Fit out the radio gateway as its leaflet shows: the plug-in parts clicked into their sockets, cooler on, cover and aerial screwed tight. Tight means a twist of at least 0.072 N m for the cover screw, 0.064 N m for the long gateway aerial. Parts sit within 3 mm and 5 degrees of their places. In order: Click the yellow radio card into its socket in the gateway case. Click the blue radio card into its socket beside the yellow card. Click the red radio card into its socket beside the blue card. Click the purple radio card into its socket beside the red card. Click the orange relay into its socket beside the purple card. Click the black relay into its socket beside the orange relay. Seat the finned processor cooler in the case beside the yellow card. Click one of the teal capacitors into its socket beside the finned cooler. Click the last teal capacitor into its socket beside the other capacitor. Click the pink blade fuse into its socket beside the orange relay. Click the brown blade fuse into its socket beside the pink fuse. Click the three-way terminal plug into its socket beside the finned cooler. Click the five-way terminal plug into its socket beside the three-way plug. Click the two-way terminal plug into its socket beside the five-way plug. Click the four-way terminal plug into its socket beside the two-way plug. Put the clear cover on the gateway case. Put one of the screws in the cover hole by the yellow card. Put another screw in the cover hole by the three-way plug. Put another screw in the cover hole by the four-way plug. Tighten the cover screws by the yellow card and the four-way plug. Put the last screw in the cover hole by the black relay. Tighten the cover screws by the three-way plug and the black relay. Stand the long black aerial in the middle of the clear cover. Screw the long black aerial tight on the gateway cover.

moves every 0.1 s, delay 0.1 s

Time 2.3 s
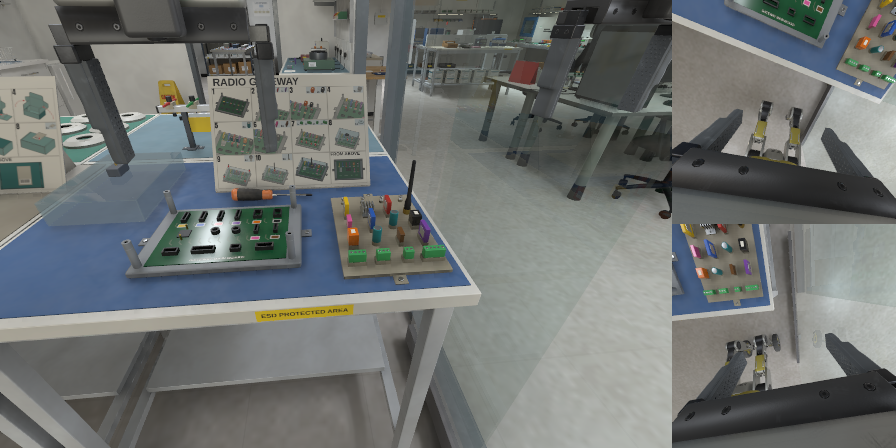C534 R570521340500600500598500522110e533471278 L468523314500600500597500522110e419479262 E487534

hold
R500498500 L500498500
R500493500e500493500 L500493500e500493500
R500486500e500485500 L500486500e500485500
R500481500e500480500 L500481500e500480500
R500476500e501479500 L500476500e501479500
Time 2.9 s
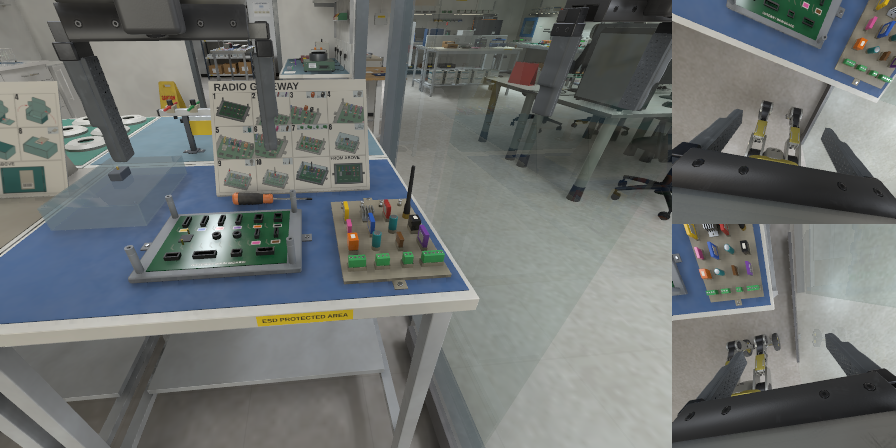C534 R570520340500600500598500522110e533473278 L468523314500600500597500522110e419480262 E487534

R500475500e501479500 L500474500e501479500
R500477499e500480500 L500477500e501479500
R500480500e500480500 L500480500e500480500
R500480501e500480500 L500481500e500480500
R501480500e500480500 L500481500e500480500
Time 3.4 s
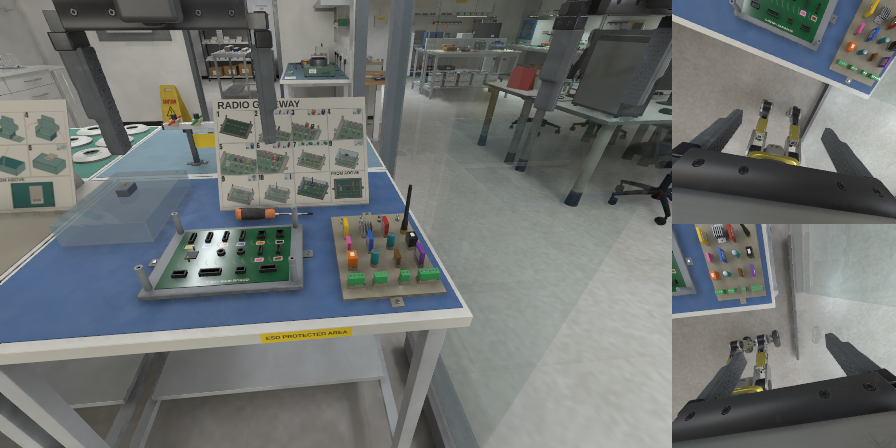C534 R570519340500600500598500522110e533472278 L469521314500600500597500522110e420480262 E487534

R500481500e500480500 L500480500e500480500
R500480500e500480500 L500479500e500480500
R500480500e500480500 L500481500e500480500
R500480500e500480500 L500481500e500480500
R500481500e500480500 L500481500e500480500
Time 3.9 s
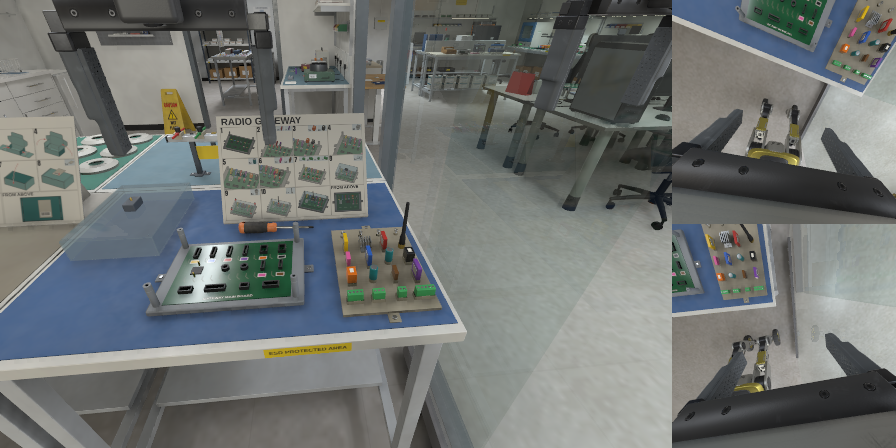C534 R570519340500600500598500522110e533472278 L468522314500600500597500522110e420480262 E487534

R500482500e499480500 L500481500e499480500
R500486500e499480500 L500485500e498481501
R500491500e499486500 L500492500e498487501
R500497500
hold
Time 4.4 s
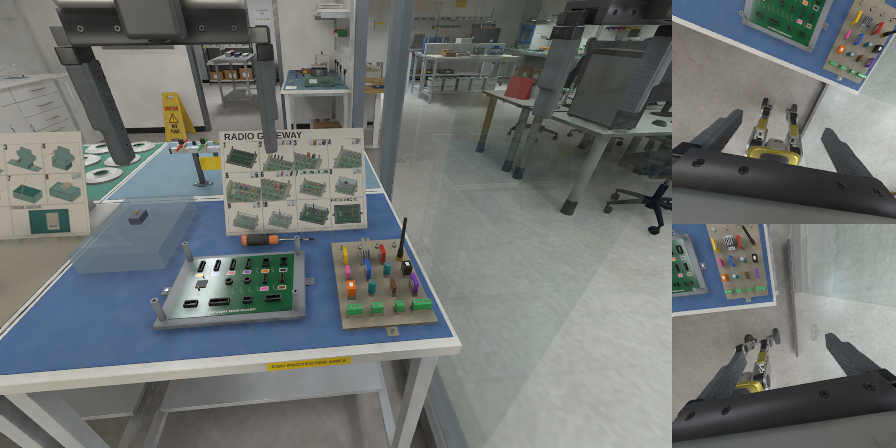C534 R570521340500600500598500522110e533472278 L469524314500600500597500522110e419479262 E487534

hold
hold
hold
B500500502
B501500509
B502500521
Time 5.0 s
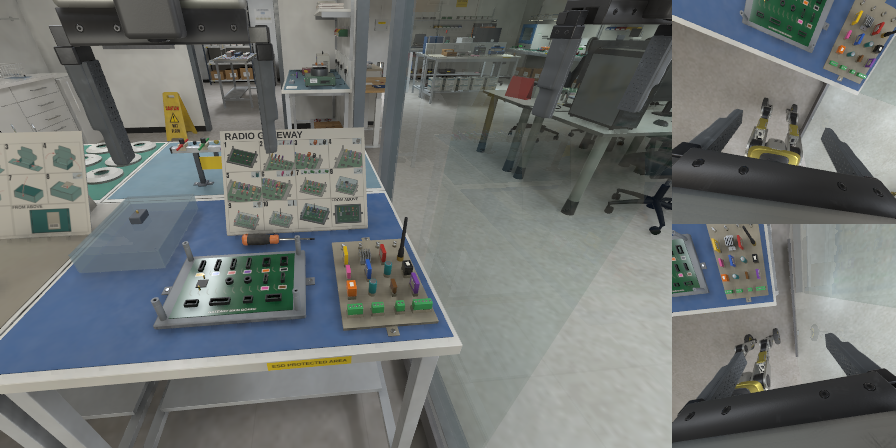C534 R570521340500600500598500522110e533471278 L468523314500600500597500522110e419479262 E487534

B502500533
R498500501 L498500500 B503500543
B504500552
B504500560
R499500500 B504501567
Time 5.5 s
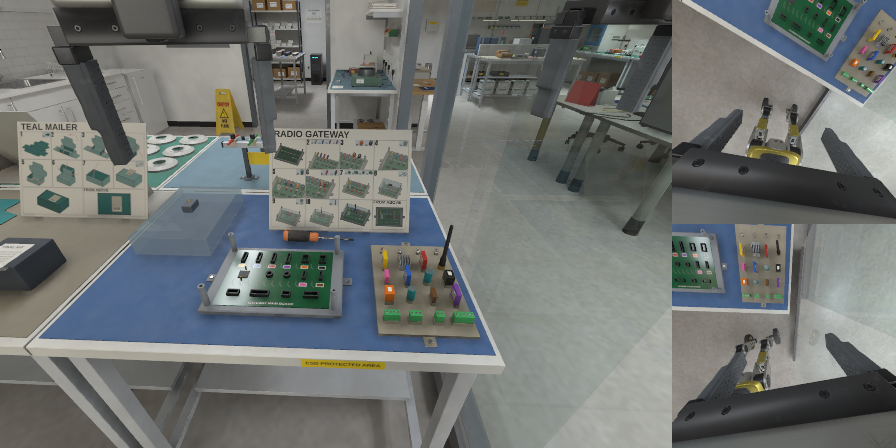C534 R569521340500600500598500522110e534472277 L468523314500600500597500522110e420479263 E487534

B505501572
B506500575
B506500576
R500500501 B505500576
B505500574
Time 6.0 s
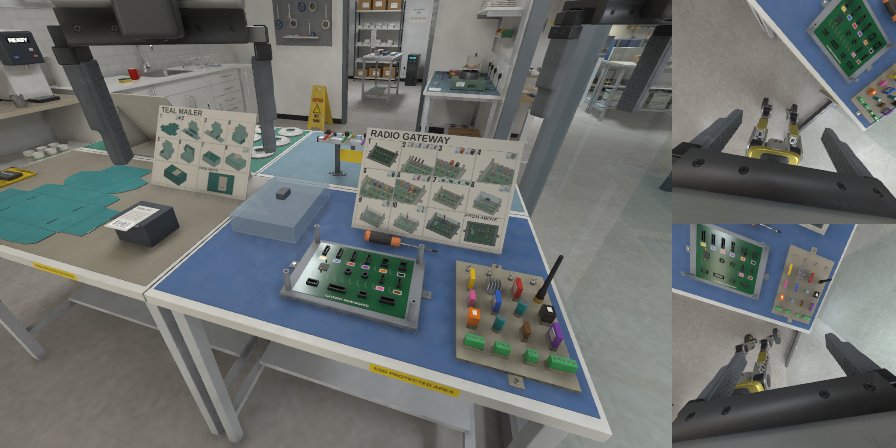C534 R569521340500600500598500522110e534472276 L468523314500600500597500522110e420479264 E487534

L499499499 B505501570
B505501565
B504500558
R501500499 L501500500 B503500549
B502500539
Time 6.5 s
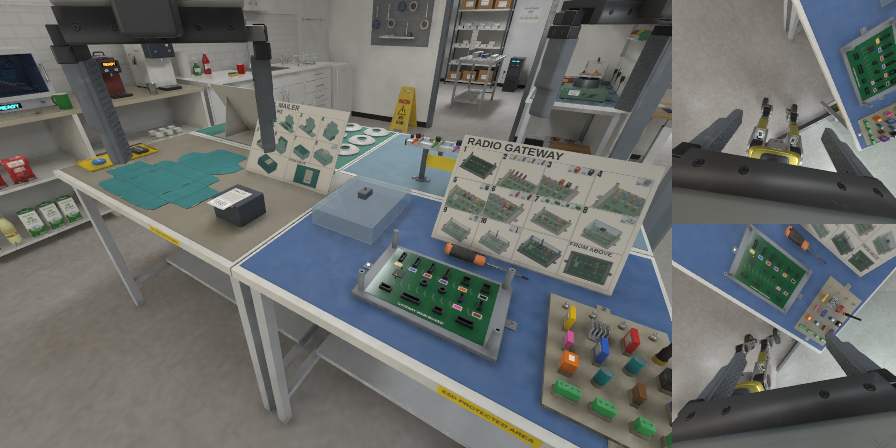C534 R569521340500600500598500522110e534472277 L468523313500600500597500522110e420479263 E487534

B502500529
R501500500 B502500518
R502500499 L501500501
B509500500
B524500499
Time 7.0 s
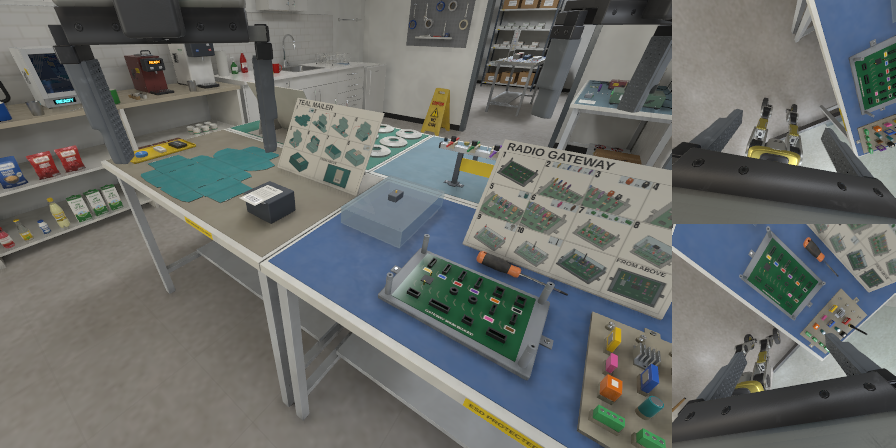C534 R570521339500600500598500522110e533472278 L468523314500600500597500522110e419479262 E487534

B539500500
B550500501
B555500501
B555500501
B550500500
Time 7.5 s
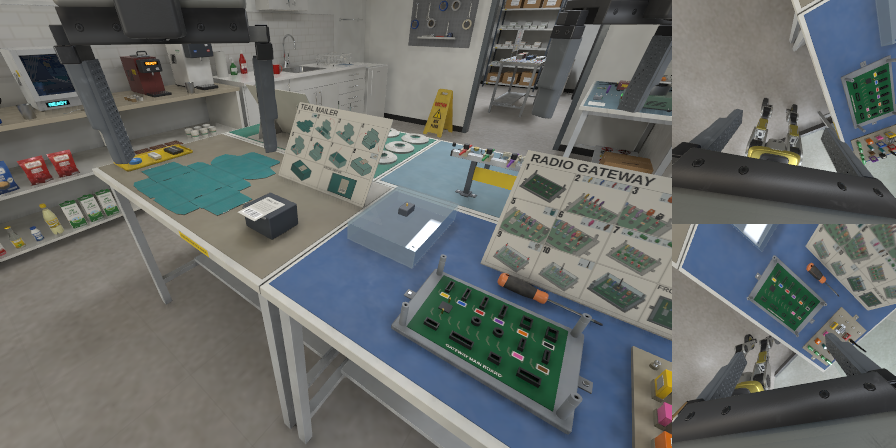C534 R570521339500600500598500522110e533471274 L468523314500600500597500522110e420479259 E487534

B541500500
B527500500
L501499497 B511500501
hold
hold
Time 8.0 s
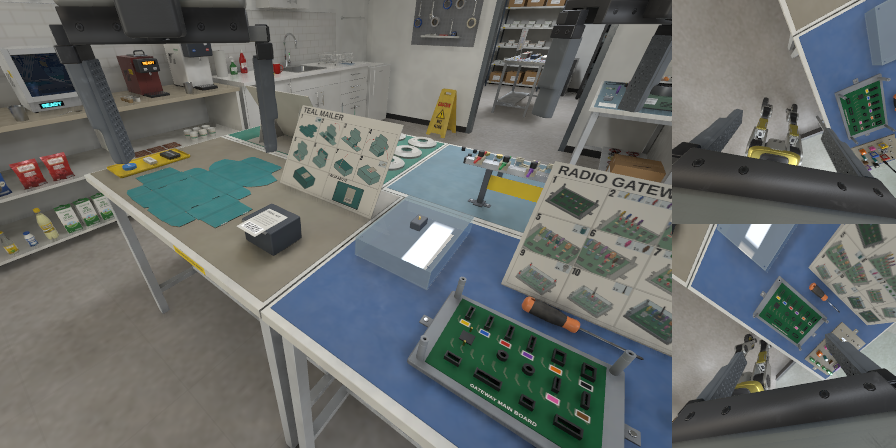C534 R570521339500600500598500522110e533471277 L468524314500600500597500522110e419479262 E487534

hold
hold
hold
hold
hold
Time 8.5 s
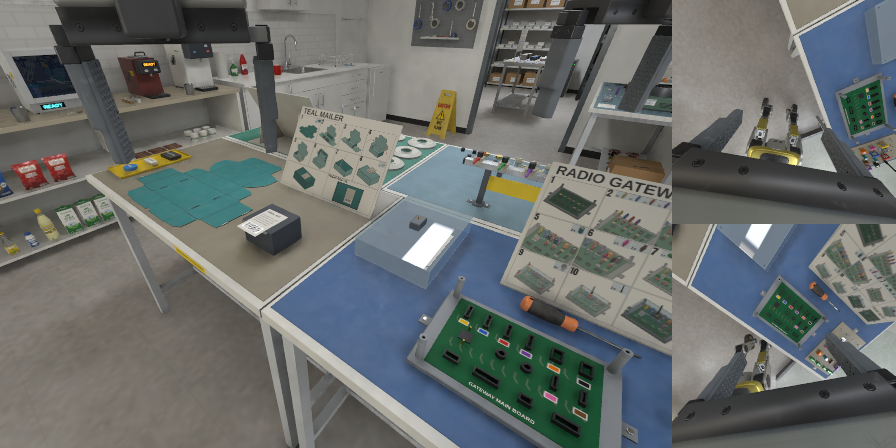C534 R570521339500600500598500522110e533471278 L468523314500600500597500522110e419479262 E487534

L501500500500500499500
L504501500500499497500
L508503500499497495500
L513504499499496492500
L518503499498494488500
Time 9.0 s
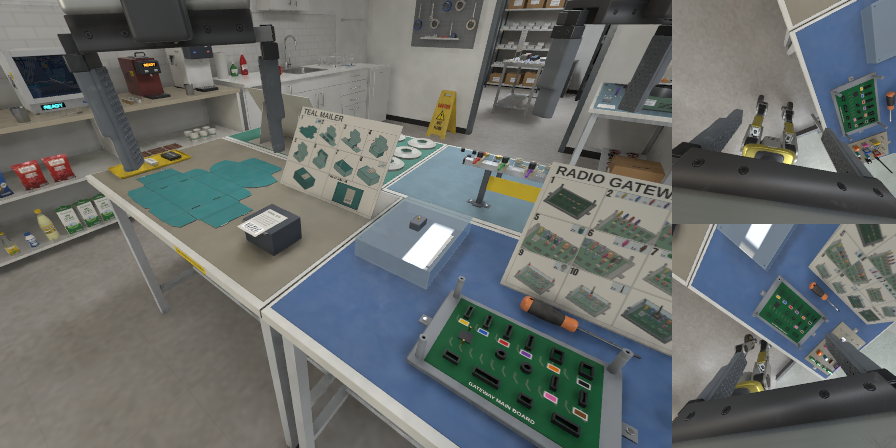C534 R570521339500600500598500522110e533471278 L471524314506600500597495525110e419480262 E487534

L521503498497493485500
L525501498496491482500
L529498497495488479500
L531494497492486476500
L532490496489484474500
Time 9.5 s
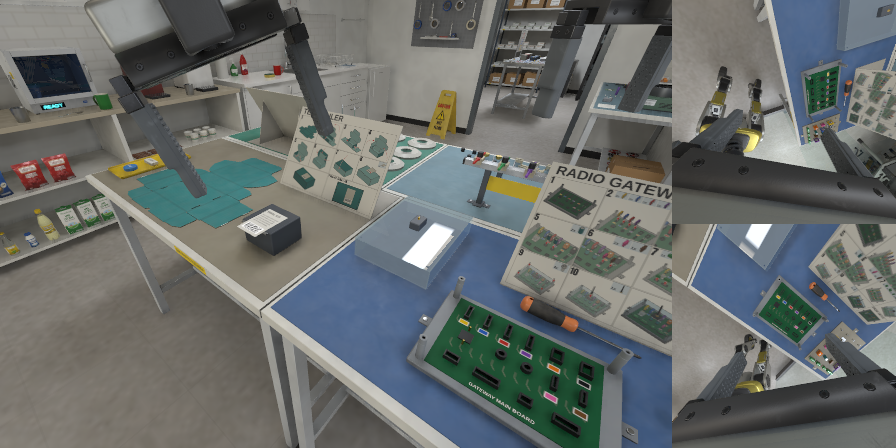C534 R570521339500600500598500522110e532471278 L485524312538592496584467543110e413484264 E487534

L532484498486482472500
L531477499483480470500
L527470502479478469500
L521464505475476468500
L513460510471476467500
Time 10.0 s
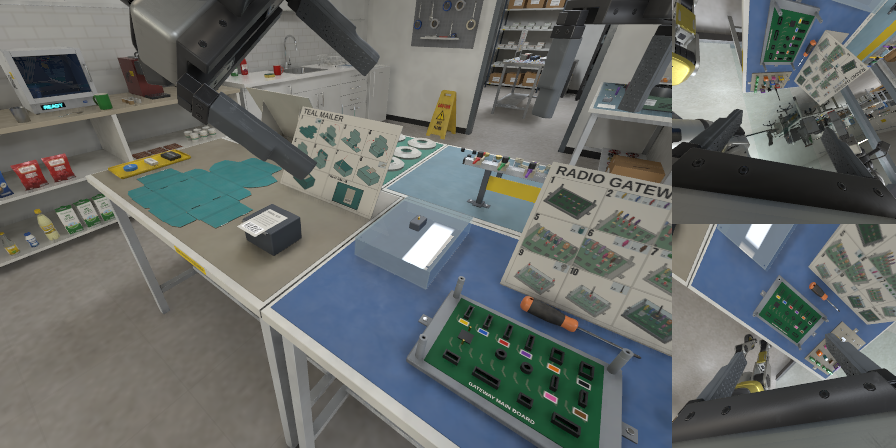C534 R570521339500600500598500522110e532471278 L501512312583556496536453581110e404493266 E487534

L504458516467476465500
L494458522463476465500
L483461527459477464500
L473467533456478464500
L463476537454479463500
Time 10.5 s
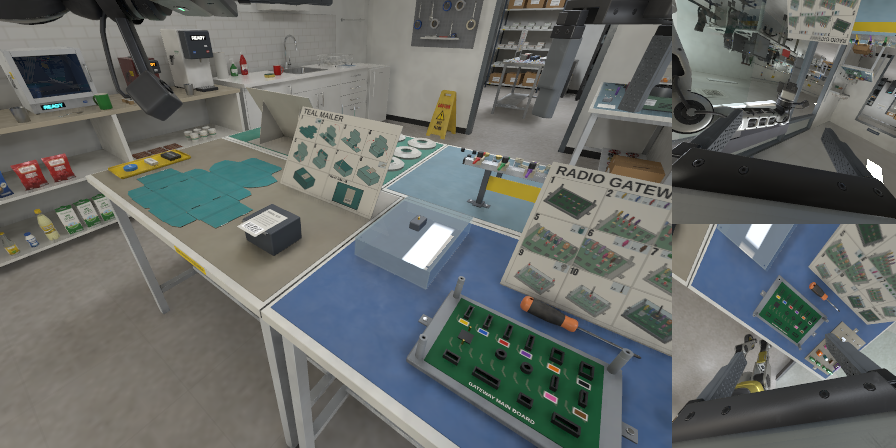C534 R570521339500600500598500522110e532471278 L498490324598498522479517596110e393505264 E487534

L455488539453479463500
L448501539451480463500
L443514537451481462500
L441529532452481462500e484526486
L442542526452481463500e485523484
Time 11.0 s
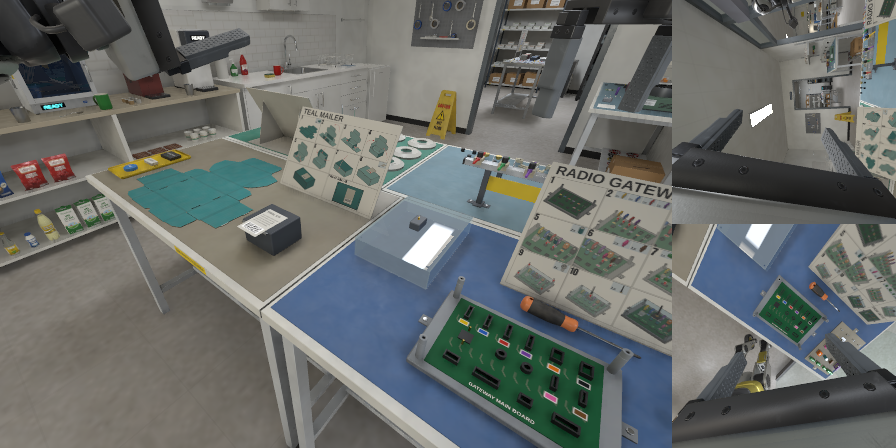C534 R570521339500600500598500522110e533471278 L471490344569479570497595531110e383518259 E487534

L444551516453480464500e487520483
L447561505453480466500e487518480
L452567495455479468500e488518480
L457570484457478471500e490515480
L462570474458477474500e490514479
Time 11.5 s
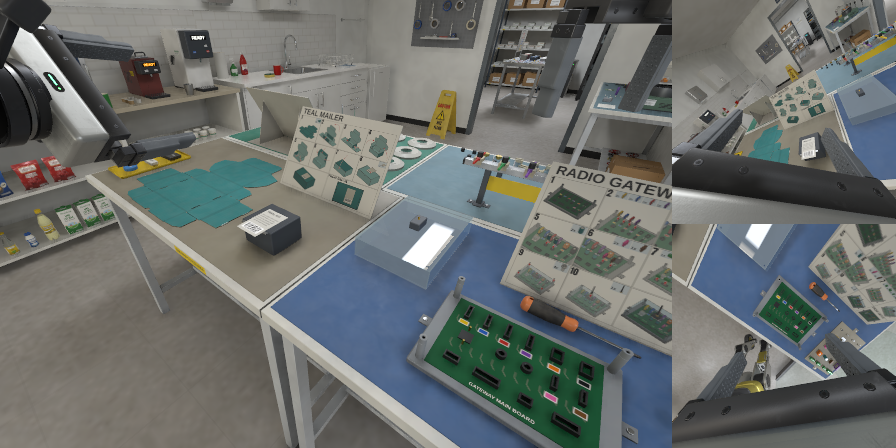C534 R570520339500600500598500522110e533472278 L442522347533521592561570462110e376530248 E487534

L468567464460477477500e492512481
L473562456462477481500e494510481
L476557451464478484500e494509480
L479550447466478488500e496507483
L482543445468479491500e496505483
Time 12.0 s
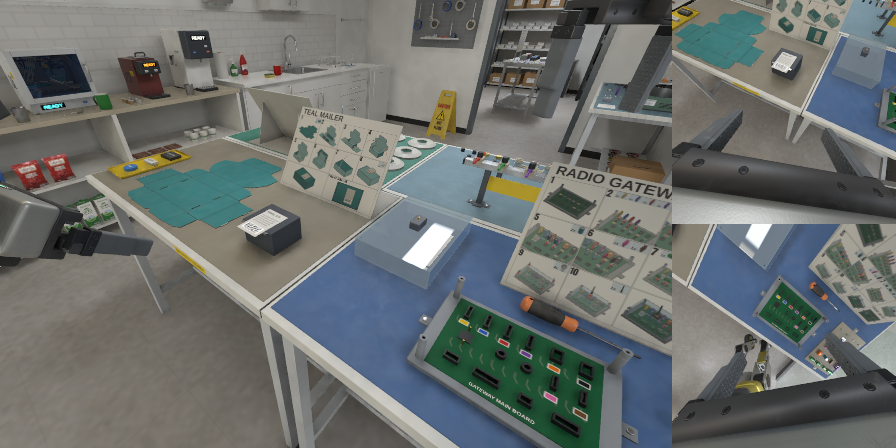C534 R570521339500600500598500522110e533471278 L426556324515572568594510469110e372536236 E487534

L485535445471481494500e497503484
L487528446473482496500e497503485
L488522449476484498500e499503488
L490517454479486500500
L491512459481488501500
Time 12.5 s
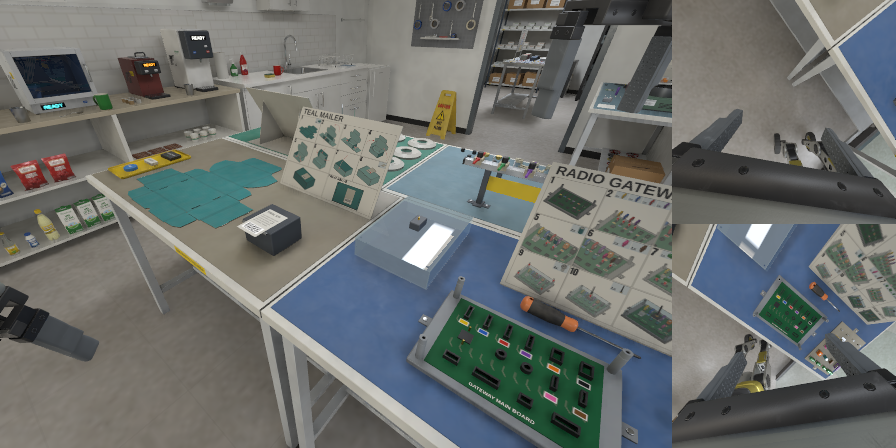C534 R570521339500600500598500522110e532471278 L418573294506596528600493503110e370538227 E487534

L492508464484490502500
L494505470487492502500
L495503477490494502500
L496502484492496502500
L498501490495498501500
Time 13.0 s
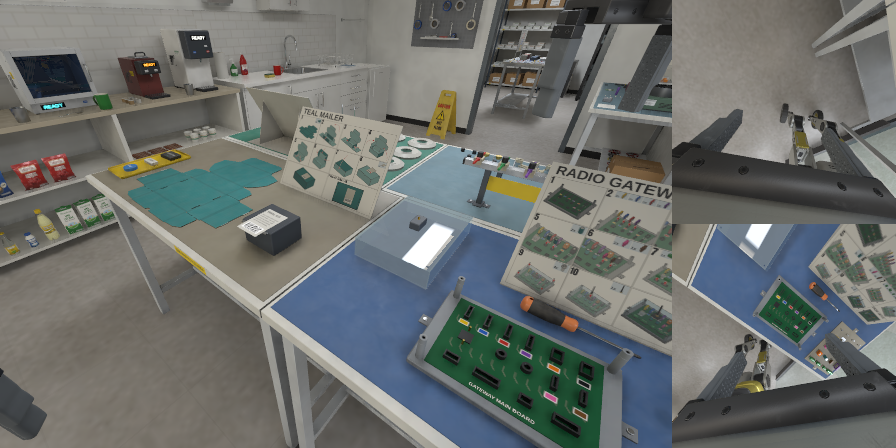C534 R570520339500600500598500522110e533471278 L415576277500600503598499521110e369537222 E487534

L499501496498499500500
hold
L500500500
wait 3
R501501500
R502503499499499500500
R504505499
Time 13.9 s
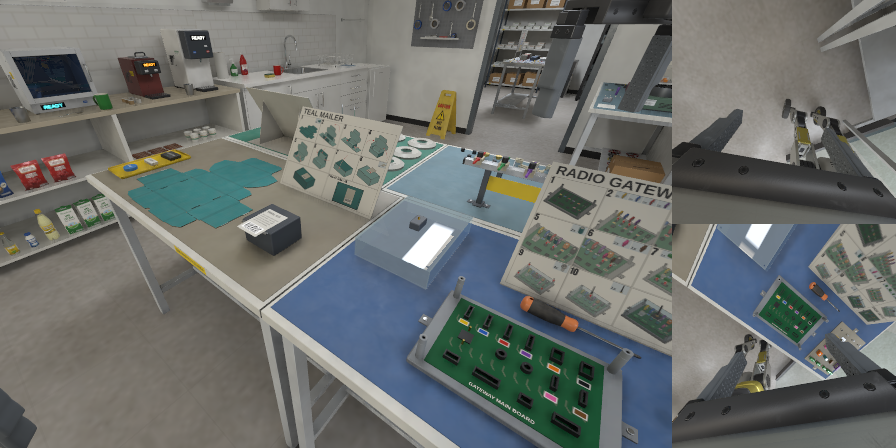C534 R570521339500600500598500522110e533471278 L415577275500600500597500522110e369537221 E487534

R505507499499498501500e499504506
R507508498498498501500e498505508
R508510497498498501500e499505509
R509511496498497501500e499506509
R511513496497496501500e499508511
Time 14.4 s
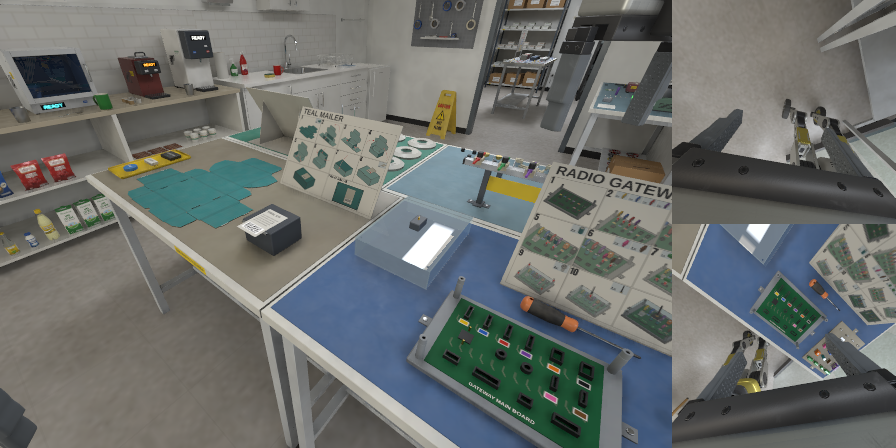C534 R573525338499600497597502525110e532473281 L415577275500600500597500522110e369537221 E487534

R512513496497496501500e500508512
R513515494498496501500e499509512
R514515493498496501500e499511513
R516515492498495501500e499512515
R517516492498494501500e500513516
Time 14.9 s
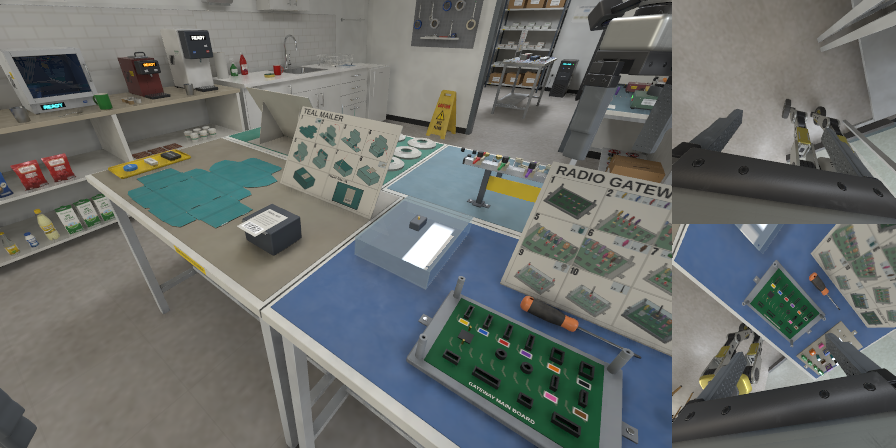C534 R580532336497600492594505533110e532478287 L415576275500600500597500522110e369537221 E487534

R518516491498494501500e499515517
R519515489498494500500e499517517 Le500504501
R520515488499493500500e499518517
R520514488499492499500e499520517
R521512488499491498500e499522517
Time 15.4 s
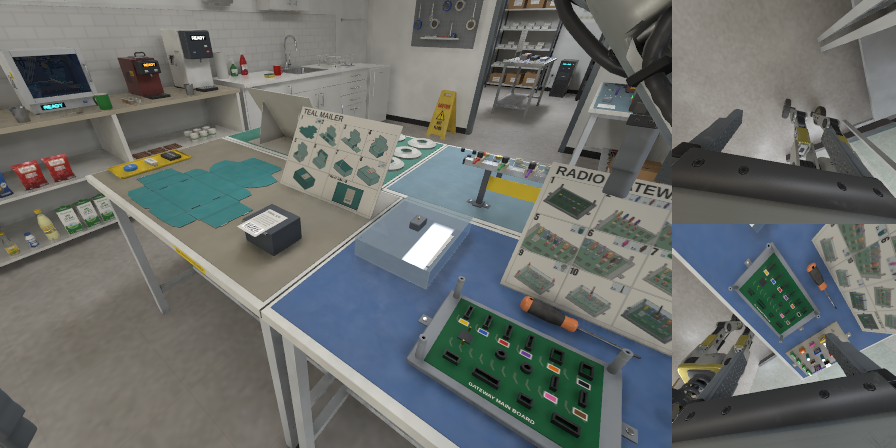C534 R590541330497599489590508544110e532487296 L415577275500600500597500522110e369538222 E487534

R521510487500490497500e499524517
R521508486500489496500e499525516
R521506486500488495500e499527516
R521503486500487494500e499529515
R521500487500485492500e499531514
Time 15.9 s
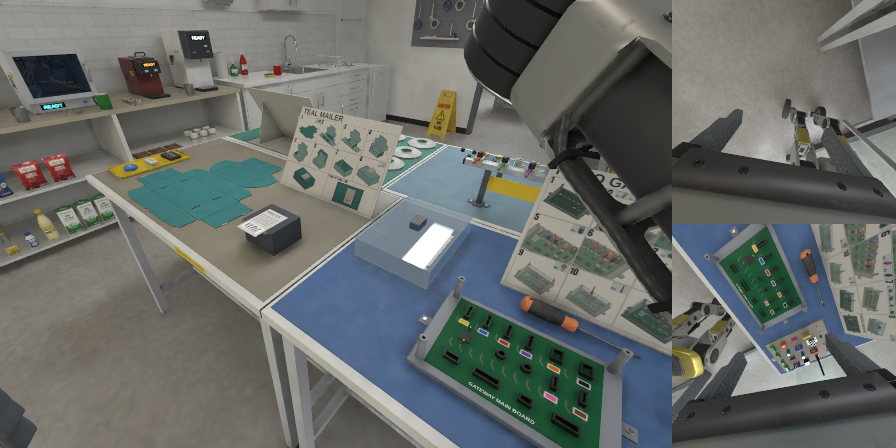C534 R602546323505599489580503560110e531500305 L415577275500600500597500522110e369538222 E487534

R521497488499483490500e499533513
R519494489498482489500e500534512
R517492491497480488500e499535510
R515488494496477486500e499536508
R513483497495475483500e501541507
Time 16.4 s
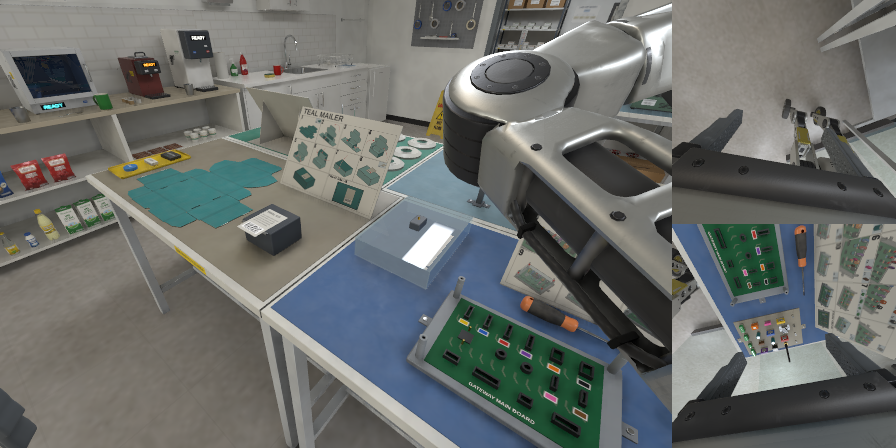C534 R612544316527596492555492583110e531518312 L415577275500600500597500522110e369538222 E487534

R510478502494475479500e499542504
R506471510496476475500e497540501 Le500500499
R498462520502479472500e493537497
R489453529509482469500e490535494
R479447535514483468500e491534493
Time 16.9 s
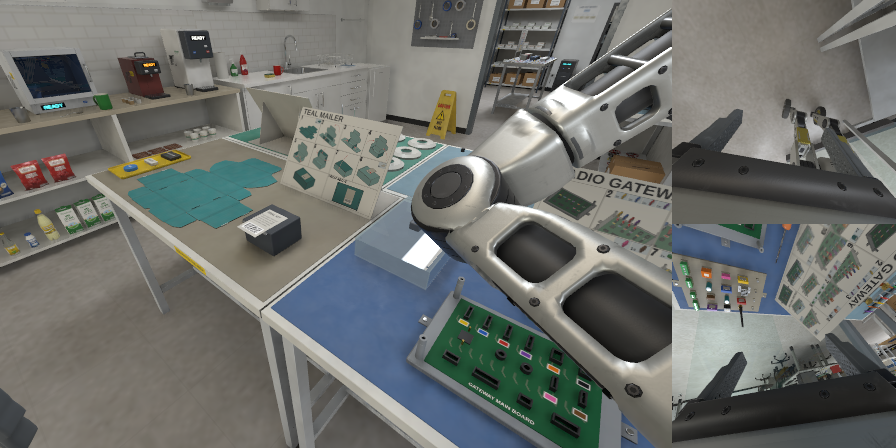C534 R616529320566575507508484598110e530540313 L415577275500600500597500522110e369538221 E487534

R471443537517484466500e493535491
R473437532518487460500e504541491
R484434522517494455500e525547493
R492437513516501453500e543548493
R487442510514501452500e552544489
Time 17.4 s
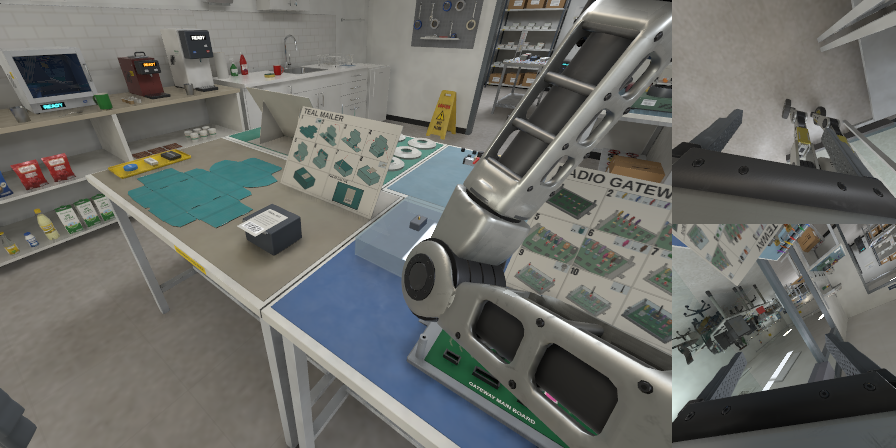C534 R604496337591508540464468588110e532560309 L415577275500600500597500522110e370538222 E487534

R472448511512498451500e557541484
R460456510509496452500e560531482
R456465506506495456500e561520482
R457471500505496460500e560508483
R459475495504498463500e559499484
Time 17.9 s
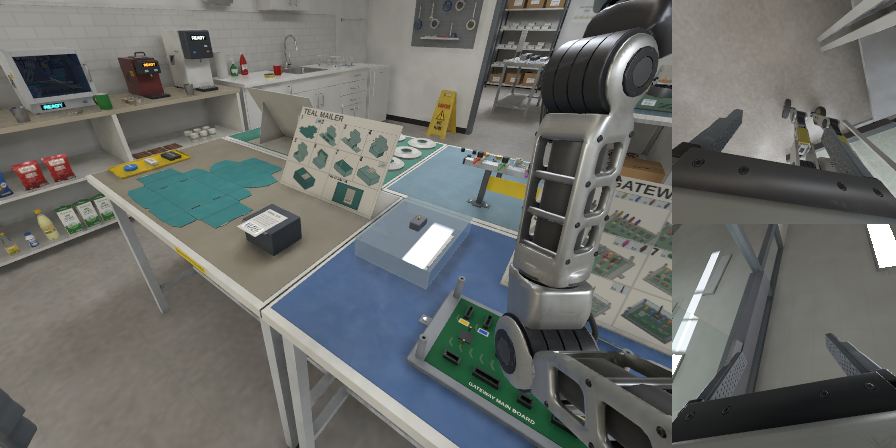C534 R587471342559429538441494581110e561579302 L415577275500600500597500522110e369538222 E487534

R458482494502499465500e557492483
R455490496500499465500e554488481
R453499500498498465500e551484479
R451509503496497466500e548480478
R452519505494497466500e544476477
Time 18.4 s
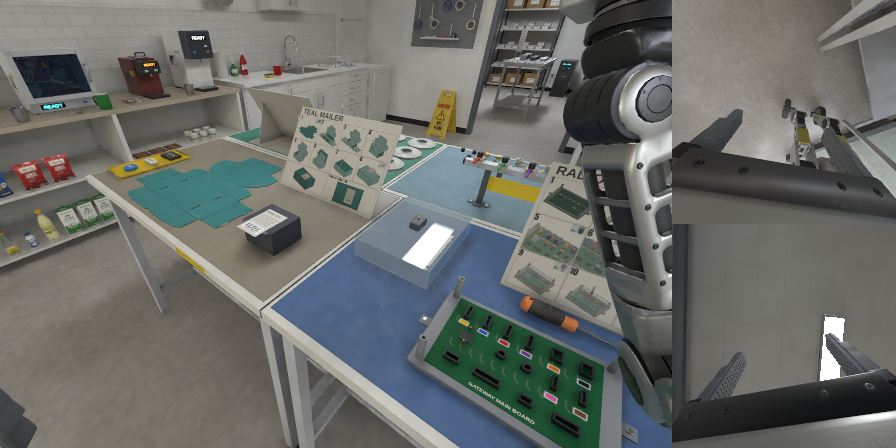C534 R562464341500408538447532578110e590575292 L415577275500600500597500522110e369538222 E487534

R455527507492497466500e541473476
R458535508490496467500e537470476
R462543508488496469500e534466475
R468549508487497469500
R474554507486497469500
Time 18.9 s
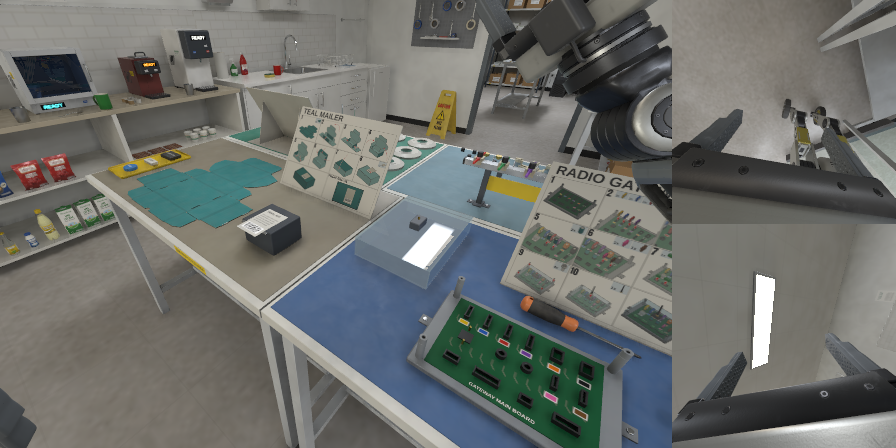C534 R537481345445433550474570566110e612560279 L415576275500600500597500522110e369538222 E487534

R478562505484497469500
R479572499483495466500
R482575491484493465500
R487572485486492467500e505479493
R493565482488492470500
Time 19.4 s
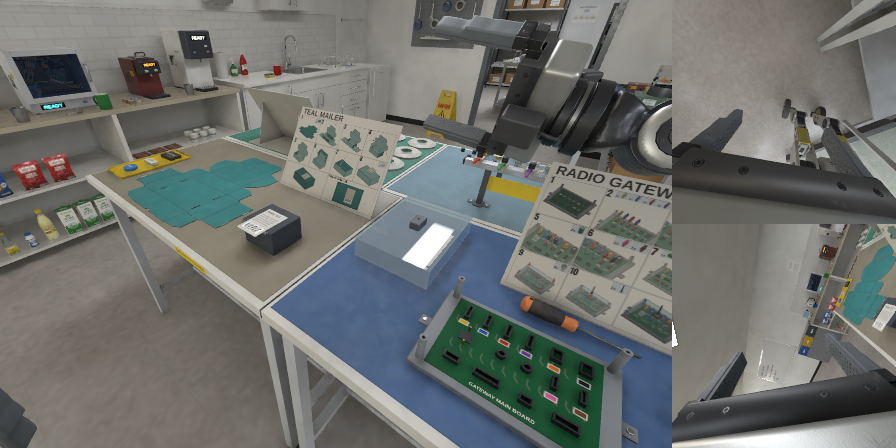C534 R525517345417493555521588543110e622542269 L415577275500600500597500522110e369538222 E487534

R500559480489493472500
R505556480489493473500e501495500
R511551480490494474500
R516547480491494475500
R520544480490495476500
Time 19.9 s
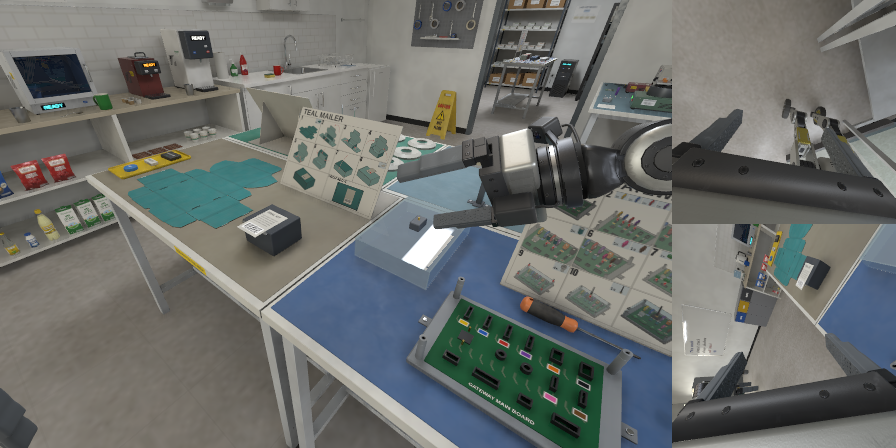C534 R526550335421548539560574531110e623537267 L415577275500600500597500522110e369538222 E487534

R523539481491496478500
R525535482491497479500
R527531482491497479500
R527526483492498481500
R527522484493498482500
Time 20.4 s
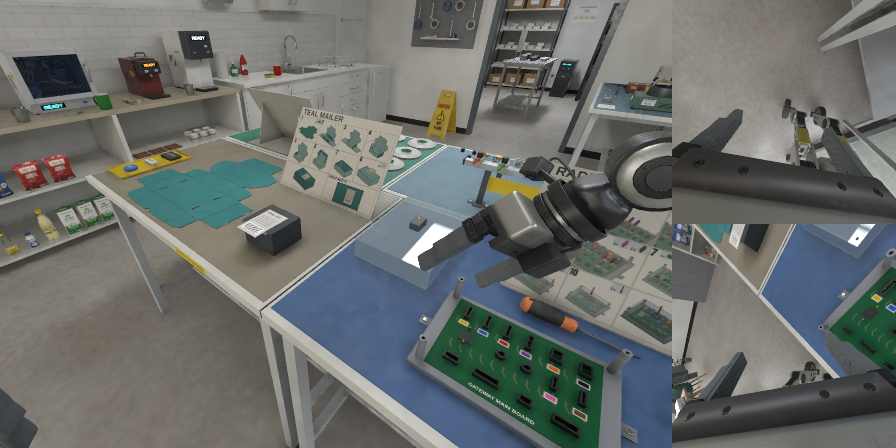C534 R539571325447581523584548526110e623536266 L415577275500600500597500522110e369538222 E487534

R527519484493498483500
R526516485493499484500
R525513487494500485500
R523510488494500487500
R522508489495499488500
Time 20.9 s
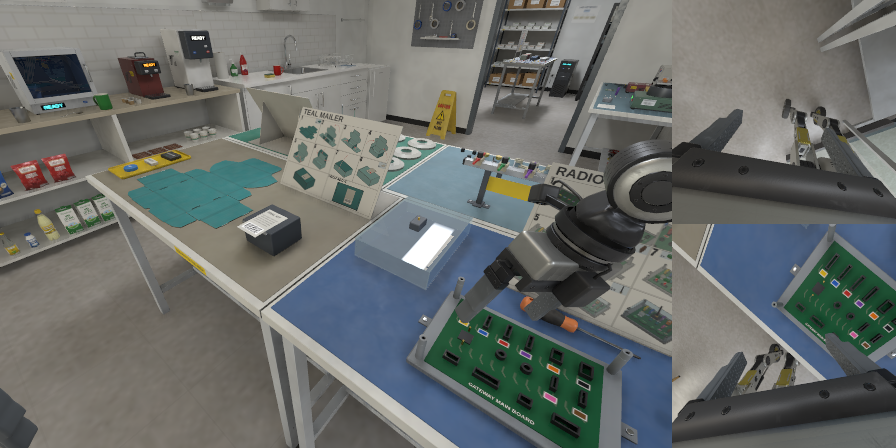C534 R553581316474596511595523523110e623535265 L415577275500600500597500522110e369538222 E487534

R520506490496499489500
R517505491496500491500
R515504492496500492500
R512503493497500493500
R509502495498500495500
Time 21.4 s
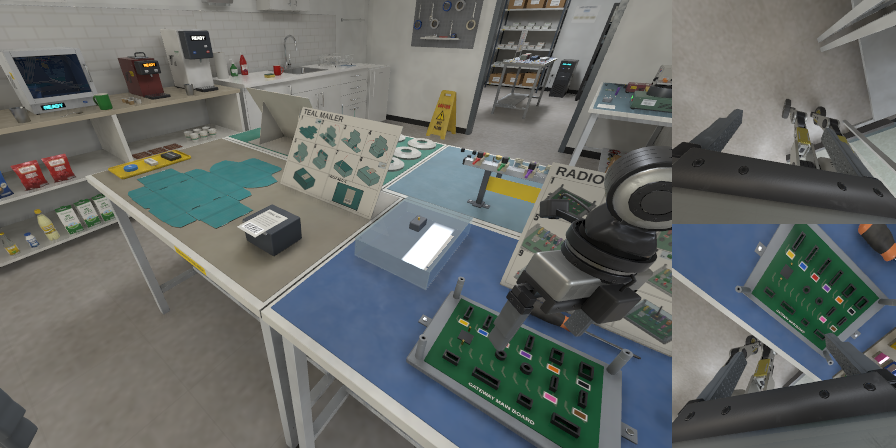C534 R564584311493600503597506523110e623534264 L415577275500600500597500522110e369538222 E487534

R508501496498500496500
R506500497
R503500499499500499500
R500500500500500499500
hold
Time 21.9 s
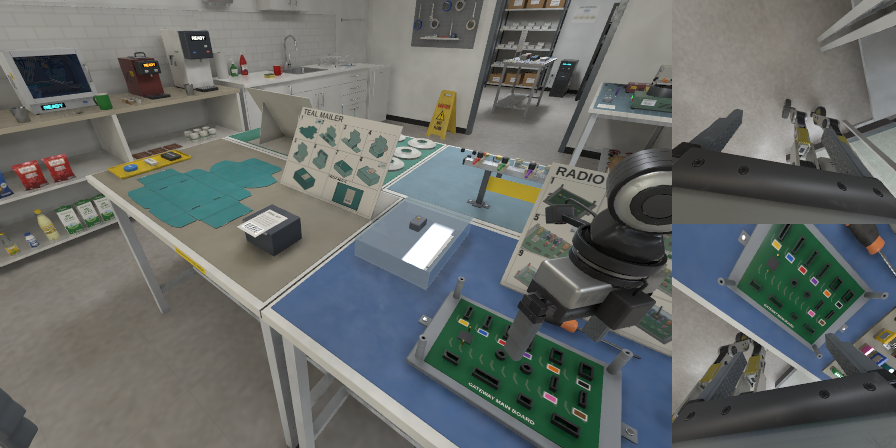C534 R567585309500600500597500523110e624534264 L415577275500600500597500522110e369538222 E487534

R500500500
hold
B500500499
B502500494
B505500485
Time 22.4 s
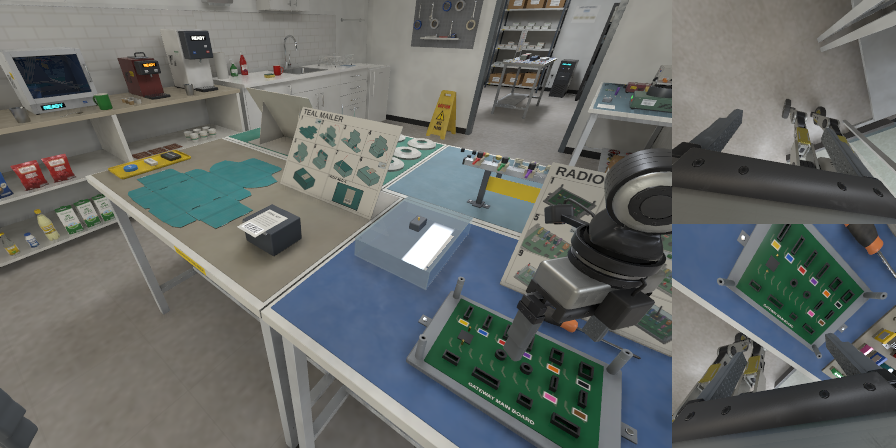C534 R567585309500600500597500523110e624534264 L415577275500600500597500522110e369538222 E487534

B509500474
B513500463
L501500501 B516499454
R501500500 B519499446
B522499439
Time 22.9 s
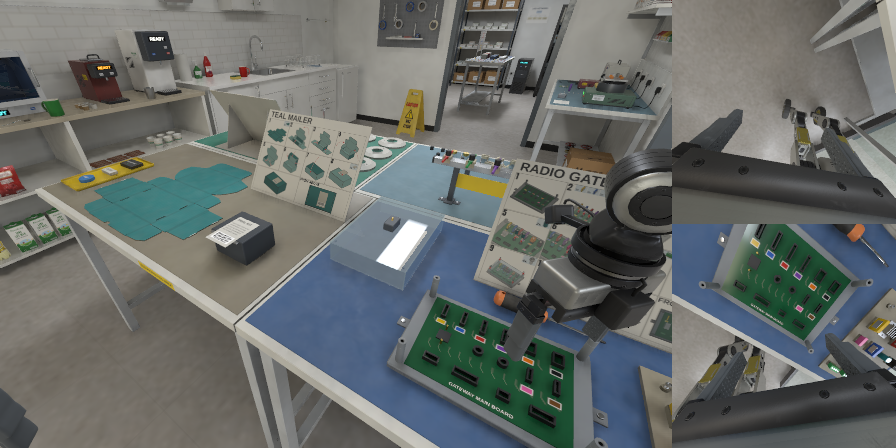C534 R567585309500600500597500522110e624534264 L415577276500600500597500522110e370539222 E487534

B524499433
L500500501 B526498428
R501501500500501500500 B527498424
B527498422
B527498421
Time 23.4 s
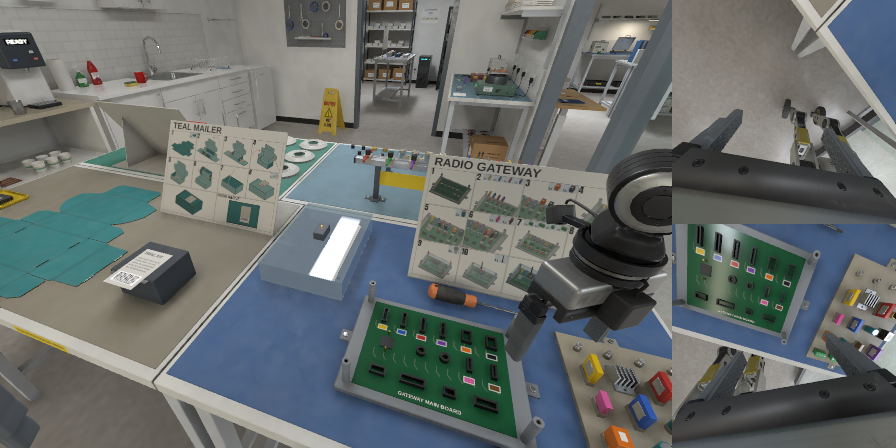C534 R568585309500600500598500522110e624533263 L415577276500600500597500522110e369539222 E487534

B527498422
B527498425
B525498429
B523498434
B521499440
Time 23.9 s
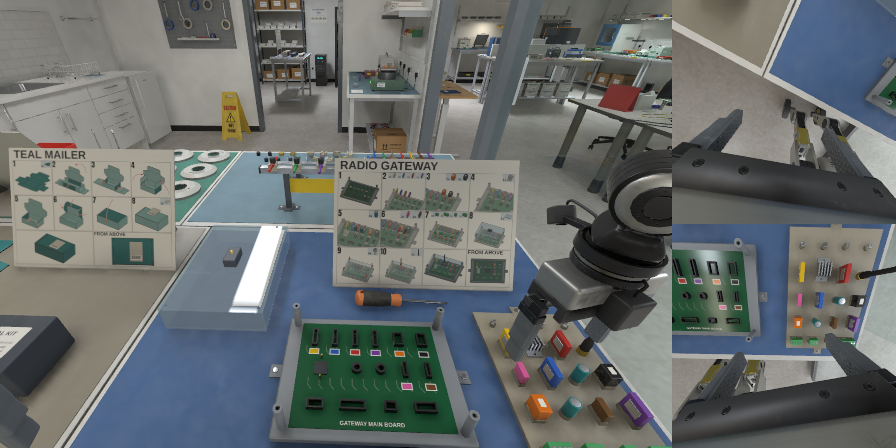C534 R568585309500600500598500522110e624533263 L415577276500600500597500522110e370539222 E487534

B519499447
R499499500 B516499455
B512500465
L500500499 B509500475
B505500485
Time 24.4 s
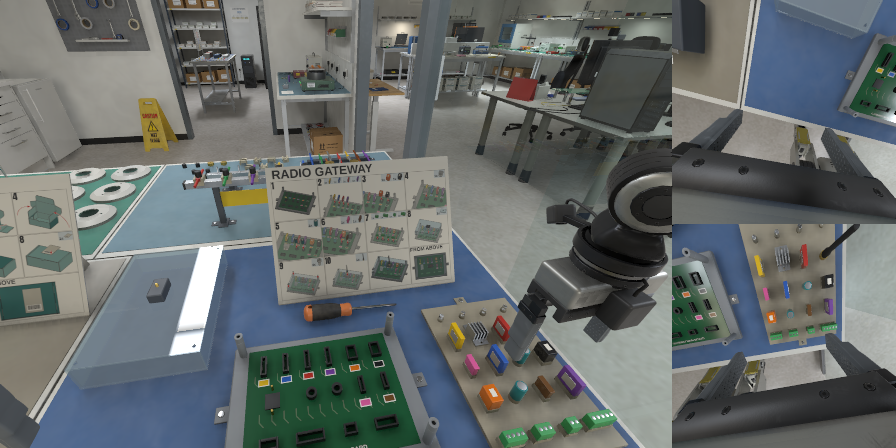C534 R568585309500600500598500522110e623533263 L415577276500600500597500522110e369539222 E487534

R499500500500499500500 L499500499
hold
hold
hold
hold
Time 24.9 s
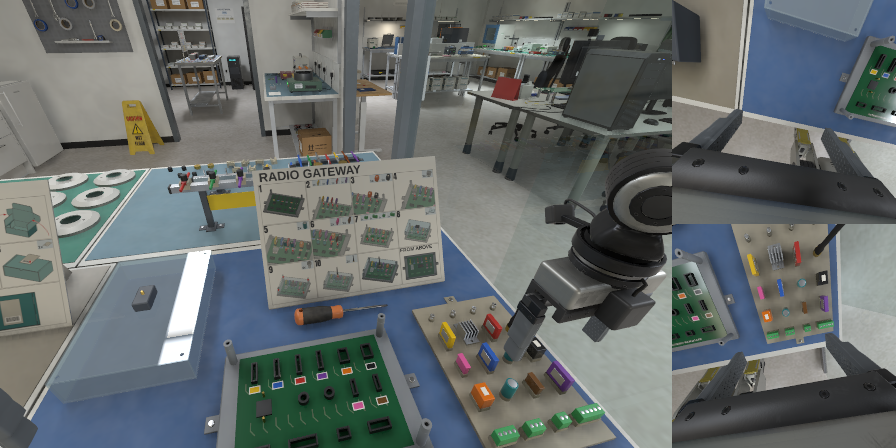C534 R567585309500600500597500522110e624534264 L415577276500600500597500522110e369539222 E487534

hold
hold
E502511
E506532
E510553
E510557
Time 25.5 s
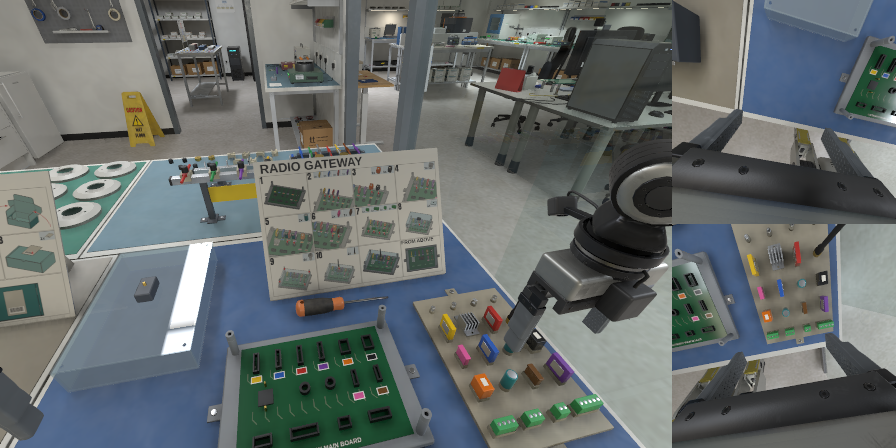C536 R568584309500600500598500522110e624533263 L415576277500600500598500522110e369538223 E488536

E507541
hold
hold
hold
hold
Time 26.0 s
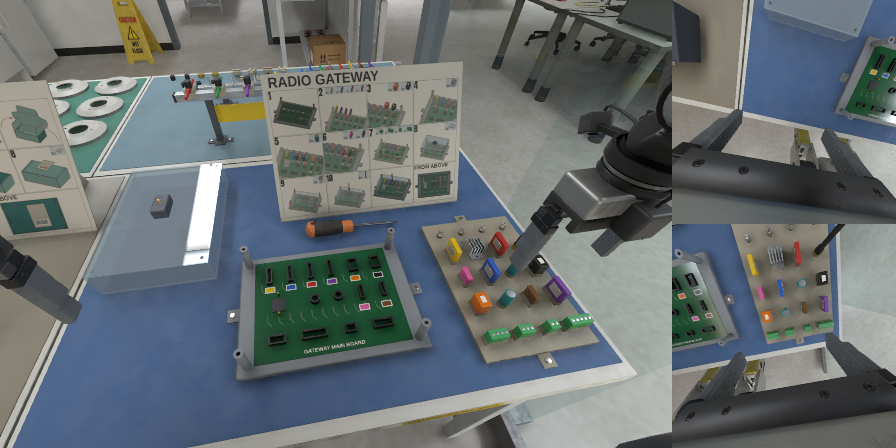C548 R571579309500600500598500518110e625528261 L417572282500600500598500518110e369533230 E490548

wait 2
R500485501
R498474504500500500460
R490493520500500500460
R482521537500501500460
R478538545499501500460
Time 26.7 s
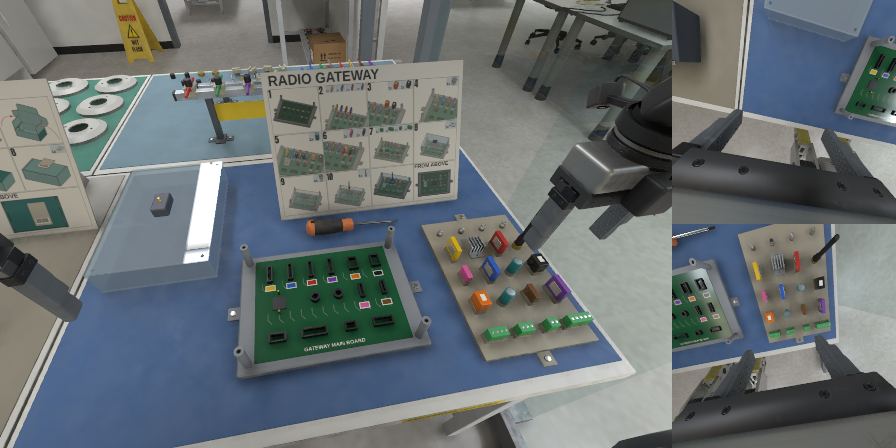C548 R569574313500600501598500518069e623535267 L417572282500600500598500518110e369533230 E490548

R478544545500500500463
R479545543
R481543540501501499500
R487538528
R493533516
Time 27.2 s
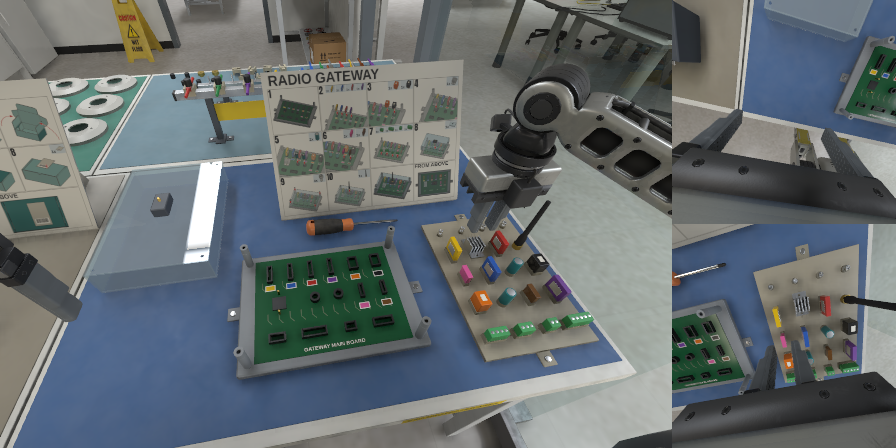C548 R558596336500600499599500517021e607557286 L417572282500600500598500518110e369533230 E490548

R497529506
R499525502
R500515500
hold
hold
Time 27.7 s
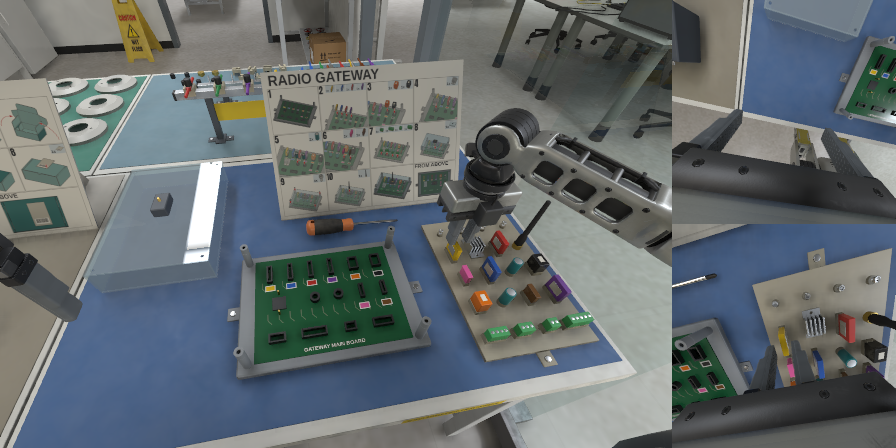C548 R556610340500600500599500517021e603562286 L417572282500600500598500518110e369533230 E490548

hold
hold
R500507501
R500514501499500501500
R500515500
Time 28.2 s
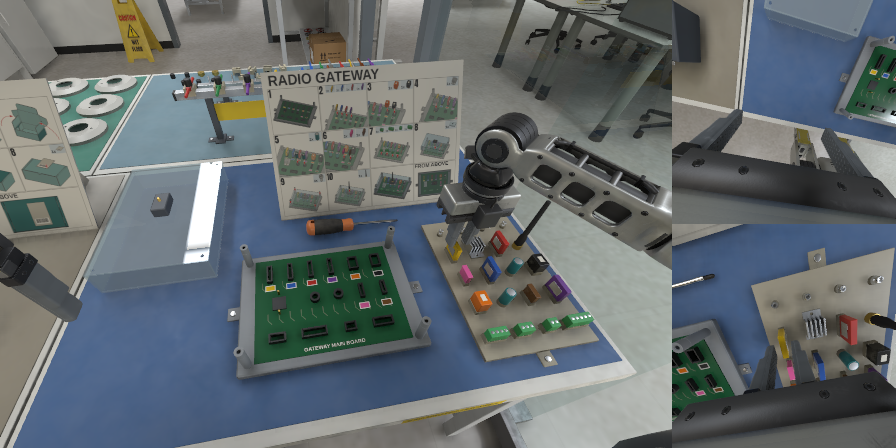C548 R556612340500600500599500517021e603563286 L417572282500600500598500518110e369533230 E490548

R500511499500500500500
R500506499
R500502500500500500479
hold
hold
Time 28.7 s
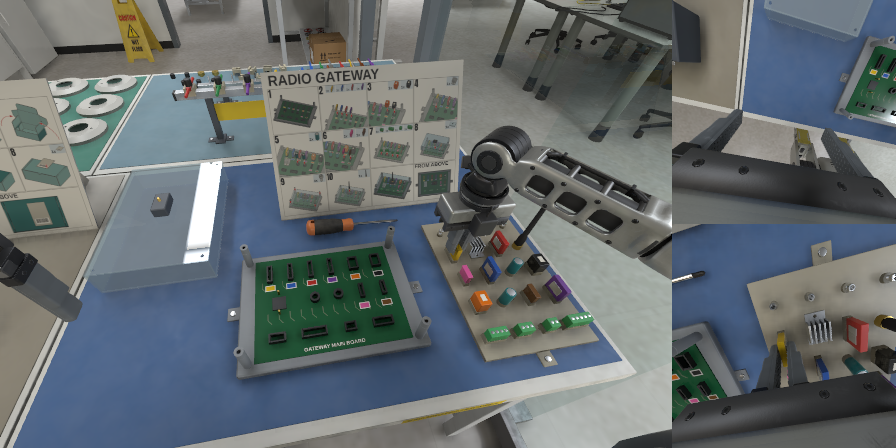C548 R556617340500600500599500516009e603564285 L417572282500600500598500518110e369533230 E490548

hold
R499497500
R499485500
R495473500
R476473497e490496514
R454479493
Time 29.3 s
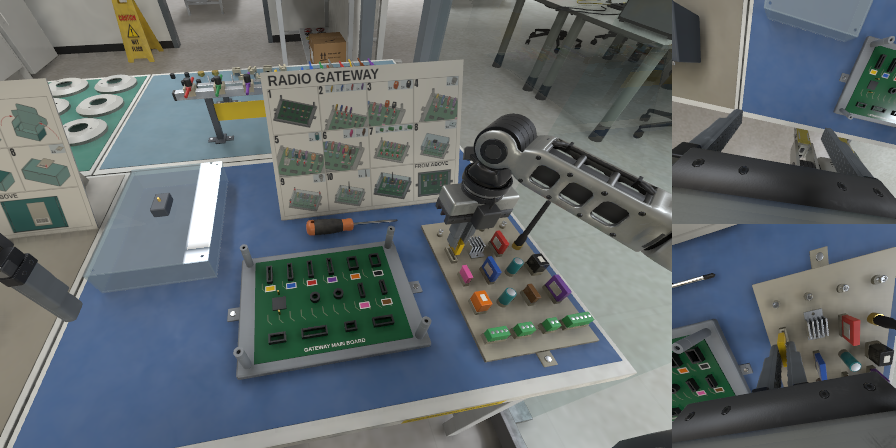C548 R555610340500600500599500517009e603563286 L417572282500600500598500518110e369533230 E490548

R440487491e467507526
R436493491e463502528
R435497491e461496529
R435497491e458492528
R435497490e454493524
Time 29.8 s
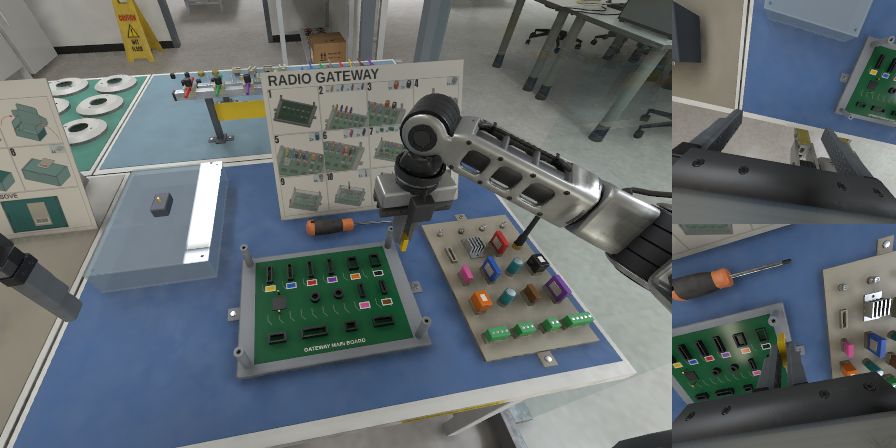C548 R524604335500600500599500516009e585563301 L417572282500600500598500518110e369533230 E490548

R435496490e449498518
R435497490e447493516
R436497491e446489513
R437496491e444491507
R440498491
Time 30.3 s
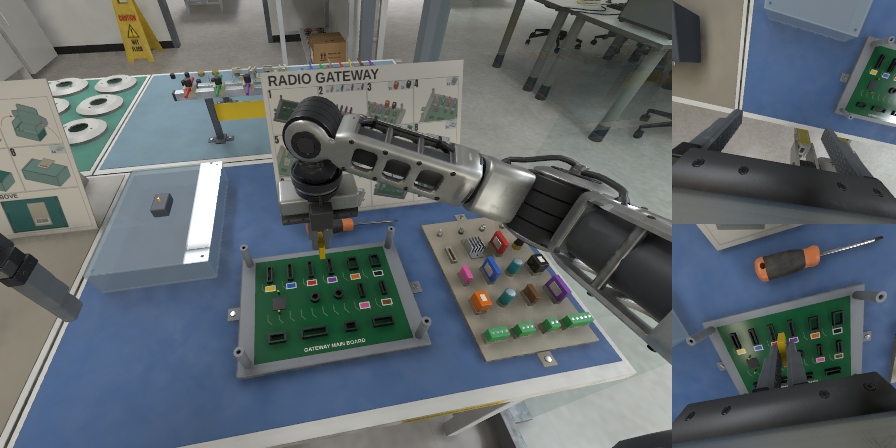C548 R488602330500600500599500516009e556559311 L417572282500600500598500518110e369533230 E490548

R455507493
R473516496
R488522499
R496522500
R500514500
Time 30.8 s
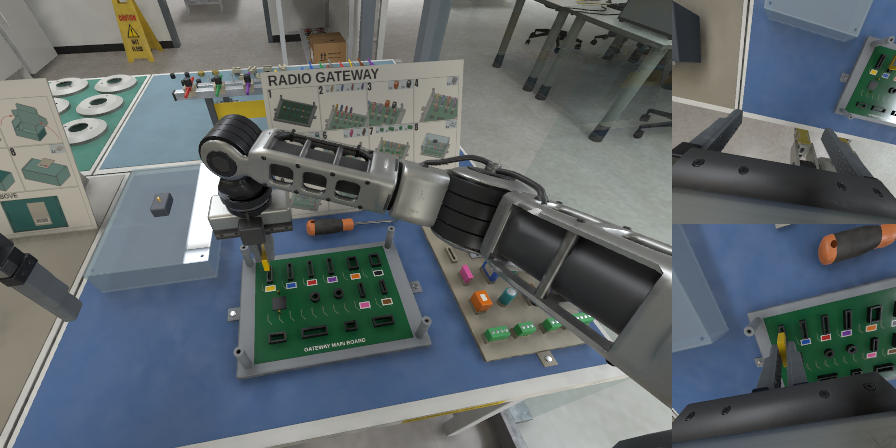C548 R467607327500600500599500516009e537559309 L417572282500600500598500518110e369533230 E490548

hold
hold
hold
hold
R500502500501499500500
R501504500
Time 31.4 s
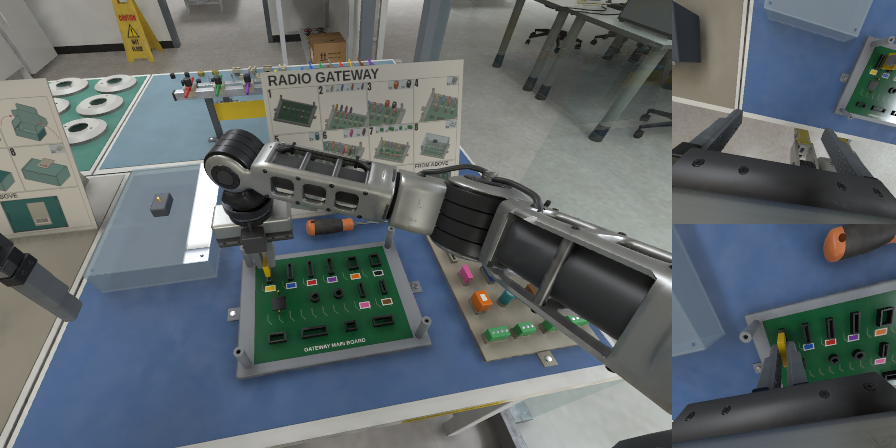C548 R467611327500600500599500517009e537561308 L417572282500600500598500518110e369533230 E490548

R501506500
R500506500
R500506500
R500506500
R500508500
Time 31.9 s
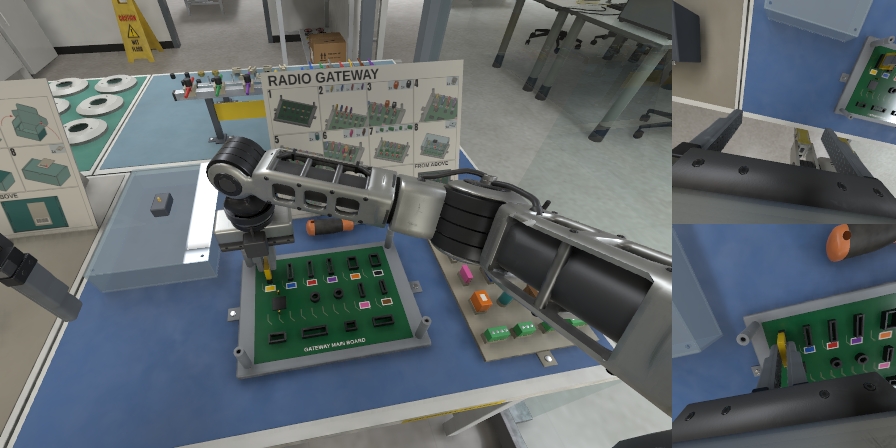C548 R467613327499600501598500517009e537562308 L417572282500600500598500518110e369533230 E490548

R500510500
R501511500
R501510500
hold
hold
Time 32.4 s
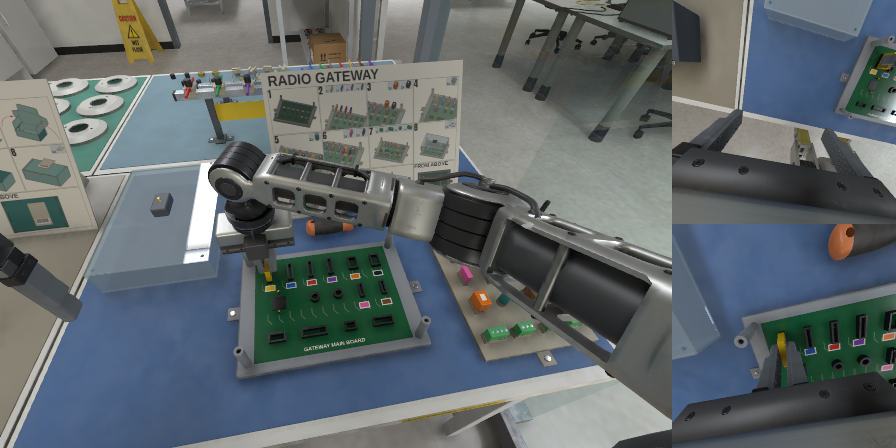C548 R467615327499600501598500517009e537563308 L417572282500600500598500518110e369533230 E490548

hold
R501504500
R501499500
R501498500
hold
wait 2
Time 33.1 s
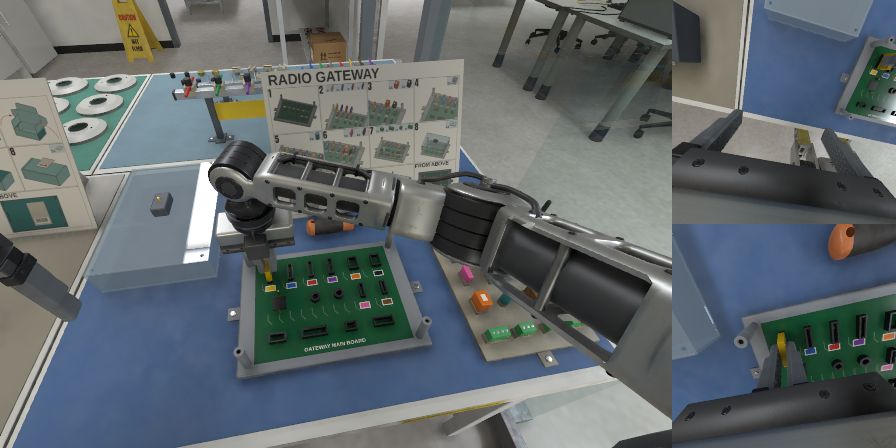C548 R467614327499600500598501517009e537563307 L417571282500600500598500518110e369533230 E490548

R500500500500500500500
hold
hold
hold
R500500500500500500512
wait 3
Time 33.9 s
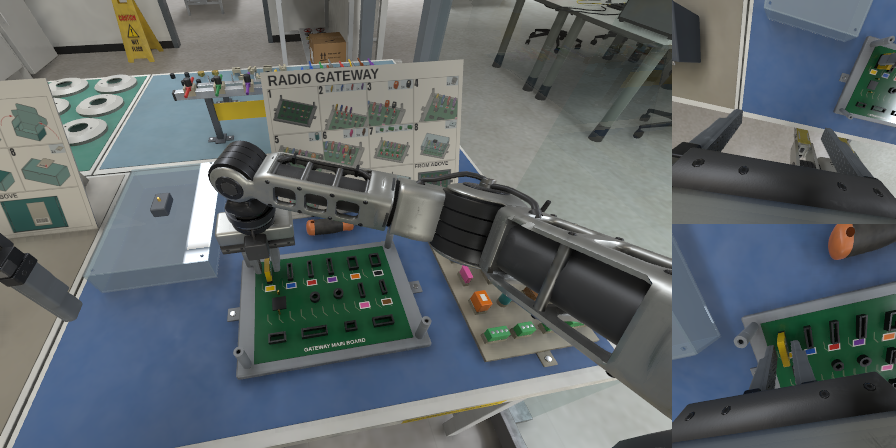C548 R467614327499600500598501517021e537563307 L417572282500600500598500518110e369533230 E490548

R500499500
R501487500500500499500
R503473500
R520471500
R543478501
R558487502
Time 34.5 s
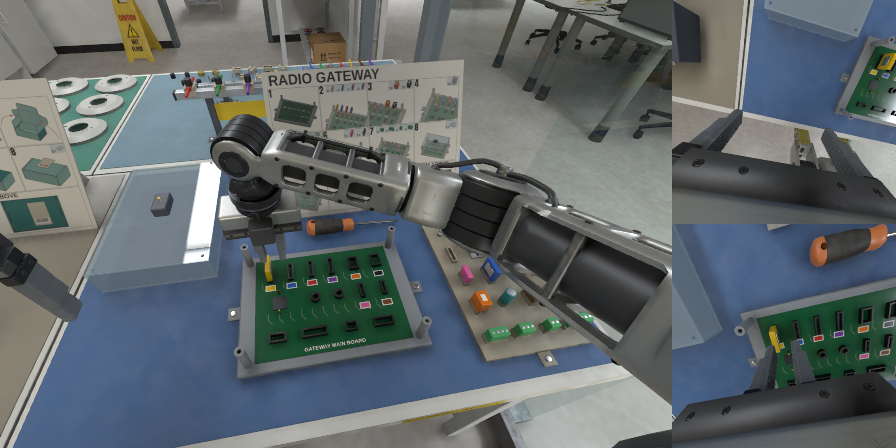C548 R474604327500600501598500517021e541560310 L417572282500600500598500518110e370533230 E490548

R563495501
R565499500e563500493
R566499500e563496488
R566499500e561493483
R566500500
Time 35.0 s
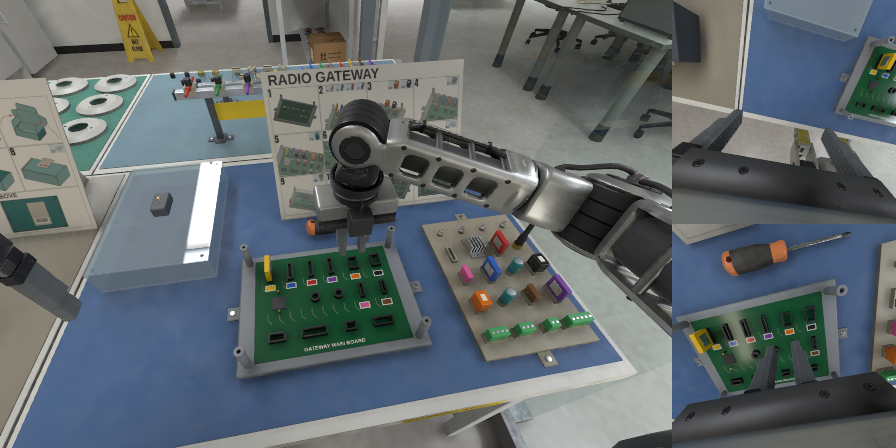C548 R508601327500600501598500517021e573560307 L417571282500600500598500518110e369533230 E490548

R566500501
R566499501
R565498501
R565499500
R564499500
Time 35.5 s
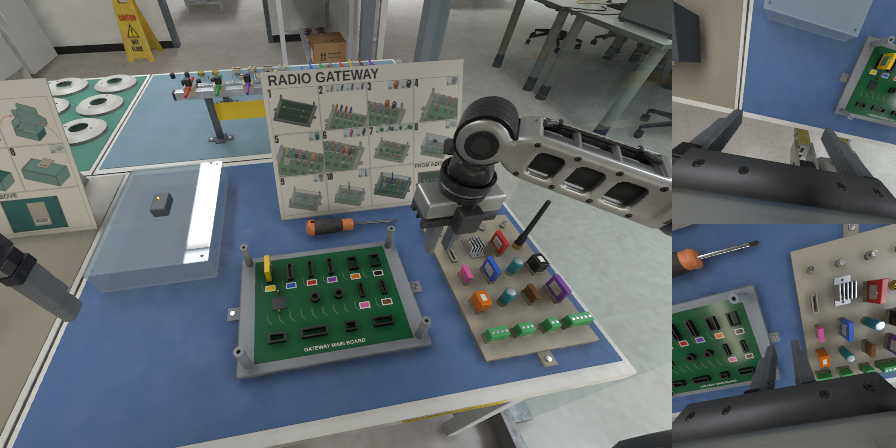C548 R544601328500600500598500517021e603553292 L417571282500600500598500518110e369533230 E490548

R561499501
R547506501
R530515500
R515521500
R505523500500501500500
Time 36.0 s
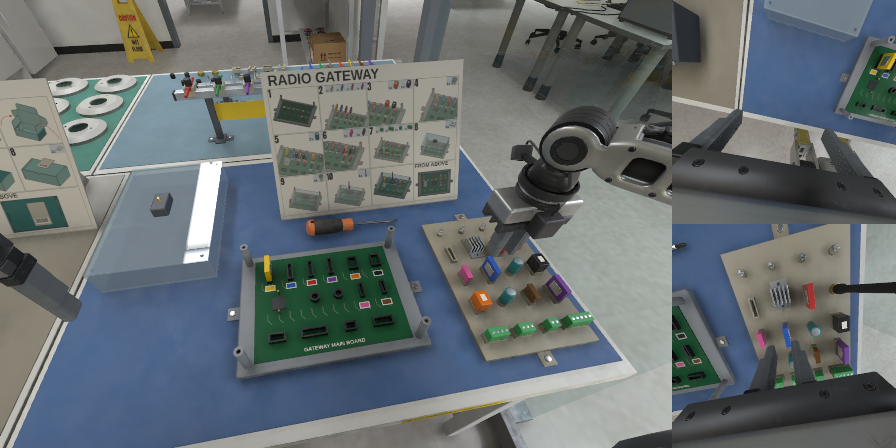C548 R569605328500600500598500517021e618544276 L417571282500600500598500518110e369533230 E490548

R501516500
R500506500
hold
hold
hold
R499508500
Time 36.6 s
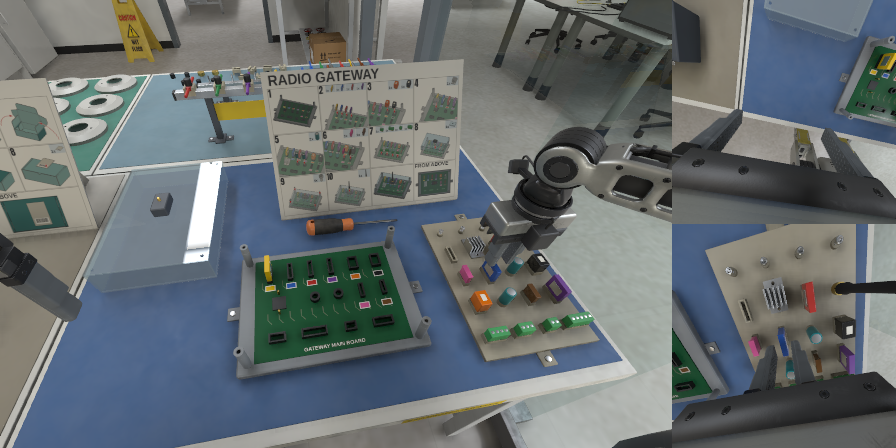C548 R570610328500600500599500517021e618545275 L417572282500600500598500518110e369533230 E490548

R499515500
R499516500
R500512500
R500506499
R500502500500500500479
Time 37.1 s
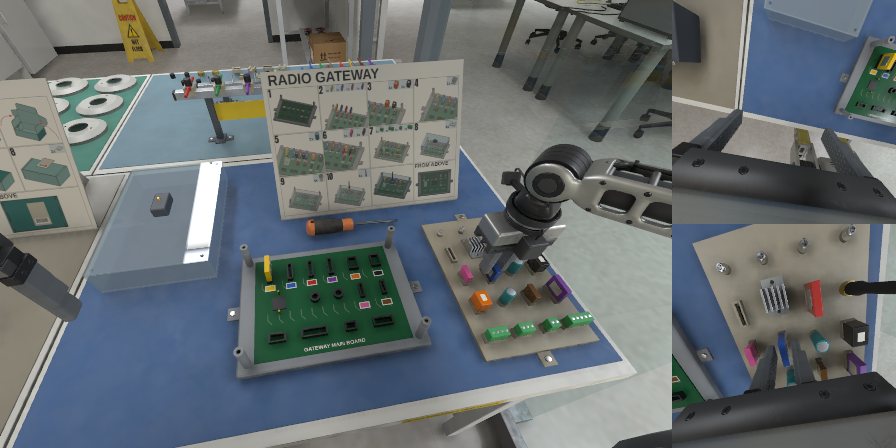C548 R570616328500600500599500517021e617547275 L417571282500600500598500518110e369533230 E490548

hold
hold
hold
R500497500
R499485500
R494472500
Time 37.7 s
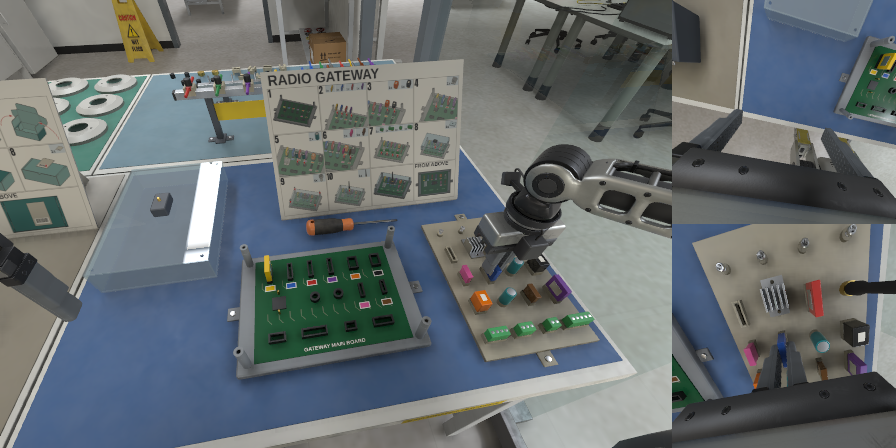C548 R570615328500600500599500517009e617547275 L417572282500600500598500518110e369533230 E490548

R473472500
R451479500e480513528
R438489501e469518538
R433495501e460522540
R433497500
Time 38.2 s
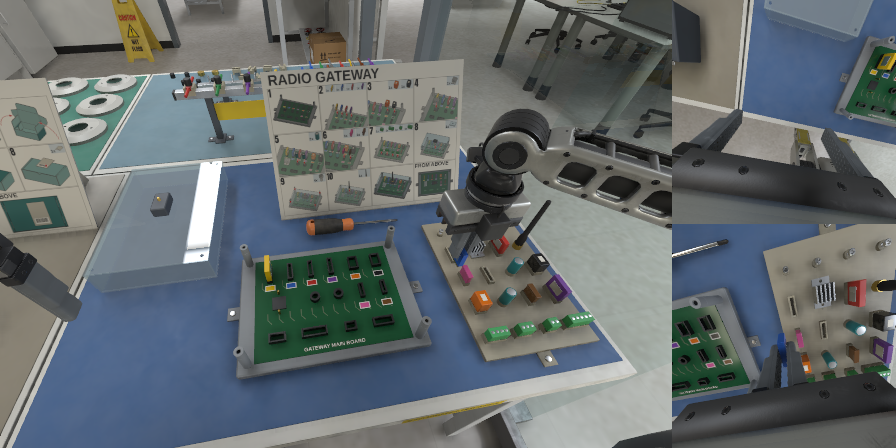C548 R547604328500600500599500517009e610551286 L417571282500600500598500518110e369533230 E490548

R433497500
R432497500
R432497500
R433496501
R433497500
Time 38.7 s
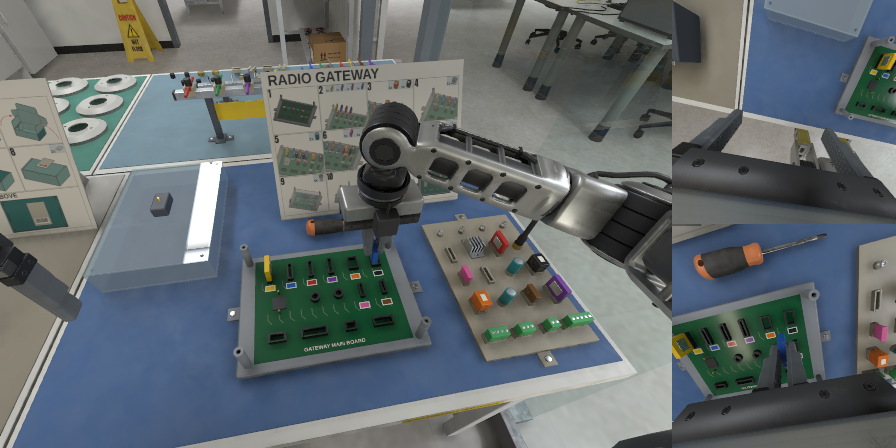C548 R510603328500600500599500517009e581560304 L417571282500600500598500518110e369533230 E490548

R433497500e438496515
R437499500
R452506500500499501500
R469515500
R486521501
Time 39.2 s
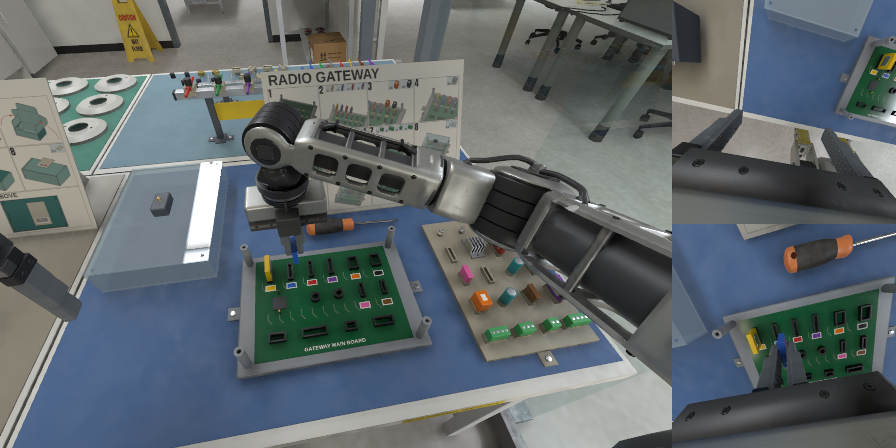C548 R479604328501600500599500517009e549560311 L417571282500600500598500518110e369533230 E490548

R496523501
R500515500
hold
hold
hold
hold
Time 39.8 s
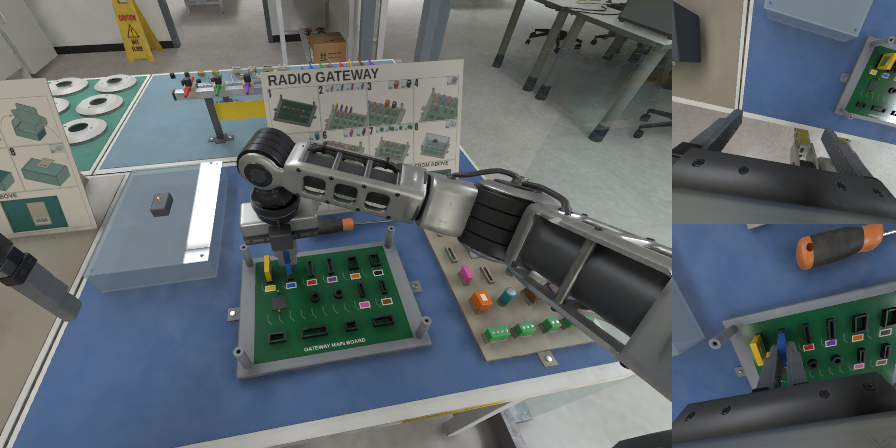C548 R477611328500600500598500517009e546563309 L417571282500600500598500518110e369533230 E490548

R500501500
R500503500501501500500
R500505500
R500505500
R500505500
R500506500
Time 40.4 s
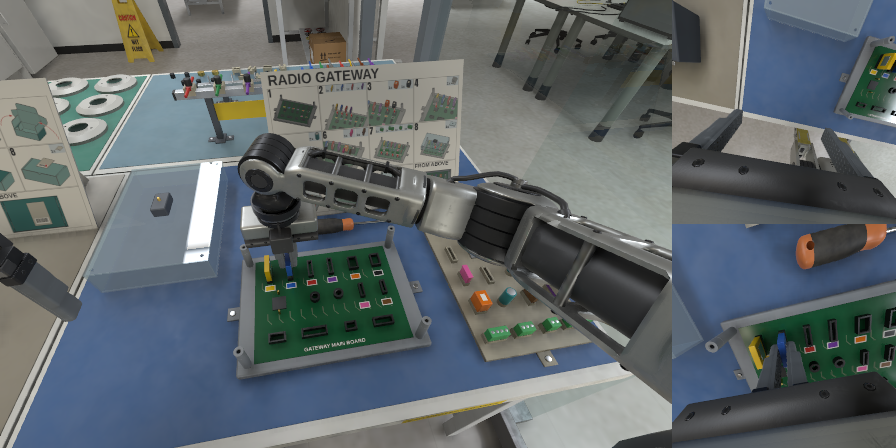C548 R477613328500600501599500517009e546564309 L417571282500600500598500518110e369533230 E490548

R500507500
R500510500
R501512500
R500511500
hold
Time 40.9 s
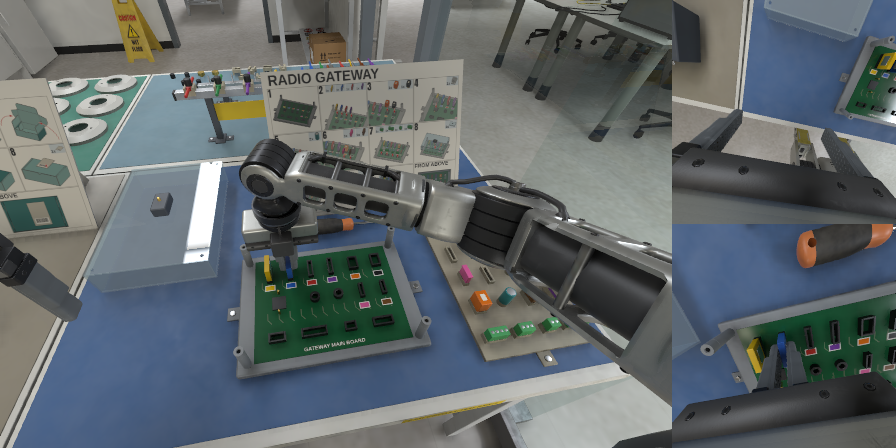C548 R476615329500600501599500517009e546565308 L417572282500600500598500518110e369533230 E490548

hold
hold
R501503500
R501499500
hold
R500498500
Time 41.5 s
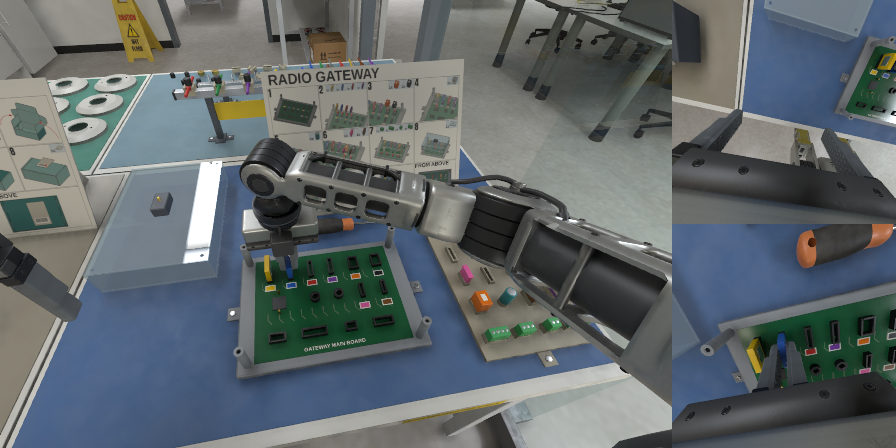C548 R477614328500600501599500517009e546564308 L417571282500600500598500518110e369533230 E490548

hold
hold
R500500500
hold
hold
hold
R500500500500500500512
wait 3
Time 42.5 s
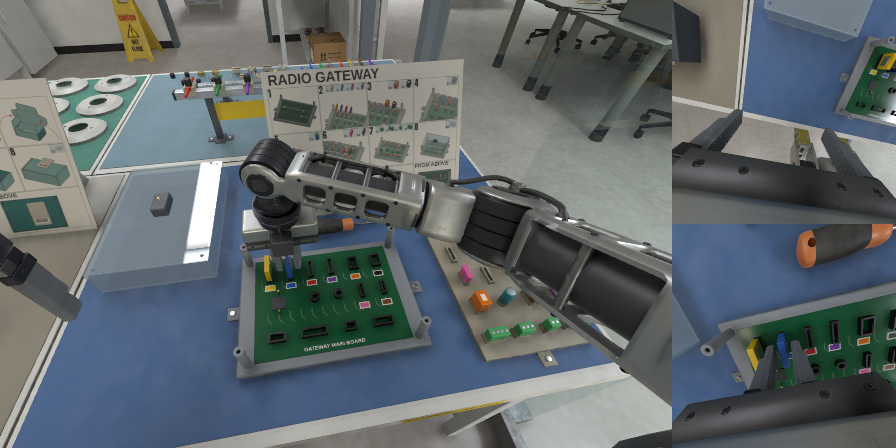C548 R477615328500600500599500517021e546565308 L417571282500600500598500518110e369533230 E490548

R500494500
R501480500
R510471501499500499500
R532475505496500499500
R552483509494500499500e544489505
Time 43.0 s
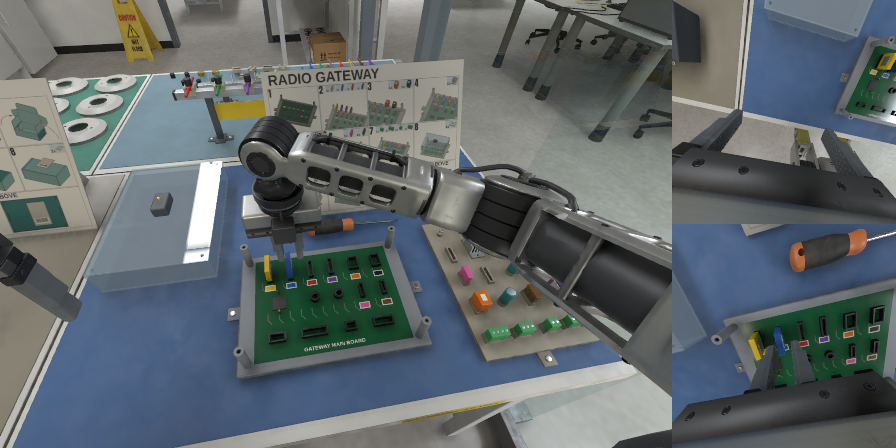C548 R480606329500600499599500517021e547562310 L417571282500600500598500518110e369533230 E490548

R562491510493500499500e553485503
R564496510493500499500e553488497
R565499510493500499500
R565499510492500498500
R565499510492500498500
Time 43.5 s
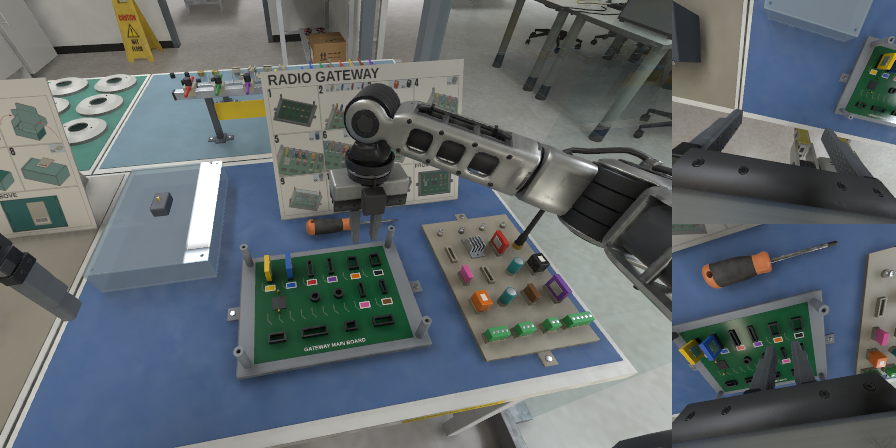C548 R514602334502599487599500516021e574556309 L417571282500600500598500518110e369533230 E490548

R565499510493500498500
R565499510493500498500
R565498510493500499500e529487487
R565498510493500499500e526481489
R564498511493500498500e520483490
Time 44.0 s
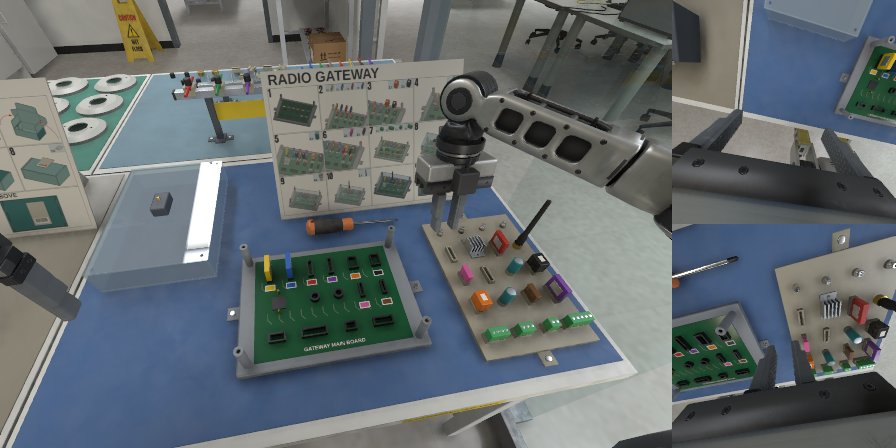C548 R550601340504596473599501516021e594551301 L417571282500600500598500518110e369533230 E490548

R562498511493500498500e513488493
R555502509494500499500
R539510506496499499500
R523518503498499499500
R509523502
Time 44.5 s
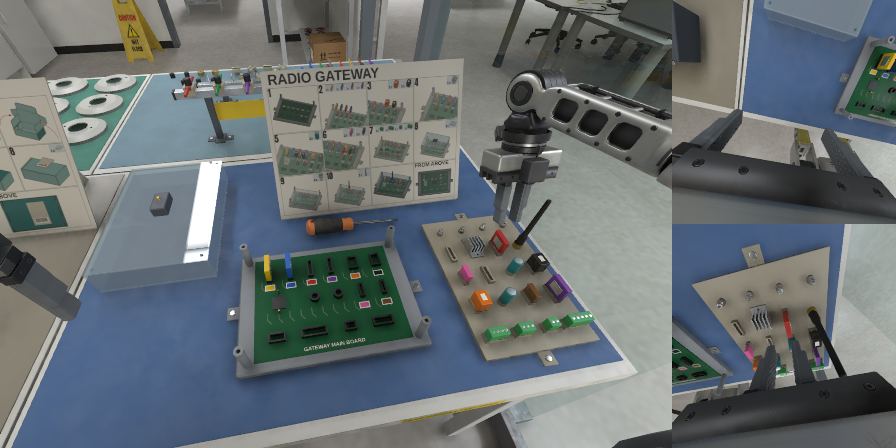C548 R578603345505593463599501517021e600546298 L417571282500600500598500518110e369533230 E490548

R502520501500500499500
R500511500
hold
hold
hold
hold
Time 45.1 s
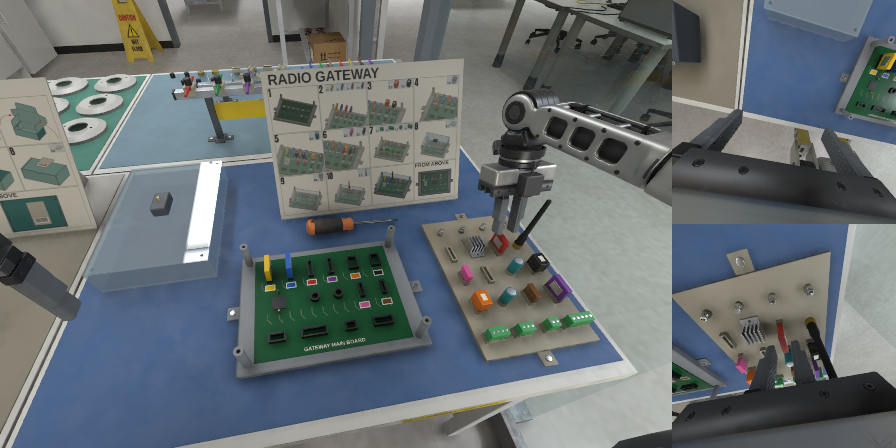C548 R579610345506593463599500517021e599549298 L417571282500600500598500518110e369533230 E490548

R499507500
R499514500
R500515500
R500511500
R500506500
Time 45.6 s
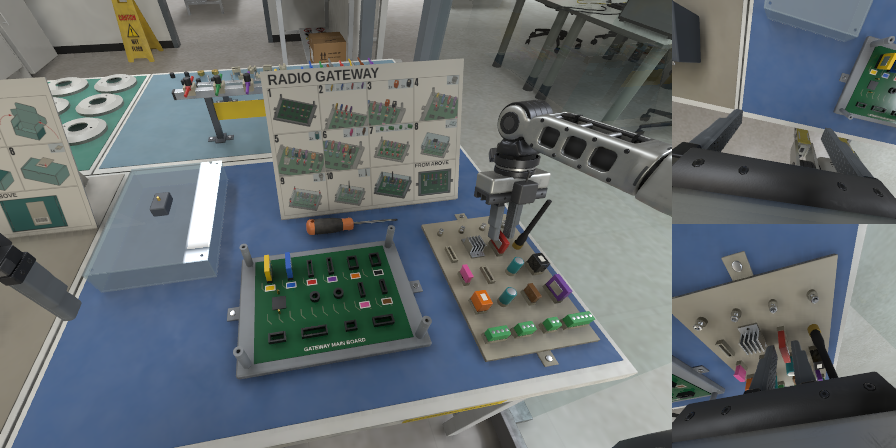C548 R579615345506593463599500517021e598550298 L417571282500600500598500518110e369533230 E490548

R500502500500500500479
hold
hold
hold
R499497500
R499485500
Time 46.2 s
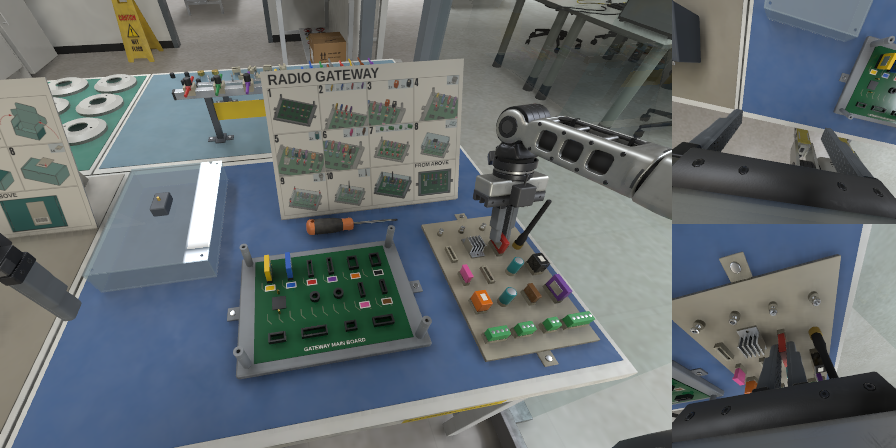C548 R579616345506593463599500517009e598551298 L417571282500600500598500518110e369533230 E490548

R496472500
R481466497
R463467494e496489507
R447478493e488488513
R439490491e481491517
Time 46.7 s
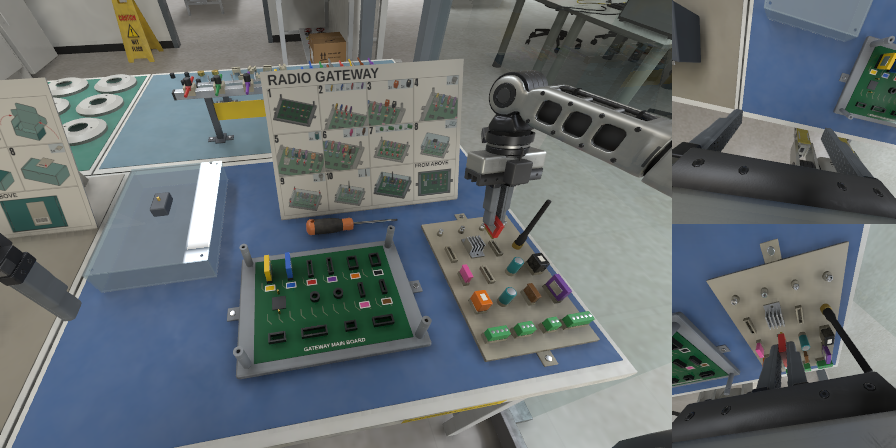C548 R568601343507593464599500517009e598547299 L417571282500600500598500518110e369533230 E490548

R436497490e475497518
R435497490e470502518
R435497491e466504517
R436498491e462504517
R436497490e459497517
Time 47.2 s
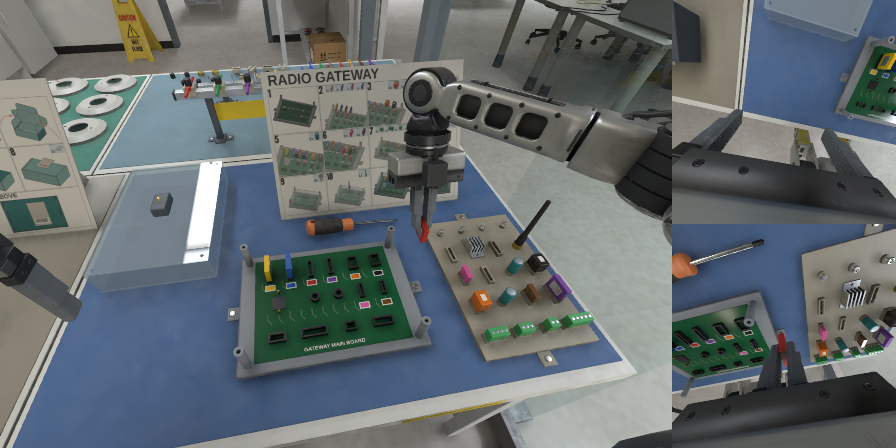C548 R532599338507593463599500517009e584546309 L417571282500600500598500518110e369533230 E490548

R436497490e456495515
R435497491e451497512
R437498491e450500507
R444502492e453502503
R454509493e460504499
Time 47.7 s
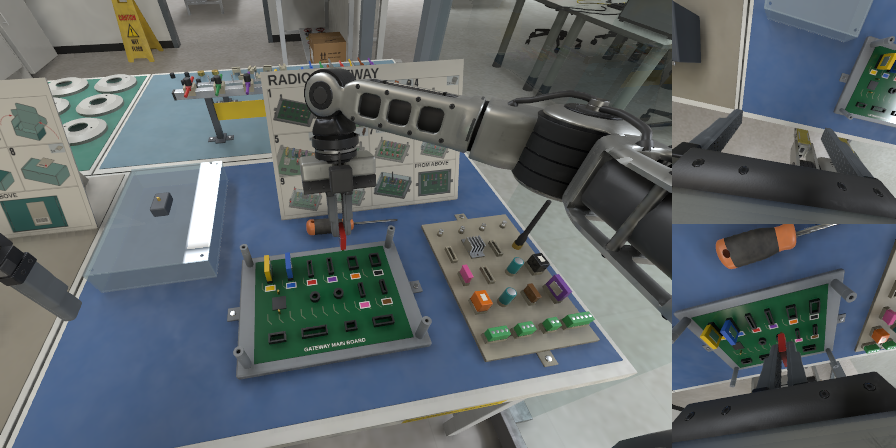C548 R497598333507593463599500517009e558545316 L417571282500600500598500518110e369533230 E490548

R470517496
R485523498
R495525499
R499523500
R500514500
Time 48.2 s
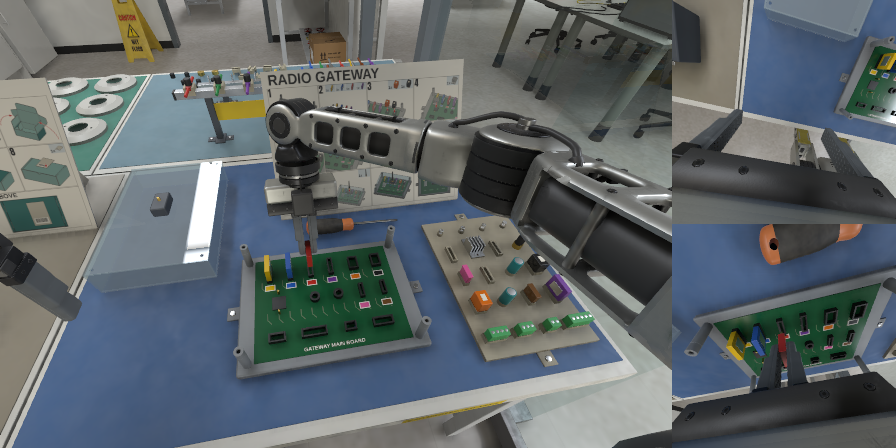C548 R486608331506593463599500517009e544549314 L417571282500600500598500518110e369533230 E490548

hold
hold
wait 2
R500501501
R500503501
R500504500
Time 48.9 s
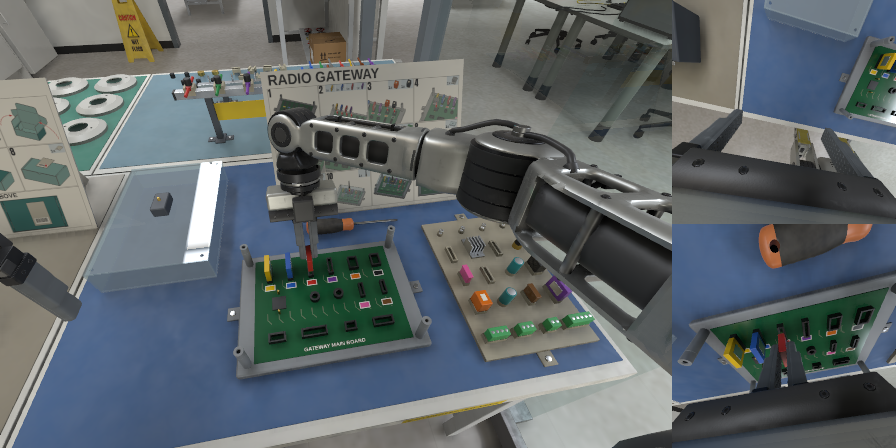C548 R486611331506593463599500517009e543551314 L417571282500600500598500518110e369533230 E490548

R500505500
R500506500
R500506500
R500508500
R500510500
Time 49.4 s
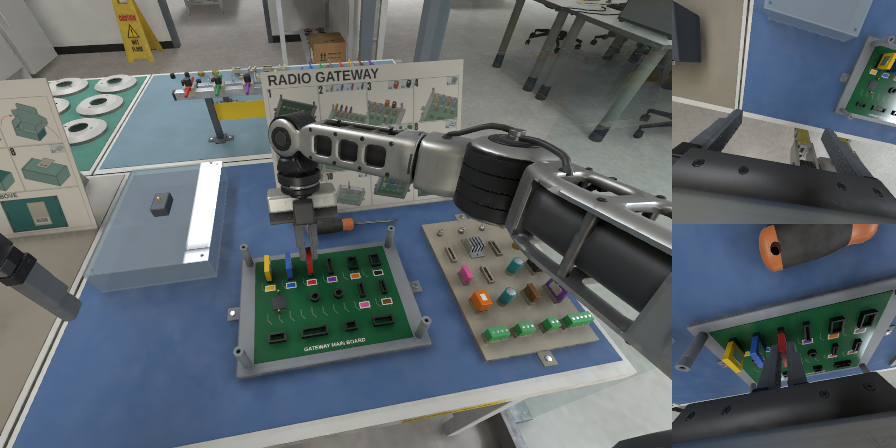C548 R486612331506593463599500517009e542551313 L417571282500600500598500518110e369533230 E490548

R501513500
R501515500
hold
hold
hold
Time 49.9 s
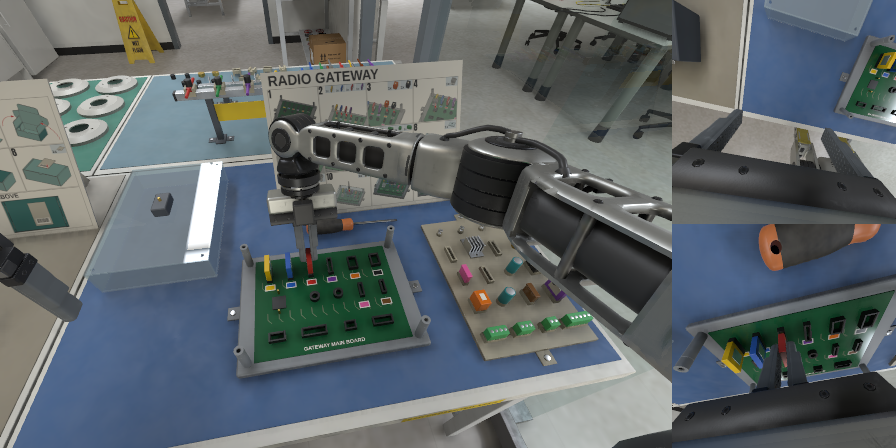C548 R486614332506592462599500517009e542552313 L417571282500600500598500518110e369533230 E490548

hold
hold
hold
R500503500
R500499500
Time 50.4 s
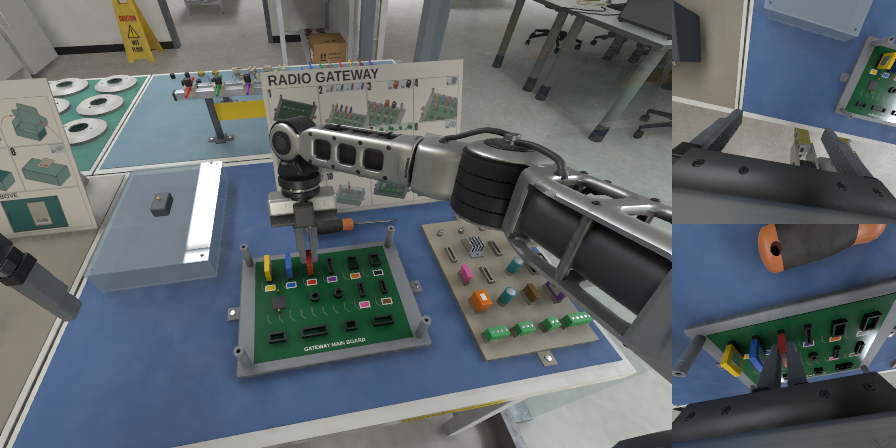C548 R486614331506592462599500517009e542552313 L417571282500600500598500518110e369533230 E490548

hold
hold
hold
hold
R500499500500501500512
hold
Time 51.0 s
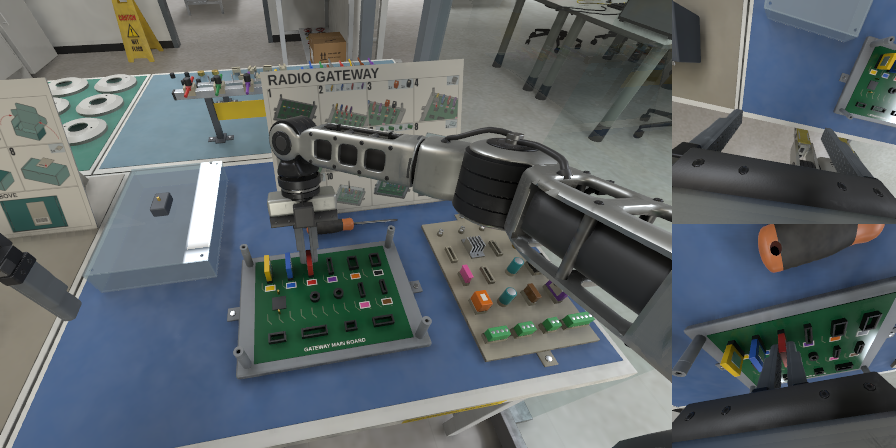C548 R486614331506593463599500517009e542552313 L417571282500600500598500518110e369533230 E490548

hold
hold
R501498501
R501486501
R504475500
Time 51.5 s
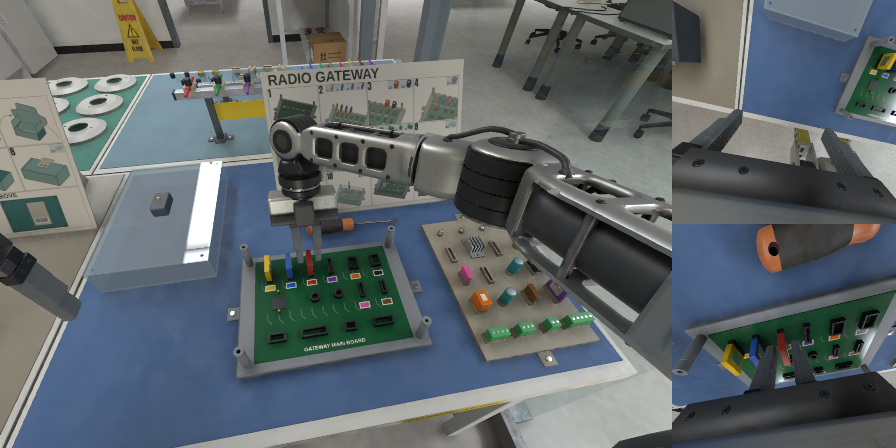C548 R486613331506593463599500516021e543552313 L417571282500600500598500518110e369533230 E490548

R522474497502500501500e533487506
R542479495505500501500
R556488493505500501500
R561495493505500501500
R562499492505500500500
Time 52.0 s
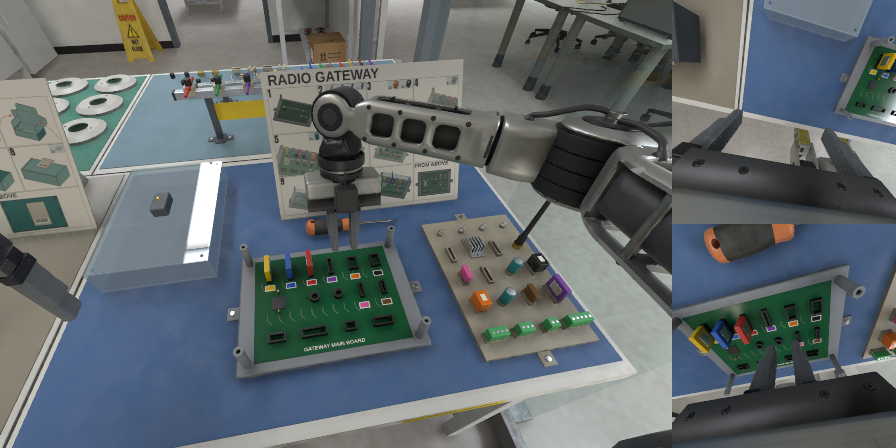C548 R505602329504595470599501516021e563547314 L417571282500600500598500518110e369533230 E490548

R562500492506499500500
R563500492506499501500e560490472
R563499492506500501500
R562499493505500500500
R562499493505500500500
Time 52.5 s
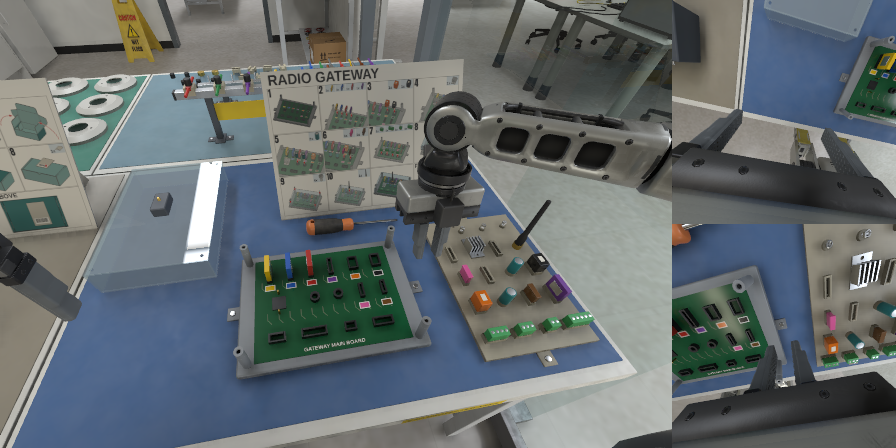C548 R539601325503598481599500516021e597543301 L417571282500600500598500518110e369533230 E490548

R562499493506500501500
R562499492506500501500
R562499492506500500500
R561499493506500501500
R559499493505500501500
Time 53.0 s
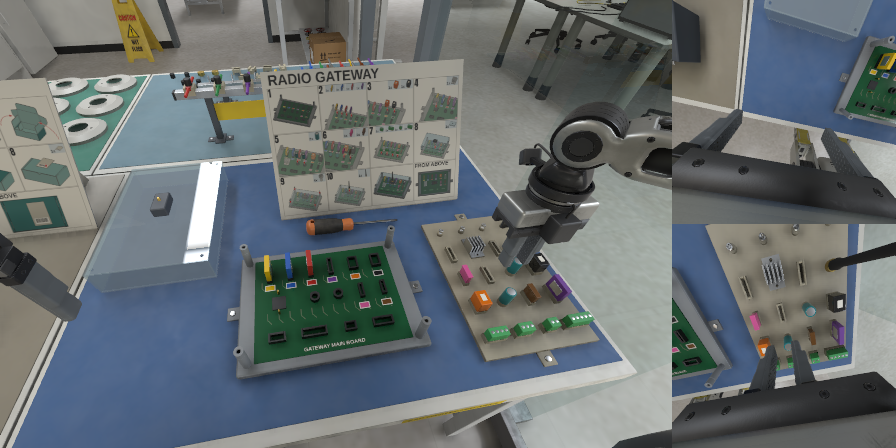C548 R574601321501600493599500517021e620536275 L417571282500600500598500518110e369533230 E490548

R555500493505500500500
R540508495504500500500
R524517497502500500500
R511522499
R503521500
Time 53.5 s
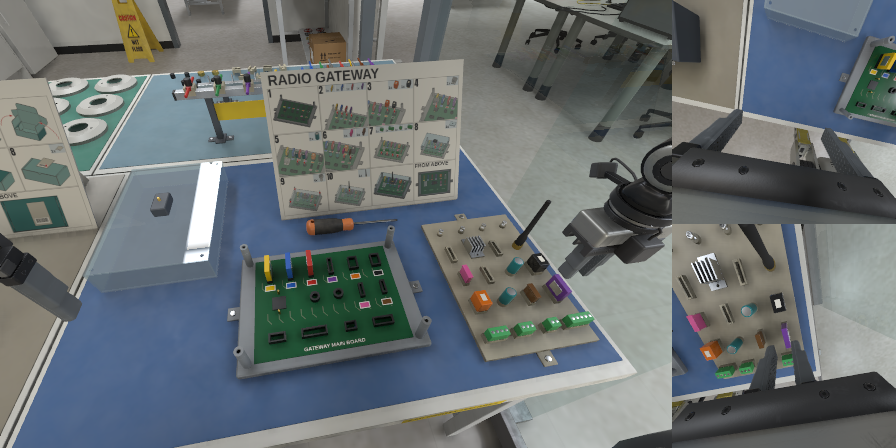C548 R596605318500600500599500517021e626528257 L417571282500600500598500518110e369533230 E490548

R500514500
hold
hold
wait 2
R500507500
R500514500
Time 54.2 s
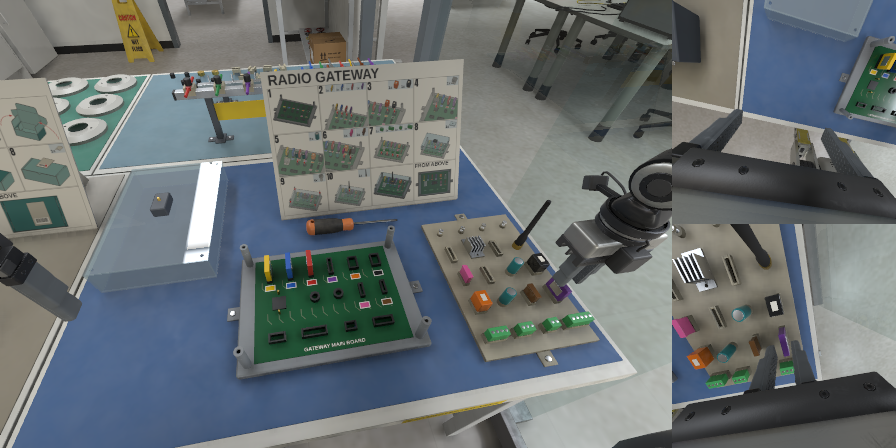C548 R596610318500600500599500517021e626529258 L417571282500600500598500518110e369533230 E490548

R500515500
R500512500
R500506500501500500500
R500502500501500500479
R500500500
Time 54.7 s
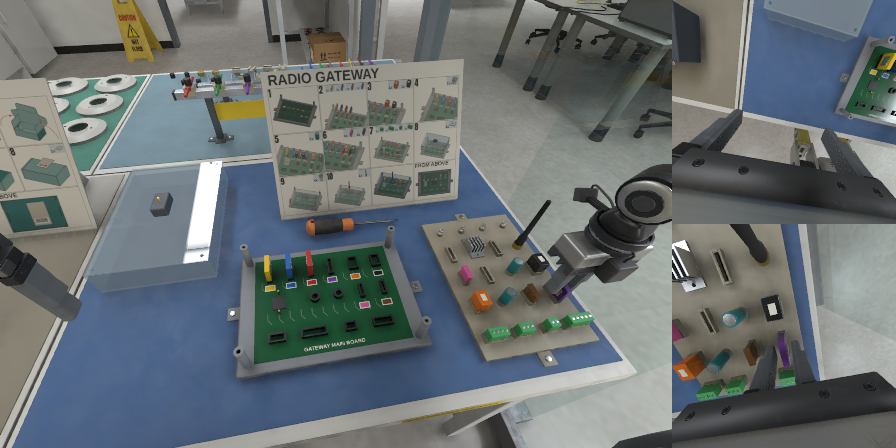C548 R596616318500600500599500517021e625531260 L417571282500600500598500518110e369533230 E490548

hold
hold
R500497500
R499485500
R494472501
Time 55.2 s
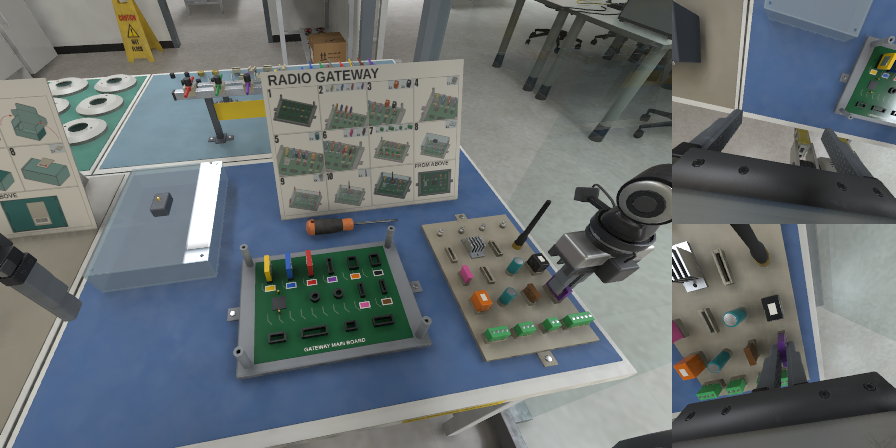C548 R596615318500600500599500517009e625531260 L417571282500600500598500518110e369533230 E490548

R474471504
R452478507
R439487509499500500500
R434492509e483516545
R433494509e477514549
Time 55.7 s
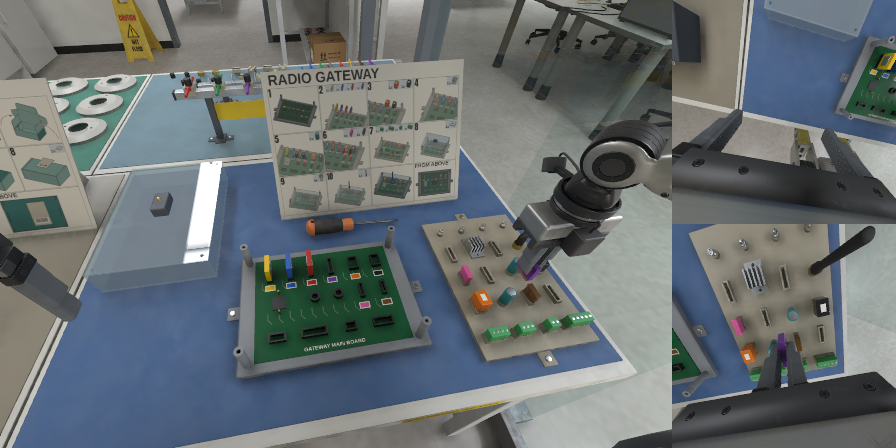C548 R574603321500600500599500516009e623534267 L417571282500600500598500518110e369533230 E490548

R434494509e471513550
R433496508
R433495509
R434495509
R434495509
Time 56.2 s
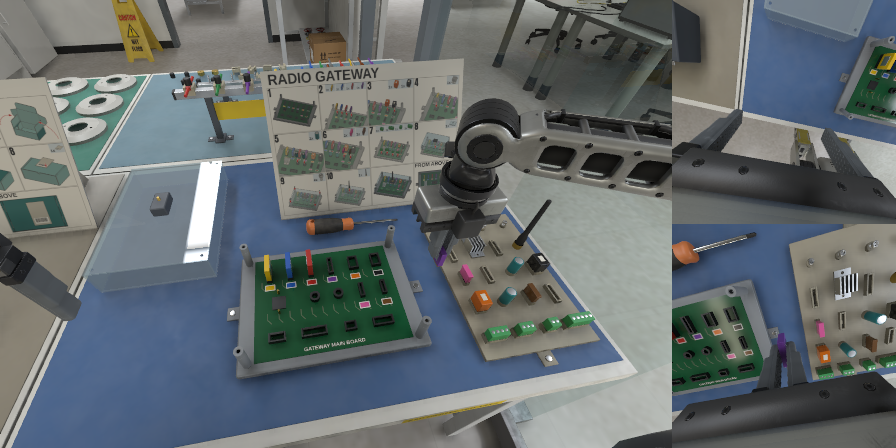C548 R537600326500600500599500516009e605541294 L417571282500600500598500518110e369533230 E490548

R433494509
R434495509
R440500508e447501522
R449505507
R466514505
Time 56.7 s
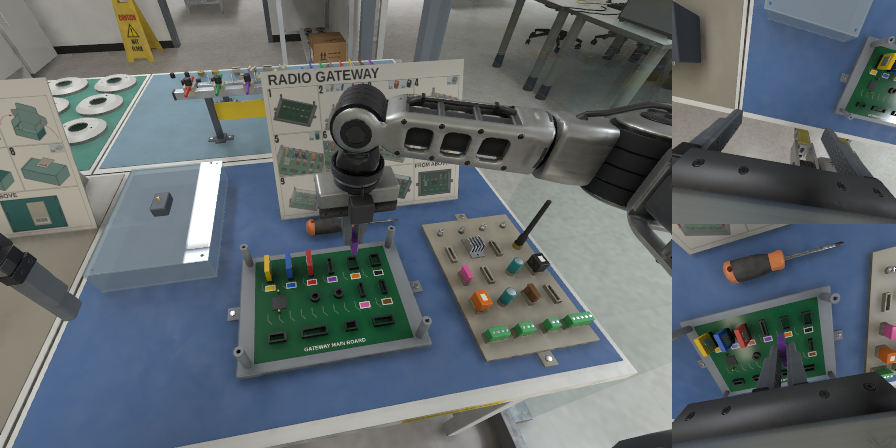C548 R503599331501600500599499516009e575545312 L417571282500600500598500518110e369533230 E490548

R483523502
R494526501
R499524500
R501515500
hold
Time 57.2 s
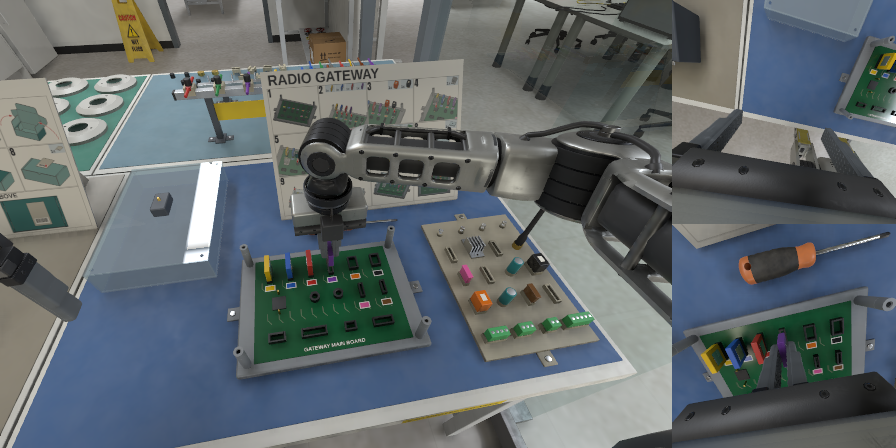C548 R495610332500600500599500516009e565550313 L417571282500600500598500518110e369533230 E490548

R500500500
hold
R500500500
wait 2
R500501499
R500503499
R500505500
R500505500
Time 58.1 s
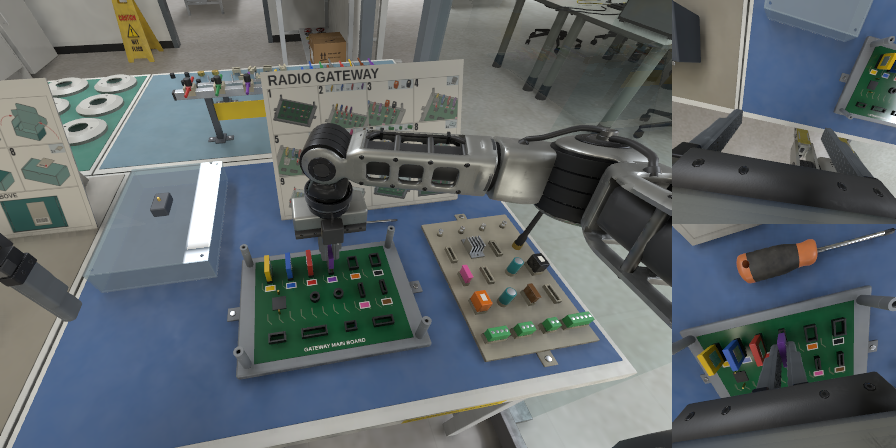C548 R495611331500600500599500517009e565551313 L417571282500600500598500518110e369533230 E490548

R500506500
R500506500
R500507500
R500509500500499500500
R500510499
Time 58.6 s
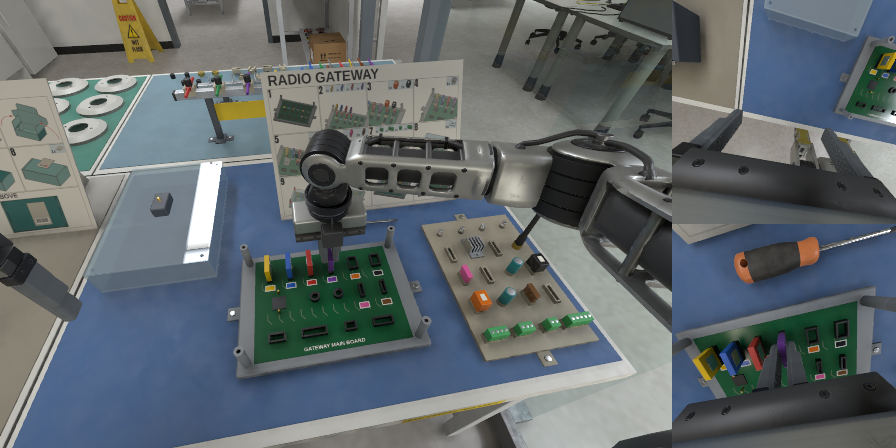C548 R495614332500600500599500517009e564552313 L417571282500600500598500518110e369533230 E490548

R500510499500500500500
R500508499
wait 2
R500503499
R500499499
R500498499
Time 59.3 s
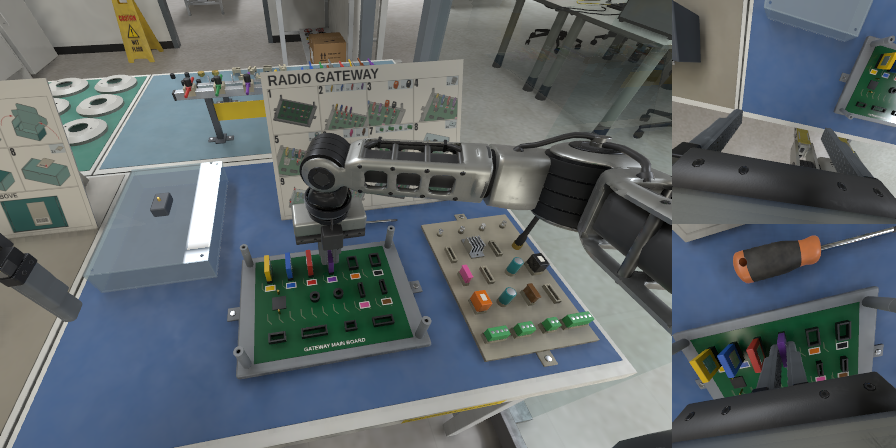C548 R495614332500600501599500517009e564553312 L417572282500600500598500518110e369533230 E490548

hold
hold
hold
R500500500
hold
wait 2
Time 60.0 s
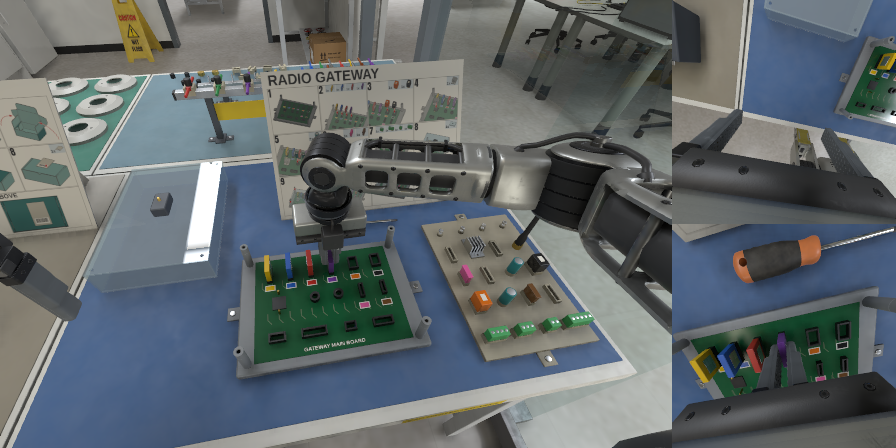C548 R495615332500600500599500517009e565553312 L417571282500600500598500518110e369533230 E490548

R500500500500500500512
hold
R500499500
R500489500
R502476499500500500510
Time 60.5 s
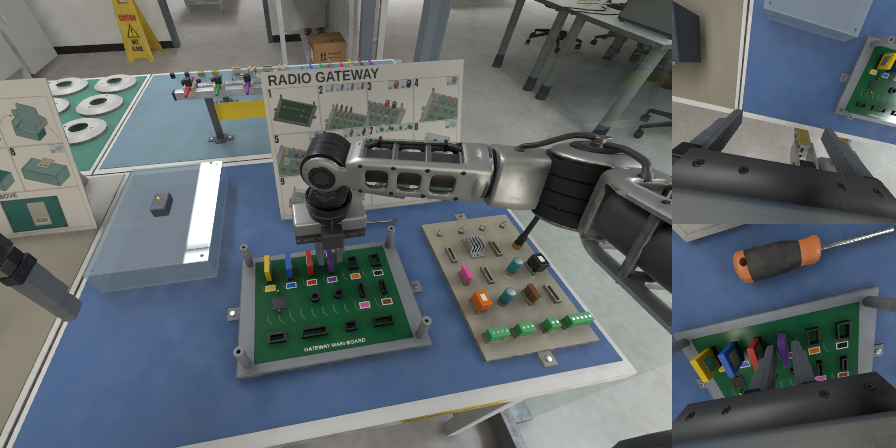C548 R495614331500600500599500517021e565553312 L417571282500600500598500518110e369533230 E490548

R517472495
R536476489
R550486485
R557495484
R559499483e556491473
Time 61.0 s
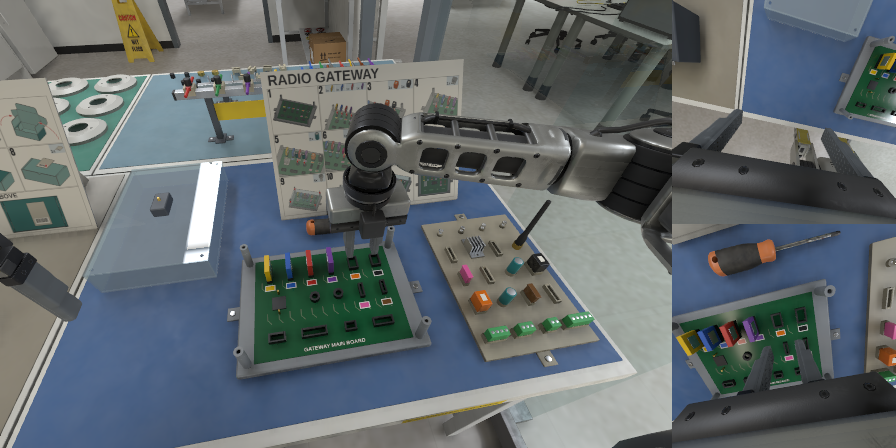C548 R512602327500600501599500517031e579548310 L417571282500600500598500518110e369533230 E490548

R559500482
R559500482
R559500482
R557500483
R554501484
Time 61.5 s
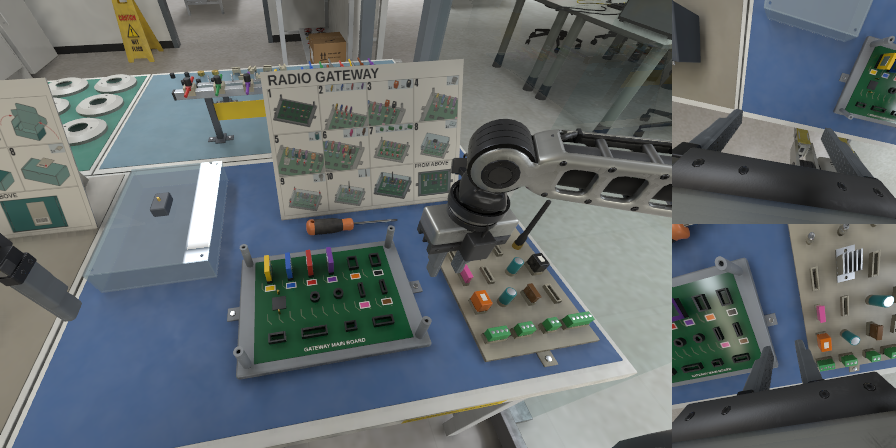C548 R545602317500600501599500517031e608542291 L417571282500600500598500518110e369533230 E490548

R541508488
R524516493
R511522497
R504522499
R500515500
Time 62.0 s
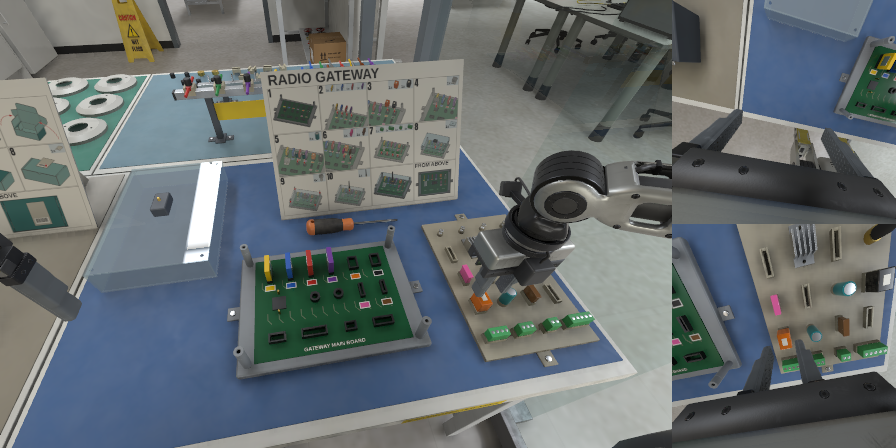C548 R560609312500600500599500517031e620538274 L417571282500600500598500518110e369533230 E490548

R499506500500501500500
R500500500
hold
hold
hold
R500507500
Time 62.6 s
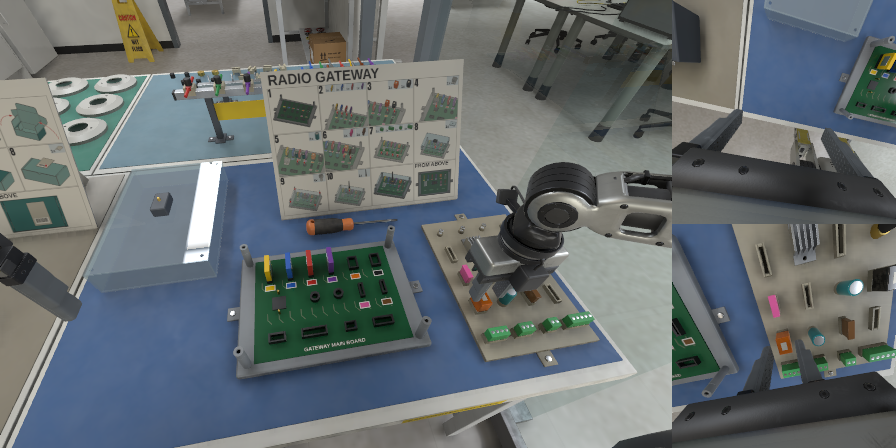C548 R560612312500600500599500516031e619539275 L417571282500600500598500518110e369533230 E490548

R501514500
R501515500
R501511500
R500506500
R500502500500500500469
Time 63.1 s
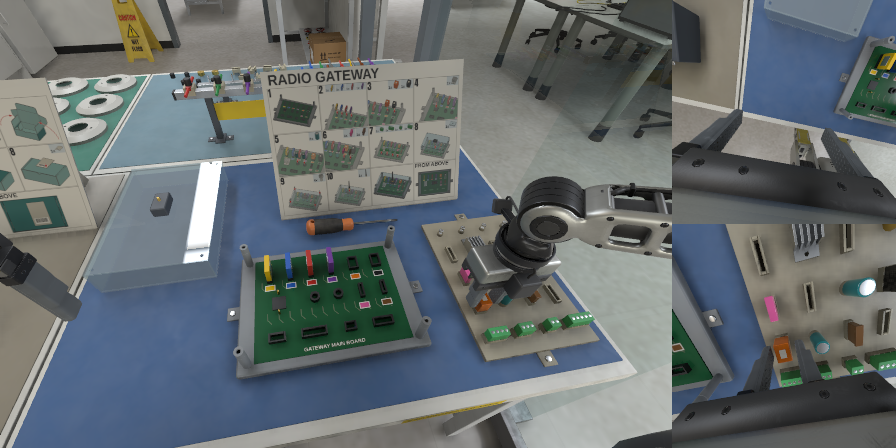C548 R561617312500600500599500516031e619541275 L417571282500600500598500518110e369533230 E490548

hold
hold
hold
R500497500
R499486500
R495474502
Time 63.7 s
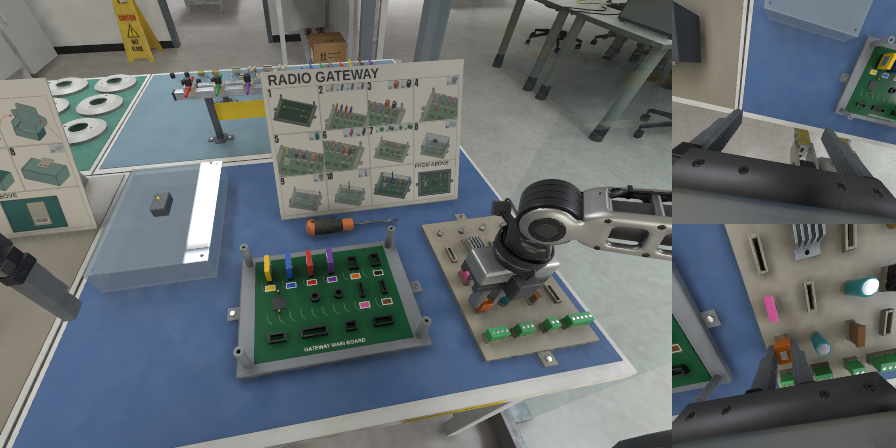C548 R561618312500600500599500516019e619541275 L417571282500600500598500518110e369533230 E490548

R478472508e492498517
R459477516e476507538
R446486522e464513549
R441493524
R441495523
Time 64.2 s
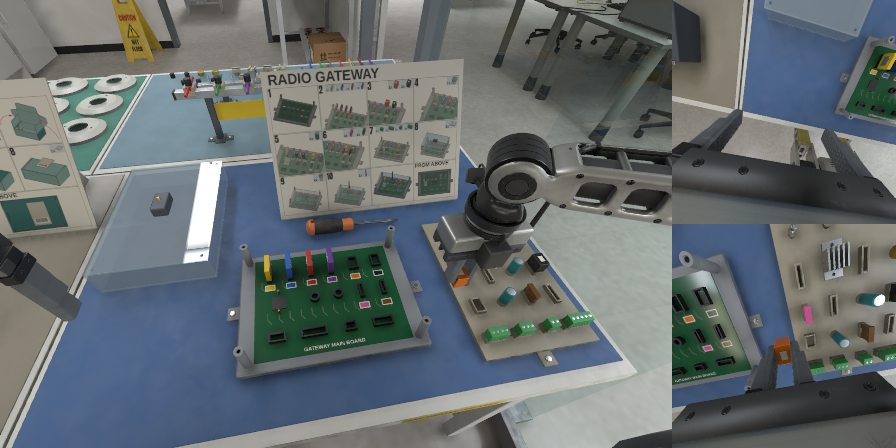C548 R545606319500600500599500516019e610542289 L417571282500600500598500518110e369533230 E490548

R441495523
R441496523
R445498521
R460506515e461503517
R476515509
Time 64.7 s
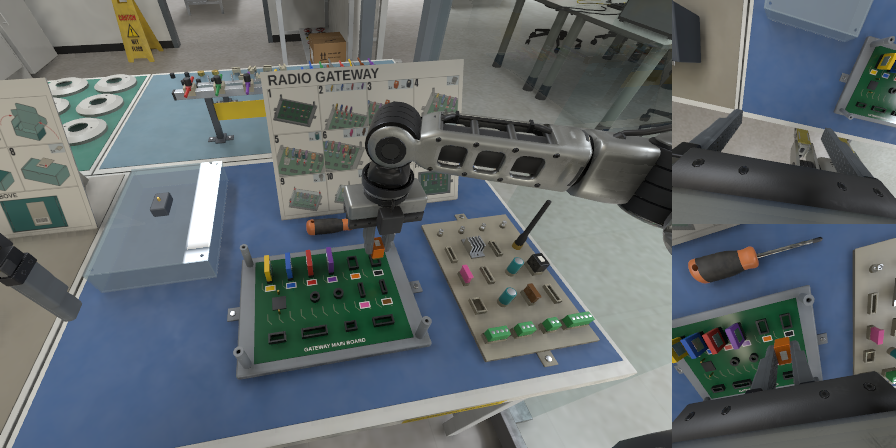C548 R513603331500600499599500516019e581548309 L417571282500600500598500518110e369533230 E490548

R489521505
R497522502
R500514500
hold
hold
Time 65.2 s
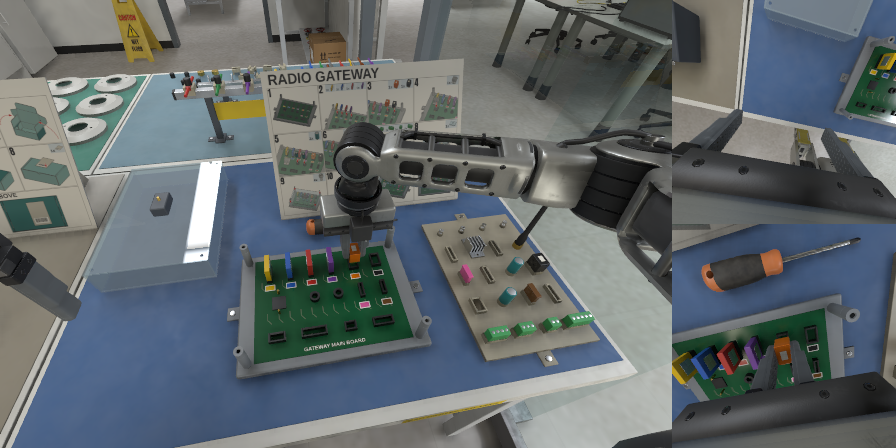C548 R506612333500600500599500516019e574551311 L417571282500600500598500518110e369533230 E490548

hold
hold
R500502500500499500500
R500504500
R500505499
R500505500
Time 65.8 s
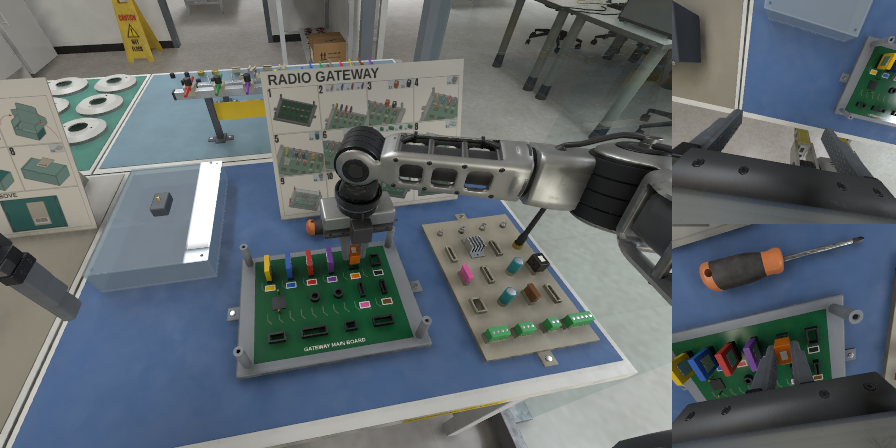C548 R506613333500600500599500517019e574552310 L417571282500600500598500518110e369533230 E490548

R500506500
R500507500
R500508500
R500510500
R500512499
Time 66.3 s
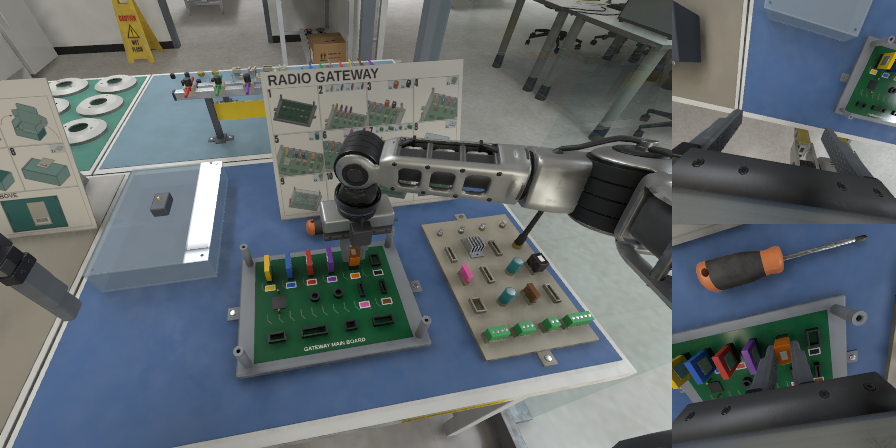C548 R506615334500600500599500517019e574553311 L417571282500600500598500518110e369533230 E490548

R500513499
hold
R500510500
hold
R500510500500500500500
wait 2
R500504500
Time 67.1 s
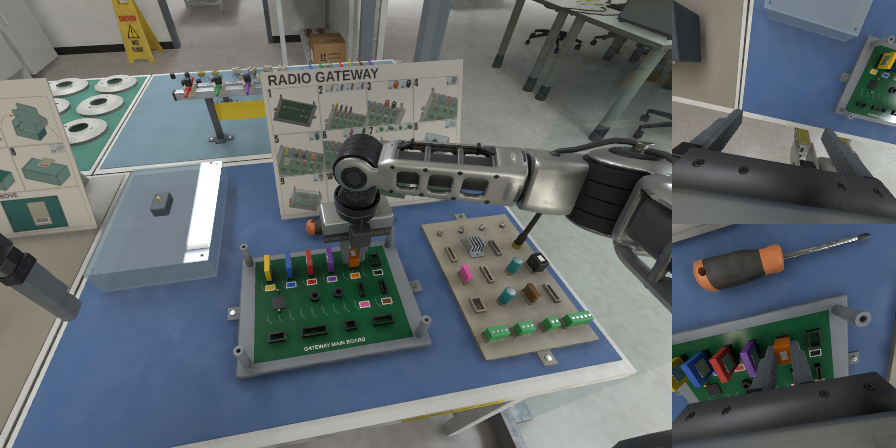C548 R506616334500600501599500517019e574553311 L417571282500600500598500518110e369533230 E490548

R500500499
R500498499
hold
hold
R500500500
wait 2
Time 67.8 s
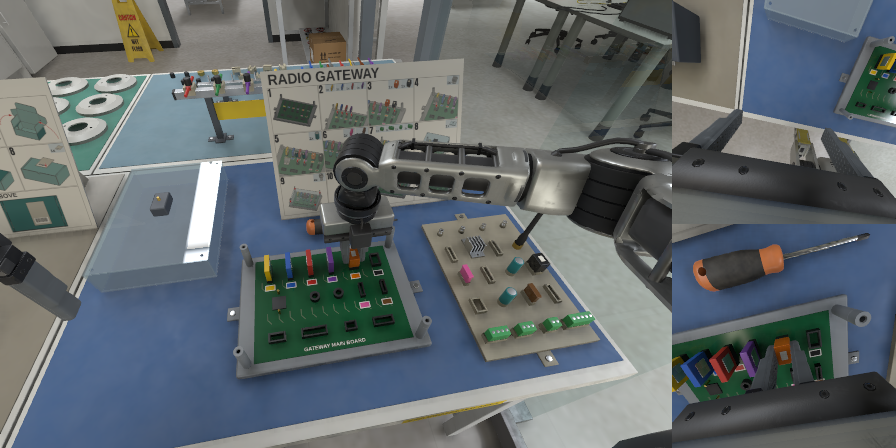C548 R506616333500600500599500517019e574553310 L417571282500600500598500518110e369533230 E490548

hold
R500500499500500500513
hold
hold
hold
R500494501
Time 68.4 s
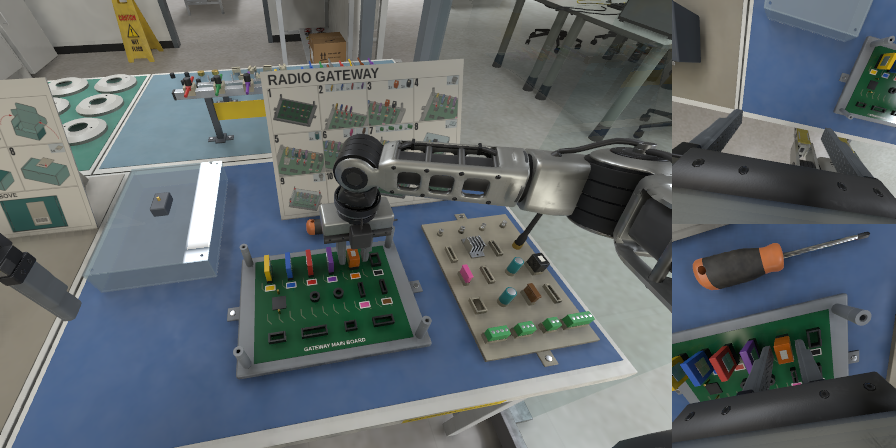C548 R506616333500600500599500517032e574553310 L417571282500600500598500518110e369533230 E490548

R501481501
R510472500
R531474499
R551481499
R561490499
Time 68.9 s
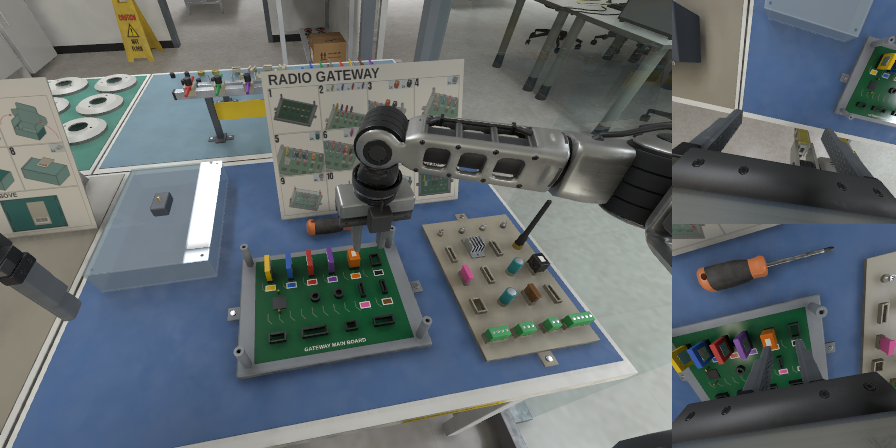C548 R516605333500600501599500517032e581549309 L417571282500600500598500518110e369533230 E490548

R564496499
R564499499e547485467
R564499499
R564498499
R565498499
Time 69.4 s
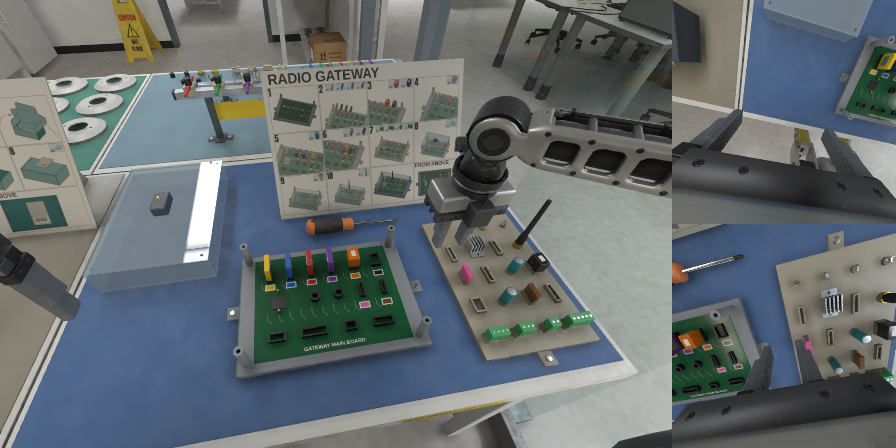C548 R551603333500600501599500517032e607542292 L417571282500600500598500518110e369533230 E490548

R565498499
R564498499
R562499499
R555502499
R538510500
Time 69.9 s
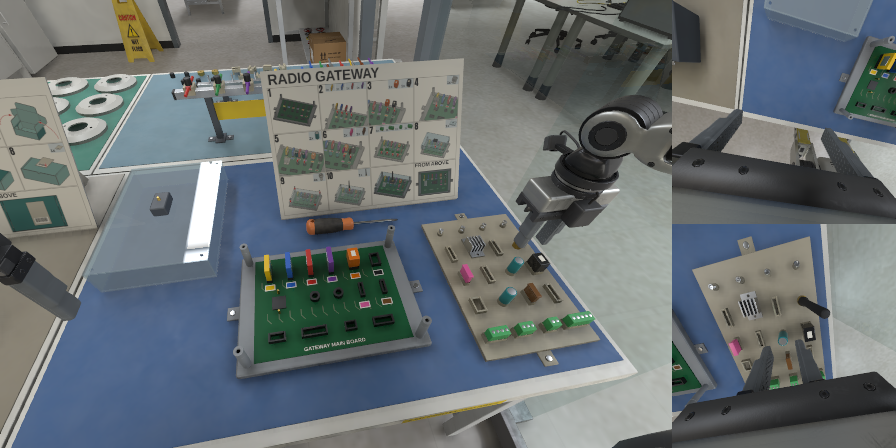C548 R585602332500600500599500517032e621535272 L417571282500600500598500518110e369533230 E490548

R522519500
R509523500
R502520500
R499511500
hold
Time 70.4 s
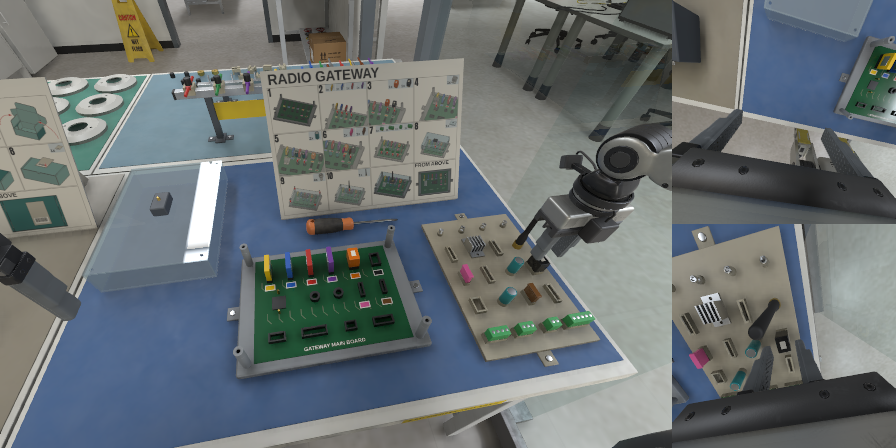C548 R594611332500600500599500517032e622535269 L417571282500600500598500518110e369533230 E490548

hold
hold
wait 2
R500507500500501500500
R500514500
R500515500
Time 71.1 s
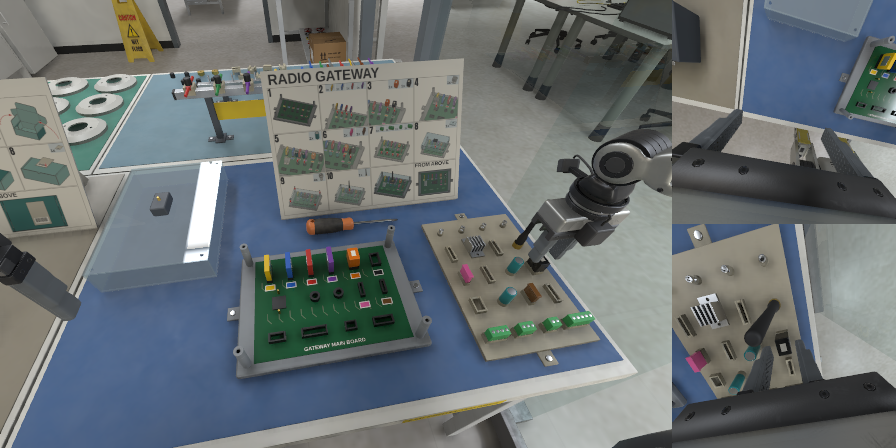C548 R594613332500600500599500516032e622535270 L417571282500600500598500518110e369533230 E490548

R500512500
R500507500
R500502500500500500468
hold
hold
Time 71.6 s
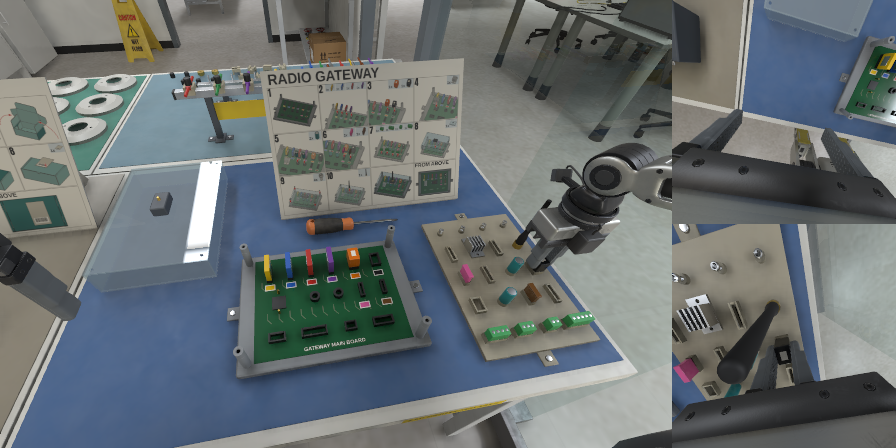C548 R594618332500600500599500516019e621537271 L417571282500600500598500518110e369533230 E490548

hold
R500498500
R500486500
R497471500
R485460501
R470457501499500500500
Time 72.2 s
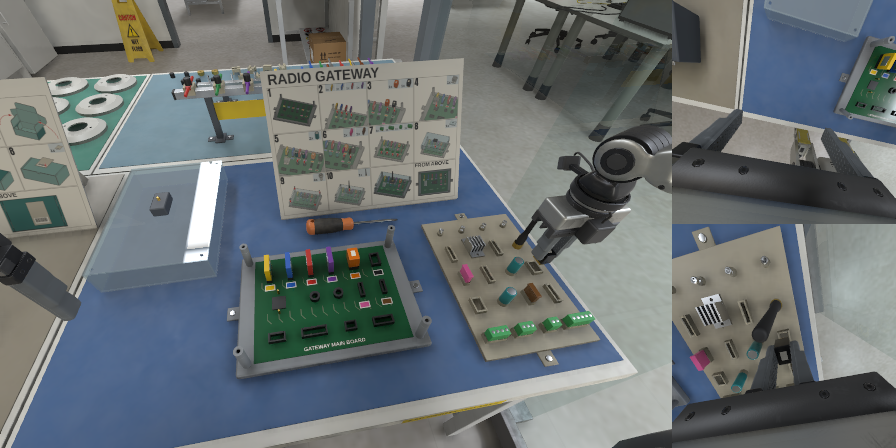C548 R592609332500600501599500516019e622535269 L417571282500600500598500518110e369533230 E490548

R453471502e492500520
R441489503
R436498503
R435500502
R435500503
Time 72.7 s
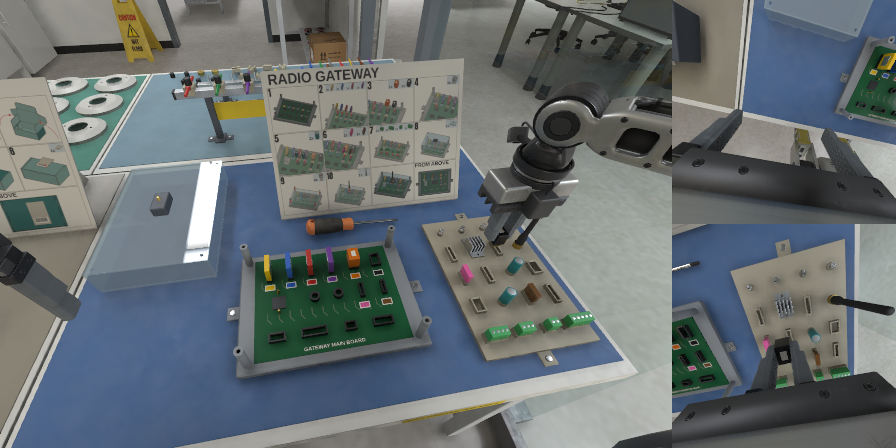C548 R563599333500600500599500516019e616537281 L417571282500600500598500518110e369533230 E490548

R434500503
R435499503e460510538
R437500503e457506535
R444505502
R454511502
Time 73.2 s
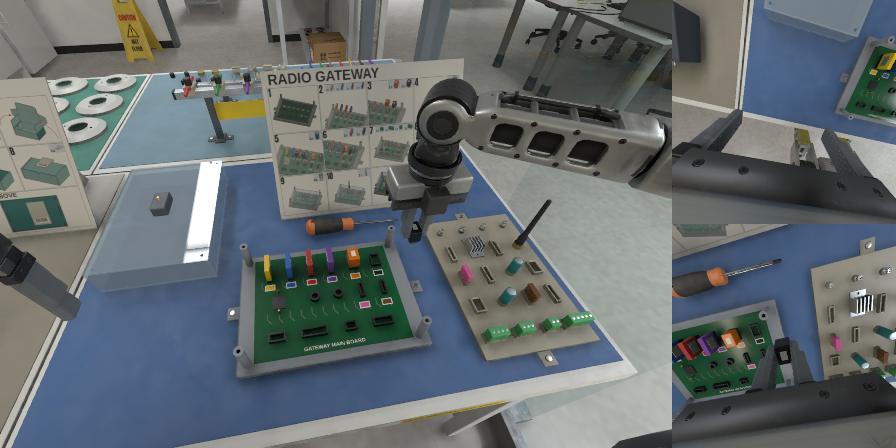C548 R528599335501600500599499516019e595543302 L417571282500600500598500518110e369533230 E490548

R471519501
R486524500
R495525500
R499522500
R500514500
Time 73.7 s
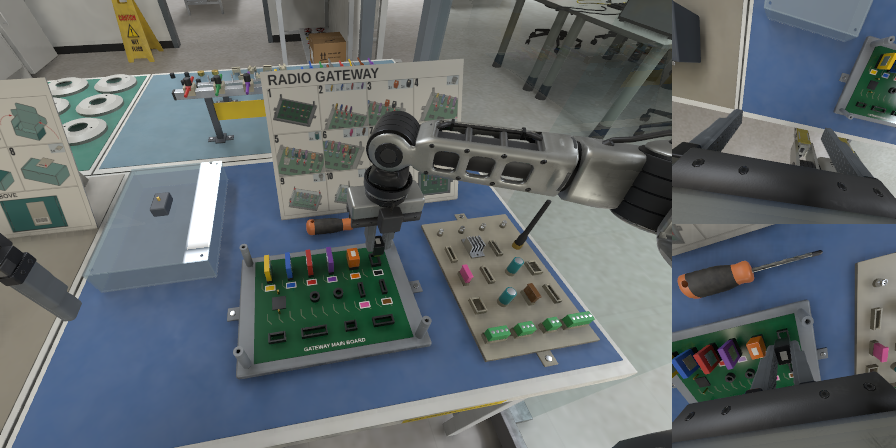C548 R517610335500600500599500516019e583549308 L417571282500600500598500518110e369533230 E490548

hold
hold
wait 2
R501501500
R501503500500499500500
R500505500
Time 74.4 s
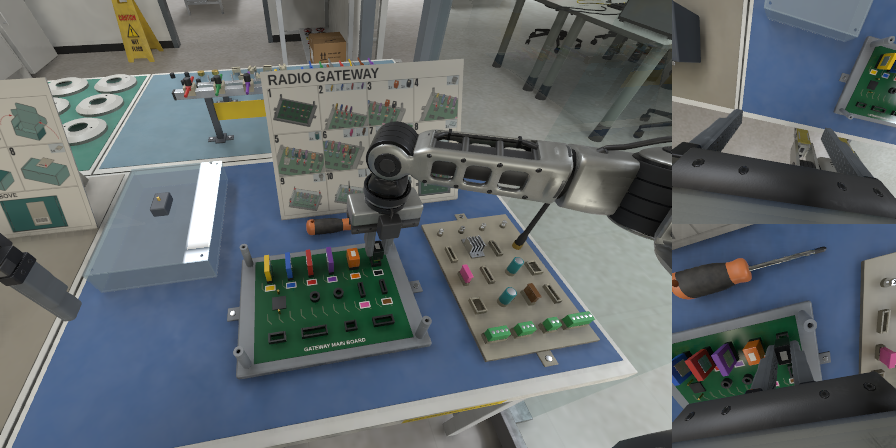C548 R517613335500600500599500517019e583551307 L417571282500600500598500518110e369533230 E490548

R500505500
R500505500
R501507500
R500508500
R501510500
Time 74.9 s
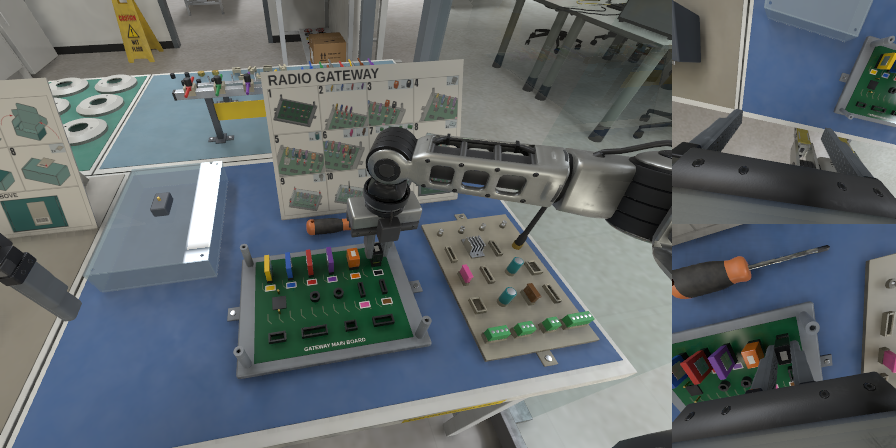C548 R517615336500600500598500517019e583552307 L417571282500600500598500518110e369533230 E490548

R501511500500500500500
R501513500
hold
hold
hold
R501504500
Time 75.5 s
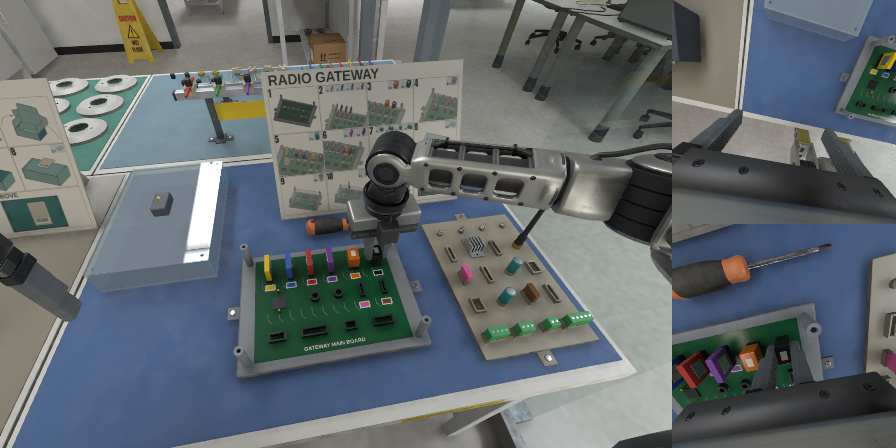C548 R517616336500600500598500517019e583553307 L417571282500600500598500518110e369533230 E490548

R501499500
R501498500
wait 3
R500500500500500500500
hold
hold
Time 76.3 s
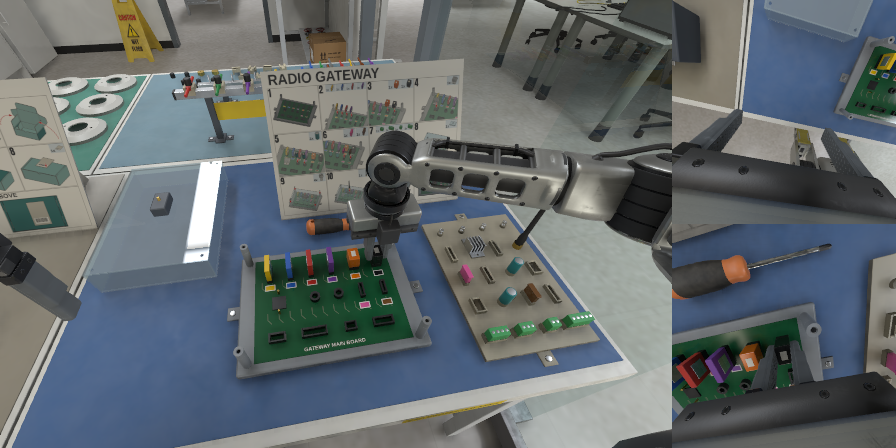C548 R517616335500600500598500517019e583553307 L417571282500600500598500518110e369533230 E490548

hold
R500500500500500500513
hold
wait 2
R500499500
R500489500
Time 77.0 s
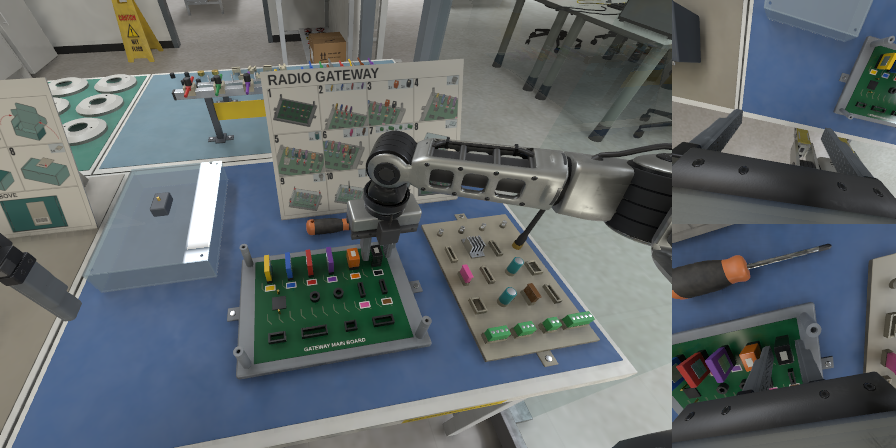C548 R517616335500600500598500517032e583553307 L417571282500600500598500518110e369533230 E490548

R502476500500500500508
R517473503500501500500
R535477507
R550486509
R556495511500501500500
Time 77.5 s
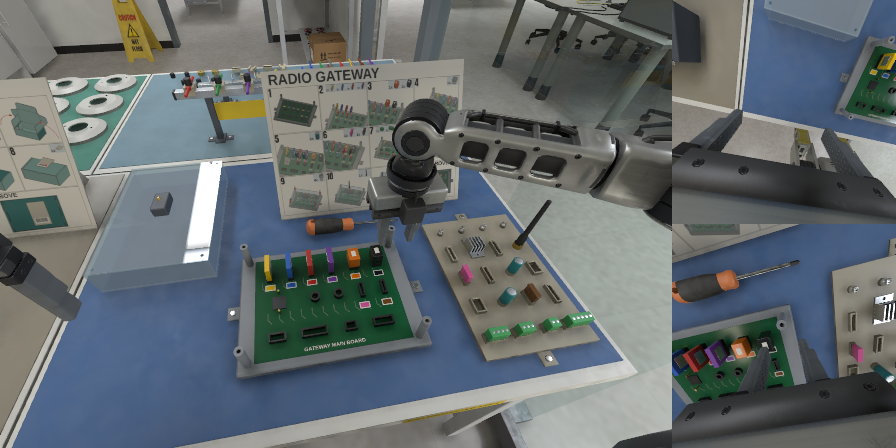C548 R527605337499600501599500517040e590548305 L417571282500600500598500518110e369533230 E490548

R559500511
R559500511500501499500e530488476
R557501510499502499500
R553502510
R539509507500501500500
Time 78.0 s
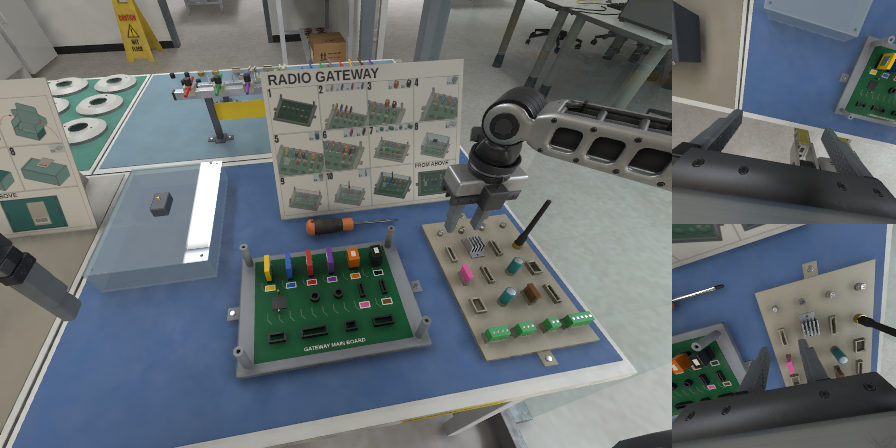C548 R559604343500600500599500514040e607542292 L417571282500600500598500518110e369533230 E490548

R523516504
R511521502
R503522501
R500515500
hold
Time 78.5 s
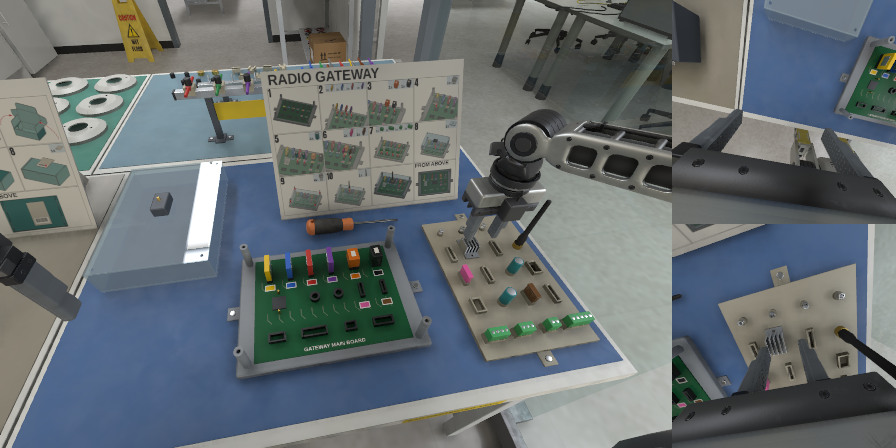C548 R568614345500600500599500514040e610544288 L417571282500600500598500518110e369533230 E490548

hold
hold
R500500500
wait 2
R492499498500501500500
R484498497500502500500
R482499496500502500500
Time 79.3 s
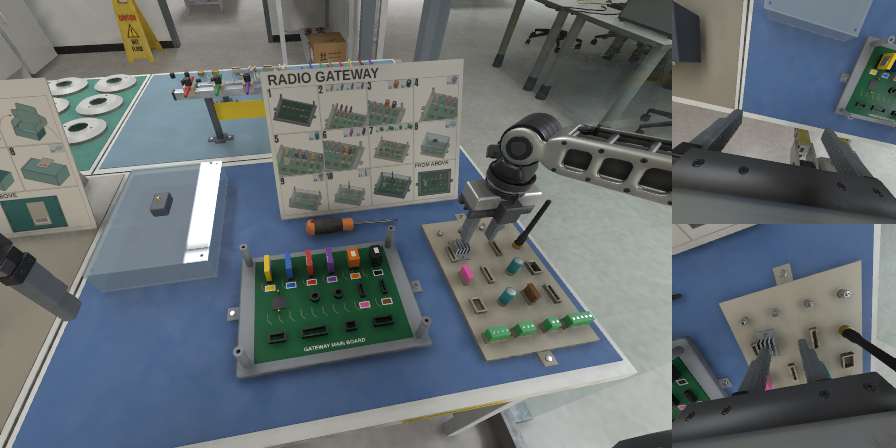C548 R566614344500600500599500512040e610544288 L417571282500600500598500518110e369533230 E490548

R484502497500502500500
R490503498500502500500
hold
hold
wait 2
R500506499
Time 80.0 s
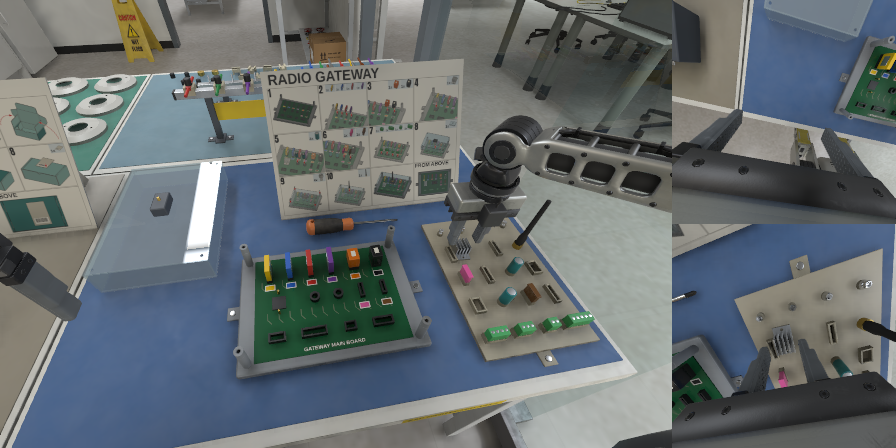C548 R561614343500600500600500510040e608546290 L417571282500600500598500518110e369533230 E490548

R500511499
R500512500
R500510500
hold
R500501500500500500460
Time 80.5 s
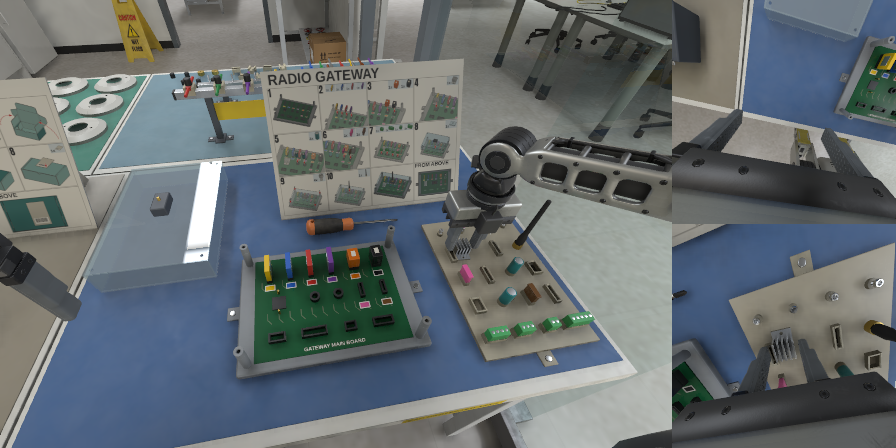C548 R561619343500600500600500510040e607547291 L417571282500600500598500518110e369533230 E490548

R500500500
hold
hold
R500497500
R500485500
R495472499e503488501
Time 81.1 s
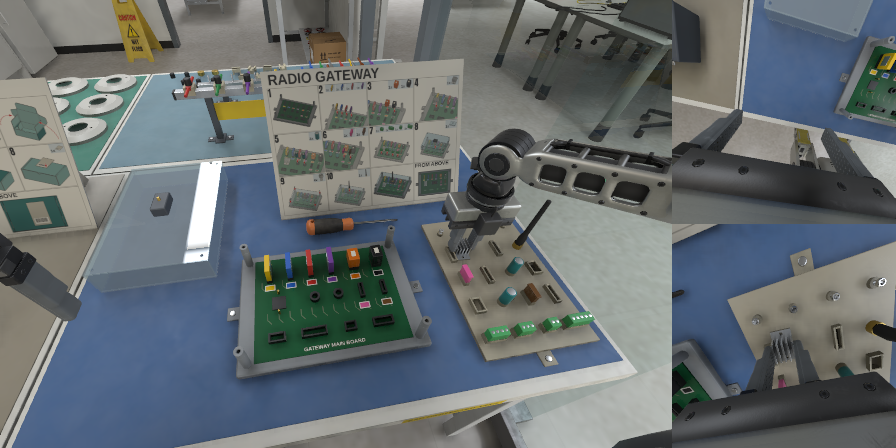C548 R561619343500600500600500510027e607547290 L417571282500600500598500518110e369533230 E490548

R475472491500499500500e496490508
R454478484
R441487480499498500500
R438493479
R437495478500499500500
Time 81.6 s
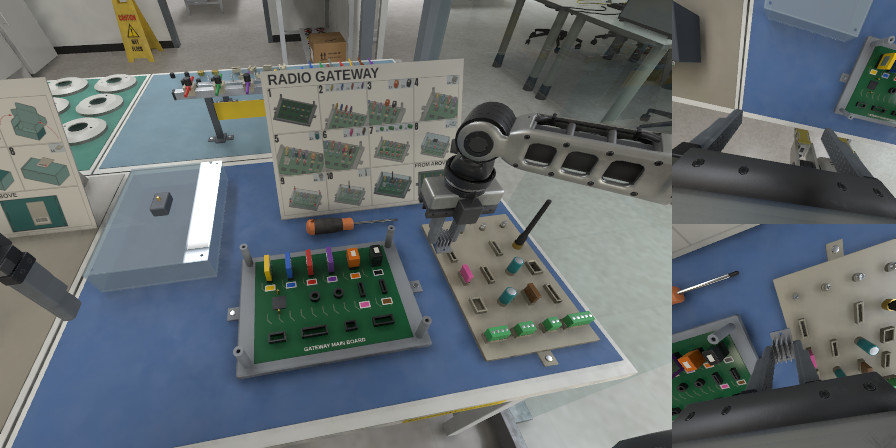C548 R543607337500600500599500511027e602545296 L417571282500600500598500518110e369533230 E490548

R436495478500499500500
R436496478500498501500e455507524
R437496478500498501500e451505522
R437495478e447505519
R437495478500499500500e444506514
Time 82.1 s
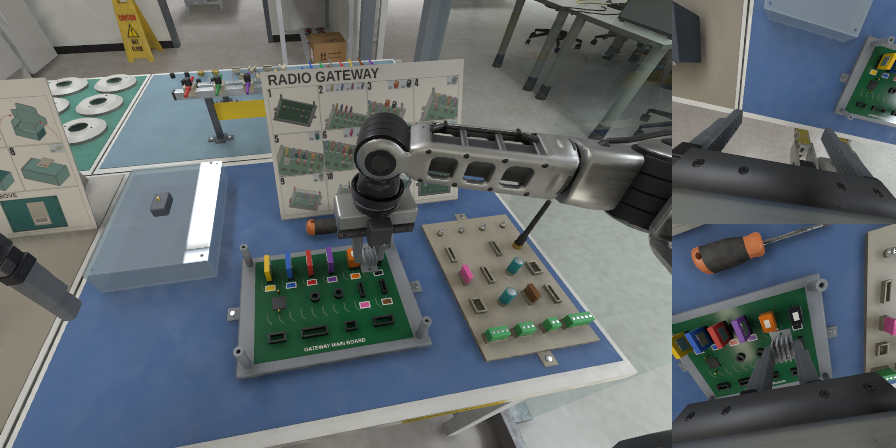C548 R508604325500600500599500514027e579550309 L417571282500600500598500518110e369533230 E490548

R438495479500498500500e441503510
R442498480e444501505
R455506484500499501500
R471514490500499501500
R487521495
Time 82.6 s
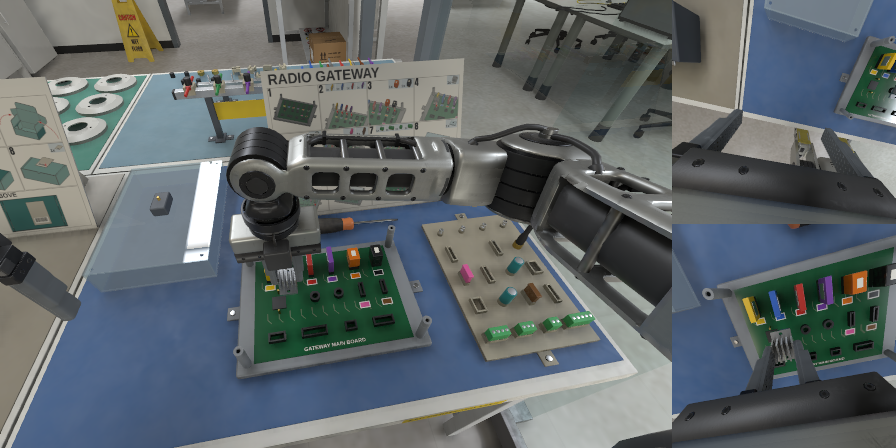C548 R477604314501600500599499516027e549552314 L417571282500600500598500518110e369533230 E490548

R497522499
R500514500
R500505500
hold
hold
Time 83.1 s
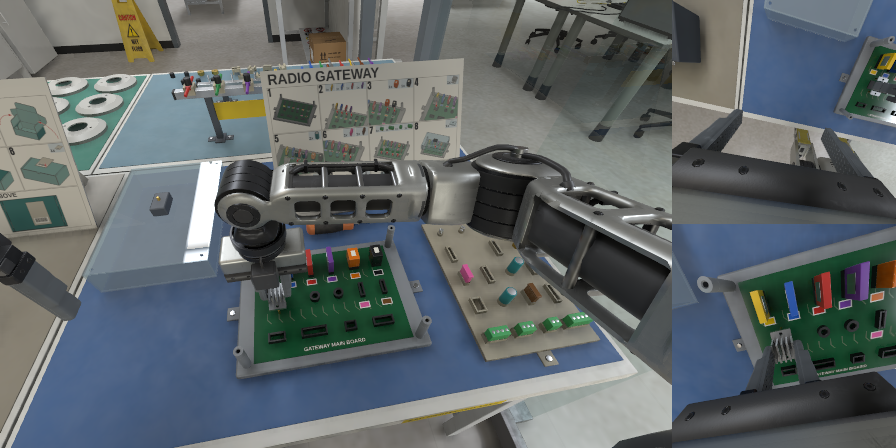C548 R473612312500600500599500517027e546556312 L417571282500600500598500518110e369533230 E490548

hold
R500501500
R500503501
R500505500501500501500
R500505500
R501505500500500500500
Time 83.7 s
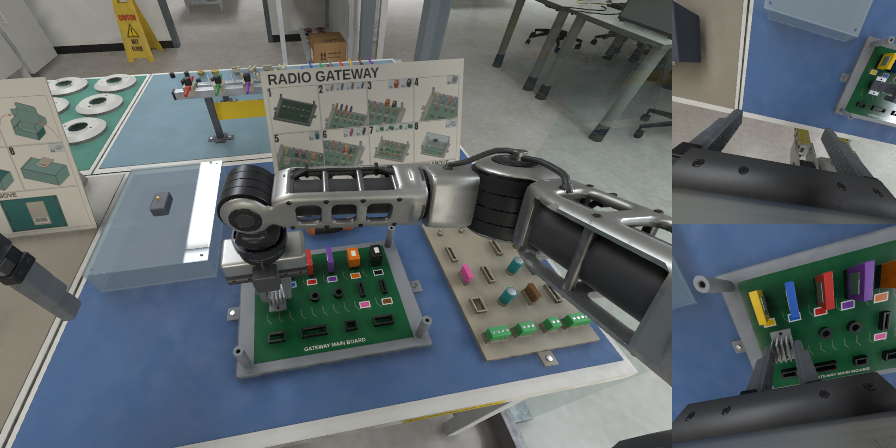C548 R473614312499600500599501517027e546557312 L417571282500600500598500518110e369533230 E490548

R500505500
R500505500
R500505500
R500505500
R500504500
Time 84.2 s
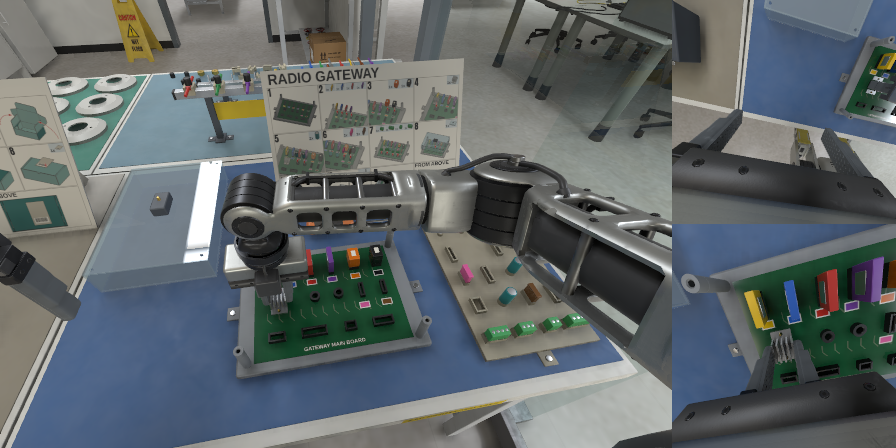C548 R474616313500600500599500517027e546558311 L417571282500600500598500518110e369533230 E490548

R500503500
hold
hold
R500500500
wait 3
R500500500500500500513
hold
hold
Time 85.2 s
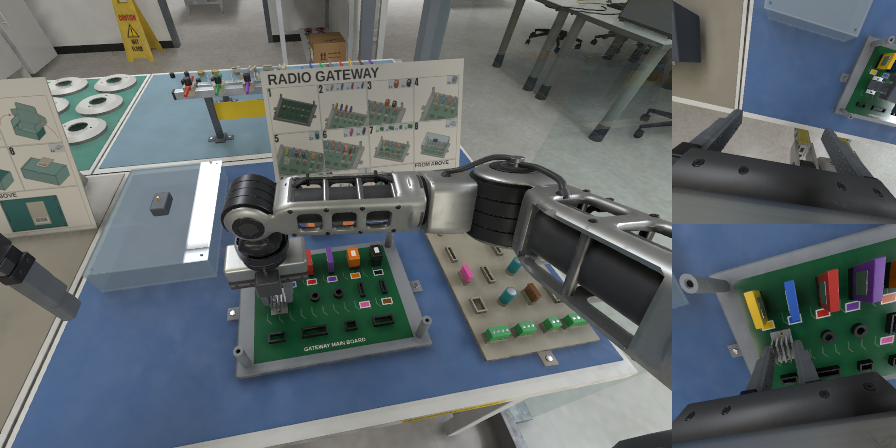C548 R474616313499600500599500517038e546558311 L417571282500600500598500518110e369533230 E490548

hold
R500496500
R500485500
R508476502500500500490
R528475505
R546480507
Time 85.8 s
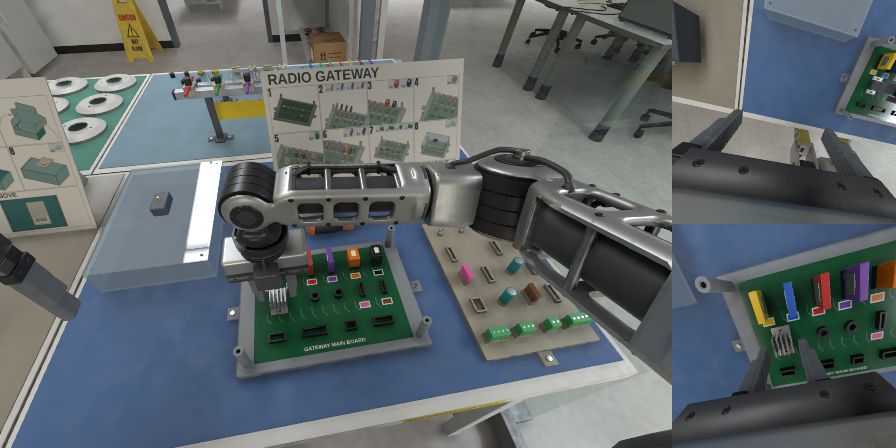C548 R475611313499600500599501517031e547556312 L417571282500600500598500518110e369533230 E490548

R556488509
R560494510e558491493
R561497510e559491487
R562497509e557489482
R562498509
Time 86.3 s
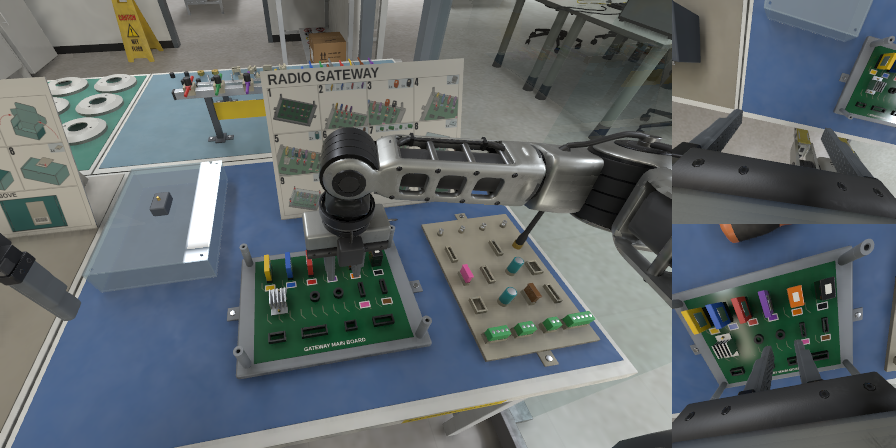C548 R504604318499600501599501517030e577551310 L417571282500600500598500518110e369533230 E490548

R561497510
R560497510
R561497510
R561497509
R561497509
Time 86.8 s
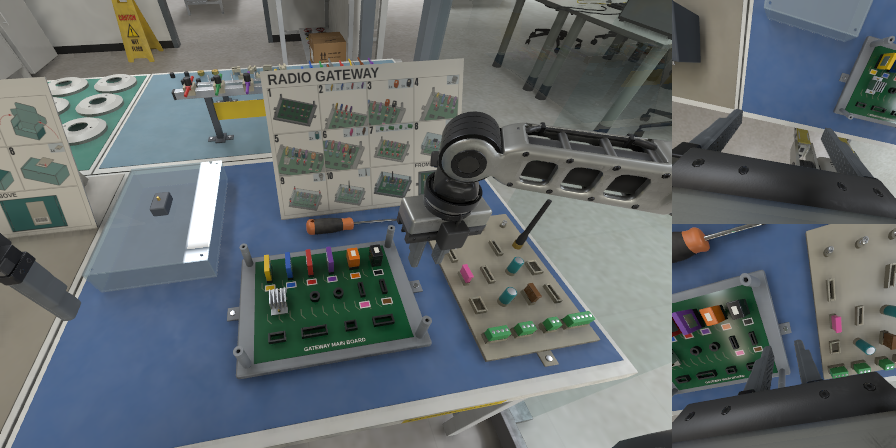C548 R538602323499600500599501517030e605544294 L417571282500600500598500518110e369533230 E490548

R561497510
R561497510
R558498509500500499500
R550502508
R534511506
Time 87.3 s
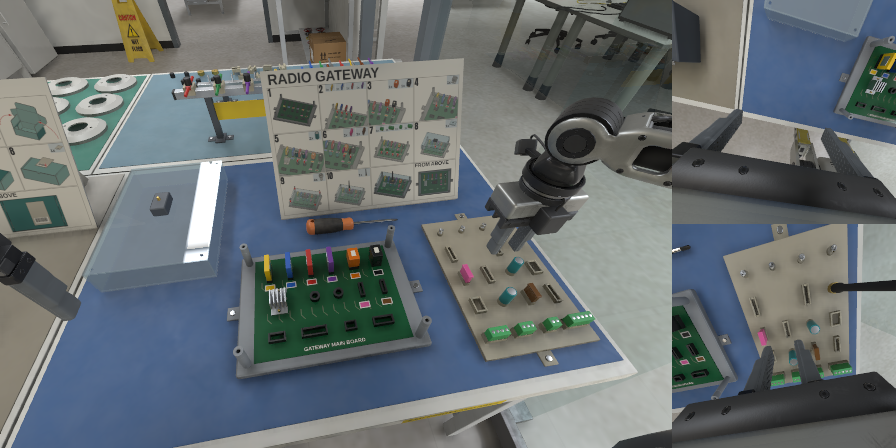C548 R572601328499600500599501517030e619537275 L417571282500600500598500518110e369533230 E490548

R519518503
R508522501
R502519500
R499510500
hold
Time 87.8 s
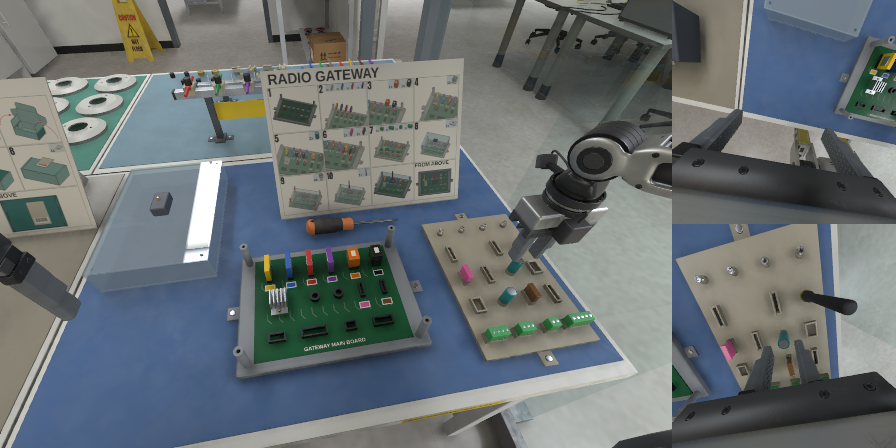C548 R582610330500600500599500517030e621537272 L417571282500600500598500518110e369533230 E490548

hold
hold
hold
R500508501
R500515501
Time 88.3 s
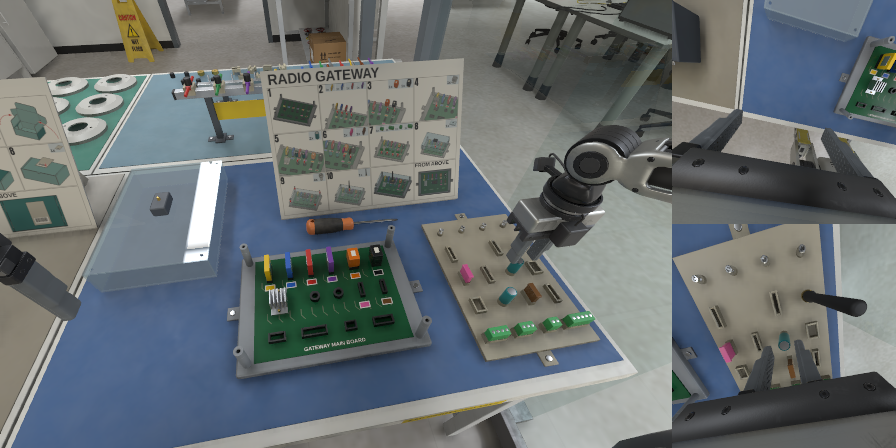C548 R582611330500600500599500517030e621537272 L417571282500600500598500518110e369533230 E490548

R500516500
R500513500e498501504
R500507500
R500502500500500500470
hold
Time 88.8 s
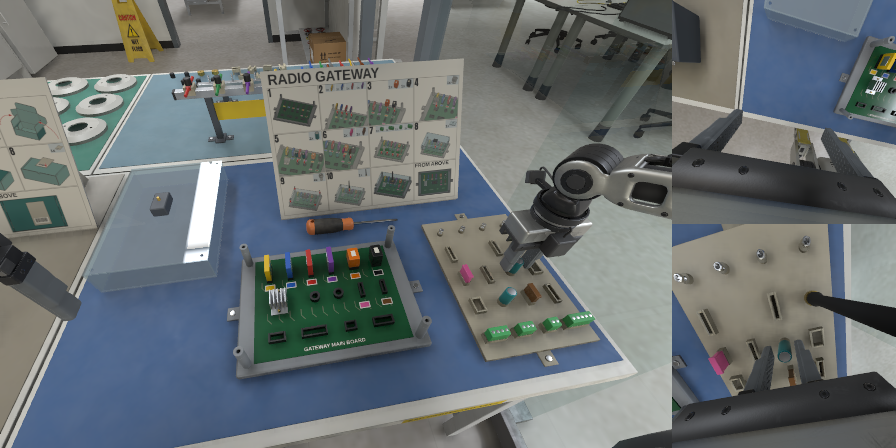C548 R581617330500600500599500517027e620538274 L417571282500600500598500518110e369533230 E490548

hold
hold
R500497500
R500485500
R496472500
R480466497
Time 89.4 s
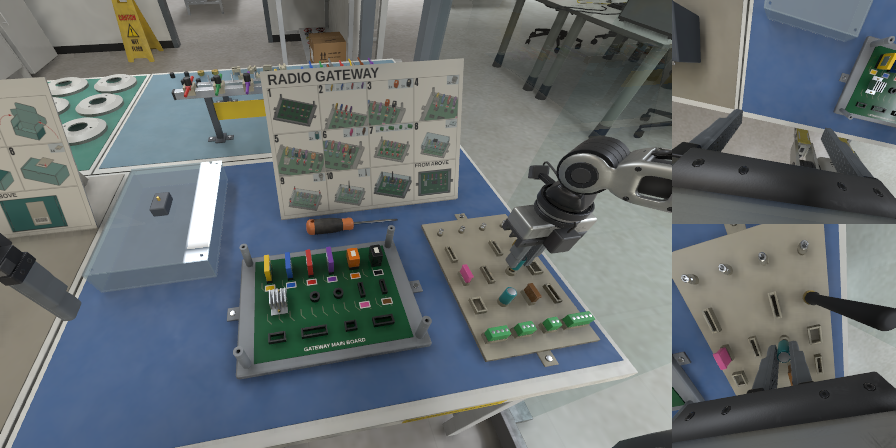C548 R581613330500600500599500517016e620538273 L417571282500600500598500518110e369533230 E490548

R462466494
R448478492
R440491491
R436497490e475511537
R435498490
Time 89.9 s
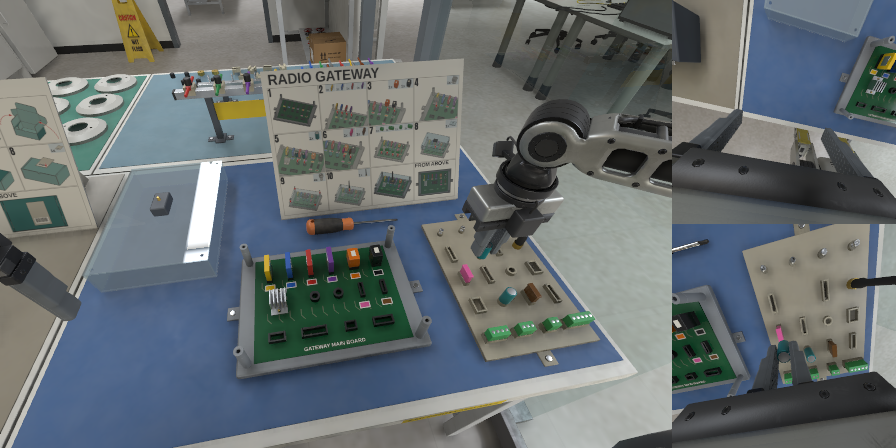C548 R556601326500600500599500517016e615539282 L417571282500600500598500518110e369533230 E490548

R436497490
R436497490
R436497490
R436498490e448508533
R436498489
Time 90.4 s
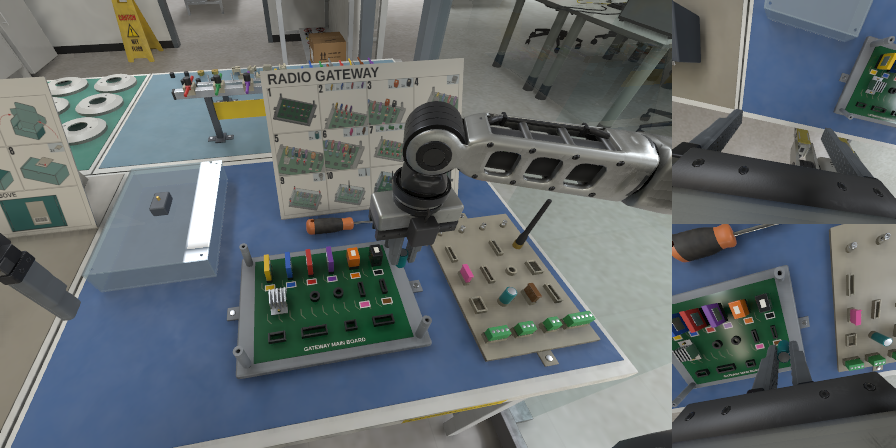C548 R521599321500600500599500517016e594546303 L417571282500600500598500518110e369533230 E490548

R437497490
R444502491
R455509493
R471517495
R485523497
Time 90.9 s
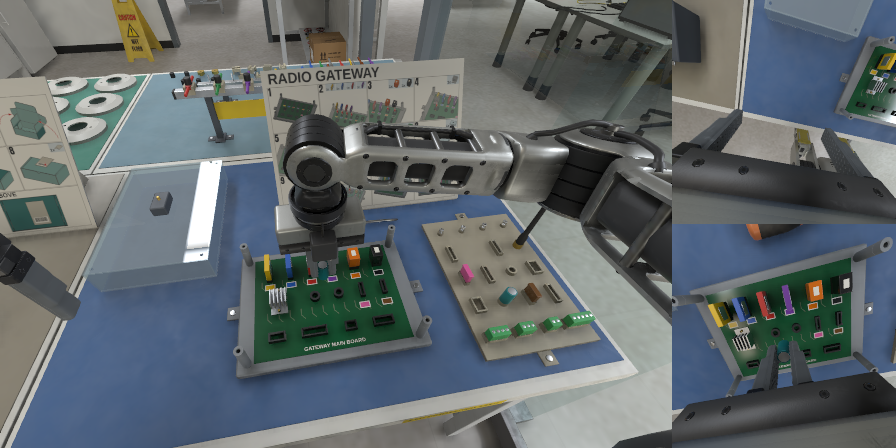C548 R491601316501600500599499517016e565550313 L417571282500600500598500518110e369533230 E490548

R495525499
R499523500
R500513500
R500504500
hold
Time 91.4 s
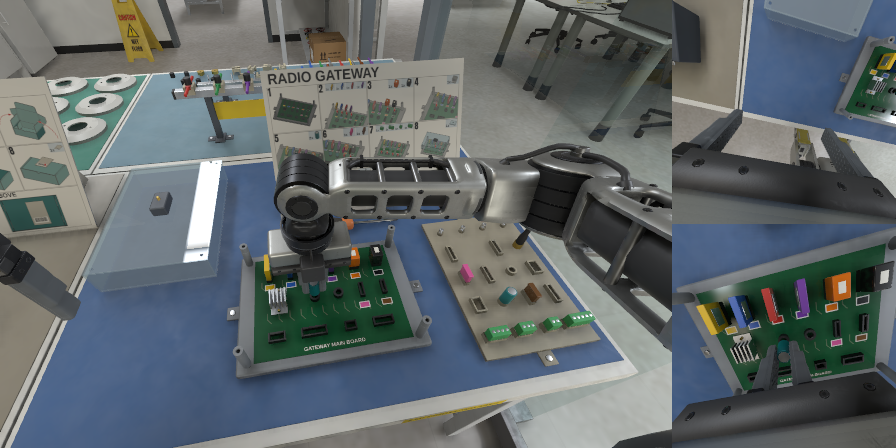C548 R489611315500600500599500517016e561556312 L417571282500600500598500518110e369533230 E490548

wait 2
R500502500
R500503500
R500505500
R500505500
R500506500
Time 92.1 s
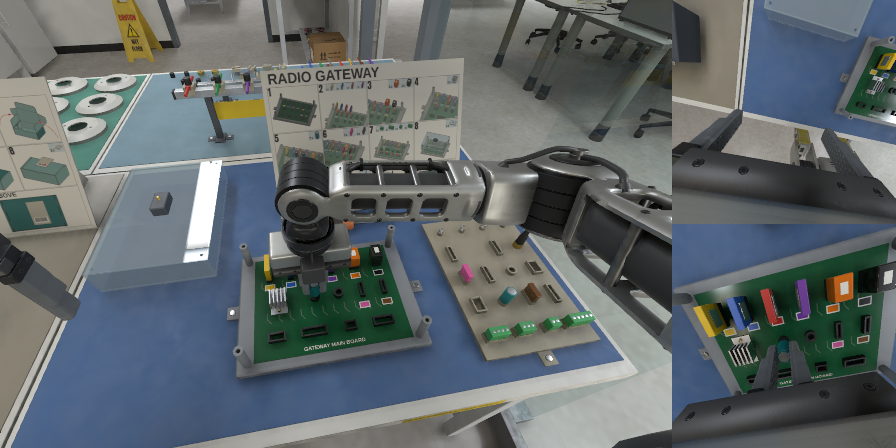C548 R489613315500600500599500517016e561556312 L417571282500600500598500518110e369533230 E490548

R500506500
R500507500
R500509500e501499500
R500511500e501501499
R500512500
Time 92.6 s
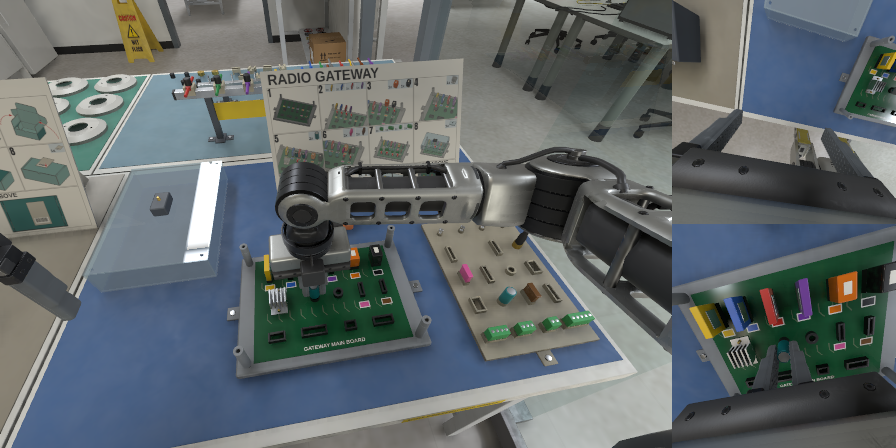C548 R489615316500600500599500517016e561557312 L417571282500600500598500518110e369533230 E490548

hold
hold
hold
R500503500
R500499500
R500498500
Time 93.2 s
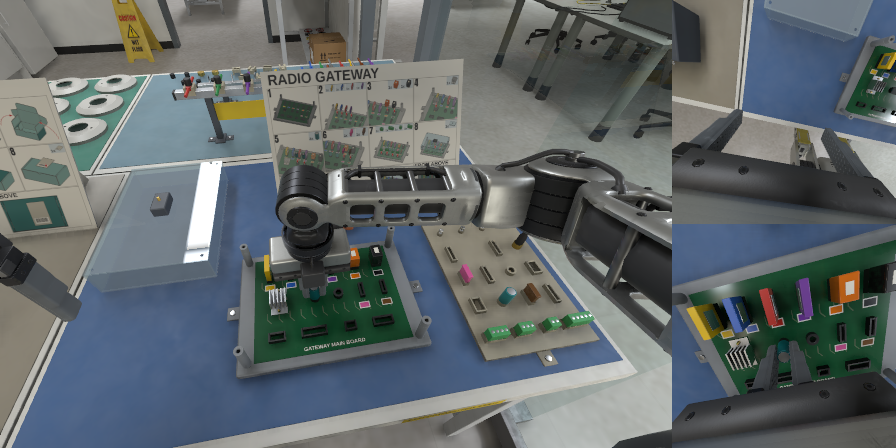C548 R489615315500600500599500517016e561557312 L417571282500600500598500518110e369533230 E490548

hold
hold
hold
R500500500
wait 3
R500500500500500500514
hold
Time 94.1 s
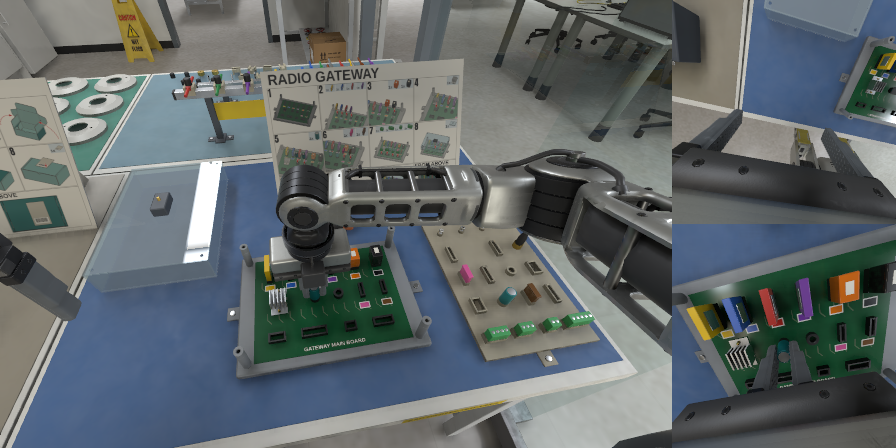C548 R489615315500600500599500517016e561557311 L417571282500600500598500518110e369533230 E490548

hold
hold
R500499500
R501488500
R502475500
R518472500
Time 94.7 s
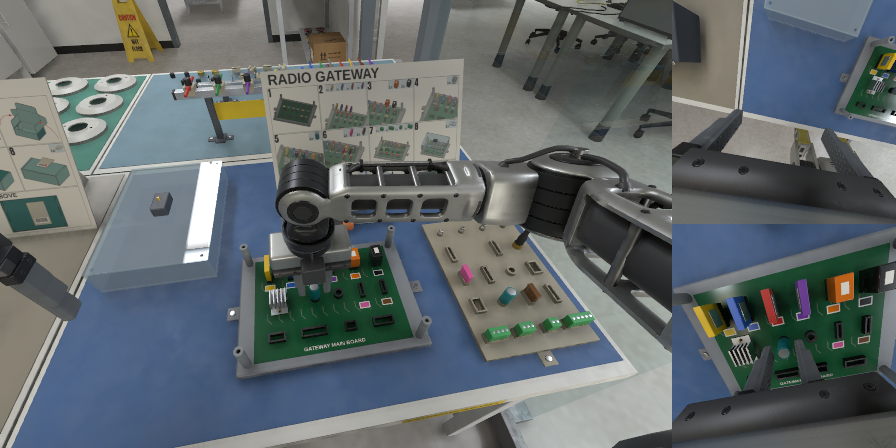C548 R489612315500600500599500517030e561556312 L417571282500600500598500518110e369533230 E490548

R539476500
R554485499
R560493499500500500500
R562498499e560489475
R563498499e557485470
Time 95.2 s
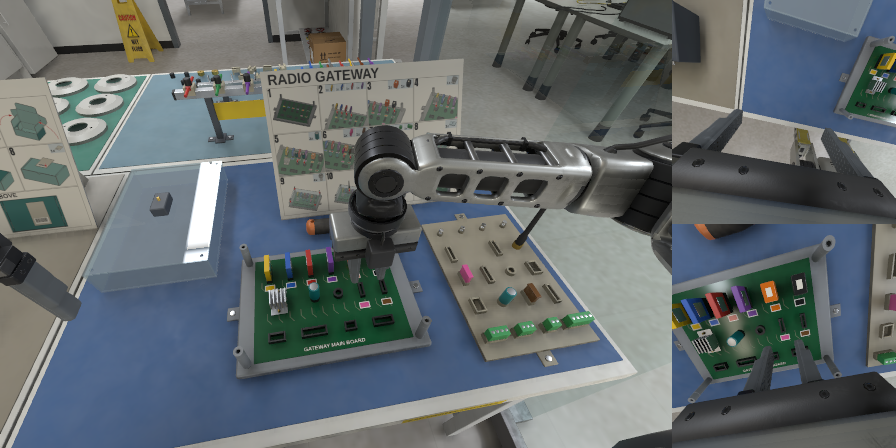C548 R514602315499600501599500517030e582550308 L417571282500600500598500518110e369533230 E490548

R563498499e554484464
R562498499
R562498499
R562498499
R561498499
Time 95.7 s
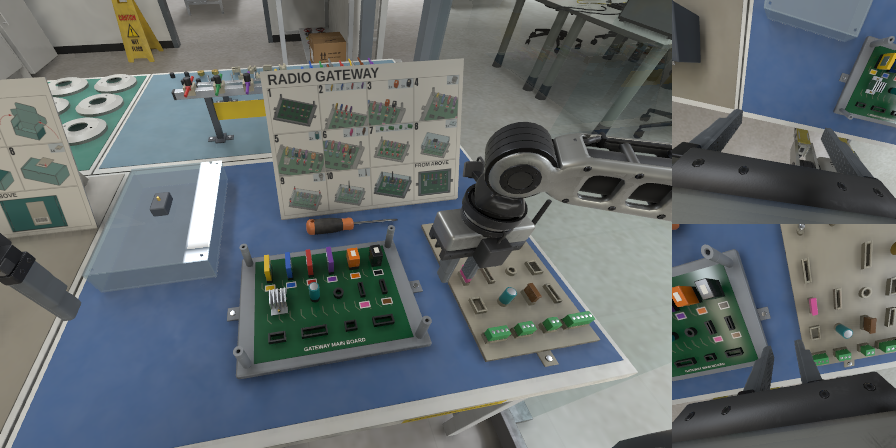C548 R548601315499600500599501517030e612541287 L417571282500600500598500518110e369533230 E490548

R558500499
R544507499
R527515500
R513521500
R504522500
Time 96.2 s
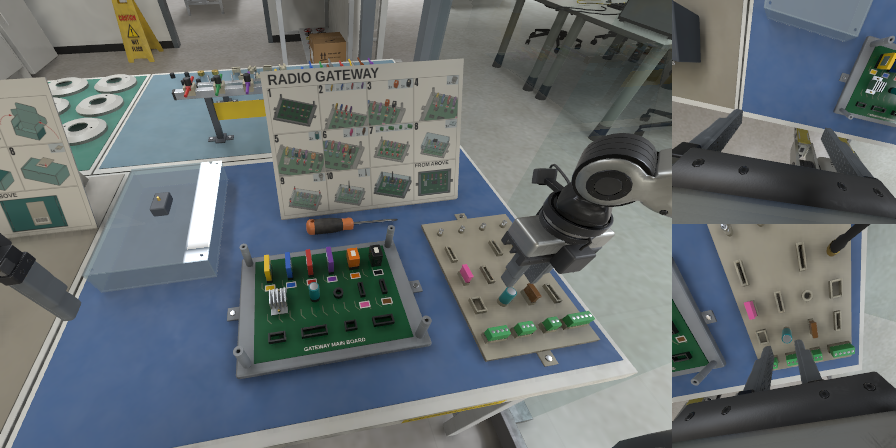C548 R572605315500600500599500517030e623533267 L417571282500600500598500518110e369533230 E490548

R500515500
hold
hold
hold
hold
R500508500
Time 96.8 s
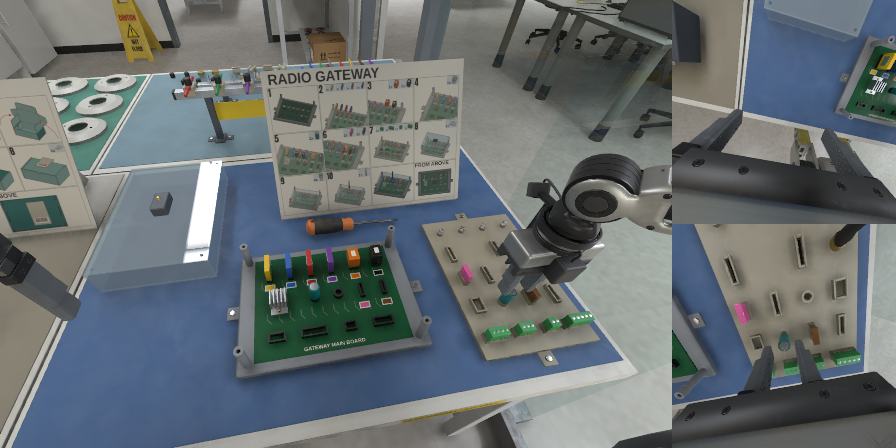C548 R572610314500600500599500517030e623535267 L417571282500600500598500518110e369533230 E490548

R500516500
R500517500
R500513500
R500507499
R500502500500500500470
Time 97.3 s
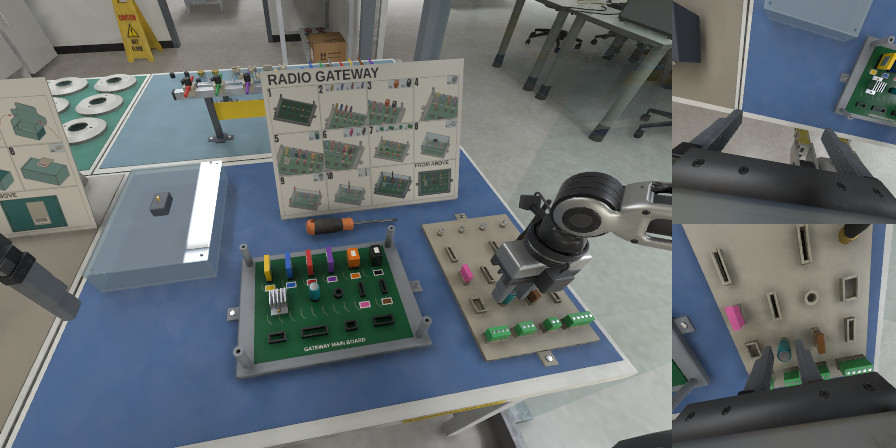C548 R572617314500600500599500517030e622537269 L417571282500600500598500518110e369533230 E490548

hold
hold
hold
R500497500
R500486500
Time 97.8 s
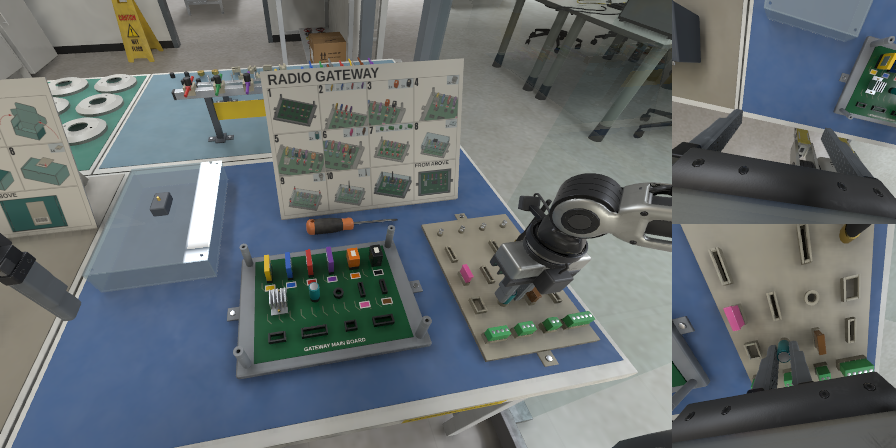C548 R572617314500600500599500517016e622537269 L417571282500600500598500518110e369533230 E490548

R496474500
R476472501
R455478502e486508531
R442487503
R437493503
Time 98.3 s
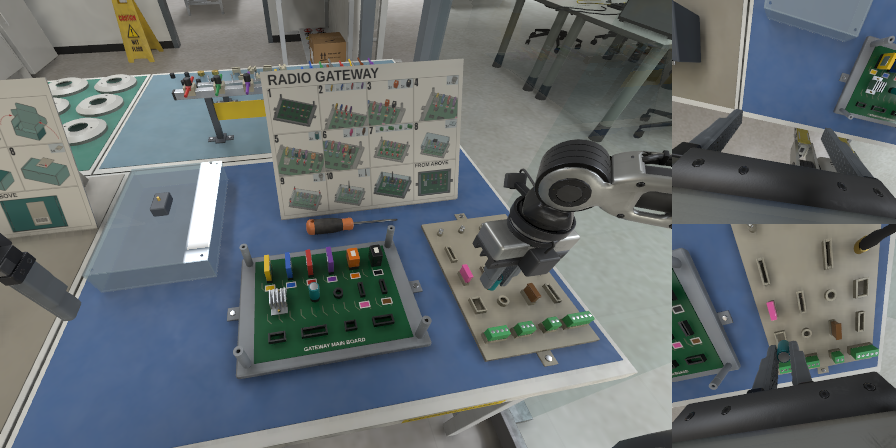C548 R559605315500600500599500517016e620537274 L417571282500600500598500518110e369533230 E490548

R435496502
R436496502
R436496503
R435496503e445511539
R437497502e443507533
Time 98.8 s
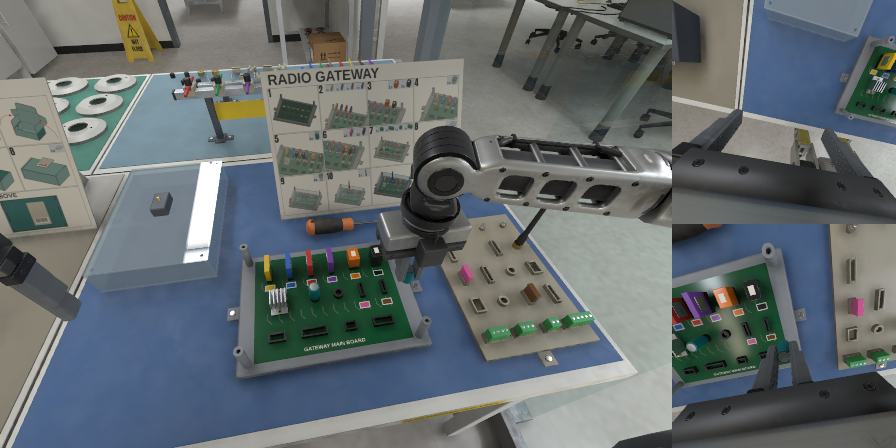C548 R523603316500600500599500517016e597547300 L417571282500600500598500518110e369533230 E490548

R442498502
R456506501
R473516501
R488522500
R497522500
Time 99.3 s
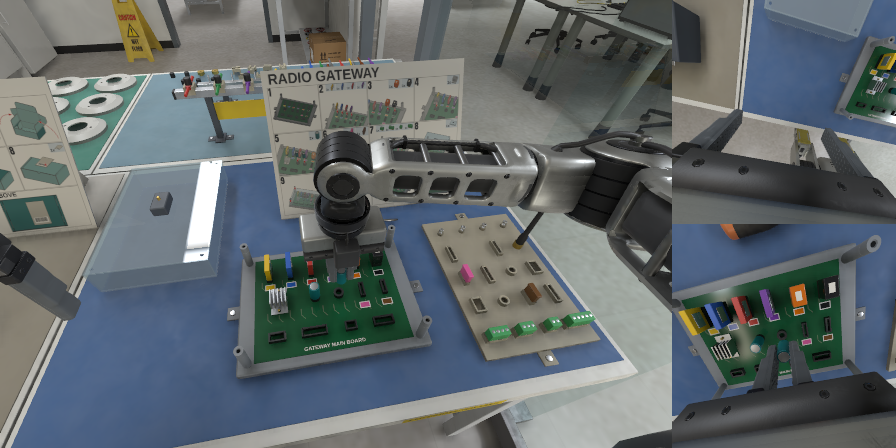C548 R500607317500600500599500517016e572552311 L417571282500600500598500518110e369533230 E490548

R500513500
R501505500
hold
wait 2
R500501500
R500503500
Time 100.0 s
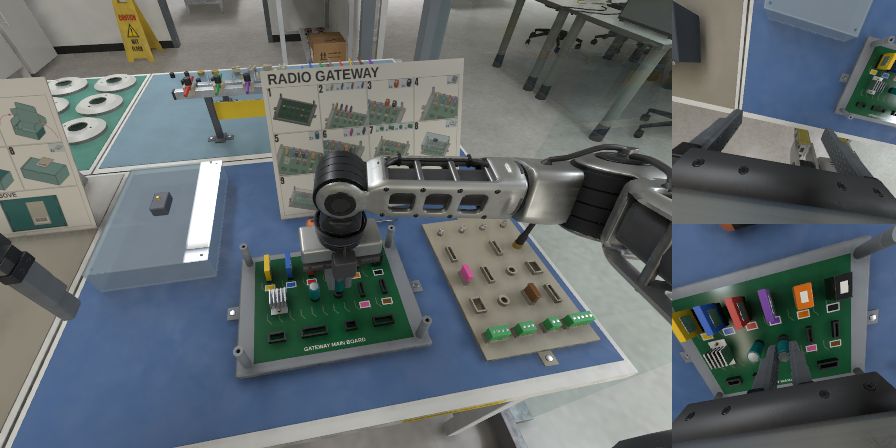C548 R499612317500600500599500517016e571555310 L417571282500600500598500518110e369533230 E490548

R500505500
R500505500
R500505500
R500507500
R500508500
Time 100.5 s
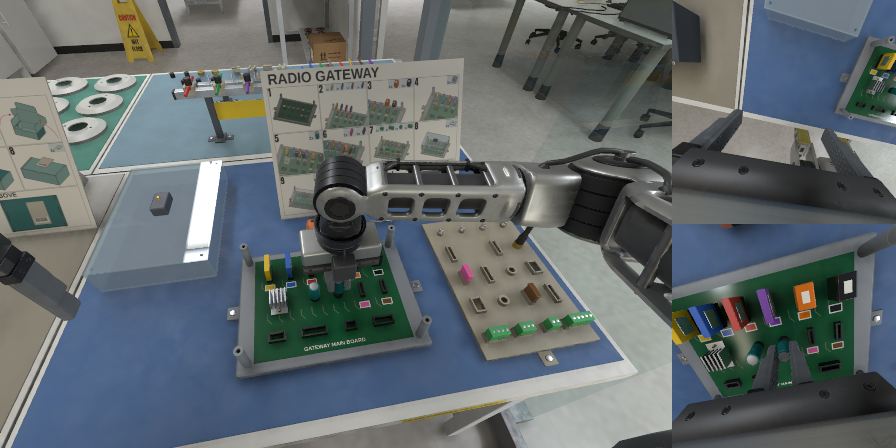C548 R499614317500600500599500517016e571556310 L417571282500600500598500518110e369533230 E490548

R501509500
R501510500
R501511500
R501508500
hold
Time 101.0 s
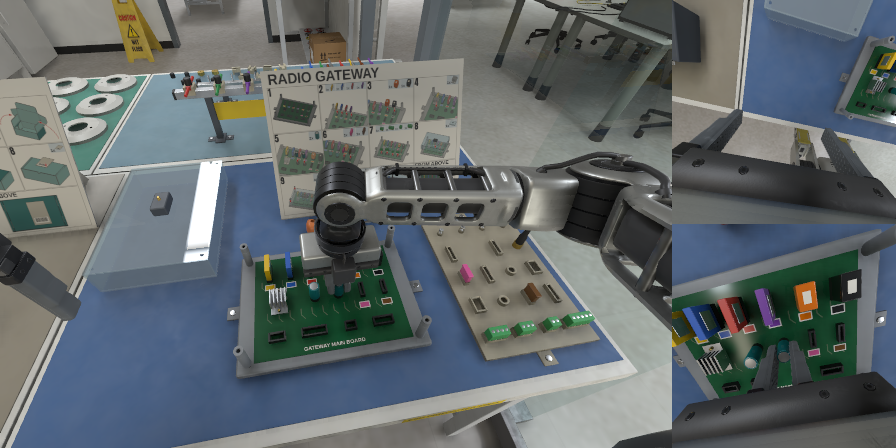C548 R499615317500600500599500517016e571557310 L417571282500600500598500518110e369533230 E490548

hold
R501503500
R501499500
R501498500
hold
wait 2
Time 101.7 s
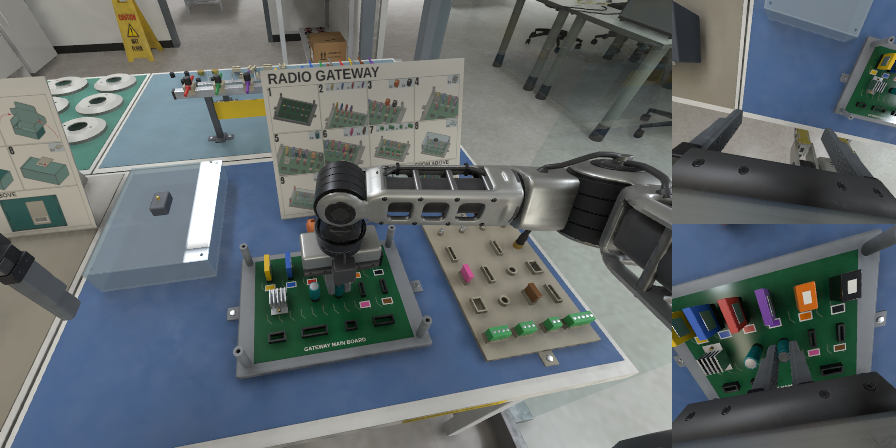C548 R499615317500600500599500517016e571557310 L417571282500600500598500518110e369533230 E490548

R500500500500500500500
hold
hold
hold
R500500500500500500514
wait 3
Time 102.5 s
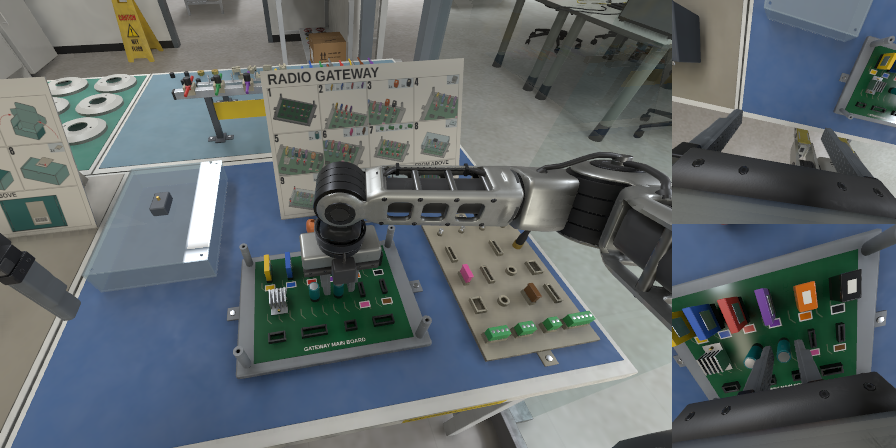C548 R499615317500600500599500517030e571557310 L417571282500600500598500518110e369533230 E490548

R500499500
R501488500
R503473501500500499491
R520471503
R542478506
R557488509
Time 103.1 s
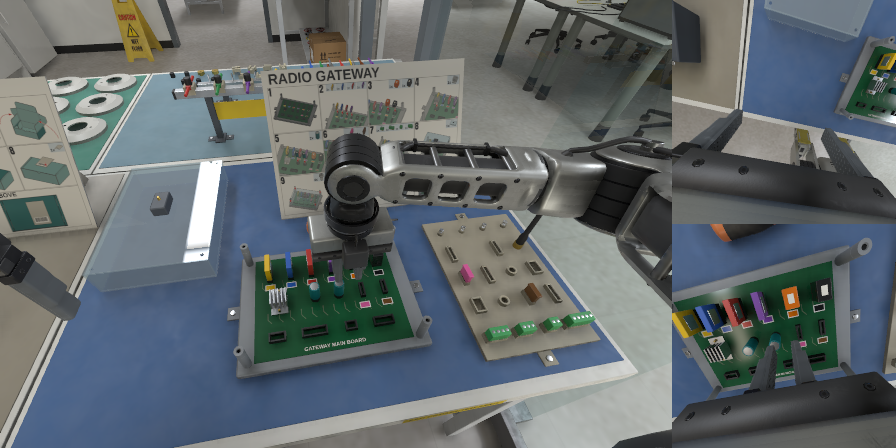C548 R506605318500600501599500517021e575553310 L417571282500600500598500518110e370533230 E490548

R562495510
R563499510
R564499509e548483466
R563499509
R560500509
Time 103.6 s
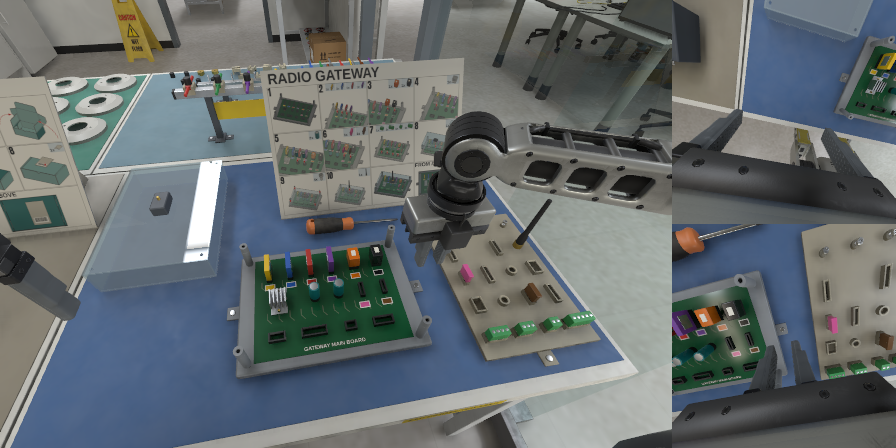C548 R540602323500600500599500517021e603545295 L417571282500600500598500518110e369533230 E490548

R547507507
R530516505
R514522503
R504523501500501500500
R500515500
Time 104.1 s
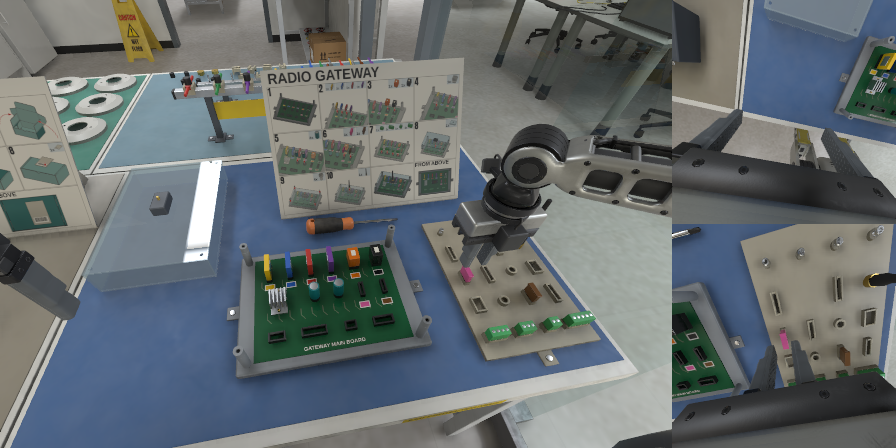C548 R558610326500600500599500517021e614541283 L417571282500600500598500518110e369533230 E490548

R500506500
hold
hold
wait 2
R500506500
R500512500500499500500
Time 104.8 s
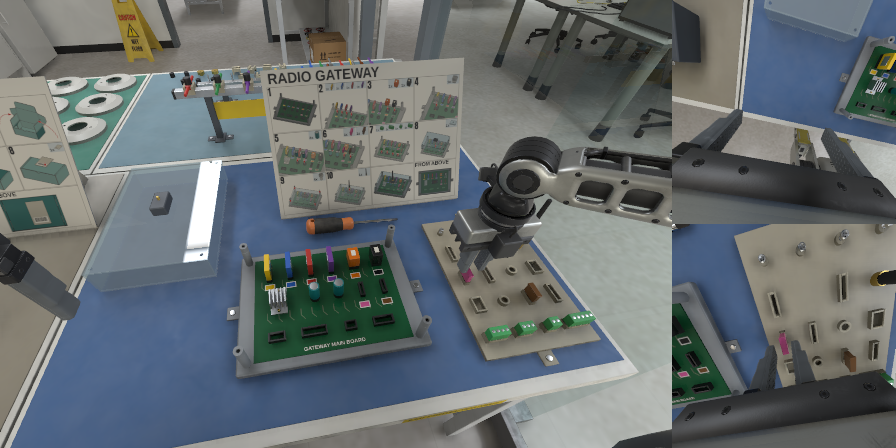C548 R558612326500600500599500516021e614543283 L417571282500600500598500518110e369533230 E490548

R500513500
R500511500
hold
R500502499500500500479
hold
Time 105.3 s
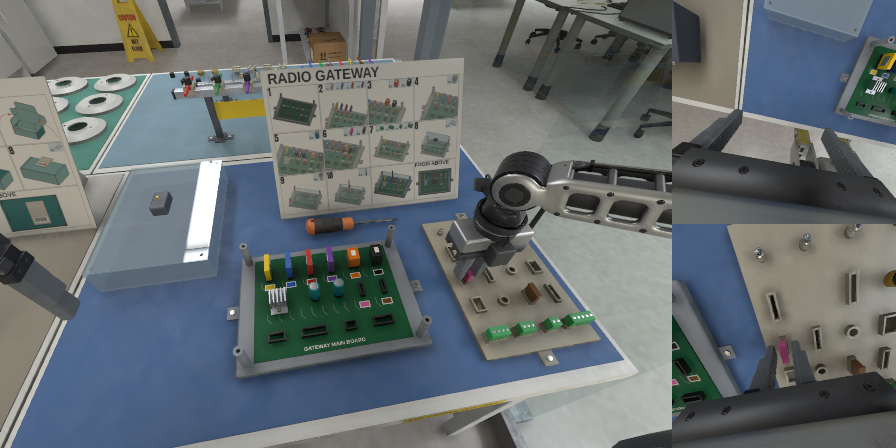C548 R558618326500600500599500517021e613545283 L417571282500600500598500518110e369533230 E490548

R500500500
hold
R500497500
R499484500
R495472499
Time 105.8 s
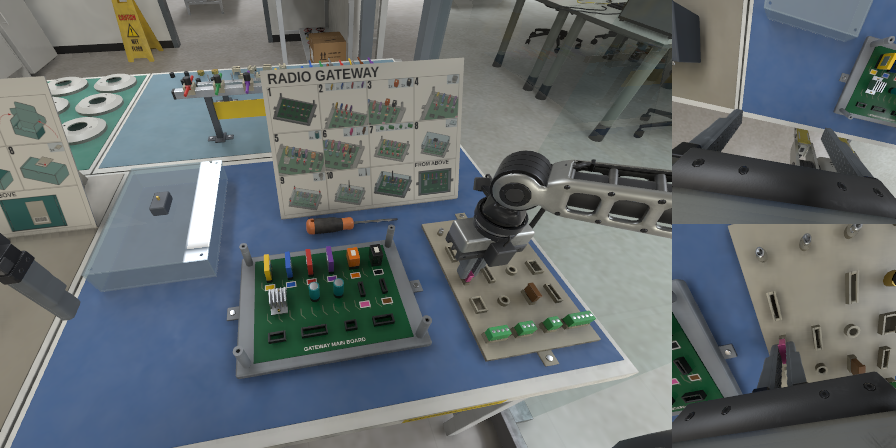C548 R558617326500600500599500517008e613545283 L417571282500600500598500518110e369533230 E490548

R474471496e491495514
R451478493
R438486492
R434492491
R434494490
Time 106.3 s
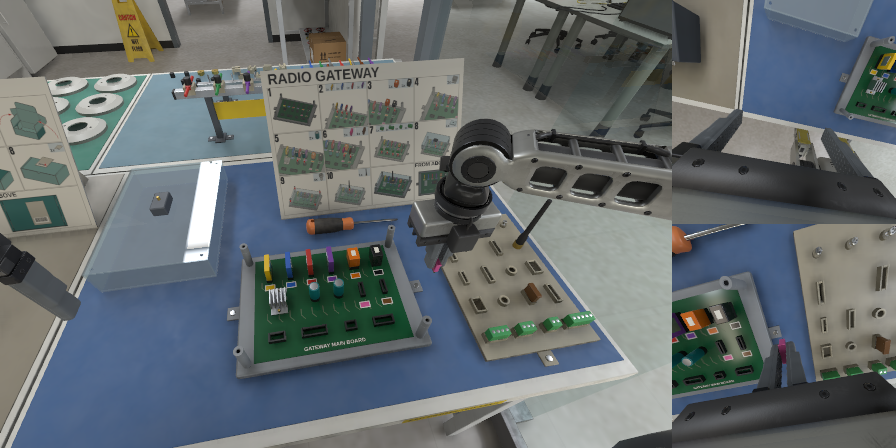C548 R536605323500600500599500517008e605545293 L417571282500600500598500518110e369533230 E490548

R437496490e450509532
R451504493e459507522
R469514495
R486521497
R496522499
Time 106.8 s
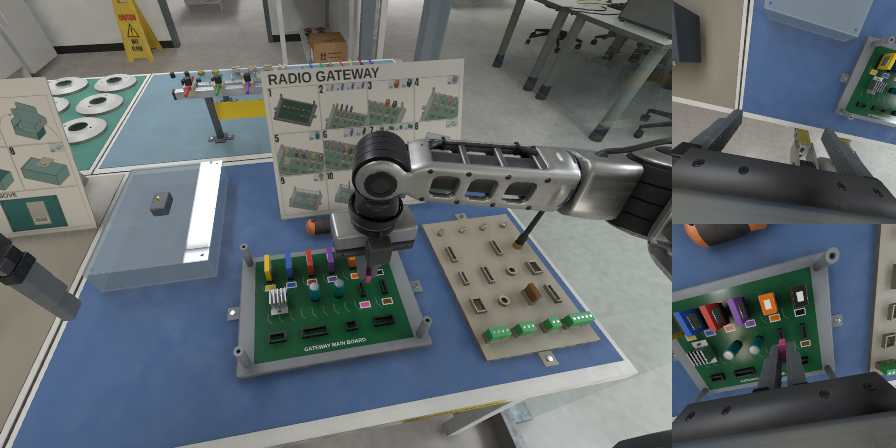C548 R510608319500600500599500517008e582551308 L417571282500600500598500518110e369533230 E490548

R500515500
hold
hold
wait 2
R499501501
R499503501
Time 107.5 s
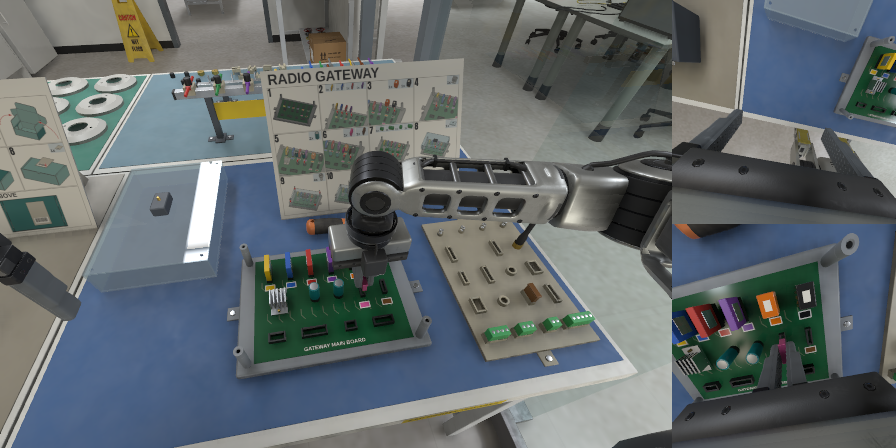C548 R510613319500600500599500517008e581554307 L417571282500600500598500518110e369533230 E490548

R500505500
R500506500
R500506500
R500506500
R501509500
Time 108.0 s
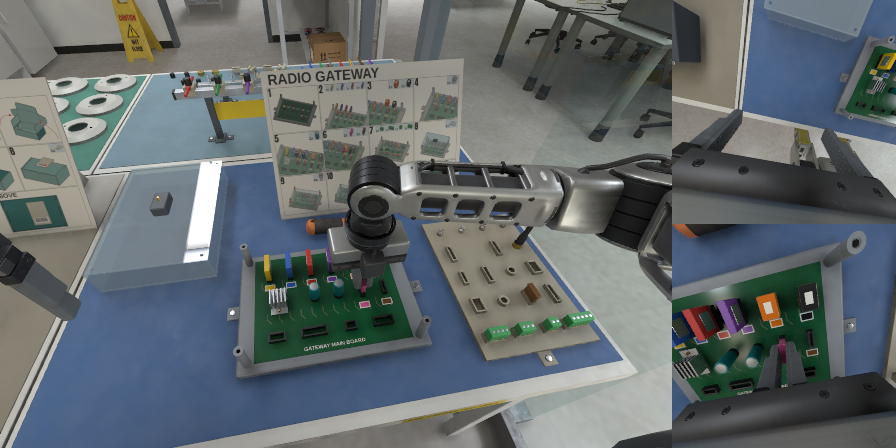C548 R510615319500600500599500517008e581555307 L417571282500600500598500518110e369533230 E490548

R501511500
R501513500
R501515500
hold
hold
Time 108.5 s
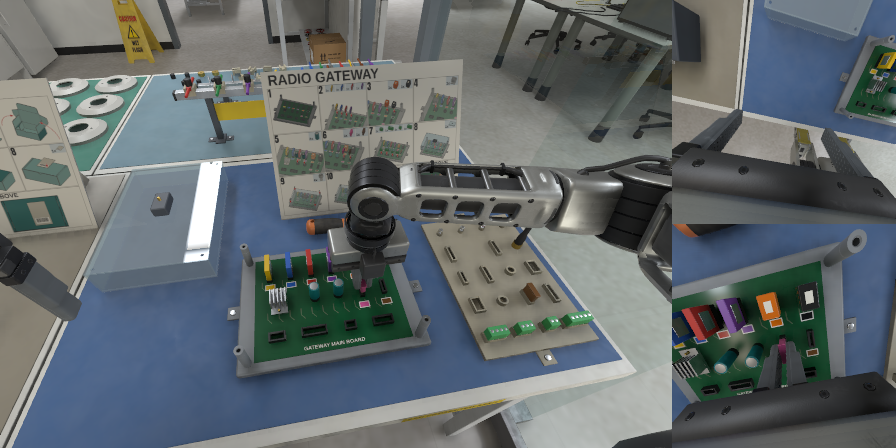C548 R509615320500600501599500517008e580556307 L417571282500600500598500518110e369533231 E490548

hold
hold
hold
R501503500
R501499500
R501498500
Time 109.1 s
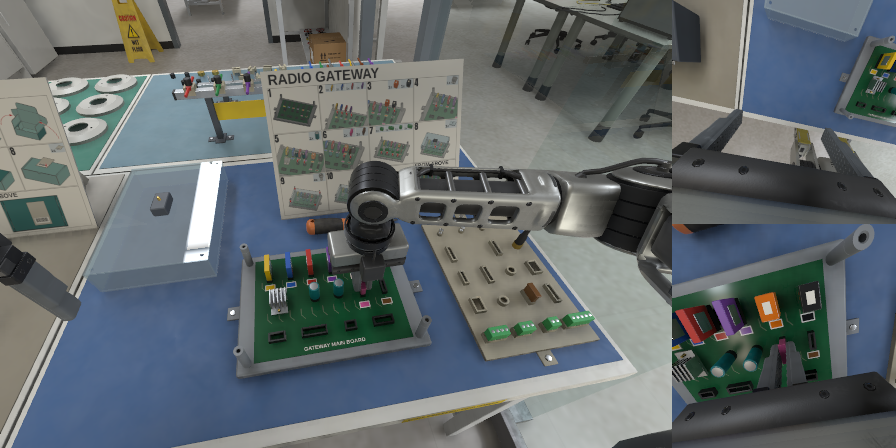C548 R510616319500600500599500517008e581556307 L417571282500600500598500518110e369533230 E490548

hold
hold
R500500500500500500500
hold
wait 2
R500500500500500500513
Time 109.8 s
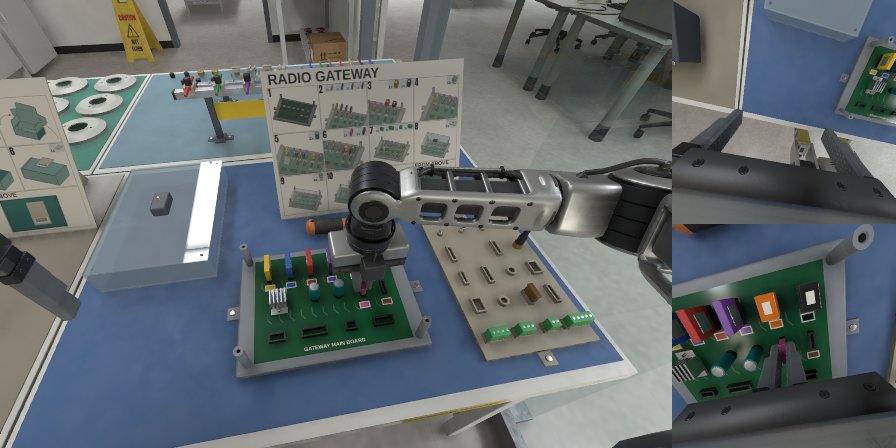C548 R510616319499600500599500517008e581556306 L417571282500600500598500518110e369533230 E490548

hold
hold
hold
R501494500
R501480500
R510471500
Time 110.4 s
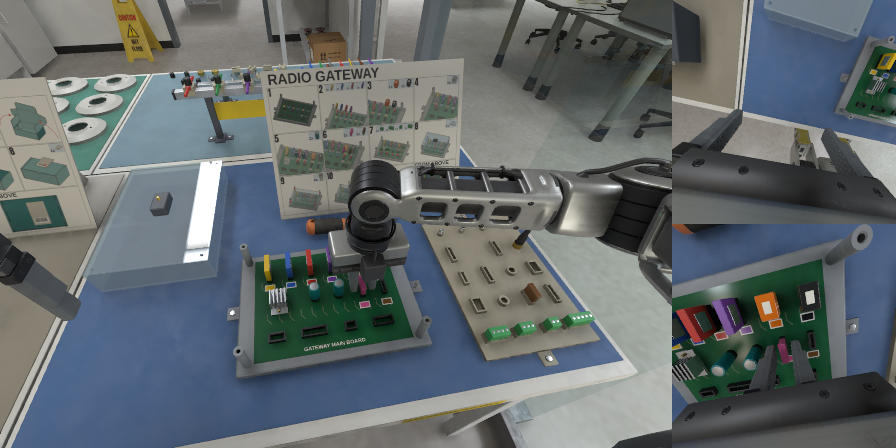C548 R510615319499600500599501517021e581556306 L417571282500600500598500518110e369533230 E490548

R531474499
R551482498
R562491497
R565497497
R565499498
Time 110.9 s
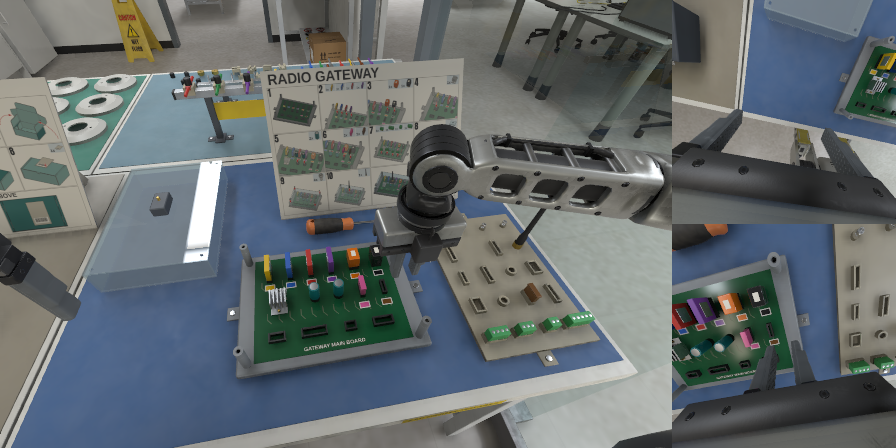C548 R529604318499600500599501517021e599548298 L417571282500600500598500518110e369533230 E490548

R565498498
R565498497
R564498497
R563499498
R556502499
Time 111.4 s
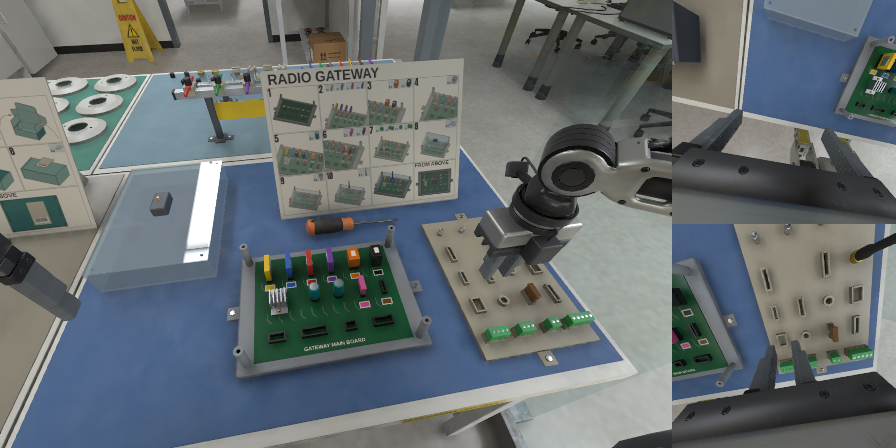C548 R565603317499600500599501517021e621536272 L417571282500600500598500518110e369533230 E490548

R540511499500500499500
R523519499
R510523499
R502519500
R499510500
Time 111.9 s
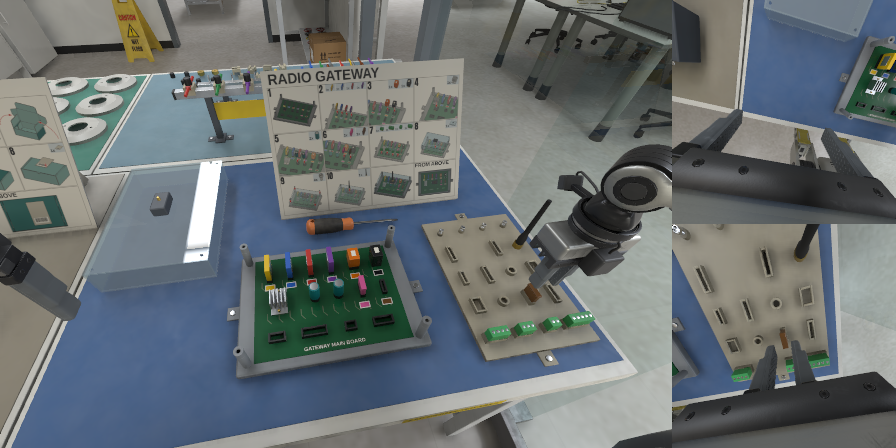C548 R584610316500600500599500517021e625531261 L417571282500600500598500518110e369533230 E490548

R499503500
hold
R500500500
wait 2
R500506500
R501513500500501500500
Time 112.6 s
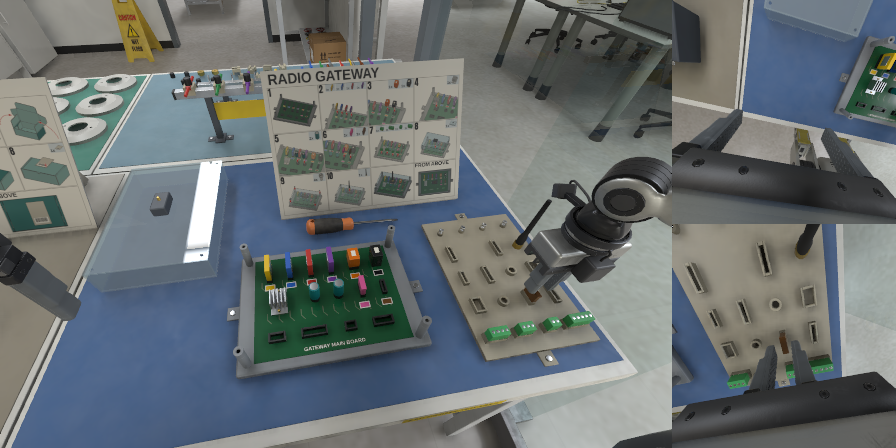C548 R584612316500600500599500517021e625532262 L417571282500600500598500518110e369533230 E490548

R500514500
R500511500
R500506500
R500502500500500500479
hold
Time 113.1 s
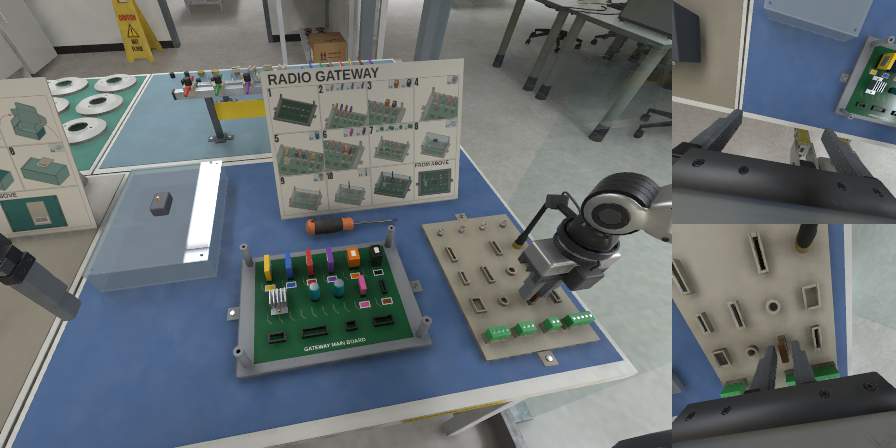C548 R584618316500600500599500516021e624534264 L417571282500600500598500518110e369533230 E490548

hold
hold
R500498500
R500487500
R497476501
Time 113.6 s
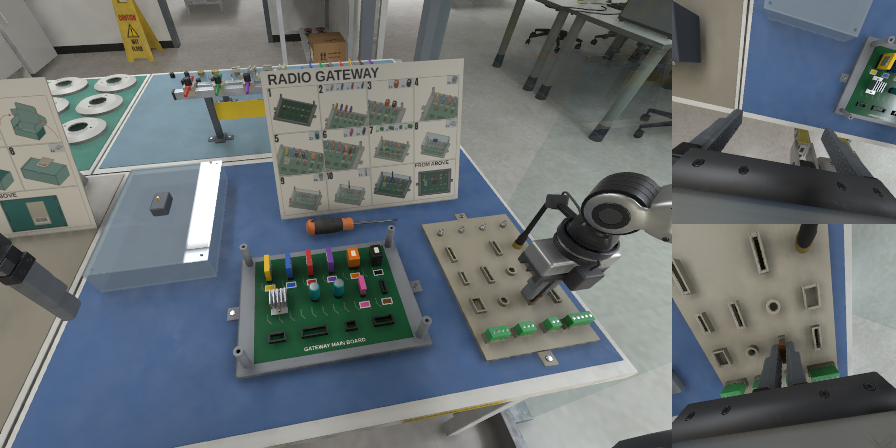C548 R584617316500600500599500516008e624534264 L417571282500600500598500518110e369533230 E490548

R481473501
R462476503
R448485504e488515532
R442493504e481518541
R441496504e476518544
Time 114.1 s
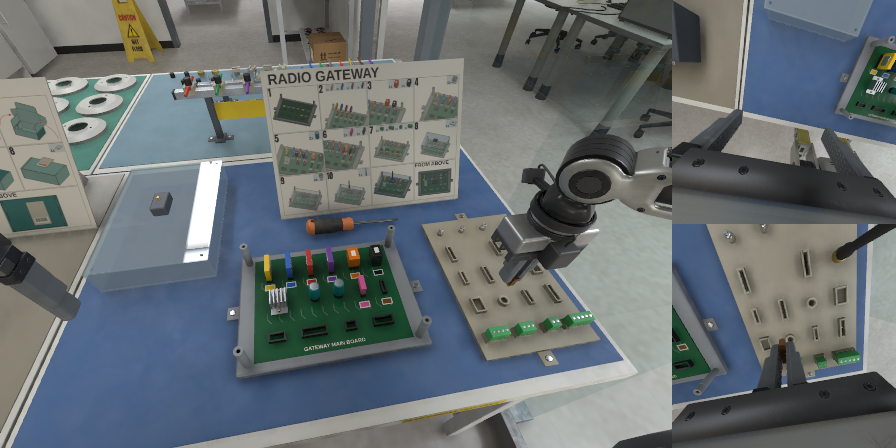C548 R566606318500600500599500516008e622536270 L417571282500600500598500518110e369533230 E490548

R441496504
R441496504
R441496504
R443497504
R448499504e458510532
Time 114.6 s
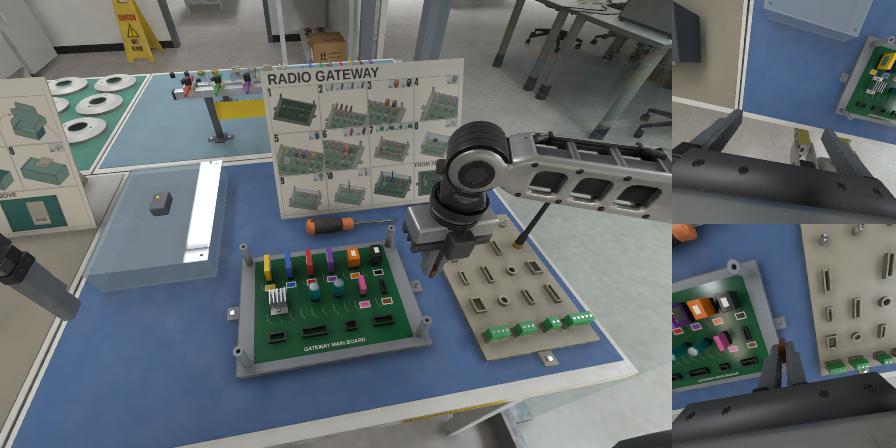C548 R534604320500600500599500516008e604546294 L417571282500600500598500518110e369533230 E490548

R463508502e470508520
R480517501
R492522500
R498520500
R500512500
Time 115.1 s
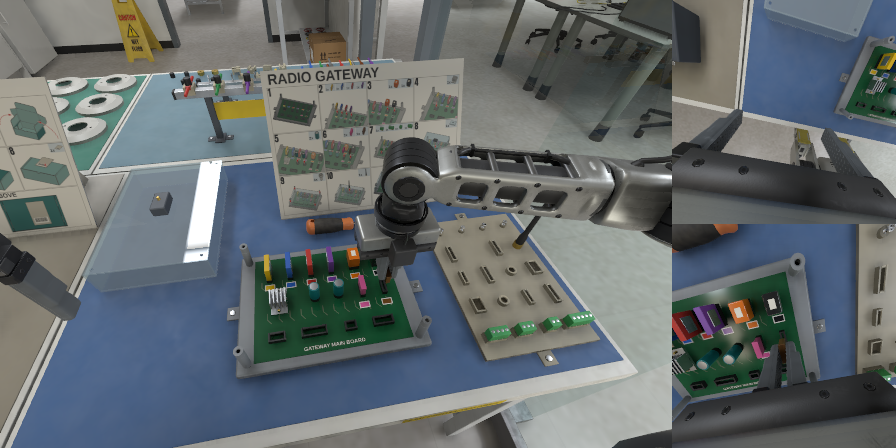C548 R520611320500600500599500516008e589552304 L417571282500600500598500518110e369533230 E490548

R500504500
hold
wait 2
R500502500
R500504499500499500500
R500505499
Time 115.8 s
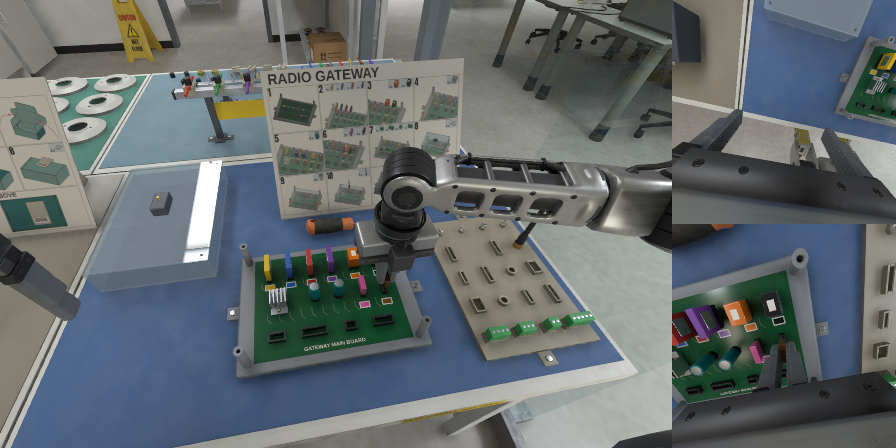C548 R520613321500600500599500516008e589553303 L417571282500600500598500518110e369533230 E490548

R500505500
R500506500
R500507500
R501508500
R501509500
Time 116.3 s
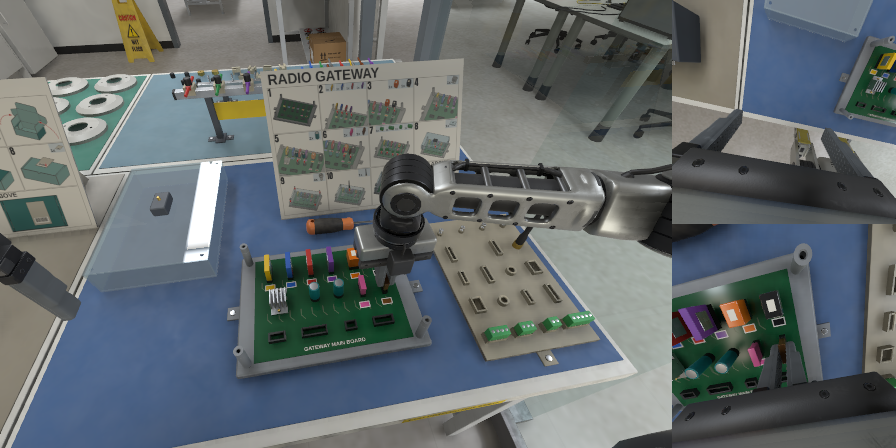C548 R519615321500600500599500517008e589554303 L417571282500600500598500518110e369533230 E490548

R501511500
R501511500
R501509500
hold
hold
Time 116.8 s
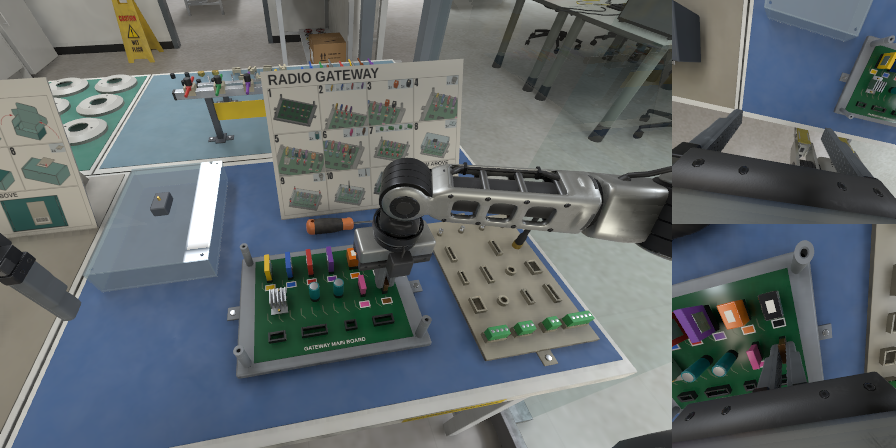C548 R519616321500600500598500517008e589555303 L417571282500600500598500518110e369533230 E490548

R501504500
R501499499
R501498499
hold
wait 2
R500500500500500500500
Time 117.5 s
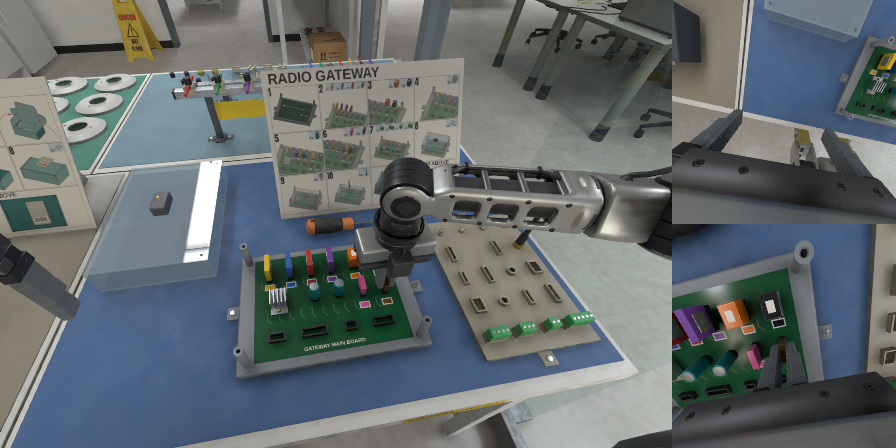C548 R520616320500600500598500517008e589555302 L417571282500600500598500518110e369533230 E490548

hold
hold
hold
R500500500500500500513
hold
hold
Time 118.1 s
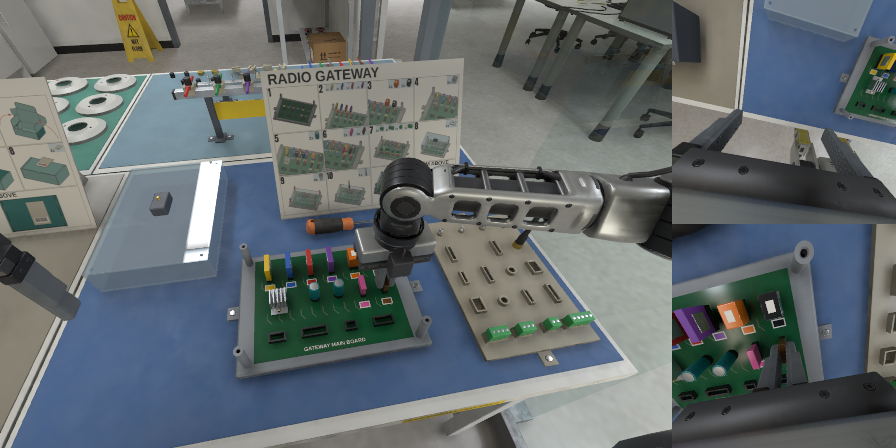C548 R519616320499600500598500517021e589555302 L417571282500600500598500518110e369533230 E490548

hold
R500499500
R501487499
R503473499499499499506
R518472494499486499500
R537478487500469500500
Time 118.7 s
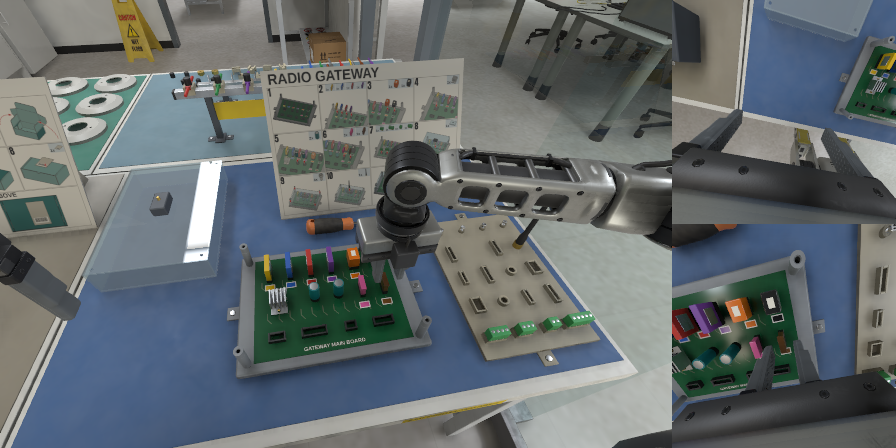C548 R521609320500600500598500521027e590552303 L417571282500600500598500518110e369533230 E490548

R553487481500457500500
R559495479500452500500
R560499478499450500500
R559499478499451500500
R557499479500453500500
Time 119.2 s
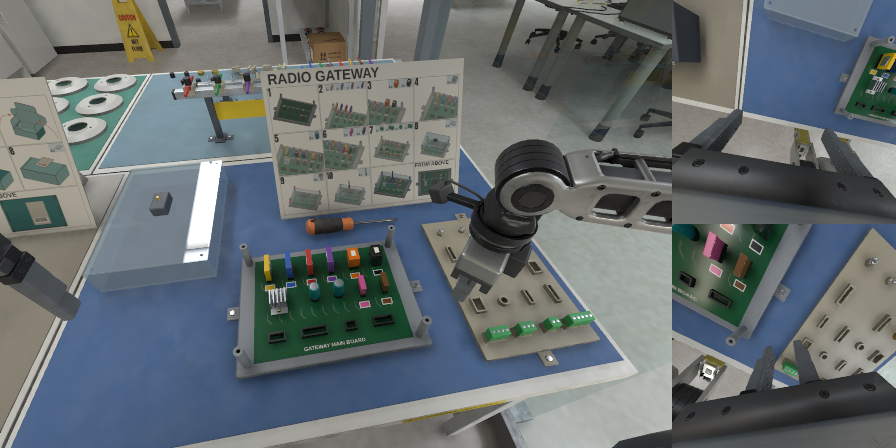C548 R551604309500600500550500587027e614541284 L417571282500600500598500518110e369533230 E490548

R555499480500454500500
R545504483500462499500
R530512489500475499500
R516519495500486500500
R506523498
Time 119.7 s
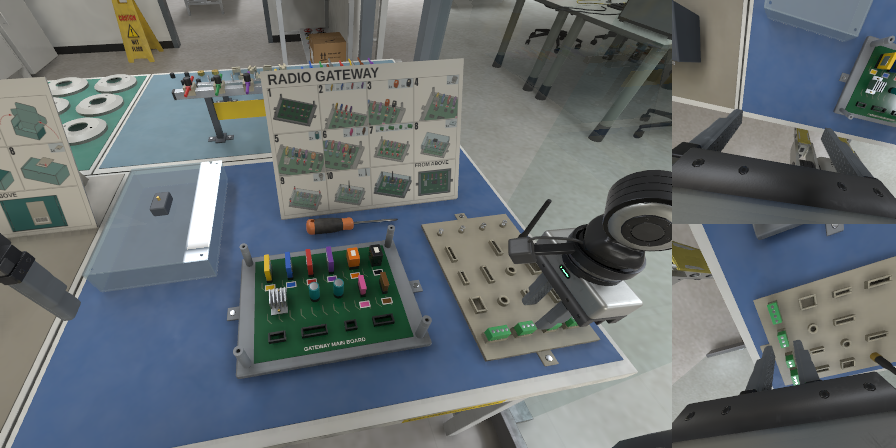C548 R574607301500600500486500599027e626529257 L417571282500600500598500518110e369533230 E490548

R501518500
R500509500
hold
R500500500
hold
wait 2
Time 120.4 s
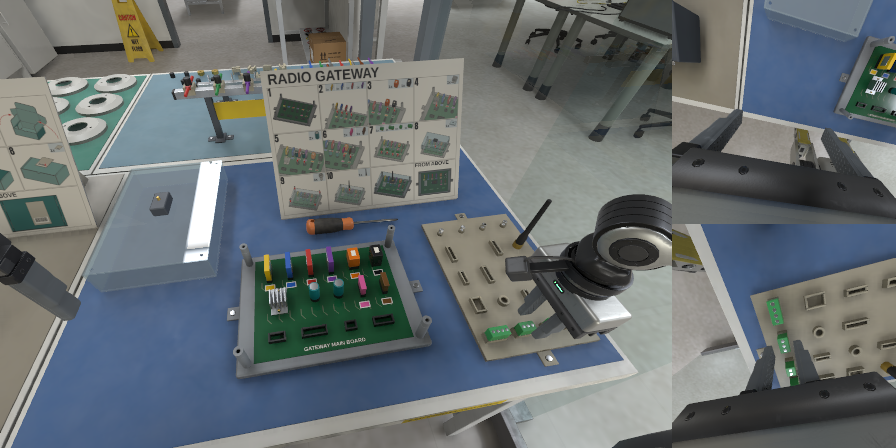C548 R575613301500600500484500599027e626530258 L417571282500600500598500518110e369533230 E490548

R500506500
R499512501500499500500
R499513500
R500510500
R501506500
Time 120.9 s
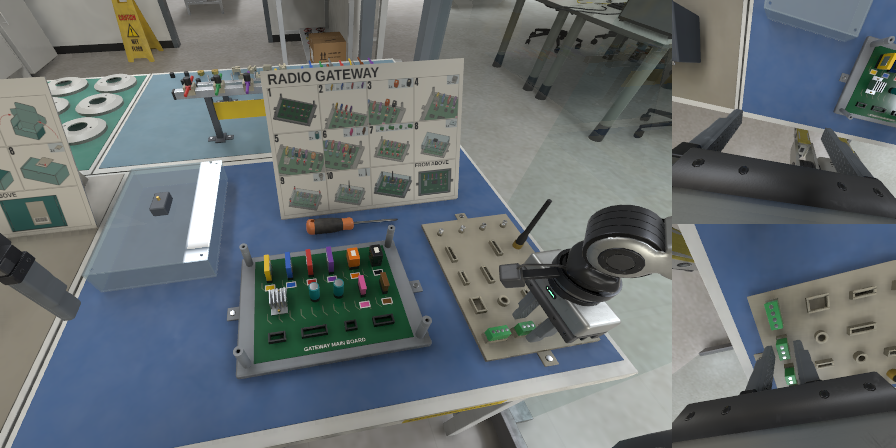C548 R574618301500600500483500599027e625531260 L417571282500600500598500518110e369533230 E490548

R500502500500500500473
hold
hold
hold
R500498500
R500486500
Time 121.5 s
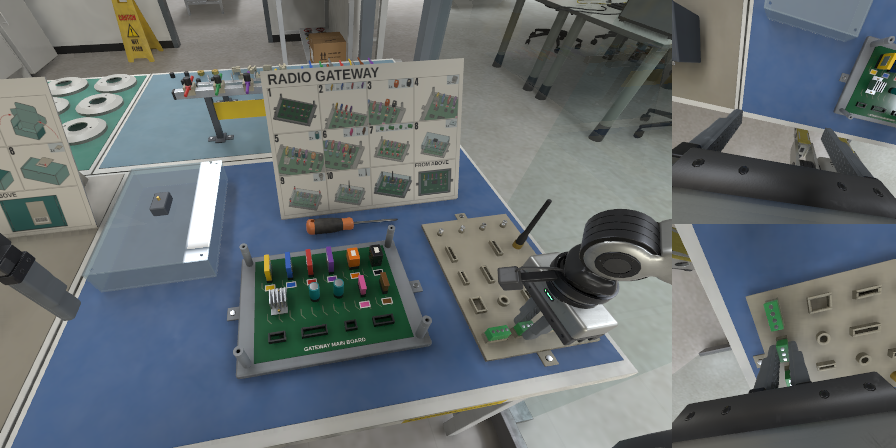C548 R575619301500600500483500599014e625532260 L417571282500600500598500518110e369533230 E490548

R498473500
R487461500
R473457500
R457471499
R444488498e481522553
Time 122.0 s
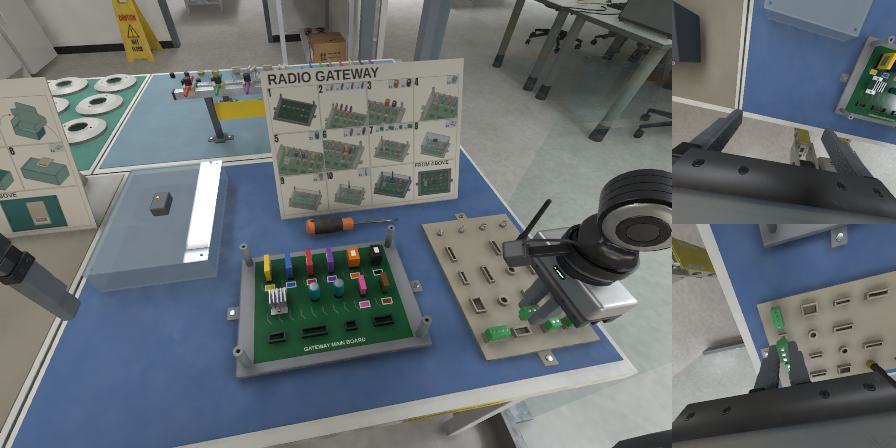C548 R569603301500600500483500599014e625530260 L417571282500600500598500518110e369533230 E490548

R438497498
R437499498
R436500497
R437500498
R437500498e439516548
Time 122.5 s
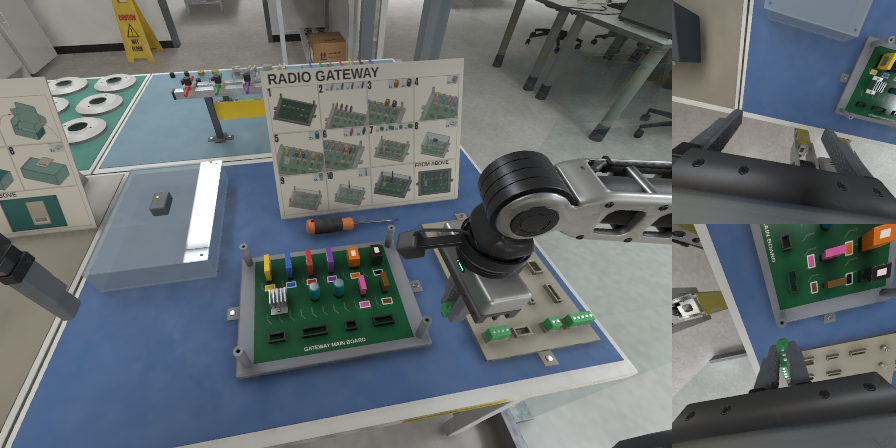C548 R536600299500600500483500599014e607544291 L417571282500600500598500518110e369533230 E490548

R437500498
R437499498
R437499497
R437500497
R439501498
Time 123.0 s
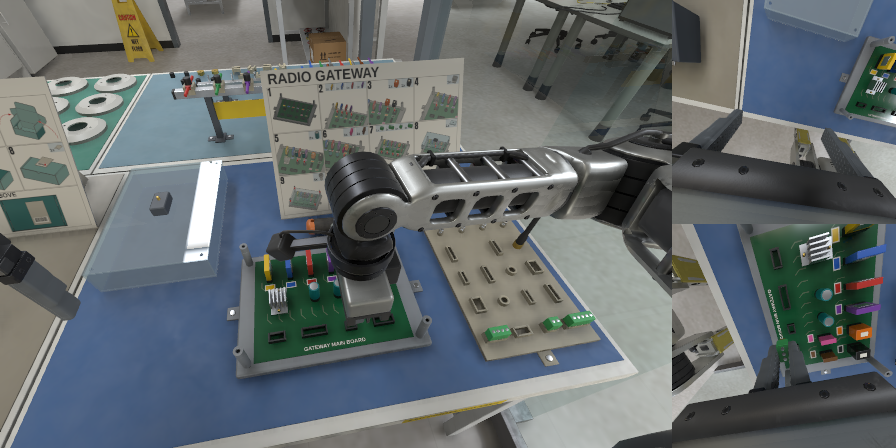C548 R501599298501600500483500599014e572551312 L417571282500600500598500518110e369533230 E490548

R448506498
R459512498
R474518499
R487523500
R496525500
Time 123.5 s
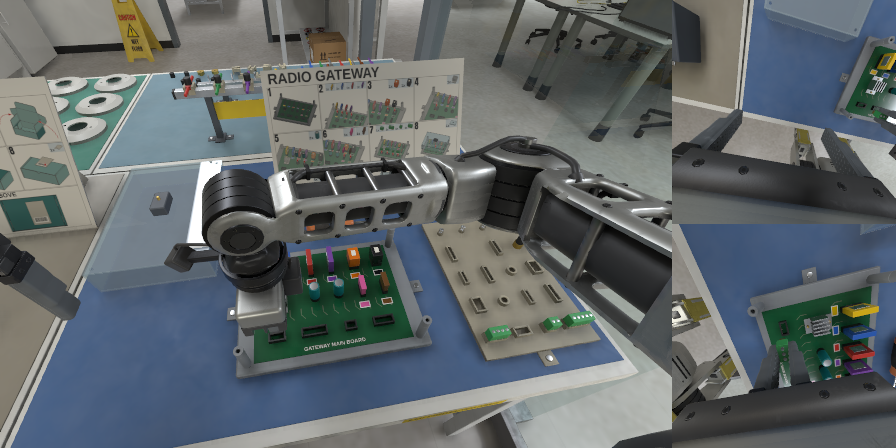C548 R476604297501600500483500599014e546554313 L417571282500600500598500518110e369533230 E490548

R500522501
R501514501
hold
hold
hold
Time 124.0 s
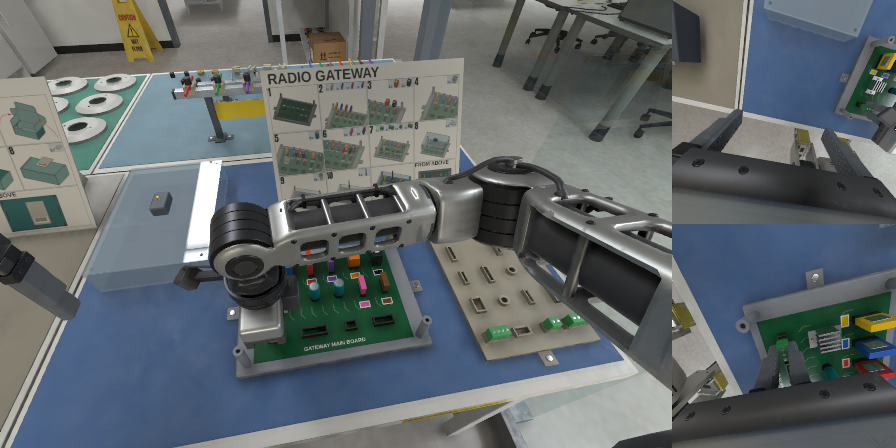C548 R475613297500600500483500599014e546558311 L417571282500600500598500518110e369533230 E490548

hold
R500501500
R500503500
R500505500
R500505500
R500506500
R500506500
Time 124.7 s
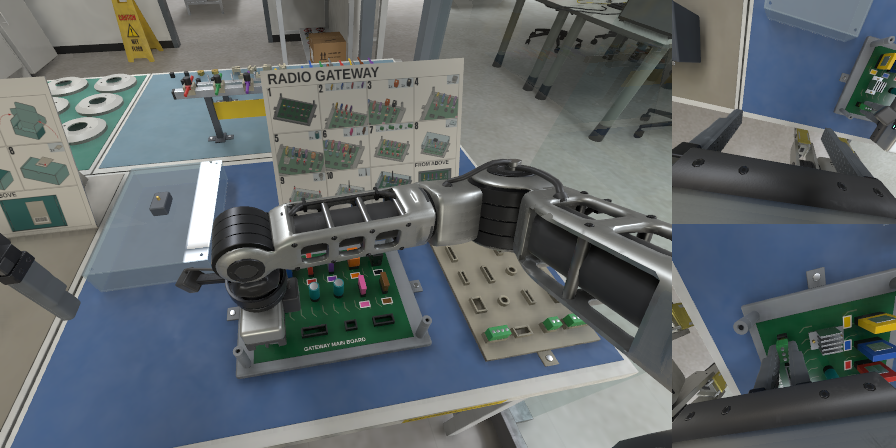C548 R475615297500600500483500599014e546559311 L417571282500600500598500518110e369533230 E490548

R500507500
R500510500
R500511500
R500511500
hold
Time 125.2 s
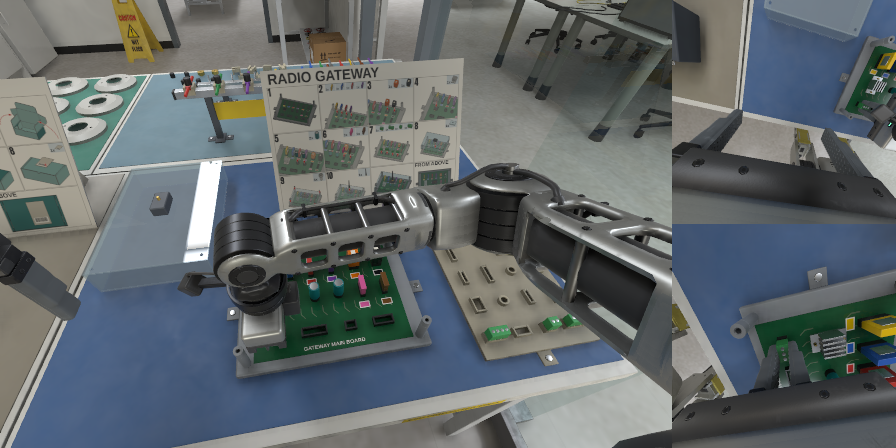C548 R475617297500600500483500599014e546560310 L417571282500600500598500518110e369533230 E490548

hold
hold
R500504500
R500499500
R500498500
hold
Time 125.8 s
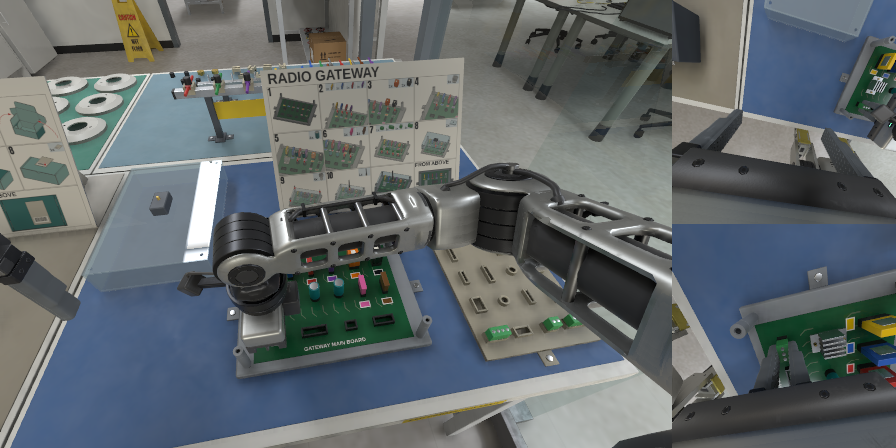C548 R475616297500600500483500599014e546560310 L417571282500600500598500518110e369533230 E490548

hold
hold
R500500500
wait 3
R500500500500500500513
hold
R500499500
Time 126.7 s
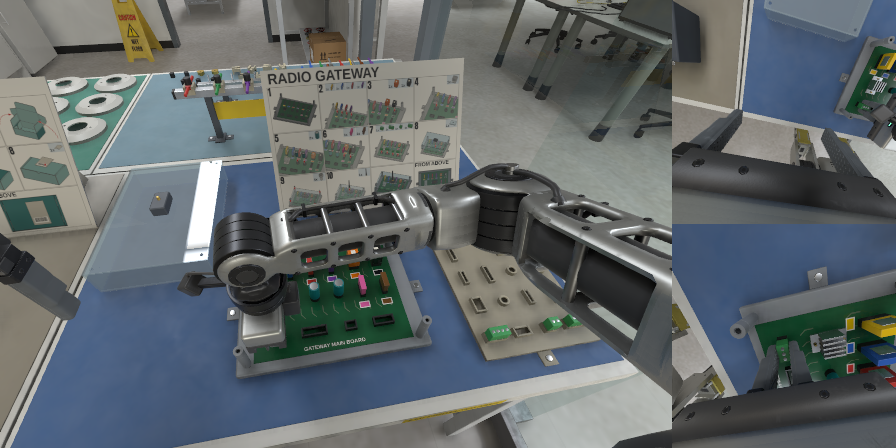C548 R475617297500600500483500599027e546560310 L417571282500600500598500518110e369533230 E490548

R501488500
R502474500
R520471502
R542477503
R557486503
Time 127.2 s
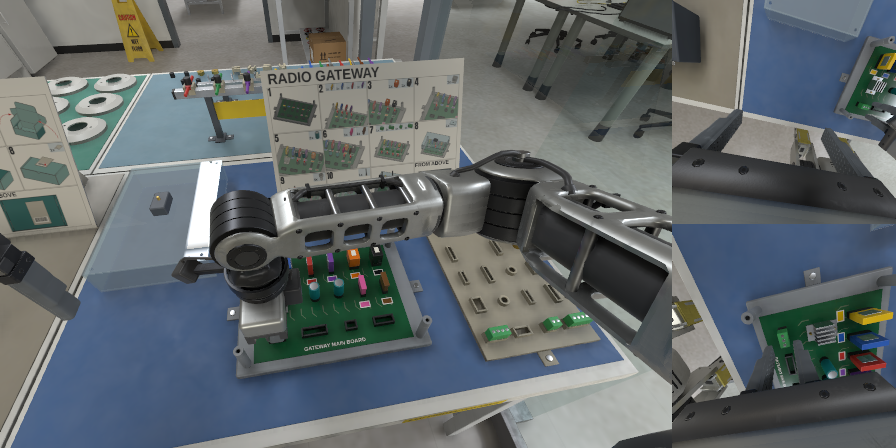C548 R478608297500600500483500599027e549556312 L417571282500600500598500518110e370533230 E490548

R563493503
R564497503
R565498504
R565498504
R565498503
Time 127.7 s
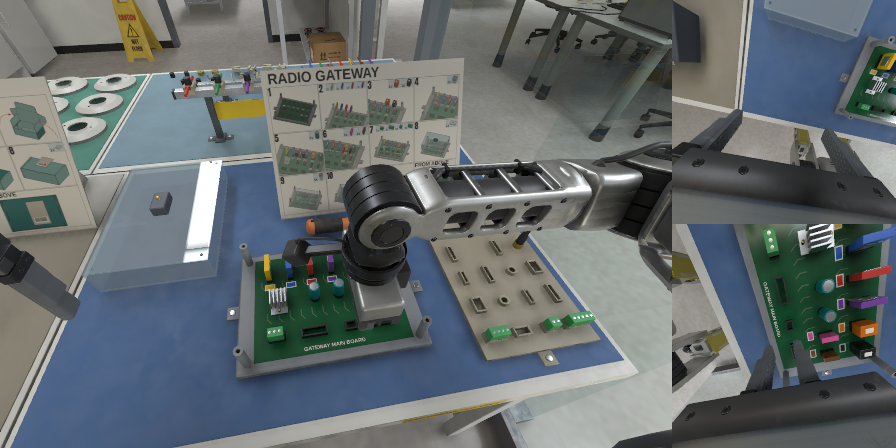C548 R512603300499600500483500599027e584552307 L417571282500600500598500518110e369533230 E490548

R565498503
R565497503
R564497504
R564497504
R565497504
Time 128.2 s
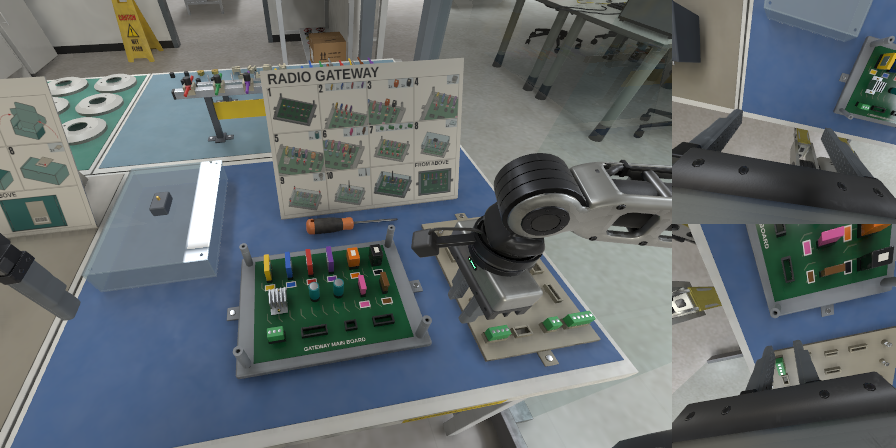C548 R547601302499600500483500599027e616540281 L417571282500600500598500518110e369533230 E490548

R565497504
R565497504500500499500
R564498504e508481454
R557502503
R548507503
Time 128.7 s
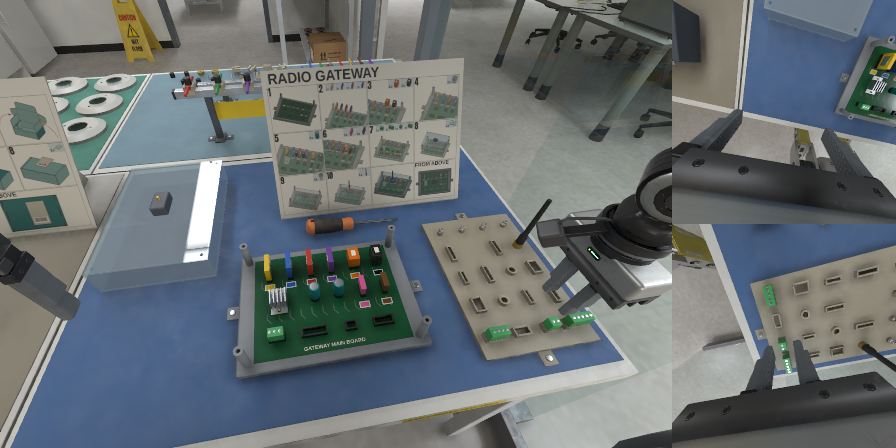C548 R583600304500600500483500599027e627526250 L417571282500600500598500518110e369533230 E490548

R533515502
R517522501
R507525500
R502524500
R500515500
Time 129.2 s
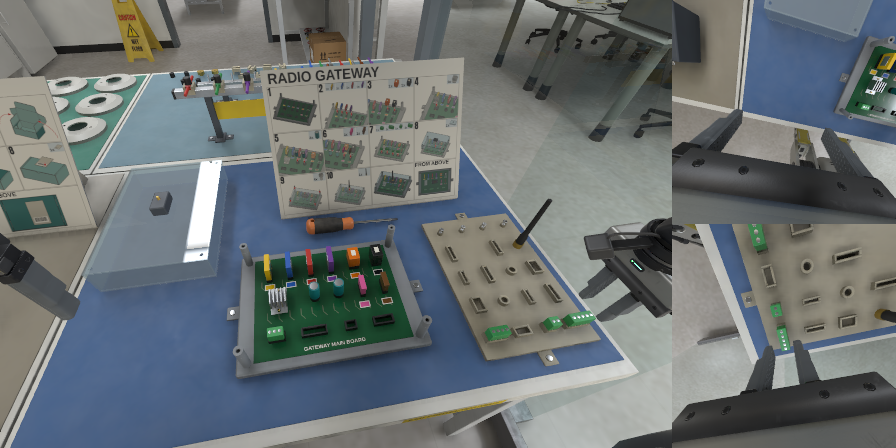C548 R598609305500600499483501599027e627524246 L417571282500600500598500518110e369533230 E490548

R500505500
hold
R499500500
hold
hold
R500506500
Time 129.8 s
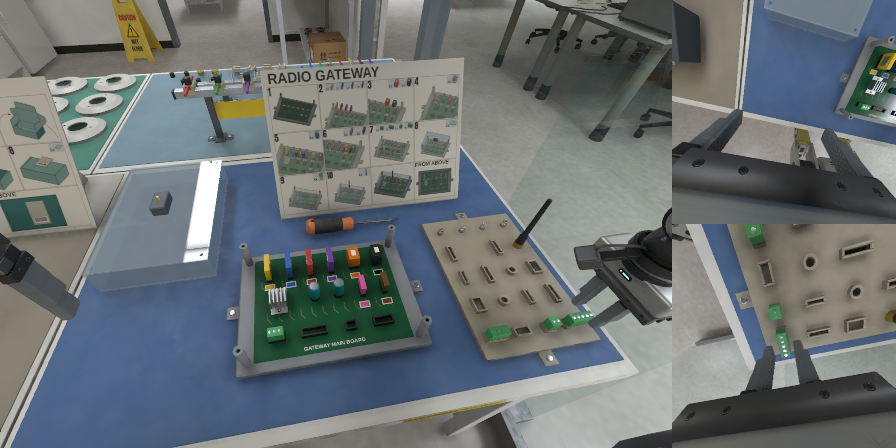C548 R598613305500600500483500599027e627524248 L417571282500600500598500518110e369533230 E490548

R500513500
R500514500
R499510500
R500505499
R500502500500501500473
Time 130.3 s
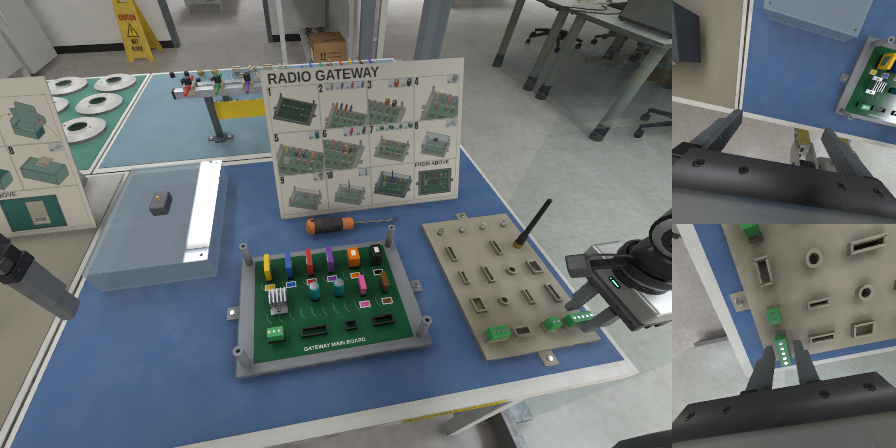C548 R598618305500600500483500599027e627526250 L417571282500600500598500518110e369533230 E490548

hold
hold
hold
R500497500
R500484500
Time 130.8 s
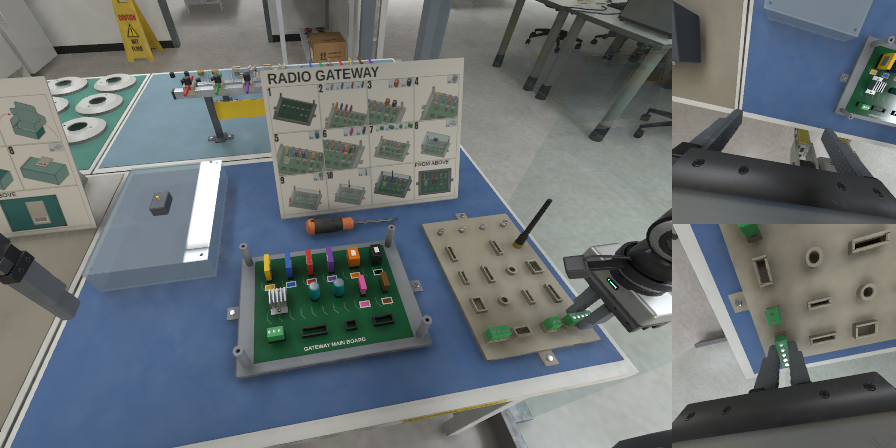C548 R598618305500600499484501599014e627526251 L417571282500600500598500518110e369533230 E490548

R496470500
R478465499
R458467498
R443478497
R435490497
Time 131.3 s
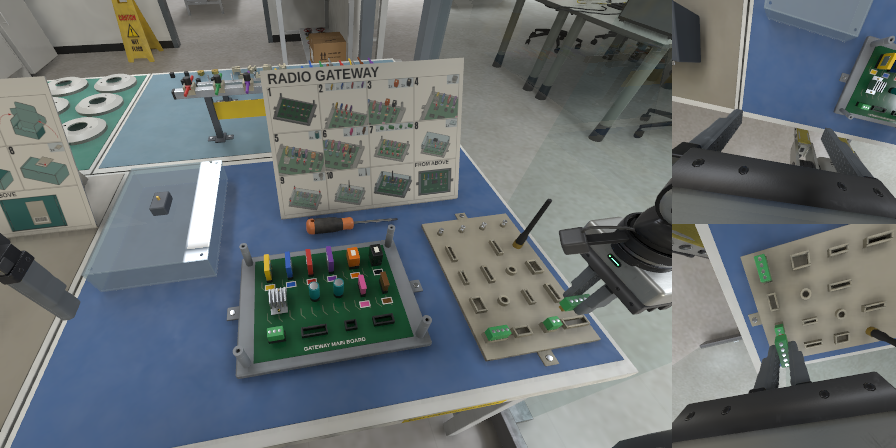C548 R585603304500600500484500599014e627524249 L417571282500600500598500518110e369533230 E490548

R433495498
R432496498e483525558
R432495497
R432495497
R432496497
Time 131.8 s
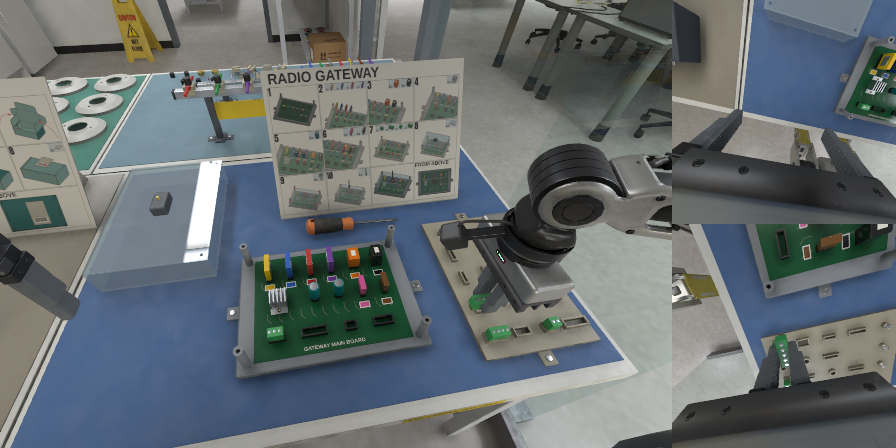C548 R548600302501600500484500599014e619537277 L417571282500600500598500518110e369533230 E490548

R432495497e443519559
R432495497e437513552
R432495497
R432496496500499501500
R435499496
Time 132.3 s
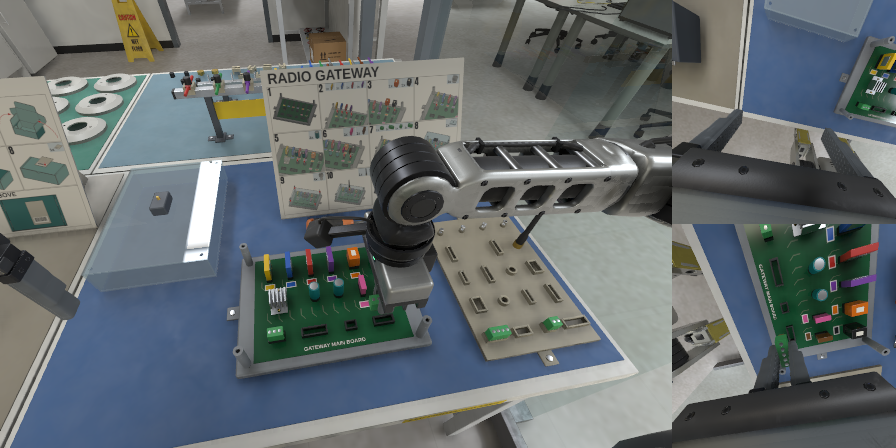C548 R511597301501600499484501599014e586547307 L417571282500600500598500518110e369533230 E490548

R449507497
R465516499
R480524500
R490528500
R497527500
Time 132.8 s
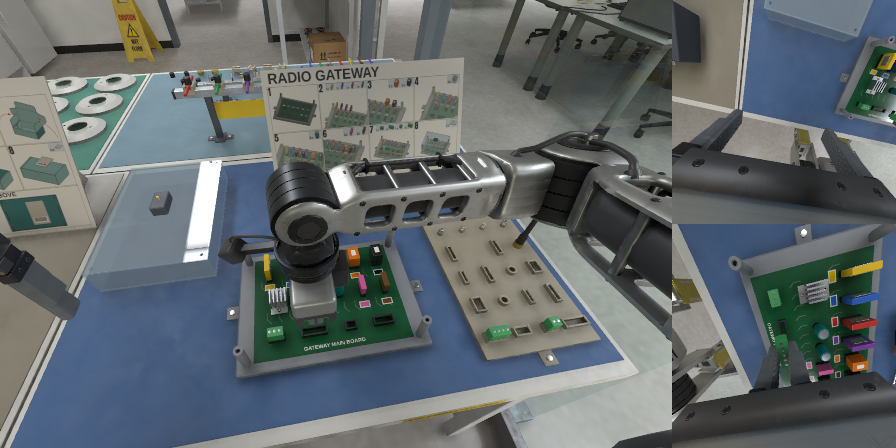C548 R490605300500600500483500599014e561552313 L417571282500600500598500518110e369533230 E490548

R500524500
R501515500
hold
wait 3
R499501499
R499503499
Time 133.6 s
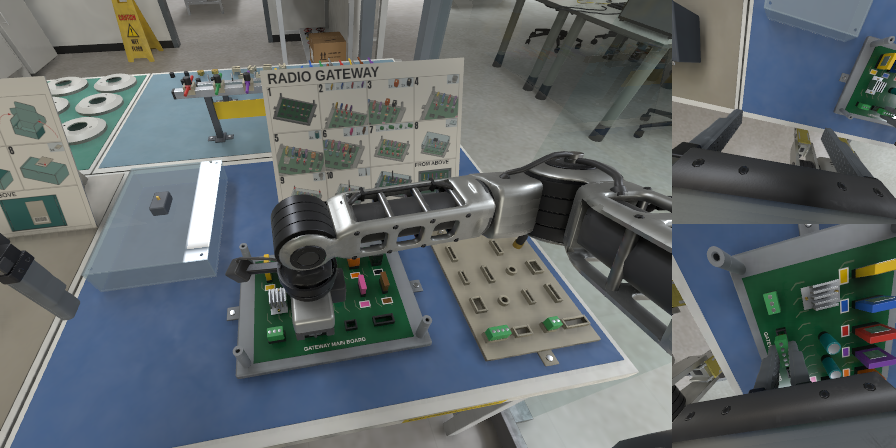C548 R490613300500600500483500599014e561557311 L417571282500600500598500518110e369533230 E490548

R499505500
R500505500
R500505500
R500506500
R500507500
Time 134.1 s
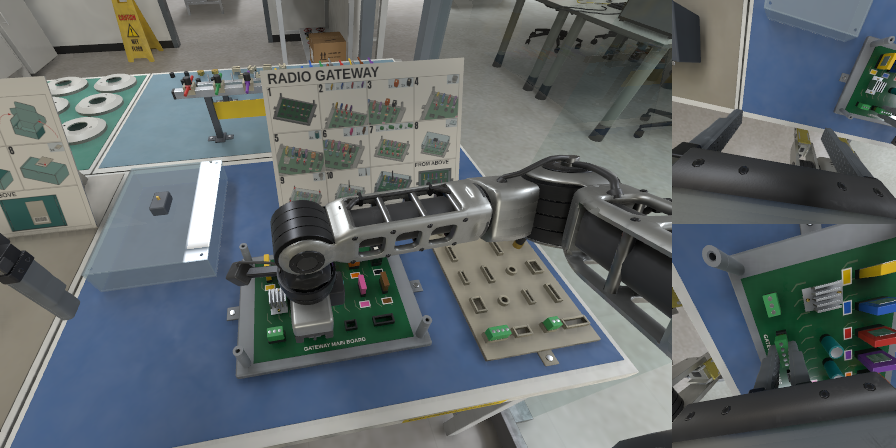C548 R489615300500600500483500599014e561558311 L417571282500600500598500518110e369533230 E490548

R500509500
R500510500
R500511500
R501509500
hold
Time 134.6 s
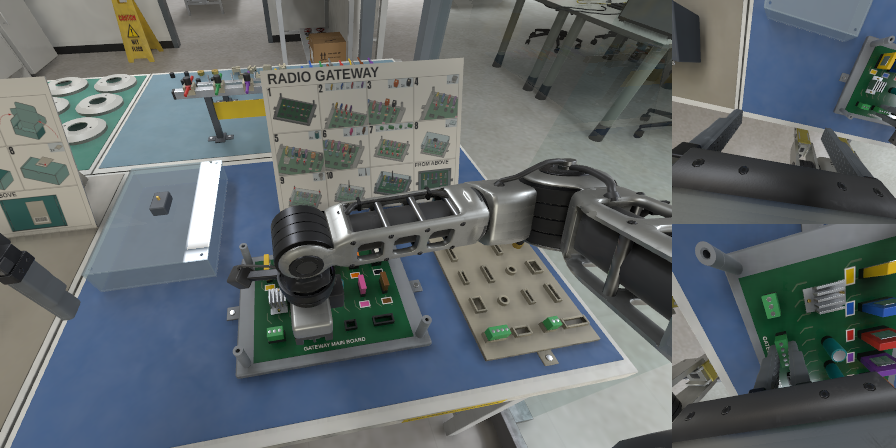C548 R489616300500600500483500599014e560559311 L417571282500600500598500518110e369533230 E490548

hold
R500504500
R501499500
R501498500
hold
hold
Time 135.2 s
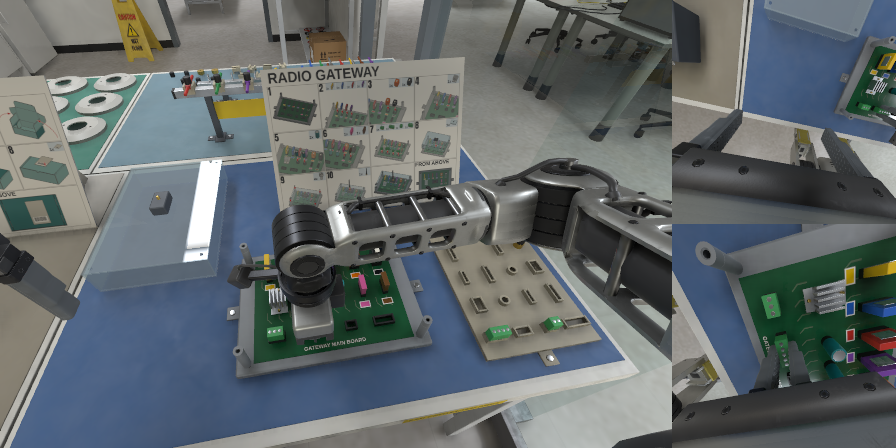C548 R490616299500600500483500599014e561559311 L417571282500600500598500518110e369533230 E490548

hold
R500500500
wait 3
R500500500500500500513
hold
hold
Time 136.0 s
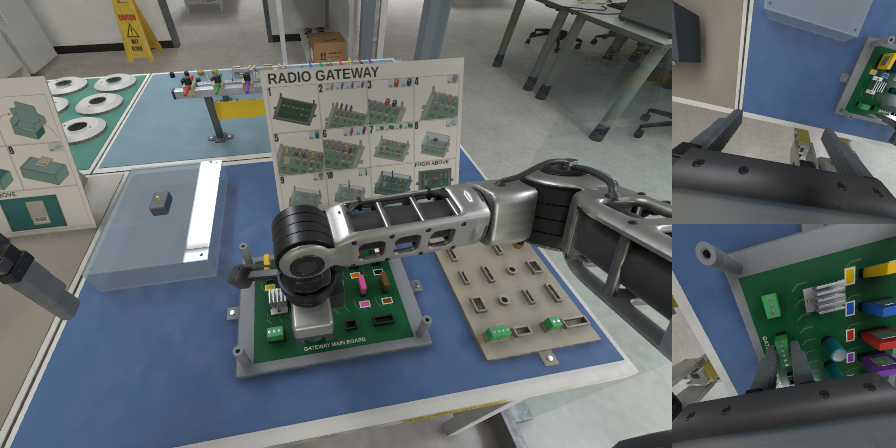C548 R489616300500600500483500599027e561559311 L417571282500600500598500518110e369533230 E490548

hold
R500499500
R501488500
R503473500
R520471501
R542477502
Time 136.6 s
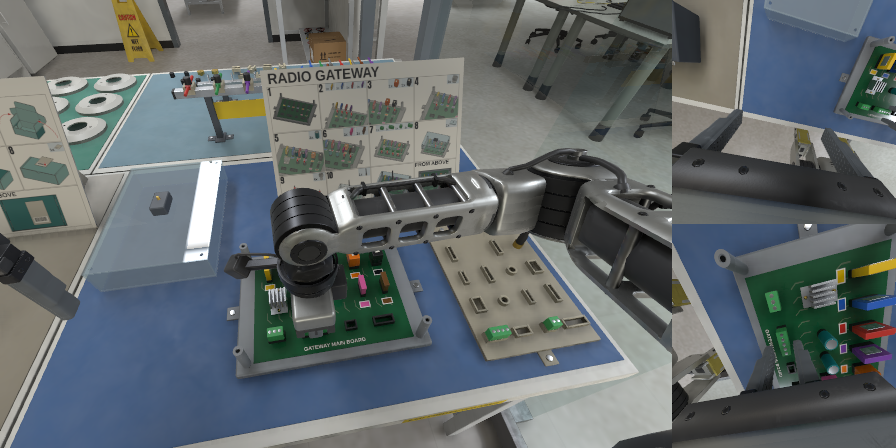C548 R491609300500600500483500599027e561556312 L417571282500600500598500518110e369533230 E490548

R558485502
R564492501
R565496501
R565497502
R565497502
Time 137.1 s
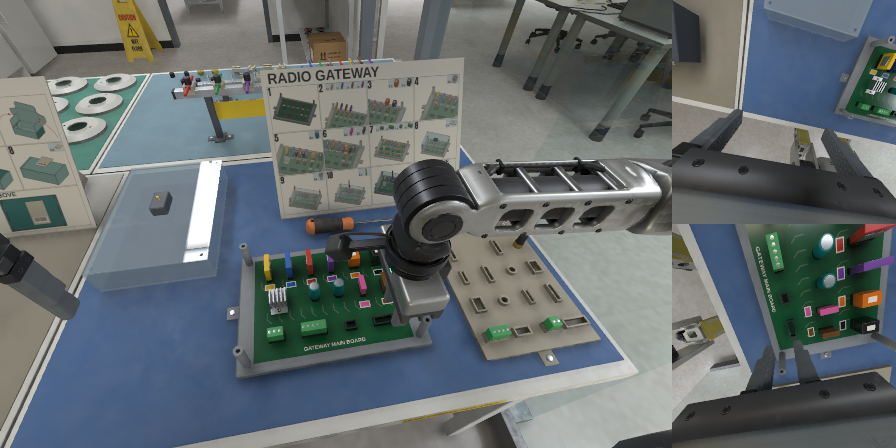C548 R523602301499600500483500599027e592549303 L417571282500600500598500518110e369533230 E490548

R566497501
R566497502
R565496502
R565496502
R565497502
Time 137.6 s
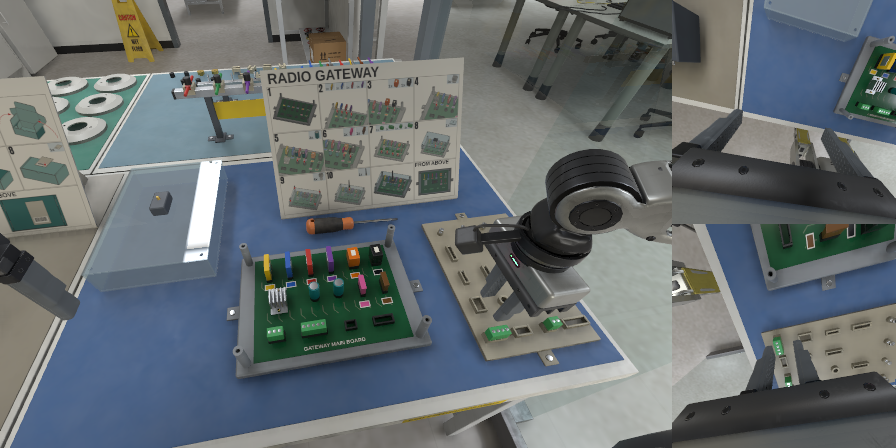C548 R559600302499600500483500599027e621536272 L417571282500600500598500518110e369533230 E490548

R559501501
R550506501500500499500e506486464
R534514501
R518522501
R508525500
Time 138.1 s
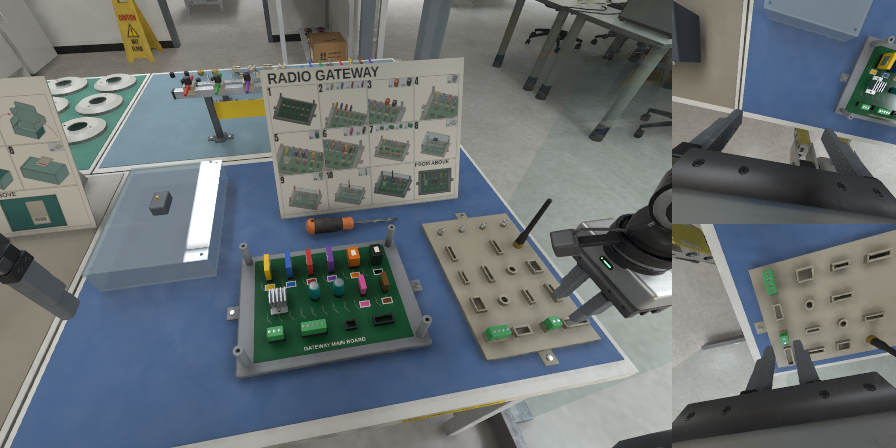C548 R585604303500600500483500599027e627525249 L417571282500600500598500518110e369533230 E490548

R502524500
R500516500
hold
hold
hold
hold
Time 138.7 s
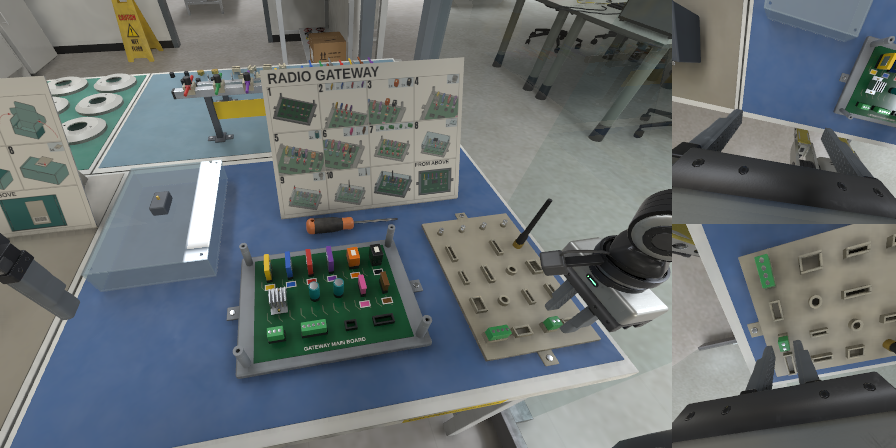C548 R586613303500600500483500599027e627527252 L417571282500600500598500518110e369533230 E490548

R500506501
R500513500
R500514500
R500510500
R500505500
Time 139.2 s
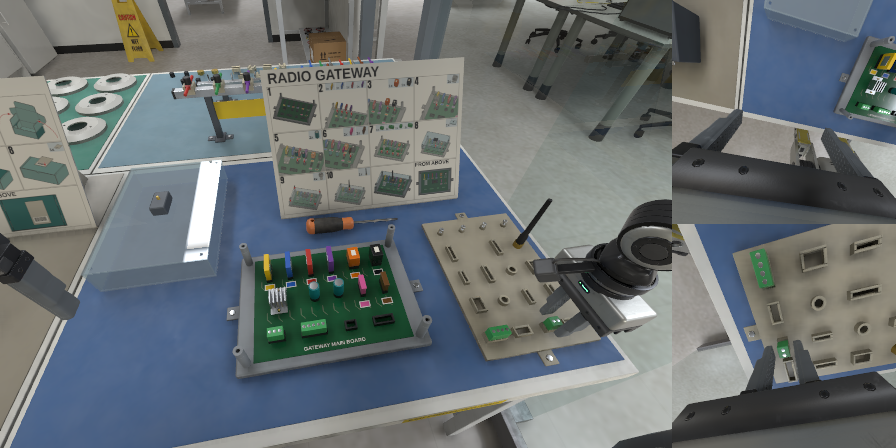C548 R586617303500600500483500599027e626528254 L417571282500600500598500518110e369533230 E490548

R500502500500501500473
hold
hold
hold
R500498500
R500487500
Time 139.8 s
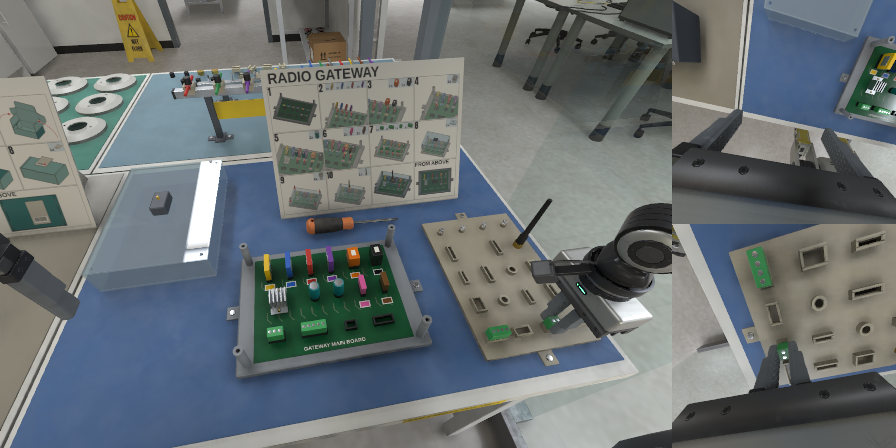C548 R586618303500600500484500599014e626528254 L417571282500600500598500518110e369533230 E490548

R497475500
R480471500
R460473500
R447481500
R441488500
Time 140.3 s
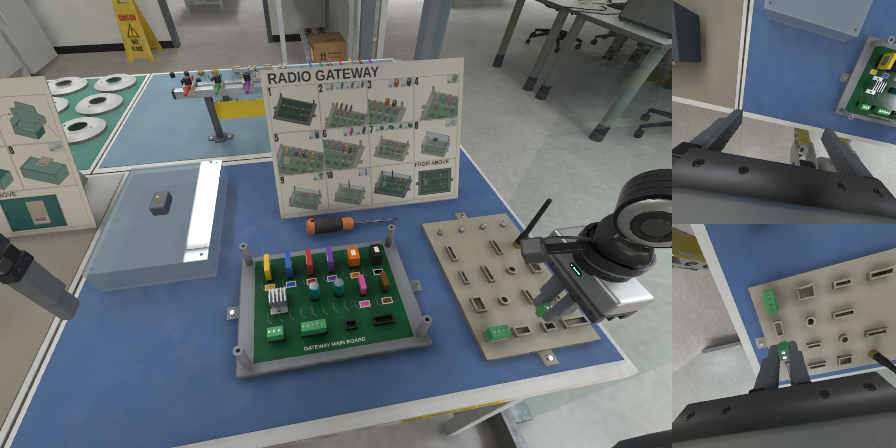C548 R574605303500600500484500599014e626528255 L417571282500600500598500518110e369533230 E490548

R439492500
R439492500e473521558
R439491500e465518559
R439491500500499500500e456517558
R439492500e450514554
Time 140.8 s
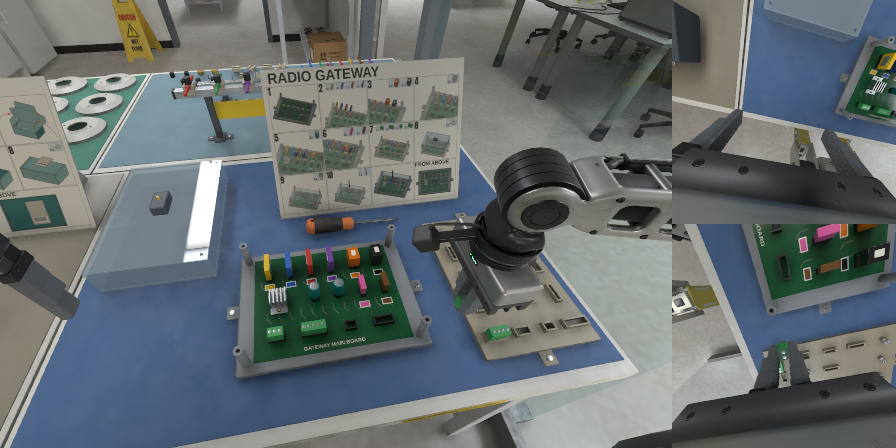C548 R541600302501600500484500599014e614540284 L417571282500600500598500518110e369533230 E490548

R439492500e445511548
R441495499e443511539
R445499499
R459508500
R475517500
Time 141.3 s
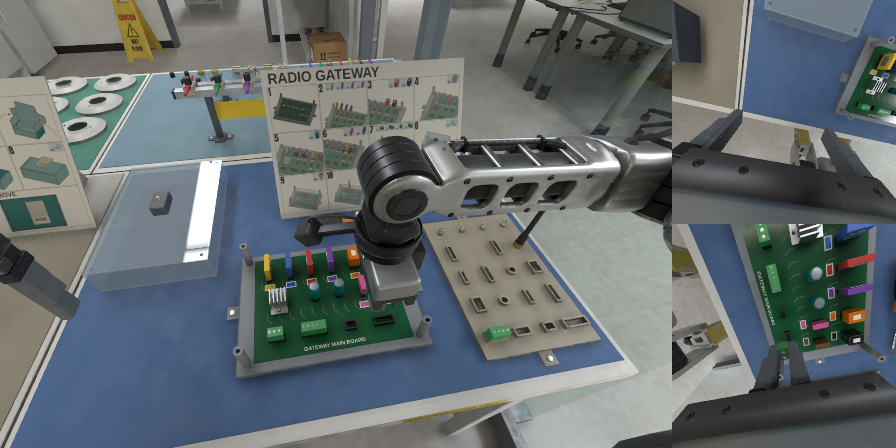C548 R510598302501600500483501599014e583546308 L417571282500600500598500518110e369533230 E490548

R488523500
R494525500
R497524500
R499521500
R501513500
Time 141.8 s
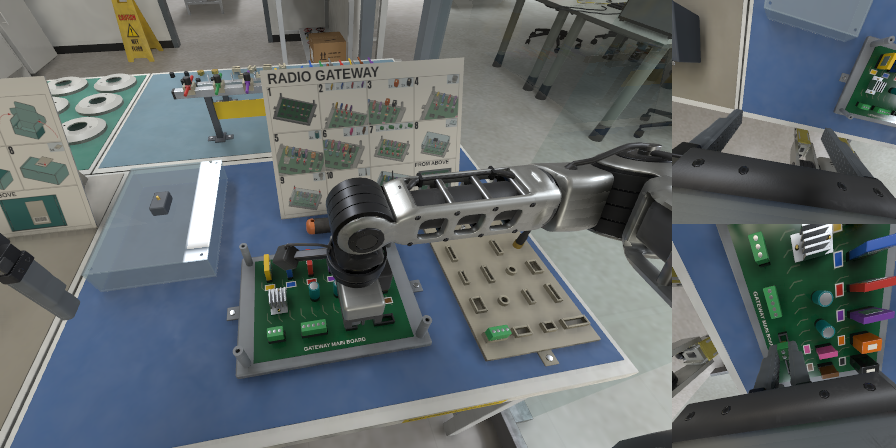C548 R504611302501600500483500599014e576553309 L417571282500600500598500518110e369533230 E490548

R501504500
hold
hold
R500500500
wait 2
R500501500
R499503500
R499505500
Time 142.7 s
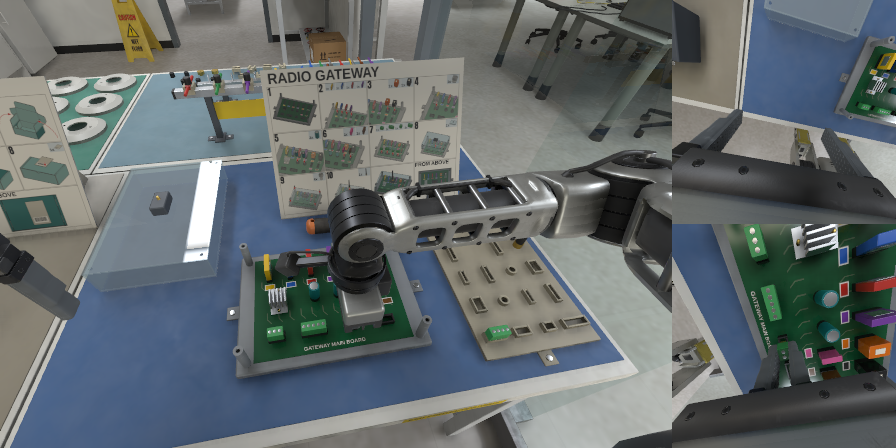C548 R504613302500600500483500599014e576555309 L417571282500600500598500518110e369533230 E490548

R500505500
R500505500
R500506500
R500507500
R500509500
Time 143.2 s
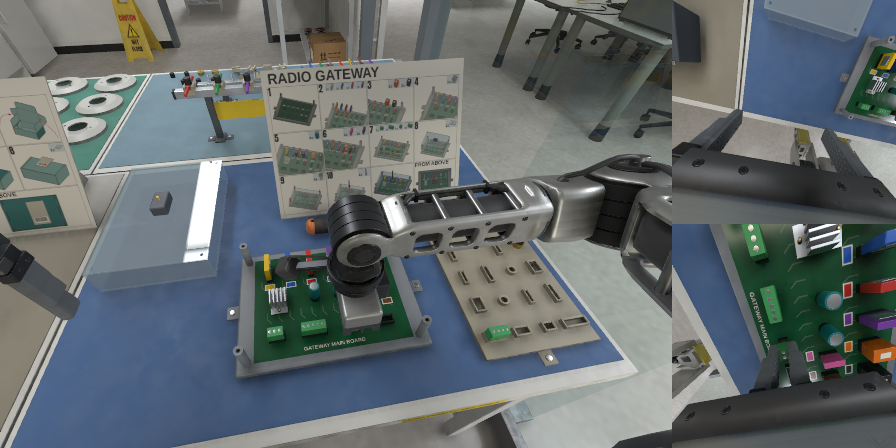C548 R504615302500600500483500599014e576556309 L417571282500600500598500518110e369533230 E490548

R500510500
R500511500
hold
R500509500
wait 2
R500503500
R500499500
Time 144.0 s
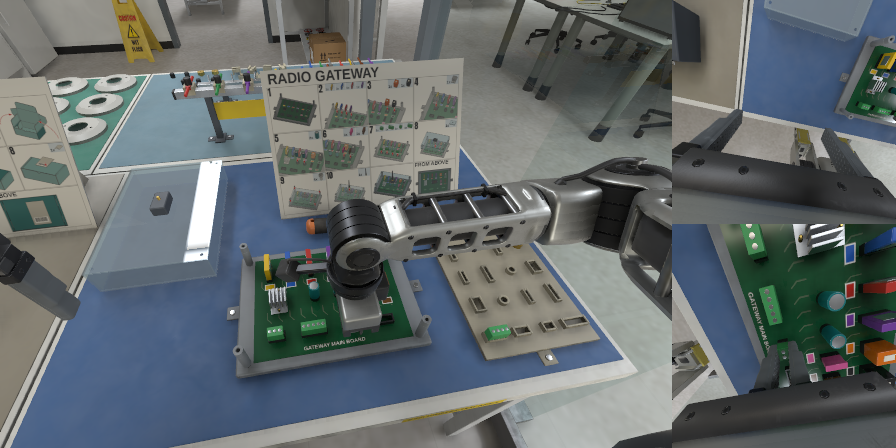C548 R504616302500600500483500599014e576557309 L417571282500600500598500518110e369533231 E490548

R500498500
hold
hold
hold
R500500500
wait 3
R500500500500500500513
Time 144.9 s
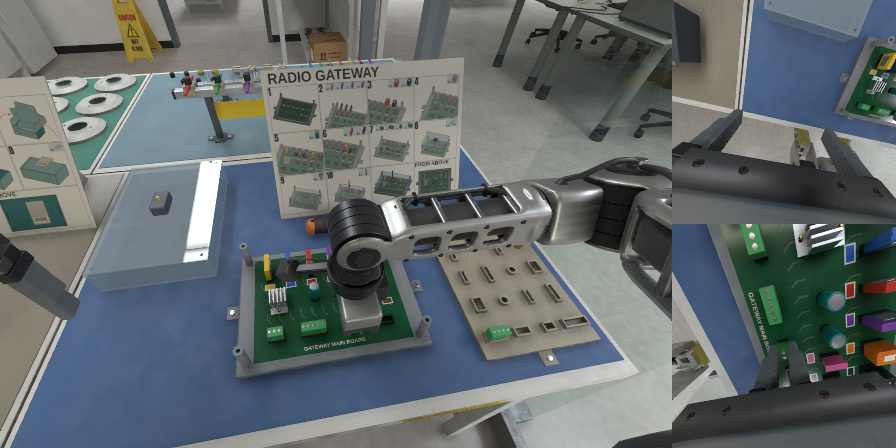C548 R504616302500600500483500599014e576557308 L417571282500600500598500518110e369533230 E490548

hold
R500499500
R500489500
R502477500
R516472499
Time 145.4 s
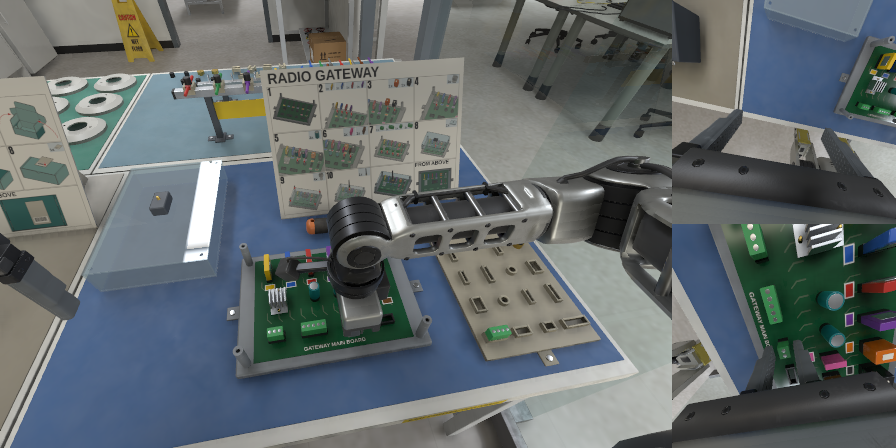C548 R504614302500600500483500599027e576556308 L417571282500600500598500518110e369533230 E490548

R535474498
R549481497
R556490497
R559494497
R560495496
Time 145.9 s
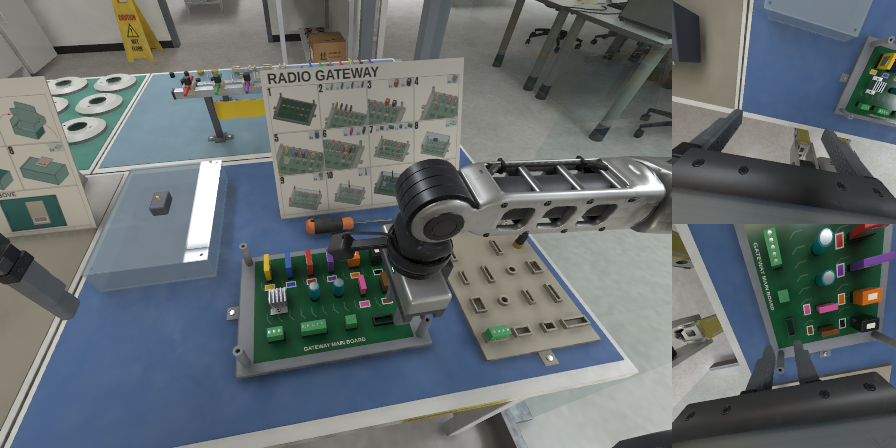C548 R524603301500600500483500599027e596547301 L417571282500600500598500518110e369533230 E490548

R559495496
R558495496
R551500496500501500500
R540508497
R526516499500500499500
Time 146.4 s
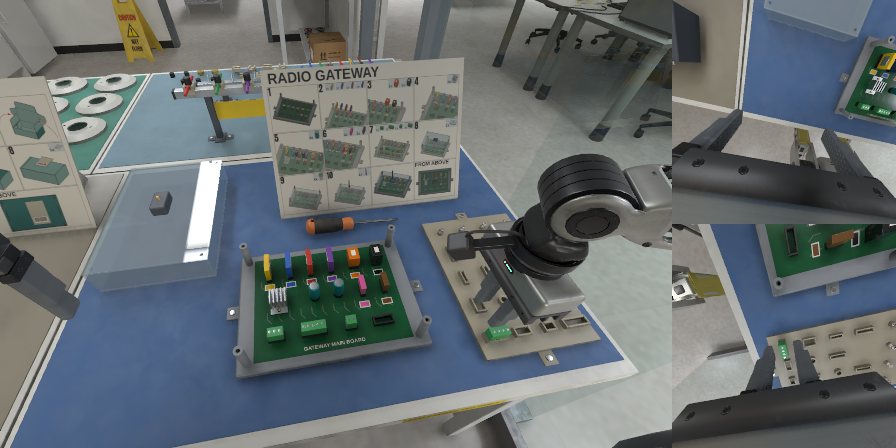C548 R555601299499600500484500599027e621535272 L417571282500600500598500518110e369533230 E490548

R514522500
R505524500
R501522500
R500514500
hold
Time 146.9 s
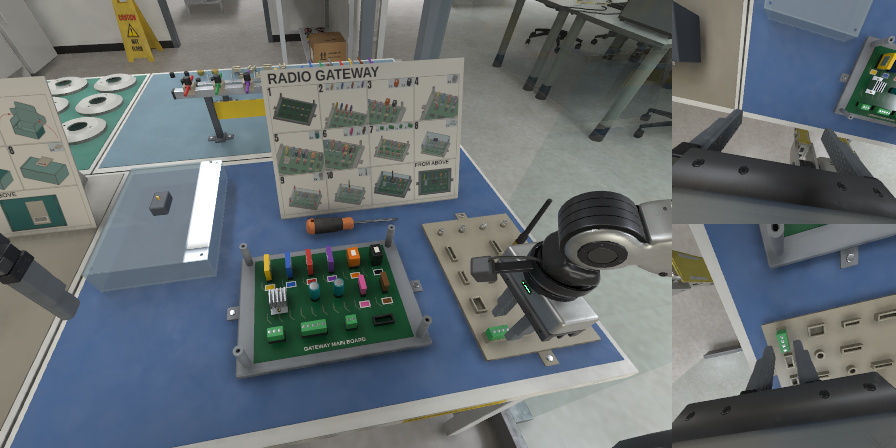C548 R563612299500600500484500599027e623535266 L417571282500600500598500518110e369533230 E490548

hold
R500500500
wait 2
R500506500
R500512500
R500513500
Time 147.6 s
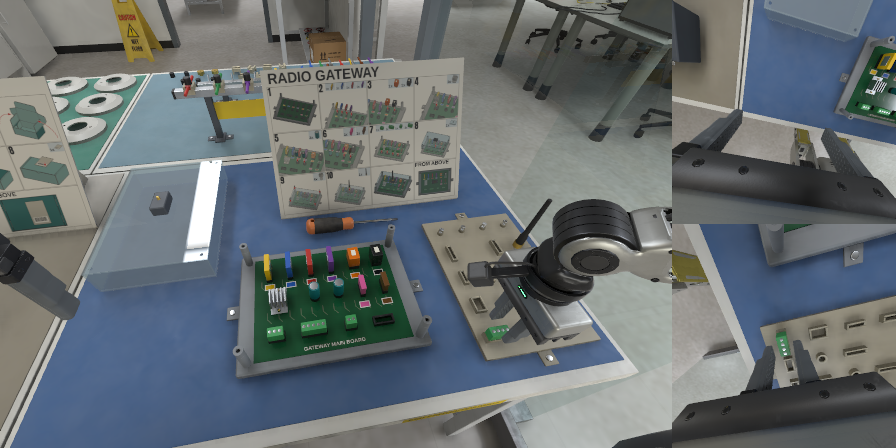C548 R563614299500600500484500599027e623536267 L417571282500600500598500518110e369533230 E490548

R500510499
R500506499
R500502500500500500473
hold
hold
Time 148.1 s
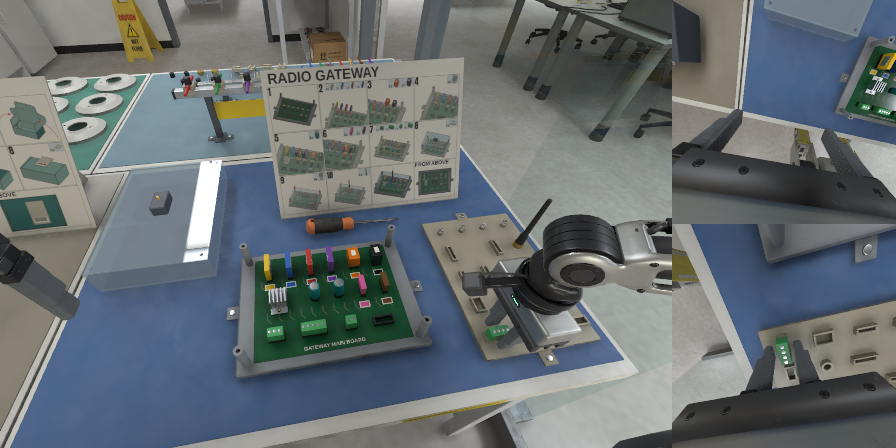C548 R563618299500600500484500599015e622537268 L417571282500600500598500518110e369533230 E490548

hold
R500497501
R500485501
R497472500
R481463502
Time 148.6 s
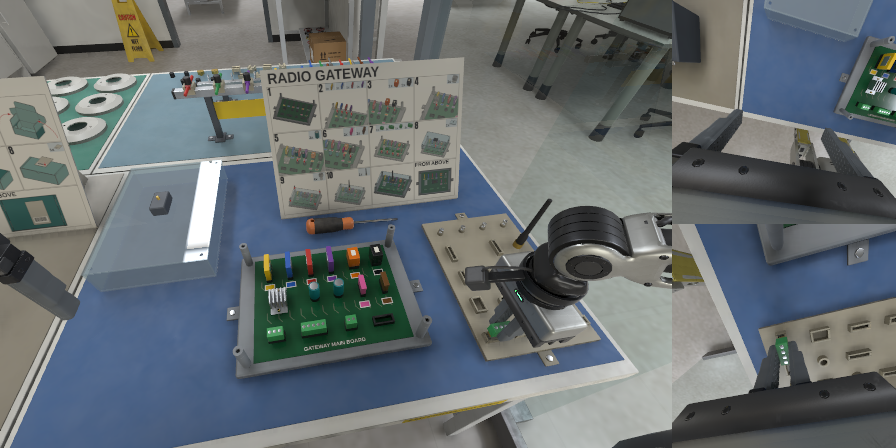C548 R563614299500600500484500599014e623536267 L417571282500600500598500518110e369533230 E490548

R463462505e488505532
R449472507
R440483508
R436490509
R439494508
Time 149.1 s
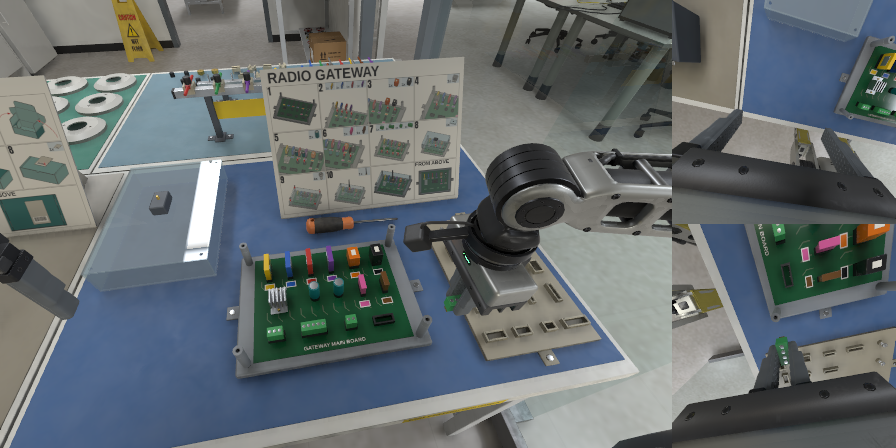C548 R538599302501600500484500599014e612540287 L417570282500600500598500518110e369533230 E490548

R452503506
R467514504
R482523502
R491526501
R497526500
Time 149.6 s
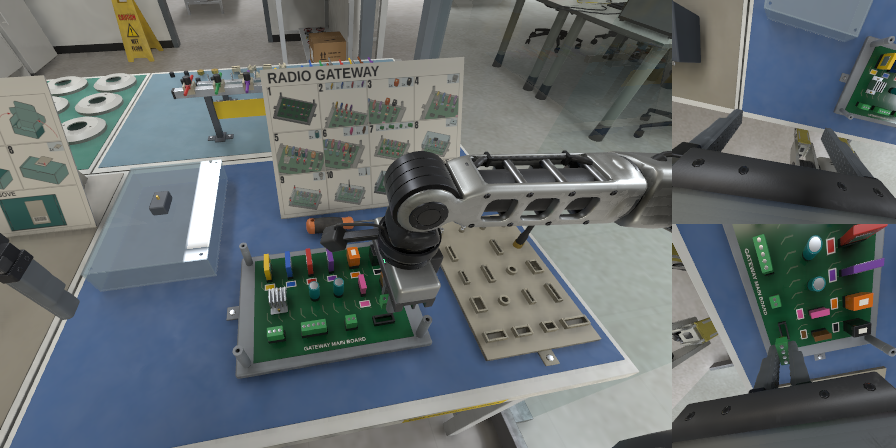C548 R518605304501600500484500599014e591548304 L417570282500600500598500518110e369533230 E490548

R500523500
R500514500
Re501499500
hold
hold
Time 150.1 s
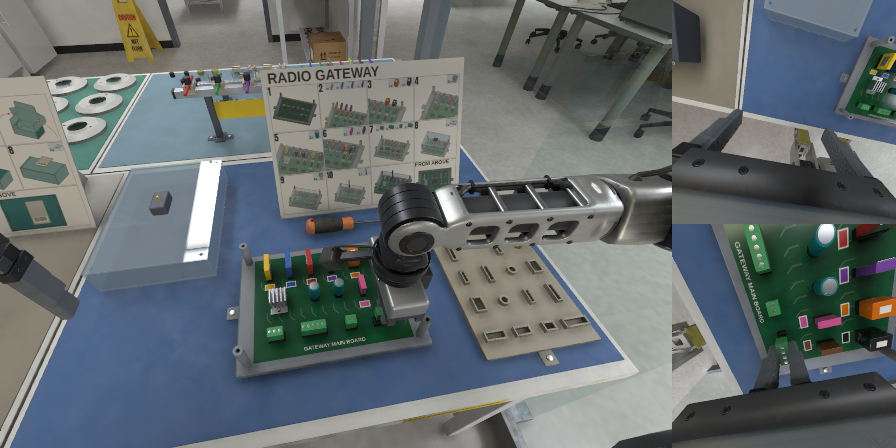C548 R518613304500600500484500599014e590552303 L417571282500600500598500518110e369533230 E490548

hold
R500501500
R500502500
R500504500
R500505500500499501500
R500506500
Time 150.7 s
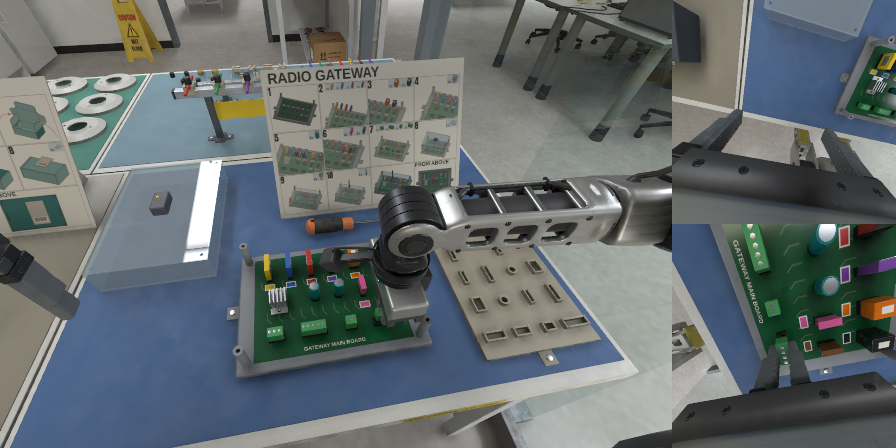C548 R518614304500600500483500599014e590553303 L417571282500600500598500518110e369533230 E490548

R500506500500500500500
R500507500
R500509500
R501510500
R501511500
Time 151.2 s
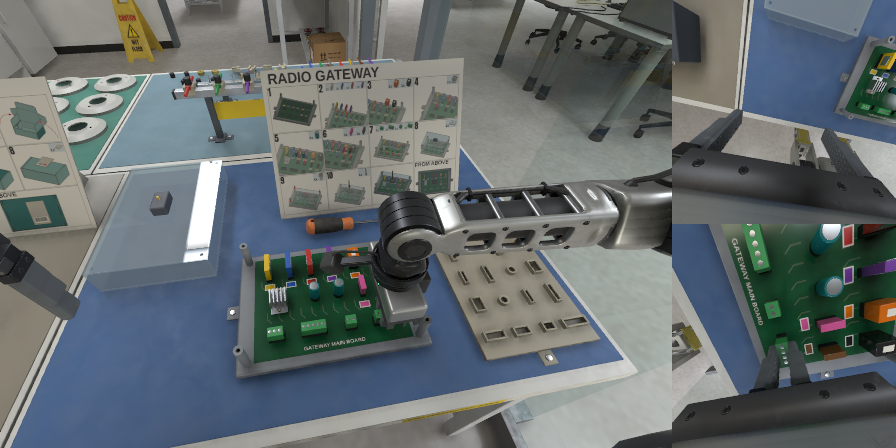C548 R518616305500600500483500599014e590553303 L417571282500600500598500518110e369533230 E490548

hold
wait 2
R501503500
R501499500
R501498500
hold
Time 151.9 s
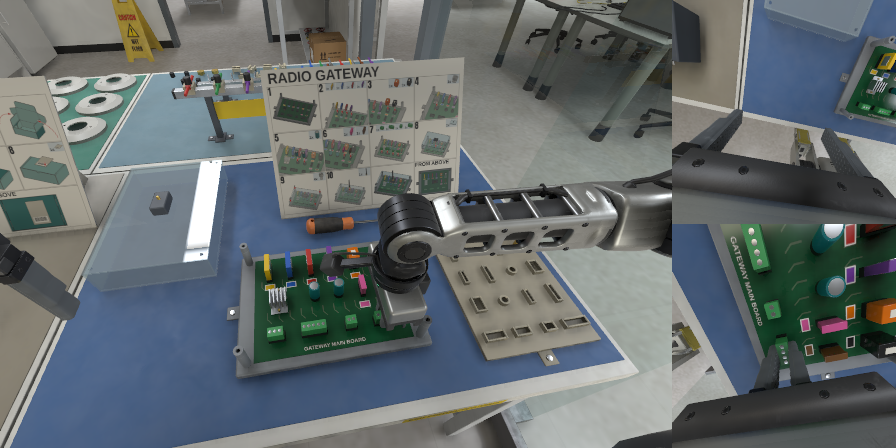C548 R518616304500600500483500599014e590554303 L417571282500600500598500518110e369533230 E490548

hold
hold
R500500500500500500500
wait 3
R500500500500500500513
hold
hold
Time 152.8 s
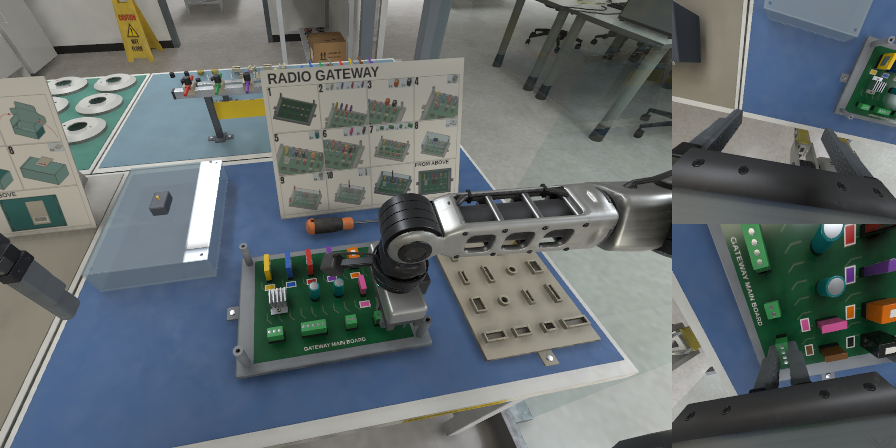C548 R518616304500600500483500599014e590554303 L417571282500600500598500518110e369533230 E490548

hold
R500499500 L500500501500500500460
R500488500 L499501511501500500460
R501474500500501500500 L498503524502500500462
R510462502500507500500 L496508541502500501500
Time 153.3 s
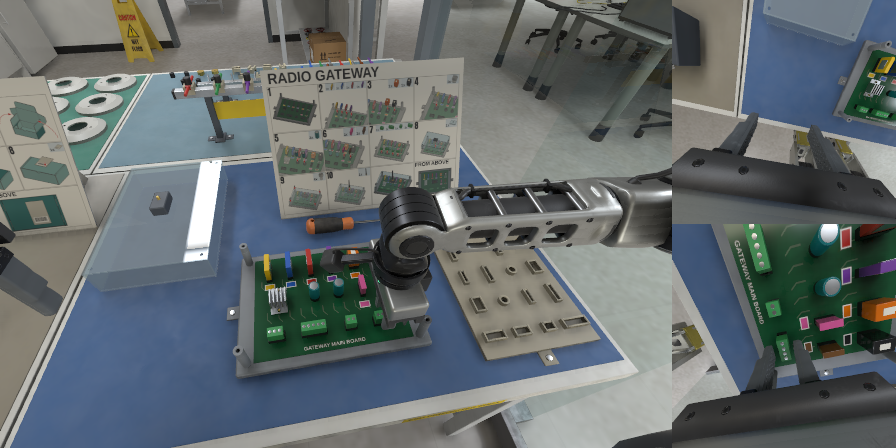C548 R518613304500600500483500599027e590553303 L416571285500600501598500518070e369534232 E490548

R523455503500516499500 L495512556503501501500
R538459504500527499500 L495514563504501501500
R549468504500537500500 L495514565505500501500
R555473504500541500500 L495514565505500501500
R557474505499541500500 L494514565505501501500e521506538
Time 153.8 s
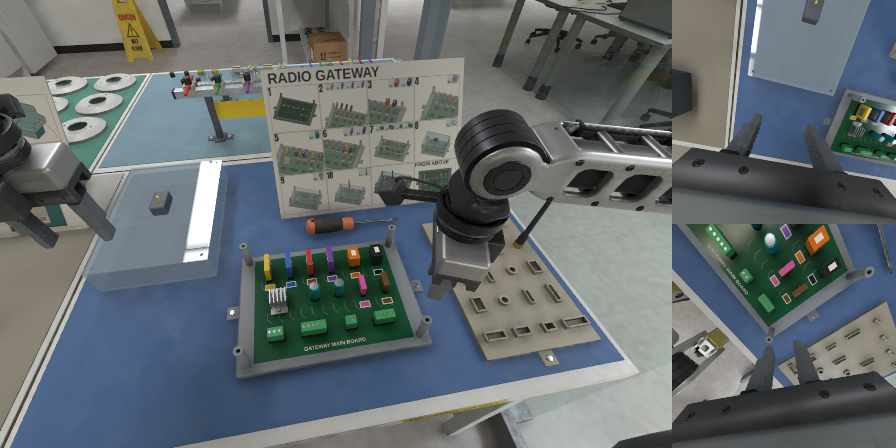C548 R536592306500600501530500595027e605542295 L414578317499600507598500518060e376541252 E490548

R557473506499542500500 L494515566505501501500e524501539
R556473505500542500500 L494514566505500501500
R555474505500541499500 L494513564505500501500
R554474505499539499500 L495514561505500501500
R545478504499533500500 L496517547505501501500
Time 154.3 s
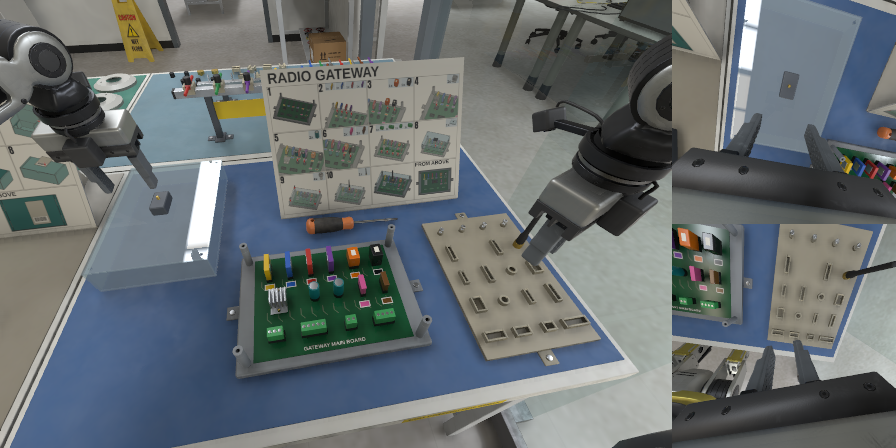C548 R567577309500600500589500546027e623530267 L410585352498599513599499517060e390542273 E490548

R533485503500524500500 L497521529
R518492502500513499500 L497523514502500501500
R506497501 L499524505
L500517501
hold
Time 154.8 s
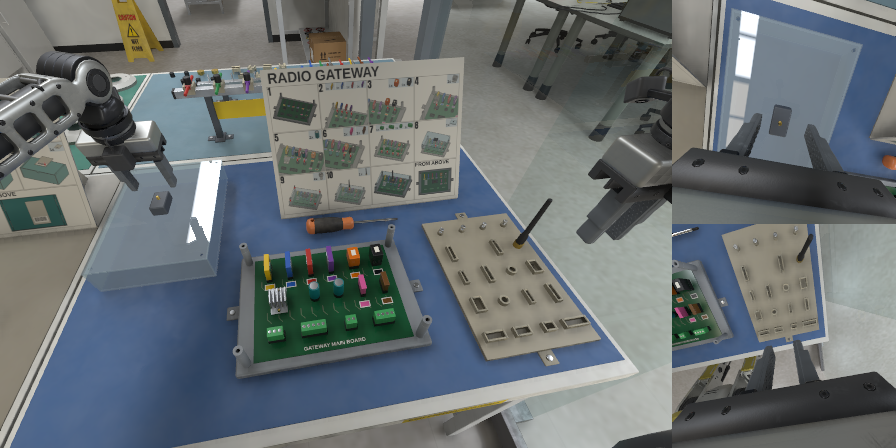C548 R579571310500600500599500517027e626527256 L409597362497599516599500516060e401545282 E490548

R499500500500500500500
hold
hold
L498510499501499500500
L497520498
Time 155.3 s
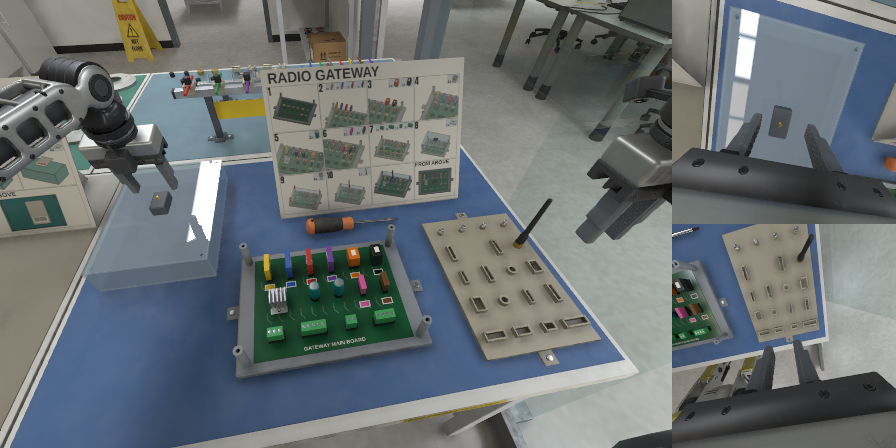C548 R579571310500600500599500517027e626527257 L409598363497598517599500516060e401546282 E490548

L498523498500499500500
L500520499
L500512500
hold
L500500501
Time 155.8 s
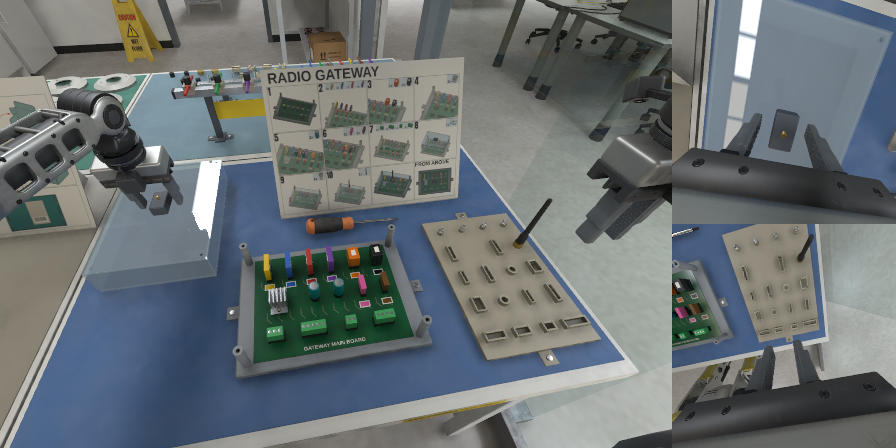C548 R579571310500600500599500517027e626527257 L408608362497598517598500518060e401550281 E490548

L500500500500500500460
L500500500500500500460
L500500500500500500460
L500500500500500500470
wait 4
L500486500
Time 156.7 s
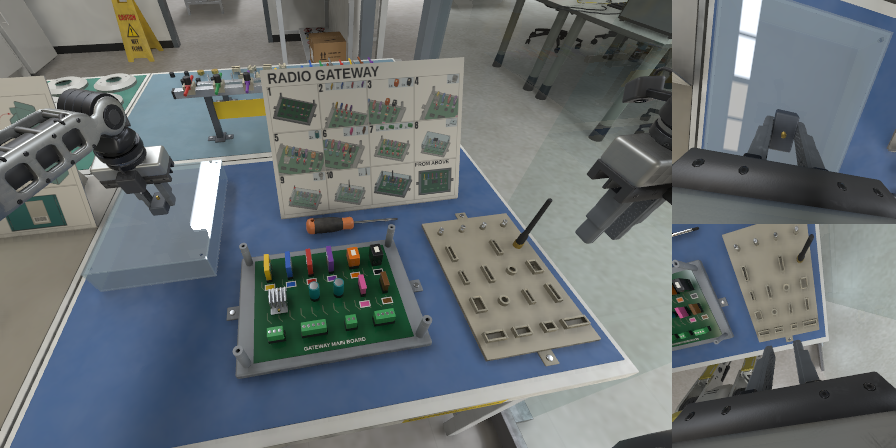C548 R579571310500600500599500517027e626527257 L408608362497598517598500518030e402550281 E490548

L501470498500501500500e492485499
R501500499 L509455490500505500500
L518452477500511500500
L527465463500519500500
L534482452500525500500
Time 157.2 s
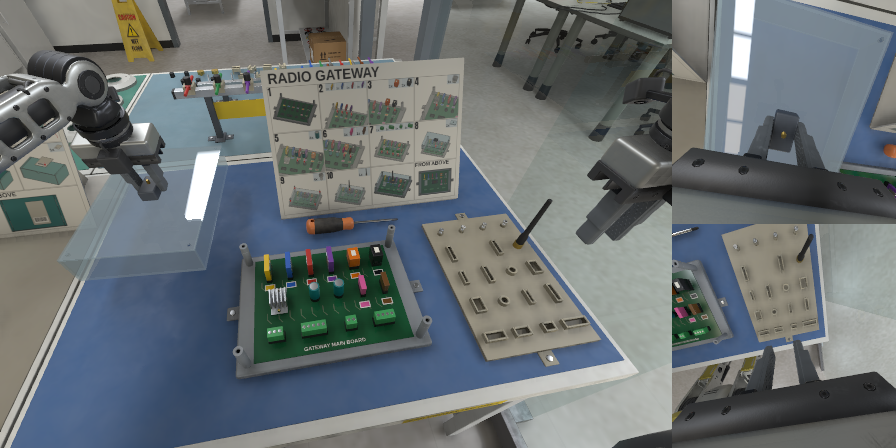C548 R579572310500600500599500517027e626527256 L412592357498598517600500509030e395545278 E490548

L538493447500527500500
L540495447499528499500e483500480
R500500500 L545495451499528499500
L550494456499529500500
L556495464499530500500
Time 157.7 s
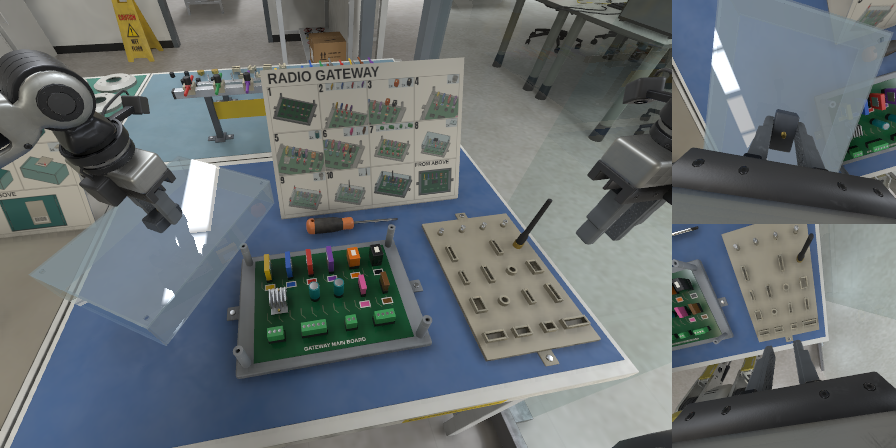C548 R579571310500600500599500517027e626527256 L433586330507598516592500460030e385545266 E490548

L560495472500530500500
L563494482500529499500
L565494490500529499500
L566495495500528500500
L565495498500526500500
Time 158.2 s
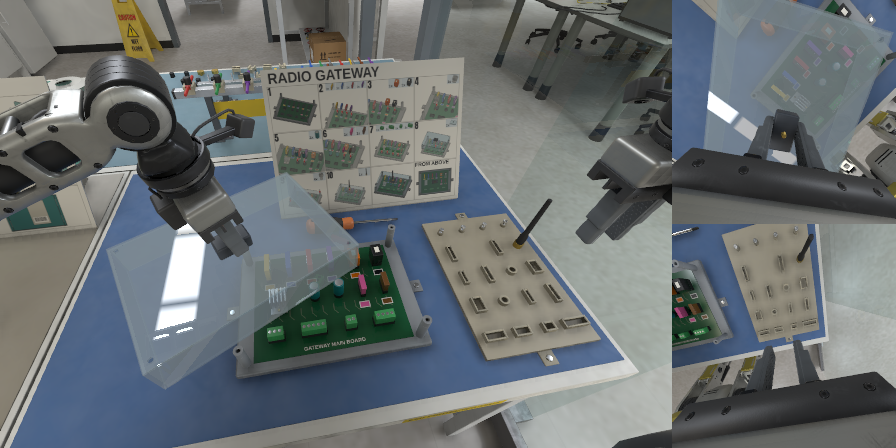C548 R579571310500600500599500517027e626527257 L466584317514599510556500417030e397548278 E490548

L559496498500524500500
L550499498500522499500e540495520
L532508499500513499500
L514515500501504499500
L503511500
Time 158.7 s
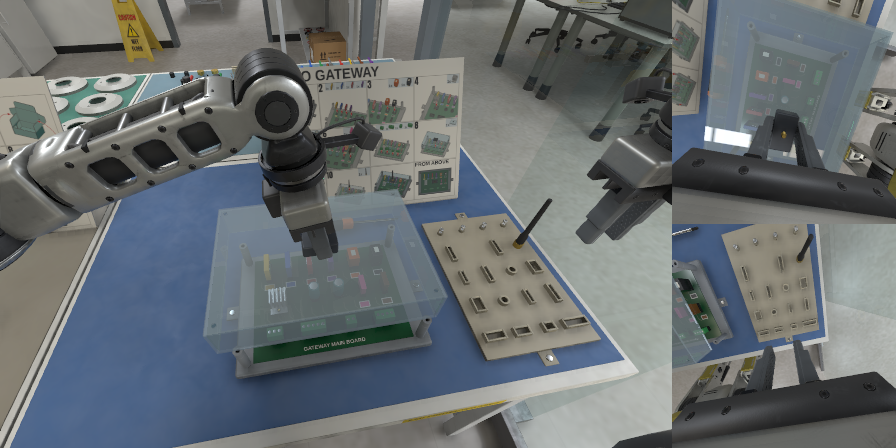C548 R579571310500600500599500517027e626527256 L494584316517599503517500402030e419547291 E490548

L500503500500500500500
hold
hold
hold
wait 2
L500499500
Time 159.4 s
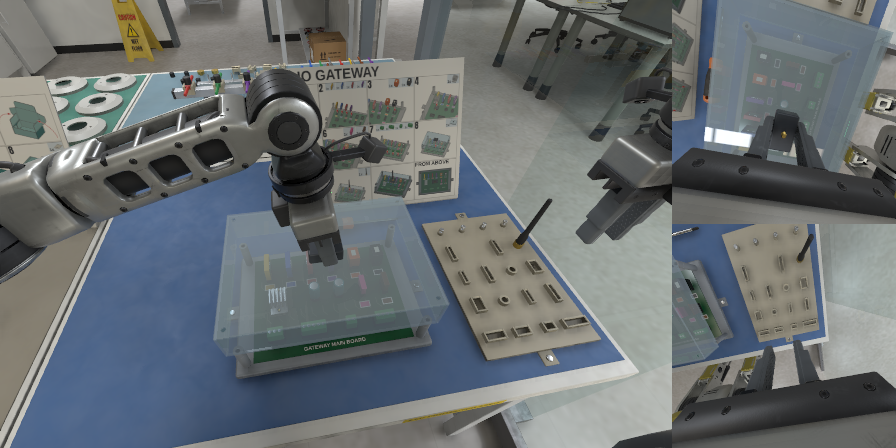C548 R579571310500600500599500517027e626527256 L495588316517599503517500401030e420548291 E490548

L500500500501499500500
L500502500
L500503500
L500504500
L500504500
L500504500
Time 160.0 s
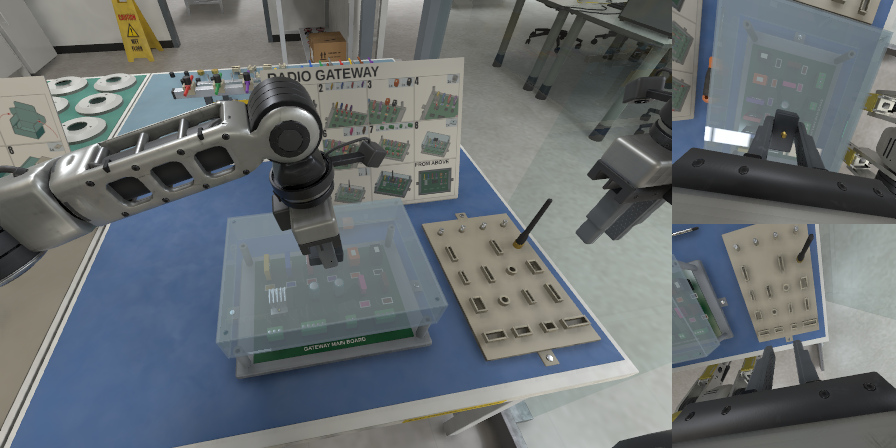C548 R579571310500600500599500517027e626527256 L495590316517598504518501402030e419549290 E490548

L500504500
L500505500501500500500
L500504500
L499502500
hold
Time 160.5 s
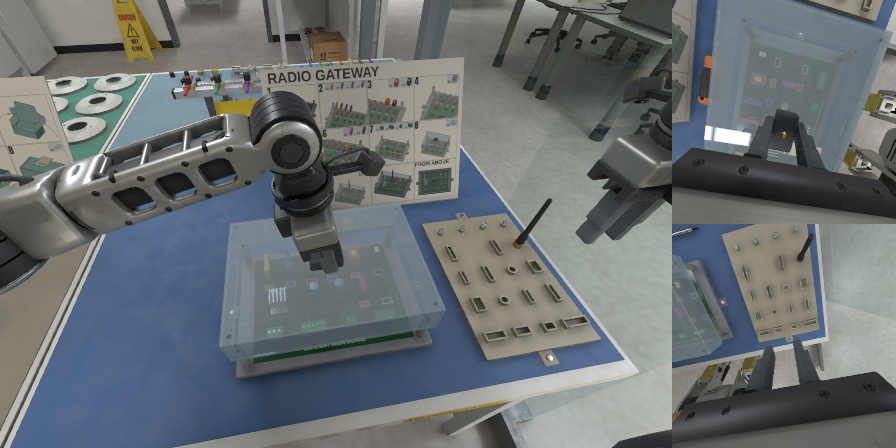C548 R579571310500600500599500517027e626527256 L496593316517598504518501402030e419551290 E490548

hold
hold
L500505500
L500511500
L500515500
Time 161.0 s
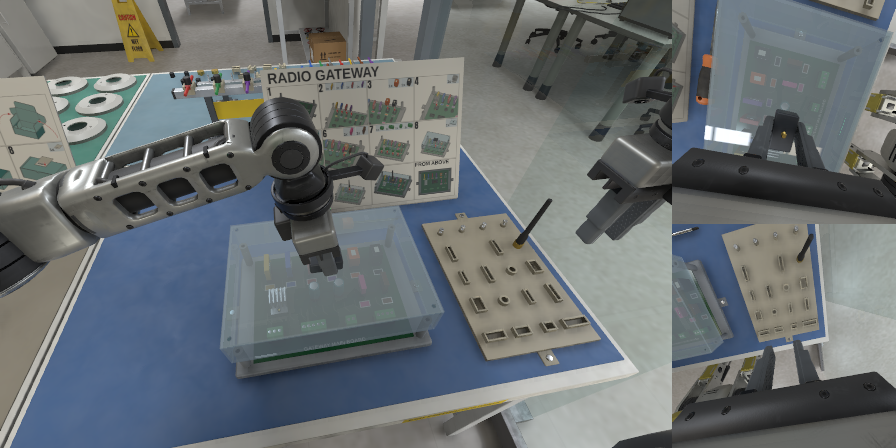C548 R579571310500600500599500517027e626527257 L495595316517598504518501402030e419552290 E490548

L500515500
L500514500
L500512500
L500509500
L500506500
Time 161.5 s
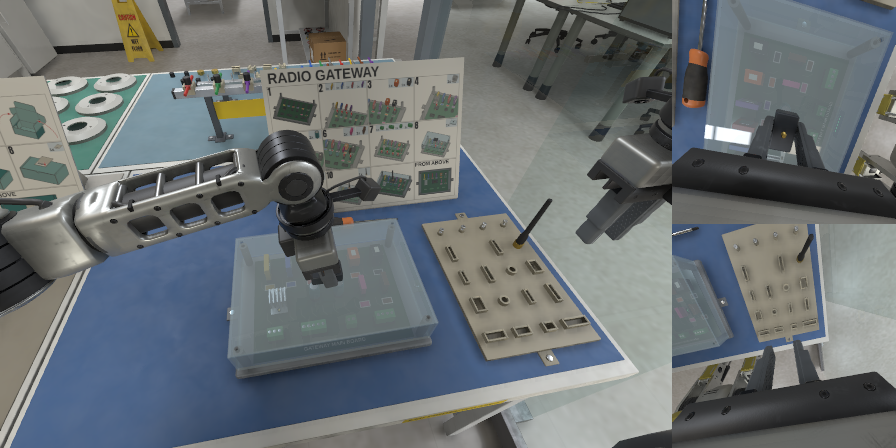C548 R579571310500600500599500517027e626527256 L495603316517598504518501402030e419556288 E490548

L500503500
L500502500
hold
hold
hold
L500499500500500500500
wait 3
L500500500500500500518
hold
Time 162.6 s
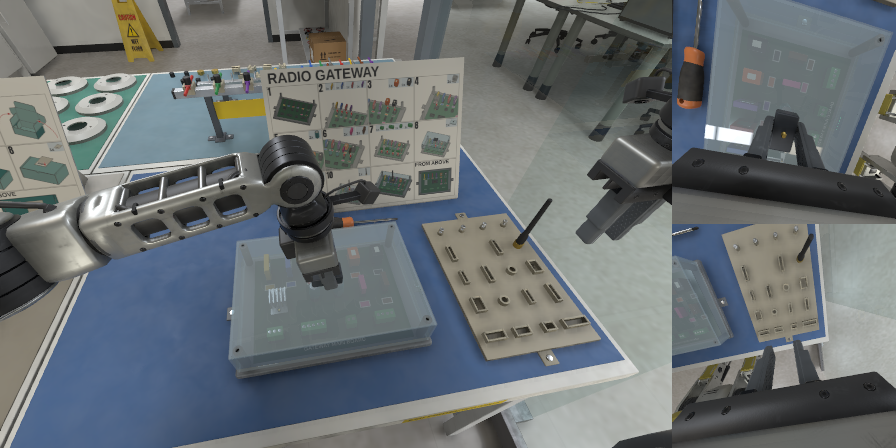C548 R579571310500600500599500517027e626527256 L495604316517598503517500402030e419556288 E490548

hold
hold
R500495500 L500495500501500500500
R500483500 L500483500
R496481507500500500494 L494471498500496501500
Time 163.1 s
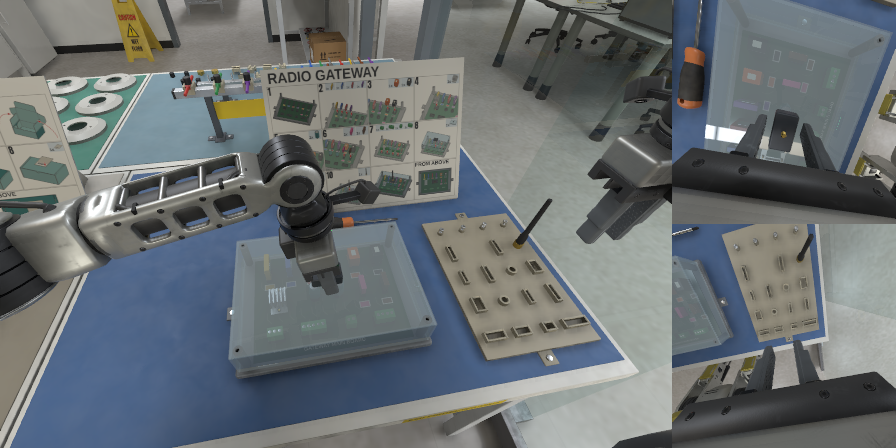C548 R579570310500600500599500517027e626527257 L495603316517598504517501402048e419556288 E490548

R487498522 L480463492500489501500
R480518534 L464464487499480502500
R477532539 L450474481498472503500
R477539540 L443483477498468503500
R477542540 L440487475497467503500
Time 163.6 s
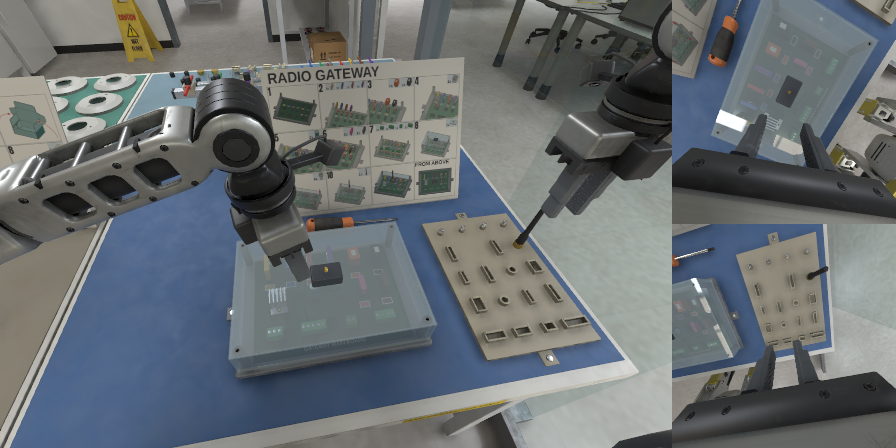C548 R572573323500600499599500517020e621531272 L481586311513599508544501410048e407550285 E490548

R477542540 L439488474496466503500e453480466
R477542540 L440488474496466503500e453474461
R477541539e472518531 L440487474496466502500
R479540536e472516527 L440486474495466502500
R483537530e475514521 L440486474495466501500
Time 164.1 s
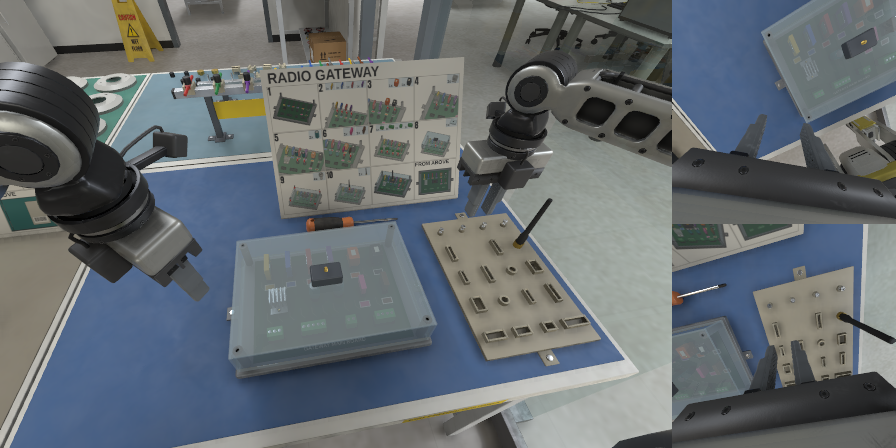C548 R559596345500600499599500517021e607542292 L449579297504600508589500454048e382541264 E490548

R490532519 L442487474496466501500
R496528509 L447488476496469501500
R499525503 L458491481496476500500
R500520501 L472494487497484500500
R501510501 L487497494498492500500
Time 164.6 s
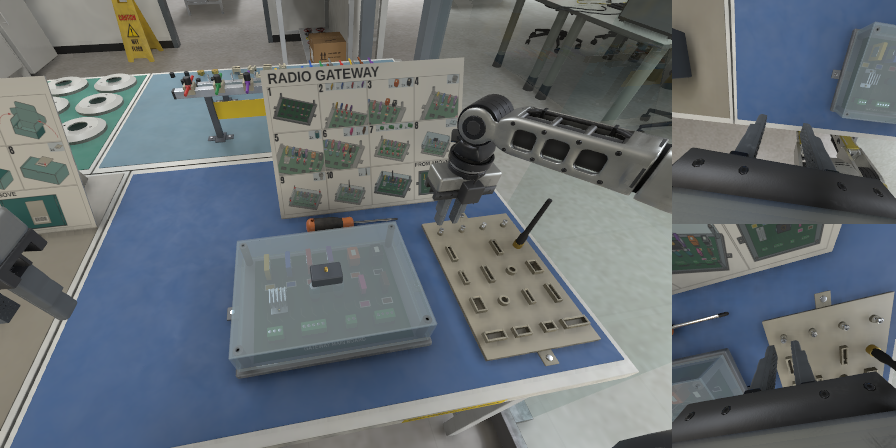C548 R553613354500600499599500517021e598549299 L420572284500600501599500510048e370533234 E490548

hold
R500500500
hold
hold
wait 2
R500504499
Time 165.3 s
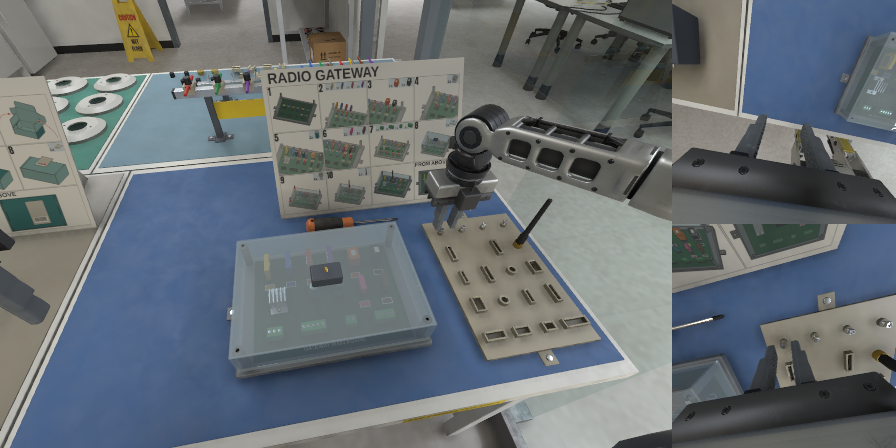C548 R554616354500600500599500517021e598550298 L417571282500600500599500517048e369532230 E490548

R499507499
R499508500500501500500
R500506501
R500504500
hold
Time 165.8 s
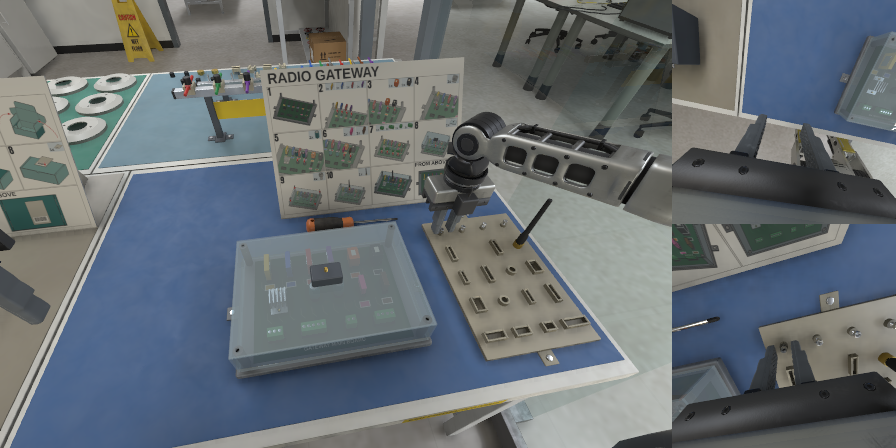C548 R553619354500600500599500516021e597551298 L417571282500600500599500517048e369532230 E490548

hold
R500499500500500500479
hold
R500500500
hold
R500498500
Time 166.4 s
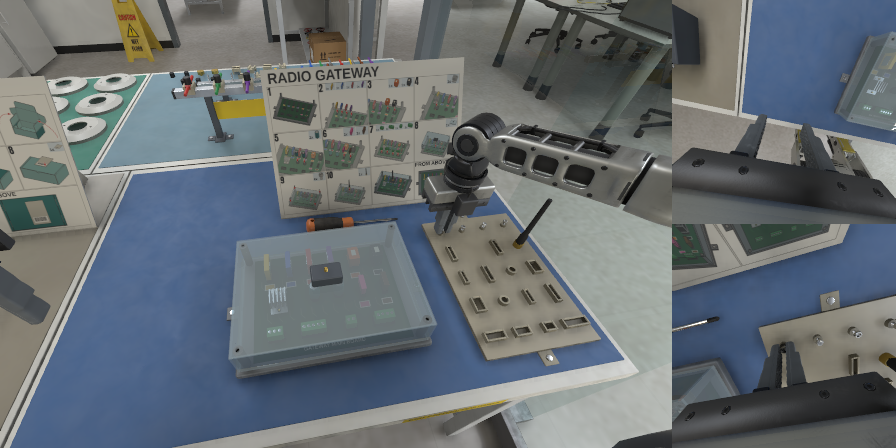C548 R553619354500600500599500516008e598551298 L417571282500600500599500517048e369532230 E490548

R499485500
R496470499
R480462496
R461463492
R445473489e476494519
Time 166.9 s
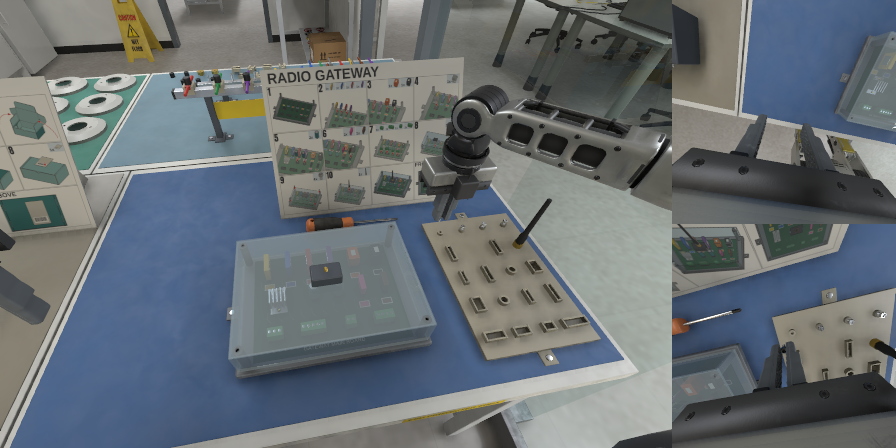C548 R547606353500600500599500516008e598548299 L417571282500600500599500517048e369532231 E490548

R438484487e467497522
R435489486
R434489487
R434489487
R435489486
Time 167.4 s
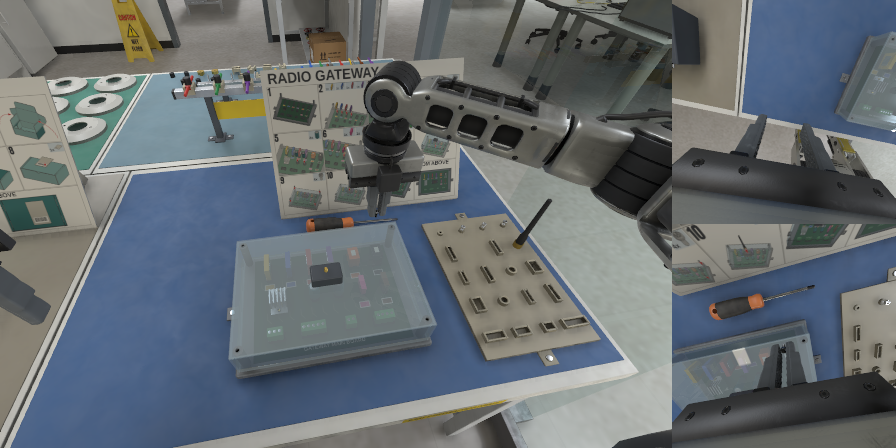C548 R513597345500600500599500516008e579547310 L417572282500600500599500517048e369532230 E490548

R435489486
R435489487500499500500e444492508
R434489487
R435490487
R440494487
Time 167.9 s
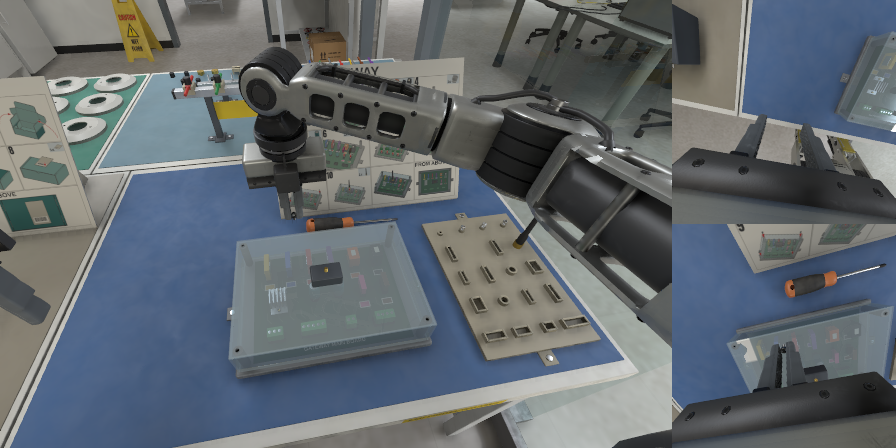C548 R477591338501600499599499517008e548544316 L417572282500600500599500517048e369532230 E490548

R448500489501500501500
R465511493
R482521497
R494526500
R499525500
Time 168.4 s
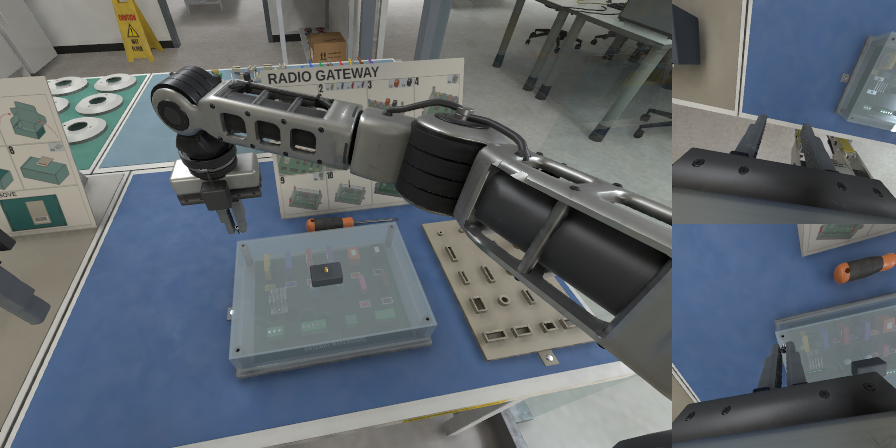C548 R457596333500600500599500517008e525544310 L417572282500600500599500517048e369532230 E490548

R500515500
hold
hold
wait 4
R500501501
R500502501
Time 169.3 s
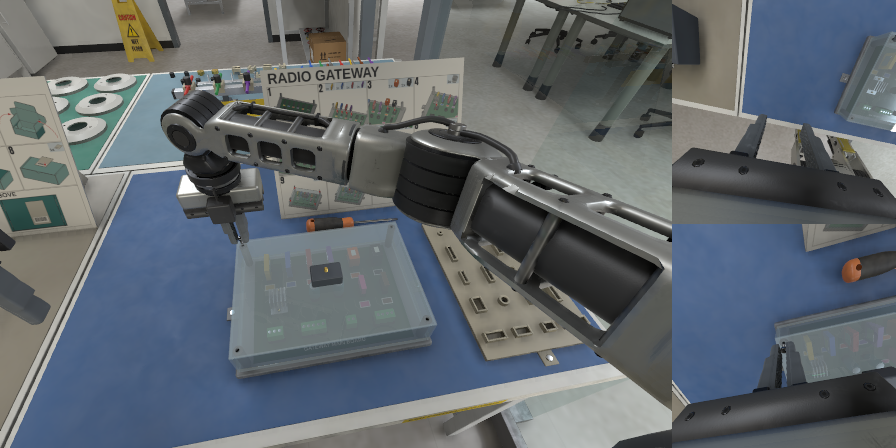C548 R456602333500600500599500517008e525548309 L417572282500600500599500517048e369532230 E490548

R500503500
R500503500
R500504500
R500505500
R500505500
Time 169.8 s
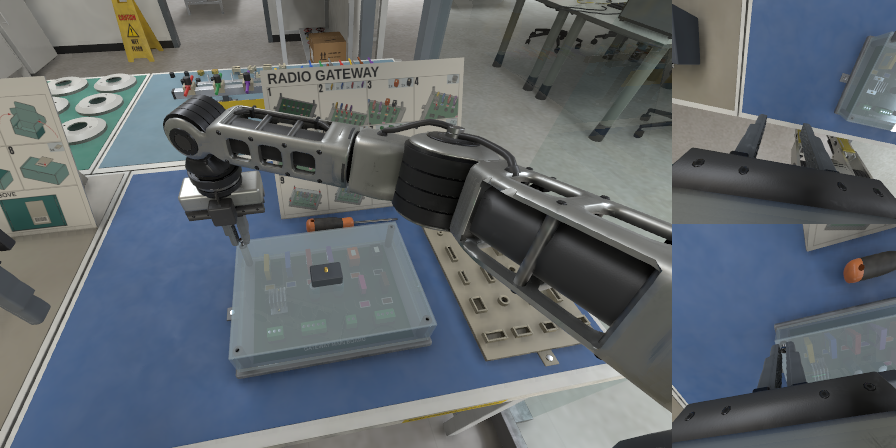C548 R456603333500600500599500517008e524548309 L417572282500600500599500517048e369532230 E490548

R500504500
R501503501
R500503501
R500503501
Re500497501
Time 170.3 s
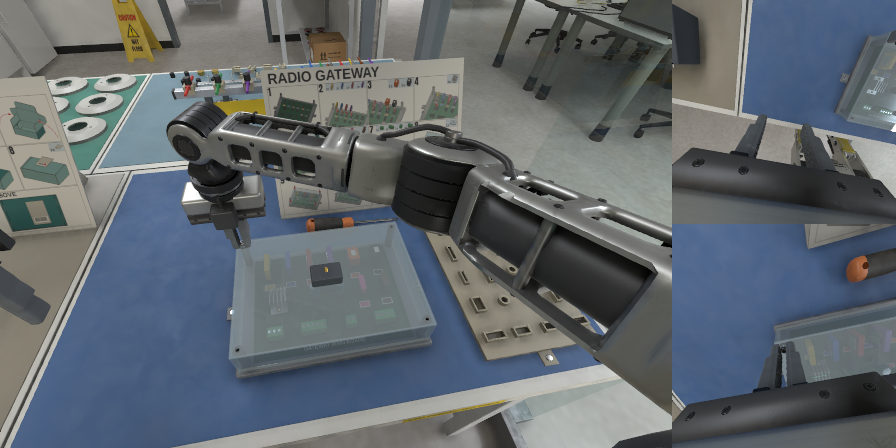C548 R456605333500600500599500517008e524549309 L417571283500600500599500517048e369532231 E490548

R500500501500500500500
hold
hold
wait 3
R500500501500500500513e500505498
Re500505498
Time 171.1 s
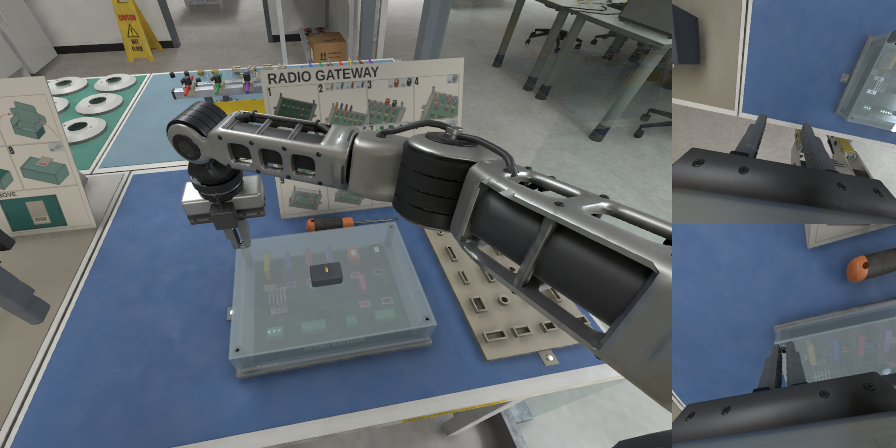C548 R456605333500600500599500517008e524548309 L417571282500600500599500517048e369532230 E490548

hold
R500500500
R500500500
R500492500
R501479500
R515474503
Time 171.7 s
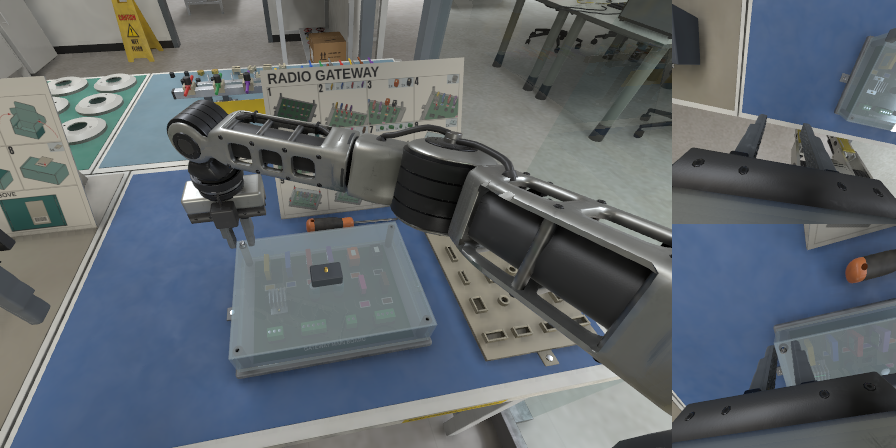C548 R457604334500600500599500517021e524549309 L417571282500600500599500517048e369532230 E490548

R536480507
R552491511e552500514
R559501512500500500500e557503510
R561506512e558505504
R562507512
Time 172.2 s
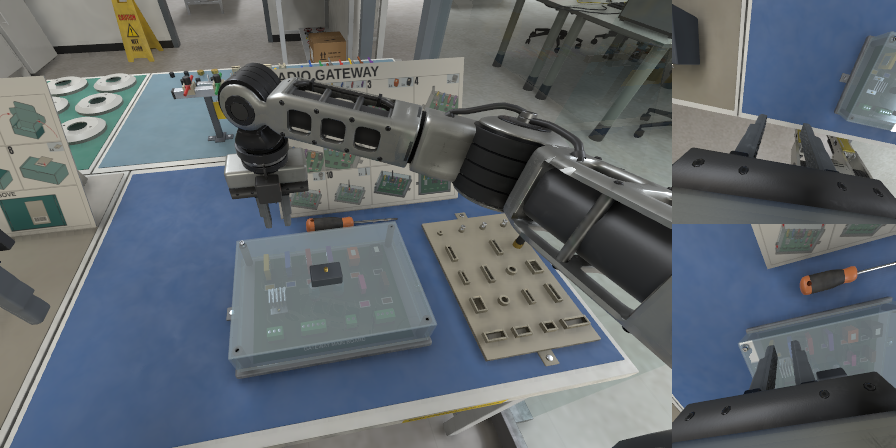C548 R477596338500600500599500517021e545547315 L417571282500600500599500517048e369532230 E490548

R562507513
R562507513
R561507512
R561507512
R561507512e544495483
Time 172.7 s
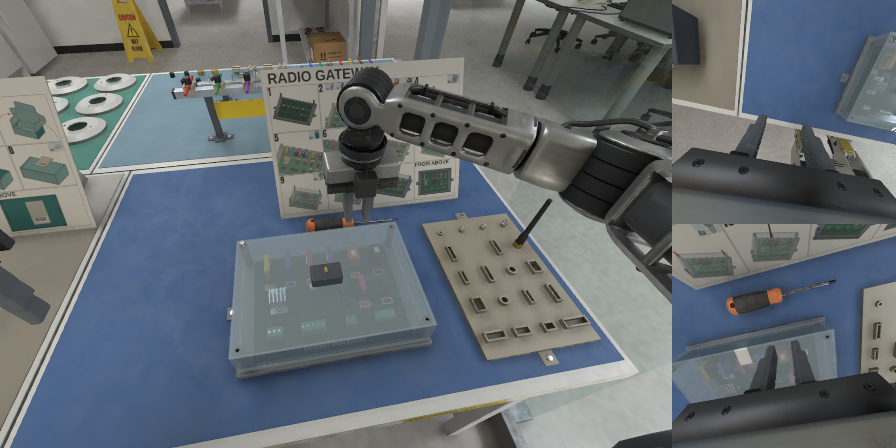C548 R511599345500600500599500517021e575550311 L417571282500600500599500517048e369532230 E490548

R561507512e540493482
R561506513e536495480
R561507513501501500500e532495480
R560507512
R557507511
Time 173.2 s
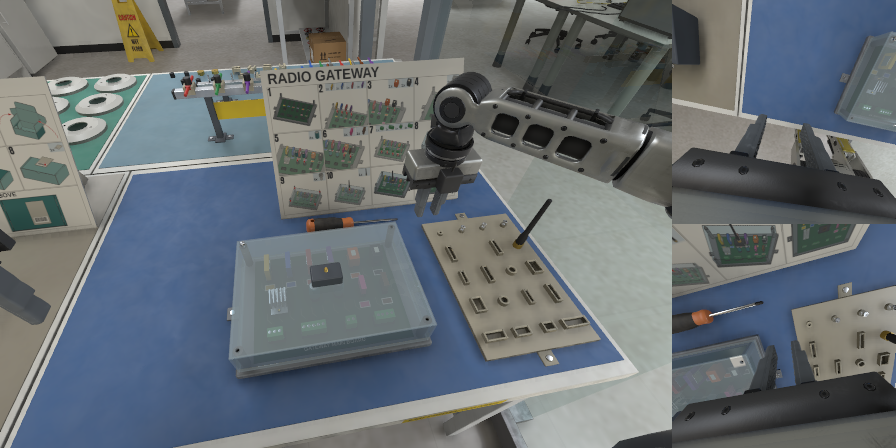C548 R544603352500600501599500516021e596547301 L417572282500600500599500517048e369532230 E490548

R545511509
R529518506
R514522503
R505523501
R500517500
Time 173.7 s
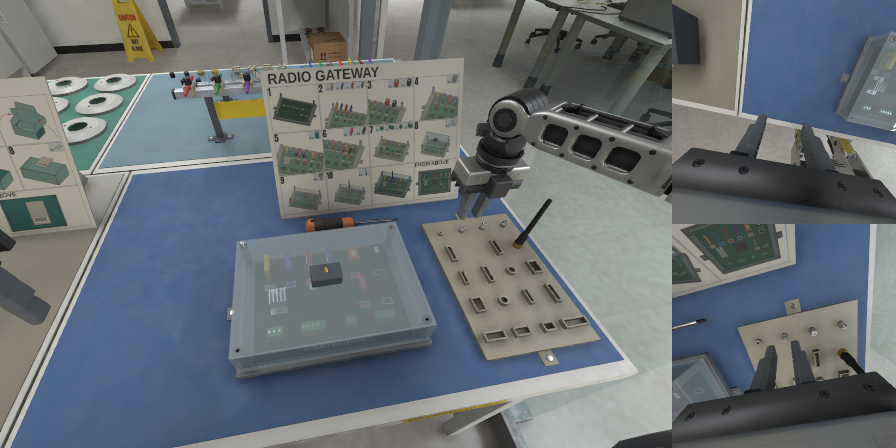C548 R565611356499600501599500516021e603548294 L417572282500600500599500517048e369532230 E490548

hold
hold
hold
hold
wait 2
R500504501499500499500
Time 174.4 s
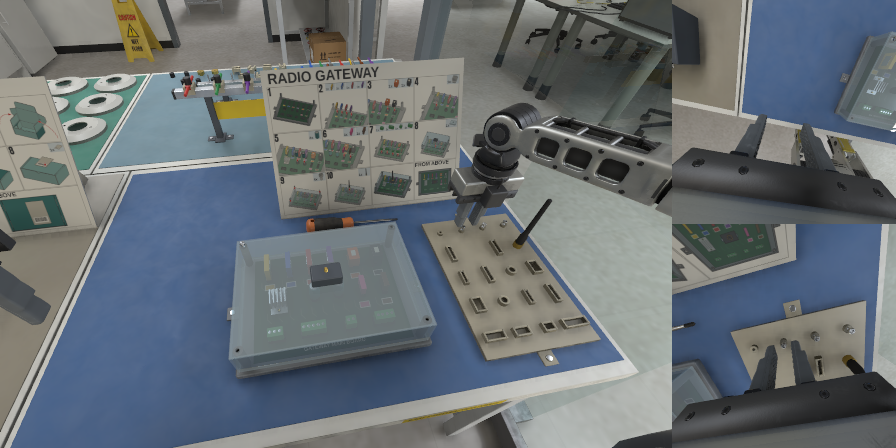C548 R565616356500600501599500516021e602549294 L417572282500600500599500517048e369532230 E490548

R500508501
R500509500
R500507500
R499504500
hold
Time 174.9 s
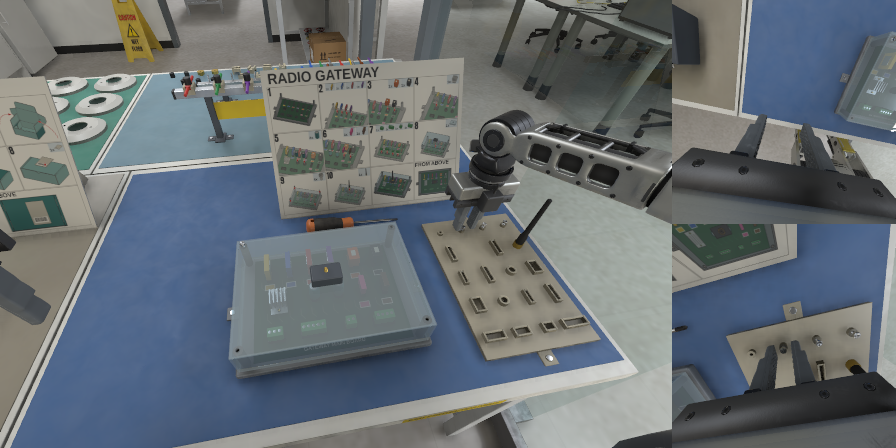C548 R565619356501600500599499516021e601551295 L417572282500600500599500517048e369532230 E490548

hold
R501500500500500500479
hold
R500500500
hold
hold
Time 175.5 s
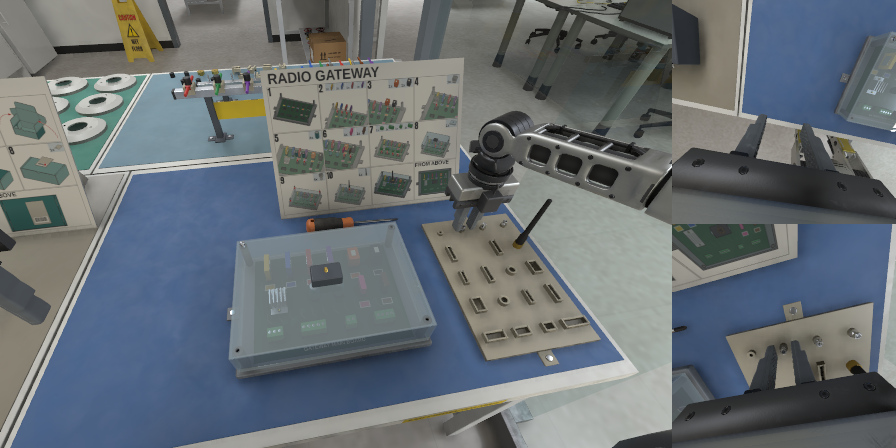C548 R565619356501600500599499516021e601551295 L417572282500600500599500517048e369532230 E490548

hold
R500498500
R500485500
R497470498
R483462488e506485500
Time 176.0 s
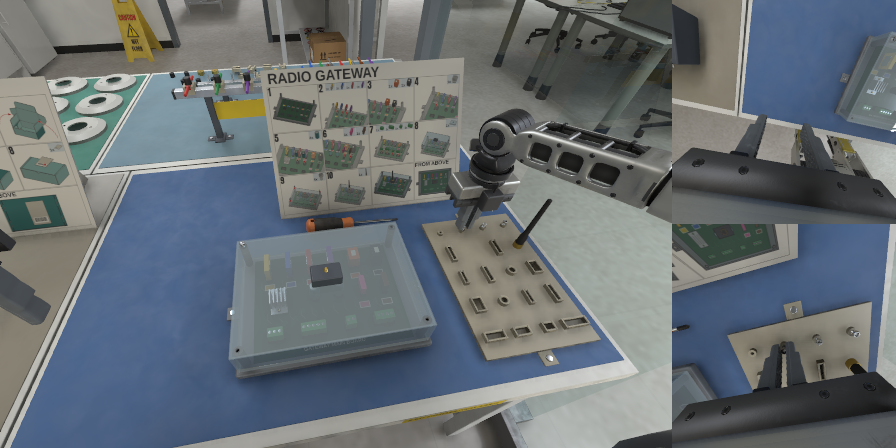C548 R565617356501600500599499516008e602550295 L417572282500600500599500517048e369532230 E490548

R467463477
R454473469
R447484465
R444489463
R444490462
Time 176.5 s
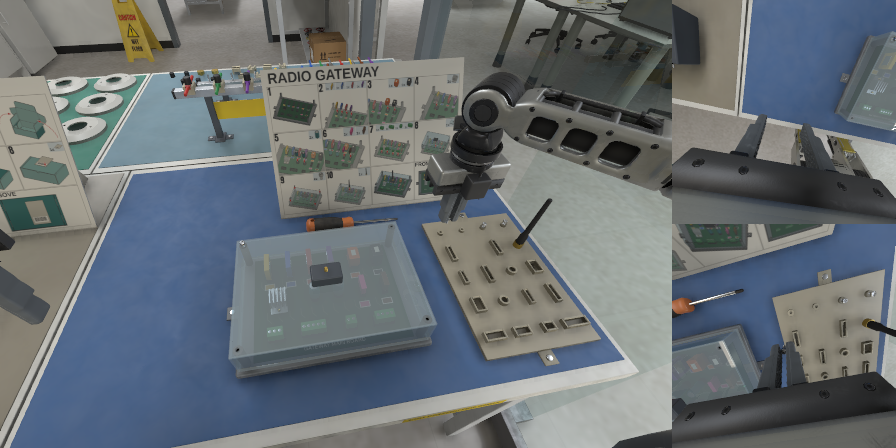C548 R546600343501600501599499516008e601546297 L417571282500600500599500517048e369532230 E490548

R444489462e474505518
R444489463e467503521
R444490463e462505521
R445490463e456506520
R445489463e451499520
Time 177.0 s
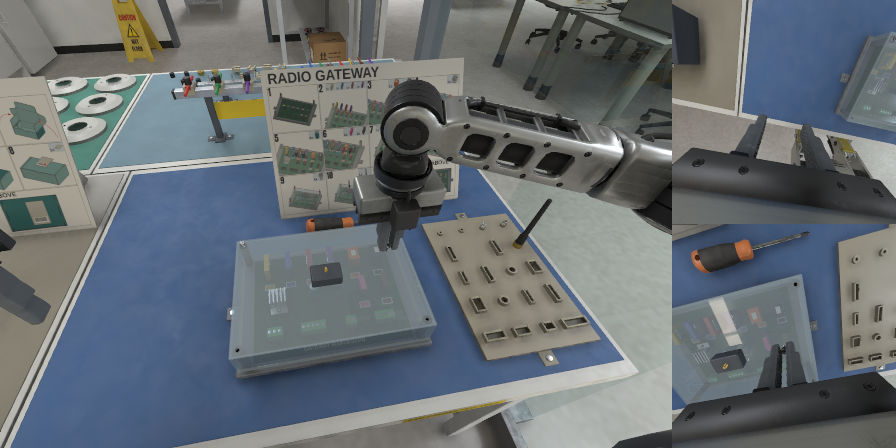C548 R516594323501600500599499516008e585549307 L417572282500600500599500517048e369532230 E490548

R444489463e447490519
R444489462e443487515
R445489463e443483511
R446490463e440487504
R447493465e441494497
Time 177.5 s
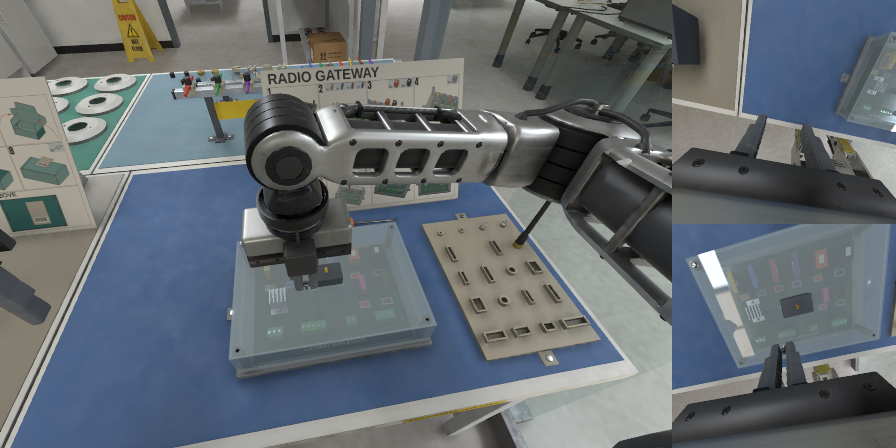C548 R485588302501600500599499516008e555544316 L417572282500600500599500517048e369532230 E490548

R457503471
R470514480500499501500
R483522489
R492526495
R497527498
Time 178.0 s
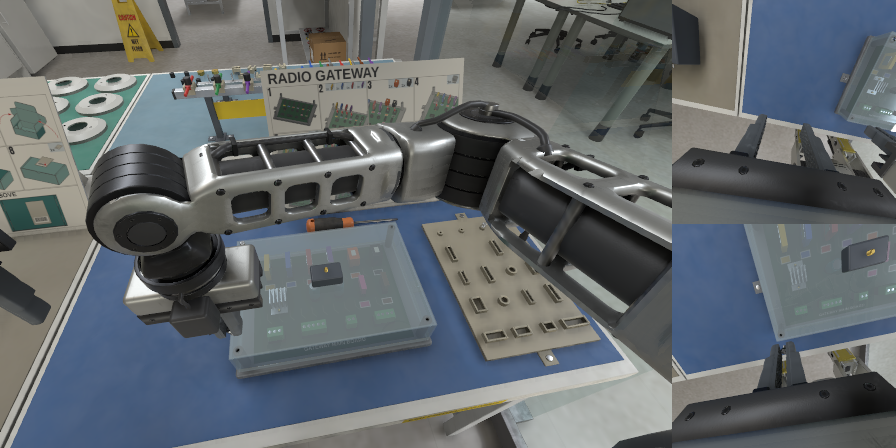C548 R465592288501600500599499517008e532545313 L417572282500600500599500517048e369532230 E490548

R499524499
R500514500
hold
hold
hold
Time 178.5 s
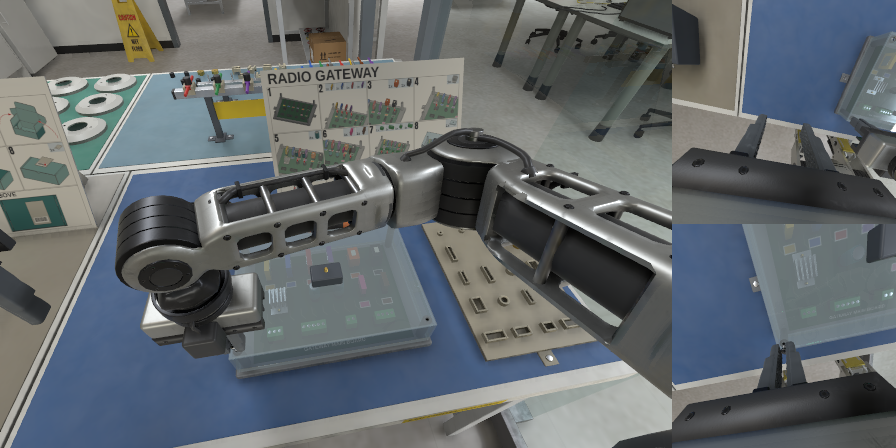C548 R464602288500600500599500517008e532550311 L417572282500600500599500517048e369532230 E490548

R500500500
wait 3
R500501501
R500502501
R500504501
R500504501
R500504500
R500504500
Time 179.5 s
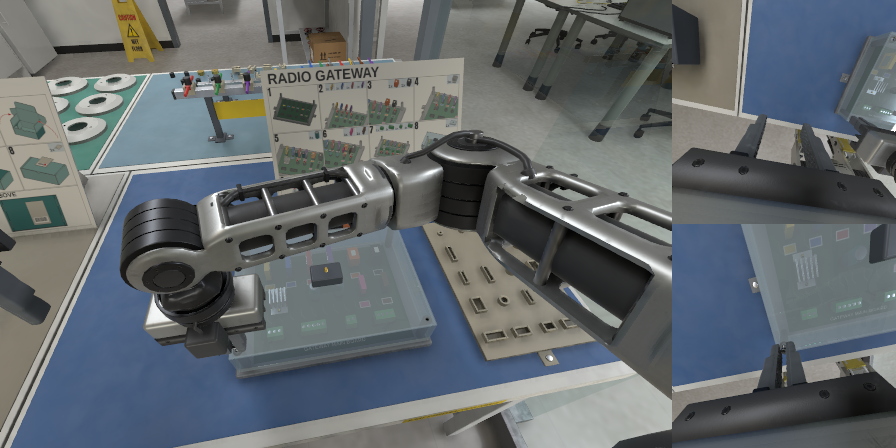C548 R464603288500600500599500517008e532551311 L417572282500600500599500517048e369532230 E490548

R500504500
R500504500
R500504499
R500503499
hold
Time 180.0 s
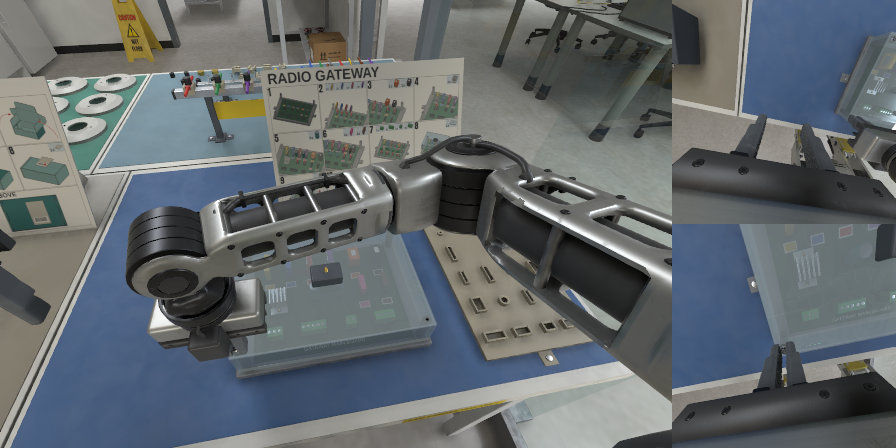C548 R464605288500600500599500517008e532552311 L417572282500600500599500517048e369532230 E490548

R501503500
hold
R500500500
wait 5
R500500500500500500513
hold
hold
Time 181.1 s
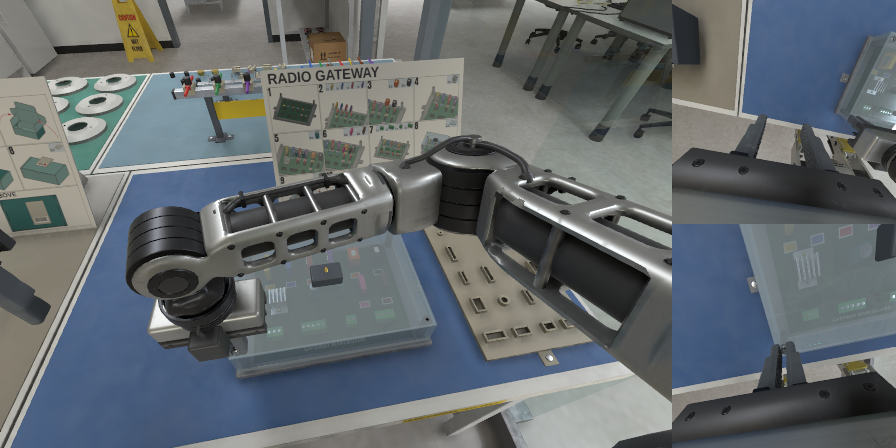C548 R464605288500600500599500517016e532552311 L417572282500600500599500517048e369532230 E490548

hold
R501497499
R501485500
R504473503
R518468511
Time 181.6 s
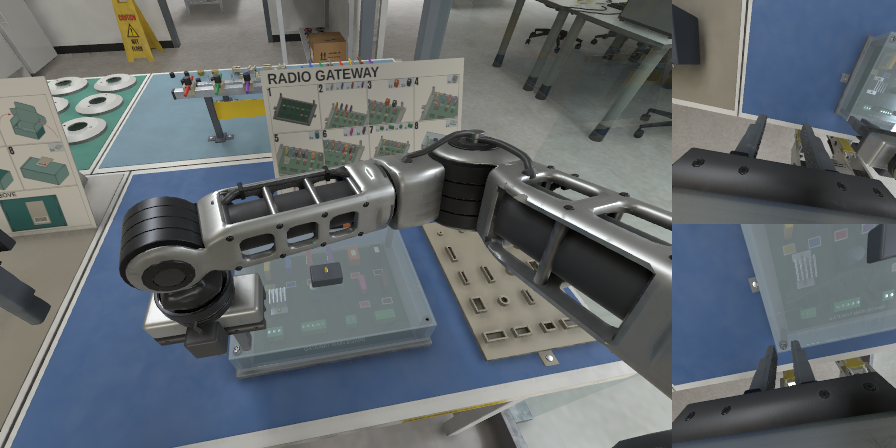C548 R465601288500600500599500517021e532551311 L417572282500600500599500517048e369532230 E490548

R534472521
R546486529
R552500532
R554506533
R554507533
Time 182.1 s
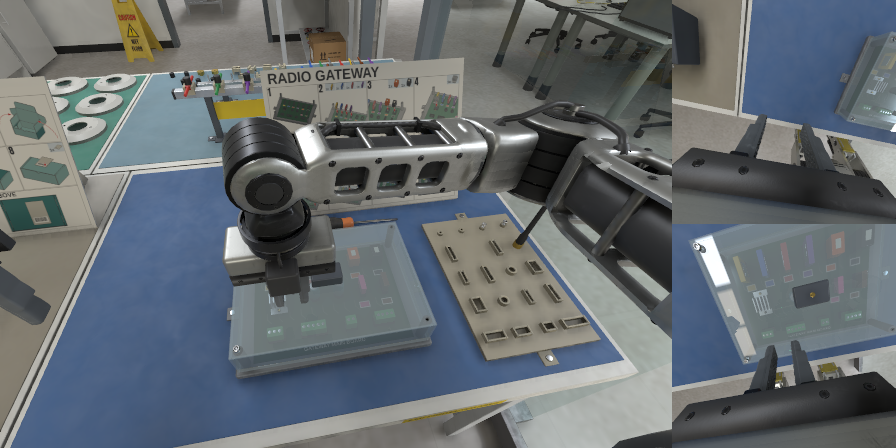C548 R486592301500600500599500517021e553546315 L417572282500600500599500517048e369532230 E490548

R554506533e558494489
R554506533e555492485
R554506533
R554506533
R554506533500501500500
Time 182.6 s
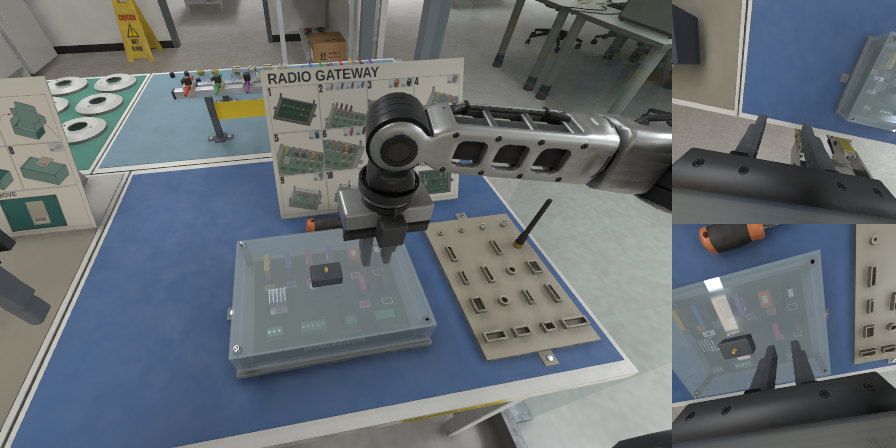C548 R516596320500600500599500517021e585543309 L417572282500600500599500517048e369532230 E490548

R554506533
R555505533
R554506533
R554506534
R554505534e513494488
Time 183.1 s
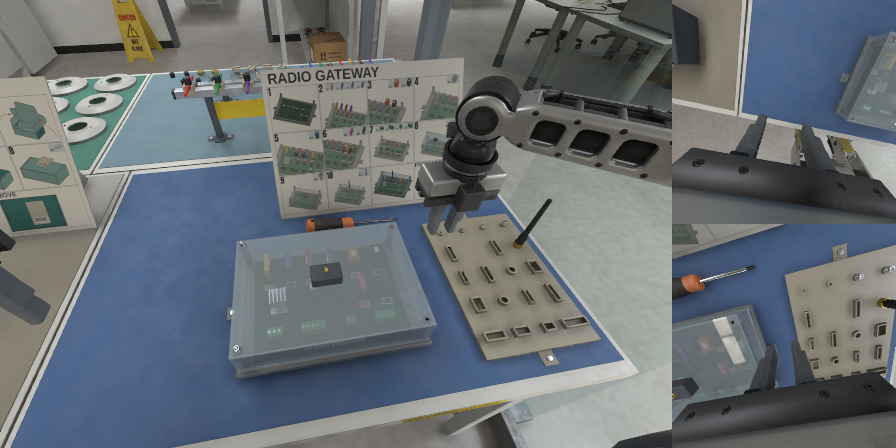C548 R546599338500600500599501516021e603541296 L417572282500600500599500517048e369532230 E490548

R554505533e509493492
R552507532
R544511527
R533516520
R520521512500500499500
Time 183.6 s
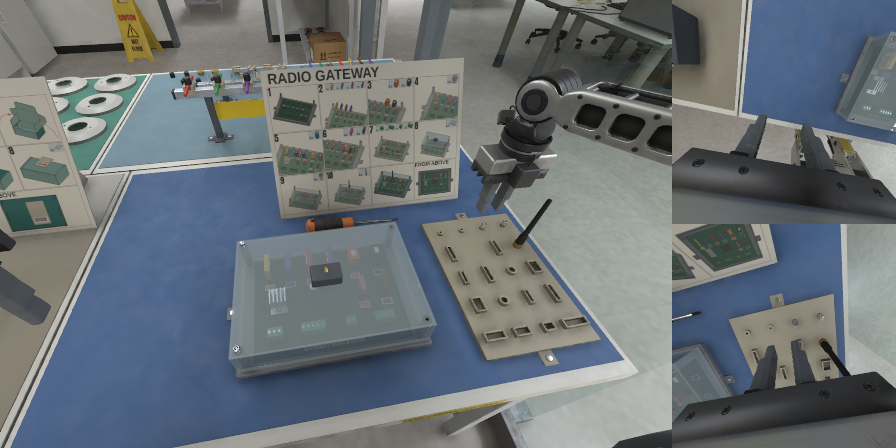C548 R573604355499600500599501516021e608540292 L417572282500600500599500517048e369532230 E490548

R509525507
R503526502
R500522500
R500512500
hold
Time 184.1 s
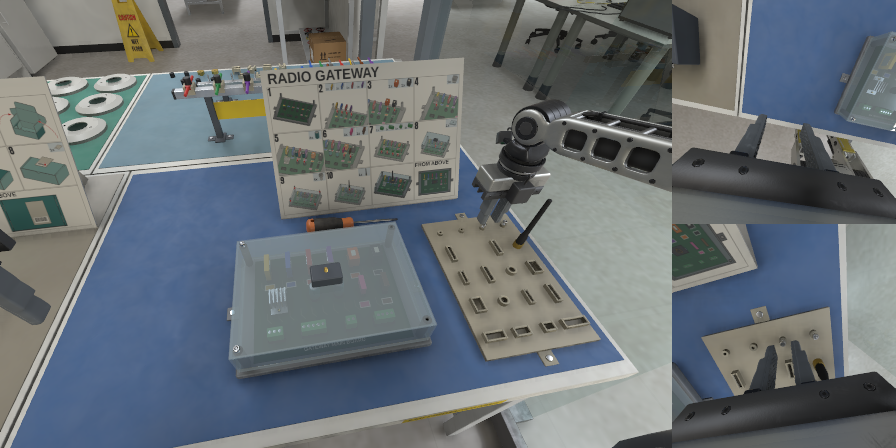C548 R577616357500600499599500516021e605544293 L417572282500600500599500517048e369532230 E490548

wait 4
R499500500
hold
hold
hold
R499501501
R499502502501500501500
R499505501
R500506500500500500500
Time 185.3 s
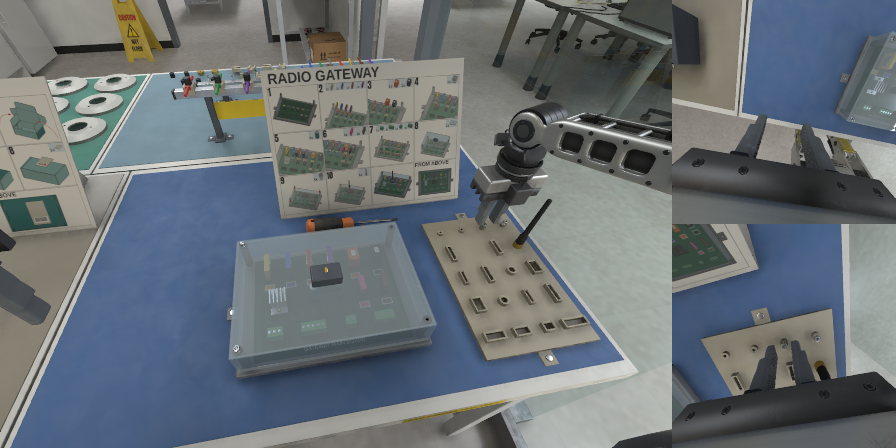C548 R577616358500600500599500516021e605545293 L417572282500600500599500517048e369532230 E490548

R500506500
R500506500
R500504500
hold
hold
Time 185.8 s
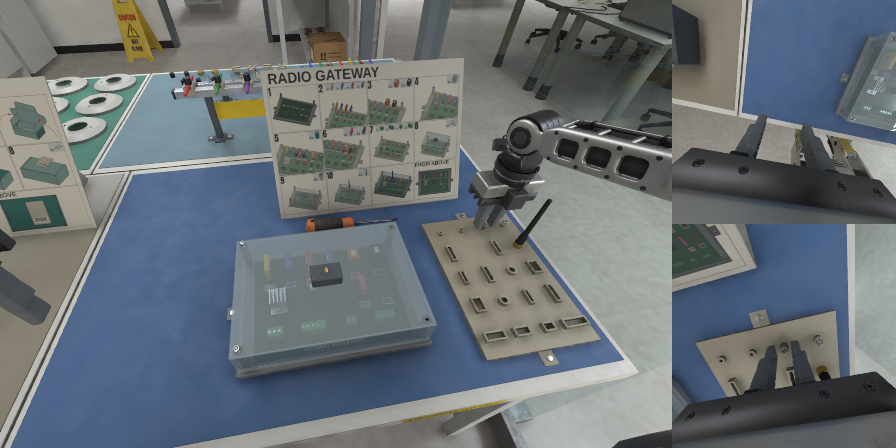C548 R577619358500600500599500516021e605546294 L417572282500600500599500517048e369532230 E490548

R499500500500500500479
hold
hold
R500500500
R500498500 L501501502500499500470
R500486500 L508505510500496500500
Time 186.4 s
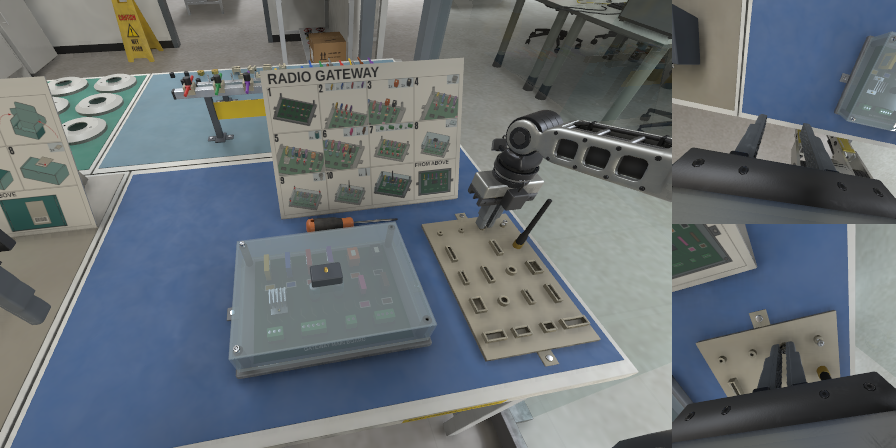C548 R577619358500600500599500516008e604546294 L417572282500600500599500517048e369532230 E490548

R498473498500497500500 L516509520500492500500
R492471489500483500500 L525515531500487500500
R485474479500468500500e511485492 L532519540500484500500
R479482472500457500500 L535521544500482500500
R476488468499451500500 L536521545501481500500
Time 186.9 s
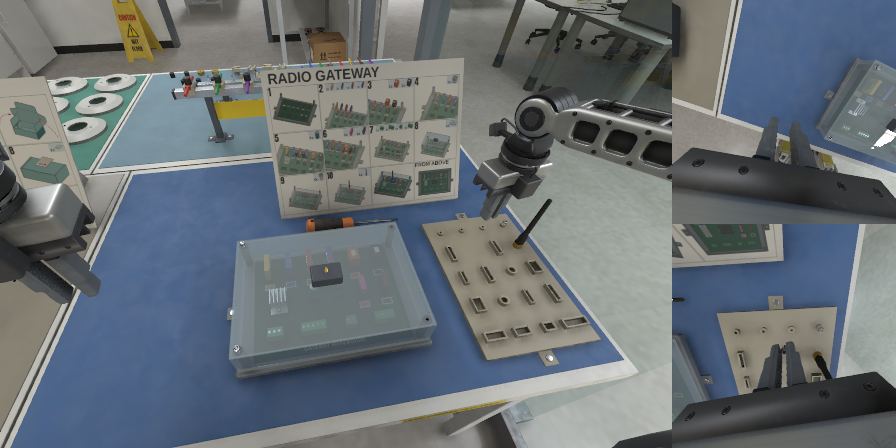C548 R573607353500600501591500540008e609541291 L427578296500600499594500535018e374538249 E490548

R475491466499449500500 L537521546501481500500
R475491467500448500500 L537521546501482500500
R475491467500448500500 L536522546501482500500
R474491466500449500500 L534522544501482500500
R474491466500449500500 L529521537501484500500e534507526
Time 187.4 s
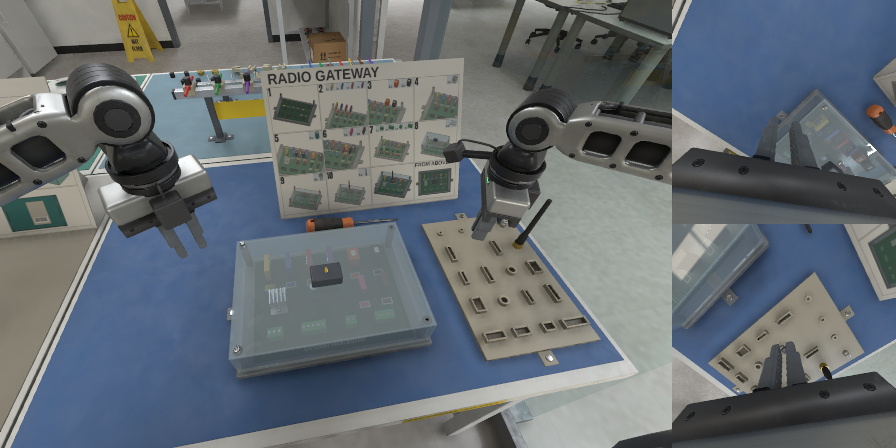C548 R560602335500600501518499598008e613538286 L447590320500600499576501565018e393547275 E490548

R475491467499449500500 L522521528501488500500e526506517
R475491467499448500500e497496505 L512521517e515507508
R474491467500448500500e495497507 L504520506501498500500
R474491466500449500500e494497509 L500512501
R474491466500449500500e491499512
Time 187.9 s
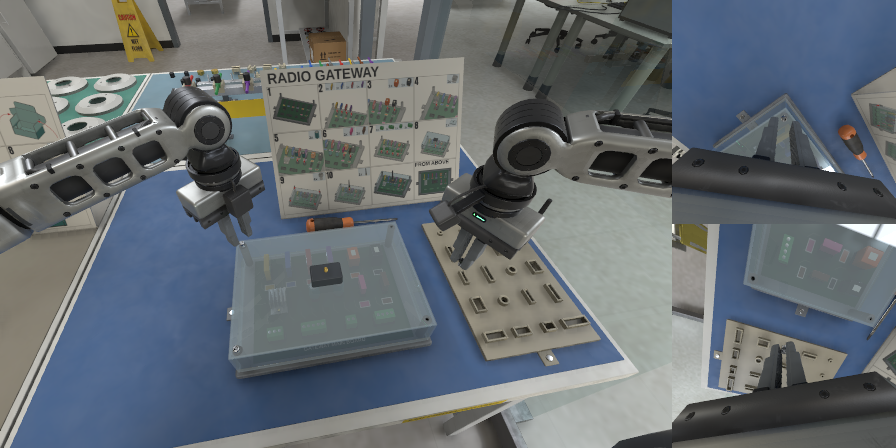C548 R546596317500600500428499570008e612537287 L457601333500600499563501578018e405551283 E490548

R476492468500450500500
R478495471500453500500
R484504479499466500500
R490513487499481500500
R495519494500492500500
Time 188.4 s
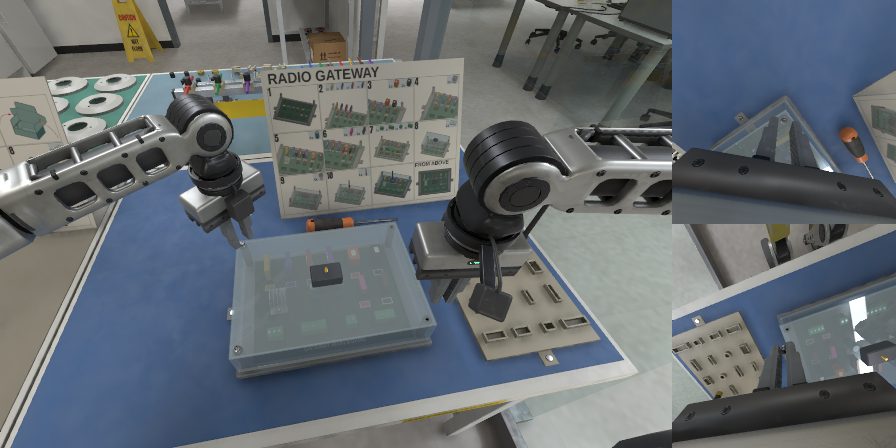C548 R534594301500600500400500491008e606538295 L457602333500600500563500578018e405551283 E490548

R499521498
R500514500
hold
hold
hold
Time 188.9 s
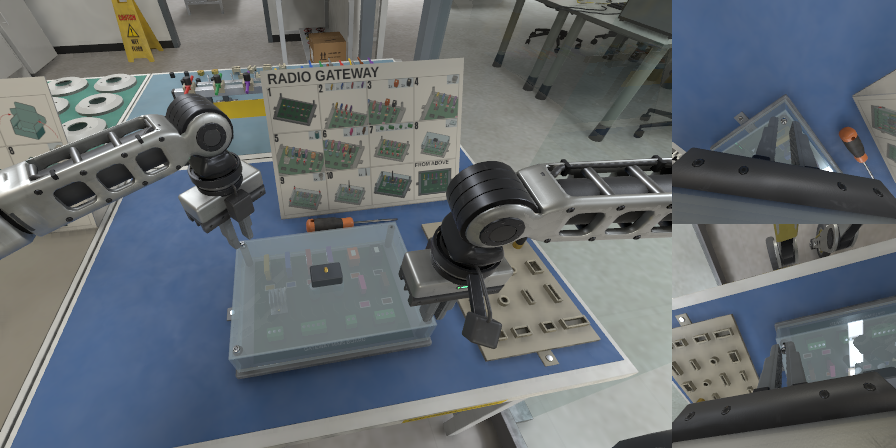C548 R532602299500600500401500484008e604542295 L457602333500600500563500578018e405551283 E490548

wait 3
L499501501
R500501500 L498503501
R499503500 L499505501
R499504500 L499505500
R500504500 L500504500
R500504500 L500503500
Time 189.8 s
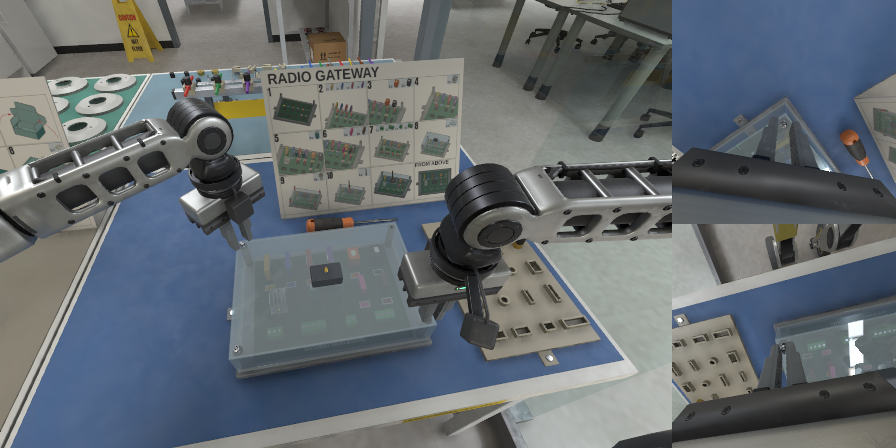C548 R532603299500600500401500484008e604542295 L456604333500600500563501578018e405552283 E490548

R500504500 L501503500
R500504500 L500503501
R500504500
R500504500
R500503500
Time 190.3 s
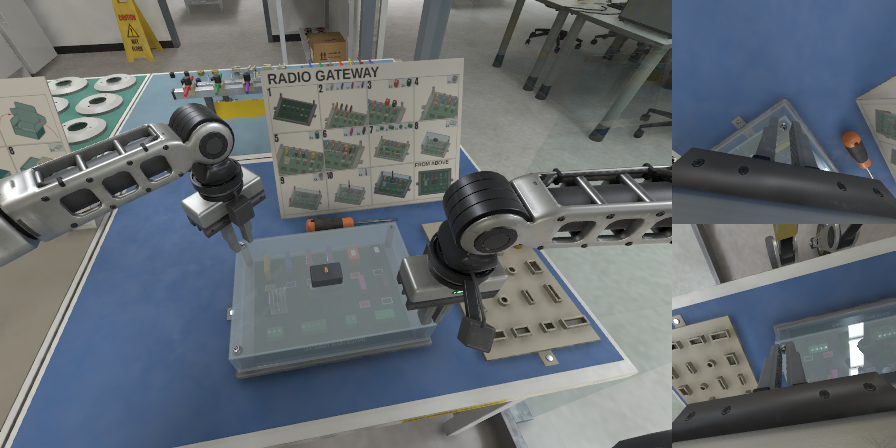C548 R532605299500600500401500484008e604543295 L456606334500600500563500578018e405553283 E490548

hold
R500502501
hold
R500500500
hold
hold
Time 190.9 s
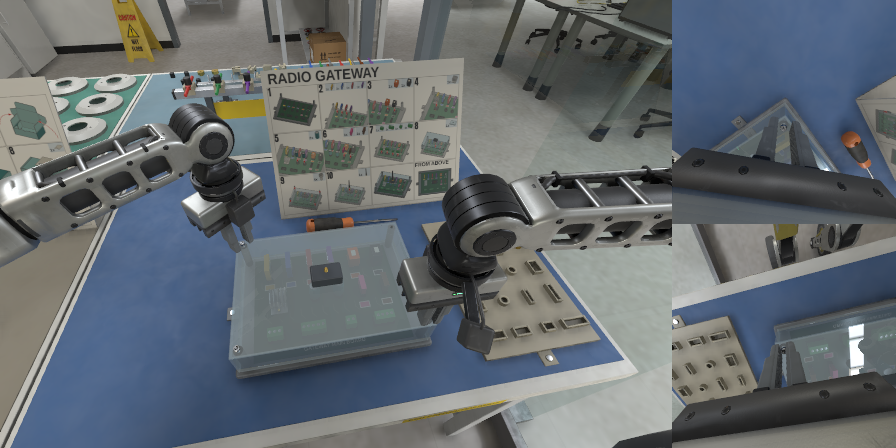C548 R532605299500600500401500484008e604543295 L456606334500600500563500578018e405553282 E490548

hold
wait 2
R500500501500523500500 L500500500500523500482
R500500501500546500500 L500500500500546500500
R500500501500554501500 L500500500500554500500
R500500501500555500500 L500500500500555500500
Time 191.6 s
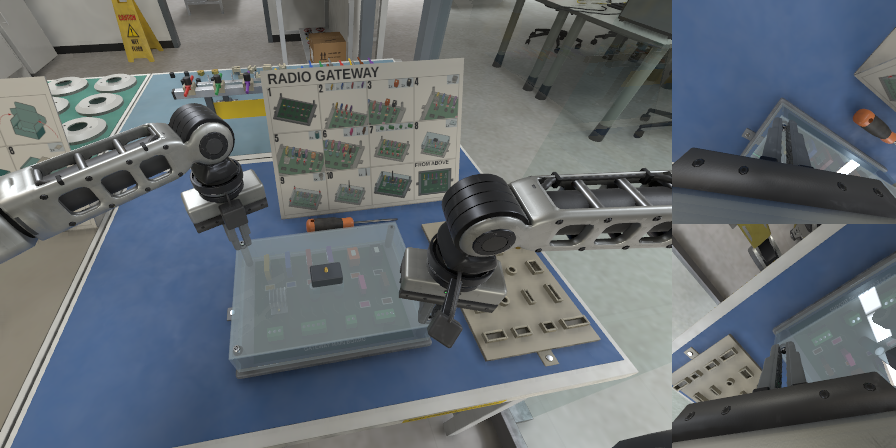C548 R532605299500600500404500528008e604545295 L456606334500600500590500543008e405552283 E490548

R500500501500555500500 L500500499500555500500e497491501
R500500501500555500500 L499500499500555500500
R500500500500555500500 L499500499499555500500
R500500500500555500500e500503499 L498500499499555500500
R500500500499555500500 L498500500500555500500
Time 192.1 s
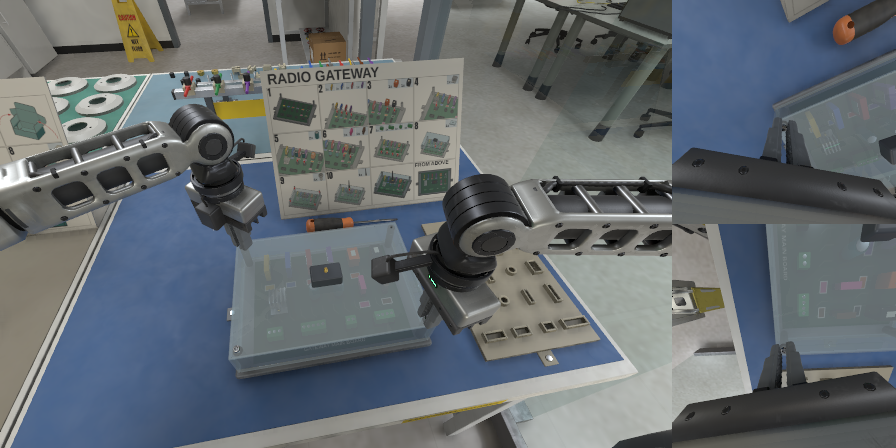C548 R532605299499600500476500597008e604548293 L456606333500600500582500443008e404548283 E490548

R500500500499555500500 L498500500500555501500
R500500500500555500500 L498500500500555501500e500493502
R500500500500555500500 L497500500500555501500
R500500500499554500500 L497500501501555501500
R500500500499554500500 L497499501501555500500
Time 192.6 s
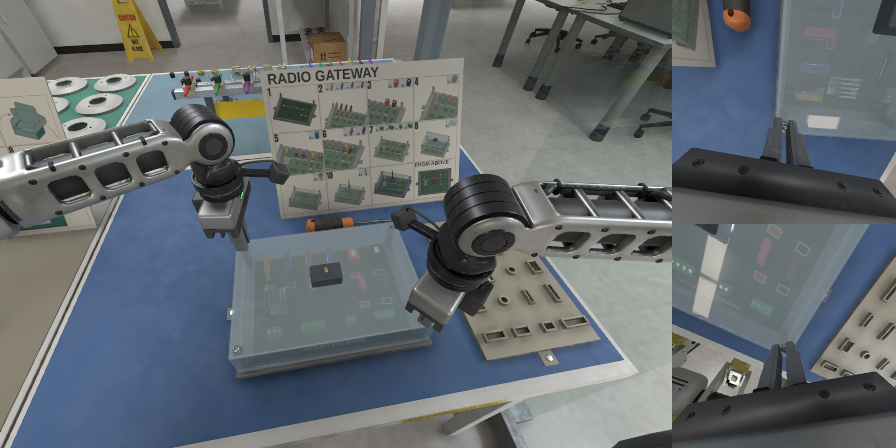C548 R532605299499600500572500570008e604551292 L457606333500600499492500400008e404546284 E490548

R500500500499555500500e500504498 L497499502501555500500e499493501
R500500500499555500500 L497499502501555501500
R500500500500555500500 L497499502501554501500
R500500500500555500500 L498499502501554500500
R500500500500555500500 L498499503501555500500
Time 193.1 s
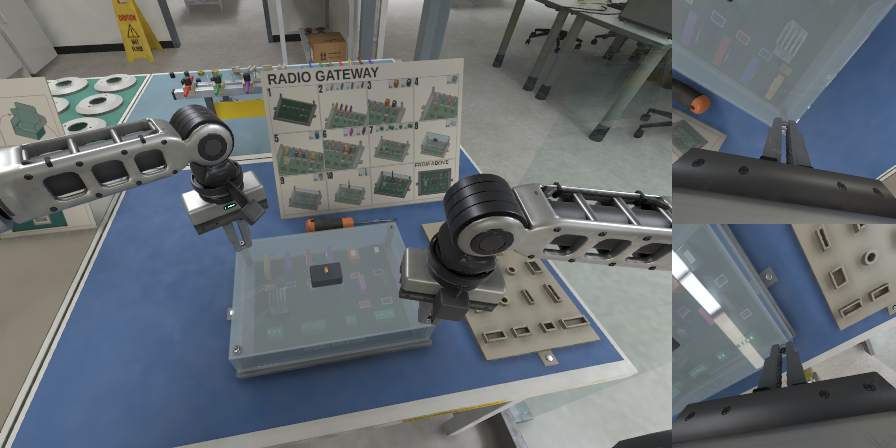C548 R532606299500600500596500474008e604554291 L456606333500600499410500457008e404543284 E490548

R500500500499555500500e499505499 L498499503501555500500e501493500
R499500500499554500500 L499499503501555500500
R499500500500550500500 L499499503501551500500
R499500500500532500500 L499499503501532500500
hold
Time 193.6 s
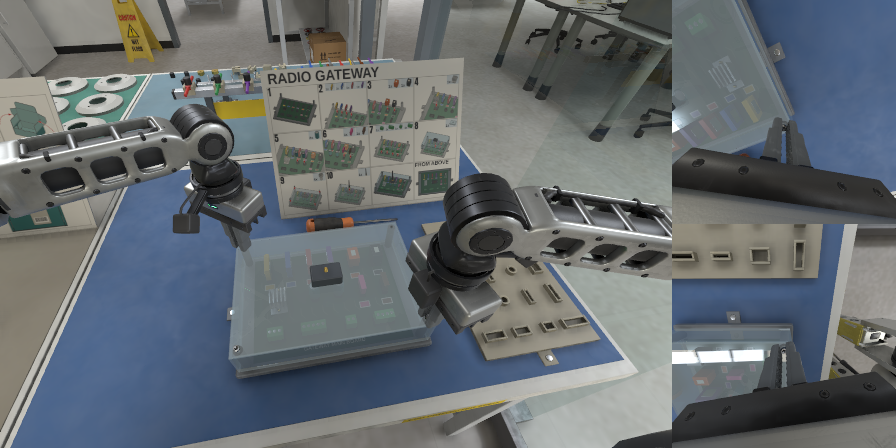C548 R532605299500600500533500406008e603558289 L456606333500600499414500551008e404541285 E490548

hold
hold
L500500500500500500500
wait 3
R499500500500476500510 L500500502501475500510
R499500500500452501500 L500499503501451500500
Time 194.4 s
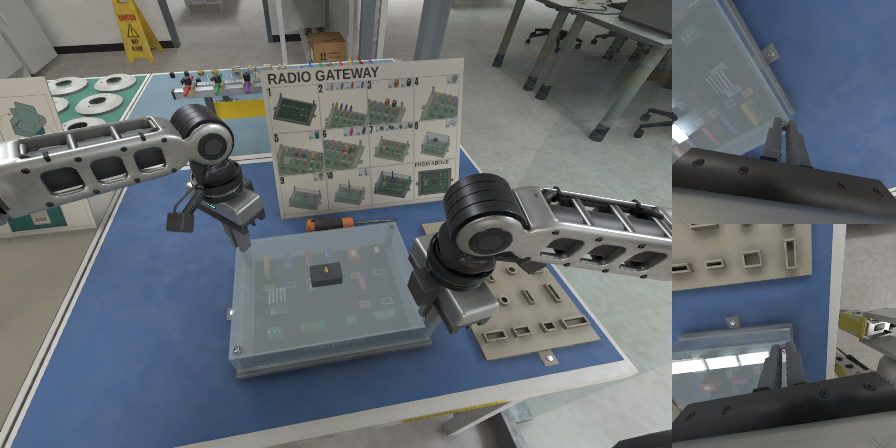C548 R532605299500600500533500406010e603558289 L456606333500600499414500550008e404541285 E490548

R500500500500444501500 L500499502501443500500
R501500500500444500500 L500500500500442500500e499501499
R500500500500444500500 L500500500500442500500
R500500500500444500500 L500500501500443500500
R500500500501443500500 L500501500500443500500
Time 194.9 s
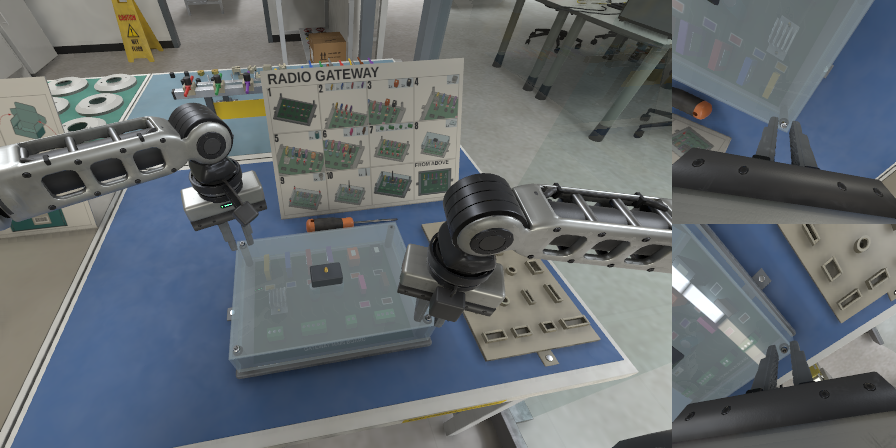C548 R532605299500600500598500482018e604555290 L456605334500600500415500447018e404543284 E490548

R500500500501443500500e501491504 L500500499500442500500
R500500500500444500500 L500500500500442500500
R500500500500444500500 L500500500500443500500e501503500
R500500500500444500500 L500500500500443500500
R500500500500443500500 L500499500500443500500
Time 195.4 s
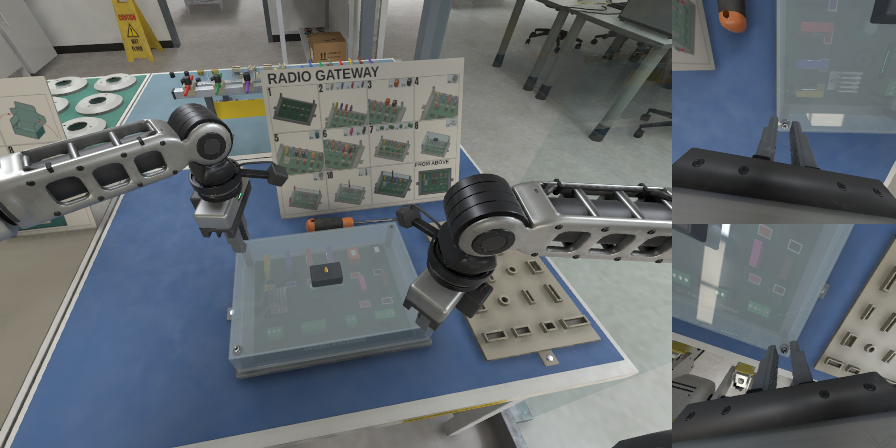C548 R532605299499600500563500578018e604551292 L456605333500600500507500400018e404546284 E490548

R500500500500443500500 L500500500499442500500
R500500500500444500500 L501501500499442500500e502504500
R500500500501444500500 L500501500500443500500
R500500501501444500500 L500499500500443500500
R500500500500444500500e500492503 L500500500500443500500
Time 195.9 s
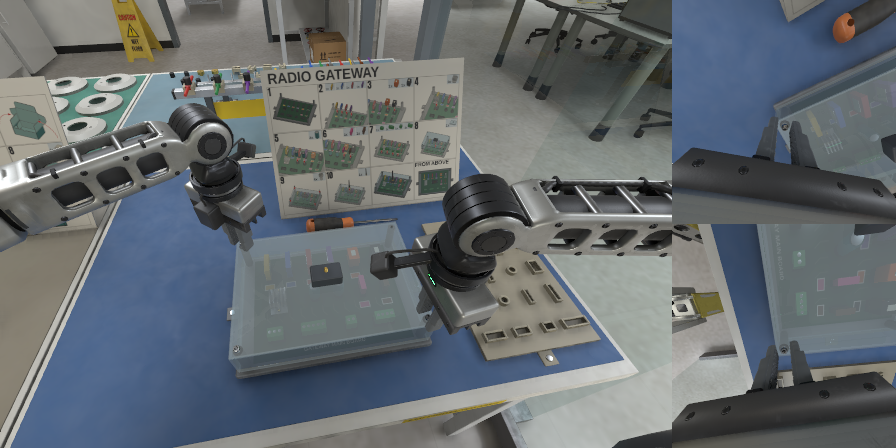C548 R532605299500600500462500592018e604548293 L456605334500600500592500460018e404549283 E490548

R500500500500443500500 L500501500500443500500
R500500500500443500500 L500500500500442500500
R500500500500444500500 L500500499500442500500e501505499
R500500500501444500500 L500500500500443500500
R500500500501447500500 L500500500500447500500
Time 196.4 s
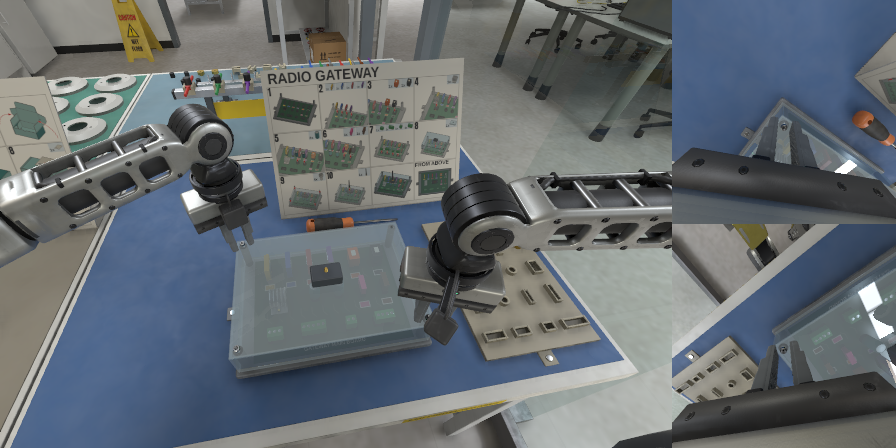C548 R532605299500600500401500511018e604545294 L456605333500600500577500563018e405553282 E490548

R500500500500467500500 L500500500500467500500
L500500500500488500500
L500500500
R500500500500500500500 L500500500
hold
hold
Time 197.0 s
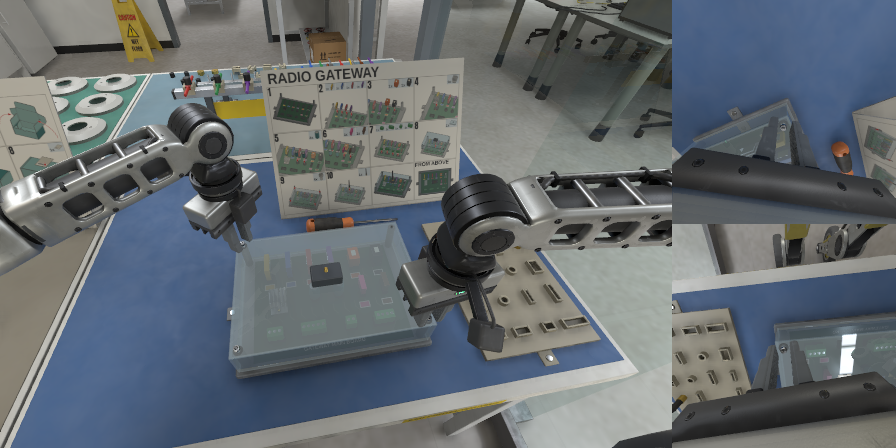C548 R532605299500600500404500471018e604544295 L456605333500600500546500589018e406555282 E490548

R500500499500524500482 L500500500500524500482
R501499499500548500500e502502498 L500500500500549500500
R501499500500556500500 L500500500500557500500
R500499500500556500500 L500500500500557500500e497490502
R500499500500557500500 L499500500500557500500
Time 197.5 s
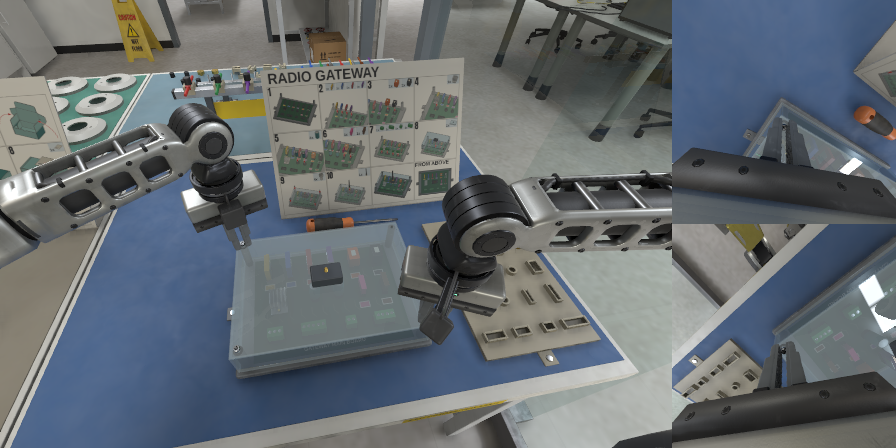C548 R532606299500600500407500537008e604545294 L456605333500600500592500540008e405553282 E490548

R500499500500557500500 L499500500500557500500
R500499500500556500500 L499500500500557500500
R501499500499556500500e501502498 L499500500500557500500
R501499500499557500500 L498500500500557500500
R501499500500557500500 L498500500501558500500e498490502
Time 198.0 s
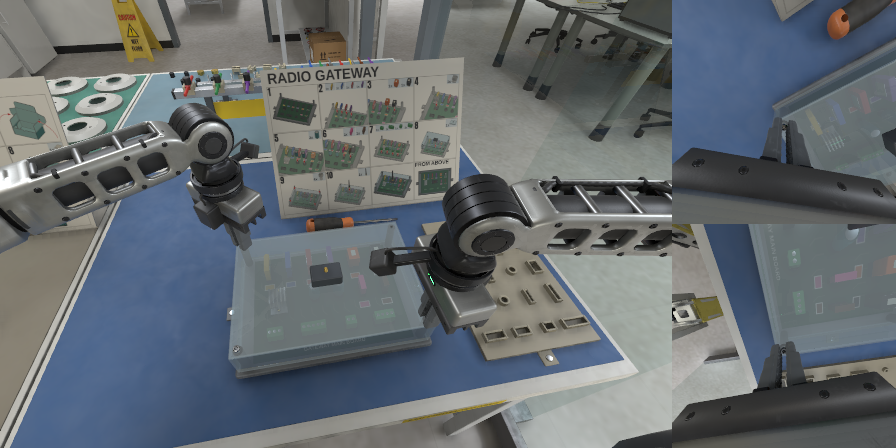C548 R532606299499600500488500599008e604548293 L456605333501600500578499437008e404549283 E490548

R501499499500556500500 L498500500501558501500
R501499499499556499500 L498500500501557501500
R501499499499557499500 L498500501500557501500
R501499499499557500500 L498500501500557501500
R500499499500556500500e501504498 L497500501501557500500
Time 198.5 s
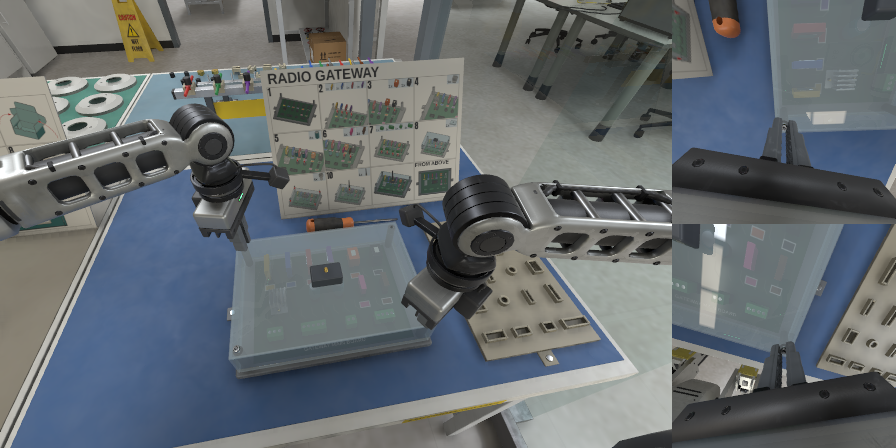C548 R532606299500600500582500558008e604552292 L457606333500600499480499402008e404546284 E490548

R500499499499556500500 L498499501501557500500
R500499499499557500500 L498499502501557501500
R500499499499557500500 L498499502501557501500e499492501
R500499499499556500500 L498499502501557500500
R500499499499556500500 L498499502501557500500
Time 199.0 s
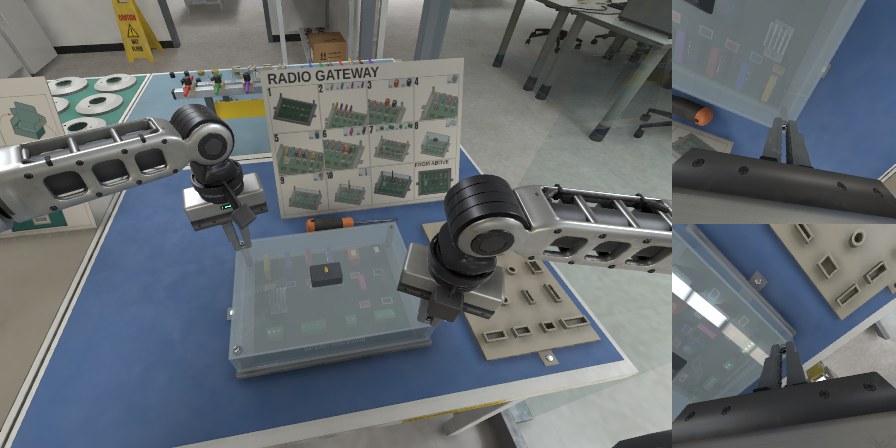C548 R532606299499600500590501456008e604555290 L456606333500600499404500472008e404543284 E490548

R500499499500557500500e499504498 L499499502501557500500
R500499499500553500500 L499499502501553500500
R500499499499532500500 L499499502501533500500
R500499499499511500500 L499499502501512500500
hold
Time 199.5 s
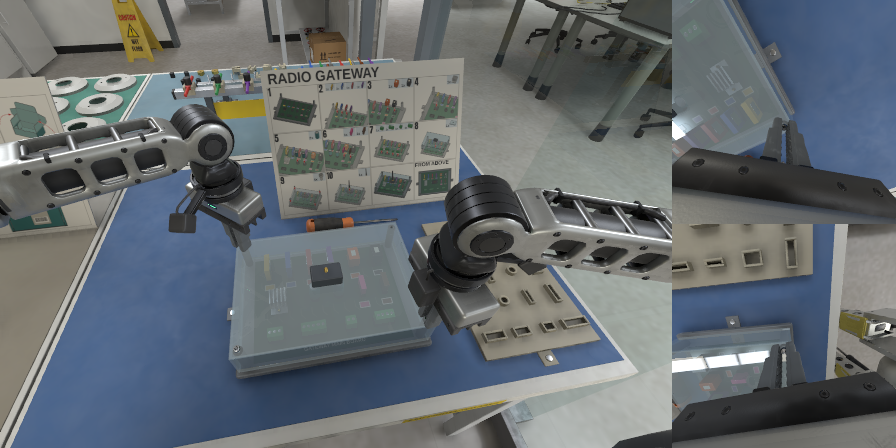C548 R532606299499600500528500404008e604558289 L456606333500600499415500553008e404542285 E490548

hold
L500500500500500500500
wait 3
R500499499500476500510 L500500501501475500510
R500499499500451500500 L500499502501451500500
R500499500500443500500 L499499502500443500500
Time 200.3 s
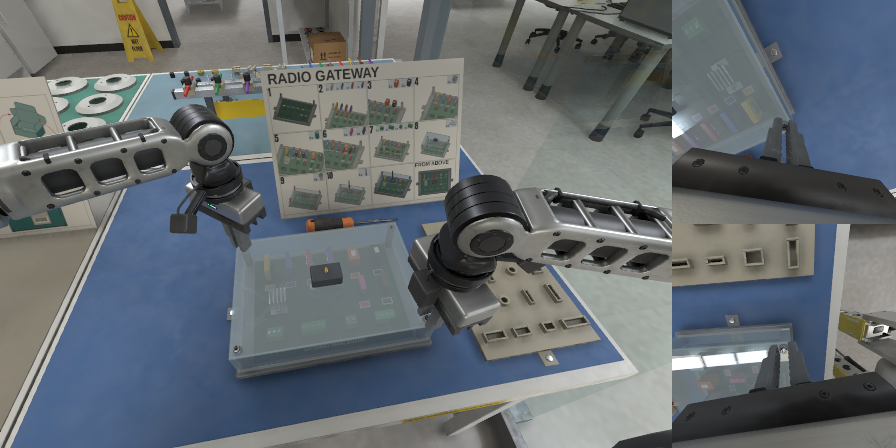C548 R532606299500600500541500409018e604558289 L456606333500600500409500541018e404542285 E490548

R500500501500443500500 L500500501500442500500e501503500
R500500500500443500500 L501500500500442500500
R500500500500443500500 L500500499500443500500
R500500500500443500500 L500500499500443500500
R500500500500443500500e501491504 L500500500500442500500e500502500
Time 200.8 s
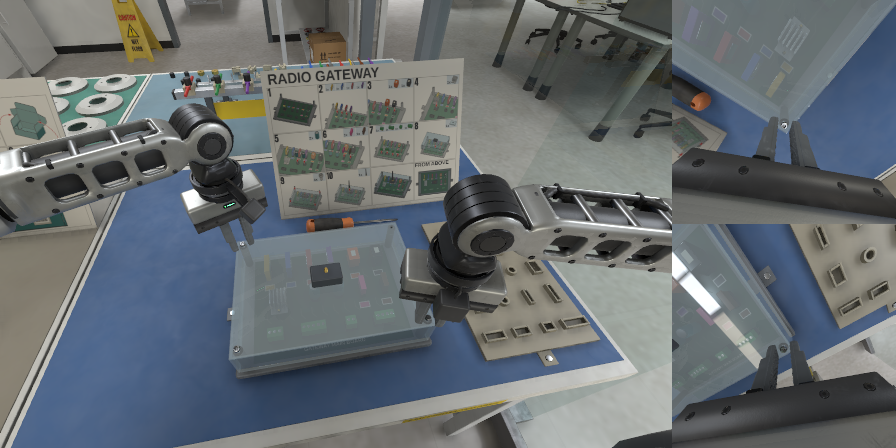C548 R532606299500600500600500493018e604555291 L456606333500600500421500438018e404545284 E490548

R500500500501443500500 L500501500500442500500
R500500500501444500500 L500500501500442500500
R500500500500444500500 L500500500500443500500
R500500500500443500500 L500500500500443500500
R500500500500443500500 L500500499499442500500e501505499
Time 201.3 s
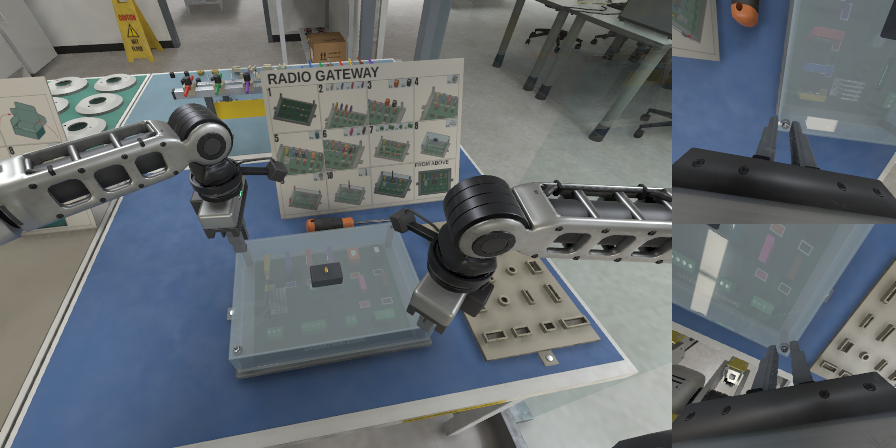C548 R532605299500600500553500585018e604551292 L456605334500600500519500402018e404547283 E490548

R500500500500443500500 L500500500499442500500
R500499500500443500500 L500500500500443500500
R500500500500443500500e500492503 L500500500500443500500e501505499
R500500500500443500500 L500499500500442500500
R500500501500443500500 L500500500500442500500
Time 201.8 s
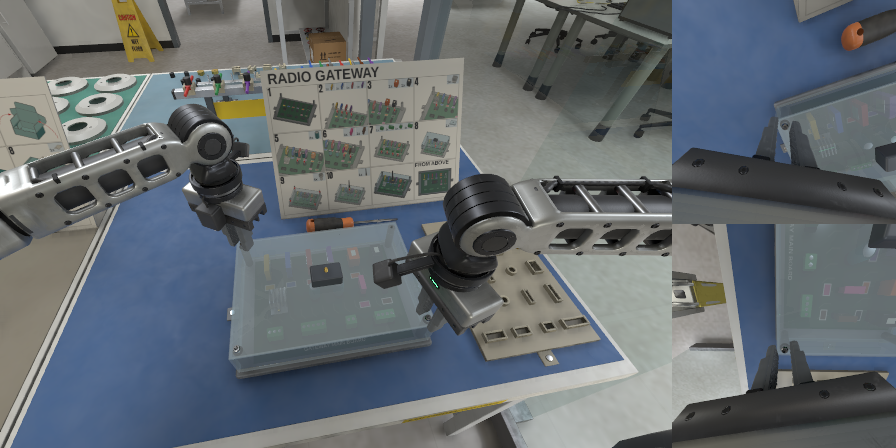C548 R532605299500600500450500587018e604547293 L456605333500600500596500472018e405551283 E490548

R500500500501443500500 L501501500500443500500
R500500500501443500500 L500500500500443500500e502505499
R500501500500443500500 L500501500500442500500
R500502500500447500500 L500502500500446500500
R500502500500467500500 L500503500500467500500
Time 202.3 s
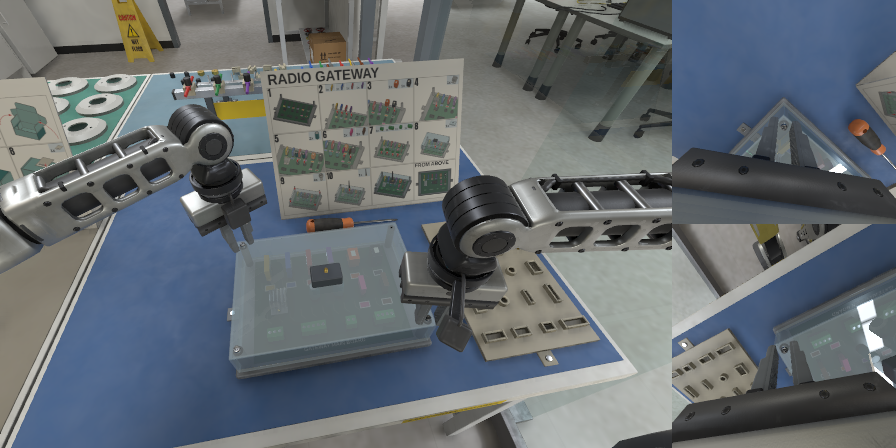C548 R532606299500600500400500496018e604545294 L456606334500600500569500572018e406555282 E490548

L500502500500489500500
hold
L500502500500500500500
hold
hold
R500500501500524500482 L500501500500525500482
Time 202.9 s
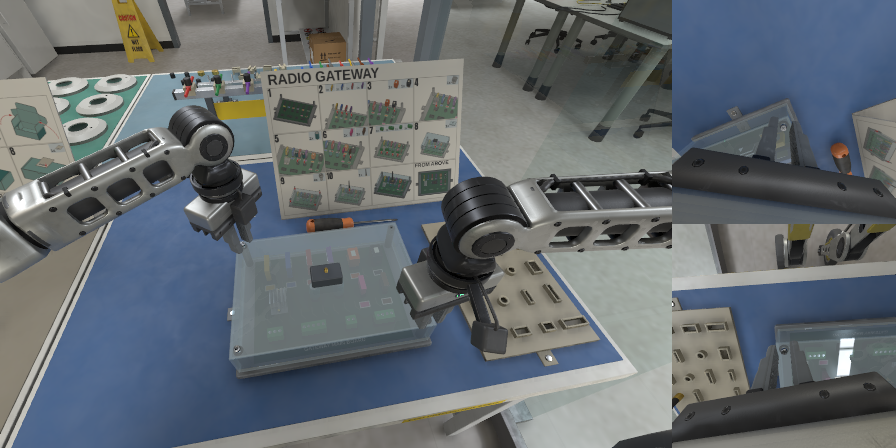C548 R532606299500600500405500468018e604544295 L456606334500600500544500590018e406556282 E490548

R500499501500548500500e501502499 L500500500500549500500
R500499500500557500500 L500499500500558500500
R500499500500557500500 L500499500500558500500e497489503
R500499500500557500500 L499499500500557500500
R501499500500557500500 L499499500500557500500
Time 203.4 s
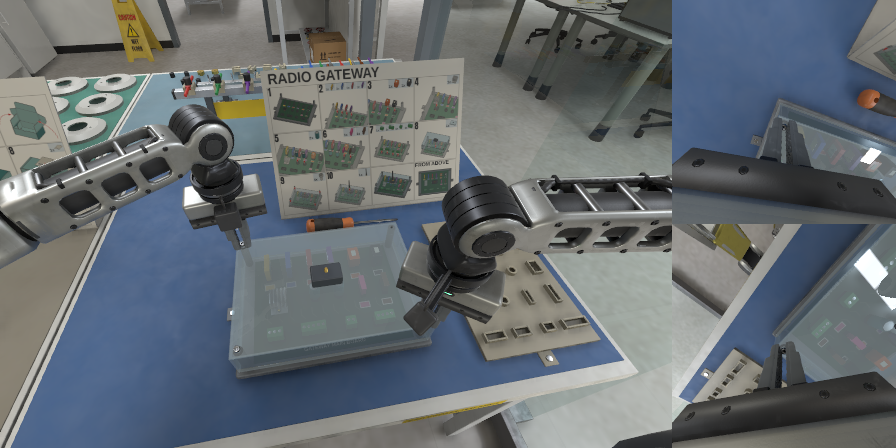C548 R532606299500600500416500553007e604546294 L456606333500600500598500520008e405553282 E490548

R501499500500557500500 L499499500500558500500
R501499500500557500500e502502498 L499499500500558501500
R501499500499557500500 L499499500500557501500
R501499500499557500500 L498499500500557500500e498491502
R501499499500557499500 L498499500500557500500
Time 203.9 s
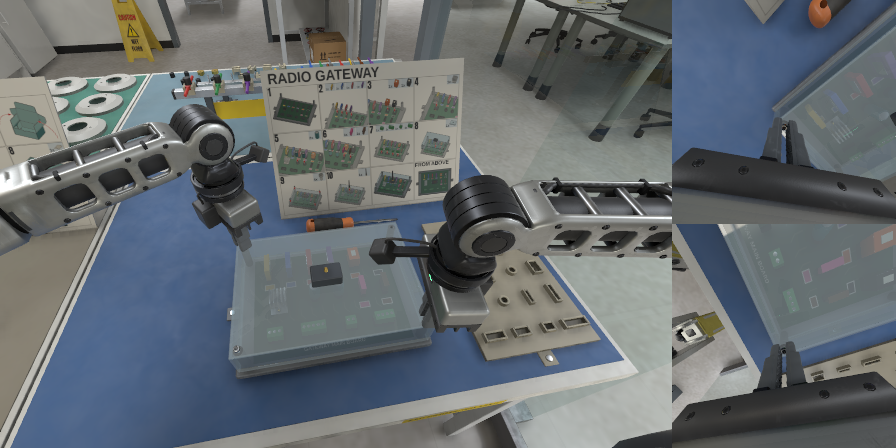C548 R532606299499600500507500600007e604549293 L456606333500600500563500422008e405549283 E490548

R501499499500557499500 L498499500501557501500
R501499499499557500500 L498499501501558501500
R501499499499557500500 L498499501500558500500
R501499499499557500500e500503498 L498499501500557500500e499492502
R501499499499557500500 L498499501501557500500
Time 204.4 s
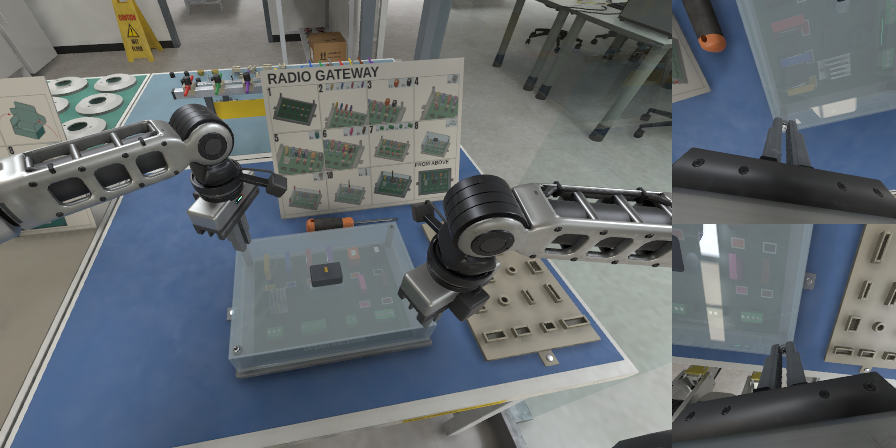C548 R532606299500600500592500540007e604553291 L456606333501600499460500408008e404546284 E490548

R500499499499557500500 L498499501501557500500
R500499499499557500500 L498499502501557501500
R500499499500557500500 L498499502501558501500
R500499499500557500500 L499499502501558500500e499492501
R500499499499556500500 L499499502501557500500
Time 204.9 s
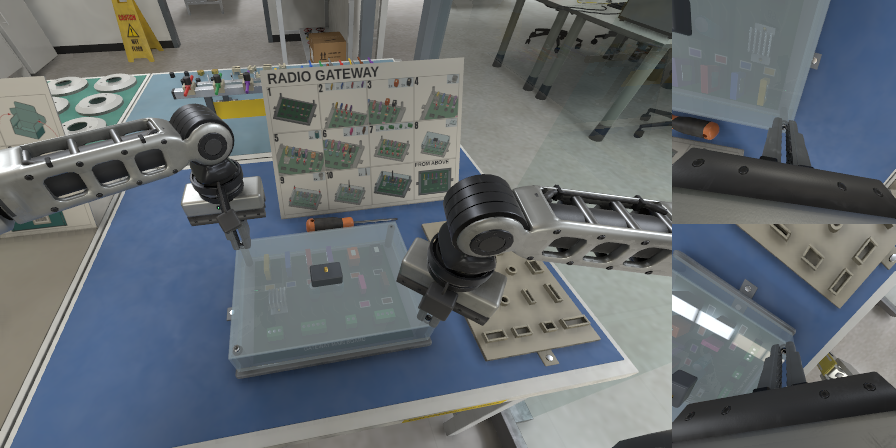C548 R532606299500600500578500438007e604556290 L456606333500600499400500494008e404544284 E490548

R500499499499552500500e500504498 L499499502501553500500
R500499499500533500500 L499499502501533500500
R500499499500512500500 L499499502501512500500
hold
hold
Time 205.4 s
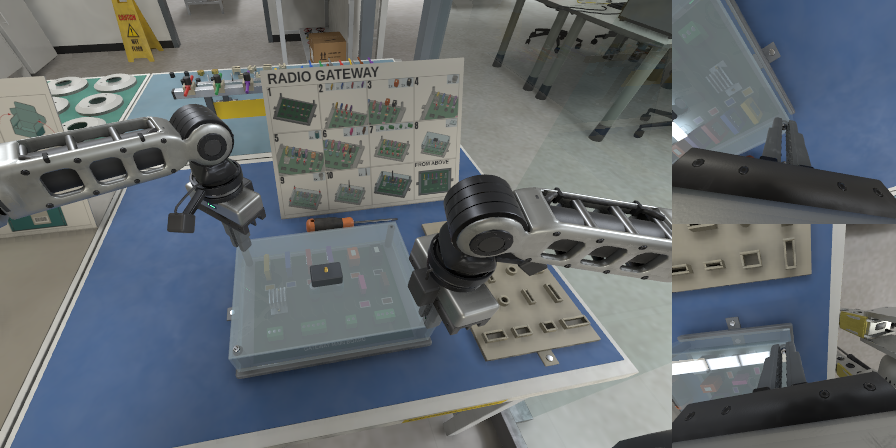C548 R532606299500600500528500404007e603558289 L456606333500600500415500553008e404542285 E490548

L500500500500500500500
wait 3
R500499499500475500510 L500500501500474500510
R500499499500451500500 L499499502500450500500
R500499500500443500500 L499499502501442500500
R500500501500443500500 L500500500500442500500e499501499
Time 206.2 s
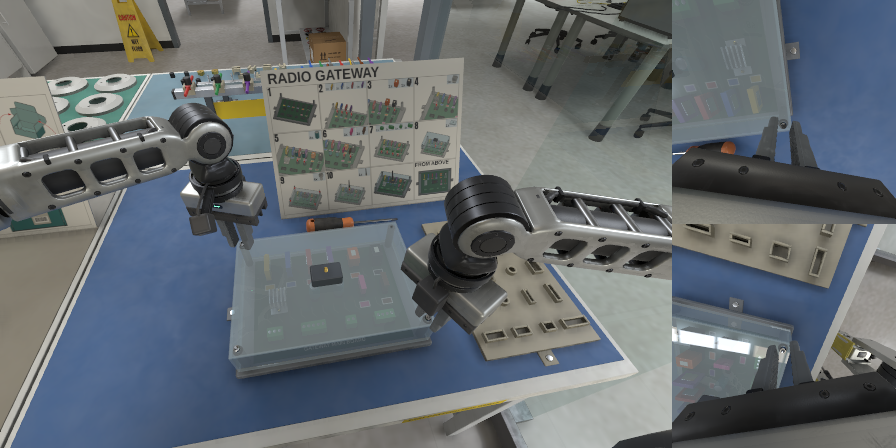C548 R532605299500600500568500427017e604557289 L456605334500600500400500509018e404543284 E490548

R500500500500442500500 L501500500500442500500
R499500500500442500500 L500500500500441500500
R500500500500443500500 L500500500500442500500
R500500500500443500500e501491504 L499500500500442500500
R500500500500442500500 L500500500500442500500
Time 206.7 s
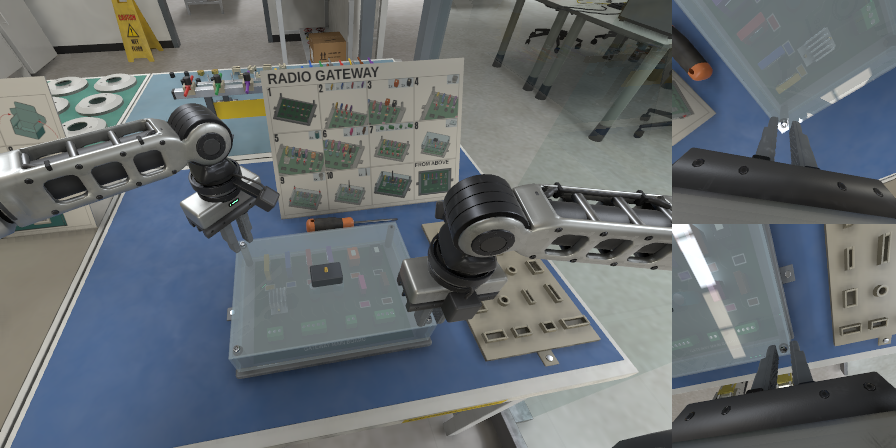C548 R532605299500600500596500527017e604554291 L456605334500600500448500415018e404545284 E490548

R500500500500442500500 L500501499499442500500e501503500
R500500500500443500500 L501500500500442500500
R500500500500443500500 L500499500500442500500
R500500500500443500500 L500500500500442500500
R500500500501443500500 L500500500500442500500
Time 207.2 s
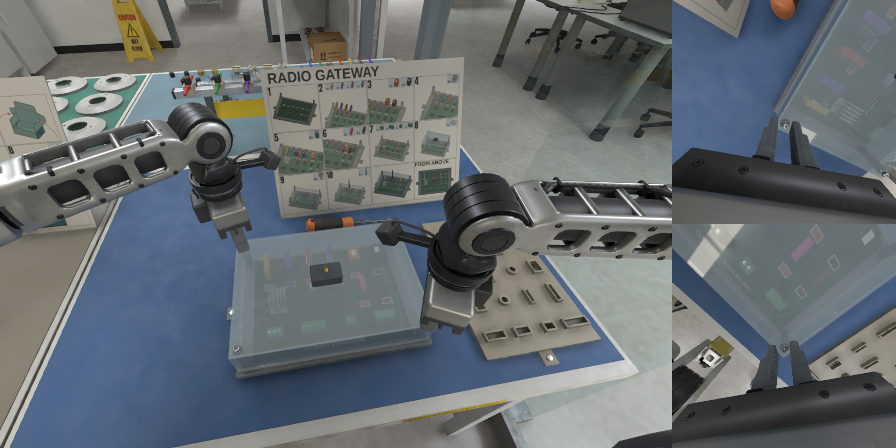C548 R532605299500600500521501598017e604550292 L456605333500600500552500415018e404548283 E490548

R500500500501442500500e500491503 L500500500500442500500e501505499
R500499500500442500500 L501500500500442500500
R500500500500443500500 L500500500500442500500
R500500500500443500500 L500500500500442500500
R500500500500442500500 L500500500500442500500e501504499
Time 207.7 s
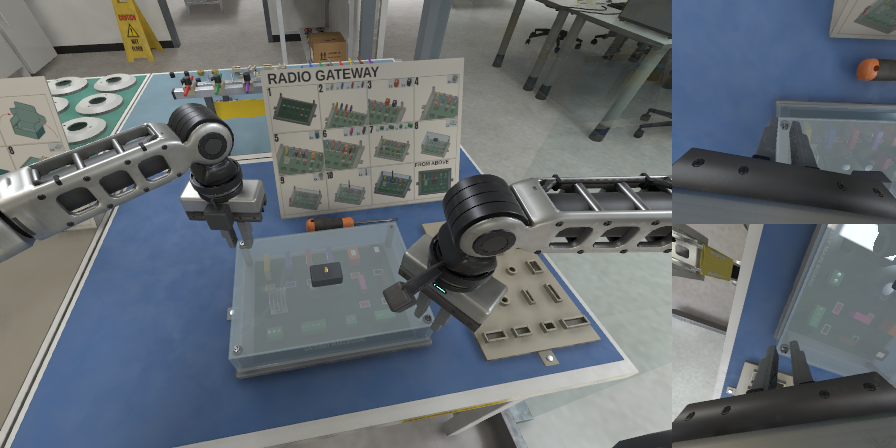C548 R532606299500600500423500564017e604547294 L456605333500600500600500508018e405551283 E490548

R500500500500442500500 L500500500500442500500
R500500500500443500500 L500500500500442499500
R500500500500447500500 L500501500500446499500
R500500500500467501500 L500500500500466500500
R500500500500488501500 L500500500500488500500
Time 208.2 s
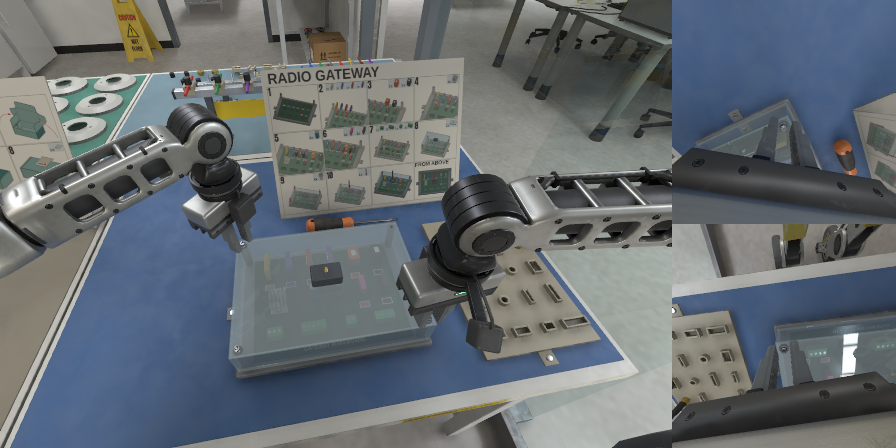C548 R532605299500600500405500467017e604544295 L456605333500600500544500590018e406556282 E490548

R500500500500498500500
hold
R500500500500504500482 L500500500500504500482
R500500500500525500500 L500500500500525500500
R500500500500546500500e501502499 L500500500500546500500
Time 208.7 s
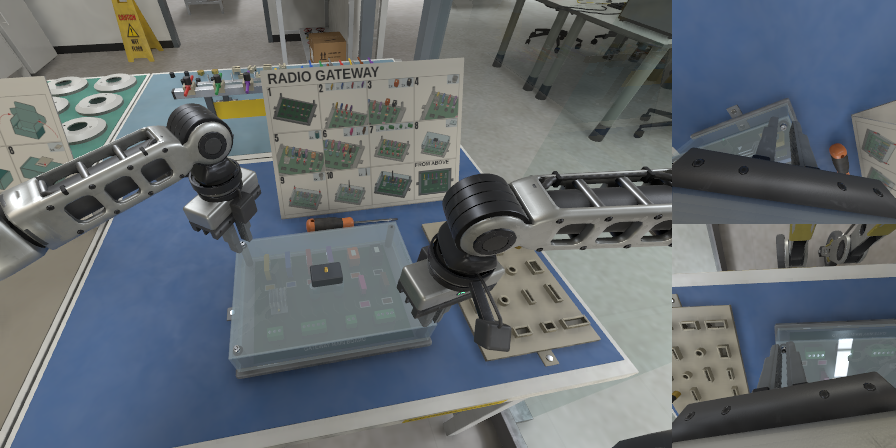C548 R532605299500600500405500470008e604544295 L456605333500600500546500589008e406556281 E490548

R500500500500555500500 L500500500500556500500
R500500500500558500500 L500500500500558500500e497489503
R500500500500558500500 L500500500500558500500
R500500500499557500500 L499500500500558500500
R500500500499557500500 L499500500500558500500
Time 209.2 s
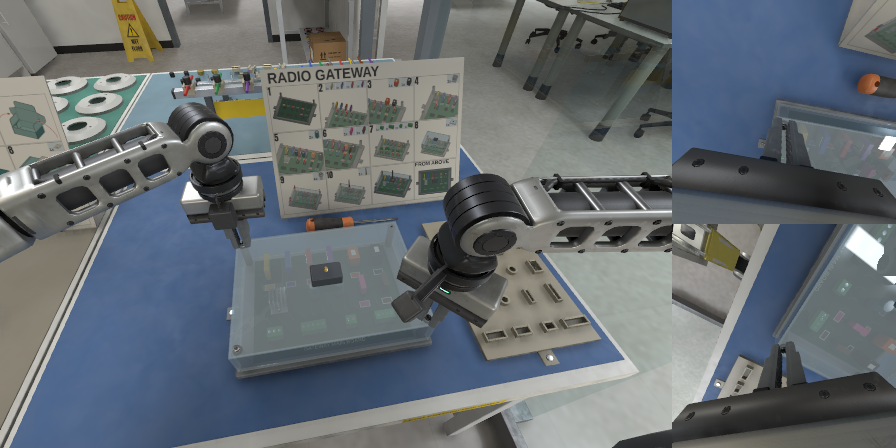C548 R532605299500600500427499568007e604546294 L456605333500600500600500503008e405551283 E490548

R500500500500558500500e500502499 L499500500500558501500
R501500500500558499500 L499500500501558501500
R501500499499558500500 L498500500500558500500
R501500499499558500500 L498500500500558500500e498490502
R500500499499557500500 L498500500500558501500
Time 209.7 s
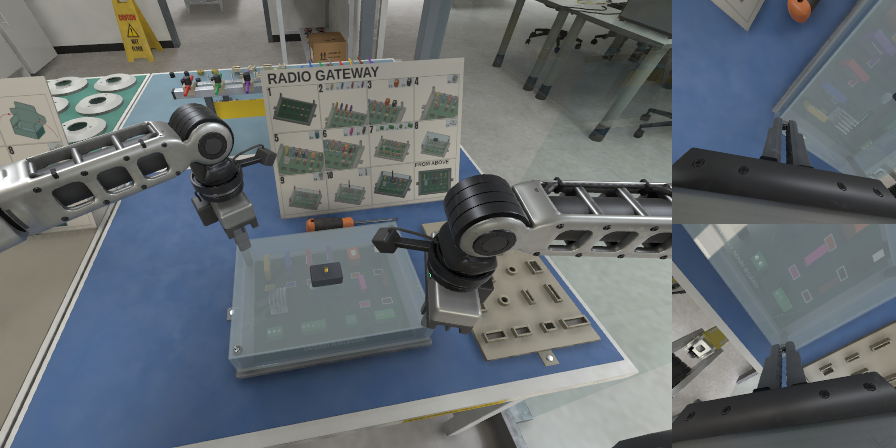C548 R532605299499600500527500596007e604549293 L457605333501600500547499412008e404549283 E490548

R500500499499557499500 L498500501501558501500
R500500499499558500500 L498500501501558501500
R500500499499558500500 L498500501501558500500
R500500499499557500500 L498499501501558500500
R500499499499557500500e500504498 L498499502501558500500e499493501
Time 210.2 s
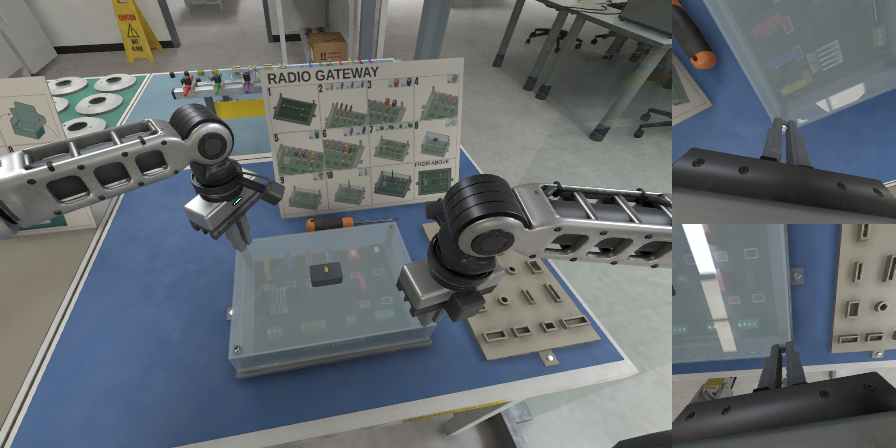C548 R532605299500600500598500520007e604553291 L457605333501600499443500418008e404545284 E490548

R500499499500558500500 L498499502501558501500
R500499499500558500500 L498499502501557500500
R500499499499557500500 L498499502501557500500
R500499499499557500500 L499499502501558500500e500495501
R500499499499553500500 L499499502501554500500
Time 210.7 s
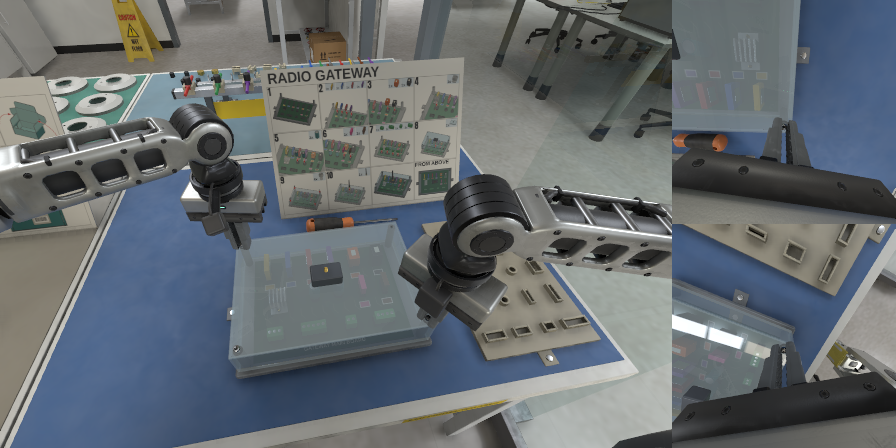C548 R532606299500600500563500423007e604557289 L456606333500600499401500514008e404543284 E490548

R500499499500533500500 L499499502501534500500
R500499499500512500500 L499499502501512500500
hold
hold
L500500500500500500500
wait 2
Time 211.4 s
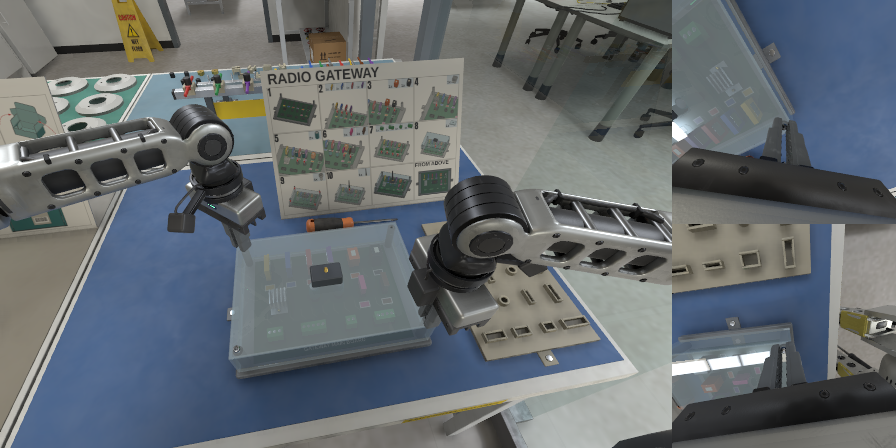C548 R532606299500600500527500404007e603559288 L456606333500600499415500553008e404542285 E490548

hold
R500499499500477500510 L500500501501476500510
R500499499500454500500 L500499502501453500500
R500499500500446500500 L499499502501446500500
R500500501500446500500 L500500500500446500500e500501500
R500500501500446500500 L500501500500445500500
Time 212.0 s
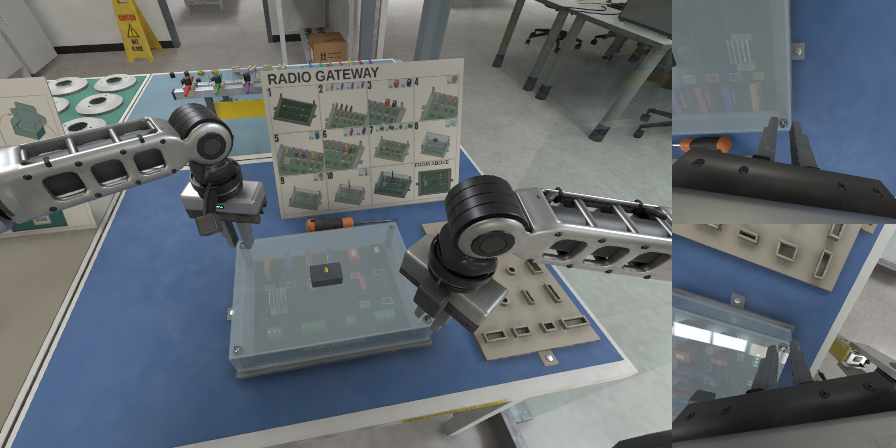C548 R532606299500600500573500432017e604557289 L456605334500600500400500501018e404544284 E490548

R500500500500446500500 L500500500500445500500
R500500500500447500500 L500500500499446500500
R500500500500447500500e501491504 L500500500500446500500
R500500500500446500500 L501500500500445500500
R500500500500446500500 L500500500500445500500
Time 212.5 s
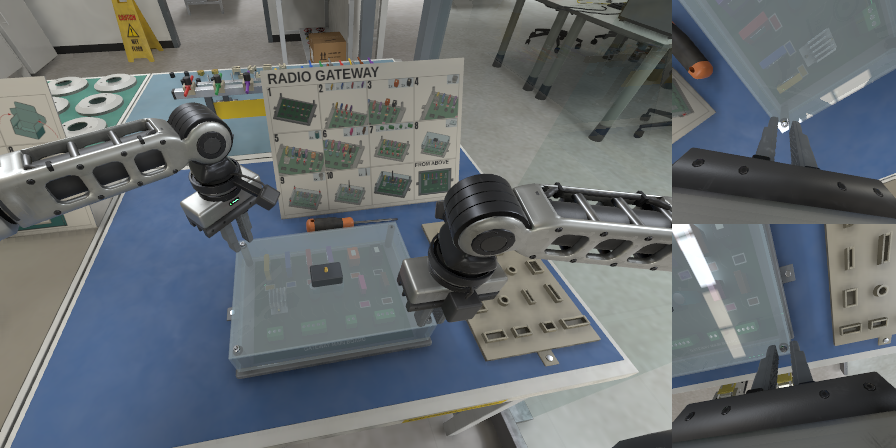C548 R532605299500600500596500526017e604554291 L456605333500600500448500414018e404546284 E490548

R500500500500446500500 L500500500500446500500e500502499
R500500500501446500500 L500500499500446500500
R500500500501446500500 L500500500500445500500
R500500500500447500500 L500500500500445500500
R500500500500447500500 L500500500500446500500
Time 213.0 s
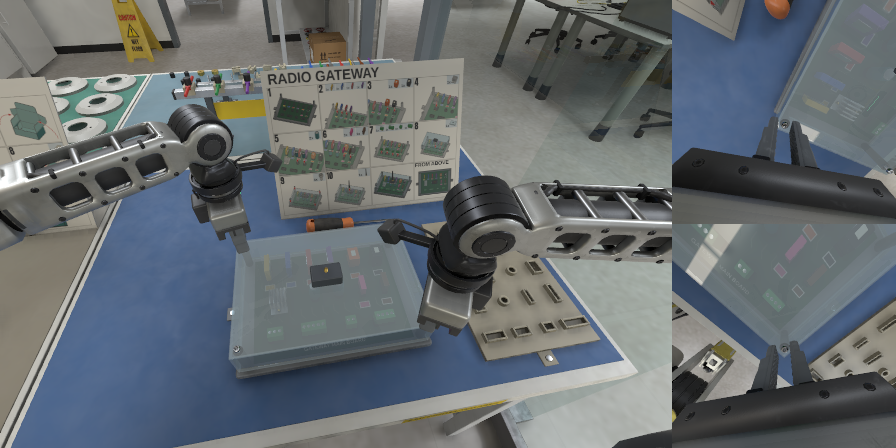C548 R532606299500600500527500596017e604551292 L456606333500600500548500412018e404549283 E490548

R500500500500446500500 L500500500499446500500
R500500500500446500500e500492503 L500500500500446500500e502504500
R500500500500446500500 L501500500500446500500
R500500500500446500500 L500500500500445500500
R500500500500446500500 L500500500500445500500
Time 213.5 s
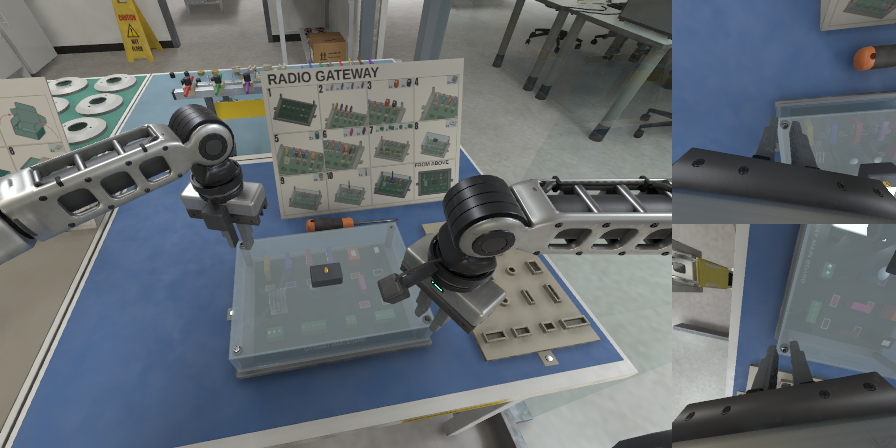C548 R532606299500600500432500574017e604547293 L456606333500600500600500496018e405552282 E490548

R500500500501446500500 L500500500500446500500
R500500500501446500500 L500500500500446500500e501505499
R500500500500447500500 L500501500500445500500
R500499500500450500500e500493502 L500500500500449500500
R500500500500469500500 L500500500500469500500
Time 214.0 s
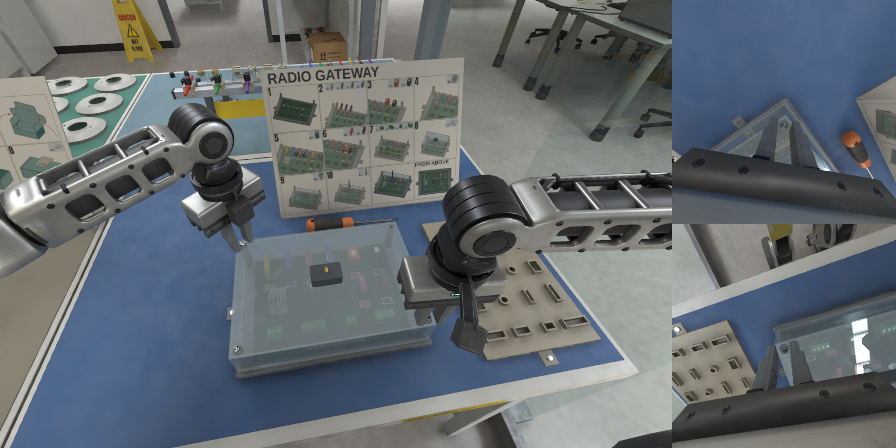C548 R532605299500600500402500481017e604545294 L456605333500600500554500584018e406556282 E490548

R500500500500489500500 L500500500500489500500
hold
hold
R500500500500523500482 L500500500500523500482
R500500500500546500500 L500500500500546500500
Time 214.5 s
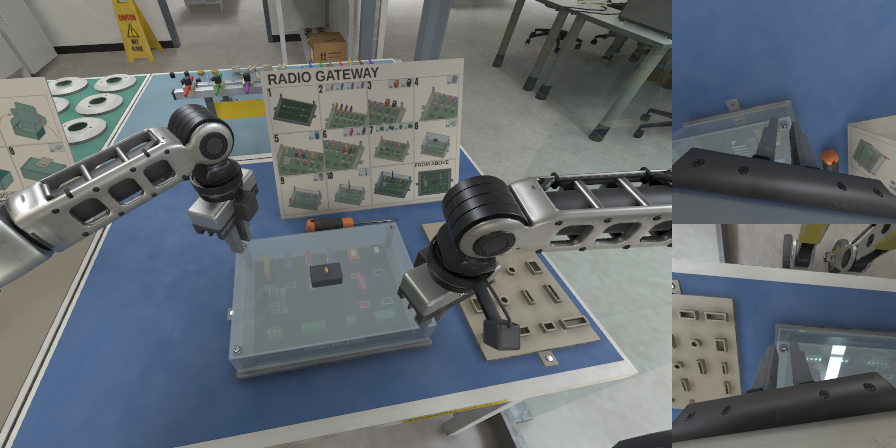C548 R532606299500600500411500454017e604544295 L456606333500600500529500596018e407558281 E490548

R500500500500554500500 L500500500500554500500
R500500500500554500500 L500500500500555500500
R500500500500553500500e501503499 L500500500500555500500e496490502
R500500500500553500500 L500500500500554500500
R501500500500554500500 L499500500500554500500
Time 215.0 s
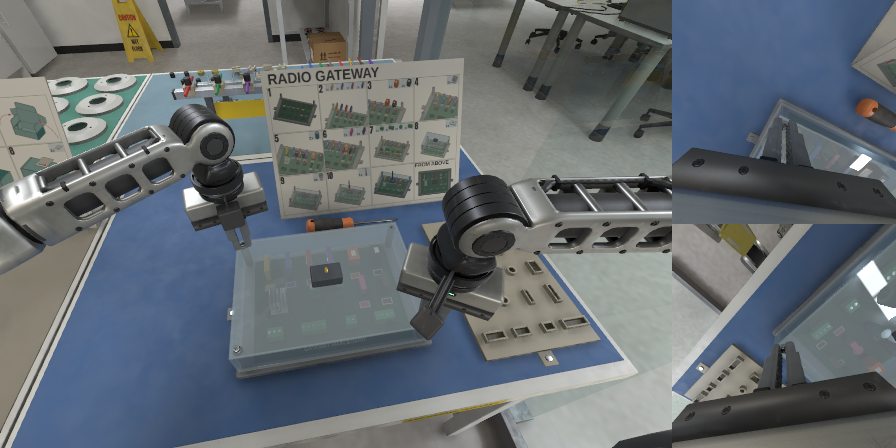C548 R532605299500600500411500546007e604547294 L456606333500600500595500531008e406554282 E490548

R501500500499554500500 L499500500500554500500
R501500500499554500500 L499500500500554500500
R501500500500554500500 L498500500500555500500
R501500500500554499500e500503499 L498500500500555500500e497491501
R501500499499554499500 L498500500500554501500
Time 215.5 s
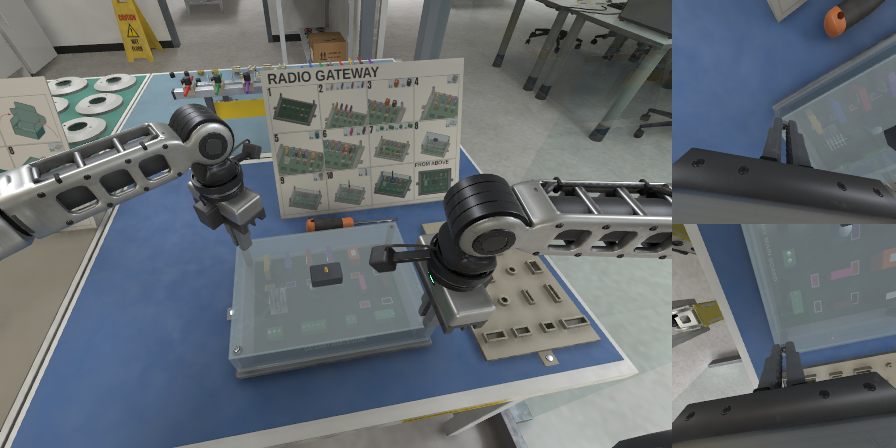C548 R532605299499600500493500600007e604550292 L457606333501600500575499434008e405551283 E490548

R501500499499553500500 L498500500500554501500
R501500499499553500500 L498500500501554501500
R501500499499554500500 L497500501501554501500
R501500499499554500500 L497499501500554501500
R501500499499554499500 L497499501500554501500e499491502
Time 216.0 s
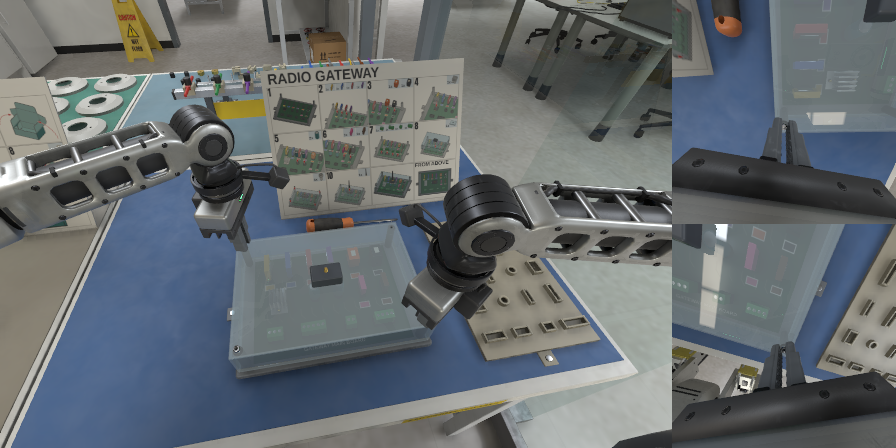C548 R532606299499600500581500559007e604553291 L457606333501600500482500402008e404547283 E490548

R501500499499554499500e499504499 L498499502501554500500
R500500499499553500500 L498499502501554500500
R500500499500553500500 L498499502501554500500
R500500499500554500500 L498499502501554500500
R500500499499554500500 L498499502501554500500
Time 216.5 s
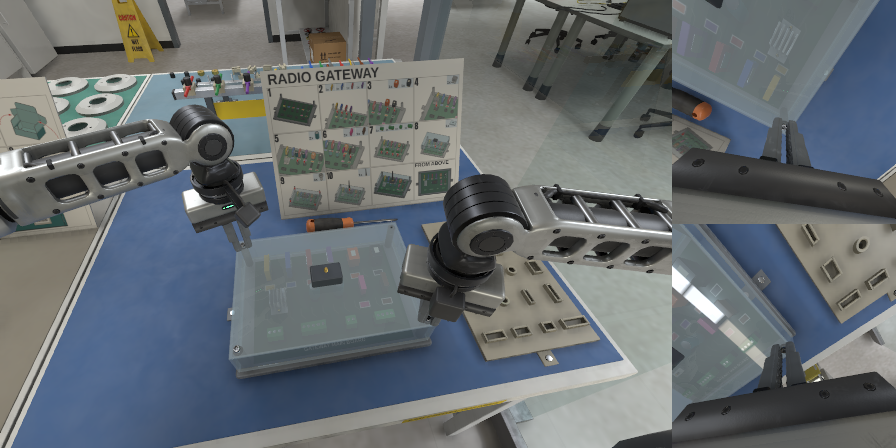C548 R532606299500600500592500462007e604556290 L456606333501600499406500465008e404544284 E490548

R500500499499553500500 L499499502501554500500
R500500499500550500500e500504498 L499499502501551500500e499493501
R500500499500531500500 L499499502501532500500
R500500499500511500500 L499499502501511500500
hold
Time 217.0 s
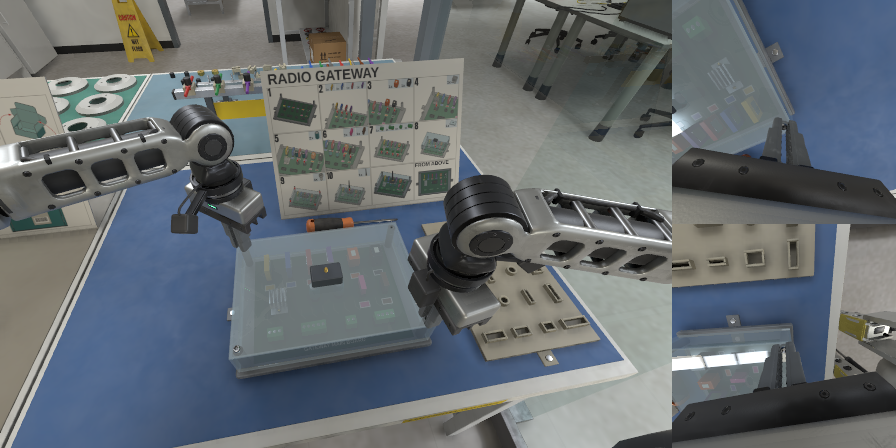C548 R532606299500600500530500404007e603559289 L456606333500600499414500551008e404542285 E490548

hold
L500500500500500500500
hold
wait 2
R500500499499477500511 L500500501501476500510
R500500499499454500500 L500499502501453500500
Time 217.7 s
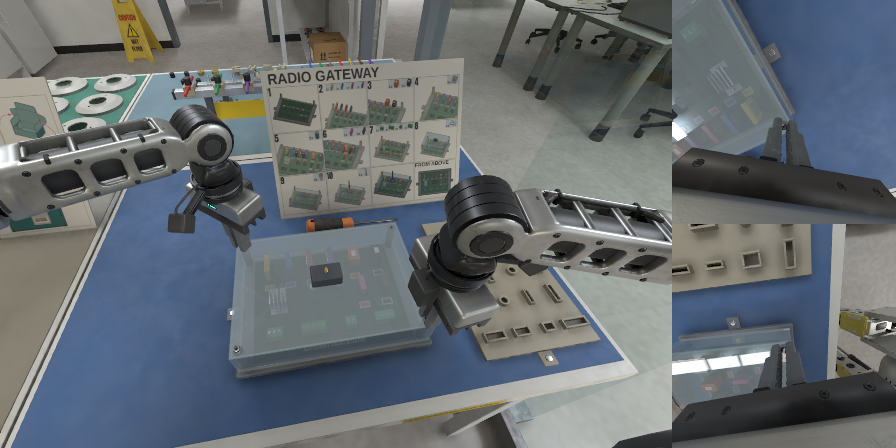C548 R532606299500600501532500405007e603559288 L456606333500600499412500548008e404542285 E490548

R500500500500447500500 L499499502501445500500
R500500501500447500500 L500500501500445500500e501503500
R500500501500446500500 L500501500500445500500
R500500500500446500500 L500500500500446500500
R499500500500447501500 L500500500500446500500
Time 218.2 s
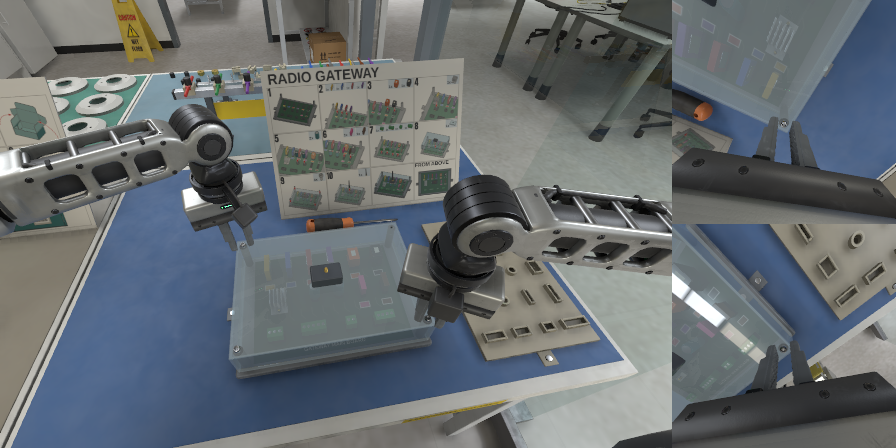C548 R532606299500600500597500476018e604556290 L456606333500600500414500450018e404545284 E490548

R499500500500447501500 L500500500499445500500e501502500
R500500500500447500500 L500500500499445500500
R500500500500447500500e500491504 L500499500500445500500
R500500500501446500500 L500500499500445500500
R501500500501446500500 L500501500500446500500
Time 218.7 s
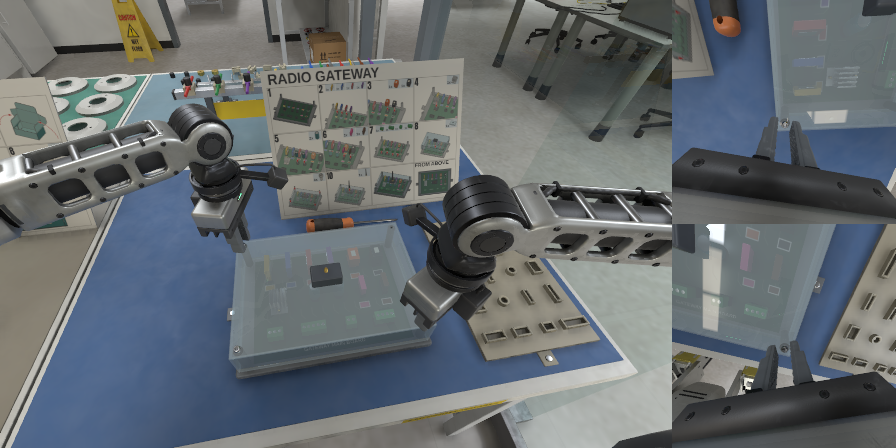C548 R532606299500600500572501570018e604553291 L456606333500600500500500400018e404547284 E490548

R501500500500447500500 L501501500500446500500
R500500500500447500500 L500500500500445500500e501504500
R500500500500447500500 L500500500500445500500
R500499500500446500500 L500500500500445500500
R500500500501446500500e499492503 L501500500500446500500
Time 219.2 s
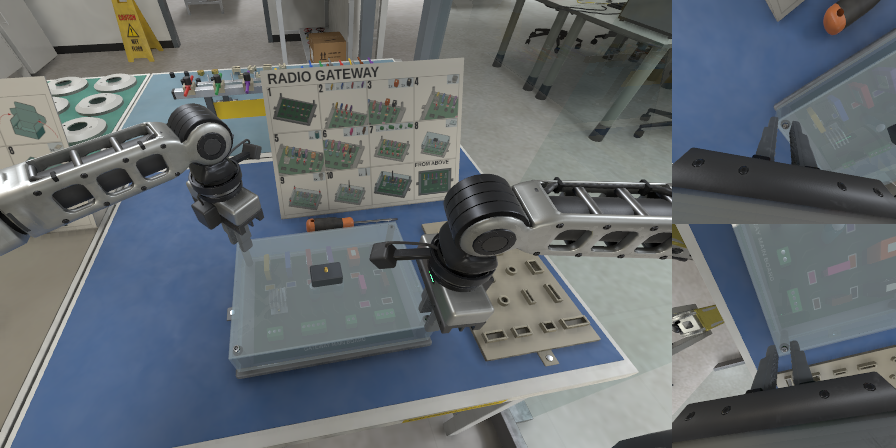C548 R532605299500600500479500598018e605549292 L456606333500600500586500449018e404550283 E490548

R500500500501447500500 L500500500500446500500
R500500500500447500500 L500500500500445500500
R500500500500447500500 L500500500500445500500e502505499
R500500500500447500500 L500500500500445500500
R500500500500446500500 L500500500500445500500
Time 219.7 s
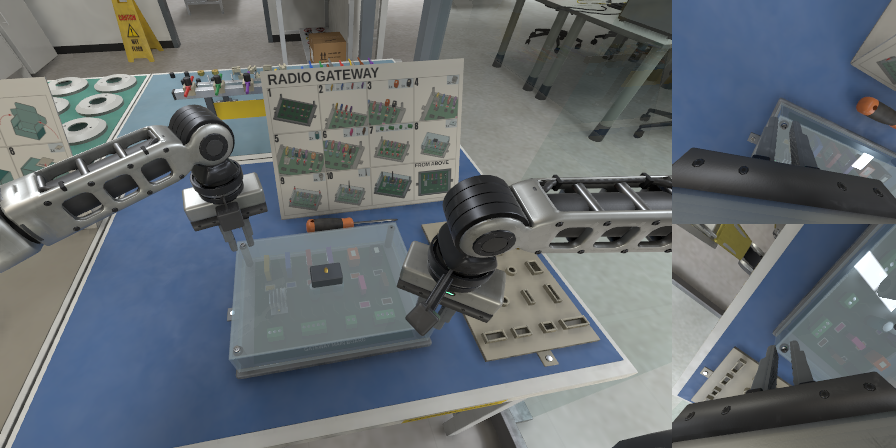C548 R532606299500600500406500533018e604546294 L456606333500600500588500548018e405554282 E490548

R499500500500446500500 L500500500500446500500
R500500500501450500500 L500500500500449500500e502506499
R500500500500469500500 L500500500500468500500
L500500500
R500500500500499500500
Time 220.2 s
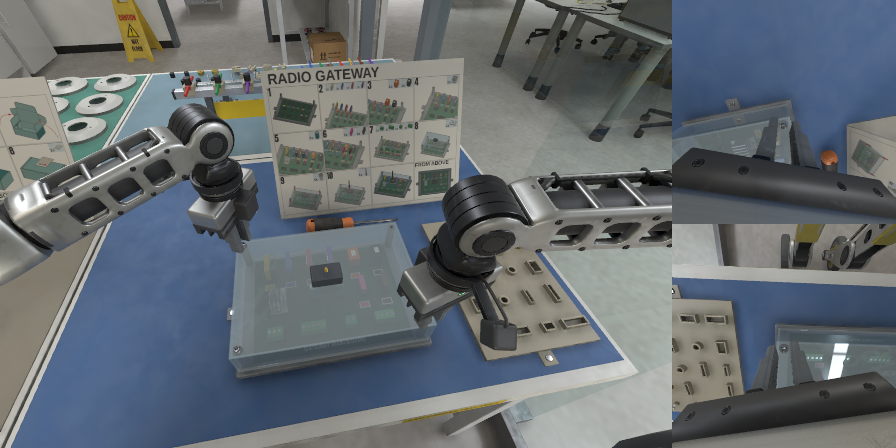C548 R532606299500600500410500457018e604544295 L456605334500600500526500596018e407557281 E490548

L500500500500500500500
hold
R500500500500504500482 L500500500500504500482
R500500500500523500500 L500500500500523500500
R500500500500543500500e501502499 L500500500500544500500
R500500500500551500500 L500500500500553500500
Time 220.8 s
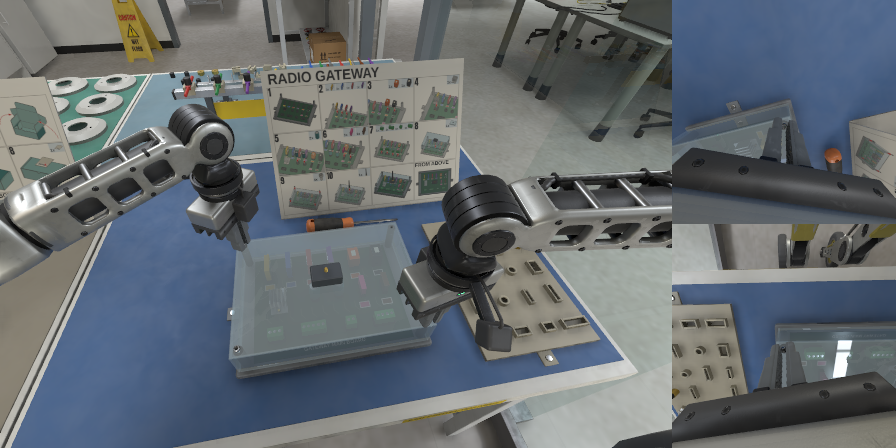C548 R532606299500600500404500471007e604545295 L456606333500600500540500592007e407557282 E490548

R500500500500553500500 L500500500500555500500
R500500500500554500500 L500500500500555500500
R500500500500553500500 L500500500500554500500e497491502
R501500500500553500500 L499500500500554500500
R501500500500554500500e501502498 L499500500500555500500
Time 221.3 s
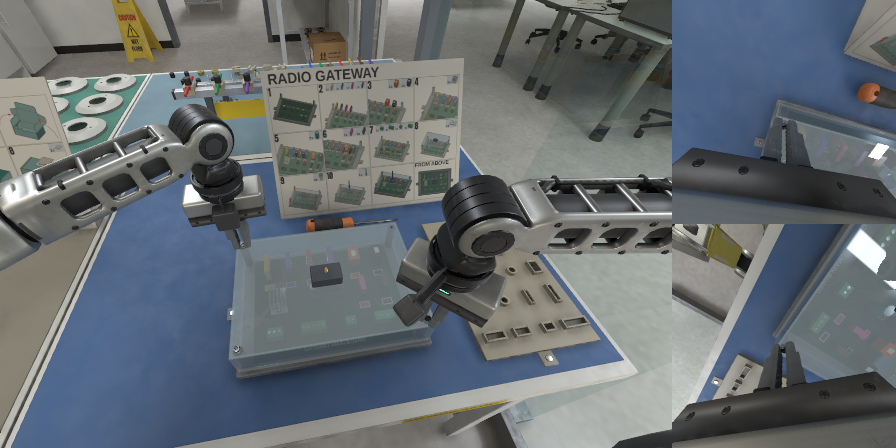C548 R532606299500600500423500564007e604547294 L456606333500600500599500513007e405553282 E490548

R501500500500554500500 L499500500500555501500
R501500500499553500500 L498500500500555501500
R501500500499553500500 L498500500500555501500
R501500499499554500500 L498500500500554501500
R501500499500554499500 L498500500500554501500e499493502
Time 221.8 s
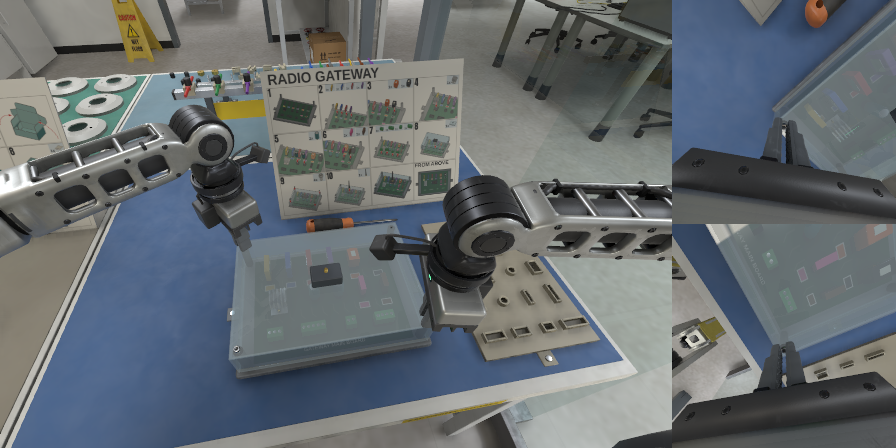C548 R532606299499600500514500599007e604550292 L457606333501600500561500421007e404550283 E490548

R501500499499553499500 L498500500500554501500
R500500499499553500500e500503499 L498500501500555501500
R500500499499554500500 L498500501501555500500
R500500500500554500500 L499500501501555500500
R500500501500554500500 L499500501500555500500e500493502
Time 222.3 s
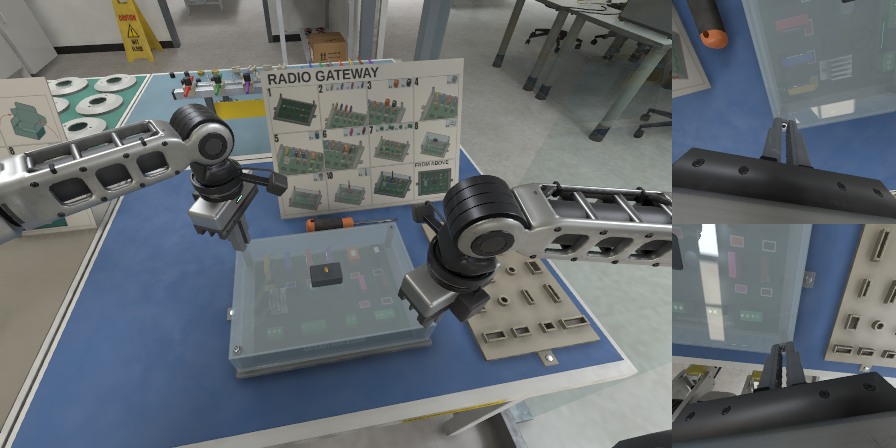C548 R532606299500600500592500540007e604553291 L456606333500600500464500407007e404547284 E490548

R500500501500554500500 L500500500500555500500
R500500500500554500500 L500500500500555500500
R500500500500554500500 L500500500500555500500
R500500500500553500500 L499500500500555500500
R501500500500553500500e500504497 L499500499500555500500e499493501
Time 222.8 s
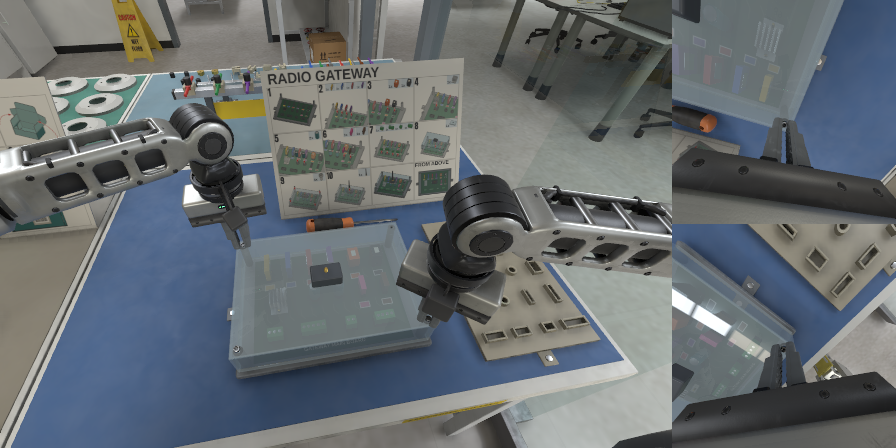C548 R532606299500600500582500443007e603557290 L456606334500600500401500484007e404544284 E490548

R501500500500550500500 L499500499500552500500
R500500499500532500500 L499500500500532500500
L498500500500511501500
hold
hold
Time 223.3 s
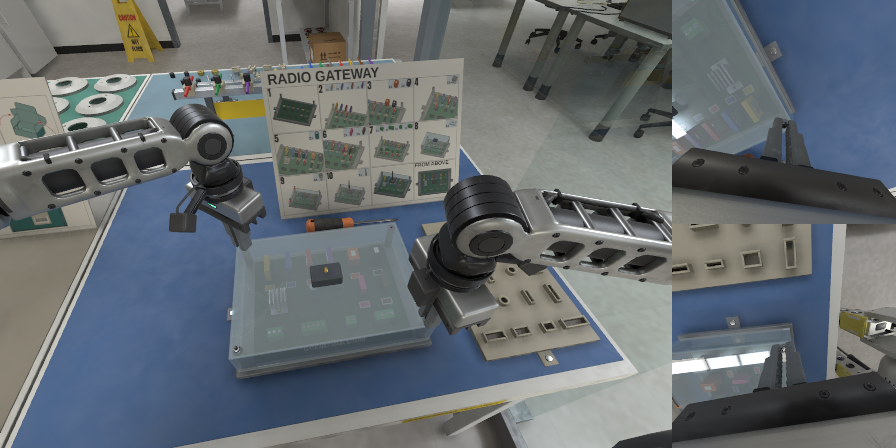C548 R532606299500600500528500404007e603559288 L456606333500600499414500552007e404542285 E490548

R500500499500500500511 L499500501501500500511
hold
L499500500500499500500
hold
hold
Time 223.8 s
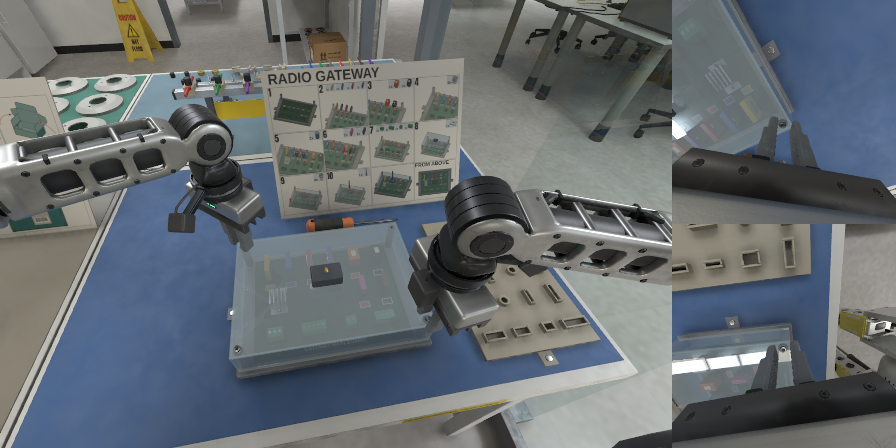C548 R532606299500600500528500404018e603559288 L456606333500600500415500552018e404542285 E490548

hold
R500486501 L501489497500497500500
R502473504500499500503 L501479494500492500500
R510474521500495500500 L502481489500475500500
R520483540500490500500 L503491484500457500500
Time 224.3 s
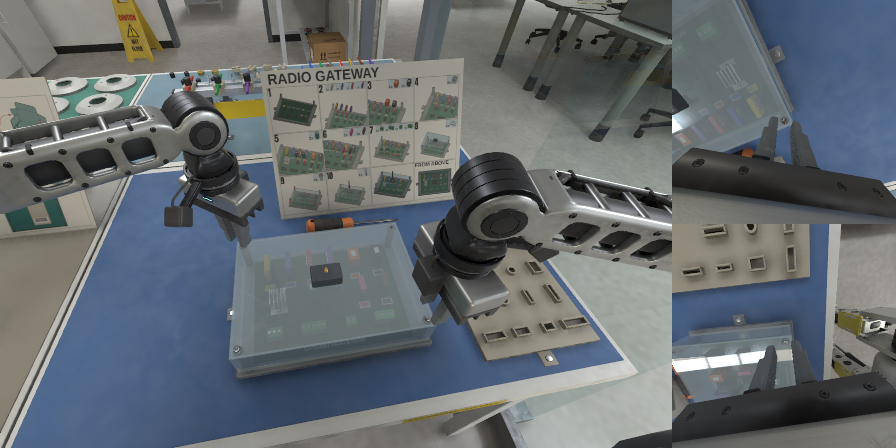C548 R533598300500600500530500405021e603557290 L456600332500600500409500542018e402540284 E490548

R526492551499487500500 L504496482500449500500e493500495
R528499555500487500500 L503498480499447500500e493500495
R532503555501486500500 L504499479499447500500
R536504552500485500500 L504499478500447500500
R541503549500486500500 L504499479500446500500
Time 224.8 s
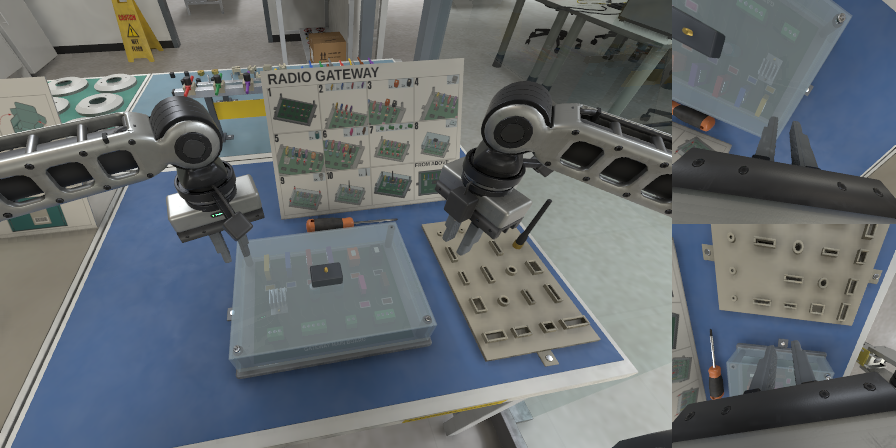C548 R549596329499600499552500415021e608550288 L458598321500600500414500450018e399541281 E490548

R545503545501486500500 L503499479499446500500
R549504540501485499500 L504499479499447500500
R552504536501485499500 L504498479500447500500e496502496
R552506532501486500500 L504498479500447500500
R548510528501487500500 L504499478499446500500
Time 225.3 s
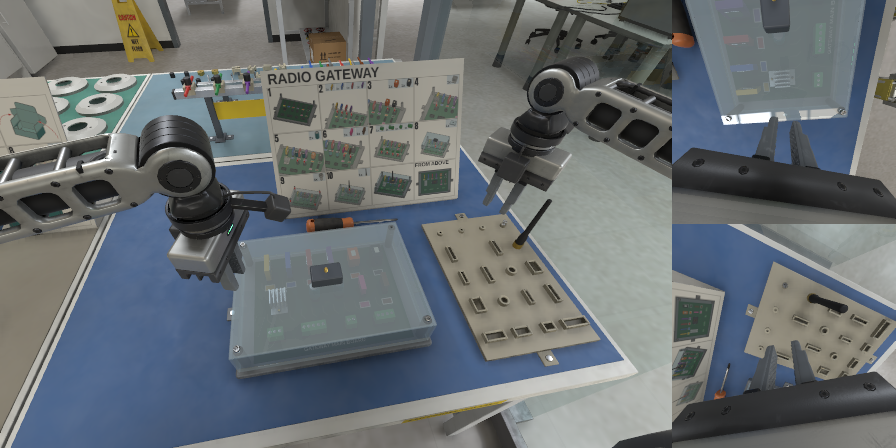C548 R574598351499600499573500432021e609547288 L460597309500600501497501400018e396544278 E490548

R535516521501490499500 L504499478499446500500
R522522513501494499500e496503504 L503499479500447500500
R511526507e497504502 L503499479500447500500
R506526503 L504498479500447500500
R502526501 L504499479499447500500
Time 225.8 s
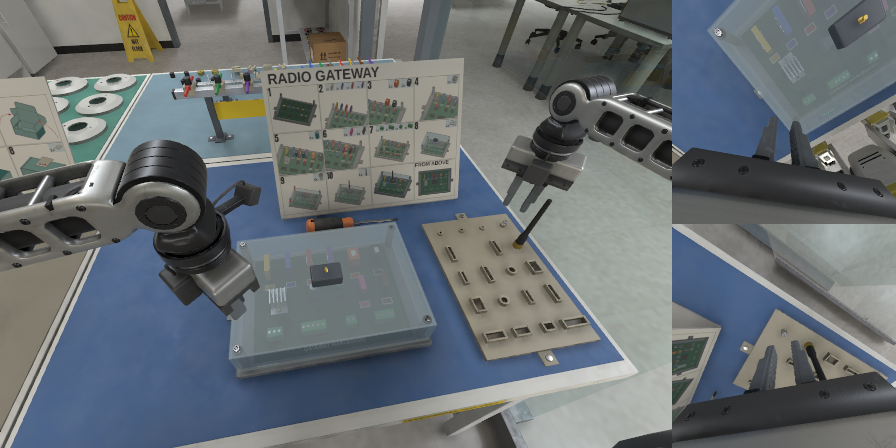C548 R589608360499600500581501442021e607548290 L463596297500600501583500444018e394548276 E490548

R500523501 L504500480499447500500
R499514500 L503502483500453500500
L502505487500462500500e500508496
L501513492500478500500e499506496
L501519495
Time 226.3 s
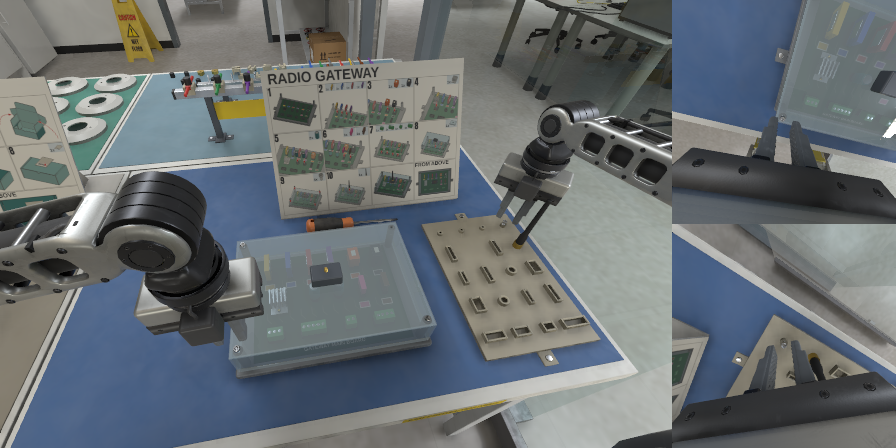C548 R589616360499600500581500442021e606551290 L464598288500600500597500525018e395553274 E490548

L500513498
L500504499
hold
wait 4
R501504500
R501508501500500499500
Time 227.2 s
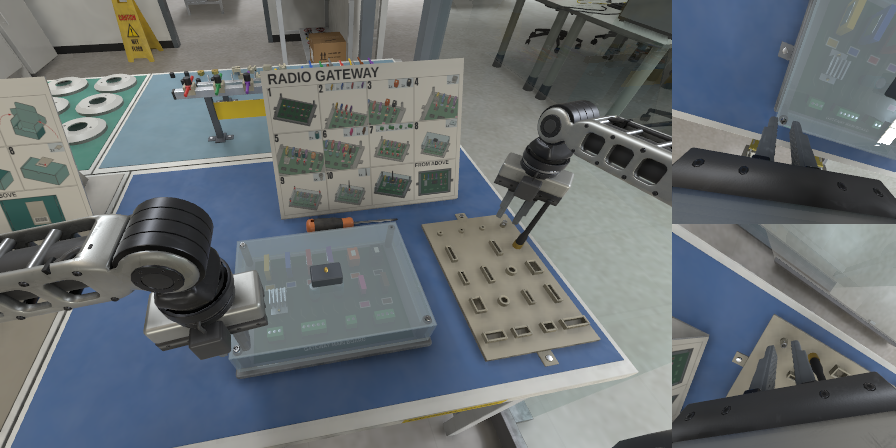C548 R589616360499600500581500442021e606551290 L464602287500600500596500527018e394555272 E490548

R500509501
R500507500
hold
R500501500
hold
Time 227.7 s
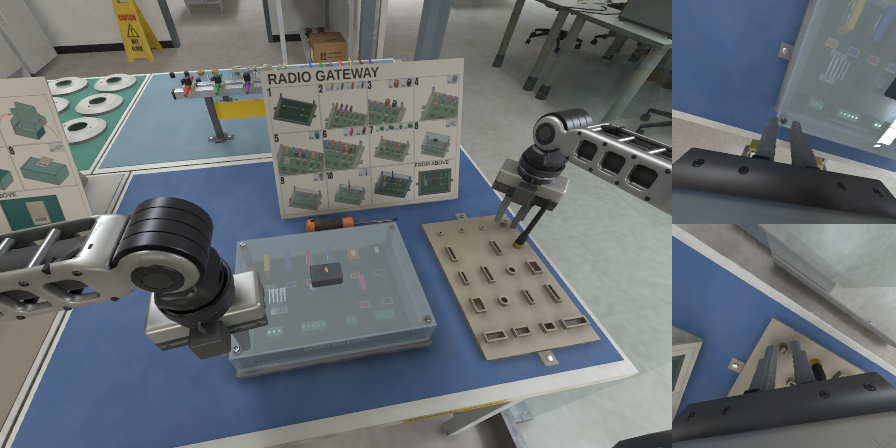C548 R589619360500600500581500442021e605552291 L464602287500600500596500526018e394555272 E490548

R500500500500500500479
R500500500
hold
hold
R500498500
R499486500
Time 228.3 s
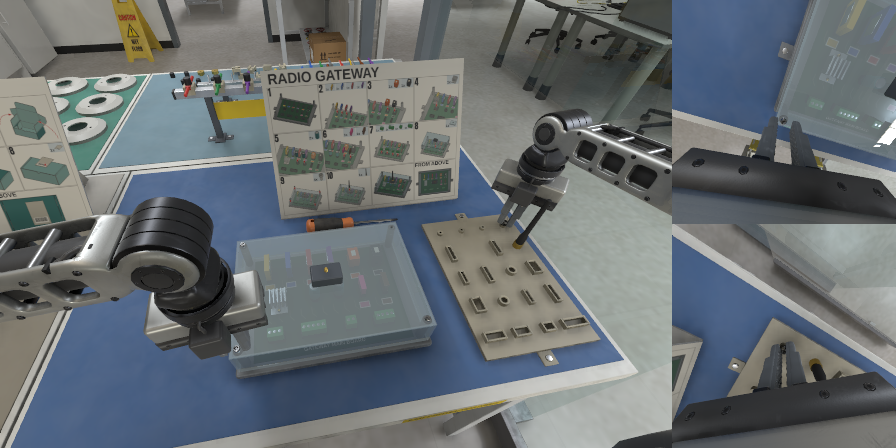C548 R589619360500600500581500442008e605552291 L464602287500600500596500526018e394555272 E490548

R498473500500497500500
R489470497500483501500
R479474495500467500500
R471481494500456500500
R467487492499451500500
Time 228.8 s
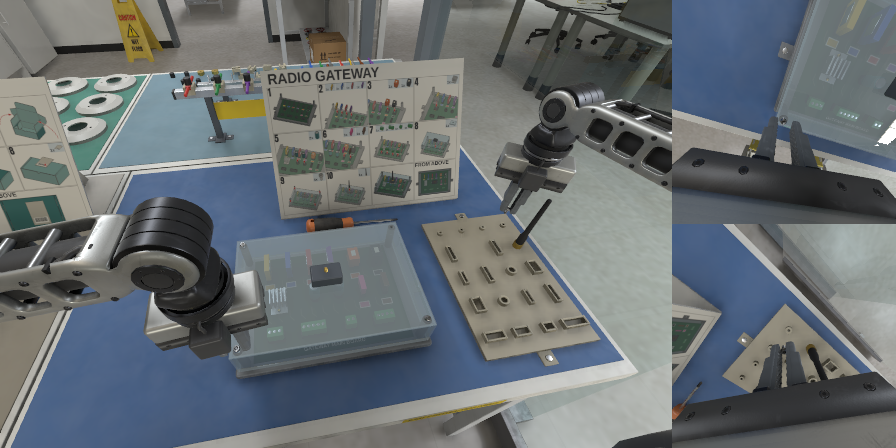C548 R584607359500600501593500465008e607549290 L464602287500600500596500526018e394555272 E490548

R466489492499449500500e496495506
R466489492500448500500
R466489492500448500500
R466490492500448500500
R465490493500448500500
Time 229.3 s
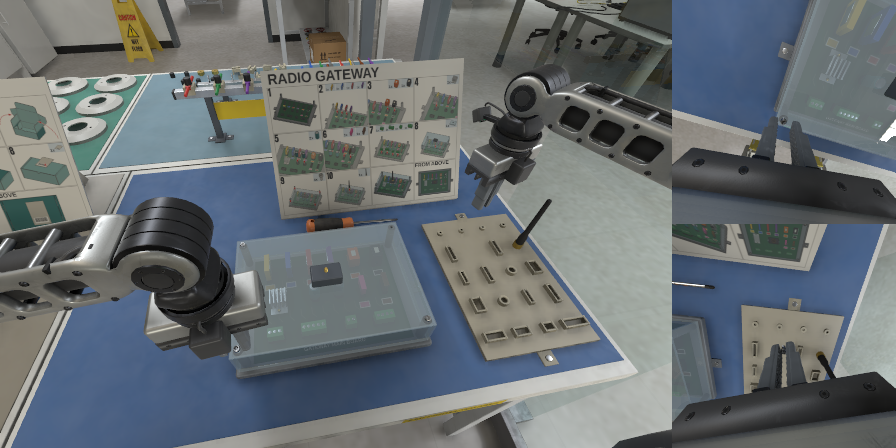C548 R566601354500600500582500557008e604547293 L464602287500600500596500526018e394555272 E490548

R466490492499448500500
R466489492499448500500
R466489492500448500500
R466489493500448501500e486494513
R466490492500448501500
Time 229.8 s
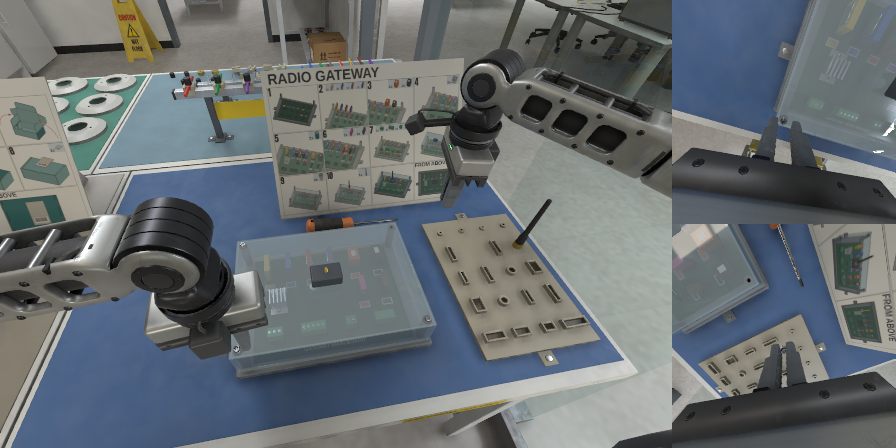C548 R547595350500600500497500600008e598547299 L464602287500600500596500527018e394555272 E490548

R466490492500448500500
R468492492500449500500
R474496494500453500500
R480503496500460500500
R485513497500476501500
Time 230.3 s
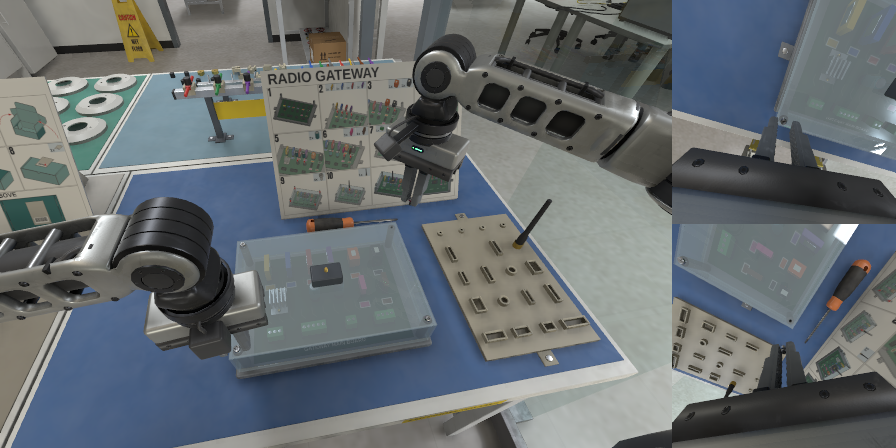C548 R530590346500600500416500554008e589545306 L464602287500600500596500526018e394555272 E490548

R490521498
R495524499
R498522500
R500514499
hold
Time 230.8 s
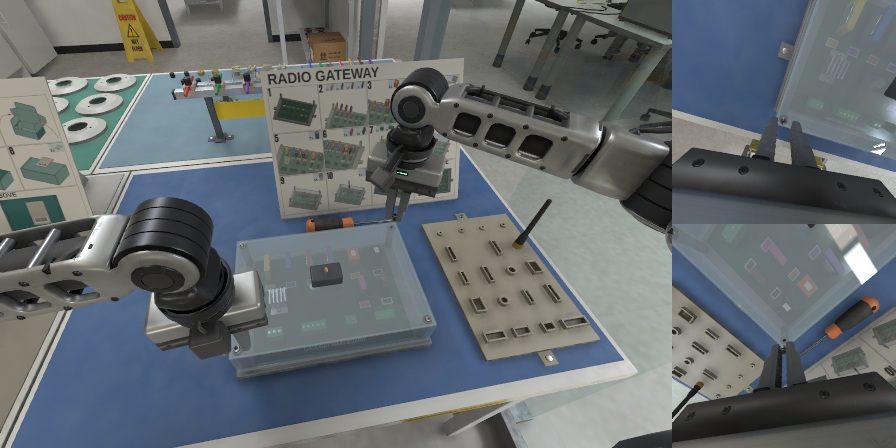C548 R525601345500600499407500536008e586549307 L464602287500600500596500526018e394555272 E490548

R500500500
hold
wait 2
R500500500500499499500
hold
R500500500500500500500
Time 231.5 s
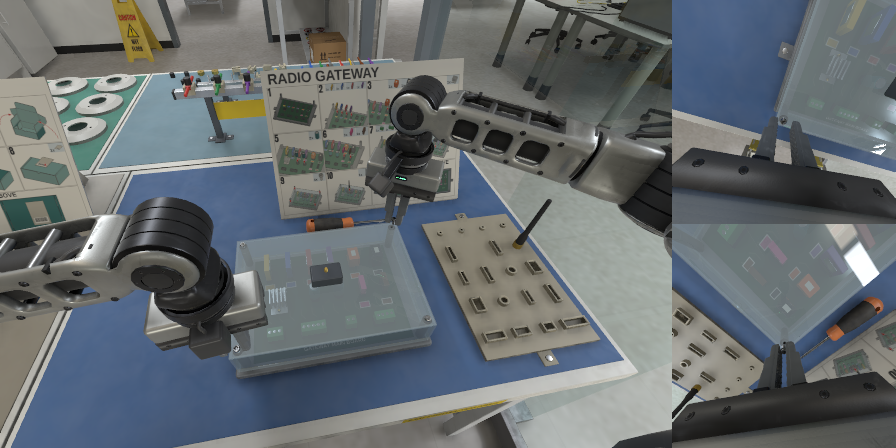C548 R525602345500600500406500535008e586550306 L464602287500600500596500527018e394555272 E490548

hold
L500501500
R499501500 L499502500
R498502500 L499504501
R498503500 L500505501
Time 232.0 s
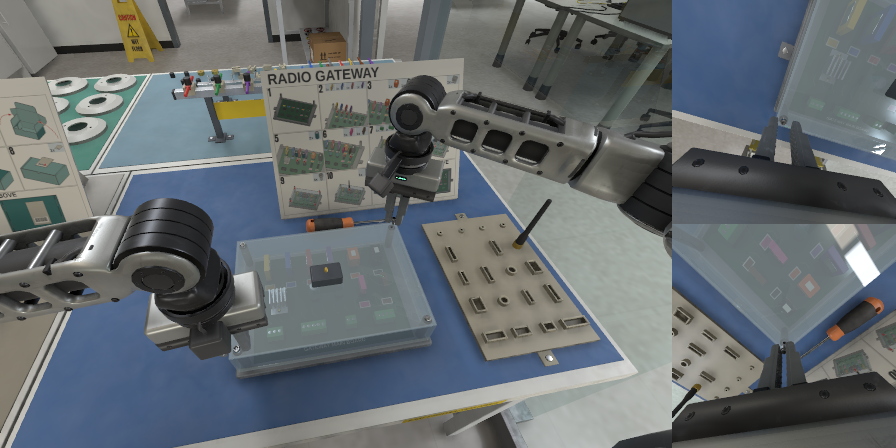C548 R525602345500600500406500535008e585550306 L464603287500600500596500526018e394556272 E490548

R500504500 L500505500
R501504500 L500504500
R501504500 L500503500
R500505500 L500503500
R500505500
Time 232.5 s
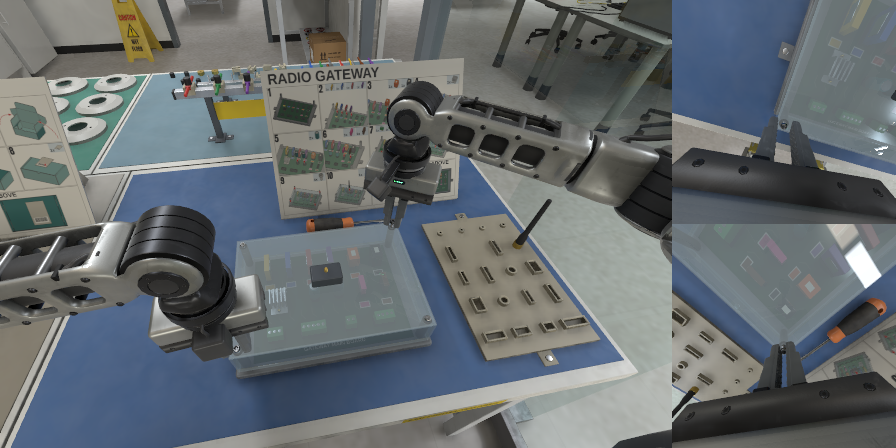C548 R524604345500600500406500535008e585551306 L464605288500600500596500527018e394557272 E490548

R500504500 L500501500
R500503500
hold
R500502500
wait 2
R500502500500523500500e500500500 L500500500500522500482
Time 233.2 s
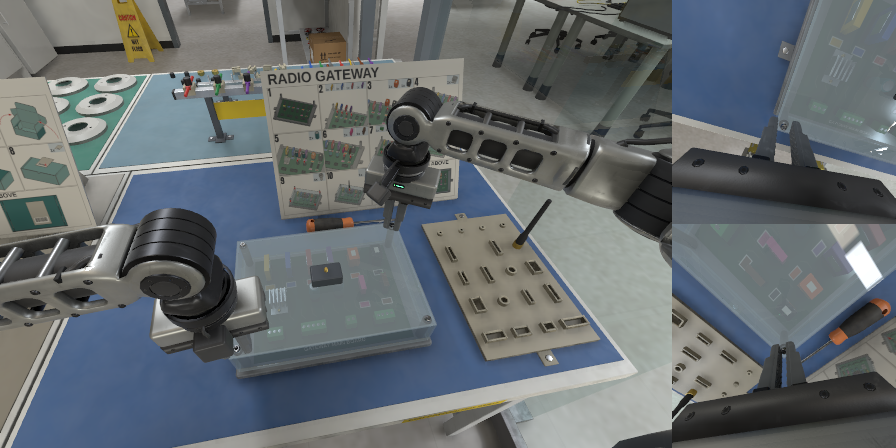C548 R524605345500600500406500535008e585551306 L464606288500600500596500527018e394557272 E490548

R500502500500546500500 L500500500500545499500
R500502500500554500500 L500500500500554499500
R500502500500555500500 L500500500500554500500
R500502500500556500500 L500500500500554500500
R500501500500556500500 L500500500500554500500
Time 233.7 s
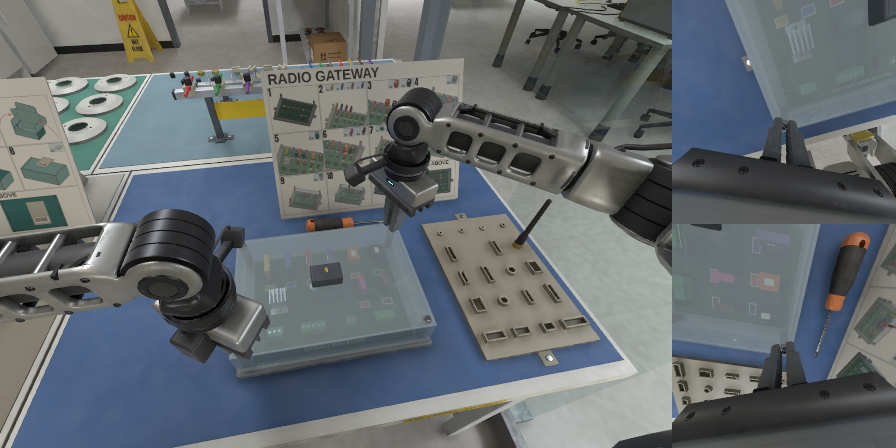C548 R524606345500600500455500589008e585553306 L464606287500600500589500454008e393553273 E490548

R501501500500555500500e499504499 L500500501500555500500
R501501500499555500500 L499500501501555500500
R501501500499555500500 L499500501501554500500e499487504
R500501499500555500500 L499500501501554500500
R500501499500555500500 L499500501501554501500
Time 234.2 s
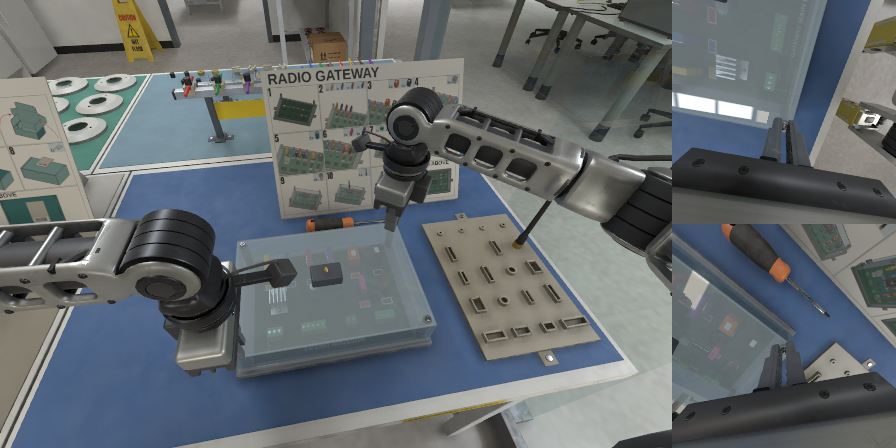C548 R524605345500600500555500583008e584556305 L464606287501600500506500400008e393547275 E490548

R500501499499554500500 L499500501501554501500
R500501499499554500500 L499500501500554500500
R500501499499555500500 L500500501500554500500
R500501499499555500500e498507497 L500500501501554500500
R500501499500554500500 L500500501501554500500
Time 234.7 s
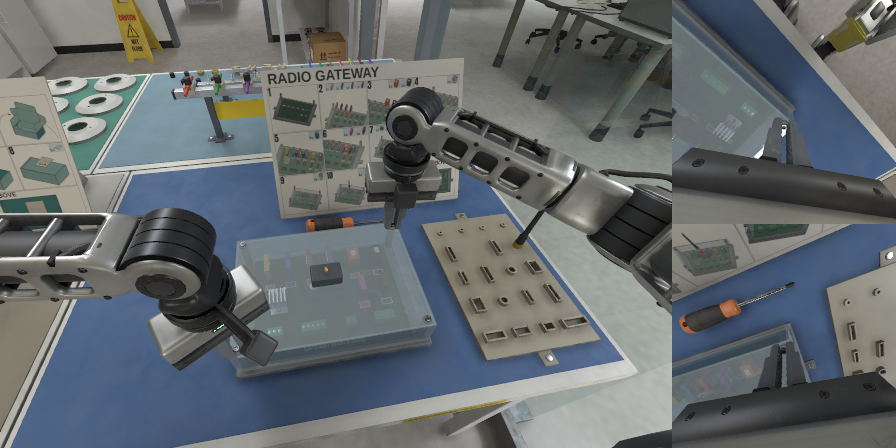C548 R524605345500600500600500494008e582561303 L464606287500600499418500443008e393543276 E490548

R500500499500554501500 L500500501501555500500e500489503
R499500499499555501500 L500500501501555500500
R499500499499555500500e496507497 L500500501501554500500
R499500499500555500500e499501500 L500500501500554500500
R499500499500554500500 L500500501500554500500
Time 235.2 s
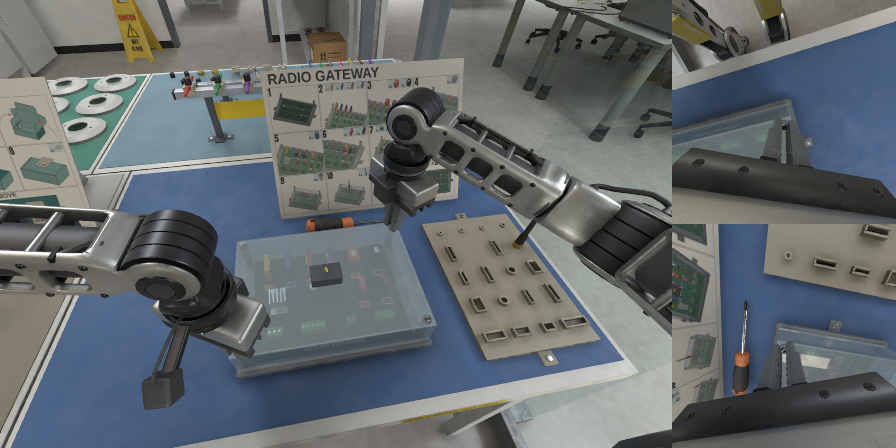C548 R525606345500600500546500411008e580566302 L464606287500600500409500542008e394538278 E490548

R499500499500550501500 L500500501500550499500
R499500500500532501500 L500500501501531499500
L500499501501511500500
L500499501500502500500
R499500500500500500500
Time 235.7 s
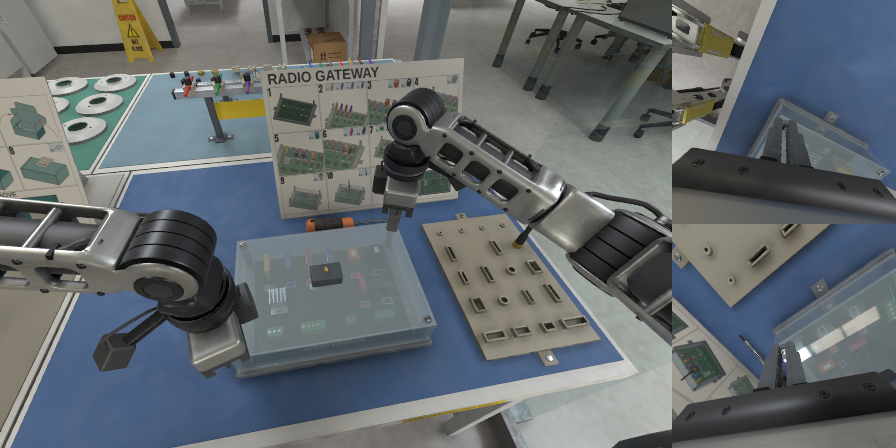C548 R525606345500600500478500402008e579568301 L464606287500600500457500590008e394535279 E490548

hold
hold
R499500500500476500510e504492503 L500499501500476500510
R499500500500452500500 L500499501500452500500
R500500500500444500500 L500500500500443500500
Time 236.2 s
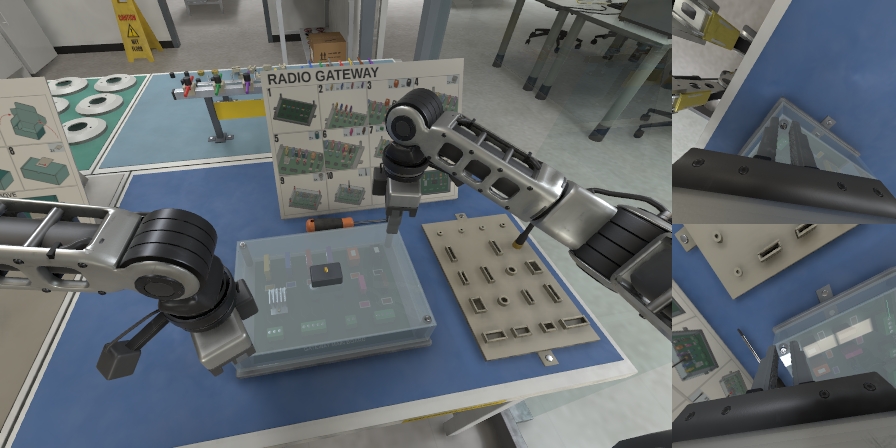C548 R524606345500600500502500400018e580567301 L464606288500600500437500577018e394535278 E490548

R501500500500444500500 L500501499500443500500e499507498
R501499500500444500500 L500500500500443500500
R500500500500444500500 L500500500500443500500
R500500501500444500500 L500500500500443500500
R500500500500444500500 L500500500499443500500
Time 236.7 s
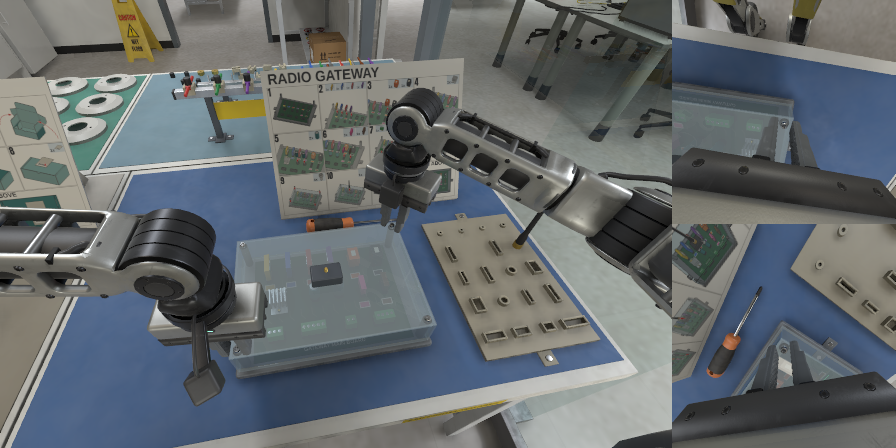C548 R524606345500600500589500454018e582562303 L464606288501600500402501480018e393540277 E490548

R500500500500444500500e504489504 L500500500500443500500
R500500500500444500500 L500501500500444501500
R500499500500444500500 L500500500500444500500e501507498
R500500500500444500500 L500500500500443500500
R500500500500444500500 L500500499499443500500
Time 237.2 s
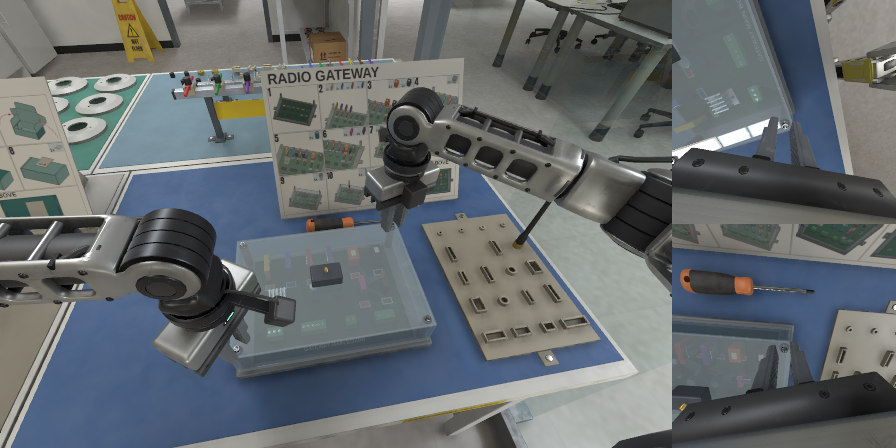C548 R524606345500600500583500555018e584557305 L464606288500600500471500404018e393545275 E490548

R500500500500444500500 L500500500500443500500
R500500500500444500500 L500500500500443500500
R500500500500444500500 L500500500500443500500e500509497
R500500500501444500500 L500500500500444500500
R501500500501444500500 L500500500500444500500
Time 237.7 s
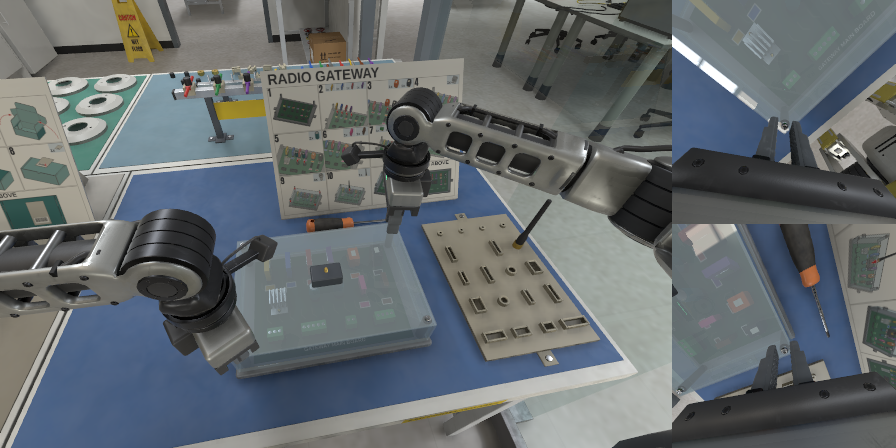C548 R524606345500600500492500600018e585553306 L464606288500600500571500430018e393551274 E490548

R500500500500444500500 L501500500500443500500
R500500500500444500500e501491503 L500500500500443500500e501509497
R500500500500443500500 L500501500500443500500
R500499500500447500500 L500501500500447500500
R499500500500468500500 L500500500500467500500
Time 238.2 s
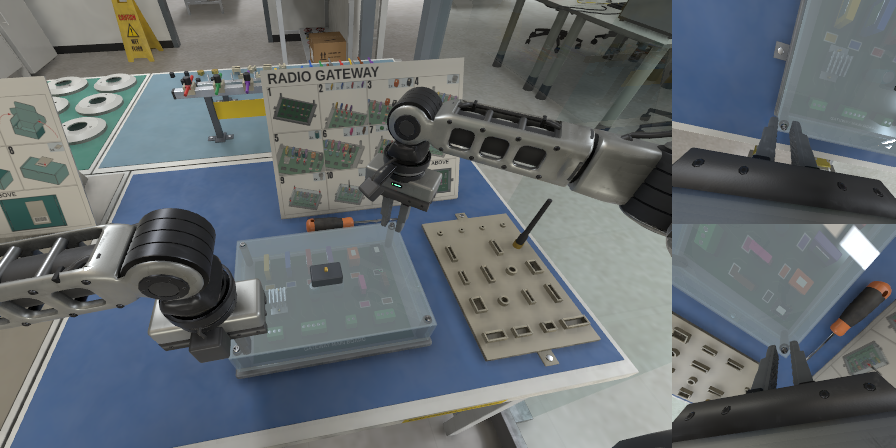C548 R524605345500600500409500541018e586549306 L464605288500600500596500529018e394556272 E490548

R500500500501489500500
hold
hold
R500500500499524500482 L500500500500524500482
R500500501499547500500 L500500500500548500500
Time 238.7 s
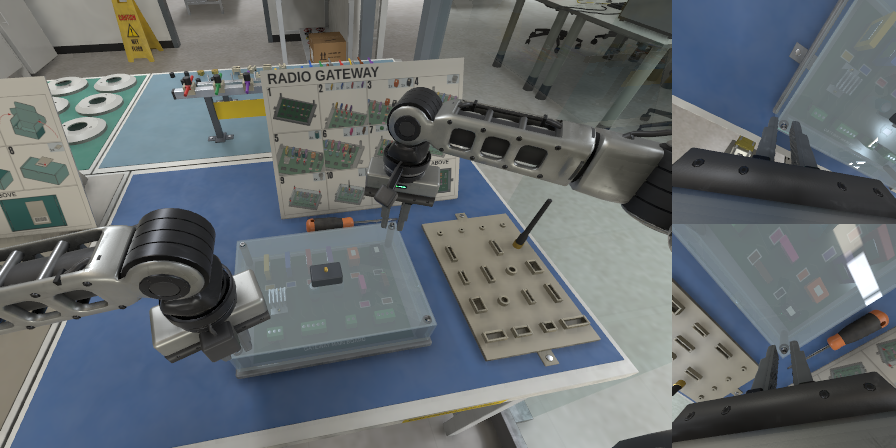C548 R524605345500600500404500528018e586549307 L464605288500600500591500542015e394558271 E490548

R500501501500556500500 L500500500500556500500e497486505
R500501501500556500500 L500500500500556500500
R500501500500556500500 L500500500500557500500
R500501500500556500500e499503499 L500500500500557500500
R500501500500556500500 L499499500500557500500
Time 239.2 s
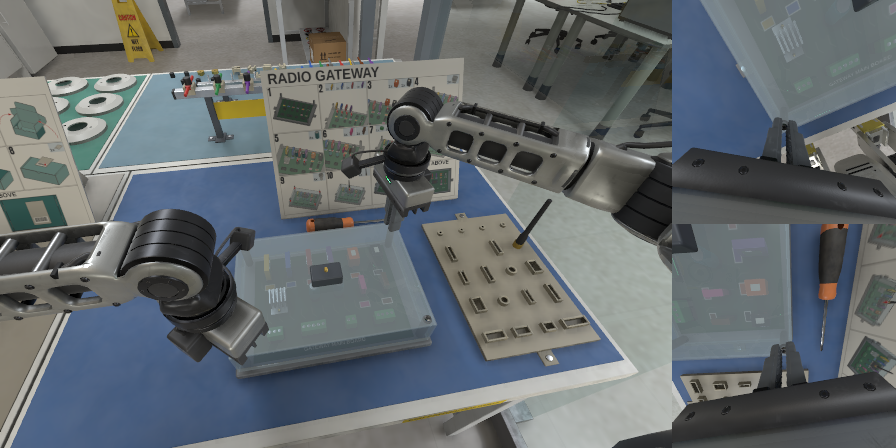C548 R524605345500600500476500597008e585552306 L464606288500600500581500441008e393552273 E490548

R500501500499556500500 L499499500500557500500
R500500500499556500500 L499499500500557500500
R500500500500556500500 L499499500500556500500
R500500500500556500500 L499499501501556501500e500487505
R500500500499556500500 L499499501501557501500
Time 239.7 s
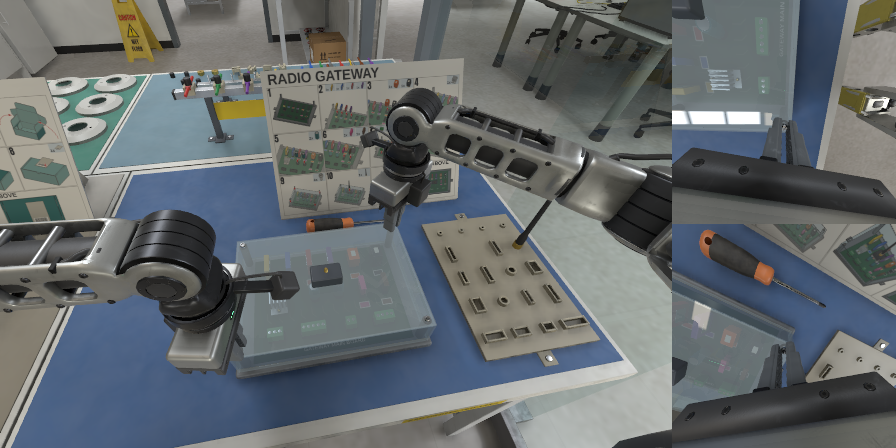C548 R524606345500600500573500568008e584556305 L464606287501600500487500401008e393547274 E490548

R500500499499556500500e498505499 L499499501501557500500
R500500499500556500500 L499499501500556500500
R500500499500556500500 L499499501501557500500
R500500499500556500500 L499499501501557500500
R499500499500556500500 L499499501501557500500
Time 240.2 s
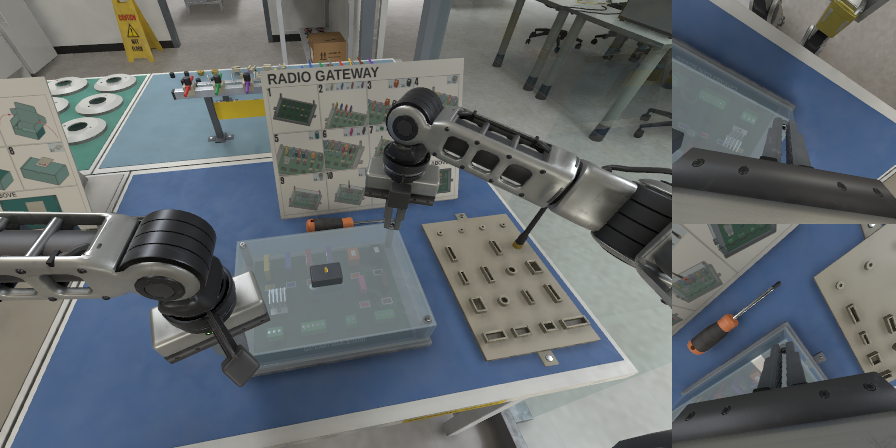C548 R524606345500600500595500469008e583559304 L464606287501600500406500465008e393542276 E490548

R499500499499556500500 L500499501501557500500e502488504
R499500499500556501500 L500499501501556500500
R499500500500556501500e497507497 L500499501501556500500
R499500500500556501500 L500499501501557500500
R499500500500552500500 L500499501501553500500
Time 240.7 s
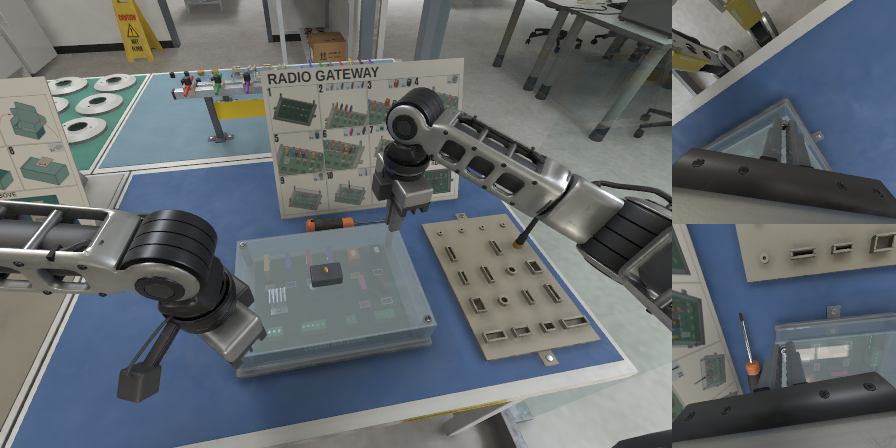C548 R525606345500600500518500402008e581565302 L464606287500600500425500566008e394536278 E490548

R499500500500532500500 L500499501500533500500
R499500500500511500500 L500499501500512500500
hold
hold
R499500500500476501510 L500499501500475500510
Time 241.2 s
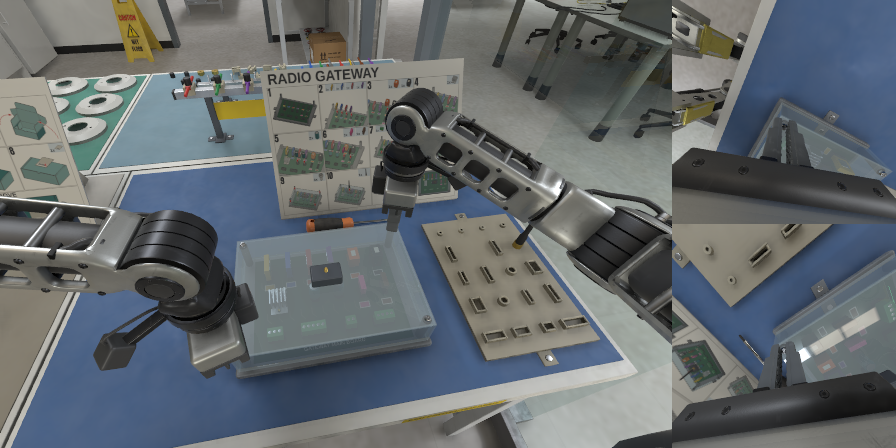C548 R525606345501600500479500402008e579567301 L464606287500600500457500590008e394534279 E490548

R499500500500452501500 L500499501500451500500
R499500500500443500500 L500499500500442500500
R501500500500443500500e507487504 L500500499500442500500
R501500501500444500500 L500500500500442500500
R500500500500444500500 L500501500500442500500e499507498
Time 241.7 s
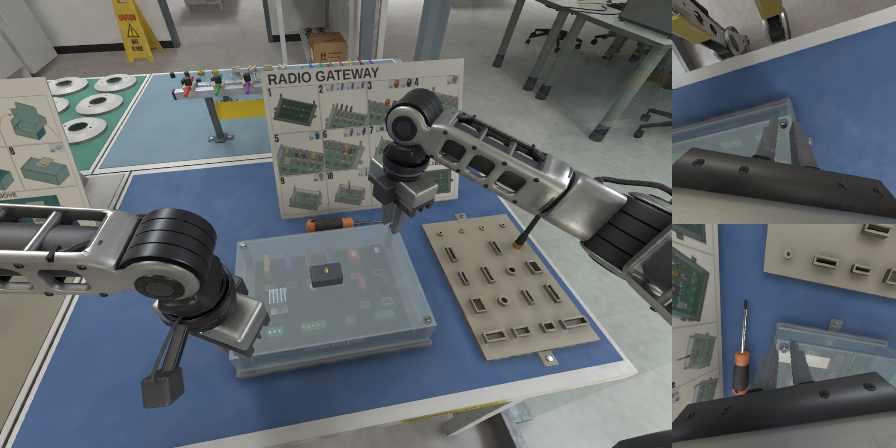C548 R524606345500600500563500422018e582563303 L464606287500600500402500522018e394538278 E490548

R500500500500443500500 L500501500500442500500
R500499500500443500500 L500500500500443500500
R500500500500443500500 L500500500500443500500
R500500500500443500500 L500500500499442500500
R500500500500444500500 L500500500499442500500
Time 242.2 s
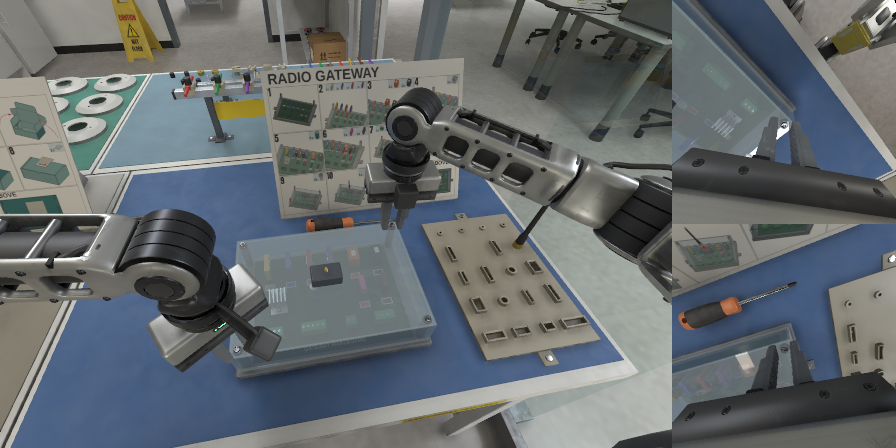C548 R524606345500600500598500519018e583558304 L464606288500600500436500423018e393543276 E490548

R500500500500444500500e503490503 L500500500500443500500e500507498
R500500500500443500500 L500500500500443500500
R500500500500443500500 L500500500500442500500
R501500500500443500500 L500501500500442500500
R500499500500443500500 L500500500500443500500
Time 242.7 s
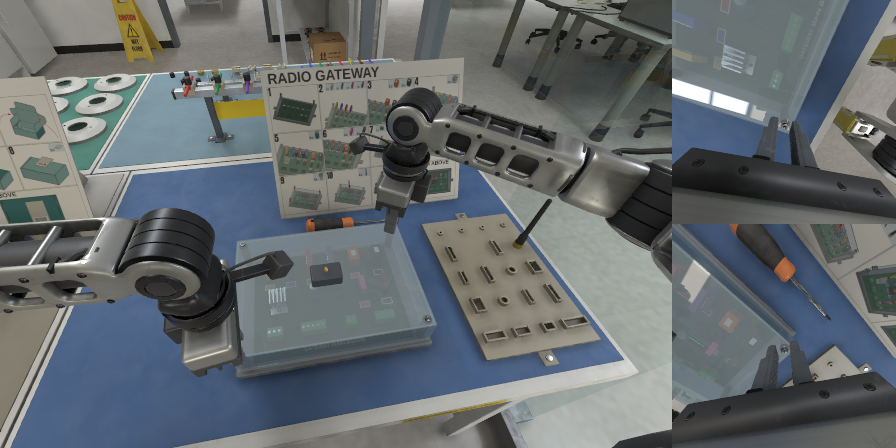C548 R524606345500600500530500595018e585554305 L464605288500600500539500408018e393548274 E490548

R500500500500444500500 L500500500499443500500
R500500500500444500500 L500500499499442500500e501508497
R500500500500443500500 L500500500500442500500
R500500500500443500500 L500500500500443500500
R500502500500443500500e502491502 L500502500500443500500
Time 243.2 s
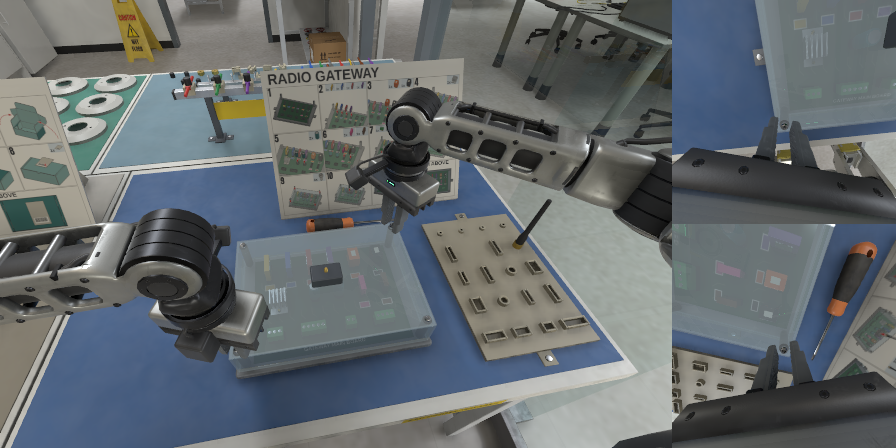C548 R524606345500600500430500571018e585551306 L464606288500600500600500492018e393554272 E490548

R500502500501447500500 L500502500500446500500
R500502500500467500500 L501502500500466500500
L501502499
R501502501500499500500
hold
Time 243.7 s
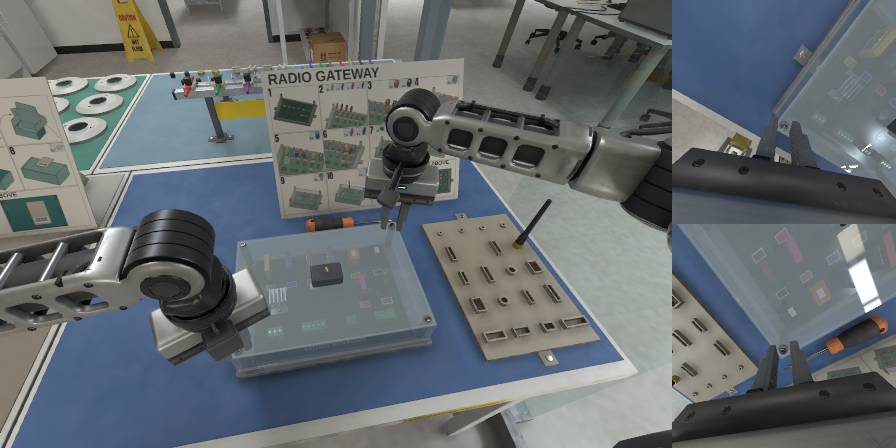C548 R524606345500600500402500518018e586548307 L464606288500600500585500553018e394559270 E490548

R501502501500505500482 L501502499500504500482
R501501500500524500500 L501500499500525500500
R500500500500546500500 L501500500499547500500
R500500500500556500500 L500499500499556500500e498485506
R500500500500557500500 L500499500500558500500
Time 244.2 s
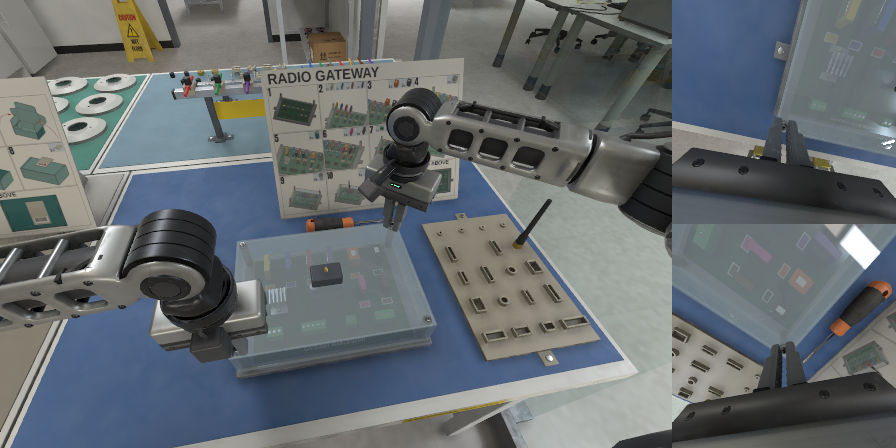C548 R524606345500600500420500560007e586549307 L464606288500600500600500508008e394557271 E490548

R500500500500557500500 L500499500500558500500
R500500500500557500500 L500499500500557500500
R500500500500557500500 L499499500500557500500
R500500500500557500500e499504499 L499499500500558500500
R500500500500557500500 L499499500500558500500
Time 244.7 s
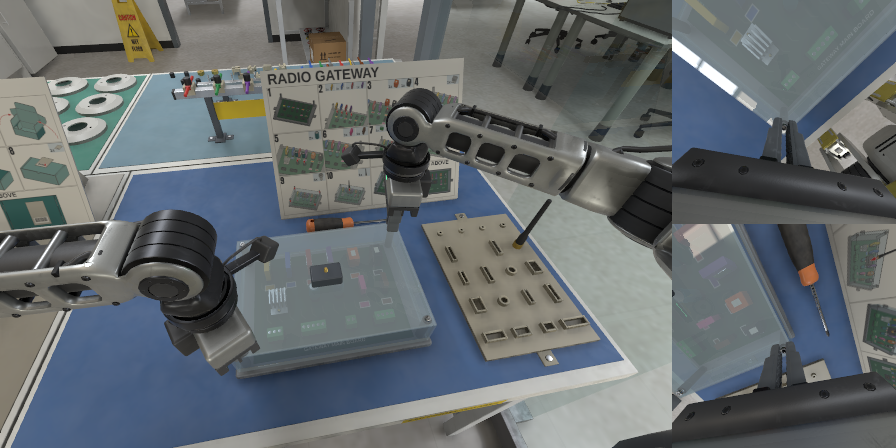C548 R524606345500600500515500599007e585553305 L464606287500600500553500415008e393551274 E490548

R500500500500556500500 L499499500500557500500e499487504
R500500500500556500500 L499499500500557500500
R500500500500557500500 L499499501501558500500
R500500500500557500500 L499499501501558500500
R500500500500557500500 L499499501501557500500
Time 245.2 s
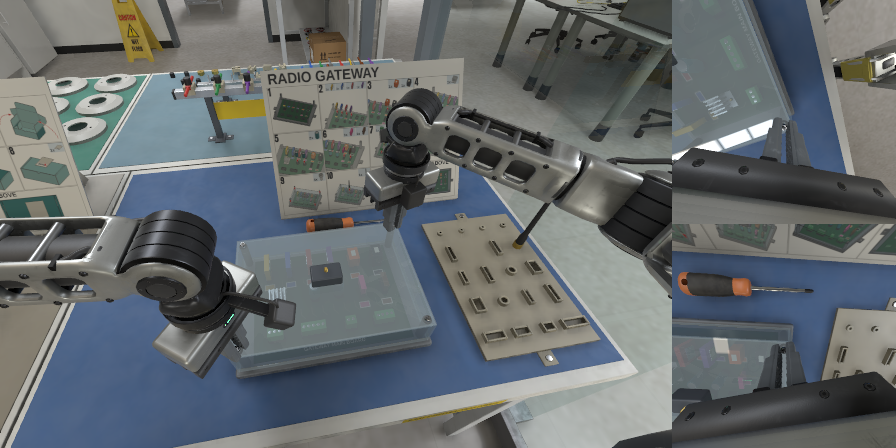C548 R524606345500600500594500534007e584557305 L464606287501600500449500414008e393545276 E490548

R500500500500557500500e498505498 L499499501501557500500e501487504
R500500500500557500500 L499499501501558500500
R500500500500557500500 L499499501501558500500
R500500500500557500500 L500499501501557500500
R500500500500556500500 L500499501501557500500
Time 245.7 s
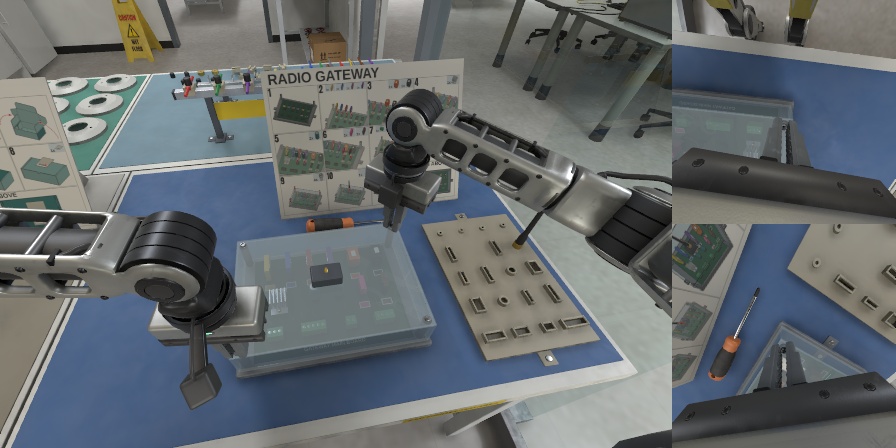C548 R524606345500600500574500433007e582561303 L464606287501600500400501505008e393539277 E490548

R500500500500556500500e497508497 L500499501501558500500
R500500500500557500500 L500499501500558500500
R500500500500553500500 L500499501500554500500
R500500500500533500500 L500499501501533500500
L500499501501511500500
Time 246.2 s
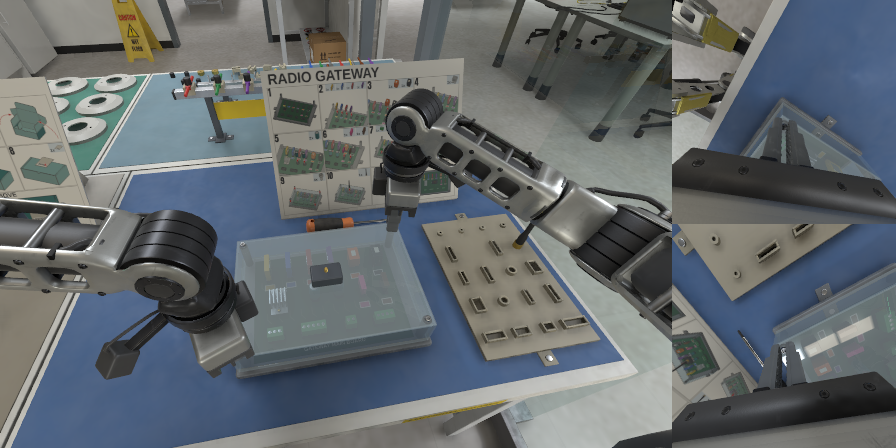C548 R524606345500600500483500401007e580567301 L464606287500600500452500588008e394535278 E490548

L500499501500502500500
R500500500500500500500
hold
R500500500500496500510 L501499501500495500510
R500500500500476500500 L501499501500475500500
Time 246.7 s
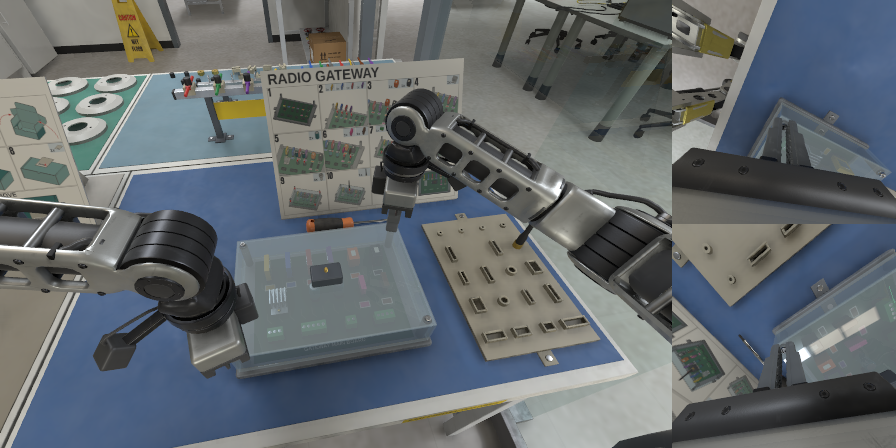C548 R524606345500600500480500402007e579567301 L464606287500600500456500590008e394535279 E490548

R500500500500454500500 L500500500500454500500e500504499
R500500500500444500500 L499500500500444500500
R500500500500443500500 L500500500500442500500
R500500500500442500500e506488504 L500501499500441500500
R500500500500442500500 L500500500500441500500
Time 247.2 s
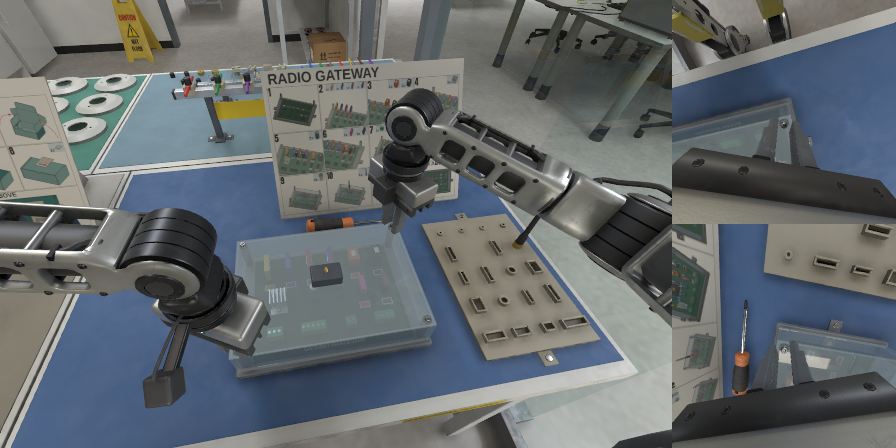C548 R524606345500600500564500423017e581563302 L464605288500600500402500520018e394537278 E490548

R500500500500443500500 L500500500500442500500
R500500500500443500500 L500500500500442500500
R500500500500442500500 L500500500500442500500
R500500500500442500500 L500500500499442500500e500507498
R500500500500443500500 L500500500499442500500
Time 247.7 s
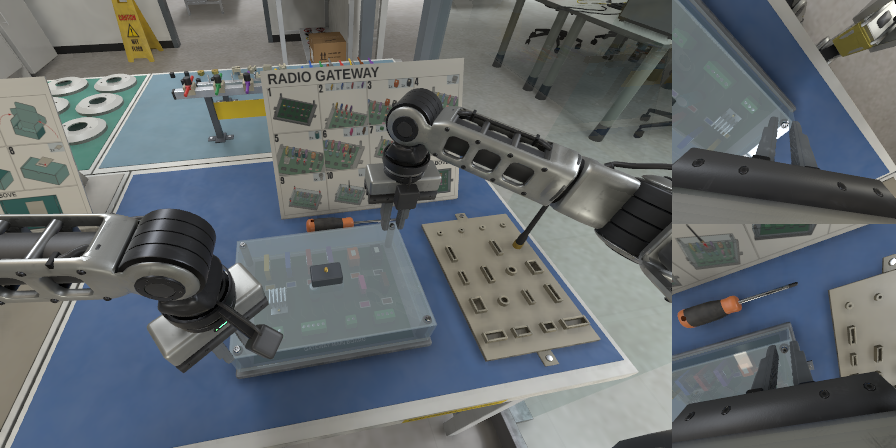C548 R524606345500600501598500522017e584558304 L464605288500600500438500422018e393543276 E490548

R500500500500443500500 L500500500500442500500
R500500500500442500500e502490503 L500501500500442500500
R500500500500442500500 L500500500500442500500
R500500501500443500500 L500500500500442500500
R500500500500443500500 L500500499499442500500
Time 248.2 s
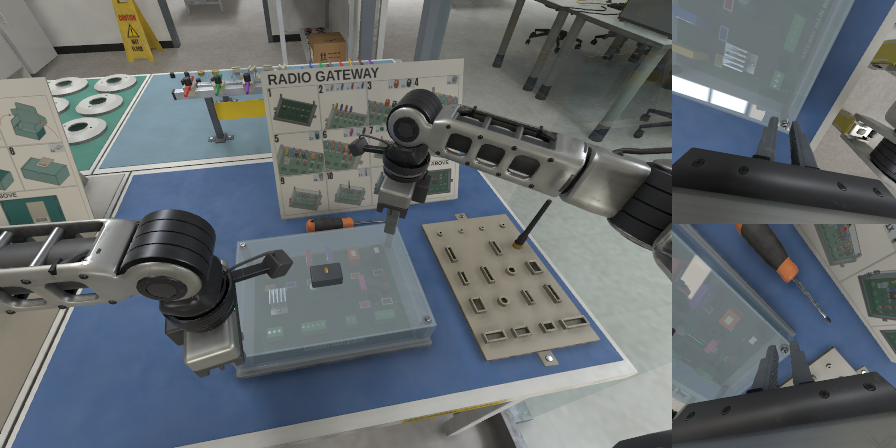C548 R524606345500600500526500597017e585554305 L464606288500600500542500409018e393549274 E490548

R501500500500442500500 L500500500500442500500e500509497
R500500500500442500500 L500500500500442500500
R500500500501442500500 L500500500500442500500
R500500500501442500500 L500500500500442500500
R500500500500443500500e501491502 L500500500500442500500e502510497
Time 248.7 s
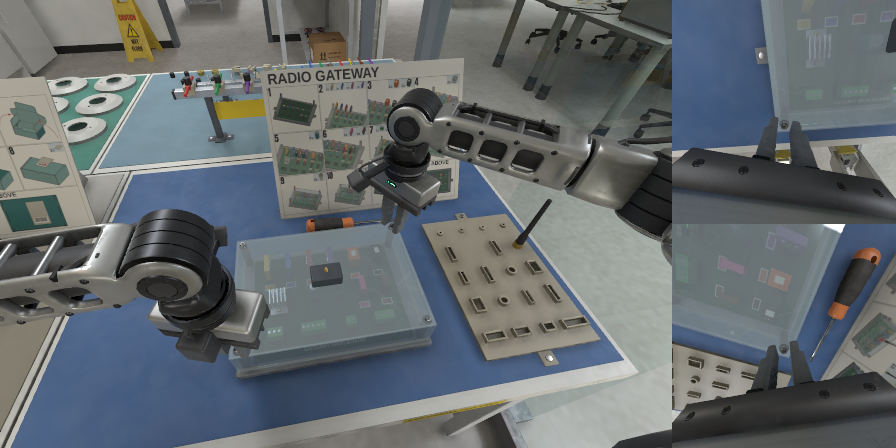C548 R524606345500600500426500567017e586551306 L464605288500600500600500497018e394555272 E490548

R500500500500447500500 L501500500500446500500
R500500500500467500500 L500500500500466500500
R500500500500488500500
hold
hold
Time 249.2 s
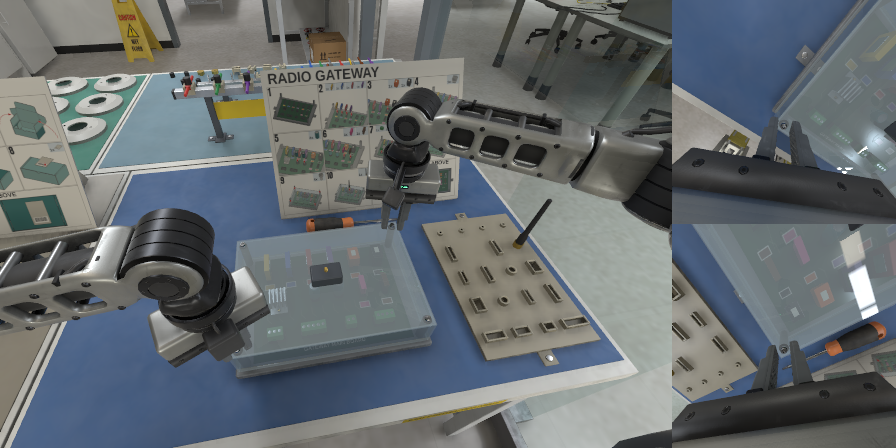C548 R524606345500600500401500511017e586548307 L464605288500600500582500557018e394559271 E490548

R500500500500525500482 L500500500500525500482
R500500500500549500500 L500500500500549500500
R500500500500557500500 L500500500500557500500
R500500500500557500500 L500500500500558500500e498486505
R499500500500557500500 L500500500500558500500
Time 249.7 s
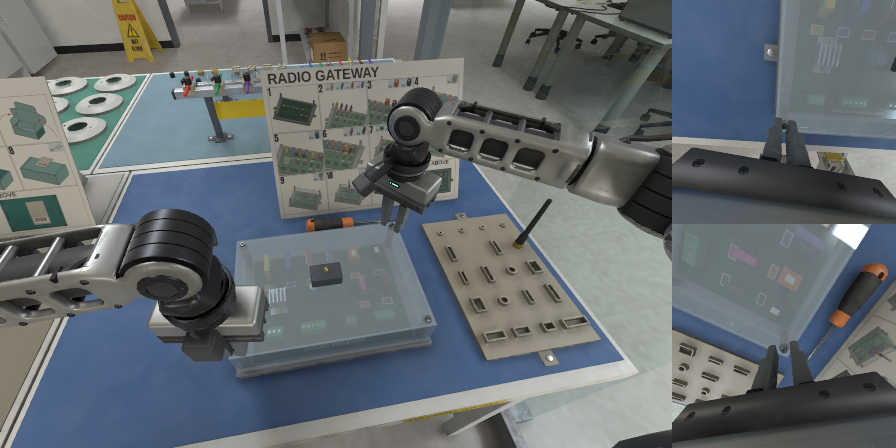C548 R524606345500600500430500572017e586550306 L464605288500600500600500491008e394556272 E490548

R499500500500558500500 L500500500500558500500
R500500500500558500500e499504499 L499500500500558501500
R500500500500557500500 L499500500500558501500
R500500500500557500500 L499500500500558500500
R500500500500558500500 L499500500500558500500
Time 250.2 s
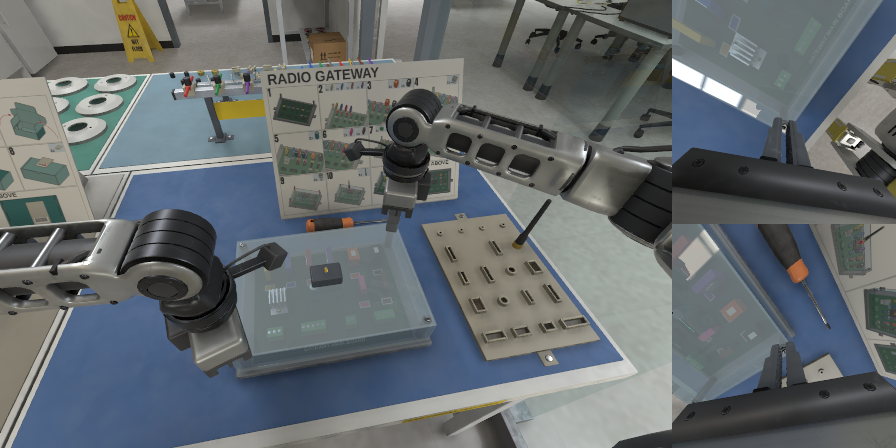C548 R524606345500600500531500595007e585553305 L464606287500600500537500407008e393549274 E490548

R500500500500558500500 L499500500501559500500e500487504
R500500500500558501500 L499500501501559500500
R500500500500558500500e499505498 L499500501501558501500
R500500500500558500500 L499500501501558501500
R500500500500558500500 L499500501501558500500
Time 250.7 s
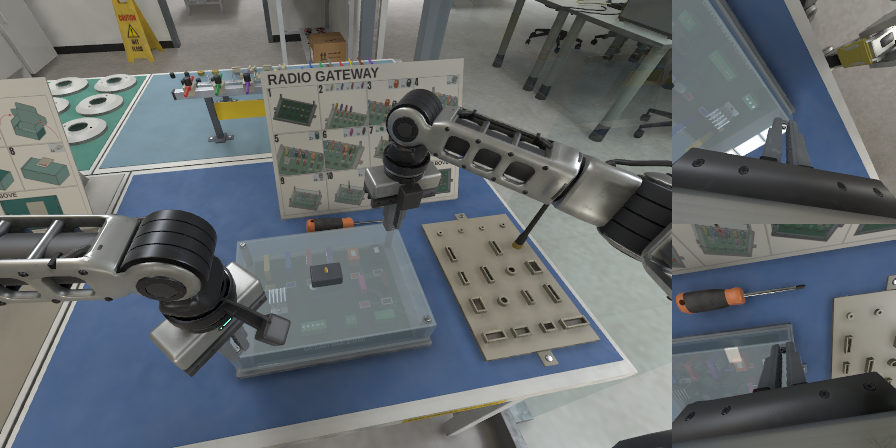C548 R524606345500600500599500515007e584558304 L464606287500600500433500426008e393544276 E490548

R500500500500557500500 L499500501501558500500
R500500500500557500500 L499500501501558500500
R500500500500558500500e497507498 L500500501500558500500
R500500500500558500500 L500500501501558500500
R500500500500558500500 L500500501501558500500e503488504
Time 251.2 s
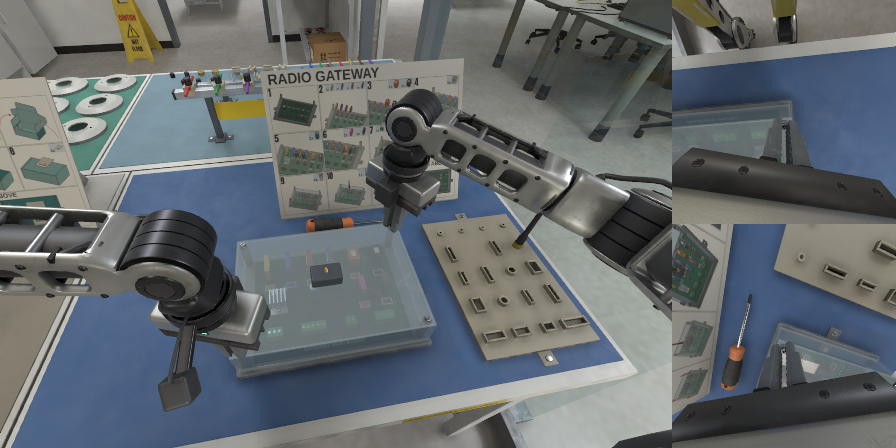C548 R524606345500600500559500419007e582562303 L464606287500600499404500526008e393539277 E490548

R500500500500557500500 L500500501501558500500
R500500500500553500500 L500500501500554500500
R500500500500533500500 L500500501500534500500
R500500500500512500500 L500500501500512500500
hold
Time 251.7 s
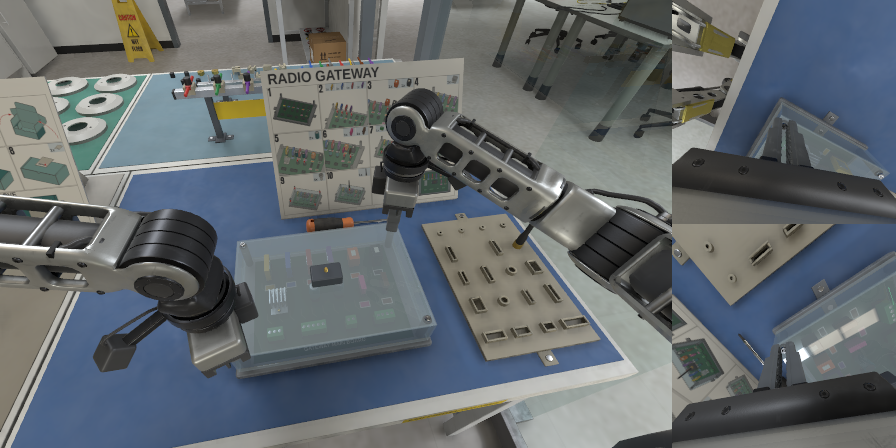C548 R524606345500600500479500402007e579567301 L464606287500600500456500590008e394534279 E490548

hold
R500500500500475500510 L500500501501475500510
R500500500500451500500e507488504 L501500501500451500500
R500500500500443500500 L500500500500442500500
R500500500500443500500 L500500500500442500500
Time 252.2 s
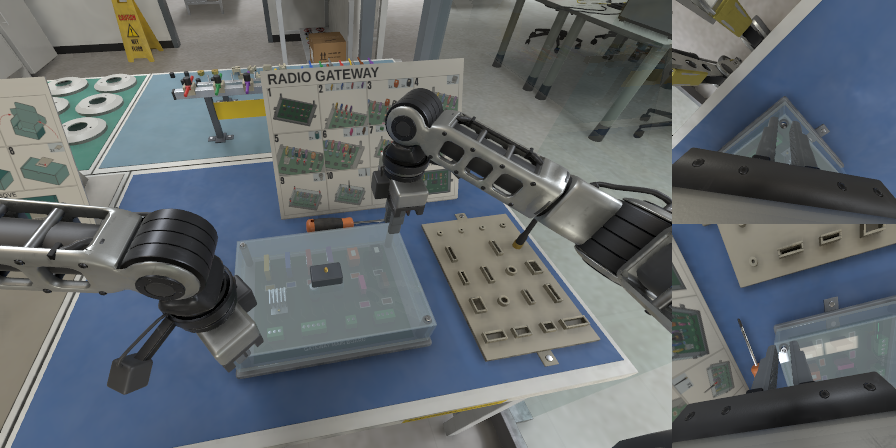C548 R524606345500600500525500403017e581565302 L464606288500600500420500561018e394536278 E490548

R500500500500442500500 L500500499500442500500
R500500500500442500500 L500500500500442500500e499507498
R500500500500442500500 L500500500500442500500
R500500500500443500500 L500500500500442500500
R500500500500443500500 L500500500500442500500
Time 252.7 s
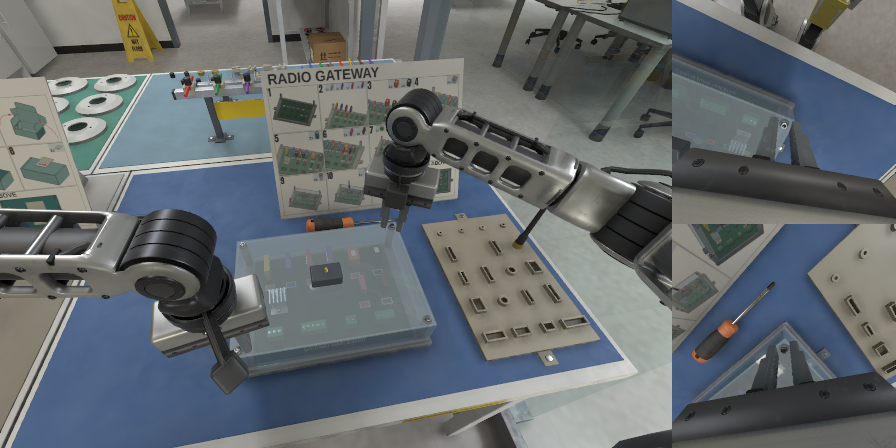C548 R524606345500600500598500478017e583560304 L464606287500600500410500456018e393540277 E490548

R500500500500442500500e504489503 L500500500500442500500
R500500500500442500500 L500500500500442500500
R500500500500442500500 L500500500499442500500
R500500500500442500500 L500500500499442500500e501508498
R501500500500443500500 L500500500500442500500
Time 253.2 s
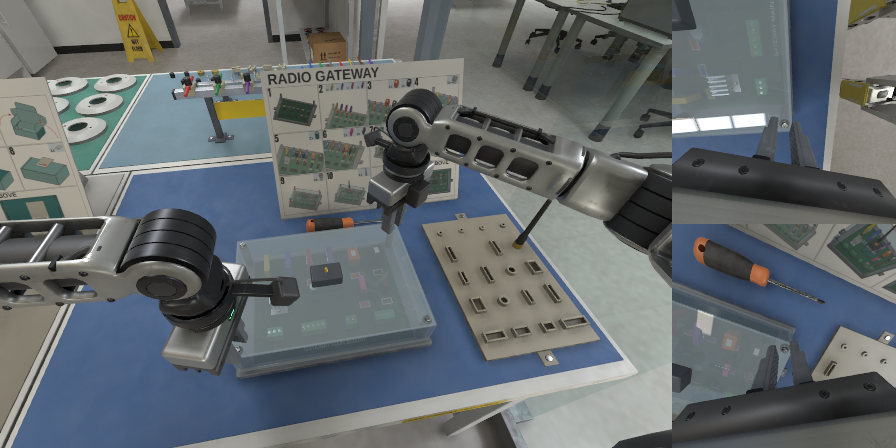C548 R524606345500600500564500577017e585555305 L464606288500600500498500400018e393547275 E490548

R500500500500443500500 L500500500500442500500
R500500500500442500500 L500500500500442500500
R500500500500442500500 L500501500500442500500
R500500500500443500500e501491503 L500501500500442500500e501509497
R500500500501443500500 L500500500500442500500
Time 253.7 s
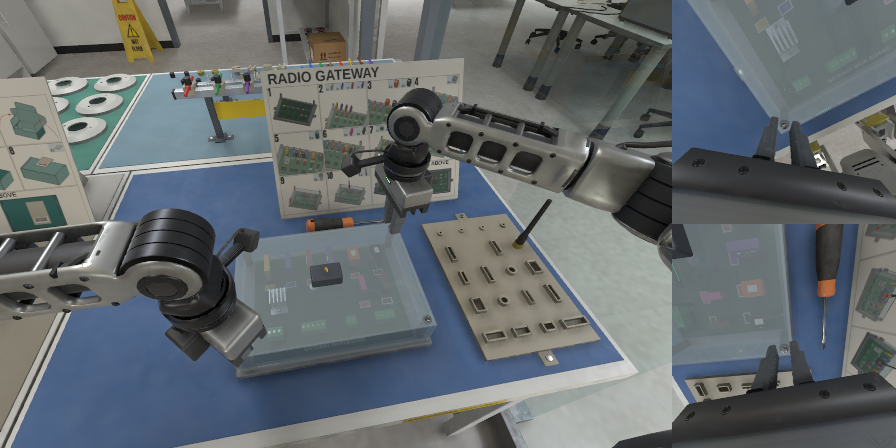C548 R524606345500600500461500592017e585552306 L464606287500600500589500453018e393552273 E490548

R500500501501442500500 L500499500500442500500
R499500500500442500500 L501500499500442500500
R500500500500446500500 L500501500500446500500
R500500500500466500500 L500500500500467500500
L500500500500489500500
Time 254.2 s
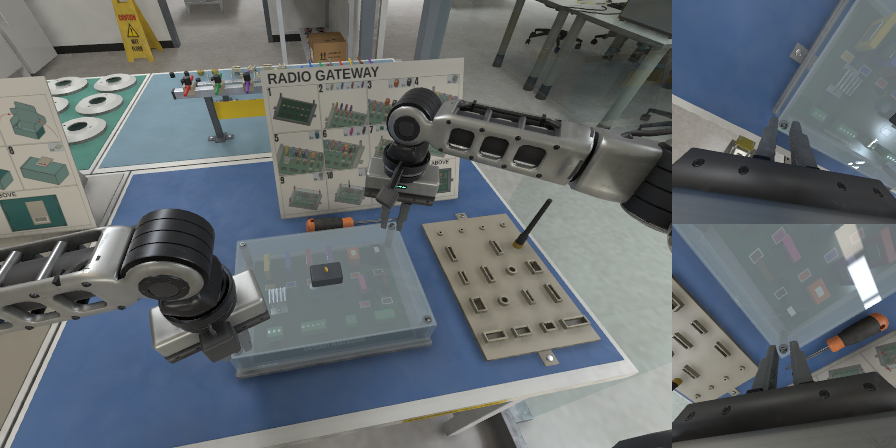C548 R524606345500600500401500514017e586549307 L464605288500600500585500552018e394558271 E490548

hold
L500500500500500500500
hold
R500500500500504500482 L500500500500504500482
R500500500500524500500 L500500500500525500500e498491503
R500500500500546500500 L500500500500546500500
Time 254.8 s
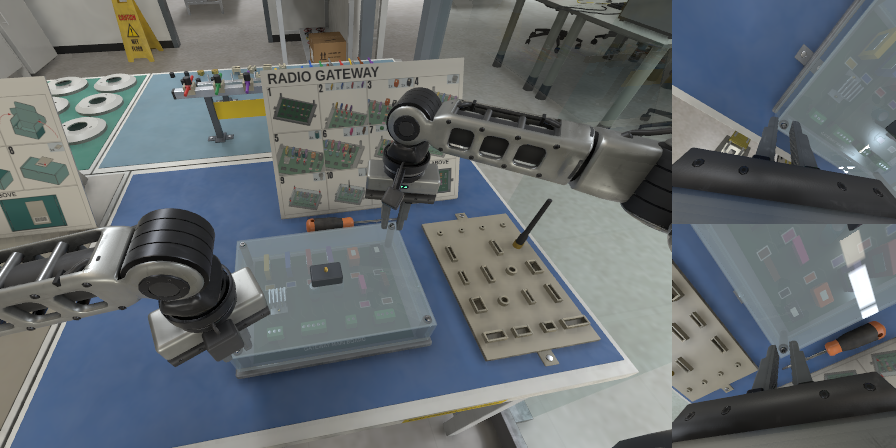C548 R524606345500600500401500513008e586548307 L464605288500600500584500553018e394559271 E490548

R500500500500556500500 L500500500500556500500
R500500500500557500500e500503499 L500500500500558500500
R500500500500557500500 L500500500500558500500
R500500500500558500500 L500500500500558500500
R500500500500558500500 L500500500500558500500
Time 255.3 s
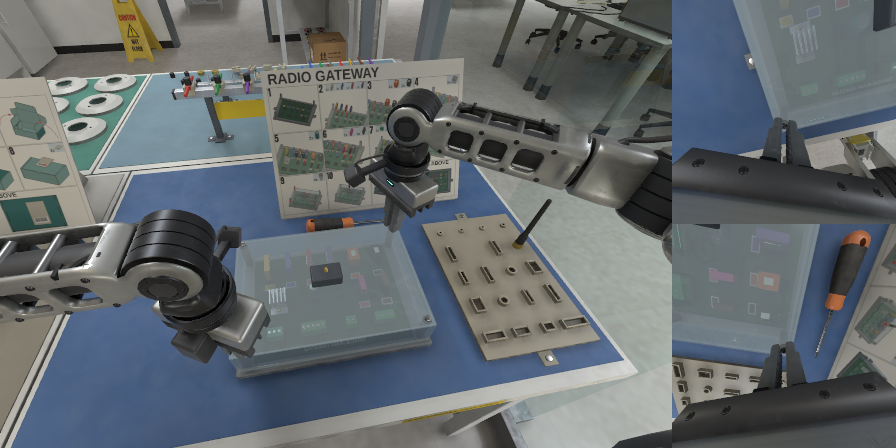C548 R524606345500600500456500590007e585551306 L464606287500600500591500458008e393553273 E490548

R500500500500558500500 L499500500500558500500e499487504
R500500500500558500500 L499500500500558500500
R500500500500558500500 L499500500501558500500
R500500500500558500500e499505499 L499500501501558500500
R500500500500557500500 L499500501501558501500
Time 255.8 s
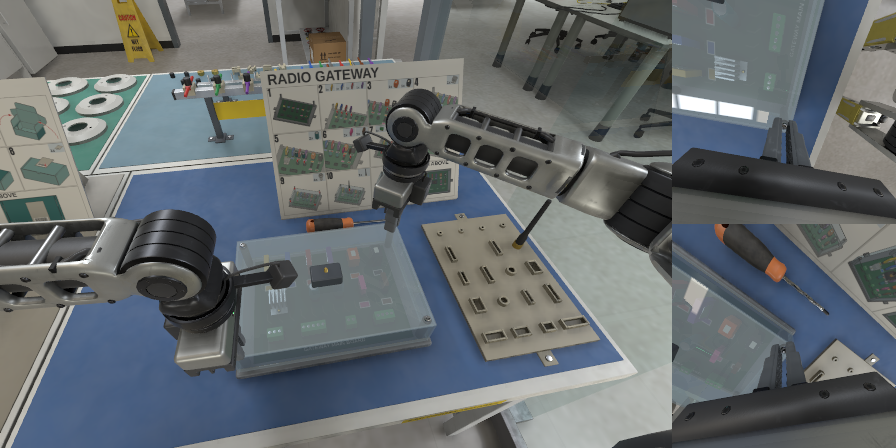C548 R524606345500600500560500580008e584555305 L464606287501600500503500400008e393547275 E490548

R500500500500557500500 L499500501501558501500
R500500500500558500500 L499500501500558500500e501487504
R500500500500558500500 L499500501500558500500
R500500500500558500500 L499500501501558500500
R500500500500558500500e498506498 L500499501501557500500
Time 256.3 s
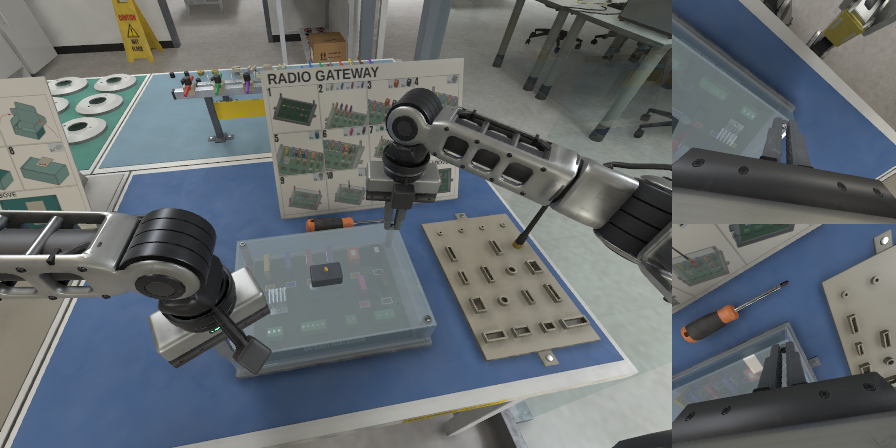C548 R524606345500600500599500483007e583559304 L464606287501600499412500452008e393541277 E490548

R500500500500557500500 L500499501501557500500
R500500500500557500500 L500499501501558500500
R500500500500558500500 L500499501501559500500
R500500500500558500500 L500499501501558500500
R500500500500554500500 L500499501501554500500e502488503
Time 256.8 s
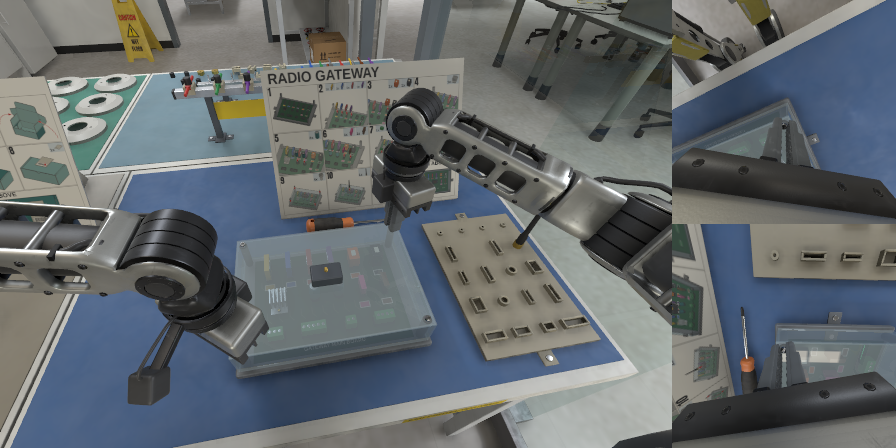C548 R524606345500600500530500405007e581564302 L464606287500600500417500556008e394536278 E490548

R500500500500533500500 L500499501500534500500
R500500500500511500500
hold
hold
R500500500500476500510 L500499501501479500510
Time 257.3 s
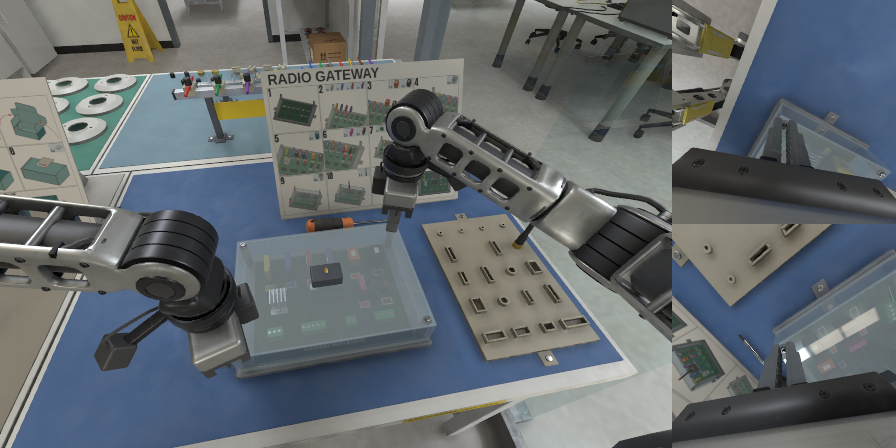C548 R524606345500600500479500402007e580567301 L464606287500600499456500590008e395534279 E490548

R500500500500452500500 L500499501501457500500
R500500500500444500500e507487505 L500499501500449500500
R500500500500444500500 L500501499500449500500
R500500500500443500500 L500501499500450500500
R500500500500443500500 L500500500500450500500
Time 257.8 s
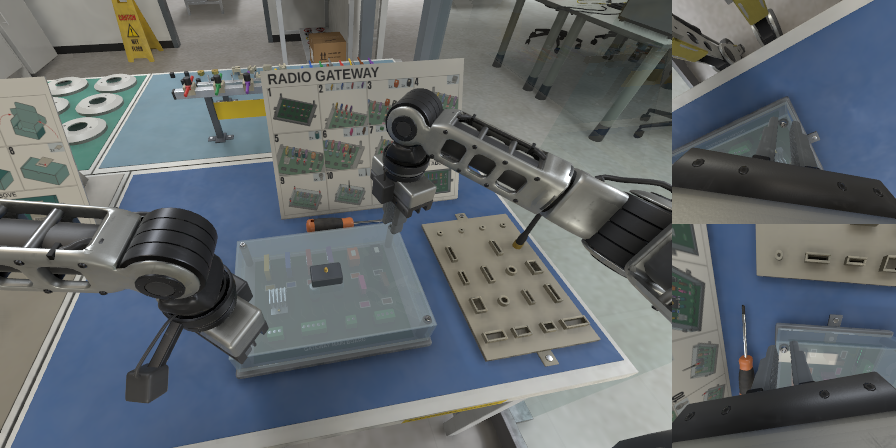C548 R524606345500600500554500416017e582562303 L464606288500600500409500541018e394537278 E490548

R500500500500443500500 L500500500500449500500
R500500500500443500500 L500500500500449500500e498505498
R500500500500444500500 L500500500500450500500
R500500500500444500500 L500500500500450500500
R500500500500443500500 L500500500500450500500
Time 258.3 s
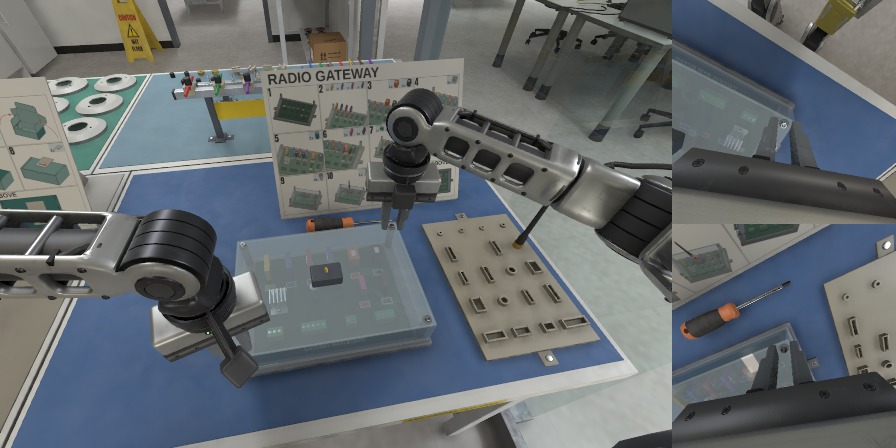C548 R524606345500600500600500508017e584558304 L464606288500600500414500449018e393541277 E490548

R500500500500443500500e503490503 L500500500500450500500
R500500500500443500500 L500500500500449500500
R500500500500444500500 L500500500500449500500
R500500500500444500500 L500500500499450500500e500507498
R500500501500443500500 L500500500500450500500
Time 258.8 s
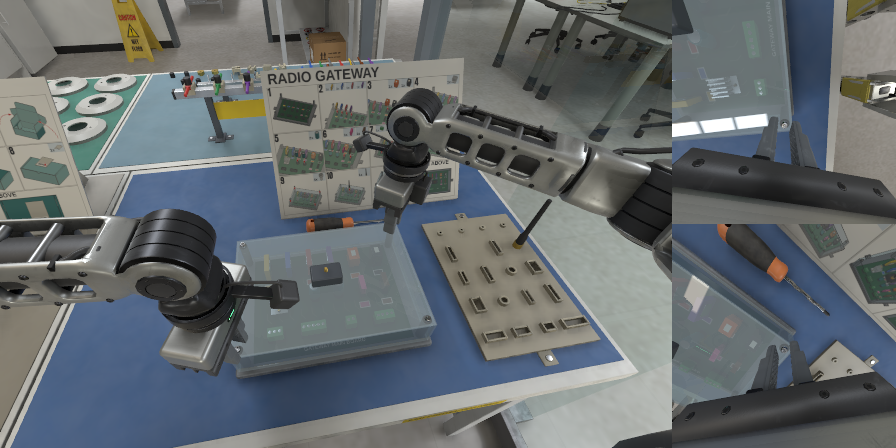C548 R524606345500600500540500592017e585554305 L464605288500600500493500400018e393546275 E490548

R500500500500443500500 L500500500500450500500
R500500500500443500500 L500500500500450500500
R500500500501443500500e501492502 L500501500500449500500
R500500500501444500500 L500501500500449500500
R500500500500444500500 L501500500500450500500
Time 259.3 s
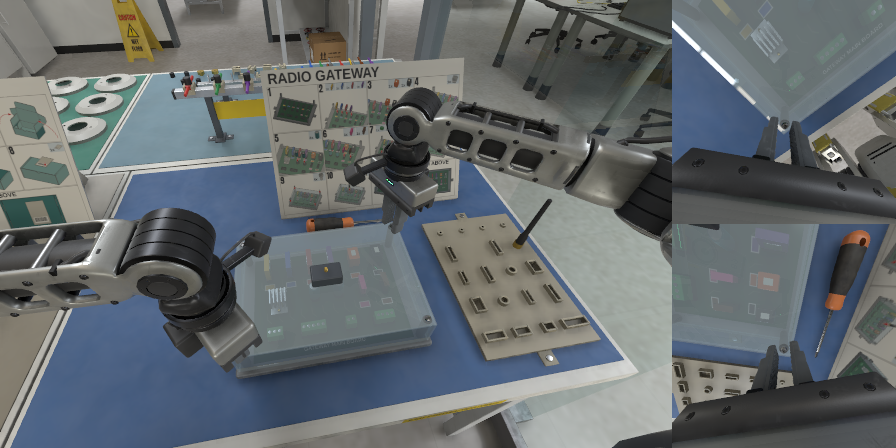C548 R524606345500600500438500579017e585550306 L464606287500600500578500437018e393551273 E490548

R500500500500443500500 L500500500500450500500e502507498
R500500500500443500500 L500500500500450500500
R500500500500443500500 L500500500500450500500
R500500500500443500500 L500500500500449500500
R500500500500447500500 L500500500500453500500
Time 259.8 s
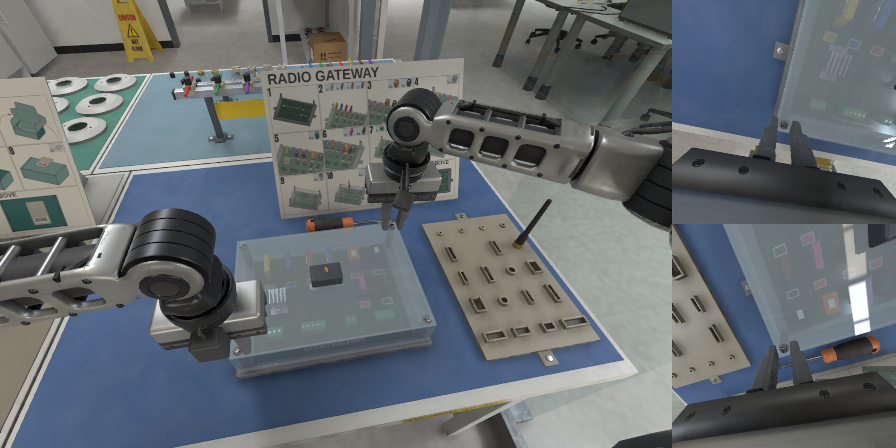C548 R524606345500600500401500483017e586548307 L464606287500600500596500527018e394556272 E490548

R500500500500467500500 L500500500500471500500
L500500500500490500500
hold
hold
R500500500500524500482e501498500 L500500500500522500482
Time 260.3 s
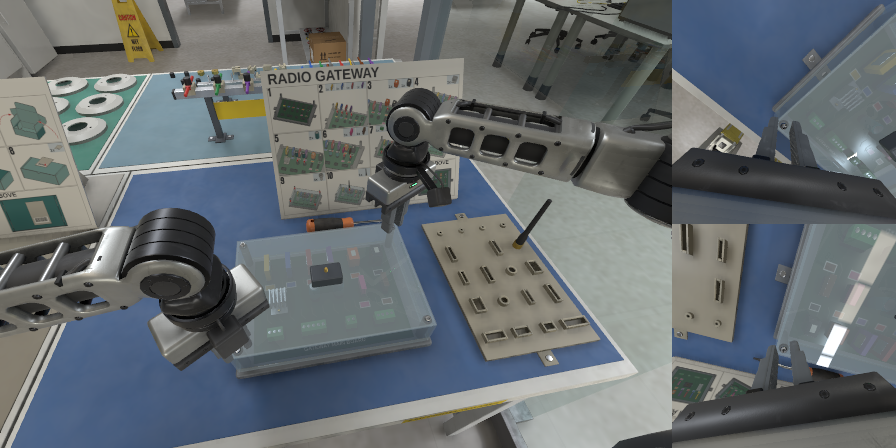C548 R524606345500600500422500437017e586547307 L464606288500600500575500567018e395560270 E490548

R500500500500548500500 L500500500500543500500
R500500500500556500500 L500500500500550500500e497487505
R500500500500556500500 L500500500500550500500
R500500500500557500500 L500500500500550500500
R500500500500557500500 L500500500500550500500
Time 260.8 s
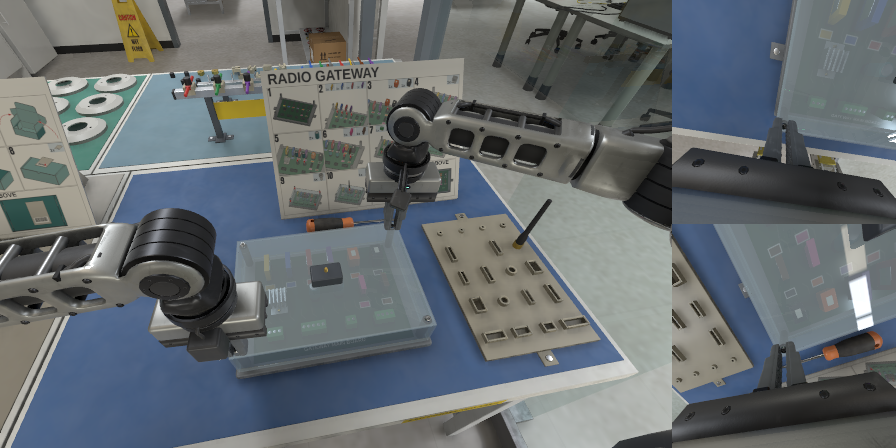C548 R524606345500600500400500510007e586548307 L464606288500600500600500503007e394555272 E490548

R500500500500557500500 L500500500500550500500
R500500500500557500500e500503499 L499500500500550500500
R500500500500556500500 L499500500500551500500
R500500500500556500500 L499500500500551500500e499487504
R500500500500557500500 L499500500500550500500
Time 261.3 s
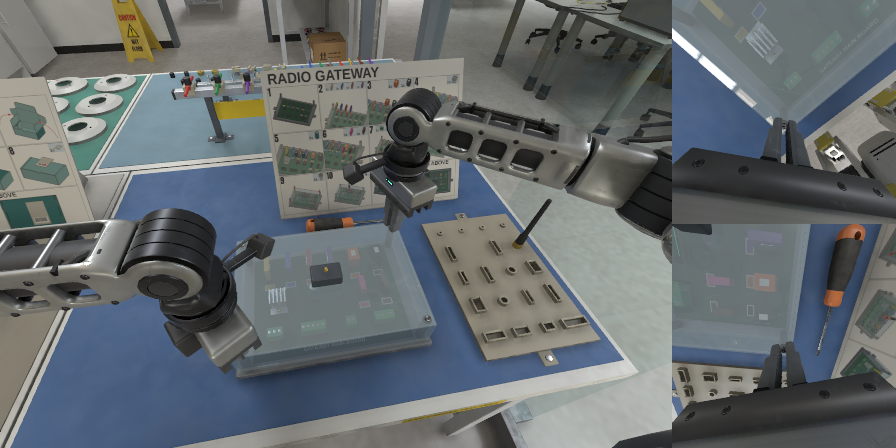C548 R524606345500600500462500592008e585551306 L464606288500600500560500420007e393550274 E490548

R500500500500557500500 L499500500501550500500
R500500500500557500500 L499500500501550500500
R500500500500557500500 L499500501500550501500
R500500500500557500500e499504499 L499500501500550501500
R500500500500556500500 L499500501501551500500
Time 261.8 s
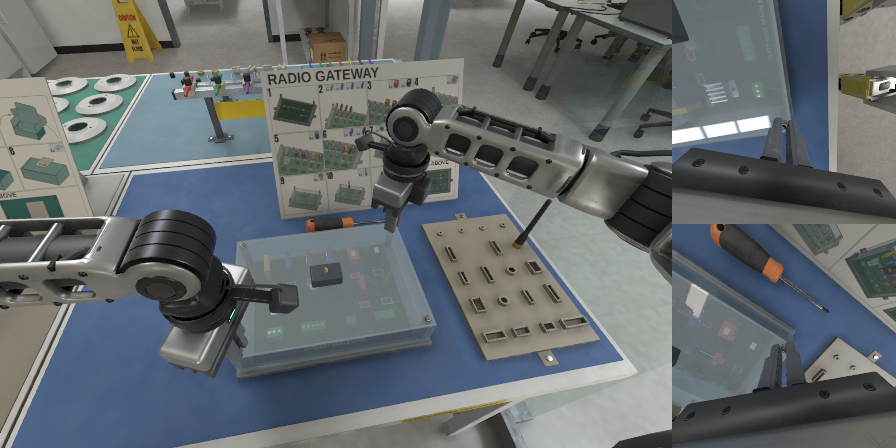C548 R524606345500600500563500577008e584555305 L464606287500600499469500405007e393545276 E490548

R500500500500556500500 L499500501501551500500
R499500500500557500500 L499500501501551500500e501489503
R499500500500557500500 L500500501501551500500
R500500500500557501500 L500500500500550500500
R500500500500557501500 L500500500500550500500
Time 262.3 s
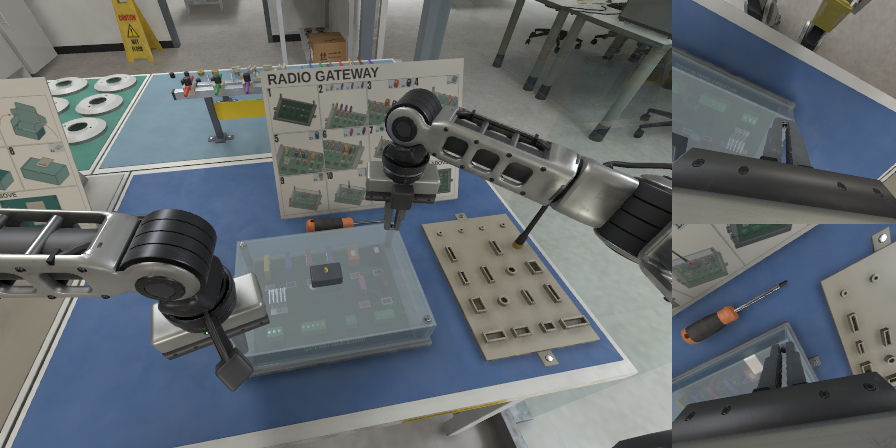C548 R524606345501600500598499482008e583559304 L464606288500600500404500471007e393540277 E490548

R500500500500557500500e497507498 L500500500500551500500
R500500500500557500500 L500500500500551500500
R500500500500557500500 L500500500500551500500
R500500500500557500500 L499500500500551500500
R500500500500553500500 L499500500500547500500e501491502
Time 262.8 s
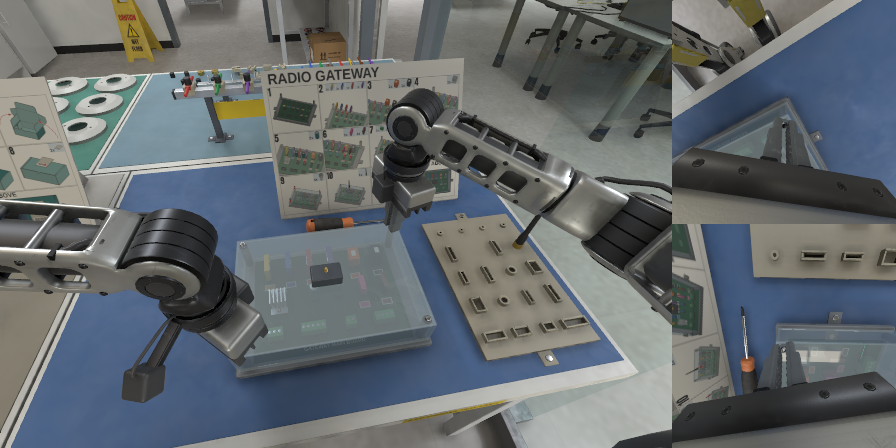C548 R524606345500600500531500405008e581564302 L464606287500600500421500561007e394536278 E490548

R500500500500533500500 L499500500500529500500
R500500500500512500500 L500500501500511500500
hold
hold
R500500500500500500510 L500500501501499500511
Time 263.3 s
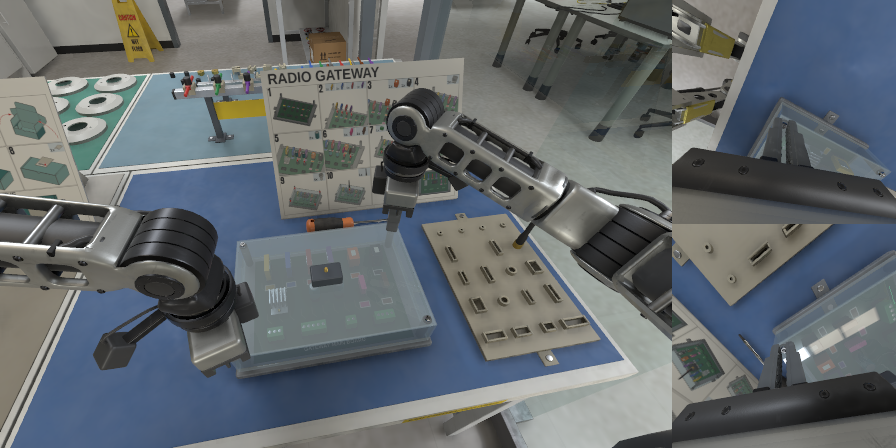C548 R524606345500600500480500402008e580567301 L464606287500600499456501590007e394534279 E490548

hold
hold
hold
hold
hold
R500486500 L500486499
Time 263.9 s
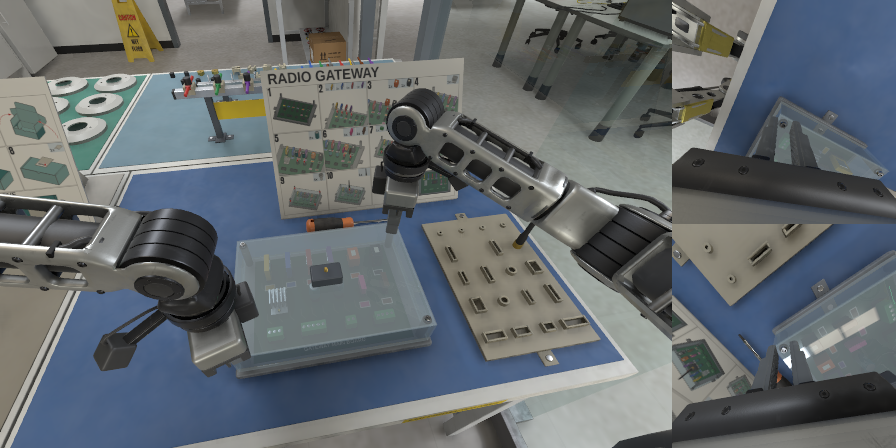C548 R524606345500600500480500402018e580567301 L464605288500600500456500590018e394534279 E490548

R503472500500497500504e503486507 L499471499500498500500
R520468500500484500500e518477504 L494465499500489500500
R538471501500468500500e537464498 L488467499499476500500
R552476501500457500500e545463489 L486475499499462500500
R559481501500452500500e543473480 L484485499500453500500
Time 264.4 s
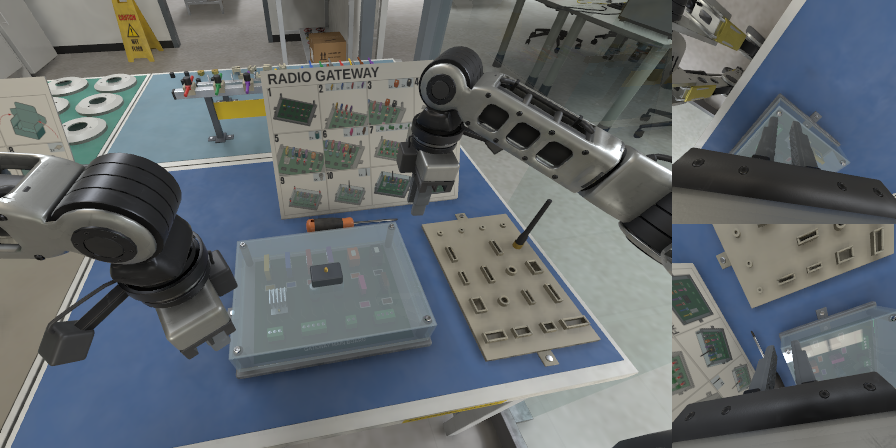C548 R536592345500600501513501401022e588556302 L461590287501600500434500575018e391526276 E490548

R561485500499449500500e538479476 L482491498500449500500
R561485500499448499500e534478475 L481492498500447500500
R559484501500449500500e531475474 L481493498499448501500
R558485501500450500500e526477475 L481493498499449500500
R558486502500451500500 L481493498500449500500
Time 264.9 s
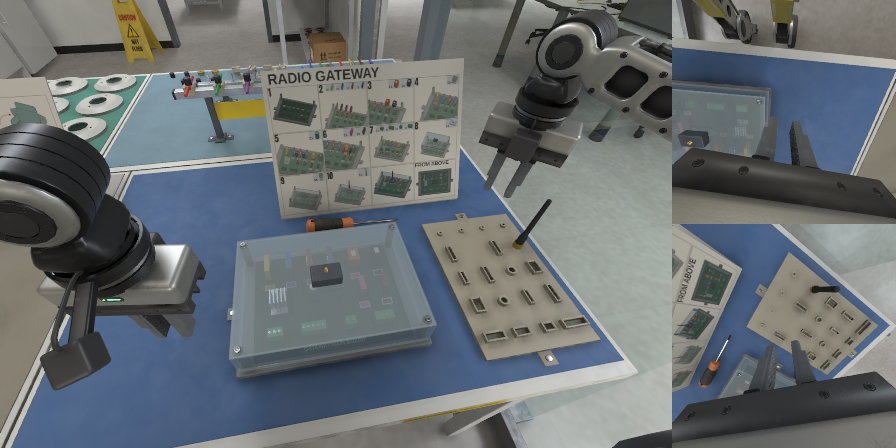C548 R569583346499600500588501453022e609543289 L451585286500600500401500488018e383524266 E490548

R556488501500453499500 L481492498500448501500e489495481
R541498500500464499500 L481492498499447500500e489494479
R524511500500479500500 L480493498500447500500
R510519501500490500500 L480493498500448501500
R504521501500497499500 L480492499499448500500
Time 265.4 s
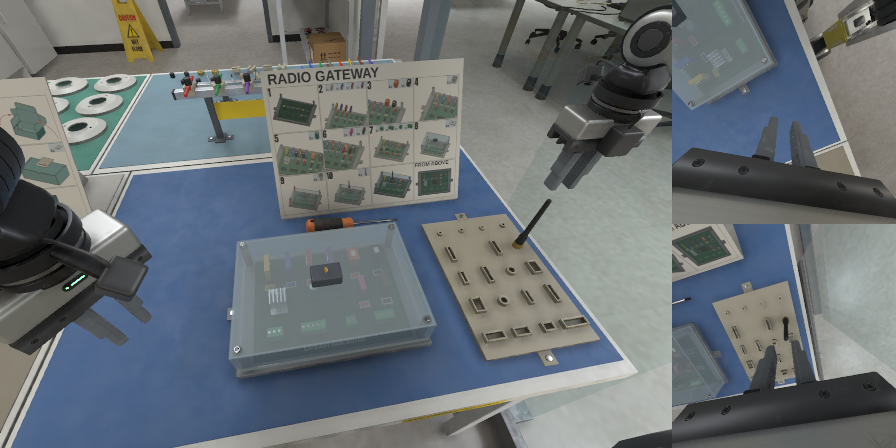C548 R591583346499600500599501515022e617537280 L440581285500600500457501410018e376522254 E490548

R500515500 L481492499500447500500
L480493498500447500500e493499478
L480493497500447500500e495498479
L480492498499447500500e495500480
L481492498499448500500e496500481
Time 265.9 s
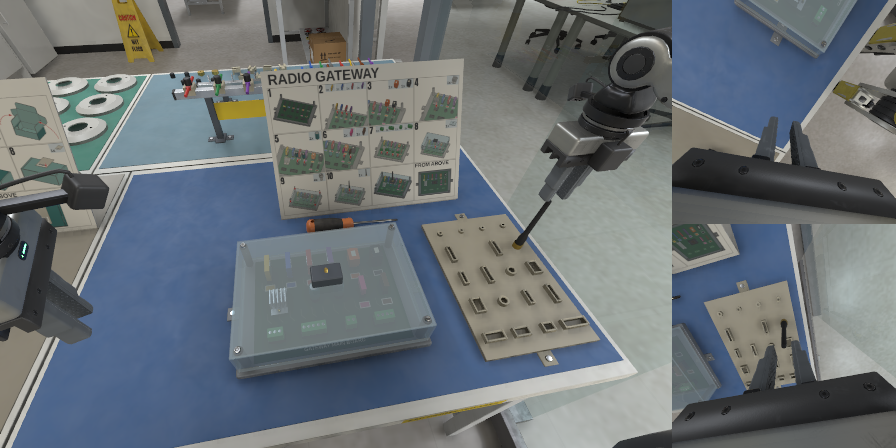C548 R591588346500600500599500516022e617538279 L429577284500600500553500415018e371522241 E490548

L481492498500448500500
L481493498500448500500
L481493498499449500500
L484494499499458500500
L489496499500470501500
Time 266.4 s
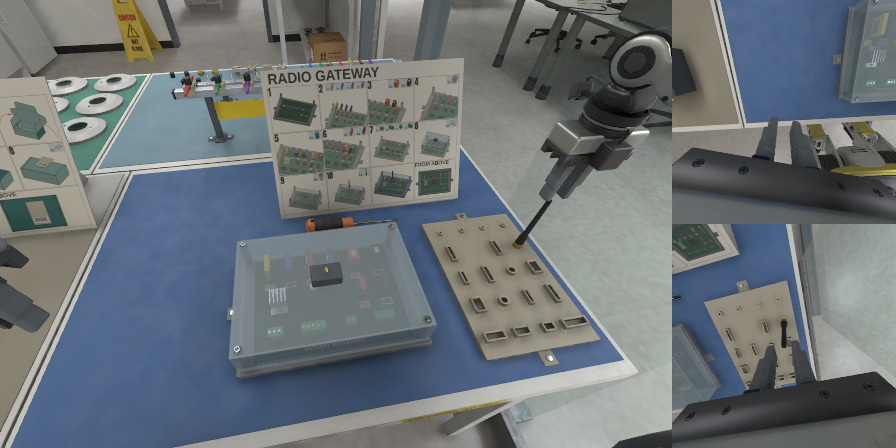C548 R591587346500600500599500516022e617538279 L419573283501600500600499496018e369523231 E490548

L494498500500483501500
L498499500
hold
hold
hold
R500512500
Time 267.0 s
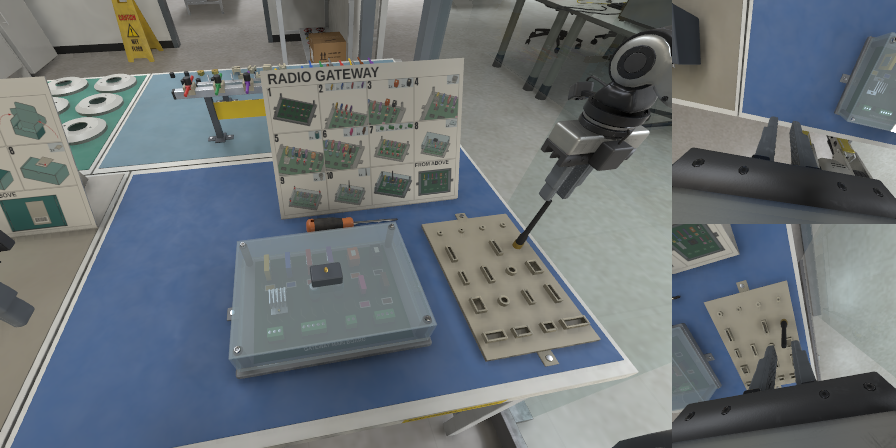C548 R591587346500600500599500516022e617538279 L416572282500600500599500517018e369524228 E490548

R501524500
R501527501
R500525501
R500523500
R500522500
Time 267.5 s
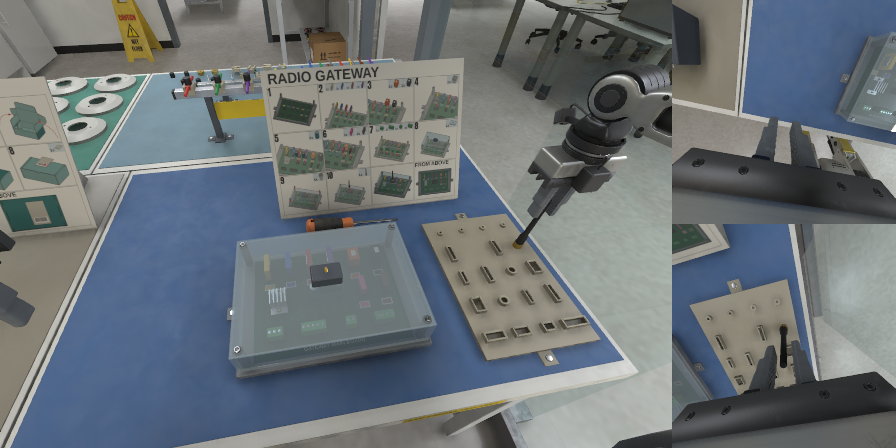C548 R591600346500600500599500516022e617541279 L416572282500600500599500517018e369524228 E490548

R500521500
R500519500
R500512500
R500504500500500500478
hold
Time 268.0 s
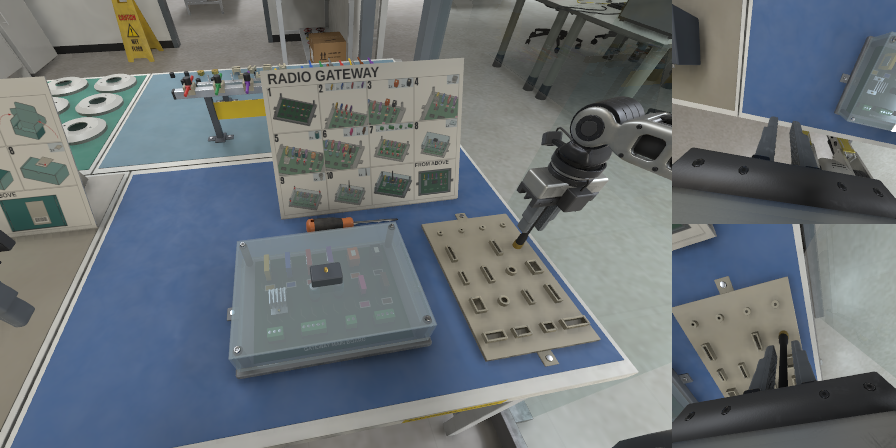C548 R591609346500600500599500516019e616544279 L416572282500600500599500517018e369524228 E490548

hold
hold
R500497500
R499485500
R497472499500497500500
R486469495500482500500
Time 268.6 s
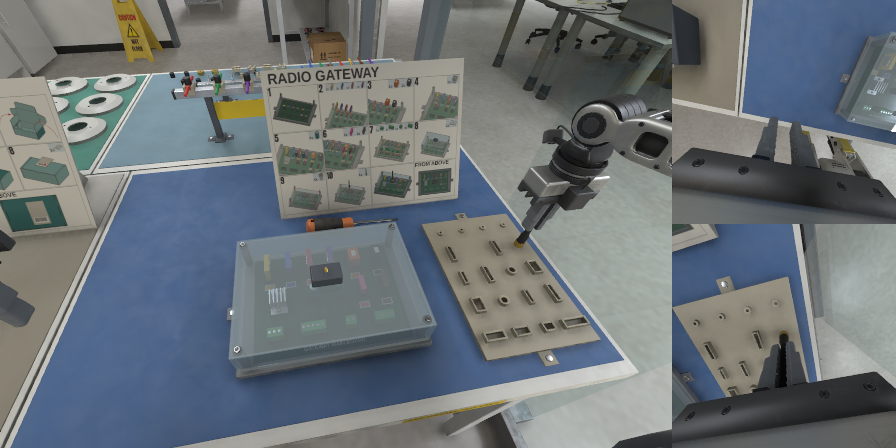C548 R591606346500600500599500516008e616543279 L416572282500600500599500517018e369524228 E490548

R472474491500466500500
R462481489500455500500
R457487488500449500500e495499509
R456490487500448500500e493499512
R456489486499448500500
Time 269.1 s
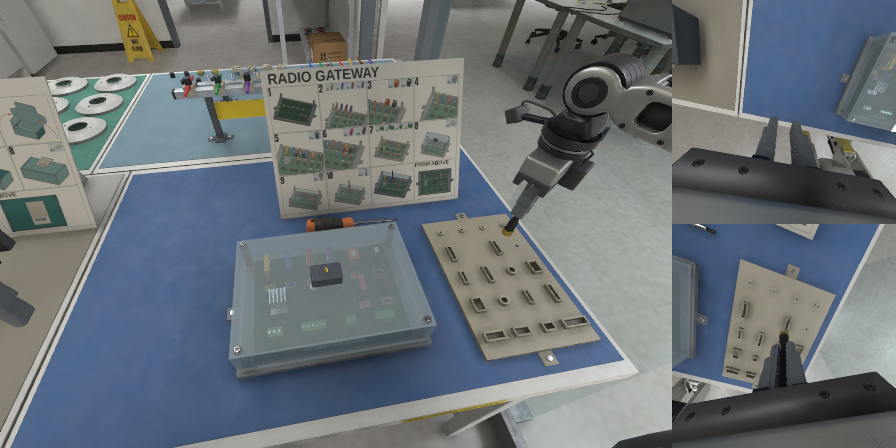C548 R576593341500600500568499573008e615541281 L416572282500600500599500517018e369524229 E490548

R456489486499447500500
R456490487500447500500
R456490487500447501500
R457490487500447501500
R457489487500448500500
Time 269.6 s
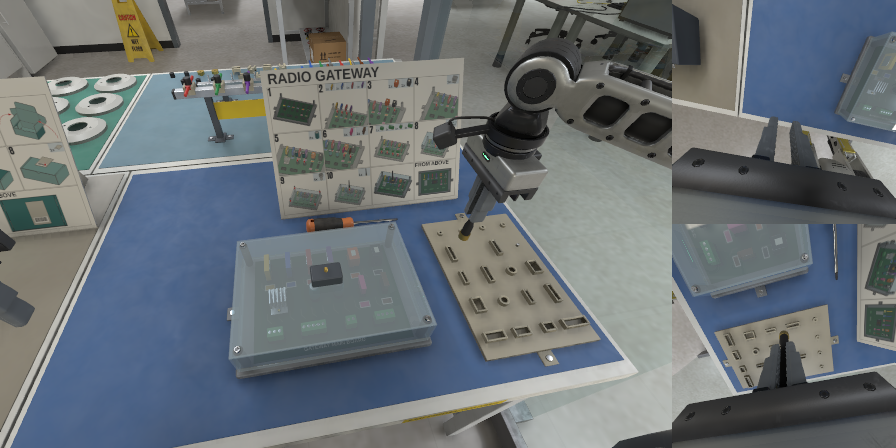C548 R551587334500600500474500597008e608543291 L416572282500600500599500517018e369524229 E490548

R456489486500448500500
R456489487500447500500e473497524
R456490487500447500500e471492524
R456490487500448500500e470488523
R456489487500448501500e469487521
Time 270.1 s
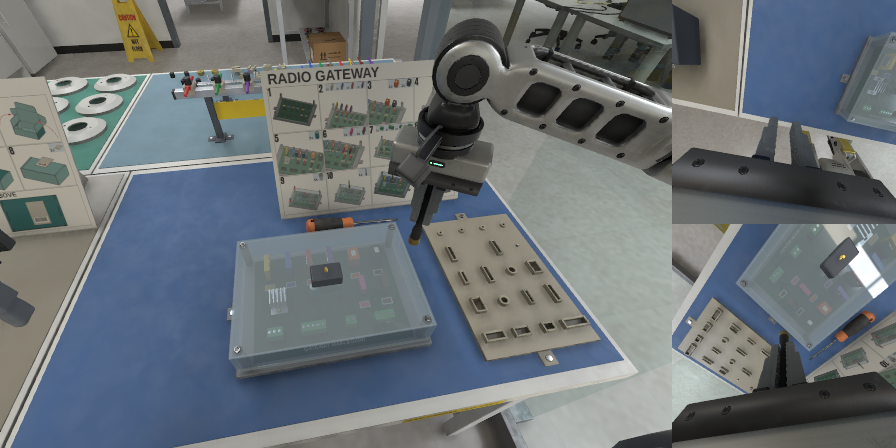C548 R527582326500600500405500530008e594542304 L416572282500600500599500517018e369524229 E490548

R456489486500447501500e465482520
R457490486500448500500e463485518
R458490487500449500500
R461493488500452501500e465491511
R471502491500464501500e476488507
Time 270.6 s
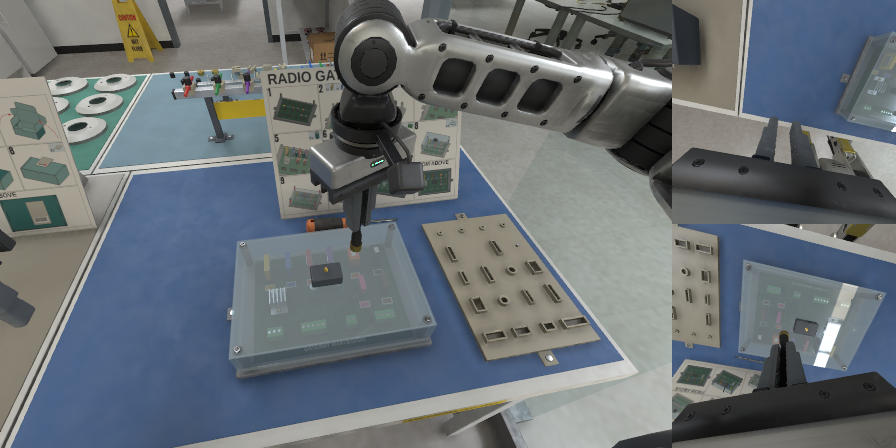C548 R503576319500600500423500436008e574535314 L416572282500600500599500517018e369524229 E490548

R483512495500479500500
R493519498500491500500
R498521499
R500514500
hold
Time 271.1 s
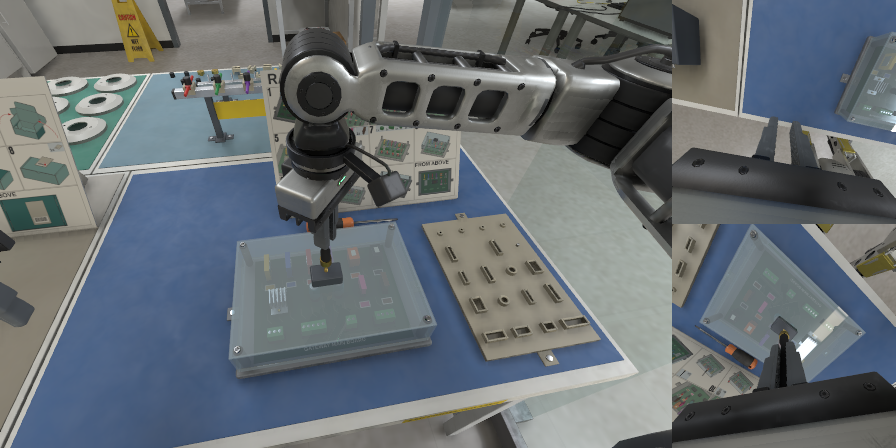C548 R494582316500600500452500412008e566535316 L416572282500600500599500517018e369524228 E490548

R500500500500500500500
hold
R500500500
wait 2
R500501500
hold
R500503500
R500504500
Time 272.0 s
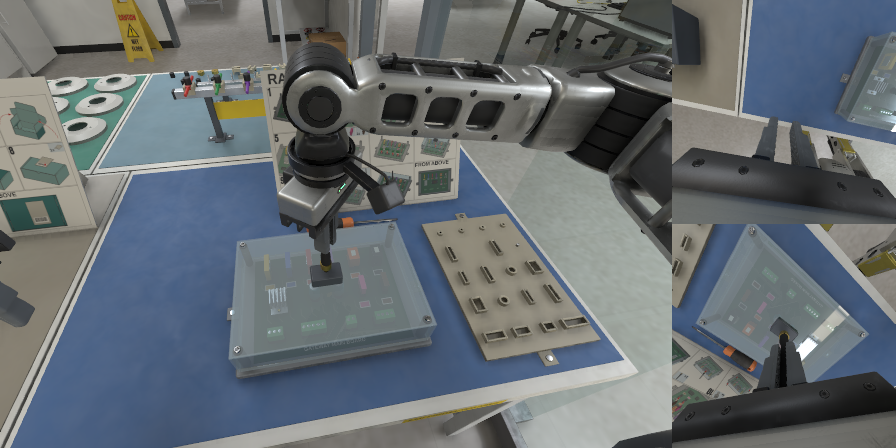C548 R494584316500600500452500412008e566536316 L416572282500600500599500517018e369524229 E490548

R500504500
R500503500
R500503500
R500503500
hold
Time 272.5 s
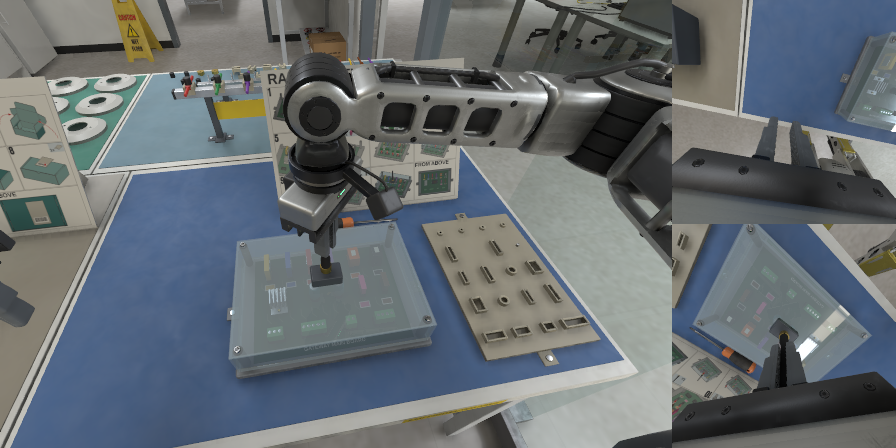C548 R494586316500600500452500412008e566537316 L416572282500600500599500517018e369524229 E490548

hold
hold
R500500500500523500500
R500500500500546500500
R500500500500554500500
R500500500500555500500e499500500
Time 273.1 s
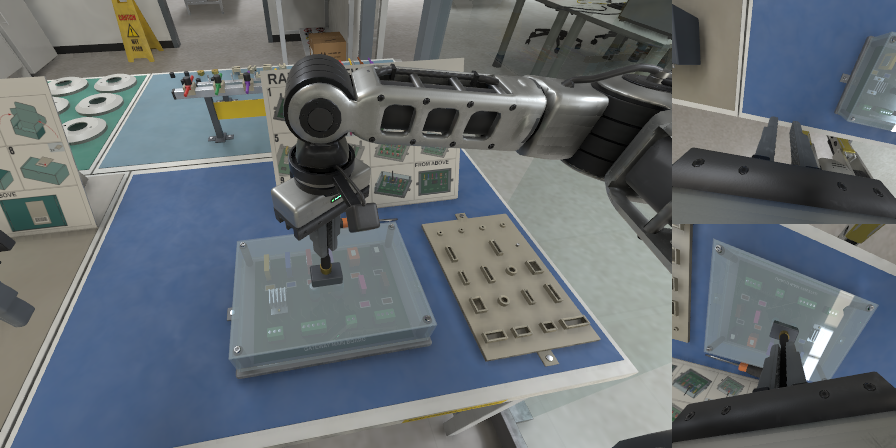C548 R494586316500600500419500441008e566538316 L416572282500600500599500517018e369524229 E490548

R500500500500555500500
R500500501500555500500
R501501501500555500500
R501501501500555500500
R501501501500555500500
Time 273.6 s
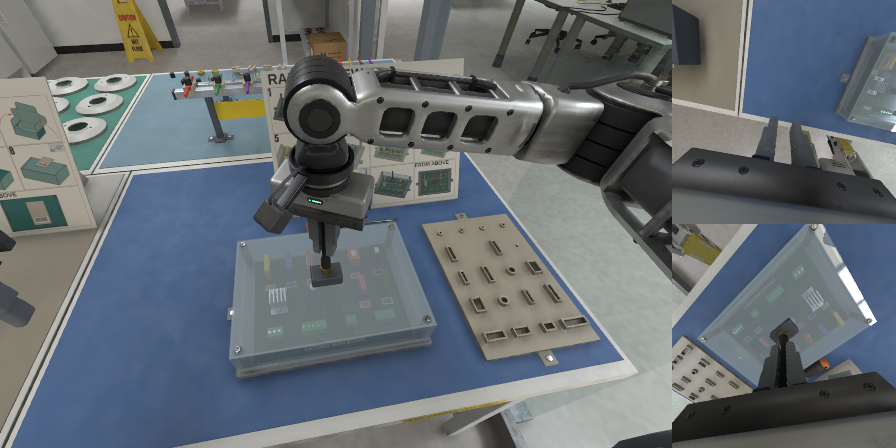C548 R494586316500600500409500540008e566539316 L416572283500600500599500517018e369524229 E490548

R501501500500556500500e500501500
R501501500500556500500
R501501500500555500500
R501501500500555500500
R501501500500555500500
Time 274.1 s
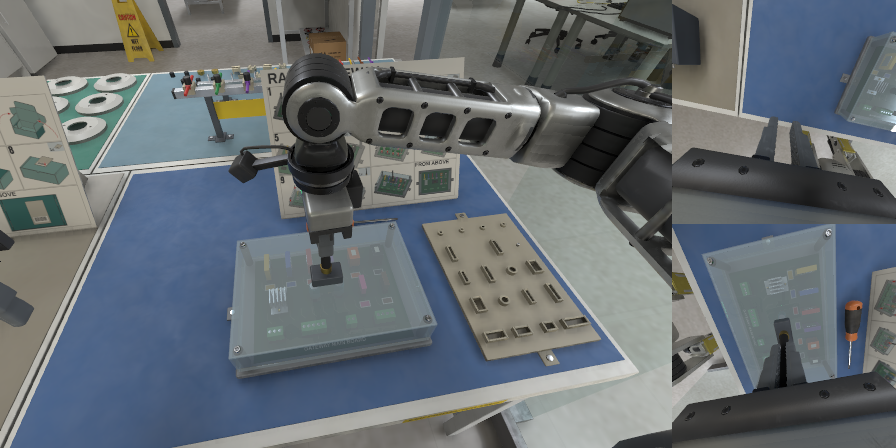C548 R494586316500600500490500599008e566541315 L416571282500600500599500517018e369524228 E490548

R501501500500555500500
R501501500500555500500
R501501500500555500500
R501501499500555500500e501503499
R501501499500555500500e503492501
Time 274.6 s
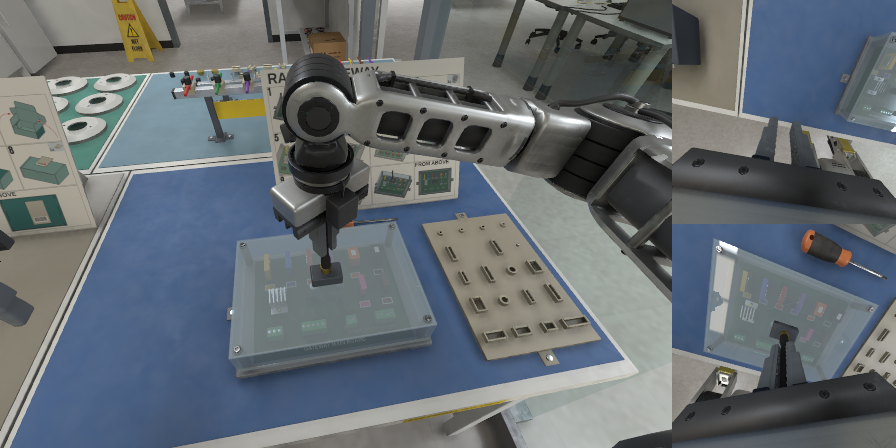C548 R494586316500600500581500559008e565544315 L416571282500600500599500517018e369524229 E490548

R501501499500555500500
R501501499500555500500e502499500
R501501499500555500500
R501501499500555500500
R501501499500555500500
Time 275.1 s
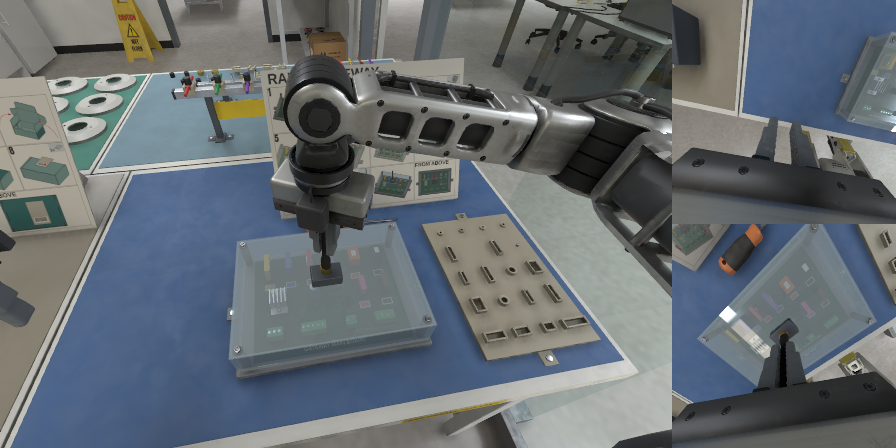C548 R494586316500600500591500459008e566543315 L416572282500600500599500517018e369524228 E490548

R500501499500555500500
R500501499500551500500
R500501499500532500500e501500500
hold
hold
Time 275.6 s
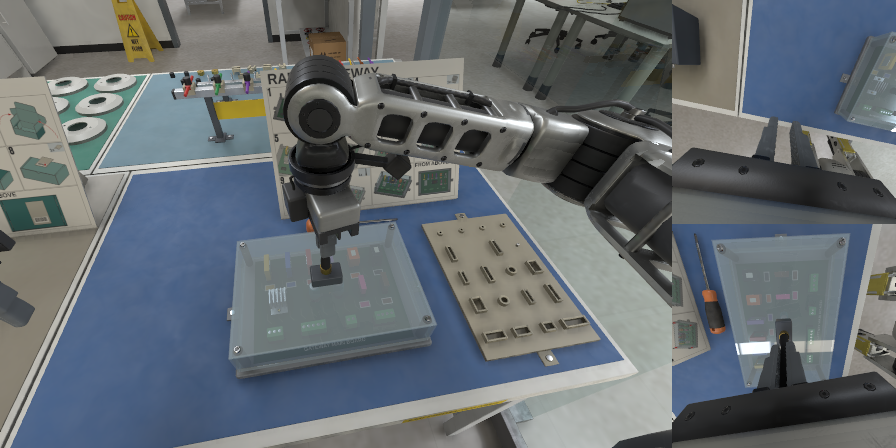C548 R494586316500600500534500406008e565546314 L416572282500600500599500517018e369524228 E490548

hold
R500501500500500500510
hold
hold
hold
R500500500500487500500
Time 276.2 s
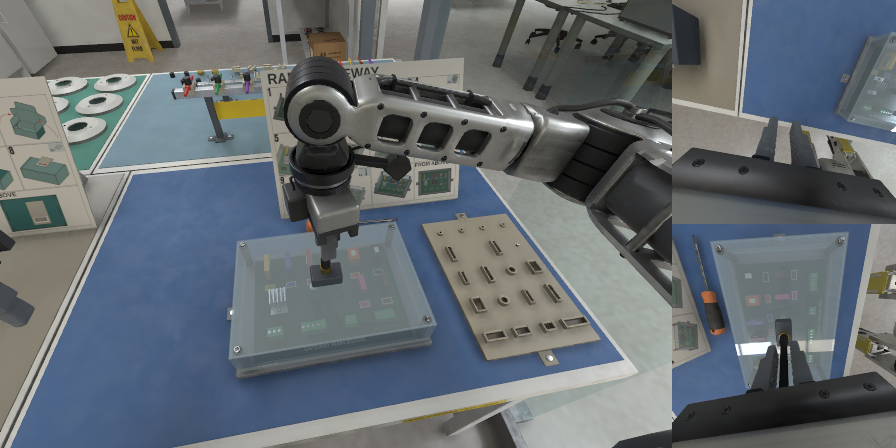C548 R494587316500600500534500406018e565545314 L416572282500600500599500517018e369524229 E490548

R500500500500464500500
R500500500500448500500
R500500500500443500500
R500500500500443500500
R500499500500443500500
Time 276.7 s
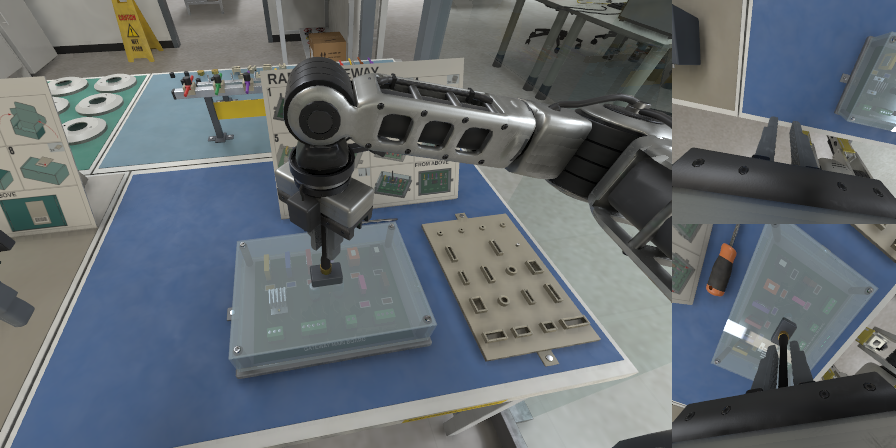C548 R494587316500600500586500448018e565544315 L416572282500600500599500517018e369524229 E490548

R500499500500443500500
R500500500500443500500e502493501
R500501500500443500500
R500500500500443500500
R500500500500443500500
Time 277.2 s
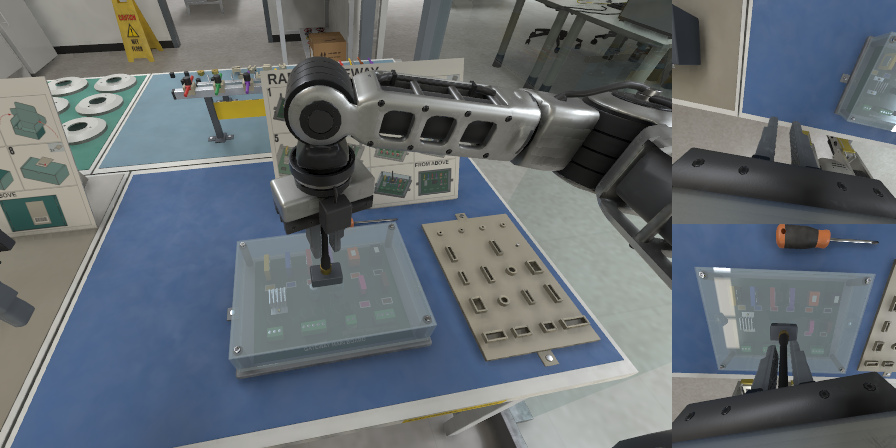C548 R494587316500600500586500551018e566541315 L416572282500600500599500517018e369524229 E490548

R500500500500443500500
R500500500500443500500e500493501
R500500500500443500500
R500500500500443500500
R500500500500443500500
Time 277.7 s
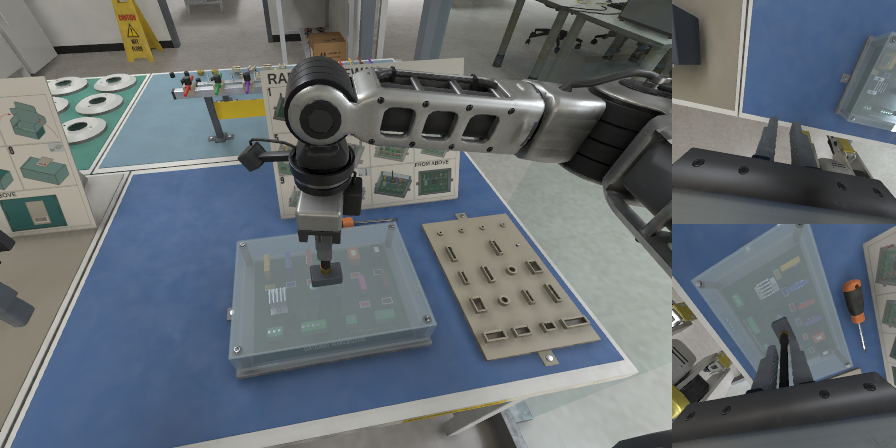C548 R494587316500600500495500600018e566539316 L416572282500600500599500517018e369524229 E490548

R500500500500443500500
R500500500500443500500
R500500500500443500500e500494501
R500500500500442501500 Le500497499
R500499500500443501500
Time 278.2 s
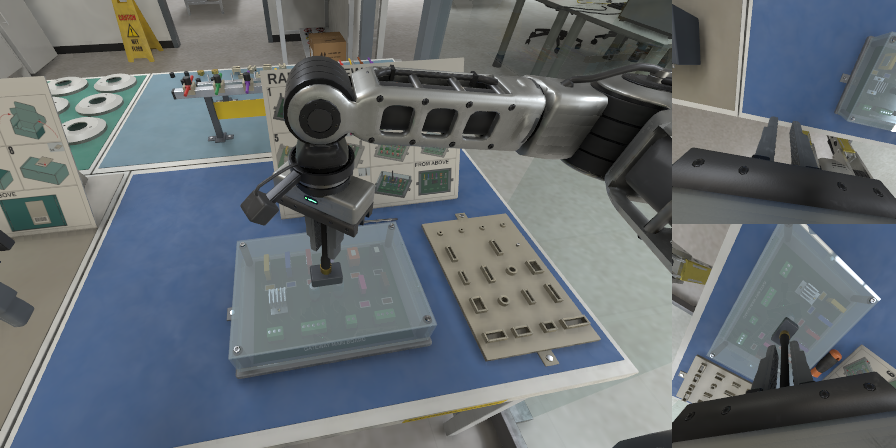C548 R494586316500600500409500542018e566537316 L416571282500600500599500517018e369524229 E490548

R500500500501443500500
R500501500501443500500
R500500500500443500500
R500499500500456500500
R500500500500479500500
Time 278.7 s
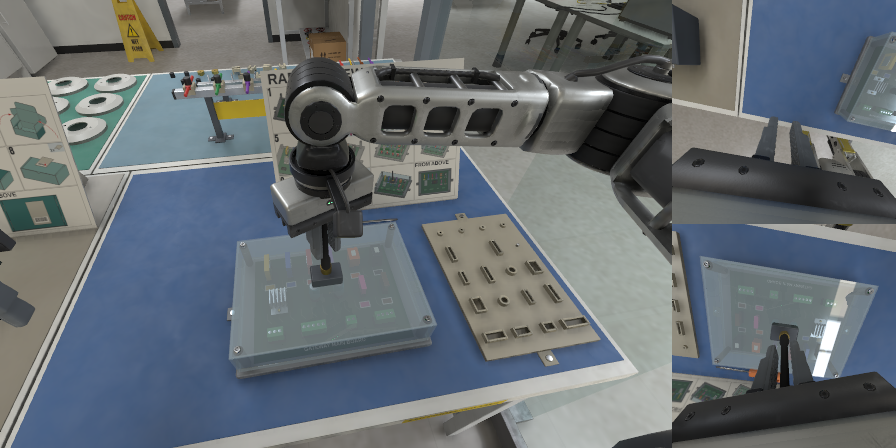C548 R495587316500600500420500440018e567536316 L416572282500600500599500517018e369523228 E490548

R500500500
hold
R500500500500500500500
hold
hold
R500500500500500500482
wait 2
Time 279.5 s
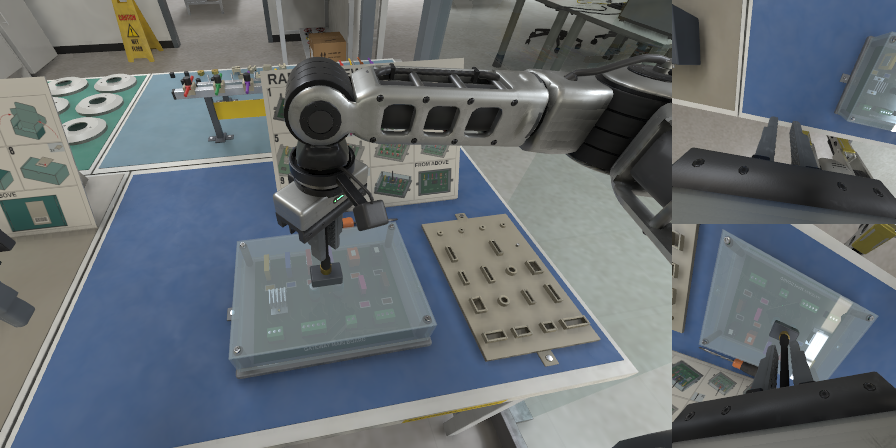C548 R494587316500600500433500426013e566536316 L416572282500600500599500517018e369523228 E490548

hold
R500500501500513500500
R500500501500536500500
R500500501500552500500e501499500
R500500501500557500500
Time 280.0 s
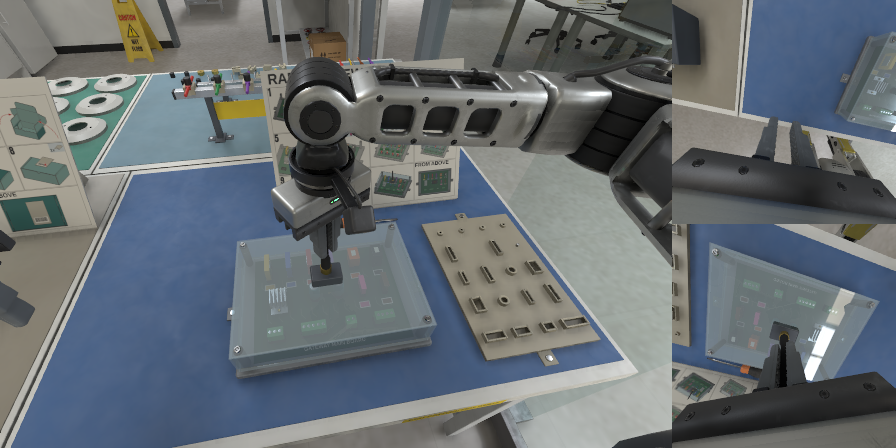C548 R494587316500600500417500444008e566536316 L416572283500600500599500517018e369523228 E490548

R500500501500557500500
R501500501500557500500
R501500501500557500500
R501500501500558500500
R501500501500558500500
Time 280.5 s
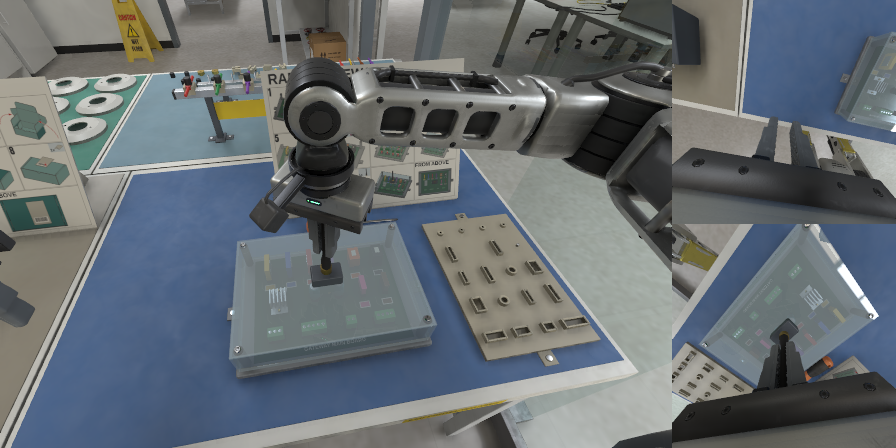C548 R494587316500600500412500547008e566538316 L416572282500600500599500517018e369523228 E490548

R501500501500557500500e500500500
R502500500500557500500
R502500500500557500500
R502500500500557500500
R502500500500557500500
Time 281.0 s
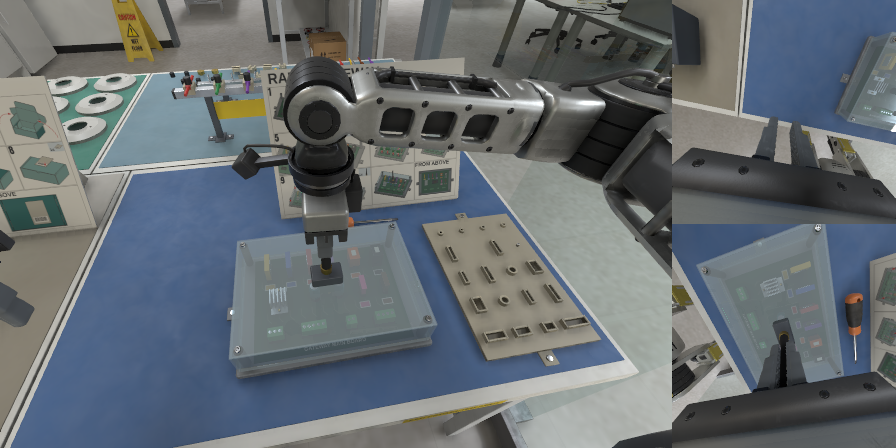C548 R494587316500600500500500600008e566539315 L416572282500600500599500517018e369523228 E490548

R502500500500557500500
R502500499500558500500e502503499
R502500499500558500500
R502500499499557500500
R501500499499557500500
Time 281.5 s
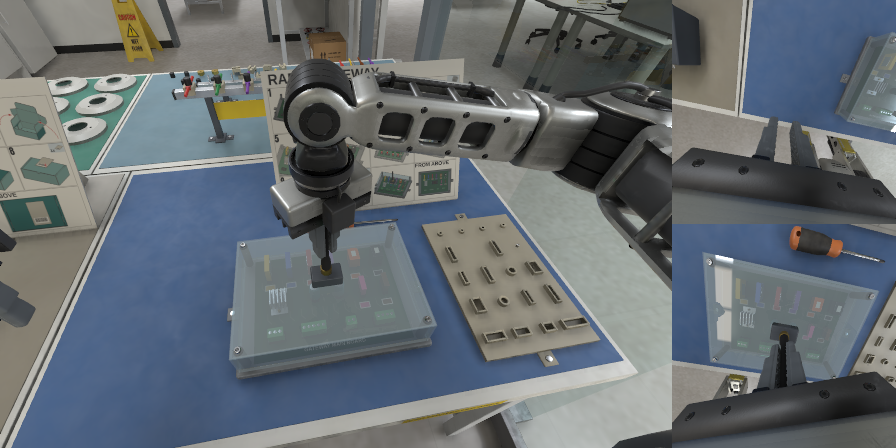C548 R494587316500600500589500546008e566542315 L416572283500600500599500517018e369523228 E490548

R501500499500557500500e500502500
R501500499500557500500
R501500499499557500500
R500500499500557500500
R500500499500557500500
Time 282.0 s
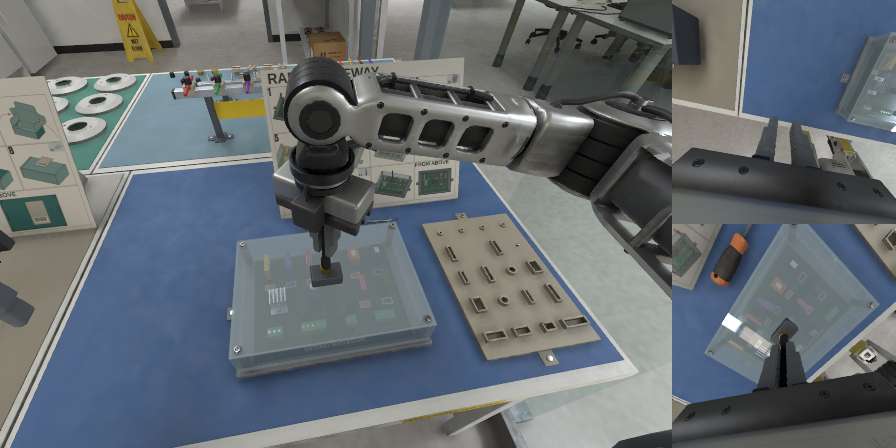C548 R494587316500600500582500443008e566544315 L416572282500600500599500517018e369523228 E490548

R500500499500544501500
R500500499500521500500
hold
hold
R500500500500500500510
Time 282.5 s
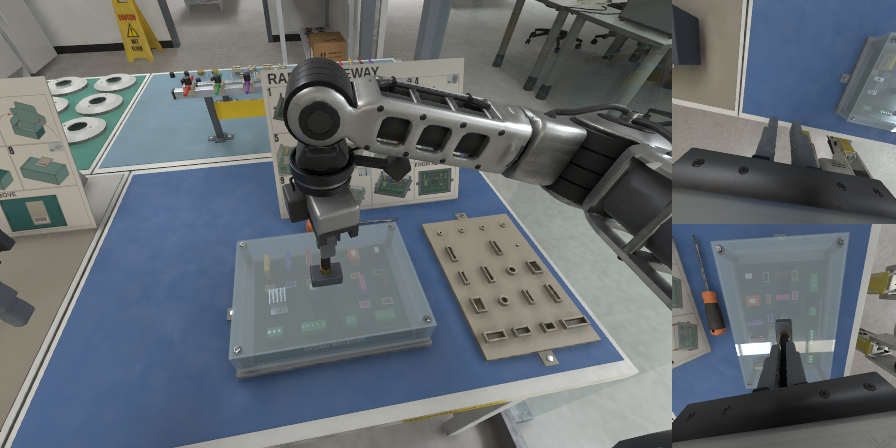C548 R495587316500600500534500406008e565546314 L416572282500600500599500517018e369523228 E490548

hold
hold
hold
R500500500500496501500
R500500500500476500500
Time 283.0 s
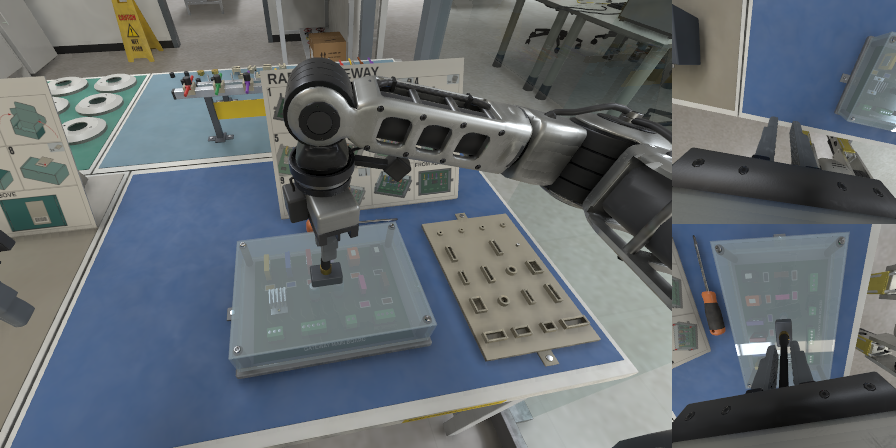C548 R494587316500600500534500406018e565546314 L416572282500600500599500517018e369523228 E490548

R500500500500454500500e501493501
R500500500500445500500
R500500500500443500500
R500500500500443500500
R500500500500443500500
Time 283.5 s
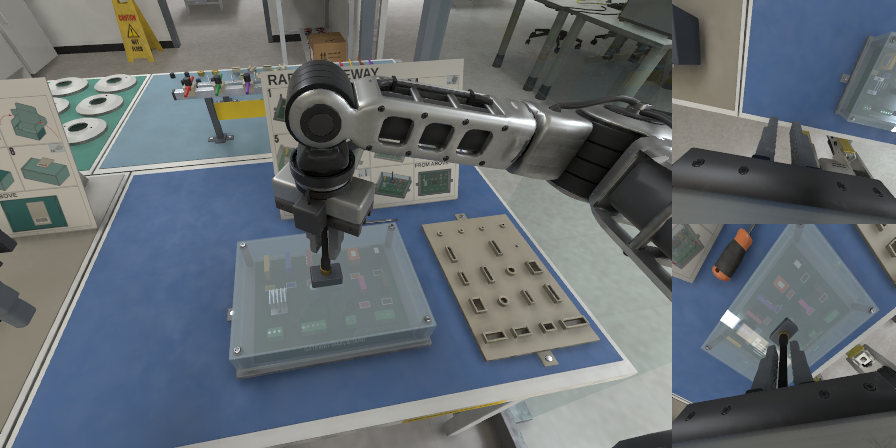C548 R494587316500600500595500468018e566544315 L416572282500600500599500517018e369523228 E490548

R500500500500443500500e500491502
R500500500500443500500
R500499500500443500500
R500499500500442500500
R500500500500442500500
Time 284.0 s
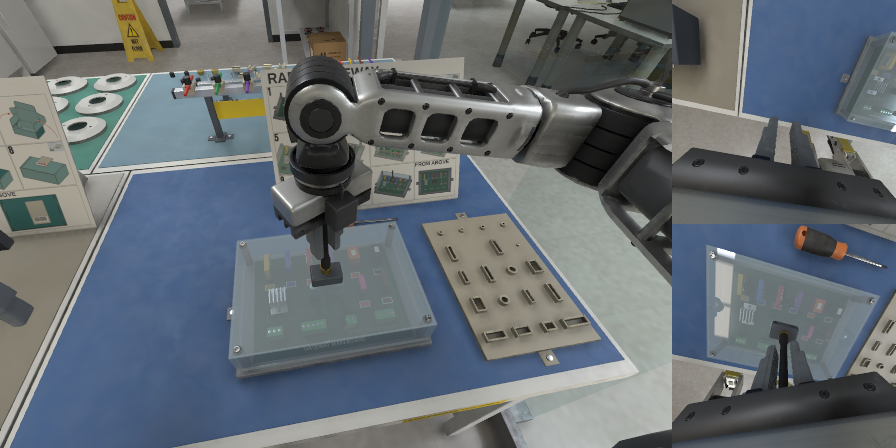C548 R494586316500600500573500569018e566541315 L416571282500600500599500517018e369523228 E490548

R500500500500443500500
R500500500501443500500
R500500500501443500500e501492501
R500500500500443500500
R500500500500443500500
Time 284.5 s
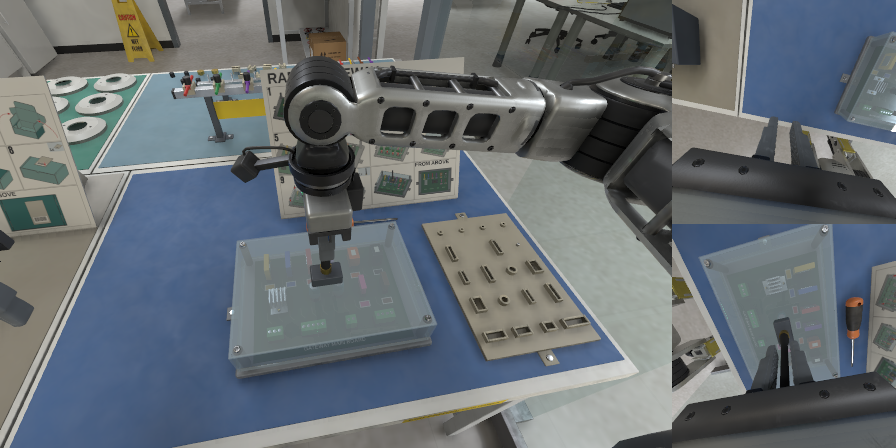C548 R494586316500600500473500596018e566538316 L416571282500600500599500517018e369523228 E490548

R500500500500443500500
R500500500500443500500
R500500500500443500500
R500500500500443500500e500496500
R500500500500443500500
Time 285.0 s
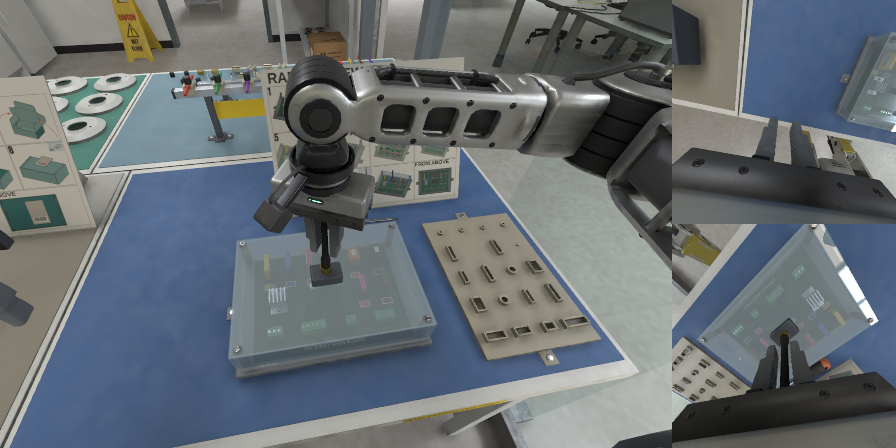C548 R494586316500600500402500521018e566537316 L416571283500600500599500517018e369523228 E490548

R500500500500443500500
R500501500500442500500
R500500500500446501500
R500500500500467501500
hold
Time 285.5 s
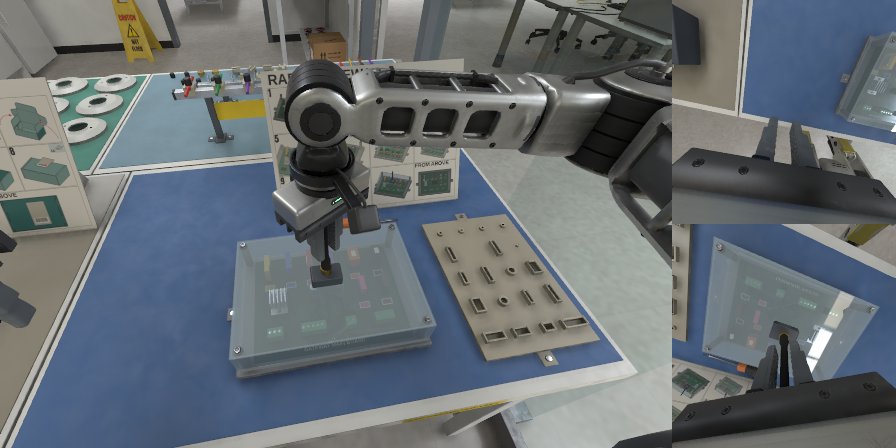C548 R494587316500600500431500428018e566537316 L416572282500600500599500517018e369523228 E490548

hold
R500500500500500500500
Re501497500
hold
hold
R500500500500500500482
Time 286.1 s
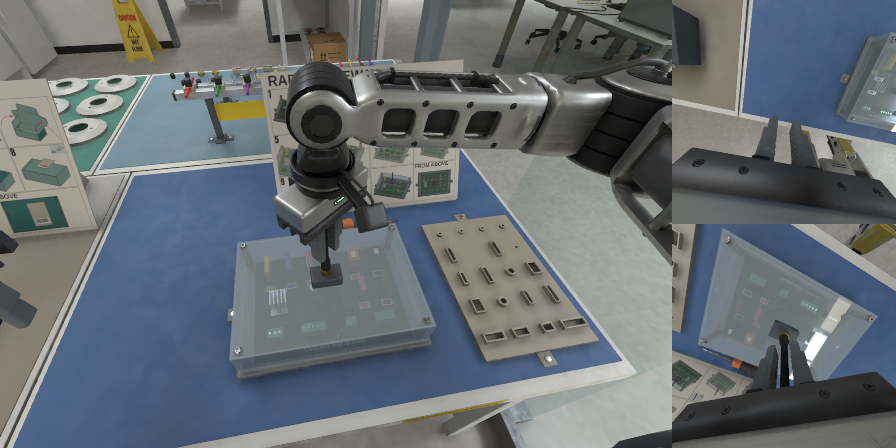C548 R494588316500600500434499425018e567536316 L416573283500600500599500517018e369523228 E490548

hold
hold
R500500500500500500500
R500500500500504500500
R500500500500524500500
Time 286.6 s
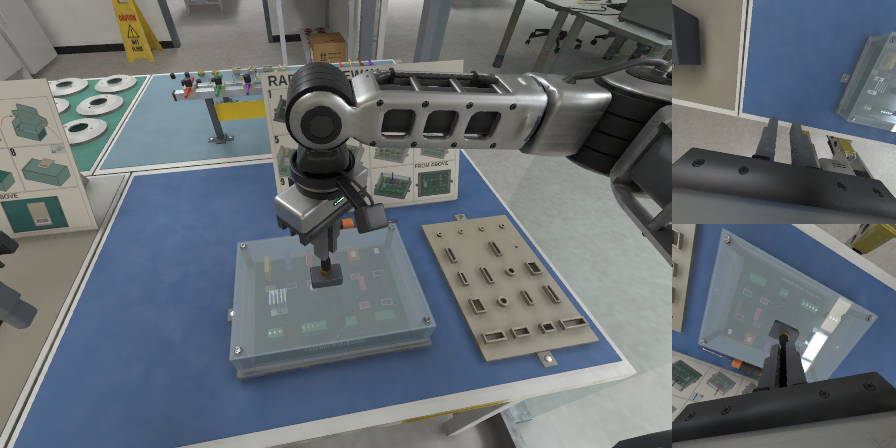C548 R494588316500600500434500425008e567536316 L416573282500600500599500517018e369523228 E490548

R500500500500546500500
R500500500500555500500
R500500500500557500500e501501500
R501500501500557500500
R501500501500557500500
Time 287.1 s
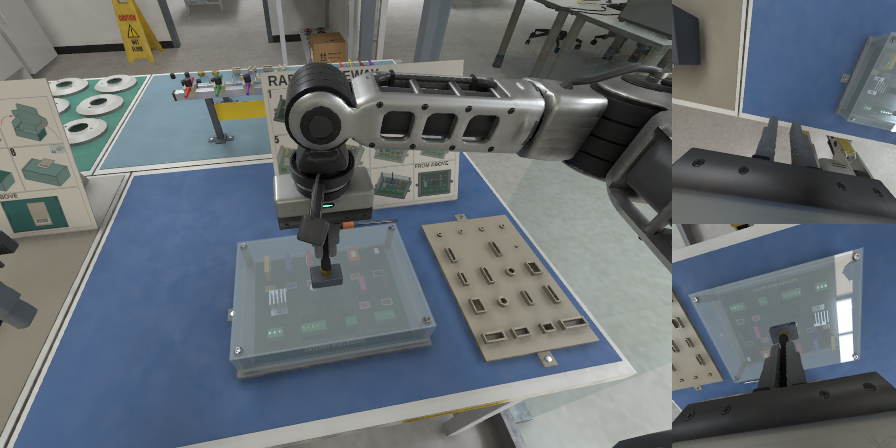C548 R494588316500600500400500494008e566537316 L416572282500600500599500517018e369523228 E490548

R501500501500558500500
R501500500500558500500e500501500
R501500500500557500500
R501500500500557500500
R501500500500557500500
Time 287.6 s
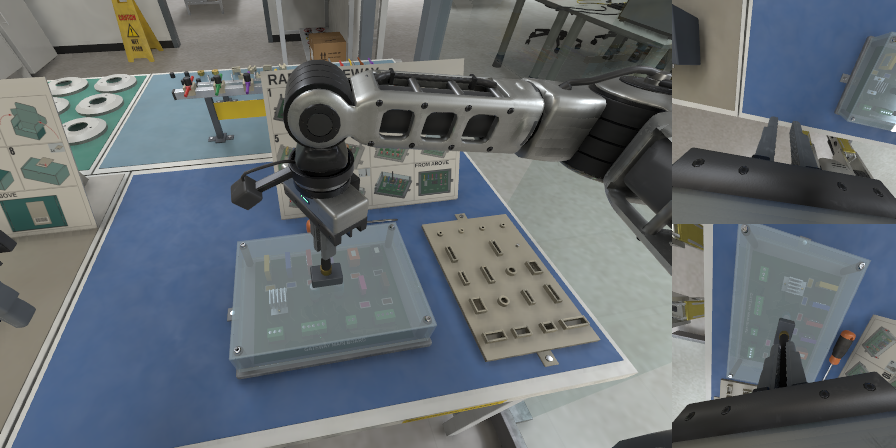C548 R494587316500600500449500586008e566538316 L416572282500600500599500517018e369523228 E490548

R501500500500557500500
R502500500500558500500e500501500
R502500500500558500500
R502500500500557500500
R501500499500557500500
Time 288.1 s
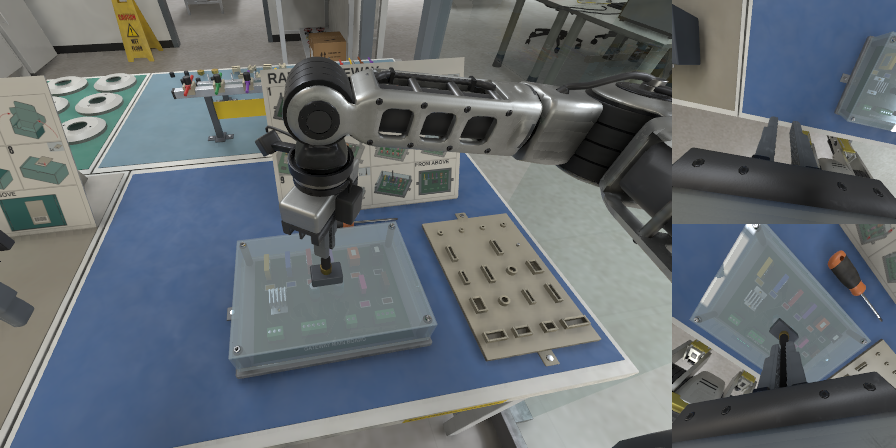C548 R494587316500600500552500585008e566540315 L416571282500600500599500517018e369523228 E490548

R501500499500557500500
R501500499500557500500
R501500499500557500500e501503499
R501500499500558500500
R501500499500558500500
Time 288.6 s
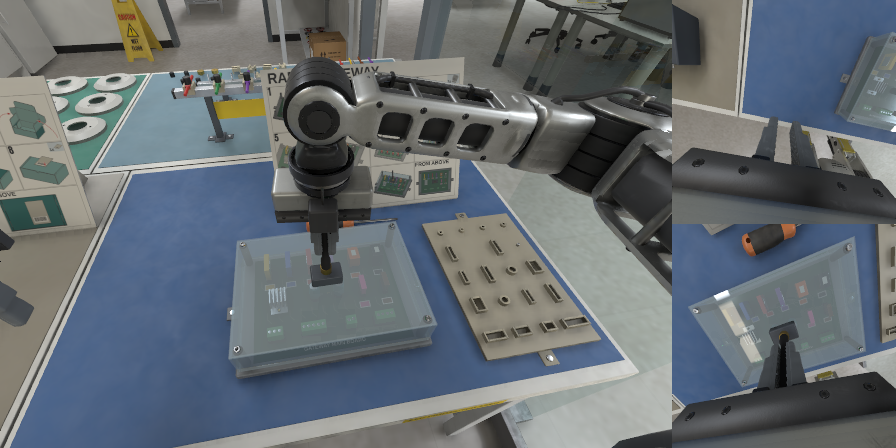C548 R494587316500600500600500494008e566543315 L416572282500600500599500517018e369523228 E490548

R501500499500557500500
R500500499500557500500
R500500499500553500500e500504499
R500500499500533500500
hold
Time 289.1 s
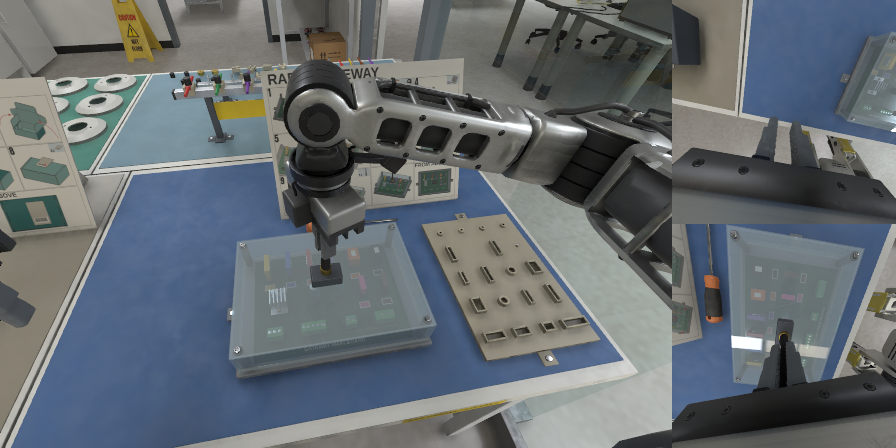C548 R494587316500600500543500410008e565546314 L416572282500600500599500517018e369523228 E490548

R500500500500502500500
hold
hold
R500500500500500500510
hold
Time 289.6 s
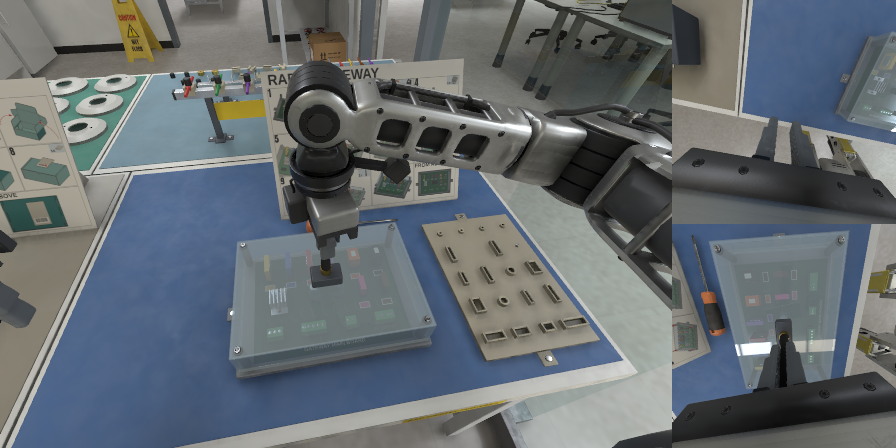C548 R494587316500600500533500406008e565546314 L416572282500600500599500517018e369523228 E490548

hold
hold
R500500500500496500500
R500500500500475500500
R500500500500454500500
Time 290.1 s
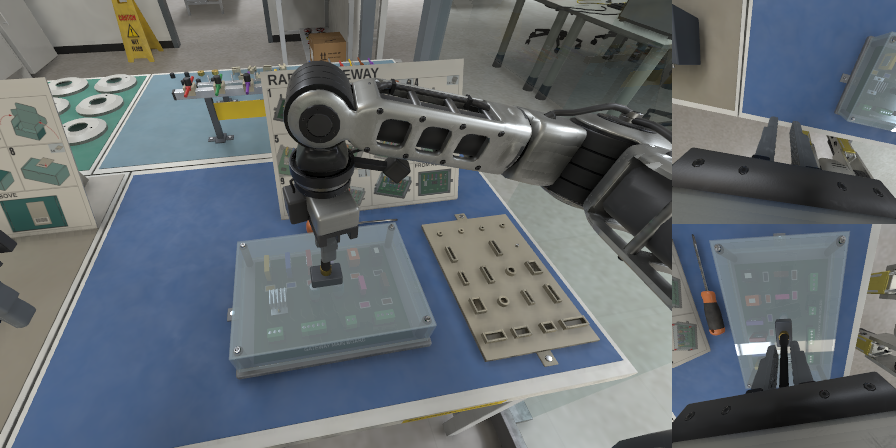C548 R494587316500600500535500406018e565546314 L416572282500600500599500517018e369523228 E490548

R500500500500445500500
R500499500500443500500
R500499500500442500500e502491502
R500500500500442500500
R500500500500443500500
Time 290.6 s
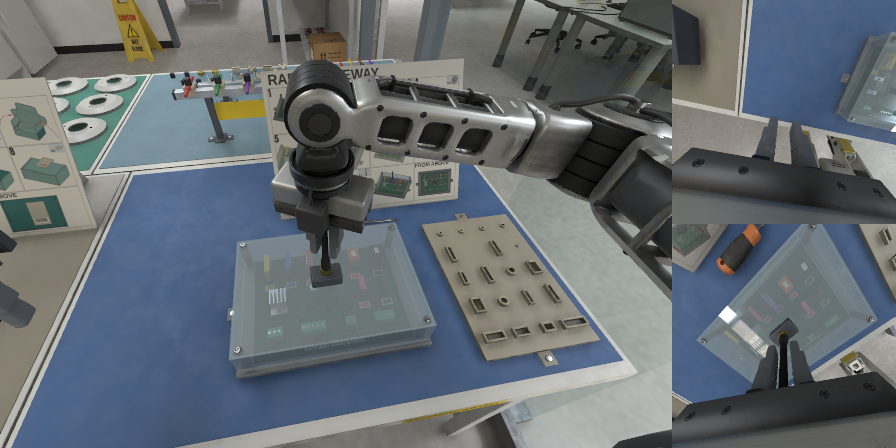C548 R494587316500600500598500478018e566543315 L416572282500600500599500517018e369523228 E490548

R500500500500443500500
R501500500500443500500
R500500500500443500500
R500500500500442500500e501492501
R500500500500442500500
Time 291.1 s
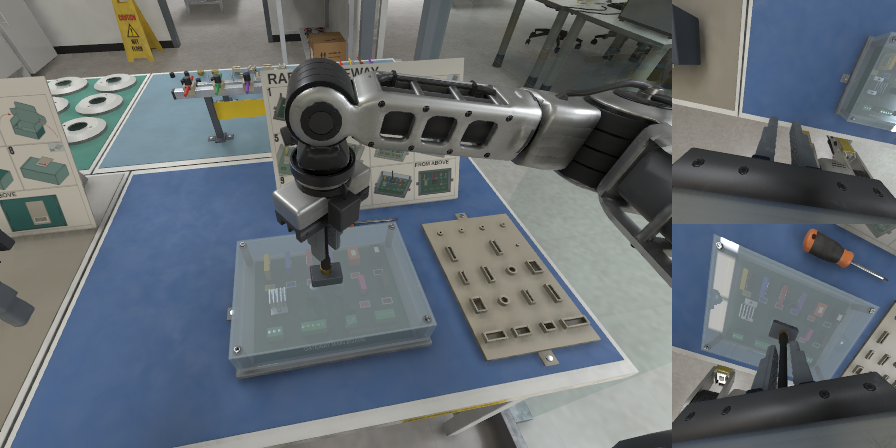C548 R494587316500600500565500576018e566541315 L416572282500600500599500517018e369523228 E490548

R500500500500443500500
R500500500500443500500
R500500500500443500500
R500500500500443500500
R500500500500442500500
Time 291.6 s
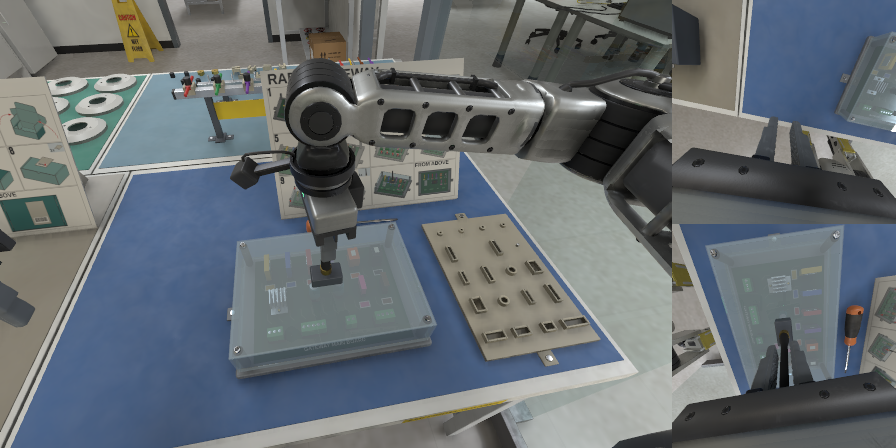C548 R494587316500600500462500593018e566539315 L416572282500600500599500517018e369523228 E490548

R500500500500442500500e500493501
R500500500500443500500
R500500500501443501500
R500500500500443501500
R500500500500443500500
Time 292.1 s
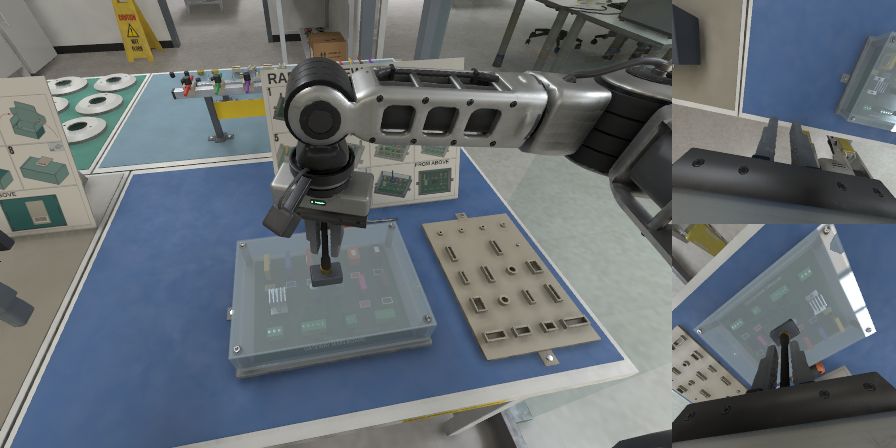C548 R494587316500600500400500509018e567536316 L416571282500600500599500517018e369523228 E490548

R500500500501442500500
R500500500501446500500
R500500500500467500500
hold
R500500500500498500500
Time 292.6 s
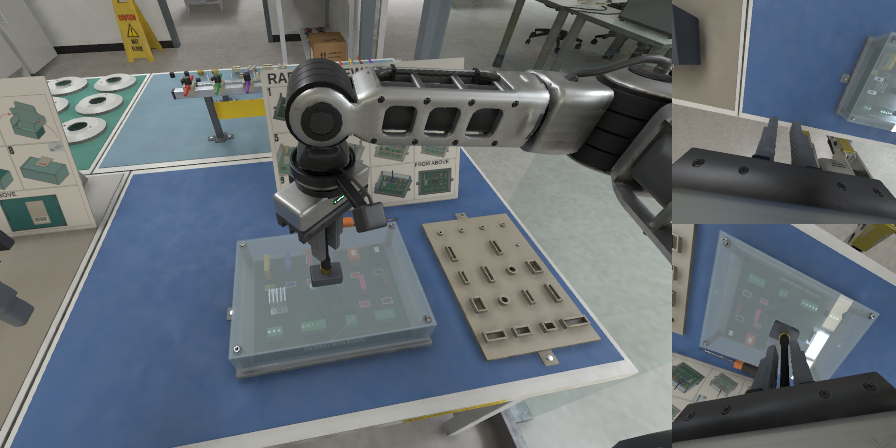C548 R495587316500600500434500425018e567536316 L416571282500600500599500517018e369523228 E490548

hold
hold
R500500501500501500482
hold
R500500500
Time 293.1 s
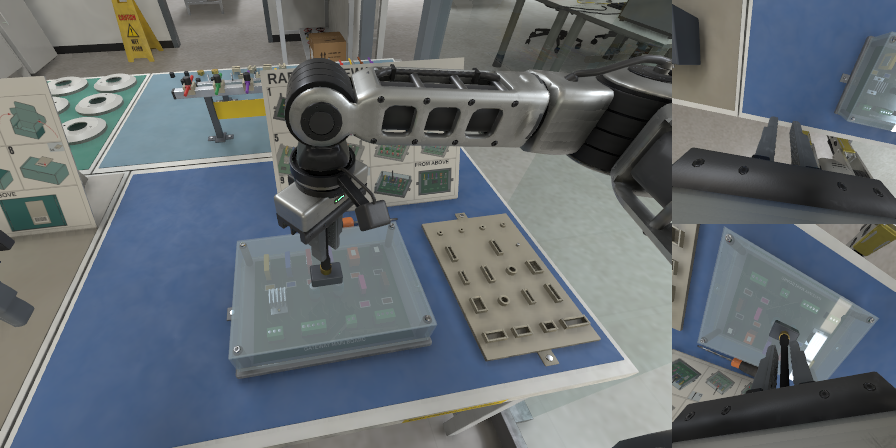C548 R495587316500600500435500424010e567536316 L416571282500600500599500517018e369523228 E490548

Re501497500
R500500500500504500500
R500500500500524500500
R500500500500545500500
R500500501500555500500
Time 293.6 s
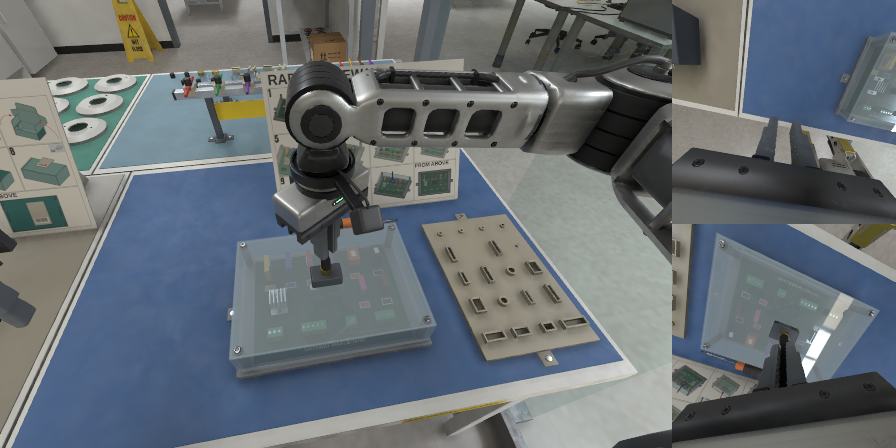C548 R494587316500600500424500436008e567536316 L416572283500600500599500517018e369523228 E490548

R500500501500557500500e501501500
R501500501500558500500
R501500501500558500500
R501500501500558500500
R501500501500557500500e500500500
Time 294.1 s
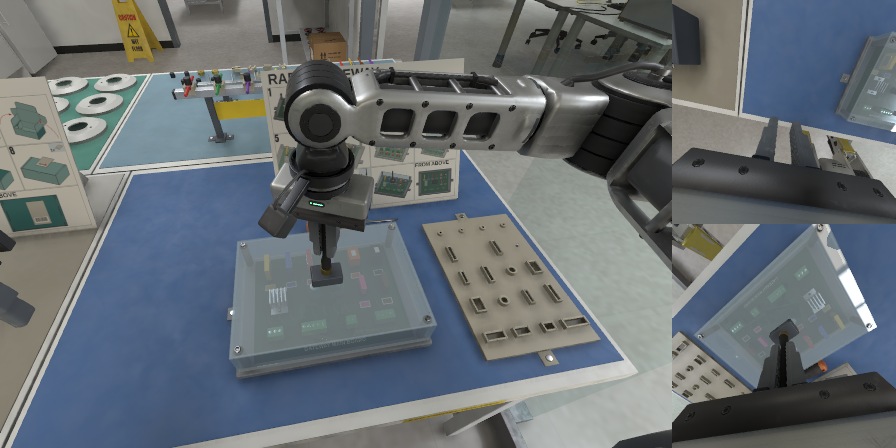C548 R494587316500600500407500536008e566538316 L416572282500600500599500517018e369523228 E490548

R501500501500557500500
R501500500500558500500
R502500500500558500500
R502500500500557500500
R502500500500557500500
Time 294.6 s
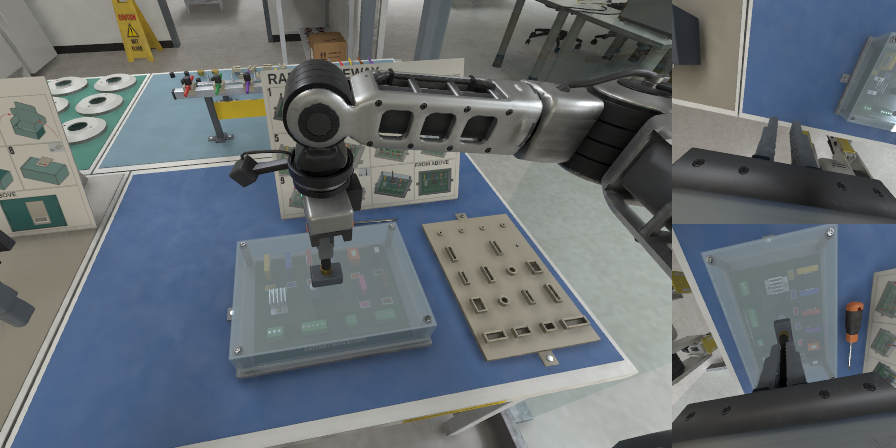C548 R494587316500600500489500599008e566539315 L416572282500600500599500517018e369523228 E490548

R502500500500558500500e503503499
R502500500500558500500
R502500499500558500500
R501500500500558500500
R500500500500558500500e501502500
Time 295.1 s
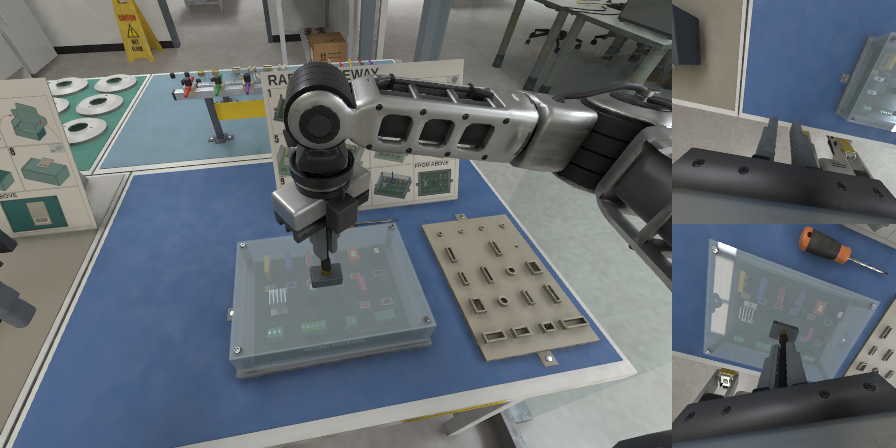C548 R494588316500600500583500556008e566542315 L416572283500600500599500517018e369523228 E490548

R500500501501558500500
R500500502501558500500
R501500502500558500500
R501500501500558500500
R501500500500558500500
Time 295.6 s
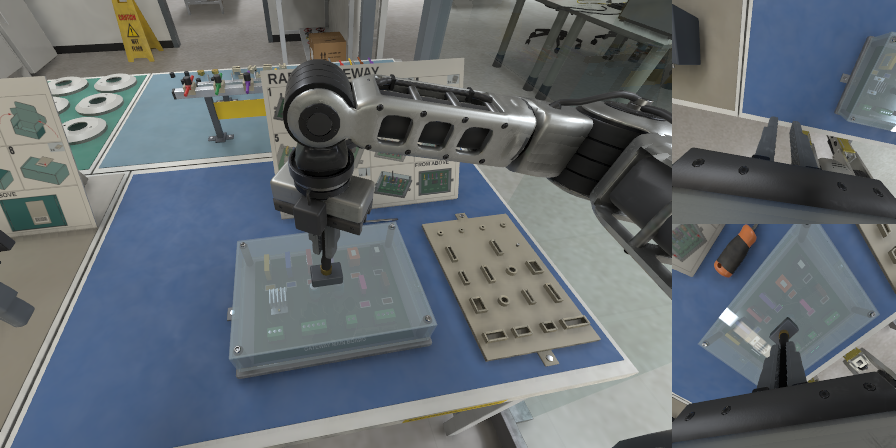C548 R494587316500600500588500453008e566544315 L416572282500600500599500517018e369523228 E490548

R501500500500554500500e501503499
R500500499500534500500
R499500499500512501500
hold
hold
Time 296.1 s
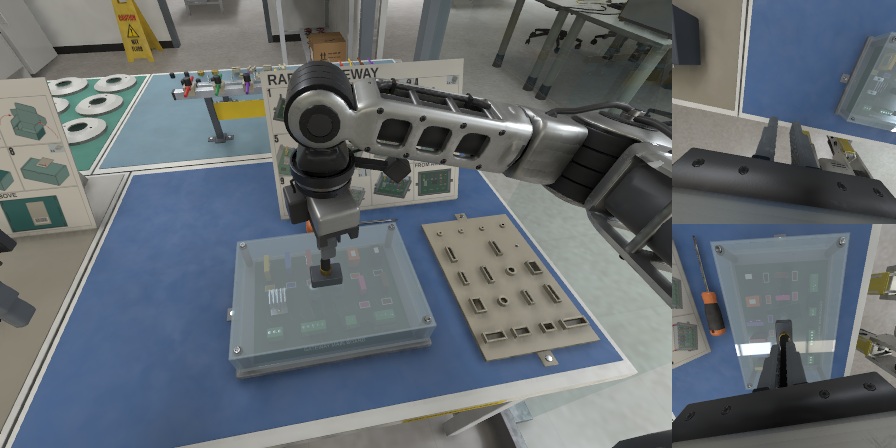C548 R495587316500600500534500406008e565546314 L416572282500600500599500517018e369523228 E490548

R499500499500500501522
hold
hold
R500500500500500500500
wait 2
R500485500e499488503
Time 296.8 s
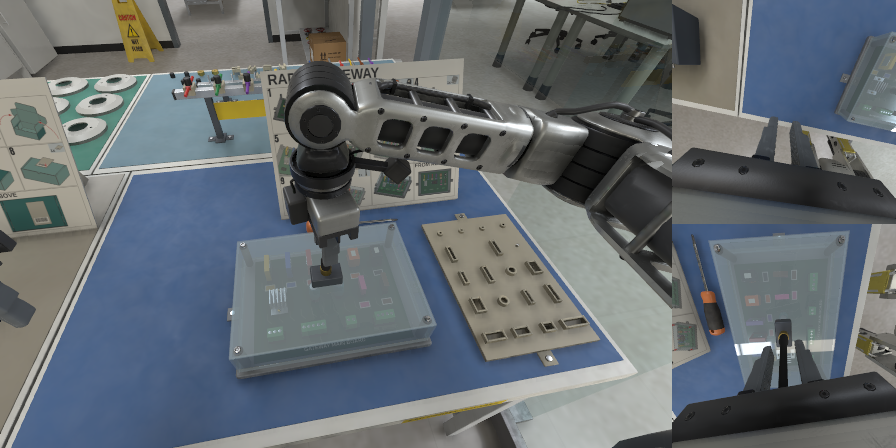C548 R494587316500600500533500406030e565546314 L416572282500600500599500517018e369523228 E490548

R500467500e499469506
R500451500e501449506
R503442500e505436501
R519448499e520440493
R537462498e537460486
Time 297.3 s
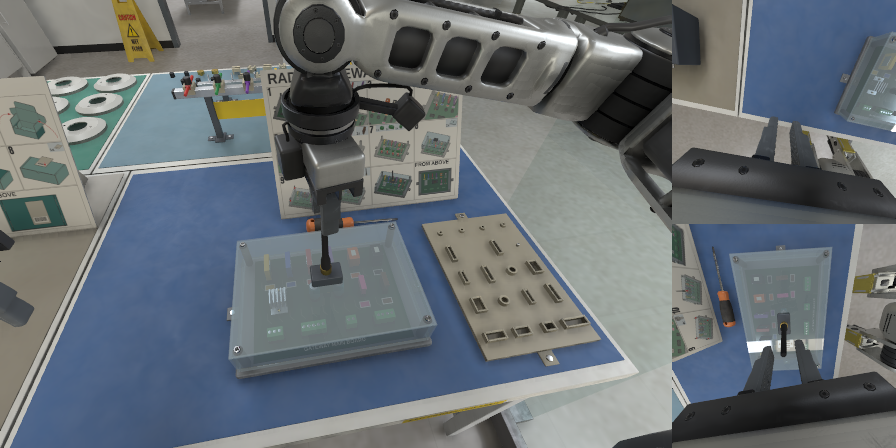C548 R495567316500600501534501406030e566525316 L416571282500600500599500517018e369523228 E490548

R553481498e550485481
R563496497
R566501497
R564502496
R552502497
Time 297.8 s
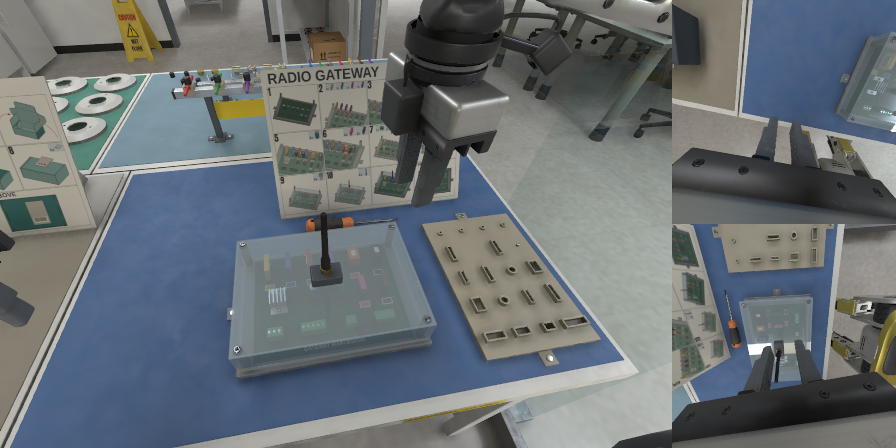C548 R523557315499600500533501406030e594518304 L416572282500600500599500517018e369523228 E490548

R537501498
R520501500
R506501500
hold
hold
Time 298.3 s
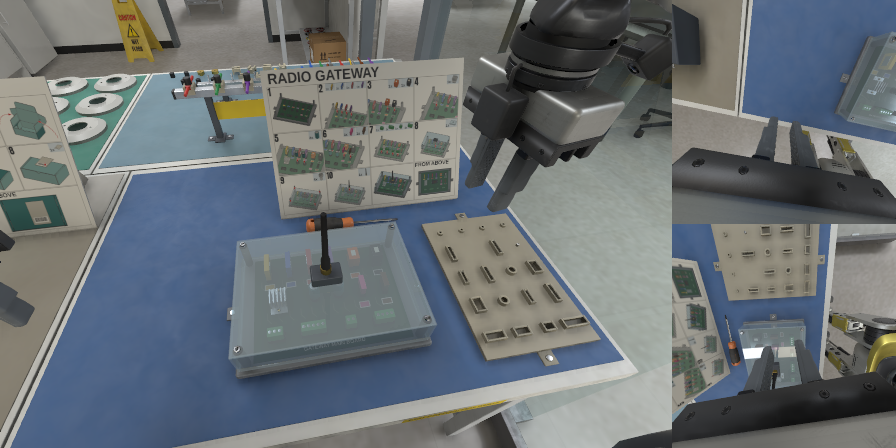C548 R540558314499600500534500406030e607521293 L416572282500600500599500517018e369523228 E490548

hold
hold
hold
hold
hold
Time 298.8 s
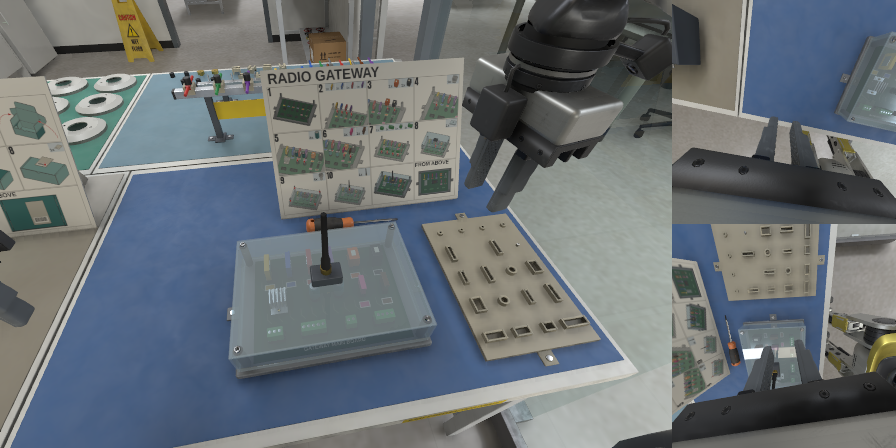C548 R540558314500600500533500406030e607521293 L416572282500600500599500517018e369523228 E490548

hold
hold
hold
hold
hold
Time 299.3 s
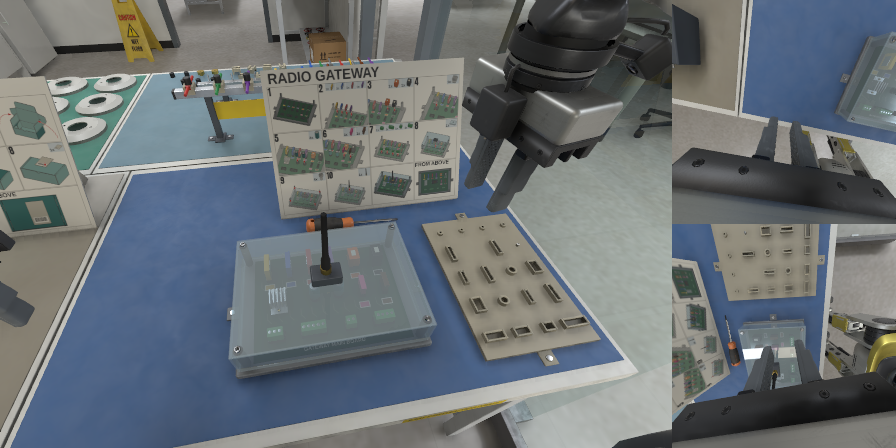C548 R540558314500600500533500406030e607521293 L416572282500600500599500517018e369523228 E490548

done
